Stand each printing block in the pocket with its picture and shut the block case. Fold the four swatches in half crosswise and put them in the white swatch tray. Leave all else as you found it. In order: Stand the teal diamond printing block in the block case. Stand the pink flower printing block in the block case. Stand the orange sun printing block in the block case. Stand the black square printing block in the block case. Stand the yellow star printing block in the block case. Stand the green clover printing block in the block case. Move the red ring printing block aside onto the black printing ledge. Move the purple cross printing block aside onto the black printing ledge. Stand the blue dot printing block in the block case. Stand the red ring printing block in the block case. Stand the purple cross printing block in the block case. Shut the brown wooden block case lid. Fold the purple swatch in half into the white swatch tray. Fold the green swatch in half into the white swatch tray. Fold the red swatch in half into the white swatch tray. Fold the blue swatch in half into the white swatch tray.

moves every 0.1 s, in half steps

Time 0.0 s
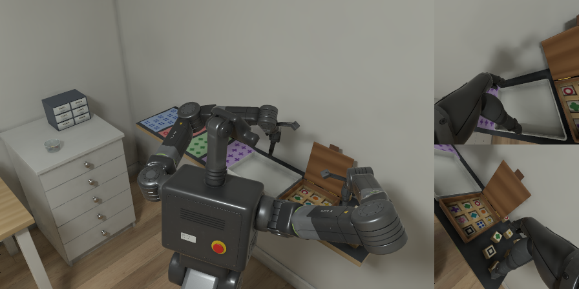C534 R616721488500600500536500593096t515488623i521606624m504606625r487607622l472604602e592649392 L561710559500600500464500407096t515512623i521394624m504394625r487393622l472396602e476675559

R497498500 L497498500
hold
R496498505 L495498503 B499500498
R497498510500498500500 L492498506500498500500 B499500496
R496498515500496500500 L488498508500496500500 B499500493
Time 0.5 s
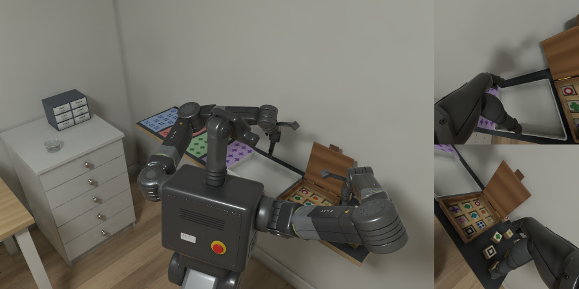C534 R616721488500600500536500593096t515488623i521606624m504606625r487607622l472604602e593649392 L561710559500600500464500407096t515512623i521394624m504394625r487393622l472396602e476675559

R495498519 L486498511500496500500 B498500491
R495496522500496500500 L484498513500496500500 B497500490
R493496525501494498500 L480498515500496500500 B497500488
R492498529501494498500 L478498518500494500500 B496501486
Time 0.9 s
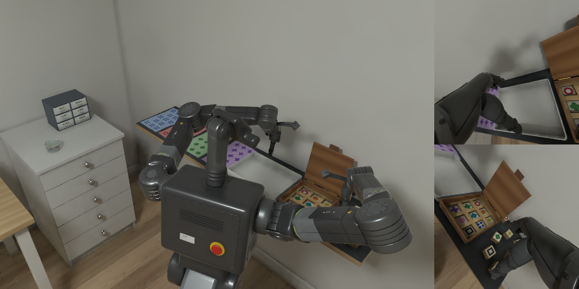C534 R616721488500600500535500593096t515488623i521606624m504606625r487607622l472604602e594648392 L561710559500600500464500407096t515512623i521394624m504394625r487393622l472396602e477675560

R493498533500494500500 L478498521500494500500 B496501485
R491498536500494500500 L474498523501494498500 B496500483
R491498539500492500500 L473498524500492500500 B495500482
R492498542500492500500 L473498527500492500500 B494501480
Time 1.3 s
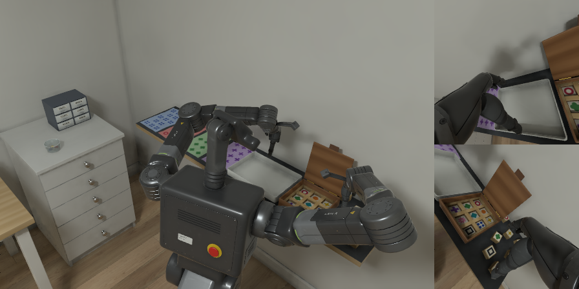C534 R616721488500600499535501593096t515488623i521606624m504606625r487607622l472604602e597647392 L561710560500600500464500407096t515512623i521394624m504394625r487393622l472396602e477676561

R490496544500492500500 L470498527500492500500 B494501479
R488496547501492498500e529494544 L466498529500490500500 B495500478
R490498551503490500500e529494544 L466498529500490500500 B494500477
R491498552502490501500 L468498530500490500500 B494501476
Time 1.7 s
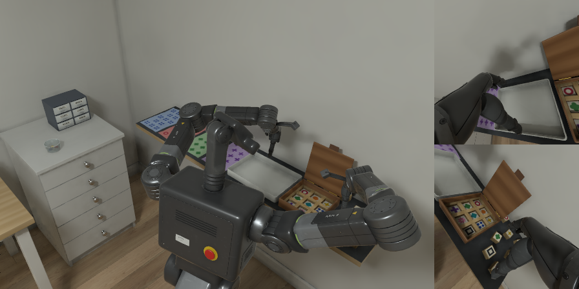C534 R616721488500600500536500593096t515488623i521606624m504606625r487607622l472604602e599646392 L561710559500600500464500407096t515512623i521394624m504394625r487393622l472396602e478677562

R489498548500490500500 L466498532500490500500 B494501476
R488496550501490498500 L464496532500490500500e470498509 B494501476
R488498552501490498500 L464498532500490500500e467496509 B494501476
R490498551502492501500 L465498531500490500500 B494501476
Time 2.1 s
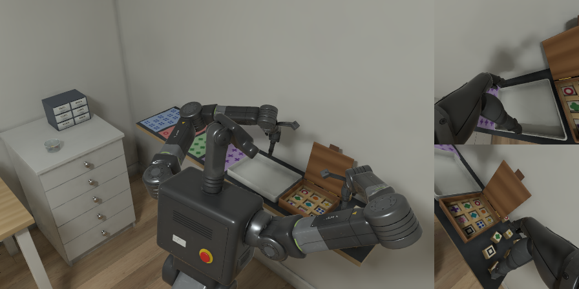C534 R616721488500600499536500593096t515488623i521606624m504606625r487607622l472604602e599645392 L561710560500600500464500407096t515512623i521394624m504394625r487393622l472396602e478676563

R490498551502492501500 L466498532500490500500 B493500476
R489496548501490498500 L468496530500492500500 B494500477
R489496545501490498500 L467496528500492500500 B494500478
R489498548500492500500 L469498529500492500500 B494501479
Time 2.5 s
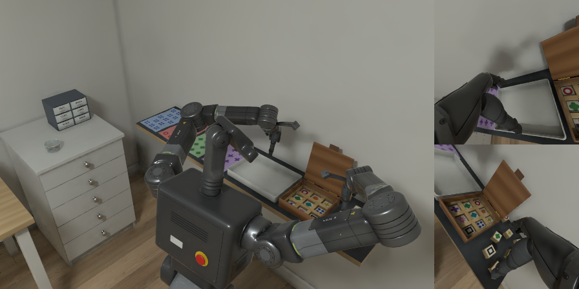C534 R616721488500600500536500593096t515488623i521606624m504606625r487607622l472604602e598643393 L561710559500600500464500407096t515512623i521394624m504394625r487393622l472396602e479677564

R491498546500492500500 L470500527500492500500 B495501480
R490496541501492498500 L471498526500492500500 B495501480
R491498539503492500500 L474498525500492500500 B495500481
R492498535502494501500 L475498521500492500500 B496500483
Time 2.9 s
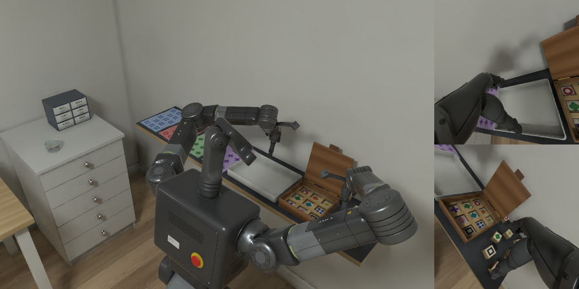C534 R616721488500600500536500593096t515488623i521606624m504606625r487607622l472604602e596643393 L561710559500600500464500407096t515512623i521394624m504394625r487393622l472396602e480678565

R493498531500494500500 L476498519500494500500 B496500485
R493498528500494500500 L480498518500496500500e481498505 B496501487
R493496525 L482498516500496500500e485494503 B497501489
R494496521501496498500 L483496512500496500500 B498500490
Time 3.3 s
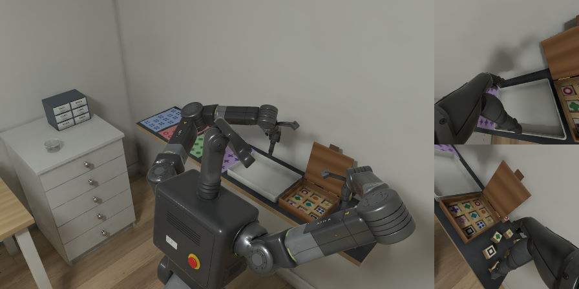C534 R616720488500600500536500593096t515488623i521606624m504606625r487607622l472604602e595643394 L561710559500600500464500407096t515512623i521394624m504394625r487393622l472396602e479678565

R496500515 L487498510500496500500 B498500492
R498496512500498500500 L492496506 B498500494
R497496507 L493498505 B499500496
hold
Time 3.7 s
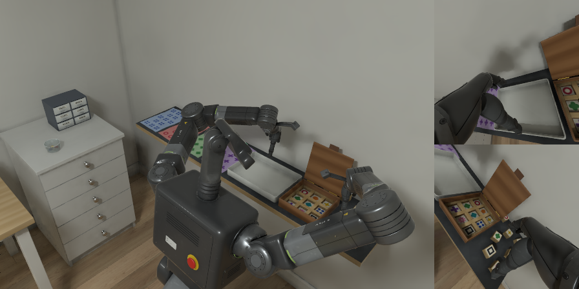C534 R616721487500600500536500593096t515488623i521606624m504606625r487607622l472604602e594643393 L561710559500600500464500407096t515512623i521394624m504394625r487393622l472396602e480678565

hold
hold
hold
Ri501500500m501500500r500484501l500495502
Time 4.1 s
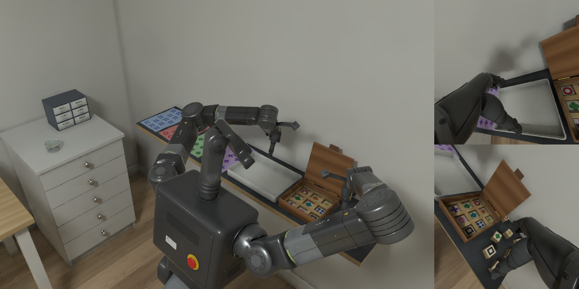C534 R616721488500600500536500593096t515488623i521606624m504606625r487607622l472604602e594643393 L561710559500600499464500407096t515512623i521394624m504394625r487393622l472396602e480678565

Ri502500500r500456492l502471507
Ri502500500m502500500r502439465l506443491
Rr503455448l507443463
Rl504470455
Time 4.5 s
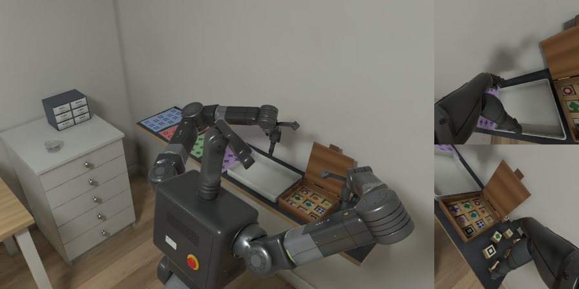C534 R616721488500600500536500593096t515488623i523606624m506606625r490540578l479539580e594643393 L561710559500600500464500407096t515512623i521394624m504394625r487393622l472396602e480678565

Rl500494469
Rl500502489
Rt500501500i500499500m500499500r500501496l501501496
R500500500501494498500l501500498
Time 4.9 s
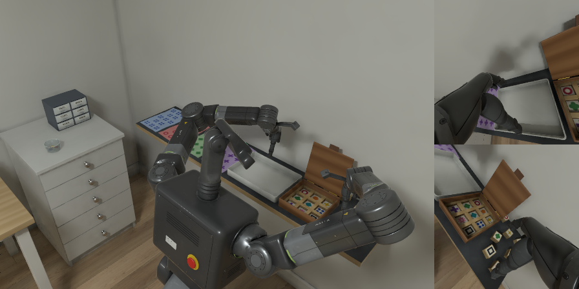C534 R616721488500600500536500593096t515488623i523605624m506606625r490540569l479539561e594643393 L561710559500600500464500407096t515512623i521394624m504394625r487393622l472396602e480678565

R506504499500488497500i500498501m500499500
R514510499501480496500t500502501m500497500
R520514498502472494500t500504501i500496501m500498500
R523514498502468494500t500505501i500499500m500499500
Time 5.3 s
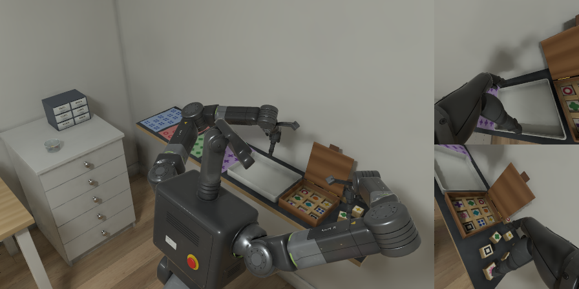C534 R620723488504600501520499598096t515492624i523601626m506604625r490540566l479539559e599650391 L561710559500600499464500407096t515512623i521394624m504394625r487393622l472396602e480678565

R523514498502466494500t500509502i500498501m500498501r500500499l500500499
R521514499503466493500t500503500i501497500m500496500l500500501
R521516496503466493500t500502500i501495500m500496500l500500501
R521514496502466494500t500501499m500496499
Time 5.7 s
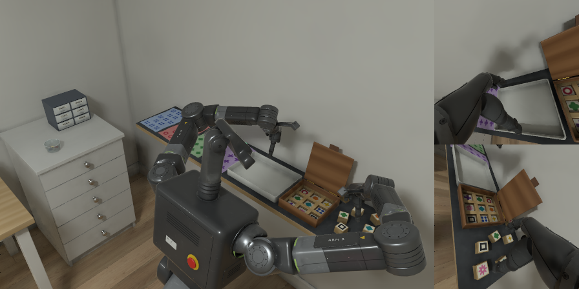C534 R625727487508600504495497600087t515497625i524597626m506600625r490540566l479539560e606662388 L561710559500600500464500407096t515512623i521394624m504394625r487393622l472396602e480678565

R521514499502468494500t500503500i500497500m500495500
R521516499503468493500t500503500i500496500m500495500
R521516499503466493500t500504500i500498500m500498500l500500499
R523514498503466493500t500501500m500499500
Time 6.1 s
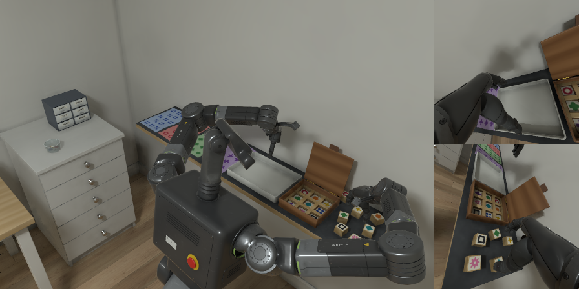C534 R630731487511599508470495595078t515501625i524594626m506595625r490540566l479539560e610670388 L561710559500600500464500407096t515512623i521394624m504394625r487393622l472396602e480678565

R521514499503466493500t500504500i500496500m500495500
R520514498502468494500
R521516499502468494500t500504500i500496500m500495500r500500501
R521514499503466493500t500504500i500496500m500495500
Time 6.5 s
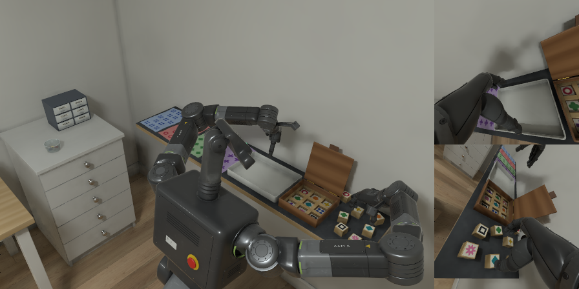C534 R636734487513598513448495585070t515505625i524589626m506589625r490540566l479539559e613676392 L561710559500600500464500407096t515512623i521394624m504394625r487393622l472396602e480678565

R521514499502466491500t500506500m500497500r500500499
R523514498501468493500t499500500i500499500m500499500r499500500
R523516498502468494500t500504500i500496500m500495500
R523516498503466493500i500496500r500500501
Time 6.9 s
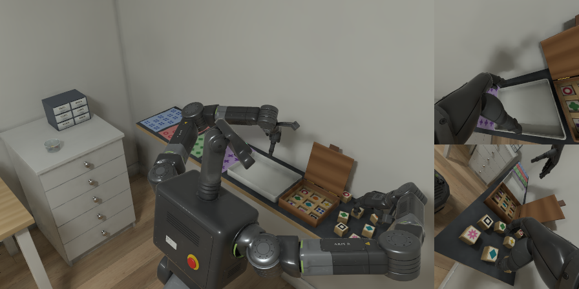C534 R641738487514597518429497570061t515509625i524585626m506584625r490540566l478539559e615680397 L561710559500600500464500407096t515512623i521394624m504394625r487393622l472396602e480678565

R521514499502466491500i500496500m500495500
R517512498501472493500t500500499i499500500m500499500
R511508499501480496500t500508500i500496500m500496500r500500499
R506504499t500502500i500497500m500499500r500500499
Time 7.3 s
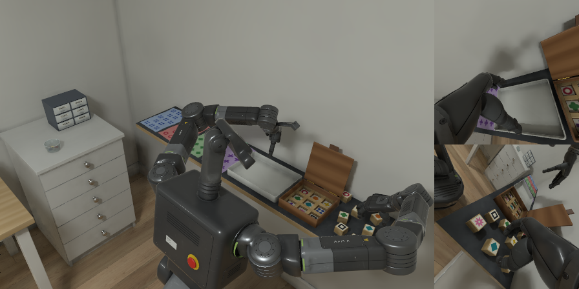C534 R645741486514597522417499556055t515512624i523582626m506581625r490540566l478539559e616683403 L561710559500600500464500407096t515512623i521394624m504394625r487393622l472396602e480678565

Rt500507500i500496500m500496500
R497496500500500500500t500498500i500499500m500501500r500500501
Ri500501500
R497498500i500501500
R497506500497500500500t500499500
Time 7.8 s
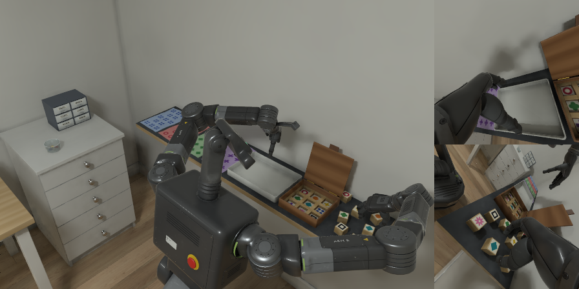C534 R645741487514597522417499555052t515514624i524580626m506580625r490540566l478539559e616683404 L561710559500600500464500407096t515512623i521394624m504394625r487393622l472396602e480678565

R497516500
R499528502495500503500
R502536501493500505500
R499534502
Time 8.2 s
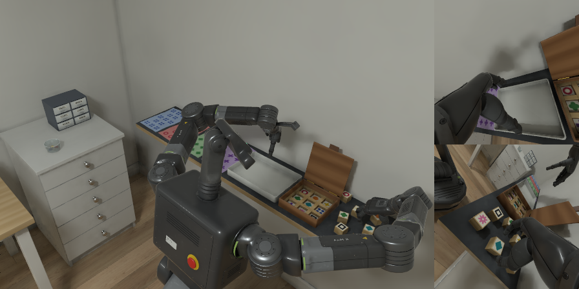C534 R645747487511598518417499555052t515513624i524580626m506581625r490540566l478539559e617685407 L561710559500600500464500407096t515512623i521394624m504394625r487393622l472396602e480678565

R497528500497500500500e501506514
R497520500e500500513
R497510500e500498510
R498504499
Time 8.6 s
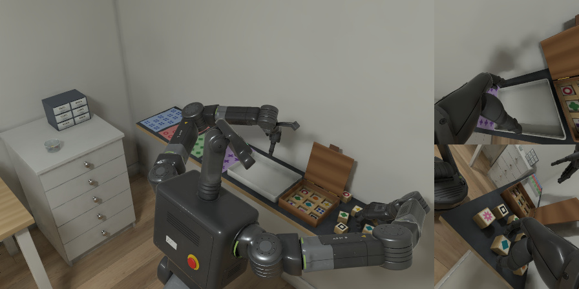C534 R645752487511598517417500555052t515513624i524580626m506581625r490540566l478539559e617686409 L561710559500600500464500407096t515512623i521394624m504394625r487393622l472396602e480678565

hold
hold
hold
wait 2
R496496499
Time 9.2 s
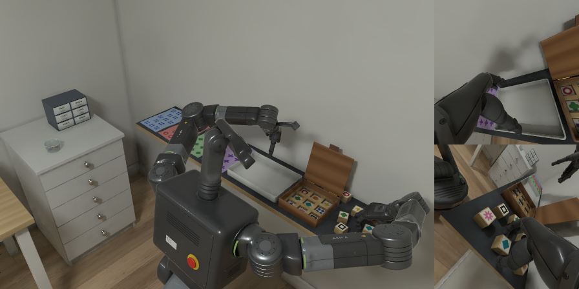C534 R645752487511598517417500555052t515513624i524580626m506581625r490540566l478539559e617686409 L561710559500600500464500407096t515512623i521394624m504394625r487393622l472396602e480678565

R493494499
hold
hold
R498496499t500501500i500499500m500499500
Rt500506500i500494500m500494500
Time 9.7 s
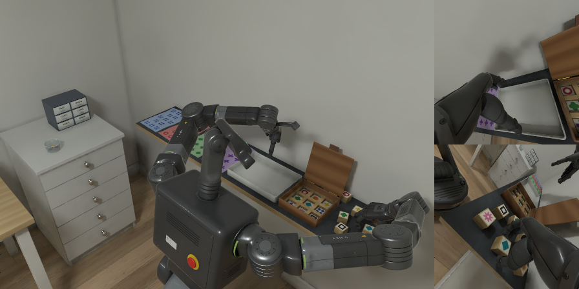C534 R645752487511598517417500555052t515514624i524580626m506580625r490540566l478539559e617686409 L561710559500600500464500407096t515512623i521394624m504394625r487393622l472396602e480678565

Rt500512500i500488500m500488500
Rt500512500i500487500m500488500
Rt500510500i500494500m500495500
Rt500500499i500498499m500499499r500500499
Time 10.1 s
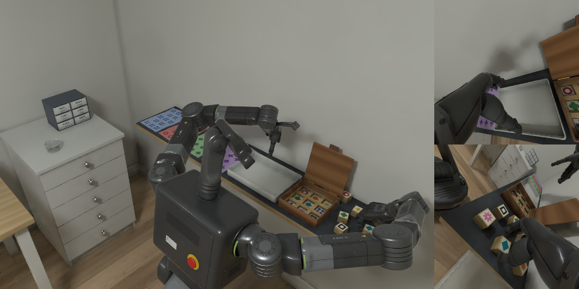C534 R645752487511598517417500555033t515522625i524570626m506570626r490540566l478539559e617685409 L561710559500600500464500407096t515512623i521394624m504394625r487393622l472396602e480678565

Rt501507498i499496498m500497498r500500498
Rt501514497i499492498m500493498r500500497l501500497
Rt501518496i499492498m500493498r500500497
Rr500500497
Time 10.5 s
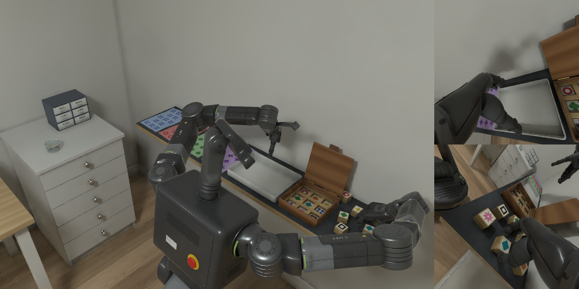C534 R645752487511598517417500555032t515523624i524569625m506570625r490540563l479539557e617686409 L561710559500600500464500407096t515512623i521394624m504394625r487393622l472396602e480678565

Rt501517496i499490498m500492498r500500497l501501498
Rt502517496r500500497l501501498
Rr500500497l500500498
Rr500500497l500500498
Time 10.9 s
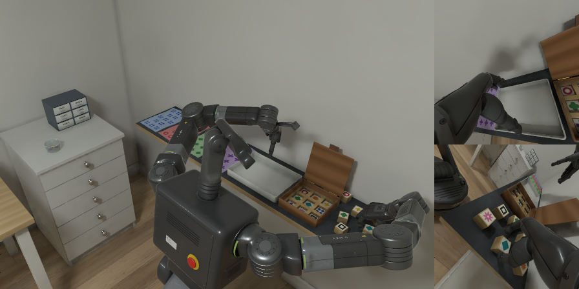C534 R645752487511598517417500555031t515523624i524569625m506569625r490540560l479540554e617686409 L561710559500600500464500407096t515512623i521394624m504394625r487393622l472396602e480678565

R497492500
R497486500r500501498l500501498
R497476500
R496466502
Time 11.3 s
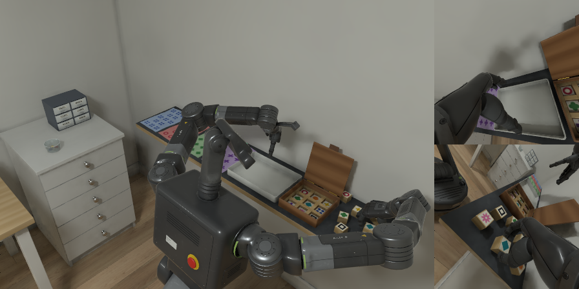C534 R645749487511598517417500555031t515523624i524569625m506569625r490541557l479541552e617685409 L561710559500600500464500407096t515512623i521394624m504394625r487393622l472396602e480678565

R492456504r499501499l500501499
R488450508
R479450516
R464456528500502500500r500502499
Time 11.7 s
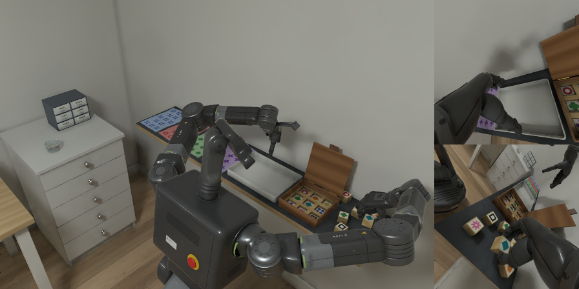C534 R643740489511598517417500555031t515523624i524569625m506569625r490541557l478541551e616680408 L561710559500600500464500407096t515512623i521394624m504394625r487393622l472396602e480678565

R450470536500506500500
R437482546500508500500
R429492553500508500500
R427496554500508500500
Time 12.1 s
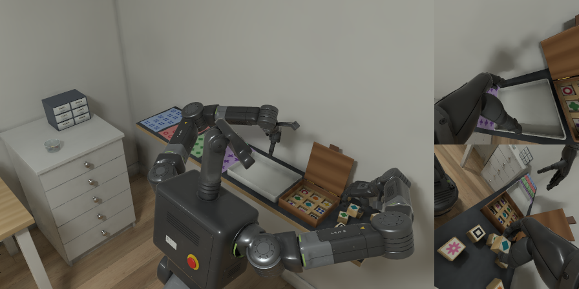C534 R631736498512598516420500559031t515523624i524569625m506569625r490543556l478541551e615676410 L561710559500600500464500407096t515512623i521394624m504394625r487393622l472396602e480678565

R426498553500510500500
R425496555502510501500
R423496553502510501500
R427496552501510498500
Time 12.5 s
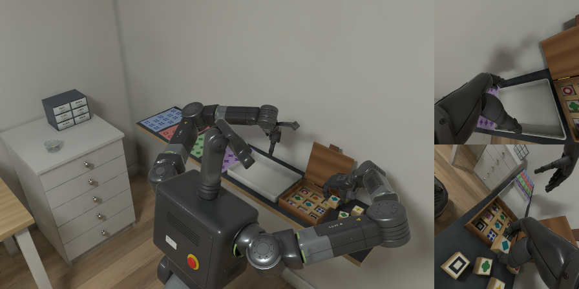C534 R614737512513598515425500566031t515523624i524569625m506569625r490543556l478541551e613672416 L561710559500600500464500407096t515512623i521394624m504394625r487393622l472396602e480678565

R427498552501510498500e491488539
R431500550500510500500e492494542
R441508544502508501500e492498545
R454512535e494502536
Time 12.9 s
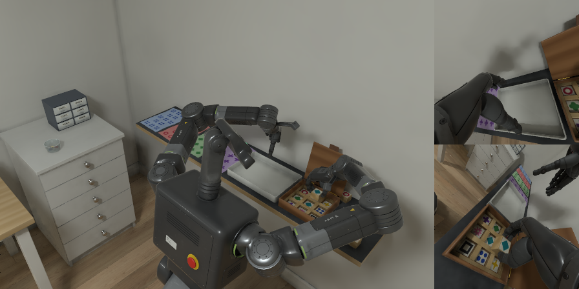C534 R601738522514598514429500571031t515523624i524569625m506569625r490543556l478541551e611669425 L561710559500600500464500407096t515512623i521394624m504394625r487393622l472396602e480678565

R468524520e503522525
R480532512500500500500e507536516 Le502506501
R488530508e509538515
R492520506e506530508
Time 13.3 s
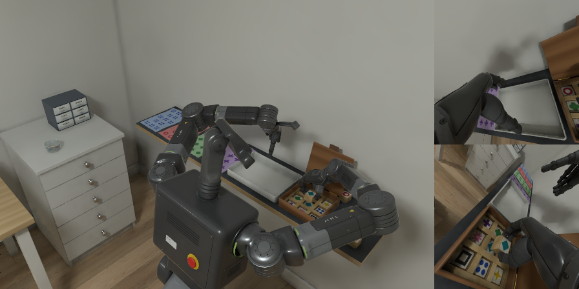C534 R597743525514598514429500571031t515523624i524569625m506569625r490543556l478541551e612674429 L561709559500600500464500407096t515512623i521394624m504394625r487393622l472396602e480678565

R493514502
hold
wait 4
R501498498
hold
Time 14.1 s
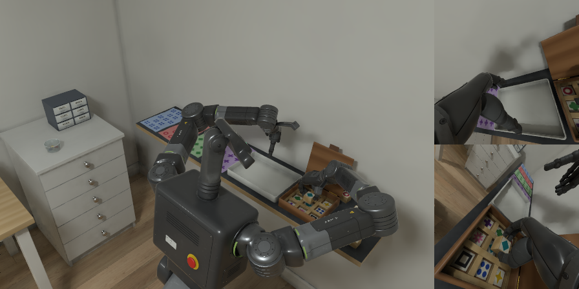C534 R596745525514598514429500571031t515523624i524569625m506569625r490543556l478541551e613677429 L561710559500600499464500407096t515512623i521394624m504394625r487393622l472396602e480678565

hold
hold
R498500499
R500502497
R500506497
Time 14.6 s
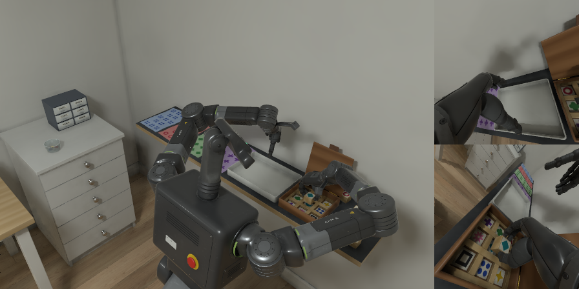C534 R597746525514598514429500571031t515523624i524569625m506569625r490543556l478541551e613677429 L561710559500600499464500407096t515512623i521394624m504394625r487393622l472396602e480678565

R500508497
R500508497
R500504497
hold
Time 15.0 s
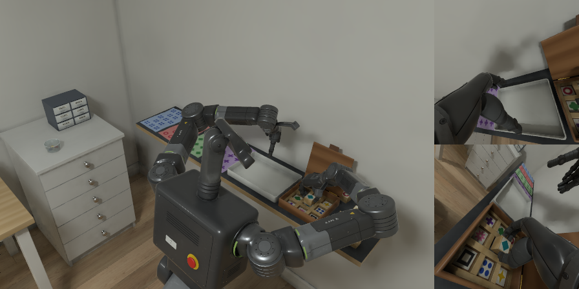C534 R597748525514598514429500571031t515523624i524569625m506569625r490543556l478541551e613678429 L561710559500600499464500407096t515512623i521394624m504394625r487393622l472396602e480678565

R498498499t503518496i499491498m499492497
hold
hold
R497498500
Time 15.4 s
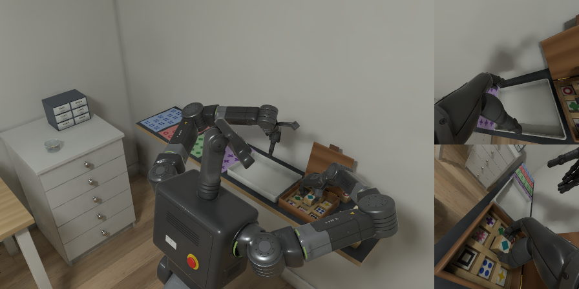C534 R597748525514598514429500571031t516523624i524569626m506569625r490543556l478541551e613678429 L561710559500600499464500407096t515512623i521394624m504394625r487393622l472396602e480678565

R497500500
R497502500
R498506499
R498506499
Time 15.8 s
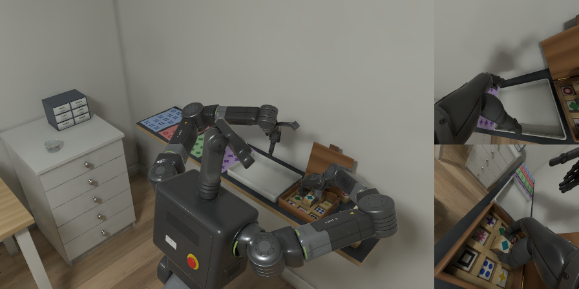C534 R597749525514598514429500571031t516523624i524569626m506569625r490543556l478541551e613679429 L561710559500600499464500407096t515512623i521394624m504394625r487393622l472396602e480678565

R498506499
R498504499t501518496
R498502499
R498500499
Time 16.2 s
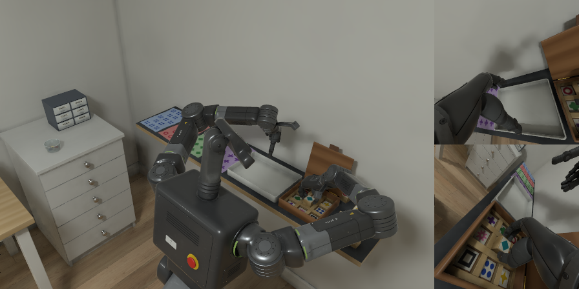C534 R597750525514598514429500571031t516523625i524569626m506569625r490543556l478541551e613679430 L561710559500600499464500407096t515512623i521394624m504394625r487393622l472396602e480678565

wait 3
Rt500509498i499495499m500496499
Rt501500500i500499500m500499500
Rt500499500i500501500m500501500
Rt500499500i500502500m500502500
Rt500499500i500503500m500503500
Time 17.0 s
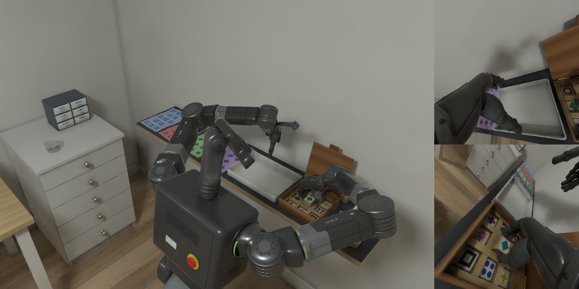C534 R597751525514598514429500571035t516521625i524571626m506570625r490543556l478541551e613679430 L561710559500600499464500407096t515512623i521394624m504394625r487393622l472396602e480678565

Rt500498500i500503500m500503500
Rt499495500i500505500m500505500r500499504l500500502
Rt499496500l500499503
Rt499498500r500498506l501498506
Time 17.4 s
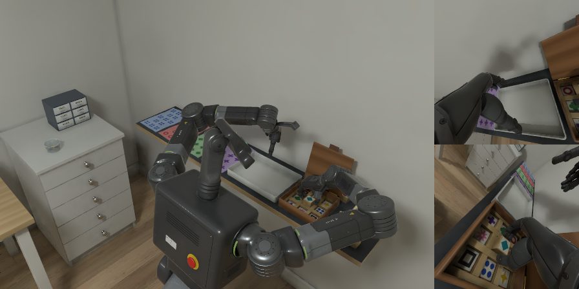C534 R597750525514598514429500571044t516517625i524576626m506576625r490542559l478541553e613679430 L561710559500600499464500407096t515512623i521394624m504394625r487393622l472396602e480678565

Rr500500504
R498496499r500501503l500500503
R498490499r500500502l500500502
R498480499l500500502
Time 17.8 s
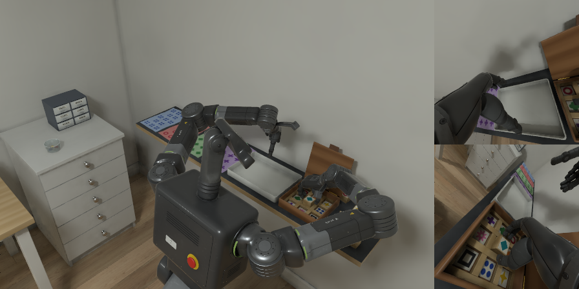C534 R597749525514598514429500571045t515516625i524577626m506576625r490542564l478540558e613679429 L561710559500600499464500407096t515512623i521394624m504394625r487393622l472396602e480678565

R499470494m501500500r500499501
R502460488m501501500r500499501
R504452483r500499501
R506446477i500501500m500501500r500499501
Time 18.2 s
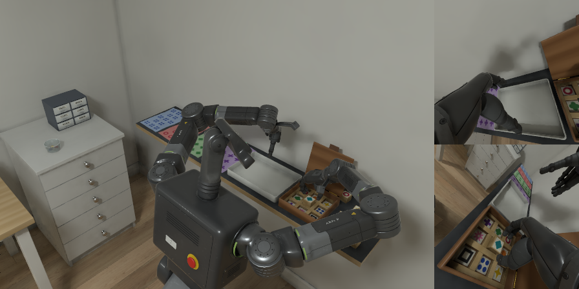C534 R598741523514598515429500571046t515516625i524577626m507577625r490540565l478540559e613675426 L561710559500600499464500407096t515512623i521394624m504394625r487393622l472396602e480678565

R508442471r500500501
R508446471
R505458478
R503474487
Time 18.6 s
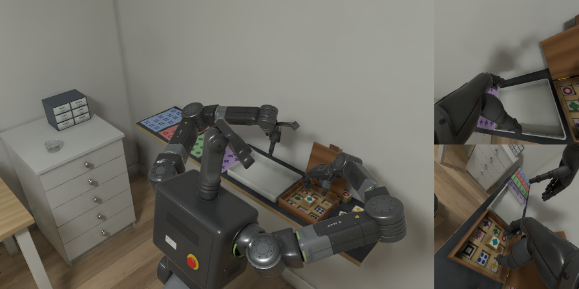C534 R600731518514598515429500571046t515516625i524577626m507577625r490540566l478540559e613671420 L561710559500600500464500407096t515512623i521394624m504394625r487393622l472396602e480678565

hold
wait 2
R498498499
hold
R500496497
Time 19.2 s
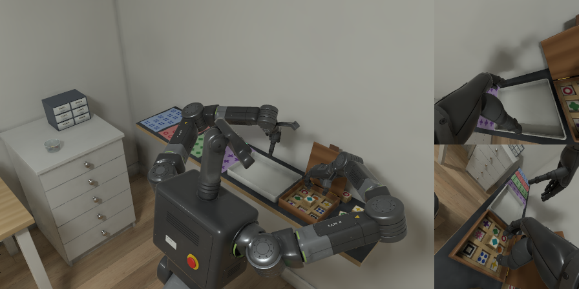C534 R600731517514598514429500571046t515516625i524577626m507577625r490540566l478540559e613671419 L561710559500600499464500407096t515512623i521394624m504394625r487393622l472396602e480678565

R507496495500502497500
R514494489499504494500
R525492482499504494500
R533488475498504493500e496486479
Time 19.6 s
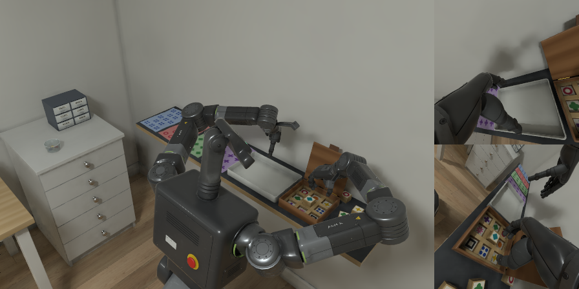C534 R603730515517598514431502572046t515516625i524577626m507577625r490540566l478540559e613670417 L561710559500600499464500407096t515512623i521394624m504394625r487393622l472396602e480678565

R540488470496506492500e492476481
R547484464496508489500e493478474
R554480456497510487500e492478465
R559480447496512486500e490476458
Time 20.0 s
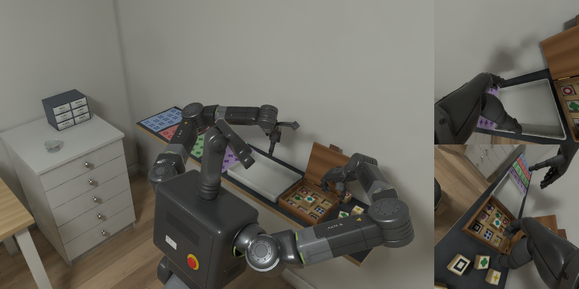C534 R615727506526596510436510576046t515516625i524577626m507577625r490540566l478540559e611665410 L561710559500600499464499407096t515512623i521394624m504394625r487393622l472396602e480679565

R565476439494514488500e488476454
R568474432494514488500e485474452
R570474423494516488500e483478445
R568472416496516489500e481480441
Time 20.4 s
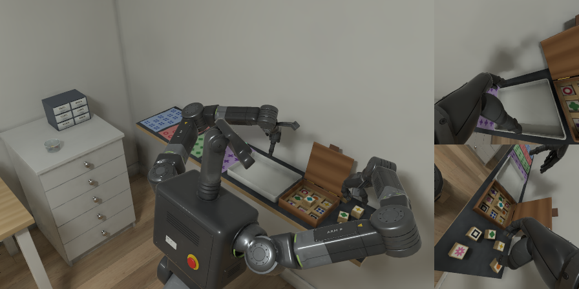C534 R631722490535594503446517583046t515516625i524577626m507577625r490540566l478540559e608660399 L561710559500600499464499407096t515512623i521394624m504394625r487393622l472396602e480679565

R567474408496518489500e479484437
R561476403496518492500e476488434
R556480396497518495500e475494433
R550484394498518496500e476502431
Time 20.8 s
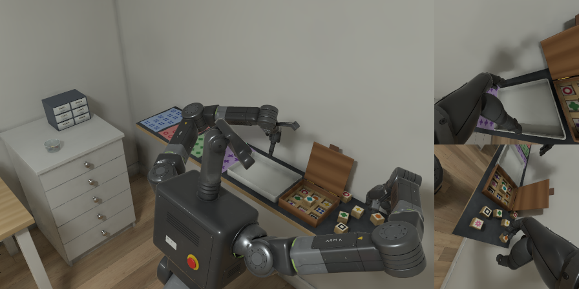C534 R644717469539592497458521589046t515516625i524577626m507577625r490540566l478540559e603658384 L561710559500600499464499407096t515512623i521394624m504394625r487393622l472396602e480679565

R542492395498518499500e475508433
R533500396500518500500e476516434
R527510401500516503500e476524437
R517516406501514506500e477530440
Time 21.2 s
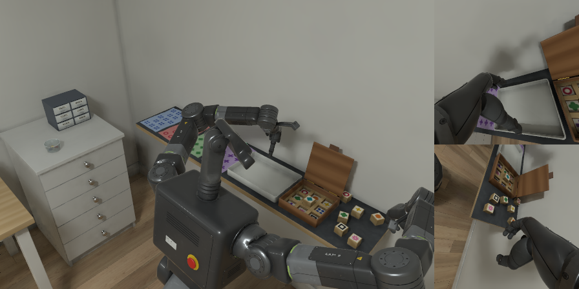C534 R650718449538592493468520593046t515516625i524577626m507577625r490540566l478540559e597662369 L561710559500600500464500407096t515512623i521394624m504394625r487393622l472396602e480679565

R508524417504512508500e480538445
R501530429505510509500e484544451
R496534445507506511500e488552457
R491538457507504513500e492556465
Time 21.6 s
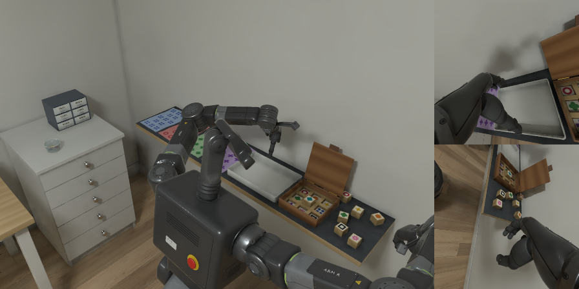C534 R651726433530595496474512596046t515516625i524577626m507577625r490540566l478540559e593673357 L561710559500600499464500407096t515512623i521394624m504394625r487393622l472396602e480679565

R489538473510504513500e497556475
R485538490511502514500e501562480
R482534506510498513500e508564491
R480534518510494513500e513566500
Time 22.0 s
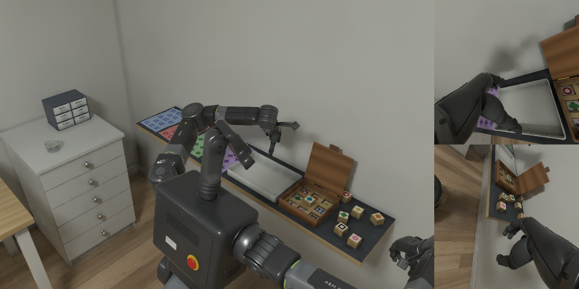C534 R648735432520598504473501596046t515516625i524577626m507577625r490540566l478540559e593685353 L561710559500600499464500407096t515512623i521394624m504394625r487393622l472396602e480679565

R479530529510492510500e516560508
R477526538510490510500e520554514
R475522547508488509500e523552526
R476514552506484508500e527546530
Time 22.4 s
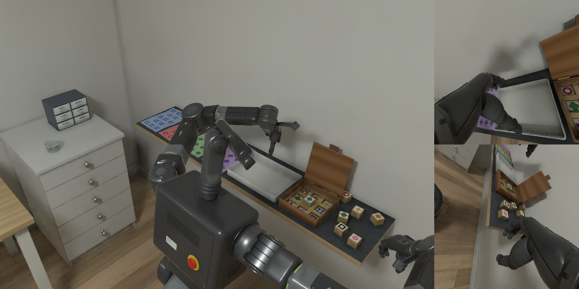C534 R643740441512599512465493594046t515516625i524577626m507577625r490540566l478540559e597697356 L561709559500600500464500407096t515512623i521394624m504394625r487393622l472396602e480679566

R473510555505484507500e528538536
R472504560505482504500e528528538
R473500558502482501500e528518541
R475494557500482500500e527512543
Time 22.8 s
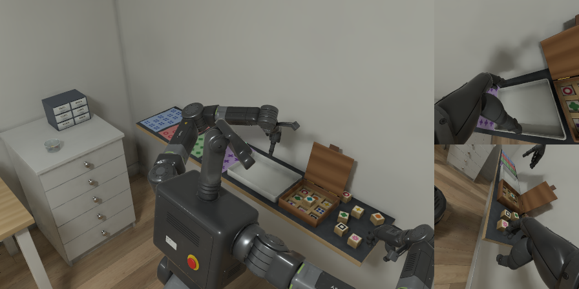C534 R638742453507599515454490588046t515516625i524577626m507577625r490540566l478540559e603703364 L561710559500600500464500407096t515512623i521394624m504394625r487393622l472396602e480679565

R473490555500482500500e524508540
R474488551500482497500e524506543
R475486547498482496500e523498542
R477486544498484496500e521492540
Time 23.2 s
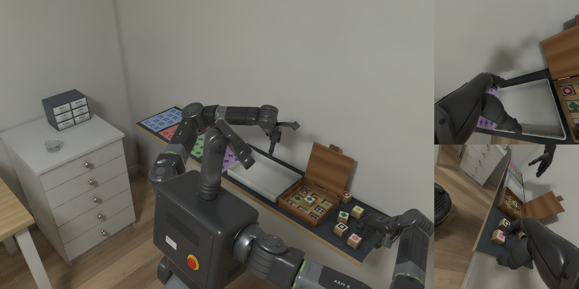C534 R633740464507599515442492581046t515516625i524577626m507577625r490540566l478540559e608704372 L561710559500600500464500407096t515512623i521394624m504394625r487393622l472396602e480679565

R480484538498486496500e516492534
R481484533498488493500e515490533
R484484529498488493500e513488529
R485484524497490495500e511488527
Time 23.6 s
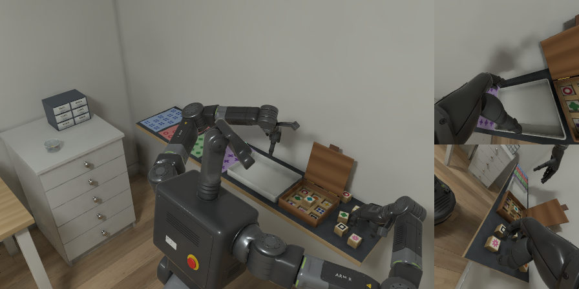C534 R630737471510599514435496575046t515516625i524577626m507577625r490540566l478540559e611702379 L561710559500600500464500407096t515512623i521394624m504394625r487393622l472396602e480679565

R488486521497492495500e509488523
R489488517497492495500e508488519
R491490511498494496500e506492515
R492490509e504494511
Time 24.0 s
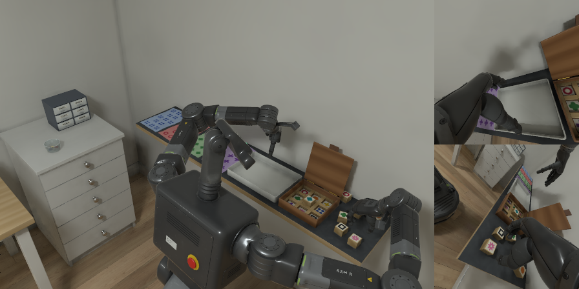C534 R629735474512598512431499572046t515516625i524577626m507577625r490540566l478540559e613699383 L561710559500600500464500407096t515512623i521394624m504394625r487393622l472396602e480679565

R495494506498498499500
R496496502
hold
hold
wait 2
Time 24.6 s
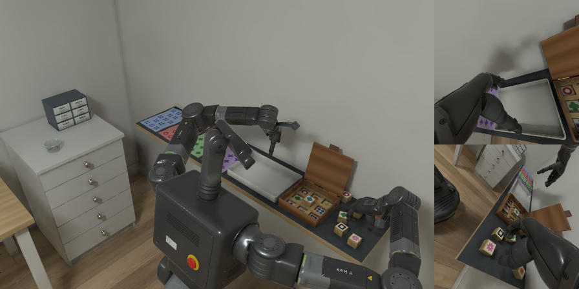C534 R629735475512599512430500572046t515516625i524577626m507577625r490540566l478540559e613699384 L561710559500600500464500407096t515512623i521394624m504394625r487393622l472396602e480679565

R497498500
R496498502
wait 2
R497500500
R497510500
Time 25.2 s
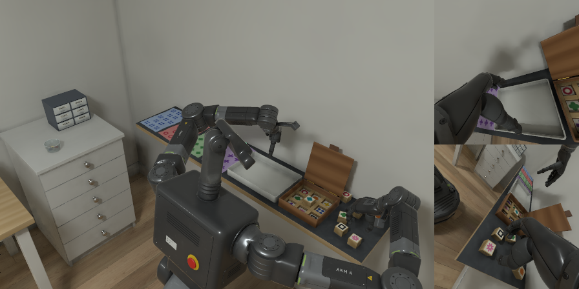C534 R628735475512599512430500572046t515516625i524577626m507577625r490540566l478540559e613699384 L561710559500600500464500407096t515512623i521394624m504394625r487393622l472396602e480679565

R496522499
R496538499
R497550500
R498550499
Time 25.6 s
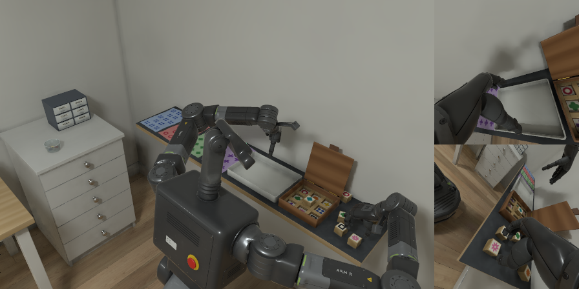C534 R628743475512599512430500572046t515516625i524577626m507577625r490540566l478540559e613702384 L561710559500600500464500407096t515512623i521394624m504394625r487393622l472396602e480679565

R498542499
R497532500
R497524500
R497516500
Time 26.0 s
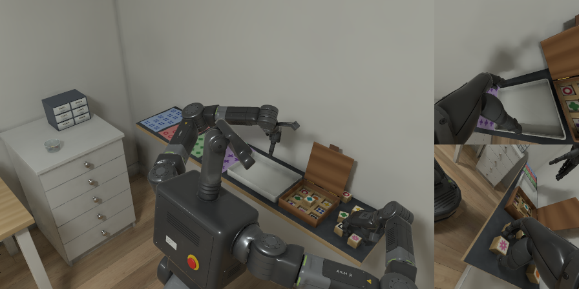C534 R628751475512599512430500572046t515516625i524577626m507577625r490540566l478540559e613704383 L561710559500600500464500407096t515512623i521394624m504394625r487393622l472396602e480679565

R497510500
hold
hold
hold
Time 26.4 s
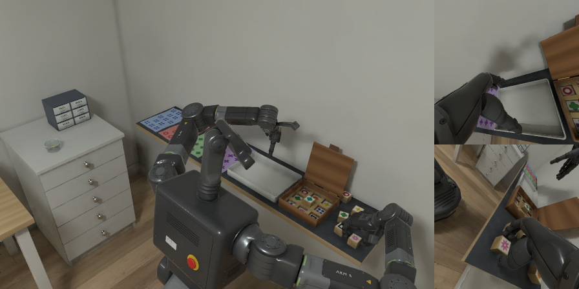C534 R628752475512598512430499572046t515516625i524577626m506577625r490540566l478540559e613704383 L561710559500600500464500407096t515512623i521394624m504394625r487393622l472396602e480679565

Rt500507499i500494499m500495500 L497498500
Rt500512499i500488499m500489500
Rt500505500i500494500m500494500
Rt500504500i500499500m500500499r500500499
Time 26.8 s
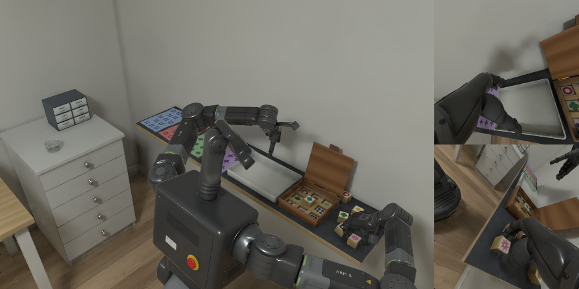C534 R628752475512598513430499572033t515522624i524570625m507570625r490540566l478540559e613704383 L561710559500600500464500407096t515512623i521394624m504394625r487393622l472396602e480679565

Rt501511498i499498499m499499499r500500497l501500498
Rt501517495i499494498m499495498
Rt501515496r500500497l501500497
Rt501515496i499490498m500492498r500500497
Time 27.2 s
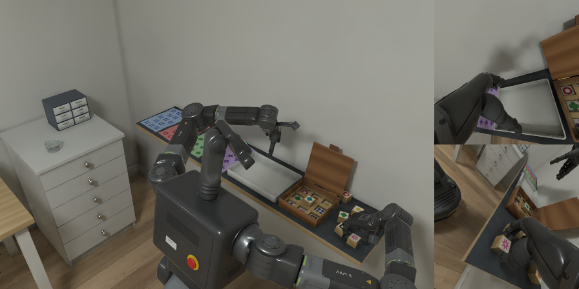C534 R628752475512598513430499572032t515525624i524571625m506571624r490540562l479540556e613704383 L561710559500600500464500407096t515512623i521394624m504394625r487393622l472396602e480679565

Rr500500497l500500498
Rr500500497l500500498
Rl500500498
R498498499r500501497l500501498
R498492499
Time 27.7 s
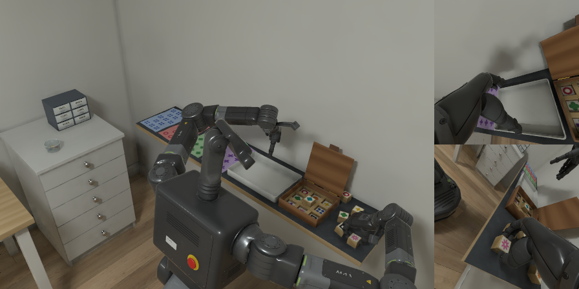C534 R628752475512598513430499572031t515525624i524570625m506571624r490540559l479540554e613704383 L561710559500600500464500407096t515512623i521394624m504394625r487393622l472396602e480679565

R497482500l500501498
R496468502r499501499
R492456504e502482504
R487450507
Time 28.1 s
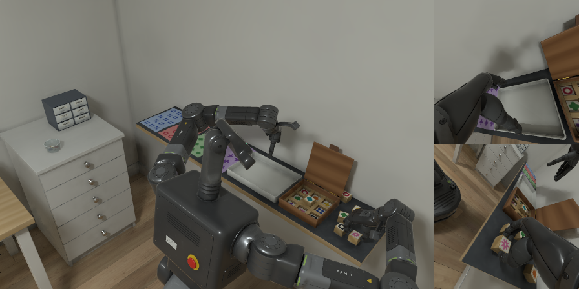C534 R628747475512599512430500572031t515525624i524571625m506571625r490542557l478541552e613703383 L561710559500600500464500407096t515512623i521394624m504394625r487393622l472396602e480679565

R478452518r500501499l500501499
R466462532
R454474547
R442486556500498500500
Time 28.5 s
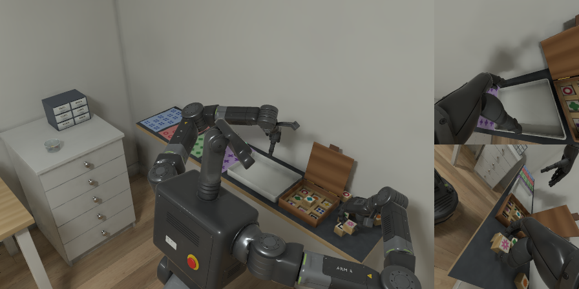C534 R622739482512599512430500572031t515525624i524571625m506571625r490542556l478542551e614701388 L561710559500600500464500407096t515512623i521394624m504394625r487393622l472396602e480679565

R435492561
R433496564e511496550
R431498565503498500500e510494554
R431498565e508496560
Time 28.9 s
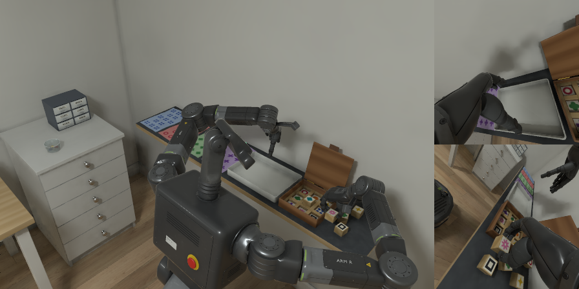C534 R610739493512599512430500571031t515525624i524571625m506571625r490542556l478542551e617700398 L561710559500600500464500407096t515512623i521394624m504394625r487393622l472396602e480679565

R433496564
R432496561500498500500
R436500559
R444506553
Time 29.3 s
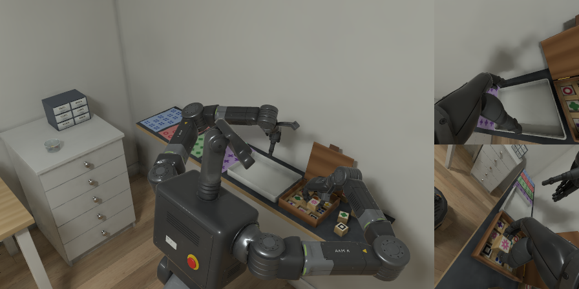C534 R595739509512599512428500570031t515525624i524571625m506571625r490542556l478542551e618700412 L561710559500600500464500407096t515512623i521394624m504394625r487393622l472396602e480679565

R457514540
R473522524e497506526
R484526513e498506512
R491526505
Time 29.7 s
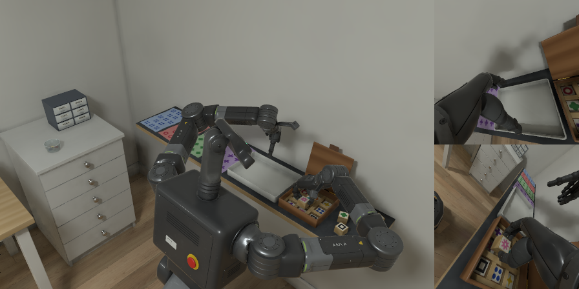C534 R588743516512599512429500570031t515525624i524571625m506571625r490542556l478542551e617701419 L561710559500600500464500407096t515512623i521394624m504394625r487393622l472396602e480679565

R496520502
R498514499
R498506499
hold
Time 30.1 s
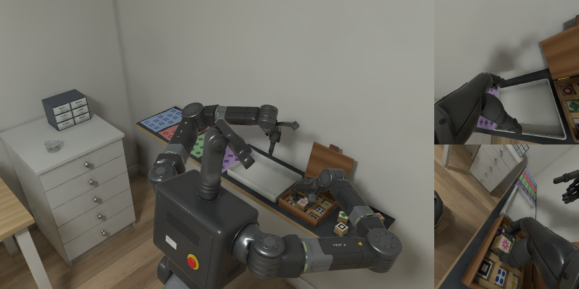C534 R588747516512599512429500570031t515525624i524571625m506571625r490542556l478542551e617703419 L561710559500600499464500407096t515512623i521394624m504394625r487393622l472396602e480679565

hold
hold
R497498497
R498500496
R498504496
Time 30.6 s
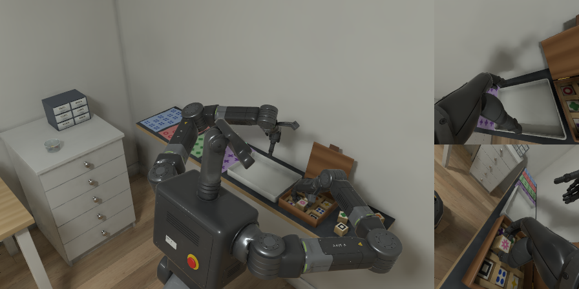C534 R588747516512598513429500570031t515525624i524571625m506571625r490542556l478542551e617703419 L561710559500600499464500407096t515512623i521394624m504394625r487393622l472396602e480679565

R500506497
R498508499
R498508499
R498508499
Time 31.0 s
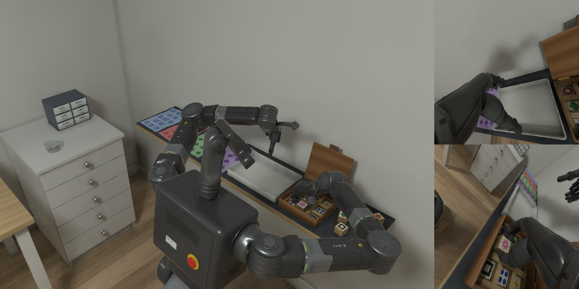C534 R588749515512599513429500570031t515525624i524571625m506571625r490542556l478542551e617704419 L561710559500600499464500407096t515512623i521394624m504394625r487393622l472396602e480679565

R498506499
hold
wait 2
Rt500508498i500496499m500497499
Rt501500500i500499500m500499500
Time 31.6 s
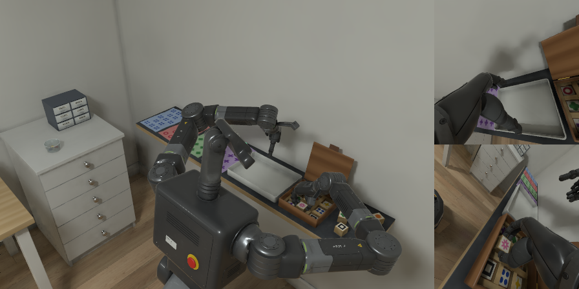C534 R588750515512599513429500570032t515524624i524571625m506571625r490542556l478542551e617704419 L561710559500600499464500407096t515512623i521394624m504394625r487393622l472396602e480679565

Rt500499500i500501500m500501500
Rt500499500i500502500m500502500
Rt500499500i500503500m500503500
Rt500498500i500503500m500503500
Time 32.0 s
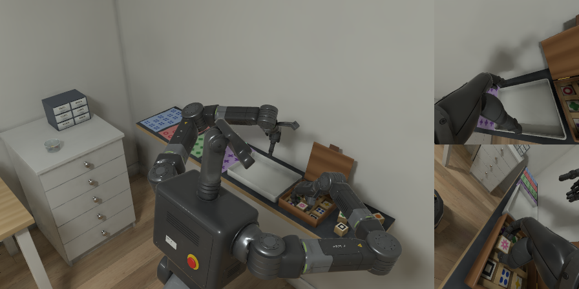C534 R588750515512599513429500570036t515522624i524573625m506573625r490542556l478542551e617704419 L561710559500600499464500407096t515512623i521394624m504394625r487393622l472396602e480679565

Rt500497500
Rt500497500r500498503l500500502
Rt500497500i500501500r500498506l501498505
Rm500501500r500500505l501497505
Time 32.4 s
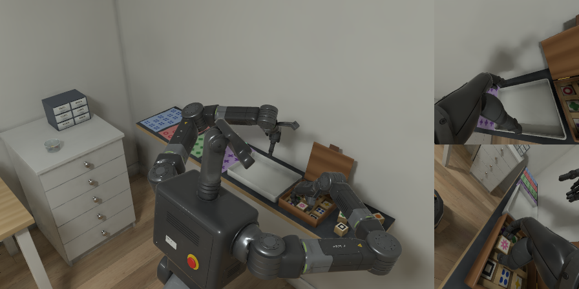C534 R588750515512598513429500570042t515519624i524575625m506575625r490540559l478541553e617704419 L561710559500600499464500407096t515512623i521394624m504394625r487393622l472396602e480679565

Rr500500503l501498504
Rr500500502l500500503
Rr500500502l500500502
Rr500500502l500500502
Rr500500502
R498494499r500500502
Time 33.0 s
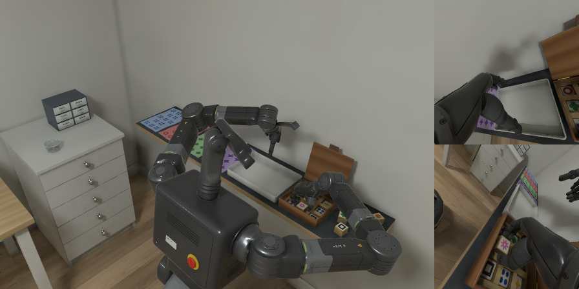C534 R588750515512599513429500570043t515518624i524576625m506576625r490541564l478539559e617704419 L561710559500600499464500407096t515512623i521394624m504394625r487393622l472396602e480679565

R498488499
R501478498
R508466494
R522460489t500498500i500502500m500502500
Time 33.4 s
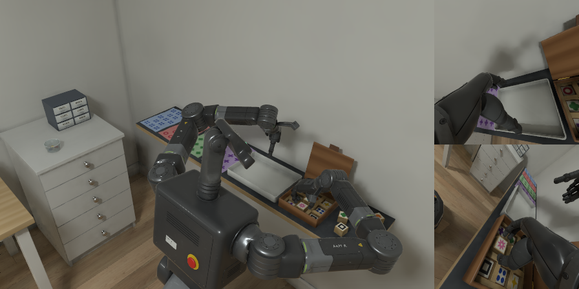C534 R588747515512598513429500570043t515518624i524576625m506576625r490541566l478539559e617703418 L561710559500600499464500407096t515512623i521394624m504394625r487393622l472396602e480679565

R538460485
R555466483501506498500
R571478483503514497500e503486471
R581488486504520495500
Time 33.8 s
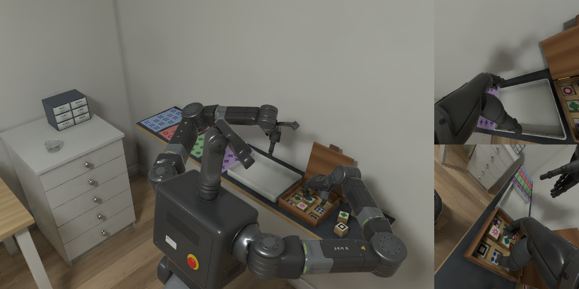C534 R600740512513598513432500573047t515516624i524577625m506578625r490541566l478539559e618700413 L561710559500600499464500407096t515512623i521394624m504394625r487393622l472396602e480679565

R587496485502522494500
R587500485502522494500
R588500487503524493500
R588498487503524493500t500499500i500501500
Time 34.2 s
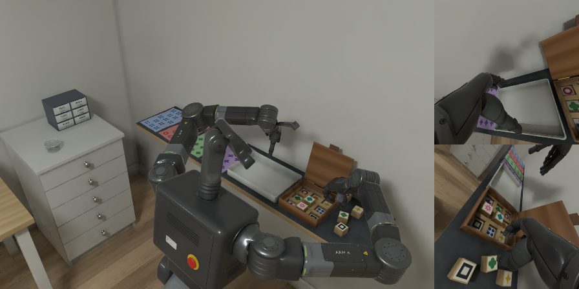C534 R620739509519597512445500584047t515516624i524578625m506578625r490541566l478539559e618700408 L561710559500600499464500407096t515512623i521394624m504394625r487393622l472396602e480679565

R588498487502522494500e499496489
R588500487502522494500e499494494
R587498488503522493500
R587502488503522493500m500501500
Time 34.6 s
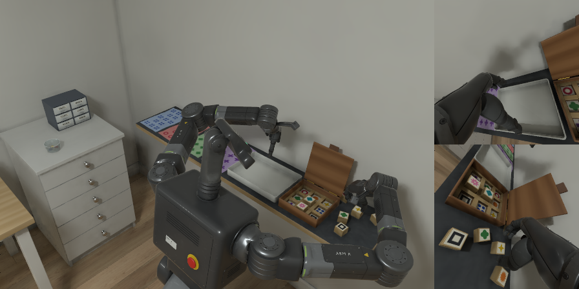C534 R637740506524596511458501591048t515515624i524578625m506578625r490541566l478539559e617699406 L561710559500600500464500407096t515512623i521394624m504394625r487393622l472396602e480679565

R581506489503522493500
R570516490504518495500
R558526493
R541534494
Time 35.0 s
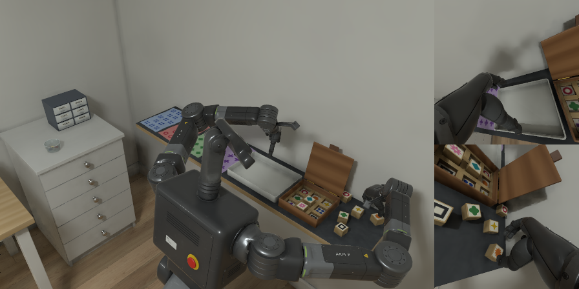C534 R654743503529595509471500596049t515515624i524578625m507579625r490541566l478539559e617702407 L561710559500600500464500407096t515512623i521394624m504394625r487393622l472396602e480679565

R525534497
R513532497
R504526498
R498520499
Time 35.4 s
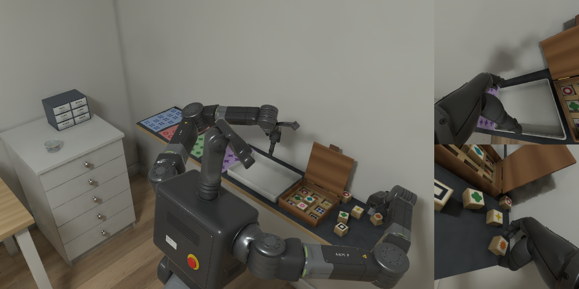C534 R659751502529595509471500596049t515515624i524578625m507579625r490541566l478539559e617705408 L561710559500600500464500407096t515512623i521394624m504394625r487393622l472396602e480678565

R497512500
R497508500
hold
hold
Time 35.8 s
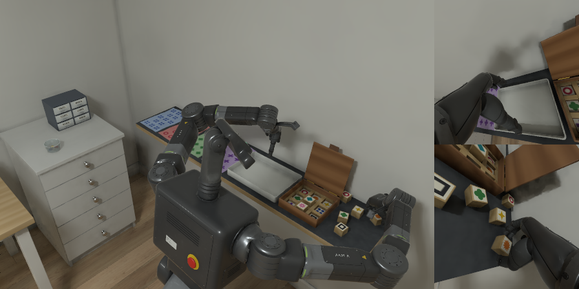C534 R659754503529595509471500596049t515515624i524578625m507579625r490541566l478539559e617706408 L561710559500600500464500407096t515512623i521394624m504394625r487393622l472396602e480678565

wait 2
Rt500503500i500497500m500498500
Rt500508500i500492500m500492500
Rt500512500i500488500m500489500
Rt500510500i500490500m500489500
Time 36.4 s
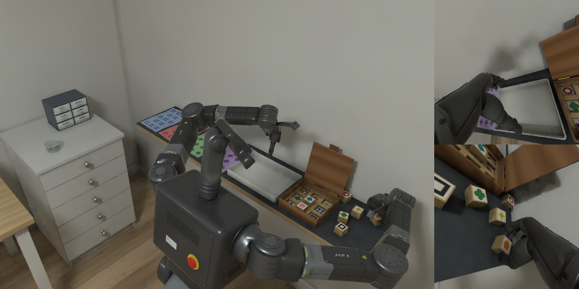C534 R659753503529595509471500596034t515522624i524571625m507572625r490541566l478539559e617706408 L561710559500600500464500407096t515512623i521394624m504394625r487393622l472396602e480678565

Rt500503500i499499500m499500500
Rt501510498i499498499m500499499r500500498l501500498
Rt502517495i499495498m500496497r500500497
Rt502515496i499493498m500494498r500500497l501500497
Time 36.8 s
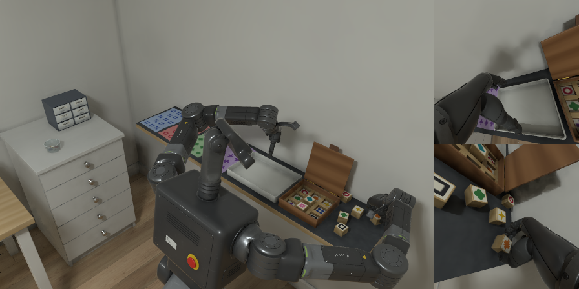C534 R659753503529595509471500596032t515525624i524571625m507572625r490541564l479539558e617706408 L561710559500600500464500407096t515512623i521394624m504394625r487393622l472396602e480679565

Rt501516496i499489497m499490497r500500497
Ri499489498r500500497l500500498
Rm500491498r500500497l500500498
Rr500500497l500501498
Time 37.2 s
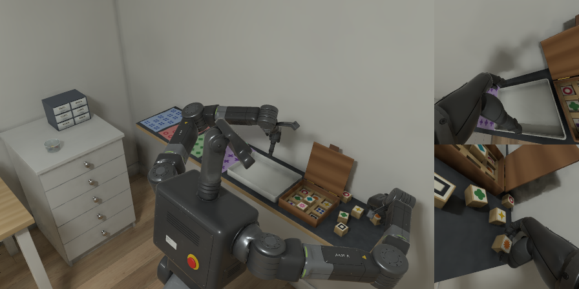C534 R659753503529595509471500596031t515524624i524570625m506570625r490540561l479540555e617706408 L561710559500600500464500407096t515512623i521394624m504394625r487393622l472396602e480678565

hold
R497496500r500501497l500501498
R497490500e502490504
R497482500
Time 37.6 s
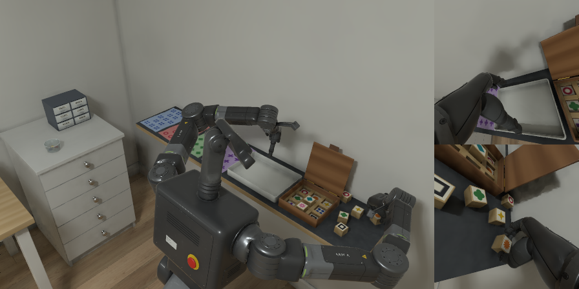C534 R659752503529595509471500596031t515524624i524570625m507570625r490541557l478541552e617705408 L561710559500600500464500407096t515512623i521394624m504394625r487393622l472396602e480679565

R496470499r499501499l500501499
R494460501
R489452504
R481448508
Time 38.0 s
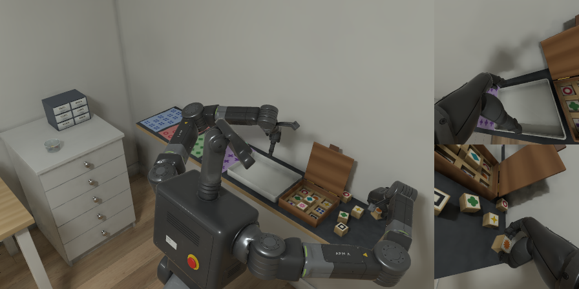C534 R658744503529595509471499596031t515524624i524570625m507570625r490542556l478542551e617702408 L561710559500600500464500407096t515512623i521394624m504394625r487393622l472396602e480679565

R464454509498492499500
R446466510498484499500
R427478513500476500500
R415488513500470500500e500496497
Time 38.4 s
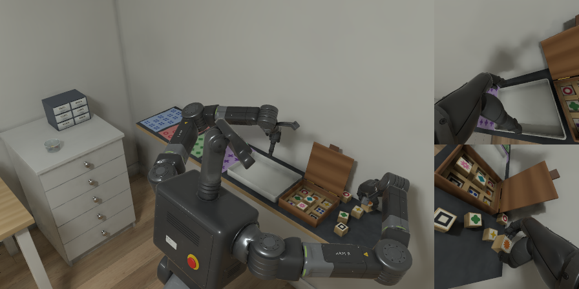C534 R646738506528595513459500591031t515524624i524570625m507570625r490542556l478542551e618700407 L561710559500600500464500407096t515512623i521394624m504394625r487393622l472396602e480679565

R409494514500468500500e500498503
R411494518499468502500e500502510
R415498529500472503500e501504527
R422498542502478501500e500502538
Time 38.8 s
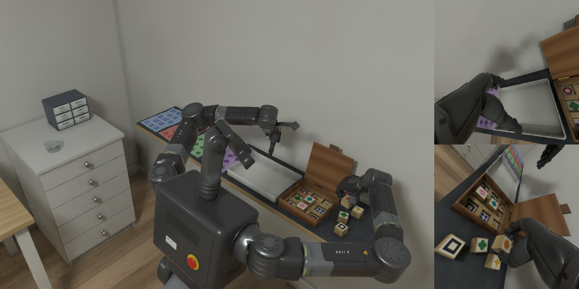C534 R628738512525595519440500580031t515524624i524570625m507570625r490542556l478542551e618700409 L561710559500600500464500407096t515512623i521394624m504394625r487393622l472396602e480679565

R432498555500484500500e497502554
R436498566500486500500e495500566
R439502572499486502500
R443502570500488500500
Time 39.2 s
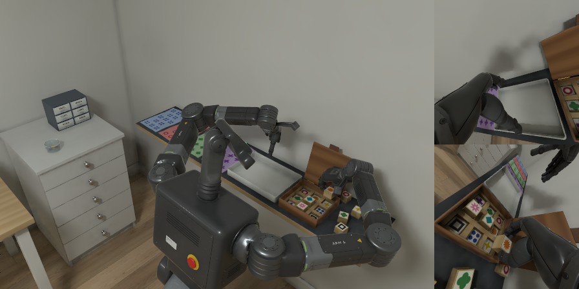C534 R615739526522595521432500573031t515524624i524570625m507570625r490542556l478542551e617700422 L561710559500600499464500407096t515512623i521394624m504394625r487393622l472396602e480679566

R450504558502490501500
R459514544502492501500
R473524527
R483530515
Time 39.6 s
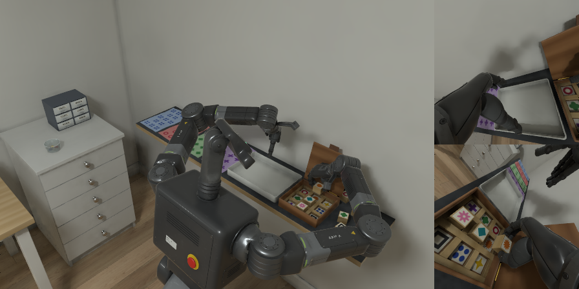C534 R608742534521595522428499570031t515524624i524570625m507570625r490542556l478542551e615702432 L561710559500600499464500407096t515512623i521394624m504394625r487393622l472396602e480679565

R491528505
R494524501501500498500e499506502
R496518499
R498508499
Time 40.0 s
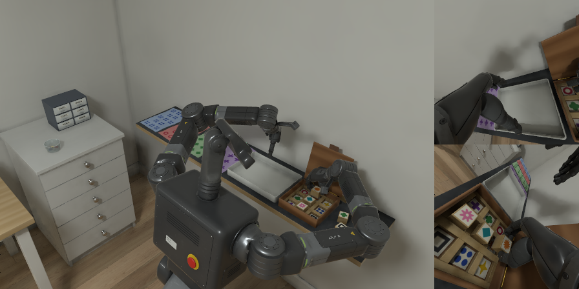C534 R607748535521595522429500570031t515524624i524570625m507570625r490542556l478542551e614704433 L561710559500600500464500407096t515512623i521394624m504394625r487393622l472396602e480679565

R498504499
hold
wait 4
R500496497
hold
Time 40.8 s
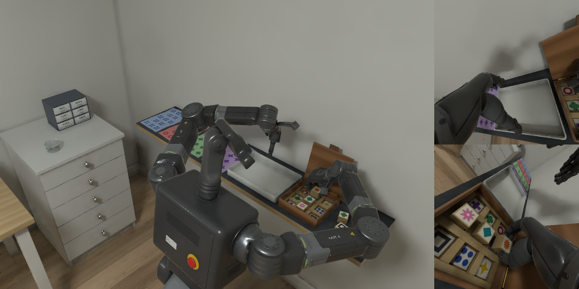C534 R607748535521595522429499570031t515524624i524570625m507570625r490542556l478542551e614705433 L561710559500600499464500407096t515512623i521394624m504394625r487393622l472396602e480679565

hold
hold
R500498497500502500500
R501500496
R500504497
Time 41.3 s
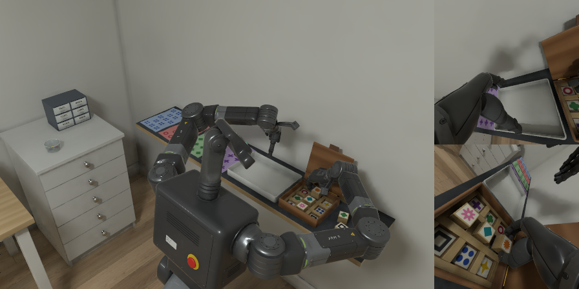C534 R607749535521595522429499571031t515524624i524570625m507570625r490542556l478542551e614705432 L561710559500600499464500407096t515512623i521394624m504394625r487393622l472396602e480679565

R498506499
R498506499
R498506499
R498506499
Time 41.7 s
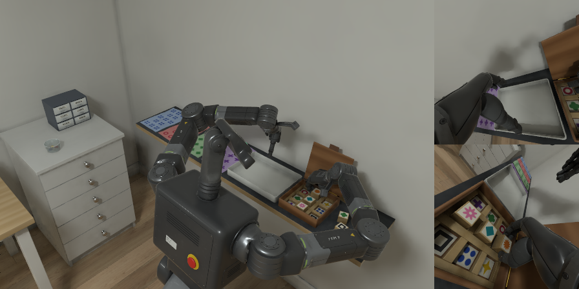C534 R607751535521595522429499571031t515524624i524570625m507570625r490542556l478542551e614706432 L561710559500600499464500407096t515512623i521394624m504394625r487393622l472396602e480679565

R498506499
hold
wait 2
Rt501508498i499495499m500496499
Rt500499500i500499500m500499500
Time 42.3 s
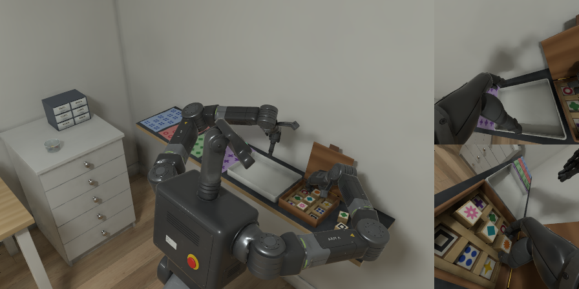C534 R607751535521595522429499571032t515523624i524570625m507570625r490542556l478542551e614706432 L561710559500600499464500407096t515512623i521394624m504394625r487393622l472396602e480679565

Ri500501500m500501500
Rt500499500i500502500m500502500
Rt500499500i500503500m500503500
Rt500498500i500503500m500503500
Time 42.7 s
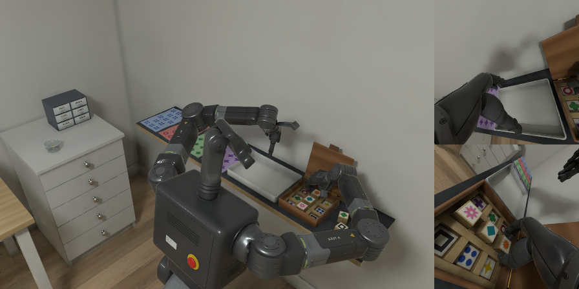C534 R607751535521595522429499571037t515521624i524573626m507573625r490542556l478542551e614706432 L561710559500600499464500407096t515512623i521394624m504394625r487393622l472396602e480679565

Rt500496500i500504500m500503500r500500503l501498502
Rr500499504l500499503
Rr501497504l500498506
Rr500499505
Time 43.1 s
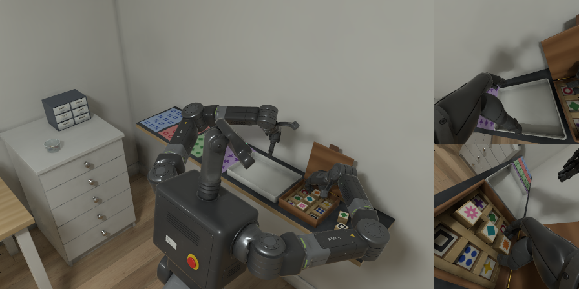C534 R607751535521595522429499571043t515518624i524576626m507576625r490540561l478540556e614706432 L561710559500600499464500407096t515512623i521394624m504394625r487393622l472396602e480679565

Rr500500504l500500503
Rr500501503l501500502
Rr500500502
Rr500500502
Rl500500501
R498494499
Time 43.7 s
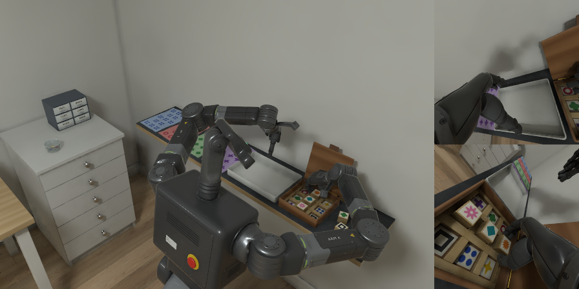C534 R607751535521595522429499571043t515518624i524576626m507576625r490540566l478539559e614706432 L561710559500600499464500407096t515512623i521394624m504394625r487393622l472396602e480679565

R497488497
R497478495
R499466489
R500458477t500498500i500501500m500502500
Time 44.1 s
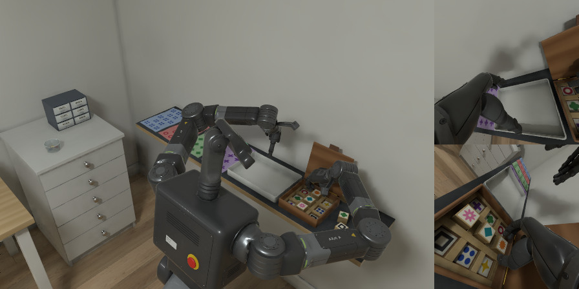C534 R607746533521595522429499571044t515518624i524576626m507576625r490540566l478539560e615704431 L561710559500600499464500407096t515512623i521394624m504394625r487393622l472396602e480679565

R503456461
R507464447499502502500
R516474433495506506500e511484445
R522484422491508508500
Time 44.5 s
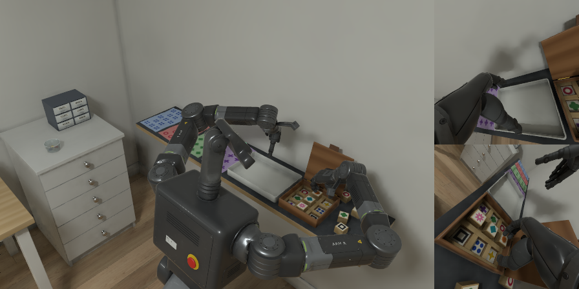C534 R609740521520596520431499573047t515516624i524577626m507578625r490540566l478539560e617701421 L561710559500600499464499407096t515512623i521394624m504394625r487393622l472396602e480679565

R525494415491510508500
R527498413491510508500
R528500412491510511500
R527506419490510510500
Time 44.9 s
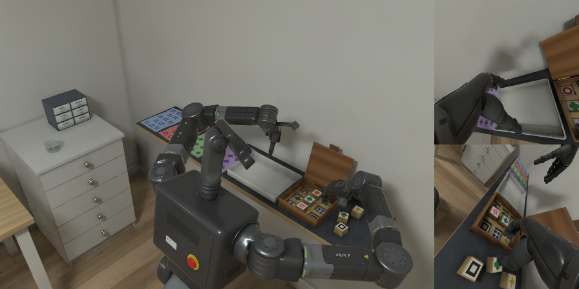C534 R615740502514598512437499578047t515516624i524577626m507578625r490540566l478539560e617701406 L561710559500600499464500407096t515512623i521394624m504394625r487393622l472396602e480679565

R527514426490510510500e494498444
R521522440489506507500
R515530456490502502500
R510536472492500501500
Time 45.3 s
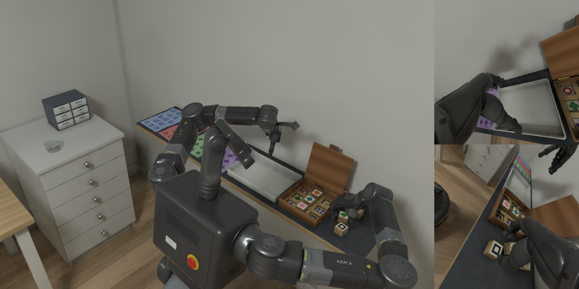C534 R619745491511599506440502580047t515516624i524577626m507578625r490540566l478539560e616701396 L561710559500600500464500407096t515512623i521394624m504394625r487393622l472396602e480678565

R505532484
R501524493
R498516496
R498508499
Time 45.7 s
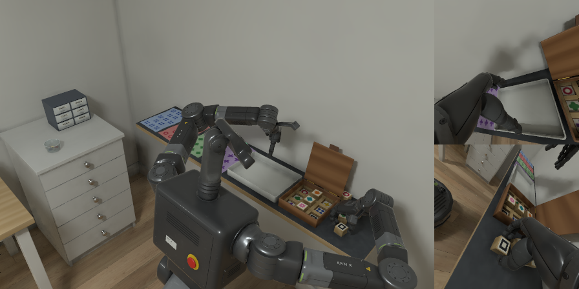C534 R620751489510599504440503580047t515516624i524577626m507578625r490540566l478539560e616703394 L561710559500600500464500407096t515512623i521394624m504394625r487393622l472396602e480678565

hold
hold
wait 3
R496498502
hold
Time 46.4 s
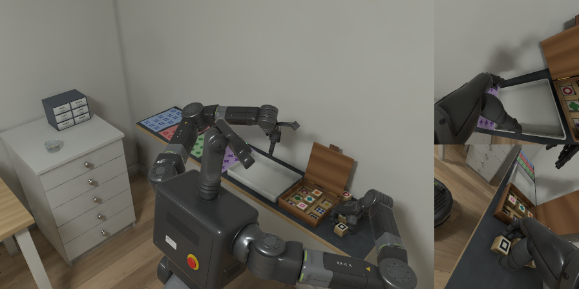C534 R620752489510599504440503580047t515516624i524577626m507578625r490540566l478539560e616704394 L561710559500600500464500407096t515512623i521394624m504394625r487393622l472396602e480678565

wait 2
Rt501503500i500498500m499498500
Rt501508499i499496499m499496499r500500498l501500498
Rt500505500i500495500m500495500r500500501l501500500
Rt500508500i500491500m500491500r500500501
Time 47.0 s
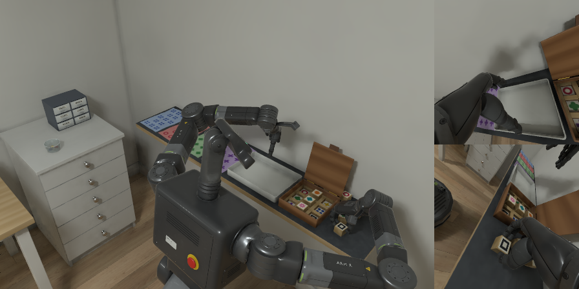C534 R620752489510599504440503580037t515522624i523573625m506574625r490540565l479539559e616704394 L561710559500600500464500407096t515512623i521394624m504394625r487393622l472396602e480678565

Rt500501500i500499500m500499500r500500501l500500501
Rt500507499i500498499m500498499r500500498l500500499
Rt501514497i499495499m500495498r500500497l500500497
Rt501516497i499493499m500493498r500500497
Rt501515496i499491498m500491497r500500497l501500497
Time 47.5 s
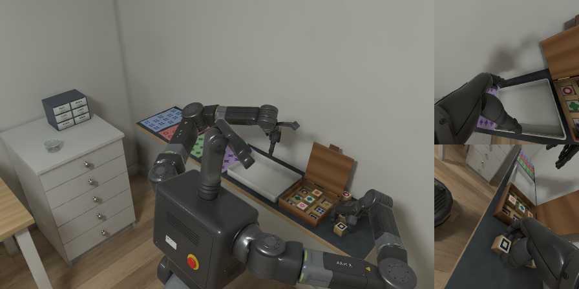C534 R620752489510599504440503580032t515525624i523571625m506572625r490540563l479539557e616704394 L561710559500600500464500407096t515512623i521394624m504394625r487393622l472396602e480678565

Rt501515496i499490498r500500497
Rr500500497l501501498
Rt501516496i499491498r500500497l500500498
hold
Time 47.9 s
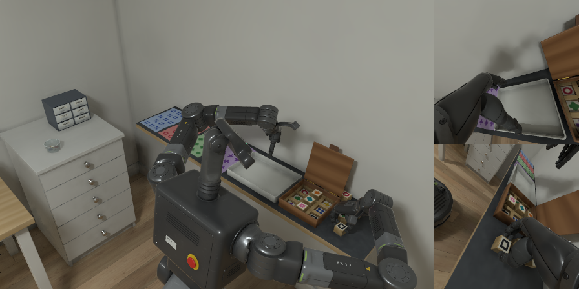C534 R620752489510599504440503580031t515525624i524571625m507571625r490540560l479540554e616704394 L561710559500600500464500407096t515512623i521394624m504394625r487393622l472396602e480678565

R497494500m499492498r500501497l500500498
R497486500
R497474500
R496464502r499501499l500501499
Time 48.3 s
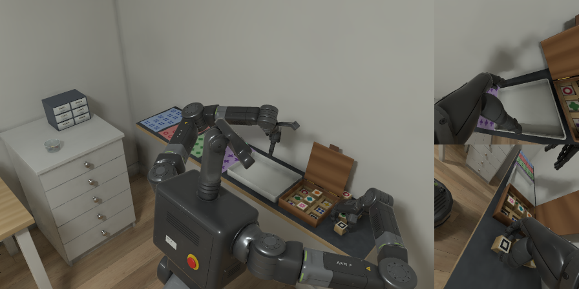C534 R620749489510599504440503580031t515525624i523570625m506571625r490541557l479540552e616703395 L561710559500600500464500407096t515512623i521394624m504394625r487393622l472396602e480678565

R489456507
R479452514
R464458525500496500500r500502499l500501499e506482528
R447470540500490500500e507484542
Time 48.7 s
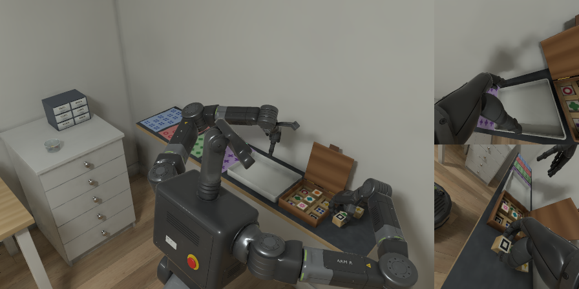C534 R616741492510599504439503579031t515525624i523570625m506571625r490542556l478541551e617700397 L561710559500600500464500407096t515512623i521394624m504394625r487393622l472396602e480679565

R434484549500486500500
R429494553500484500500
R432504548500486500500
R447514537500490500500
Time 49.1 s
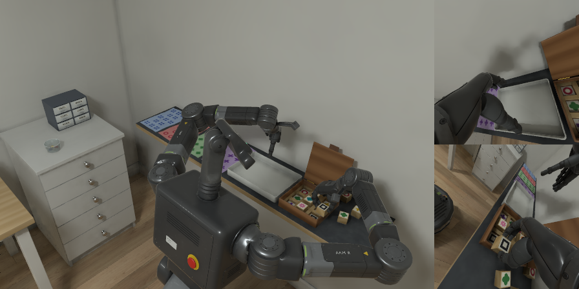C534 R604739502510599505431503573031t515525624i523570625m506571625r490543556l478542551e618700409 L561710559500600499464500407096t515512623i521394624m504394625r487393622l472396602e480679565

R464520525
R480522512
R492520504
R496516499
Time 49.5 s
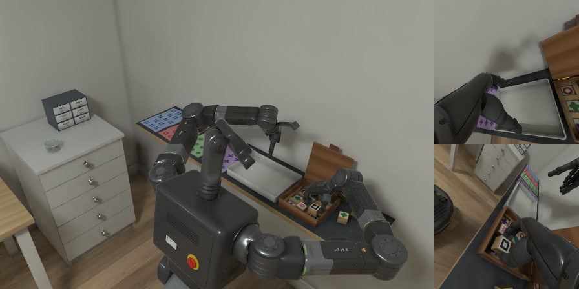C534 R598744507510599505429503571031t515525624i523570625m506571625r490543556l478542551e618702413 L561710559500600499464500407096t515512623i521394624m504394625r487393622l472396602e480679565

R498508499
hold
hold
hold
R497498497
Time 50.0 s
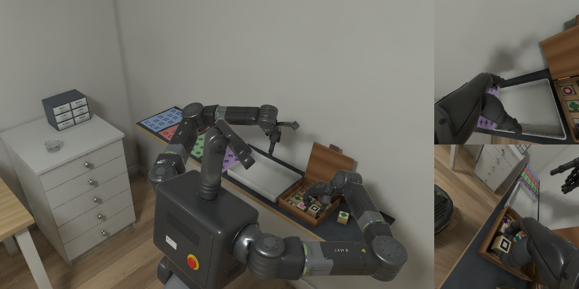C534 R598746507510599505429503571031t515525624i523570625m506571625r490543556l478542551e618702413 L561710559500600500464500407096t515512623i521394624m504394625r487393622l472396602e480679565

R498500496
R498504496e500496497
R498506499
hold
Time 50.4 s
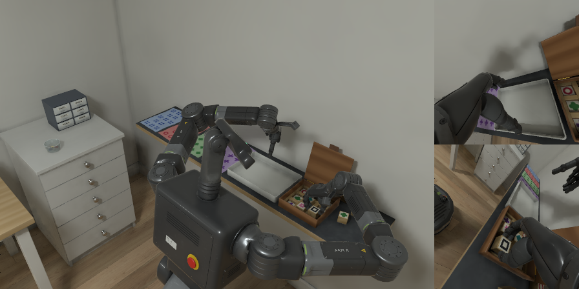C534 R598747506510599505429503571031t515525624i523570625m506571625r490543556l478542551e617702412 L561710559500600500464500407096t515512623i521394624m504394625r487393622l472396602e480679565

R497500500
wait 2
R497498497
hold
R498500499
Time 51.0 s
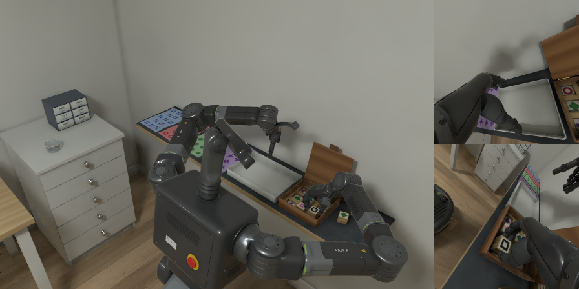C534 R597747506510599505429503571031t515525624i523570625m506571625r490543556l478542551e617702412 L561710559500600499464500407096t515512623i521394624m504394625r487393622l472396602e480679565

Rt501512498i500494499m500494499
Rt500504500i500498500m500498500
Rt500499500i500501500m500501500
Ri500501500
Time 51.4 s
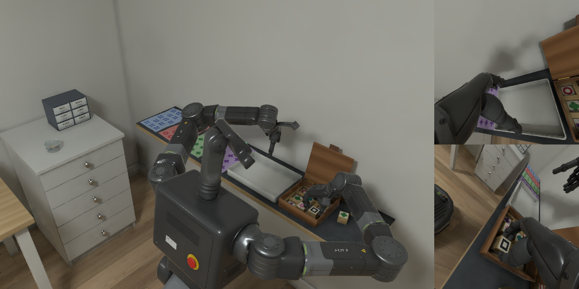C534 R597747506510599505429503571033t515524624i524572626m506572626r490543556l478542551e617702412 L561710559500600499464500407096t515512623i521394624m504394625r487393622l472396602e480679565

Rt500498500i500502500m500502500
Rt500497500i500502500
Rm500502500
hold
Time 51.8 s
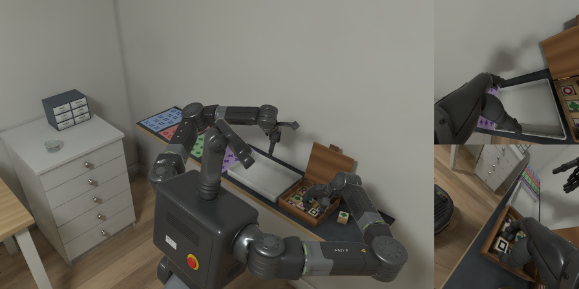C534 R597747506510599505429503571036t515523624i524574626m506574626r490543556l478542551e617702412 L561710559500600499464500407096t515512623i521394624m504394625r487393622l472396602e480679565

Rt500496500m500500499
hold
R498498499t500496500
Rt500495500
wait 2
R498490499t500495501
R503482497t500494501m500501500
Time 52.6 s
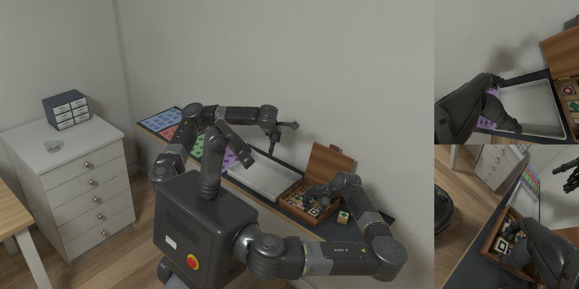C534 R597747506510599505429503571039t515521624i524574626m506574625r490543556l478542551e617702412 L561710559500600499464500407096t515512623i521394624m504394625r487393622l472396602e480679565

R518476494
R536472493i500502499m500502500r500498503l500499503
R555474493i500503500m500502501r500497504
R568480493r500498507l501498506
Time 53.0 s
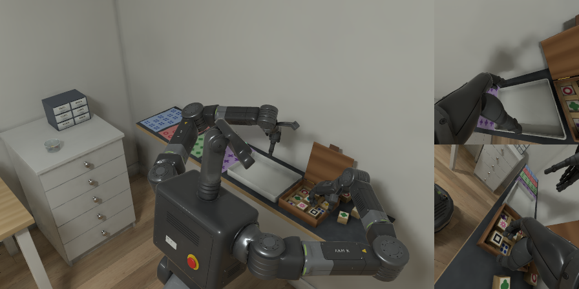C534 R603742505510599505429503571045t515516624i524575625m506576625r490542558l478541552e618701411 L561710559500600500464500407096t515512623i521394624m504394625r487393622l472396602e480679565

R578488499504498495500m500501500l501499503
R583494508508496491500r500500504l500500503
R585500515509496489500l500500502e499498520
R586504518509496486500m500501500r500500502e498496524
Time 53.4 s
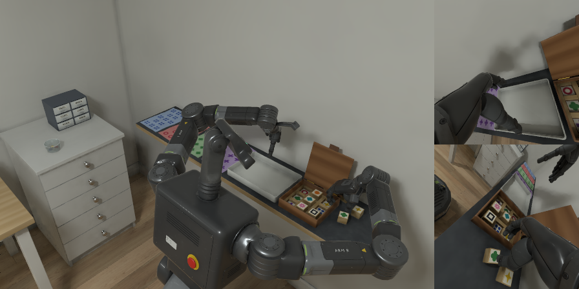C534 R623741506514599510428503569047t515516624i524577625m506577625r490540564l478540558e618701413 L561710559500600500464500407096t515512623i521394624m504394625r487393622l472396602e480679565

R580510519509496486500r500500502
R573516518509498489500l501500501
R559524517
R543530514503500497500
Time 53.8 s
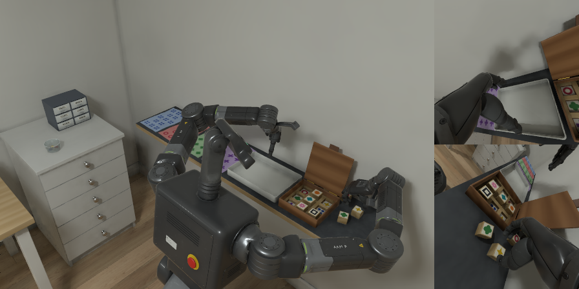C534 R639745510520597515427504568047t515516624i524577625m506578625r490540566l479540559e617702420 L561710559500600500464500407096t515512623i521394624m504394625r487393622l472396602e480679565

R524532509
R511528506l500499501
R503518503
R497510500
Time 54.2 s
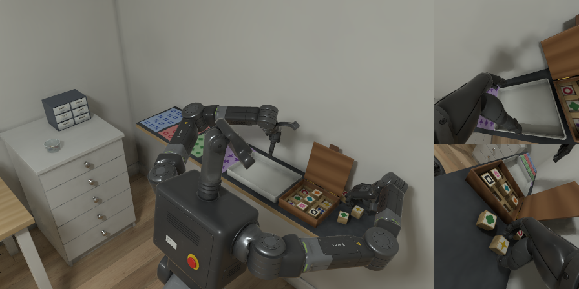C534 R643751512521597516427505568047t515516624i524577625m506578625r490540566l479539560e616705423 L561710559500600500464500407096t515512623i521394624m504394625r487393622l472396602e480679565

R497504500
R498500499
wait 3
Rt500502500i500498500m500498500
R497498500t500505500r500500499l500500499
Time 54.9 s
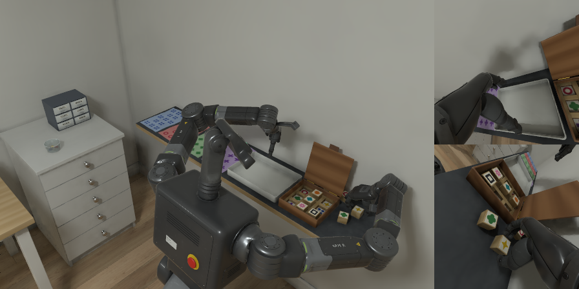C534 R643752512521597516427505568046t515516624i524577625m506577625r490540566l479539560e616706423 L561710559500600500464500407096t515512623i521394624m504394625r487393622l472396602e480679565

Rt500502500i500498500r500500499
Rt500506500i500493500m500494500r500499500
R498498499t500510500i500489500m500489500r500500501
Rt500505500i500498500m500498500r500501500
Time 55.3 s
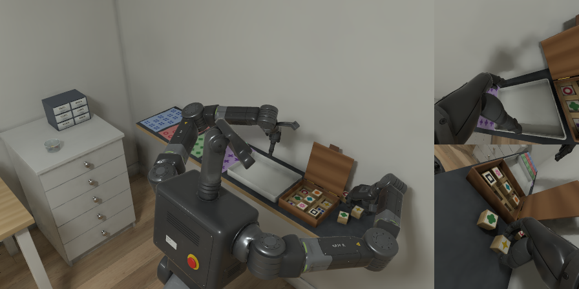C534 R643752512521597516427505568034t515522625i524570626m506571625r490540566l478539559e616706423 L561710559500600500464500407096t515512623i521394624m504394625r487393622l472396602e480679565

Rt501510498i499497499m500498499r500501498l501501498
Rt502517495i499494497m500495497r500500497
Ri499492498r500500497l501501497
Rt501516496i499489498m500491498r500500497
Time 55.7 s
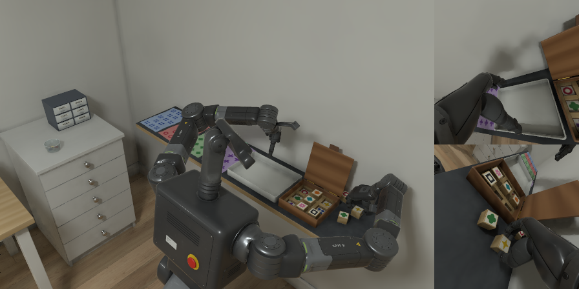C534 R643752512521597516427505568032t515525624i524571625m506571625r490540563l479540557e616706423 L561710559500600500464500407096t515512623i521394624m504394625r487393622l472396602e480679565

Rr500500497l500500498
Rr500500497l500500498
Ri499490498r500500497l500500498
hold
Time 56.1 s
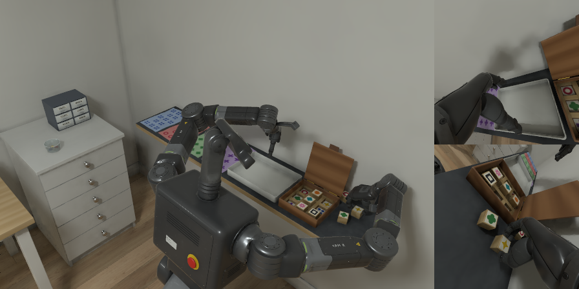C534 R643752512521597516427505568031t515524624i524570625m506570625r490540560l479540554e616706423 L561710559500600500464500407096t515512623i521394624m504394625r487393622l472396602e480679565

R498492499r500501497l500501498
R497484500
R496472499
R492462501r499501499l500501499
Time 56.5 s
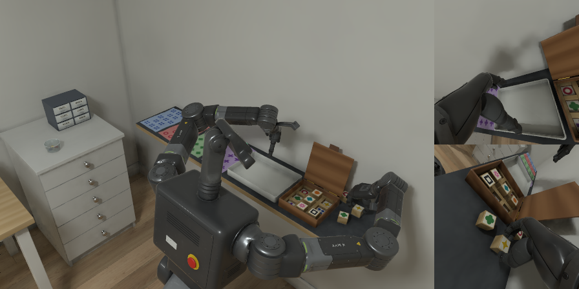C534 R643750512521597516427505568031t515524624i524570625m506570625r490541557l478541552e616705423 L561710559500600500464500407096t515512623i521394624m504394625r487393622l472396602e480679565

R487454503e500476503
R478452505e502476504
R462460508500502500500r500501499e503482497
R445472514500504500500e502488494
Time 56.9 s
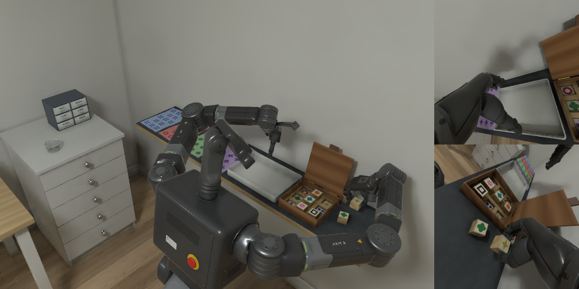C534 R639741513521596516427505569031t515524624i524570625m506570625r490542556l478542551e617700422 L561710559500600499464500407096t515512623i521394624m504394625r487393622l472396602e480679565

R433482523
R426490530500502500500
R427500539500502500500
R436508544
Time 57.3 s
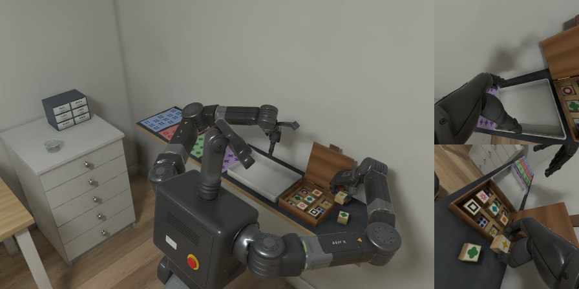C534 R624739519522596515429505570031t515524624i524570625m506570625r490543556l478542551e617700423 L561710559500600500464500407096t515512623i521394624m504394625r487393622l472396602e480679565

R453514536
R465520523502500501500e496504517
R481522510
R490520502
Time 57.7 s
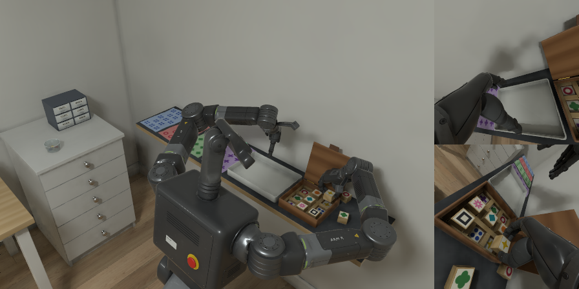C534 R617743525521597515429505570031t515524624i524570626m506570625r490543556l478542551e616701427 L561710559500600499464499407096t515512623i521394624m504394625r487393622l472396602e480679565

R496516499
R498510499
hold
hold
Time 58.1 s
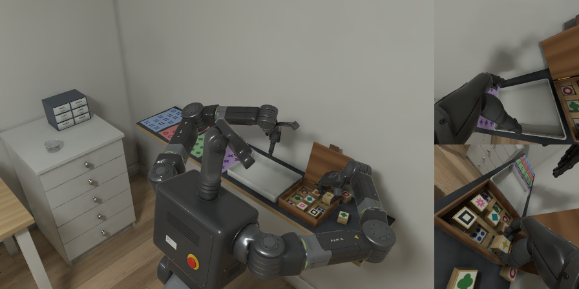C534 R617746526521597515429504570031t515524624i524570626m506570625r490543556l478542551e616702427 L561710559500600499464500407096t515512623i521394624m504394625r487393622l472396602e480679565

hold
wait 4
R498500499500502500500
hold
R498502499500502500500
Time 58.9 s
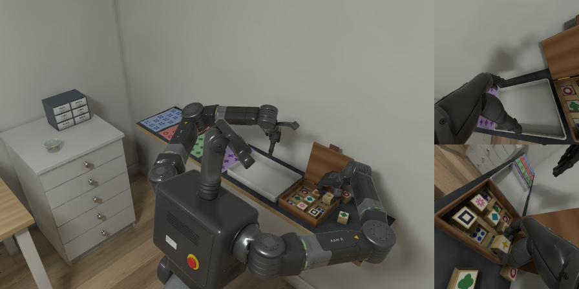C534 R617746526521597515430504571031t515524624i524570626m506570625r490543556l478542551e616702427 L561710559500600499464500407096t515512623i521394624m504394625r487393622l472396602e480679565

R497502500
R497504497
R497504497
hold
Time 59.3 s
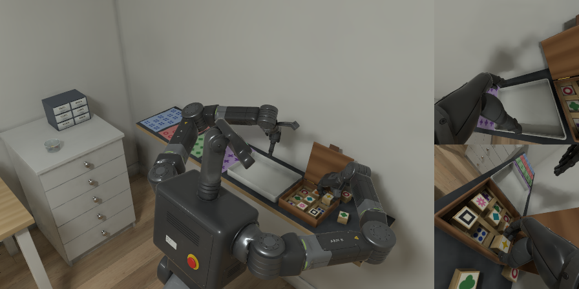C534 R616747525521597515430504571031t515524624i524570626m506570625r490543556l478542551e616703427 L561710559500600499464500407096t515512623i521394624m504394625r487393622l472396602e480679565

Rt503517496i499491498m499492497
hold
hold
hold
R498498499t502513497i499493498m500494498
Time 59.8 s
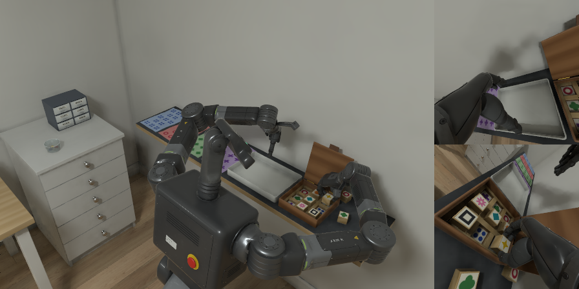C534 R616748526521597515430504571031t515524624i524570626m506570625r490543556l478542551e616703427 L561710559500600499464500407096t515512623i521394624m504394625r487393622l472396602e480679565

Rt500504499i500498499m500498499
Rt500499500i500501500m500501500
Ri500501500m500501500
Rt500498500i500501500m500501500
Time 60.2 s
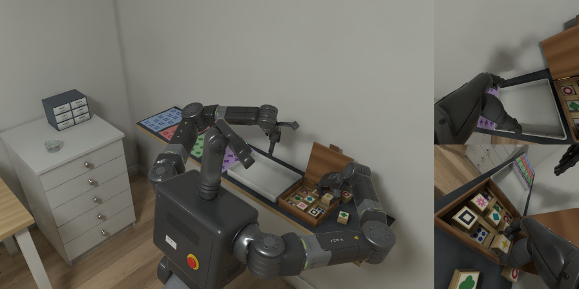C534 R616748526521597515430504571034t515524624i524572626m506572625r490543556l478542551e616703427 L561710559500600499464500407096t515512623i521394624m504394625r487393622l472396602e480679565

Rt500497500i500502500m500502500
Rt500496500i500502500
Rt500495500
hold
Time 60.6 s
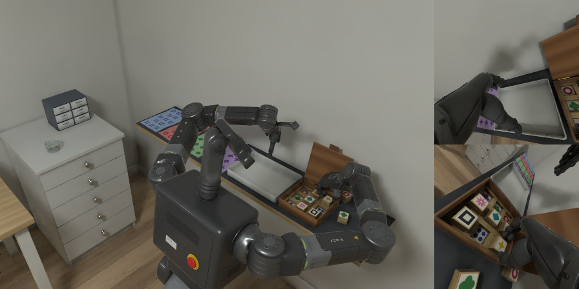C534 R616748526521597515430504571037t515523624i524575626m506574625r490543556l478542551e616703427 L561710559500600499464500407096t515512623i521394624m504394625r487393622l472396602e480679565

Rt500494501
Rt500494501
Rt500493501
hold
Rt500493501
R500492497t500492501
R501484496t500491501i500501500m500501500
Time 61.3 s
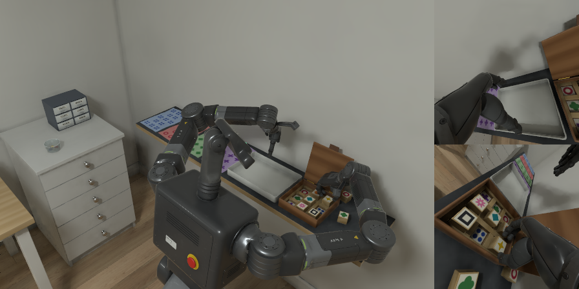C534 R616747526521597515430504571040t515520624i524575626m506574625r490543556l478542551e616703427 L561710559500600499464500407096t515512623i521394624m504394625r487393622l472396602e480679565

R507476485499496502500t500491501
R514472470498492506500t500494500i500503500m500502500r500499501l500499501
R523476456497484510500t500500499m500503500r500497503l500500503
R529488446496478515500t500503500r500498506l500499504
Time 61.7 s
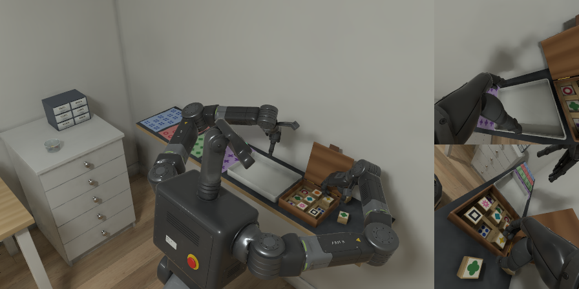C534 R620742519515598515424502565049t515514624i524578626m506577625r490540558l478541553e616702424 L561710559500600499464500407096t515512623i521394624m504394625r487393622l472396602e480679565

R530504442492474516500l501497504
R527514447489472514500r500500503l501498504
R524522452487472513500r500500502l501499504
R520526460486474511500r500500502e494502529
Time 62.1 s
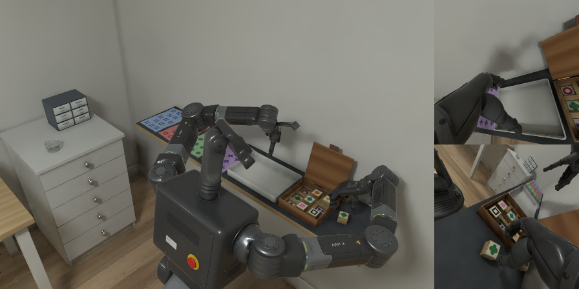C534 R625746507502600509413497549047t515516625i524578625m506578625r490540563l479539558e616704424 L561710559500600500464500407096t515512623i521394624m504394625r487393622l472396602e480679565

R513526472491484508500r500500502
R505522484r500500502
R500518490r500500502
R498510496498500499500
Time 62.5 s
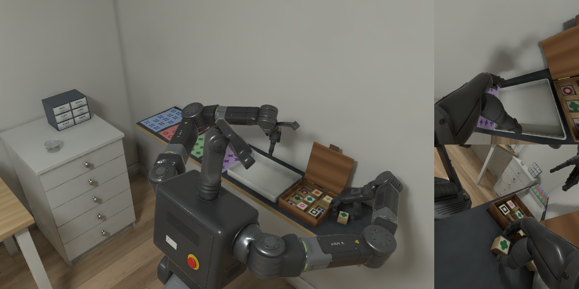C534 R627751504499600507411496545047t515516625i524578625m506578625r490540565l479539559e616706425 L561710559500600500464500407096t515512623i521394624m504394625r487393622l472396602e480679565

R497504500
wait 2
R498498499
Rt500502500i500498500m500498500
R498500499t500505499
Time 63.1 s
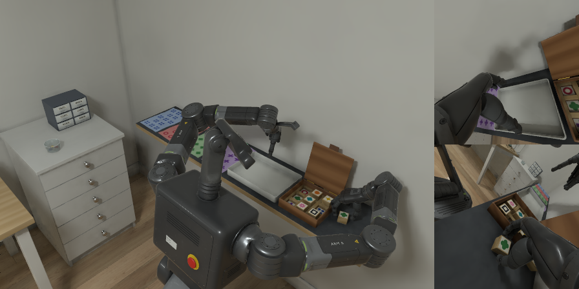C534 R627752504499600506411497544046t515516625i524577626m506577625r490540566l479539559e616706426 L561710559500600500464500407096t515512623i521394624m504394625r487393622l472396602e480679565

Rt500502500i500498500m500498500
Rt500506500i500493500m500493500
R497498500t500510500i500489500m500489500
Rt500506499i499497499m500497499r500500499
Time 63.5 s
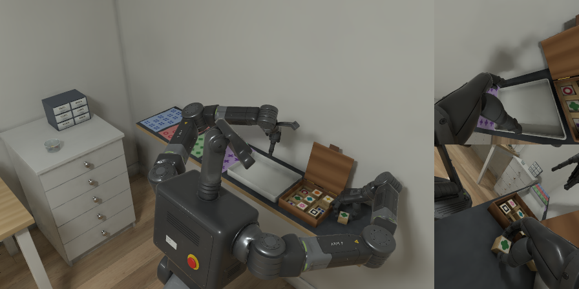C534 R627752504499600506411496545033t515522625i524570626m506570626r490540566l479539559e616706426 L561710559500600500464500407096t515512623i521394624m504394625r487393622l472396602e480679565

Rt501511497i499496498m500497498r500500497l500501498
Rt501518495i499493498m500494497l501500497
Rt501516496r500500497l501500497
Ri499491499m500492498r500500497l501500498
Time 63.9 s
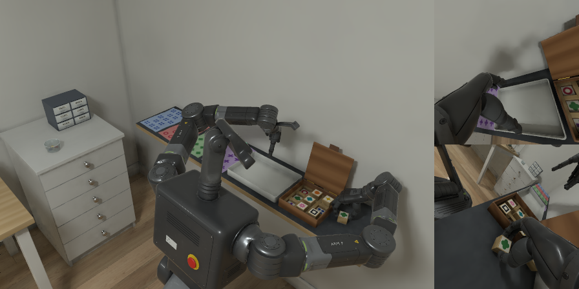C534 R627752504499600506411497545032t515525624i524571625m506571625r490540562l479539556e616706426 L561710559500600499464500407096t515512623i521394624m504394625r487393622l472396602e480679565

Rr500500497l500500498
Rr500500497l500500498
hold
R498496499r500501497l500501498
R498490499
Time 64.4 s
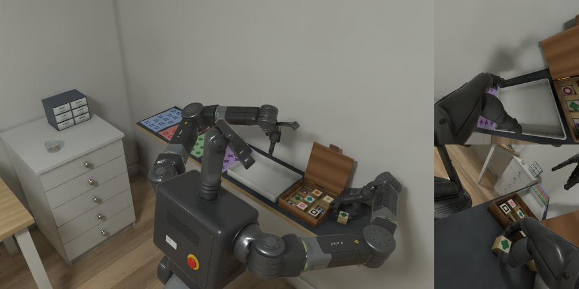C534 R627752504499600506411496545031t515524624i524570626m506571625r490540559l479539554e616706426 L561710559500600500464500407096t515512623i521394624m504394625r487393622l472396602e480679565

R498484499
R496472499r500501499l500501499
R494464501
R491454505
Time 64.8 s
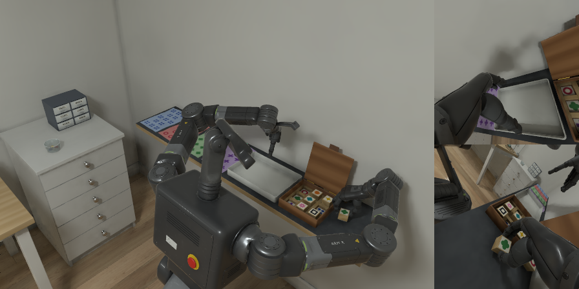C534 R627747504499600506411497545031t515524624i524570626m506571625r490541557l478541552e616704426 L561710559500600500464500407096t515512623i521394624m504394625r487393622l472396602e480679565

R483452512r499501499l500501499
R467458522500504500500
R452468533500510500500e498484509
R441482544500514500500e497490510
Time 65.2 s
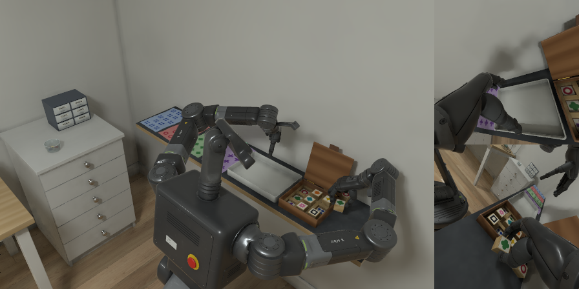C534 R621739509499600506412497548031t515524624i524570626m506571625r490542556l478542551e616701427 L561710559500600500464500407096t515512623i521394624m504394625r487393622l472396602e480679565

R431492550500518500500e496498515
R425498555500520500500e495502519
R427496554502518501500e494498523
R425496555502518501500
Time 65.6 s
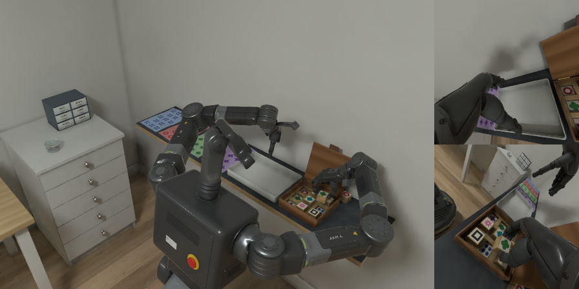C534 R606738521500600506419497559031t515524624i524570626m506571625r490542556l478542551e615700431 L561710559500600499464500407096t515512623i521394624m504394625r487393622l472396602e480679565

R427498554501518498500
R432502548501518498500
R439506543502518501500
R456514532
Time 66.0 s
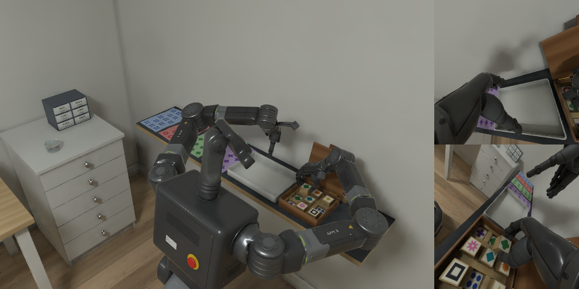C534 R592739532501600506428497569031t515524624i524570626m506571625r490542556l478542551e613700438 L561710559500600499464500407096t515512623i521394624m504394625r487393622l472396602e480679565

R471524520500504500500
R485526509e495506509
R493520502
R496512499
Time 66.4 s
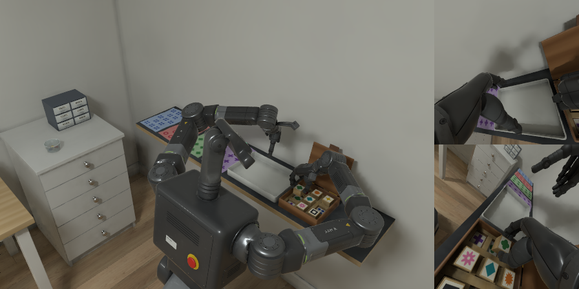C534 R588744535501600506429497571031t515524624i524570626m506571625r490542556l478542551e612701440 L561710559500600499464500407096t515512623i521394624m504394625r487393622l472396602e480679565

R498510499
R498504499
hold
hold
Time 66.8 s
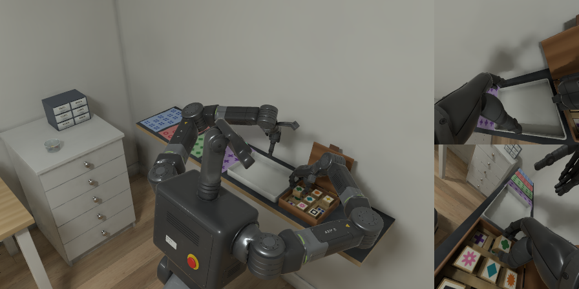C534 R588746535501600506429497570031t515524624i524570626m506571625r490542556l478542551e612702440 L561710559500600499464500407096t515512623i521394624m504394625r487393622l472396602e480679565

hold
R500498497
R500500497
R500504497
R500504497
hold
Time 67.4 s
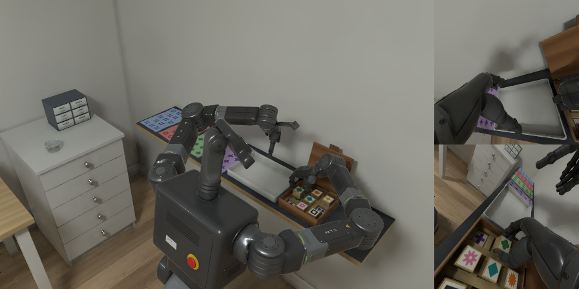C534 R588747535501600506429497570031t515524624i524570626m506571625r490542556l478542551e612703440 L561710559500600499464500407096t515512623i521394624m504394625r487393622l472396602e480679565

R498498499
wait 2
Rt501508499i500496499m500496499
Rt500499500i500499500m500499500
Ri500501500m500501500
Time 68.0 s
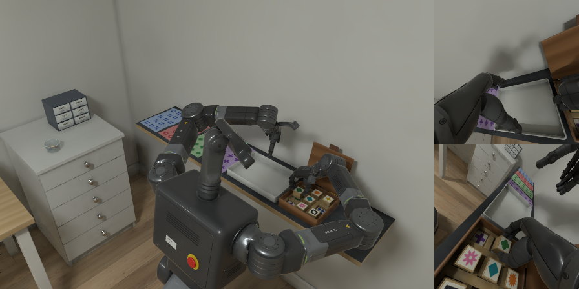C534 R588747535501600506429497570034t515522624i524571626m506571625r490542556l478542551e612703440 L561710559500600499464500407096t515512623i521394624m504394625r487393622l472396602e480679565

Rt500499500i500502500m500502500
Rt500499500i500503500m500503500
Rt500498500i500503500
Rr500499502l500499501
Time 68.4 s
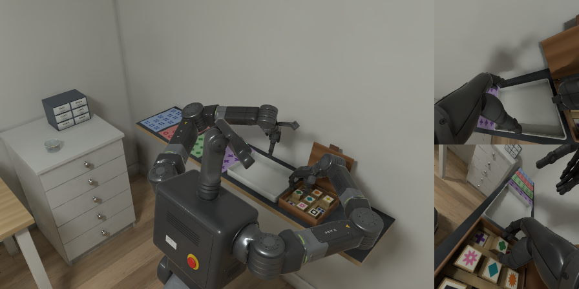C534 R588747535501600506429497570038t515521624i524574626m506574625r490542556l478542551e612703440 L561710559500600499464500407096t515512623i521394624m504394625r487393622l472396602e480679565

Rl501498502
hold
Rr500500502
Ri499502500l500500501
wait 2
Ri500502500
Li501500500r500508501l500501501
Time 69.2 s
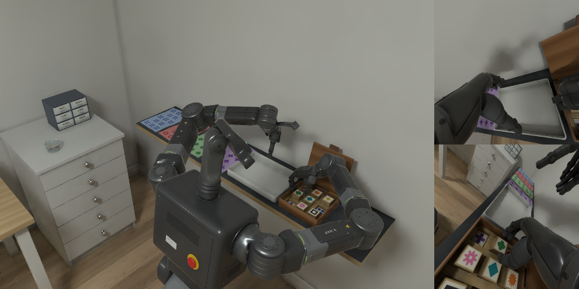C534 R588747535501600506429497570039t515520624i523574625m506574625r490541560l478540554e612703440 L561710559500600499464500407096t515512623i521394624m504394625r487393622l472396602e480679565

Ri501502500 Li502500500m501500500r500538496l502520507
Li502500500m502500500r502562471l505552498
Lr502551450l507561471
Lr503523453l505538452
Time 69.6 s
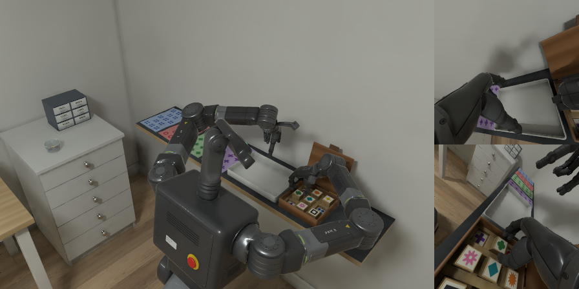C534 R588747535501600506429497570039t515520624i524575625m506574625r490541560l478540554e612703440 L561710559500600499464500407096t515512623i523394624m506394625r489456592l477450598e480679565

Ll502511465
Ll500499484
Lr500500498
R498496499 L500498500501502498500t500499500i500501500m500501500r500500499
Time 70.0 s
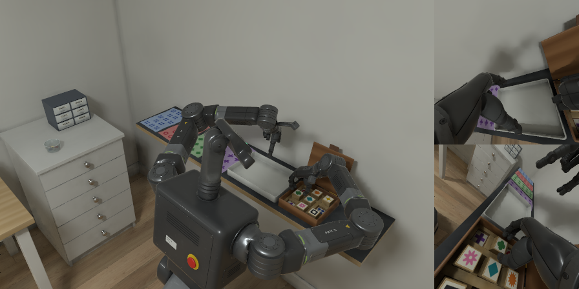C534 R588747535501600506429497570039t515520624i524575625m506574625r490541560l478540554e612703440 L561710559500600499464500407096t515512623i523394624m506394625r490460567l479461561e480679565

R498490499 L503496503501504498500l500500499
R502478494t500499500i500502501 L509494505504508498500i500503501
R513470487i500500501r500500502l500500501 L512492507505514497500t500497501m500503500
R527466476t500498500i500499500m500502500l500500502 L514490509507516495500t500495501i501505501m500505500
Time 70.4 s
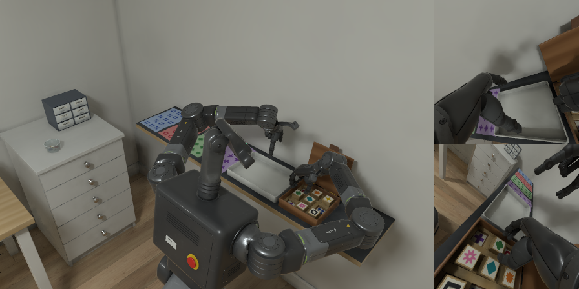C534 R589743534501600506429497570041t515520624i524577626m506574625r490541560l478540554e612701439 L563709561502600502458502409096t515511623i523397625m506395625r490460566l478461560e479679566

R541466466r500500502 L515490510508516494500m500505500
R552470462501500498500t500498500i500500499r500500502l501500502 L515490510507516495500t500490502i500504501r500500499l501500499
R563478458503500497500r500500502e512490460 L517492511508516496500t500497500i500501500m500502500
R570486459505502494500r500500502l500500502e513490459 L517492511507516495500t500496500i500503500m500505500
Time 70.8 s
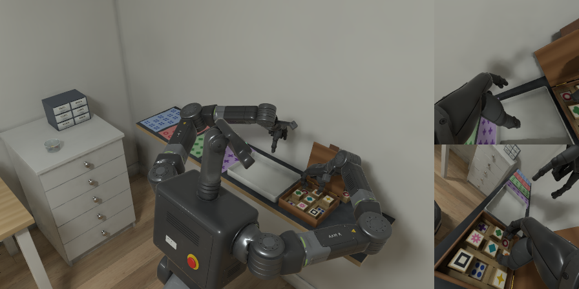C534 R598738527502600507429497570043t515518624i524576625m507576625r490541563l478540556e615699432 L566707563505600506449508414087t515503625i524402626m506400625r490460566l479461560e478679566

R577492459505502491500r500500502l500500502e510496459 L515492510508516494500
R578496461505502491500i500501500m500501500r500500502e507502462 L514490511508516494500t500496500i500503500m500505500r500500501
R577494462508502491500e506502464 L515490510507516495500i500503500m500505500
R577498459506502489500t500499500r500499501l501499501e505502465 L514492511507516495500t500496500m501505500
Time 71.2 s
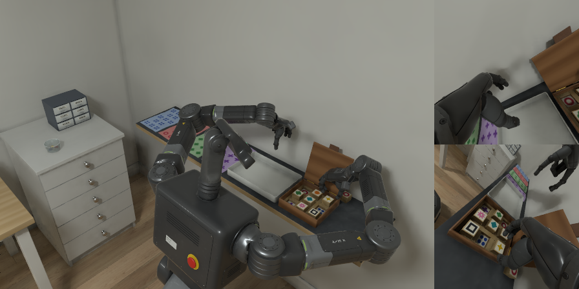C534 R615737519508599511430498571044t515518624i524576625m507577625r490541565l478540558e617699422 L570706566510599510439514422078t515499625i524405626m506406625r490460566l479461559e477680567

R578498461506502489500e504502470 L514490511508516494500t500496500i500503500m501505500
R579498463506502489500e503502477 L516490513508516494500t500496500m500505500
R576500469505502491500e501502486 L517492511507516495500t500496500i500503500m500504500
R570500480508504491500m500501500 L524492509507516495500t500496500i500507500m500505500
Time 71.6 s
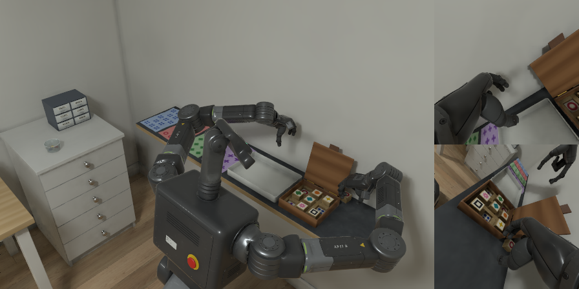C534 R634737510516598516431500572045t515517624i524577625m507577625r490540566l479539559e617699417 L575704569515598515430521432068t515494625i524409626m506413625r490460566l479461559e476682567

R566504492508508491500 L532494508505516494500t500496500i500508500
R554506503508508491500i500501500 L539494509505516494500t500496500i500508500m500505500e515504497
R539506509506506492500 L545494508505516494500t500497500i500503500e522504495
R521502506 L546494507505518494500t500496500i500504500m500505500e526502493
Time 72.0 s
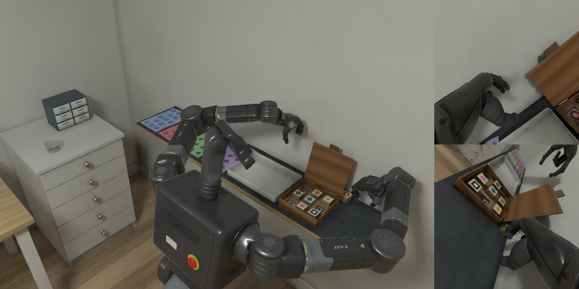C534 R647738510522595520435500576046t515517624i524577625m507578625r490540566l479539559e617700417 L584703571521597516423526441056t515490625i524418626m506419625r490460566l479461559e479682567

L546496507503518493500t500496500i500504500m500504500
L539496506502514494500t500496500i500505500m500504500
R497498500 L529496506504510495500t500496500
L517496504503506497500i500503500m500502500r500500499
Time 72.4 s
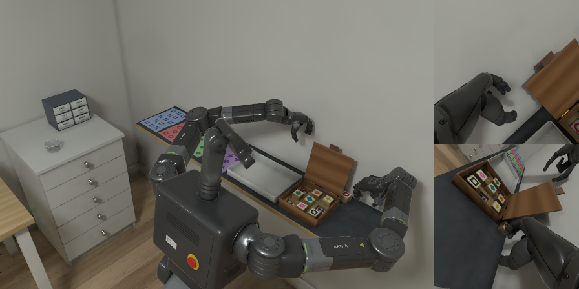C534 R648739510523595520435500576046t515517624i524578625m507578625r490540566l479539559e617700418 L593703572526595516418530451046t515485625i524423626m506423625r490460566l479461559e484683565

L507496501t500492499i500505499m500505499r500500497l500500499
Lt500499500i500501500m500501500r499500500l500500501
Li500498500m500498500r500500501l500500501
hold
Lm500499500
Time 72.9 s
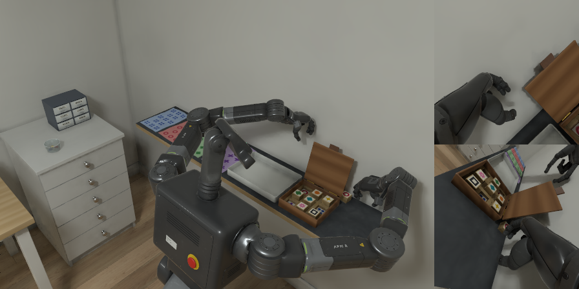C534 R648739510523595520435500576046t515517624i524578625m507578625r490540566l479539559e617700418 L594703572526595516418531451044t515482625i524424626m506424625r490460566l479461560e485684565

hold
L496496499
hold
L496496499
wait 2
L503498493i500501500
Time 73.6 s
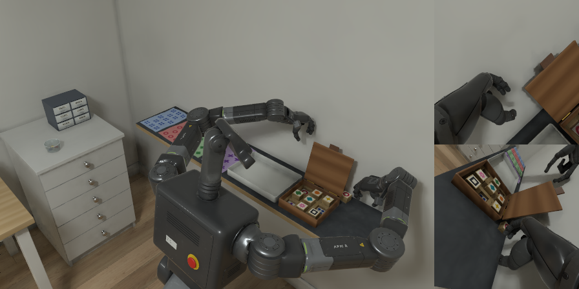C534 R648739510523595520435500576046t515517624i524578625m507578625r490540566l479539559e617700418 L594702572526595516418531451044t515482625i524424626m506424625r490460566l479461560e484684565

L514500483t500499500
L527502470m500501500
L534502461t500498500i500502500m500502500
L538502456t500496500i500503500l500500499
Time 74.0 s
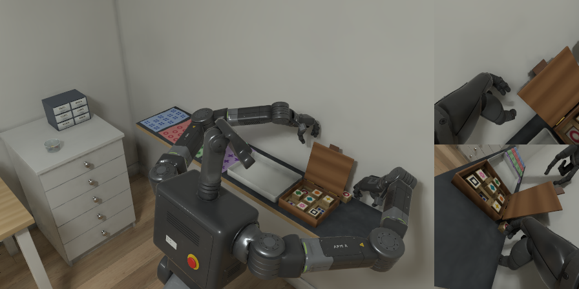C534 R648739510523595520435500576046t515517624i524578625m507578625r490540566l479539559e617700418 L598703568526595516418531451042t515482625i524425626m506425625r490460566l479461560e490683563

L541502456t500498500l500500499
L538502459t500496499i500503499m500502500e543494476
L536502459t500499500i500501500m500502500l500500501e541490474
L532500464t500497500i500502500m500501500r500500499l501500500
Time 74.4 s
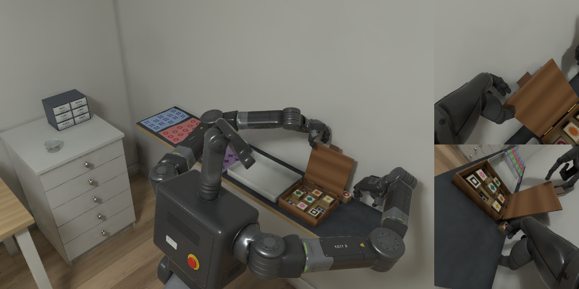C534 R648739510523595520435500576046t515517624i524578625m507578625r490540566l479539559e617700418 L608704557526595516418531451035t515478624i524428625m506427625r490460566l479461559e499682557

L531502466t500499500i500501500m500501500r499500500l500500501
L530504470t500497500i500502500m500502500l501500500
L527502470t499500500i500501500l500500501
L519500477t500501500
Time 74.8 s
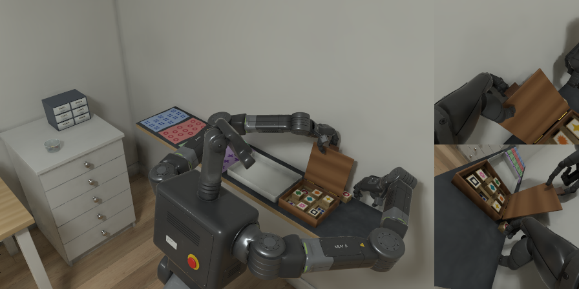C534 R648739510523595520435500576046t515517624i524578625m507578625r490540566l479539559e617700418 L615705550526595516418531451031t515476624i524430625m506429625r490460566l479461560e506682552

L513500484t500501500i500499500
L506500492
L500498497
Ll500500499
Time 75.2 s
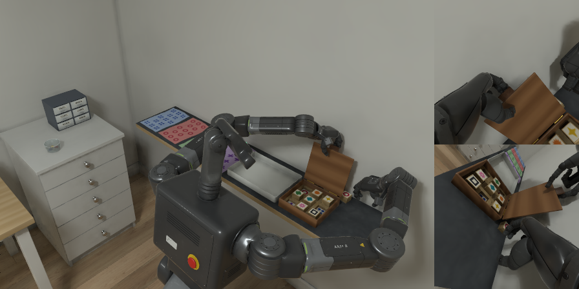C534 R648739510523595520435500576046t515517624i524578625m507578625r490540566l479539559e617700418 L617706548526595516418531451032t515477624i524429625m506429625r490460566l479461560e509682551

hold
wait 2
L493496497501500498500
L489496491l501500500
L486494486501500496500
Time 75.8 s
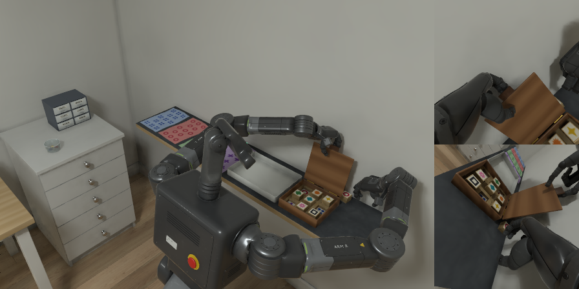C534 R648739510523595520435500576046t515517624i524578625m507578625r490540566l479539559e617700418 L616705548527595516418531451032t515477624i524429625m506429625r490460566l478461559e508682551

L483494483502502494500
L478496480504502495500
L476496478504500495500
L476496475502500494500i500501500e488496508
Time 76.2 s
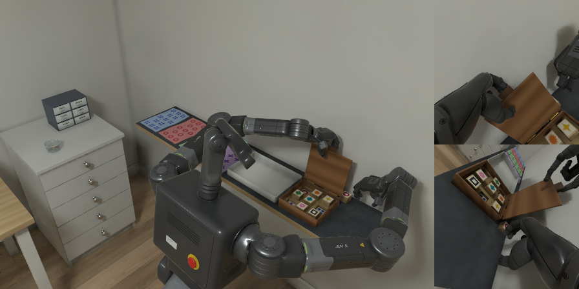C534 R648739510523595520435500576046t515517624i524578625m507578625r490540566l479539559e617700418 L613705543531593518419536453032t515477624i524429625m506429625r490460566l479461559e505683554

L476498475502500494500
L475498477504500495500
L478500477504500495500
L479500478504500495500
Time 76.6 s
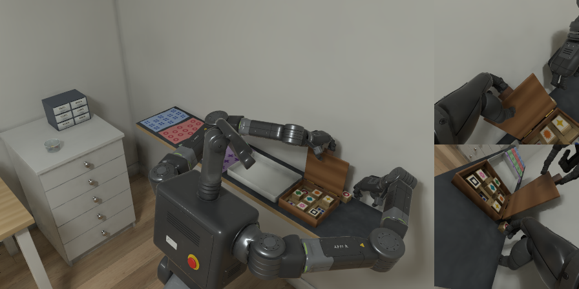C534 R648739510523595520435500576046t515517624i524578625m507578625r490540566l479539559e617700418 L608704539535591520421540454032t515477624i524430625m506429625r490460566l479461559e502682555

L480502481501500496500
L483500486501500496500
L488500490
L492500494
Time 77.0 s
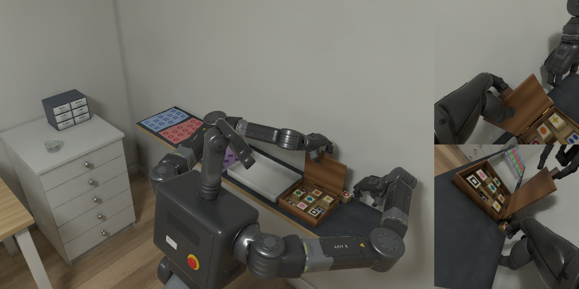C534 R648739510523595520435500576046t515517624i524578625m507578625r490540566l479539559e617700418 L605705535537590522422543454032t515477624i524430625m506429625r490460566l479461559e501683556

hold
hold
hold
L492498494501500498500
L488500490503500497500
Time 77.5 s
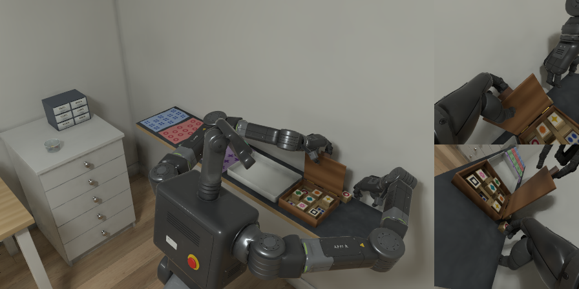C534 R648739510523595520435500576046t515517624i524578625m507578625r490540566l479539559e617700418 L605705535537590522422543454032t515477624i524430625m506429625r490460566l479461559e501683557

L484502485504500495500
L481504482504500495500e495500503
L478508480502500494500e495500503
L475508477502500494500
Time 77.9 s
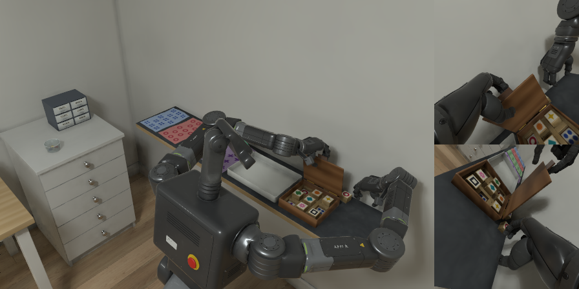C534 R648739510523595520435500576046t515517624i524578625m507578625r490540566l479539559e617700418 L602706532540588524424547455032t515477624i524430625m506429625r490460566l479461559e500683557

L475512474504500495500
L473516473505500494500
L471520469505500491500
L470524468505500491500
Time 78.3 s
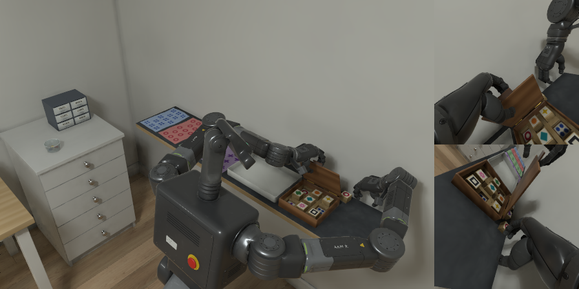C534 R648739510523595520435500576046t515517624i524578625m507578625r490540566l479539559e617700418 L596710525545585527427553457032t515477624i524430625m506429625r490460566l479461559e499686558

L470526470505500491500
L470528470505500491500e503514500
L471532472506500492500
L474532471506500492500
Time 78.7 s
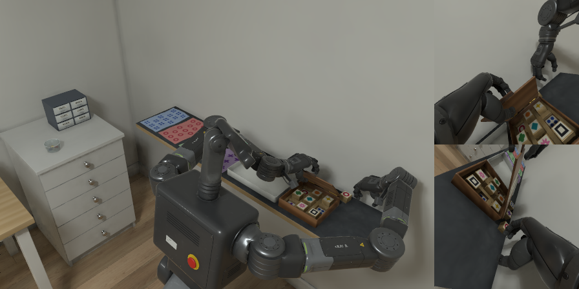C534 R648738510523595520435500576046t515517624i524578625m507578625r490540566l479539559e617700418 L591715520550581529430558459032t515477624i524430625m506429625r490460566l479461559e500689558

L477536474503500493500
L479534478503500493500
L481532482505500494500
L481530482505500494500
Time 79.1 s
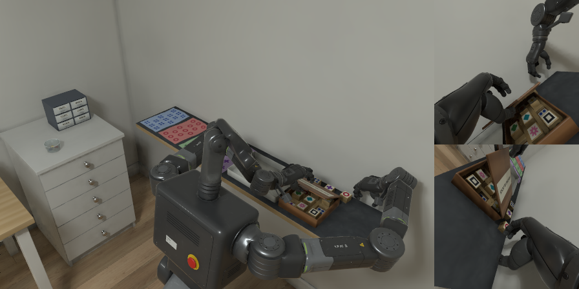C534 R648739510523595520435500576046t515517624i524578625m507578625r490540566l479539559e617700418 L587724515555577532434564461032t515477624i524430625m506429625r490460566l479461559e502695557

L483528483503500493500e511516493
L487522487502500494500
L489518491503500497500
L491514492503500497500
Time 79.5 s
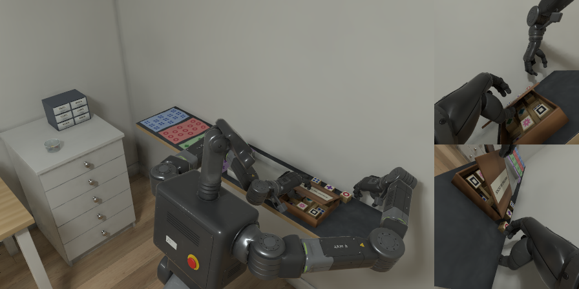C534 R648739510523595520435500576046t515517624i524578625m507578625r490540566l479539559e617700418 L584729512558574534436568463032t515477624i524430625m506429625r490460566l479461559e504699556

L494510495
hold
L497498500
hold
R496498502 L497496500
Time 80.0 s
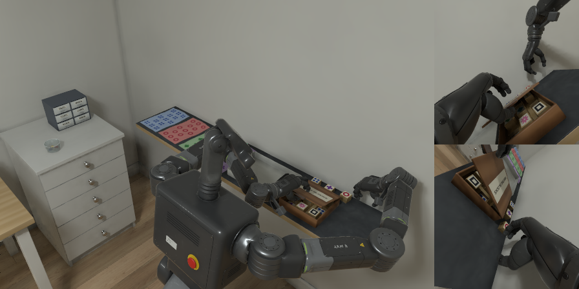C534 R648739510523595520435500576046t515517624i524578625m507578625r490540566l479539559e617700418 L584731511559573535437568463032t515477624i524430625m506429625r490460566l479461559e504700556

R490500512501502498500
R484502526503502497500
R477504544504502495500
R472508557504502495500
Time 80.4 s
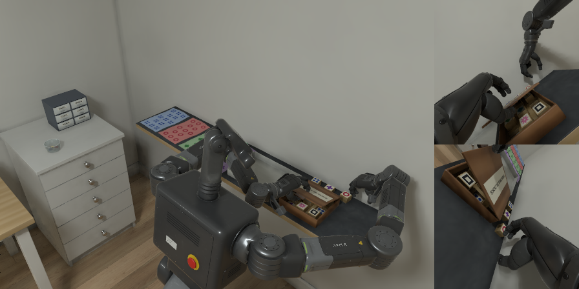C534 R645740517525594522436500577046t515517624i524578625m507578625r490540566l479539559e617701421 L584731511559573535437568463032t515477624i524430625m506429625r490460566l479461559e504700556

R467512563505502494500
R469514560505502494500
R471518554e490504541
R478526546503500497500
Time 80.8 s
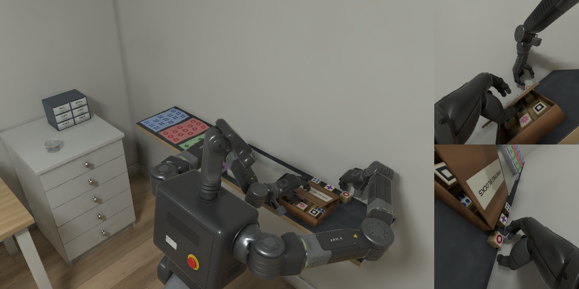C534 R639744530528593523437500577046t515517624i524578625m507578625r490540566l479539559e615703430 L584731511559573535437568463032t515477624i524430625m506429625r490460566l479461559e505700556

R483530533
R489530520
R492526509 Lt499500500
R495520503
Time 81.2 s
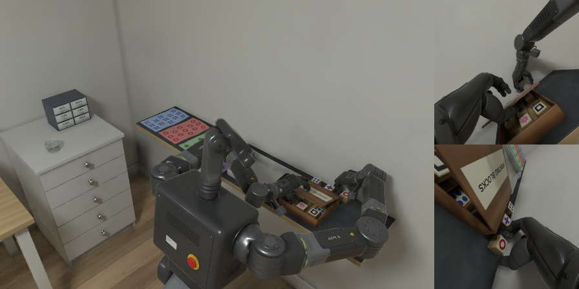C534 R638750534529593524437500577046t515517624i524578625m507578625r490540566l479539559e614706434 L584731511559573535437568463032t515477624i524430625m506429625r490460566l479461559e505700556

R497516500
R497510500
R498504499
hold
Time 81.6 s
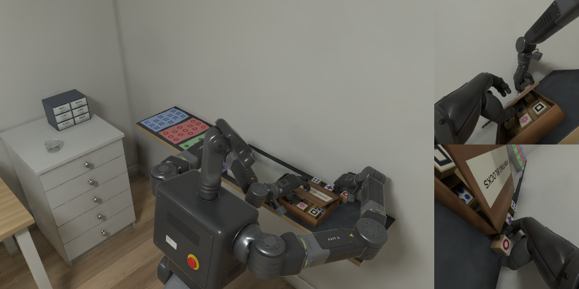C534 R638753534529593524437500577046t515517624i524578625m507578625r490540566l479539559e613707434 L584731511559573534437568463032t515477624i524430625m506429625r490460566l479461559e505700556

hold
R497496500 Lt500499500
hold
hold
R497496500
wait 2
Rt500501500i500498500m500498500 Lt501500500
Rt501504500
R497498500t500502500m500498500
Rt500507500i500494500m500493500
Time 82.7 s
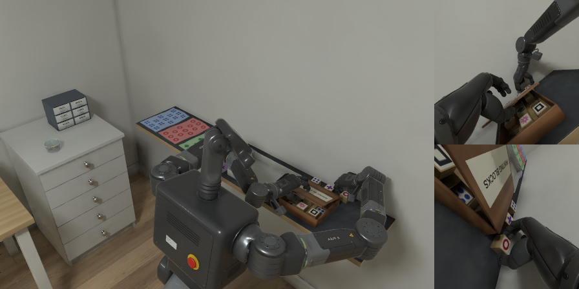C534 R638753534529593524437500577042t515519624i524576625m507576625r490540566l479539559e613707434 L584731511559573535437568463032t515477625i524430625m506429625r490460566l479461559e505700556

Rt500510500i500489500m500489500
Rt500504499i499498500m500498499
R496498499t501510498i499497499m499497498r500501498l500500498
Rt502517495i499495498m499494497r500500497 Lt499500500
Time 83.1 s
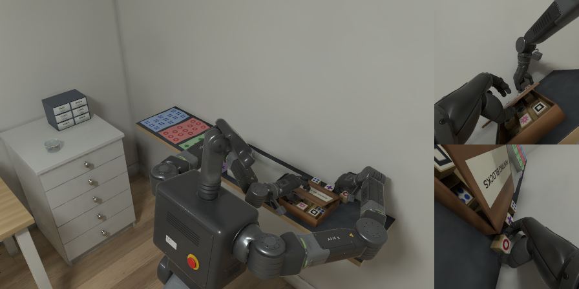C534 R638753534529593524437500577034t515523624i524571625m507571625r490540566l479539559e613707434 L584731511559573534437568463032t515477625i524430625m506429625r490460566l479461559e505700556

Ri499493499r500500497l501500497
Ri499492499m500491498r500500497
Rt501514497r500500497l501501498
Ri499491498r500500497l500500498
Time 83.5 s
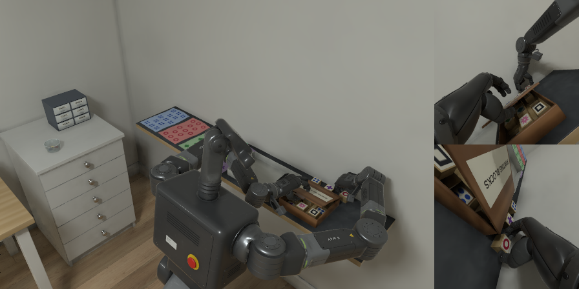C534 R638753534529593524437500577031t515525624i523571625m506571625r490540561l479539556e613707434 L584731511559573535437568463033t515477625i524430625m506429625r490460566l479461559e505700556

Rt500515497r500500497l500500498
R497496500 Lt500499500
R498490499i500493498m500493497r500501497l500501498
R500484497
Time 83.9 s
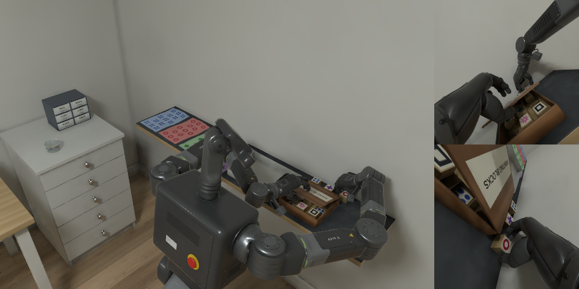C534 R638753534529593524437500577031t515524624i523570625m506570625r490540558l479540553e614707434 L584731511559573534437568463032t515477625i524430625m506429625r490460566l479461559e505700556

R504478488
R510476478t501516496i499493499m500493498r500501499l500501499
R519478461
R523484449e512490460
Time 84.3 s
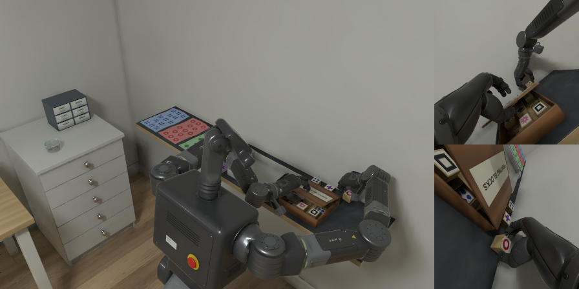C534 R640749531529593524437500577032t515524624i524571625m507571625r490541557l478541552e615706430 L584731511559573534437568463032t515477625i524430625m506429625r490460566l479461559e505700556

R518490443r499501499l500501499
R505492443500502500500
R486498445 Lt500499499
R469502446500504500500
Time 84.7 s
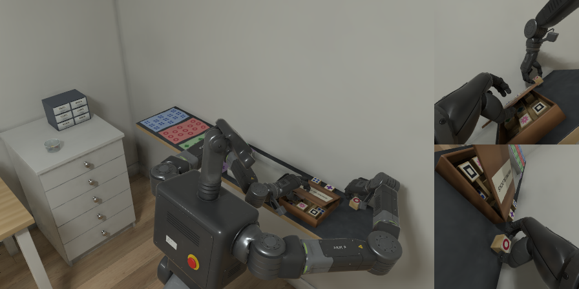C534 R642747517529593524437500578031t515524624i524571625m507571625r490542556l478542551e617705417 L584731511559573534437568463032t515477624i524430625m506429625r490460566l479461559e505700556

R460506447500504500500
R460506447499504502500
R462506451499504502500
R466506457500504500500 Lt500500501
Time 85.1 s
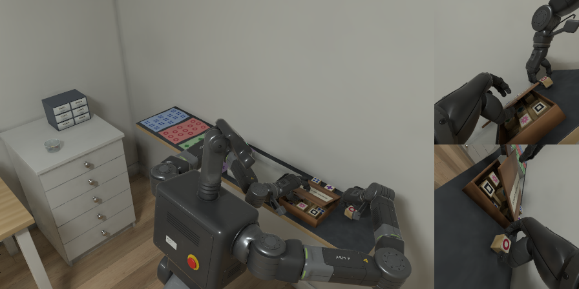C534 R634749506530593523440500580031t515524624i524571625m507571625r489542556l478542551e617705403 L584731511559573534437568463032t515476624i524430625m506429625r490460566l479461559e504700556

R474510469e496496463
R481512479
R489510491
R495508496
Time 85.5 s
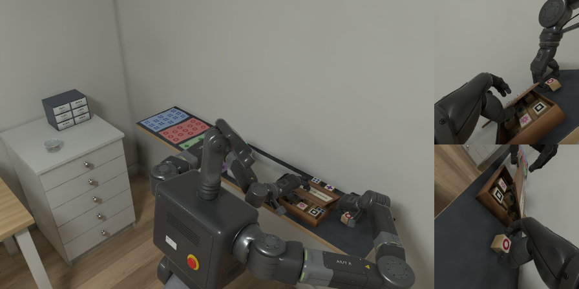C534 R630752501530593523441499581031t515524624i524571625m507571625r489542556l478542551e616705397 L584731511559573534437568463032t515477625i524430625m506429625r490460566l479461559e504700556

hold
R497498500
R497498500
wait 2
Lt500500499
R497498500t501512498i499494499m499494499r500501500
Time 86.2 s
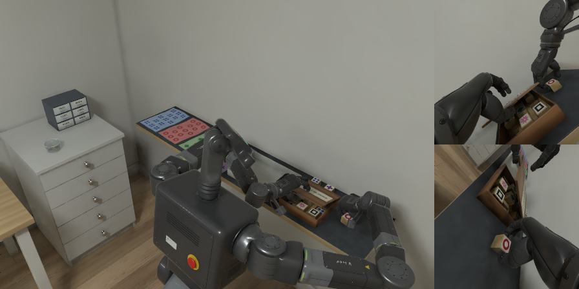C534 R630753501530593523441499581032t515524624i524571625m507571625r489542556l478542551e616705397 L584731511559573535437568463032t515477624i524430625m506429625r490460566l479461559e504700556

Rt500504500i500498500m500498500
Rt500499500i500501500m500501500r500499500
Rt500499500i500501500r500499500
Rt500499500i500502500m500502500
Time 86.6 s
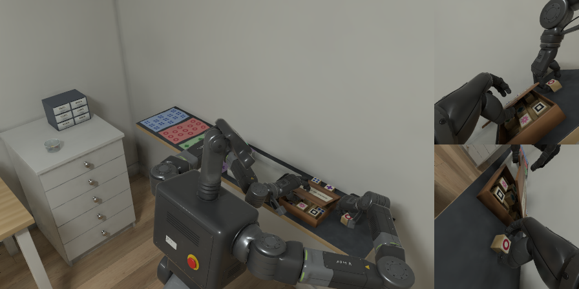C534 R630753501530593523441499581035t514522625i524572625m507572625r490542556l478542551e616705397 L584731511559573534437568463032t515477624i524430625m506429625r490460566l479461559e504700556

Rt500498500i500502500m500502500
Rt500494500i500505500m500505500r500500501l500499501
Ri500504500m500504500r500499504l501497503
Rl500499504
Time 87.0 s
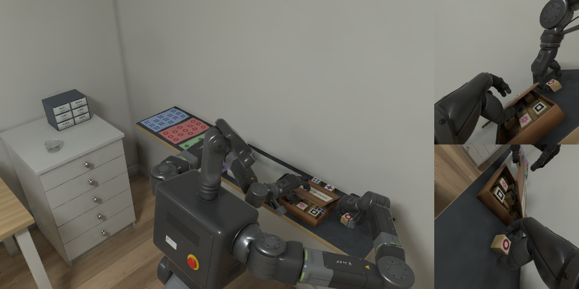C534 R630753501530593523441499581044t514518625i524576626m507577625r490541557l478541552e616705397 L584731511559573534437568463032t515477624i524430625m506429625r490460566l479461559e504700556

Rt501499500r500499507l501499503
Rl501499505
Rr500500504
Rr500500502l500500503
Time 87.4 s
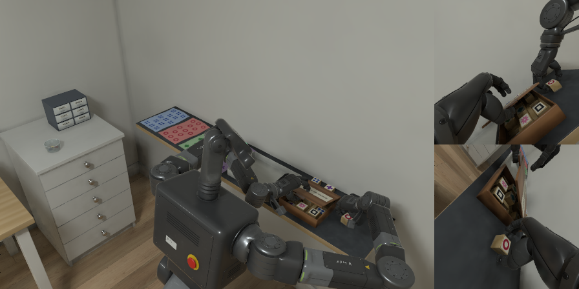C534 R630753501530593523441499581046t515517625i524577626m507577625r490540564l479539558e616705397 L584731511559573534437568463032t515477624i524430625m506429625r490460566l479461559e504700556

Rr500500502
Rr500500501l500500501
hold
R497492500
R499482502
R502472507
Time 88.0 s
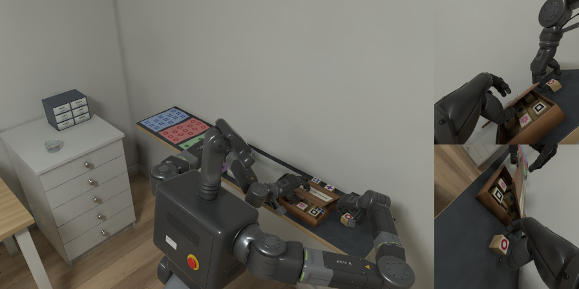C534 R630751502530593523441499581046t515517625i524577626m507577625r490540566l478539559e616705398 L584731511559573534437568463032t515477624i524430625m506429625r490460566l479461559e504700556

R506468518
R515470535496494502500 Lt500500501
R521474553493488505500t500499500
R523478570494486508500
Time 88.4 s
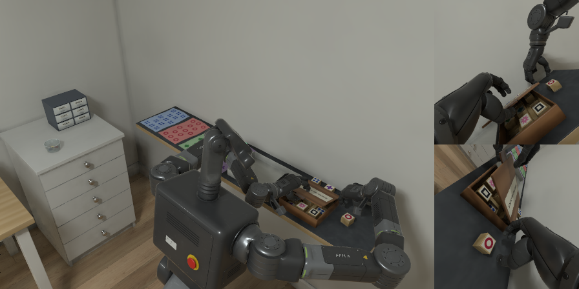C534 R634745510526594522436500577046t515516625i524577626m507577625r490540566l478539559e617704407 L584731511559573535437568463033t515478625i524430625m506429625r490460566l479461559e504700556

R521482579494486508500 Lt500499500
R507486580492486506500
R488488578493488505500e480484607
R469492576496492502500e475486594
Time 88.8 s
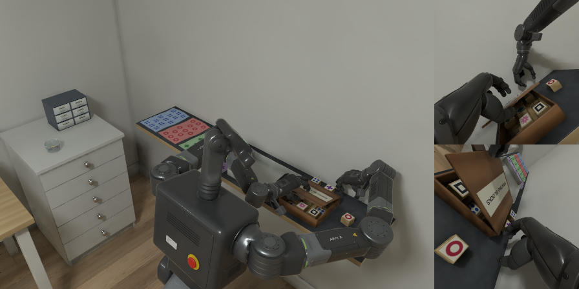C534 R635743527519596519429500571047t515516625i524577626m507577625r490540566l478539559e615702431 L584731511559573534437568463033t515477625i524430625m506429625r490460566l479461559e505700556

R458496574496492502500e469492588
R453502570497492503500e466498580
R455512561499494502500e467506569
R462520547e475508549
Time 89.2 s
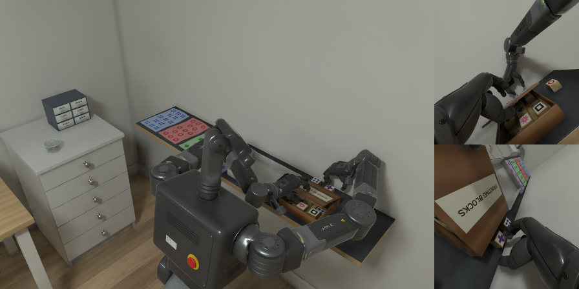C534 R626745542516597518426500567047t515516625i524577626m507577625r490540566l478539559e608701448 L584731511559573534437568463033t515477625i524430625m506429625r490460566l479461559e505700556

R470526530500500500500
R482526516
R491524505
R496516502
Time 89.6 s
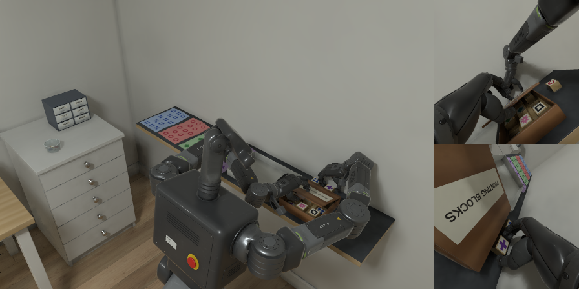C534 R623751545516597518426500567047t515516625i524577626m507577625r490540566l478539559e606704452 L584731511559573534437568463033t515477625i524430625m506429625r490460566l479461559e505700555

R497512500
hold
R497500497
hold
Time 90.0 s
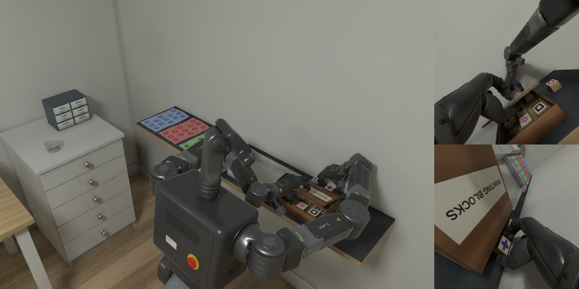C534 R623752545516597518426500567047t515516625i524577626m507577625r490540566l478539559e606705452 L584731511559573534437568463033t515477625i524430625m506429625r490460566l479461559e505700556

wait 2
Rm500501500
Rt500503500i500498500m500499500
R498500499t500508499i499496499m500496499r500500498l501500499 Lt500499499
Rt501513498i499494499m500494499r500500497l501500497
Rt501517497i499492499m500491498r500500497
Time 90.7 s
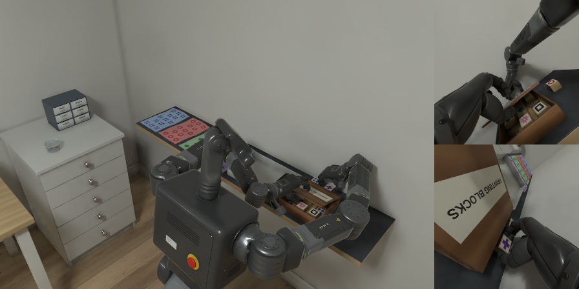C534 R623753545516597518426500567034t515525624i523573625m507573625r490540564l479539557e606705452 L584731511559573534437568463032t515477624i524430625m506429625r490460566l479461559e505700556

Rt501514497i500492499m500492498r500500497l501500497
Rt501513497i500491499m499492498r500500497
Rt501514497r500500497l501501498
Ri499491498m499492498r500500497l500500498
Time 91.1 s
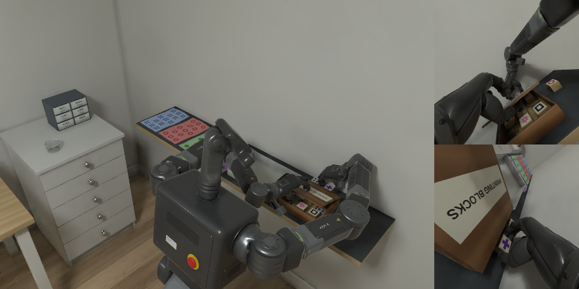C534 R623753545516597518426500567032t516525624i524571625m506571624r490540561l479539555e606705452 L584731511559573534437568463032t515477624i524430625m506429625r490460566l479461559e505700556

Rl500500498
Rt501515496r500501497l500501498 Lt500500501
hold
hold
R498490499r500501499l500501499
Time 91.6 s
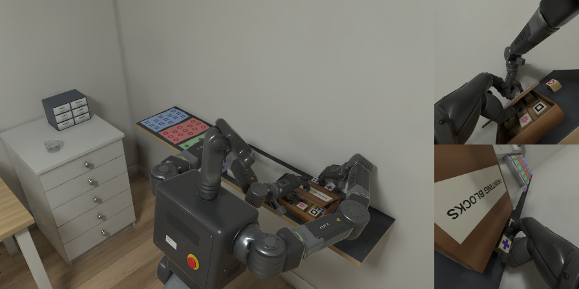C534 R623753545516597518426500567031t515525624i523571625m506571624r490541557l479541552e606705452 L584731511559573534437568463033t515477625i524430625m506429625r490460566l479461559e505700556

R501484496
R509478486
R520478475m500494499r499501499 Lt500499499
R537480461
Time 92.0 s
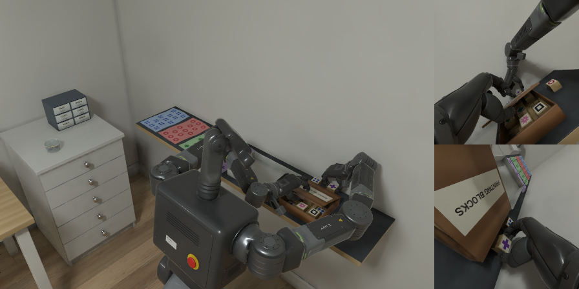C534 R627749542516597518426500567031t515525624i523571625m506571625r490542556l478541551e607704450 L584731511559573534437568463032t515477624i524430625m506429625r490460566l479461559e505700556

R547486448
R554490440
R553492438e518494465
R546496437e517494460
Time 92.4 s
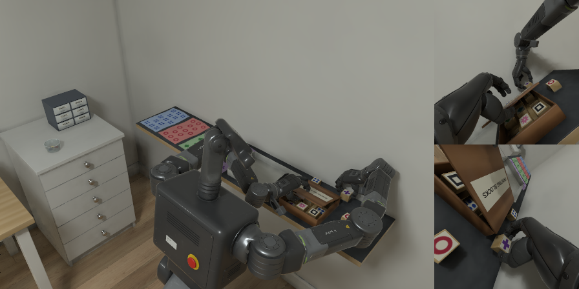C534 R638747529516597518426500567031t515525624i523571625m506571625r490542556l478541551e611703442 L584731511559573534437568463032t515477624i524430625m506429625r490460566l479461559e505700556

R538500438498502499500
R524506439500504500500
R515512443500506500500
R507514457
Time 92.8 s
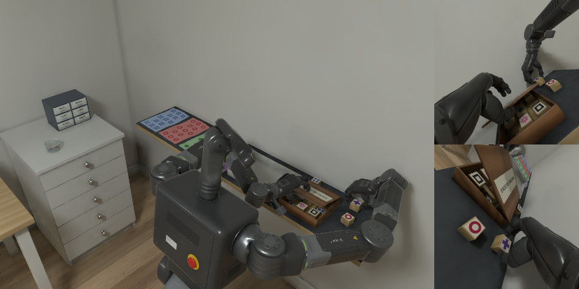C534 R643750516517597518428500569031t515525624i523571625m506571625r490542556l478541551e615705429 L584731511559573534437568463032t515477624i524430625m506429625r490460566l479461559e504700556

R503514471
R499512486
R498508496
R497502500
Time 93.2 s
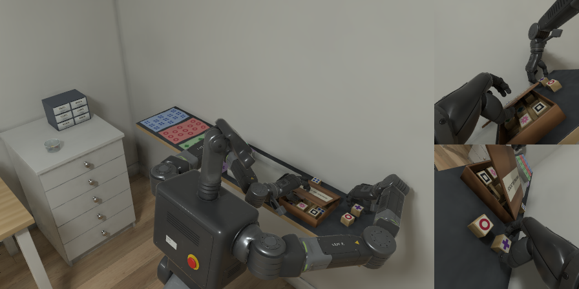C534 R644752514517597518428500569031t515525624i523571625m506571625r490542556l478541551e616706426 L584731511559573534437568463032t515477624i524430625m506429625r490460566l479461559e504700556

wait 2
R497498500 Lt500500501
Rt500511497i499494499m500495498
Rt500504500i500498500m500498500
Rt500499500i500501500m500501500
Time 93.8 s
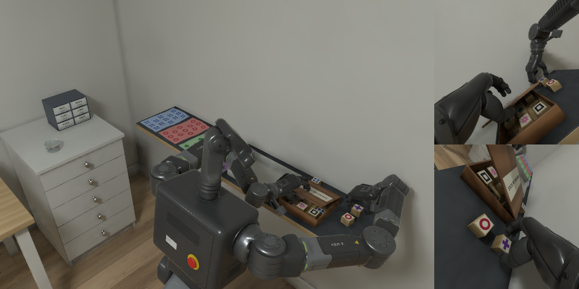C534 R644753514517597518428500569033t515524624i523571625m506572625r490542556l478541551e616707426 L584731511559573534437568463032t515477625i524430625m506429625r490460566l479461559e504700556

Rt500499500i500501500m500501500
Rt500499500i500502500m500502500 Lt500500499
Rt500498500i500502500m500503500
Rt500495500i500505500m500504500r500499501l500499501
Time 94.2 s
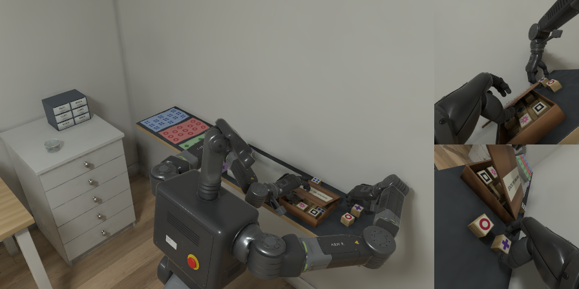C534 R644753514517597518428500569038t515521624i523574625m506575625r490542556l478541551e616707426 L584731511559573534437568463032t515477624i524430625m506429625r490460566l479461559e504700556

Rt500495500i500503500r501497503l501498503
Rm500502500r500499506l500498505
Rt500498500r500500505
Ri500501500r500499503l500500502
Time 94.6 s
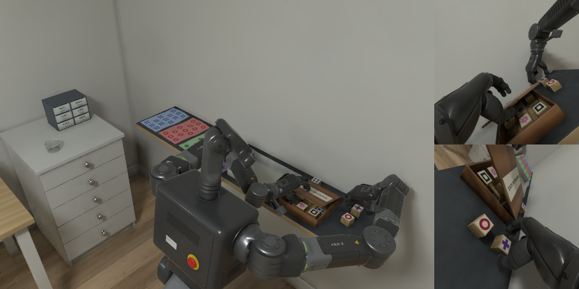C534 R644753514517597518428500569045t515517624i523577625m506577625r490540562l478539556e616706426 L584731511559573534437568463033t515477624i524430625m506429625r490460566l479461559e504700556

Rr500500502l501500502
Rr500500502
Rr500500502
Rr500500502l500500502
hold
R497492500
R496484502r500500501
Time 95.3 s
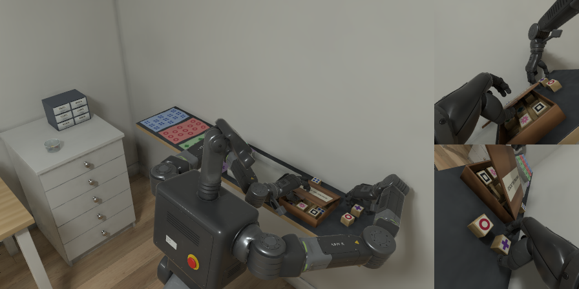C534 R644752514517597518428500569046t515517624i523577625m506577625r490540566l478539559e616706426 L584731511559573534437568463033t515477624i524430625m506429625r490460566l479461559e504700556

R494474508
R489468517
R481468536
R470474553
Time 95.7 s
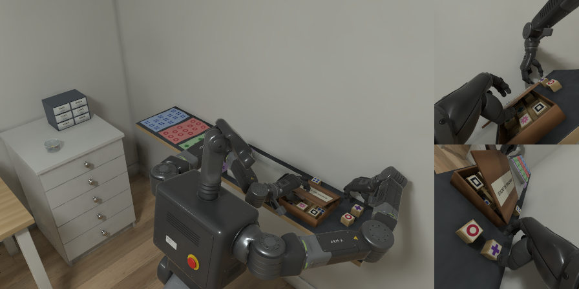C534 R641746519516597518428500569046t515517624i523577625m506577625r490540566l478539559e615704429 L584731511559573535437568463033t515477624i524430625m506429625r490460566l479461559e504700556

R459480567e485484557
R451486573498500499500e481484562
R443490573498498496500e477488564
R438494570498496496500e472494563
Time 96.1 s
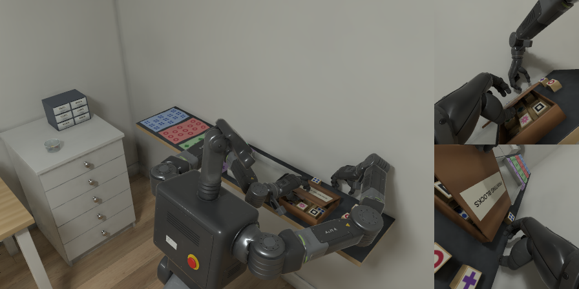C534 R631744535518597517427501568046t515517624i523577625m506577625r490540566l478539559e611701442 L584731512559573535437568463033t515478624i524430625m506429625r490460566l479461559e505700556

R435494571498496496500e468494564
R436498569497496497500e461494567
R439500566498496496500
R441504560498496496500
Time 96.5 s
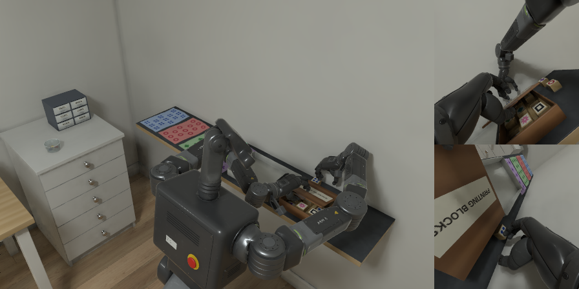C534 R618744550519597515425505566046t515517624i523577625m506577625r490540566l478539559e604700455 L584731511559573534437568463033t515478624i524430625m506429625r490460566l479461559e505700556

R450514549
R460520537
R474524523 Lt500499501
R487522510
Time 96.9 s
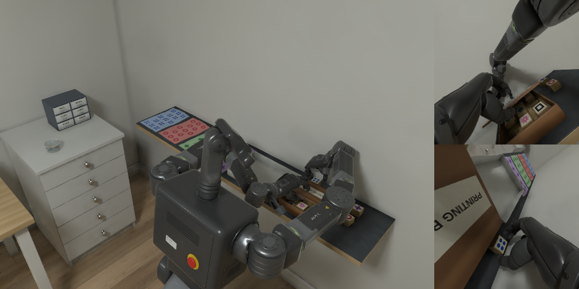C534 R612749557520597515425505566046t515517624i523577625m506577625r490540566l478539559e598701464 L584731512559573534437568463033t515478625i524430625m506429625r490460566l479461559e505700556

R494518501
R496512499 Lt500498500
R498504499
hold
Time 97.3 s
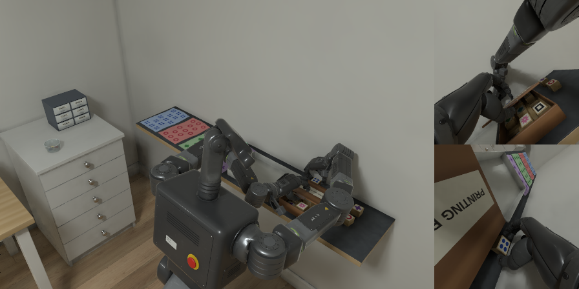C534 R611752557520597515425505566046t515517624i523577625m506577625r490540566l478539559e597703464 L584731511559573534437568463032t515476625i524430625m506429625r490460566l479461559e505700556

hold
Lt500499499
hold
hold
R498498496
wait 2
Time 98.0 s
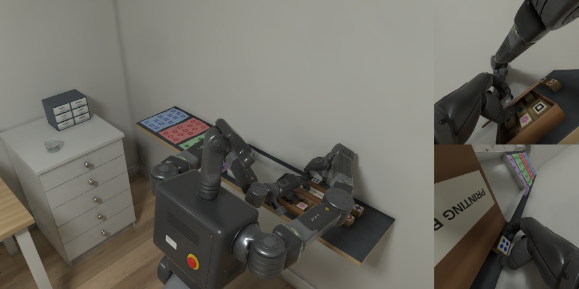C534 R611752557520597515425505566046t515517624i523577625m506577625r490540566l478539559e598703464 L584731512559573534437568463032t515476624i524430625m506429625r490460566l479461559e505700556

hold
Rt500502500i500499500m500499500
Rt501507499i500497500m500497499r500501498l500500499 Lt501500500
Rt500505500i500496500m500495500r500501500l501500500
Rt500508500i500491500m500490500
Rt500501500i500499500m500500501r500500501l500500501 Lt499500500
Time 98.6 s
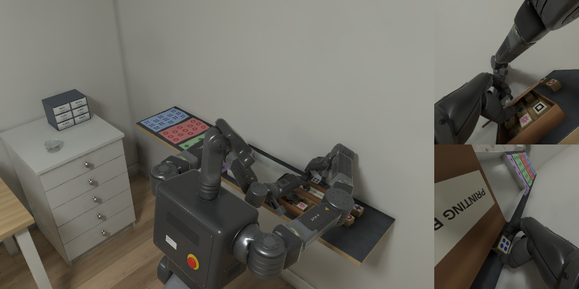C534 R611752557520597515425505566034t515523624i523571625m506571626r490541566l479539559e598703464 L584731511559573534437568463032t516476624i524430625m506429625r490460566l479461559e505700556

Rt500507499i500498500m500499499r500500499l500500499
Rt501514497i500495499m500496498r500500497l500500497
Rt501515496i499493498m500493497
Rt501515496i499490498m500491497r500500497l501501497
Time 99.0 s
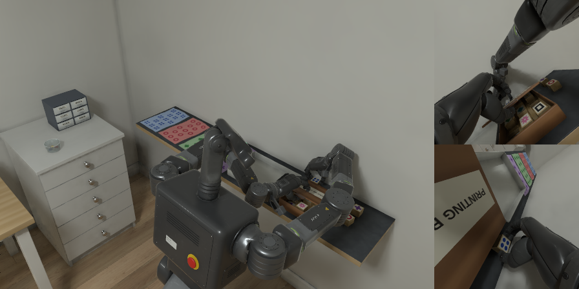C534 R611752557520597515425505566032t515525624i523572625m507572625r490541563l479539557e598703464 L584731511559573534437568463032t515477624i524430625m506429625r490460566l479461559e505700556

Rr500500497
Rr500500497l501501498
Rm499492498r500500497l500500498
hold
R500496497r500501497l500500498
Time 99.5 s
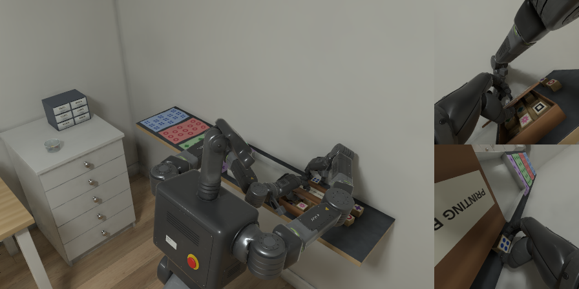C534 R611752557520597515425505566031t515525624i524571625m506571625r490541559l479540554e598703464 L584731511559573534437568463032t515477624i524430625m506429625r490460566l479461559e505700556

R500490497 Lt500501500
R503482493
R509476486t502516496r499501498l500501499
R521474474
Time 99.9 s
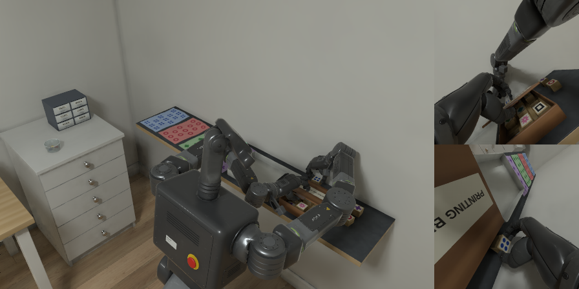C534 R613749556520597515425505566031t515525624i524571625m506571625r490542557l479541552e599702463 L584731512559573534437568463033t515478624i524430625m506429625r490460566l479461559e505700556

R533476460e526486472 Lt500499500
R546478450
R554478440
R557480436
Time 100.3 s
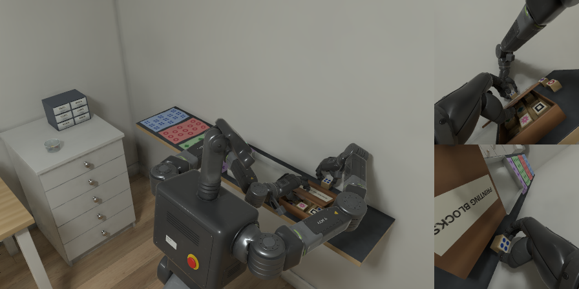C534 R622745546520597515425505566031t515525624i524571625m506571625r490542556l478541551e605700454 L584731511559573534437568463033t515477624i524430625m506429625r490460566l479461559e505700556

R559482434
R555484436
R551482434e523490456
R542482429500502500500
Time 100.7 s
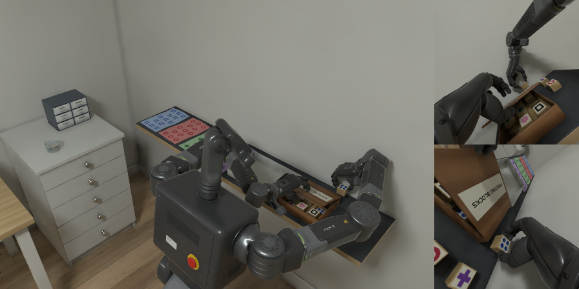C534 R634741532520597515425505566031t515525624i524571625m506571625r490542556l478541551e611699443 L584731511559573534437568463032t515477624i524430625m506429625r490460566l479461559e505700556

R530482422500506500500
R517486419500508500500
R510486415500508500500
R503488423499508502500
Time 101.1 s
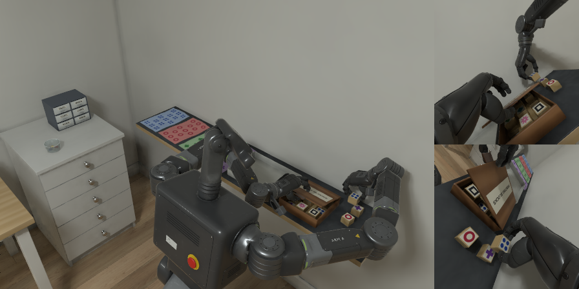C534 R639739517521597515428505569031t515525624i524571625m506571625r490542556l478541551e616699425 L584731511559573534437568463032t515477624i524430625m506429625r490460566l479461559e505700556

R501490442497508500500e508494442
R498494467e504492467
R497496487
hold
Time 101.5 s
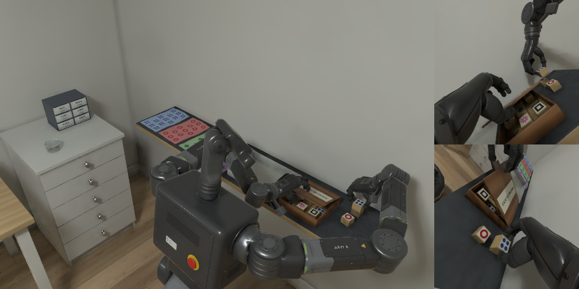C534 R639738506521597513431505572031t515525624i524571625m506571625r490542556l478541551e617698416 L584731511559573534437568463032t515477624i524430625m506429625r490460566l479461559e504700556

hold
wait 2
R497496500
R496496502
hold
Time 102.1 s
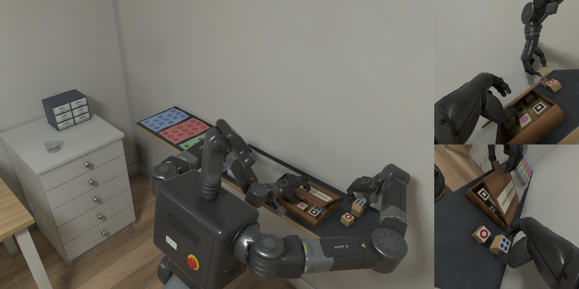C534 R640738506521597513431505572031t515525624i524571625m506571625r490542556l478541551e617698416 L584731511559573535437568463032t515477624i524430625m506429625r490460566l479461559e505700556

hold
hold
L500492503499500502500
L502484507
L505476509497500503500
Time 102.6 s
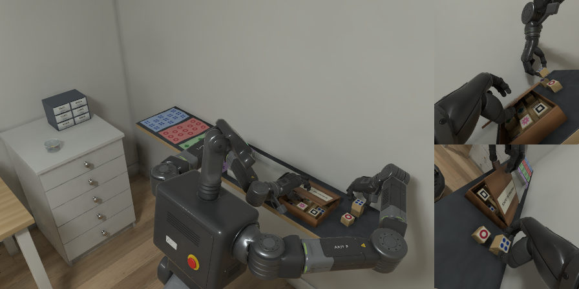C534 R639738507521597513430505572031t515525624i524571625m506571625r490542556l478541551e617698416 L584729512558574534436568463032t515477624i524430625m506429625r490460566l479461559e504699556

L507474511496500505500
Rt501516496m500493499r500501500l500501500 L509470515498500506500t500499500m500501500
L510468516498500506500m500499500e491472505
L513464519495500506500t500495500i500503500m500501500r500500499
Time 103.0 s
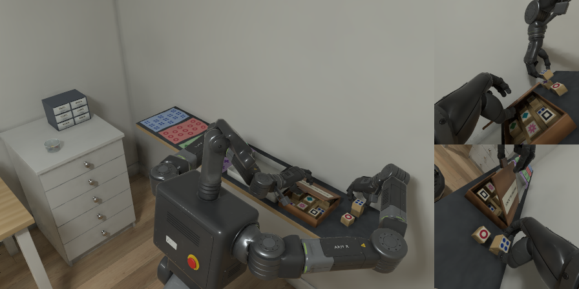C534 R639738507521597513431505572031t515525624i524571625m506571625r490543556l478542551e617698416 L586725514556576533434565462032t515477624i524430625m506430625r490460566l479461559e502695557

L516462521494500508500t501493498i500504499m500503499r501500497l500500497
L518460525495500509500t501492498l501500497
L520460526495500509500t500501500i500499500m500500501r500500501l500500501
L522460530494500508500t499504502m500499501l500500502
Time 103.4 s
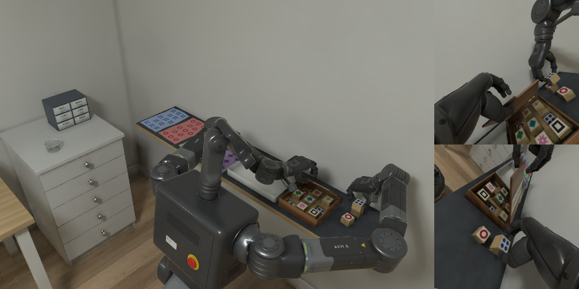C534 R639738507521597513431505572031t515525624i524571625m506571626r490543556l478542551e617698416 L591716519550581530430558459024t516471623i524433625m506432625r490460564l479461557e500690558

L525462533494500508500t499505502m500499501l500500502e492472501
L528464536495500509500t500501500m500501500
L529466537494500511500t500498499
L531470538492500509500i500501500
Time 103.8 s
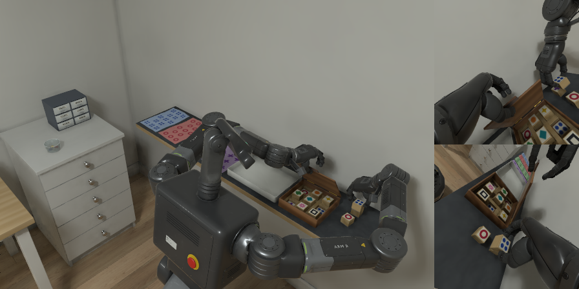C534 R639738506521597513431505572031t515525624i524571625m506571626r490543556l478542551e617698416 L597709527544586526426551456029t515476624i524432625m506432625r490460566l479461559e499685558

L532474539494500508500t500499500m500501500
L532478539495500509500t500496500m500502500
L531480538495500509500t500492499i500503500m500504499r500500498l500500498
L529484537495500506500t501487497i499505499m500505498r500500497l501500497e509488492
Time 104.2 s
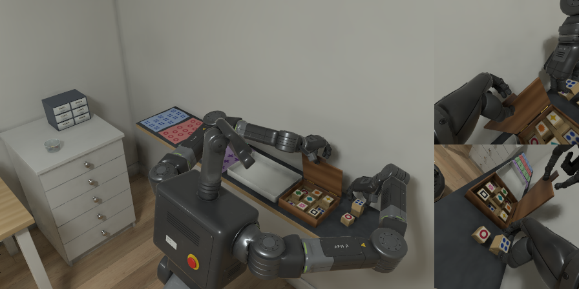C534 R639738507521597513430506572031t515525624i524571625m506571626r490543556l478542551e617698416 L605705535537590522422543454023t515472624i524433625m506434625r490460565l479461559e501683556

L529488537495500506500t500492498i499503499m500503499r500500497
L528492536497500507500i500502500m500503500r500500497l501499497
L525494533497500507500t499507502i501499501m500498501r500500503l500500503
L522496530496500505500t500503501m500499500r500500503l500500503
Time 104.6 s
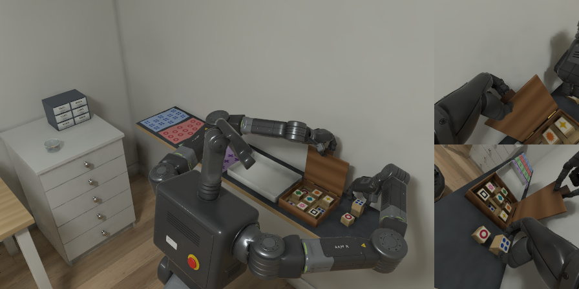C534 R639738507521597513431505572031t515525624i524571625m506571626r490543556l478542551e617698416 L611704542532593519420537453014t516466623i523436625m506437624r490460563l479461556e504681554

L520500526496500505500t500505502m500498501r500500503l500500503
L517500524497500503500t500502501l500500501
L515500520497500503500m500499501
L512500517497500503500i500501500m500501500
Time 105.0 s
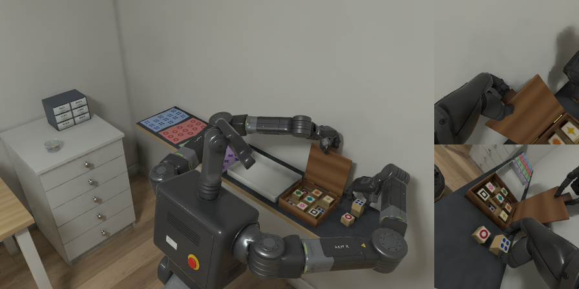C534 R639738507521597513431506572031t515525624i524571625m506571626r490543556l478542551e617698416 L616704547528594517418533452020t515471625i524436625m506435625r490460566l479461559e507682552

L508502512m500501500
L502500507
hold
hold
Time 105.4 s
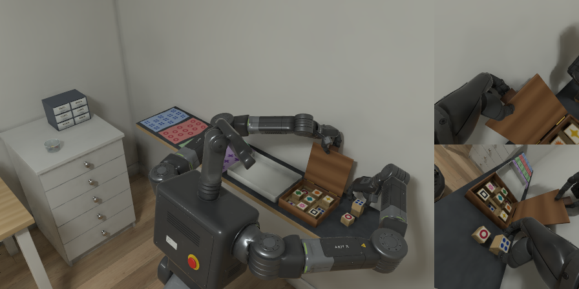C534 R639738507521597513431505572031t515525624i524571625m506571626r490543556l478542551e617698416 L617705549527595516418532452019t515471625i524437625m506436625r490460566l479461559e508682551

hold
Lt500501500i500499500m500499500
L494496501t500502500i500497500m500497500
L489494501t500503500i500496500m500496500
R494496501 L485492503t500502500i500498500m500498500
R483498502 L478492511t500504500i500496500m500497500
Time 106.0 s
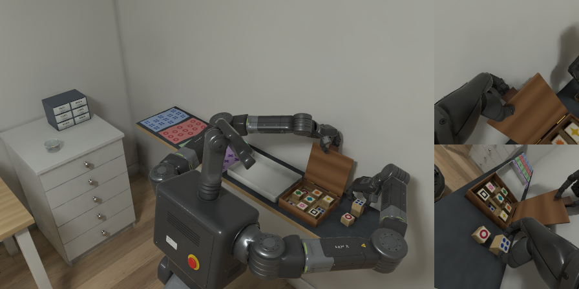C534 R639738507521597513431505572031t515525624i524571625m506571626r490543556l478542551e617698416 L616704549528595516418532452025t515473625i524433625m506433625r490460566l479461559e507682552

R469498506 L474492520t500502500i500498500m500498500e477496515
R448498510 L465492531t500504500i500495500m500496500e471494520
R432498514 L457492537t500502500i500498500m500498500
R425500513 L452492543t500504500i500497500m500497500
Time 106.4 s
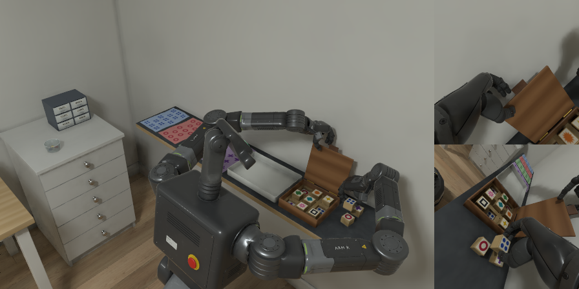C534 R630738509521597513430506572031t515525624i524571625m506571626r490543556l478542551e618698414 L609703555528595516418532452033t515477625i524429625m506429625r490460566l479461559e500681557

R423500515502500501500 L448494545
R429502514 L449496544m500498500
R433504515 L449498544
R442508517e499496514 L451498545e452502521
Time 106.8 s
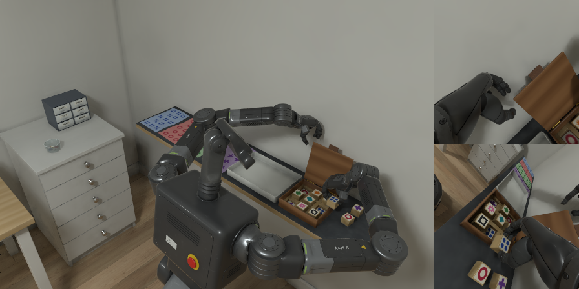C534 R617739512521597513431505572031t515525624i524571625m506571626r490543556l478542551e618699414 L600702564528595516418532452037t515479625i524427625m506427625r490460566l479461559e490683563

R454510519 L452498543
R467512515 L461496532
R477518509 L472500521
R489518504 L487498510
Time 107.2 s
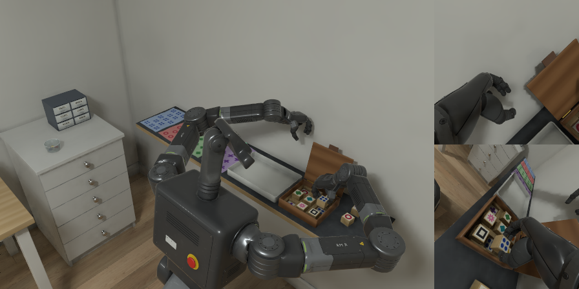C534 R607742516521597513431505572031t515525624i524571625m506571626r490543556l478542551e617699417 L591703573528595516418532452037t515480625i524427625m506427625r490460566l479461559e481684566

R496518502
R498514499
R498508499
R498502499
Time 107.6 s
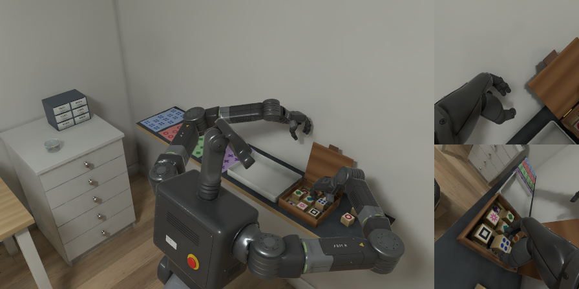C534 R607746516520597513430505572031t515525624i524571625m506571626r490543556l478542551e617701417 L591703573528595516418532452037t515480625i524427625m506427625r490460566l479461559e481684566

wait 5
R498498499
hold
hold
R498500499
R498500499500498500500
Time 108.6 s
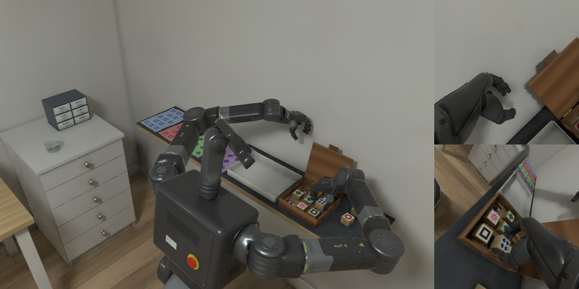C534 R607746516520597513430505572031t515525624i524571625m506571626r490543556l478542551e617701417 L591702573528595516418532452037t515480625i524427625m506427625r490460566l479461559e481684566

R498502499
R497504500
R497504500
R498504499
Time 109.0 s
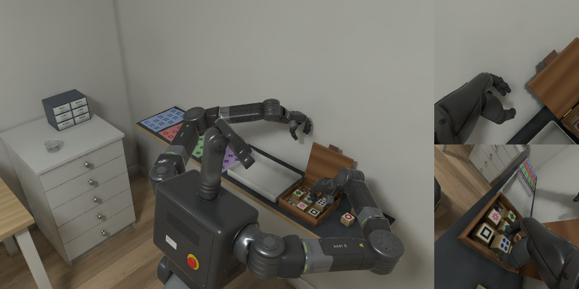C534 R607747516520597513430505571031t515525624i524571625m506571626r490543556l478542551e617702417 L591702573528595516418532452037t515480625i524427625m506427625r490460566l479461559e481684566

hold
hold
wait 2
R497498497
hold
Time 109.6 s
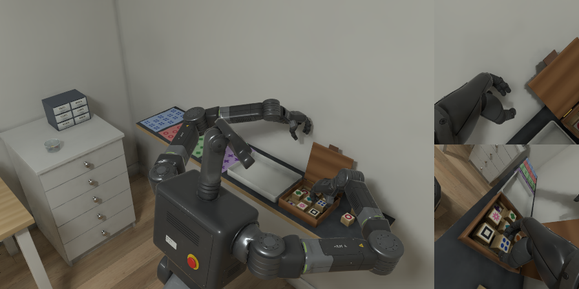C534 R607748516520597513430505571031t515525624i524571625m506571626r490543556l478542551e617702417 L591703573528595516418532452037t515480625i524427625m506427625r490460566l479461559e481684566

Rt502511498i499493499m500494498
Rt501504499i500498499m500498499
Rt500499500i500501500m500501500
Rt500499500i500501500m500501500
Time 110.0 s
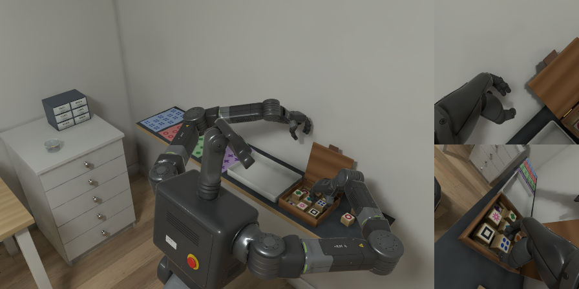C534 R607748516520597514430505571034t515524624i524573625m507573626r490543556l478542551e617702417 L591703573528595516418532452037t515480625i524427625m506427625r490460566l479461559e481684566

Rt500498500i500501500m500501500
Rt500497500i500502500m500502500
hold
Rt500496500
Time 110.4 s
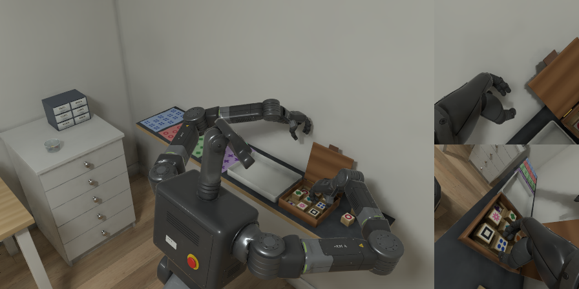C534 R607748516520597513430505571036t515524623i524575625m507575626r490543556l478542551e617702417 L591702573528595516418532452037t515480625i524427625m506427625r490460566l479461559e481684566

Rt500495501i500499500
hold
Rt500495501
Rt500494501
hold
Rt500493501
R500492497t500493500
R504486495t500492500i500501500
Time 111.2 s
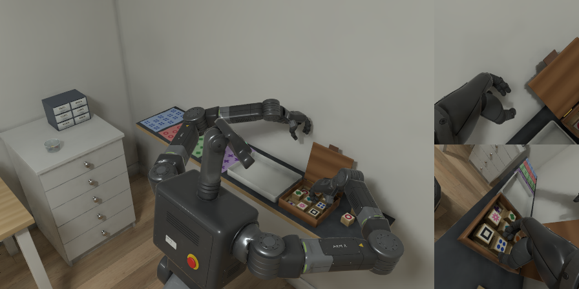C534 R607747516520597514430505571039t515521624i524574625m507575626r490543556l478542551e617702417 L591703573528595516418532452037t515480625i524427625m506427625r490460566l479461559e481684566

R510480490501502498500
R520476485503504500500t500494501i500503500m500503500r500500501l500500501
R532478477504506501500t500500501m500502500r500499502l501498503
R545486470506510502500t500501500i500502500m500502499r500498506l501497504
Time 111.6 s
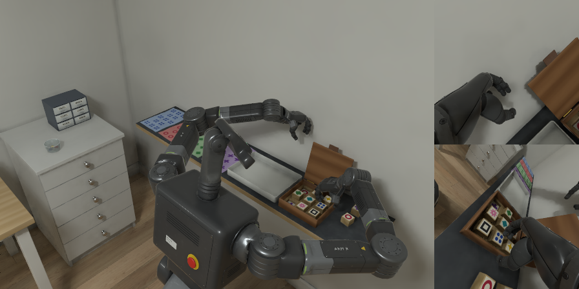C534 R611743513521597515432504573047t515515624i524576625m507577626r490542557l478541552e617701413 L591702573528595516418532452037t515480625i524427625m506427625r490460566l479461559e481684566

R552496465507510503500i500501500r500499504l500499504e501502457
R553504466507510503500l500500503
R552512468506510502500r500500502l500500503
R548518469504508501500
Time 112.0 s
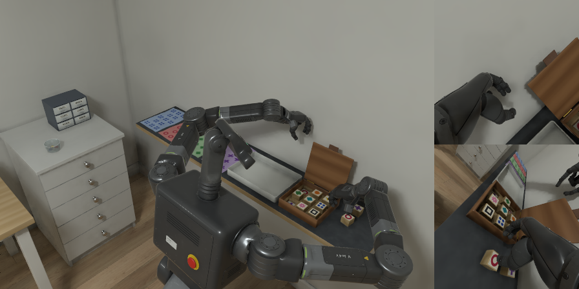C534 R624745505520596518438498578046t515516624i524577625m507578625r490541563l478540558e617702405 L591702573528595516418532452037t515480625i524427625m506427625r490460566l479461559e481684566

R539520475503506500500r500500502
R531520481503506500500r500500502l501500501
R519522487r500500502
R509520492
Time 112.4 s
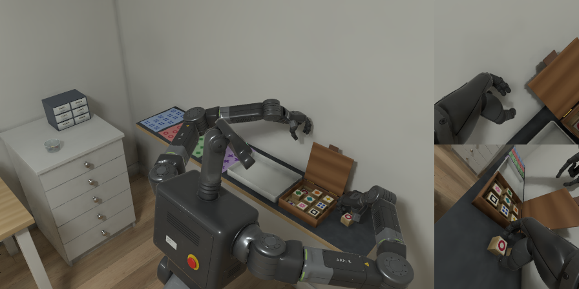C534 R630750501520596519441496580046t515516624i524577625m507578625r490541565l479540559e617705400 L591702573528595516418532452037t515480625i524427625m506427625r490460566l479461559e481684566

R501516498r500499501l500499501
R497510500r500499501
hold
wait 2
Rt500501500i500499500
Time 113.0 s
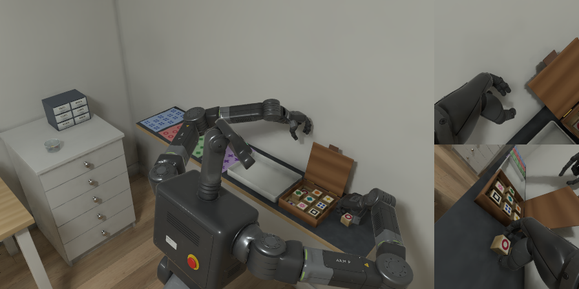C534 R630752501520596519441497580046t515516624i524577625m507578625r490540566l478539560e617706400 L591702573528595516418532452037t515480625i524427625m506427625r490460566l479461559e481684566

Rt501506500i500497500m500497500r500500499l501501499
R497498500t500501500i500499500m499500500r500500501l501500500
Rt500505500i500497500m500497500r500500499l500500499
Rt500501500r500500501l500500501
R498498499t500506500i500492500m500493500
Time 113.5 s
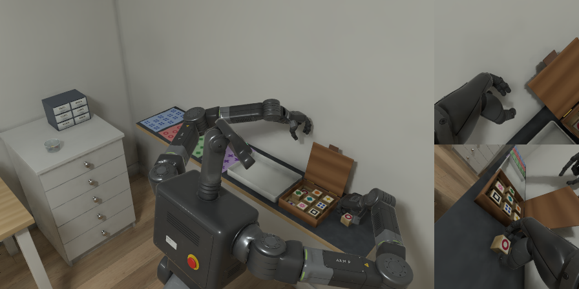C534 R630752501520596519441497580039t515521624i524574625m506575625r490540566l479539559e617706400 L591702573528595516418532452037t515480625i524427625m506427625r490460566l479461559e481684566

Rt500503500i500495500m500490500
Rt500503500i500498500m500496500
Ri500498499m500500499r500500499l500500499
Rt501511498i499495499m500498499r500500497l500500498
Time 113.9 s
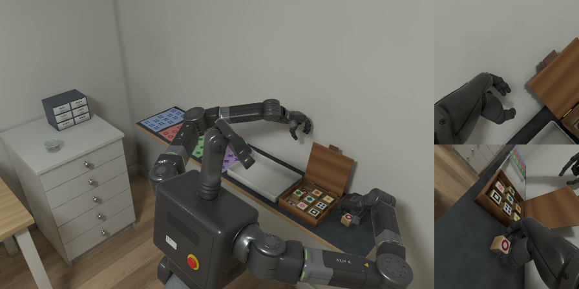C534 R630752501520596519441497580034t515522625i524570626m506570626r490540567l479539560e617706400 L591702573528595516418532452037t515480625i524427625m506427625r490460566l479461559e481684566

Rt501517496i499492498m500494498l501500497
Rt501517496i499491498m500493498r500500497
Rt501517496i499490498m499492498r500500497l501501497
Rr500500497
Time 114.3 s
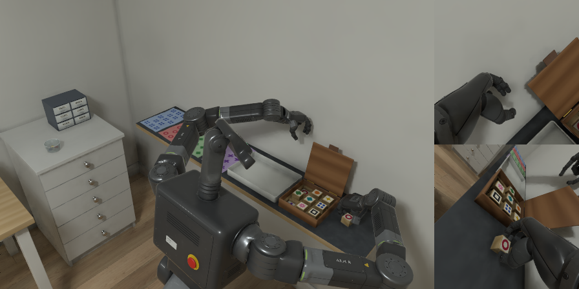C534 R630752501520596519441497580031t515524624i524570625m506571625r490540562l479539557e617706400 L591702573528595516418532452037t515480625i524427625m506427625r490460566l479461559e481684566

Rt502517496r500500497l500500498
Rr500500497l500500498
hold
R497494500r500501497l500501498
R497488500
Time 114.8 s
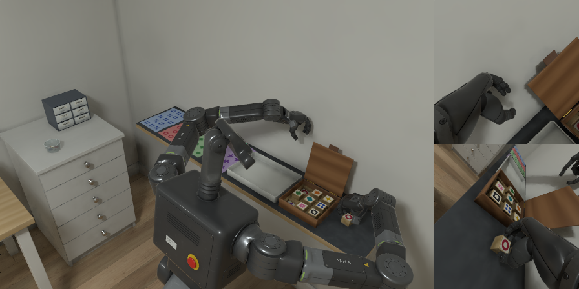C534 R630752501520596519441497580031t515524624i524569625m506570625r490540558l479540553e617706400 L591702573528595516418532452037t515480625i524427625m506427625r490460566l479461559e481684566

R497476500
R496466502r500501499l500501498
R492456506e502480510
R487450513e503476515
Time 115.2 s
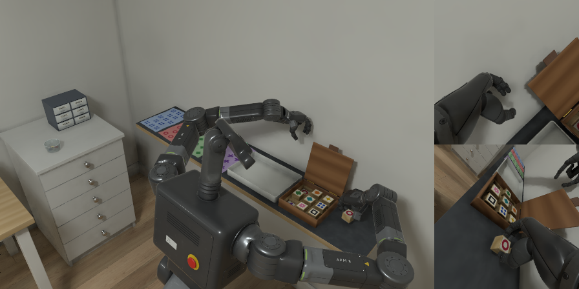C534 R630747502520596519441497580031t515524624i524569625m506570625r490541557l478541551e617704401 L591702573528595516418532452037t515480625i524427625m506427625r490460566l479461559e481684566

R477454525r499502499
R466466539
R455478556
R447488568
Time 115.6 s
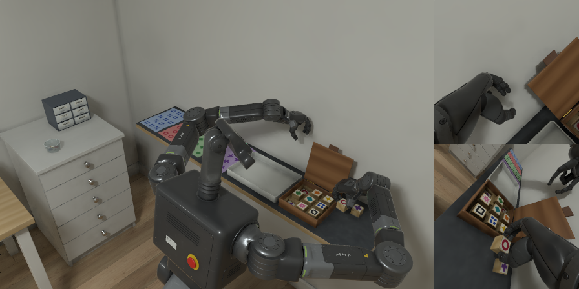C534 R624739510520596519441497580031t515524624i524569625m506570625r490543556l478542551e618701408 L591702573528595516418532452037t515480625i524427625m506427625r490460566l479461559e481684566

R439496574e499492568
R438498573e494490570
R438496573500496500500e490494572
R442496571500490500500e487500577
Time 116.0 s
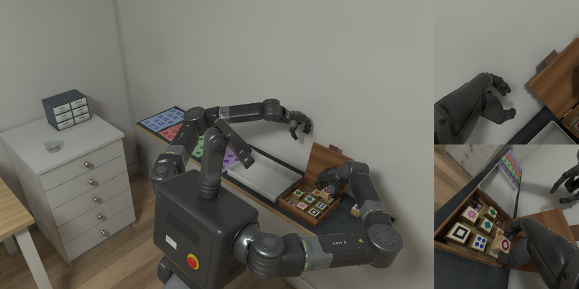C534 R612739526520596519440497580031t515524624i524569625m506570625r490543556l478542551e617699422 L591702573528595516418532452037t515480625i524427625m506427625r490460566l479461559e481684566

R440500570501484498500e482504579
R444500565503482500500e479504573
R452506556503486500500
R463514542500492500500 L497498497
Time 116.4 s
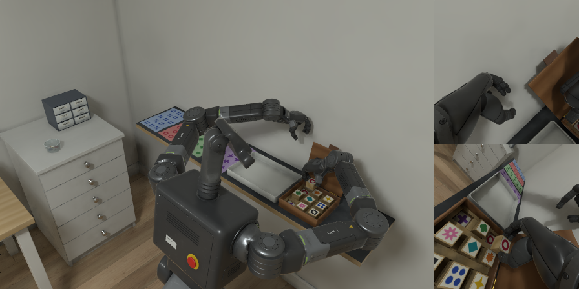C534 R600739541518596521431497572031t515524624i524569625m506570625r490543556l478542551e613700438 L591702573528595516418532452037t515480625i524427625m506427625r490460566l479461559e481684566

R476520527500496500500
R488522511
R495520503
R498512499
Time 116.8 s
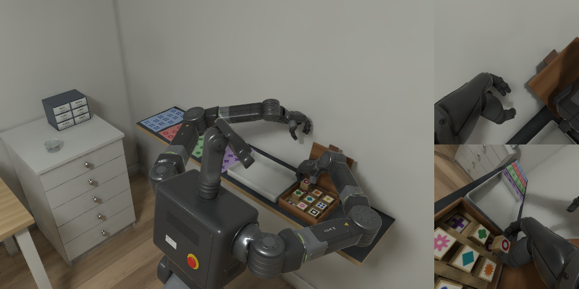C534 R597744545517596521430497571031t515524624i524569625m506570625r490543556l478542551e611702442 L591703573528595516418532452037t515480625i524427625m506427625r490460566l479461559e481684566

R498506499
hold
hold
hold
R499498494
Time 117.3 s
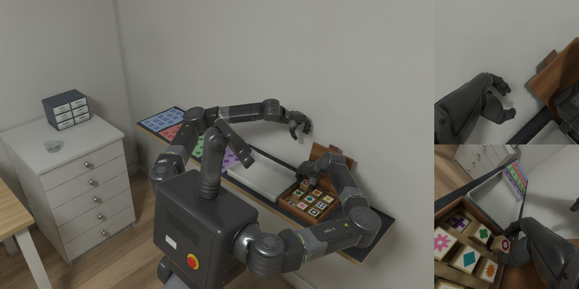C534 R597746545517596522430497571031t515524624i524569625m506570625r490543556l478542551e611703442 L591703573528595516418532452037t515480625i524427625m506427625r490460566l479461559e481684566

R499500494
R499502494
R500504497
hold
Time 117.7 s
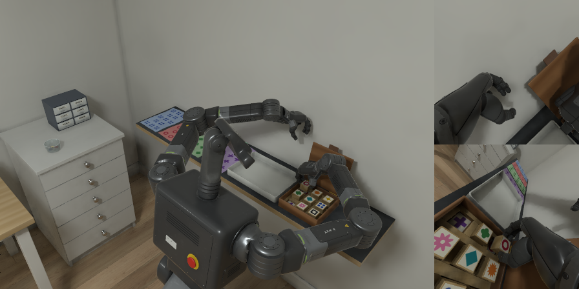C534 R597746544517596522430497571031t515524624i524569625m506570625r490543556l478542551e611703441 L591702573528595516418532452037t515480625i524427625m506427625r490460566l479461559e481684566

hold
hold
Rt501509498i499495499m500496499
Rt501500500i500499500m500499500
Rt500499500i500501500m500501500
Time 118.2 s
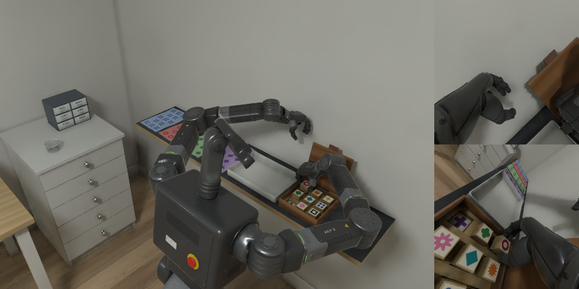C534 R597747544517596522430497571033t515523624i524570626m506570625r490543556l478542551e611704441 L591703573528595516418532452037t515480625i524427625m506427625r490460566l479461559e481684566

Rt500499500i500502500m500502500
Rt500499500i500503500m500503500
Rt500498500i500503500m500503500
Ri500503500r500499501l500500501
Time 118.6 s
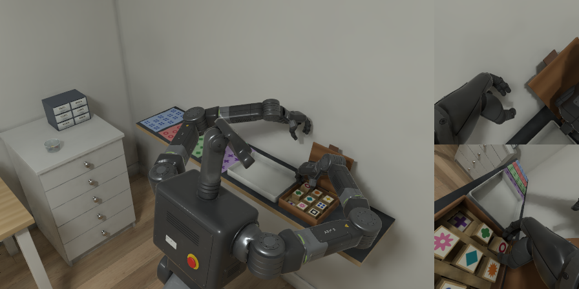C534 R597747544517596522430497571038t515521624i524573626m506574625r490543556l478542551e611704441 L591703573528595516418532452037t515480625i524427625m506427625r490460566l479461559e481684566

Rr500498504l500499504
hold
Rl501499502
Ri500502500
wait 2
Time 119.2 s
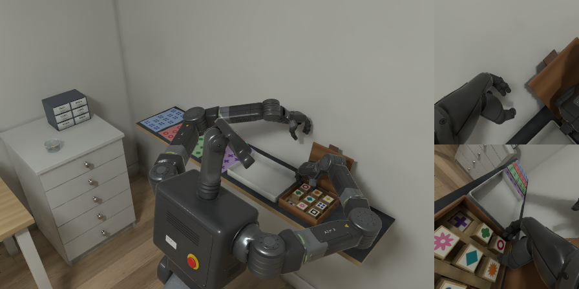C534 R597747544517596522430497571040t515520624i524574625m506575625r490541560l478540554e611704441 L591703573528595516418532452037t515480625i524427625m506427625r490460566l479461559e481684566

R498492499
R499484494t500499500i500503500
R508478484i500501500r500500501l500500501
R518478471t500498500i500501500m500501500r500500502l500499502
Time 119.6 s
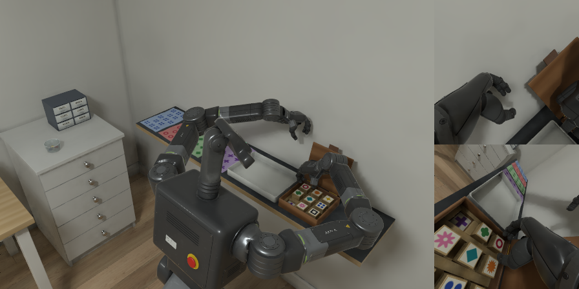C534 R599744542517596522430497571042t515519624i524576625m506575625r490541560l478540555e612703440 L591703573528595516418532452037t515480625i524427625m506427625r490460566l479461559e481684566

R531484456r500499504l501499504e516492459
R542490442t500498500m500502500r500499504
R552494436
R556496435i500501500r500500502l500500502
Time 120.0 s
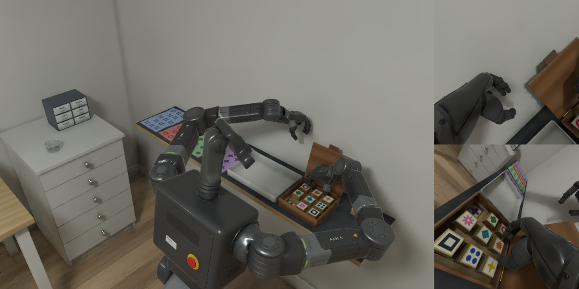C534 R608742530517596522430496571045t515517624i524576625m506577626r490540565l479539558e615702429 L591702573528595516418532452037t515480625i524427625m506427625r490460566l479461559e481684566

R562498437497500503500
R566498438495498503500t500499500m500501500e507502457
R570500439493498505500e505498465
R569498443493498505500e503500474
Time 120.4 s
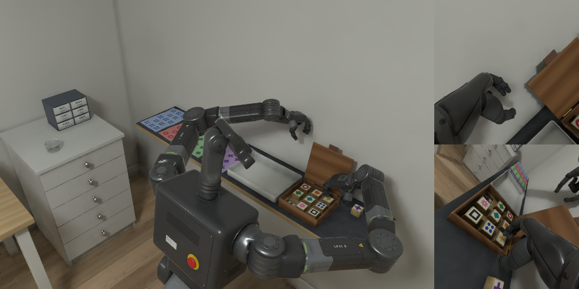C534 R622742517514597519429496571046t515516624i524577625m506577626r490540566l478539560e617703419 L591703573528595516418532452037t515480625i524427625m506427625r490460566l479461559e481684566

R570500452495498506500e502502488
R565504468492498506500
R564510488488498508500
R559512507487498510500
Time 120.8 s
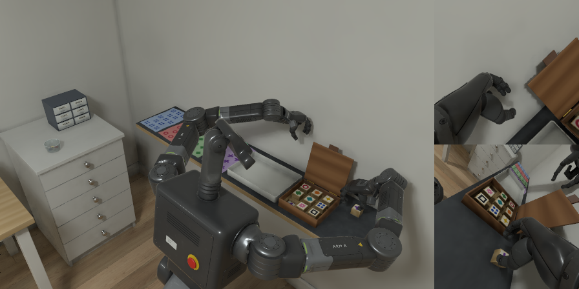C534 R637744511508599513428496570046t515516624i524577625m506578626r490540566l478539560e617703421 L591702573528595516418532452037t515480625i524427625m506427625r490460566l479461559e481684566

R549518516488498511500
R535520518490498510500
R518522512
R508522506
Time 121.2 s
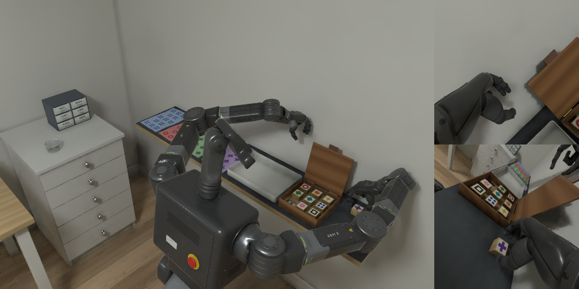C534 R643749514502600508428496569046t515516624i524577625m506578626r490540566l478539560e613703437 L591703573528595516418532452037t515480625i524427625m506427625r490460566l479461559e481684566

R503518503498500499500
R500510500
R497504500
hold
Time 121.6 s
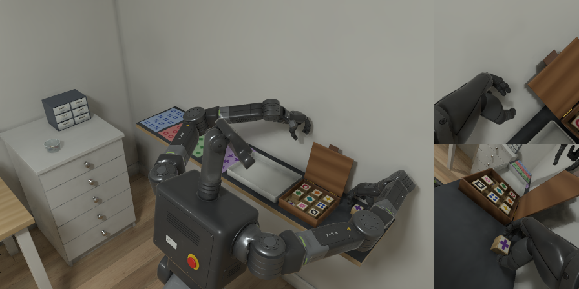C534 R644752514502600507428496569046t515516624i524577625m506578626r490540566l478539560e612704439 L591702573528595516418532452037t515480625i524427625m506427625r490460566l479461559e481684566

hold
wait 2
Rt500503500i500497500m500497500
Rt500509500i500491500m500491500
Rt500506500i500494500m500494500
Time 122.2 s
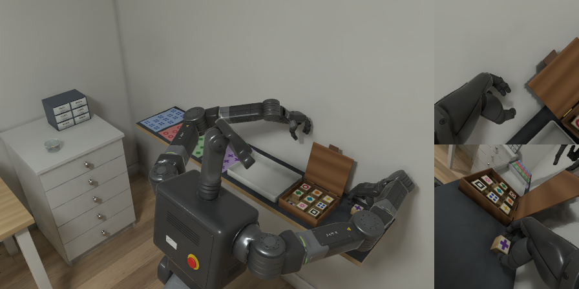C534 R644752514502600507428496569035t515521624i524571626m506572626r490540566l478539560e612704439 L591703573528595516418532452037t515480625i524427625m506427625r490460566l479461559e481684566

Rt500506499m500497499l500500499
Rt501511498i499495499m500496498r500500497l501500497
Rt501517496i499492498m500492497
Rr500500497l501501497
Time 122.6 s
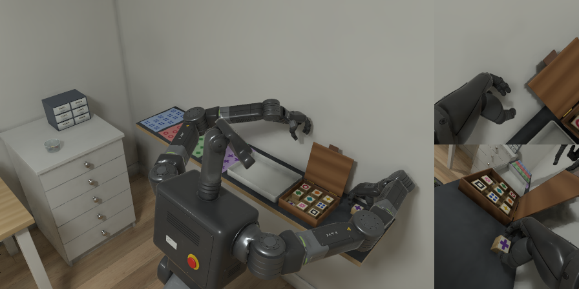C534 R644752514502600507428496569032t515524624i523570625m506571625r490540563l479539557e612704439 L591703573528595516418532452037t515480625i524427625m506427625r490460566l479461559e481684566

Rt501516496i499491498m500491498r500500497l501500497
Rl500500498
Rr500500497l500500498
Rr500501497l500501498
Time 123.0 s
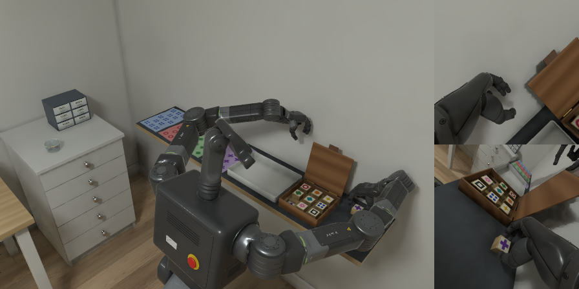C534 R644752514502600507428496569031t515524624i523570625m506570625r490540560l479540554e612704439 L591702573528595516418532452037t515480625i524427625m506427625r490460566l479461559e481684566

hold
Rr500501498l500501498
hold
R495496496
Rr500501499l500501499
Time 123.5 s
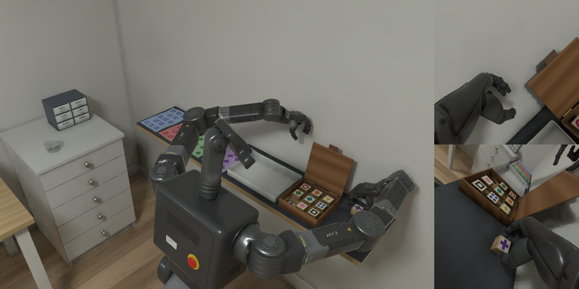C534 R644752514502600507428496569031t515524624i523570625m506570625r490541557l478541552e612704439 L591703573528595516418532452037t515480625i524427625m506427625r490460566l479461559e481684566

R497498497
hold
Rr500501499
R496492499
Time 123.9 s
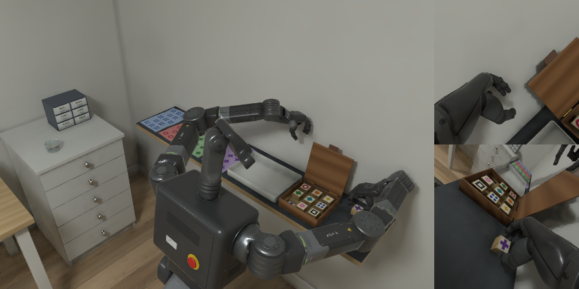C534 R644752514502600507428496569031t515524624i523570625m506570625r490542556l478542551e612704439 L591703573528595516418532452037t515480625i524427625m506427625r490460566l479461559e481684566

R496486499
R492478494
R483470486
R471462476
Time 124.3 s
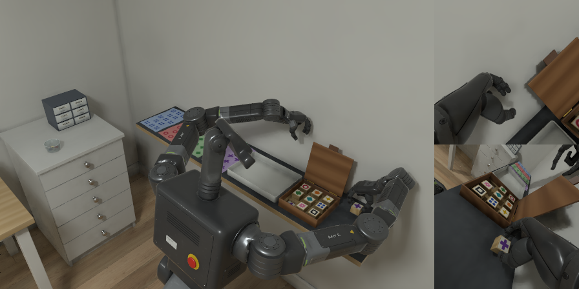C534 R642748513502600507428496569031t515524624i523570625m506570625r490543556l478542551e614703435 L591703573528595516418532452037t515480625i524427625m506427625r490460566l479461559e481684566

R457458467500502500500e520486431
R444462467
R433468474500502500500
R422476491
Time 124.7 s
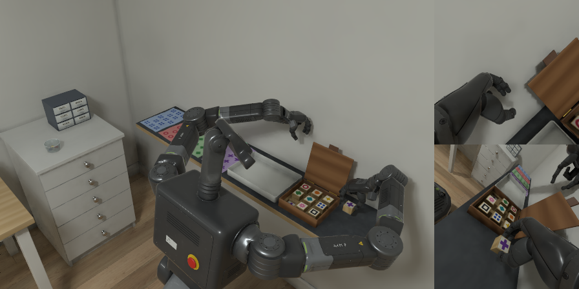C534 R629740507503600507429497570031t515524624i523570625m506570625r490543556l478542551e617701420 L591702573528595516418532452037t515480625i524427625m506427625r490460566l479461559e481684566

R417486510
R410492525e500498500
R407496532e498496512
R405496534e498496519
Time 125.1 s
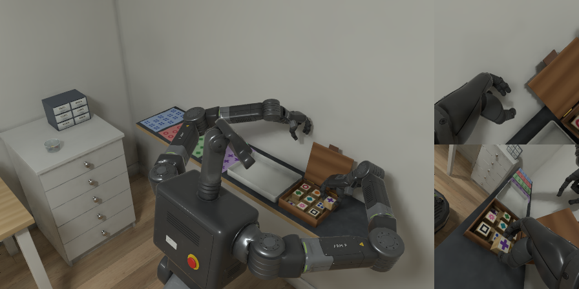C534 R613739511503600507429497570031t515524624i523570625m506570625r490543556l478542551e617700418 L591703573528595516418532452037t515480625i524427625m506427625r490460566l479461559e481684566

R407496535e496498527
R407496535502502501500e496498530
R407496535e494496536
R414500530e493498538
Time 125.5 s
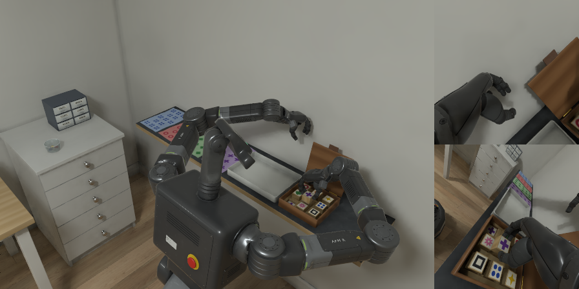C534 R591739520502600507429497570031t515524624i523570625m506570625r490543556l478542551e616700424 L591702573528595516418532452037t515480625i524427625m506427625r490460566l479461559e481684566

R420504528e491498539
R435510522
R456516516
R472520509
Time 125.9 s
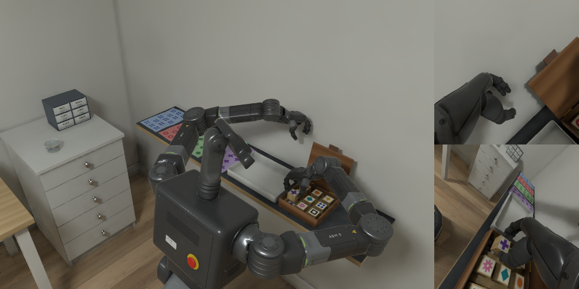C534 R579742525502600507429497570031t515524624i523570625m506570625r490543556l478542551e615700431 L591703573528595516418532452037t515480625i524427625m506427625r490460566l479461559e481684566

R486520504
R494516501
R498512499
R498506499
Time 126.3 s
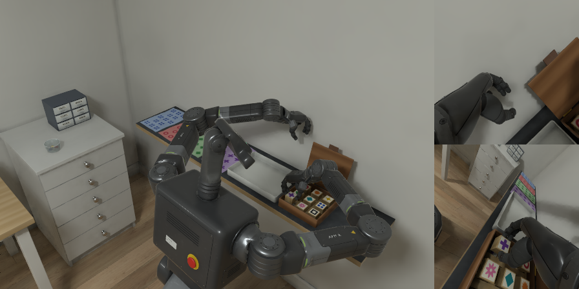C534 R578745525502600507429496570031t515524624i523570625m506570625r490543556l478542551e615702432 L591702573528595516418532452037t515480625i524427625m506427625r490460566l479461559e481684566

hold
hold
R498498499
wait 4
R501498498
hold
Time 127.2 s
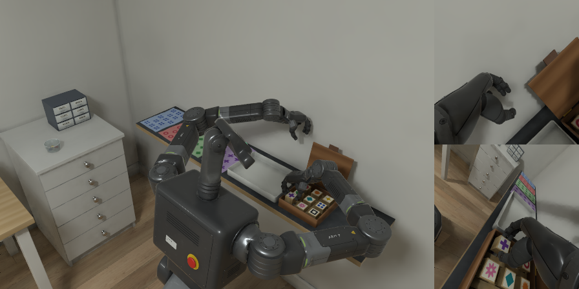C534 R579746526502600508429496570031t515524624i523570625m506570625r490543556l478542551e615702432 L591703573528595516418532452037t515480625i524427625m506427625r490460566l479461559e481684566

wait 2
R500500497
R500502497
R500504497
R500506500
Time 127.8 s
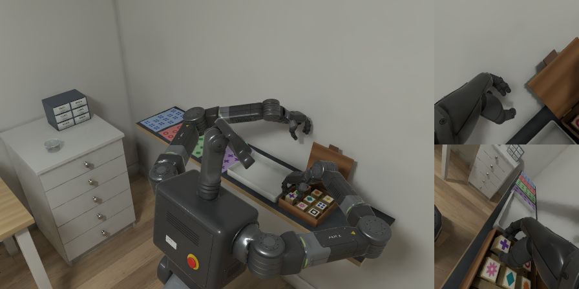C534 R579746525502600508429496570031t515524624i523570625m506570625r490543556l478542551e615703432 L591703573528595516418532452037t515480625i524427625m506427625r490460566l479461559e481684566

hold
R498498499
hold
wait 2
Rt501508498i500496499m500496499
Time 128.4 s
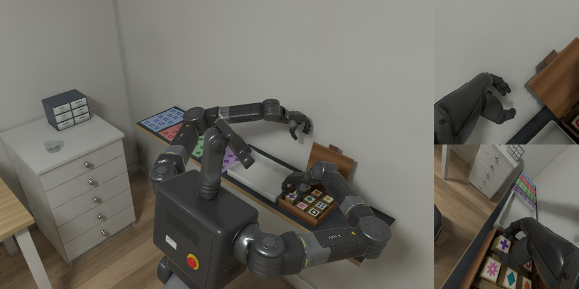C534 R579747525502600508429496570031t515524624i523570625m506570625r490543556l478542551e615703432 L591702573528595516418532452037t515480625i524427625m506427625r490460566l479461559e481684566

Rt499500500i500499500m500499500
Rt500499500i500501500m500501500
Rt500499500i500502500m500502500
Rt500499500i500503500m500503500
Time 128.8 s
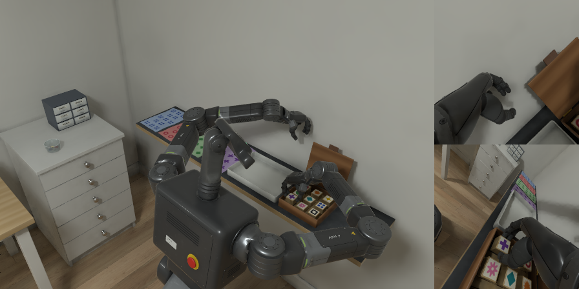C534 R579747525502600508429496570035t515522624i524571625m507572625r490543556l478542551e615703432 L591703573528595516418532452037t515480625i524427625m506427625r490460566l479461559e481684566

Rt500498500
Rm500502500r500499502l500499501
Ri500501500r500497503l501497503
Rr500498506l500499504
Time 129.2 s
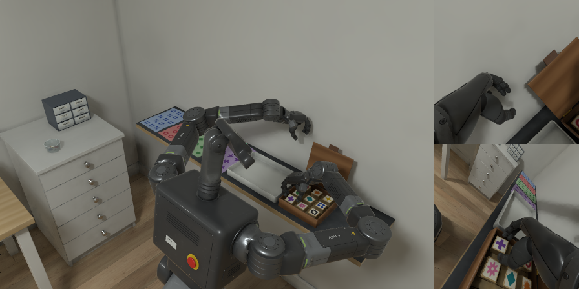C534 R579747525502600508429496570039t515520624i524574625m507574625r490540558l478540553e615703432 L591703573528595516418532452037t515480625i524427625m506427625r490460566l479461559e481684566

Rr500500504l500499503
Rr500500503
Rr500500502l501500502
Rr500500502
R498496499
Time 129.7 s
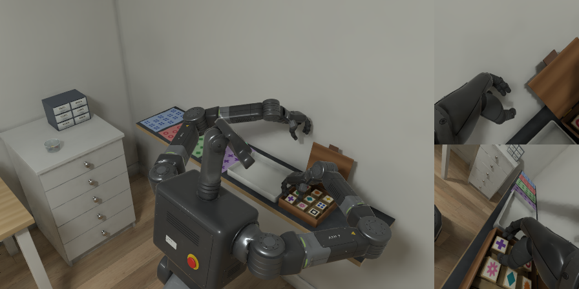C534 R579747525502600508429496570040t515520624i524574625m507574625r490540563l479540557e615703432 L591703573528595516418532452037t515480625i524427625m506427625r490460566l479461559e481684566

R498492499l500500501
R502486501r500500501l500500501
R505480507l500500502
R510476513r500500502
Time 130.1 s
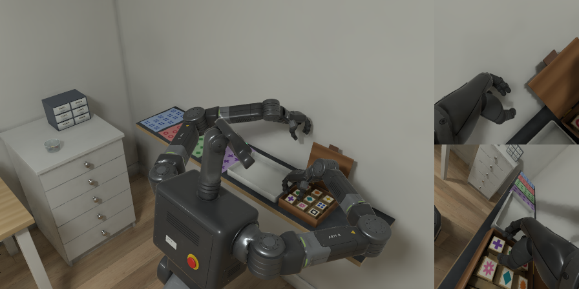C534 R580744527502600508429496571040t515520624i524574625m507574625r490540564l479540558e615702432 L591702573528595516418532452037t515480625i524427625m506427625r490460566l479461559e481684566

R515478517
R516482518l500499501
R513488516
R508492509
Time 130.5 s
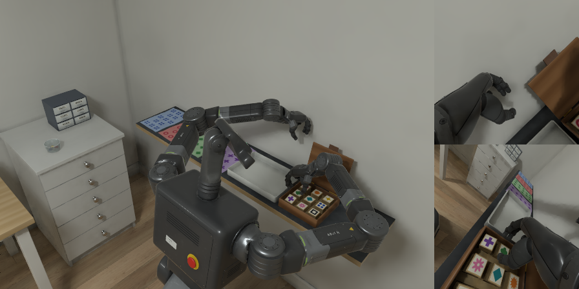C534 R583741530502600507429496570040t515520624i524574625m507574625r490540566l478539559e614701435 L591703573528595516418532452037t515480625i524427625m506427625r490460566l479461559e481684566

hold
hold
hold
R498498499t505501501i500504500m500501500
Rt529516498i502522499m500512502r500499507l501500501
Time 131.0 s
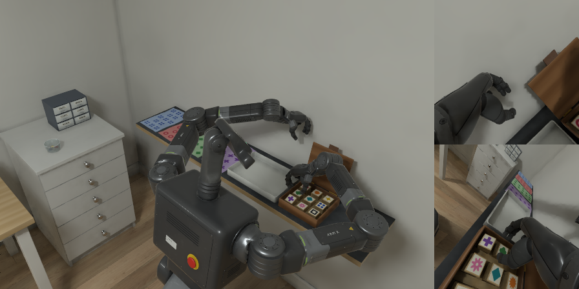C534 R583741530502600508429496570041t519521625i524577625m507576626r490540566l478539560e613701436 L591702573528595516418532452037t515480625i524427625m506427625r490460566l479461559e481684566

Rt549537485i503545491m500535502r498507532l500500514
Rt545556468i502552480m499557491r494547553l492523541
Rt517562457i501542475m498557479r491592531l482565536
Rt490550463i500522483m498534482r493588499l478579507
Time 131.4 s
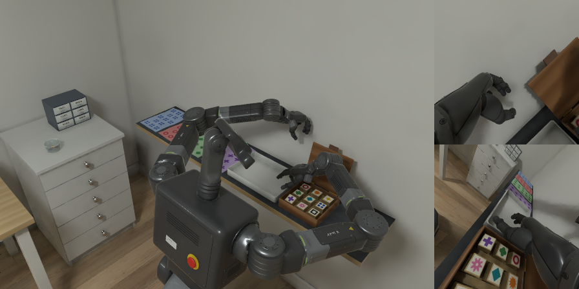C534 R583741531502600508429496570038t571586586i527637604m505641614r482610620l465583605e613701436 L591703573528595516418532452037t515480625i524427625m506427625r490460566l479461559e481684566

Rt486526481i500511490r499550481l488556484
Rt491507497i499500500m499501499l498521486
Rt498492507i493478518m499477513r502494504
Rt494479512i490446529m499431512r503454517l503480513
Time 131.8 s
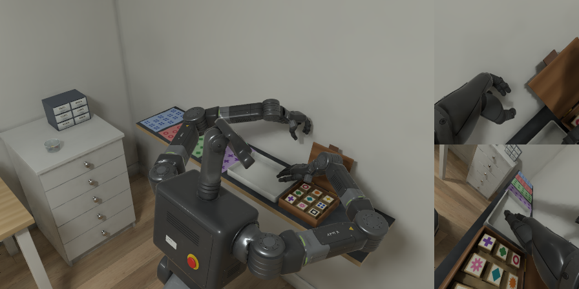C534 R583741531502600508429496570023t558600579i524635606m504639614r483636605l459620588e613701436 L591703573528595516418532452037t515480625i524427625m506427625r490460566l479461559e481684566

Rt484466511i493420521m501407478r506414496l511439511
Rt472458501i498434507m502432455r506418458l517424481
Rt473464494i500465498m502471457r504455452l514447460
Rt482477495i500490498m501494480l509483464
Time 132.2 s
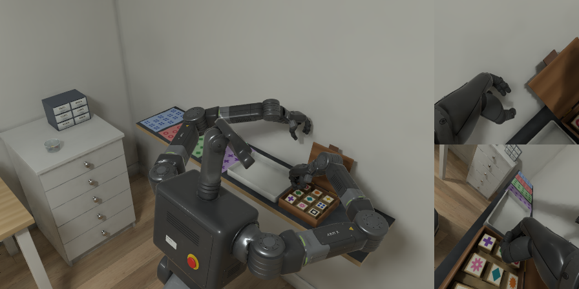C534 R583741530502600508429496570000t529551585i516553626m506544578r490540574l477539569e613701436 L591703573528595516418532452037t515480625i524427625m506427625r490460566l479461559e481684566

Rt492491496i500496499r501499492
Rt497498498m500500498r500500494
R498500499t498499499m500500499l500500498
R500504497t499499499i501497499
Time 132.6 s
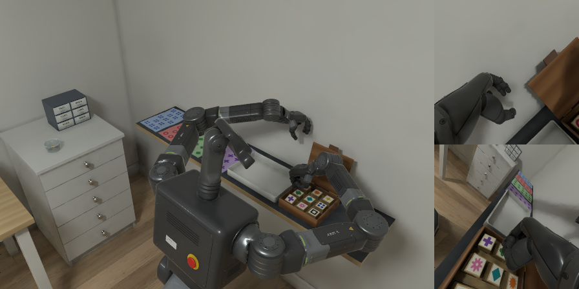C534 R583741531502600508429496570000t522545582i517550625m506544575r490540567l478539560e613701436 L591702573528595516418532452037t515480625i524427625m506427625r490460566l479461559e481684566

R502512494t499499499e501500498
R503518493t499499498
R503520493
R503522493
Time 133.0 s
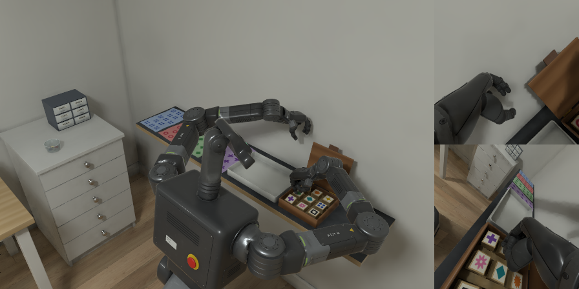C534 R584745529502600508429496570000t521544580i518548625m506544574r490540566l478539559e614702435 L591703573528595516418532452037t515480625i524427625m506427625r490460566l479461559e481684566

R502518494
R500514497
R498510499
R497510497
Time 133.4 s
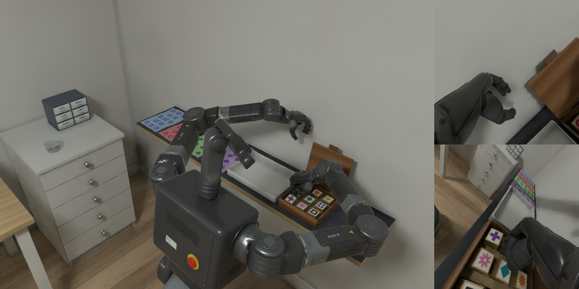C534 R585749529502600508429496571000t521544580i518548625m506544574r490540566l478539559e614704434 L591702573528595516418532452037t515480625i524427625m506427625r490460566l479461559e481684566

R497508497
R500506497
R500504497
hold
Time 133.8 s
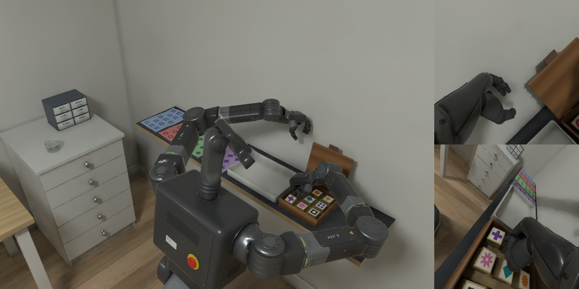C534 R585751529502600508429496571000t521544580i518548625m506544574r490540566l478539559e614705434 L591702573528595516418532452037t515480625i524427625m506427625r490460566l479461559e481684566

R498498499
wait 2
R493498502
R491500505
R490500502
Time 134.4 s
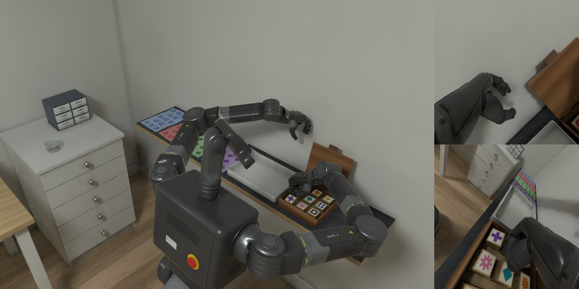C534 R584751529502600508429496570000t521544580i518548625m506544574r490540566l478539559e614705435 L591702573528595516418532452037t515480625i524427625m506427625r490460566l479461559e481684566

R494500498
R495500496
R495500496
R495498496
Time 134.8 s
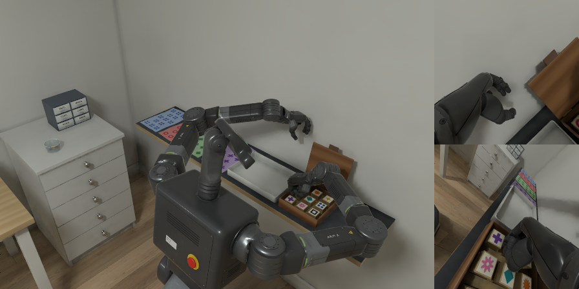C534 R583751529502600508429496570000t521544580i518548624m506544574r490540566l478539559e614705434 L591703573528595516418532452037t515480625i524427625m506427625r490460566l479461559e481684566

R497498495i500498499
hold
Ri500499500
Ri500501501
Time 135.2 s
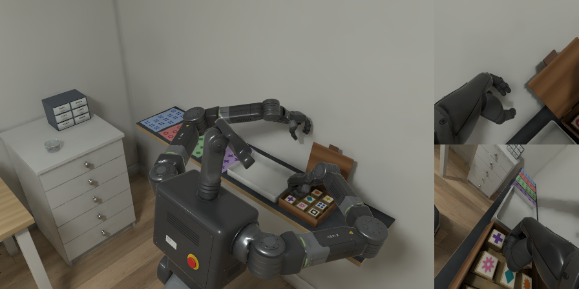C534 R583751529502600508429496571000t521544580i517547624m506544574r490540566l478539559e614705434 L591703573528595516418532452037t515480625i524427625m506427625r490460566l479461559e481684566

Ri500499500
Ri499500500
R500498500
R502498501
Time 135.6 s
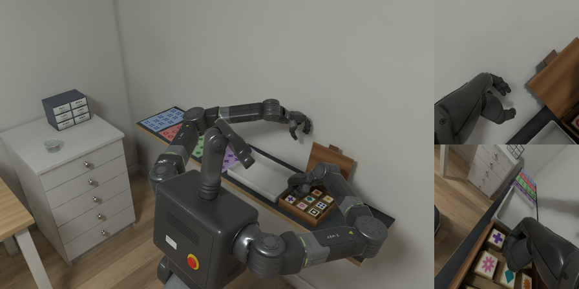C534 R583751529502600507429496570000t521544580i517548625m506544574r490540566l478539559e614705434 L591703573528595516418532452037t515480625i524427625m506427625r490460566l479461559e481684566

R502496504
R503494505
R503488503
R502484501i500501500
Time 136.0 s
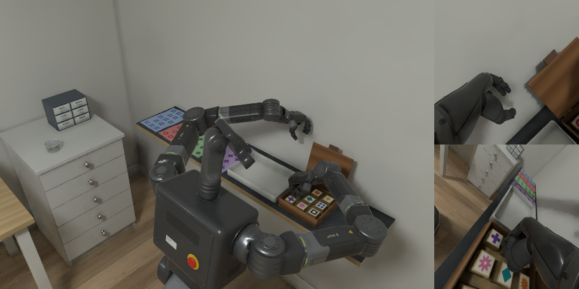C534 R584750530502600508429496570000t521544580i517548625m506544574r490540566l478539559e613705435 L591703573528595516418532452037t515480625i524427625m506427625r490460566l479461559e481684566

R501478498i500501500
R501472496i500501500
R506464489
R514460483i500502501e504478488
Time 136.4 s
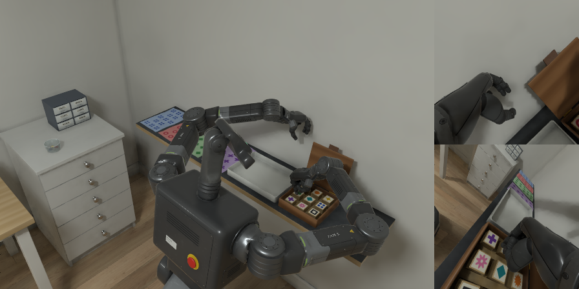C534 R585744529502600508429496571000t521544580i518546624m506544574r490540566l478539559e614703434 L591703573528595516418532452037t515480625i524427625m506427625r490460566l479461559e481684566

R519462477i500502501e507478482
R521468474
R519478477
R514484483
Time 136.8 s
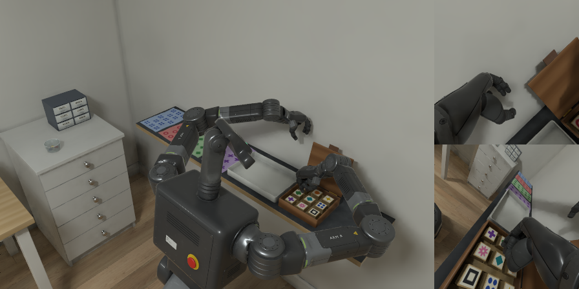C534 R589738524502600508429496571000t521544580i518548625m506544574r490540566l478539559e615699429 L591703573528595516418532452037t515480625i524427625m506427625r490460566l479461559e481684566

R505492491
hold
hold
R511494483
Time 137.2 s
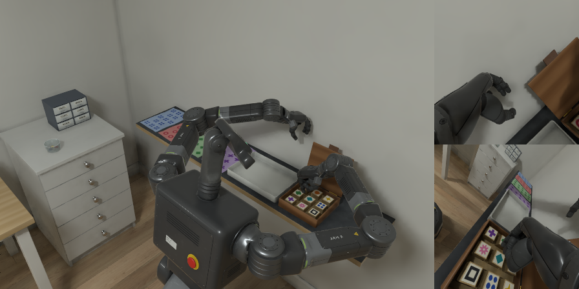C534 R590738523502600508429496570000t521544580i518548625m506544574r490540566l478539559e616699429 L591703573528595516418532452037t515480625i524427625m506427625r490460566l479461559e481684566

R527490467
R544486449
R556482435e508496442 L501498496
R562480427500500503500e507496434 L508498491
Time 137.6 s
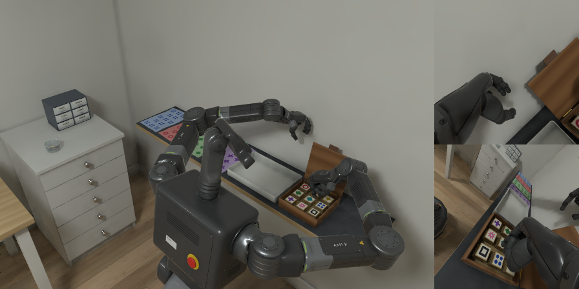C534 R598735514502600508429496570000t521544580i518548625m506544574r490540566l478539559e617699419 L591703573528595516418532452037t515480625i524427625m506427625r490460566l479461559e481684566

R565478427503500505500e504500431 L516498480
R565482427507502511500e501508429 L528500469
R566480425510502513500e497510428 L540500460
R566482422510502513500e495510434 L544502456
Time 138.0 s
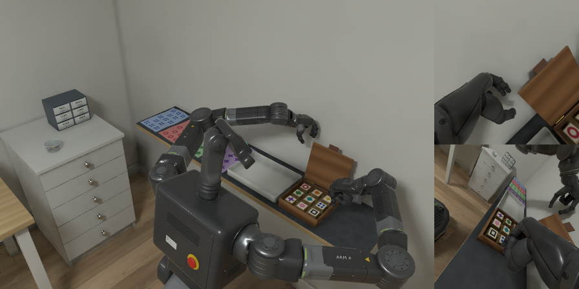C534 R612731498496599513430488571000t521544580i518548625m506544574r490540566l478539559e617700403 L597703567528595516418532452037t515480625i524427625m506427625r490460566l479461559e487683564

R565480424509504515500e493508442 L543500453
R565480424510504516500e492506450 L542500454
R563480425511502514500e491502457 L538500459t500499500i500501500m500501500
R565482424510502513500 L536504462
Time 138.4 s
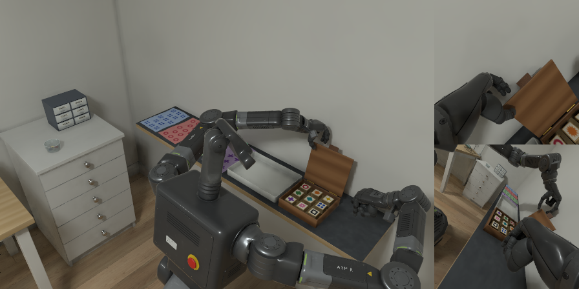C534 R628727479484596523435473571000t521544580i518548625m506544574r490540566l478539559e615701390 L607704556527595516418532452037t515479625i524428625m506427625r490460566l479461559e497682559

R563482425510504513500 L535504464t500498500i500502500m500502500
R565482424509504515500 L532504467t500494499m500502499
R562480427509502515500 L529502467t500498500m500502500
R548484441508502512500 L523502475m500501500
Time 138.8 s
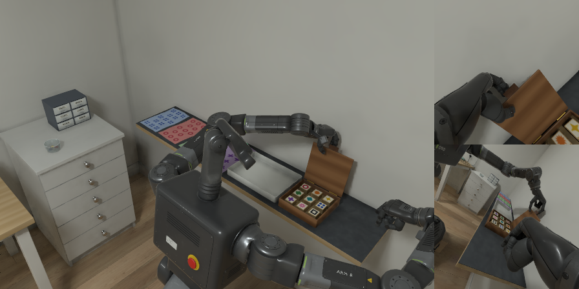C534 R641723464475592530440461569000t521544580i518548625m506544574r490540566l478539559e614702386 L615705549527595516418532452031t515476624i524429625m506429625r490460566l479461559e505682553

R535488457506502508500 L515500484
R516494477 L506498492t500501500
R502496494
L496498499
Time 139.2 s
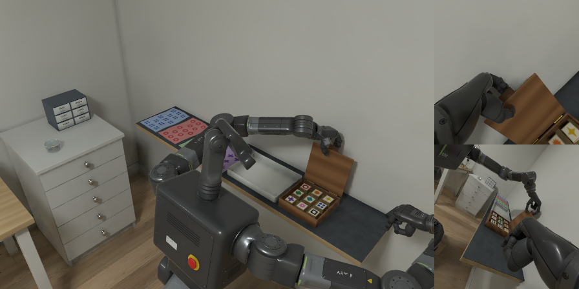C534 R644723459473591533441458569000t521544580i518548625m506544574r490540566l478539559e614702385 L617705548528595516418532452032t515477624i524429625m506430625r490460566l479461559e508683551

hold
hold
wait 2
R496496502
hold
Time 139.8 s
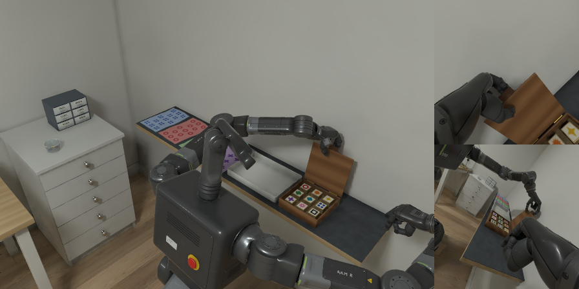C534 R644723460473591532441458569000t521544580i518548625m506544574r490540566l478539559e614702386 L616705548528595516418532452032t515477624i524429625m506430625r490460566l479461559e508683552

hold
hold
L494496498
L492496494501500498500e497494500
L489494491e497490500
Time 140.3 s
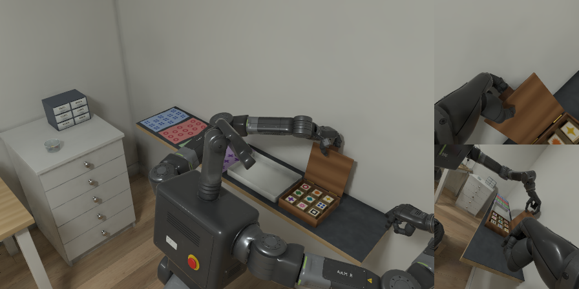C534 R644723460473591532441458569000t521544580i518548625m506544574r490540566l478539559e614702386 L616705547528595516418532452032t515477624i524429625m506430625r490460566l479461559e507682552

L486496489503500497500
L483496486
L483496483501500496500
L481494482502500494500
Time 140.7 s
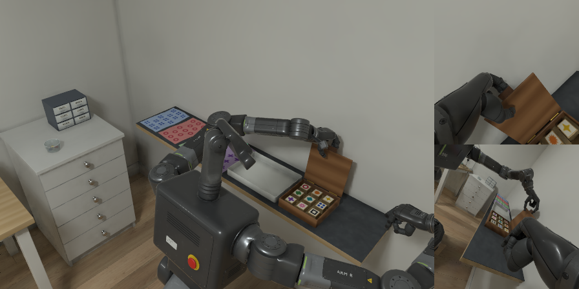C534 R644723460473591532441458569000t521544580i518548625m506544574r490540566l478539559e614702386 L613704544531593518419536453032t515477624i524429625m506430625r490460566l479461559e505681553

L478498480502500494500
L476498478504500495500
L476500475504500495500
L473500473505500494500
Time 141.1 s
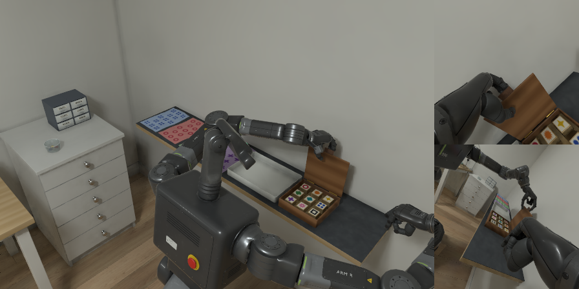C534 R644723460473591532441458569000t521544580i518548625m506544574r490540566l478539559e614702386 L609705539534592520421540454032t515477624i524429625m506430625r490460566l479461559e503682555

L471502472503500493500
L470504470503500493500e489500507
L470508468503500493500
L468510469505500494500
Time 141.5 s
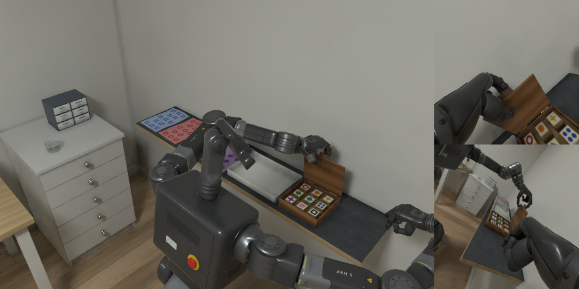C534 R644722460473591532441458569000t521544580i518548625m506544574r490540566l478539559e614702386 L603706533540589523424546455032t515477624i524429625m506430625r490460566l479461559e500682557

L468514469505500494500
L468516466505500491500
L468520466505500491500
L467524465505500491500e502510501
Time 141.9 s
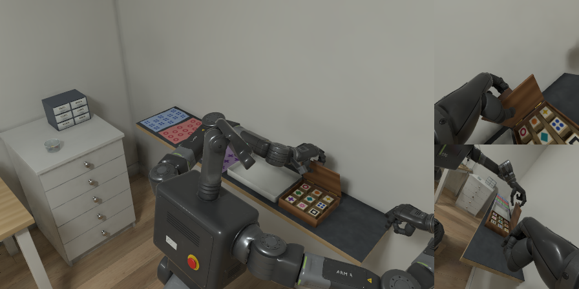C534 R644723460473591532441458569000t521544580i518548625m506544574r490540566l478539559e614702386 L597710526545585526427552457032t515477624i524429625m506430625r490460566l479461559e499685558

L468528466505500491500
L468530466505500491500
L470534468506500492500
L471536472506500492500
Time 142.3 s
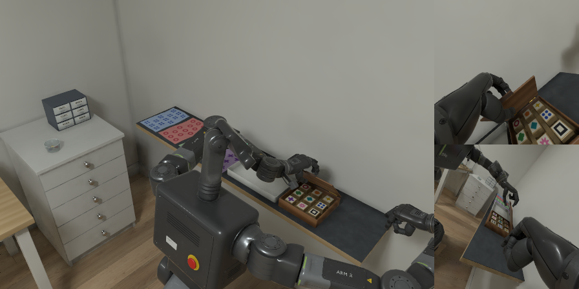C534 R644722460473591532441458569000t521544580i518548625m506544574r490540566l478539559e614702386 L591717519551581530430559459032t515477624i524429625m506430625r490460566l479461559e500689558

L473538473505500491500
L475538474505500491500e513524493
L476538475506500492500e516522490
L478540477506500492500e516526490
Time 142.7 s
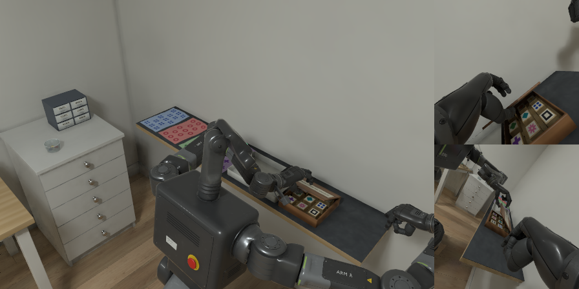C534 R644722460473591532441458569000t521544580i518548625m506544574r490540566l478539559e614702386 L586726514556576533434565462033t515477624i524429625m506430625r490460566l479461559e502695557

L481540479505500491500e516530490
L481540482505500491500e513532490
L481538485503500493500e512532489
L484536487504500495500e510528490
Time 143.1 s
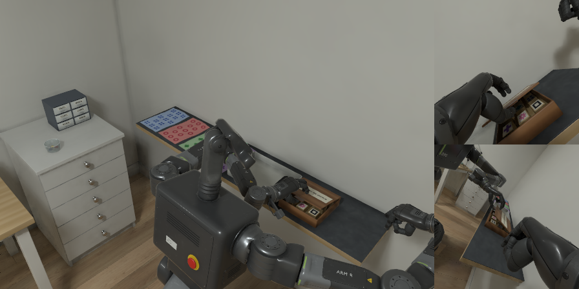C534 R644722460473591532441458569000t521544580i518548625m506544574r490540566l478539559e614702386 L583733511560572535438570463033t515477624i524429625m506430625r490460566l479461559e505701555

L488538490504500495500e510528490
L491534492504500495500e509524492
L494532495501500496500
L494530498501500496500
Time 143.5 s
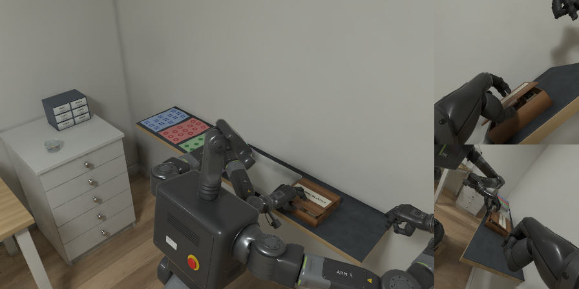C534 R644723460473591532441458569000t521544580i518548625m506544574r490540566l478539559e614702386 L581742509563569536441573465033t515477624i524429625m506430625r490460566l479461559e506707554

L496526499503500497500e498532496
L496522499503500497500e495536496
L497518500e493534497
L499514502501500498500e491528498
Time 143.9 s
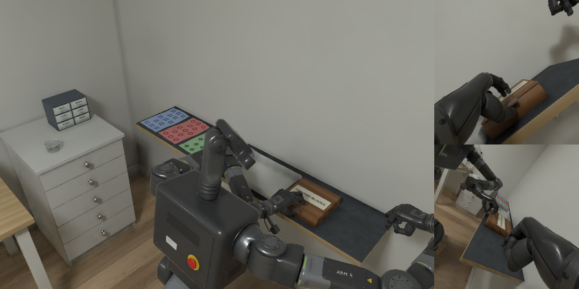C534 R644722460473591532441458569000t521544580i518548625m506544574r490540566l478539559e614702386 L581747509564567537442574466033t515477624i524429625m506430625r490460566l479461559e505714553

L499510502e494524498
L497506500e496516499
hold
hold
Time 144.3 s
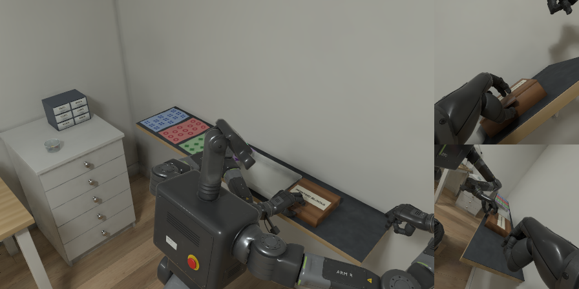C534 R644722460473591532441458569000t521544580i518548625m506544574r490540566l478539559e614702386 L581748509564567538442574466033t515477624i524429625m506430625r490460566l479461559e504717553

hold
L493498497
L488498493e494518498
L480496489e491526498
L476492491t500501500i500499500m500498500e491520498
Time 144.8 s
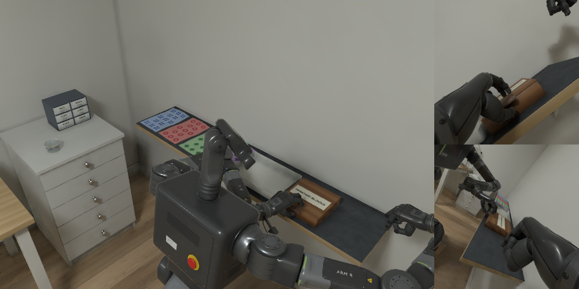C534 R644723460473591532441458569000t521544580i518548625m506544574r490540566l478539559e614702386 L579748508564567538442574466033t515477624i524429625m506430625r490460566l479461559e503720553

L473482496496498505500
L471468507493496512500t500502500i500498500m500497500
L469456519486494520500t500503500i500497500m500497500
L469446529483492525500m500498500
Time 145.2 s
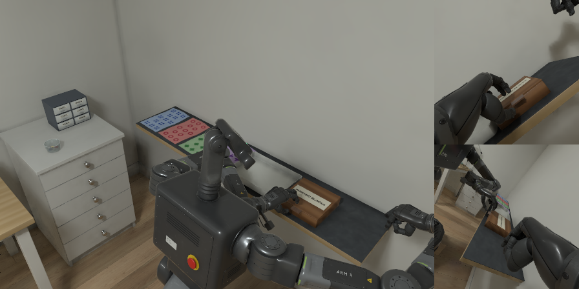C534 R644723460473591532441458569000t521544580i518548625m506544574r490540566l478539559e614702386 L573742509557574535437567461037t515479624i524427625m506426625r490460566l479461559e500718555

L470448537481490526500t500504500i500497500m500497500e476462527
L473456545481490526500t500502500m500498500
L480464550480490525500t500503500i500497500m500497500
L481466555480490525500
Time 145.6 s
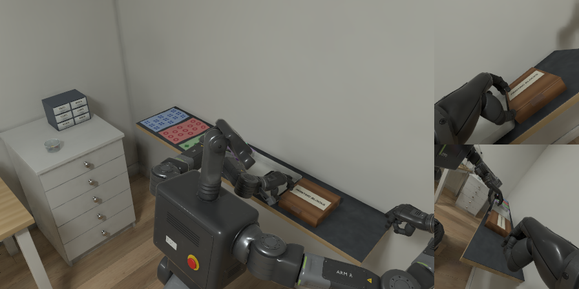C534 R644723460473591532441458569000t521544580i518548625m506544574r490540566l478539559e614702386 L568734518539588527429548448044t515482624i524424625m506423625r490460566l479461559e493712561

L483470556480490525500t500503500i500497500m500497500
L485470557480490525500e466470519
L485472557480490525500t501503500i500497500m500498500e469470516
L483470556481490523500e474474513
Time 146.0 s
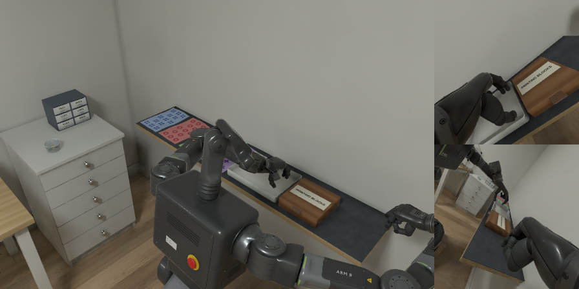C534 R644723460473591532441458569000t521544580i518548625m506544574r490540566l478539559e614702386 L564728530520597516427525437050t515485624i524421625m507420625r490460566l479461559e486706565

L481470555480490522500t500503500i500497500m500497500e477476509
L483472553480490522500m500498500
L486476545484492520500t500502500i500498500m500498500
L489484532489494514500e492476504
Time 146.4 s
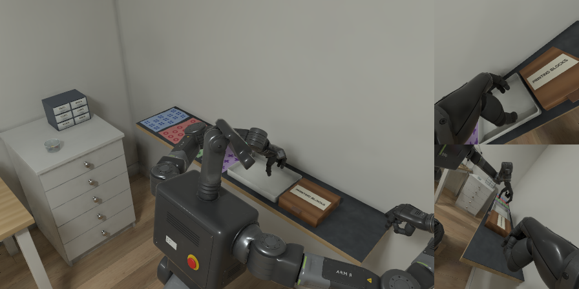C534 R644722460473591532441458569000t521544580i518548625m506544574r490540566l478539559e614702386 L561723540503600503429504430055t515488624i524418625m507418625r490460566l479461559e481701567

Re502494501 L495490516495496506500t500501500e496480502
L496496505
L497498500500500500500
hold
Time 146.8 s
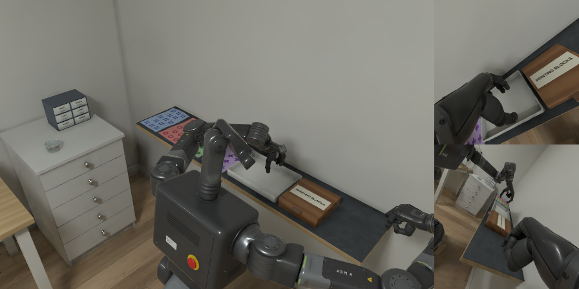C534 R644722460473591532441458569000t521544580i518548625m506544574r490540566l478539559e614701386 L560722542500600500430500429056t515489625i524417625m507417625r490460566l479461559e480699568

hold
B500506500
B501515500
B503526500
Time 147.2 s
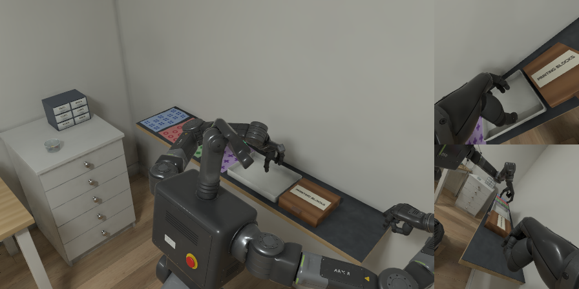C534 R642723462473591533441457569000t521544580i518548625m506544574r490540566l478539559e612701388 L558722545500600500430500429056t515489625i524417625m507417625r490460566l479461559e478699570

B504537501
B504546501
B505553501
B506560501
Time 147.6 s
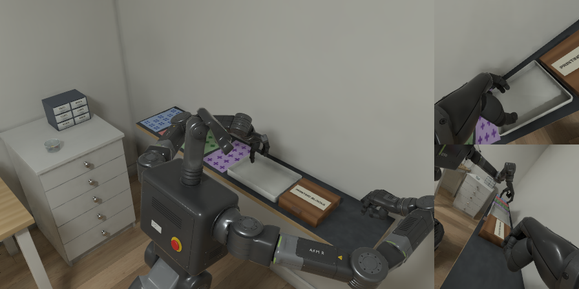C534 R628722479473591532441458569000t521544580i518548625m506544574r490540566l478539559e600701403 L544722562500600500430500429056t515489625i524417625m507417625r490460566l479461559e466699584

B506564501
B506566501
B506566501
B506565501
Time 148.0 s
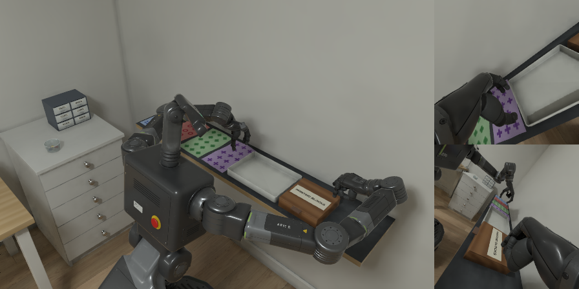C534 R609722502473591532441458569000t521544580i518548625m506544574r490540566l478539559e582701425 L525722584500600500430500428056t515489625i524417625m507417625r490460566l479461559e447699606

B505562501
B505557501
B505550501
B504542501
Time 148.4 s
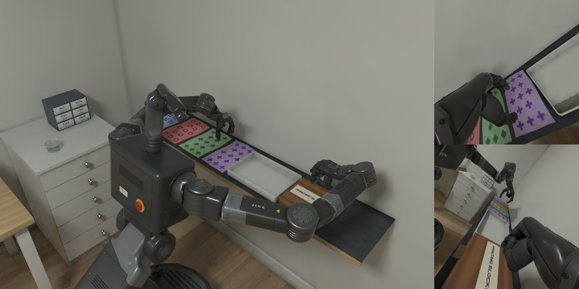C534 R594722521473591532441458569000t521544580i518548625m506544574r490540566l478539559e566701445 L509722603500600500430500428056t515489625i524417625m507417625r490460566l479461559e431699625

B503532500
B502522500
B501512500
R501500496
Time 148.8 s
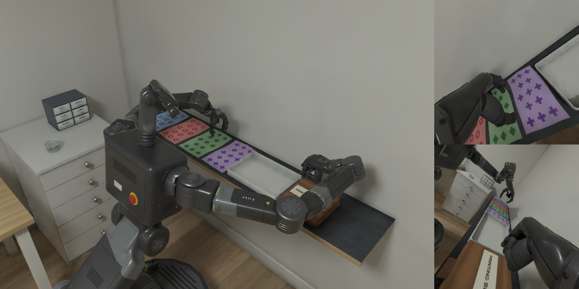C534 R588722527473591532440458569000t521544580i518548625m506544574r490540566l478539559e559701452 L503722609500600500430500428056t515489625i524417625m507417625r490460566l479461559e424699633

hold
hold
hold
hold
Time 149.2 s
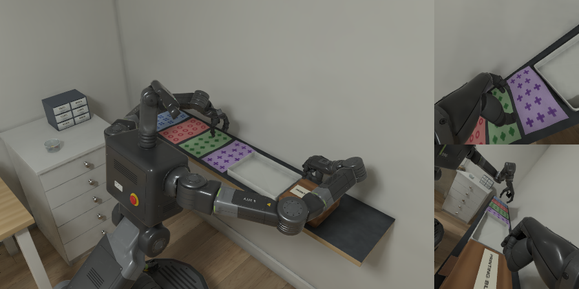C534 R589723527472591532441458569000t521544580i518548625m506544574r490540566l478539559e559701452 L504722608500600500430500428056t515489625i524417625m507417625r490460566l479461559e424699633

hold
hold
hold
L504512501i500501500
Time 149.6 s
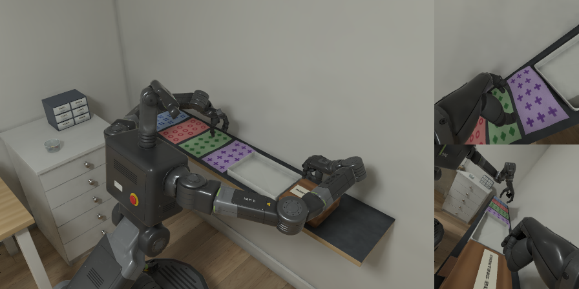C534 R589723527473591532441458568000t521544580i518548625m506544574r490540566l478539559e559701452 L504722609500600500430500428056t515489625i524417625m507417625r490460566l479461559e424699633

L513528506t500498500i500502500m500502500
L522550510t500495500
L530564511t500498500i500502500
L534570512t500497500i500502500m500502500
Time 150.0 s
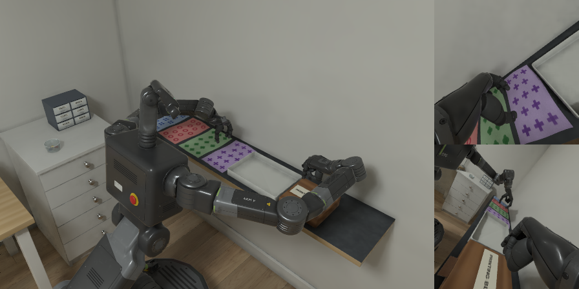C534 R589723527473591532441458569000t521544580i518548625m506544574r490540566l478539559e559701453 L510734611500600500430500428051t515486625i524420625m507419625r490460566l479461559e426704632

L534568512500502500500t500493499i499505499m500504499r500499498l500500498
L531568512t500499500i500501500m500501500r500499500l501500500
L527562511t500495500i500503500m500503500r500500499l501500500e511526493
L519552508t500502500i500500501m500500501r500500501l500500501
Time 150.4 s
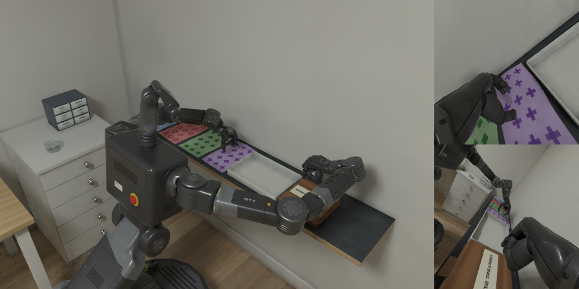C534 R589723527473591532441458569000t521544580i518548625m506544574r490540566l478539559e559702452 L516747613499600500430499429045t515482624i524422625m507422625r490460565l479461559e429711631

L513540506t500502500
L507530503i500499500
L502526501
L500518500
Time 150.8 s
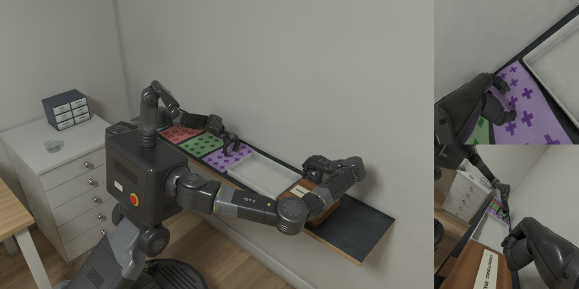C534 R589723527473591532441458568000t521544580i518548625m506544574r490540566l478539559e559702452 L519755614500600500430500429047t515484624i524422625m507422626r490460566l478461559e429715630

L499512502
hold
L497500500
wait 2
L497498497501500498500
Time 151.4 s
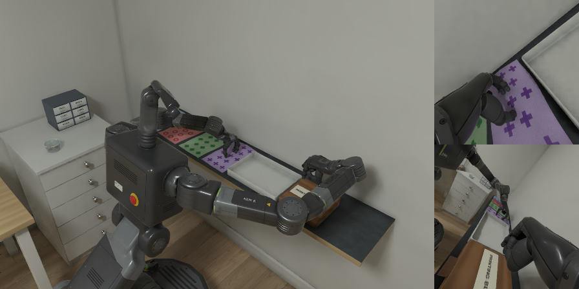C534 R589723527473591532441458568000t521544580i518548625m506544574r490540566l478539559e559702452 L519756614500600500430500429047t515484624i524422625m507422626r490460566l478461559e429716629

L497500495503500497500
L498502496
L498502499
hold
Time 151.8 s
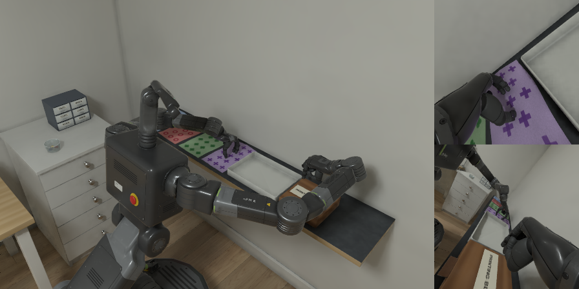C534 R589723527473591532441458568000t521544580i518548625m506544574r490540566l478539559e559702452 L519756613501600501430501429047t515484624i524422625m506422626r490460566l478461559e429717629

hold
Lm500500499
Lt501501500
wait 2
Lt501498500i500501500
Lt501491500i500504500m500504500r500500499l501500499
Lt501485498i500507499m500507499r500500497l501500497
Lt502482497i499508499m500508499
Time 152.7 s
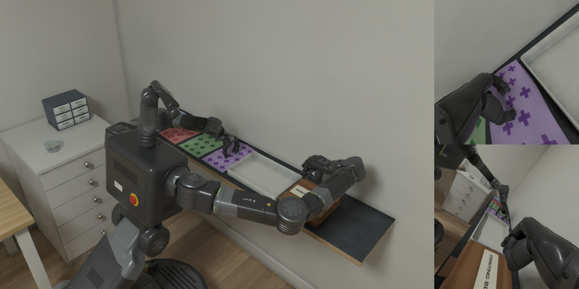C534 R589723527473591532441458568000t521544580i518548625m506544574r490540566l478539559e559702453 L519756613501600501430501429038t515479624i524426625m506426624r490460564l479461558e429717629

Li499507499m500506499r500500497l501500497
L497500500t500508502i500498501m500498502r500500502l500500502
Li501496501m500496502r500500502l500500502
Lt499508502i501498501m500498501
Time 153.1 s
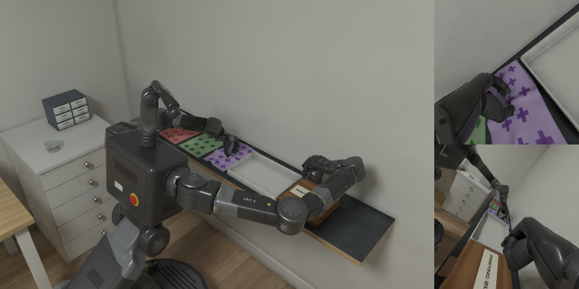C534 R589723527473591532441458568000t521544580i518548625m506544574r490540566l478539559e559702452 L519757613501600501430502429030t516474624i523428625m506428625r490460564l479461558e429717629

Lt499505500r500500502l500500502
Lt499500500m500501500
Lt500495499i500503499m500503499r499500500l500499500
Lt501490499i499505499m500505499r500500497l500500497
Lt501489498i499506499m500505499l501500497
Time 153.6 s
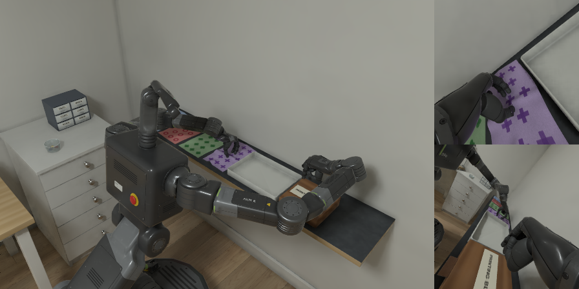C534 R589723527473591532441458568000t521544580i518548625m506544574r490540566l478539559e559702452 L519757613501600501430501429027t515473624i524430625m506431625r490460565l479460558e429717629

Lt501485496i499507499m500506498r500500497l501500497
Lt501488496i500507498m500506498r500500497l501499498
Lt500491498i500507499m500505499r500500497l500500498
Lr500500497l500500498
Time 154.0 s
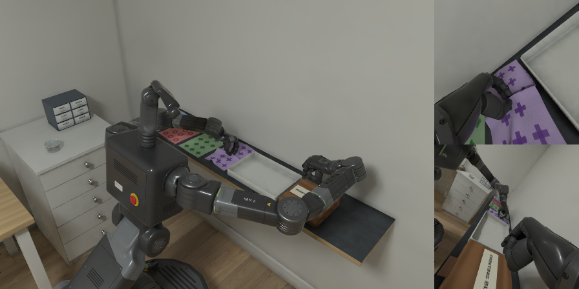C534 R589723527472591532441458568000t521544580i518548625m506544574r490540566l478539559e559702452 L519757613501600501430501429005t517457620i523437624m506438623r490460561l479460555e429717629

Lt500499501r500500497l500500498
Lt500502502m500501501l500499498
Lt499505502i500501500m500500501r500499498l500499498
Lt499505502
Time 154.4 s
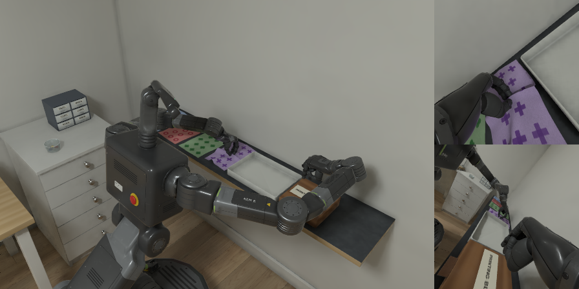C534 R589723527473591532441458568000t521544580i518548625m506544574r490540566l478539559e559702452 L519757613501600501430502429004t516458622i523438624m506440624r490460558l479459552e429717629

Lt499505502i500500501m500499501r499498500l500499500
Lt500504501r499499502l500500502
Lt500503501r500500503l501501503
Lr500501503l501501503
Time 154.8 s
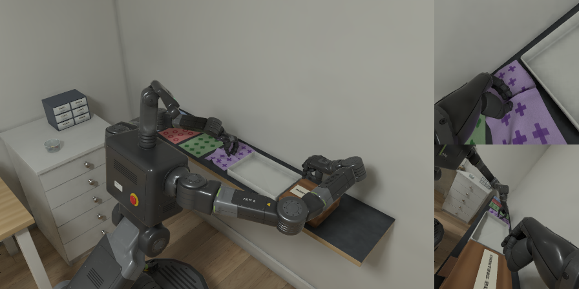C534 R589723527473591532441458568000t521544580i518548625m506544574r490540566l478539559e559702452 L519757613501600501430502429010t515463623i523438625m506439625r490459559l478459554e429717629

Lr500500503l501501503
Lt500502500r500500502
L499498502499500502500i500499500m500499500r500500502
L502496504495500503500t500503501m500499501r500500502l500500502
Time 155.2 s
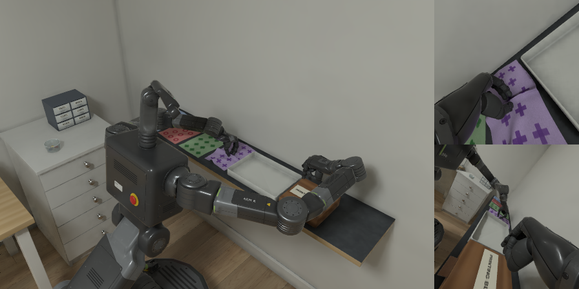C534 R589723527473591532441458568000t521544580i518548625m506544574r490540566l478539559e559702452 L519757613501600501430501429011t515465623i523438625m506438625r490459563l479460557e429717629

L506494508493500505500t500509501i501495501m500494501r500501503
L508494509495500506500t500508501r500500502l500500502
L506494508t500507500i500495500m500495500r500500502
L503496505t500507500i500494500m500494500r500500501
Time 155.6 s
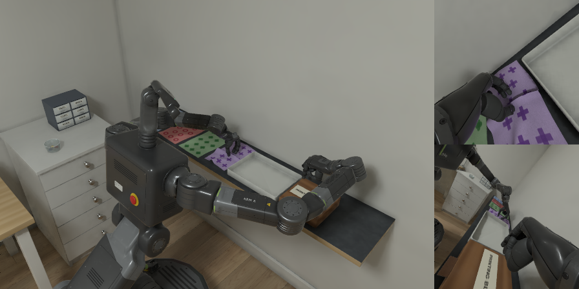C534 R589723527473591532441458568000t521544580i518548625m506544574r490540566l478539559e559702452 L521756615497600497430496429025t515473625i524433626m506433625r490459565l479460559e431716629

L500498503
hold
hold
L497498500
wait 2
L497500500
L497500500497500500500
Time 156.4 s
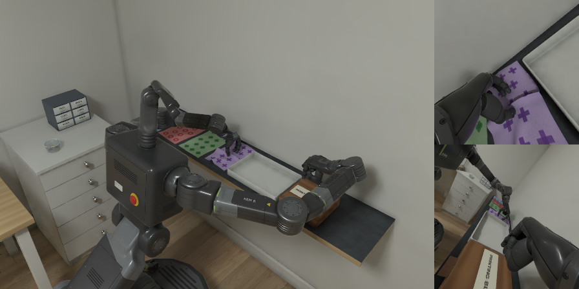C534 R589723527473591532441458568000t521544580i518548625m506544574r490540566l478539559e559702452 L521756615497600497430496429035t515478624i524428626m506428626r490460566l479460559e431716629

L497502500
hold
hold
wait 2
L496502499499500502500t500496500i500502500m500502500
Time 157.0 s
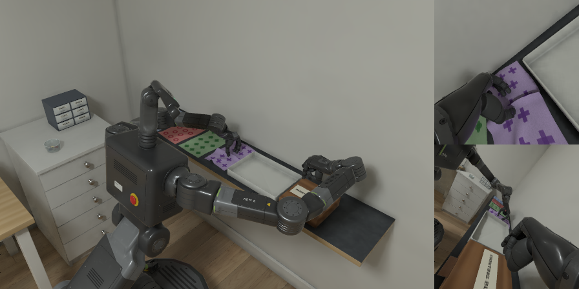C534 R589723527473591532441458568000t521544580i518548625m506544574r490540566l478539559e559702452 L521756615497600496430495429035t515478624i524429626m506428625r490460566l479460559e431716629

L496502499497500503500t501491499i499504499m500504499r500500498l500500499
Lt500498500i500501500m500501500r500501500l500501501
L498502499497500503500t500495499i499505499m500503499r500500499l500501500
L496502499497500503500t501489497i499509498m500506498r500499498l500500498
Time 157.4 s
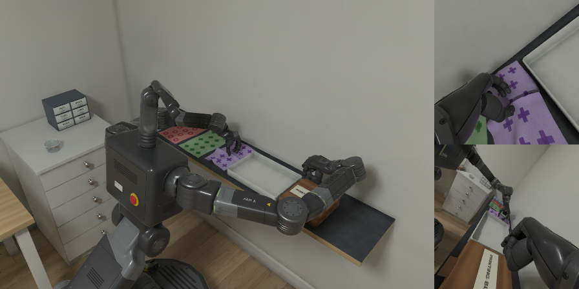C534 R589723527473591532441458568000t521544580i518548625m506544574r490540566l478539559e559702452 L521756615496600495430493429026t515472624i524430625m506431625r490460565l479461559e431716629

L496502499496500505500t502481494i499512497m499509497r500500497l501500497
Lt501484495i499511498m499508498r500500497l501499497
L498500499497500503500t500490497m500505499r500500497l501499497
Lt500495499i500504499m500504499r500500497
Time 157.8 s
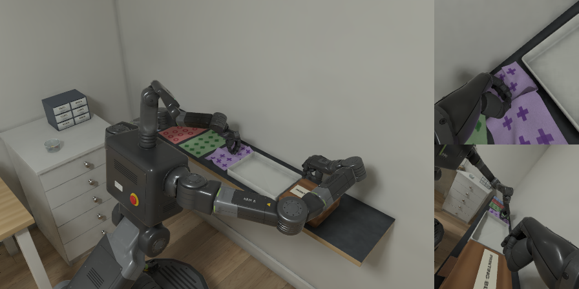C534 R589723527473591532441458568000t521544580i518548625m506544574r490540566l478539559e559702452 L521757615493599493430490429000t517454619i522442623m506441622r490460561l479460555e432716628

L497498500497500503500t500497499i500504499m500504499r500500497l500500498
L497498500t500497500i500504500r500499497l500500498
Lt500499501m500502501l500499498
Lt500501501m500500501r500499498l500499498
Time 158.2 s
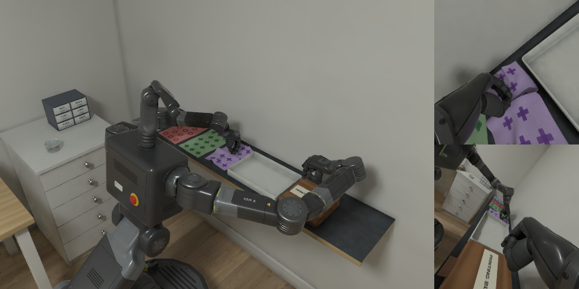C534 R589723527473591532441458568000t521544580i518548625m506544574r490540566l478539559e559702452 L521757615492599492431488429000t516454620i523443624m506444622r490459557l479459552e433715628

Lt500503501i500502500m500500501
Lt499504502i500501500m500499501r499499499l500499499
Lt499506503i500499501m500498502
Lt499506503m500498502r500499501l500500501
Lr500500502l501501502
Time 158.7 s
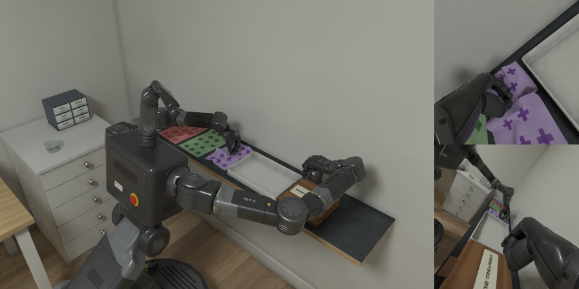C534 R589723527473591532441458568000t521544580i518548625m506544574r490540566l478539559e559702452 L521756615492599492431489429000t515458622i523444624m506442624r490458557l478458551e433715628

Lr500501503l501501503
Lt500504501r500501503l501501503
Lr500501503l500501503
Lr500501503
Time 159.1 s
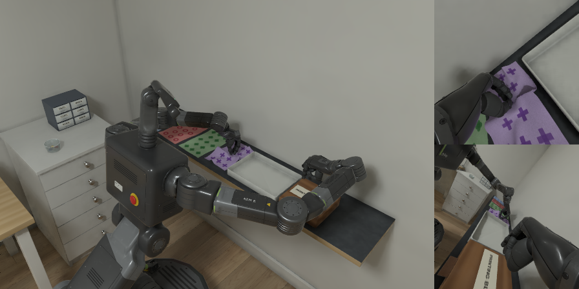C534 R589723527473591532441458568000t521544580i518548625m506544574r490540566l478539559e559702452 L521756615492599492431489429001t516459623i523444624m506442625r490459561l479460555e433715628

Lt500505502l500500502
Li501498501r500500502
Ll500500502
hold
Lr500500501
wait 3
Lr500500501
hold
hold
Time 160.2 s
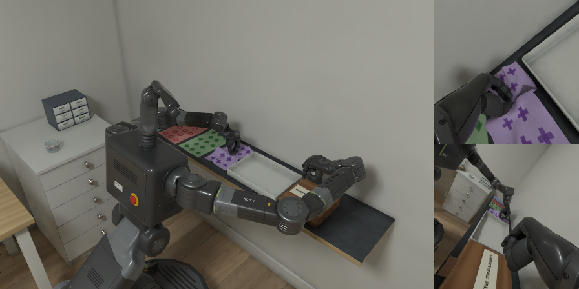C534 R589723527473591532441458568000t521544580i518548625m506544574r490540566l478539559e559702452 L521756615492599492431489429001t516459623i523443625m506442625r490459565l478460558e433715628

L497496497
L497490497
L496482499t499505501m501499500
L494474498t500504500i500499500l501500501e497482503
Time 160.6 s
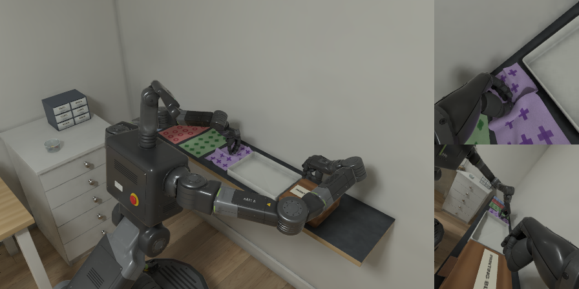C534 R589723527473591532441458568000t521544580i518548625m506544574r490540566l478539559e559702452 L521754615492599492431488429007t515464624i524442625m506441625r490459565l478460558e433715628

L485474490503500497500t500507500i500495500m500495500r500500501
L472478480505500494500t500503500i500498500m500498500
L462486471506500492500t500506500i500494500m500494500
L457492465506500492500
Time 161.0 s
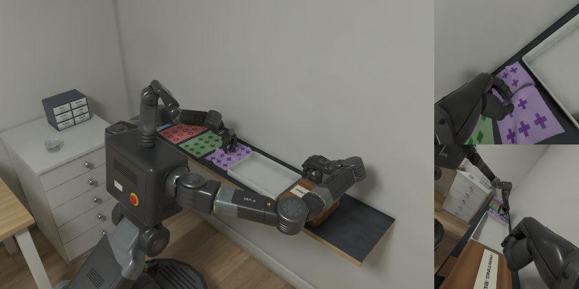C534 R589723527473591532441458568000t521544580i518548625m506544574r490540566l478539559e559701452 L515750610496600496430495429018t515470624i524437625m506436625r490459566l479460559e429713630

L457504465505500497500
L462514467
L473516476500500500500
L481516482
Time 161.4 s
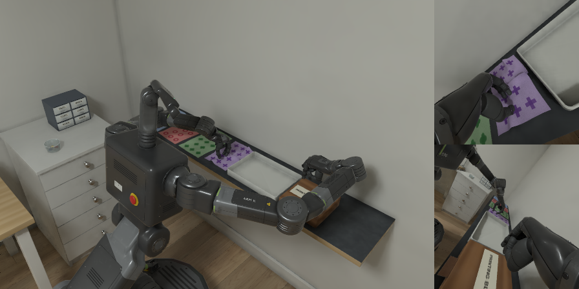C534 R589723527473591532441458568000t521544580i518548625m506544574r490540566l478539559e559701452 L508753604498600498430497429023t515472624i524434625m507434625r490459566l479460559e426715631

L489510491
hold
L497498500
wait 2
L497502500501500498500
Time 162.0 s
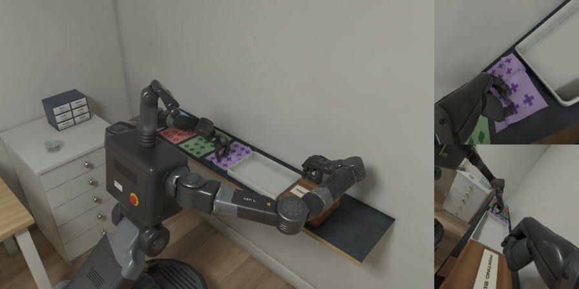C534 R589723527473591532441458568000t521544580i518548625m506544574r490540566l478539559e559701453 L508754604497600497430496429023t515472624i524434625m507434625r490459566l479460559e425716631

L497506500503500497500
L498510499
L498510499
L497508500
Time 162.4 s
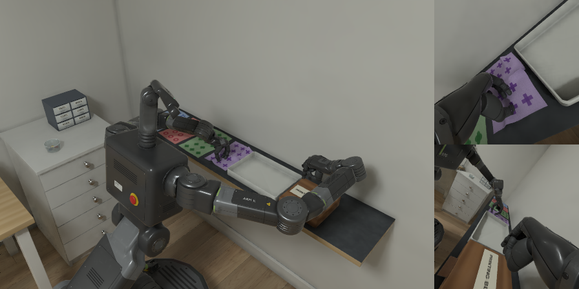C534 R589723527473591532441458568000t521544580i518548625m506544574r490540566l478539559e559701452 L508756604499600498430498429023t515472624i524434625m507434625r490459566l479460559e425718630

L497504500
hold
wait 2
L494504498m500500501
L491504495i500499501e500496503
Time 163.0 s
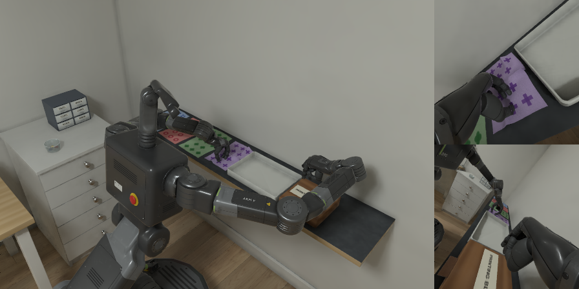C534 R589723527473591532441458568000t521544580i518548625m506544574r490540566l478539559e559701453 L508756604500600499430499429023t515472624i524434625m507434625r490459566l479460559e424718630

L489504491
L486504489
L483506486m499503500
L483506486i500504499
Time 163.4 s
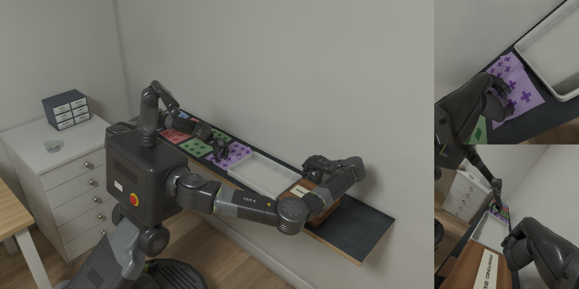C534 R589723527473591532441458568000t521544580i518548625m506544574r490540566l478539559e559702453 L506756602500600499430499428026t515472624i524428627m506435626r490459566l479460559e424717631

L483506483i499507498m500500499
L483506483i499509498
L484506485i499508498
L484506487i499505499
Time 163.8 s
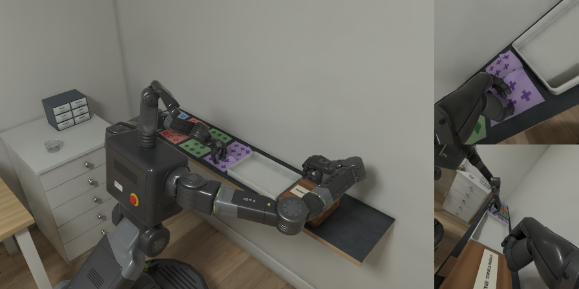C534 R589723527473591532441458568000t521544580i518548625m506544574r490540566l478539559e559702452 L504756599500600499430499428024t515472624i524432625m506434625r490459566l479460559e424718631

L486504489t500496499m500502500r500500499l500500499
L488504490t501493498i499505499m500504499r500500497l500500497
hold
Lt500504501i500503500m500498501r500500501l500500501
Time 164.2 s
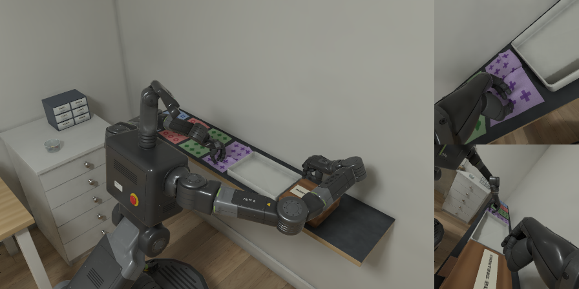C534 R589723527473591532441458568000t521544580i518548625m506544574r490540566l478539559e559702452 L502756598500600499430499429016t516466622i523432626m506437624r490460564l479460557e423718631

Lt499506502
Li500504500
Li500505499
hold
Rt499500508i499509502m500500504 Li500506499
Rt498493527i499524504m499502520
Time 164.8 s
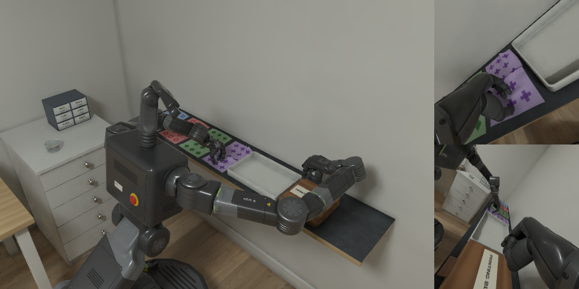C534 R589723527473591532441458568000t521544582i517549625m506543575r490540566l478539559e559702453 L502756598500600499430499428024t515472624i524432626m506434625r490459566l479460559e423718631

Rt496470542i502543503m499523542l501500500 Li500506499
Rt495447532i504547498m500555543
Rt496453514i506534496m501552527 Li499506498
Rt498475500i505517496m501537507 Li499506498
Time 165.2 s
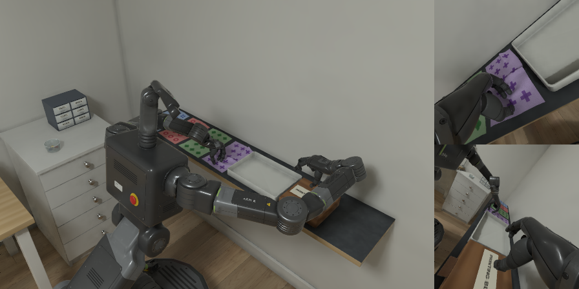C534 R589723527473591532441458568069t516504625i520595627m505581624r490540566l478539559e559702453 L502756598500600499430499428023t515472624i524433626m506434625r490459566l479460559e423718631

Rt500491498m501516500
Rt500497499
Lt500501500i500501500
R496498502m500500499
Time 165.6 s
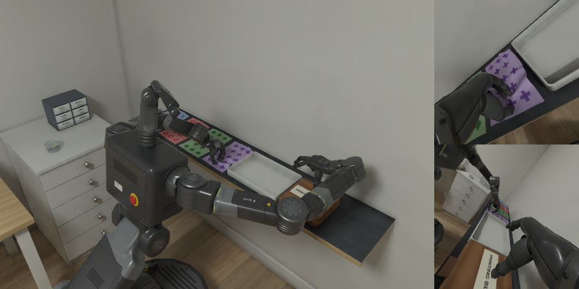C534 R589723527473591532441458568096t515488623i524604625m506606626r490540566l478539559e559702452 L502756598499600499430499429021t515471624i524437624m506434625r490459566l479460559e424718631

R487498513498506499500 L497502497i500500501
R474500525494514498500t500502501i500499500m500498500 L497498497t500502500i500499500
R462502541493522497500 L496492499i500498500
R450504555491528495500t500503501i500499500m500497500 L496486499i500497500m500499500
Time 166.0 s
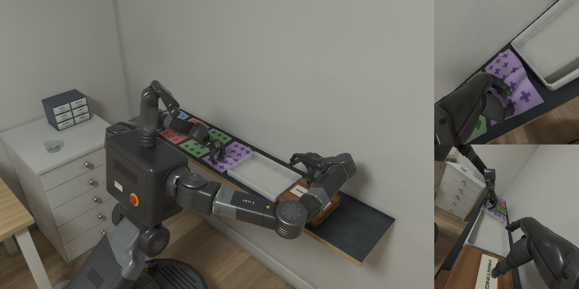C534 R585723532477592531447461575096t515489623i523600626m506605625r490540566l478539559e558702449 L502756598499600499430498429023t515473624i524436625m506434625r490459566l479460559e424718631

R445506561491530495500t500504501i500501500m500497500r500500499 L497482503
R445506561490532497500i500503499m500498500 L499482504t500502500i500496501m500498500
R445506561490532497500t500503501m500499500e498486493 L500486510498504496500
R445506561489532494500t500508502i500499500m500496500r500501498l501501498e502486504 L500486516494508492500t500502500i500497500m500497500
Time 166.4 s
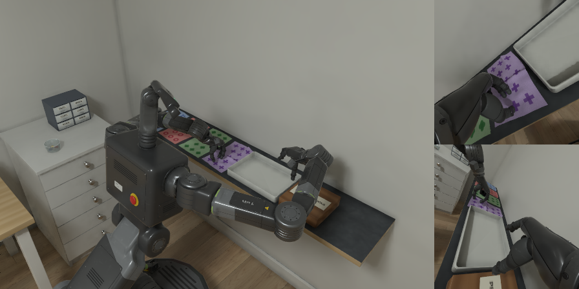C534 R573726547487595527467470589092t515494625i523599626m506602625r490540566l478539559e557701445 L502753599500600497428499430028t515475624i524432626m506432625r490459566l479460559e423717631

R445506561489532494500t500502500i500500499m500497500r500500501l501500500e504490511 L498488522490508490500t500502500i500498500
R444506563491532495500t500501499i501502499m500496500r500500501l500500501 L498490524490508490500t500502500i500498500m500498500
R444506563491530495500i501504498 L500492526490510490500t500503500i500497500m500497500
R445506561491530495500t500502499m500497500 L501492527490510490500
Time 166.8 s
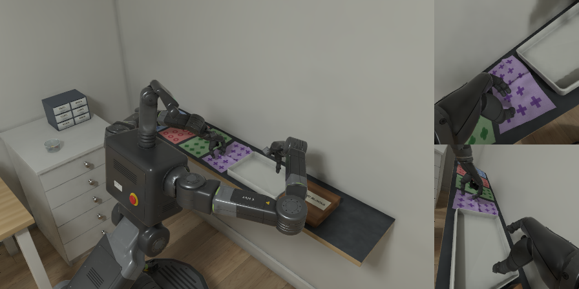C534 R562728560496598521487479597085t515497624i524595627m506597625r490540566l478539560e558698450 L503751604507599490424499435034t515478624i524429625m506428625r490459566l479460559e414716633

R447506562491532498500i500504498 L501492527489510488500t500503500i500497500m500497500
R447508562490532500500t500504500i500501498m500496500 L500492526489510488500
R448512561490532502500t500505501i500506499m500497500e514484568 L500492526490510490500t500504500i500497500m500497500
R448516561492532506500t500503500i500506498e511484576 L501490527492508488500t500502500m500498500
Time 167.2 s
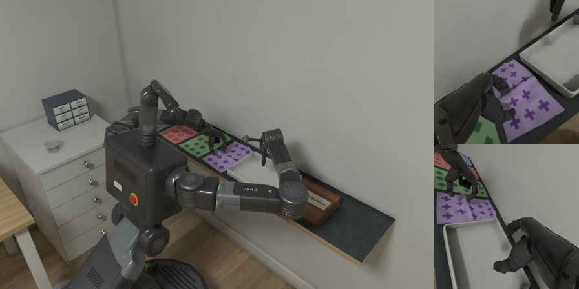C534 R552730573499599514510486598079t516502625i524599626m506593625r490540566l478539560e562696463 L504749610513597482419500441041t515481624i524425626m506425625r490459566l479460559e406717634

R450516558494532508500t500503500i500499499m500496500 L501492524492508488500t500504500i500496500m500496500
R450516558492532509500t499503500i500491500m500495500 L501494524490510490500t500502500i500498500m500498500
R449518559492532509500t499504500i500489500m500495500 L502496523492508491500t500503500i500497500m500497500
R449518559491532508500t500504500i500489500m500495500 L502498523495504493500
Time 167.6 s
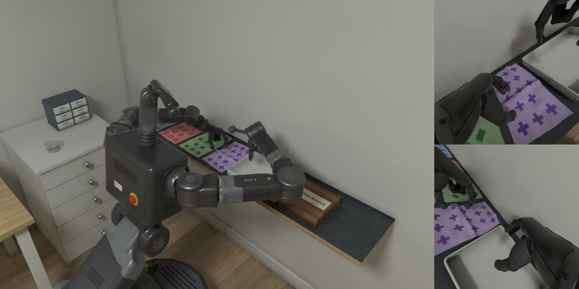C534 R541735586495599509533493594068t515506625i523590626m506588625r490540566l478539560e563694481 L505748615519595475416502446047t514484624i524422626m506422626r490459566l479460559e400717634

R450518558492530506500t500503500i500497500m500495500 L503502518497502497500
R453518555494530508500t500503500i500496500m500495500e482496589 L506504518t501502500i500499500
R461524545495524506500t500503500i500496500e481500574 L507506516
R468528536497516503500t500503500m500498500e482508560 L506506515
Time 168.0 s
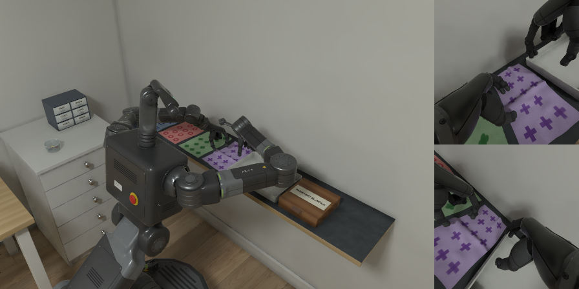C534 R533739596492599506550499587060t515509625i523584626m506583625r490540566l478539560e559694499 L506750618519595474416502446050t515486624i524421625m506421626r490459566l479460559e399718634

R474536525499508502500t500499500i500501500e487516541 L506508515e500498500
R480540518t500504500i500499500m500497500r500500499l501500499 L506508515m500499500
R485538516t500501500i500498500m500498500r499500500l501500500 L507506513501500498500
R486540514t500502500i500499500 L506508512
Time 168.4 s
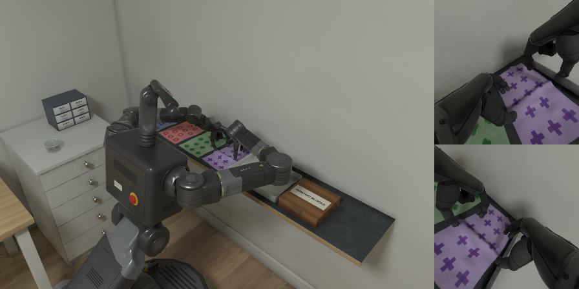C534 R529748602491599505553500585055t515512625i523582626m506580625r490540566l479539559e557698507 L508752622519595474416503447050t515486624i524421625m506420626r490459566l479460559e400718634

R488532511t500507499i500497499m500496499r500500499l500500499 L505504509
R489522507t500501500i500500499m500499500r501500500l499500500 L503502505
Rt500506500i500496500m500497500r500500499l500500499
R498502499t500498500i500499500m500502500r500500501l500500501 L498498499
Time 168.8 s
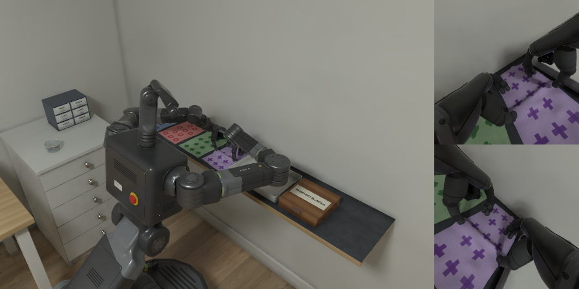C534 R527753603491599505553500585049t515515624i523581625m506578625r490540565l478539559e556701509 L509753624520595474416503447050t515486624i524421625m506420626r490459566l479460559e400718634

Rm500502500
hold
Rt500499500
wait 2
R503496497 L503496497
hold
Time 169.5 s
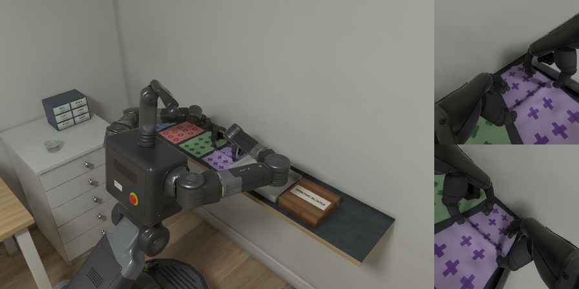C534 R527753603491599505553500585051t515514624i523580625m506580625r490540566l478539560e556701509 L509753624520595474416503446050t515486624i524421625m506420626r490459566l479460559e400718634

L500498497
L498498499
hold
hold
R498504496 L498502496
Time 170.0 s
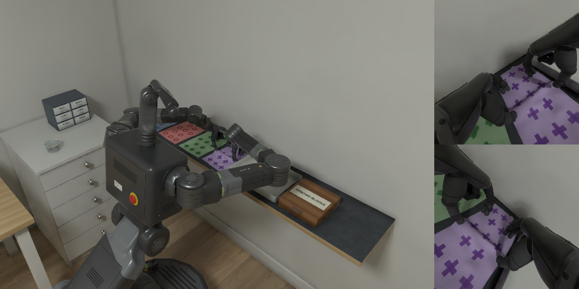C534 R527753603491599506553500585051t515514624i523580625m506580625r490540566l478539560e556701509 L509753624520595474416503446050t515486624i524421625m506420626r490459566l479460559e400718634

R498508496 L495506493
R495512496 L494510492
R497510497 L495508493
R497510497 L497508495
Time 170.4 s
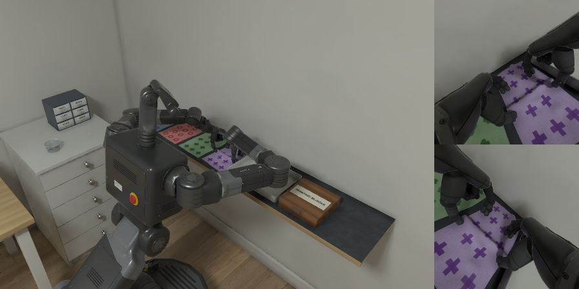C534 R527755603491599506553500585051t515514624i523580625m506580625r490540566l478539560e556703509 L508755623520595474416503446050t515486624i524421625m506420626r490459566l479460559e399719634

R500508497 L498506496
R500506497 L500506497
R500504497 L501506498
R500504497
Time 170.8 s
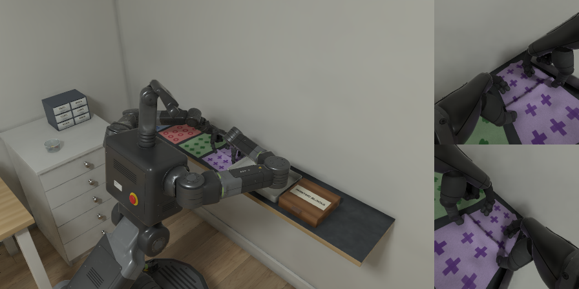C534 R527756603491599506553500585051t515514624i523580625m506580625r490540566l478539560e556704509 L508756623520595474416503446050t515486624i524421625m507421625r490459566l479460559e399720633

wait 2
Rt500502500i500498500m500498500 Lt500499500
Rt500505500r500500499l501500499 Lt500495500i500503500m500502500
Rt501511499i500496500m500496500r500500497l501500497 Lt500490499i500505499m500504499r500500497l500500498
Rt501515498i500494499m500494499 Lt500490499
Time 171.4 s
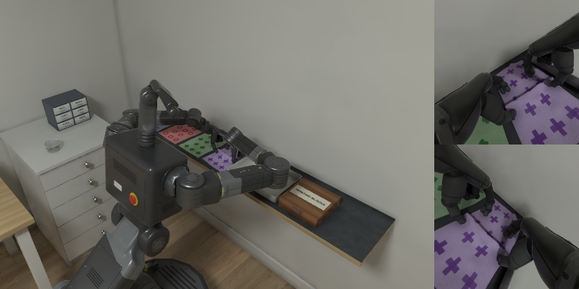C534 R527757603491599506553499585043t515519624i523576625m506579625r490540564l479539558e556704509 L508756623520595474416503446041t515480624i524425625m507422624r490459564l479460558e399720633

Rt501515497i500494499m500492499r500500497l501500497 Lt500491499i500504500m499506500r500500497l501500497
Rt500510499i500494500m500492500r500500497 Lt500496500i500503500r500500497
Rt500503500r500500497l501500498 Lt500497500i500503500m499506500l501499498
Rt500499501r500500497l500500498 Lt500498500i500503500m500507500r500500497l500500498
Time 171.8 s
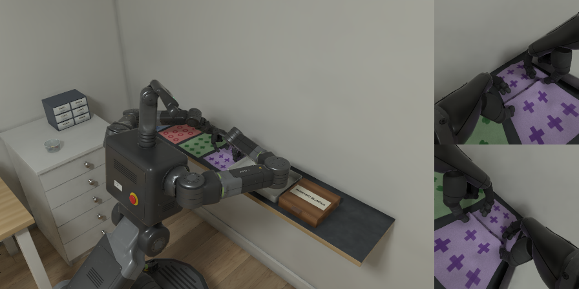C534 R527757603492599506553499585026t516531622i523569625m507574625r490540561l479539555e556704509 L508756623520595474416504447032t516474623i524429625m506424625r490459561l479460555e399720633

Rm499495500 Lt500498500i500503500l500500498
Rt499496501i500501500m500496500r500501500l501500500 Lm500506500r500499497l500500498
Rt499495501i500502500m500500501r500501506l500500505 Lt500497500i500502500m499507499l500499498
Rt499494501m500496500r500500504l500500504 Li500502500
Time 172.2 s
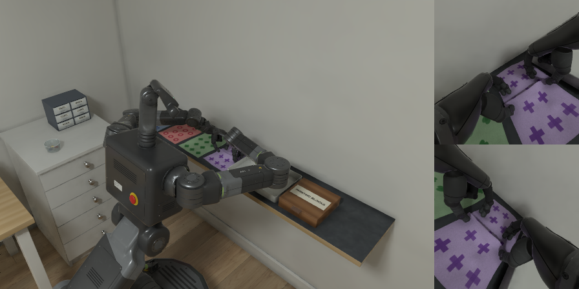C534 R527756603492599506553499585031t515526624i523571625m507574625r491540563l479539557e556704509 L508756623520595475416504446027t516471623i524432625m507427625r490459558l479459552e399720633

Rt500497501i500499501m499500500r499500504l500500504 Lt500496499i500503500m499507499r499499499
Rt500503500i500500501m500498500 Lt500495499i499504500m500507499
Rt501511498i500496500m500495499r500501499l500500499 Lt500497499r500499499l500499499
Rt502518496i499492498m500490498r500500497l500500497 Lt500499500r500499499
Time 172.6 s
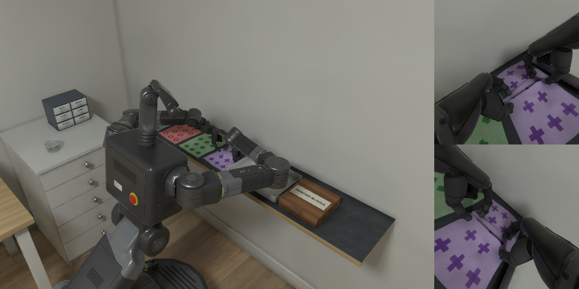C534 R527756603492599506553499585025t516532623i523568625m507573625r490540564l479539558e556704509 L508756623520595474416504446018t516467622i523436625m507431624r490458557l478458551e399720633

Rt501513496r500500497l501500497 Lt500502501r500499500l500500501
Rt500505499i500497499r500500497l501501497 Lt499503501i501499500m499503500r500500502
Rt499497501m500498500r500500497 Lt500503501r500501503l501501503
Rt499494502i501502501m500500501l500500498 Lr500501503l501501503
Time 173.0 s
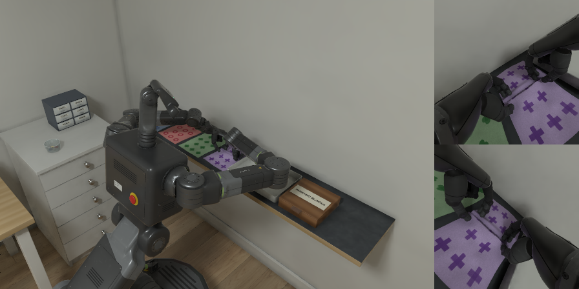C534 R527757603491599506553500585011t516540621i523563624m506567623r490540561l479540555e556704509 L508756623520595474416504447021t515469623i523435625m506431625r490458559l478459553e399720633

Rt499494502r500501497l500500498 Lt500502500m500502500r500501503l501501503
Rt500495502i500502501m500501501r500501499l500501499 Lt500502500i500499500r500501503
Rl500501500 Lr500501503l500501502
Rt500497501r500500502l500500502
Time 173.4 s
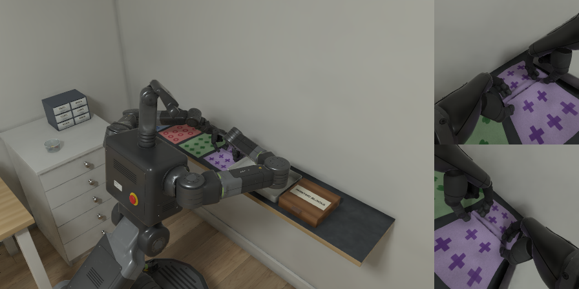C534 R527757603491599506553500585017t516534623i523565625m506567624r490541559l478541554e556704509 L508756623520595474416504446024t515471624i524434625m507431625r490459563l479461557e399720633

Rr500500503l500499503 Lr500500502l500500502
Rm500501501r500500503 Lt500501500
Rt499497501 Lt500497500i500502500m500504500
Rt499495501i501501500r500500502l501500502 Lt500494499i500503499m500505499r500500497l500500498
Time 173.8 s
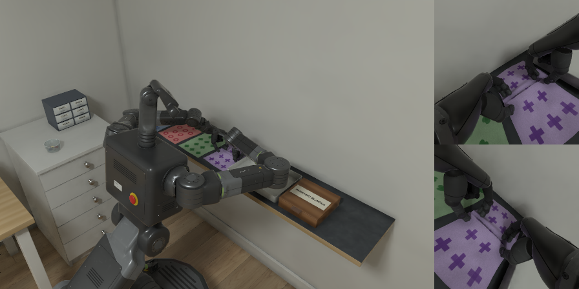C534 R527757603491599506553500585018t516533624i523565625m506567624r490541563l478540557e556704509 L508756623520595474416504446022t515470624i524435625m507431625r490459564l479460558e399720633

Rt499497501m500502501r500499504l501499503 L497504495t501490498i499505499m499507498
Rt499495500i500499500m500498501r500500502l500500502 Lt501488497i499506499m499509498l501499498
R497502497t500498500i500497500m500497501r500500502l500500501 Lt501486495i499507498m499510497r500500497l501499498
Li499506499m500509498l501499498
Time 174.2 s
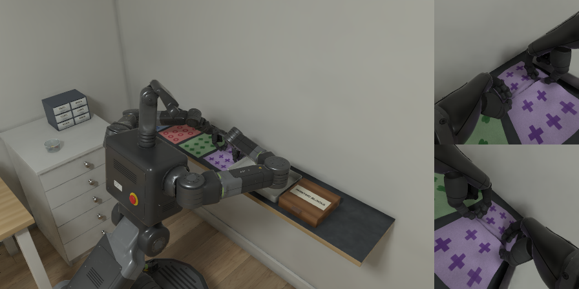C534 R527756603492599506553499585021t515530624i524564625m506566625r490540566l479539559e556704509 L508756622520595474416503447000t517455619i523442623m506440623r490459560l479459555e399720633

Rt501506499i500499500m500499500r499500500 Lt500496499m500505499r500500497l500500498
R498504496t501513497i499497499m500496498r500500497l500500498 Lt500503502i500501500m500502500r500499497l500500498
Rt501516495i499495498m500494497l501500497 Lt499505503i501499501m500501501l500500498
Rt501510497m500494499r500500497 Lt499506503m500500501l500499498
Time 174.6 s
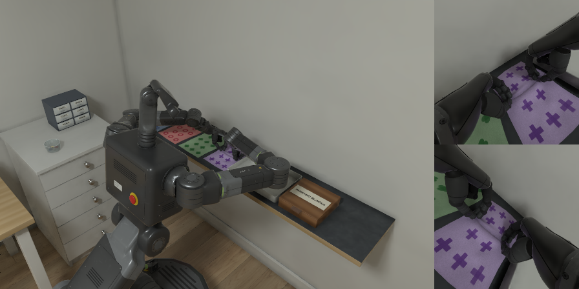C534 R527757603491599506553500585006t516541621i523561624m507564623r490540564l479539557e556704509 L508756622520594474416503446000t516456621i523443624m506441623r490459557l479459553e399720633

Rt501506498i500496499m499495499r500500497l501501498 Lt499505502r499499499
Rt500506499m499494499r500500497l500500498 Lt499505502i500498501m500499501r500500501l500500501
R498502496t500508497i499496499m499493498r500500497l500500498 Lt499506502r500502509l501502508
Rt500509496i499495498m500492497r500500497l500500498 Li501498501m500499502r500501507l501502505
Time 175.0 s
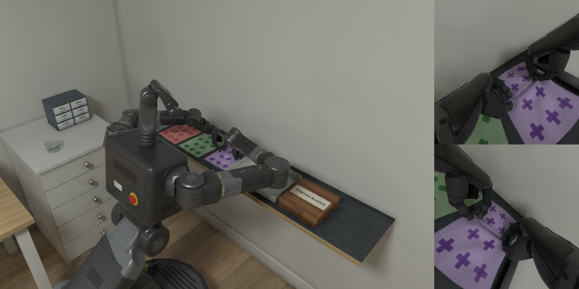C534 R526757603491599506553500585000t517548619i523557623m506561623r490540560l479540554e556704509 L508756622520594474416503446008t515464624i523441625m506441624r490460562l479460556e399720633

Rt500507497i499495499m500493498l500501498 Lt500503501i501498501r500500504l500501503
Rt500506498m500493498r500501498l500501498 Lt500500501i500500501m500500502r500500503l500500502
Rt501508497i499494499m499492498 Lt501497499i500501500m500500501r500500502
Rr499501498l500501499 Lt501491497i499505498m500503499r500500499l501500500
Rt501506498r499501499l500501499 Lt501488496i499506498m500504498r500500497l500500497
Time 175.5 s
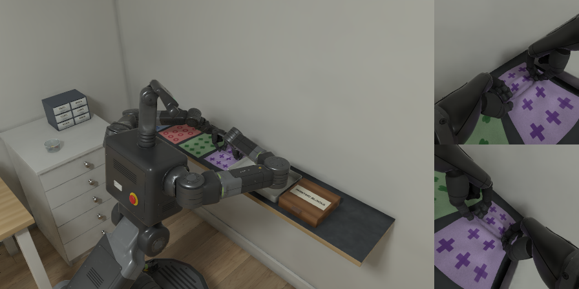C534 R526757603491599506553499585000t517549619i523557624m506559624r490541557l478541552e556704509 L508756623520595474416503446005t515461623i524442625m506442625r490460565l479461559e399720633

Rt501507498 Lm499505498r500500497l501500497
Rt501507497i499493497r500502499 Lt501488496i499506498m499507497r500500497l500500498
Rt501511495i499491497m500491497 Lt502485494i499508497m499509496r500500497l500500498
Rt502514493i499489496m500489496 Lt502481491i498510496m499512495r500500497l500500498
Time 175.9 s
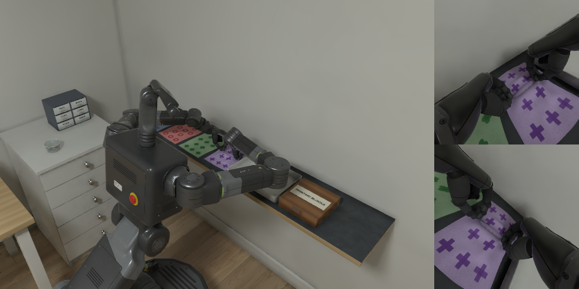C534 R526757603491599506552499585000t516550620i523556624m506558624r490543556l478542551e556704509 L508756622520594474416503447000t516454621i523446624m506442624r490460561l479461555e399720633

Rt502515492m500489495 Lt502481490r500500497l501499498
Ri498489496 Li498509496m500513494r500499497l501499498
Rt502515492m499489495 L497504497l500499498
Rt502516492
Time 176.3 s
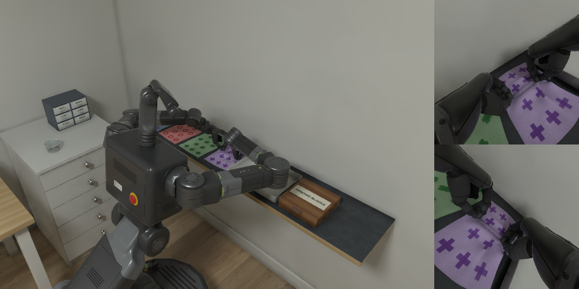C534 R526757603491599506553500585000t516550620i524555624m506556623r490543556l478542551e556704509 L508756623520594474416503446000t516453621i523447624m507443624r491459558l479459553e399720633

Lt502482491m499513494r499499499l500499499
Ri498489495 Lr499499499l500499499
Rt503517491
Li497510496r500499499
hold
Lr500499499
R501496496 L498500496i498511495
R501492496 L498494496
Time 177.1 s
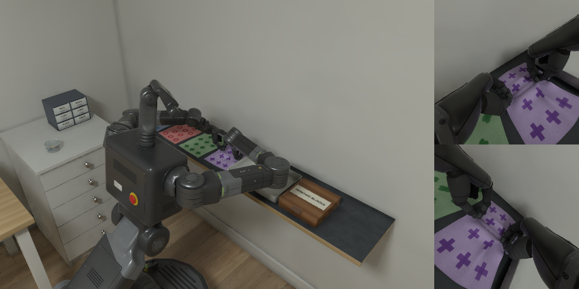C534 R526757603491599506553500585000t516550620i524554624m506555623r490543556l478542551e556704509 L508756623520594474416503446000t516452621i522446624m507443625r490457556l478458551e399720633

R503488497 L500490497
R501484498i497490496m500490495 L500486497t502484492i499510496m499512494
R500480497e502484501 L500480497t501492497i499506498m499508497l500500499
R500474497 L498476499t500496499i499504499m499506498
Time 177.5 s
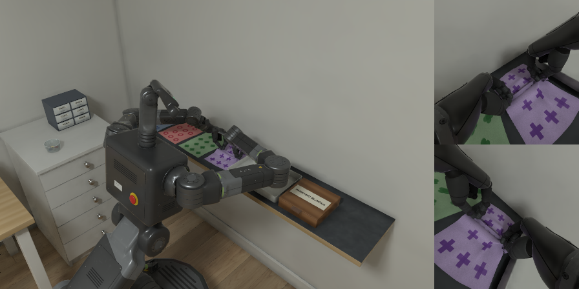C534 R526754602491599505553500585000t515552620i524553624m506553622r490543556l478542551e556702509 L507753622520595474416503446000t516453621i523446624m507443625r490457556l478458551e399719634

R500472497m499492497 L498474499
R498472499t503515492 L500474497m500506497
R498482499t500492505i500498501m501501503r500497510l501497509 L500484497t501494497
Rm501500503
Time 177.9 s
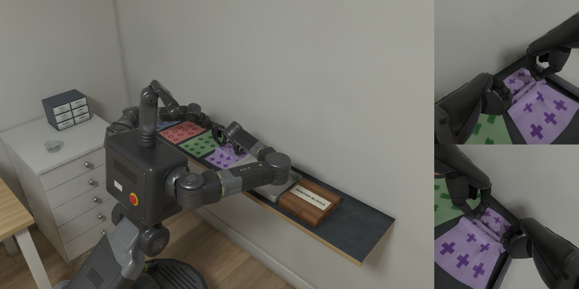C534 R526749602491599506553500585000t515551621i524554625m505552623r490542558l479540553e556699509 L507749622520595474416503446000t516454622i523446625m506444625r490457556l478458550e400718634

Rt500492504i500496501m501499502
Rt500503499i498494498m500497498r500500501l500500501 Lt500493498l500500501
Rt500501499i498496498m500499498r500500498l501500498
R500500500500502500500t499498500i499501499m500501499 L500500497497498497500t500497499i500503499m500504498r500501502
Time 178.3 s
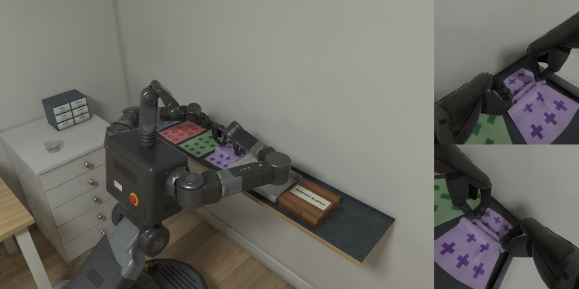C534 R526749603491599506553500585000t516548623i524553626m506551624r490540565l479539559e556699509 L507749622520595474416503446000t516454622i523446625m506444625r490457556l478458551e400718634

R502500501502504501500t500495500i500500499m500502501r500500501l500501500 L500500497495496496500t500505501i500499500m500500499r500502506l501501503
R502502501502506501500t499487501i501507500m500509502l500500501 L500500497497494495500t499512502i501494501m500495501r500503506l501502505
R502500501502506501500t499492501i500502499m500504501r500500502 L500500497497494495500t499510502i500496501m500496501r500501507
R502500501502506501500t500490501i500505499m500507501l500500501 L500502497497494495500t500511501i500492500m500493501
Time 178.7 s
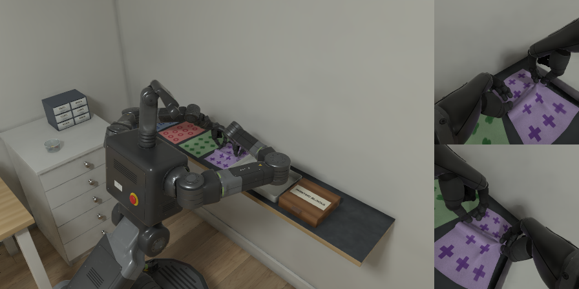C534 R527750603491599506555500583001t515539624i524555626m506556626r490540565l479539559e556700509 L508749622523593472417504444005t515462624i524443625m506442625r490460562l478460555e398719634

R502500501502506501500t500497500m500502500 L500500500497494495500t500504500i500498500m500498500r500499503l500500502
R502500501502506501500t500492500i500509500m500507500 L500500497497494495500t500507500i500493500m500494500r500500502
R502500501502506501500t500498501i500503500m501502500 L500500497495494496500t500502500i500498500m500498500l500500502
R500502500502508501500t500494501i500507500m501506500 L500500497495494496500t500507500i500493500m500493500e496500499
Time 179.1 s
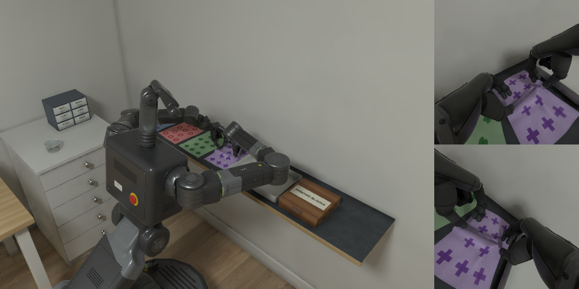C534 R527750604490599508559500581015t515532624i524561625m506562626r490540566l479539560e556700510 L508750622528591470420505440019t515470624i524436625m507436625r490460566l478460557e397720633

R500502500t500498500i500502500m500502500 L501500498497494495500t500502500i500498500m500498500
R502500501500506500500t500493500i500507500m500507500 L500500497497494495500t500507500i500493500m500493500l501500501
R502502501502506501500t500499500i500501500m500501500 L500502497497494495500t500502500i500498500m500498500
R500504500t500495500i500505500m500505500 L500504497t500507500i500493500m500493500
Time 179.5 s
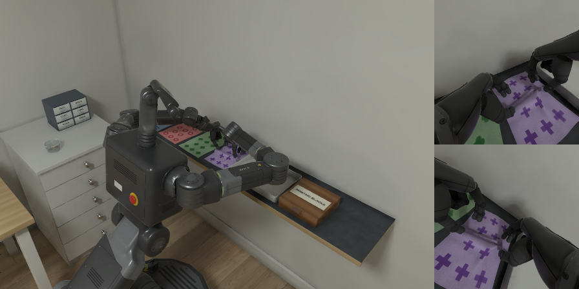C534 R527751605490599509563499577026t515526625i524567626m506568626r490540566l479539560e555701511 L508750622533589469423506436031t515476624i524430625m507430625r490460566l479460559e395721633

R501508498500502500500t500499500i500501500m500501500 L500508497t500502500i500498500m500498500l500501501
R501508498t500493500i500507500m500506500 L501510498t500507500i500493500m500493500
R500510497t501499500i500501500m500501500 L501510498t500502500i500498500m500498500
R500510497t501494500i500506500m500506500 L500510497t500507500i500494500m500494500
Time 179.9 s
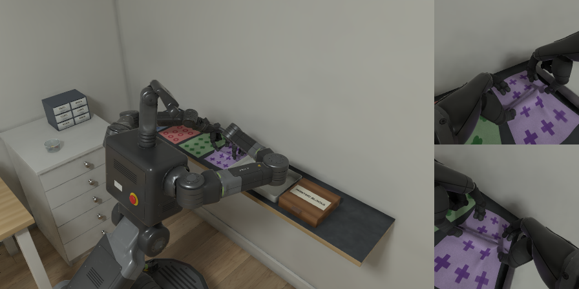C534 R527753605490599509564500577035t515522625i524572626m506572626r490540566l479539560e555702511 L508753622534589469424506436043t515482624i524424625m507424625r490460566l479461560e395722633

R500510497t500490500i500509500m500510500 L500510497t500506500i500495500m500495500
R500508497 L500510497
R498508499 L500508497
R498508499 L500508497t500502500
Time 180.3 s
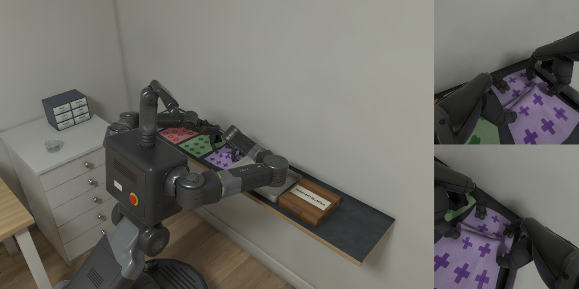C534 R527755605490599509564500577053t515513625i524580626m507581626r490540566l479539560e555704511 L508755622534589469424506436053t515487624i524419625m507419625r490460566l479461560e395723632

R500508497 L500508497
R500504497
Rt500498500i499502500m500502500 Lt500504500i500497500m500498500
R500502497500500500500i499503500m500503500 L500504497m500497500
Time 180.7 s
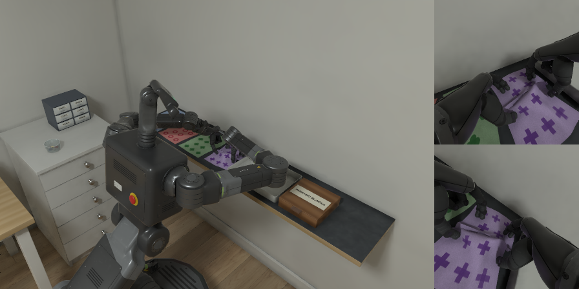C534 R527756605490599509564499577055t515512625i524581626m507582625r490540566l479539560e555704511 L508756622534589469424506436054t515487624i524418625m507418625r490460566l479461560e395723632

Ri500502500 Lt500505500
Rt500496500i500504500m500506500 Lt500508500i500497500m500497500
Rt500497500i500502500 Li500498500m500498500
Rt500494500i500504500m499509501 L498502496t499511500i500496500m500496500
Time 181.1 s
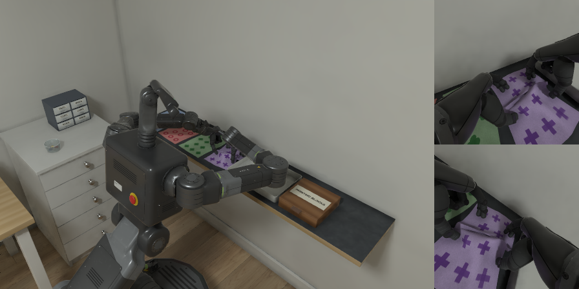C534 R527756605490599509564499577060t515510625i524585626m507584625r490540566l479539560e555705511 L508756622534589469424506436061t516490624i524415625m507415625r490460566l479461560e395723632

Ri500502500 L498502496499500502500t498508500i500499500m500498500
R503500497t501491499i500505499m499511500 Lt498511500i500496500m500496500
Rt501495499i500503499 L498502499
Rt500496500i500505500m500513500 Lt497511499i500495500m500495500
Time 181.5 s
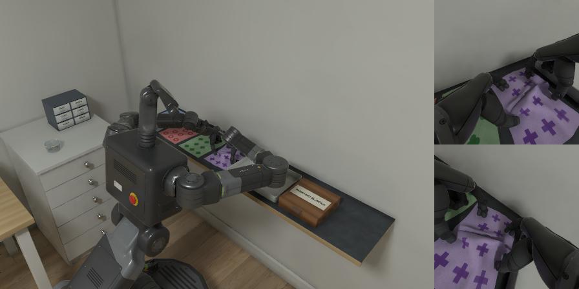C534 R527756605490599509564499577072t515503624i524589625m506590625r490540566l479539560e555705511 L508756622533589468424505436071t517497625i524411626m507412625r490460566l479461560e395723632

Rt500499500 Lt497510498i500496500m499495500
Rt500497500i500504500m500511500 Lt496510498i500496500m499495500
Rt500498500i500502500 Lt496509498i500495500m500495500
Rt500496500i500504500m500509500 Lm500495500
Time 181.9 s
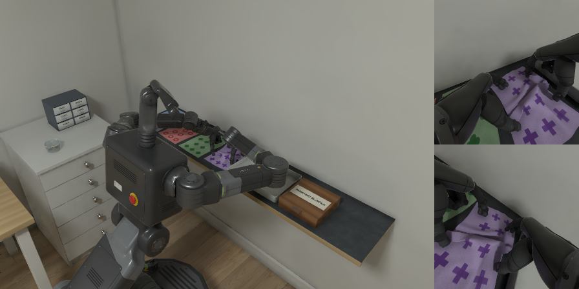C534 R527756605490599509564499577083t515499624i524594625m506600625r490540566l479539560e555705511 L508756622533589468424505436088t515509623i524405626m506406625r490460566l479461560e395723632

Rm500505500 Li500496500m500494500
Rt500496500i500504500m500507500 Lt499502500i500497500m500493500
Rm500505500 L498500499499500502500i500497500m500493500
R503500497t500496500i500504500m500507500 L498500499i500497500m499493500
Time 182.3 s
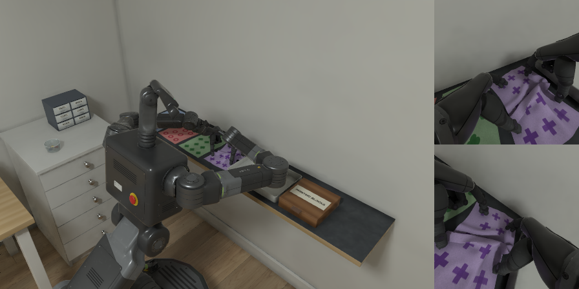C534 R528756605490599510564499577091t515495624i524599625m506603625r490540566l479539560e555705511 L508756622533589468424505436096t514511623i524400626m507399625r490460566l479461560e395723632

R503500497500500500500m500505500 Lt499502499i500497500m499493500
Rt500496499i500502500m500506499 Li500498500
Ri500502499 Lt500502498i500498499m499495499
R500500497t500495498i500503499m500505499 Lt500503499i500497499m499495499
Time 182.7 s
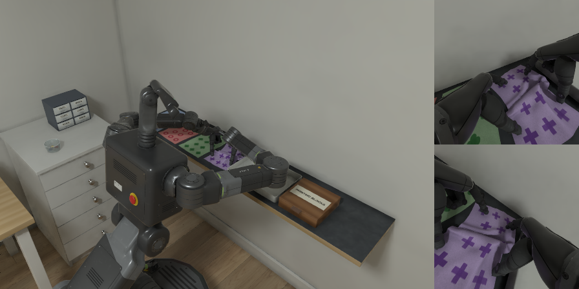C534 R528757604490599510564499577096t515490624i524603625m507609625r490540566l479539560e555705511 L508756622533589468424505436096t514513622i524397625m507393625r490460566l479461560e395723632

Rt500496499i500503499 Lt500502499
Rt500498500m499502501 L498498499t501498501
Rm499500500 Lm499500500
Rm499499500 Lm500501500
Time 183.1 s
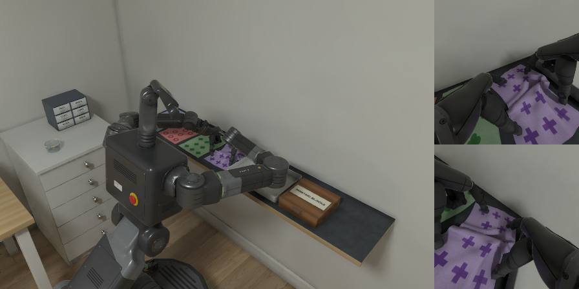C534 R528757604491599510564499577096t515487623i524605624m506611625r490540566l479539560e555705511 L508756622533589468424505436096t515514622i524394624m506389624r490460566l479461560e395723632

Rm499498500 L501498498m500503501
Rm500497501 Lm500504501
Lm500505501
Rm500496501
Rm499496501 Lm500504501
Rm499495501 Lm500504501
Rm499495501
Rm500494501
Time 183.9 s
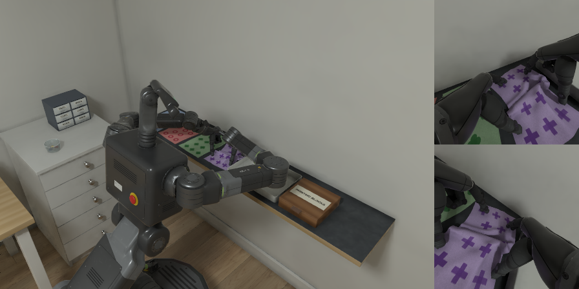C534 R528757604491599510564498577096t515487623i524605624m506608625r490540566l479539560e555705511 L508756622533589468424505436096t515512623i524394624m506393625r490460566l479461560e395723632

hold
Rm500494501
hold
Rm499494501 Lm500504500
hold
hold
hold
Lm499502501
Rm500494501
hold
Lm499501500
Rm500495501
hold
hold
hold
Lm499500501
hold
Rm500496501
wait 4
Lm499499500
hold
hold
L500492497m499499499
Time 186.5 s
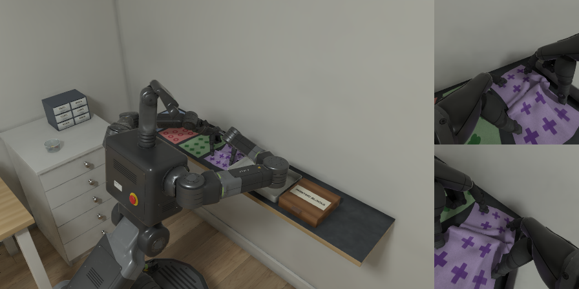C534 R528757604491599510564498577096t515487623i524605624m506606625r490540566l479539560e555705511 L508756622533589468424505436096t515512623i524394624m506394626r490460566l479461560e395723632

Rm500497501 L500484497t500498501i500502501m499501499
L501474498m500502500
L502472501t500495501i500501500
L502472501t500495501i500502500
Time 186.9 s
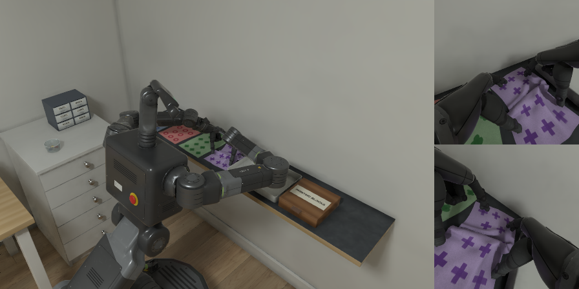C534 R528756604491599510564498577096t515487623i524605624m506606626r490540566l479539560e555705510 L508752622533589468424505436096t515510624i524396625m506396625r490460566l479461560e395722633

Rm499497500 L503474500t500492502i500503501m500503500r500500499l500500499
L504480501499500502500t500497501i500505501l501500500
L506488502t500498500i500506500m500505500
L507496501499500504500t499498499m500505500
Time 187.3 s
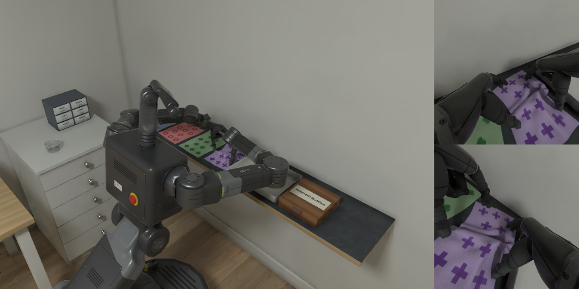C534 R528757604491599510564498577096t515487623i524605624m506606625r490540566l479539560e555705511 L509749623532589467424503436088t516504625i524402626m506399625r490460566l479461560e397720633

L507498501i500503500m501505500
Rm500498501 L507496503500500503500t500496500i500504500m501505500
L506496502499500504500t500496500i500505500m500505500
L507496501t500495500i500504500m500505500
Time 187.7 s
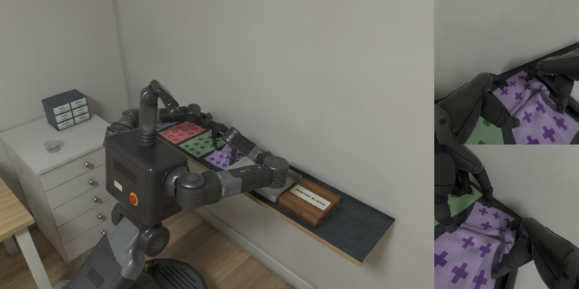C534 R528757604491599510564498577096t515487623i524605624m506606625r490540566l479539560e555705511 L510749624529590466424501436078t515500624i524408625m507406625r490460566l479461560e399720634

L507496501499500502500t500498500i500501500m500501500
L506496502499500502500t500489501i500505501m500505500r500500499l500499499
L507496503499500504500t500497500i500503500m500503500r500500501l499500500
L506498502t500497500i500504500m500505500r500500501
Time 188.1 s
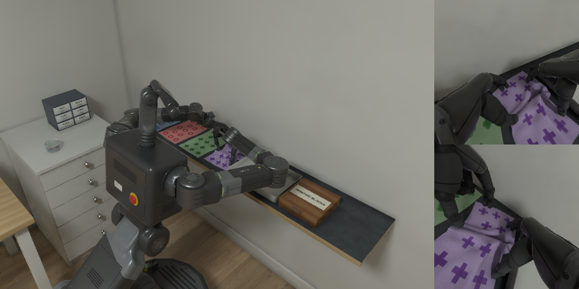C534 R528757604491599510564498577096t515487623i524605624m506606625r490540566l479539560e555705510 L512748625527590465424498436065t515492625i524412626m506411625r490460566l479461559e402719634

L507496501499500504500t500499499m500505500l500500501e512490502
L506496502t500497500i500504500m500505500
L507496503499498502500t500497500i500504500m500505500
L506498502497500503500t500496500i500504500m500505500
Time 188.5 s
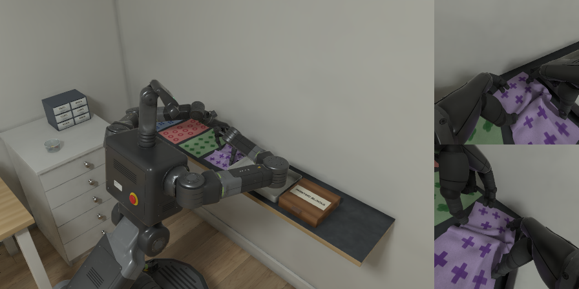C534 R528757604491599510564498577096t515487623i524605624m506606625r490540566l479539560e555704510 L513748625525590465424496435058t515490625i524416626m506417625r490460566l479461560e404718634

L507496501499500504500t500496500i500504500m500505500
L507496501t500496500i500505500m500505500
L507498501500500503500t500496500i500505500m500505500
Rm500498500 L505502504499500502500t500496500i500505500m500505500
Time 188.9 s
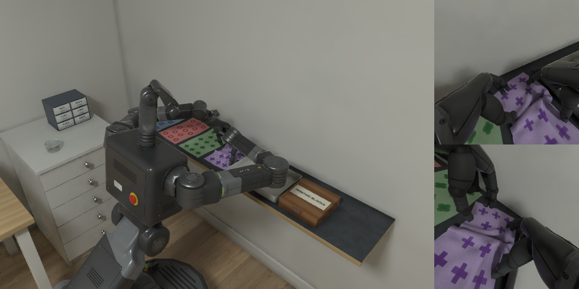C534 R528757604491599510564498577096t515487623i524605624m506606625r490540566l479539560e555704510 L515748626523590464424494435047t515485625i524422626m506423625r490460566l479461560e407717634

L505506504t500496500i500506500m500505500
L503510503t500496500i500506500m500505500
L504512501t500496500i500506500m500505500
L504512501t500495500i500505500m500504500
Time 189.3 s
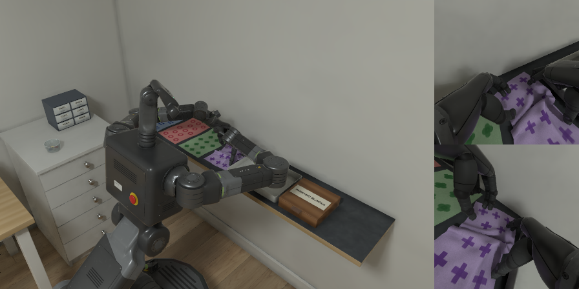C534 R528757604491599510564498577096t515487623i524605624m506606625r490540566l479539560e555704510 L516750627523590463424493435036t515480625i524429626m506430625r490460566l479461560e407718634

L504512501t500495500m500503500
L502514501t500495500
L500516500t500495499i500503499m500503499r500500499l500500499
L500512500t500498500i500500499m500500499
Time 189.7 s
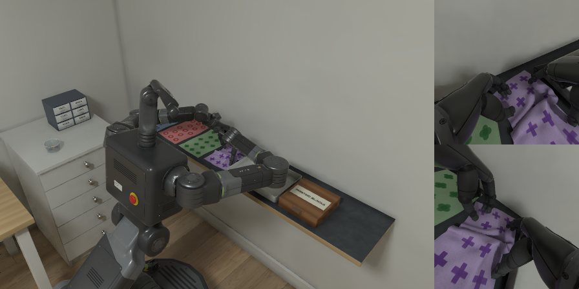C534 R528757604491599510564498577096t515487623i524605624m506606625r490540566l479539560e555704510 L516753628523590464424493436027t515475625i524433626m506433625r490460566l479461560e408720633

Rm500499501 Lm500499500
Li500499500
Ll501500501
L500498497r500500501
L500500497
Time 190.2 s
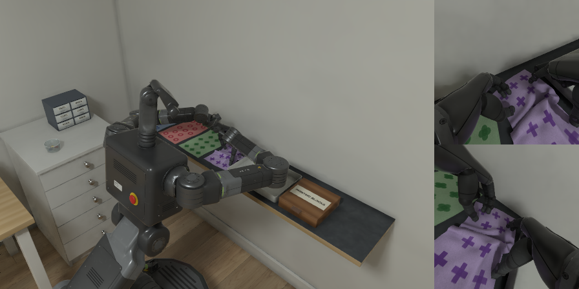C534 R528757604491599510564498577096t515487623i524605624m506606625r490540566l479539560e555704510 L516755628523590464424493435026t515474625i524433625m506432625r490460566l479461560e408720633

L500502497
L498502499
L498504499
hold
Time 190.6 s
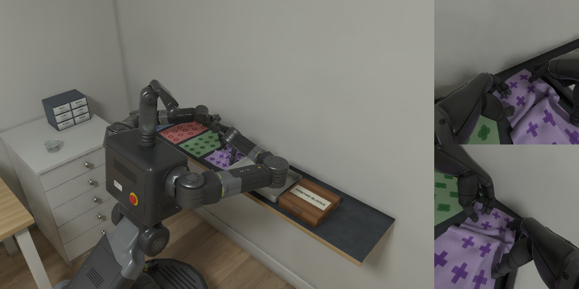C534 R528757604491599510564498577096t515487623i524605624m506606625r490540566l479539560e555704510 L516755628523590464424494435026t515474625i524433625m506433625r490460566l479461560e407721633

hold
L501502498
L504502501m500500501
L506500502
L506500502
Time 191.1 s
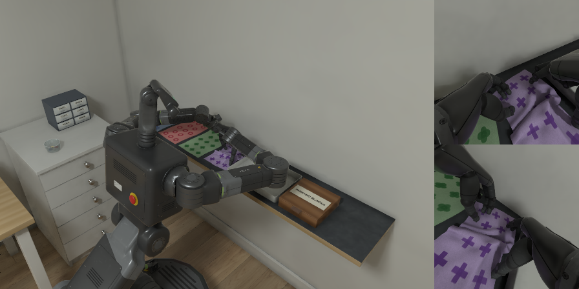C534 R528757604491599510564498577096t515487623i524605624m506606625r490540566l479539560e555704510 L517756628523590464424493435024t515474625i524433625m506436624r490460566l479461560e408721633

L507500501m500496502
L509500502m500495502
Rm499498500 L509500502m500494503
L509500502m500493503
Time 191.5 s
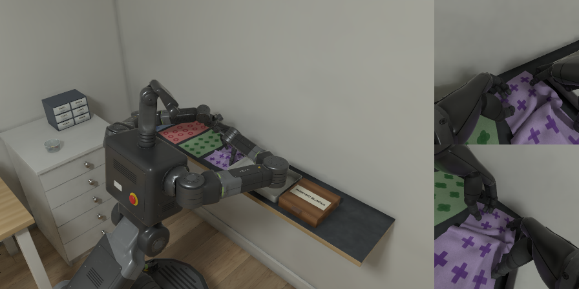C534 R528757604491599510564498577096t515487623i524605624m506606625r490540566l479539560e555704510 L519756629523590464424493435024t515474625i524433625m506437624r490460566l479461560e410721633

L507500501m500492503
L507500501
L509500502m500491503
L509502502m500491502
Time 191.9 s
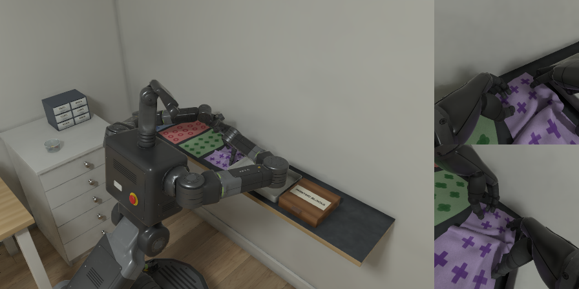C534 R528757604491599510564498577096t515487623i524605624m506606625r490540566l479539560e555704511 L520755630523590464424493435025t515474625i524433625m506435625r490460566l479461560e411721632

Rm500498501 L509502502m501491502
L507502501m501491502
L507502501
L509502502
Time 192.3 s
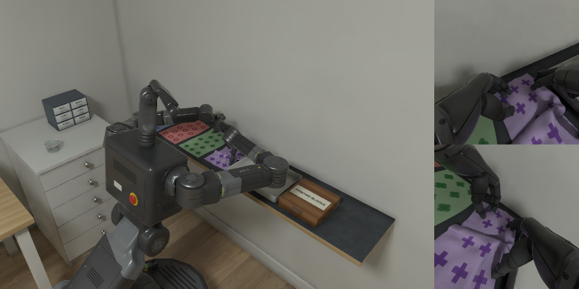C534 R528757604491599510564498577096t515487623i524605624m506606625r490540566l479539560e555704511 L522755630523590464424494435026t515474625i524433625m507433625r490460566l479461560e413721632

L509502502
L507502501
L507502501m500493503
L509502502
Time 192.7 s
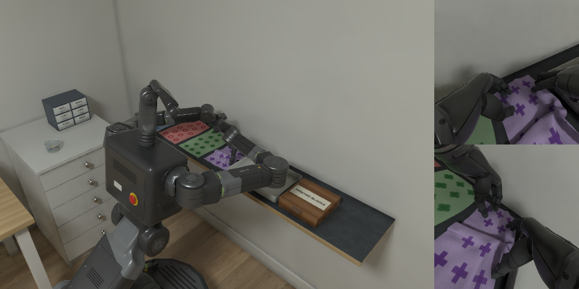C534 R528757604491599510564498577096t515487623i524605624m506606625r490540566l479539560e555704511 L523755631523590464424494435026t515474625i524433625m507432625r490460566l479461560e414721632

Rm500498500 L509502502
L509502502
L507502503
L506502502
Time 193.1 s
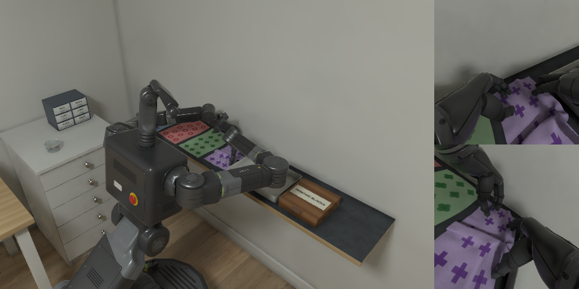C534 R528757604491599510564498577096t515487623i524605624m506606625r490540566l479539560e555704511 L525755632523590464424494435026t515474625i524433625m506433625r490460566l479461560e416721632

L507502501
L509502502
L509502502
Rm500498501 L507502501
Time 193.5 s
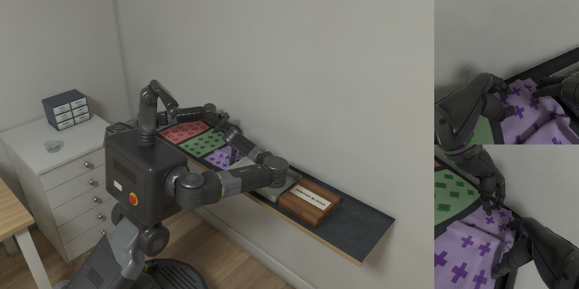C534 R528757604491599510564498577096t515487623i524605624m506606625r490540566l479539560e555704511 L526755632523590464424494435026t515474625i524433625m506433625r490460566l479461560e418721631

L506502499
L503502500
hold
Lm500492503
hold
R498494499
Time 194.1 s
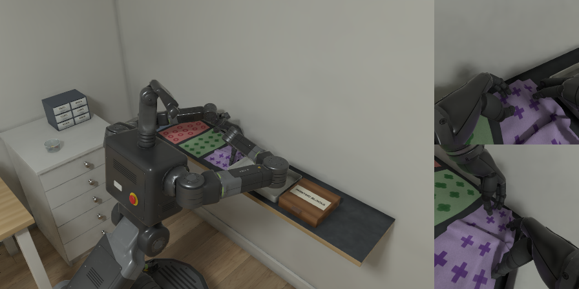C534 R528757604491599510564498577096t515487623i524605624m506606625r490540566l479539560e555704510 L527755632523590464424494435026t515474625i524433625m506433626r490460566l479461560e418721631

R498484499t500501500i500498501m500497500 Lm500492502
R498474499t500503501i500494502m500498500
R497468497i500496501e502478501
R495468496t500503501
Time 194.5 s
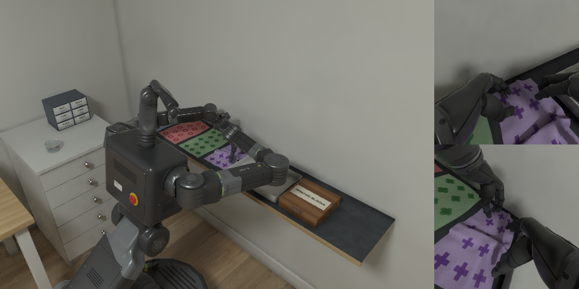C534 R527752604490599510564499577096t515490624i524601626m506604626r490540566l479539560e555702511 L527755632523590464424494435026t515474625i524433625m506433625r490460566l479461560e418721631

R495470496t500507502i500498501m500497500r500500499l500500499
R493476497t500503501i500497500r500501500l501500500
R486490491497500500500t500504500i500496500m500496500r500500501l501500500
R483496489m500495500r500500501
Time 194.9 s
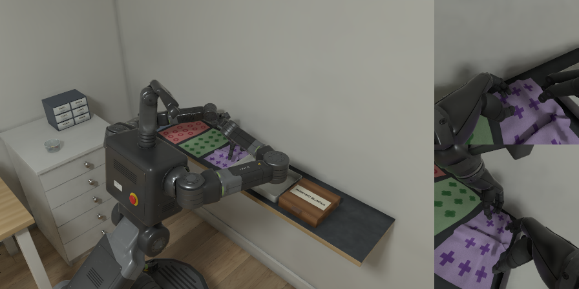C534 R526748603490599509564500577089t515495625i524597626m506601625r490540566l479539560e555699511 L527755632523590464424494435026t515474625i524433625m506432625r490460566l479461560e418721631

R483498489496500499500i500497500
R483498489t500503500i500496500m500495500
R480498489496500499500t500504500m500495500 Lm500493502
R480498489t500504500i500497500m500495500
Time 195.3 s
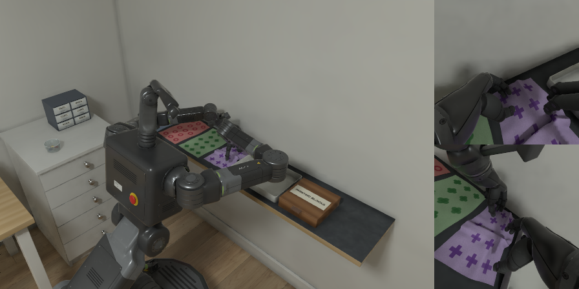C534 R522748601491599506564501577080t515499625i524593626m506594625r490540566l479539560e554699512 L527755632523590464424494435026t515474625i524433625m506432625r490460566l479461560e418721631

R483496489497500500500t500503500i500497500m500495500
R483498489496500499500t500504500i500497500m500495500 Lm500494502
R482498488496498499500i500497500m500495500
R482498488t500503500i500497500m500495500
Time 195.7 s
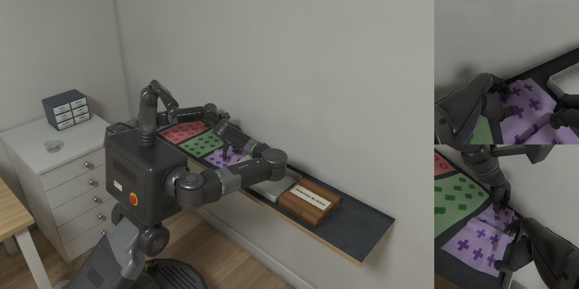C534 R518748599491600503563503577070t515504625i524589626m506587625r490540566l479539560e554698514 L527755632523590464424494435026t515474625i524433625m506432625r490460566l479461560e418721631

R483496489497500500500t500504500i500496500m500495500 Lm501494502
R483498489496500499500t500509500m500495500e494490511
R480498489496500499500t500504500i500496500m500495500
R482498488496500499500t500503500i500496500m500495500
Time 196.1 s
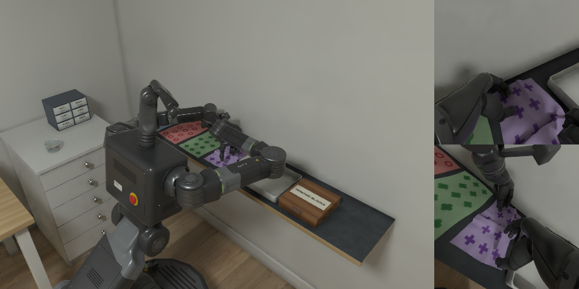C534 R514748597492600501563505577058t515510625i524584626m506581626r490540566l479539560e553697515 L527755633523590464424494435026t515474625i524433625m507432625r490460566l479461560e418721631

R483496489t500504500i500496500m500495500
R483496489497500500500i500496500m500495500 Lm500495502
R483498489497500500500t500504500i500495500m500496500
R486504489497500500500t500504500i500495500m500496500 Lm499495502
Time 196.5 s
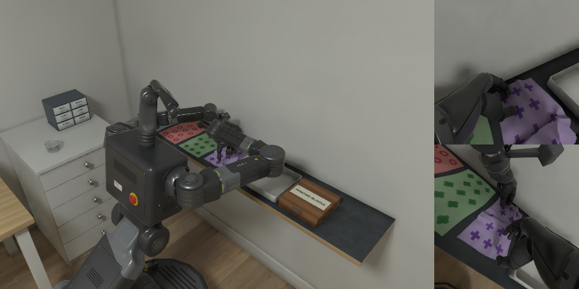C534 R510748594492600499564506577047t515515625i524579626m506575626r490540566l479539560e552697517 L527755633523590464424494435026t515474625i524433625m507432625r490460566l479461560e418721631

R489510491t500505500i500495500m500496500
R494514492i500494500m500496500
R494516492t500505500i500494500m500496500
R494516492t500505500i500494500m500496500
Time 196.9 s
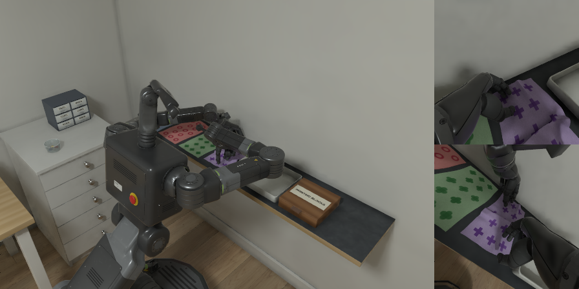C534 R509751593492600498564507577036t515520625i524571626m506570626r490540566l479539560e552698517 L527755632523590464424494435026t515474625i524433625m506432625r490460566l479461560e418721631

R492516491t500505500i500495500
R495516493t500505500
R498518496t500507499i500496499m500496499r500500499l500500499
R500514497t499502500i500499500m500499500 Lm500496502
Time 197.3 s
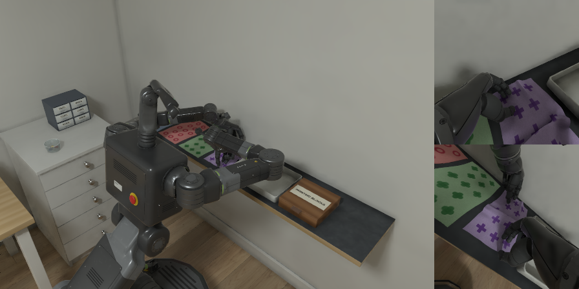C534 R508755592492600498564507577024t516527624i524566625m506566625r490540566l479539559e552701517 L527755632523590464424494435026t515474625i524433625m506432625r490460566l479461560e418721631

Rm500501500l499500500
Ri500501500l500500501
Rr500500501
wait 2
R500500500
R500502500 Lm501496502
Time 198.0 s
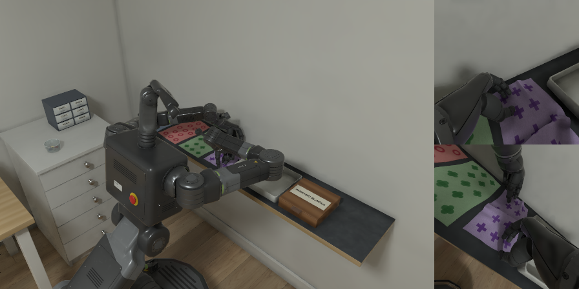C534 R508755592492600498564507577026t515526625i524567625m506568625r490540566l479539560e552701517 L527755632523590464424494435026t515474625i524433625m506432626r490460566l479461560e418721631

R500504497 Lm501496501
R500504497
hold
Lm500496501
R498500496
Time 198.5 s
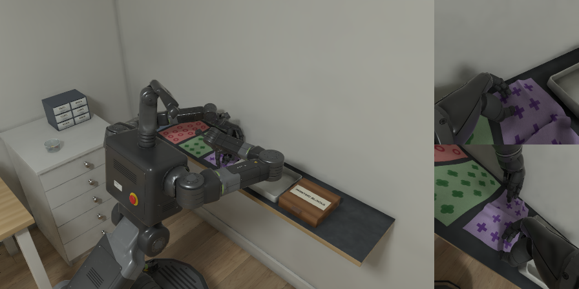C534 R508756592492600498564507577026t515526625i524567625m506567625r490540566l479539560e552702517 L527755633523590464424494435026t515474625i524433625m507432625r490460566l479461560e418721631

R495500493
R494502492e499494502
R494502492m500499500 Lm499496502
R492502491m500498500
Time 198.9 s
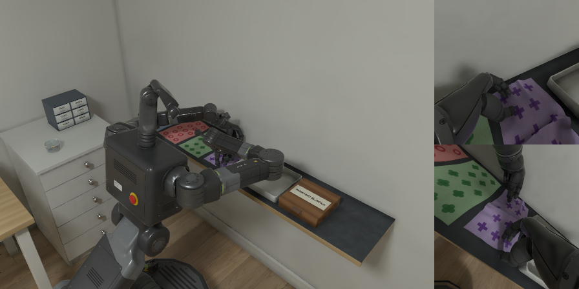C534 R507756592492600498564506577027t515526625i524567625m506569625r490540566l479539560e552701517 L527755633523590464424494435026t515474625i524433625m507432625r490460566l479461560e418721631

R492502491m500497500
R492502491
R492502491m500497500
R492502491m500497500 Lm500497502
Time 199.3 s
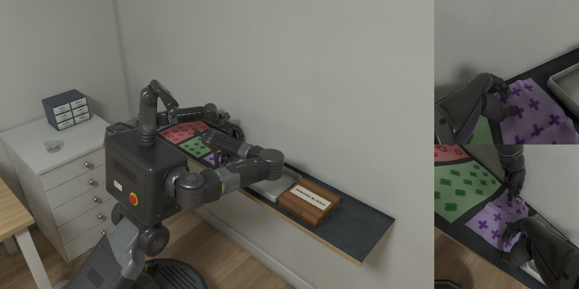C534 R506756590492600498564506577027t515526625i524567625m506568625r490540566l479539560e552701517 L527755632523590464424494435026t515474625i524433625m506432625r490460566l479461560e418721631

R492502491 Lm500497502
R492502491m500497500 Lm500497501
R492502491
R492502491
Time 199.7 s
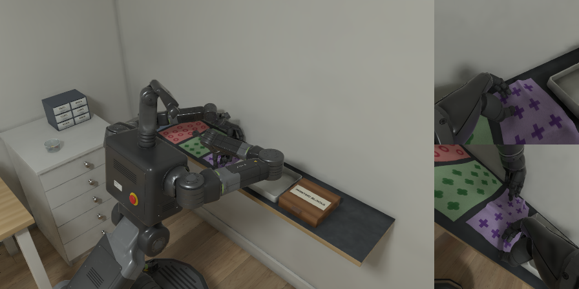C534 R505756589492600499564506577026t515526625i524567625m506567626r490540566l479539560e552701517 L527755633523590464424494435026t515474625i524433625m506433625r490460566l479461560e418721631

R492502491
R492502491m500498499
R492502491
R494502492
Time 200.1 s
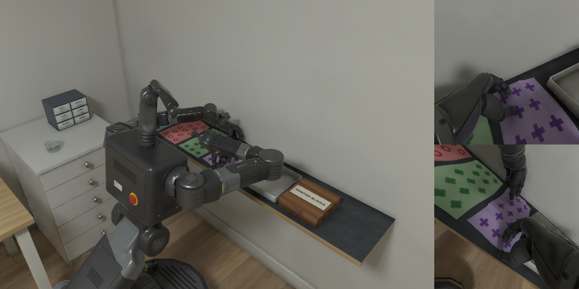C534 R504756588492600498564507577026t515526625i524567625m506567625r490540566l479539560e552701518 L527755633523590464424494435026t515474625i524433625m506432625r490460566l479461560e418721631

R494502492
R494500492
R492500491
R492500491
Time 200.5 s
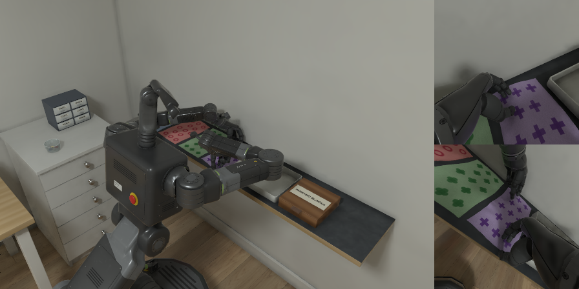C534 R503756587492600498564507577026t515526625i524567625m506567625r490540566l479539560e551701518 L527755633523590464424494435026t515474625i524433625m506432625r490460566l479461560e418721631

R494500492
R495500493
R492502494
hold
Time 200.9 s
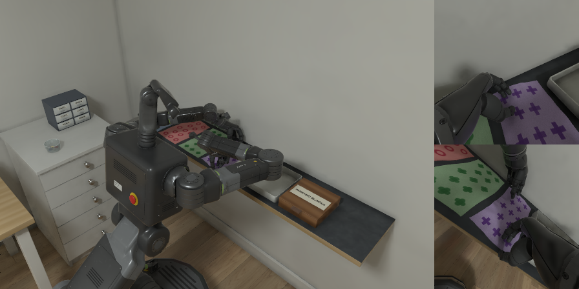C534 R502756586492600498564507577026t515526625i524567625m506567625r490540566l479539560e551702518 L527755633523590464424494435026t515474625i524433625m506432625r490460566l479461560e418721631

hold
R498500496m500498500
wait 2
R497498497m500498500 L498498499
R498492499 L498494499
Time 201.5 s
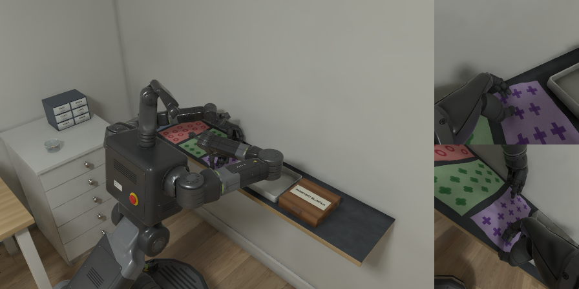C534 R501756586492600498564507577026t515526625i524567625m506567625r490540566l479539560e551702518 L527755632523590464424494435026t515474625i524433625m506432626r490460566l479461560e418721631

R500484497 L498488499
R501478498t500499500i500501500m500501500 L497482497t500502499i500498500m501497500
R506478502500498500500m500502500 L491480492502502501500t500502500m500500499e495486506
R515482507t500499500i500502500m500503500 L486486489503504500500t500503500i500497500m500500499
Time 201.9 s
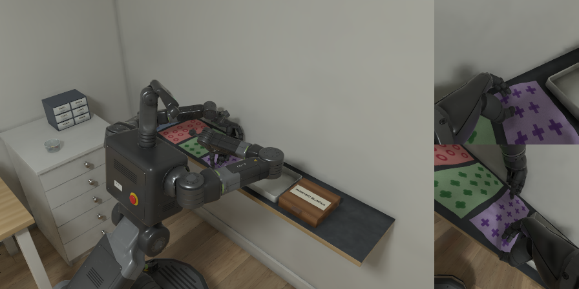C534 R502752587492600498563507577028t515525625i524568625m506568625r490540566l479539560e551700518 L526752632522591464423494436030t515475624i524431625m506430626r490460566l479461560e418719632

R527488511503494500500t500497500i500503500m500504500 L482490488506506499500t500503500i500497500m500499499
R533492517504492501500t500498500i500502500m500502500e515492476 L476494485506508499500t500503500i500497501m500498500
R537496517504492501500t500495500i500505500m500505500 L473496483506510499500t500504500i500496500m500497500
R539496519504490501500t500499500i500502500m500501500 L473496483506510499500m500497500
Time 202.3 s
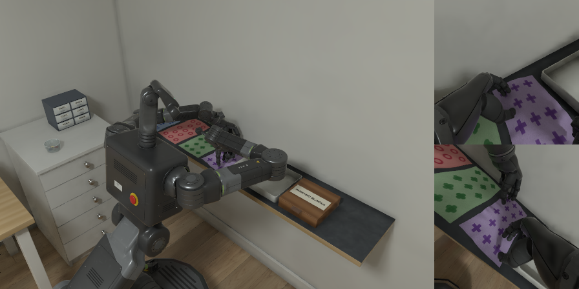C534 R509751590491600499559506581036t514522625i524572625m506572625r490540566l479539560e554698514 L521751629521592467420497441037t515479624i524427625m506427625r490460566l479461560e413719633

R539496519504490501500t500495500i500505500m500505500 L474496484506508499500t500504500i500496500m500496500
R540496520504492501500t501498500i500501500m500501500 L473496483506508499500t500502500i500498500
R539498519504492501500t501493500i500506500m500506500 L473496483506510499500t500505500i500496500m500495500
R539498519506492499500t500499500i500501500m500501500 L473496483506510499500t500502500i500498500m500498500
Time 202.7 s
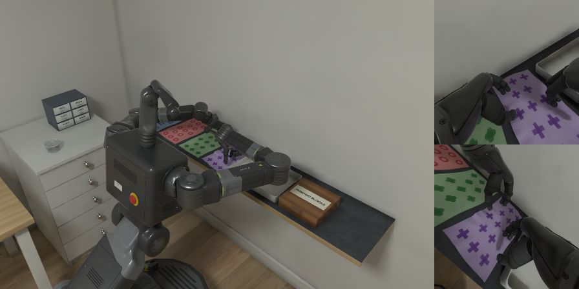C534 R517751594491600501554504584043t515518625i524575625m506575625r490540566l479539560e556700509 L515751627520593469416500445044t515483624i524424625m506423625r490460566l479461560e407718634

R535498518504492501500t500494500i500506500m500506500 L475498483506508499500t500505500i500495500m500496500
R531500515504492501500e504500488 L476500485506508499500m500497500
R526504513 L480502486
R521506509 L480504489
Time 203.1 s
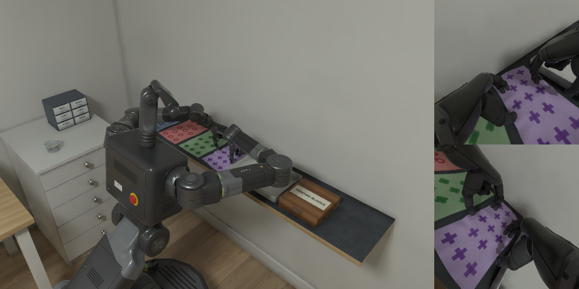C534 R524752599490599503549502587054t515513625i524581625m507581625r490540566l479539560e557700506 L510752624519594471414502450053t515487624i524419625m507419625r490460566l479461560e402718634

R513506506 L485504490
R509504505 L489502494
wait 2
R500498497
hold
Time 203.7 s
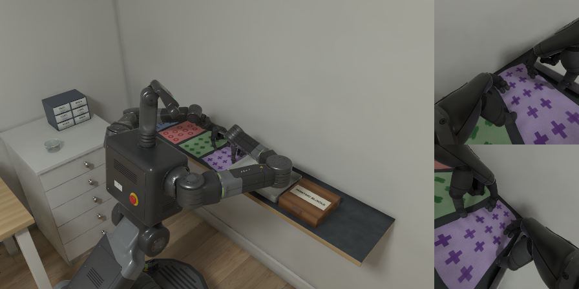C534 R526753600490599503549502587054t515512625i524581625m507581625r490540566l479539560e557701506 L508752623519594471414502449054t515487624i524419625m507419625r490460566l479461560e400719634

hold
R501502498 L500502497
R502508501499500502500 L501508498
R503510503 L501512498
R503508503497500500500 L501510498
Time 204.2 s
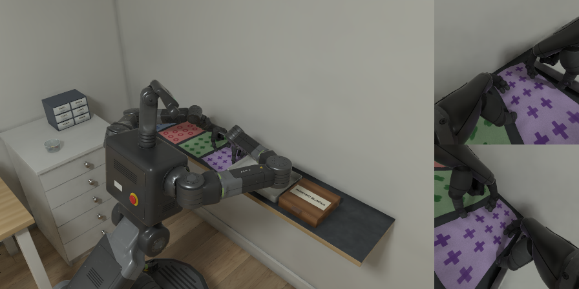C534 R526754600489599503549503587054t515512625i524581625m507581625r490540566l479539560e557702507 L509754623519594471414502449054t515487624i524419625m507419625r490460566l479461560e400720634

R502506501 L500508497
R498506499 L500506497
R498506499 L500506497
R500504497 L500504497
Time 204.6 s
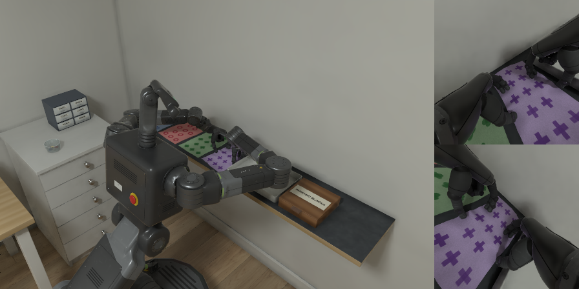C534 R527756600490599502549504587054t515512625i524581625m507581625r490540566l479539560e557702507 L509756623519594471414502449053t515487624i524419625m507419625r490460566l479461560e400721633

hold
Rt500501499i500498500m500499500 L500502497500500500500t500499500
R497502497m500498500 L498502496i500502500m500502500
Rt500503500i500497500m500497500 Lt500497500i500503500
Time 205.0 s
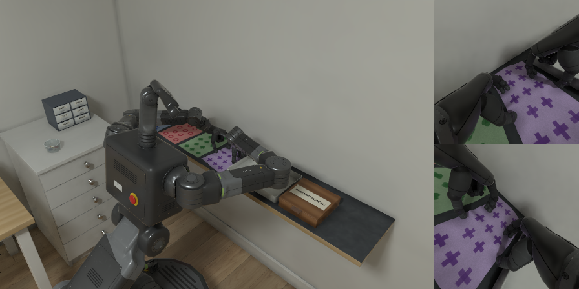C534 R527756600490599502549503587052t515513624i524580625m506581625r490540566l479539560e557703507 L509756623520594472414503449052t515487624i524420625m507419625r490460566l479461560e400721633

R494502495499500502500t500504500i500499500m500499500r500500499 L497502495t501495500i500502500r500500499l500500499
Rt500509500i500497500m500496500r500500498l500500498 L495502493t501488499i499505500m500506500r500500497l500500498
R492502494t500502500r499500500l500500499 L496502492t501480496i499509499m499510498l500500497
Rt500505500i500496500m500496500r500500499 L496502492t501477494i499512498m499514497r500500497
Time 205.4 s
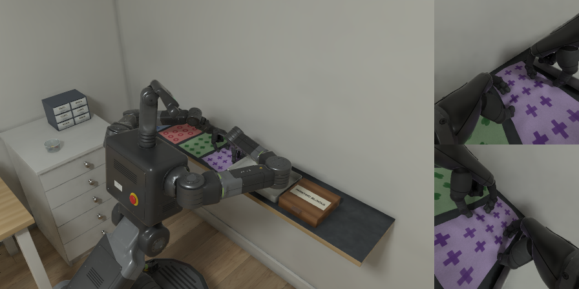C534 R526756600490599502549503587044t515519624i524577625m506580625r490540565l479539559e557703507 L508756622520594472414503449029t516470622i523428625m506424624r490460564l479461557e399721633

R492502494t500499500i500498500m500498500r500500501l500500501 L495502493t501485497i500509499m499512498r500500497l501500497
Rt500501500i500497500m500495500 Lt500497500m500507500r500500497
R492502494 L497498495t500505503i500501501m500503501r500500497l501499498
Rt500502500i500497500 L495500493l500500498
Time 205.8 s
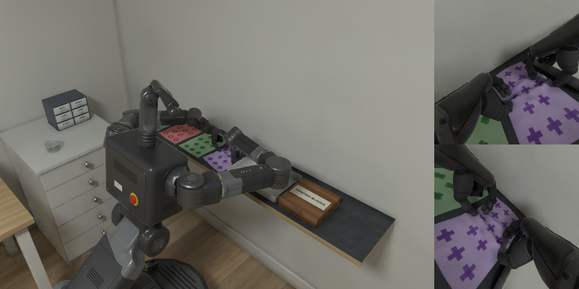C534 R525756600490599502549503587041t515520624i524573625m506578625r490540566l478539560e557703507 L508756622519594472414502449016t516464622i523434624m506431624r490460560l479460555e399721633

R494502495m500495500 L495500493t499506502i500499501m500501501r500499500l501500500
R494502495t500503500i500497500 Lt499508502i501498501m500500501r500500502l500500503
R494502495m500495500 L496502492t499510502i501497501m500499501r499499505e500494500
R494504495t500503500i500497500m500495500 L496502492t499506501i501499500m500501501l500500502
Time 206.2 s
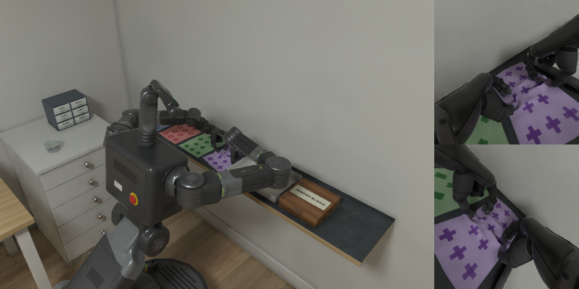C534 R525756600490599502549503587036t515523624i524570625m506576625r490540566l478539560e557703507 L507756622520594472414503449026t515471624i524432626m506430625r490460563l479460557e398720633

R494504495 L496502492t500504501m500502501r500499503l500500502
R492504494t500503500i500497500m500498500 L496502492t500500501i500502500r500500502l500501502
Rt500508498i500496499m500495499r500500499l500500499 Lt500497500m500501500
R492504494t501518495i499491498m500490498r500500497l501500497 L496504492t501492498i499504499m500504499r500500499l501500500
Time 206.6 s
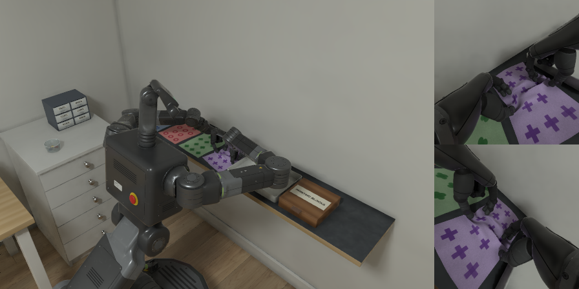C534 R524756599490599502549503587025t515530623i524565625m506574625r490540565l478539559e556703508 L507756621520594472414503449027t515473625i524433626m506429625r490460566l479461559e398720633

Rt502523492i498488496m500486496 Lt501489497i499505499m500506498r500500497l501500497
Rt502516494i499491497m500489497r500500497l501501497 Lt500493498
Rt499485504i501508502m500501502r500500502l500500502 Lt500497500i500501500m500504500r500500497
Rt498479506i502510503r500500502l500500502 Lt500501501m500502500r500500497l500500498
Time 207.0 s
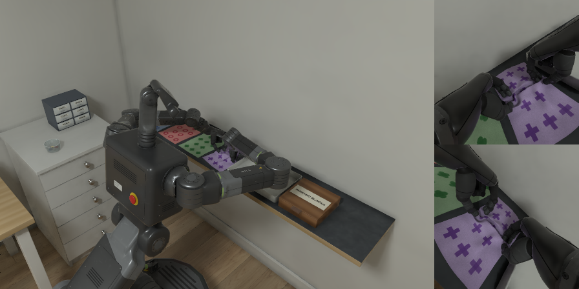C534 R523757599489599501549504587004t516542620i523559623m506562622r490540563l479539557e556703508 L507756621519594472414503449015t516464622i523438625m506432624r490460563l479461556e398720633

Rm500505503r500500502 Lt500503501
R501498498t499494502m500505503r500500501l500500501 Lr500499498l500499499
Rt500500501i500503501m500505503r500500501l500500501 Lm500502500r500499500
Rt500502500m500506503 Lt499503501i500499501l500499501
Ri499500500 Lr500500502l500500502
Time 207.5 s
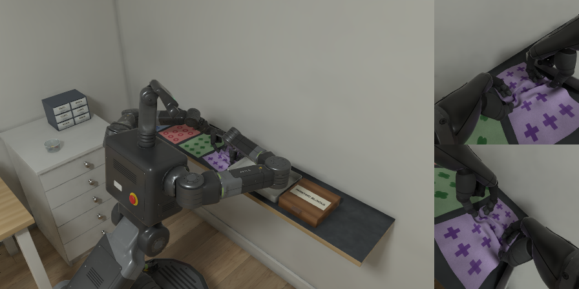C534 R523756599489599502549504587025t515526625i524568626m506564624r490540566l479539559e556703508 L507756621519594472414503449017t516467623i523436625m506432625r490459561l479460555e398720633

Rm501507503 Lt499503501m500501500r500500502
Lr500500502l500501502
Rt500502500i500497500m501504502
R500502497504500498500t500504499i500497499m500501500 L497504495504500498500m500502501r500501501
R495504496509500495500t501509498i500496499m500498500r500501498l500500498 L496504492507500495500i501501500m500501501r500501503l501500502
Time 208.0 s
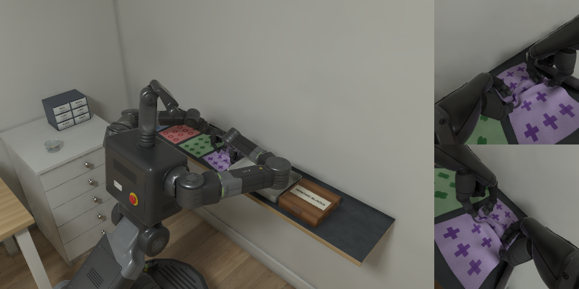C534 R523757599491599504549502587020t515530624i523565625m506563624r490540566l479539559e556703507 L506756620521594474414505449017t516466624i523436626m507432625r490460564l478461558e398720633

R492504494512500494500t501514496i500494498m499495498r500500497 L495506491508500494500m500505500
R491504492513500493500t502518494i499492497m499492497r500500497l501500497 L493506489509500492500t499501500m500502499
R494504492513500493500t502521492i499489497m499489496r500500497 L493506489511500493500t500492498i499505499m499506498r500500499l500500499
R494502492512500494500m500491497r500500497l501501498 L493506489511500493500t502483494i498509497m499510496r500500497l500500497
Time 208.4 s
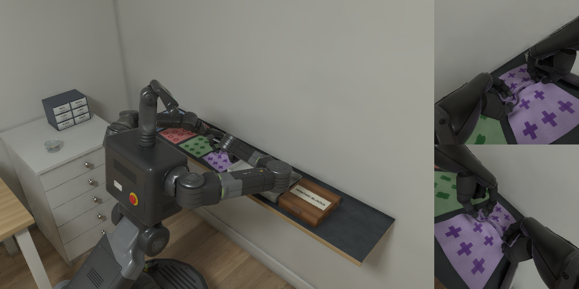C534 R522757598495599512549492587000t516544620i523558623m505558622r490540562l479539556e557706505 L506756620525594479414512450014t515465623i524439625m506434625r490460566l479461559e395721633

R495500493508500496500t502514494i499492498m500491497r500500497l501501498e501504496 L495504491507500495500t503476490i498513495m499513495
R495500496t502515493i498491497m500491497r500500497l500500498e502496501 L498502493t502480491i499510496m500510496r500500497l501500497
R493500497t502516493i498490497m500490497l500500498 L497500495t502485493i499510496r500500497
R493500497t502517492m500490496r500501497l500500498 L495498493t502487494i498510496m500507498r500500497l501499498
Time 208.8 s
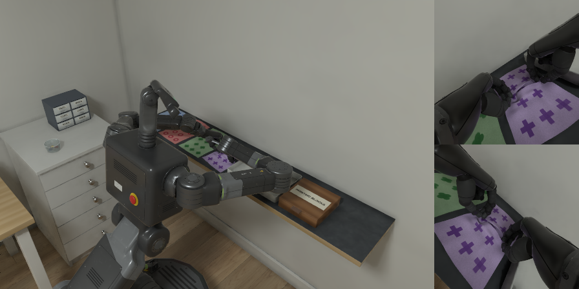C534 R521757598497599516549488586000t517544621i523557624m506557623r490540559l479540553e557706505 L505757619528594482415516450000t516452619i524444624m506442622r491460561l479461555e394723632

R491500495i499489496m500489496l500501498 Lt502487494i498511497r500500497l500500498
R491500495t502518492 L498498493t502486493i498511496m499508497r500500497l500500498
Rm499488495r499501499l500501499 L498500493i498511496m499509497l500499498
Rt501519491i498489496l500501499 Lt502487494i497510496r499499498
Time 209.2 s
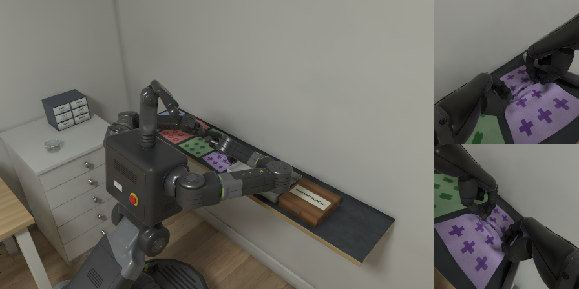C534 R520757597497599516549488586000t517544621i524557624m507557624r490541557l478541551e557705505 L505756618528594482415516450000t516448618i524446624m505443623r491460558l479460553e393723632

Rr500502499 Ll500499499
Ri498488496m499487495 L498502499500500500500i498511496m500508497r500499499
Lt503488494m500509496r500499499l500499499
Rt501520490 Li498512495
Ri497488495m500487494 Li497512495m500509496r500498499
Lt503487494
Rt502521490r499500500
Lm500509495
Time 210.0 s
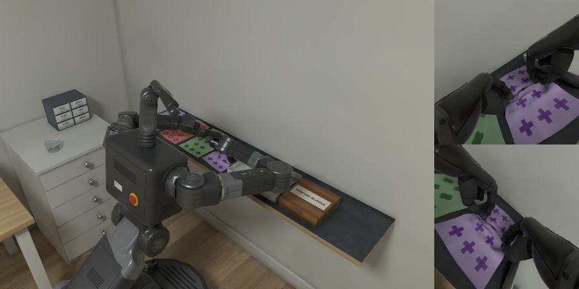C534 R520757597497599516549488586000t517544622i523556625m507556624r490543556l478542551e557705505 L505756618528594482415516450000t516448619i524446625m505444623r490457556l478458551e393723632

Lm500510495r499499500
Rt501517493i498490496m498489495r500500501l500500501 L498502499t502492496i497510496m500508497r499500501l500500501
R497500497t499504499i500496499m499496498r500499504l501497503 L498500499t500504502i498503499m501503500r500502504l501502503
R497498497t498492502i501502500m500503500r500499506l501498505 Lt499516505i500496501m501497502r500501506l501502505
Rt498491503i501502501m501503501r500498508l501498507 L500500497t499517505r500502508l501502507
R498496499t498486502i500507501m500507501 L498498496t499523505i500492500m500491501l500501505
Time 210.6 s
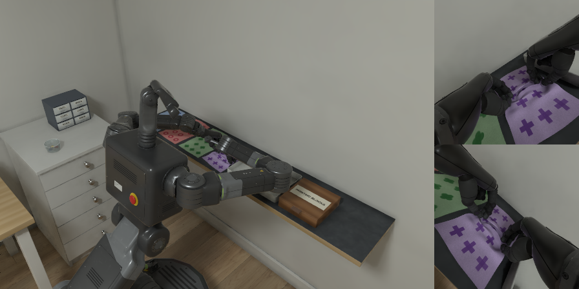C534 R520757597497599515549488586003t516540623i524558625m506558625r490541562l479539556e557705505 L504756618528594482415516450000t516458623i524443625m506444624r490459563l479461556e393723632

Rt498489502i500503500m500504501r500499503l500500503 L500496497t499514503i500497500m500495502l500500503
R500490497t499484501i500506500m500506500r500500502 L498490499t500512501i500494500m500490501r500500501
R500482497t499489501i500501500m500501500r500500501 L497482500t500508501i500499500m500498500
R500476497t500487500i500506500m500505500 L495476503t500511500i500494500m500495500
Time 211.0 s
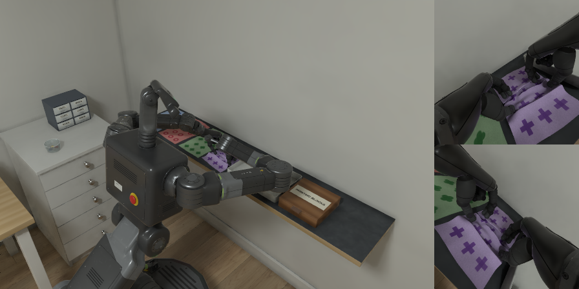C534 R520755597497599515549488586024t514525625i524564626m506564625r490540566l478539559e557704505 L504754618528594482415516450023t515473625i524437625m506435626r490460566l479461559e393722633

R500476497t501500500i500502500m500502500 L495476503t500500499i500498500m500501500
R497474500503500497500t501500500i500505500m500505500 L492474504504500501500t500501499i500494500m500496500
R493472505505498494500t500503500m500503500 L491470505510500500500t500498500i500498500m500498500
R489470507505498494500t500499500i500504500m500504500 L489470507511500499500t500502500i500496500m500495500
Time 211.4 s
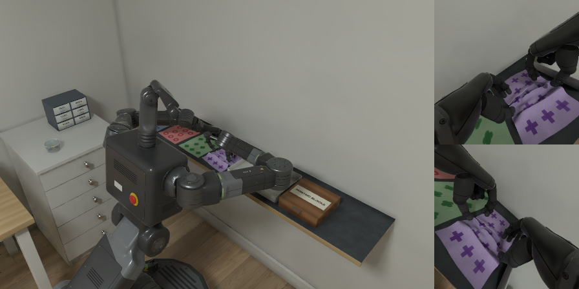C534 R519750598499599517548486586030t515523625i524568625m506569625r490540566l479539559e557702505 L503749619528595485415517451029t515476624i524432625m506432626r490460566l479461559e392719633

R491468505505498494500t500500499i500501500m500501500 L489470507511500499500t500501500i500498500m500498500e495480503
R491468505506498492500t500498500i500503500m500503500 L491470505513500500500t500503500i500497500m500497500
R489468504506498492500t500499500i500501500m500501500 L491468505513500500500t500501500i500499500m500499500
R489470504505498494500t500497500i500503500m500503500e496482512 L491470505513500500500t500503500i500497500m500497500
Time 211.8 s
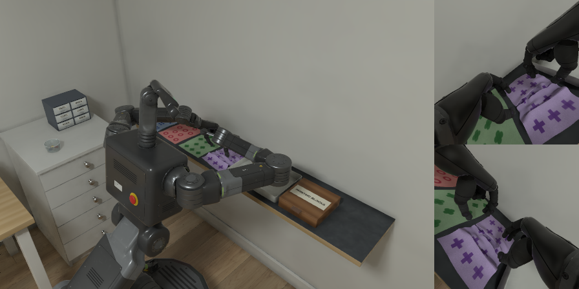C534 R518744599503598520546480586034t515523624i524571626m506571625r490540566l479539559e557699508 L501744621528596493415521452034t515478624i524429625m506429626r490460566l479461559e390716634

R491470505505500494500e496480512 L491470505512500502500
R495480503504500495500 L493480502507500501500
R497490500 L497490500
hold
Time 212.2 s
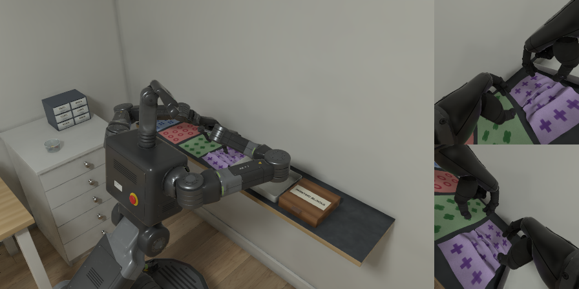C534 R516739601507597523545476586039t515520624i524573626m506574625r490540566l479539559e556697509 L499739623528596499415524454038t515480624i524426625m506426626r490460566l479461559e390714634

hold
hold
B493498500
B480493500
B466488500
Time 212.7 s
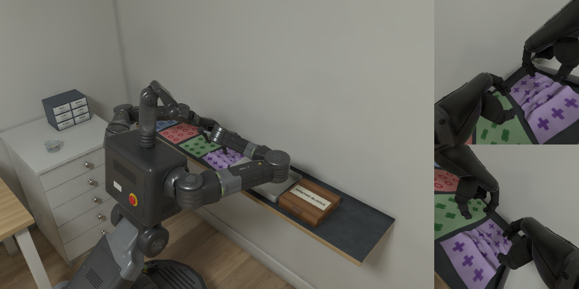C534 R515740599507597522545477586039t515520624i524573626m506574625r490540566l479539559e554697506 L498740621528596498415524453038t515480624i524426625m506426626r490460566l479461559e388714631

B456484500
B454484500
B459486500
B472490500
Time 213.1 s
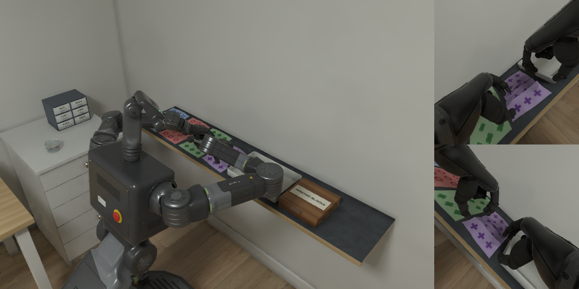C534 R506738578507597524545476586039t515520624i524573626m506574625r490540566l479539559e546696488 L489738600528596499415525454038t515480624i524426625m506426626r490460566l479461559e380714613

B488496500
hold
hold
hold
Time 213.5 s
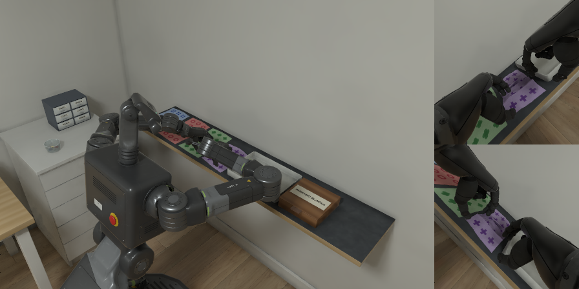C534 R505740577507597523545477586039t515520624i524573626m506574625r490540566l479539559e545697485 L488740599528596499415524453038t515480624i524426625m506426626r490460566l479461559e379714610

hold
hold
hold
hold
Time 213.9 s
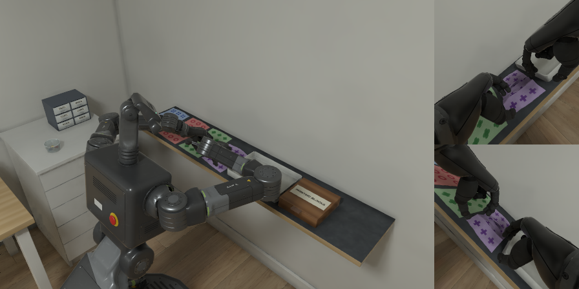C534 R505739576507597523545476586039t515520624i524573626m506574625r490540566l479539559e545697485 L488739599528596499415524454038t515480624i524426625m506426626r490460566l479461559e378714610

hold
hold
hold
R498504499504500498500 L496502499503500500500t500501500i500499500m500499500
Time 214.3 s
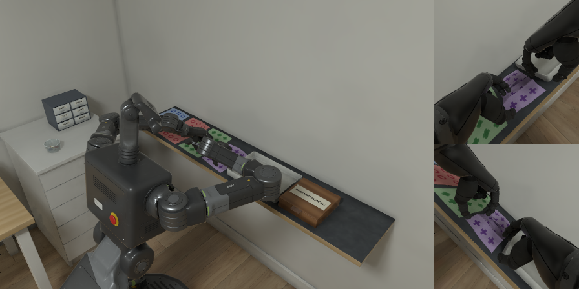C534 R505739577507597523545476586039t515520624i524573626m506574625r490540566l479539559e545697485 L488739599528596499415524454038t515480624i524426625m506426626r490460566l479461559e378714610

R497510500507500495500i500501500 L493510502507500498500t500502500i500498500m500498500
R495522503509500492500 L491520505510498498500t500504500i500497500m500497500
R493528505513500490500t500499500m500501500 L487526507514498496500t500502500
R492532506514500489500 L485530509514498496500t500504500i500496500m500496500
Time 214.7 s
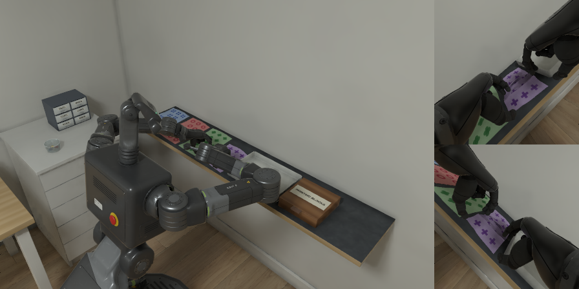C534 R504744578512595529544468584039t515520624i524574626m506574625r490540566l479539559e544701486 L486744601530595505416529455044t515483624i524424625m506423626r490460566l479461559e375716609

R494532508514500489500 L485530509514498496500t500502500i500498500m500498500
R495532506516500490500 L485528509514498496500t500505500i500496500m500496500
R495532503515500491500e493530505 L487530507514498496500t500502500i500498500m500498500
R496526502509500495500 L492528504510500498500t500503500i500497500m500497500
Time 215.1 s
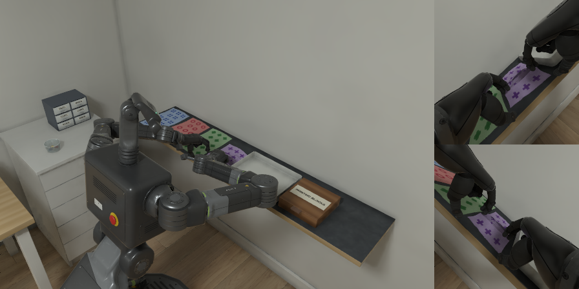C534 R503751580519590539541456580040t515519624i524574626m506575625r490540566l479539559e543708488 L483750603533593515417536457052t515487624i524420625m506419626r490460566l479461559e371719607

R499524502 L496526502
R502524501 L499524502
R503522500 L500522500
R501516498 L500516500
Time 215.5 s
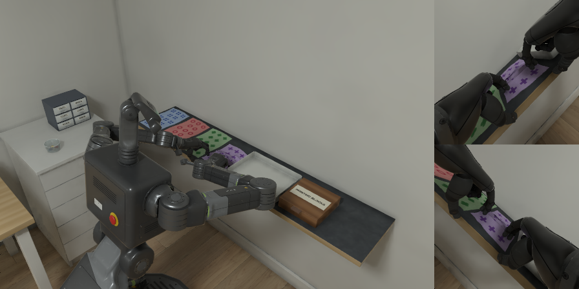C534 R503756581520589541540455580040t515519624i524574626m506575625r490540566l479539559e542712488 L482756604533593517417537458055t515488624i524418625m506418626r490460566l479461559e369722606

R501510498 L501510498
L501504498501500498500
R500500497
hold
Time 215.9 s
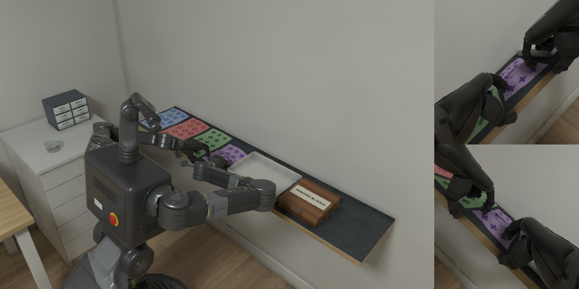C534 R503758581520589541540455580040t515519624i524574626m506575625r490540566l479539559e542713488 L483758604534593517418538458055t515488624i524418625m506418626r490460566l479461559e369723606

hold
R501504498 L501504498
R503510500 L503510500
R503510500 L503510500
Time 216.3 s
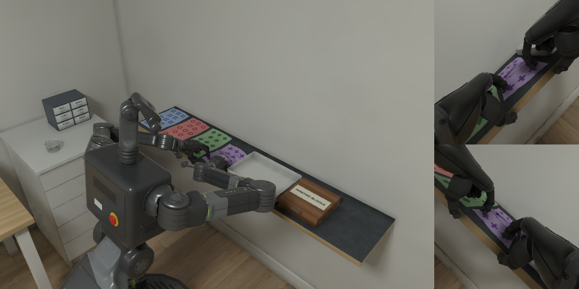C534 R504759581520589540540455580040t515519624i524574626m506575625r490540566l479539559e541714488 L483759605534593517418538458055t515488624i524418625m506418626r490460566l479461559e369723606

R501506498 L501504498
R500502497 L500502497
R500502497 L500504497
hold
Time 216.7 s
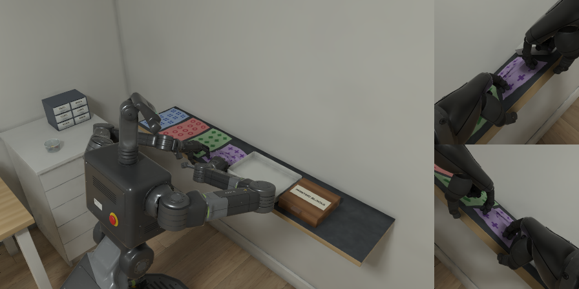C534 R504760581520589541540454579041t515519624i524575626m506575625r490540566l479539559e541715488 L483760605534592517418538458056t515488624i524418625m506417625r490460566l479461559e369724606

Lt500499500m500501500
L500502497500500500500t501494500i499503500m500503500r500500499l500500499
L499502494501500498500t500497500r500500501l500501500
L498502493503500497500t500497500i500502500m500502500r500500501l500500501
Rm500499500 L496502492501500496500t501491499i500504500m500505499r500500499l500500499
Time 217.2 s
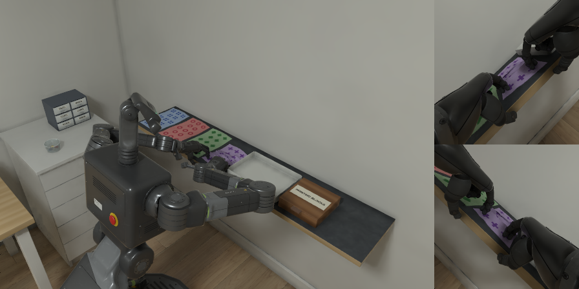C534 R504760581520589541540454579041t515519624i524575626m506575625r490540566l479539559e541715488 L483760604536592519419540458053t515486624i524419626m506417626r490460566l479461560e369725605

L496502492501500496500t501485498i500507499m500508498r500500497l501500497
L496500492503500497500t501492499i500505499m500506499r500500497l501500497
L498500493504500495500t501495500i500504500r500500497
L498500493t501495500i500504500m500505500r500499498l500499499
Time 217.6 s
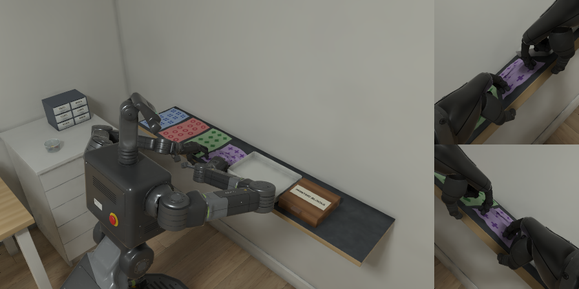C534 R504760581520589541540454579041t515519624i524574626m506575625r490540566l479539559e541715488 L482760603539590520420544459044t515481624i524422625m506420625r490460563l479461557e367726604

R500502497501500498500t500501500i500499500m500498500 L498500493503500497500l500499499
R498502496t500502500i500497500m500497500e499496504 L498500493502500494500t501495500i500504500m500505500
R497502495501500498500t500503500m500498500 L498500493502500494500t501495499i499504499
R495500496504500498500t501508499i499495499m500495499r500500498l500500499 L498498493503500497500t501495499i499504500m500505499
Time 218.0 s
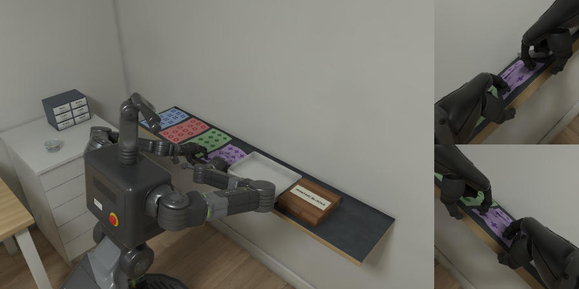C534 R504760581521588542540453579039t515521624i524574626m506575625r490540566l479539559e541714488 L482760603542588522422548459040t515478624i524425625m506423625r490459562l479460556e366727603

R494500495504500498500t500502501i500496500m500495500r500499500l501500500 L499498492503500497500t501495499i500504500m500505499
R494500495504498498500t501506499i499495499m500496499r500500499 L499498492502500494500i500503500
R494500495505498497500t501506499i500495499m500496499r500500499l500500499 L496498492502500494500t500496500i500503500m500504500
R495500493507500498500t501507499i500495499m500495499r500501498l500500498 L495498493504500495500t500496500i500503500m500504500
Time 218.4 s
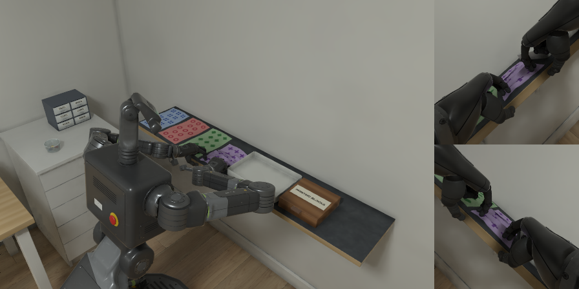C534 R503760581523586545538449577032t515525624i523570625m506573625r490540565l479539559e541716488 L481760602545586523424551460033t515474624i523427625m506426625r490459562l479460556e365728602

R495498493r500501498 L498498493504500495500t500496500i500503500e496498499
R495498493504500498500r500501498l500501498 L498498493502500494500t500495499i500504499m500505499e496498499
R494498495505500497500t500504499i499496500m500496499 L498498493502500494500t500496499r500500499e493504497
R494498495507500498500r500500499 L497498495504500495500i500503499m500504499
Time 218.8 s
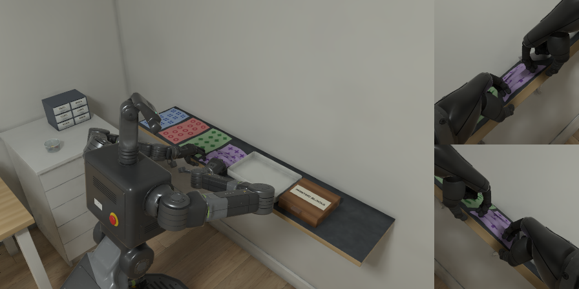C534 R502760580524584548538446575025t516529624i524568625m506570625r490541563l478540556e541717488 L481760601548584525426554461026t515471623i523431625m506429625r490459562l479460556e363729602

R494498495507500498500t500504499i500496499m500496499 L497496495505500494500i500502500r499500500
R497498495508500496500t500504499i500495499m500497499r500500499l501500499 L498496493503500493500t500498500i500502501r500499500
R497498495507500495500t500505499i500495499m500497499 L498498493503500493500t500496500i500502500m500503500
R497498495505500497500t499498502i500498501m500498502r500499504l500499504 L498496493504500495500t499504501i500499500m500500501r500501505l500501504
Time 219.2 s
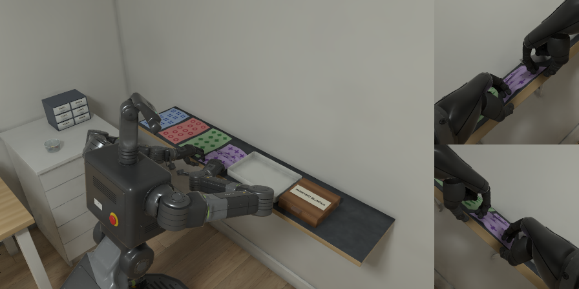C534 R501760580527581553536441572015t516534622i523564624m506565624r490541562l479540555e540719488 L481760600553581527429559463019t516467623i523434625m506433624r490459561l479460556e362730600

R495496496t499498502i500498501m500498502l500499504 L497496495503500497500t499500501i500503500m500504501
R495496496503500500500t499499501i500497500m500497501 L498494496
R495494496t500503500i500495500m500495500 L499494494501500498500t500498501m500504501
R498494496t500504500i500495500m500494500 L499494494t500497500i500504500m500505500
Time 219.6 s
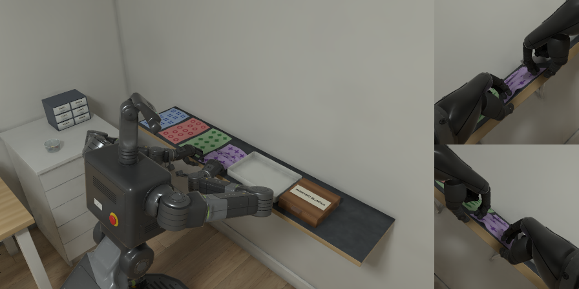C534 R500759579527580554536439571015t515533624i524562625m506563626r490540566l479539559e540720488 L480759599554579528430561463017t515468624i523436625m506436625r490460566l478461560e361731600

R498492496501500498500i500495500m500494500 L498494493t500497500m500505500
R497494495t500503500i500494499m500494499 L498492493501500498500t500496500i500504500m500506499
Rt500503500i500494500m500494499 Li500504500m500505500
R498496499t500504500i500495500m500494500 Lt500496500i500504500m501505500
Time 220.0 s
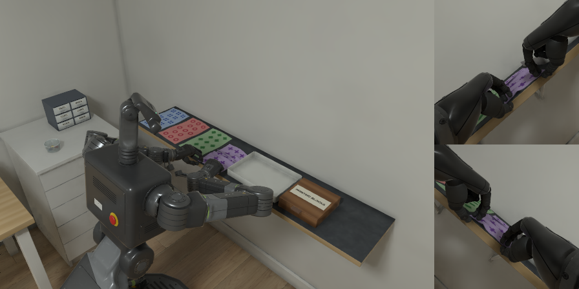C534 R500758579528579555535439571003t515537624i524554626m507556626r490540566l479539559e540720488 L480758598555579529430562464007t515464624i523441625m506444625r490460566l478461560e361731600

Ri500495500m500494500 Lt500496500i500504500m500505500
Rt500504500i500494499m500493499 Lt500496500i500504500m500506500
Rt500505500m500497499 Lt500496500i500504500m500506499
Rt500507499 Lt500495500i500504500m500502499
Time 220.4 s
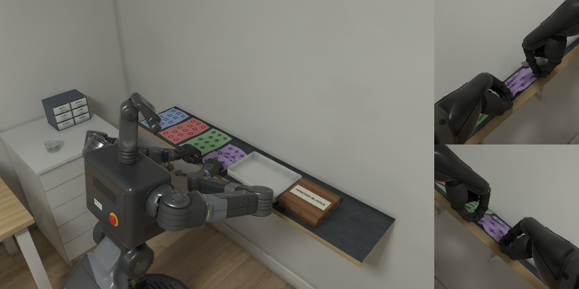C534 R500758579528579555535438570000t515538625i524550626m507553627r490540566l479539559e540720488 L480758599555578529430562464000t515460625i524445625m506446627r490460566l478461560e361731600

R500502497t499508499 Lt500500499i500505500
Rm499495498 Lt500501500i500505500
Rt500509497i498496499m499492497 Li500498500m500500499
R501498498503500500500t500505497i499499499m499495497 L500498497501500498500t500505500i501492500m500496499
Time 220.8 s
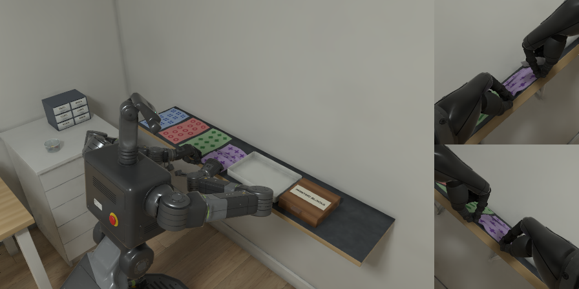C534 R499758579528579555535439571000t515541626i524548625m507555628r490540566l479539559e540720488 L480758599555579529430562464000t515461625i524450626m506446626r490460566l478461560e361731600

R503496497504500498500t500503498i500501500m499496497 L501494496t500501499i501493500m500499498
R504492498t500496499i500509501m499503498 L501490498501500498500t500505500i501489499m500494499
R504490498t500500499i500505501m500500499 L504488501t500501500i499497499m500498500
R506492499503500500500t500494500i500510501m500506500 L503492503500500497500t500506500i499494500m500494501
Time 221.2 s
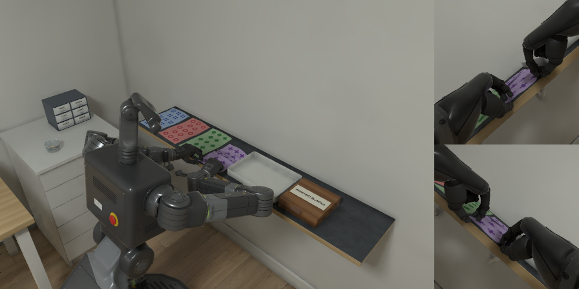C534 R500757579528578556535437570001t515539624i524554626m506555625r490540566l479539559e540720488 L480757599556578529431563464009t515465624i524440625m506441625r490460566l478461560e361731600

R506496499t500497500i500503500m500502500e503494500 L503496503501500496500t500503500i500498500m500498500
R506500499503500500500t500493500i500507499m500507499 L502500504t500508500i500493500m500493500
R504502501t500498500i500502500m500502500 L502502504t500503500i500498500m500498500
R506506502t500493500i500507500m500506500 L503504503t500507500i500494500m500494500
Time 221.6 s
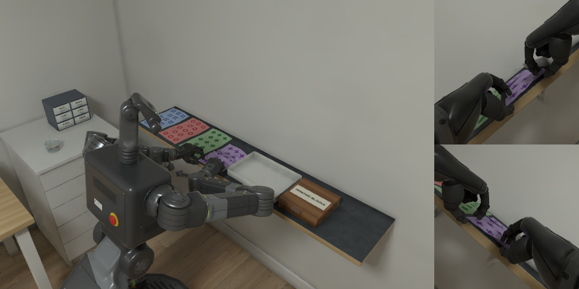C534 R501757580529577557534436569012t515534624i524560625m506561625r490540566l479539559e541719487 L481757600557577529432564464021t515471624i524435625m506435625r490460566l478461560e361731600

R507508501t500495500i500503500m500502500 L502506501t500502500i500498500m500498500
R507512501t500489500i500507500m500507500 L502508501t500506500i500494500m500493500
R504512501t499494500i500502500m500502500 L503510503t500502500i500498500m500498500
R503510500t499490500i500506500m500507500 L503512500t500504500i500497500m500497500
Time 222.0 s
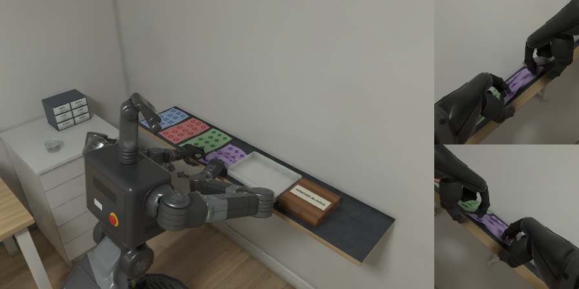C534 R502759580529577557535436569027t515524624i524567626m506566625r490540566l479539559e540721487 L481759601557577529432564464031t515476624i524430625m507430625r490460566l478461560e361732599

R500508497t500496500i500505500 L501510498
R500508497t500499500 L500508497
R498506499 L500506497
R498506499
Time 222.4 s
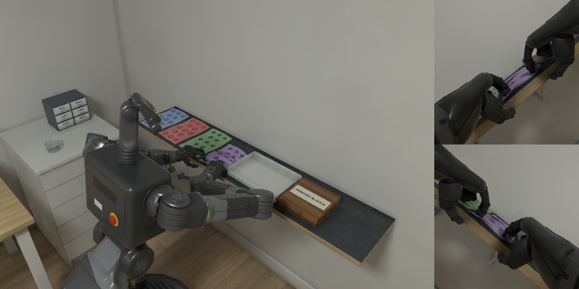C534 R502761580529577558535436568036t515521624i524572626m506571625r490540566l479539559e540722487 L481761601557576530432565464035t515478624i524428625m507428625r490460566l478461560e361733599

R501506498t500501500 L501506498
hold
hold
hold
R498502499t500501500i500498500 L500504497t500498500m500500501
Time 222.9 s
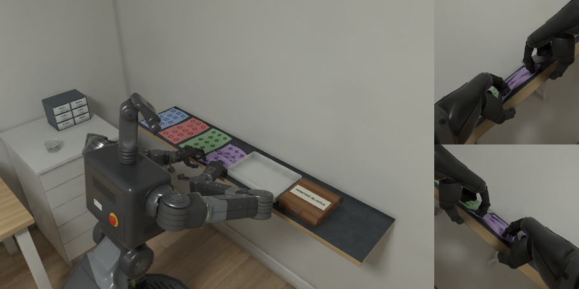C534 R502761580529576558534435568036t515522624i524572626m506572625r490540566l479539559e540722487 L481761601558576530433565465035t515478624i524428625m506428625r490460566l478461560e361734598

Rt500506499i499496499m500498499r500500499l500500499 L498502496t501492499i500503500m500502500r500500499l501500499
R497500497t500502500i500497500m500498500r500500501l501500500 L499500494t500497500i500502500m500502500r500499500l501500500
R495498496t500503501i500494500m500496501r500500501 L499500494t500496500i500505500m500505500r500499500
R494498495t500502501l500500501 L498498493t500502500i500505500r500500501
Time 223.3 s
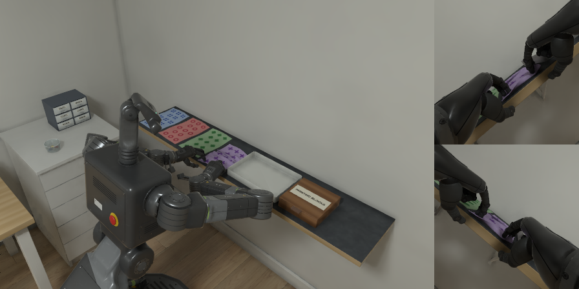C534 R502761580529576558535435568031t515526625i524571626m506571626r490540566l479539559e540722487 L481761601557576530433565464030t515474624i524429626m506428626r490459566l479461560e361734599

R494498495t500504500i500493499m500494499e499492504 L499498492i500506500m500505500
R494498495t500504500i500493499m500493499 L498498490i500507499m500507499
R494498495i500497499m500493499 L496498492
Rt500505499i499495499m500496499r500500499l500500499 Lt500498500i499503499m500502499r500500499
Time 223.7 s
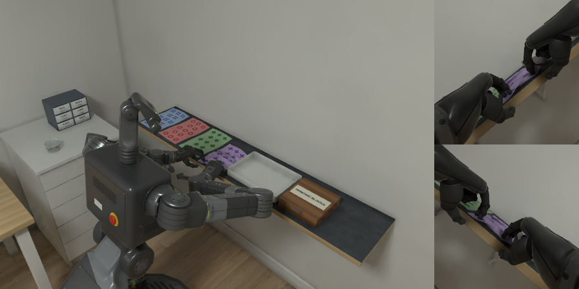C534 R501760580529576558535435568024t515530625i524568626m506568626r490540566l478539560e540721487 L481760600557576530433565464028t515475624i524433626m506432626r490460567l479461560e360733598

Rt501512496i499492498m500493497r500500497l501500497 Lt501489498i498507499m500506498r500500498l500500499
Rt501516495i499489498m500490496 Lt500497501i499504500m500505500r500500499l499500500
Rt500508498i499493499m500493498r500500497l501501497 Lt500498501l500500501
Rt500502500i499495499m500496499r500500497l500500497 Lt500495499i500506498m500506498l501500500
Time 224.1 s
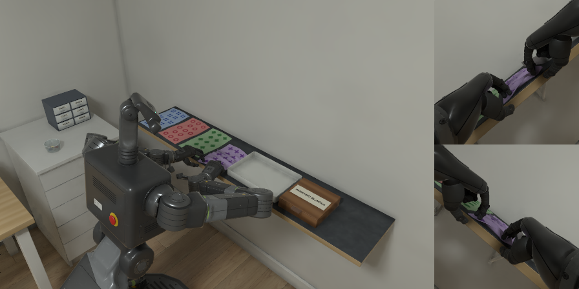C534 R501760580529576558535435568016t516535623i524566626m506566625r490540563l479539556e540721487 L481760600558576530433565465021t515470625i524435626m507433626r490460565l478461560e360733598

Rt500502500r500500497l500501498 Lt500499500i500502499m500503499r500500501l501500500
Rt499494501i500497499m500497500r500500502l500500503 Li500502500m500504499
Rt499495501i500498500m500498500r500500505l500500505 Lt499503501i500501500m499503499
R497502497t499498501m500499500 L499502494t500499500
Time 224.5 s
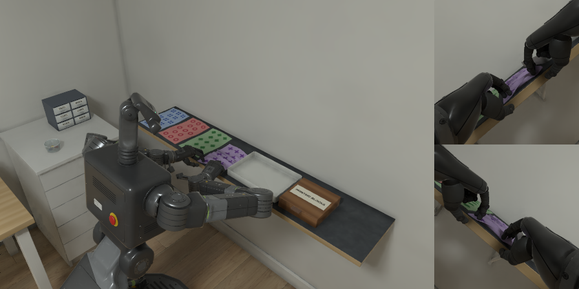C534 R501760580529576558535435568020t515531624i524566626m506566626r490540564l479539558e540721487 L481760600558576530433565465020t515470624i524436626m507433626r490460566l479461560e360733598

R495500496t500506499i499496499m500497499r500501501l500500501 Lt500493498i499504499m500506498r500500499l500500499
Rt500501500i500497500m500499500r500500501 L498500493t500499500i500501500m500502499l500500499
R495498496t500503500i500493499m500494499 L496498492i500505500r500500501l500500501
R494496495t500499500 L496496492r500500501l500500501
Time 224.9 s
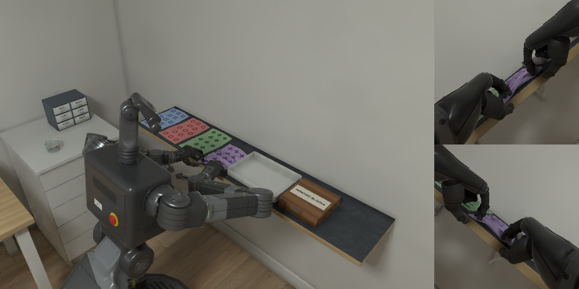C534 R501760579529576558535436568016t515534624i524564626m507564626r490540566l479539559e540721488 L480760599557576530432565464018t515468624i524436626m506434626r490460566l479461560e360733598

R494496495t500499500i500492499m500494499 L498496493t500501500i500507499
R494496495i499493499m500494500 L499494494i500508499
R494494495i499492499 L499494494i499508499
R494494495i499492499m500494499 L498494493i499508499
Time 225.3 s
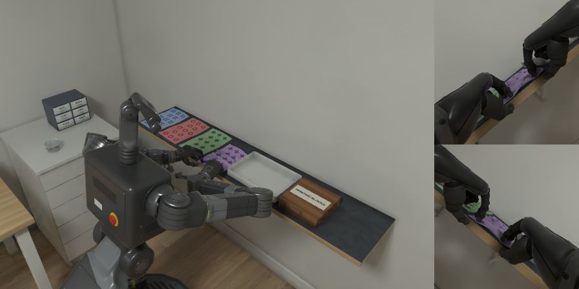C534 R500759579529577558535436568012t515532624i524558626m507559626r490540566l479539559e540721488 L480759598557577530432564464016t515469624i524441626m506435625r490460566l479461560e360733599

R494494495i500493499m500493499 L497494495i499508499
Ri500492499m500494499 L497496495t500494499i499505498m500503499r500500499l500500499
Ri499493499m500494500 Lt500499500i499503499m500501500r500500499
R500500497i499493499m499494500 Lt500496500i499507499m500504500r500499500
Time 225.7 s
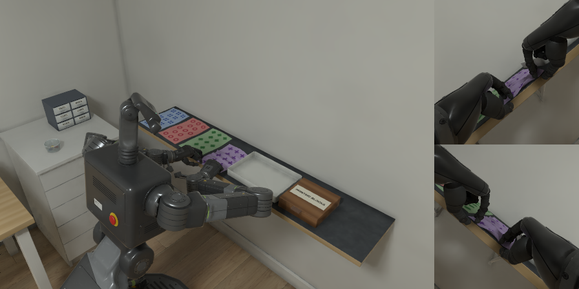C534 R499758579529576558535436568006t515532624i525553626m507554627r490540566l479539559e540721488 L480758598557577529432564464010t515466624i524445626m506437625r490460565l478461559e360733599

Ri499493498m499493499 L500498500t500497501i500506500m500504501r500500501l501500500
Rt501505499i499495498m499495497r500500499 Lt500496500i500507498m500505500
Rt501515496i497493497m499491495r500500498l500500499 Lt500495500i499503499m500505500
Rt503524491i496489495m499486492r500500497l501500497 Lt500495500m500505500
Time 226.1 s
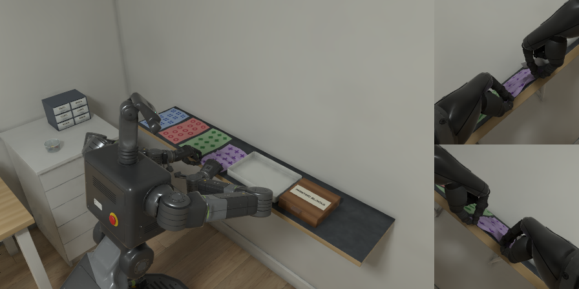C534 R499758579529576558534435568000t515540623i523548625m506552626r490540565l478539558e540721488 L480758598557577529432564464000t515462625i523452625m506443625r490460566l479461559e360732599

Rt503525488i495487494m498484490r500500497 Lt500495500m500505500
Rt503523489i496489495m497483491r500500497l501501497 Lt500494500m500505500
Ri495491496r500500497 Lt500493499m500506499
Rt503522490m496482491r500500497l500500498 Lt500493499m500502499
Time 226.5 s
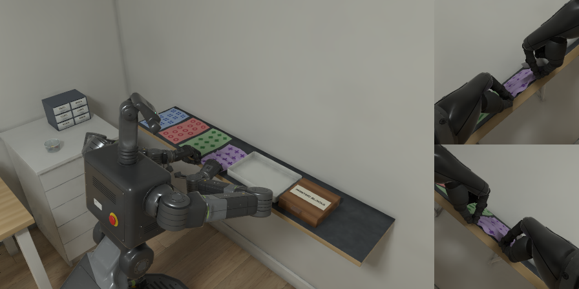C534 R499758579529576558534435568000t515542622i525544624m507552626r490540561l479540555e540721488 L479758598557576530432564465000t514459625i523451625m506445627r490460566l479461559e360732599

Rt504523489i494490495r500500497l500500498 Lt501487495i499506498m499508496r500500499
Rm497481490r500500497l500500498 Lt503477490i497512495m499513493r500500497l500500498
Rl500501498 Lt504469484i495516493m499517491
Rr500501498l500501498 Lm499517491r500500497l501500497
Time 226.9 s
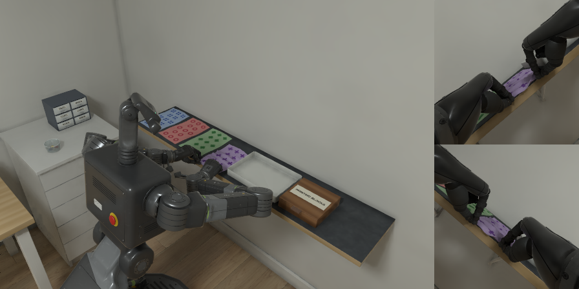C534 R499758579529576558534435568000t514542622i524544623m507552626r491540558l479540553e540721488 L480758598557576530432564465000t514455624i524454624m505445626r490460564l479461558e360732599

Li495512494r500500497
Rr499501499l500501499 Lt505477489i496510495m503513493r500500497l501499497
Rr499501499 Lt504483492i497507497m503510495r500500497
Rr499502499 Lt503489495i498505498m502508496l500499498
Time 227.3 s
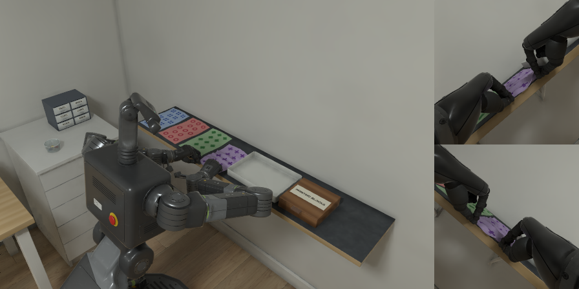C534 R499758579529576558534435568000t514543622i524544623m506552626r490541556l478542551e540721488 L479758598557576530432564464000t515452623i524453625m506447625r490460560l479460554e360732599

Lt501494498i498504499m500505498r500499499l499499499
Lt501497499i499503499m500504498l500500501
Lr499499501
Rr500501500 Lr500500502l500500502
Lr500500502
Ll500500501
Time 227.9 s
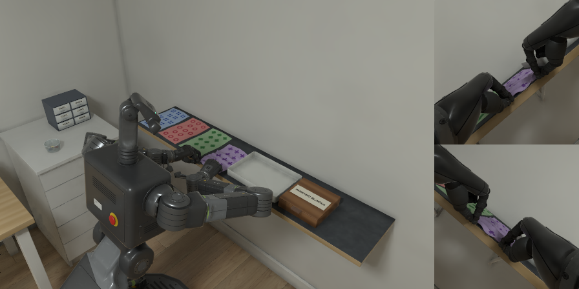C534 R499758579529576558534435568000t514543622i524544623m506552626r490543556l478542551e540721488 L479758598557576530432564465000t513454623i524453625m506446626r490459562l478460556e360732599

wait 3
R501500496 L501496498
R501494496 L501492498
R500490497 L501488498t503495498i499503499m500505498
R501486498 L501484498
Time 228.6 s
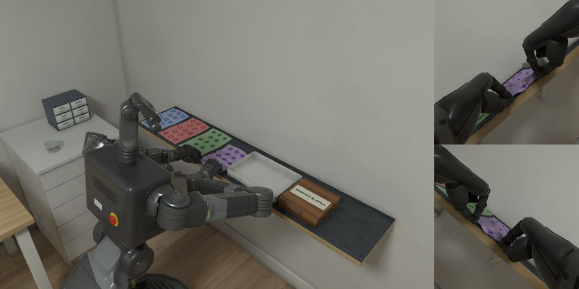C534 R499757579528577557535436569000t514542622i524544623m506551627r490543556l478542551e540720488 L480757598557577529432564464000t513454623i524453625m506447625r490459562l478460556e360732599

R503480500 L503480500
R504478501 L504478501t503494498m500505498r500500499l500500499
R504478501e505482504 L504476501t503493497i498504498m500506497r500499498l500500498
R503478503 L504476501t503491497r500499497e505484509
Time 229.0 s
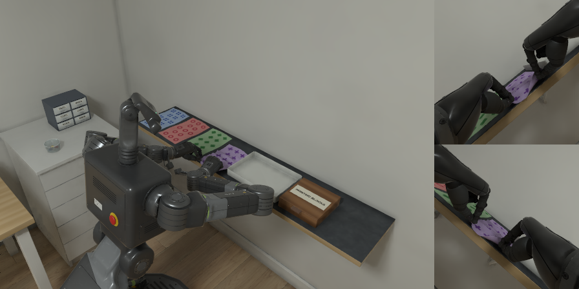C534 R500753579529577557535436569000t514542622i524544623m506551627r490543556l478542551e541718488 L480753598557577529432564464000t513454623i524453624m506447626r490459561l478460555e361731600

R503476503 L505476504m499507496l500499498e505484509
R503478503 L503478503t503489496i498505498
R503488500 L503488500t503488496i498506498m499508496
Li498504498l501500500
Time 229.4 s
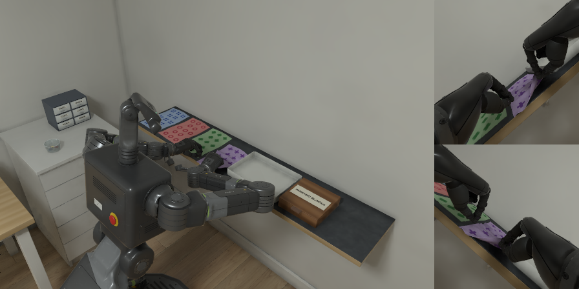C534 R500749580528577557535436569000t514542622i524544623m506551627r490543556l478542551e541715488 L481749599557577530432564464000t513453623i523453625m506447626r490458559l478459553e361728601

Lt503490496i498503498m500507496
Lt503494498i499501499m500506497r499499499l500500499
Lt503500500i501499501m500503499r499499498
Lt503501500r500500499l501500500
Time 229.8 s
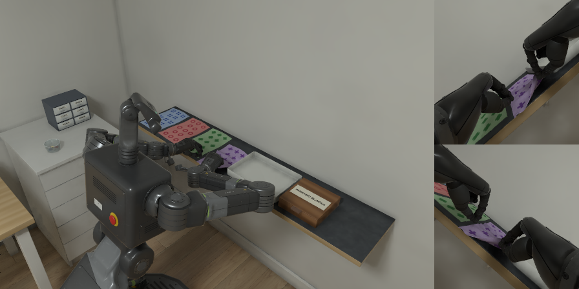C534 R500749580529577557535436569000t514542622i524544623m506551627r490543556l478542551e541715488 L481749599557577530432564464000t513453623i524451625m506446626r490458558l478459552e362728601

Lt502501499i501500500m499503499r500501502l501501502
Lr500501503
Li500499500l500501502
L498496496t502500500i501498501m500502499
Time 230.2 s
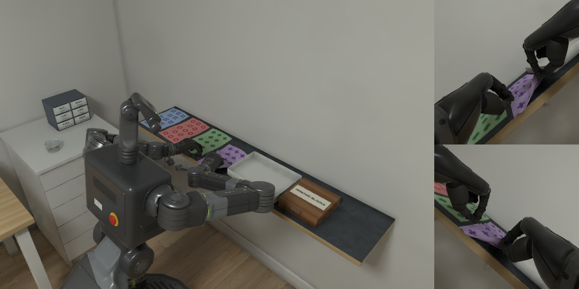C534 R500749580529577557535436569000t514542622i524544623m506551627r490543556l478542551e541715488 L481749599557577529432564464000t514455623i524452625m505446626r490459560l479460554e362728601

L498490493t502504500i501496501m500499499r500500502l500500502
L498488493t501509501i501492501m500496500r500499503l500500502
Lt500512501i500490500m500492500r500499503
L500494497t500507501i501492500m501496500r500500502l500500502
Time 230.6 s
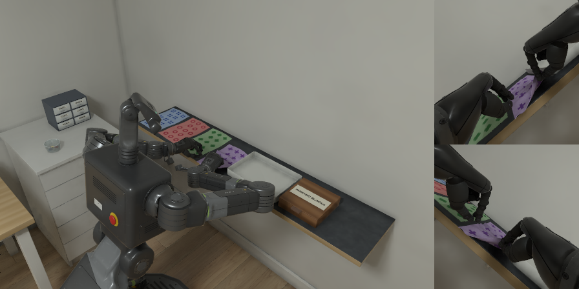C534 R500749580529577557535436569000t514542622i524544623m506551627r490543556l478542551e541715488 L481748599557577529432564464004t515463623i525445627m505442626r490458563l478460557e361728602

Lt500507500i500493499m501494500
L500496497t501504500i499494499r500501501l500500502
Lr500501501
Lt500501501i499498500l501500501
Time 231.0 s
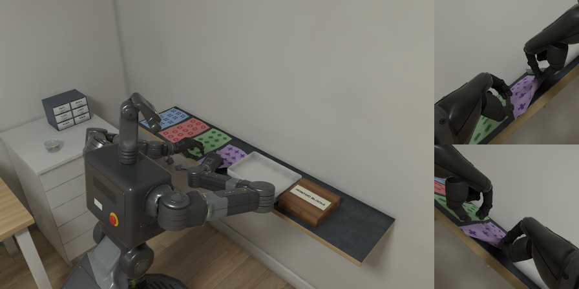C534 R500750580529577557535436569000t514542622i524544623m506551627r490543556l478542551e541715488 L481748598557577529432564464017t515469624i524437625m506437626r490459565l478460559e361728602

Lr500501501l501501501
Lt500502500i500497500m500498499
L498500496t500502500m500498500r500500501
L497502497t500504500i500496500m500496500
L498504496t500504500i500497500m500496500
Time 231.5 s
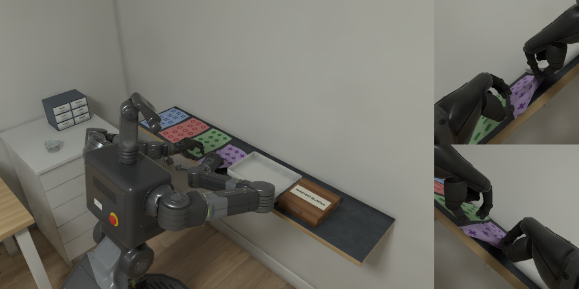C534 R500750580529577557535436569000t514542622i524544623m506551627r490543556l478542551e541715488 L480748598557577529432564464023t515472624i524434625m506434625r490460566l479461560e361728601

L498506496t500505500i500496500m500496500
L498508496t500504500i500496500m500496500
L498510496t500504500i500496500m500496500
L500512497t500504500i500496500m500496500
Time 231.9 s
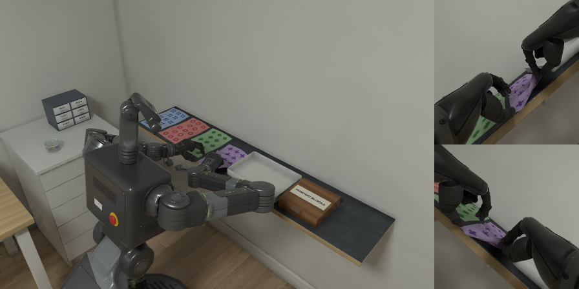C534 R500749580529577557535436569000t514542622i524544623m506551627r490543556l478542551e541715488 L480750598557577530432564464033t515477624i524429625m506429625r490460566l479461560e361729601

L500514497t500504500i500496500m500496500
L501518498t500504500i500496500m500496500
L503522500
L505526504m500499500
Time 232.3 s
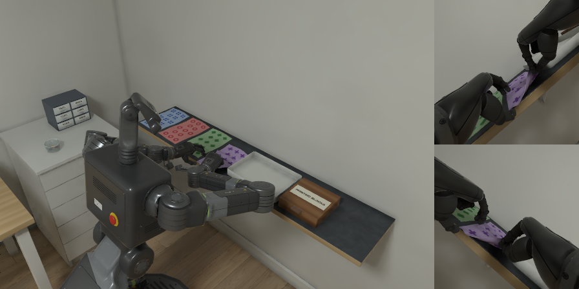C534 R500749580529577557535436569000t514542622i524544623m506551627r490543556l478542551e541715488 L480755598557577529432564464043t515482624i524424625m506424625r490460566l479461560e361731600

L506526505t501500500i500501500m500501500
L506524505
L506520502t500498500
L504514501t500494499i499503499m500502499r500500499l500500499
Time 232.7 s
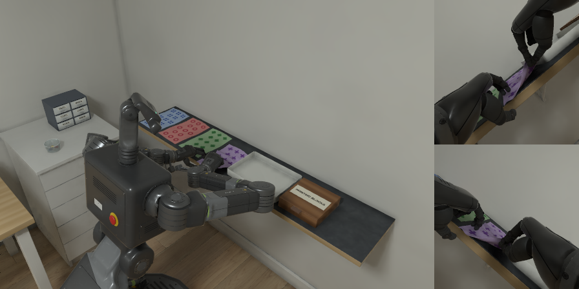C534 R500750580529577557535436569000t514542622i524544623m506551627r490543556l478542551e541715488 L482760600557577530432564464042t515482624i524425625m506425625r490460566l479461560e361734599

L503508500t500497500i500503500m500503500r500501500
L501504498t500495500i500503500m500503500r500500499
L501504498t500501501i500500501m500501501r500500501
Lt500497500i500502500m500502500r500499500
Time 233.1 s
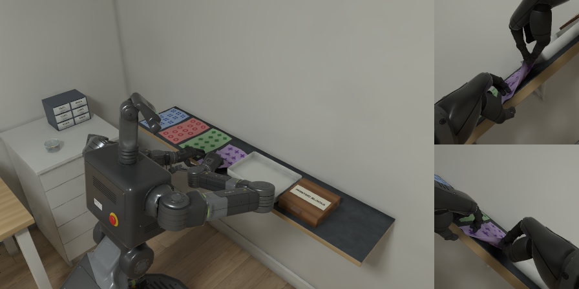C534 R500749580529577557535436569000t514542622i524544623m506551627r490543556l478542551e541715488 L482761600558576530433565465035t515477624i524427625m506426625r490460565l479461559e362735598

R501498498 Lt500492498i500505499m500506499r500499498l500499498
L500502497t500499500i500503500m500504500r500500501l500500501
L499500494t500496499i500504499m500503499r500501500l500500501
Lt500496499m500504499r500500499l501500499
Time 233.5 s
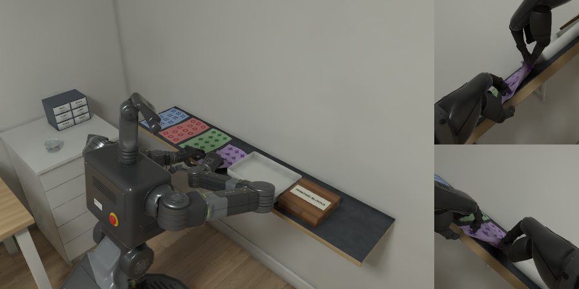C534 R500750580528577557535436569000t514542622i524544623m506551627r490543556l478542551e541715488 L482761600558576530433565465031t515474624i524429625m506427625r490460566l478461559e362735598

L498500493t500494499i499505499r500500497
L496498492t500497500i499503500l500499498
L496496492e501492506
L498496493t500498500i500504500r500499499
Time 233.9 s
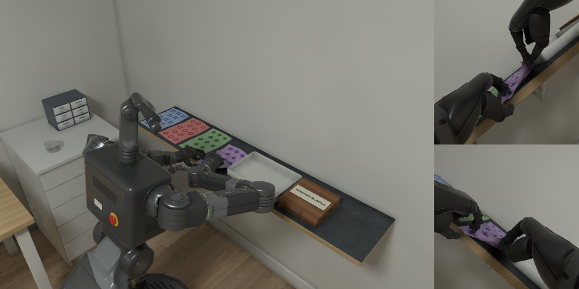C534 R500749580529577557535436569000t514542622i524544623m506551627r490543556l478542551e541715488 L482761599557576530432565464025t515470623i523430625m506429625r490460563l478460557e362734599

L498496493t500497499i500504499m500504499
L498496493t500503501i501501500m500501500r500500503l501501503
L498496493t500500501i500504500m500505501
L498494496i500508500m500510501
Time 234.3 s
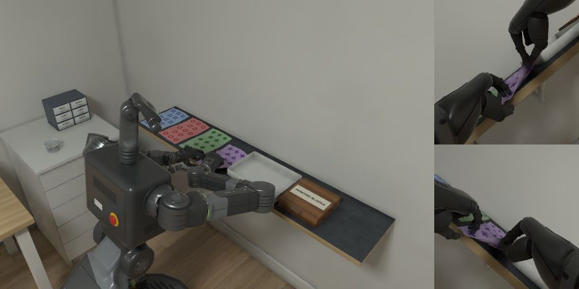C534 R500749580529577557535436569000t514542622i524544623m506551627r490543556l478542551e541715488 L481760598557577529432564464024t515470624i524432625m506431625r490460565l479461559e361734599

L498496496i500505500m500507500
Lt500497501i500506500m500502499
R500498497 Lt500498499i500503499m500506497
Lt501490497i499507498m499510497r500500498l500500498
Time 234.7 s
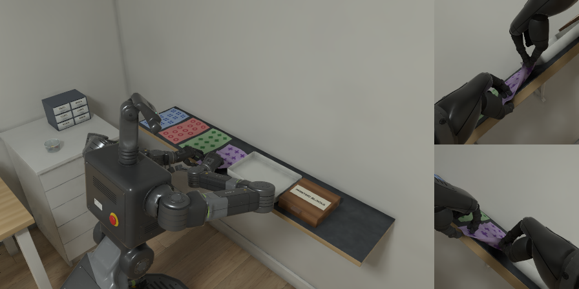C534 R500749580529577557535436569000t514542622i524544623m506551627r490543556l478542551e541715488 L481760598557576530432565464016t516466624i524436626m507435626r490460566l479461560e361733599

Lt499499500i500502499m500506499r500500501l499500500
Lt500496499i499505499m500504498r499500500l500500499
Lt501491497i499508498m500507497r500500498l500499498
L500500497t500501501i500504500m500502499r500500501l501500501
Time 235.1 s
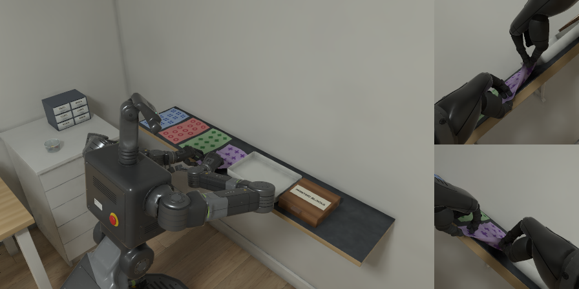C534 R500749580529577557535436569000t514542622i524544623m506551627r490543556l478542551e541715488 L481760598557576530432565465008t516460622i524438626m507436625r490460564l478461558e361733599

L498498496t499500500i499503499m500504499r500500501l500500501
L499496494t500499500i499504499m500505499r500500499l501500500
L501494496t500497499l500500498
L501490496t500496499i500505499m499505499r500500497
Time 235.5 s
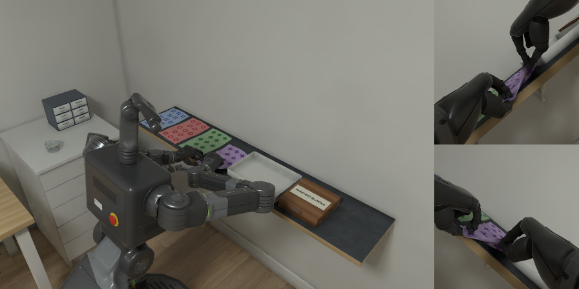C534 R500749580529577557535436569000t514542622i524544623m506551627r490543556l478542551e541715488 L481759598557577530432564464005t516460623i523441625m507439625r490460564l479461558e361733599

L501486496t500496499i500504499l500499498
L501486498m500503499r500499498
L501488498t500499500m500501500r500499498l500499498
L501490498r500499498
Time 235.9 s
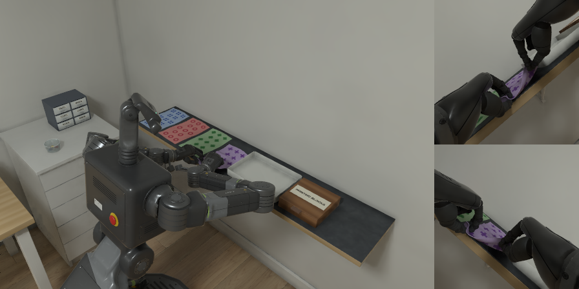C534 R500749580529577557535436569000t514542622i524544623m506551627r490543556l478542551e541715488 L481757597557577529432564464000t516458622i523444624m506443624r490459561l478460555e362733599

hold
Lt500499500i500501500m500501500
Lt500498499i500502499m500502499r500500499l501500499
L501496498t500496499i500503499m500502499r500500498
L500490500t501495498m500502499r500499498l500500498
L500484500t501494498i499503499m500503499r500499498l500499498
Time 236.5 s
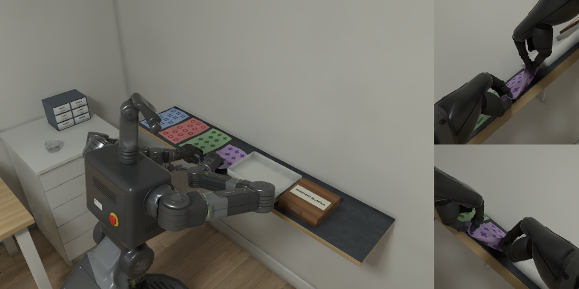C534 R500749580529577557535436569000t514542622i524544623m506551627r490543556l478542551e541715488 L481756598557577529432564464000t516457622i524444624m506444624r490458559l479459554e362732600

L501480498t501493498i499504499
L501480498r499499498l500499499
L503478500m500503499l500500499
L503478500t501493497i499505498l500500499
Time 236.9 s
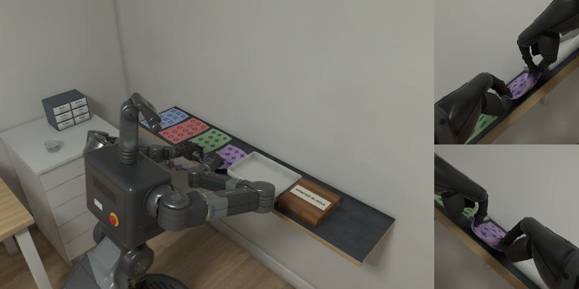C534 R500749580529577557535436569000t514542622i524544623m506551627r490543556l478542551e541715488 L482752598557577529432564464000t516456622i523444625m506444624r490457557l478458552e362731601

L501482498m500504498
L501488498r500500499
Li499505499
hold
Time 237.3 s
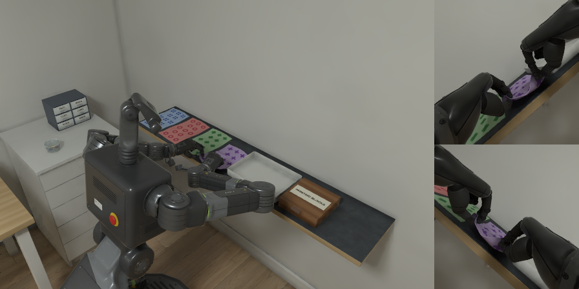C534 R500749580529577557535436569000t514542622i524544623m506551627r490543556l478542551e541715488 L482750598557577529432564464000t516457622i523444624m506445624r490457556l478458551e363730601

hold
hold
R503488500 L502488501
R507476503499498502500 L505476504500502503500
R509464508497498500500 L508462506
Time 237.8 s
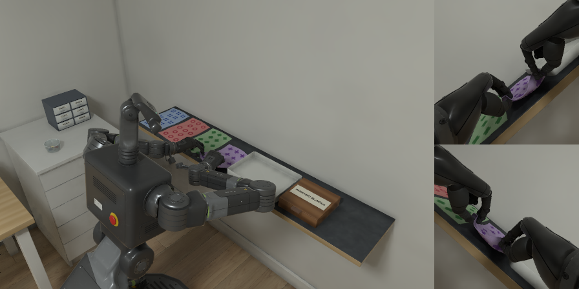C534 R501746581528577557534437569000t514542622i524544623m506551627r490543556l478542551e542714488 L483747599557577529431563465000t516457622i523445625m506445624r490457556l478458551e363728602

R512456510496498502500 L511454509497502503500
R514452511496498502500e507460498 L513452513497502503500e515466517
R515450510496498502500e508456496 L513450513499502504500
R512450510496498502500e507460495 L511450512499502504500
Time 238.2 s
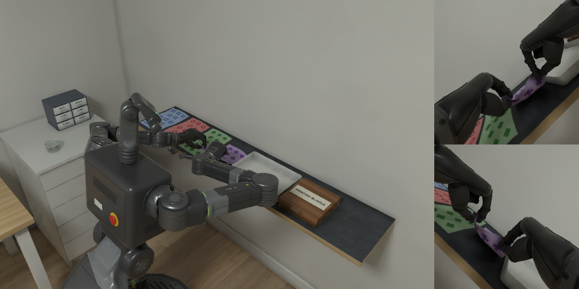C534 R504738583526579555534439571000t514543622i524544623m506551627r490543556l478542551e543706488 L485738602555579527429562465000t516457622i523445625m506445624r490457556l478458551e366722605

R514450511496498502500e507466495 L511450512496504505500
R514448511496498502500e505464494 L514448514
R517450511496498502500e505464494 L517448514499502504500
R517446514496498502500e502462494 L517444514499502504500
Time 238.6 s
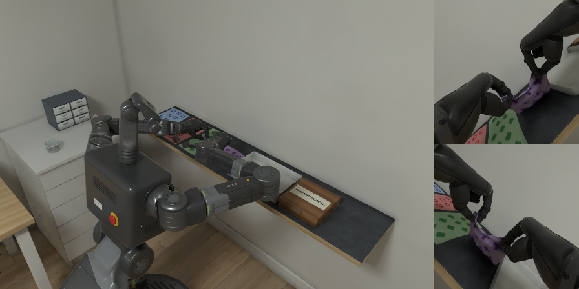C534 R507727587524582553534442574000t514543622i524544623m506551627r490543556l478542551e544698487 L488726605553581525426558465000t516457622i523445625m506445624r490457556l478458551e370716608

R519446515496498502500e501464496 L517446514499502504500
R519442515497498503500e501462496 L519444515499502504500
R519446515496498502500 L519446515499502504500
R519442515496498502500 L519442515497502503500
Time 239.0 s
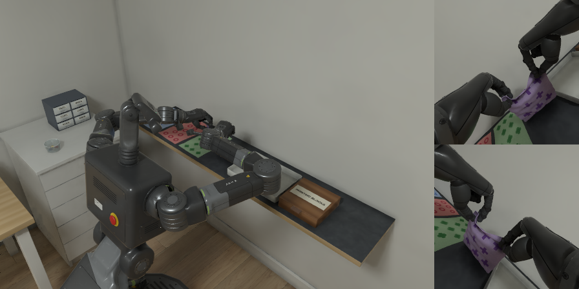C534 R511715590522584550534445577000t514543622i524544623m506551627r490543556l478542551e544690486 L492715609551583523424555466000t516457622i523445625m506445624r490457556l478458551e375710610

R519442515496498502500 L519442515497502503500
R519442515 L519442515499502504500
R518444512497498500500e494464498 L518444512499502504500
R518444507496498502500e494460495 L518444507
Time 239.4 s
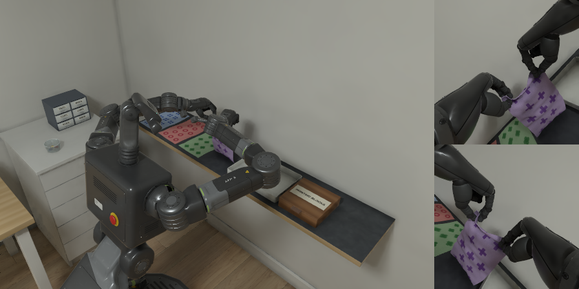C534 R515704594520585548533448579000t514543622i524544623m506551627r490543556l478542551e543683486 L496704612548585521422552466000t516457622i523445625m506445624r490457556l478458551e381704612

R517446501 L517444501499500502500
R516448493499500502500 L516446493500500503500
R517448485499500502500 L516446487500500503500
R522456476 L519456477
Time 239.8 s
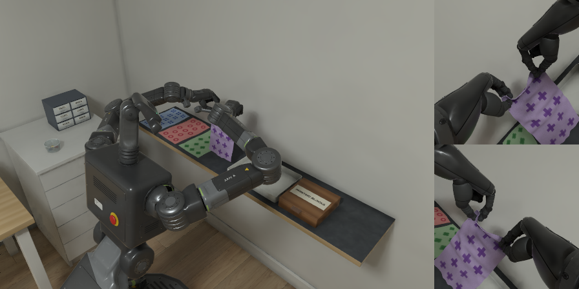C534 R519693592519586547534449579000t514543622i524544623m506551627r490543556l478542551e542677483 L500693611547586520421551466000t516457622i523445625m506445624r490457556l478458551e388698613

R525468469 L525466469499500502500
R531480458 L533478460
R536486452e516496449 L536486452e549482496
R539490449498500499500 L540492448e551484495
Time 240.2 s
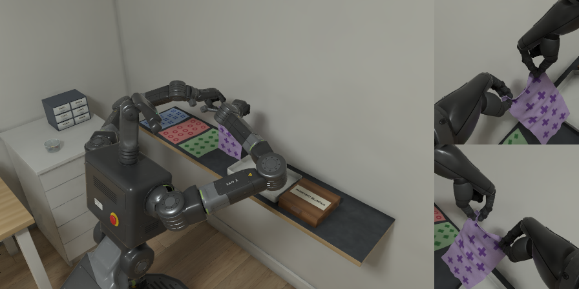C534 R525690585519586547534449579000t514543622i524544623m506551627r490543556l478542551e545676474 L506690604546587519420550466000t516457622i523445625m506445624r490457556l478458551e398694612

R539492449 L539492449e553486492
R539496449 L539496449
R540498450 L540496450
R540500450 L540500450
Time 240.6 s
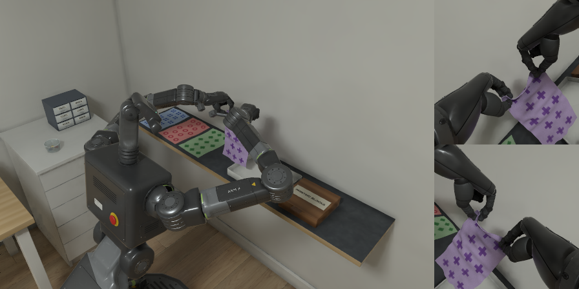C534 R533689574520586546533450580000t514543622i524544623m506551627r490543556l478542551e548677462 L514689593546587520421550466000t516457622i523445625m506445624r490457556l478458551e409692610

R540502450 L540502450
R542502452 L539502452
R541502453 L539502452e552488480
R539502452 L539502452
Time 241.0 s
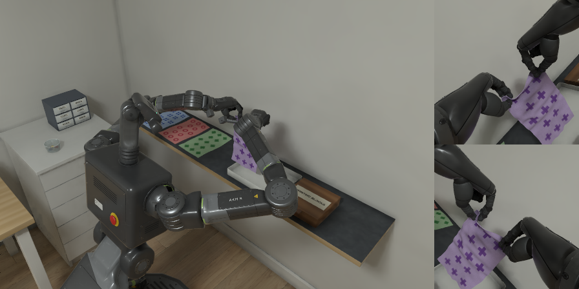C534 R544690563520586546533450580000t514543622i524544623m506551627r490543556l478542551e550681450 L524690581546587520420550466000t516457622i523445625m506445624r490457556l478458551e420690606

R539502452499500502500 L541502453
R541502453e497510443 L541502453
R538502456e496512445 L537502455
R530502463e494508459 L529502462
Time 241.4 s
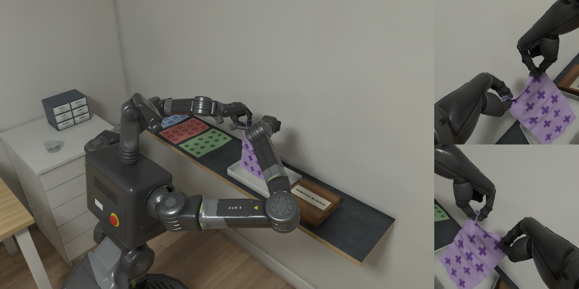C534 R552691554519587546534450580000t514543622i524544623m506551627r490543556l478542551e549684438 L532691573546587520420550466000t516457622i523445625m506445624r490457556l478458551e432689601

R519498474 L520498472
R507498488 L509498486
hold
hold
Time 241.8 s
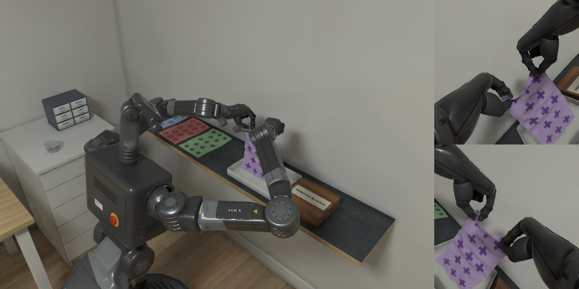C534 R555691550519587546534450580000t514543622i524544623m506551627r490543556l478542551e548685434 L536691569546587520421550466000t516457622i523445625m506445624r490457556l478458551e435688598

hold
L497498500
hold
R496496499 L496498502
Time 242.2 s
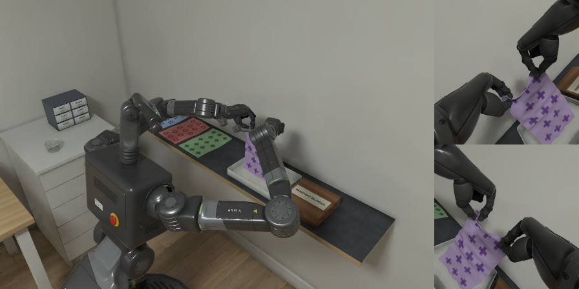C534 R555691550519587546534450580000t514543622i524544623m506551627r490543556l478542551e548685434 L536691569546587520421550466000t516457622i523445625m506445624r490457556l478458551e435689598

R494496501
L494498501
hold
hold
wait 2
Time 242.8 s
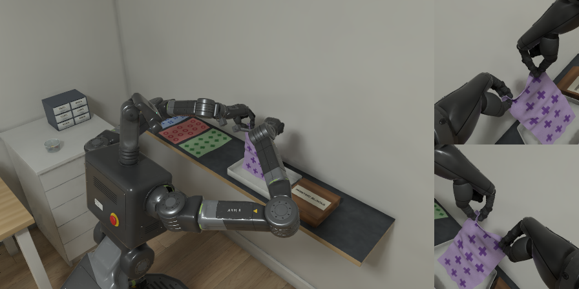C534 R554691550519587546534450580000t514543622i524544623m506551627r490543556l478542551e548685434 L535691569546587520421550466000t516457622i523445625m506445624r490457556l478458551e435689598

hold
hold
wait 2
R497506500 L497504500
R497514500 L499514502
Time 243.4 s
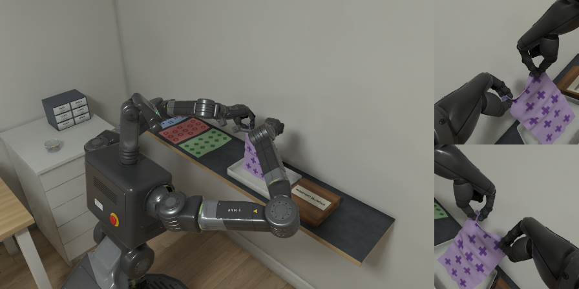C534 R554691550519587546534450580000t514543622i524544623m506551627r490543556l478542551e548685434 L535691569546587520421550466000t516457622i523445625m506445624r490457556l478458551e435689598

R500524500 L500524500
R502530501 L502530501
R503532503 L503532503
R503528505 L505530507
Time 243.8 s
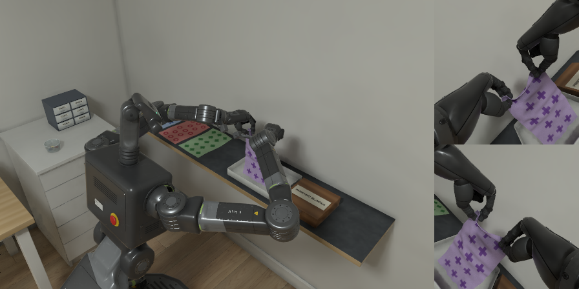C534 R555699551519587546534450580000t514543622i524544623m506551627r490543556l478542551e548688433 L536699570546587520421550466000t516457622i523445625m506445624r490457556l478458551e435693599

R506526508 L505526509
R508526512 L508526512e499510502
R511524514 L510524513
R512524517 L512522517
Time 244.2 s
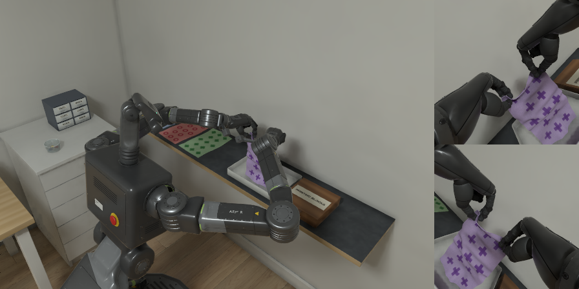C534 R558705554519587546534451580000t514543622i524544623m506551627r490543556l478542551e549690435 L539705572546587520421550466000t516457622i523445625m506445624r490457556l478458551e434696599

R513524519 L513524519
R515524520501500498500 L515524520
R519526521 L519526521
R521526522 L519526521
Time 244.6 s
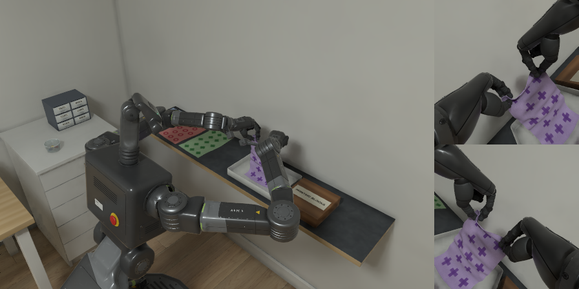C534 R562711558519587546534450580000t514543622i524544623m506551627r490543556l478542551e550692438 L543710577546587520420550466000t516457622i523445625m506445624r490457556l478458551e435700599

R518528522 L518528522
R518528522e503508518 L518528525
R519530524e502502523 L519530524
R519528524e502508523 L519530524
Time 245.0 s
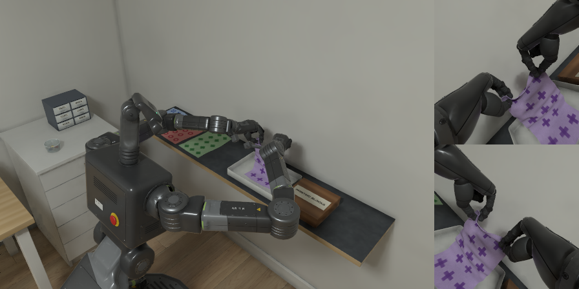C534 R566716562519587546534450580000t514543622i524544623m506551627r490543556l478542551e551694442 L548717581546587520420550466000t516457622i523445625m506445624r490457556l478458551e436703598

R519528524 L519528524
R519528524 L519530524
R521528522 L519528524
R519530524 L518528522
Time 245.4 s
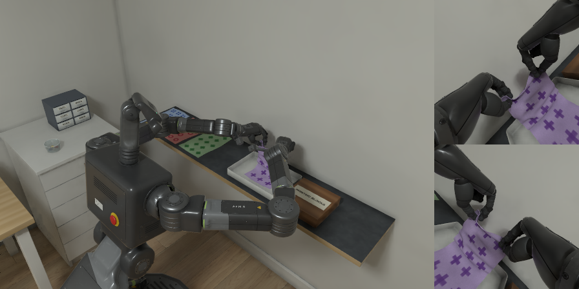C534 R572724568519587546534450580000t514543622i524544623m506551627r490543556l478542551e551697447 L553724587546587520420550466000t516457622i523445625m506445624r490457556l478458551e437707597

R519528524 L518530522
R519528524 L519530524
R521528522 L519528524e513506490
R518528522 L521528522
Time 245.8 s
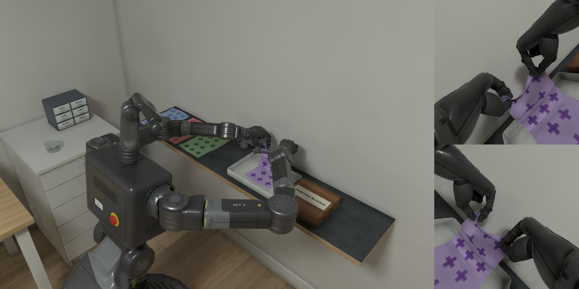C534 R576730572519587546533450580000t514543622i524544623m506551627r490543556l478542551e551700452 L557730591546587520420550466000t516457622i523445625m506445624r490457556l478458551e439709595

R515522517 L516520518
R508514512 L508516512
R503506505 L501506506
R499500502
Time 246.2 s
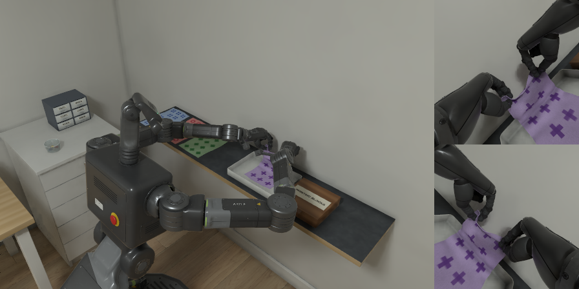C534 R579734575519587546533450580000t514543622i524544623m506551627r490543556l478542551e551702455 L560734594546587520420550466000t516457622i523445625m506445624r490457556l478458551e441711593

L497496500
hold
hold
R491496495 L492496494
R486496489497500500500 L486494489499500502500
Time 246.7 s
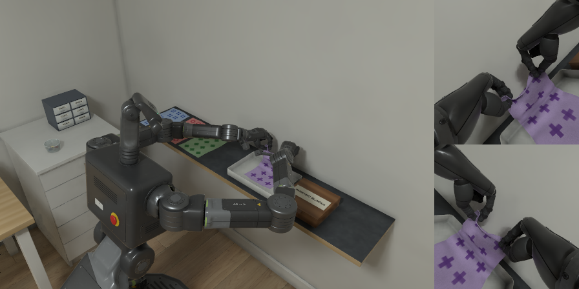C534 R579734575519587546534450580000t514543622i524544623m506551627r490543556l478542551e551702455 L560734594546587520421550466000t516457622i523445625m506445624r490457556l478458551e441711593

R480494481496500502500 L478494482499500504500
R473494476496500502500 L473494476499500504500
R470498473496498502500 L470498473498500506500
R470502473493498502500e501488480 L470502473498500506500
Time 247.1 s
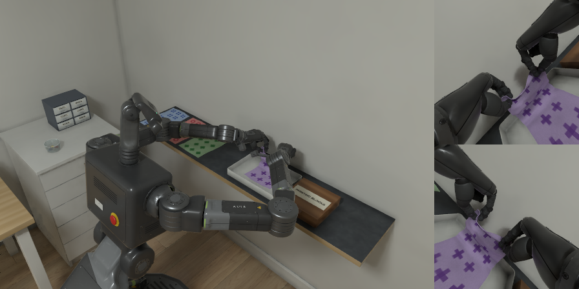C534 R574734570518588544534453581000t514543622i524544623m506551627r490543556l478542551e551701451 L555734589543588519419547465000t516457622i523445625m506445624r490457556l478458551e438711595

R470504473492498504500 L472504474497502507500
R470508473492498504500 L473508473495502509500e492494506
R472514474490498502500 L472512474495502509500
R473516476490498502500 L472516474497502507500
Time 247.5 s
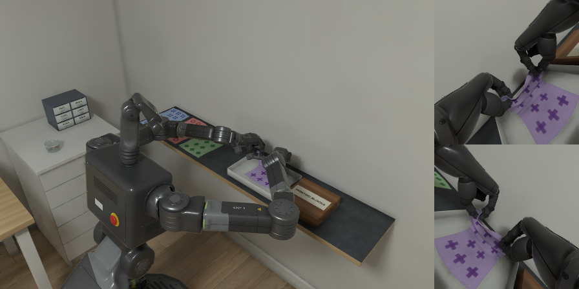C534 R568737564515591538534459585000t514543622i524544623m506551627r490543556l478542551e551700446 L549737583538591516416541465000t516457622i523445625m506445624r490457556l478458551e436711597

R474520479492498504500 L475522477497502507500
R474522479492496504500 L476522478497502507500
R477524481492496504500 L478526480497504507500
R481524482492498504500 L481526482497502507500
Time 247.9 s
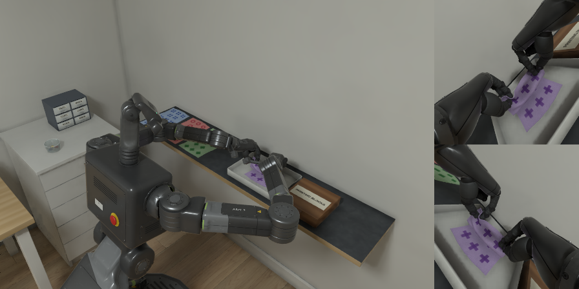C534 R563742559512594533533465588000t514543622i524544623m506551627r490543556l478542551e551700443 L544742578533593513413535466000t516457622i523445625m506445624r490457556l478458551e435713597

R481526485490498502500 L483526483495502509500
R484526487492498501500 L486524486497502510500
R486526491493498502500 L488524490498502509500
R488526493492498504500 L489526491497502507500e500502500
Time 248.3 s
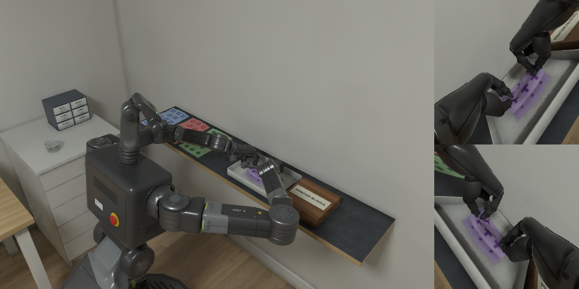C534 R560747557510595528533470590000t514543622i524544623m506551627r490543556l478542551e551701443 L542747576528596511411530466000t516457622i523445625m506445624r490457556l478458551e435715597

R488522493493498502500 L489524494
R491520492 L491520495497500503500
R494516495497500500500 L492516494
R497510497 L495510496
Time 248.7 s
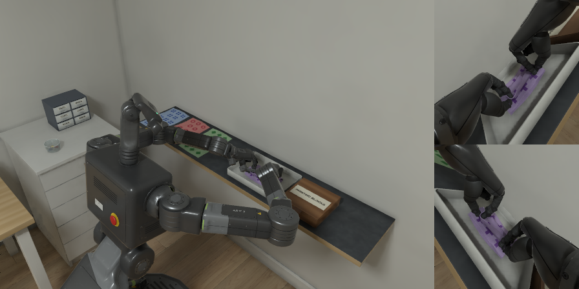C534 R559753555509597525532474591000t514543622i524544623m506551627r490543556l478542551e551703443 L540753574525596509410526466000t516457622i523445625m506445624r490457556l478458551e434716597

R496502499 L496504499502500501500
R496500499 L497500500
hold
hold
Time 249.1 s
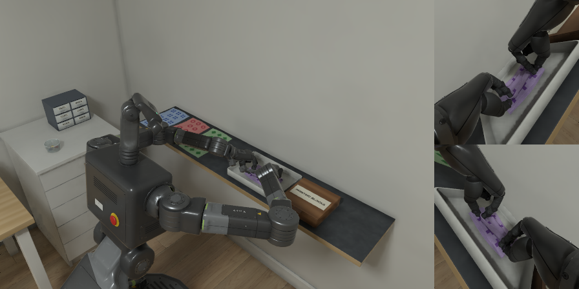C534 R559753555509597524532474591000t514543622i524544623m506551627r490543556l478542551e551703443 L540753574524597509409526466000t516457622i523445625m506445624r490457556l478458551e434717597

R499490502 L499490502500500497500
R499480502503500500500 L499482502501500496500
R499470502507500498500e499488494 L499472502502500494500
R502464501508500496500 L500464503503500493500
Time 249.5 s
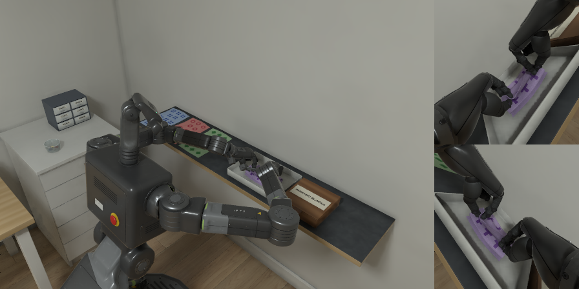C534 R559749556510596527532471590000t514543622i524544623m506551627r490543556l478542551e551702442 L540749574527596510410529467000t516457622i523445625m506445624r490457556l478458551e434716597

R503458505508500496500 L502458504503500493500
R505458507508502496500 L502458507502498491500
R506454508510502498500 L505456509503498490500
R510456510510502498500 L508456512503498490500
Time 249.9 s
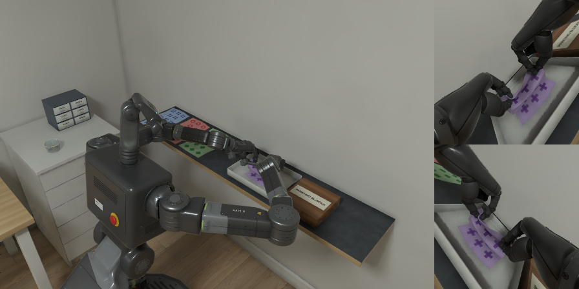C534 R561740557512594533532465588000t514543622i524544623m506551627r490543556l478542551e551700441 L542741576533593513413536466000t516457622i523445625m506445624r490457556l478458551e434713598

R513456516511502496500 L513456516505498491500e506480502
R516460518509504495500 L516460518505498491500e507480501
R519464521508504496500 L519462521503498490500
R522464523511502496500 L522464523503498490500
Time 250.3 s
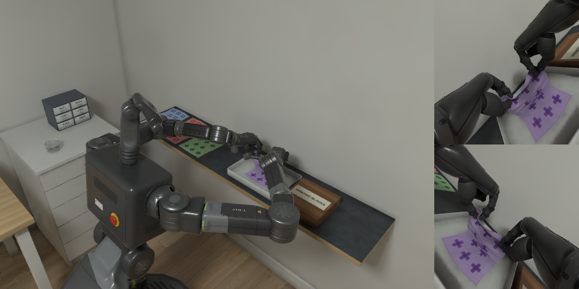C534 R565733561515591538533459585000t514543622i524544623m506551627r490543556l478542551e551699443 L546733580539591515416542466000t516457622i523445625m506445624r490457556l478458551e435710598

R524470527511502496500 L524472527505498491500
R527478530508502496500e501494527 L526478531505498491500
R529486531505502497500 L528484533503498493500
R529488534505502497500 L529490534503498493500
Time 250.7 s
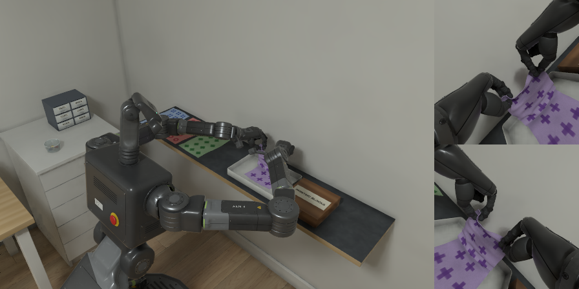C534 R572729568518588544533453582000t515543622i524544623m506551627r490543556l478542551e551698448 L553729587544588519419548466000t516457622i523444625m506445624r490457556l478458551e437708597

R529496534505502497500 L529496534502498494500
R529500531 L528500533501498496500
R526506529503500500500 L526504529
R524508527 L524508527
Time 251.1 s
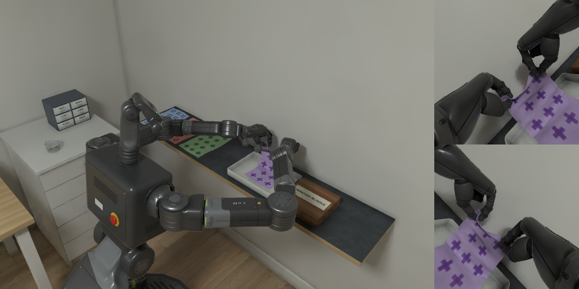C534 R579730575518587546533450580000t515543622i524544623m506551627r490543556l478542551e551699454 L560729594546587520420550466000t516457622i523444625m506445624r490457556l478458551e440709594

R523510526 L523510526
R521510522 L521512522e519498487
R514514514e500502523 L513516516e513500490
R505518509e499504514 L506518508
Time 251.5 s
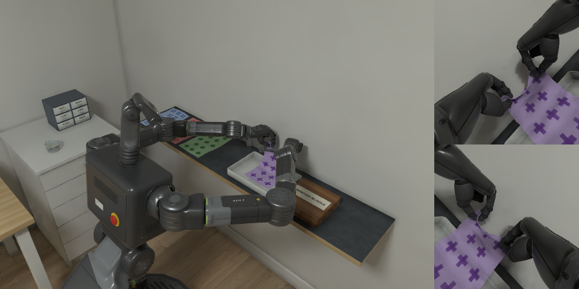C534 R583733579518587546533451580000t515543622i524544623m506551627r490543556l478542551e551699460 L564733598546587520420550466000t516457622i523444625m506445624r490457556l478458551e444709591

R499518502 L497518500
R492522494 L492520494
R489518491 L488518493
R488516490 L488516490
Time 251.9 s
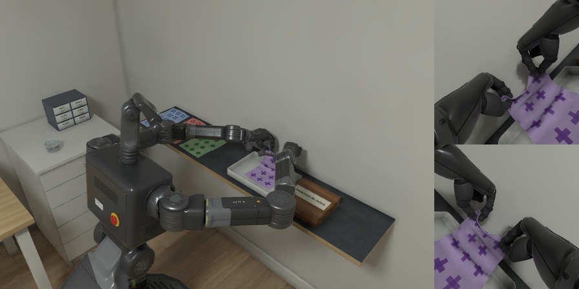C534 R582738578519587546533450580000t515543622i524544623m506551627r490543556l478542551e551702459 L563738597546587520420550466000t516457622i523444625m506445624r490457556l478458551e443712591

R489510491 L489512491
R491508492 L492508494
L494504498
L496498499
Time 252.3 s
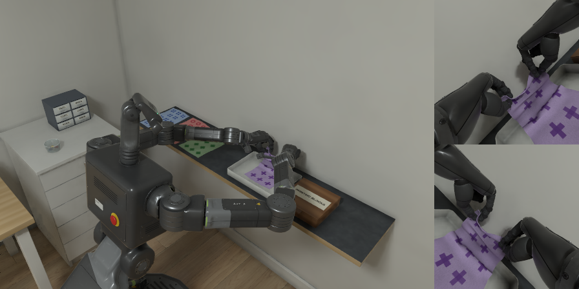C534 R581739577519587546533450580000t515543622i524544623m506551627r490543556l478542551e551704458 L562739596546587520420550466000t516457622i523444625m506445624r490457556l478458551e442714592

hold
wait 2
R493498497 L492498494
R486500491 L488500490
R481502485497500500500 L483502486499500502500
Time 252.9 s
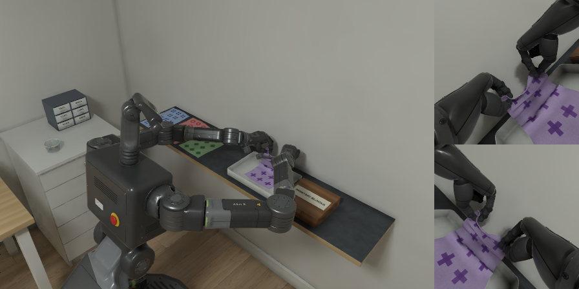C534 R580740576519587546533450580000t515543622i524544623m506551627r490543556l478542551e551704457 L561740595546587520420550466000t516457622i523444625m506445624r490457556l478458551e441714592

R478502480496500502500 L478502482497500503500
R476502478496500502500 L475504480499500504500
R476506478496500502500 L476506478499500504500
R478508480494500501500 L478508480498500506500e493498505
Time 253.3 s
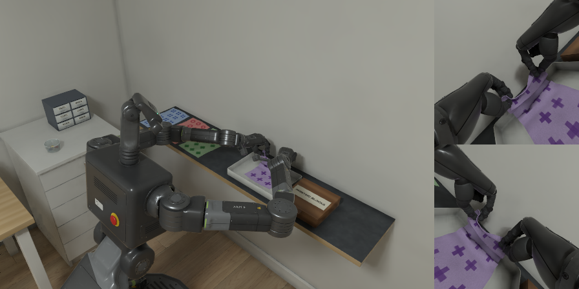C534 R576741572518588544534453581000t515543622i524544623m506551627r490543556l478542551e551705453 L557741591544588519419548465000t516457622i523444625m506445624r490457556l478458551e439715594

R477508481493498502500 L478508480497502507500e492496506
R475510480493498502500 L478508480498502506500e493500505
R476510478493498502500 L476510478498502506500e492504504
R478510480493498502500 L478510480495502506500e493502502
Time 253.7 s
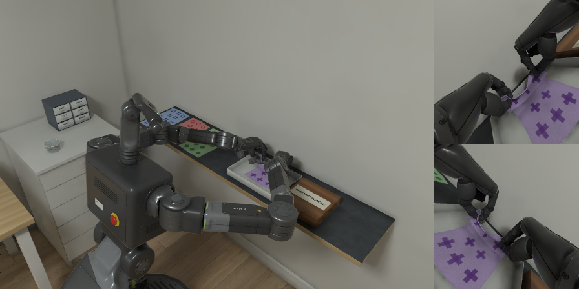C534 R571744567516590540534457584000t515543622i524544623m506551627r490543556l478542551e551705449 L552743586540590517417543465000t516457622i523445625m506445624r490457556l478458551e437715595

R478510482493498502500 L478512480497502507500e495502503
R478512482492498504500 L480512481497502507500e496502502
R478514482492498504500 L481514482497502507500e496502502
R480510484492498504500 L480510484497502507500
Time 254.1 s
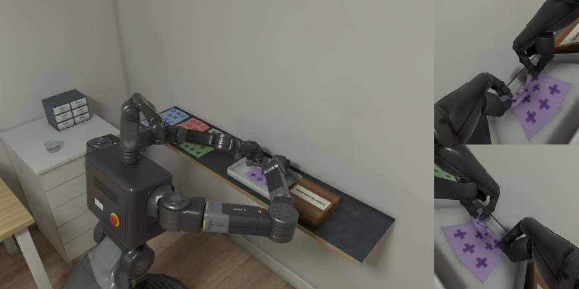C534 R567746564513593535534462586000t515543622i524544623m506551627r490543556l478542551e551704447 L548747582535593514414538465000t516457622i523445625m506445624r490457556l478458551e436716596

R478514482490498502500 L478514482497502507500
R481510485493498502500 L483512483497502507500
R481510485493498502500 L483510483497502507500
R484510485493498502500 L484508485497502507500
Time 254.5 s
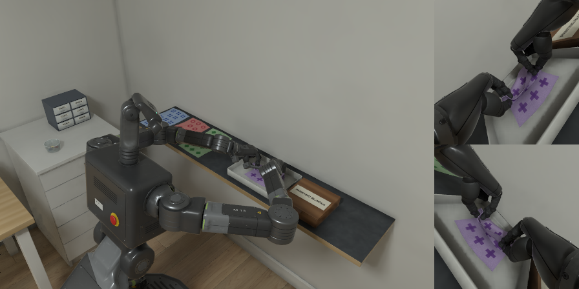C534 R564749560511595531533468589000t515543622i524544623m506551627r490543556l478542551e551704445 L545750579531594512412533466000t516457622i523445625m506445624r490457556l478458551e435716596

R483508486493498502500 L484510487498502506500
R486506489493498502500 L488508490499502504500
R491504492 L489504491499502504500
hold
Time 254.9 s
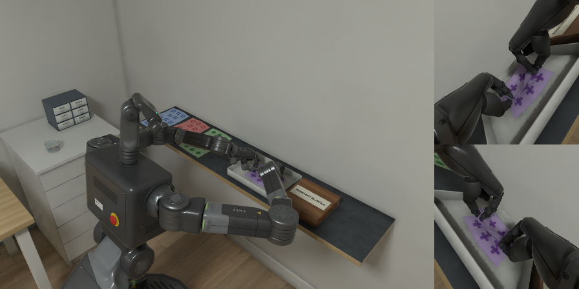C534 R561752557509596526532472590000t515543622i524544623m506551627r490543556l478542551e551703444 L542752576526596510410528467000t516457622i523445625m506445624r490457556l478458551e434717597

R496500499
hold
hold
hold
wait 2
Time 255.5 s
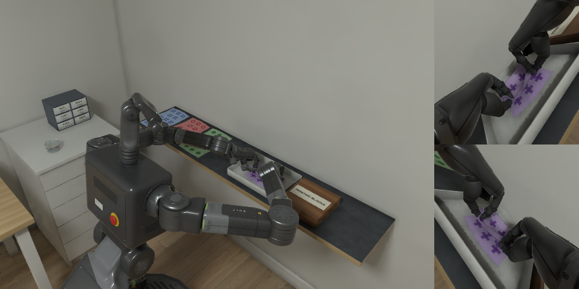C534 R561752557509596526532473591000t515543622i524544623m506551627r490543556l478542551e551704444 L542752576526596510410528467000t516457622i523445625m506445624r490457556l478458551e434717597

R498488499503500500500 L497490500501498498500
R500478500504500498500e501490496 L499480502501498496500
R500468500507502498500e501488496 L500468500502500491500
R499462502508502496500 L499460502503500490500
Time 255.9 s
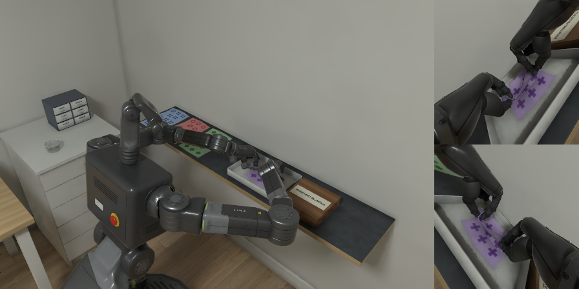C534 R561749557510595529533470589000t515543622i524544623m506551627r490543556l478542551e551702443 L542749576529595511411531467000t516457622i523445625m506445624r490457556l478458551e434716597

R500456503509502495500 L500454503505498491500
R502454501510502498500 L500454503505498491500e500480503
R502452501510502498500 L502454501503498490500e500480503
R503448503511502496500 L502450504503498490500
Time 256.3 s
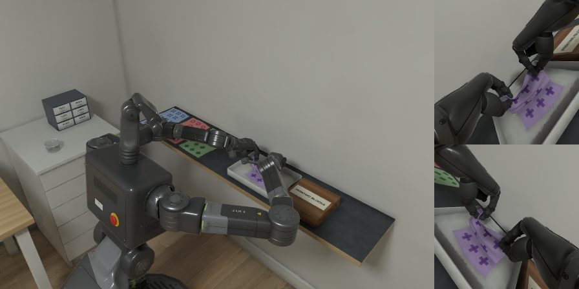C534 R562738558513592536533462586000t515543622i524544623m506551627r490543556l478542551e551700441 L543738577536592514414539466000t516457622i523445625m506445624r490457556l478458551e434712598

R502446504509502495500 L502446504503496490500
R503444505509502495500 L502444504506496489500
R502442504511502496500 L502442504506498489500
R502444504511502496500 L502444504503498490500
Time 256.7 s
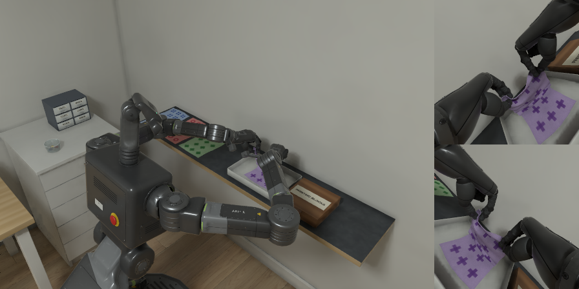C534 R563726559517589543533454582000t515543622i524544623m506551627r490543556l478542551e550699440 L544726578543589518418546466000t516457622i523444625m506445624r490457556l478458551e434709598

R502442504508502496500 L503444505502498491500e504474501
R503444505507502498500 L503444505503498493500
R505444507504502498500 L502444507
R505448507e501476508 L502446507
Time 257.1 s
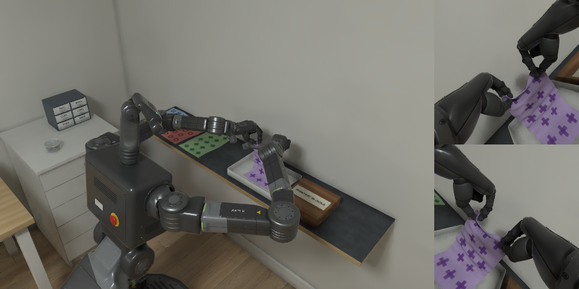C534 R565715561519587546534450580000t515543622i524544623m506551627r490543556l478542551e550696440 L546715579546587520421550466000t516457622i523444625m506445624r490457556l478458551e435704599

R502446507e500470510 L505448507
R502448507 L505448507
R502448507 L504446508
R506450508 L504450508
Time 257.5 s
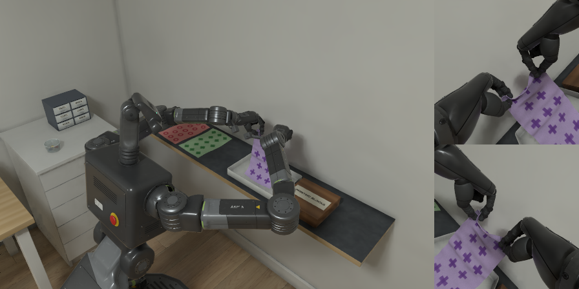C534 R566704562519587546534450580000t515543622i524544623m506551627r490543556l478542551e550690443 L547704581546587520420550466000t516457622i523444625m506445624r490457556l478458551e437698598

R508456512 L508456512
R513464516 L511464514
R515472520 L515474520
R516478521 L518478522
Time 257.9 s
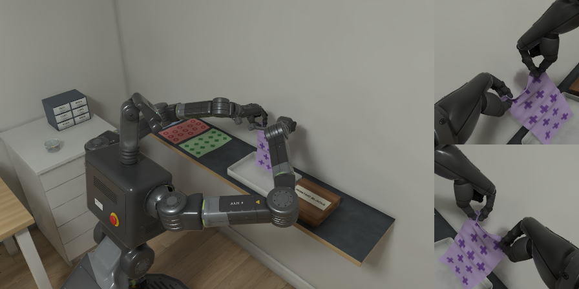C534 R570698566519587546533451580000t515543622i524544623m506551627r490543556l478542551e550687447 L551698585546587520420550466000t516457622i523444625m506445624r490457556l478458551e439693596

R516486521501500498500 L518486522
R515492520 L515492520e508490494
R515500517 L513500516
R511504514 L510504513
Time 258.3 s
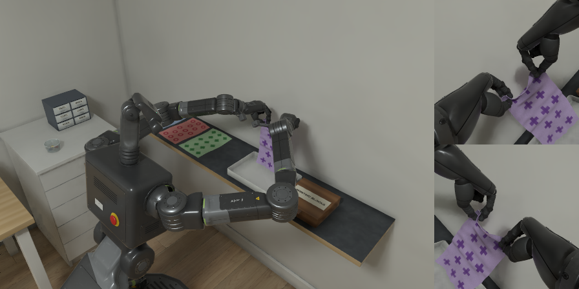C534 R574697570519587546533450580000t515543622i524544623m506551627r490543556l478542551e551687451 L555697588546587520420550466000t516457622i523444625m506445624r490457556l478458551e441691595

R506504508
L500500503
hold
hold
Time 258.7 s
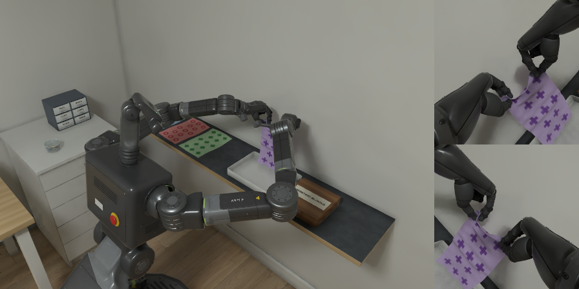C534 R574698570519587546533450580000t515543622i524544623m506551627r490543556l478542551e551687452 L556698589546587520421550466000t516457622i523444625m506445624r490457556l478458551e441692594

hold
hold
hold
R497504500 L497504500
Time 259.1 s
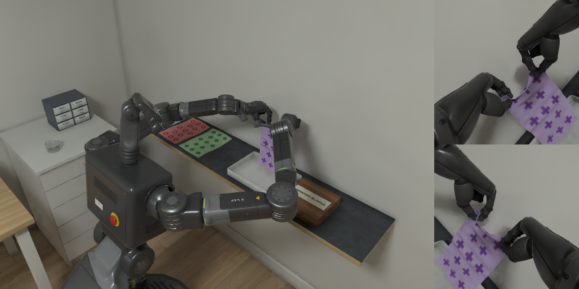C534 R575698570519587546533450580000t515543622i524544623m506551627r490543556l478542551e551687452 L556698589546587520421550466000t516457622i523444625m506445624r490457556l478458551e441692594

R497510500 L497512500
R496516499 L496518499
R491518495 L491518495
R488520490e500502490 L488518490
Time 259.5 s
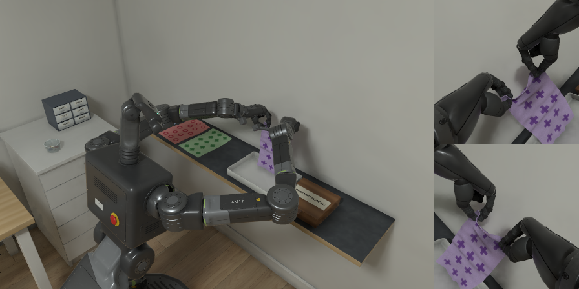C534 R574701570519587546533450580000t515543622i524544623m506551627r490543556l478542551e551689452 L555701589546587520421550466000t516457622i523444625m506445624r490457556l478458551e441694595

R484520487 L484520487
R484518485 L483520486
R481522485 L481522485
R481522482 L481524482
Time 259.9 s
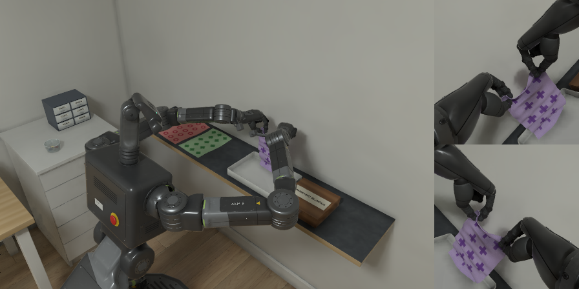C534 R571707567519586546533450580000t515543622i524544623m506551627r490543556l478542551e551690448 L552707585546586520421550466000t516457622i523444625m506445624r490457556l478458551e439698596

R480524481 L480524481
R478526480 L478526480
R476528478 L476528478
R476530478 L476528478e489514507
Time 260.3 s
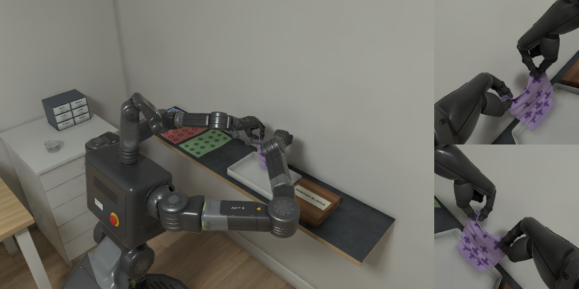C534 R567713562519586546533450580000t515543622i524544623m506551627r490543556l478542551e551693443 L548713581546586520421550466000t516457622i523444625m506445624r490457556l478458551e436702598

R475532477 L476532478
R476530478 L476530478
R476528478 L476530478
R476530478 L476530478
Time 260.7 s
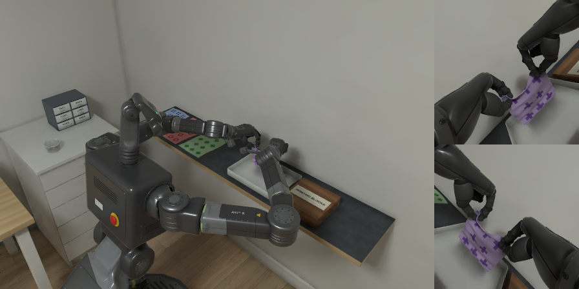C534 R562720558519586546533450580000t515543622i524544623m506551627r490543556l478542551e550697438 L543720577546586520421550466000t516457622i523444625m506445624r490457556l478458551e434706599

R475530480 L476530478
R476530478 L476530478
R476530478 L476530478
R476530478 L476530478
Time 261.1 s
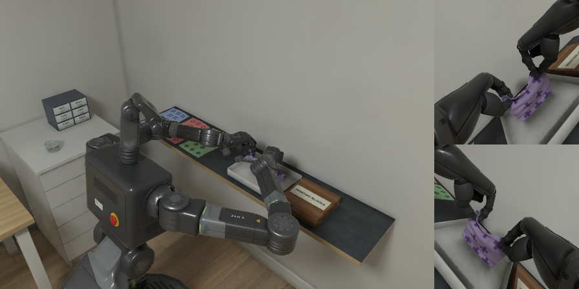C534 R557727553519586546533450580000t515543622i524544623m506551627r490543556l478542551e549701433 L538727572546586520421550466000t516457622i523444625m506445624r490457556l478458551e432711599

R476530478 L476530478e493516502
R476530478e495506483 L476530478e493514502
R478530480 L478530480
R481520485 L483522483
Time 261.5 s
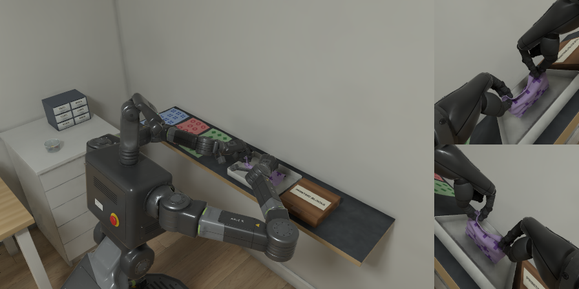C534 R554733549519586546533450580000t515543622i524544623m506551627r490543556l478542551e548703429 L535733568546586520421550466000t516457622i523444625m506445624r490457556l478458551e431715600

R484516487 L484516487
hold
R494502498 L496502499
hold
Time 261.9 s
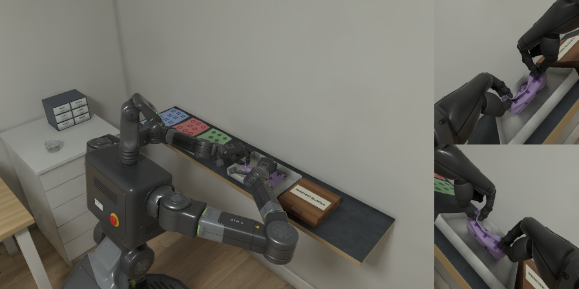C534 R552736547519586546533450580000t515543622i524544623m506551627r490543556l478542551e547704428 L533736566546586520421550466000t516457622i523444625m506445624r490457556l478458551e430717599

R497498500
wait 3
R502490504 L502490504
R505482509 L506482508
R511474514 L511472514
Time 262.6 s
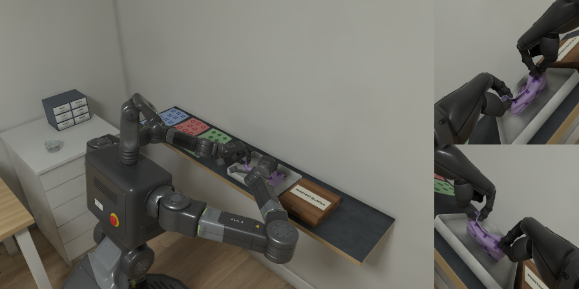C534 R553734548519587546533450580000t515543622i524544623m506551627r490543556l478542551e548703428 L534734567546587520421550466000t516457622i523444625m506445624r490457556l478458551e431716599

R516466518 L515466520
R519462521 L518462522
R518462522 L519464521
R516464521 L518462520e508472499
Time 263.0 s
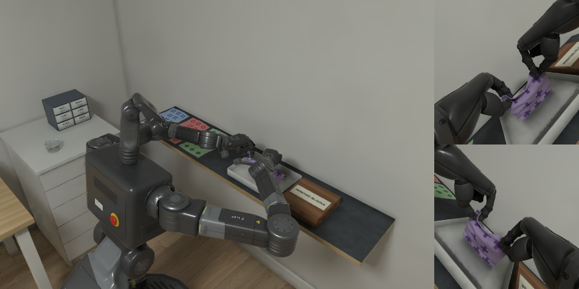C534 R557727553519587546533450580000t515543622i524544623m506551627r490543556l478542551e549701432 L538727572546587520420550466000t516457622i523444625m506445624r490457556l478458551e432712599

R516464521 L518464520
R518462522 L518462522
R521462522 L518464522
R519460524 L519460524
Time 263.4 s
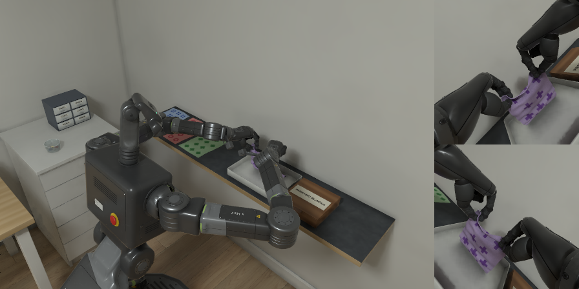C534 R562720557519587546533450580000t515543622i524544623m506551627r490543556l478542551e550697437 L543720576546587520420550466000t516457622i523444625m506445624r490457556l478458551e434706599

R519460524 L519462524
R519460524 L519460524
R522460523 L519460524
R521460525e501476527 L521460525
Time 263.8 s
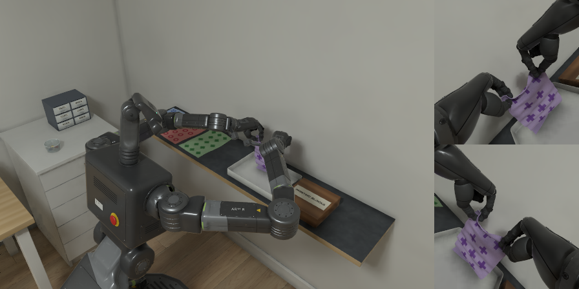C534 R566713562519587546533450580000t515543622i524544623m506551627r490543556l478542551e551694442 L547713580546587520420550466000t516457622i523444625m506445624r490457556l478458551e436702598

R519460524 L519460524
R518462522 L518462522
R518462522 L518462522e512474492
R518464520 L516464521e512474492
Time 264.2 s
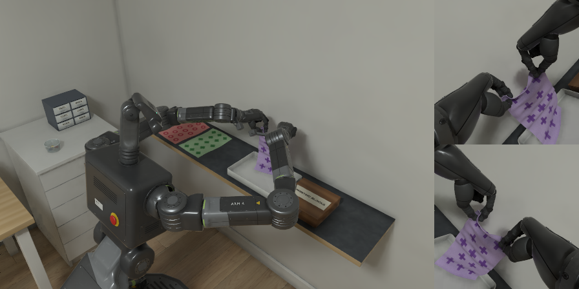C534 R571705567519587546533450580000t515543622i524544623m506551627r490543556l478542551e551689448 L552705585546587520420550466000t516457622i523444625m506445624r490457556l478458551e439697596

R515466517 L513466519e513478490
R511468514 L510468516
R510466516 L511466514
R511470514 L511468514
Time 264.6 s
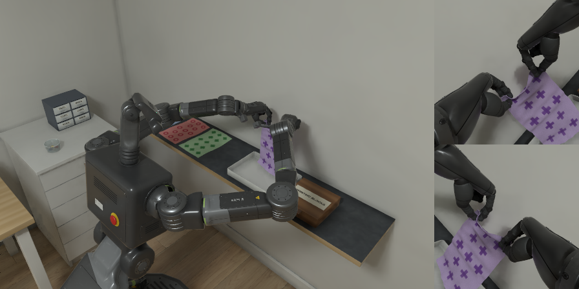C534 R575699571519587546533450580000t515543622i524544623m506551627r490543556l478542551e551686453 L556699589546587520420550466000t516457622i523444625m506445624r490457556l478458551e441692594

R513472516 L513472516
R513476516 L512478517
R512480517 L513482516
R513486519 L513486519
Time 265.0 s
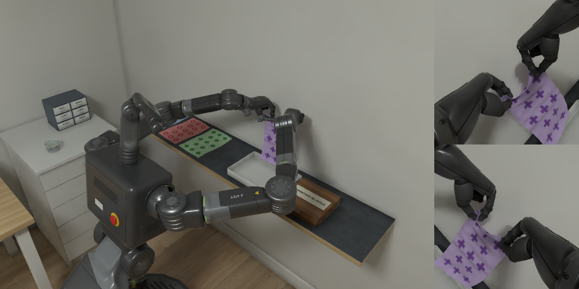C534 R579693574519587546533450580000t515543622i524544623m506551627r490543556l478542551e550685458 L560693593546587520420550466000t516457622i523444625m506445624r490457556l478458551e444689591

R515492520 L513490519
R516494518 L515492520
R515494517 L516494518
R511492514 L511494514
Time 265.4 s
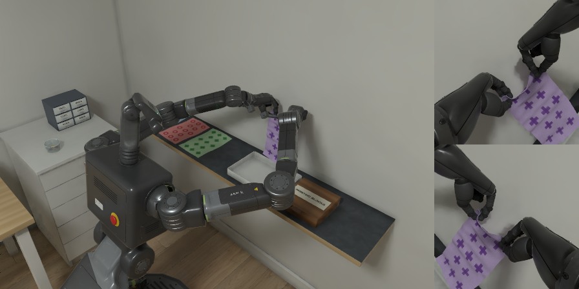C534 R582692578519587546533450580000t515543622i524544623m506551627r490543556l478542551e550684463 L564692597546587520420550466000t516457622i523444625m506445624r490457556l478458551e447688588

R507494511 L505494509
L501496506
hold
R497496500
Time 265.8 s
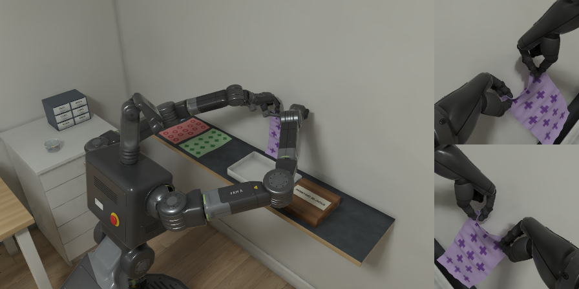C534 R584692580519587546533450580000t515543622i524544623m506551627r490543556l478542551e549684465 L565692599546587520420550466000t516457622i523444625m506445624r490457556l478458551e448688587

hold
hold
hold
hold
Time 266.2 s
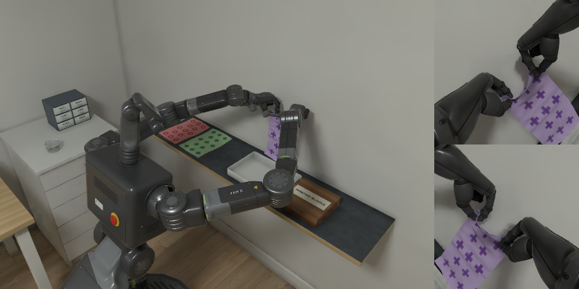C534 R584692580519587546533450580000t515543622i524544623m506551627r490543556l478542551e549684465 L565692599546587520421550466000t516457622i523444625m506445624r490457556l478458551e448688587

hold
hold
hold
hold
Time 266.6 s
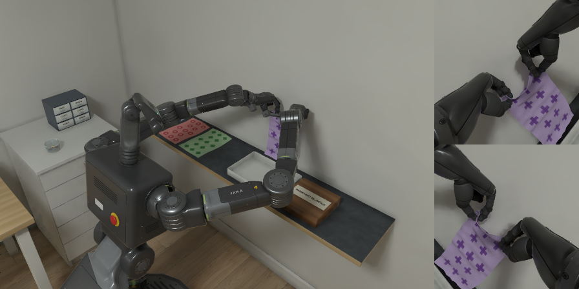C534 R584692580519587546533450580000t515543622i524544623m506551627r490543556l478542551e549684465 L565692599546587520421550466000t516457622i523444625m506445624r490457556l478458551e448688587

hold
hold
hold
hold
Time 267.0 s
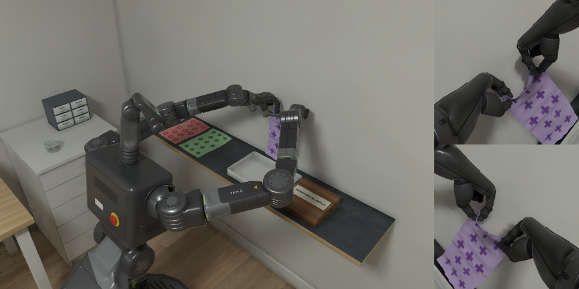C534 R584692580519587546533450580000t515543622i524544623m506551627r490543556l478542551e549684465 L565692599546587520421550466000t516457622i523444625m506445624r490457556l478458551e448688587

hold
hold
hold
hold
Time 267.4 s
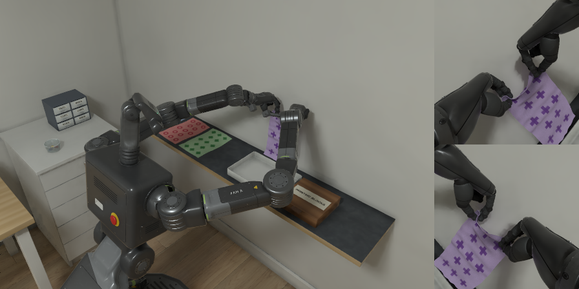C534 R584692580519587546533450580000t515543622i524544623m506551627r490543556l478542551e549684465 L565692599546587520421550466000t516457622i523444625m506445624r490457556l478458551e448688587

hold
hold
hold
hold
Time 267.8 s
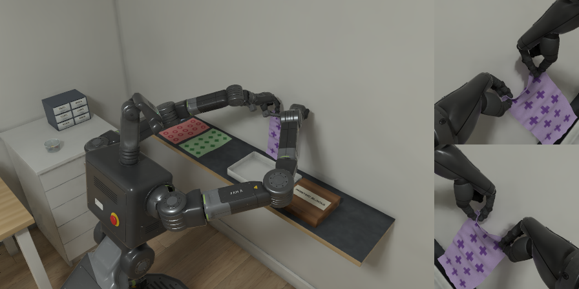C534 R584692580519587546533450580000t515543622i524544623m506551627r490543556l478542551e549684465 L565692599546587520421550466000t516457622i523444625m506445624r490457556l478458551e448688587

hold
hold
hold
hold
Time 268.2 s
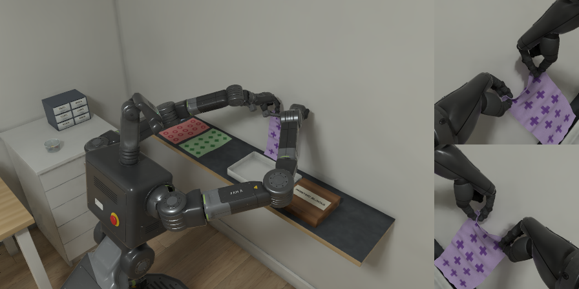C534 R584692580519587546533450580000t515543622i524544623m506551627r490543556l478542551e549684465 L565692599546587520421550466000t516457622i523444625m506445624r490457556l478458551e448688587

hold
hold
hold
hold
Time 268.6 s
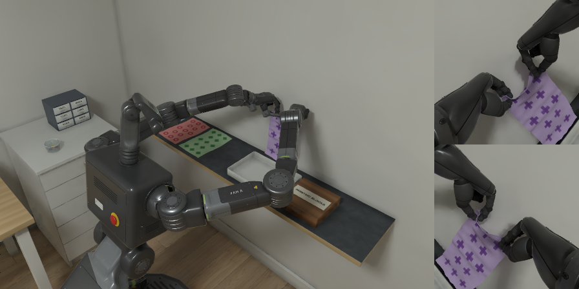C534 R584692580519587546533450580000t515543622i524544623m506551627r490543556l478542551e549684465 L565692599546587520421550466000t516457622i523444625m506445624r490457556l478458551e448688587

hold
hold
R494498498 L494496498
R491498495 L491498495
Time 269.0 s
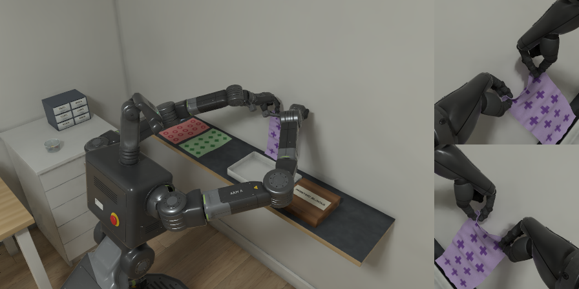C534 R584692580519587546533450580000t515543622i524544623m506551627r490543556l478542551e549684465 L565692598546587520421550466000t516457622i523444625m506445624r490457556l478458551e448688587

R489500491 L488500493
R488500490e500494487 L488502490
R486500489e502498488 L486500489
R486500489e502500488 L486500489
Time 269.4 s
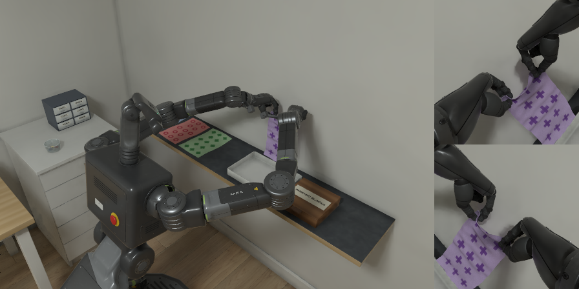C534 R581692578519586546533450580000t515543622i524544623m506551627r490543556l478542551e550684462 L562692596546586520421550466000t516457622i523444625m506445624r490457556l478458551e446688589

R488506490 L486504491
R489502491 L489504491
R489508494 L491510492e493502505
R491510495 L493510497
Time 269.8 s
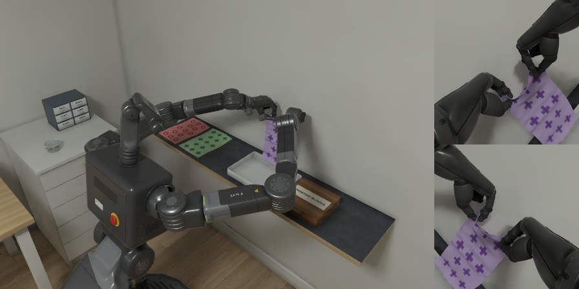C534 R580694576519586546533450580000t515543622i524544623m506551627r490543556l478542551e550684459 L561694595546586520421550466000t516457622i523444625m506445624r490457556l478458551e445689591

R493512497 L493510497
R495512496 L494512498
R497512497 L495514496
R496512499 L497512497
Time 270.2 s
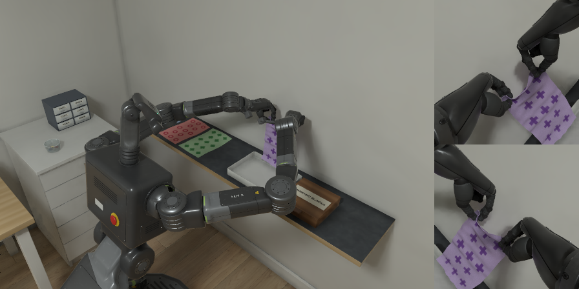C534 R580697575519587546533450580000t515543622i524544623m506551627r490543556l478542551e550686458 L561698594546587520421550466000t516457622i523444625m506445624r490457556l478458551e444691592

R496512499 L496512499
R496514499 L494512501
R494512498 L494512498
R493510497 L493510497
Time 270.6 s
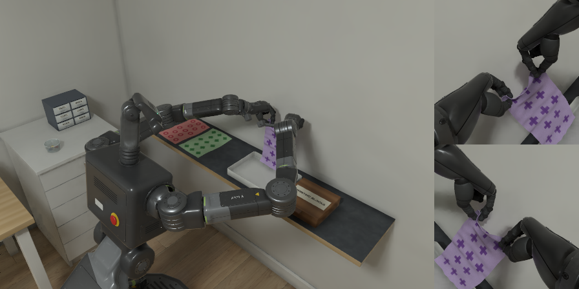C534 R579701575519587546533450580000t515543622i524544623m506551627r490543556l478542551e551687457 L560701594546587520421550466000t516457622i523444625m506445624r490457556l478458551e444693592

R489506491 L489508491
R486506489 L486506489
R484502487 L484504487
R484502487 L484504487
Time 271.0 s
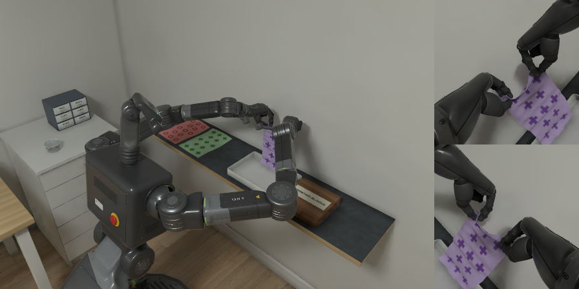C534 R577702573519586546533450580000t515543622i524544623m506551627r490543556l478542551e551688455 L558702592546586520421550466000t516457622i523444625m506445624r490457556l478458551e442695594

R483502486 L484502487
R484504485 L483502486
R484504485 L484502485
R483504486 L484504485
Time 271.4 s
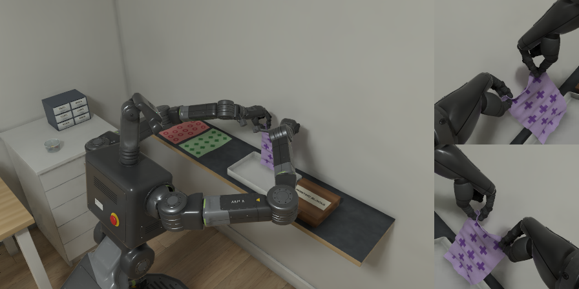C534 R574703570519586546533450580000t515543622i524544623m506551627r490543556l478542551e551689451 L555703589546586520421550466000t516457622i523444625m506445624r490457556l478458551e441696595

R483504486 L483504486
R483504486 L481506485
R481504485 L481506485
R481504485 L484506485e493500505
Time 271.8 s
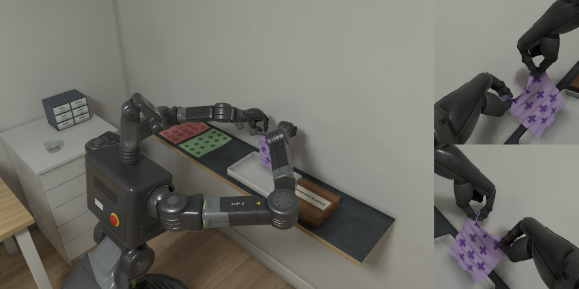C534 R571705567519586546533450580000t515543622i524544623m506551627r490543556l478542551e551690448 L552705586546586520421550466000t516457622i523444625m506445624r490457556l478458551e439697596

R486504489e499496489 L487502487
R491502492 L489500491
hold
hold
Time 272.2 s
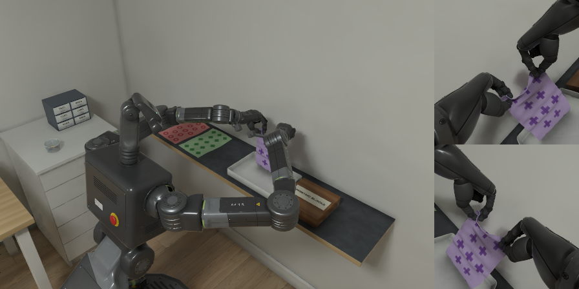C534 R569706565519586546533450580000t515543622i524544623m506551627r490543556l478542551e551690446 L550706584546586520421550466000t516457622i523444625m506445624r490457556l478458551e438697597

R497498500
hold
hold
hold
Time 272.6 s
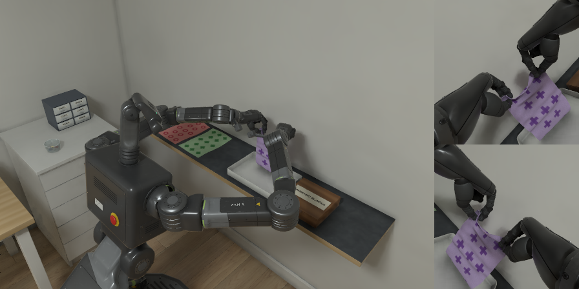C534 R569706565519587546533450580000t515543622i524544623m506551627r490543556l478542551e551690446 L550706584546587520421550466000t516457622i523444625m506445624r490457556l478458551e438697597

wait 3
R494502498 L493502497
R489508494 L489508494
R486516489 L488516490
R484520487 L486522486
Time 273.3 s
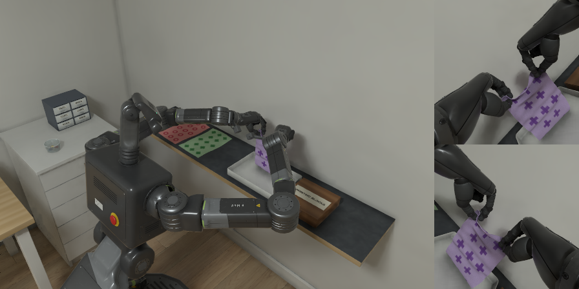C534 R568708564519587546533450580000t515543622i524544623m506551627r490543556l478542551e551691444 L549708583546587520421550466000t516457622i523444625m506445624r490457556l478458551e437698597

R484524485 L484524485
R483524486 L483524486
R483524486 L481524485
R481526485 L481526485
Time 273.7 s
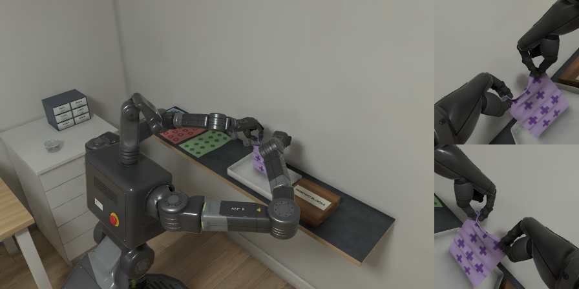C534 R565714561519586546533450580000t515543622i524544623m506551627r490543556l478542551e550694441 L546713580546586520421550466000t516457622i523444625m506445624r490457556l478458551e436702598

R481526482 L481526485
R481526482 L481524482
R481524482 L480526481
R478526482 L480526481
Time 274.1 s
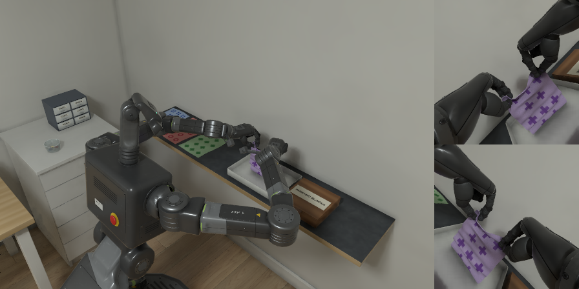C534 R562720557519586546533450580000t515543622i524544623m506551627r490543556l478542551e550697437 L543719576546586520421550466000t516457622i523444625m506445624r490457556l478458551e434707599

R480526484 L480526484e495512503
R481526482 L481526482
R481526482 L483526483
R480526484 L481526482
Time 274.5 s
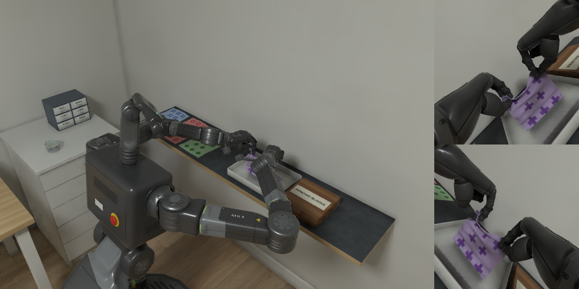C534 R558726554519586546533450580000t515543622i524544623m506551627r490543556l478542551e549700433 L539726572546586520421550466000t516457622i523444625m506445624r490457556l478458551e432710600

R480526484e496504486 L480526484
R480526484 L480526484
R481524482 L481526482
R481526482 L481528482
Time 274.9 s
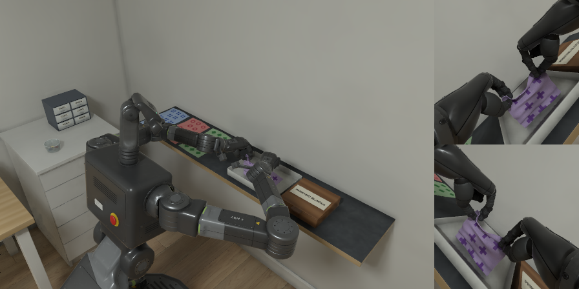C534 R555731551519586546533450580000t515543622i524544623m506551627r490543556l478542551e548702430 L536731569546586520421550466000t516457622i523444625m506445624r490457556l478458551e431714599

R484520487 L484520487
R488514490 L488514490
hold
hold
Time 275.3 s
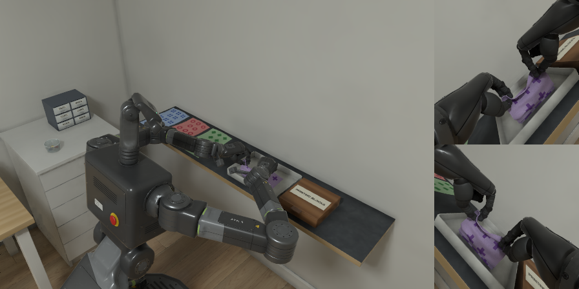C534 R552735548519586546533450580000t515543622i524544623m506551627r490543556l478542551e547704428 L533735567546586520421550466000t516457622i523444625m506445624r490457556l478458551e430717599

R497498500
hold
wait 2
R500500503 L500500503
R505500509 L506502508
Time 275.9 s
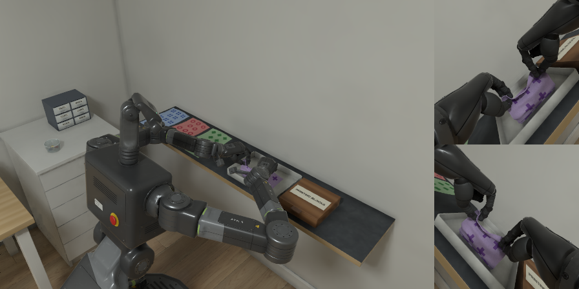C534 R552736548519587546533450580000t515543622i524544623m506551627r490543556l478542551e547704428 L533735567546586520421550466000t516457622i523444625m506445624r490457556l478458551e430717599

R511502514 L511504514
R515504517 L513504519e502494501
R516506518 L515504520
R515506520 L516506518
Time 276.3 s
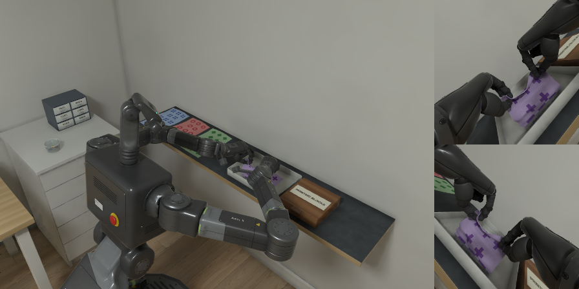C534 R556737552519587546533450580000t515543622i524544623m506551627r490543556l478542551e548704431 L537737571546587520421550466000t516457622i523444625m506445624r490457556l478458551e431716599

R516508518 L516508518
R516512521 L516510518
R516512521 L516512518
R516512518 L516514521
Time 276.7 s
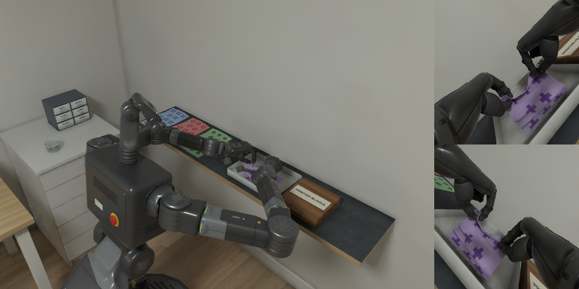C534 R560740556519587546533450580000t515543622i524544623m506551627r490543556l478542551e549706435 L541739574546587520420550466000t516457622i523444625m506445624r490457556l478458551e431718598

R516514518 L516516521
R516516518 L516516518
R515516517 L515516517
R513516516 L512516517
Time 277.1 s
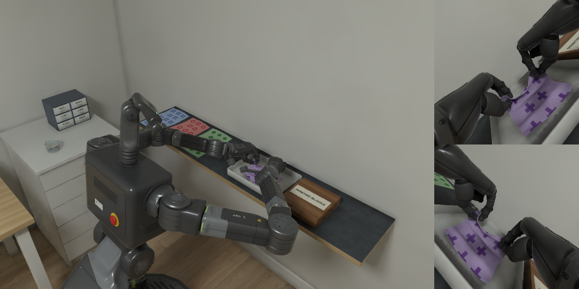C534 R564744560519587546533450580000t515543622i524544623m506551627r490543556l478542551e550708439 L545744579546587520420550466000t516457622i523444625m506445624r490457556l478458551e432719597

R513516516 L510516516
R513516516 L511518514e507502495
R511516514 L513518513
R510516513 L511516514
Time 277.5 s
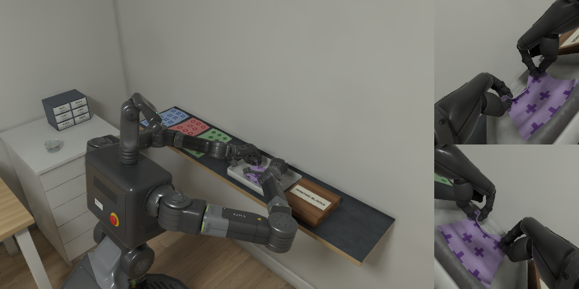C534 R567748563519587546533450580000t515543622i524544623m506551627r490543556l478542551e550710443 L548748582546587520420550466000t516457622i523444625m506445624r490457556l478458551e433720596

R510516513 L508516512
R508514512 L508514512
R507512511 L507512511
R506512508e501500514 L505512509
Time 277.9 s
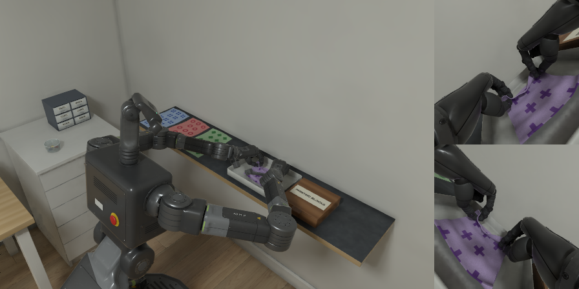C534 R570752566519587546533450580000t515543622i524544623m506551627r490543556l478542551e550712446 L550751584546587520420550466000t516457622i523444625m506445624r490457556l478458551e434722595

R505508507 L505510507
R503506505 L503506505
L500502503
hold
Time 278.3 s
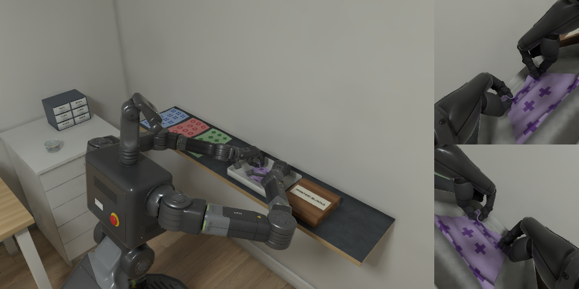C534 R571754567519587546533450580000t515543622i524544623m506551627r490543556l478542551e550712447 L552753586546587520421550466000t516457622i523444625m506445624r490457556l478458551e435723594

hold
hold
hold
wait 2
R499496502t504522490m498483490 L499496502
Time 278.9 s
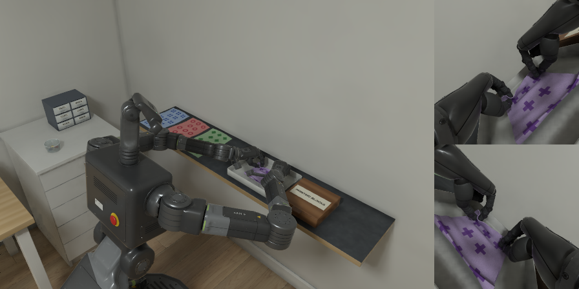C534 R571754567519587546533450580000t515543622i524544623m506551627r490543556l478542551e550712447 L552754586546587520421550466000t516457622i523444625m506445624r490457556l478458551e435723594

R500496503t503516494i497495498m499488493r500499502l500499501 L500494503t500497499i500502499m500501500r500501502l500501501
R500494503t501500500i499507501m500502497r500499504l501498505 L500494503t500504501i500498500m500497501r500502506l501502505
R500494503t500497502i499509502m499503498r500499505l501497506 L500494503t499509502i500496500m500496501r501503507l500501505
R502494504t499489503i499512501m499508499r500499504l501498506 L502494504t499512502i500493501m500493501r500501507l501501504
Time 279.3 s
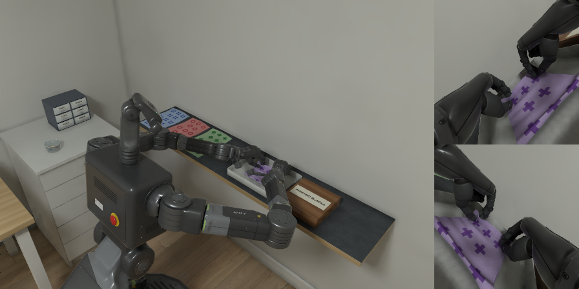C534 R571753567519587546533450580000t515541623i524552625m506555625r490542561l479539556e550711448 L552753586546587520421550466006t515463624i523442625m506441625r490460562l478460556e435722594

R503494505t500491502i501506500m499504499 L503492505t500507501i500497500m500497500l500500502
R503492505t500491501i500509500m500508500r500500502 L502492507t500506500i500495500m500495500r500500502l500500502
R502492507t500493500i499508500m500507500r500500502l500500501 L502492507r500500501l500500502
R504492508t500496500r500500502 L505492507t500503500
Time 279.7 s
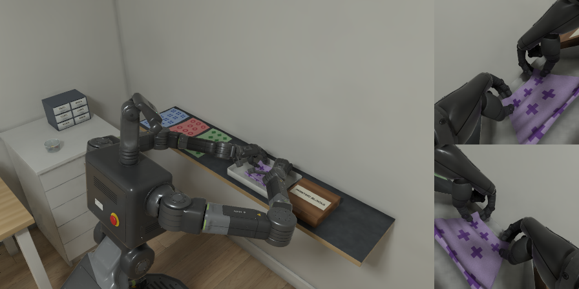C534 R573752569519587546533450580019t515530625i524563625m506564625r490541564l479539559e550711449 L554752588546587520421550466019t515470624i523436625m506436625r490460566l478460558e436722594

R506494508m500502500r500500502 L506492508
R506494508i500501500 L505494509l501500501
R505492509r500499501 L506492508
R505482509r500499501 L506484508
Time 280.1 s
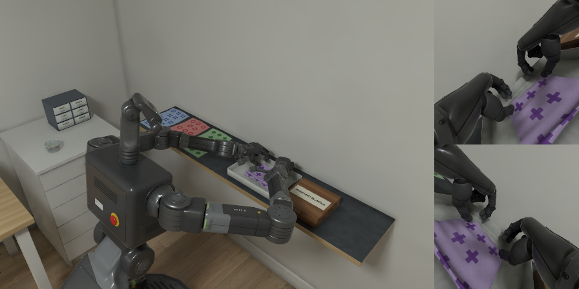C534 R575751571519587546533450580021t515529625i523565625m506565625r490540566l479539559e551710451 L556751589546587520420550466021t515471624i523435625m506435625r490460566l479460559e437721594

R503476505 L503476505
R499472502 L499472502e505480504
R497472497 L496472499e502480504
R495472496 L494472498e502482504
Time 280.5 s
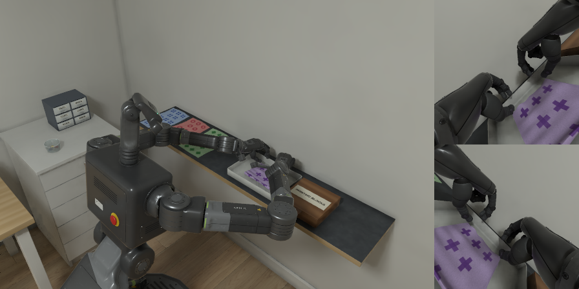C534 R575746571519587546533450580021t515529625i523565625m506565625r490540566l479539559e551706452 L556746590546587520421550466021t515471624i523435625m506435625r490460566l479460559e438717594

R495474496 L493476497
R494484498 L494484498
hold
hold
hold
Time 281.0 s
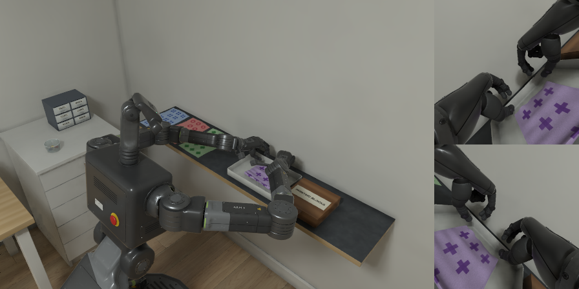C534 R575743571519587546533450580021t515529625i523565625m506565625r490540566l479539559e551704451 L555743589546587520421550466021t515471624i523435625m506435625r490460566l479460559e437715595

R487488500t500499500i500501500m500501500 L487488500t500501500i500499500m500499500
R476476498499500502500t500497500i500503500m500502500 L474476500t500503500i500497500m500497500
R461462497m500503500 L459464503499500502500
R452458499497500500500 L448458504t500503500i500497500m500497500
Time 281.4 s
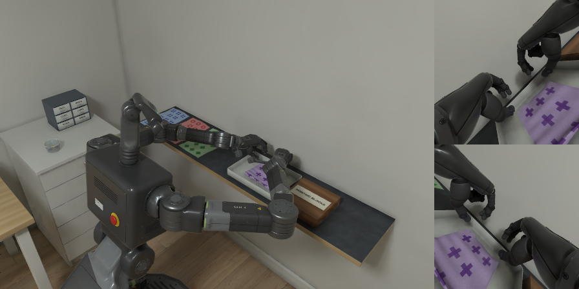C534 R570739570519587546534451580025t515527625i523567625m506567625r490540566l479539559e551703450 L551739589546587520420550466025t515473624i523433625m506433625r490460566l479460559e434714598

R444462506t500497500i500503500m500503500 L440462510499500502500t500503500i500497500m500497500
R440474513497500500500i500502500 L438474516
R437486521t500497500i500503500m500503500e499494530 L435486522497498503500t500503500i500498500m500497500e446486528
R436492528 L433494528t500503500i500497500m500497500
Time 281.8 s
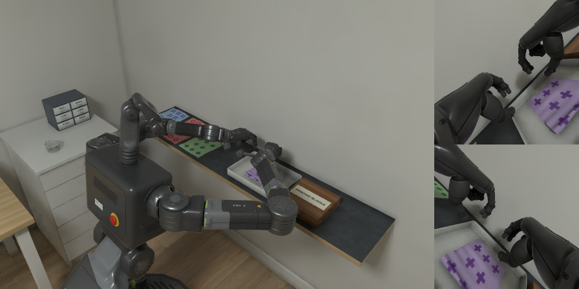C534 R560734572518588544534452581030t515524625i523569625m506570625r490540566l479539559e551701453 L540734592545587519420549465031t515476624i524430625m506430625r490460566l479460559e423711604

R435498529499502502500t500497500i500503500m500503500 L433498528
R432500530 L432500530500500503500t501503500i500497500m500498500
R432498530t500496500i500503500m500503500 L432498530m500498500
R433498528497500500500t500498500e492500551 L432498530499498502500t500503500i500498500m500497500e432492517
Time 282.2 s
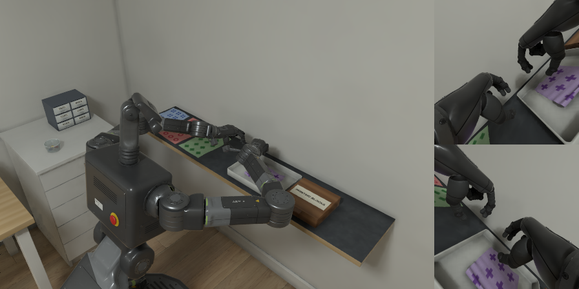C534 R545734580518588544535453581038t515521625i523573625m506573625r490540566l479539559e551703463 L524734600543588520420548464038t515480624i524426625m506427625r490460566l479460559e409711609

R436498528t500497500i500503500m500503500e491496552 L432500530t500503500i500498500e432490514
R436498528e487500557 L434500531499500502500t500503500i500497500m500497500
R436500528500502500500t501497500i500503500m500503500e486506555 L435500529t500503500i500497500
R435500529499502502500e483504556 L433498528500498503500m500498500
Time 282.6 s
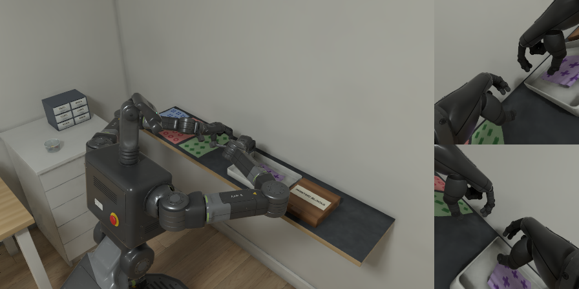C534 R531734586518589542536454581044t515518624i524576625m506577625r490540566l479539559e548703474 L510734606543588519419547464045t515483624i524423625m507423625r490460566l479460559e394709612

R436500528t500497500i500503500m500502500 L433500528t500503500i500498500m500498500
R436498528497502500500 L433500528499500502500i500498500m500497500
R434500527t500497500i500503500m500503500 L433500528497500503500t500503500i500497500m500497500
R436498528m500502500e473500558 L435498529
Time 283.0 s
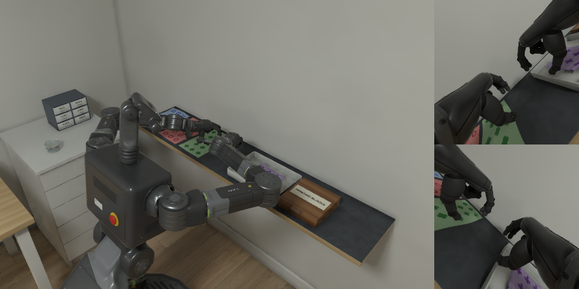C534 R518734593518590541537455582050t515515625i524580625m506579625r490540566l479539559e544704486 L496735613541589519419545463051t515486624i524421625m507420625r490460566l479460559e378707611

R436498528500500500500t500497500i500502500m500503500e472498557 L436498528499498502500t500503500i500497500m500498500
R437498526e467498556 L436502528m500498500
R440504523499502502500t500497500i500503500m500503500 L440506526t500503500i500497500m500497500
R444510521i500502500 L445512523500498503500
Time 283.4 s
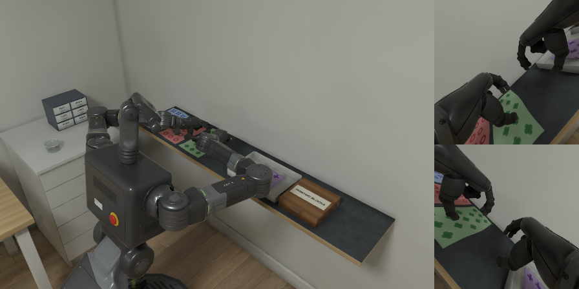C534 R504735599518590540537456582055t515512625i524582625m506582625r490540566l479539559e538704498 L482735620541589519419545462057t515489624i524417625m507417625r490460566l479460559e364705608

R450518521t500497500i500503500m500502500 L450518521t500502500i500498500m500498500
R455522517498502499500m500502500 L454522519t500502500i500498500m500498500
R456526516t500497500i500502500m500502500 L454524519499498502500
R453526516i500502500m500502500e465512536 L454524519t500502500i500498500m500498500
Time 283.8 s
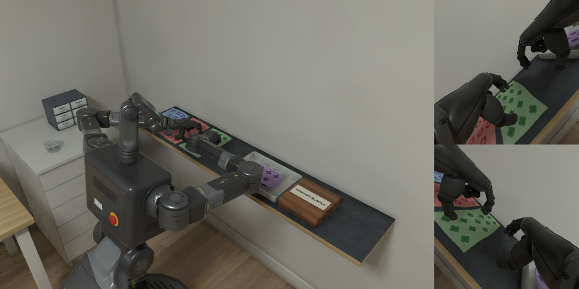C534 R495739603519590539538457582061t515509625i524585625m506585625r490540566l479539559e530708506 L473740624539590519419544461061t515491624i524415625m507415625r490460566l479460559e354704604

R456524516499502502500t500498500i500502500m500502500e465510533 L455524520
R456524516t500498500i500502500m500503500e464514532 L455522520499498502500t500502500i500498500m500498500
R453526516t500498500i500502500m500502500e462518531 L452524521
R456526516500502500500t500497500i500502500m500502500e460518530 L454524519t500502500i500498500m500498500
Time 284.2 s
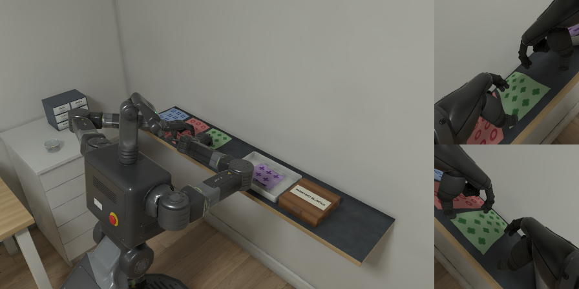C534 R484746608518591538540458582066t515507625i524587625m506588625r490540566l479539559e523710513 L462746630538591519419542459065t515493624i524413625m507413625r490460566l479460559e346703600

R463524514t500498500e464516525 L459524518500498500500
R468526510 L465524515
R479528506e476532511 L477526509
R490526502e483542502 L486526504
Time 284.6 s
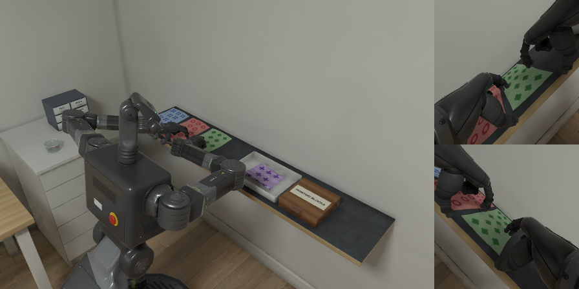C534 R477752611519591537540458581069t515505625i524588625m506589625r490540566l479539559e517715517 L454752634538591519420543458068t514494624i524412625m507412625r490460566l479460559e342703597

R497526497 L496528499
R500524497 L500524497
R500520497 L500520497
R500512497 L500512497
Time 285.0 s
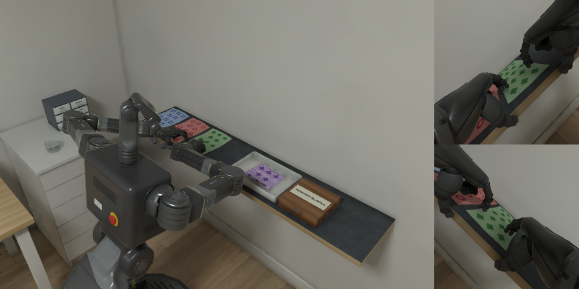C534 R477758611519591537540458581069t515505625i524588625m506589625r490540566l479539559e515720517 L454758634538591519420542458068t514494624i524412625m507412625r490460566l479460559e342704597

R500504497 L501506496
hold
hold
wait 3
R503498497 L503496497
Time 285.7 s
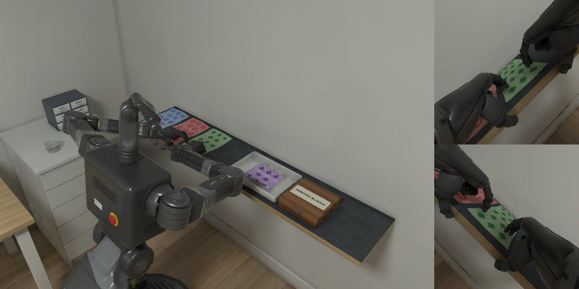C534 R477759611519591537540458581069t515505625i524588625m506589625r490540566l479539559e515721516 L454759634538591519420542458068t514494624i524412625m507412625r490460566l479460559e342704597

hold
R503498497
hold
hold
R501502496 L503504497
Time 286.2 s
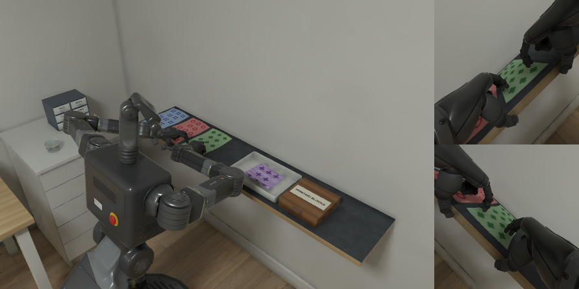C534 R478759611519591538540458581069t515505625i524588625m506589625r490540566l479539559e516721516 L454759634538591519420542458068t514494624i524412625m507412625r490460566l479460559e343704597

R503508497499502502500 L504510495500500503500
R503510497t500501500 L504510495
R501510498500500500500t500499500 L503508497
R501508498t500504500i500498500m500497500r500500499l500501500 L501508498
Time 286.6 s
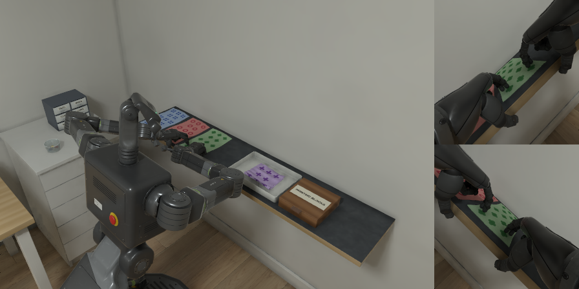C534 R478761611519591537541459581069t515505625i524588625m506589625r490540566l479539559e515722516 L455761633537591519419542458068t514494624i524412625m507412625r490460566l479460559e344705598

R501506498t500501500i500499500m500499500r500501500e494514498 L501506498m500501500
Rt500504500i500498500m500498500r500500499e494516498 L501506498i500501500
Rt500501500r500500501 Lt501498500i500502500m500502501
R500506497500500500500t500503500r500499500 L498506496501500498500t501495500i500502500
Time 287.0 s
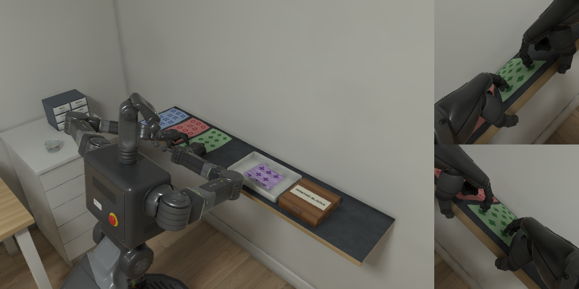C534 R478761611519591538541458581066t515508625i524588625m506589625r490540566l478539559e515724515 L455761633538590520420543459066t515494624i524412625m507412625r490460566l479460559e344706598

R498506496503500500500t501508500i500495500m500495500r500500498l501500498 L498506493500500497500t500497500i500503500
R497506495504500498500t501510499i500494500m500494500r500500497 L498506493500500497500t500497500m500502500
R494504495504500498500t500506500i500495500m500494500r500500497l500500497 L498506493503500497500t500492500i500505500m500506500r500500498l500500498
R494504495504500498500t500505500i500495500r500500497 L498504490503500497500t501486499i499508500m500509499r500500497
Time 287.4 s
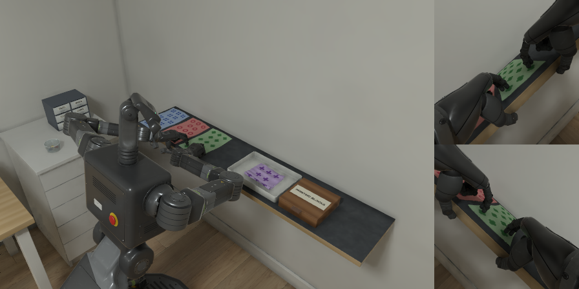C534 R477762610521589541540454579062t514511624i524587625m506589625r490540563l479540556e515725515 L455762633541589522421546459062t515489624i524414625m506411625r490460565l479460558e343706597

R494502495504500498500t501505500i500495500m500493500r500501498e495516496 L498504490501500496500t501489499i500507500r500500497l500500497
R494502495504500498500t501505500i500495500e494516495 L498502490501500496500t501495500i500505500m500507500r500500497
R495502493504500498500t501505500i500495500m500494500e495512496 L498502490501500496500t501495500i500505500m500507500r500499498
R495502493504498498500t501505500m500494500e495512496 L498502490503500497500t501495500
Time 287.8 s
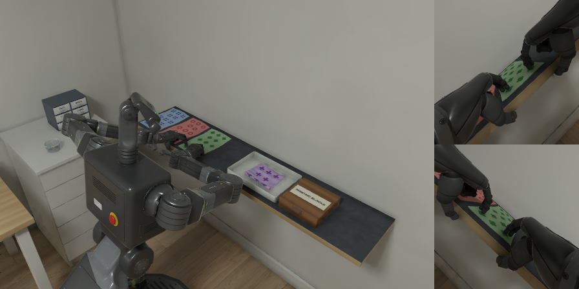C534 R476762610522587544539450578056t514514624i524584625m506586625r490541561l478540556e514728514 L454762632544587523423550460056t515486624i523416625m506414625r490460562l479460556e342707596

R495502493504500498500t501505500i500495500m500494500e494518495 L496504492503502497500t501495500i500505500r500499500
R494502495504500498500m500493499e494516498 L496502492502502494500t501495500m500506500
R494502495506500499500t501505499i499495500 L496502492502500494500i500505500
R494502495507498498500m500493499r500500501 L496502492502500494500t501495499i500505500m500506499
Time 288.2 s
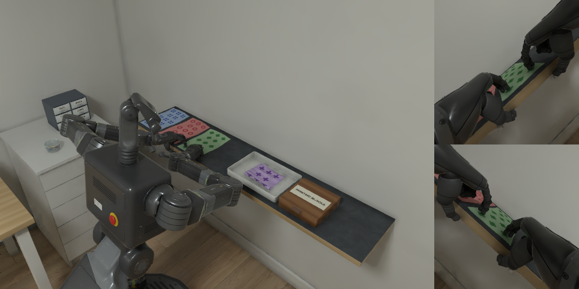C534 R476762609524585548538447575051t515517624i523582625m506584625r490541561l478540556e514731513 L454762631548584525425554461051t515483624i523418625m506416626r490459562l479460556e340707595

R494500495505500497500t501504500i500495500e492518494 L496502492502500494500i500505500m500507499
R492500494505500497500t501504500i500495500m500494500 L496502492503500497500t500496500i500505500
R492500494505500497500t500504500i500495500m500494500 L498500490503500497500i500505500
R495500493505500497500t500504500i500495500m500494500 L498500493502500494500t500497500i500506500m500506500
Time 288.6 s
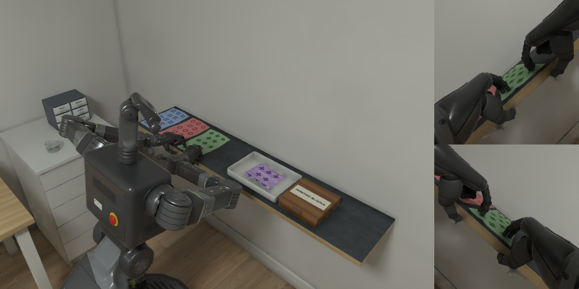C534 R475762609526582551537442573045t515520624i523579626m506580625r490541562l478540556e513733512 L453762630551582527427558462044t515480624i524421626m506420625r490459562l479460556e339708595

R495500493506500499500t500504499i500495499m500494499e492518494 L498500493502500494500t500496499m500506499
R495500493507500498500t500504499i500495499m500494499 L496500492504500495500i500506499m500506499
R495500493505500497500t500504499i500495499m500494499 L498500490504500495500t500496499
R494500495504500498500t500503500i500496500 L498500490501500496500
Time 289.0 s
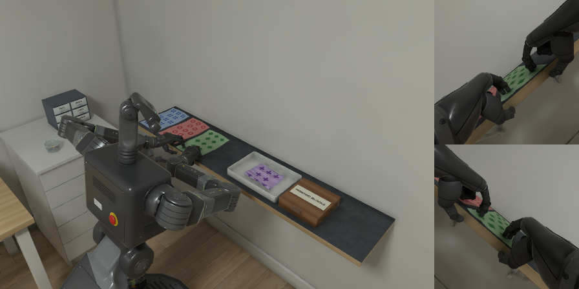C534 R474762608528579555536439571037t515524623i524575625m506576625r490541562l478540556e512736511 L453761629554579529430562464037t515476623i524424625m506423625r490459562l479460556e339708594

R494498495503500500500t500503500i500496500m500495499r500500499 L499498492501500496500t500496500i500505500m500505500
R494498495503498500500t500504500i500496500m500494499e494510498 L498498493t501496500i499505500m500505499r500500499l500500499
R494498495t500506499i500495499m500493499l500501499e494514495 L496496492t501495499i499506499m500506499
R495496493501500498500t501507499i500494499m500493499r500501499e494512498 L496496492501500498500t501493499i499507499m500507499l500499499
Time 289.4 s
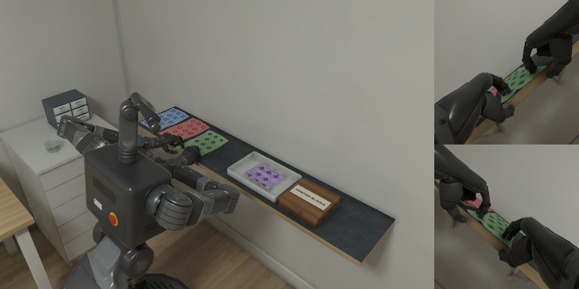C534 R473761608528578556535437570030t515528623i524572625m506574625r490541561l478540555e511738511 L452761629556578529431563464030t516472623i523427625m506426625r490459561l478460555e338708593

R495496493501500498500t501506499i499494500m500493499r500501498 L498496493t500493499i500507499m500506499r500499499l500499499
R494496495503500500500t500501500i500497500m500496499r500500499 L498496493501500498500t500493499i500506499m500507499r500499499
R495496496503500500500t500501500i500496500m500495499 L498496493t499508502i501502501m500503501r500501506l501501505
R495496496r500500501 L498496493501502498500t499509502i500506501m500507501
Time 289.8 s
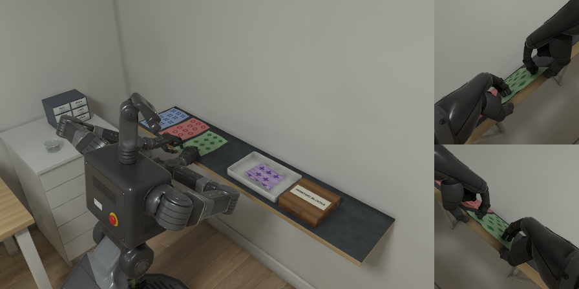C534 R472761608529577557535436568021t516532623i524567625m506568624r490541560l478540555e511739511 L452760628557577530432564465024t515470623i524432625m506430626r490460564l479460558e338708593

R497496495t500502500i500496500m500496500 L498496493t499503501i500499500m500501500r500501504
Rt499496501i500499500m500500501r500499506l501499505 L499498494500500500500t501487497i499505498m500506497r500500499l500500499
R500498497t499499502i500496501m500497501 Lt500496500i500506499m500506499r499500500l500501500
Ri500496500m500496500 Lt500499501i500503500m500505500r500500501l500500501
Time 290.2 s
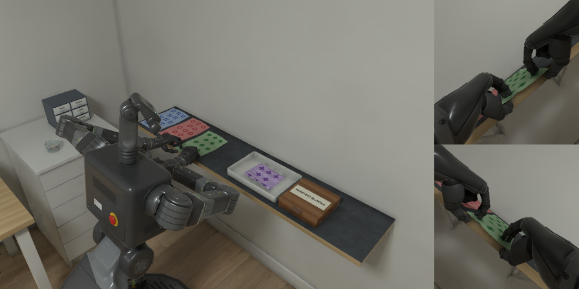C534 R472760607529577558535436568021t515531624i524566626m506567625r490540566l479539559e510739511 L452760627558576530432565465017t515466623i524435625m506434625r490460565l479461559e337707593

Rt500503501i500494500m500495500 Lt499502502i500503501r500500501l500500501
Rt500502500m500494500 Lt500499500i500502500m500503499
Rt501510497i499492498m500494498r500500499l500500499 Lt501487496i499508498m500509497r500500498l500500498
Rt501511496i499491497m500493497r500500498l500500498 Lt500502500i500501499m500503499r500499500l501500500
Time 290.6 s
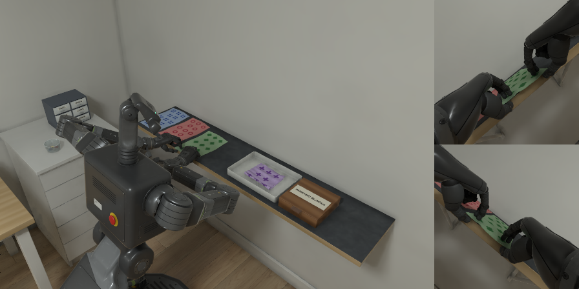C534 R472760607529576558535436568012t516537623i524563626m507565626r490540566l479539559e510739511 L452760627558576530433565465012t516463623i523437625m507435626r490460565l479461559e337707593

R500500497t500508498i499493498 L500500497r500500501l500500501
R501496498t499500500i499497499m500496499 L500496497t499508502r500500501l500500501
R503492500t499492501i500502500m500501500r500500501l500500501 L501492498t500506501i500499500m500501499
R506490499t499493501i500501500m499500500 L503488503499500502500t500502500m500502499
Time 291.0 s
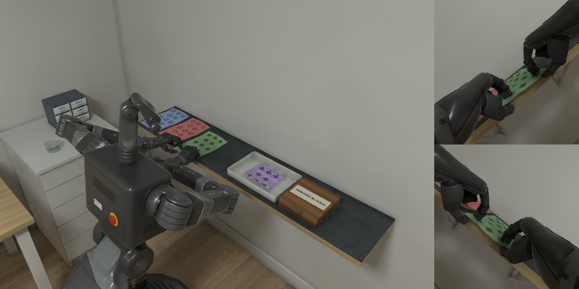C534 R472759608528577557535436569015t515534624i524562625m507563625r490540565l479539558e511738511 L452759627557577529432564465021t515471625i524436625m506436625r490460566l479461560e337707593

R506490499499500502500t499490501i500506500m500504500 L505488504500500503500t500504500i500495501m500496500
Rt500497500i500502500m500501500l500500501 L505492504500500503500t500501500i500499501m500498501
R503496500t500495500i500505500m500504500 L503498503497500503500t500505500i500495500m500494500
R503498500497500500500t501500500i500501500m500501500 L503500503497500503500t500502500i500499500m500498500
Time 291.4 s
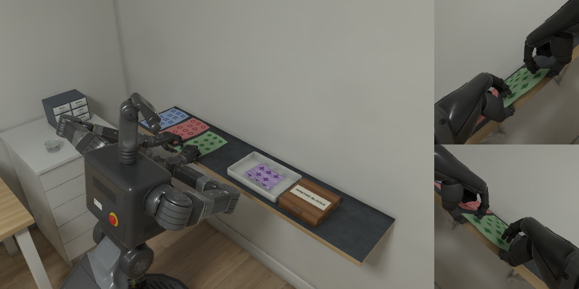C534 R473758608528578557535437569025t515527624i524567625m506567625r490540565l479539560e511738511 L452759629556578528431562464028t515475625i524431626m506431625r490460566l479461560e337707593

R503498500t500496500i500504500m500504500 L503500503499500504500t500505500i500496500m500496500
R501500498t500499500i499500500m500501500r500500501 L505498504498500506500t500502500i500498500m500498500
R504500498t500496500i500503500m500504500 L505498504497500507500t500505500i500495500m500495500
R504500498499500502500t500499500i500501500m500501500 L505496504497500507500t500502500i500498500m500497500
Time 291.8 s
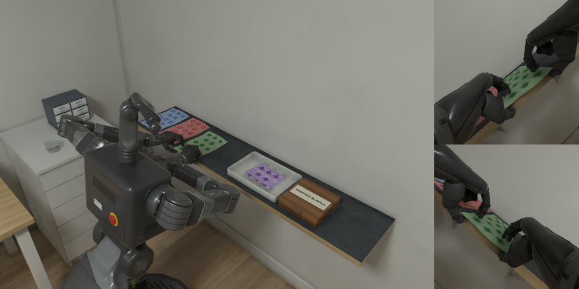C534 R474759608528578556535438570031t515524624i523569625m506570625r490540566l479539560e511738511 L453759630552581527428558463037t515479625i524427626m507427625r490460566l479461560e338707594

R503504500t500498500i500502500m500502500 L503502503498500506500t500504500i500496500m500496500
R500510500 L502508501t501500500i500501500m500501500
R498512499 L501512498499500502500t500502500i500498500m500498500
R500508497 L501510498m500499500
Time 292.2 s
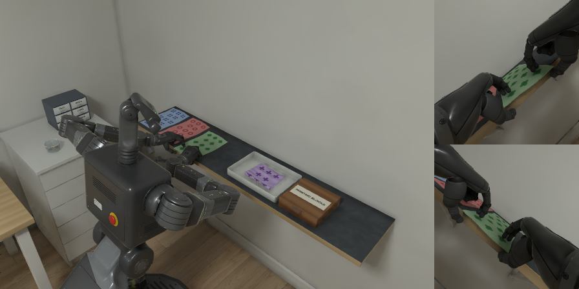C534 R474761608527579555535438570033t515523624i523571625m506571625r490540566l479539560e511739510 L453761630550582526427557462041t515481625i524425626m507425625r490460566l479461560e339708594

R500506497 Lt500502500
Rm500499500 Lt500499500i500500499m500501501
Rm500498500 L501506498500500500500
Ri501499500m500497500 L501506496501500498500m499500501
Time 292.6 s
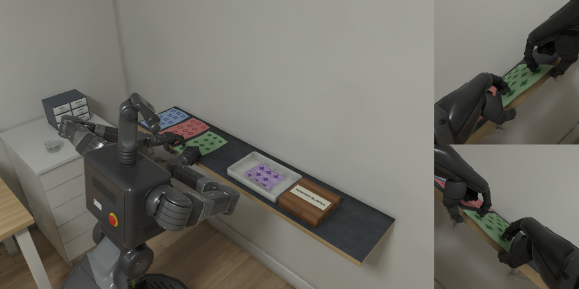C534 R474761608528578556535438570034t515523624i523571626m506572625r490540566l479539560e511739510 L453761630551582527427558463041t515481625i524425625m507424625r490460566l479461560e339708594

L499506494501500496500t500498499
L498506493501500496500t501494499i500502500m500503499r500500499l500500499
Rm500497500 L498504493501500496500t500498500m501503500r499500500l501500500
Ri500498499m500498500 L499502492501500496500t500499501i500504501m501502500r499500500
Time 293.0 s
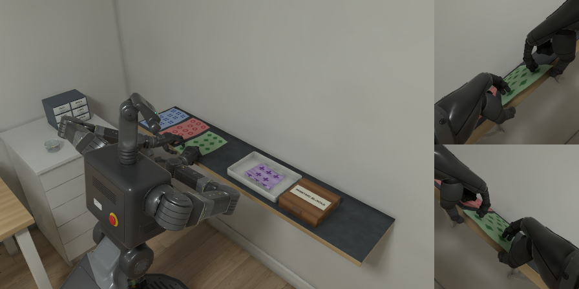C534 R474761608528578556535438570034t515523624i524571626m506572625r490540566l479539560e511739510 L453761630554579528430561463038t515477624i524425625m506423625r490460566l479461559e339709594

Rt500502500 L499500492501502496500t500498501m500501500
R498504499500500500500t501507499i499496499m500497499r500500498l500500499 L499500492t500497500i500505500
R497502497t500501500i499499500m500500501r499500500l500499500 L498500493501500498500t500496500i500507500r501500500
R495502496500500500500t501508498i499496499m500495499r500500499l500500499 L498498493t500495499i500506499m500503499
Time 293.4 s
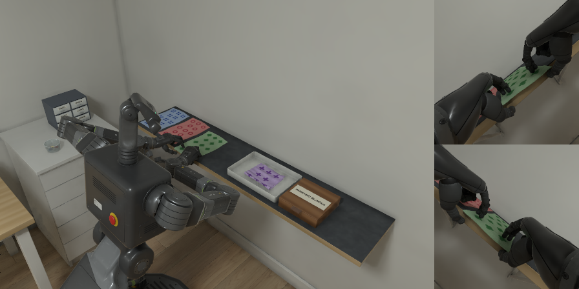C534 R473761608528578556535437569030t515526624i524571625m506572625r490540566l478539559e511739510 L452761629556578529431563464034t515474625i524426626m506424625r490460566l479461560e338709593

R497500495t500505499i500497500m500496499r500501498l501500498e500494503 L498498493501500498500t501488497i499509498m500507498r500500498l500500498
R497500495501498498500t500505499i500496500m500495499r500500497 L499496492t500497500i500503499m500505500r499500500l499500500
R494498495t500502500i500497500r500500497l500501498 L498496493501500498500t499504501m500508501r500500501
R494498495503500500500t500502500i500496499 L498496493t500499500i500504499m500501500r500500501l500500501
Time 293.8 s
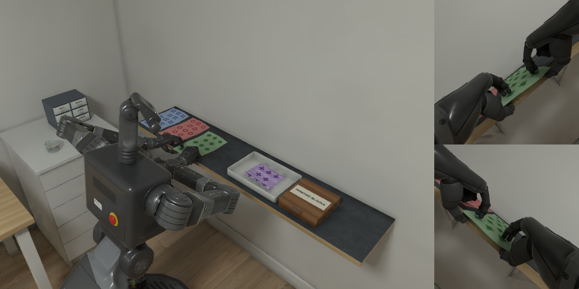C534 R473761608529577557534436569024t516531623i524569625m506570625r490540562l479540557e511738511 L452761628557577530432564465028t515472624i524429625m506428626r490460566l478461560e338708593

R494496495t500502500m500496499l500500499 L498496493t500493498i499506499m500503498r500500498l501500499
R497496495t500503499i499496499m500496499 L499496492t500491498i499506499m500504498r500500497l501500497
R497496495t500504499i499496500m500495499r500501500 Lt499499501i500504501m500506501r500500501l501500500
Rt500505499i500496500m500495499r500501499 Lm500509501r500500502
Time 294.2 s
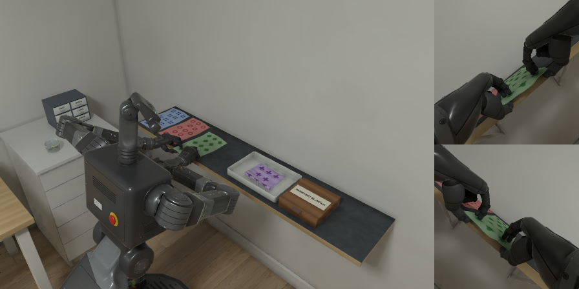C534 R472760607529576558534436568017t516535622i523566625m506567625r490541562l479540556e510739511 L452760627557576530432564465018t515466624i523433626m506432625r490460565l479461559e337708593

Rt500505499i500496499m500495499l500500499 L500498497i500505500m500504500l500500502
Rt500505499i500495499m500495499 Lt500498500i500504499
Rt500505499i499494499m500494499 Lt502486496i499508498m500508497r500499498l500500498
Rm500494498r500500499 Lt502479492i498512496m499512495r500500497
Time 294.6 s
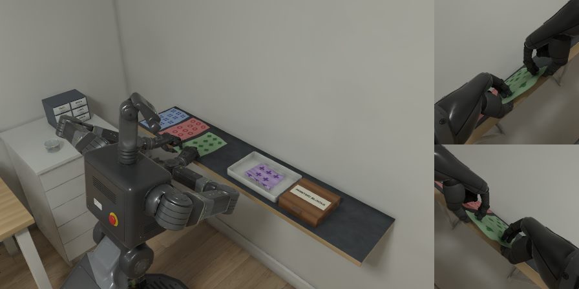C534 R472760607529576558534435568011t516539622i523563625m506565625r490541561l478540555e510739511 L452760627557576530432565465013t516463624i524436626m506434626r490460565l479461558e337707593

Rt500499500i500497499m500496499 Lt501485494i499510497m499511496r500500497l501500497
Rt500498501i500498500r499500500 Lt501493497i500506498m500507497r500500497l501499497
Rr500500501l501500501 Lt500499500i500503500m500504499r500500497
Rt500500501 Lr500499498l500499498
Rt500503499i500496499m500495499
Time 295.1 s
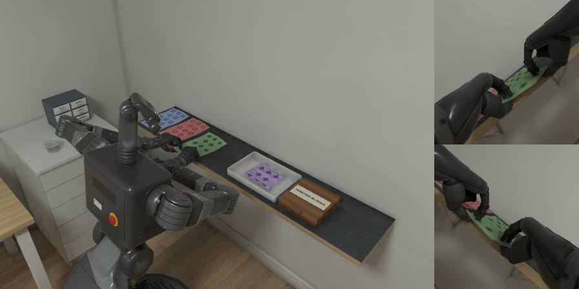C534 R472760607529576558534435568012t516538623i523563625m506565625r490541561l479540556e510739511 L451760627557576530432565465010t516461623i524438625m506435625r490459561l479460555e337707593

Rt500504499 L501502498
R500498497i500495499m500494499l500500499 L500500497t500498499i500503499m500504499l500500501
R498496499t499500500i500497499m500496499 L501498496r500500501
R498494499l500501500 L501494496
R498490499i499498500m500496499l500500501 L501490496r500500501
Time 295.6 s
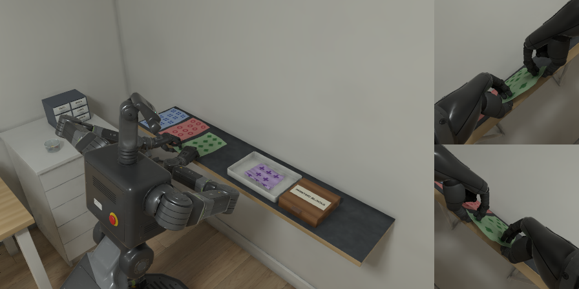C534 R472759607529577558535436568008t515538623i524560624m507563625r490541561l479540555e510739511 L451759627557577530432564464008t516461623i524438625m506437625r490459561l478460555e337707593

R500486497t500501500r500500501 L501486496l501501501
R500484497t501502500 L503484497t500498500
R501488498t501504499i500498499m500498499r500500499l500500499 L503486497t500497499i500502499m500501499r500500499l500500499
R501490498t501505499i500497499m500497499 L501490498t500496499m500502499
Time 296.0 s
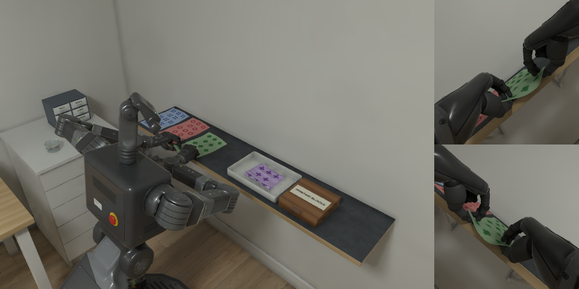C534 R471757607529577558535436568005t516539623i523559625m507559624r490541562l479540556e510738511 L452757627557577530432564465004t516459622i523441624m506439624r490459562l479460556e336706593

Lt500496499i499502500
Rt500501500i500500501m500500501 Lt499500501i500500501m500500501
Rt499500500i500499500 Lt499500500
R500496497t500502500i500498500m500499500 L503496497t500499500i500502500m500501500r500499499
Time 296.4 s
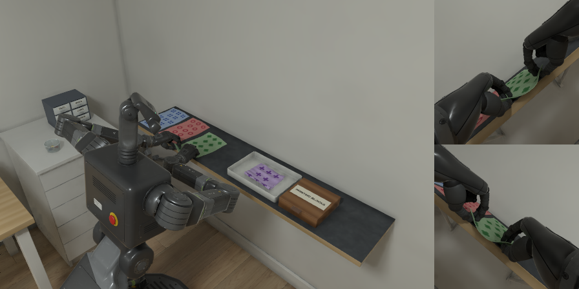C534 R472757607529577558535436568000t516542622i523557624m507558624r491541561l478540555e511738511 L452757627557577530432564465001t516457622i523442625m506440624r490459561l478460555e336705592

R500492500t500504499i500497499m499497499 L501490498t500496499i500503499m500503499r500499498l500499499
R502486501t500505498i500497499r499501499l500501499 L503484500t500496499m500503499l500499498
R503480500t500506498i499496499m500496499 L504480501t501494498i499504499m500503499r499499498
R503478500t501507498i499496499m500497499r500500499 L504478501t501494498m500503499r499499498l500500498
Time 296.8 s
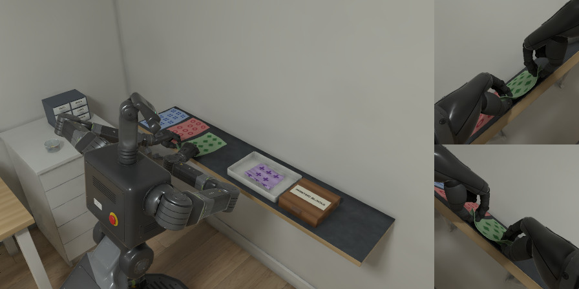C534 R472754608529577558534436568000t516543622i523556624m506556624r490542560l478541554e511737512 L452754627557577529432564465000t516456622i524443625m506443624r490458559l478459553e336705592

R504478501t501508497i499495498m500497498r500500499l501500499e504484508 L504476501r500499498l500499498
R504476501t501510496i499494498m500496498 L504476501t501493497i499505498m500503499r500499498
R504478501t501511496m500495498r500501499 L504478501
R504484501i499493498l500500499 L504482501
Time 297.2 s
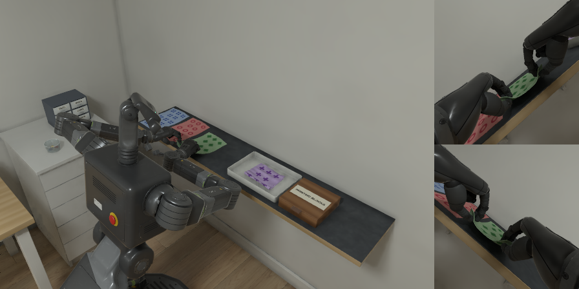C534 R472751609529577558534436568000t516544622i523556624m506555624r490542559l479541554e512734513 L453751628557577530432564464000t515456622i523443625m506444623r490457556l478458551e336703592

Rt501512495i499492497m499494497r500500499
Rt501514494m499493497r500500499
Rt502515494i498491497
Rt502516493m500493497l500501499
R500496497t502517492i498490496m500493496r500501499
Rt502519491i498489495m500492496
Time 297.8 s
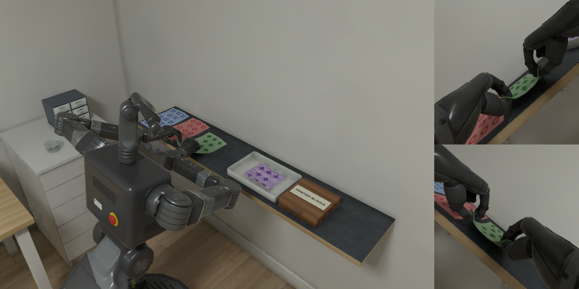C534 R473749609529577558535436568000t516544622i524555625m506554623r490543557l478541552e512734513 L453749628557577530432564465000t515456622i523443625m506444623r490457556l478458551e336703592

Rm500491496
Rt502520490i497488495
R500492500t502521489m499490495r500500499 L503490500
R503482503499498502500t502523489i497487495 L506480502
R508468506496498502500l500500499 L508466506500502503500
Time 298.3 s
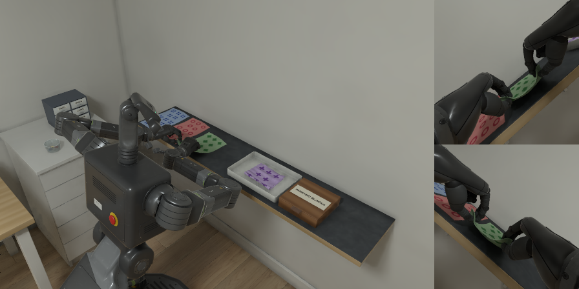C534 R473748609528577557534436569000t516545622i523555625m506553623r490543557l478542552e512733513 L454748629557577530432564465000t515456622i523443625m506444623r490457556l478458551e336703592

R512456507496498502500m499490495e511462512 L511456509499502504500
R511450509496498502500t502523488i497486494e516442515 L512448510497502503500
R512448510496498502500e517434517 L514448509496502505500
R512450510496498502500e516434515 L512450510498504506500
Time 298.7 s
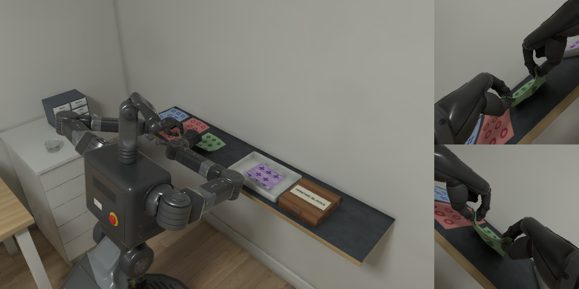C534 R475740611526579555534439571000t516545622i523555625m506552623r490543556l478542551e515722516 L456740631556578528430562465000t515456622i523443625m506444623r490457556l478458551e337702593

R512450510496498502500e514434511 L512450510
R514446511496498502500e511432509 L514446511499502504500
R516444513496498502500e508440506 L517446511499502504500
R517446514496498502500e507440503 L518446512497502503500
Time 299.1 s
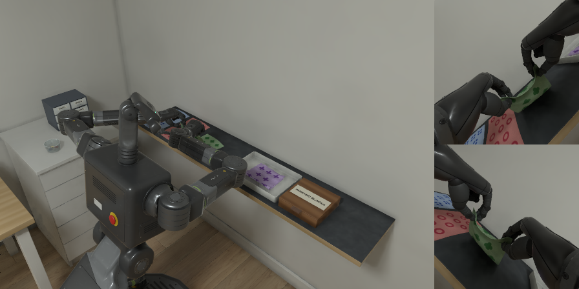C534 R478728615524581553534442574000t516546622i523555625m506550623r490543556l478542551e518709518 L459728634553581526427559465000t515456622i523443625m506444623r490457556l478458551e340702595

R519446515496498502500e506436502 L519446515497502503500
R519444515496498502500e504430501 L517444514499502504500
R519442515496498502500e501432498 L518442512499502504500e529498521
R520440514496498502500e498446499 L520442514499502504500
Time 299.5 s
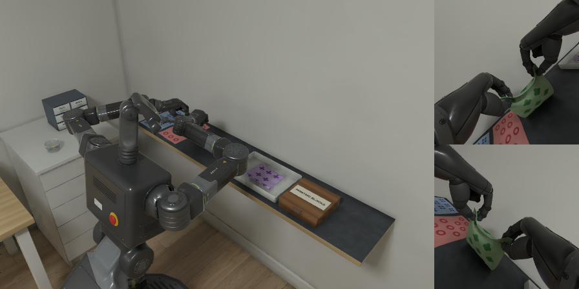C534 R482718618523583551534444576000t516546622i523555625m506550623r490543556l478542551e519695518 L462718637551583524425556466000t515456622i523443625m506444623r490457556l478458551e345703599

R520442514496498502500e497454497 L521442515497502503500
R519446515496498502500e493444497 L520444514497502503500
R519442515497498503500e493448497 L519442515499502504500
R521442509499498502500e495454493 L522444510
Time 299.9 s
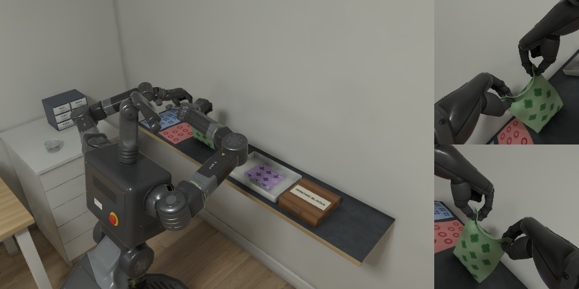C534 R486705622520585548533447578000t516546622i523555625m506550623r490543556l478542551e518683517 L467705641549585521422553466000t515456622i523443625m506444623r490457556l478458551e353702604

R526448503497498500500e499456489 L526448503499500504500
R532446495497500500500e503456484 L531446497
R536452488e510470482 L536452488
R539454483499500502500e515480481 L539454483500500500500
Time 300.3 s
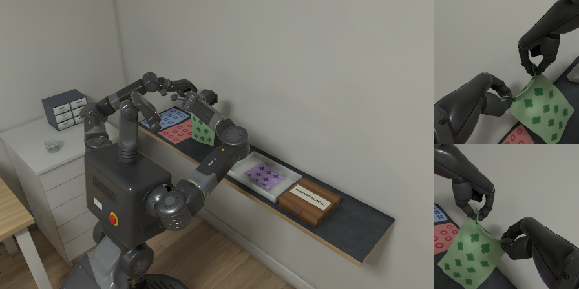C534 R492696622520586547533449579000t516546622i523555625m506550623r490543556l478542551e519675513 L472696641547586520421551466000t515456622i523443625m506444623r490457556l478458551e363700608

R539460480e518482478 L539458480
R545468477 L545468477499500502500
R550474474 L550474474
R556490469 L556488469
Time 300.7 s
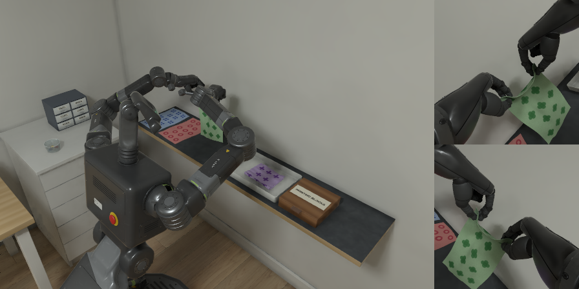C534 R502688618519586546533450580000t516546622i523555625m506550623r490543556l478542551e525672507 L483688637546586520421550465000t515456622i523443625m506444623r490457556l478458551e374698611

R558494467 L558494467
R541496474 L543496476
R517496488 L519496487
hold
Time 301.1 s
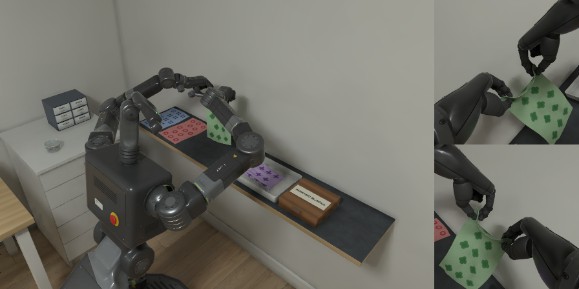C534 R511688613519586547534450580000t516546622i523555625m506550623r490543556l478542551e530674502 L492688632546587520421550466000t515456622i523443625m506444623r490457556l478458551e382697612

hold
hold
hold
hold
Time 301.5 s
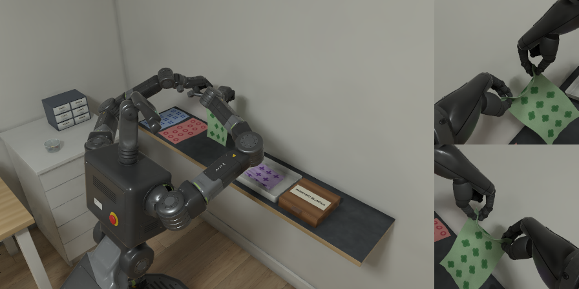C534 R510688613519586546533450580000t516546622i523555625m506550623r490543556l478542551e530674502 L491688632546586520421550465000t515456622i523443625m506444623r490457556l478458551e381697612

R527496483 L525496485
R551496469e528502466 L550496471
R566498463e534504455 L564496462
R563498464 L563496464
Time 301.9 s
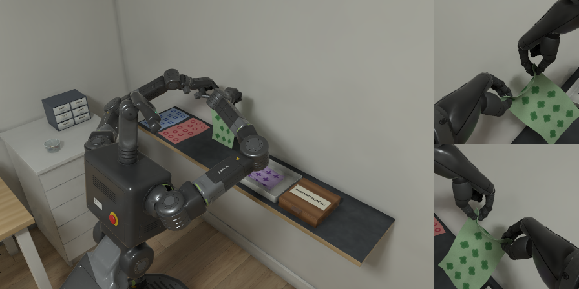C534 R519687609519586546534450580000t516546622i523555625m506550623r490543556l478542551e535674495 L500688628546587520421550465000t515456622i523443625m506444623r490457556l478458551e390696612

R559496466 L559496466
R558496467 L558496467
R559498466 L559496466e556488494
R559496466 L560496464
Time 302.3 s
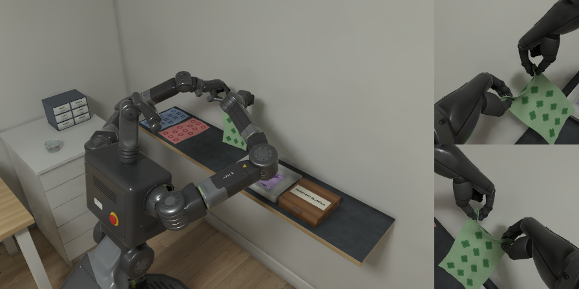C534 R532687602519586546533450580000t516546622i523555625m506550623r490543556l478542551e541677487 L513687621546587519421550465000t515456622i523443625m506444623r490457556l478458551e402695612

R560496464e520504460 L560496464
R562496465 L561496467
R561496467 L561496467
R558496467 L559496466
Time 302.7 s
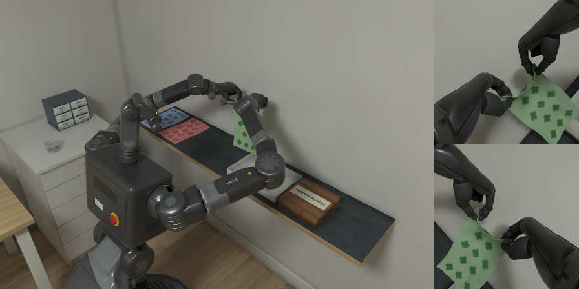C534 R545687595519586547533450580000t516546622i523555625m506550623r490543556l478542551e545678478 L526687614546587519421550465000t515456622i523443625m506444623r490457556l478458551e414693609

R558496467 L556496466
R556496469 L555496467
R551498469e508504471 L551498469e549488478
R547500471 L546500473
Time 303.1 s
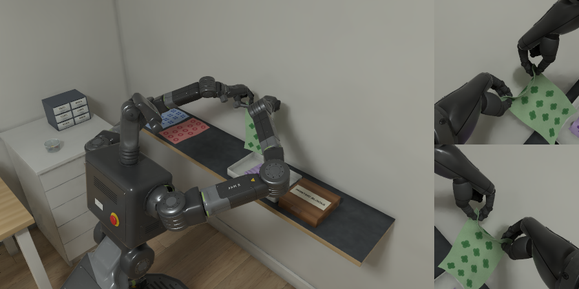C534 R557687588519586546533450580000t516546622i523555625m506550623r490543556l478542551e547680471 L538687607546587520421550465000t515456622i523443625m506444623r490457556l478458551e426691604

R543498473 L541498474
R537500476 L539498475
R536500478 L536500478
R536500478 L535500477
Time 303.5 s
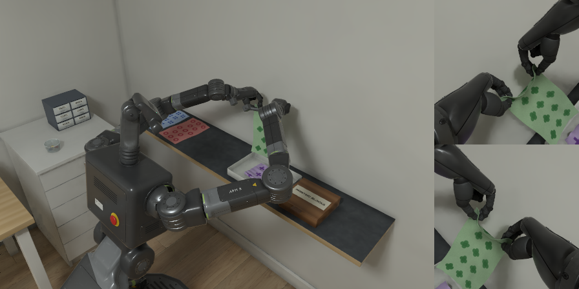C534 R566687583519586546533450580000t516546622i523555625m506550623r490543556l478542551e549682466 L547687602546587520421550466000t515456622i523443625m506444623r490457556l478458551e434690599

R536500475 L535500477
R532500477 L532500477
R528500479 L526500480
R522500482 L524500481
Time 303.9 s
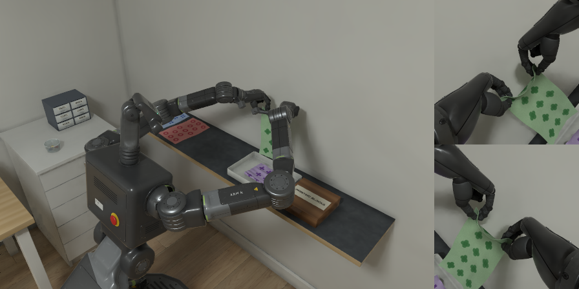C534 R574688578519586546534450580000t516546622i523555625m506550623r490543556l478542551e550683461 L554688597546587520421550466000t515456622i523443625m506444623r490457556l478458551e441689594

R518500484e502500488 L518502484
R517500485 L515502484
R513500487 L513500487
R508500491 L508498491
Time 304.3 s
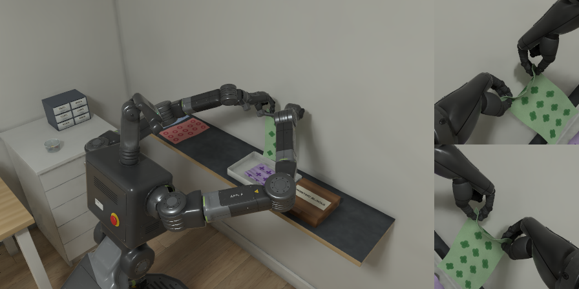C534 R578689575519586547533450580000t516546622i523555625m506550623r490543556l478542551e550684459 L558689594546587520421550466000t515456622i523443625m506444623r490457556l478458551e445689591

hold
hold
hold
L497498500
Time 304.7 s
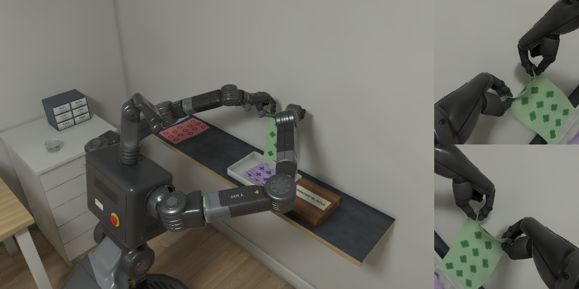C534 R579689574519586547534450580000t516546622i523555625m506550623r490543556l478542551e550684458 L559689593546586520421550465000t515456622i523443625m506444623r490457556l478458551e445689590

Le498492499
R494498501
hold
R494498501
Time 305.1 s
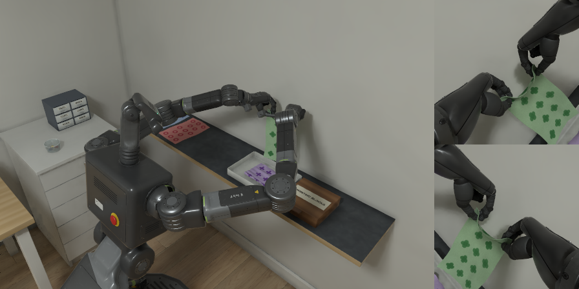C534 R578689574519586546534450580000t516546622i523555625m506550623r490543556l478542551e550684458 L559689593546586520421550466000t515456622i523443625m506444623r490457556l478458551e445687591

hold
hold
hold
hold
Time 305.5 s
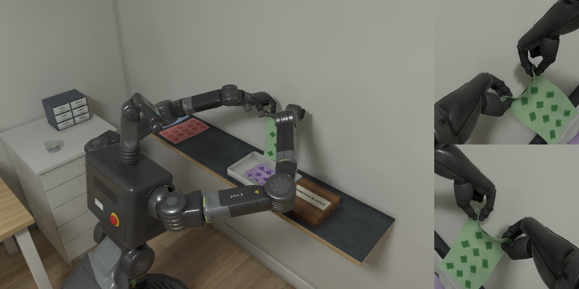C534 R578689574519586546534450580000t516546622i523555625m506550623r490543556l478542551e550684458 L559689593546587520421550465000t515456622i523443625m506444623r490457556l478458551e445687591

hold
hold
hold
R497502500 L497500500
R497506500 L496506502
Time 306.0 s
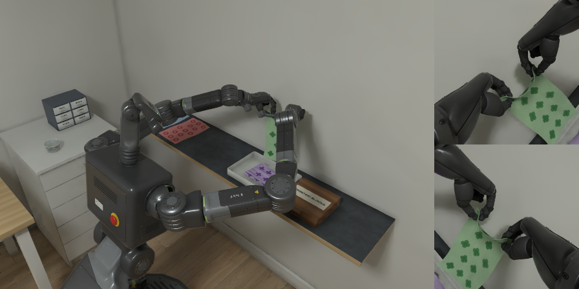C534 R578689574519586546534450580000t516546622i523555625m506550623r490543556l478542551e550684458 L559689593546586520421550466000t515456622i523443625m506444623r490457556l478458551e445688591

R497512500 L496512502
R498514499 L496514502
R498516499 L496516502
R498518499 L496518502
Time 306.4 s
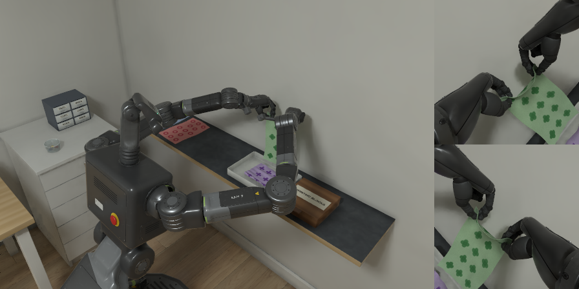C534 R579693574519586547534450580000t516546622i523555625m506550623r490543556l478542551e550686458 L559693593546587520421550465000t515456622i523443625m506444623r490457556l478458551e444690591

R497518500 L497516500
R497518500 L497516500
R497516500 L497516500
R497516500 L496518502
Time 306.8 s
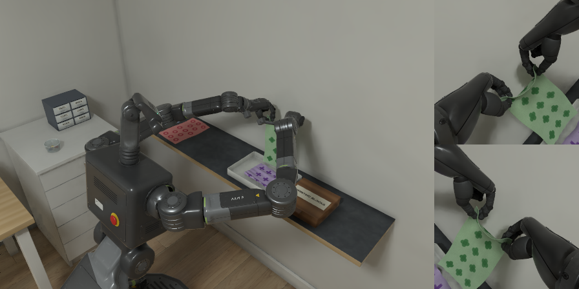C534 R579697574519586546534450580000t516546622i523555625m506550623r490543556l478542551e551688457 L559697593546586520421550466000t515456622i523443625m506444623r490457556l478458551e444692592

R497516500 L494514501
R496518499 L493514497
R492514494 L491510492
R489510491 L488510490
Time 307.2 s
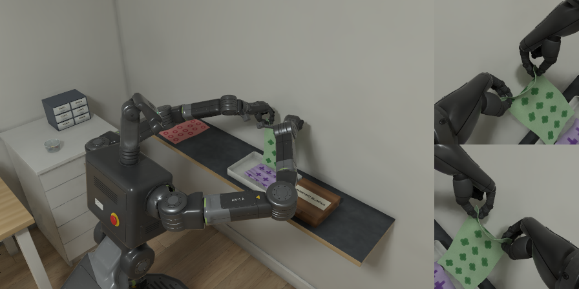C534 R578701574519586546534450580000t516546622i523555625m506550623r490543556l478542551e551690456 L558700593546586520421550465000t515456622i523443625m506444623r490457556l478458551e443695593

R488506490 L486506489
R484506487 L484504487
R486504486 L484504487
R483504486 L484504487
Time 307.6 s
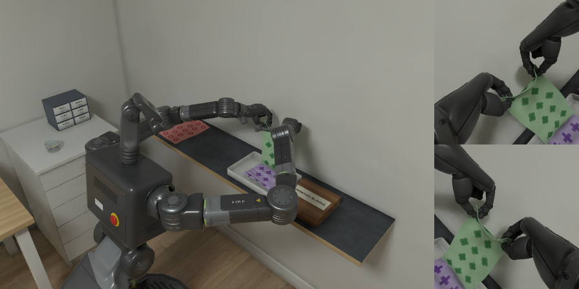C534 R576703571519586547534450580000t516546622i523555625m506550623r490543556l478542551e551691453 L556702590546586520421550465000t515456622i523443625m506444623r490457556l478458551e441696594

R483504486 L484504487
R483506486e500498484 L484506487
R484506485 L483506486
R483504486 L483506486
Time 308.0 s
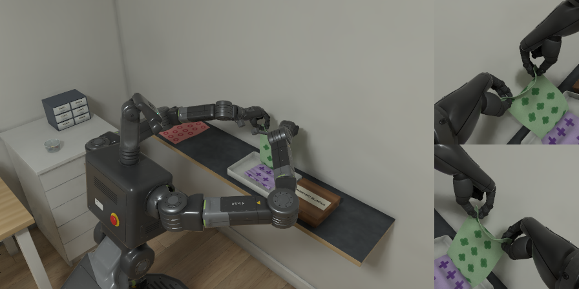C534 R573705568519586547534450580000t516546622i523555625m506550623r490543556l478542551e551691449 L553703587546586520421550466000t515456622i523443625m506444623r490457556l478458551e440698596

R481506485 L483504486
R483506486 L484506487
R486504489 L486504489
R489502491 L489502491
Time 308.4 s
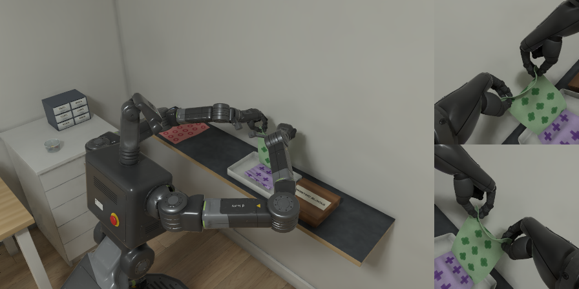C534 R570706565519586547534450580000t516546622i523555625m506550623r490543556l478542551e551692446 L550705585546586520421550466000t515456622i523443625m506444623r490457556l478458551e438699597

L494500495
R497498497
hold
hold
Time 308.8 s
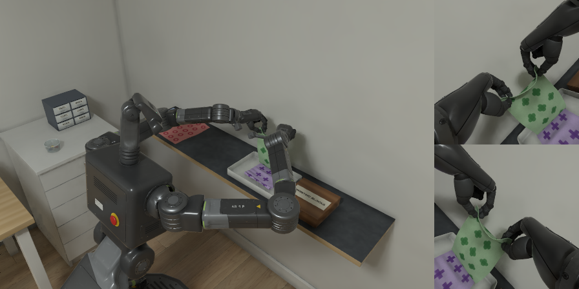C534 R570707565519586546534450580000t516546622i523555625m506550623r490543556l478542551e551692446 L550705584546586520421550465000t515456622i523443625m506444623r490457556l478458551e438700597

hold
hold
L494496501
L493496502
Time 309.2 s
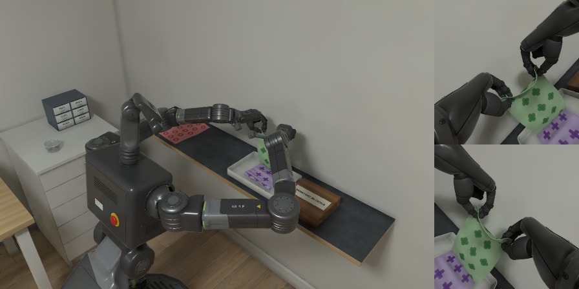C534 R570707565519586546534450580000t516546622i523555625m506550623r490543556l478542551e551692446 L550705584546586520421550466000t515456622i523443625m506444623r490457556l478458551e438700597

hold
hold
hold
hold
hold
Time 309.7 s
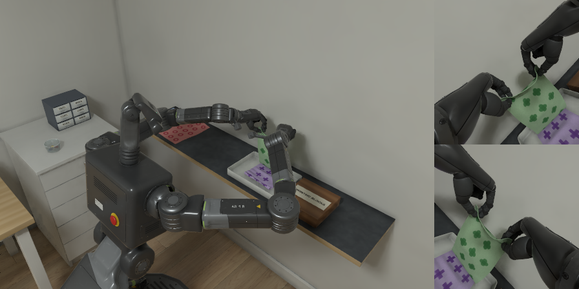C534 R570707565519586546534450580000t516546622i523555625m506550623r490543556l478542551e551692446 L550705585546586520421550466000t515456622i523443625m506444623r490457556l478458551e438700597

R494502498 L494504498e499496502
R493508497 L493508497
R491516492 L489514494
R488522490 L488522490
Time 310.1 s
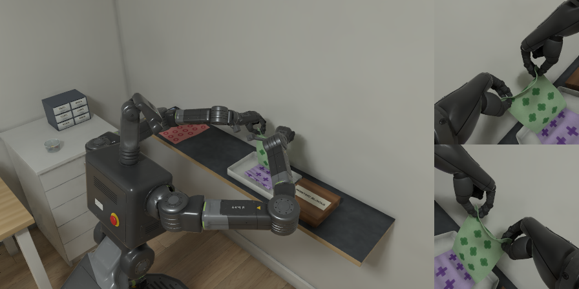C534 R569709564519586547533450580000t516546622i523555625m506550623r490543556l478542551e551693445 L549708584546586520421550465000t515456622i523443625m506444623r490457556l478458551e437700598

R486524489 L488524490
R486522489 L488524490
R487524487 L486524489
R486524489 L484524487
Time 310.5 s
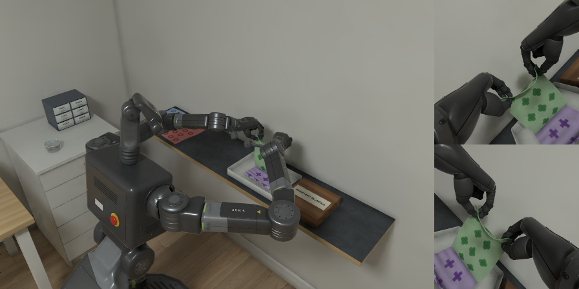C534 R566715561519586546534450580000t516546622i523555625m506550623r490543556l478542551e551696442 L546714581546586520421550466000t515456622i523443625m506444623r490457556l478458551e436704598

R486524486 L483522486
R484522485 L483524486
R481522485 L481524485
R481524485 L483524483
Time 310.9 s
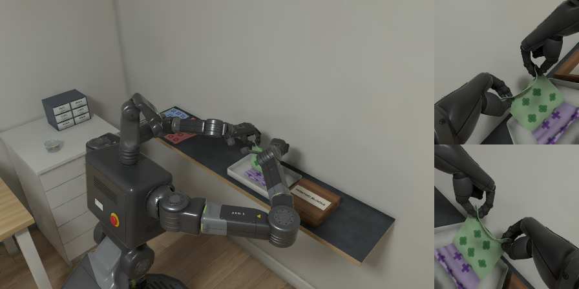C534 R563721558519586547534450580000t516546622i523555625m506550623r490543556l478542551e550699438 L543719578546586520421550465000t515456622i523443625m506444623r490457556l478458551e434708599

R481524482 L483524483
R481524482 L483524483e493510502
R483522483 L481524485
R481524485 L481522485
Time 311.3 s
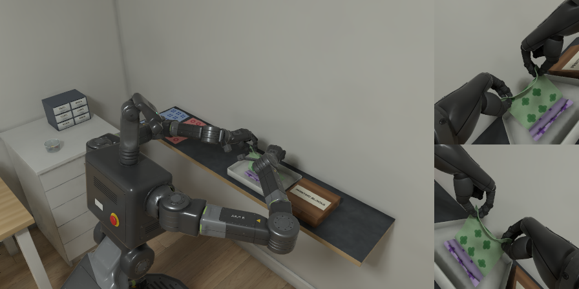C534 R560726555519586547534450580000t516546622i523555625m506550623r490543556l478542551e549702435 L540725575546586520421550465000t515456622i523443625m506444623r490457556l478458551e432711599

R481524485 L480524484
R483524483e496502486 L480524484
R483524483e496502486 L483524483
R483522483 L483524483
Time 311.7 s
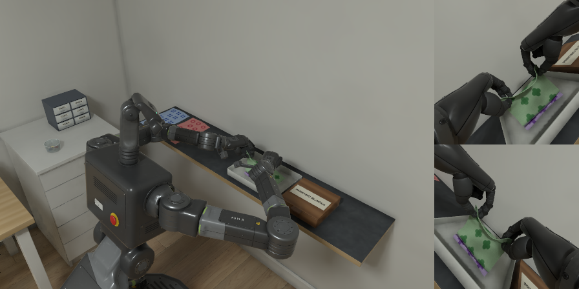C534 R557731552519586547533449580000t516546622i523555625m506550623r490543556l478542551e548703431 L537729571546586520421550466000t515456622i523443625m506444623r490457556l478458551e431715599

R483526483 L481524485
R484522485 L483522486
R484518487 L486518489
R489510491 L489512491
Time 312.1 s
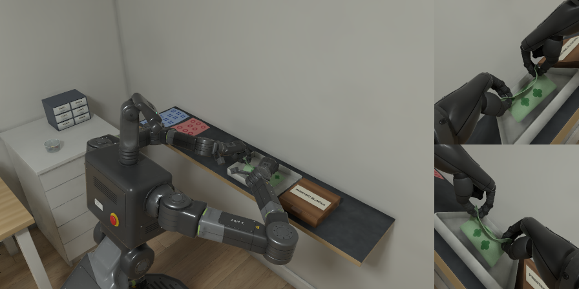C534 R554737549519586547534450580000t517546622i523555625m506550623r490543556l478542551e547705429 L534735568546586520421550466000t515456622i523443625m506444623r490457556l478458551e430719599

R493504497
R496500499 L496500499
hold
hold
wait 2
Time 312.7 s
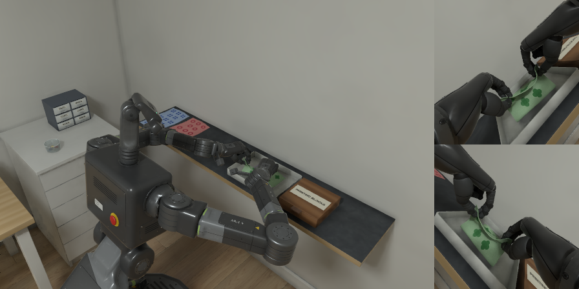C534 R553737548519586546534450580000t517546622i523555625m506550623r490543556l478542551e547706428 L533736568546586520421550465000t515456622i523443625m506444623r490457556l478458551e429719599

R500498503 L500498503
R505500507 L504500508
R510502510 L510504513
R513504513 L515506517
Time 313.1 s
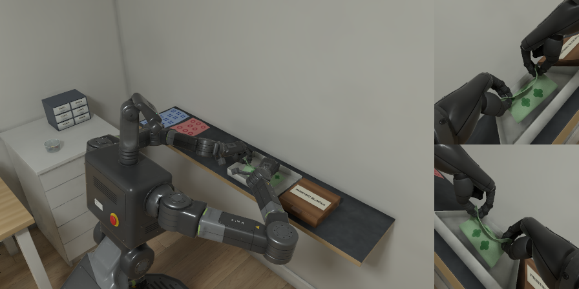C534 R555738550519586546534450580000t517546622i523555625m506550623r490543556l478542551e548706429 L535737570546587520421550465000t515456622i523443625m506444623r490457556l478458551e430719599

R515506517 L516506518
R515506517 L516506518t501492497m500503499
R515506517 L516508518t501493498e506496499
R515508517 L516510518
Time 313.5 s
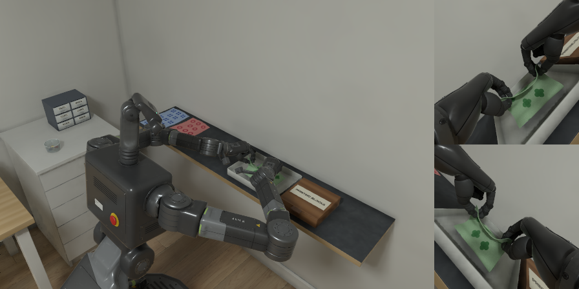C534 R559740554519587546533450580000t517546622i523555625m506550623r490543556l478542551e548707433 L539739574546587520421550465000t515456622i523443625m506444624r490457556l478458551e430720598

R515510517 L516510518t501492497i499506498
R517510517 L516512518t501493497i499505498
R517510517 L516512518
R515512517 L516514518
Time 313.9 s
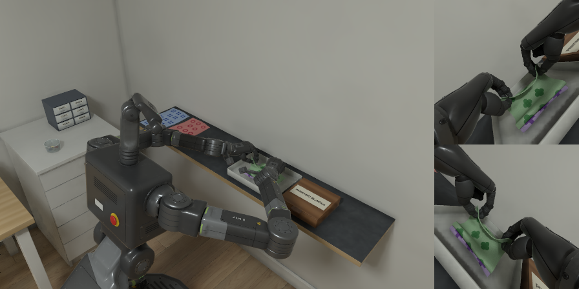C534 R562742557519587546534450580000t517546622i523555625m506550623r490543556l478542551e549708436 L543741577546587520421550466000t515456622i523443625m506444624r490457556l478458551e432720598

R513512516 L513514519
R513512516 L513516519
R514514514 L513514516
R513514513 L514516514
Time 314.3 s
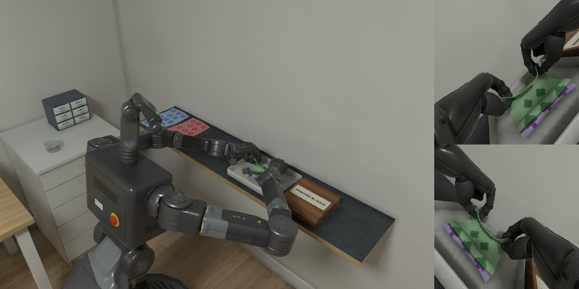C534 R566746561519587546534450580000t517546622i523555625m506550623r490543556l478542551e550710440 L547745581546587520421550466000t515456622i523443625m506444624r490457556l478458551e433722596

R511512512 L513514513
R511512512 L511516514
R510512513 L510514513
R508512512 L508512512e507498495
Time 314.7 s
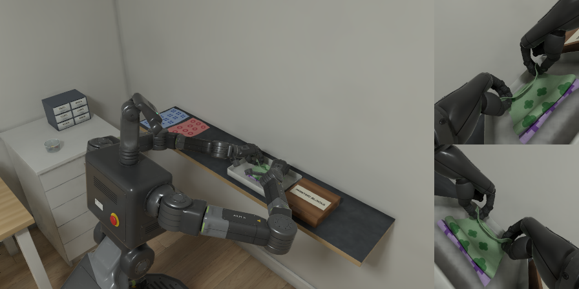C534 R569749563519586546533450580000t517546622i523555625m506550623r490543556l478542551e550712443 L550749584546587520421550465000t515456622i523443625m506444624r490457556l478458551e434723595

R508510509 L507510511
R508510506 L508508509
R506508505 L505510507
R502504504 L503506505
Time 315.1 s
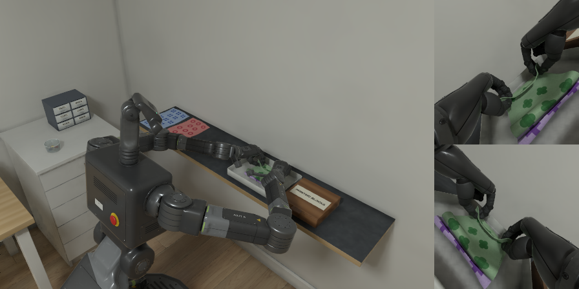C534 R571752565519587546533450580000t517546622i523555625m506550623r490543556l478542551e550713445 L552752586546587520421550465000t515456622i523443625m506444624r490457556l478458551e435723594

hold
L499498502
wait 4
R500496500t502520490i497487495m499493496l500500501 L497496500t501496499i500504499m500501500
Rt500509496i499493497m500499499r499500503l501498502 L497494500t500497499i500503499
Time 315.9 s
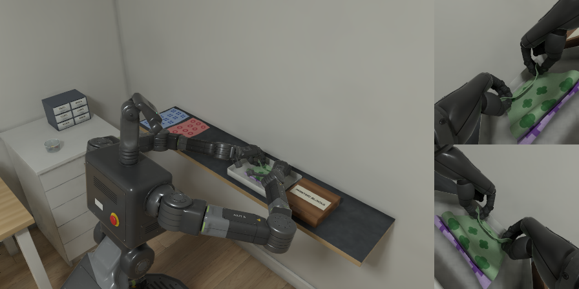C534 R571752565519586546534450580000t517546622i523555625m506550623r490543556l478542551e550713445 L553752586546586520421550465000t516456622i523443625m506444624r490457556l478458551e435724594

R499494502t499494501i500502500m501507502r500497505l501499504 Lt501500500i500502500m500499500r500501501l501501501
Rt499491502r500498505l501499505 L497494503t500506501i500499500m500498500r500502506l501502505
R500494503t498485502i499506500m501511502 L499494504t499511502i500496501m500495501r500501506
R502492504t498491501i500503500m500505501r500500502 L503492505i500497500m500497501r500501504
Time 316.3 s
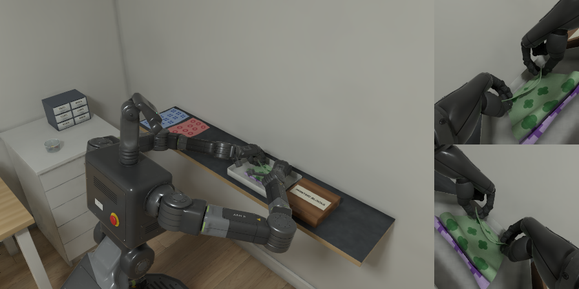C534 R572752565519586546534450580007t516536624i523558625m507558625r490541562l479540556e550713445 L553751587546587520421550465005t515462624i524441625m506441624r490459561l479460555e435723594

R502492507t499493500i500505500m500506500r500500502l500500502 L505492504t500508501i500495500m500496501r500500502l500500502
R502492507t500498500m500503500r500500502 L503492505i500497500r500500502
R504494508r500500502l500500502 L504494508r500500502l500500502
R507494511r500500502e503486515 L507494511t500501500m500499500r500500502
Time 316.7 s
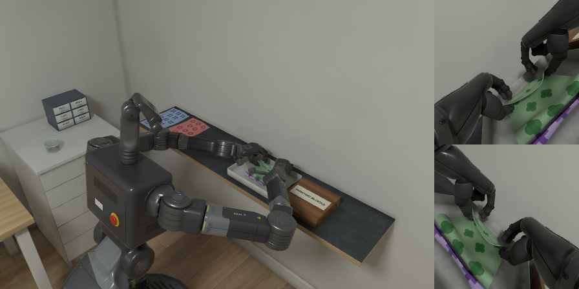C534 R573751567519586546534450580018t515530624i523563625m507563625r490541564l478540558e550712447 L554750588546586520421550465017t515469624i524437625m506437625r490459564l478460557e436722594

R508494512e503486518 L510496510
R508494512l501499501e502492517 L510494510r500501501l500500501
R510496510e501496514 L508494512r500501501
R507494511e502494517 L507494511l501501501
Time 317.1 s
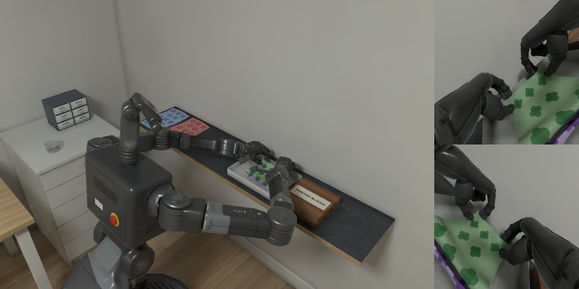C534 R575750569519587546534450580018t515530624i523563625m507563625r490541566l479539560e550710450 L556750590546587520421550465017t515469624i524437625m506437625r490459565l478460559e438721593

R507494511e500496516 L507496511
R507492511e500496516 L507492511
R506486508e501492511 L506484508
R503476505t500499500i500501500 L503478505t500501500i500499500m500499500
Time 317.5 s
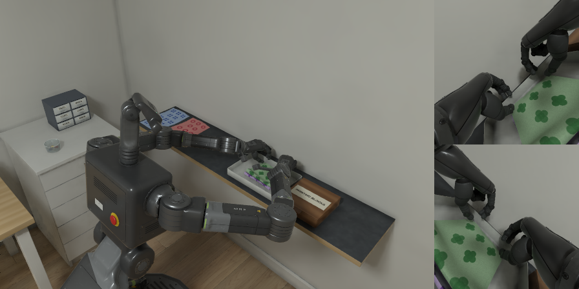C534 R577749571519586546533450580018t515531624i523563625m507563625r490540566l479539560e551708452 L559749593546587520421550466017t515469624i524437625m506437625r490460566l479461559e439720592

R499470502 L497472500
R496472499i500502500m500501500 L493470497t500501500i500498500m500499500
R494472495t500499500 L491470492t500501500i500499500m500499500
R494472495 L491474492
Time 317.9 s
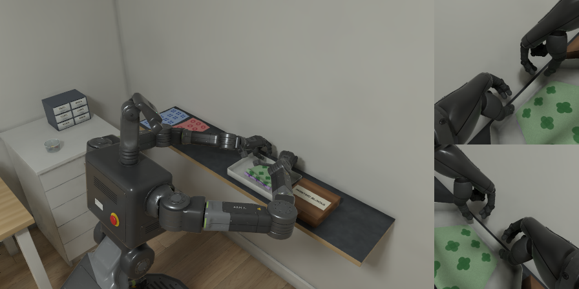C534 R577743571519586546534450580020t515529624i523565625m507564625r490540566l479539560e551705452 L558743592546586520421550465020t515471624i524435625m506436625r490460566l479461559e439717593

L492484494
R496492499
hold
R497496500
L497496500
hold
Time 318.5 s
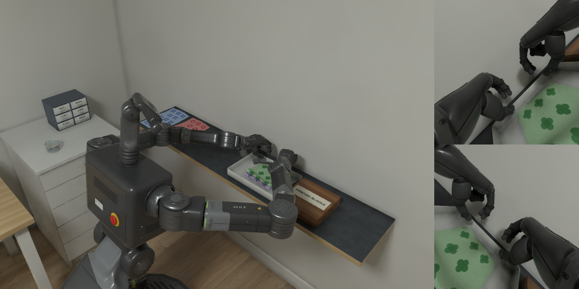C534 R577741571519586546534450580021t515529624i523565625m507564625r490540566l479539560e551704451 L558741591546587520421550465021t515471625i524435625m506435625r490460566l479461559e439716594

R492492501t500499500i500501500m500502500 L492492501t500501500i500499500m500499500
R482484503 L480484502
R468472505497500500500t500496500i500503500m500504500 L466472503t500504500i500496500m500496500e478482521
R451464506 L451462504500500503500i500497500m500497500
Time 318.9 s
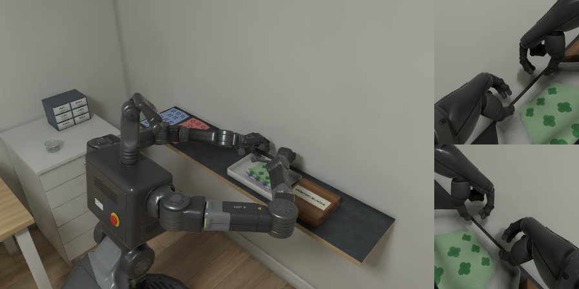C534 R574739572519587546534450580025t515527624i523566625m507567625r490540566l479539560e551703451 L554739592546586520421550466024t515473625i524434625m506434625r490460566l479461559e436715596

R443462510t500495500i500505500m500504500 L441464509t500505500i500496500m500496500
R439470515499502502500 L439472515497502503500i500497500m500497500
R438482522496504502500t500496500i500505500m500504500 L440484523497504503500t500504500i500496500m500496500
R436496528496506502500t501496500m500504500e497502542 L438496532t500504500i500496500m500496500
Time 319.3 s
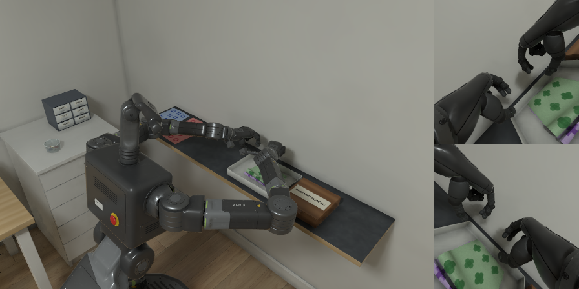C534 R562733575519588544535452580034t514522624i523572625m507571625r490540566l479539560e551702455 L542733595545587519419548466034t515478625i524429625m507429625r490460566l479461559e426712603

R435504529497508500500t501495500i500504500m500505500e496508546 L438504538499504502500t500504500i500496500m500496500
R435508529499508502500t500496500i500503500e494512549 L440508539497506503500t500504500i500496500m500496500
R435510529499508502500t500496500i500504500m500504500e491514555 L440508539499506504500t500504500i500496500m500496500
R436508531497508500500t500496500i500504500m500504500e489512558 L438508538500504503500t500505500i500496500m500496500
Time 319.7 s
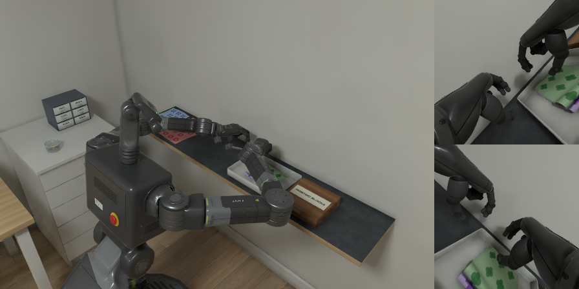C534 R550734581520589542540453579043t515518624i523576625m507576625r490540566l479539560e550704465 L531735602544588517418547468043t515482624i524424625m507424625r490460566l479461559e412711608

R436510531497508500500t500496500i500504500m500504500e486512561 L438510538499504502500i500496500m500496500
R436508531499510502500t500495500i500504500m500504500e484510561 L440510539499506502500t500505500i500496500m500496500
R436510531499510502500t500496500i500504500m500504500e479510563 L440510539499506502500i500496500m500496500
R436510531497508500500t500495500i500505500m500504500e475510565 L438508538499504502500t500505500i500495500m500495500
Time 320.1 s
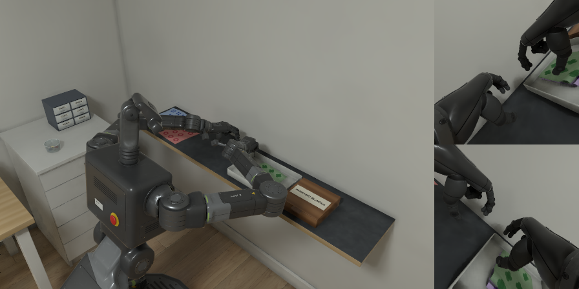C534 R536737588522589539546455576055t515512624i523582625m507582625r490540566l479539560e547706478 L517737612543589515416546471054t515488625i524419625m507418625r490460566l479461559e397711611

R438508529497508500500t500496500m500504500e474508564 L438508538499504504500
R438510529497508500500t500495500i500504500m500505500e469508563 L438510538499506504500t500505500i500495500m500495500
R438510529499508502500i500504500e467508563 L441508537
R438508529499508502500t500495500i500505500m500504500 L441508537499504502500t501505500i500495500m500495500
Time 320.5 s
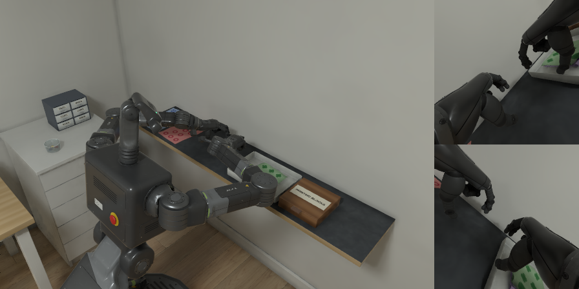C534 R523740595524590536551457574066t515507624i523587625m507587625r490540566l479539560e541708491 L504739621542590513414544474065t514493625i524413625m507413625r490460566l479461559e384708612

R438510529497508500500t500496500i500504500m500504500 L441512537497506503500t501504500i500496500
R438508529497510500500t500495500i500504500m500505500 L442506540t500505500i500495500m500495500e448476494
R439508528499508502500t500496500i500504500 L441508537500504503500t500505500i500496500m500496500
R439508528500508500500t500495500i500505500m499505500 L441508534500504503500t500505500i500496500m500495500
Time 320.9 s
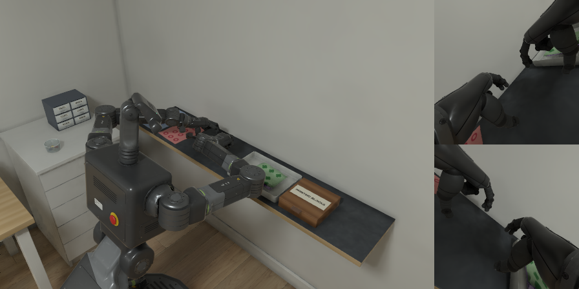C534 R509742602525591533556459572077t515501624i524593625m507593625r490540566l479539560e532710504 L491742629541591511413542476077t515499625i524407625m507407625r490460566l479461559e373704611

R447506524500508500500t500496500i500504500e452502549 L449508531500504503500t500505500i500496500m500496500
R458506517499506502500t500497500i500503500m500503500 L460506524499504502500
R476502511 L476502514
R490500502
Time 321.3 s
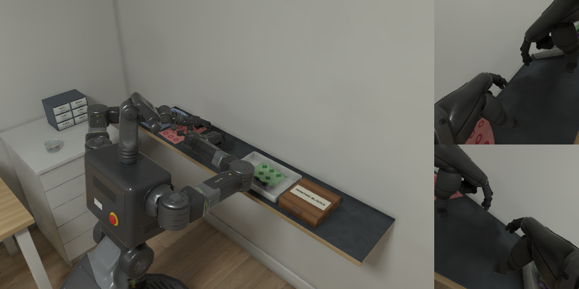C534 R500744607526592531559460570086t515497624i524597625m506597625r490540566l479539560e524711512 L483744635540591509412541478086t515504625i524403625m507403625r490460566l479461559e366703609

L500498497
hold
L500496497
hold
R500498497
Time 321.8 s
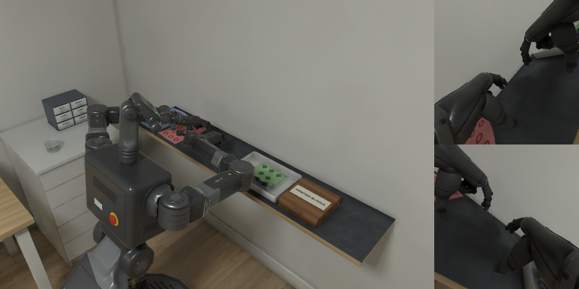C534 R500744607526591531559460570086t515496624i524597625m507597625r490540566l479539560e524711512 L482744635540591509411541478086t515504625i524403625m507403625r490460566l479461559e366703609

R503498497 L502496494
R504498495
hold
hold
hold
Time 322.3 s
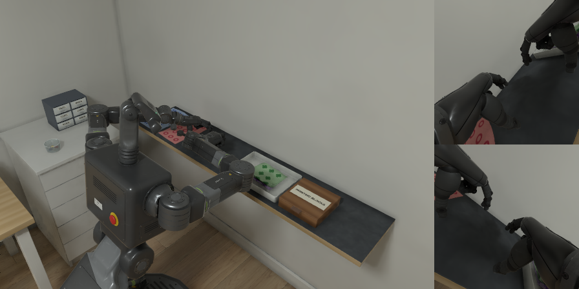C534 R501744606526591531559460570086t515496624i524597625m507597625r490540566l479539560e524711512 L483744635540591509411541478086t515504625i524403625m507403625r490460566l479461559e366703609

B500504505
B502514518
B503528536
L493502505500500500500 B504541551
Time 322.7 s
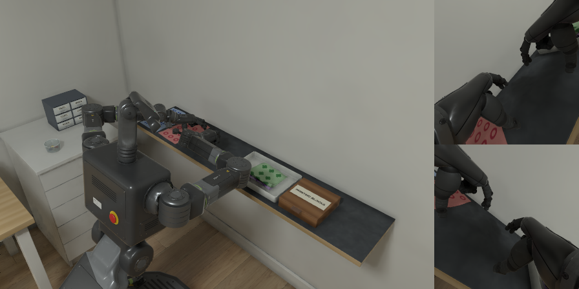C534 R491744614524591533556460573086t515496624i524597625m507597625r490540566l479539560e519711522 L472743642539591512413541474086t515504625i524403625m507403625r490460566l479461559e355703610

B504546558
B503545557
B503537547
B502525531
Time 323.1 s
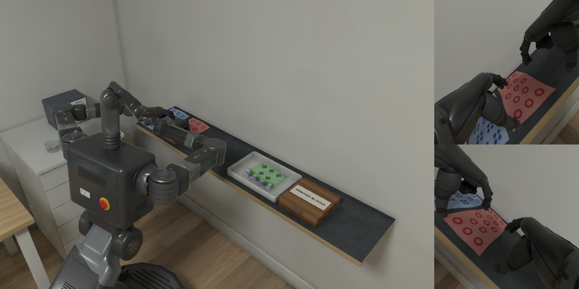C534 R453744639519592535543460581086t515496624i524597625m507597625r490540566l479539560e498711552 L430745664537591518418541460086t515504625i524403625m507403625r490460566l479461559e322703612

hold
L511496493
hold
hold
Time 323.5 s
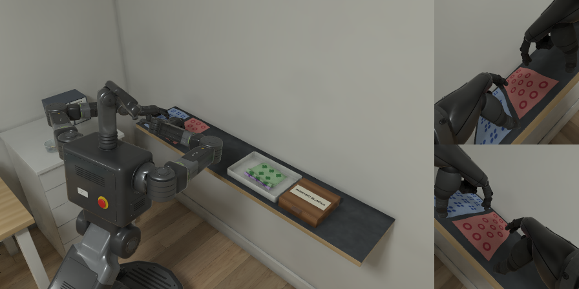C534 R451744640518591536542460581086t515496624i524597625m507597625r490540566l479539560e495711555 L427743664536591519419541459086t515504625i524403625m507403625r490460566l479461559e319702612

hold
hold
hold
hold
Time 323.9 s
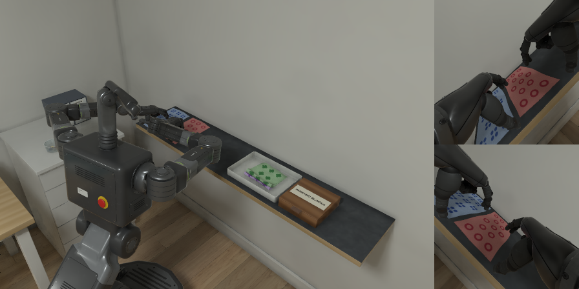C534 R449744641518592536541460582086t515496624i524597625m507597625r490540566l479539560e495711555 L425744665536591519419541458086t515504625i524403625m507403625r490460566l479461559e318703612

hold
hold
R500500497m500499500 L500500497i500499500m500499500
R500512497t500501500i500499500 L501512498
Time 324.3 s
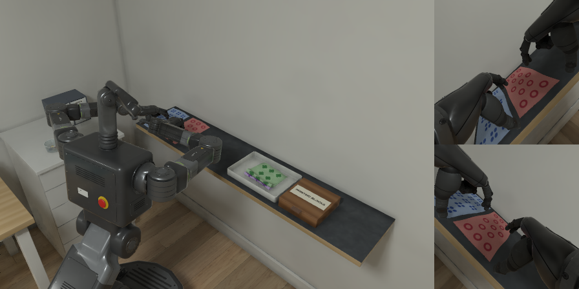C534 R450744641518591536541460582086t515496624i524597625m507597625r490540566l479539560e495711555 L426744665536591519419541458086t515504625i524403625m507403625r490460566l479461559e318703612

R498526496t500502500i500498500 L501526498t500501500i500499500m500498500
R497532497t500505500m500498500l500500499 L501534498
R498532499t500502500i500498500 L500536500t500502500i500499500m500498500
R497532497t500503500i500498500m500498500 L500534500
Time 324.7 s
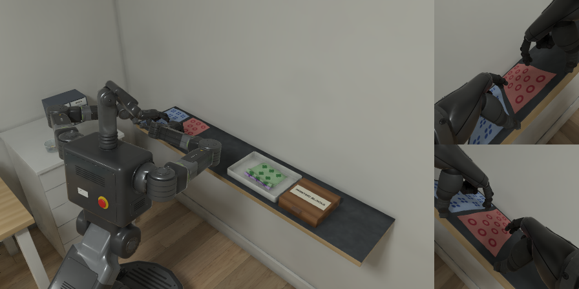C534 R449751641518592536541460582080t515500624i524595625m506595625r490540566l479539559e494715555 L426751665536591519419541458089t515505625i524401625m507401626r490460566l479461559e319705612

R497532497t500501500i500498500m500498500 L501534498i500498500
R498532496t500504500m500498500e493514499 L503534497t500501500
R500532497t500499500m500499500e494512501 L501534498t501500500i499500500
R501524498t500499500i500499500l500500501 L501526498
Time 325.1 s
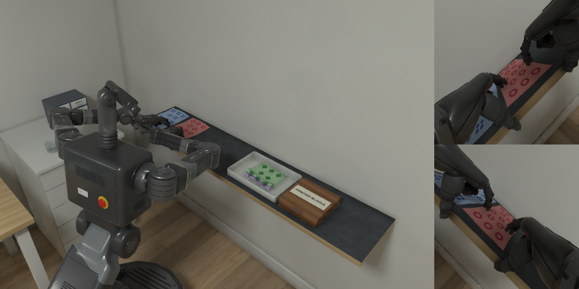C534 R448758641518591536541460582076t515503624i523593625m506593625r490540566l479539559e493718554 L426759665536591519419541458092t515507625i524400625m507400626r490460566l479461559e320708612

R501520498t500499500 L501520498
R501512498 L503510500
R500510497m500499500 L503510497t499500500
R501506498i500499500 L501506496
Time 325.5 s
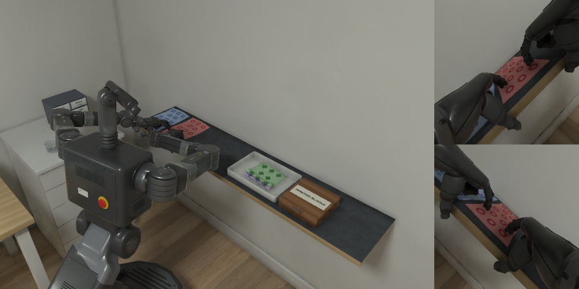C534 R448762641518591536541459582077t515502625i523593625m506593625r490541566l479539560e492720554 L426762666537591519419541458091t515506625i523400625m507400625r490460566l479461559e321710613

R501508498500500500500 L503508497m499501500
Li501501500
Rt500502500i500497500m500497501 Lt500498500i501503500m500503500
R498506499t500504500l500500499 L501506496t500497501i501503501m500503501
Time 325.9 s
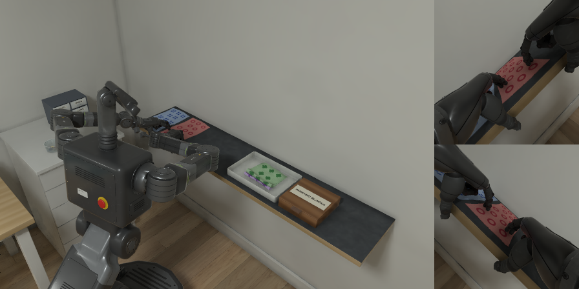C534 R448762641519591537541458581076t515502625i523593625m506593625r490541566l479539560e492721554 L426763666537591520419542459090t515506625i523400625m506400625r490460566l479461559e321710613

R498504499t500501500 L499504494497500503500t500491501i500506501m500506501r500500498l500500498
R498504496t500503500i500497500 L498504493t500497500i500504501m500504501r500500501l500500501
R497504495t501510500i500494500m500494500r500500498l500501498 L499504492t500493501i500506501m500507501r500500499l500500499
R495504496500500500500t501518500i500490501m500489500r500500497l501500497 L498502490t501481502i500513502m500513501r500499498l500499498
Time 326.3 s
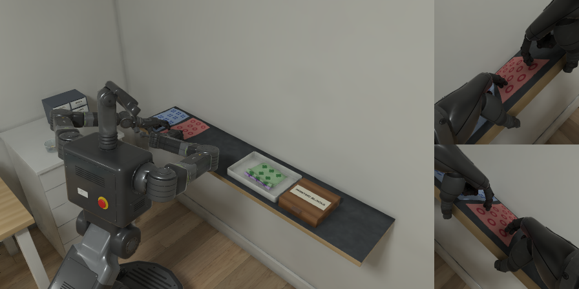C534 R448762641519591537541458581073t515504624i523591625m506593625r490541566l478539559e492721554 L426762666537591519419542458087t515502625i523401625m506400625r490460566l479461559e321710613

R495504496t501519499i500489500m500487499r500500497l501501497 L498502490t501470501i499518502m500519500r500500497l501500497
R494504495501498498500t501525497i499485500m500484498r500500497 L498502490t501472500r500500497l501499497
R495504496501498498500t502522498i499488500m500485499r500500497l500500498 L499502492r500500497
R497504495503500500500t502516499i500490500m500488500r500500497l500500498 L500502490r500500497l500500498
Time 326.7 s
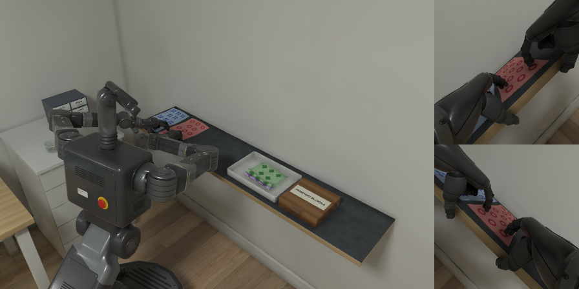C534 R447762641520590539540456580064t514509624i523587625m506590625r490541562l479540556e492721554 L425762665538590520420543459078t514496626i523404626m506402625r490460562l479460556e320710612

R497504495t502510499i500493500m501491500l500501498 L500500490t502475499r500500497l500500498
R495504496503500500500t502506500i500496500m501494500r500501499 L499500489i500515501l500500498
R495504496m500493500r500501500l500500501 L499498489497500503500m500517499r500499497l500499498
Rr500501501 Ll500499498
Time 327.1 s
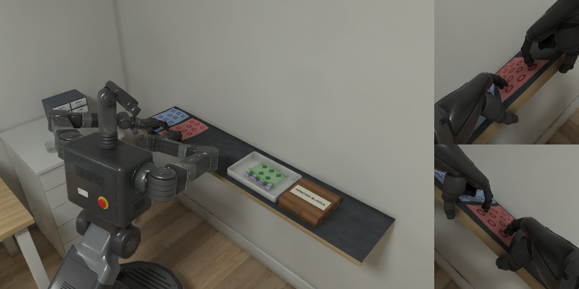C534 R447762640521588542540453578063t514510624i523586625m506589625r490541559l479541554e491722554 L425762664539590520420544459073t514493626i523405626m506404625r490459558l479460553e319710611

Rt502508500i500495500 Lt502477498i500515501
Rt502509500i500494500m500492499 Lm500516499r499499499l500499499
Rt502510499r500500499l500500499
Rt502511499i500493500m500491499 Li499515500r500499499
R495502496500498500500t502508500i500495500m500493500 L502500491499500504500t503477498r500498499
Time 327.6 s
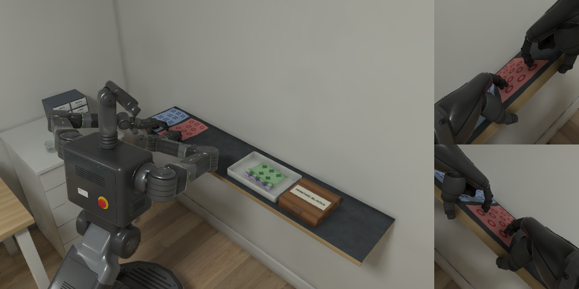C534 R447762640521588542540453578062t514511624i524585625m506589625r490541559l478540554e491722554 L425762664539590520420544459072t513492626i523407626m506405625r490458556l478458551e319711611

R494502495503498500500t502506500r500500501l501500501 L500500490499500502500m500517499
R494502495504500498500 L499500489500500500500t503476497i500515500
R495502493t501506500i500495500r500500502l501500502 L500498487500500500500
R495502493503500500500m501494499 L500498487500500500500t503477497i500515500m500517499
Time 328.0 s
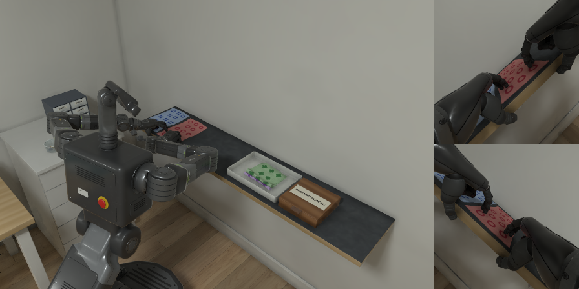C534 R446762640523587545539450577057t514513624i524584625m506586626r490541561l479540555e491723554 L424762663542588522422548460067t513489626i523409626m506407625r490457556l478458551e317712610

R495502493504498498500 L500498487500500500500t504477496i499516500m500518498
R495502493504498498500t501505500i500495500m500494500 L500498487500500500500t504477496
R494502495504500498500m500494500e493498502 L500496487500500500500t504476496i499516500m500518498
R494502495504500498500t501505500i500495500r500499501 L499496486500500500500t504475495i500518499m500519498
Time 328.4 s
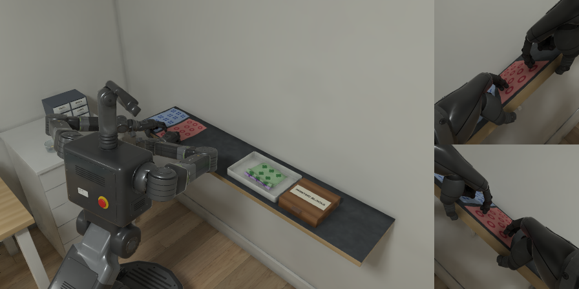C534 R445762640524584548538446575053t514515625i524582626m506585626r490541562l479540556e491723554 L424762663545586524424551460061t512487625i523412626m505410625r490457556l478458551e316714609

R494500495504500498500t501505499m500494499 L500496484500500497500t505474495i500520499m500521498
R495500493504500498500t501505499i500495499m500494499 L500496484500500497500t505473494i500520498m500521497
R495500493504500498500i500495499m500494499 L500496484500500500500t505472494i499520498m500522497
R497500495504500498500t501504500i500495500m500494500 L500496484500502500500t506471493i499520497m500522496
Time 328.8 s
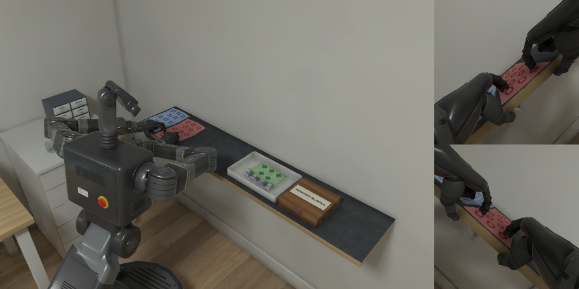C534 R444762639526582551537443573047t515519624i524579625m506582625r491541562l479540556e490723554 L423762662549584526426555462055t511485625i523416625m505414625r490457556l478458551e314716607

R497500495504500498500t501504500i500495500 L500496484501500498500
R496500492504500498500m500494500 L500496484501500498500t506470493i499520498m501522496
R495500493504498498500t501504500i500495500m500494499 L500498484500500497500t506470492i499519498m500521496
R497500495504498498500t500504500i500495500m500494499 L502502488500500497500t504473493i499516498m500518497
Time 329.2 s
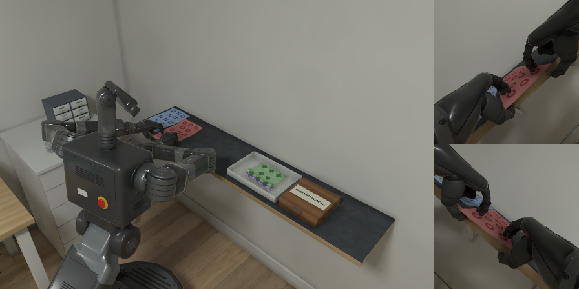C534 R443762638527580554536440572040t515522624i524576625m506578625r491541563l479540556e489724554 L422761660552581527428559462035t515476623i523427625m506425624r490457556l478458551e312719605

R500502497504500498500t500505499i500494500m500494499r499500499e494516498 L503506490501500498500t502481496
R497500497504500498500t500499500i500498500m500498500r500500504l500499504e494522495 L503506490501502498500t501490498i500508499m500509499
Ri500498500m500495500e494520495 L503506490503502497500t501495499i500505499m501507499r500501501
R497498495503500500500t500497501i500499500r500500503 L503504490t501496499r500501503l501501502
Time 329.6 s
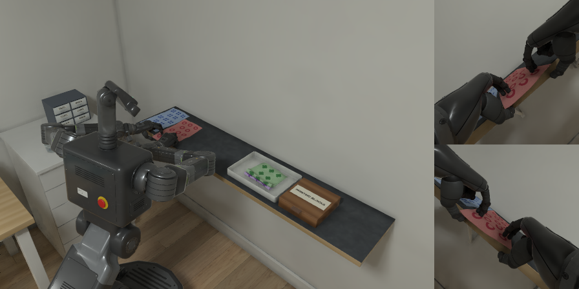C534 R443761639528578556535438570038t515523624i524575626m506576626r490540566l479539560e489727553 L422761660555579529430562464034t514476624i523428625m506426625r490457556l478458551e311722603

R497498495m500495500 L502502488500500497500r500502504l501502503
R497498495m500494499 L502502488i500504500l501501503
R497496495501500498500t500505499i500496499m500496498l500500499e495514496 L500502490501500498500r500501503l500501503
R495496496t501515497i499492499m500492498r500500498l500500498e494522495 L500500490t501497500
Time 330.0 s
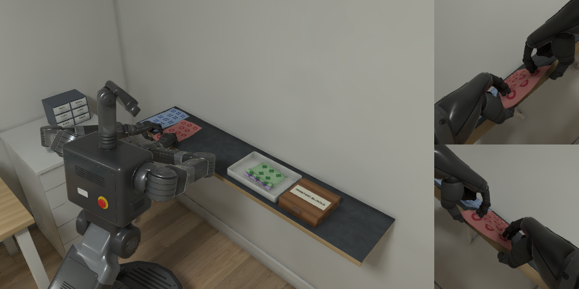C534 R443761638529577557535437569034t515524624i524573625m507574625r490540566l479539559e488729553 L422761659556577530432564464030t514474623i523429625m506428625r490459561l479460555e311724601

R495496496t500504500i500495500m500499500r500499500l500499500e494520495 L500500490
R497496495503500500500t500501501i500491501r500500501l500500501e495516493 L499498492501502498500t501498500i500504499m500505499r500500501
R497496495t499494501i500493500m500501500r500500501e495516493 L498498490t501498500m500505499
R497496495i500492499 L496498492t501497500i500504499m500505499
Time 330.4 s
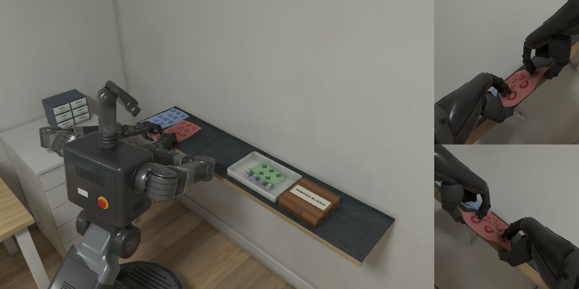C534 R442761638529576558535436568031t515526624i524569627m507573625r490540566l479539560e487732551 L422761658557576530432564465025t515471623i523431625m506430625r490459562l478460556e310725601

R495496496t500507499i499493498m500495499r500500499l500500499 L498496493t500496499i500504499m500505499
Rt500502500i499495499m500498500r500500499l501500500 Lt500495499i500505499m500506499r500500499
Rt500504500m500493500r499500500 Lt500495499i499505500m500506499l501500499
Rt500503500i500498499m500490500r500500501 Lt500495499i499505499m500506498
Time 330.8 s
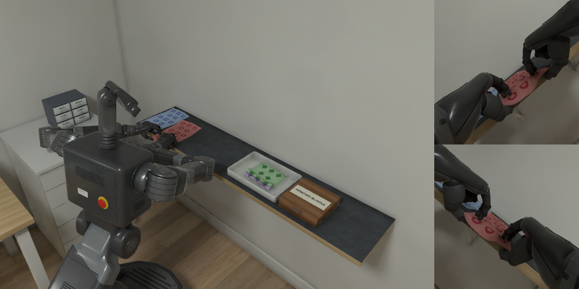C534 R441760638529576558535436568023t515529624i524567626m507568625r490540566l479539560e487733552 L422760657557576530432564465016t516466622i523435625m506433625r490459561l479460555e310725600

Rm500495500 Lt501495499i499506499m500507498r500500499
Lt501495499i500506499m499507498l500499499
Rt501508498i499494499m499494498r500500498l500500499 Lt500501501i500503500m500504500
Rt502518494i498489498m499489496r500500497l500500497 Lt500502501l500500501
R500498497t503525489i498485495m499484493r500500497e497508497 L500496497t500501501m500504500r500500501
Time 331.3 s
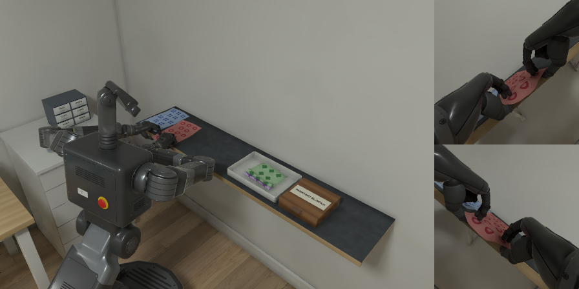C534 R441760638529576558534435568013t516537623i523563625m506566626r490540565l479539559e487733552 L422760657557576530432565465014t516465623i523437625m507435625r490459561l479460555e309725600

R498498496t502518493i499488497m500487495r500500497l501500497e497512495 L498492496t500499500i500503500m499505499
R500498497t500510496i499493498m500492497r500500497e495510496 L497488495t500497499i500504499m499506498
R501498498t499503499i500497499m500496499r500500497l500500498 L498486493t500496499i500504499m500505498
R501496498t499498501i500499500m500499500r500501498l500501499 L498486493t500495499i500504499m500504499r500500499l500500499
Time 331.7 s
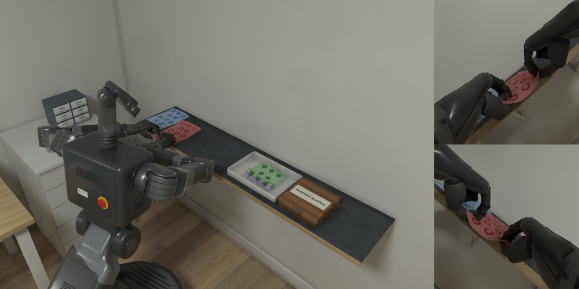C534 R441759637529576558535436568003t517542621i523558624m506560624r490540561l479539555e486734551 L421758656557577529432564465007t516463622i523441624m506441624r490459562l479460556e309724600

R501492498r500501500 L498488493r500499498l500499498
R501488498 L498490493t499506502i500497501m500498502r500501505l500501504
R502486501m500499500r500500501l500500501 L499492492t499503503i500500502m500501502
R503486500 L499492494t499501502m500502501
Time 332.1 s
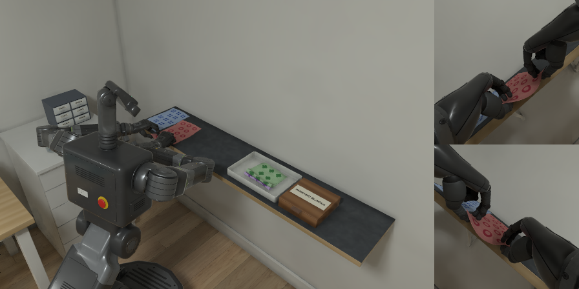C534 R441758638529577557535436568005t516539623i523557624m506559624r490541561l479540555e487734551 L420757656557577530432564465008t515465624i523441625m506441625r490460565l478461558e308723599

R501490498t500501500m500499500 Lt500496500i500504500m500504500
R501494498t500503499i500499500m500499500 Lt500494500i500506500m500505500
Rt500502500 Li500505500
Rr499500501 L501496496t500496500i500506500m500505500
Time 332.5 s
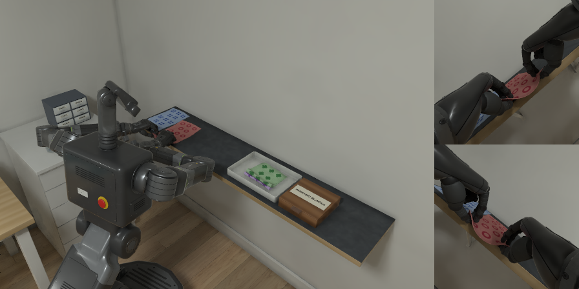C534 R441757638529577557535436568004t516539623i523557624m506558624r491540561l479540556e487733551 L420756656557577530432564465000t515460625i524446626m506446626r490460566l478461560e307723599

R501496498m500499500l500500501 Lt500493500i500507499m500506500
R501492498t500503499i500499500 L503492500m500506499
R503486500 L505486504t501491497i499506498m500505497
R504480501i500499500m500499500 L506482505t502477491i496512495m499513493r500500498l501499498
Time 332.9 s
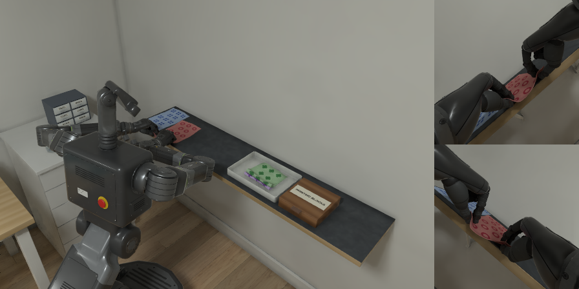C534 R441755638529577557535436568001t516541623i523556624m506557624r490540562l478540557e487733551 L421755656557577530432564465000t515460626i525449626m507447627r490460566l478461560e308722600

R504478501t500503499i500499500 L507480503t503466486i494516493m498518490r500500497
R504476501t500504499i500498500m500498500r500501498l501500498 L507478503t504463483i494517492m497519489r500500497l501500497
R504476501t500505498i500497499 L507478503m497519489r500500497l500500498
R504480501t500506498i499496499m500497499r500500497l500501498 L507480503m497520489r500500497l500500498
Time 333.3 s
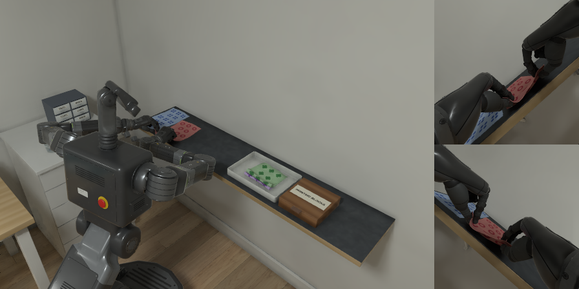C534 R442751639529577558535436568000t516541623i523555625m506557624r490541561l479540555e488731552 L422751657557577530432564465000t515459626i524451625m507448627r490460563l479460556e309719602

R504484501t500508498m499496499r500501497l500501498e502486504 L506484502r500500497l501500498
R503490500t500508497m499496498l500501498 L504488501r500500497l501499498
R501494498t501509497i499495498m500496498r500501498l500501498 Lr500500497l500499498
Rm500495498r500501498l500501498 Ll500500498
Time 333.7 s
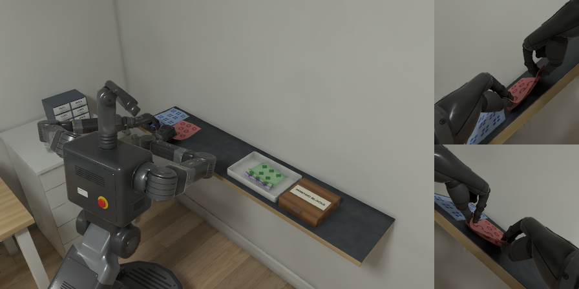C534 R442749639529577558535436568000t516542623i523555625m506556624r490542558l478541553e488729552 L423749658557577529432564465000t514459626i523451625m507448628r490460560l479460554e309718603

Rr500501498 Lr500499498l500500498
Ll500499498
hold
Lr499499499
hold
Lr499499499
Lr500498499
Li495517492
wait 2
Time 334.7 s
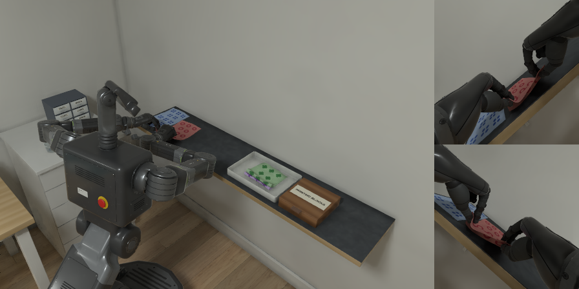C534 R442749639529577558535436568000t516542623i523555625m506556624r490543556l478542551e488729552 L423749658557577530432564465000t515459626i524451625m507450627r490457556l478459551e309718603

hold
hold
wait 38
R503488500 L504488498
R506476502499498502500 L506478502499500502500
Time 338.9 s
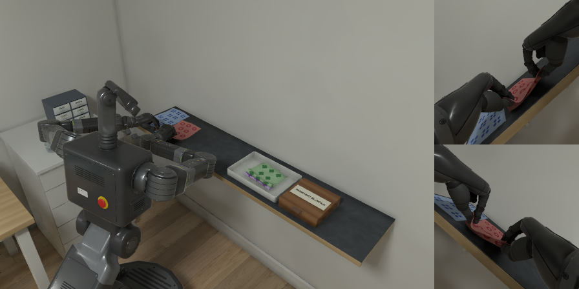C534 R443748639529577557535436568000t516542623i523555625m506556624r490543556l478542551e488729553 L423748658557577529432564465000t516459626i525451625m507452626r490457556l478459551e309718603

R509462508496498502500 L511464506497502503500
R511456509496498502500 L511456509497502503500
R512452510496498502500 L511450509499502504500
R514450509496498502500e511468509 L511452509498502506500
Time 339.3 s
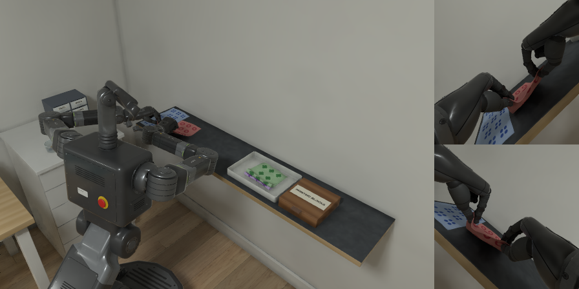C534 R445739642527579555534439571000t516542623i523555625m506556624r490543556l478542551e490725554 L425739661555579527429562465000t516459626i525451625m507452626r490457556l478459551e311710606

R514450509496498502500 L512450510e515460517
R514448511496498502500 L515450510497502503500e516466515
R514448511496496502500 L515448510499502504500
R516446513497496503500 L517448511499502504500
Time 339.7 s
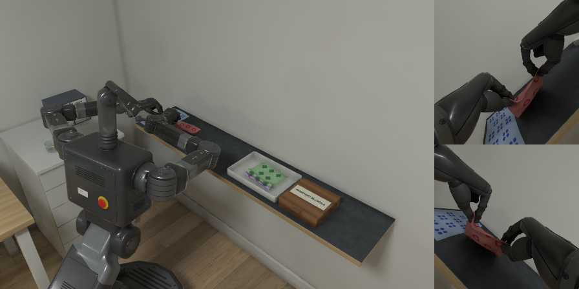C534 R448729645524581553534441574000t516542623i523555625m506556624r490543556l478542551e492718555 L428729664553581525427559465000t516459626i525451625m507452626r490457556l478459551e314703609

R520446514496498502500 L518446512499502504500
R521444515496500502500 L520444514497502503500t503464484
R519444515496498502500 L520444514497502503500
R519444515e502462507 L519444515499502504500
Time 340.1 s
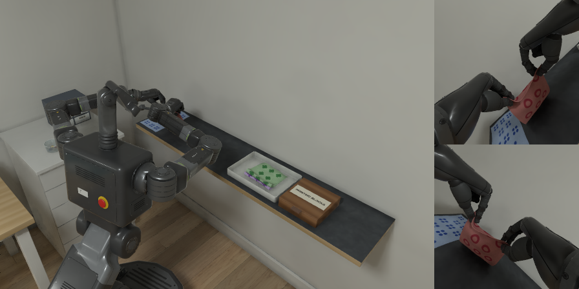C534 R452717648522583551534444576000t516542623i523555625m506556624r490543556l478542551e493712556 L432718667551583523425556465000t516458626i525451625m507452626r490457556l478459551e319700613

R519444515499498502500 L519444515499502504500i494516492
R521444515496498502500 L520442514499502504500e533476517
R520442514496498502500 L520444514499502504500
R521442512496498502500 L520444514499500504500
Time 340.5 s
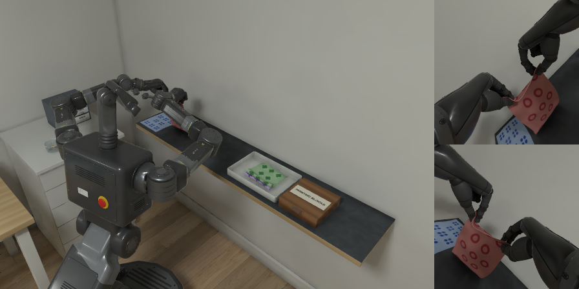C534 R456706652521585549533447578000t516542623i523555625m506556624r490543556l478542551e493703557 L436707671549585521422553466000t515458626i524450626m507452626r490457556l478459551e326695616

R522448508 L522448510499500504500
R526448503499500502500 L526446506499502504500
R532450495499500502500 L531450497
R536452488499500502500 L534452489
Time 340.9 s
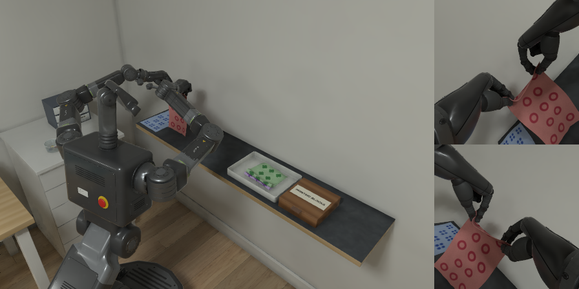C534 R461697653520586547533449579000t516542623i523555625m506556624r490543556l478542551e494698556 L441698672547586520421551466000t515458626i524450626m507452626r490457556l478459551e334691619

R539456483 L537454483500498500500
R542458480 L539456480499498502500e532472505
R545468480499498502500e531482481 L542466480500498503500e535470505
R550478479497496500500 L546474478502496501500e535476505
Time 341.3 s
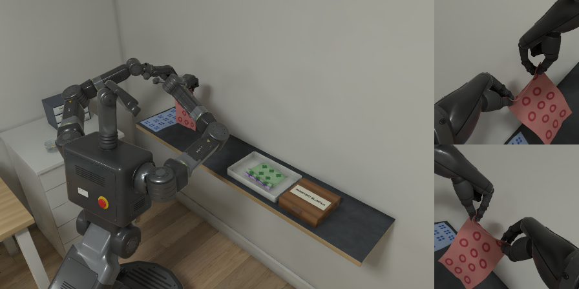C534 R471689649519586547533450580000t516542623i523555625m506556624r490543556l478542551e500694553 L450689668546587520421550465000t515458626i524450626m507452626r490457556l478459551e341685620

R557486477500494500500 L553484473e533482504
R561494475500494500500 L555494470500494500500
R561496475500494500500 L557494471500492500500
R560494477500494500500 L558494470500492500500
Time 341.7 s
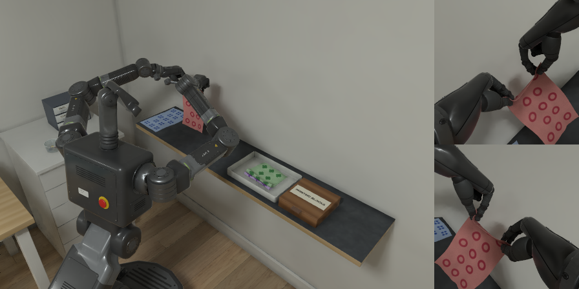C534 R483687644517587547529450581000t516542623i523555625m506556624r490543556l478542551e509696546 L462687663545587522423550461000t515457626i524450626m507452626r490457556l478459551e349681621

R560496477500492500500 L555496470500494500500
R560498477500492500500 L555498470500494500500
R560496477500494500500 L557496471502492501500
R560496474500494500500e534504461 L558496470503492500500e552480496
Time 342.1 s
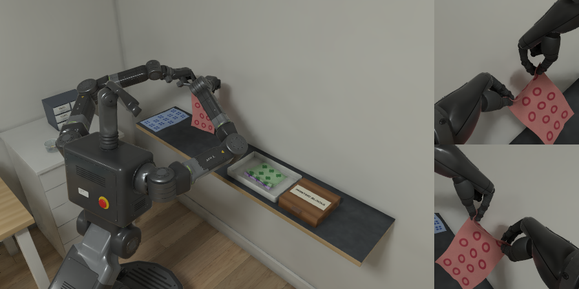C534 R496687640514587548525450583000t516542623i523555625m506556624r490543556l478542551e517698539 L474687657543587524424550457000t515457626i524450626m507452626r490457556l478459551e358678621

R560496474500494500500e533504460 L556496469501494498500
R560496477500494500500e529506462 L556494469500494500500
R560496477500494500500 L555496470500492500500
R560496477500492500500 L556496473500492500500
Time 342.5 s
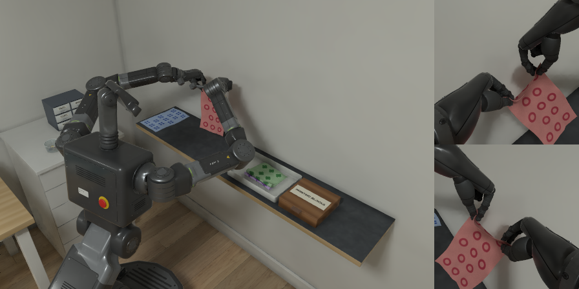C534 R509687635512587549521450584000t516542623i523555625m506556624r490543556l478542551e524699530 L486687651542587527427550454000t515457626i524450626m507452626r490457556l478459551e369674619

R560496477500492500500 L555498470500494500500
R557496477502494501500 L555496470501494498500
R555496477502494501500 L551496472501492498500
R550496479500494500500 L547496474500494500500
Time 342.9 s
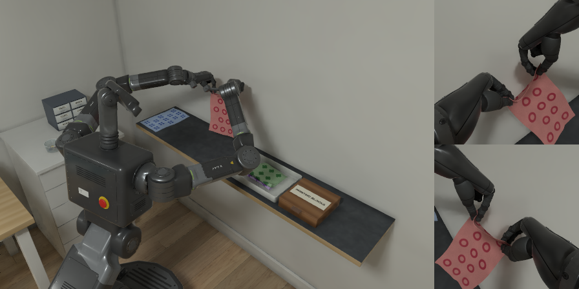C534 R521687630509586550517450585000t516542623i523555625m506556624r490543556l478542551e528701523 L498687645541587529429550450000t515457626i524450626m507452626r490457556l478459551e381673616

R542496483500496500500 L540496479500494500500e549488481
R534498487500496500500 L532496482i494518492
R527496489 L525496485501496498500
R524496489500498500500 L521496486
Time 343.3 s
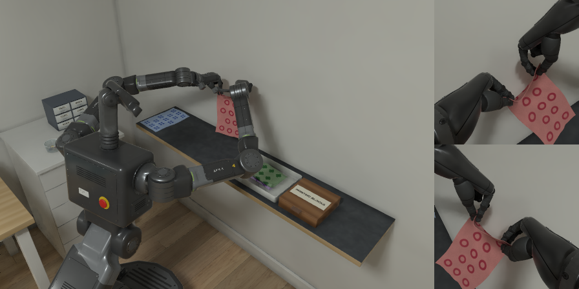C534 R528686627508586550515450585000t516542623i523555625m506556624r490543556l478542551e530701519 L505686642540587530431550448000t515458626i525450626m507452626r490457556l478459551e390671613

R519498492498498499500 L517498488500498500500
R512498494 L512498492500498500500
hold
R498496499
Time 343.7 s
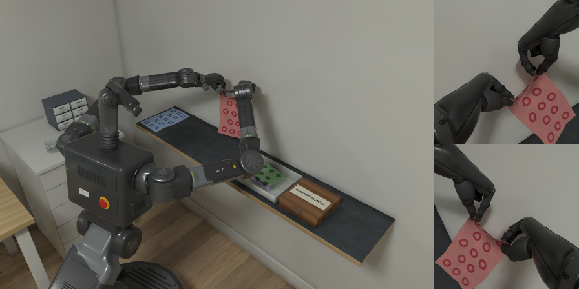C534 R532687626508587549514450586000t516542623i523555625m506556624r490543556l478542551e530701518 L508686640540587530431550447000t515458626i525450626m507452626r490457556l478459551e393671611

hold
hold
hold
L498498499
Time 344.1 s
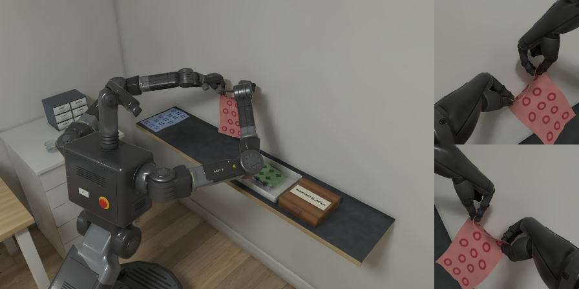C534 R532686626508587549514450586000t516542623i523555625m506556624r490543556l478542551e530701518 L508686640540587530431550447000t515458626i525450626m507452626r490457556l478459551e393671611

R496496499
R493496499
hold
R496498499500498500500
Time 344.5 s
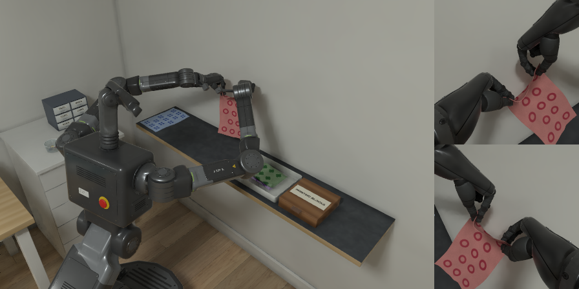C534 R531686626508587549514450586000t516542623i523555625m506556624r490543556l478542551e530701518 L508686640540587530431550447000t515458626i525450626m507452626r490457556l478459551e393671611

hold
hold
hold
hold
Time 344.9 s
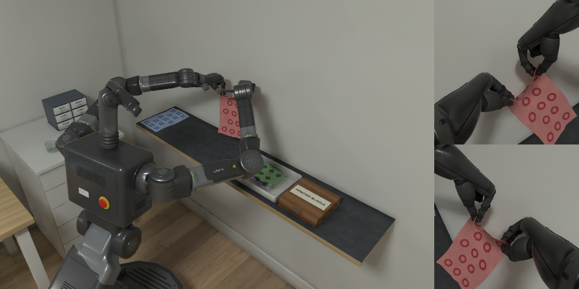C534 R531686626507587549513450586000t516542623i523555625m506556624r490543556l478542551e530701518 L508686640540587530431550447000t515458626i525450626m507452626r490457556l478459551e393671611

hold
hold
B500499499
B499492489
B497478472
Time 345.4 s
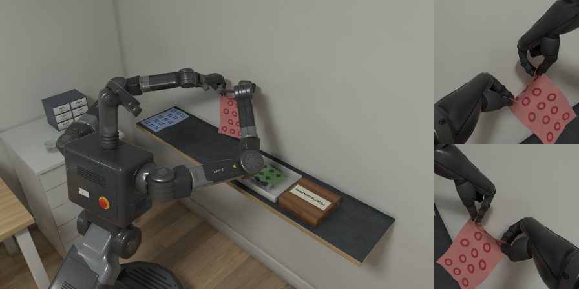C534 R533686625508587549514450586000t516542623i523555625m506556624r490543556l478542551e532701515 L510686639540586530431550448000t515458626i525450626m507452626r490457556l478459551e396671610

B495464455
B494455444
B493453442
B494458449
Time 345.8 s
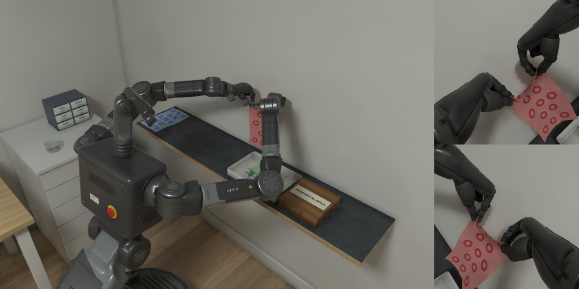C534 R566687590515587548528450582000t516542623i523555625m506556624r490543556l478542551e546701483 L545687607544587523423550460000t515458626i525450626m507452626r490457556l478459551e427671598

B496469462
B498484480
hold
hold
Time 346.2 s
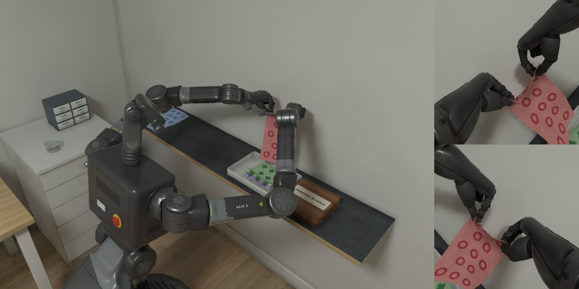C534 R577686573518587546533450580000t516542623i523555625m506556624r490543556l478542551e551701468 L558686592546587521421550465000t515458626i525451625m507452626r490457556l478459551e439671591

L497498500
hold
hold
hold
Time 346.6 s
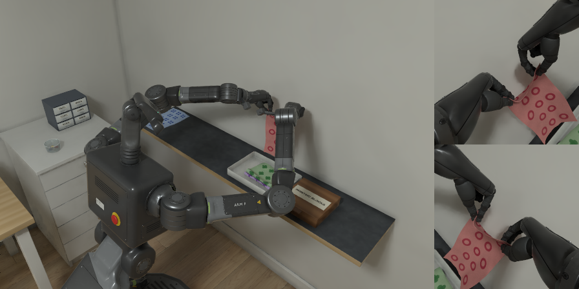C534 R578686573519587546533450580000t516542623i523555625m506556624r490543556l478542551e551701468 L558686592546587520421550465000t515458626i525451625m507452626r490457556l478459551e440671591

hold
hold
hold
hold
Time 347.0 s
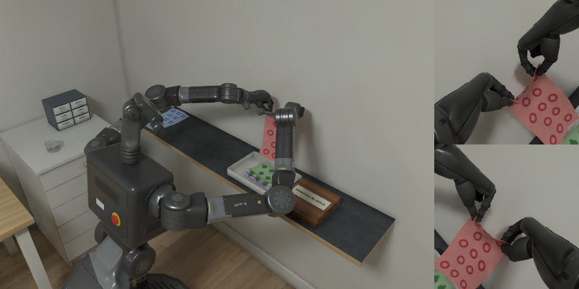C534 R577686574518587546533450580000t516542623i523555625m506556624r490543556l478542551e551701468 L558686592546587520421550465000t515458626i525451625m507452626r490457556l478459551e440671591

hold
hold
hold
hold
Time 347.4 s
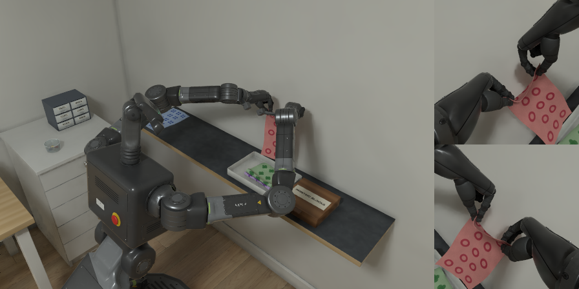C534 R577686573518587546533450580000t516542623i523555625m506556624r490543556l478542551e551701468 L558686592546587520421550465000t515458626i525451625m507452626r490457556l478459551e440671591

hold
hold
hold
hold
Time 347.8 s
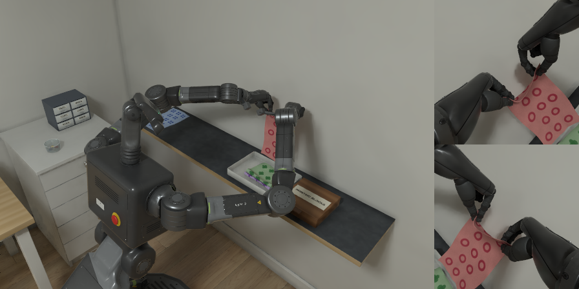C534 R577686573518587546533450580000t516542623i523555625m506556624r490543556l478542551e551701468 L558686592546587520421550465000t515458626i525451625m507452626r490457556l478459551e440671591

hold
hold
hold
hold
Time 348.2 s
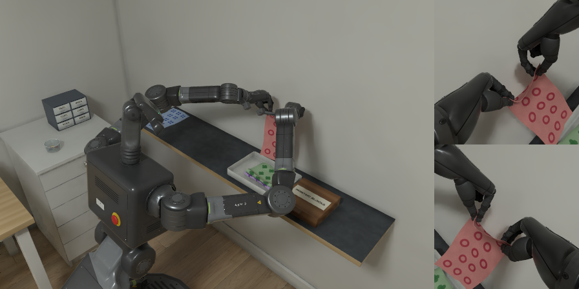C534 R577686573518587546533450580000t516542623i523555625m506556624r490543556l478542551e551701468 L558686592546587520421550465000t515458626i525451625m507452626r490457556l478459551e440671591

hold
hold
hold
hold
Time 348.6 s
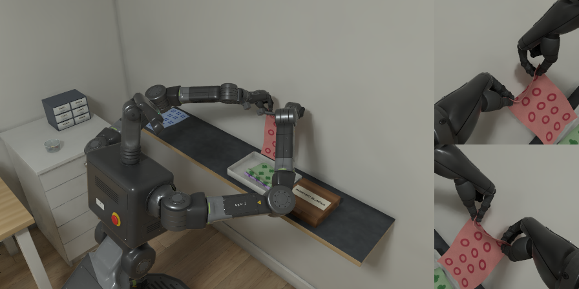C534 R577686573518587546533450580000t516542623i523555625m506556624r490543556l478542551e551701468 L558686592546587520421550465000t515458626i525451625m507452626r490457556l478459551e440671591

hold
hold
hold
hold
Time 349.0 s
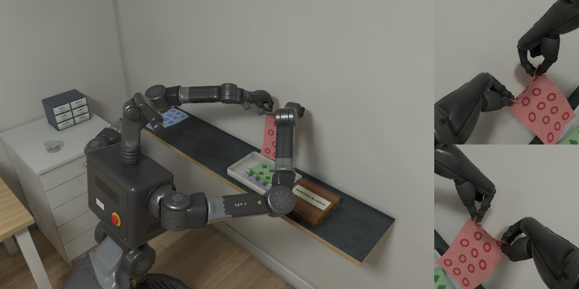C534 R577686573518587546533450580000t516542623i523555625m506556624r490543556l478542551e551701468 L558686592546587520421550465000t515458626i525451625m507452626r490457556l478459551e440671591

hold
hold
hold
hold
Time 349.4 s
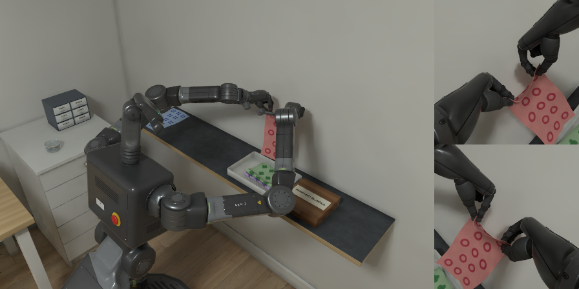C534 R577686573518587546533450580000t516542623i523555625m506556624r490543556l478542551e551701468 L558686592546587520421550465000t515458626i525451625m507452626r490457556l478459551e440671591

hold
hold
hold
hold
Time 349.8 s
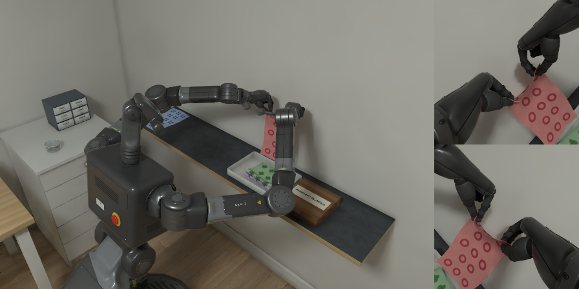C534 R577686573518587546533450580000t516542623i523555625m506556624r490543556l478542551e551701468 L558686592546587520421550465000t515458626i525451625m507452626r490457556l478459551e440671591

hold
hold
hold
hold
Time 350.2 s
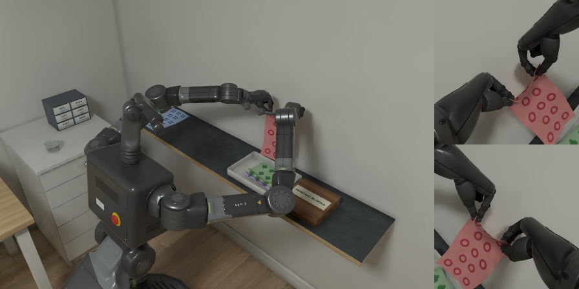C534 R577686573518587546533450580000t516542623i523555625m506556624r490543556l478542551e551701468 L558686592546587520421550465000t515458626i525451625m507452626r490457556l478459551e440671591

hold
R496502499 L496502499
R495506496 L494506498
R495510493 L493512497
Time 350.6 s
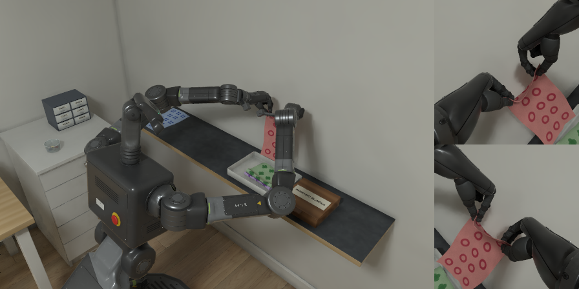C534 R577688573518587546533450580000t516542623i523555625m506556624r490543556l478542551e551702467 L558688592546587520421550465000t515458626i525451625m507452626r490457556l478459551e439671591

R495514493 L491514498
R494516492 L491516495
R494516492500502500500 L491518495500502500500
R495516493 L493518497
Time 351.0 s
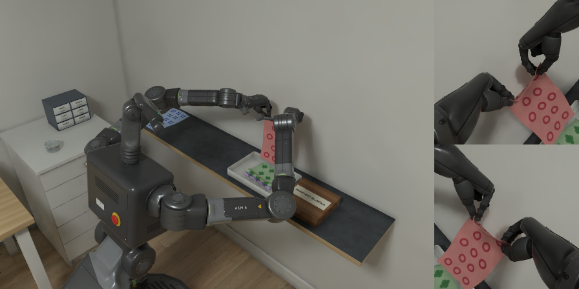C534 R576692571519587546533450580000t516542623i523555625m506556624r490543556l478542551e551704465 L557692591546587520421550466000t515458626i525451625m507452626r490457556l478459551e438673593

R495516496 L494518498
R497518497 L496518499
R497518497 L496518499
R497516497 L494518498
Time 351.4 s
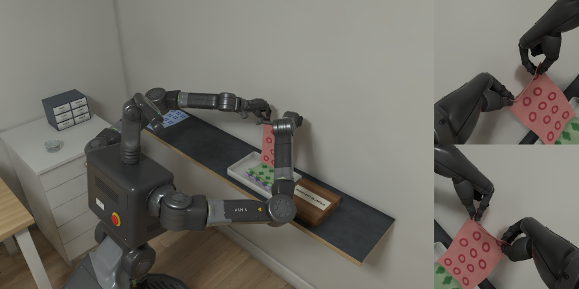C534 R576696571519587546534450580000t516542623i523555625m506556624r490543556l478542551e551707463 L556696591546587520421550466000t515458626i525451625m507452626r490457556l478459551e438676594

R495514496 L493518499
R491514495 L493514497
R489510491 L489510494
R486508489 L486508489e495498503
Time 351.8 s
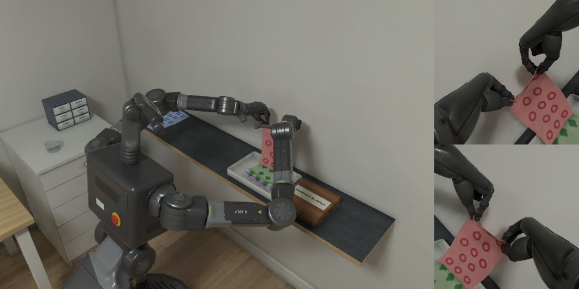C534 R575699570519587546533450580000t516542623i523555625m506556624r490543556l478542551e551709461 L555699590546587520421550466000t515458626i525451625m507452626r490457556l478459551e437678595

R484506487 L483508486
R484504485 L483504486
R484504485 L483504486
R484506485 L483506486
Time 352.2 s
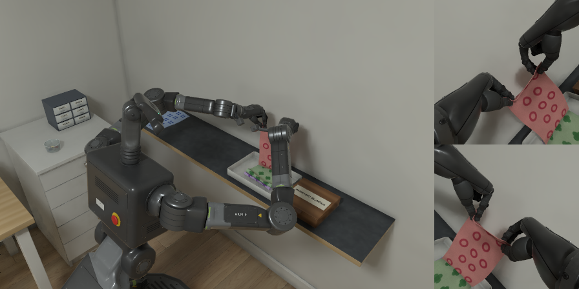C534 R572701567519587546534450580000t516542623i523555625m506556624r490543556l478542551e551711458 L552701587546586520421550466000t515458626i525451625m507452626r490457556l478459551e436677596

R483508486 L483508486
R483506486 L483508486
R484506485 L483506486
R483506483 L481506485
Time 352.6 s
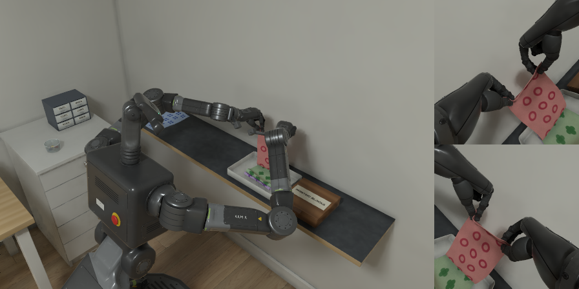C534 R569703564519587546534450580000t516542623i523555625m506556624r490543556l478542551e551712454 L549703584546586520421550466000t515458626i525451625m507452626r490457556l478459551e434678597

R483506486 L483508486
R486504489 L486506489
R489502491 L489504491
R494500495
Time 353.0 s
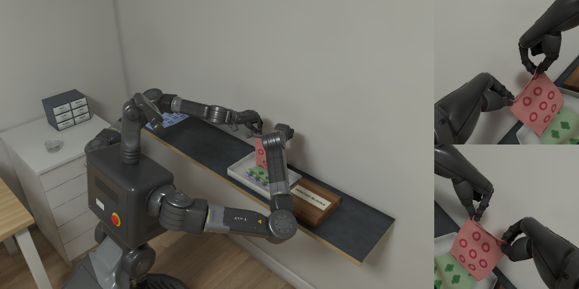C534 R567704561519587546534450580000t516542623i523555625m506556624r490543556l478542551e551713451 L547705581546587520421550466000t515458626i525451625m507452626r490457556l478459551e433679598

hold
hold
L496498499
hold
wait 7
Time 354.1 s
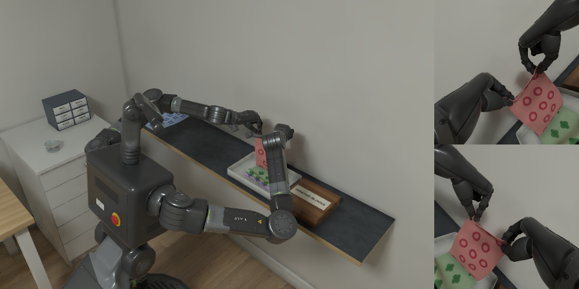C534 R567704561519587546534450580000t516542623i523555625m506556624r490543556l478542551e551713451 L547705581546587520421550466000t515458626i525451625m507452626r490457556l478459551e433679598

R494502498 L494502498
R492508494 L493508497
R491516492 L489516491e499502502
R488520490e498506480 L486520489
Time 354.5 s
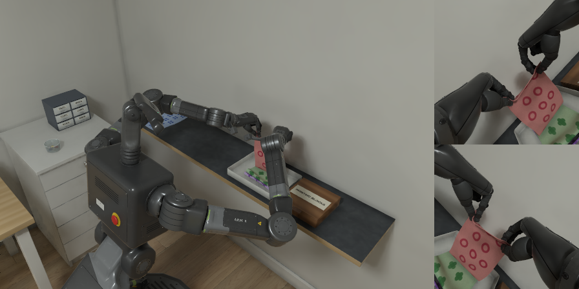C534 R566707560519587546534450580000t516542623i523555625m506556624r490543556l478542551e551714450 L545708580546587520421550466000t515458626i525451625m507452626r490457556l478459551e433679599

R487522487 L486520489
R487522487 L484522487
R486524489 L484524487
R484524487 L484524487
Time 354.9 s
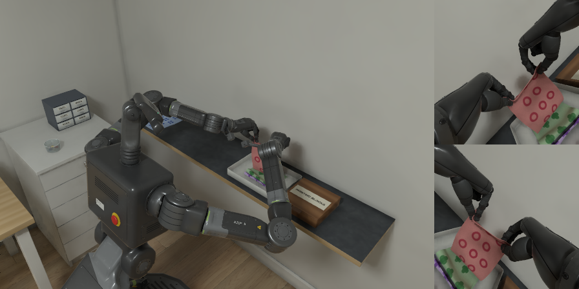C534 R564712558519587546534450580000t516542623i523555625m506556624r490543556l478542551e550716445 L543712578546586520421550466000t515458626i525451625m507452626r490457556l478459551e432682600

R483522486 L483524486
R484524485 L481522485
R483524483 L481522482
R481524485 L483524483
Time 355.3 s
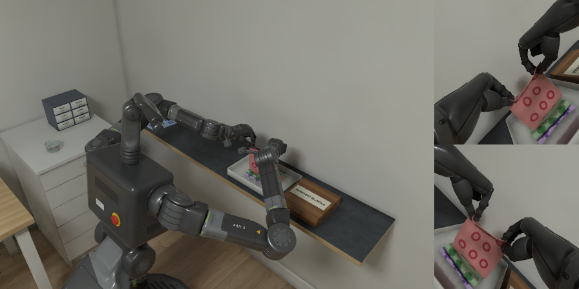C534 R560718555519587546533450580000t516542623i523555625m506556624r490543556l478542551e549718441 L540718574546586520421550466000t515458626i525451625m507452626r490457556l478459551e432685601

R483524483 L481524485
R484522485 L481524485
R481524485 L480524484e499508502
R481524485 L481524485
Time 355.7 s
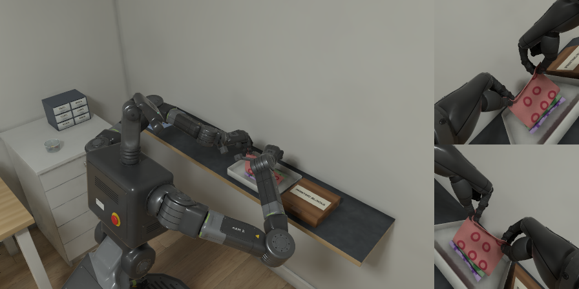C534 R557724551519587546533450580000t516542623i523555625m506556624r490543556l478542551e547720436 L536724571546586520421550466000t515458626i525451625m507452626r490457556l478459551e431688601

R483524483 L483522483
R483524483 L483524483
R484522485 L481524482
R483522486 L481522485
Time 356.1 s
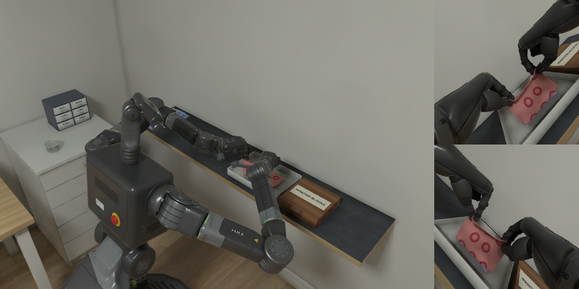C534 R554729548519587546534450580000t516542623i523555625m506556624r490543556l478542551e546722431 L533729567546586520421550466000t515458626i525451625m507452626r490457556l478459551e431691602

R484518487 L484518487
R489512491 L489512491
R494504495
L496500499
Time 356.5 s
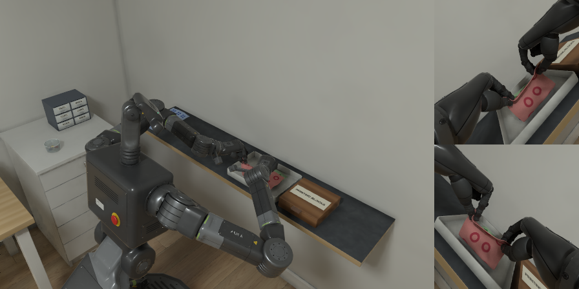C534 R552732546519587546534450580000t516542623i523555625m506556624r490543556l478542551e545723429 L531732565546587520421550466000t515458626i525451625m507452626r490457556l478459551e431693602

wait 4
L496498505
hold
hold
Rt501510496i499494498
Rt501513495i499492497m500494497
Rt501516493i499491496m499492496
Rt502519492i498490496m499491496
Rt501516493i498491496m499492496
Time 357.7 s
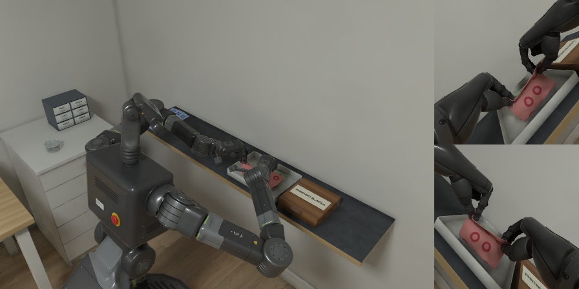C534 R552732546519587546534450580000t516543623i524555625m506556624r490543556l478542551e545723429 L531732566546587520421550466000t515458626i525451625m507452626r490457556l478459551e431693602

Rt502518492i498490496m500491495
Rt502521491i498488496m500489495
Rt503523489i497487495m500488494
Rt502520491i497489495m499490495
Rt501515494i498491497m499492497r500501499l500500499
R500500503t500511496i499492498m499494498 L500500503
R506502508t501514494i499491496m499492496 L504502508
R513504513t500512496i499493497m499494497 L511506514e504498498
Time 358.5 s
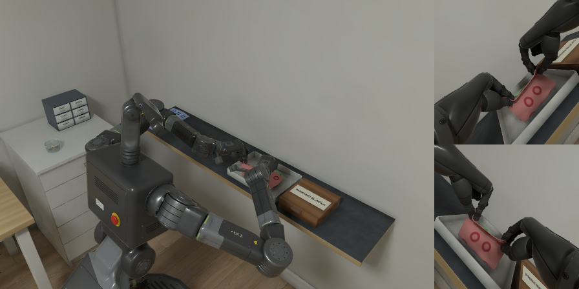C534 R553733547519587546534450580000t516542623i524554625m506555625r490543555l478542550e545723430 L532732567546587520421550465000t515458626i525451625m507452626r490457556l478459551e431694602

R519506518t500511496 L518508520
R521510522t500513495i498492497m500493497 L521510522
R519512521t501516494i498491497m500492496 L519512521
R519514521t500512496i498493498m500494497 L518514522
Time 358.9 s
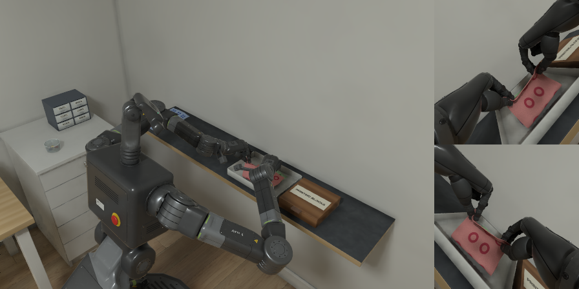C534 R557735551519587546534450580000t517542623i524555625m507555625r490544555l478542550e545725433 L537735571546587520420550466000t515458626i525451625m507452626r490457556l478459551e432695602

R519516521t500511496 L518514522
R518516520 L516516521
R517516517 L516518518
R514518514e501504511 L513518516e507508495
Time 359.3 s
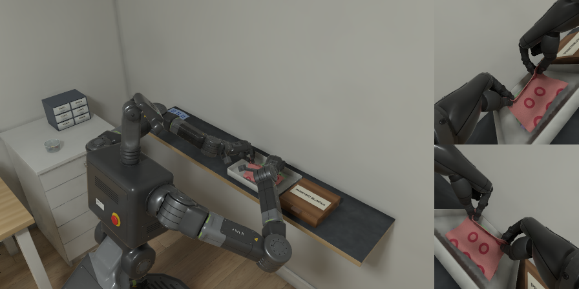C534 R561739555519587546534450580000t517542624i524555626m507555625r490544555l478542550e545727437 L540739575546587520420550466000t515458626i525451625m507452626r490457556l478459551e433698601

R513518513t500512495i498492497m499493497 L511518514
R513518513t500515494i498491496m499492496l501500501 L511518514
R511520514t501518493i498489496m499491496 L511520514
R511520512t501521491i497488495m499489495 L510520513
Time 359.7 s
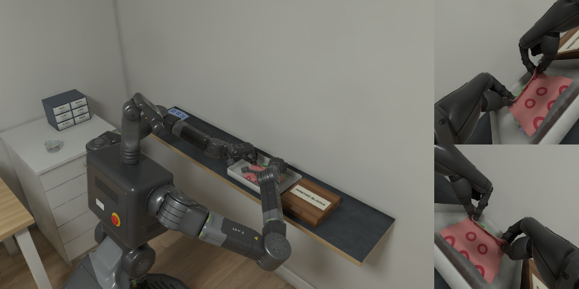C534 R565744559519587546534450580000t517542624i524555626m507556625r490544555l478542551e545729440 L544744578546587520420550466000t515458626i525451625m507452626r490457556l478459551e435700600

R510518510t501516493i498490496m499491496 L508518512
R508516509t500512495i498492497m499493497 L507516511
R506514508t500515494i498490496m499492496 L507516511
R505512507t501518492i497489496m499490495 L505514507
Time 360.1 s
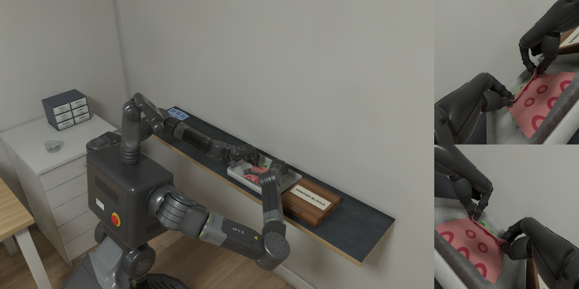C534 R567748561519587546533450580000t516542624i524554626m506555625r490544555l478542551e545730441 L547748580546587520421550466000t515458626i525451625m507452626r490457556l478459551e435703599

R503508505t501520492 L503508505
R502504501t500512496i499493497m500493497 L500504503
hold
Ri499492497
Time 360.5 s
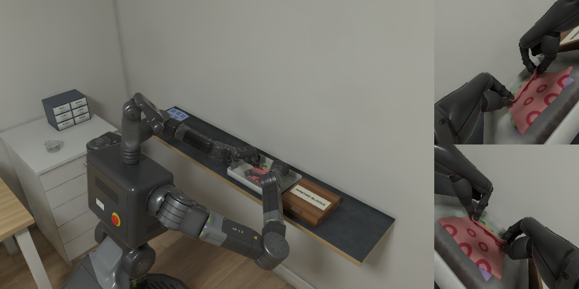C534 R568750561519587546534450580000t516542624i524555626m506555626r490544555l478542551e545731442 L547750581546587520421550466000t515458626i525451625m507452626r490457556l478459551e436704599

R497496500
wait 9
Rt499510496i498493498m500494497r500499501l501499501 Lt503470487i495514494m498512492r500500501l500500501
Rt499504498i498497498m500497498r500498504l501498503 Lt501486495i497504498m499502497r500503503
Rt498498500i499501500m500500499r500499506l500499505 Lt499502499i498496500m500494499r500503506l501502504
Rt498496500i500502500m500501500r500498508l501498507 Lt499505498i497495499m500493499r500501505l501502507
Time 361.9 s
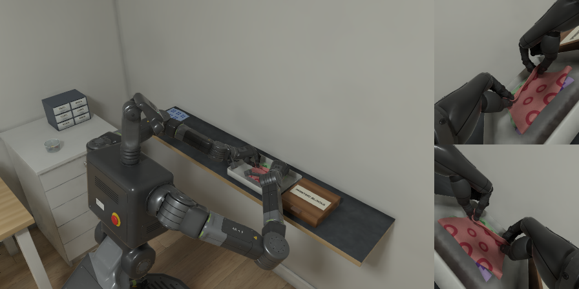C534 R568750562519587546534450580000t516540624i524555626m506555625r490542561l478540555e545731442 L547750581546587520421550466000t515459625i524449626m506448625r490460560l479460554e436704599

Rl500499505 Lt500506498i499494499m500493500r500500504
Rl500499503 Li499491499m500495500
R497496500r500500502 Li500494500m500499500r500500502l500500502
Rt500499500i500501500m500502500r500500501 Lt500502501m500499501r500500502
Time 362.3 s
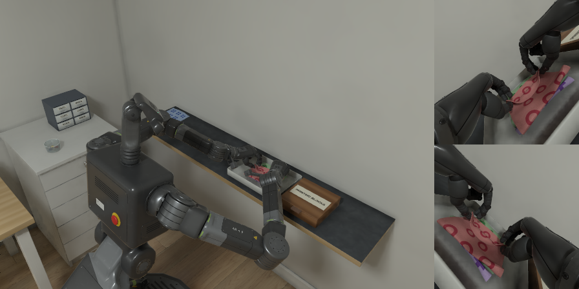C534 R568750562519587546534450580005t515537624i524556626m507556625r490540566l478539559e545731442 L547750581546587520421550466007t515464624i523441625m506443625r490460564l479461559e436704599

Rt500499500i500502500 Lt500501501i500501500m500499500r500500502
Ri500501500 L497496500t500502501i500499501m500498500r500500502
Rt500498500i500503500m500502500
R496496499t500498500m500502500 L496496499
hold
Rt500499500m500501500
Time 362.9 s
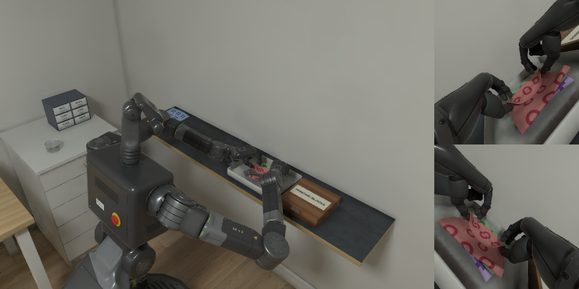C534 R568749561519587546534450580010t515534624i524560626m507559625r490540566l479539559e545731442 L547749581546587520421550466010t515466625i523440626m506441625r490460566l479461560e436704599

R499496502t500498500i500502500m500502500 L499496502t500502500i500499500m500498500
R502494504t500499500i500501500m500501500 L502494504t501500500i500500499m500499500
R503492505t500497500i500503500m500503500 L503492505t501503500i500497500m500496500e505490497
R503492505 L503492505t500503500m500497500
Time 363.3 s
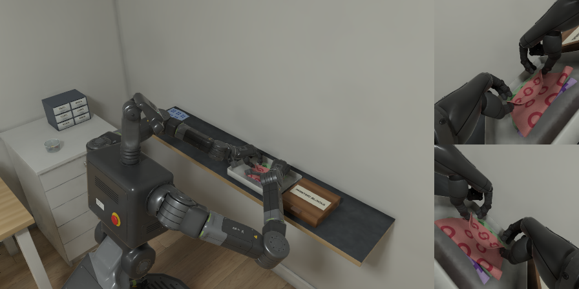C534 R569749562519587546533450580014t515533624i524561626m507561625r490540566l479539559e545731443 L548749582546587520421550466013t515467625i523439625m506439625r490460566l479461560e436703599

R504492508 L505492507
R507494511 L507494511
R508494512 L510494513
R510496510 L508494512
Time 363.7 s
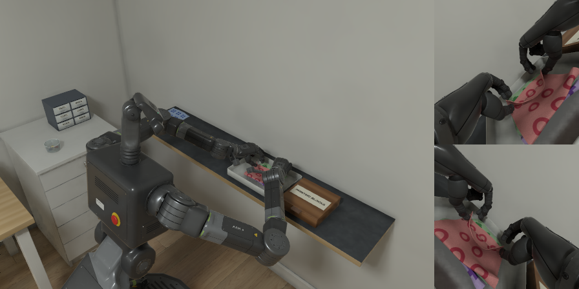C534 R571748564519587546534450580017t514531624i524563626m507563625r490540566l479539559e545730445 L550748584546587520420550466018t515470625i523437626m506437625r490460566l479461560e437703598

R508496512 L508494509
R508494512 L508494509
R507494511 L510496510
R508494509 L508496512
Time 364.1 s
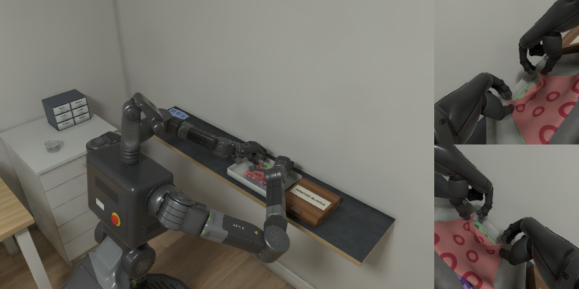C534 R573748567519587546534450580017t514531624i524563626m507563625r490540566l479539559e546730448 L553748586546587520421550466018t515470625i523437626m506437625r490460566l479461560e438702598

R506488508 L505488509
R505478507t501499500m500501500 L504478508
R500472503i500501500 L500472503t500501500i500499500m500499500
R494472498 L494472498t500500499m500500499e502478501
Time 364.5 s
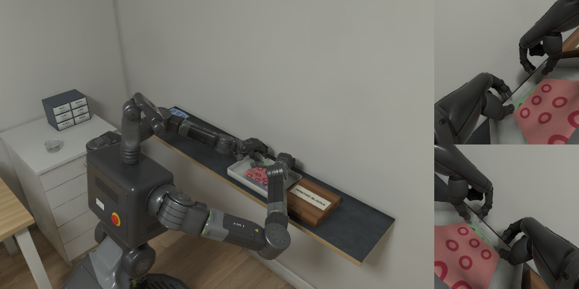C534 R574744568519587546533450580019t515530624i524564626m507564625r490540566l479539559e547728450 L554744588546587520421550466018t515470625i523437626m506436625r490460566l479461560e438701597

R491470495501500498500t500499500m500501500 L491472495t500501500i500498500m500499500
R492472494t500499500 L492472494
R494478495 L494478495
hold
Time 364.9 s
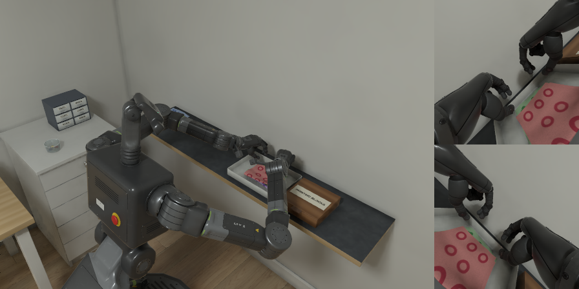C534 R573739567519586546533450580020t515529624i524564626m507564625r490540566l479539559e547727449 L553739587546587520421550466020t515471625i523435626m506436625r490460566l479461560e438697598

hold
hold
hold
R488492506t500498500i500502500m500502500 L488492506t500502500i500499500m500498500
R476486514t500497500i500503500m500503500e500494516 L476488514
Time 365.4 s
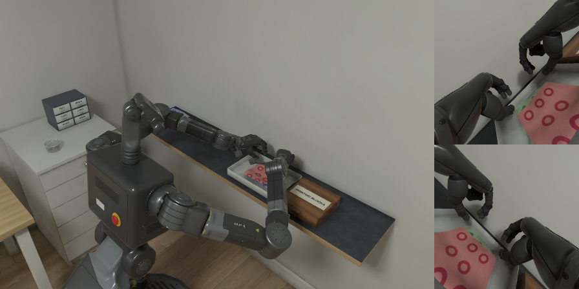C534 R572739568519587546533450580022t515528624i524565626m507566625r490540566l479539559e547727449 L551739587546587520421550466022t515472625i523435626m506435625r490460566l479461560e437697599

R461480522497500500500t500496500i500504500m500504500 L464482525499500502500t500504500i500496500m500496500
R452478528t500498500m500502500 L456478529t500502500i500498500m500498500
R448482530t500495500i500505500m500504500 L451480532499500502500t500505500i500495500m500495500
R448484530499502502500t500498500i500502500m500502500 L452484533t500501500i500499500m500499500e453482523
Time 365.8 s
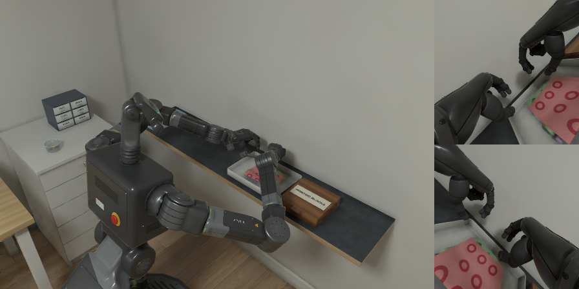C534 R563735574519587545534451580032t515524624i524570626m507570625r490540566l479539559e547726455 L542735594545587519420549465031t514476625i523430626m506430625r490460566l479461560e428694603

R449490528497508500500t500494500i500505500m500505500 L455490536499506502500t500506500i500494500m500494500
R449498528497514500500t500498500i500502500m500502500 L458498538499512504500t501502500i500499500m500499500
R449502528499518502500t500494500i500506500m500506500 L459504541499514504500t501506500i500494500m500494500
R447506527499518502500t500498500i500502500m500502500 L459506541500514503500t500501500i500499500m500499500
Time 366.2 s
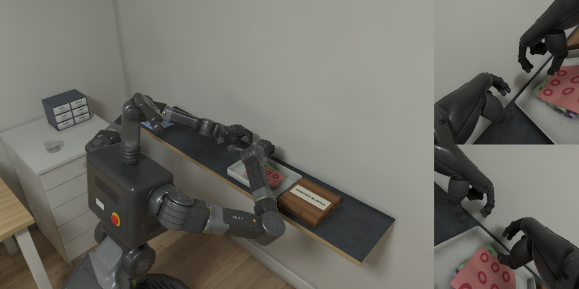C534 R554735579522588542541453578039t515520624i524574626m507574625r490540566l479539559e545730466 L535735601544588516417547471037t515479625i524427626m506427625r490460566l479461560e418691608

R447506527497518500500t500493500i500506500m500506500 L460506540499514502500t500506500i500494500m500494500
R447508527497518500500t500498500i500501500m500502500e478510559 L460506540499514502500t500501500i500499500m500499500e458484510
R447508527499518502500t500493500i500506500m500506500 L462508541500514503500t500506500i500494500m500494500
R450506526499518502500t500498500i500502500m500502500 L462508541500512503500t500502500i500499500m500499500
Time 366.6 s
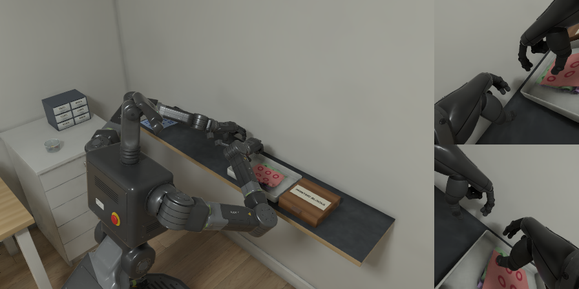C534 R542737586526589537553454571052t515513624i524580626m507580625r490540566l479539559e540733478 L526737611544589511413546481049t515485625i524421626m506421625r490460566l479461560e408688610

R449508525496518502500t500494500i500507500m500506500 L461508538499512504500t500507500i500494500m500494500
R450506526496518502500t500498500i500502500m500502500 L461508538499514504500t500502500i500499500m500499500
R450508526497518500500t500494500i500506500m500506500 L461506538499514502500t500506500i500494500m500494500
R450508526499518502500t501498500i500502500m500502500e462500559 L463508539499514502500t500502500i500498500m500498500
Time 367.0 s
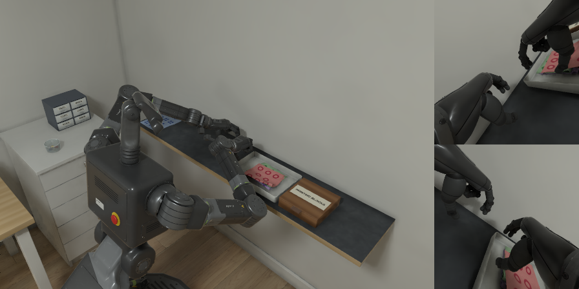C534 R531740592530590531563457565062t515509624i524585626m507585625r490540566l479539559e533735491 L518740620544590505411544489058t515490625i524416626m506416626r490460566l479461560e403680610

R449508525499518502500t501493500i499506500m500507500e460498558 L463506539500512503500t500507500i500493500m500493500
R450506524499518502500t500497500i499502500m500502500e456498557 L463502542500512503500t500503500i500497500m500497500e520444478
R450508524497518500500t500493500i500507500m500507500e453498557 L461506538499514504500t500507500i500493500m500493500e505482494
R451506525497516500500t500497500i500503500m500502500e451494553 L461508535499514504500t500504500i500497500m500496500e493506502
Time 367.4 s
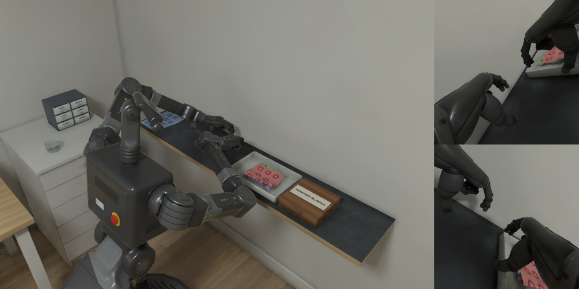C534 R522741597532591527571458557071t515504624i523590626m507590625r490540566l479539559e524735503 L511741628542591502410543497068t515495625i524411626m507412626r490460566l479461560e405669606

R461506520499514502500t500494500i500505500m500506500 L469508529500510503500t500507500i500493500m500493500e493510505
R471502513499510502500 L478504521500508503500e499510504
R486500504 L491502505e500508503
R497496500500502500500 L498498499
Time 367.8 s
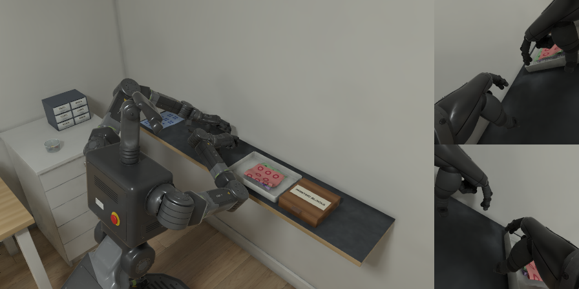C534 R516742600534591523575459552082t515498624i524595626m507595625r490540566l479539559e517734510 L506743633541591499409541502082t515502625i524405626m507405626r490460566l479461560e403671607

R503498497
hold
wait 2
R501498496 L501496496
R502498494 L502496494
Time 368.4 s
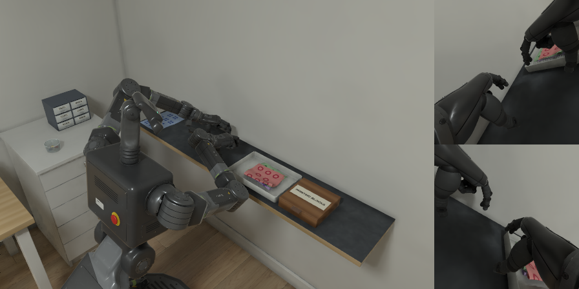C534 R516743600534591523575459552082t515498624i524595626m507595625r490540566l479539559e517734510 L506743632541591499409541502082t515502625i524405626m507405626r490460566l479461560e403671607

hold
hold
hold
B501502503
B503508512
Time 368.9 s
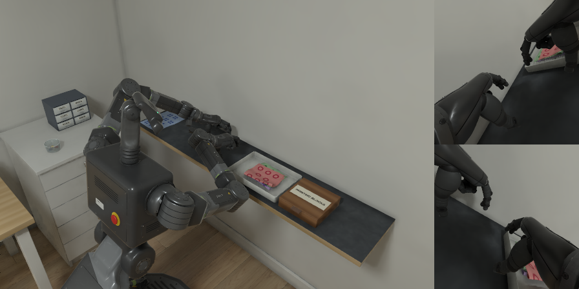C534 R516743600534591523575459552082t515498624i524595626m507595625r490540566l479539559e517734510 L506742633541591499409541502082t515502625i524405626m507405626r490460566l479461560e403671607

B507517527
B511526542
B514534554
B515541563
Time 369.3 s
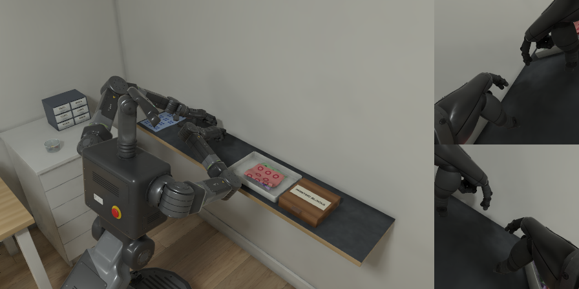C534 R501743616531591526570459559082t515498624i524595626m507595625r490540566l479539559e509734531 L488742648540591503409540494082t515502625i524405626m507405626r490460566l479461560e384671615

B516545568
B517547572
B517545571
B516543567
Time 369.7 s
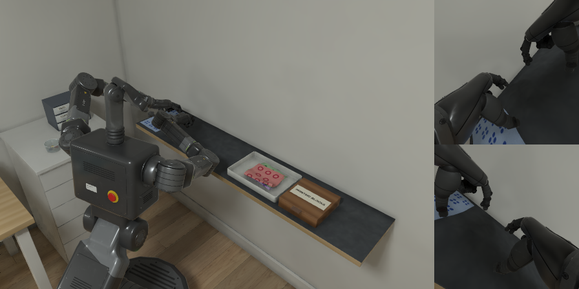C534 R456743653525591532554459574082t515498624i524595626m507596625r490540566l479539559e486734567 L436743680539591512413541472082t515502625i524405626m507405626r490460566l479461560e346671623

B514538560
B512531549
B509523536
B506515523
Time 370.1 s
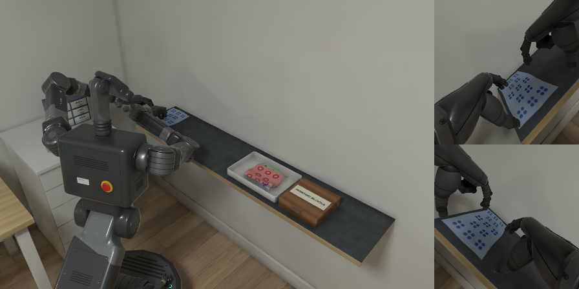C534 R425743668520591536543459580082t515498624i524595626m507596625r490540566l479539559e466734590 L401743693537591518418541460082t515502625i524405626m507405626r490460566l479461560e319671623

hold
hold
hold
hold
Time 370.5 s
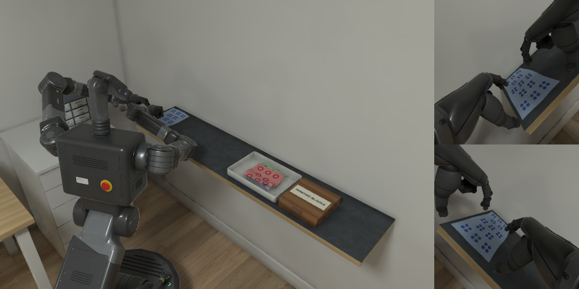C534 R420742670519591536541459581082t515498624i524595626m507596625r490540566l479539559e464734592 L396742694536591519419541458082t515502625i524405626m507405626r490460566l479461560e317671623

hold
hold
hold
hold
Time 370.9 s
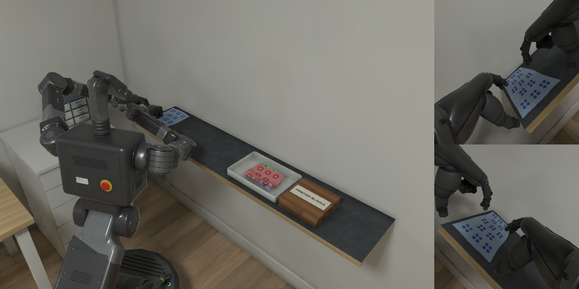C534 R419743671519591536541459582082t515498624i524595626m507596625r490540566l479539559e464734592 L395743694536591519419541458082t515502625i524405626m507405626r490460566l479461560e317671623

hold
hold
R501514498 L501514498
R500530497e498510496 L501530498i500498500m500501500e492536509
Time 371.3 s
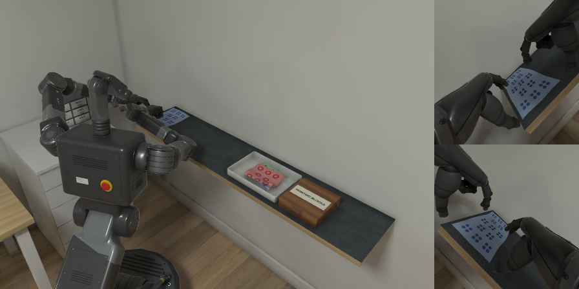C534 R419744670519591536541459581082t515498624i524595626m507596625r490540566l479539559e464735592 L395744694536591519419541458082t515502625i524405626m507405626r490460566l479461560e317672623

R501538498e500518490 L501538498t500495501i500501500m500503500r500500498l500500499e487546510
R501536498e500520490 L500536497t500501500i500498500m499500500r500500499l500501500e488544508
R500536497 L501536496t500497500i500501500m500501500l500500499e491544508
R500536497 L503536497t500503499i500500499m500498500r500500501l501500500e494544508
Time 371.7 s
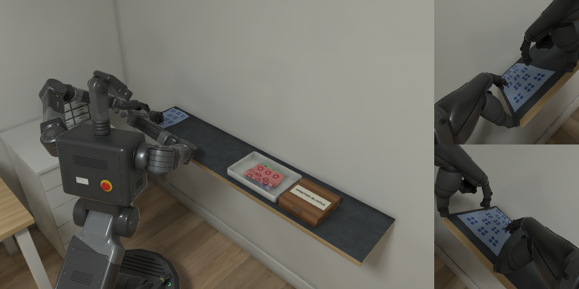C534 R419752671519591536541459581082t515498624i524595626m507596625r490540566l479539559e464739590 L395752694536591519419541458081t515500625i524403626m506406626r490460565l478461559e314681625

R500536497 L503534497
R501536498t500501500m499499500 L501536498l500500501
R501528498t500505501m499498500r500500499 L501528498
R501520498t500501500m500499500r499500500 L503520497t500499500i500501500
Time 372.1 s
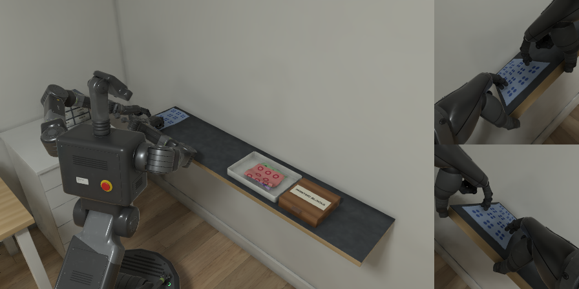C534 R419760671519591536541459581081t515499625i524595626m506595625r490540566l479539559e464742588 L396760694536591519419541458083t515502624i524404625m506405626r490460566l479461560e313688626

R501512498r500500501 L503512497
R501510498r500500501 L501510498i500501500
R501508498 L501506498m500501500
R503508500i500499499 L501508498
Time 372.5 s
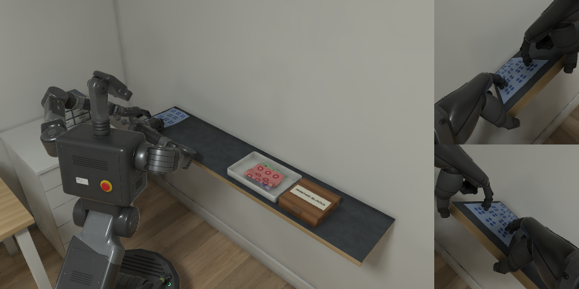C534 R419762671519591537541458581081t515499624i523595626m506595625r490540566l478539559e464743587 L396762694537591519419541458082t515501624i524405625m506404625r490460566l479461560e313690626

R503508500 L503508500
Rt500502500m500497500 Lt500498500i500502500m500503500
R500506500t500503500i500498500m500498500 L500506497t500496500i500503500l500500499
R498504499t500508501i500495501m500495501r500500498l500500499 L499506494t500498500i500503500
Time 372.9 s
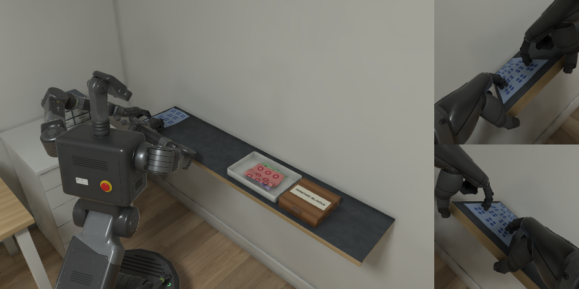C534 R419762671519591538541458581079t515501624i523595625m506595624r490540566l478539559e463743587 L396762694537591519419542459080t515500624i524405625m507404625r490460566l478461560e313691626

R498504496t500501500i500497501m500499501r500500499l501500500 L499504494t500496501i500504501m500504501
R497502495t500507501i500494501m500495501l501500500 L501502493t501487501i499509501m500509501r500500498l501500499
R495502496t501516500i500489501m500490500r500500498l500501498 L499502492t501476500i499515501m500514500r500500497l501500497
R495502496t501518500i500488501m500489500r500500497l500500497 L499502492t502468497i499519500m500519498r500500497
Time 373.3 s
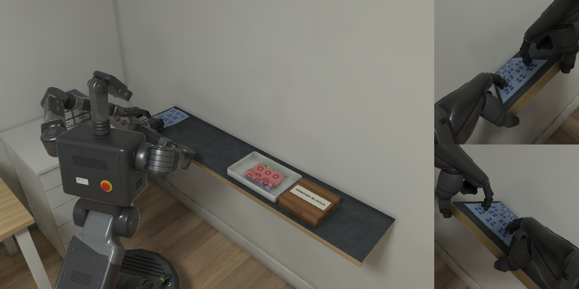C534 R419762671519591537541458581076t515504625i523594625m506595625r490540565l479539559e463743587 L395762694537591520419542458076t515497625i523406625m506404625r490460564l479461558e312691626

R494502495500498500500t501525498i499484500m500485499r500500497l501500497 L498502490500502500500r500500497l501500497
R494502495503498500500r500500497l501501498 L500502490m500517499r500500497
R495502493503500500500t502527497i499484500m500484499r500500497l501501498 L500502490500500500500t502470496i499518500m500517499r500500497l500500498
R497502495501500498500t503530496i500483500m500483499l500500498 L500502490500500500500t502470496i499518500m500518499r500500497l500500498
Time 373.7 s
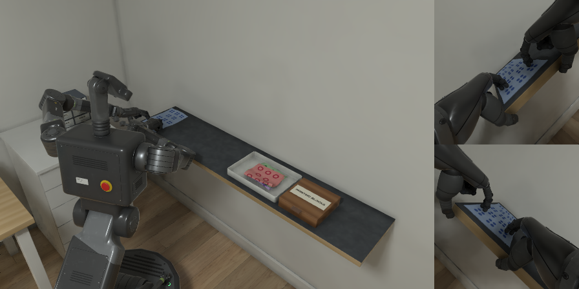C534 R418762670520589540541455580067t513508625i523589625m506591625r490540561l479540555e463744586 L395762693539590521420545459068t514492625i524410625m506409625r490460561l479461555e310693625

Rm500483498r500500497l500500498 L502502491500500500500i499518499l500499498
Rt503526496m500484498l500500498 Lt503473496r500499497l500499498
R498502499497500503500t503524496i499487499m500486498r500501498l500501498 Lt503475497i499515500m500515499
Rt503521497m500488499r500501498 Lt503478497i499513500m500513499l500499499
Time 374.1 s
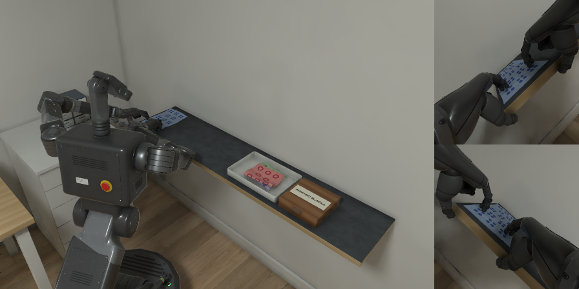C534 R417762670521588541540453579063t513510625i523587626m506589625r490540558l479540552e463744586 L394762693541588522421547459065t513492625i524413625m506411625r491459557l479460552e308695624

Rt503518498i500489499m500489499l500501499 Lt502481498i499512500m500512499r499499499l500499499
Rt502512499i500492500m501491500r499501499l500501499 L504502495t502482498i499511500m500511499
Rt502507499i500494500m501493500r499502500 Lt502484498m500510499r499499499l500499499
Rl500500501 Lt502482498m500511499r500498499
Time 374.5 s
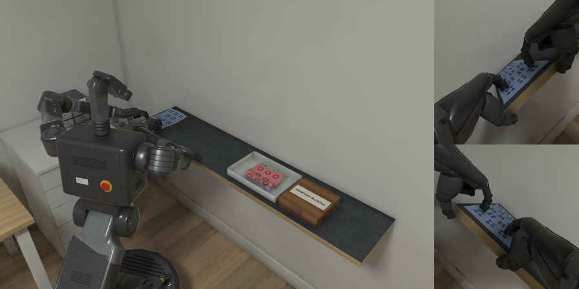C534 R417762670521589541540454579061t514510624i524584625m506588625r490542557l478542551e463744586 L394762693541589522421546459065t514492625i523413625m506411625r490458556l478459551e308694624

R500504497500500500500t501506500i500496500m500494500r500500502l501499502 L502502494499502502500t502478498i499513500m500513499
R498506496501500498500t501503500i500499500m500499500r500498509l501497508 L502502491500502500500t503474496i499515499m500515498
R497504495501498498500t501509500i500496500m500496500r500498507l501498506 L500504490501502498500t503470496i499517499m500516498
R495504496501498498500r500499503l500500503 L500504490501500498500t503470494i499517498m500517497
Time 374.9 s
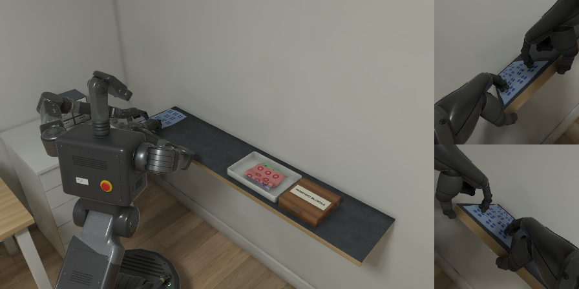C534 R417762669522588543540452578061t514510624i524585625m506588625r490541563l479539557e463744586 L394762692542588522422548460060t514490624i523415625m506414625r490457556l478458551e306696624

R495502496504500498500r500500499l500501499 L502504491500500497500t502475496m500514498
R497502495504500498500 L502504491500500497500t502481497i500512499m500512499r500500501l500500501
R498502496504500498500i500495500 L502504491501502496500t502487499i500509500m500509500r500501502l501501502
R498502496505500497500t501506500m500495500 L502504491503502497500t502493500i500505500m500506500r500501503l501501502
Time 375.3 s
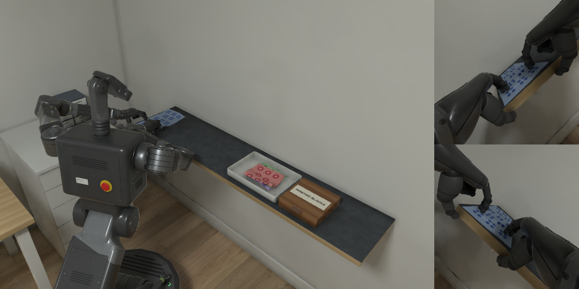C534 R416762669523586545539449577056t514515624i524584625m506587625r490540563l479540557e462745586 L393761691545586524424551460052t514486624i524420625m506418625r490457556l478458551e304699622

R497500495507500498500i499495500 L503506490503502497500i500505500r500501503l501501503
R497500495507500498500i499495500e499496502 L503504490501500496500r500501503
R497500495505500497500t502506499i500495500m500496499 L502504488502500494500t502493499l500501502
R497500495505500497500i500494500m500495499 L502504488502502494500t502493499m500505499r500501502l500501502
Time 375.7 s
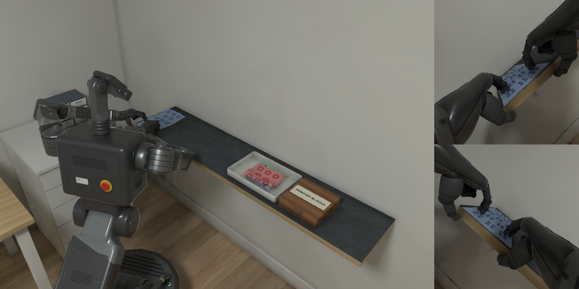C534 R415762668525583550537444574050t514518624i523581625m506583625r490540563l479540557e462745586 L393761690549583526426556462049t514484624i524421626m506420625r490459561l479460555e301703621

R497500495504500498500t501505499 L500504490502502494500i500505499m500505499
R497498495507500498500t501505500i500494500m500496500 L500502490502502494500
R495498496507500498500 L500502490504500495500t501495500i500505500m500505500
R495498496505500497500t501504500i500495500m500497500 L499502492504500495500t501495500
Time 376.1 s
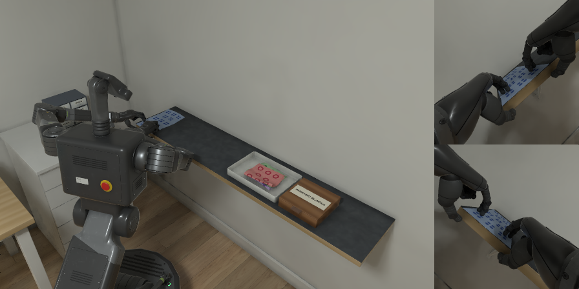C534 R414762668527580553536440571043t515521624i524579626m506580625r490540563l479540557e462745585 L393762689553580528429560463043t515480624i524423625m506422625r490459562l479460556e299707619

R497498495504500498500t501505499i500494499m500496499 L499500492i500505500m500505500
R498498496504500498500r500500499 L499500492501500496500t501495499m500505499
R498496496t500504499i500494499m500497500 L499498492i500506499m500505499
R497496495503500500500 L499498492501502498500t500496499m500505499
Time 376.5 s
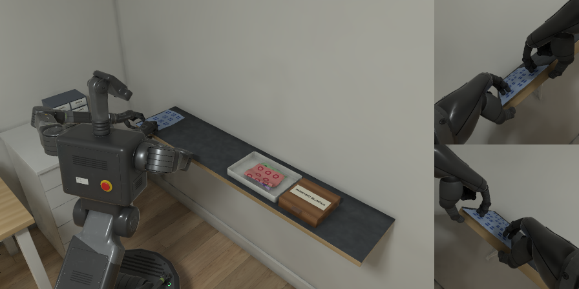C534 R413762668529578555535438570036t516525623i524575625m506576624r490540562l479540557e461746585 L393761688555578529431562464036t515476623i524426625m506424625r490459562l479460556e297709618

R497496495503500500500t500503500m500498500 L499498492501502498500t500497500
R498496496t500504500i499496500m500497500r500501499l500500499 L499498492501500498500t500496500i499505500m500504500
R498496496501500498500t500504500i499496500m500497500 L499496492501500498500t500495499i499505499m500505499r500500499
R497494495t499499501i500497500m500497501r500500504l500499503 L499496494501500498500t500500501i500503500m500503500r500500504l500501504
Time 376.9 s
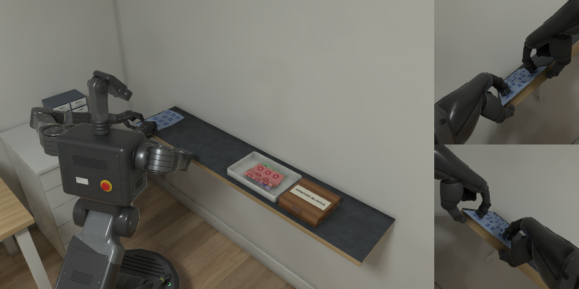C534 R413761667529577557535436569028t516529623i523571625m506573625r490541562l478540556e460746585 L392761687556577529431564465028t515472623i523429625m506428625r490459562l479460556e296710617

R497494495503500500500t499500501i500493500m500493501e499492504 L499496494t500500501i501507500m500508500
R497494497t500501501i500490500m500489500e501488508 L499496494i501509501m500510501
Rt500503500i500496500m500495500 Lt500498500i500505500m500505500r500500501
R500500497t500503500i500495500m500494499 Lt500497501i499505500m501501499
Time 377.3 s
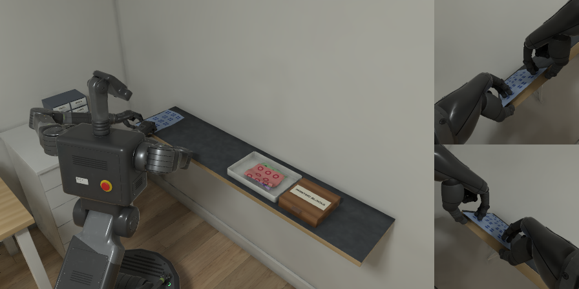C534 R412760667529576558535435568022t515530624i524565626m506567626r490541566l478539559e461744587 L392760687557577530432564465023t515472624i524435626m506432627r490459566l478461560e296710616

Rt500504499i500496499m500496498 Lt500497500
Rt501511497i499492498m500491497r500500497l501501498 Lt500497500
Rt500499500i500498499m500497499r500499500l501500500 Lt500494498i499507498m500506499l501499499
Rt500504499i499495499m500496499r500499500l501500500 Li499508498r500500498l501499498
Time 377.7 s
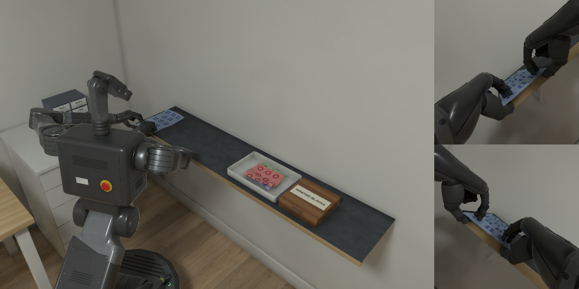C534 R412760667529576558535435568017t515533624i524564625m506565626r490540565l479539559e461744587 L392760687557576530432564465018t516467624i524435626m507434626r490459566l479461559e295710616

Rt500503499r500500499l500500499 L500500497500500500500
R501498498t500502500i499496499r500501499l500500499 L500498497t500498499i499506498l500500499
R501494498t500497500i500500499m500499499r500500501l500500501 L500494500t500503500i500501499m500501499r500500501l500500501
R504492498t500494501i500502500m500501500 L502492501499500502500t499506501i500497500m500499500r500500502
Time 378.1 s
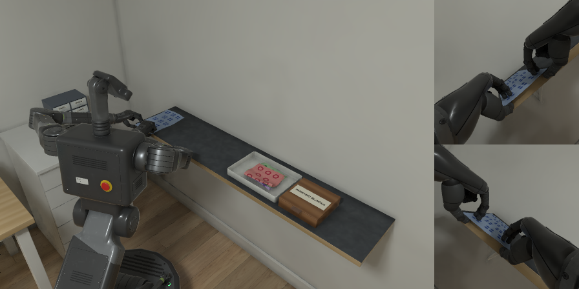C534 R412760667529576557535436568016t515532624i523563625m506564625r490540565l479539559e461744587 L392760687557577530432564465017t516468623i524437625m507436625r490460565l479461559e295710616

R506490499497500500500t500494500i500504500 L503490503t499506501i500496500m500498500
R507492501t500494500i500505500m500504500 L504490501500500503500i500496500m500497500
R507494501499500502500t500497500i500503500 L504494501t500503500
R507498501497500503500t500495500i500505500m500505500 L504496501499500502500i500498500m500498500
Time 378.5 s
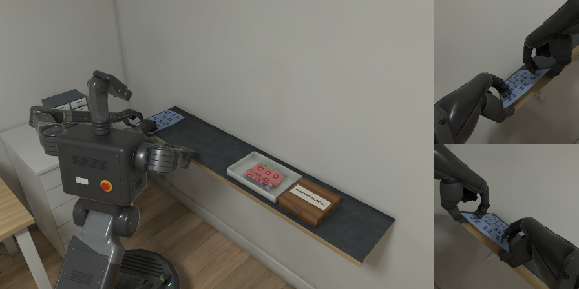C534 R413759667529577556535437569027t515526624i523568625m506568625r490540566l479539559e461743587 L392759688556577529431563465025t515473624i524433625m507433625r490459566l479461559e296708617

R507500501496500502500i500503500 L502498501499500502500t500502500i500498500m500498500
R506500502496500502500t500495500i500504500m500505500 L502498501t500502500i500498500m500498500
R506500502496500502500m500503500 L503500500499500502500t500503500i500498500m500497500
R506498502495500503500t500496500i500504500m500504500 L503498500i500498500
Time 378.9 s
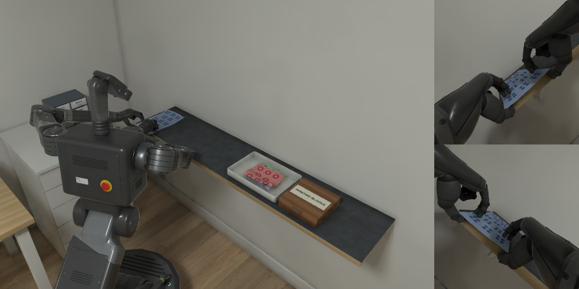C534 R414759668527580553536440571037t515521624i523573625m506573625r490540566l479539559e462743587 L392759688555578528431562464031t515476624i524430626m507430625r490459566l479461559e297707618

R506500499495500503500m500502500 L503500500
R504504498496500502500 L503506500
R503512500 L503512497m499501500
R503512500 L501510498
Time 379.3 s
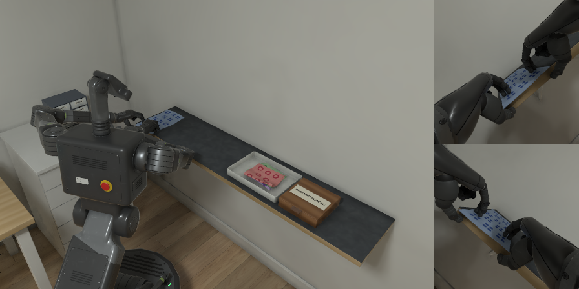C534 R415761668526582551537442573042t515519624i524575625m506575625r490540566l479539559e462744587 L393761688556578528431562464033t515477624i524429626m506429625r490459566l479461559e297708618

R501510498 L501508498i500501500
L501506498500500503500t500499500m500501500
Rt500502500i500498500m500497500
R500504497500500500500t500503500i500499500m500498500
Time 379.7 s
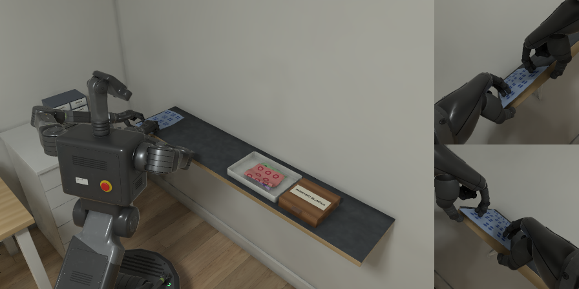C534 R415761668527581552537442572042t515519624i524575625m506576625r490540566l479539559e462744586 L393761688555578529430562464033t515477624i524429626m506429625r490459566l479461559e298709618

R498504496503500500500t500509499i500496499m500496499r500501498l500500498
R497504497504500498500t500502500i500496500m500500501r500500501l500500501
R495502496505498497500t500505500m500496500r500500499l501500500 Lt500501500m500502500
R495500496504498498500m500495499r500500499l500500499 Lt500497500i500503500
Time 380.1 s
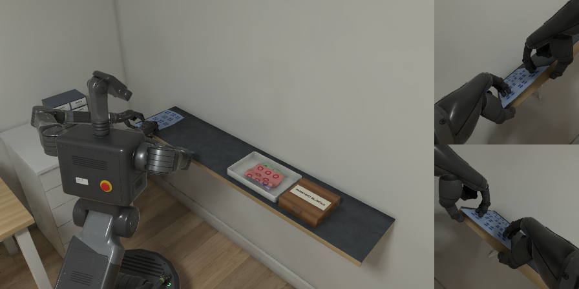C534 R414761668528579555535438570038t515523624i524575626m506577626r490540565l479539559e462745586 L393761688555578529430562464033t515477624i524430626m506429625r490459566l479461559e298709618

R495500496503500500500t501505499i500496499r500501498l500500498 L500506497500500500500t501493499i500504499m500503499r500500498l500500499
R495498496t501505499i500495499m500495499r500500498l500500498 L498504496r500500497l500500498
R497498495501500498500m500495499r500500498 L499502494500500500500t500493499i499505499l500500498
R497496495 L499500494500500500500
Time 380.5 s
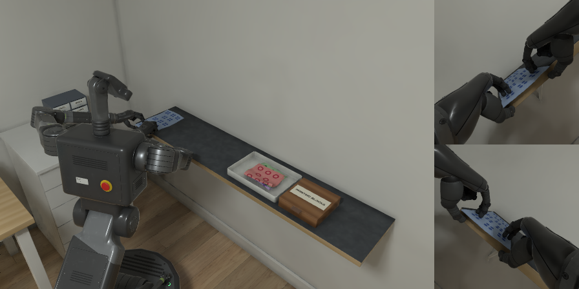C534 R413761667529578556535437569033t515526623i524573625m506575625r490540563l479539557e461745586 L393761688556578529431563465031t515475624i524430625m506428625r490460563l479461557e297709618

R497496495503500500500t500503500 L498500493501500498500
R497496495i499497500 L499498492m500504499
R497496495501500498500t500504500i499496500m500496500l500501499 L499498492501500498500m500504500
R497494495t500505499i500495499m500495499r500501499 L499498492t500496499i500505499
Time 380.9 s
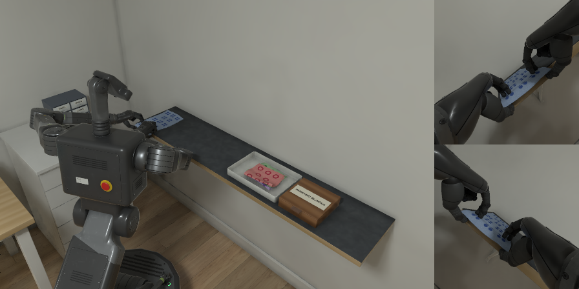C534 R412761667529577557535436568026t516530623i523570625m506571625r490541562l478540556e461745586 L392761687557576530432564465025t515471624i523432625m506431625r490460563l479461557e296711617

R498494496t500498501i501499500m500499501r500500504l500499503e499492504 L498498493
Rt499500501i500495500m500495500 Lt500497499i500504499m500503499
Ri500497501m500494501 L500498497t500497499i500505499m500504499r500500499l500500499
Rt500503500i500496500m500495500 Lt501496499m500504499
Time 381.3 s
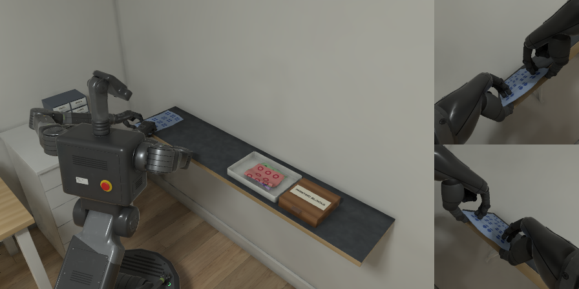C534 R412760667529577557535436568022t515530624i524567625m506568626r490540566l478539559e461744586 L392760687557576530432564465020t515468623i524433625m506432625r490460563l479461557e295711616

R500500497i500495500m500494500 Lt501496499i499505499m500504499r500499498
Rt501504499i500497499m500496498 Lt500497500l500499499
Rt501515496i499492498m500490496r500500497l501501498 Lt500500501i500503500m500502500
Rt502521492i498488496m499487494 Lr500500501l501500500
Rt501513496i499492498m500490497r500500497l501501497 Lt500499500i500504500m500503500
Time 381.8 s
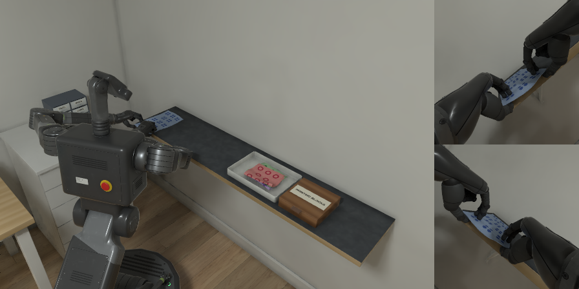C534 R412760667530576557535435568013t516536623i524562625m506565625r490540564l479539558e460744587 L392760687557576530432565465017t516466623i524435625m506433625r490459561l478460556e295710616

Rt500505498i499496499m500494498r500500497 Lm500504499
Rt500501500i500499500m500496499l500500498 Lt500498500i499505499
Rr500501498 Lm500504499
R503502500r500501500 L500500497
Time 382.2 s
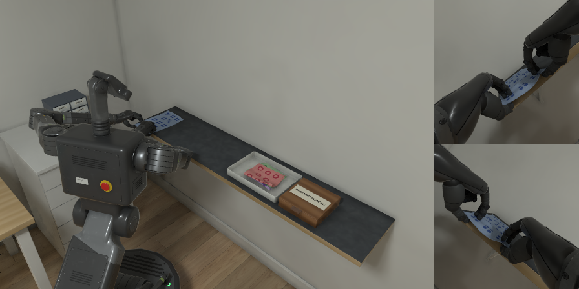C534 R412760667529576557535435568011t516537623i524561625m506564625r490541561l479540555e460744587 L392760687557576530432565465016t516466623i523436626m506434625r491459562l479460556e295710616

R501498498l500500501e502490507 L501498496t500497499i500505499
R501496498e504488508 L501494496m500504499
R500492500i500498500 L501492496i500505499
R500488500m500497499r500500501 L503488497
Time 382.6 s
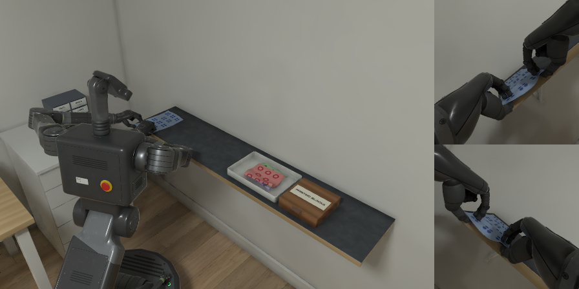C534 R412759667530577557535436569009t516536623i523560625m506561624r490541562l479540556e461742588 L392759686557577530432564465011t516464623i524439625m507437625r491459562l479460556e295710616

R500484500t500503499 L504484498m500502499
R501484498i500499500m500499500 L504482498t500498500
R501488498m500499500 L501486498i500501500m500501500
R503492500t500503499 L501490498
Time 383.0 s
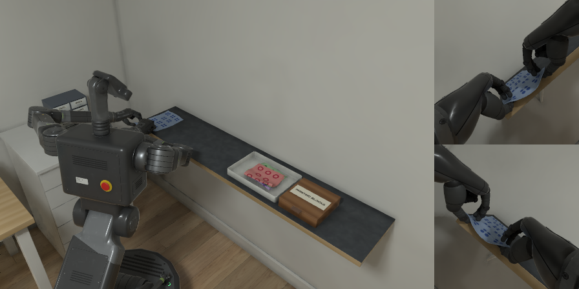C534 R411757667529577557535436569007t516538623i524559625m506559624r490541562l479540556e461741588 L392757686557577530432564465009t516464623i523441625m506439624r491459562l479460556e295708616

Rm500499500 Lt500497499i500501500m500501500
Ri500499500 Li500501500m500502500
Lt500496499i500502500
R503494500 L503494500t500497500i500501500
R504488501t500504500 L504488501i500501500
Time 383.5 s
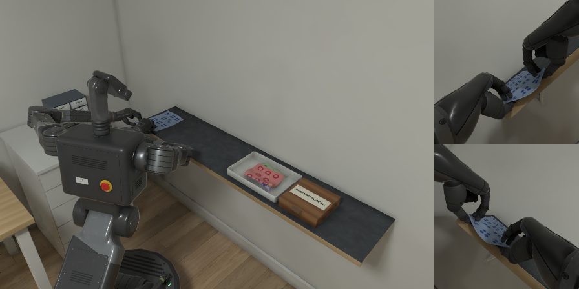C534 R411756667529577557535436569007t516536623i523558625m506559624r490541562l479540556e461741588 L392756687557577530432564465007t516464624i523443625m506441624r491459562l479460556e295708616

R504482501t500504499 L506482502t500496499i500501500m500501500
R507478501m500499500 L507476501i500502500
R504484501t500504499i500498500m500498500 L507480501t499493498m500502500
Rt500503499i499498499r500500499 Lt500496499
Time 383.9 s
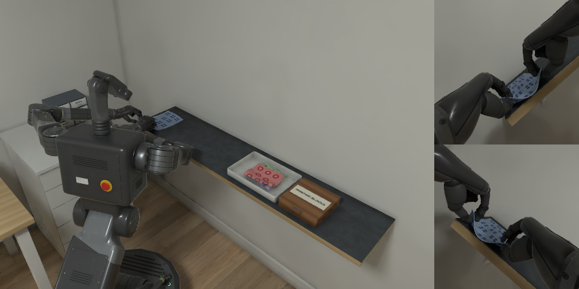C534 R413753668530577557535436568000t516542622i523557625m506557624r490541562l479540556e461740589 L393753687557577530432564465001t516460622i523445625m506443624r491459562l479460556e295705617

R500498497t500504499i499498499m500498499r499500498l500501498 Lt499504502i500500501m500500501r500501504l500501504
Rt500505499i499497499m500497499r499500497 Lt499502502i500503501m500503501
R501498498l501501498 Lt499500502
Rt500506498i500496499m500497499r500501497l501501498 Lt500496500i500506499m500505500
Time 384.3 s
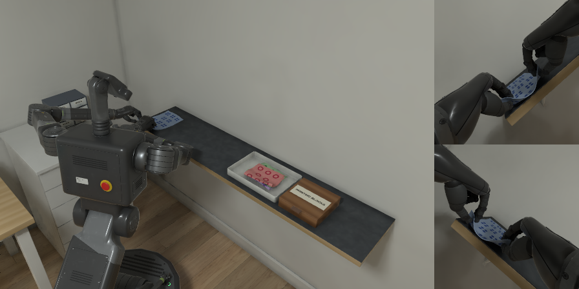C534 R412753668530577557535436568000t516543622i523557625m506556624r490541559l479541554e461740589 L393753687557577530432564465000t515461625i524447626m506445625r491460566l479461560e295706617

Ri500495499m500497499l500501498 Lt500495500i500506499m500505500
Rt501506498r500501498l500500498 Lt500494500i500506499m500505500
Rm500496499r500501498l500500498 Lm500506500
Rt501507498i499495498 Lt501490497i498505499m499505498
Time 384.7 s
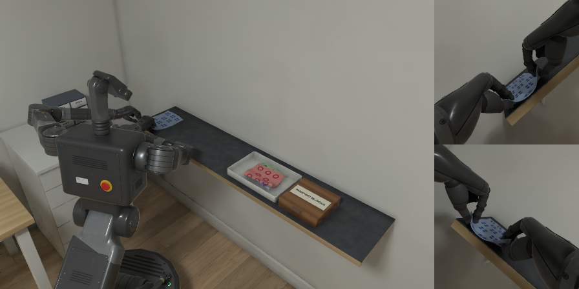C534 R412753668529577557535436568000t516543622i524556625m506555624r490543557l478541551e461740589 L393753687557577530432564465000t515462626i525450626m507448627r491460566l479461560e295706617

Lt502478491i496510496m498511494r499500498l500500498
Rt501508497 Lt503467485i494516493m498515490r500500497l501500497
Ri499494498m499496498 Lt504465484i495516493m499516491r500500497
Lr500500497l501499497
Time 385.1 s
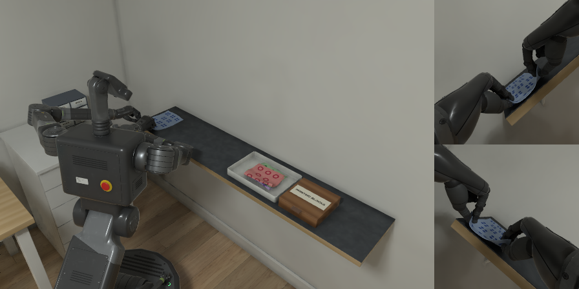C534 R412753668529577557535436568000t515544622i524556625m506555624r490543556l478541551e461740589 L393753687557577530432564465000t513459625i523452625m505450625r490460563l479461557e295706617

Lr500500497
Li496515493r500500497l500500498
Lr500500497l500500498
Ll500500498
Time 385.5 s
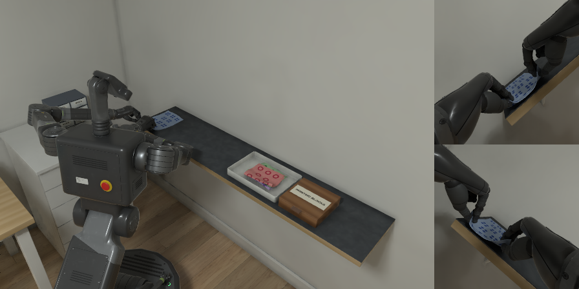C534 R412753668529577557535436568000t515544622i524556625m506555624r490543556l478541551e461740589 L393753687557577530432564465000t513458625i523452625m505450626r490460560l479461554e295706617

Lr500499497l500499498
Ll500499498
hold
Lr499499499l500499499
hold
R501496498 L501496498r499498499l500499499
R501492498 L503492500
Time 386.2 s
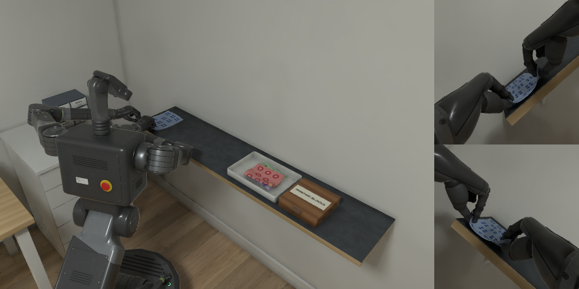C534 R412753668529577557535436568000t515544622i524556625m506555624r490543556l478541551e461740589 L393753687557577530432564465000t513458625i523452625m505450626r490458556l478458551e295705617

R503486500 L503486500
R504478501 L504476501
R507468503499500502500 L506466502499500502500
R509458505497498503500 L509458505499502504500
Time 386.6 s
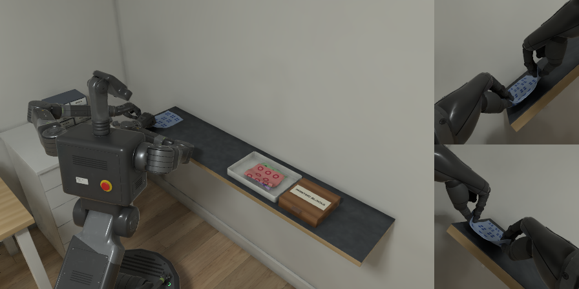C534 R413748669529577556535437569000t515544622i524556625m506555624r490543556l478541551e462738590 L394748688557577529431564465000t513458625i523452625m505450626r490457556l478458551e295702617

R511454506496498502500 L511454506499502504500
R511452506496498502500 L511450509499502504500
R511450506496498502500e507472513 L509450508496502505500
R511448506e507470513 L509448508496504505500
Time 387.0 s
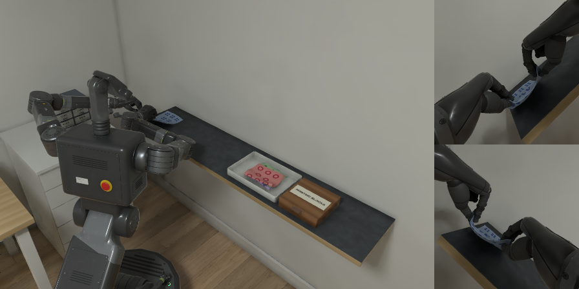C534 R415738671527579554535439572000t515544622i524556625m506555624r490543556l478541551e463734592 L395738690555579527429561465000t513458625i523452625m505450626r490457556l478458551e299691619

R511450506497498503500e507472511 L509448508
R511450506496496502500 L511448506499502504500
R511446506496496502500 L511446506498502506500
R511444506496498502500 L512444507
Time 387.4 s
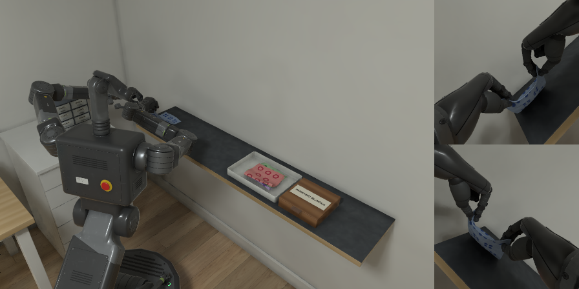C534 R417728672524581553534442574000t515544622i524556625m506555624r490543556l478541551e465728594 L397727692553581525426558466000t513458625i523452625m505450626r490457556l478458551e303680620

R513444506496498502500 L513444506499502504500
R513444506496498502500 L515442504499502504500
R515442504497498503500 L515440504498502506500
R513442503497498503500e504464511 L515442504498502506500e527464499
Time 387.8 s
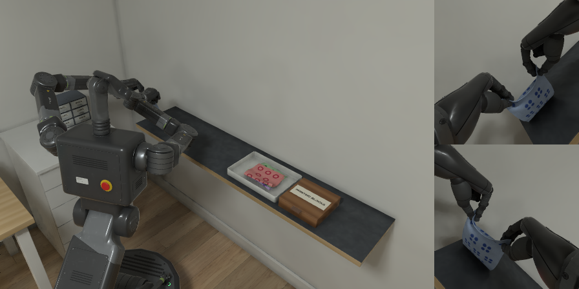C534 R419716674522583551534445576000t515544622i524556625m506555624r490543556l478541551e465722596 L400716693550583523424555466000t513458625i523452625m505450626r490457556l478458551e309669619

R515444504496498502500 L513442506499502504500e521476499
R513444506496498502500 L513444506497502503500e523478500
R513444503496498502500 L516442503497502503500e525472497
R518446497496498502500 L518446494499502504500e521474496
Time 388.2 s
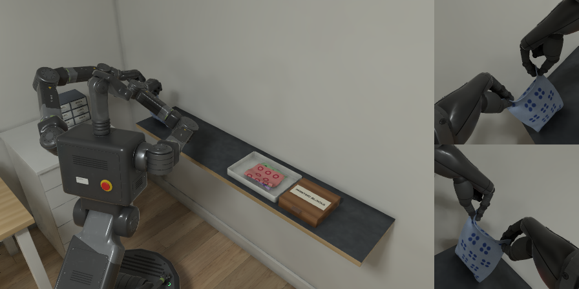C534 R422705675520585548533448578000t515544622i524556625m506555624r490543556l478541551e466714598 L403704695548585521422553466000t513458625i523452625m505450626r490457556l478458551e313663618

R524452489497498500500 L520452485499500504500e516474493
R529454480499496502500 L525456476499496502500e513468487
R531460471499494502500 L529462467499494502500e511464483
R535460467500494500500 L533462462502494501500
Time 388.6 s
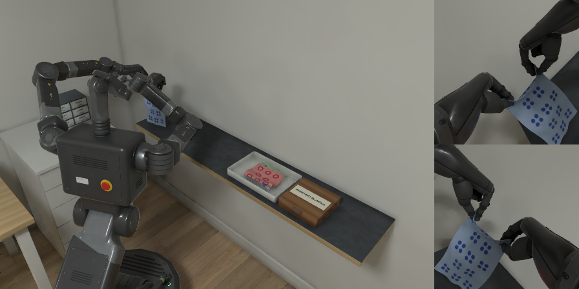C534 R428696671518586547531449580000t515544622i524556625m506555624r490543556l478541551e471710598 L408696690546586521422551464000t513458625i523452625m505450626r490457556l478458551e315656615

R536464465500494500500e543476491 L533464460502494501500
R536466465e553462489 L533464460499494502500
R539468465497494500500t501509497m500495498e557462484 L534466458499494502500
R542472464497490500500t501507497m500496498e556474479 L538472456499492502500
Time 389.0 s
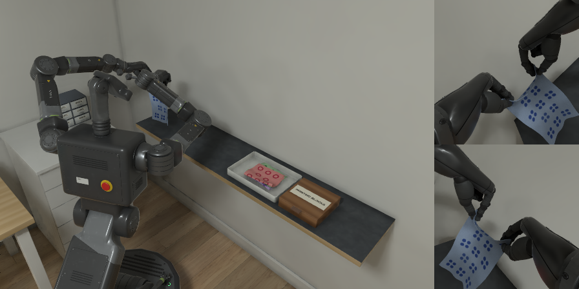C534 R436689664516586548527450582000t515544622i524556625m506555624r490543556l478541551e481703595 L415689681545586523423550460000t513458625i523452625m505450626r490457556l478458551e319647610

R546478465499488502500e554494475 L539480455500488500500
R550486464500486500500t501508497e556508469 L543486453500484500500
R552492465500484500500 L543492453500484500500
R555492465500482500500 L545492451500484500500
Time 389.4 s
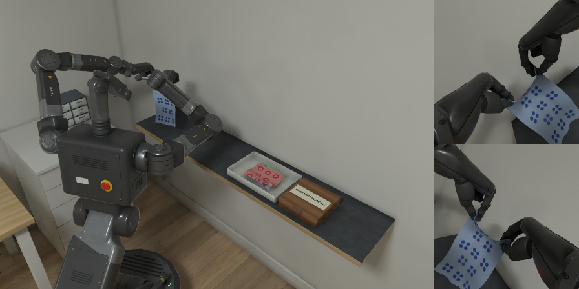C534 R446687656511586549518450584000t515544622i524556625m506555624r490543556l478541551e493704588 L424687672542586528428550452000t513458625i523452625m505450626r490457556l478458551e326637602

R547494471500486500500 L537492458500486500500
R531496481500490500500 L526492472502490501500
R517496488 L514498483502494501500
R513496490500496500500 L509498486500496500500e513494493
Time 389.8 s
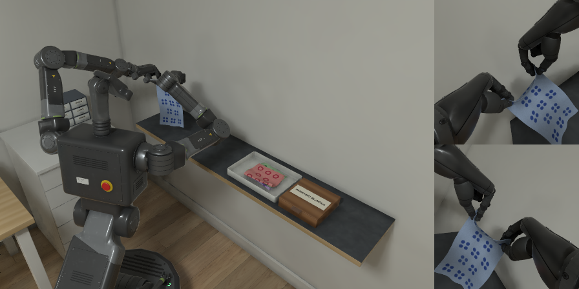C534 R452686652507586550513450585000t515544622i524556625m506555624r490543556l478541551e501707583 L429686666540586531432550447000t513458625i523452625m505450626r490457556l478458551e333631596

R512498489498494499500 L509498486500496500500e509496495
R513496490 L511498483500496500500e512496492
R514496489500496500500 L513496484500494500500e515494491
R524496486500492500500 L519494480500492500500e522490489
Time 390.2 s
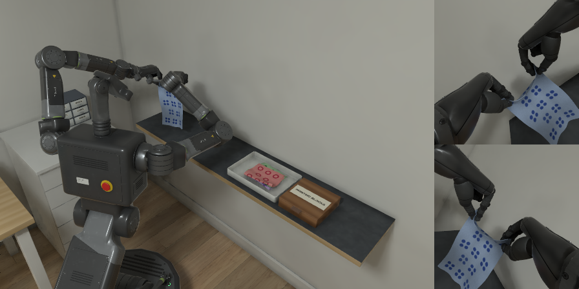C534 R455686651506587550509450586000t515544622i524556625m506555624r490543556l478541551e504708580 L431686664538587532434550444000t513458625i523452625m505450626r490457556l478458551e335629594

R536496481500488500500 L531494471500490500500e533486485
R546496478502488501500 L541498466500488500500e541488484
R549496481502488501500 L544498468500486500500e541492487
R549498484499488502500 L543498473500486500500e540496492
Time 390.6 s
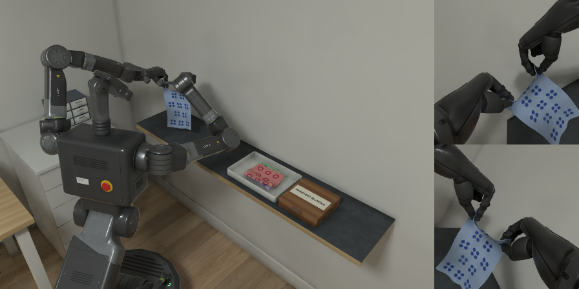C534 R465686647501586550502450586000t515544622i524556625m506555624r490543556l478541551e511710572 L440686657535587535439550438000t513458625i523452625m505450626r490457556l478458551e343627591

R547498487499488502500 L541498474500488500500e541498494
R545498485500488500500 L541496474500488500500e538502498
R544496484501486498500 L541496472500488500500e536504501
R540498486500488500500 L536498475500490500500e532506502
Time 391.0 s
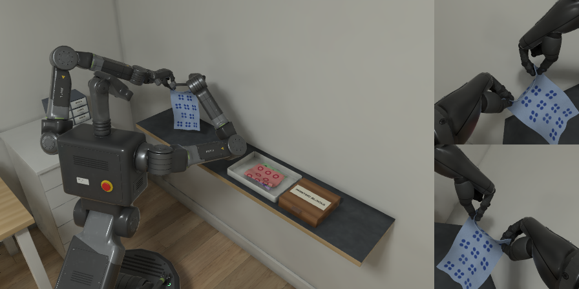C534 R474686644497587550494450586000t515544622i524556625m506555624r490543556l478541551e518713563 L448686653532587538444550434000t513458625i523452625m505450626r490457556l478458551e351627590

R530496491500492500500 L526498480500492500500e525506505
R515498494 L514498489500494500500e516506505
R503496497500498500500 Le507502503
hold
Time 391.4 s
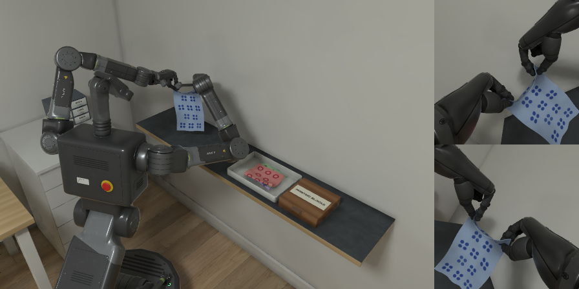C534 R478686643494587550491450586000t515544622i524556625m506555624r490543556l478541551e520713559 L452686650530587539447550431000t513458625i523452625m505450626r490457556l478458551e354628590

hold
R500498497
hold
hold
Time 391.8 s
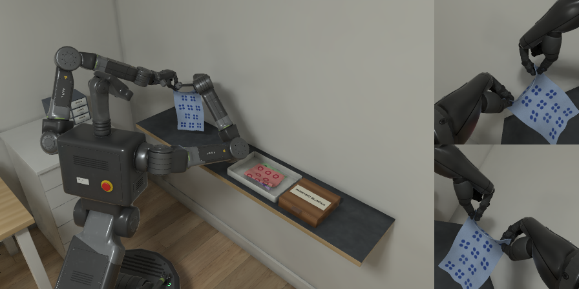C534 R479686643494587550491450586000t515544622i524556625m506555624r490543556l478541551e520713559 L452686650530587539447550431000t513458625i523452625m505450626r490457556l478458551e354628590

L496498499
hold
hold
L496498499
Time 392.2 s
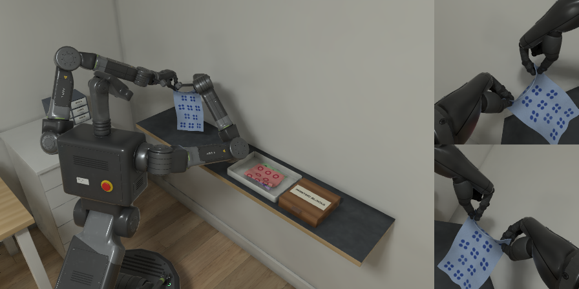C534 R479686643494587550491450586000t515544622i524556625m506555624r490543556l478541551e520713559 L452686650530587539447550431000t513458625i523452625m505450626r490457556l478458551e354628590

hold
hold
hold
hold
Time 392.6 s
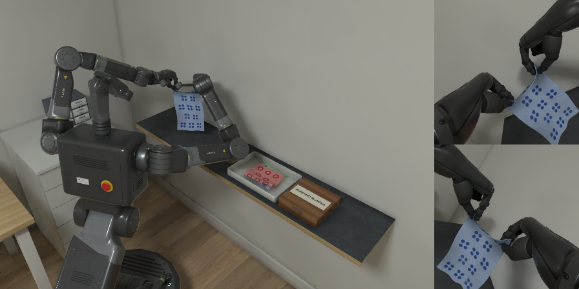C534 R479686643494587550491450586000t515544622i524556625m506555624r490543556l478541551e520713559 L452686650530587539447550431000t513458625i523452625m505450626r490457556l478458551e354628590

hold
hold
hold
hold
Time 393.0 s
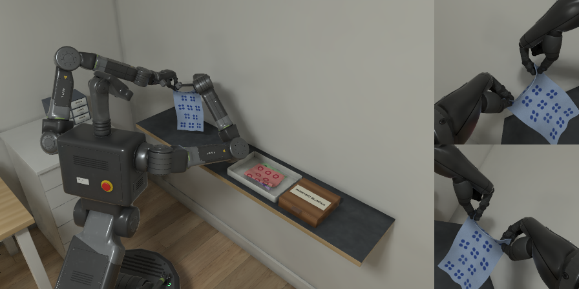C534 R479686643494587550491450586000t515544622i524556625m506555624r490543556l478541551e520713559 L452686650530587539447550431000t513458625i523452625m505450626r490457556l478458551e354628591

hold
hold
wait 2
B500499499
B498495492
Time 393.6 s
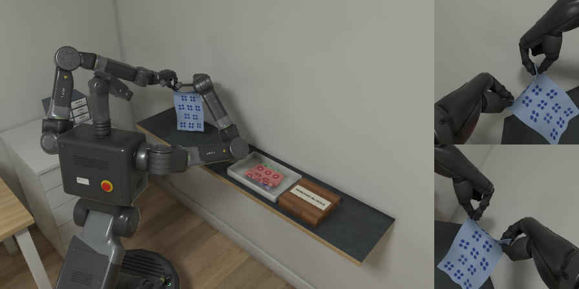C534 R479686642494587550491450586000t515544622i524556625m506555624r490543556l478541551e520713558 L452686650530587539447550431000t513458625i523452625m505450626r490457556l478458551e354628590

B493487479
B488478464
B483469450
B479463439
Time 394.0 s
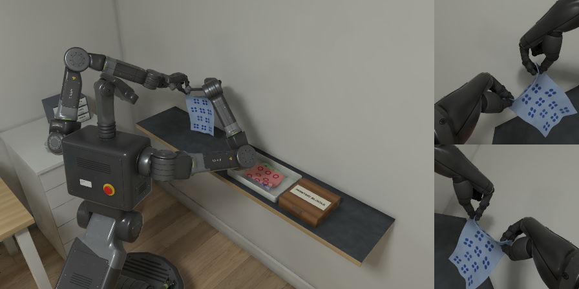C534 R492686631498587550498450587000t515544622i524556625m506555624r490543556l478541551e530713538 L466686641534587536442550435000t513458625i523452625m505450626r490457556l478458551e368628587

B477459432
B476457429
B475456427
B476458431
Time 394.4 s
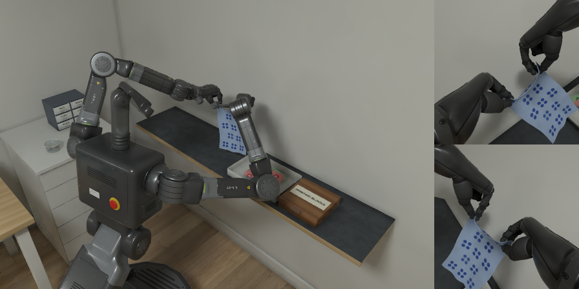C534 R532686586510587549518450585000t515544622i524556625m506555624r490543556l478541551e545713493 L509686602541587528428549451000t513458625i523452625m505450626r490457556l478458551e397628575

B478463438
B481467446
B486475458
B492484474
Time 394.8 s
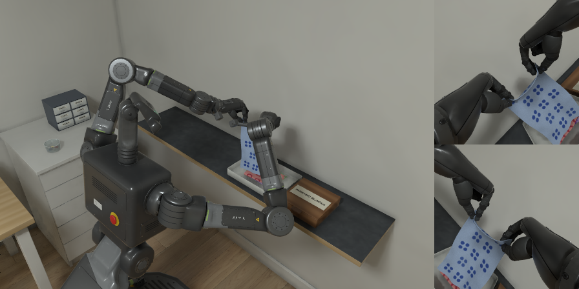C534 R552685549518586547532450580000t515544622i524556625m506555624r490543556l478541551e550713457 L531686569545587521421550464000t513458625i523452625m505450626r490457556l478458551e416628561

R497500507498500499500 B497493489
hold
R496498505
hold
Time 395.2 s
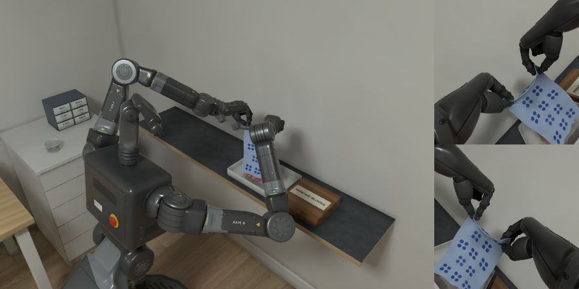C534 R553686546519587546533450580000t515544622i524556625m506555624r490543556l478541551e550713453 L533686566545587520421550465000t513458625i523452625m505450626r490457556l478458551e419628560

hold
hold
hold
hold
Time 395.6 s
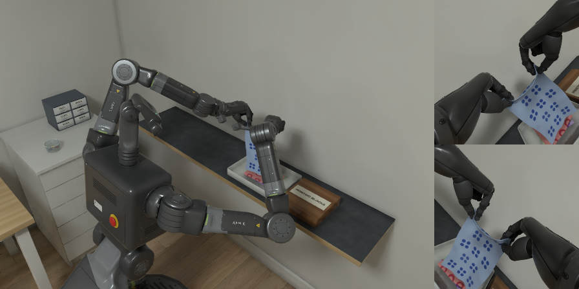C534 R554686546519587546533450580000t515544622i524556625m506555624r490543556l478541551e550713452 L534686565545587520421550465000t513458625i523452625m505450626r490457556l478458551e419628559

hold
hold
hold
hold
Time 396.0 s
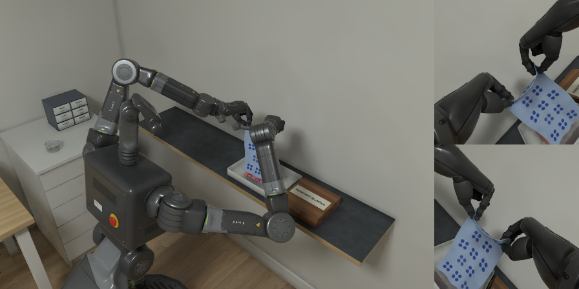C534 R554686546519587546533450580000t515544622i524556625m506555624r490543556l478541551e550713453 L534686566545587520421550465000t513458625i523452625m505450626r490457556l478458551e419628560

hold
hold
hold
hold
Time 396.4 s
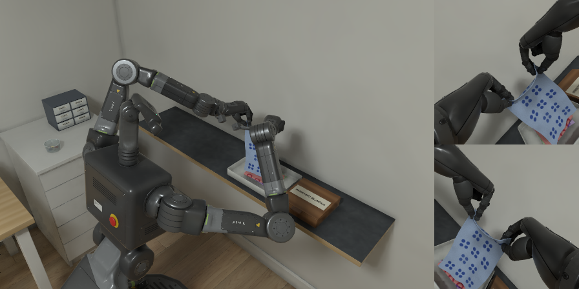C534 R554686546519587546533450580000t515544622i524556625m506555624r490543556l478541551e550713453 L534686566545587520421550465000t513458625i523452625m505450626r490457556l478458551e419628560

hold
hold
hold
R501498506 L501498506
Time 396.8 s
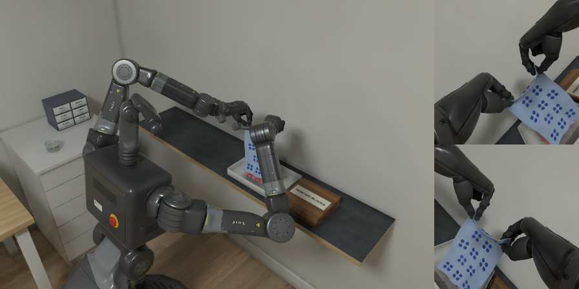C534 R554686546519587546533450580000t515544622i524556625m506555624r490543556l478541551e550713453 L534686566545587520421550465000t513458625i523452625m505450626r490457556l478458551e419628560

R508498512 L507498511e509512520
R515500520 L515498520e513522534
R519500524 L521498525e516528541
R520500526 L521498525e517532539
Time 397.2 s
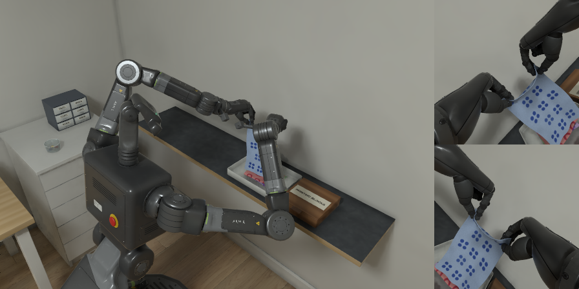C534 R557686550519587546533450580000t515544622i524556625m506555624r490543556l478541551e550713455 L537686569545587520421549465000t513458625i523452625m505450626r490457556l478458551e421632565

R521498525 L521498525e515532538
R521500525 L520498526501502498500e515534538
R520498526501502498500 L521496525m499515490e517534537
R521500528 L520498526e518536535
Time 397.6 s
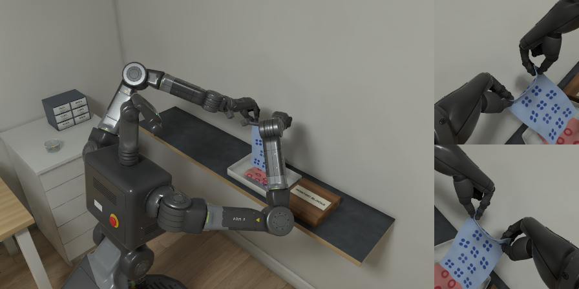C534 R562687554519587546533450580000t515544622i524556625m506555624r490543556l478541551e550713459 L542686574545587520420550466000t513458625i523452625m505450626r490457556l478458551e425638573

R521502525 L520500526e519538531
R521504525 L521502525e520540529
R519504524 L521502525e519540528
R518502525 L518502525e518538525
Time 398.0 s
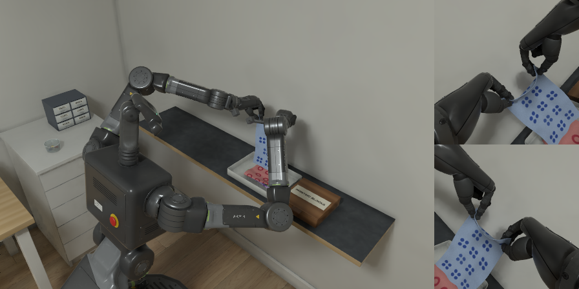C534 R568688561519587546533450580000t515544622i524556625m506555624r490543556l478541551e549713463 L547687580546587520420550466000t513458625i524452625m507449626r490457556l478458551e429646579

R517506524 L517504524
R518508522 L519504524
R518508522 L519504524
R519506524 L518506522
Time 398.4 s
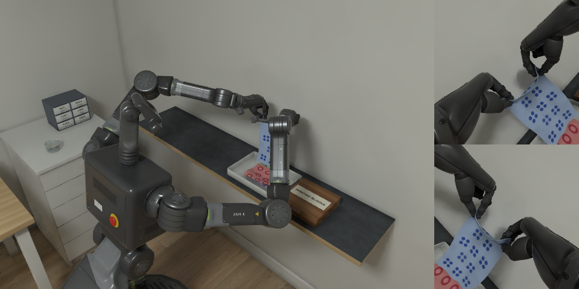C534 R572690565519587546533450580000t515544622i524556625m506555624r490543556l478541551e549713467 L552688585546587520420550466000t513458625i524452625m507449626r490457556l478458551e432651581

R518506522 L518504522
R515506520 L515506520
R512508517 L512506517
R509508515 L509508515
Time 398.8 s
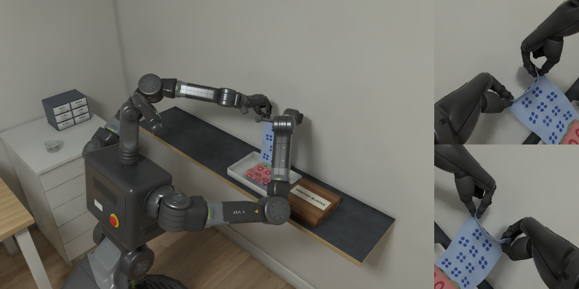C534 R576692570519587546533450580000t515544622i524556625m506555624r490543556l478541551e548713470 L556690590546587520420550466000t513458625i524452625m507449626r490457556l478458551e436655582

R508510512 L508508512
R508508512 L508508512
R508508512 L508508512
R505506509 L505506509
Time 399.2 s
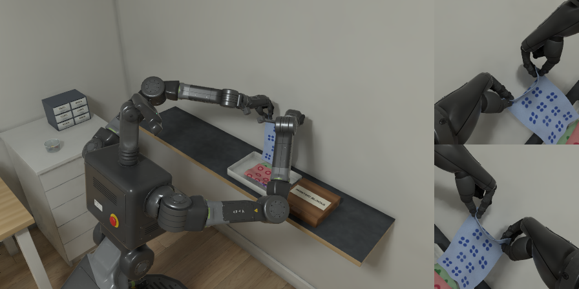C534 R579694573519587546533450580000t515544622i524556625m506555624r490543556l478541551e547713472 L559692592546587520420550466000t513458625i524452625m507449626r490457556l478458551e438658582

R502504507 L502504507
hold
hold
hold
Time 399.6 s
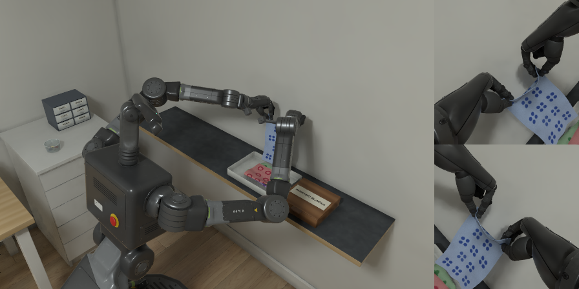C534 R579695574519587546533450580000t515544622i524556625m506555624r490543556l478541551e547714472 L560693593546587520420550466000t513458625i524452625m507449626r490457556l478458551e439659582

hold
hold
R494498501 L494498501
R493496502
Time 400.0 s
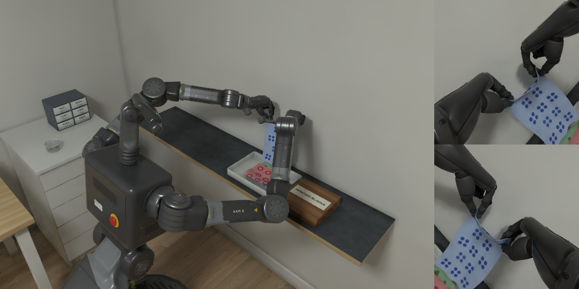C534 R579695574519586546533450580000t515544622i524556625m506555624r490543556l478541551e547714472 L559693593546587520420550466000t513458625i524452625m507449626r490457556l478458551e438659582

hold
R497496500
hold
hold
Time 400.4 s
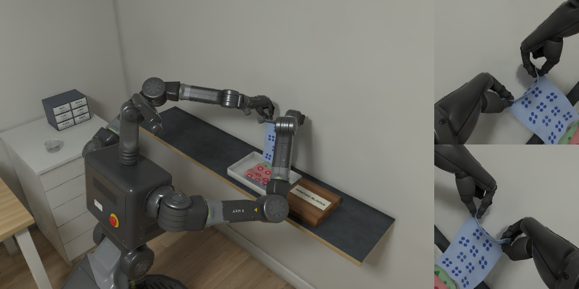C534 R579695574519587546533450580000t515544622i524556625m506555624r490543556l478541551e547714473 L559693593546587520420550466000t513458625i524452625m507449626r490457556l478458551e438659582

hold
hold
hold
hold
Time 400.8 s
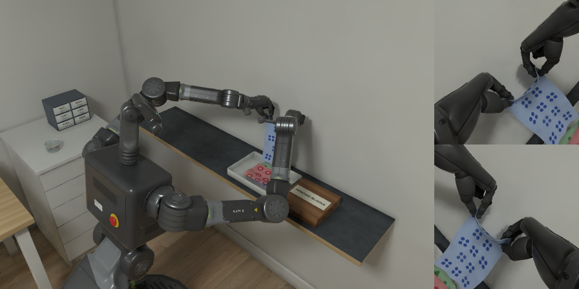C534 R579695574519587546533450580000t515544622i524556625m506555624r490543556l478541551e547714473 L559693593546587520420550466000t513458625i524452625m507449626r490457556l478458551e438659582

R496500499 L496502499e504498495
R496504499 L496506499
R496510499 L495510496
R494514498 L493512497
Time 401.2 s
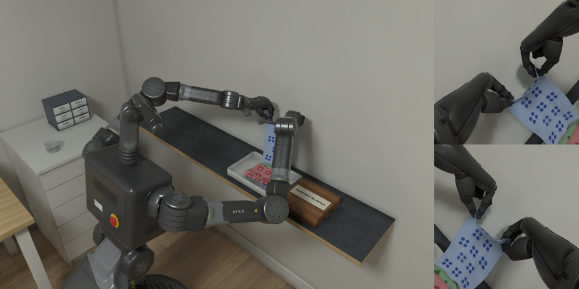C534 R579697574519586546533450580000t515544622i524556625m506555624r490543556l478541551e547715472 L559695593546587520420550466000t513458625i524452625m507449626r490457556l478458551e438658582

R489516494 L488514493
R485512490 L483514489
R480510484 L480510484
R478510480 L478510480
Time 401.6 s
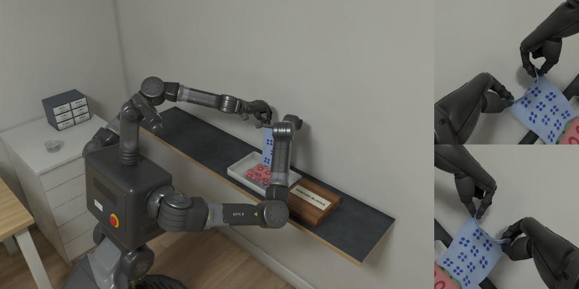C534 R577700572519586546533450580000t515544622i524556625m506555624r490543556l478541551e547718469 L557698591546587520421550466000t513458625i524452625m507449626r490457556l478458551e436658583

R476510478 L475510477
R475512477 L475510477
R475512477 L474510479e488494506
R476512478 L475512477e489494504
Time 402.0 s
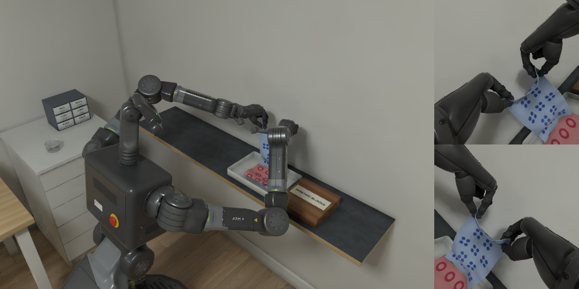C534 R572703567520586546533450580000t515544622i524556625m506555624r490543556l478541551e547721464 L552701586546586520421550466000t513458625i524452625m507449626r490457556l478458551e433657585

R481506482 L480510481e493496502
R484504487 L486508486
R492502494 L491502495
hold
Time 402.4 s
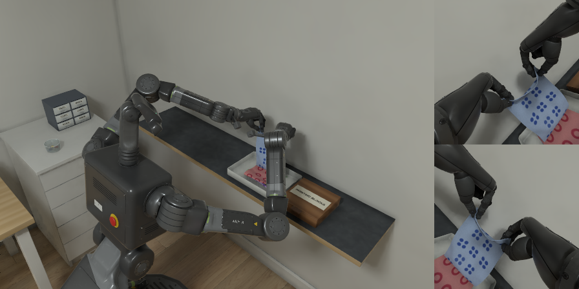C534 R569705564520586546533450580000t515544622i524556625m506555624r490543556l478541551e547723461 L549703583546586520421550466000t513458625i524452625m507449626r490457556l478458551e432656586

hold
hold
hold
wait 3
R493502497 L494504495
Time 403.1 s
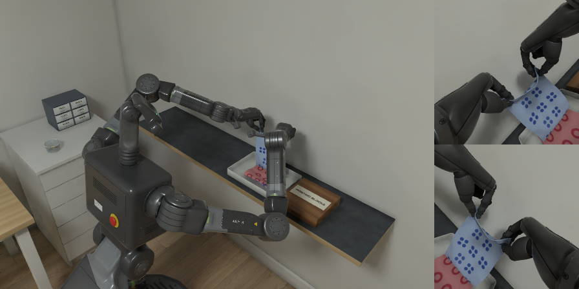C534 R569705564519587546533450580000t515544622i524556625m506555624r490543556l478541551e547723461 L549703583546587520420550466000t513458625i524452625m507449626r490457556l478458551e432656586

R489508491 L489510491
R484516485 L483516486
R481520482 L481520482
R478524480 L478524480
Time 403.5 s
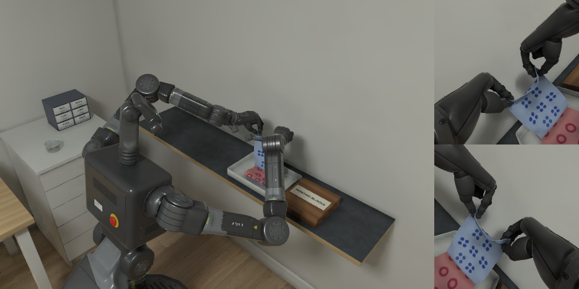C534 R567708561519586546533450580000t515544622i524556625m506555624r490543556l478541551e546726457 L547706581546587520420550466000t513458625i524452625m507449626r490457556l478458551e431657587

R480524481 L478524480
R480524481 L480524481
R480524481 L480524481e502508504
R478524480 L480526481e502508504
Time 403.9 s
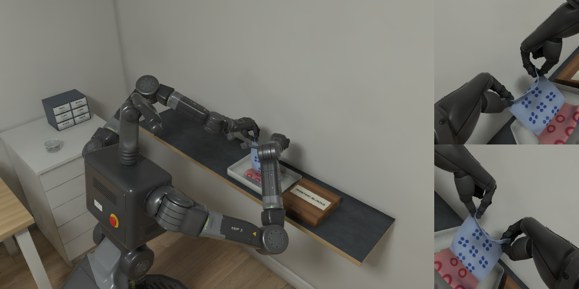C534 R563714557519586546533450580000t515544622i524556625m506555624r490543556l478541551e545729451 L543712576546587520421550466000t513458625i524452625m507449626r490457556l478458551e431659589

R480524481 L480524481e502508504
R481524482 L481524482e502508504
R480526484 L481526482
R481526482 L481526482
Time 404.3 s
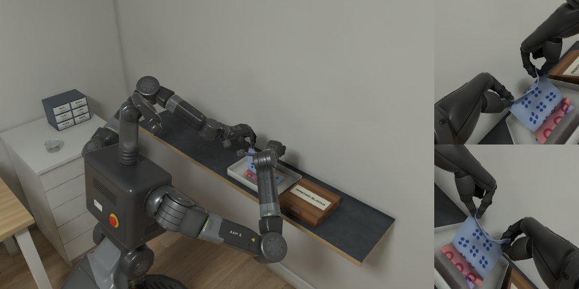C534 R559720553520586546533450580000t515544622i524556625m506555624r490543556l478541551e543732445 L539718573546586520421550466000t513458625i524452625m507449626r490457556l478458551e431661590

R481524482 L481526482
R481522482 L483524483
R483524483 L481524485
R481524485 L481524485
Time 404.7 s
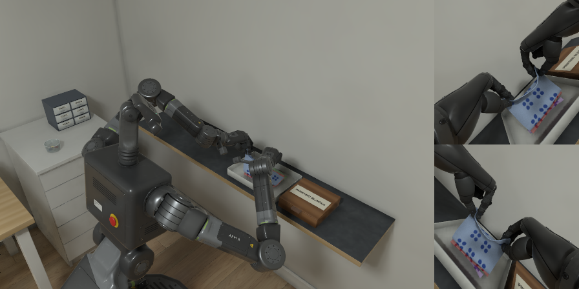C534 R556726550520586546533450580000t515544622i524556625m506555624r490543556l478541551e541735439 L535724569546587520421550466000t513458625i524452625m507449626r490457556l478458551e432664591

R481522485 L484522485
R484520485 L486520486
R486518486e496500476 L486520486
R488514490 L488514490e502522510
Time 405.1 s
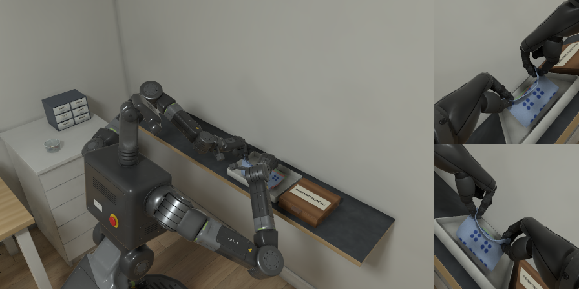C534 R553730547519586546533450580000t515544622i524556625m506555624r490543556l478541551e540736434 L533729566546587520421550466000t513458625i524452625m507449626r490457556l478458551e433667592

R491510492 L491510492e501528511
Le501514506
hold
hold
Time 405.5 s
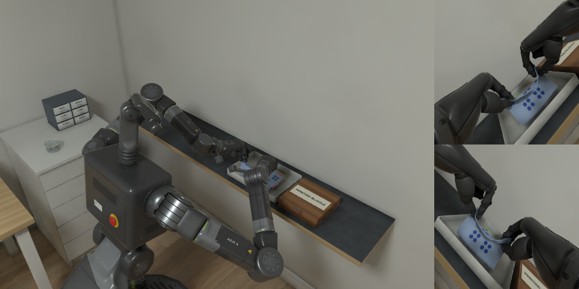C534 R552732546520586546533450580000t515544622i524556625m506555624r490543556l478541551e539736433 L532730565546587520420550466000t513458625i524452625m507449626r490457556l478458551e433670593

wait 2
R497498500 L497498500
R499500502 L499500502
R503500505 L503502505
R510504510 L510506513
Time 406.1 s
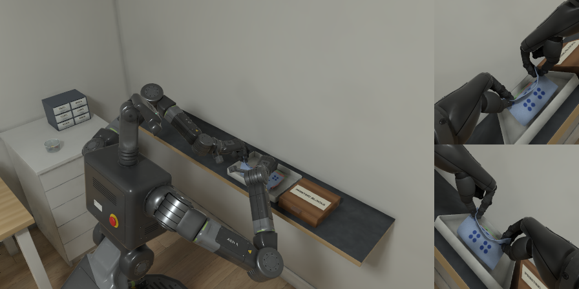C534 R552732546519587546533450580000t515544622i524556625m506555624r490543556l478541551e539736433 L532731566546587520420550466000t513458625i524452625m507449626r490457556l478458551e433671593

R513506516 L516508518
R516510518 L519510521
R518510520 L519514521
R516512518 L516516521
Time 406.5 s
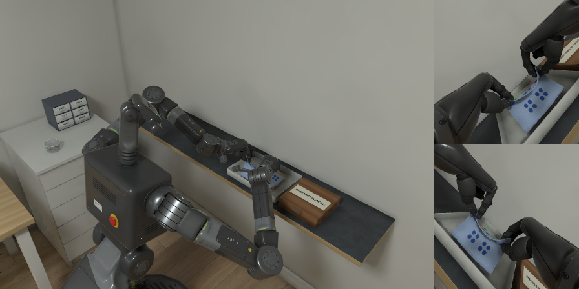C534 R556735550519587546533450580000t515544622i524556625m506555624r490543556l478541551e539738436 L537733570546587520420550466000t513458625i524452625m507449626r490457556l478458551e434674594

R515514517 L516516521e508514499
R515516517 L516518518e508514499
R513516516 L516518515e513518497
R513518513 L513518516e507518501
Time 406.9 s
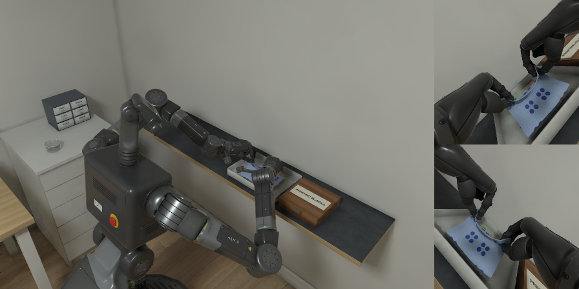C534 R560739553519587546534450580000t515544622i524556625m506555624r490543556l478541551e539739439 L541738574546587520420550466000t513458625i524452625m507449626r490457556l478458551e436678594

R511516512 L511518514e508518499
R511518512 L510522513
R508518512 L510522513
R507518511 L508520512
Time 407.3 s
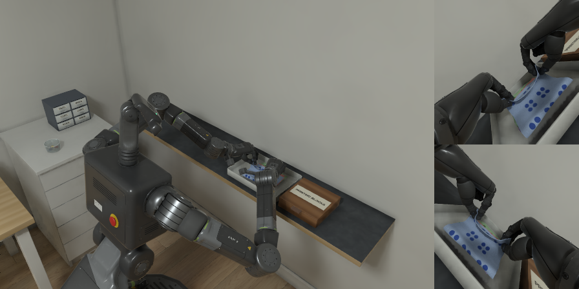C534 R563743556519587546533450580000t515544622i524556625m506555624r490543556l478541551e538741441 L544743577546587520420550466000t513458625i524452625m507449626r490457556l478458551e438682593

R508516509 L508518509
R506516508 L508516509e506532502
R505516507 L506516508e501536506
R503512505 L504514508e499526504
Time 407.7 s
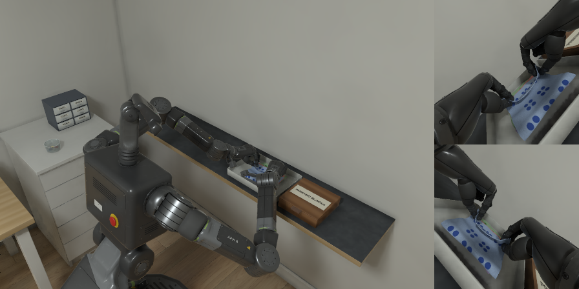C534 R565747558519587546534450580000t515544622i524556625m506555624r490543556l478541551e538742442 L546747579546587520420550466000t513458625i524452625m507449626r490457556l478458551e439688594

R502506504 L501510506e502516501
R500502503 L500504503
hold
hold
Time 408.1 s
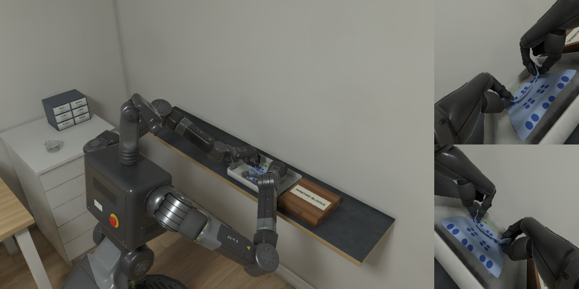C534 R565749559519587546533450580000t515544622i524556625m506555624r490543556l478541551e538743443 L547749579546587520420550466000t513458625i524452625m507449626r490457556l478458551e439690594

hold
R502498504 L500500503
R507500511t501506498i499496499m500497499 L502500504
Rt501503499i499497499m500498500 L500498503t504476489i497510495m498511493r500501502l500501501
R500496503t500501500i499498499m500499500 L499496502t502492496i499500499m499502497r500502506l501502505
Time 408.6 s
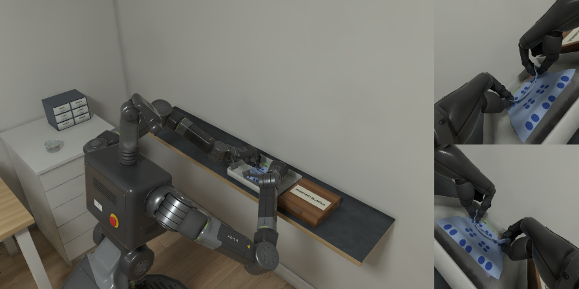C534 R567749560519587546533450580000t515543623i524556625m506555624r490543556l478541551e538743444 L547749580546587520420550466000t513458625i524452625m507449626r490457556l478458551e439690594

Rt501500500i499499500r500500501l501500501 Lt501503499i500493500m499496499l500501505
Rm501500500r500499502l501499502 Lt501505500i500493500m498496499l501501507
Ri500499500r500499503l501499503 Lt501505500i500494500m499497500r500500502
Rt500501500m500500499l500500501 Lm500497500r500500502l501501503
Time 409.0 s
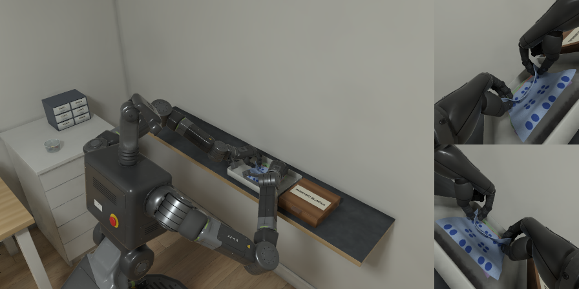C534 R567749560519587546533450580000t516542623i523556625m507555625r490542558l479541552e538742444 L548749580546587520420550466001t515461624i524445625m506444625r490459562l478460558e439690594

Rt500499500m499501500r500500502l500500502 Lt500502500r500500502
Rt499495501i500502500m500503501r500500502l501498503 L497496500t500503500i500498500m500497500r500500502
R497496500t499492501i500504500m500504501r500497504l501498505 Lr500500502
R499494502r500498504l500499504 L499496502
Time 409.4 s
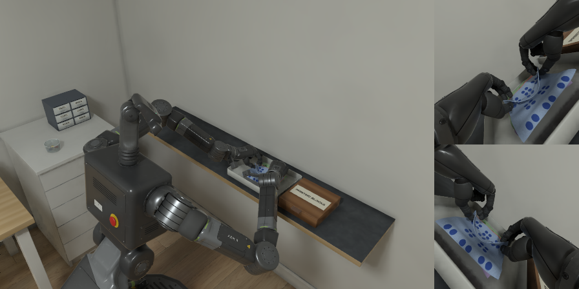C534 R567749560519587546533450580005t515538624i523557625m506558625r490541562l479539556e538742444 L548749580546587520420550466009t515465624i524441625m506441625r490459565l479461560e439690594

Rm500502500r500499503l500500503
Rt500497500i500502500m500503500r500500502 Lt500502500i500498500m500498500
R499496502i500502500r500500502 L499494502
R502494504t500497500i500503500m500503500 L502492504t500503500i500497500m500498500
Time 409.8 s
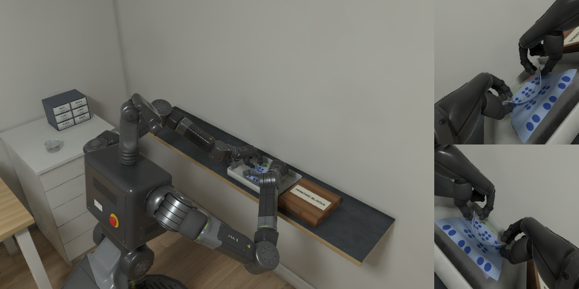C534 R567748560519587546533450580013t515533624i523561625m506561625r490540565l479539559e538742445 L548748580546587520420550466013t515467624i524440625m506439625r490459565l479461560e439690594

R503492505 L503492505i500497500m500498500
R503492505 L503494505
R506494508 L505494507
R507494511 L507494511
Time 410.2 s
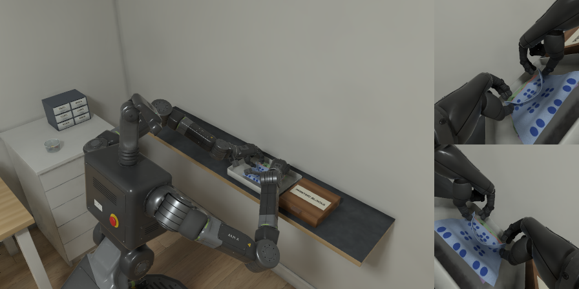C534 R568747561519587546533450580017t514531624i524563625m506563625r490540566l479539559e539742446 L549748582546587520420550466017t515469624i524437625m506437625r490459565l479461560e439689594

R508494512 L508494512
R508494512 L508494512
R507496511 L510494510
R507494511 L508496509
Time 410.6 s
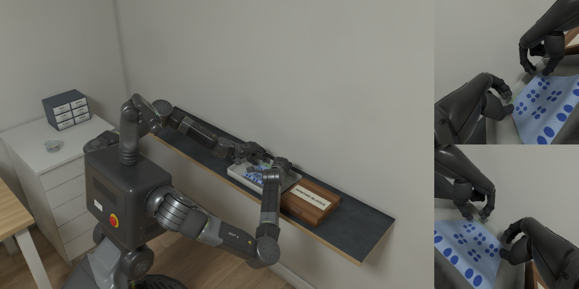C534 R571747564519587546533450580017t514531624i524563625m506563625r490540566l479539559e539741449 L552747584546587520420550466017t515469624i524437625m506437625r490459565l479461560e440690593

R510494510 L507496511
R507492511 L507494511
R505486509 L505484509e504490495
R503476505t501499500i500501500m500501500 L505476507t500501500m500499500e505484494
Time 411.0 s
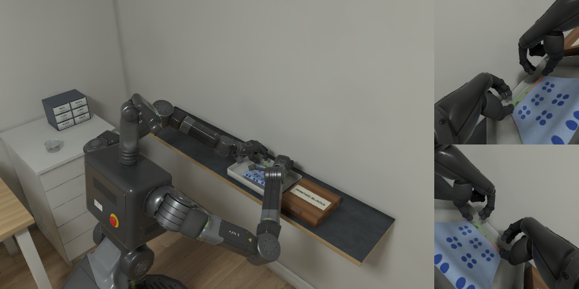C534 R573746566519587546533450580017t514531624i524563625m506563625r490540566l479539559e540740452 L554746586546587520420550466017t515469624i524437625m506437625r490459565l479461560e441689592

R500472500 L499470502e501480496
R495472496t500498500i500502500m500502500 L493472497t500502500i500499500m500498500e498482499
R492470494m500501500 L491472495m500499500e496478499
R492474494 L492474494e498484499
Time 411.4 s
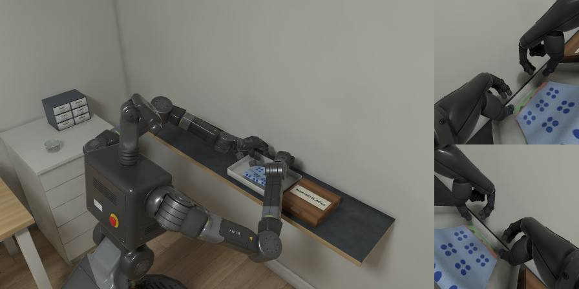C534 R573741566519587546533450580020t515529624i524564625m506564625r490540566l479539559e541738452 L554741586546587520420550466020t514471624i524436625m506435625r490459565l479461560e440685592

R494482495 L494482498
R496492499 L496492499
hold
hold
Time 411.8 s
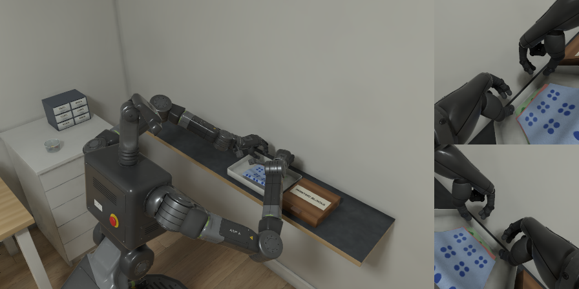C534 R572738566519587546534450580021t515529624i524565625m506565625r490540566l479539559e541737452 L553738586546587520420550466021t514471624i524436625m506435625r490459565l479461560e440683592

R494492495t500499500i500501500m500502500 L493490497t501501500i500498500m500499500
R490484490t500497500i500503500m500503500 L486482491t501503500i500497500m500497500
R486474486t500496500i500504500m500504500 L480474489t500504500i500496500m500496500
R483468483 L477470484t500502500
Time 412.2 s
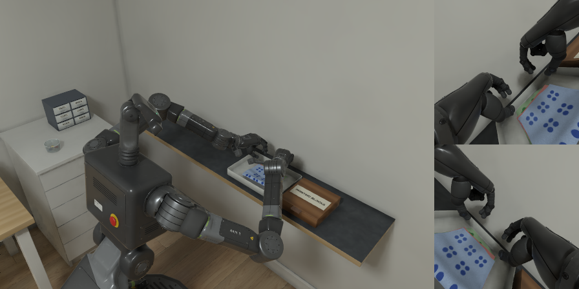C534 R571736564519586546533450580025t515527624i524567625m506567625r490540566l479539559e542736451 L552736585546587520421550466025t515473624i524433625m506433625r490459565l479461560e438681593

R482464480t500496500i500504500m500504500 L475466483t500504500i500496500m500496500
R484466479 L474466484t500503500e486472501
R482468478t500495500i500505500m500505500 L474468484t500506500i500495500m500495500e483470502
R482468478t500497500i500502500m500502500 L474470484t500503500i500498500m500498500e486476501
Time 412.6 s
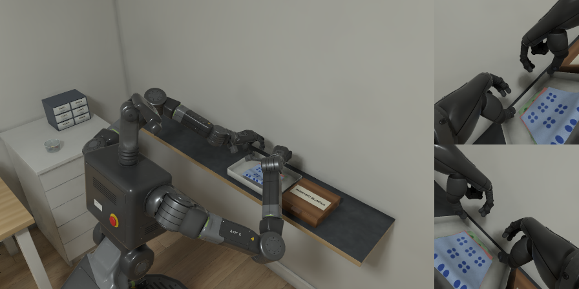C534 R568729559520586546533450580035t515522624i524572625m506572625r490540566l479539559e543734448 L546729581546586520421550466035t515478624i524428625m506428625r490459565l479461560e435675594

R482470478t500494500i500505500m500505500 L471474484t500506500i500495500m500495500e485480503
R481472476t500497500i500502500m500502500 L471474484t500502500i500498500m500498500e486478501
R480478474500502500500t501494500i500506500m500506500 L470476483500498500500t500506500i500494500m500494500
R479480472t501498500i500502500m500502500 L467480483t500502500i500498500m500498500
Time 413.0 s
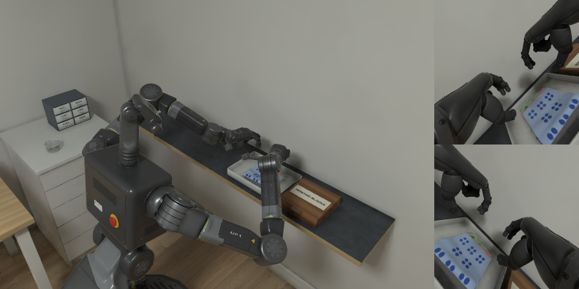C534 R564724555520586546534450580044t514518624i524576625m506576625r490540566l479539559e544733444 L541725578546586520421550466043t515482624i524424625m506424625r490459565l479461560e431671595

R480476471t500494500i500506500m500506500 L468476482t500507500i500493500m500493500
R479480472t500498500i500502500m500502500 L468478482t500502500i500498500m500498500
R479480472499502502500t500493500i500507500m500507500 L467480483500498500500t500506500i500494500m500494500
R480480474t500498500i500502500m500502500 L467480483t500502500i500498500m500498500e486480499
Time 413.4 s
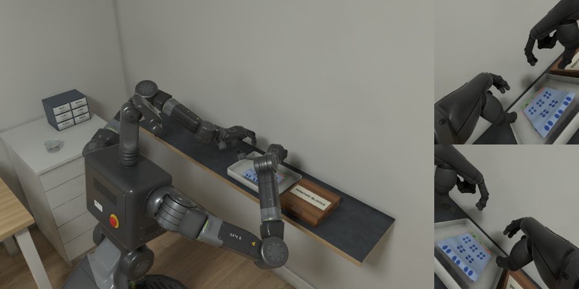C534 R560720548520586546535450579055t515512624i524582625m507582625r490540566l479539559e544731439 L534720574546586521421550465055t515488624i524418625m506418625r490459565l479461560e427668596

R481480472500502500500t500493500i500506500m500506500 L468480482t500507500i500493500m500493500e486480499
R480480471t500498500i500502500m500502500 L468480482500498500500t501502500i500498500m500498500e484482500
R477480471t500493500i500506500m500507500 L465482482t501506500i500494500m500494500e483480499
R480480474498502499500t500498500i500502500m500502500 L467480483t500502500i500498500m500498500e484480497
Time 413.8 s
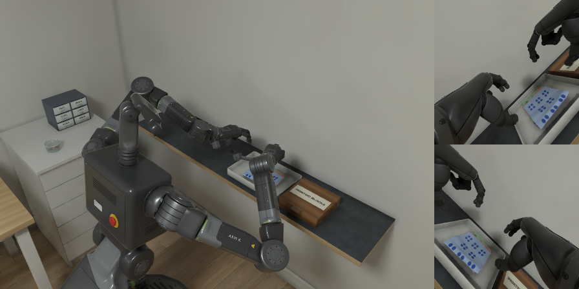C534 R556716542520586546536450579066t515506624i524587625m507588625r490540566l479539559e544728434 L527716570546586521422550464066t515493624i524413625m506413625r490459565l479461560e424663595

R480480471t500493500i500506500m500506500 L467480483499498502500t500507500i500493500m500493500
R478482467500502500500t500498500i500502500m500502500 L463484483t500503500i500498500m500498500
R478488464500502500500t500493500i500507500m500507500 L460488480500496500500t500507500i500494500m500494500
R476490463500504500500t500498500i500503500m500502500 L457490480t500503500i500498500m500498500
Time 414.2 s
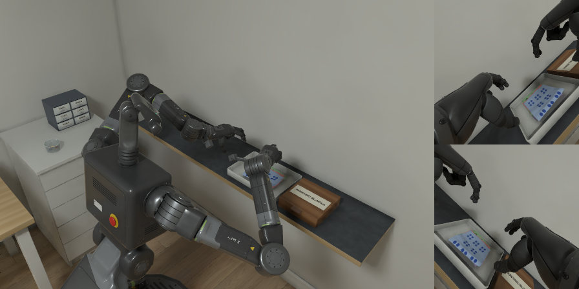C534 R552713535522586546537450578078t515501624i524593626m507593625r490540566l479539559e543725428 L520713567545587522422550462077t515499624i524407625m506407626r490459565l479461560e420660595

R476490463t500493500i500507500m500507500 L457490480500496500500t500507500i500493500m500493500
R475488461500504500500t500497500i500503500m500503500 L457490480500496500500t500503500i500497500m500497500e487482494
R476490460t500494500i500506500m500507500 L457490480500496500500t500506500i499494500m500493500e488480493
R476490460499504502500t500497500i500502500m500503500 L457492480500496500500t500503500i499497500m500497500e488484496
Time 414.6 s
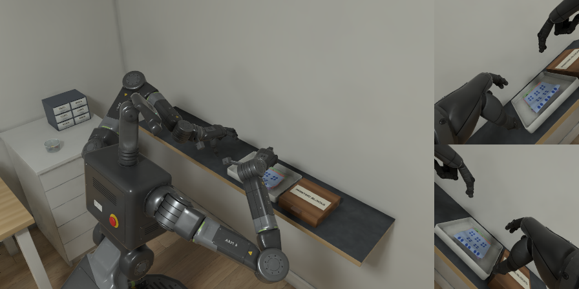C534 R547711527523586545539449577091t515494624i524600626m507599626r490540566l479539559e541721419 L511711563545586523423550460090t515506624i524400626m507401626r490459565l479461560e417657595

R478490461t500495499i500504499m500506500 L457490480500496500500t500505499i500495499m500494500e488486496
R478492464500504500500e485462449 L458492482i500498500m500497500e489486494
R481492469t500496499i500506498m500504500e484462456 L466494485499498502500t500503499i500497499m500496500
R485492477500502500500e487470469 L475494490500498500500
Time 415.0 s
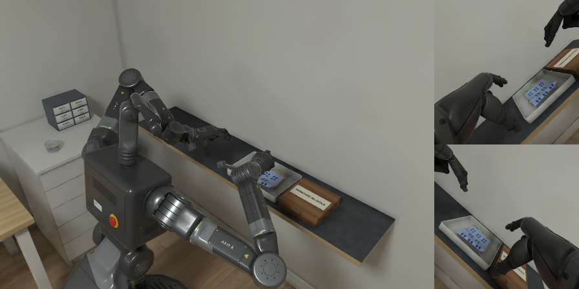C534 R543710519524586545541449576096t515489623i524602626m507605626r490540566l479539559e538714410 L503710559544586524424550458096t515511623i524396625m507395626r490459565l479461560e414654594

R490496490 L487496494
L496496499
Ri500503499 L497500500
hold
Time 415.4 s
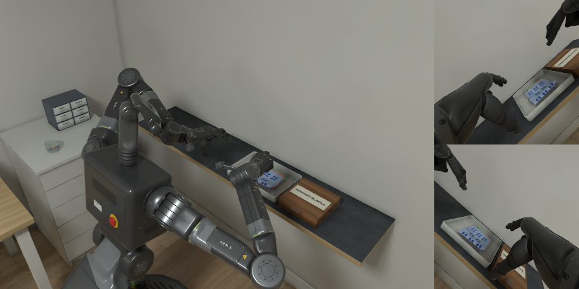C534 R542709518524586544542450576096t515487623i524603625m507606626r490540566l479539559e537712408 L502710558544586524425550458096t515512623i524395624m507394626r490459565l479461560e414654594

R497498500
hold
hold
hold
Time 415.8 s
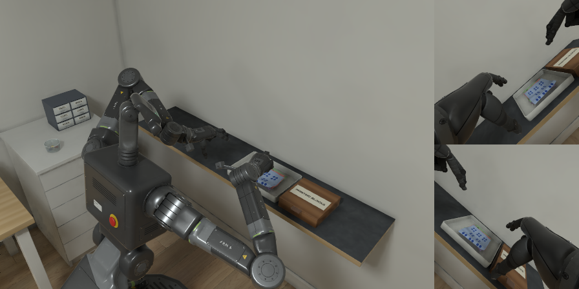C534 R542710518524586544542450576096t515488623i524605624m507606626r490540566l479539559e537712408 L501710558544586524425550458096t515512623i524395624m507394626r490459565l479461560e414654594

hold
hold
hold
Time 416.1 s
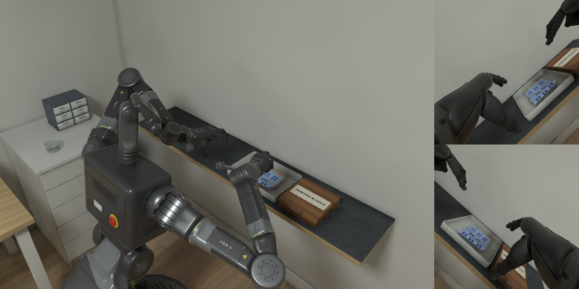C534 R542710518524586544542450576096t515488623i524605624m507606626r490540566l479539559e537712408 L501710558544586524425550458096t515512623i524395624m507394626r490459565l479461560e414654594

hold
hold
hold
hold
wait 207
done
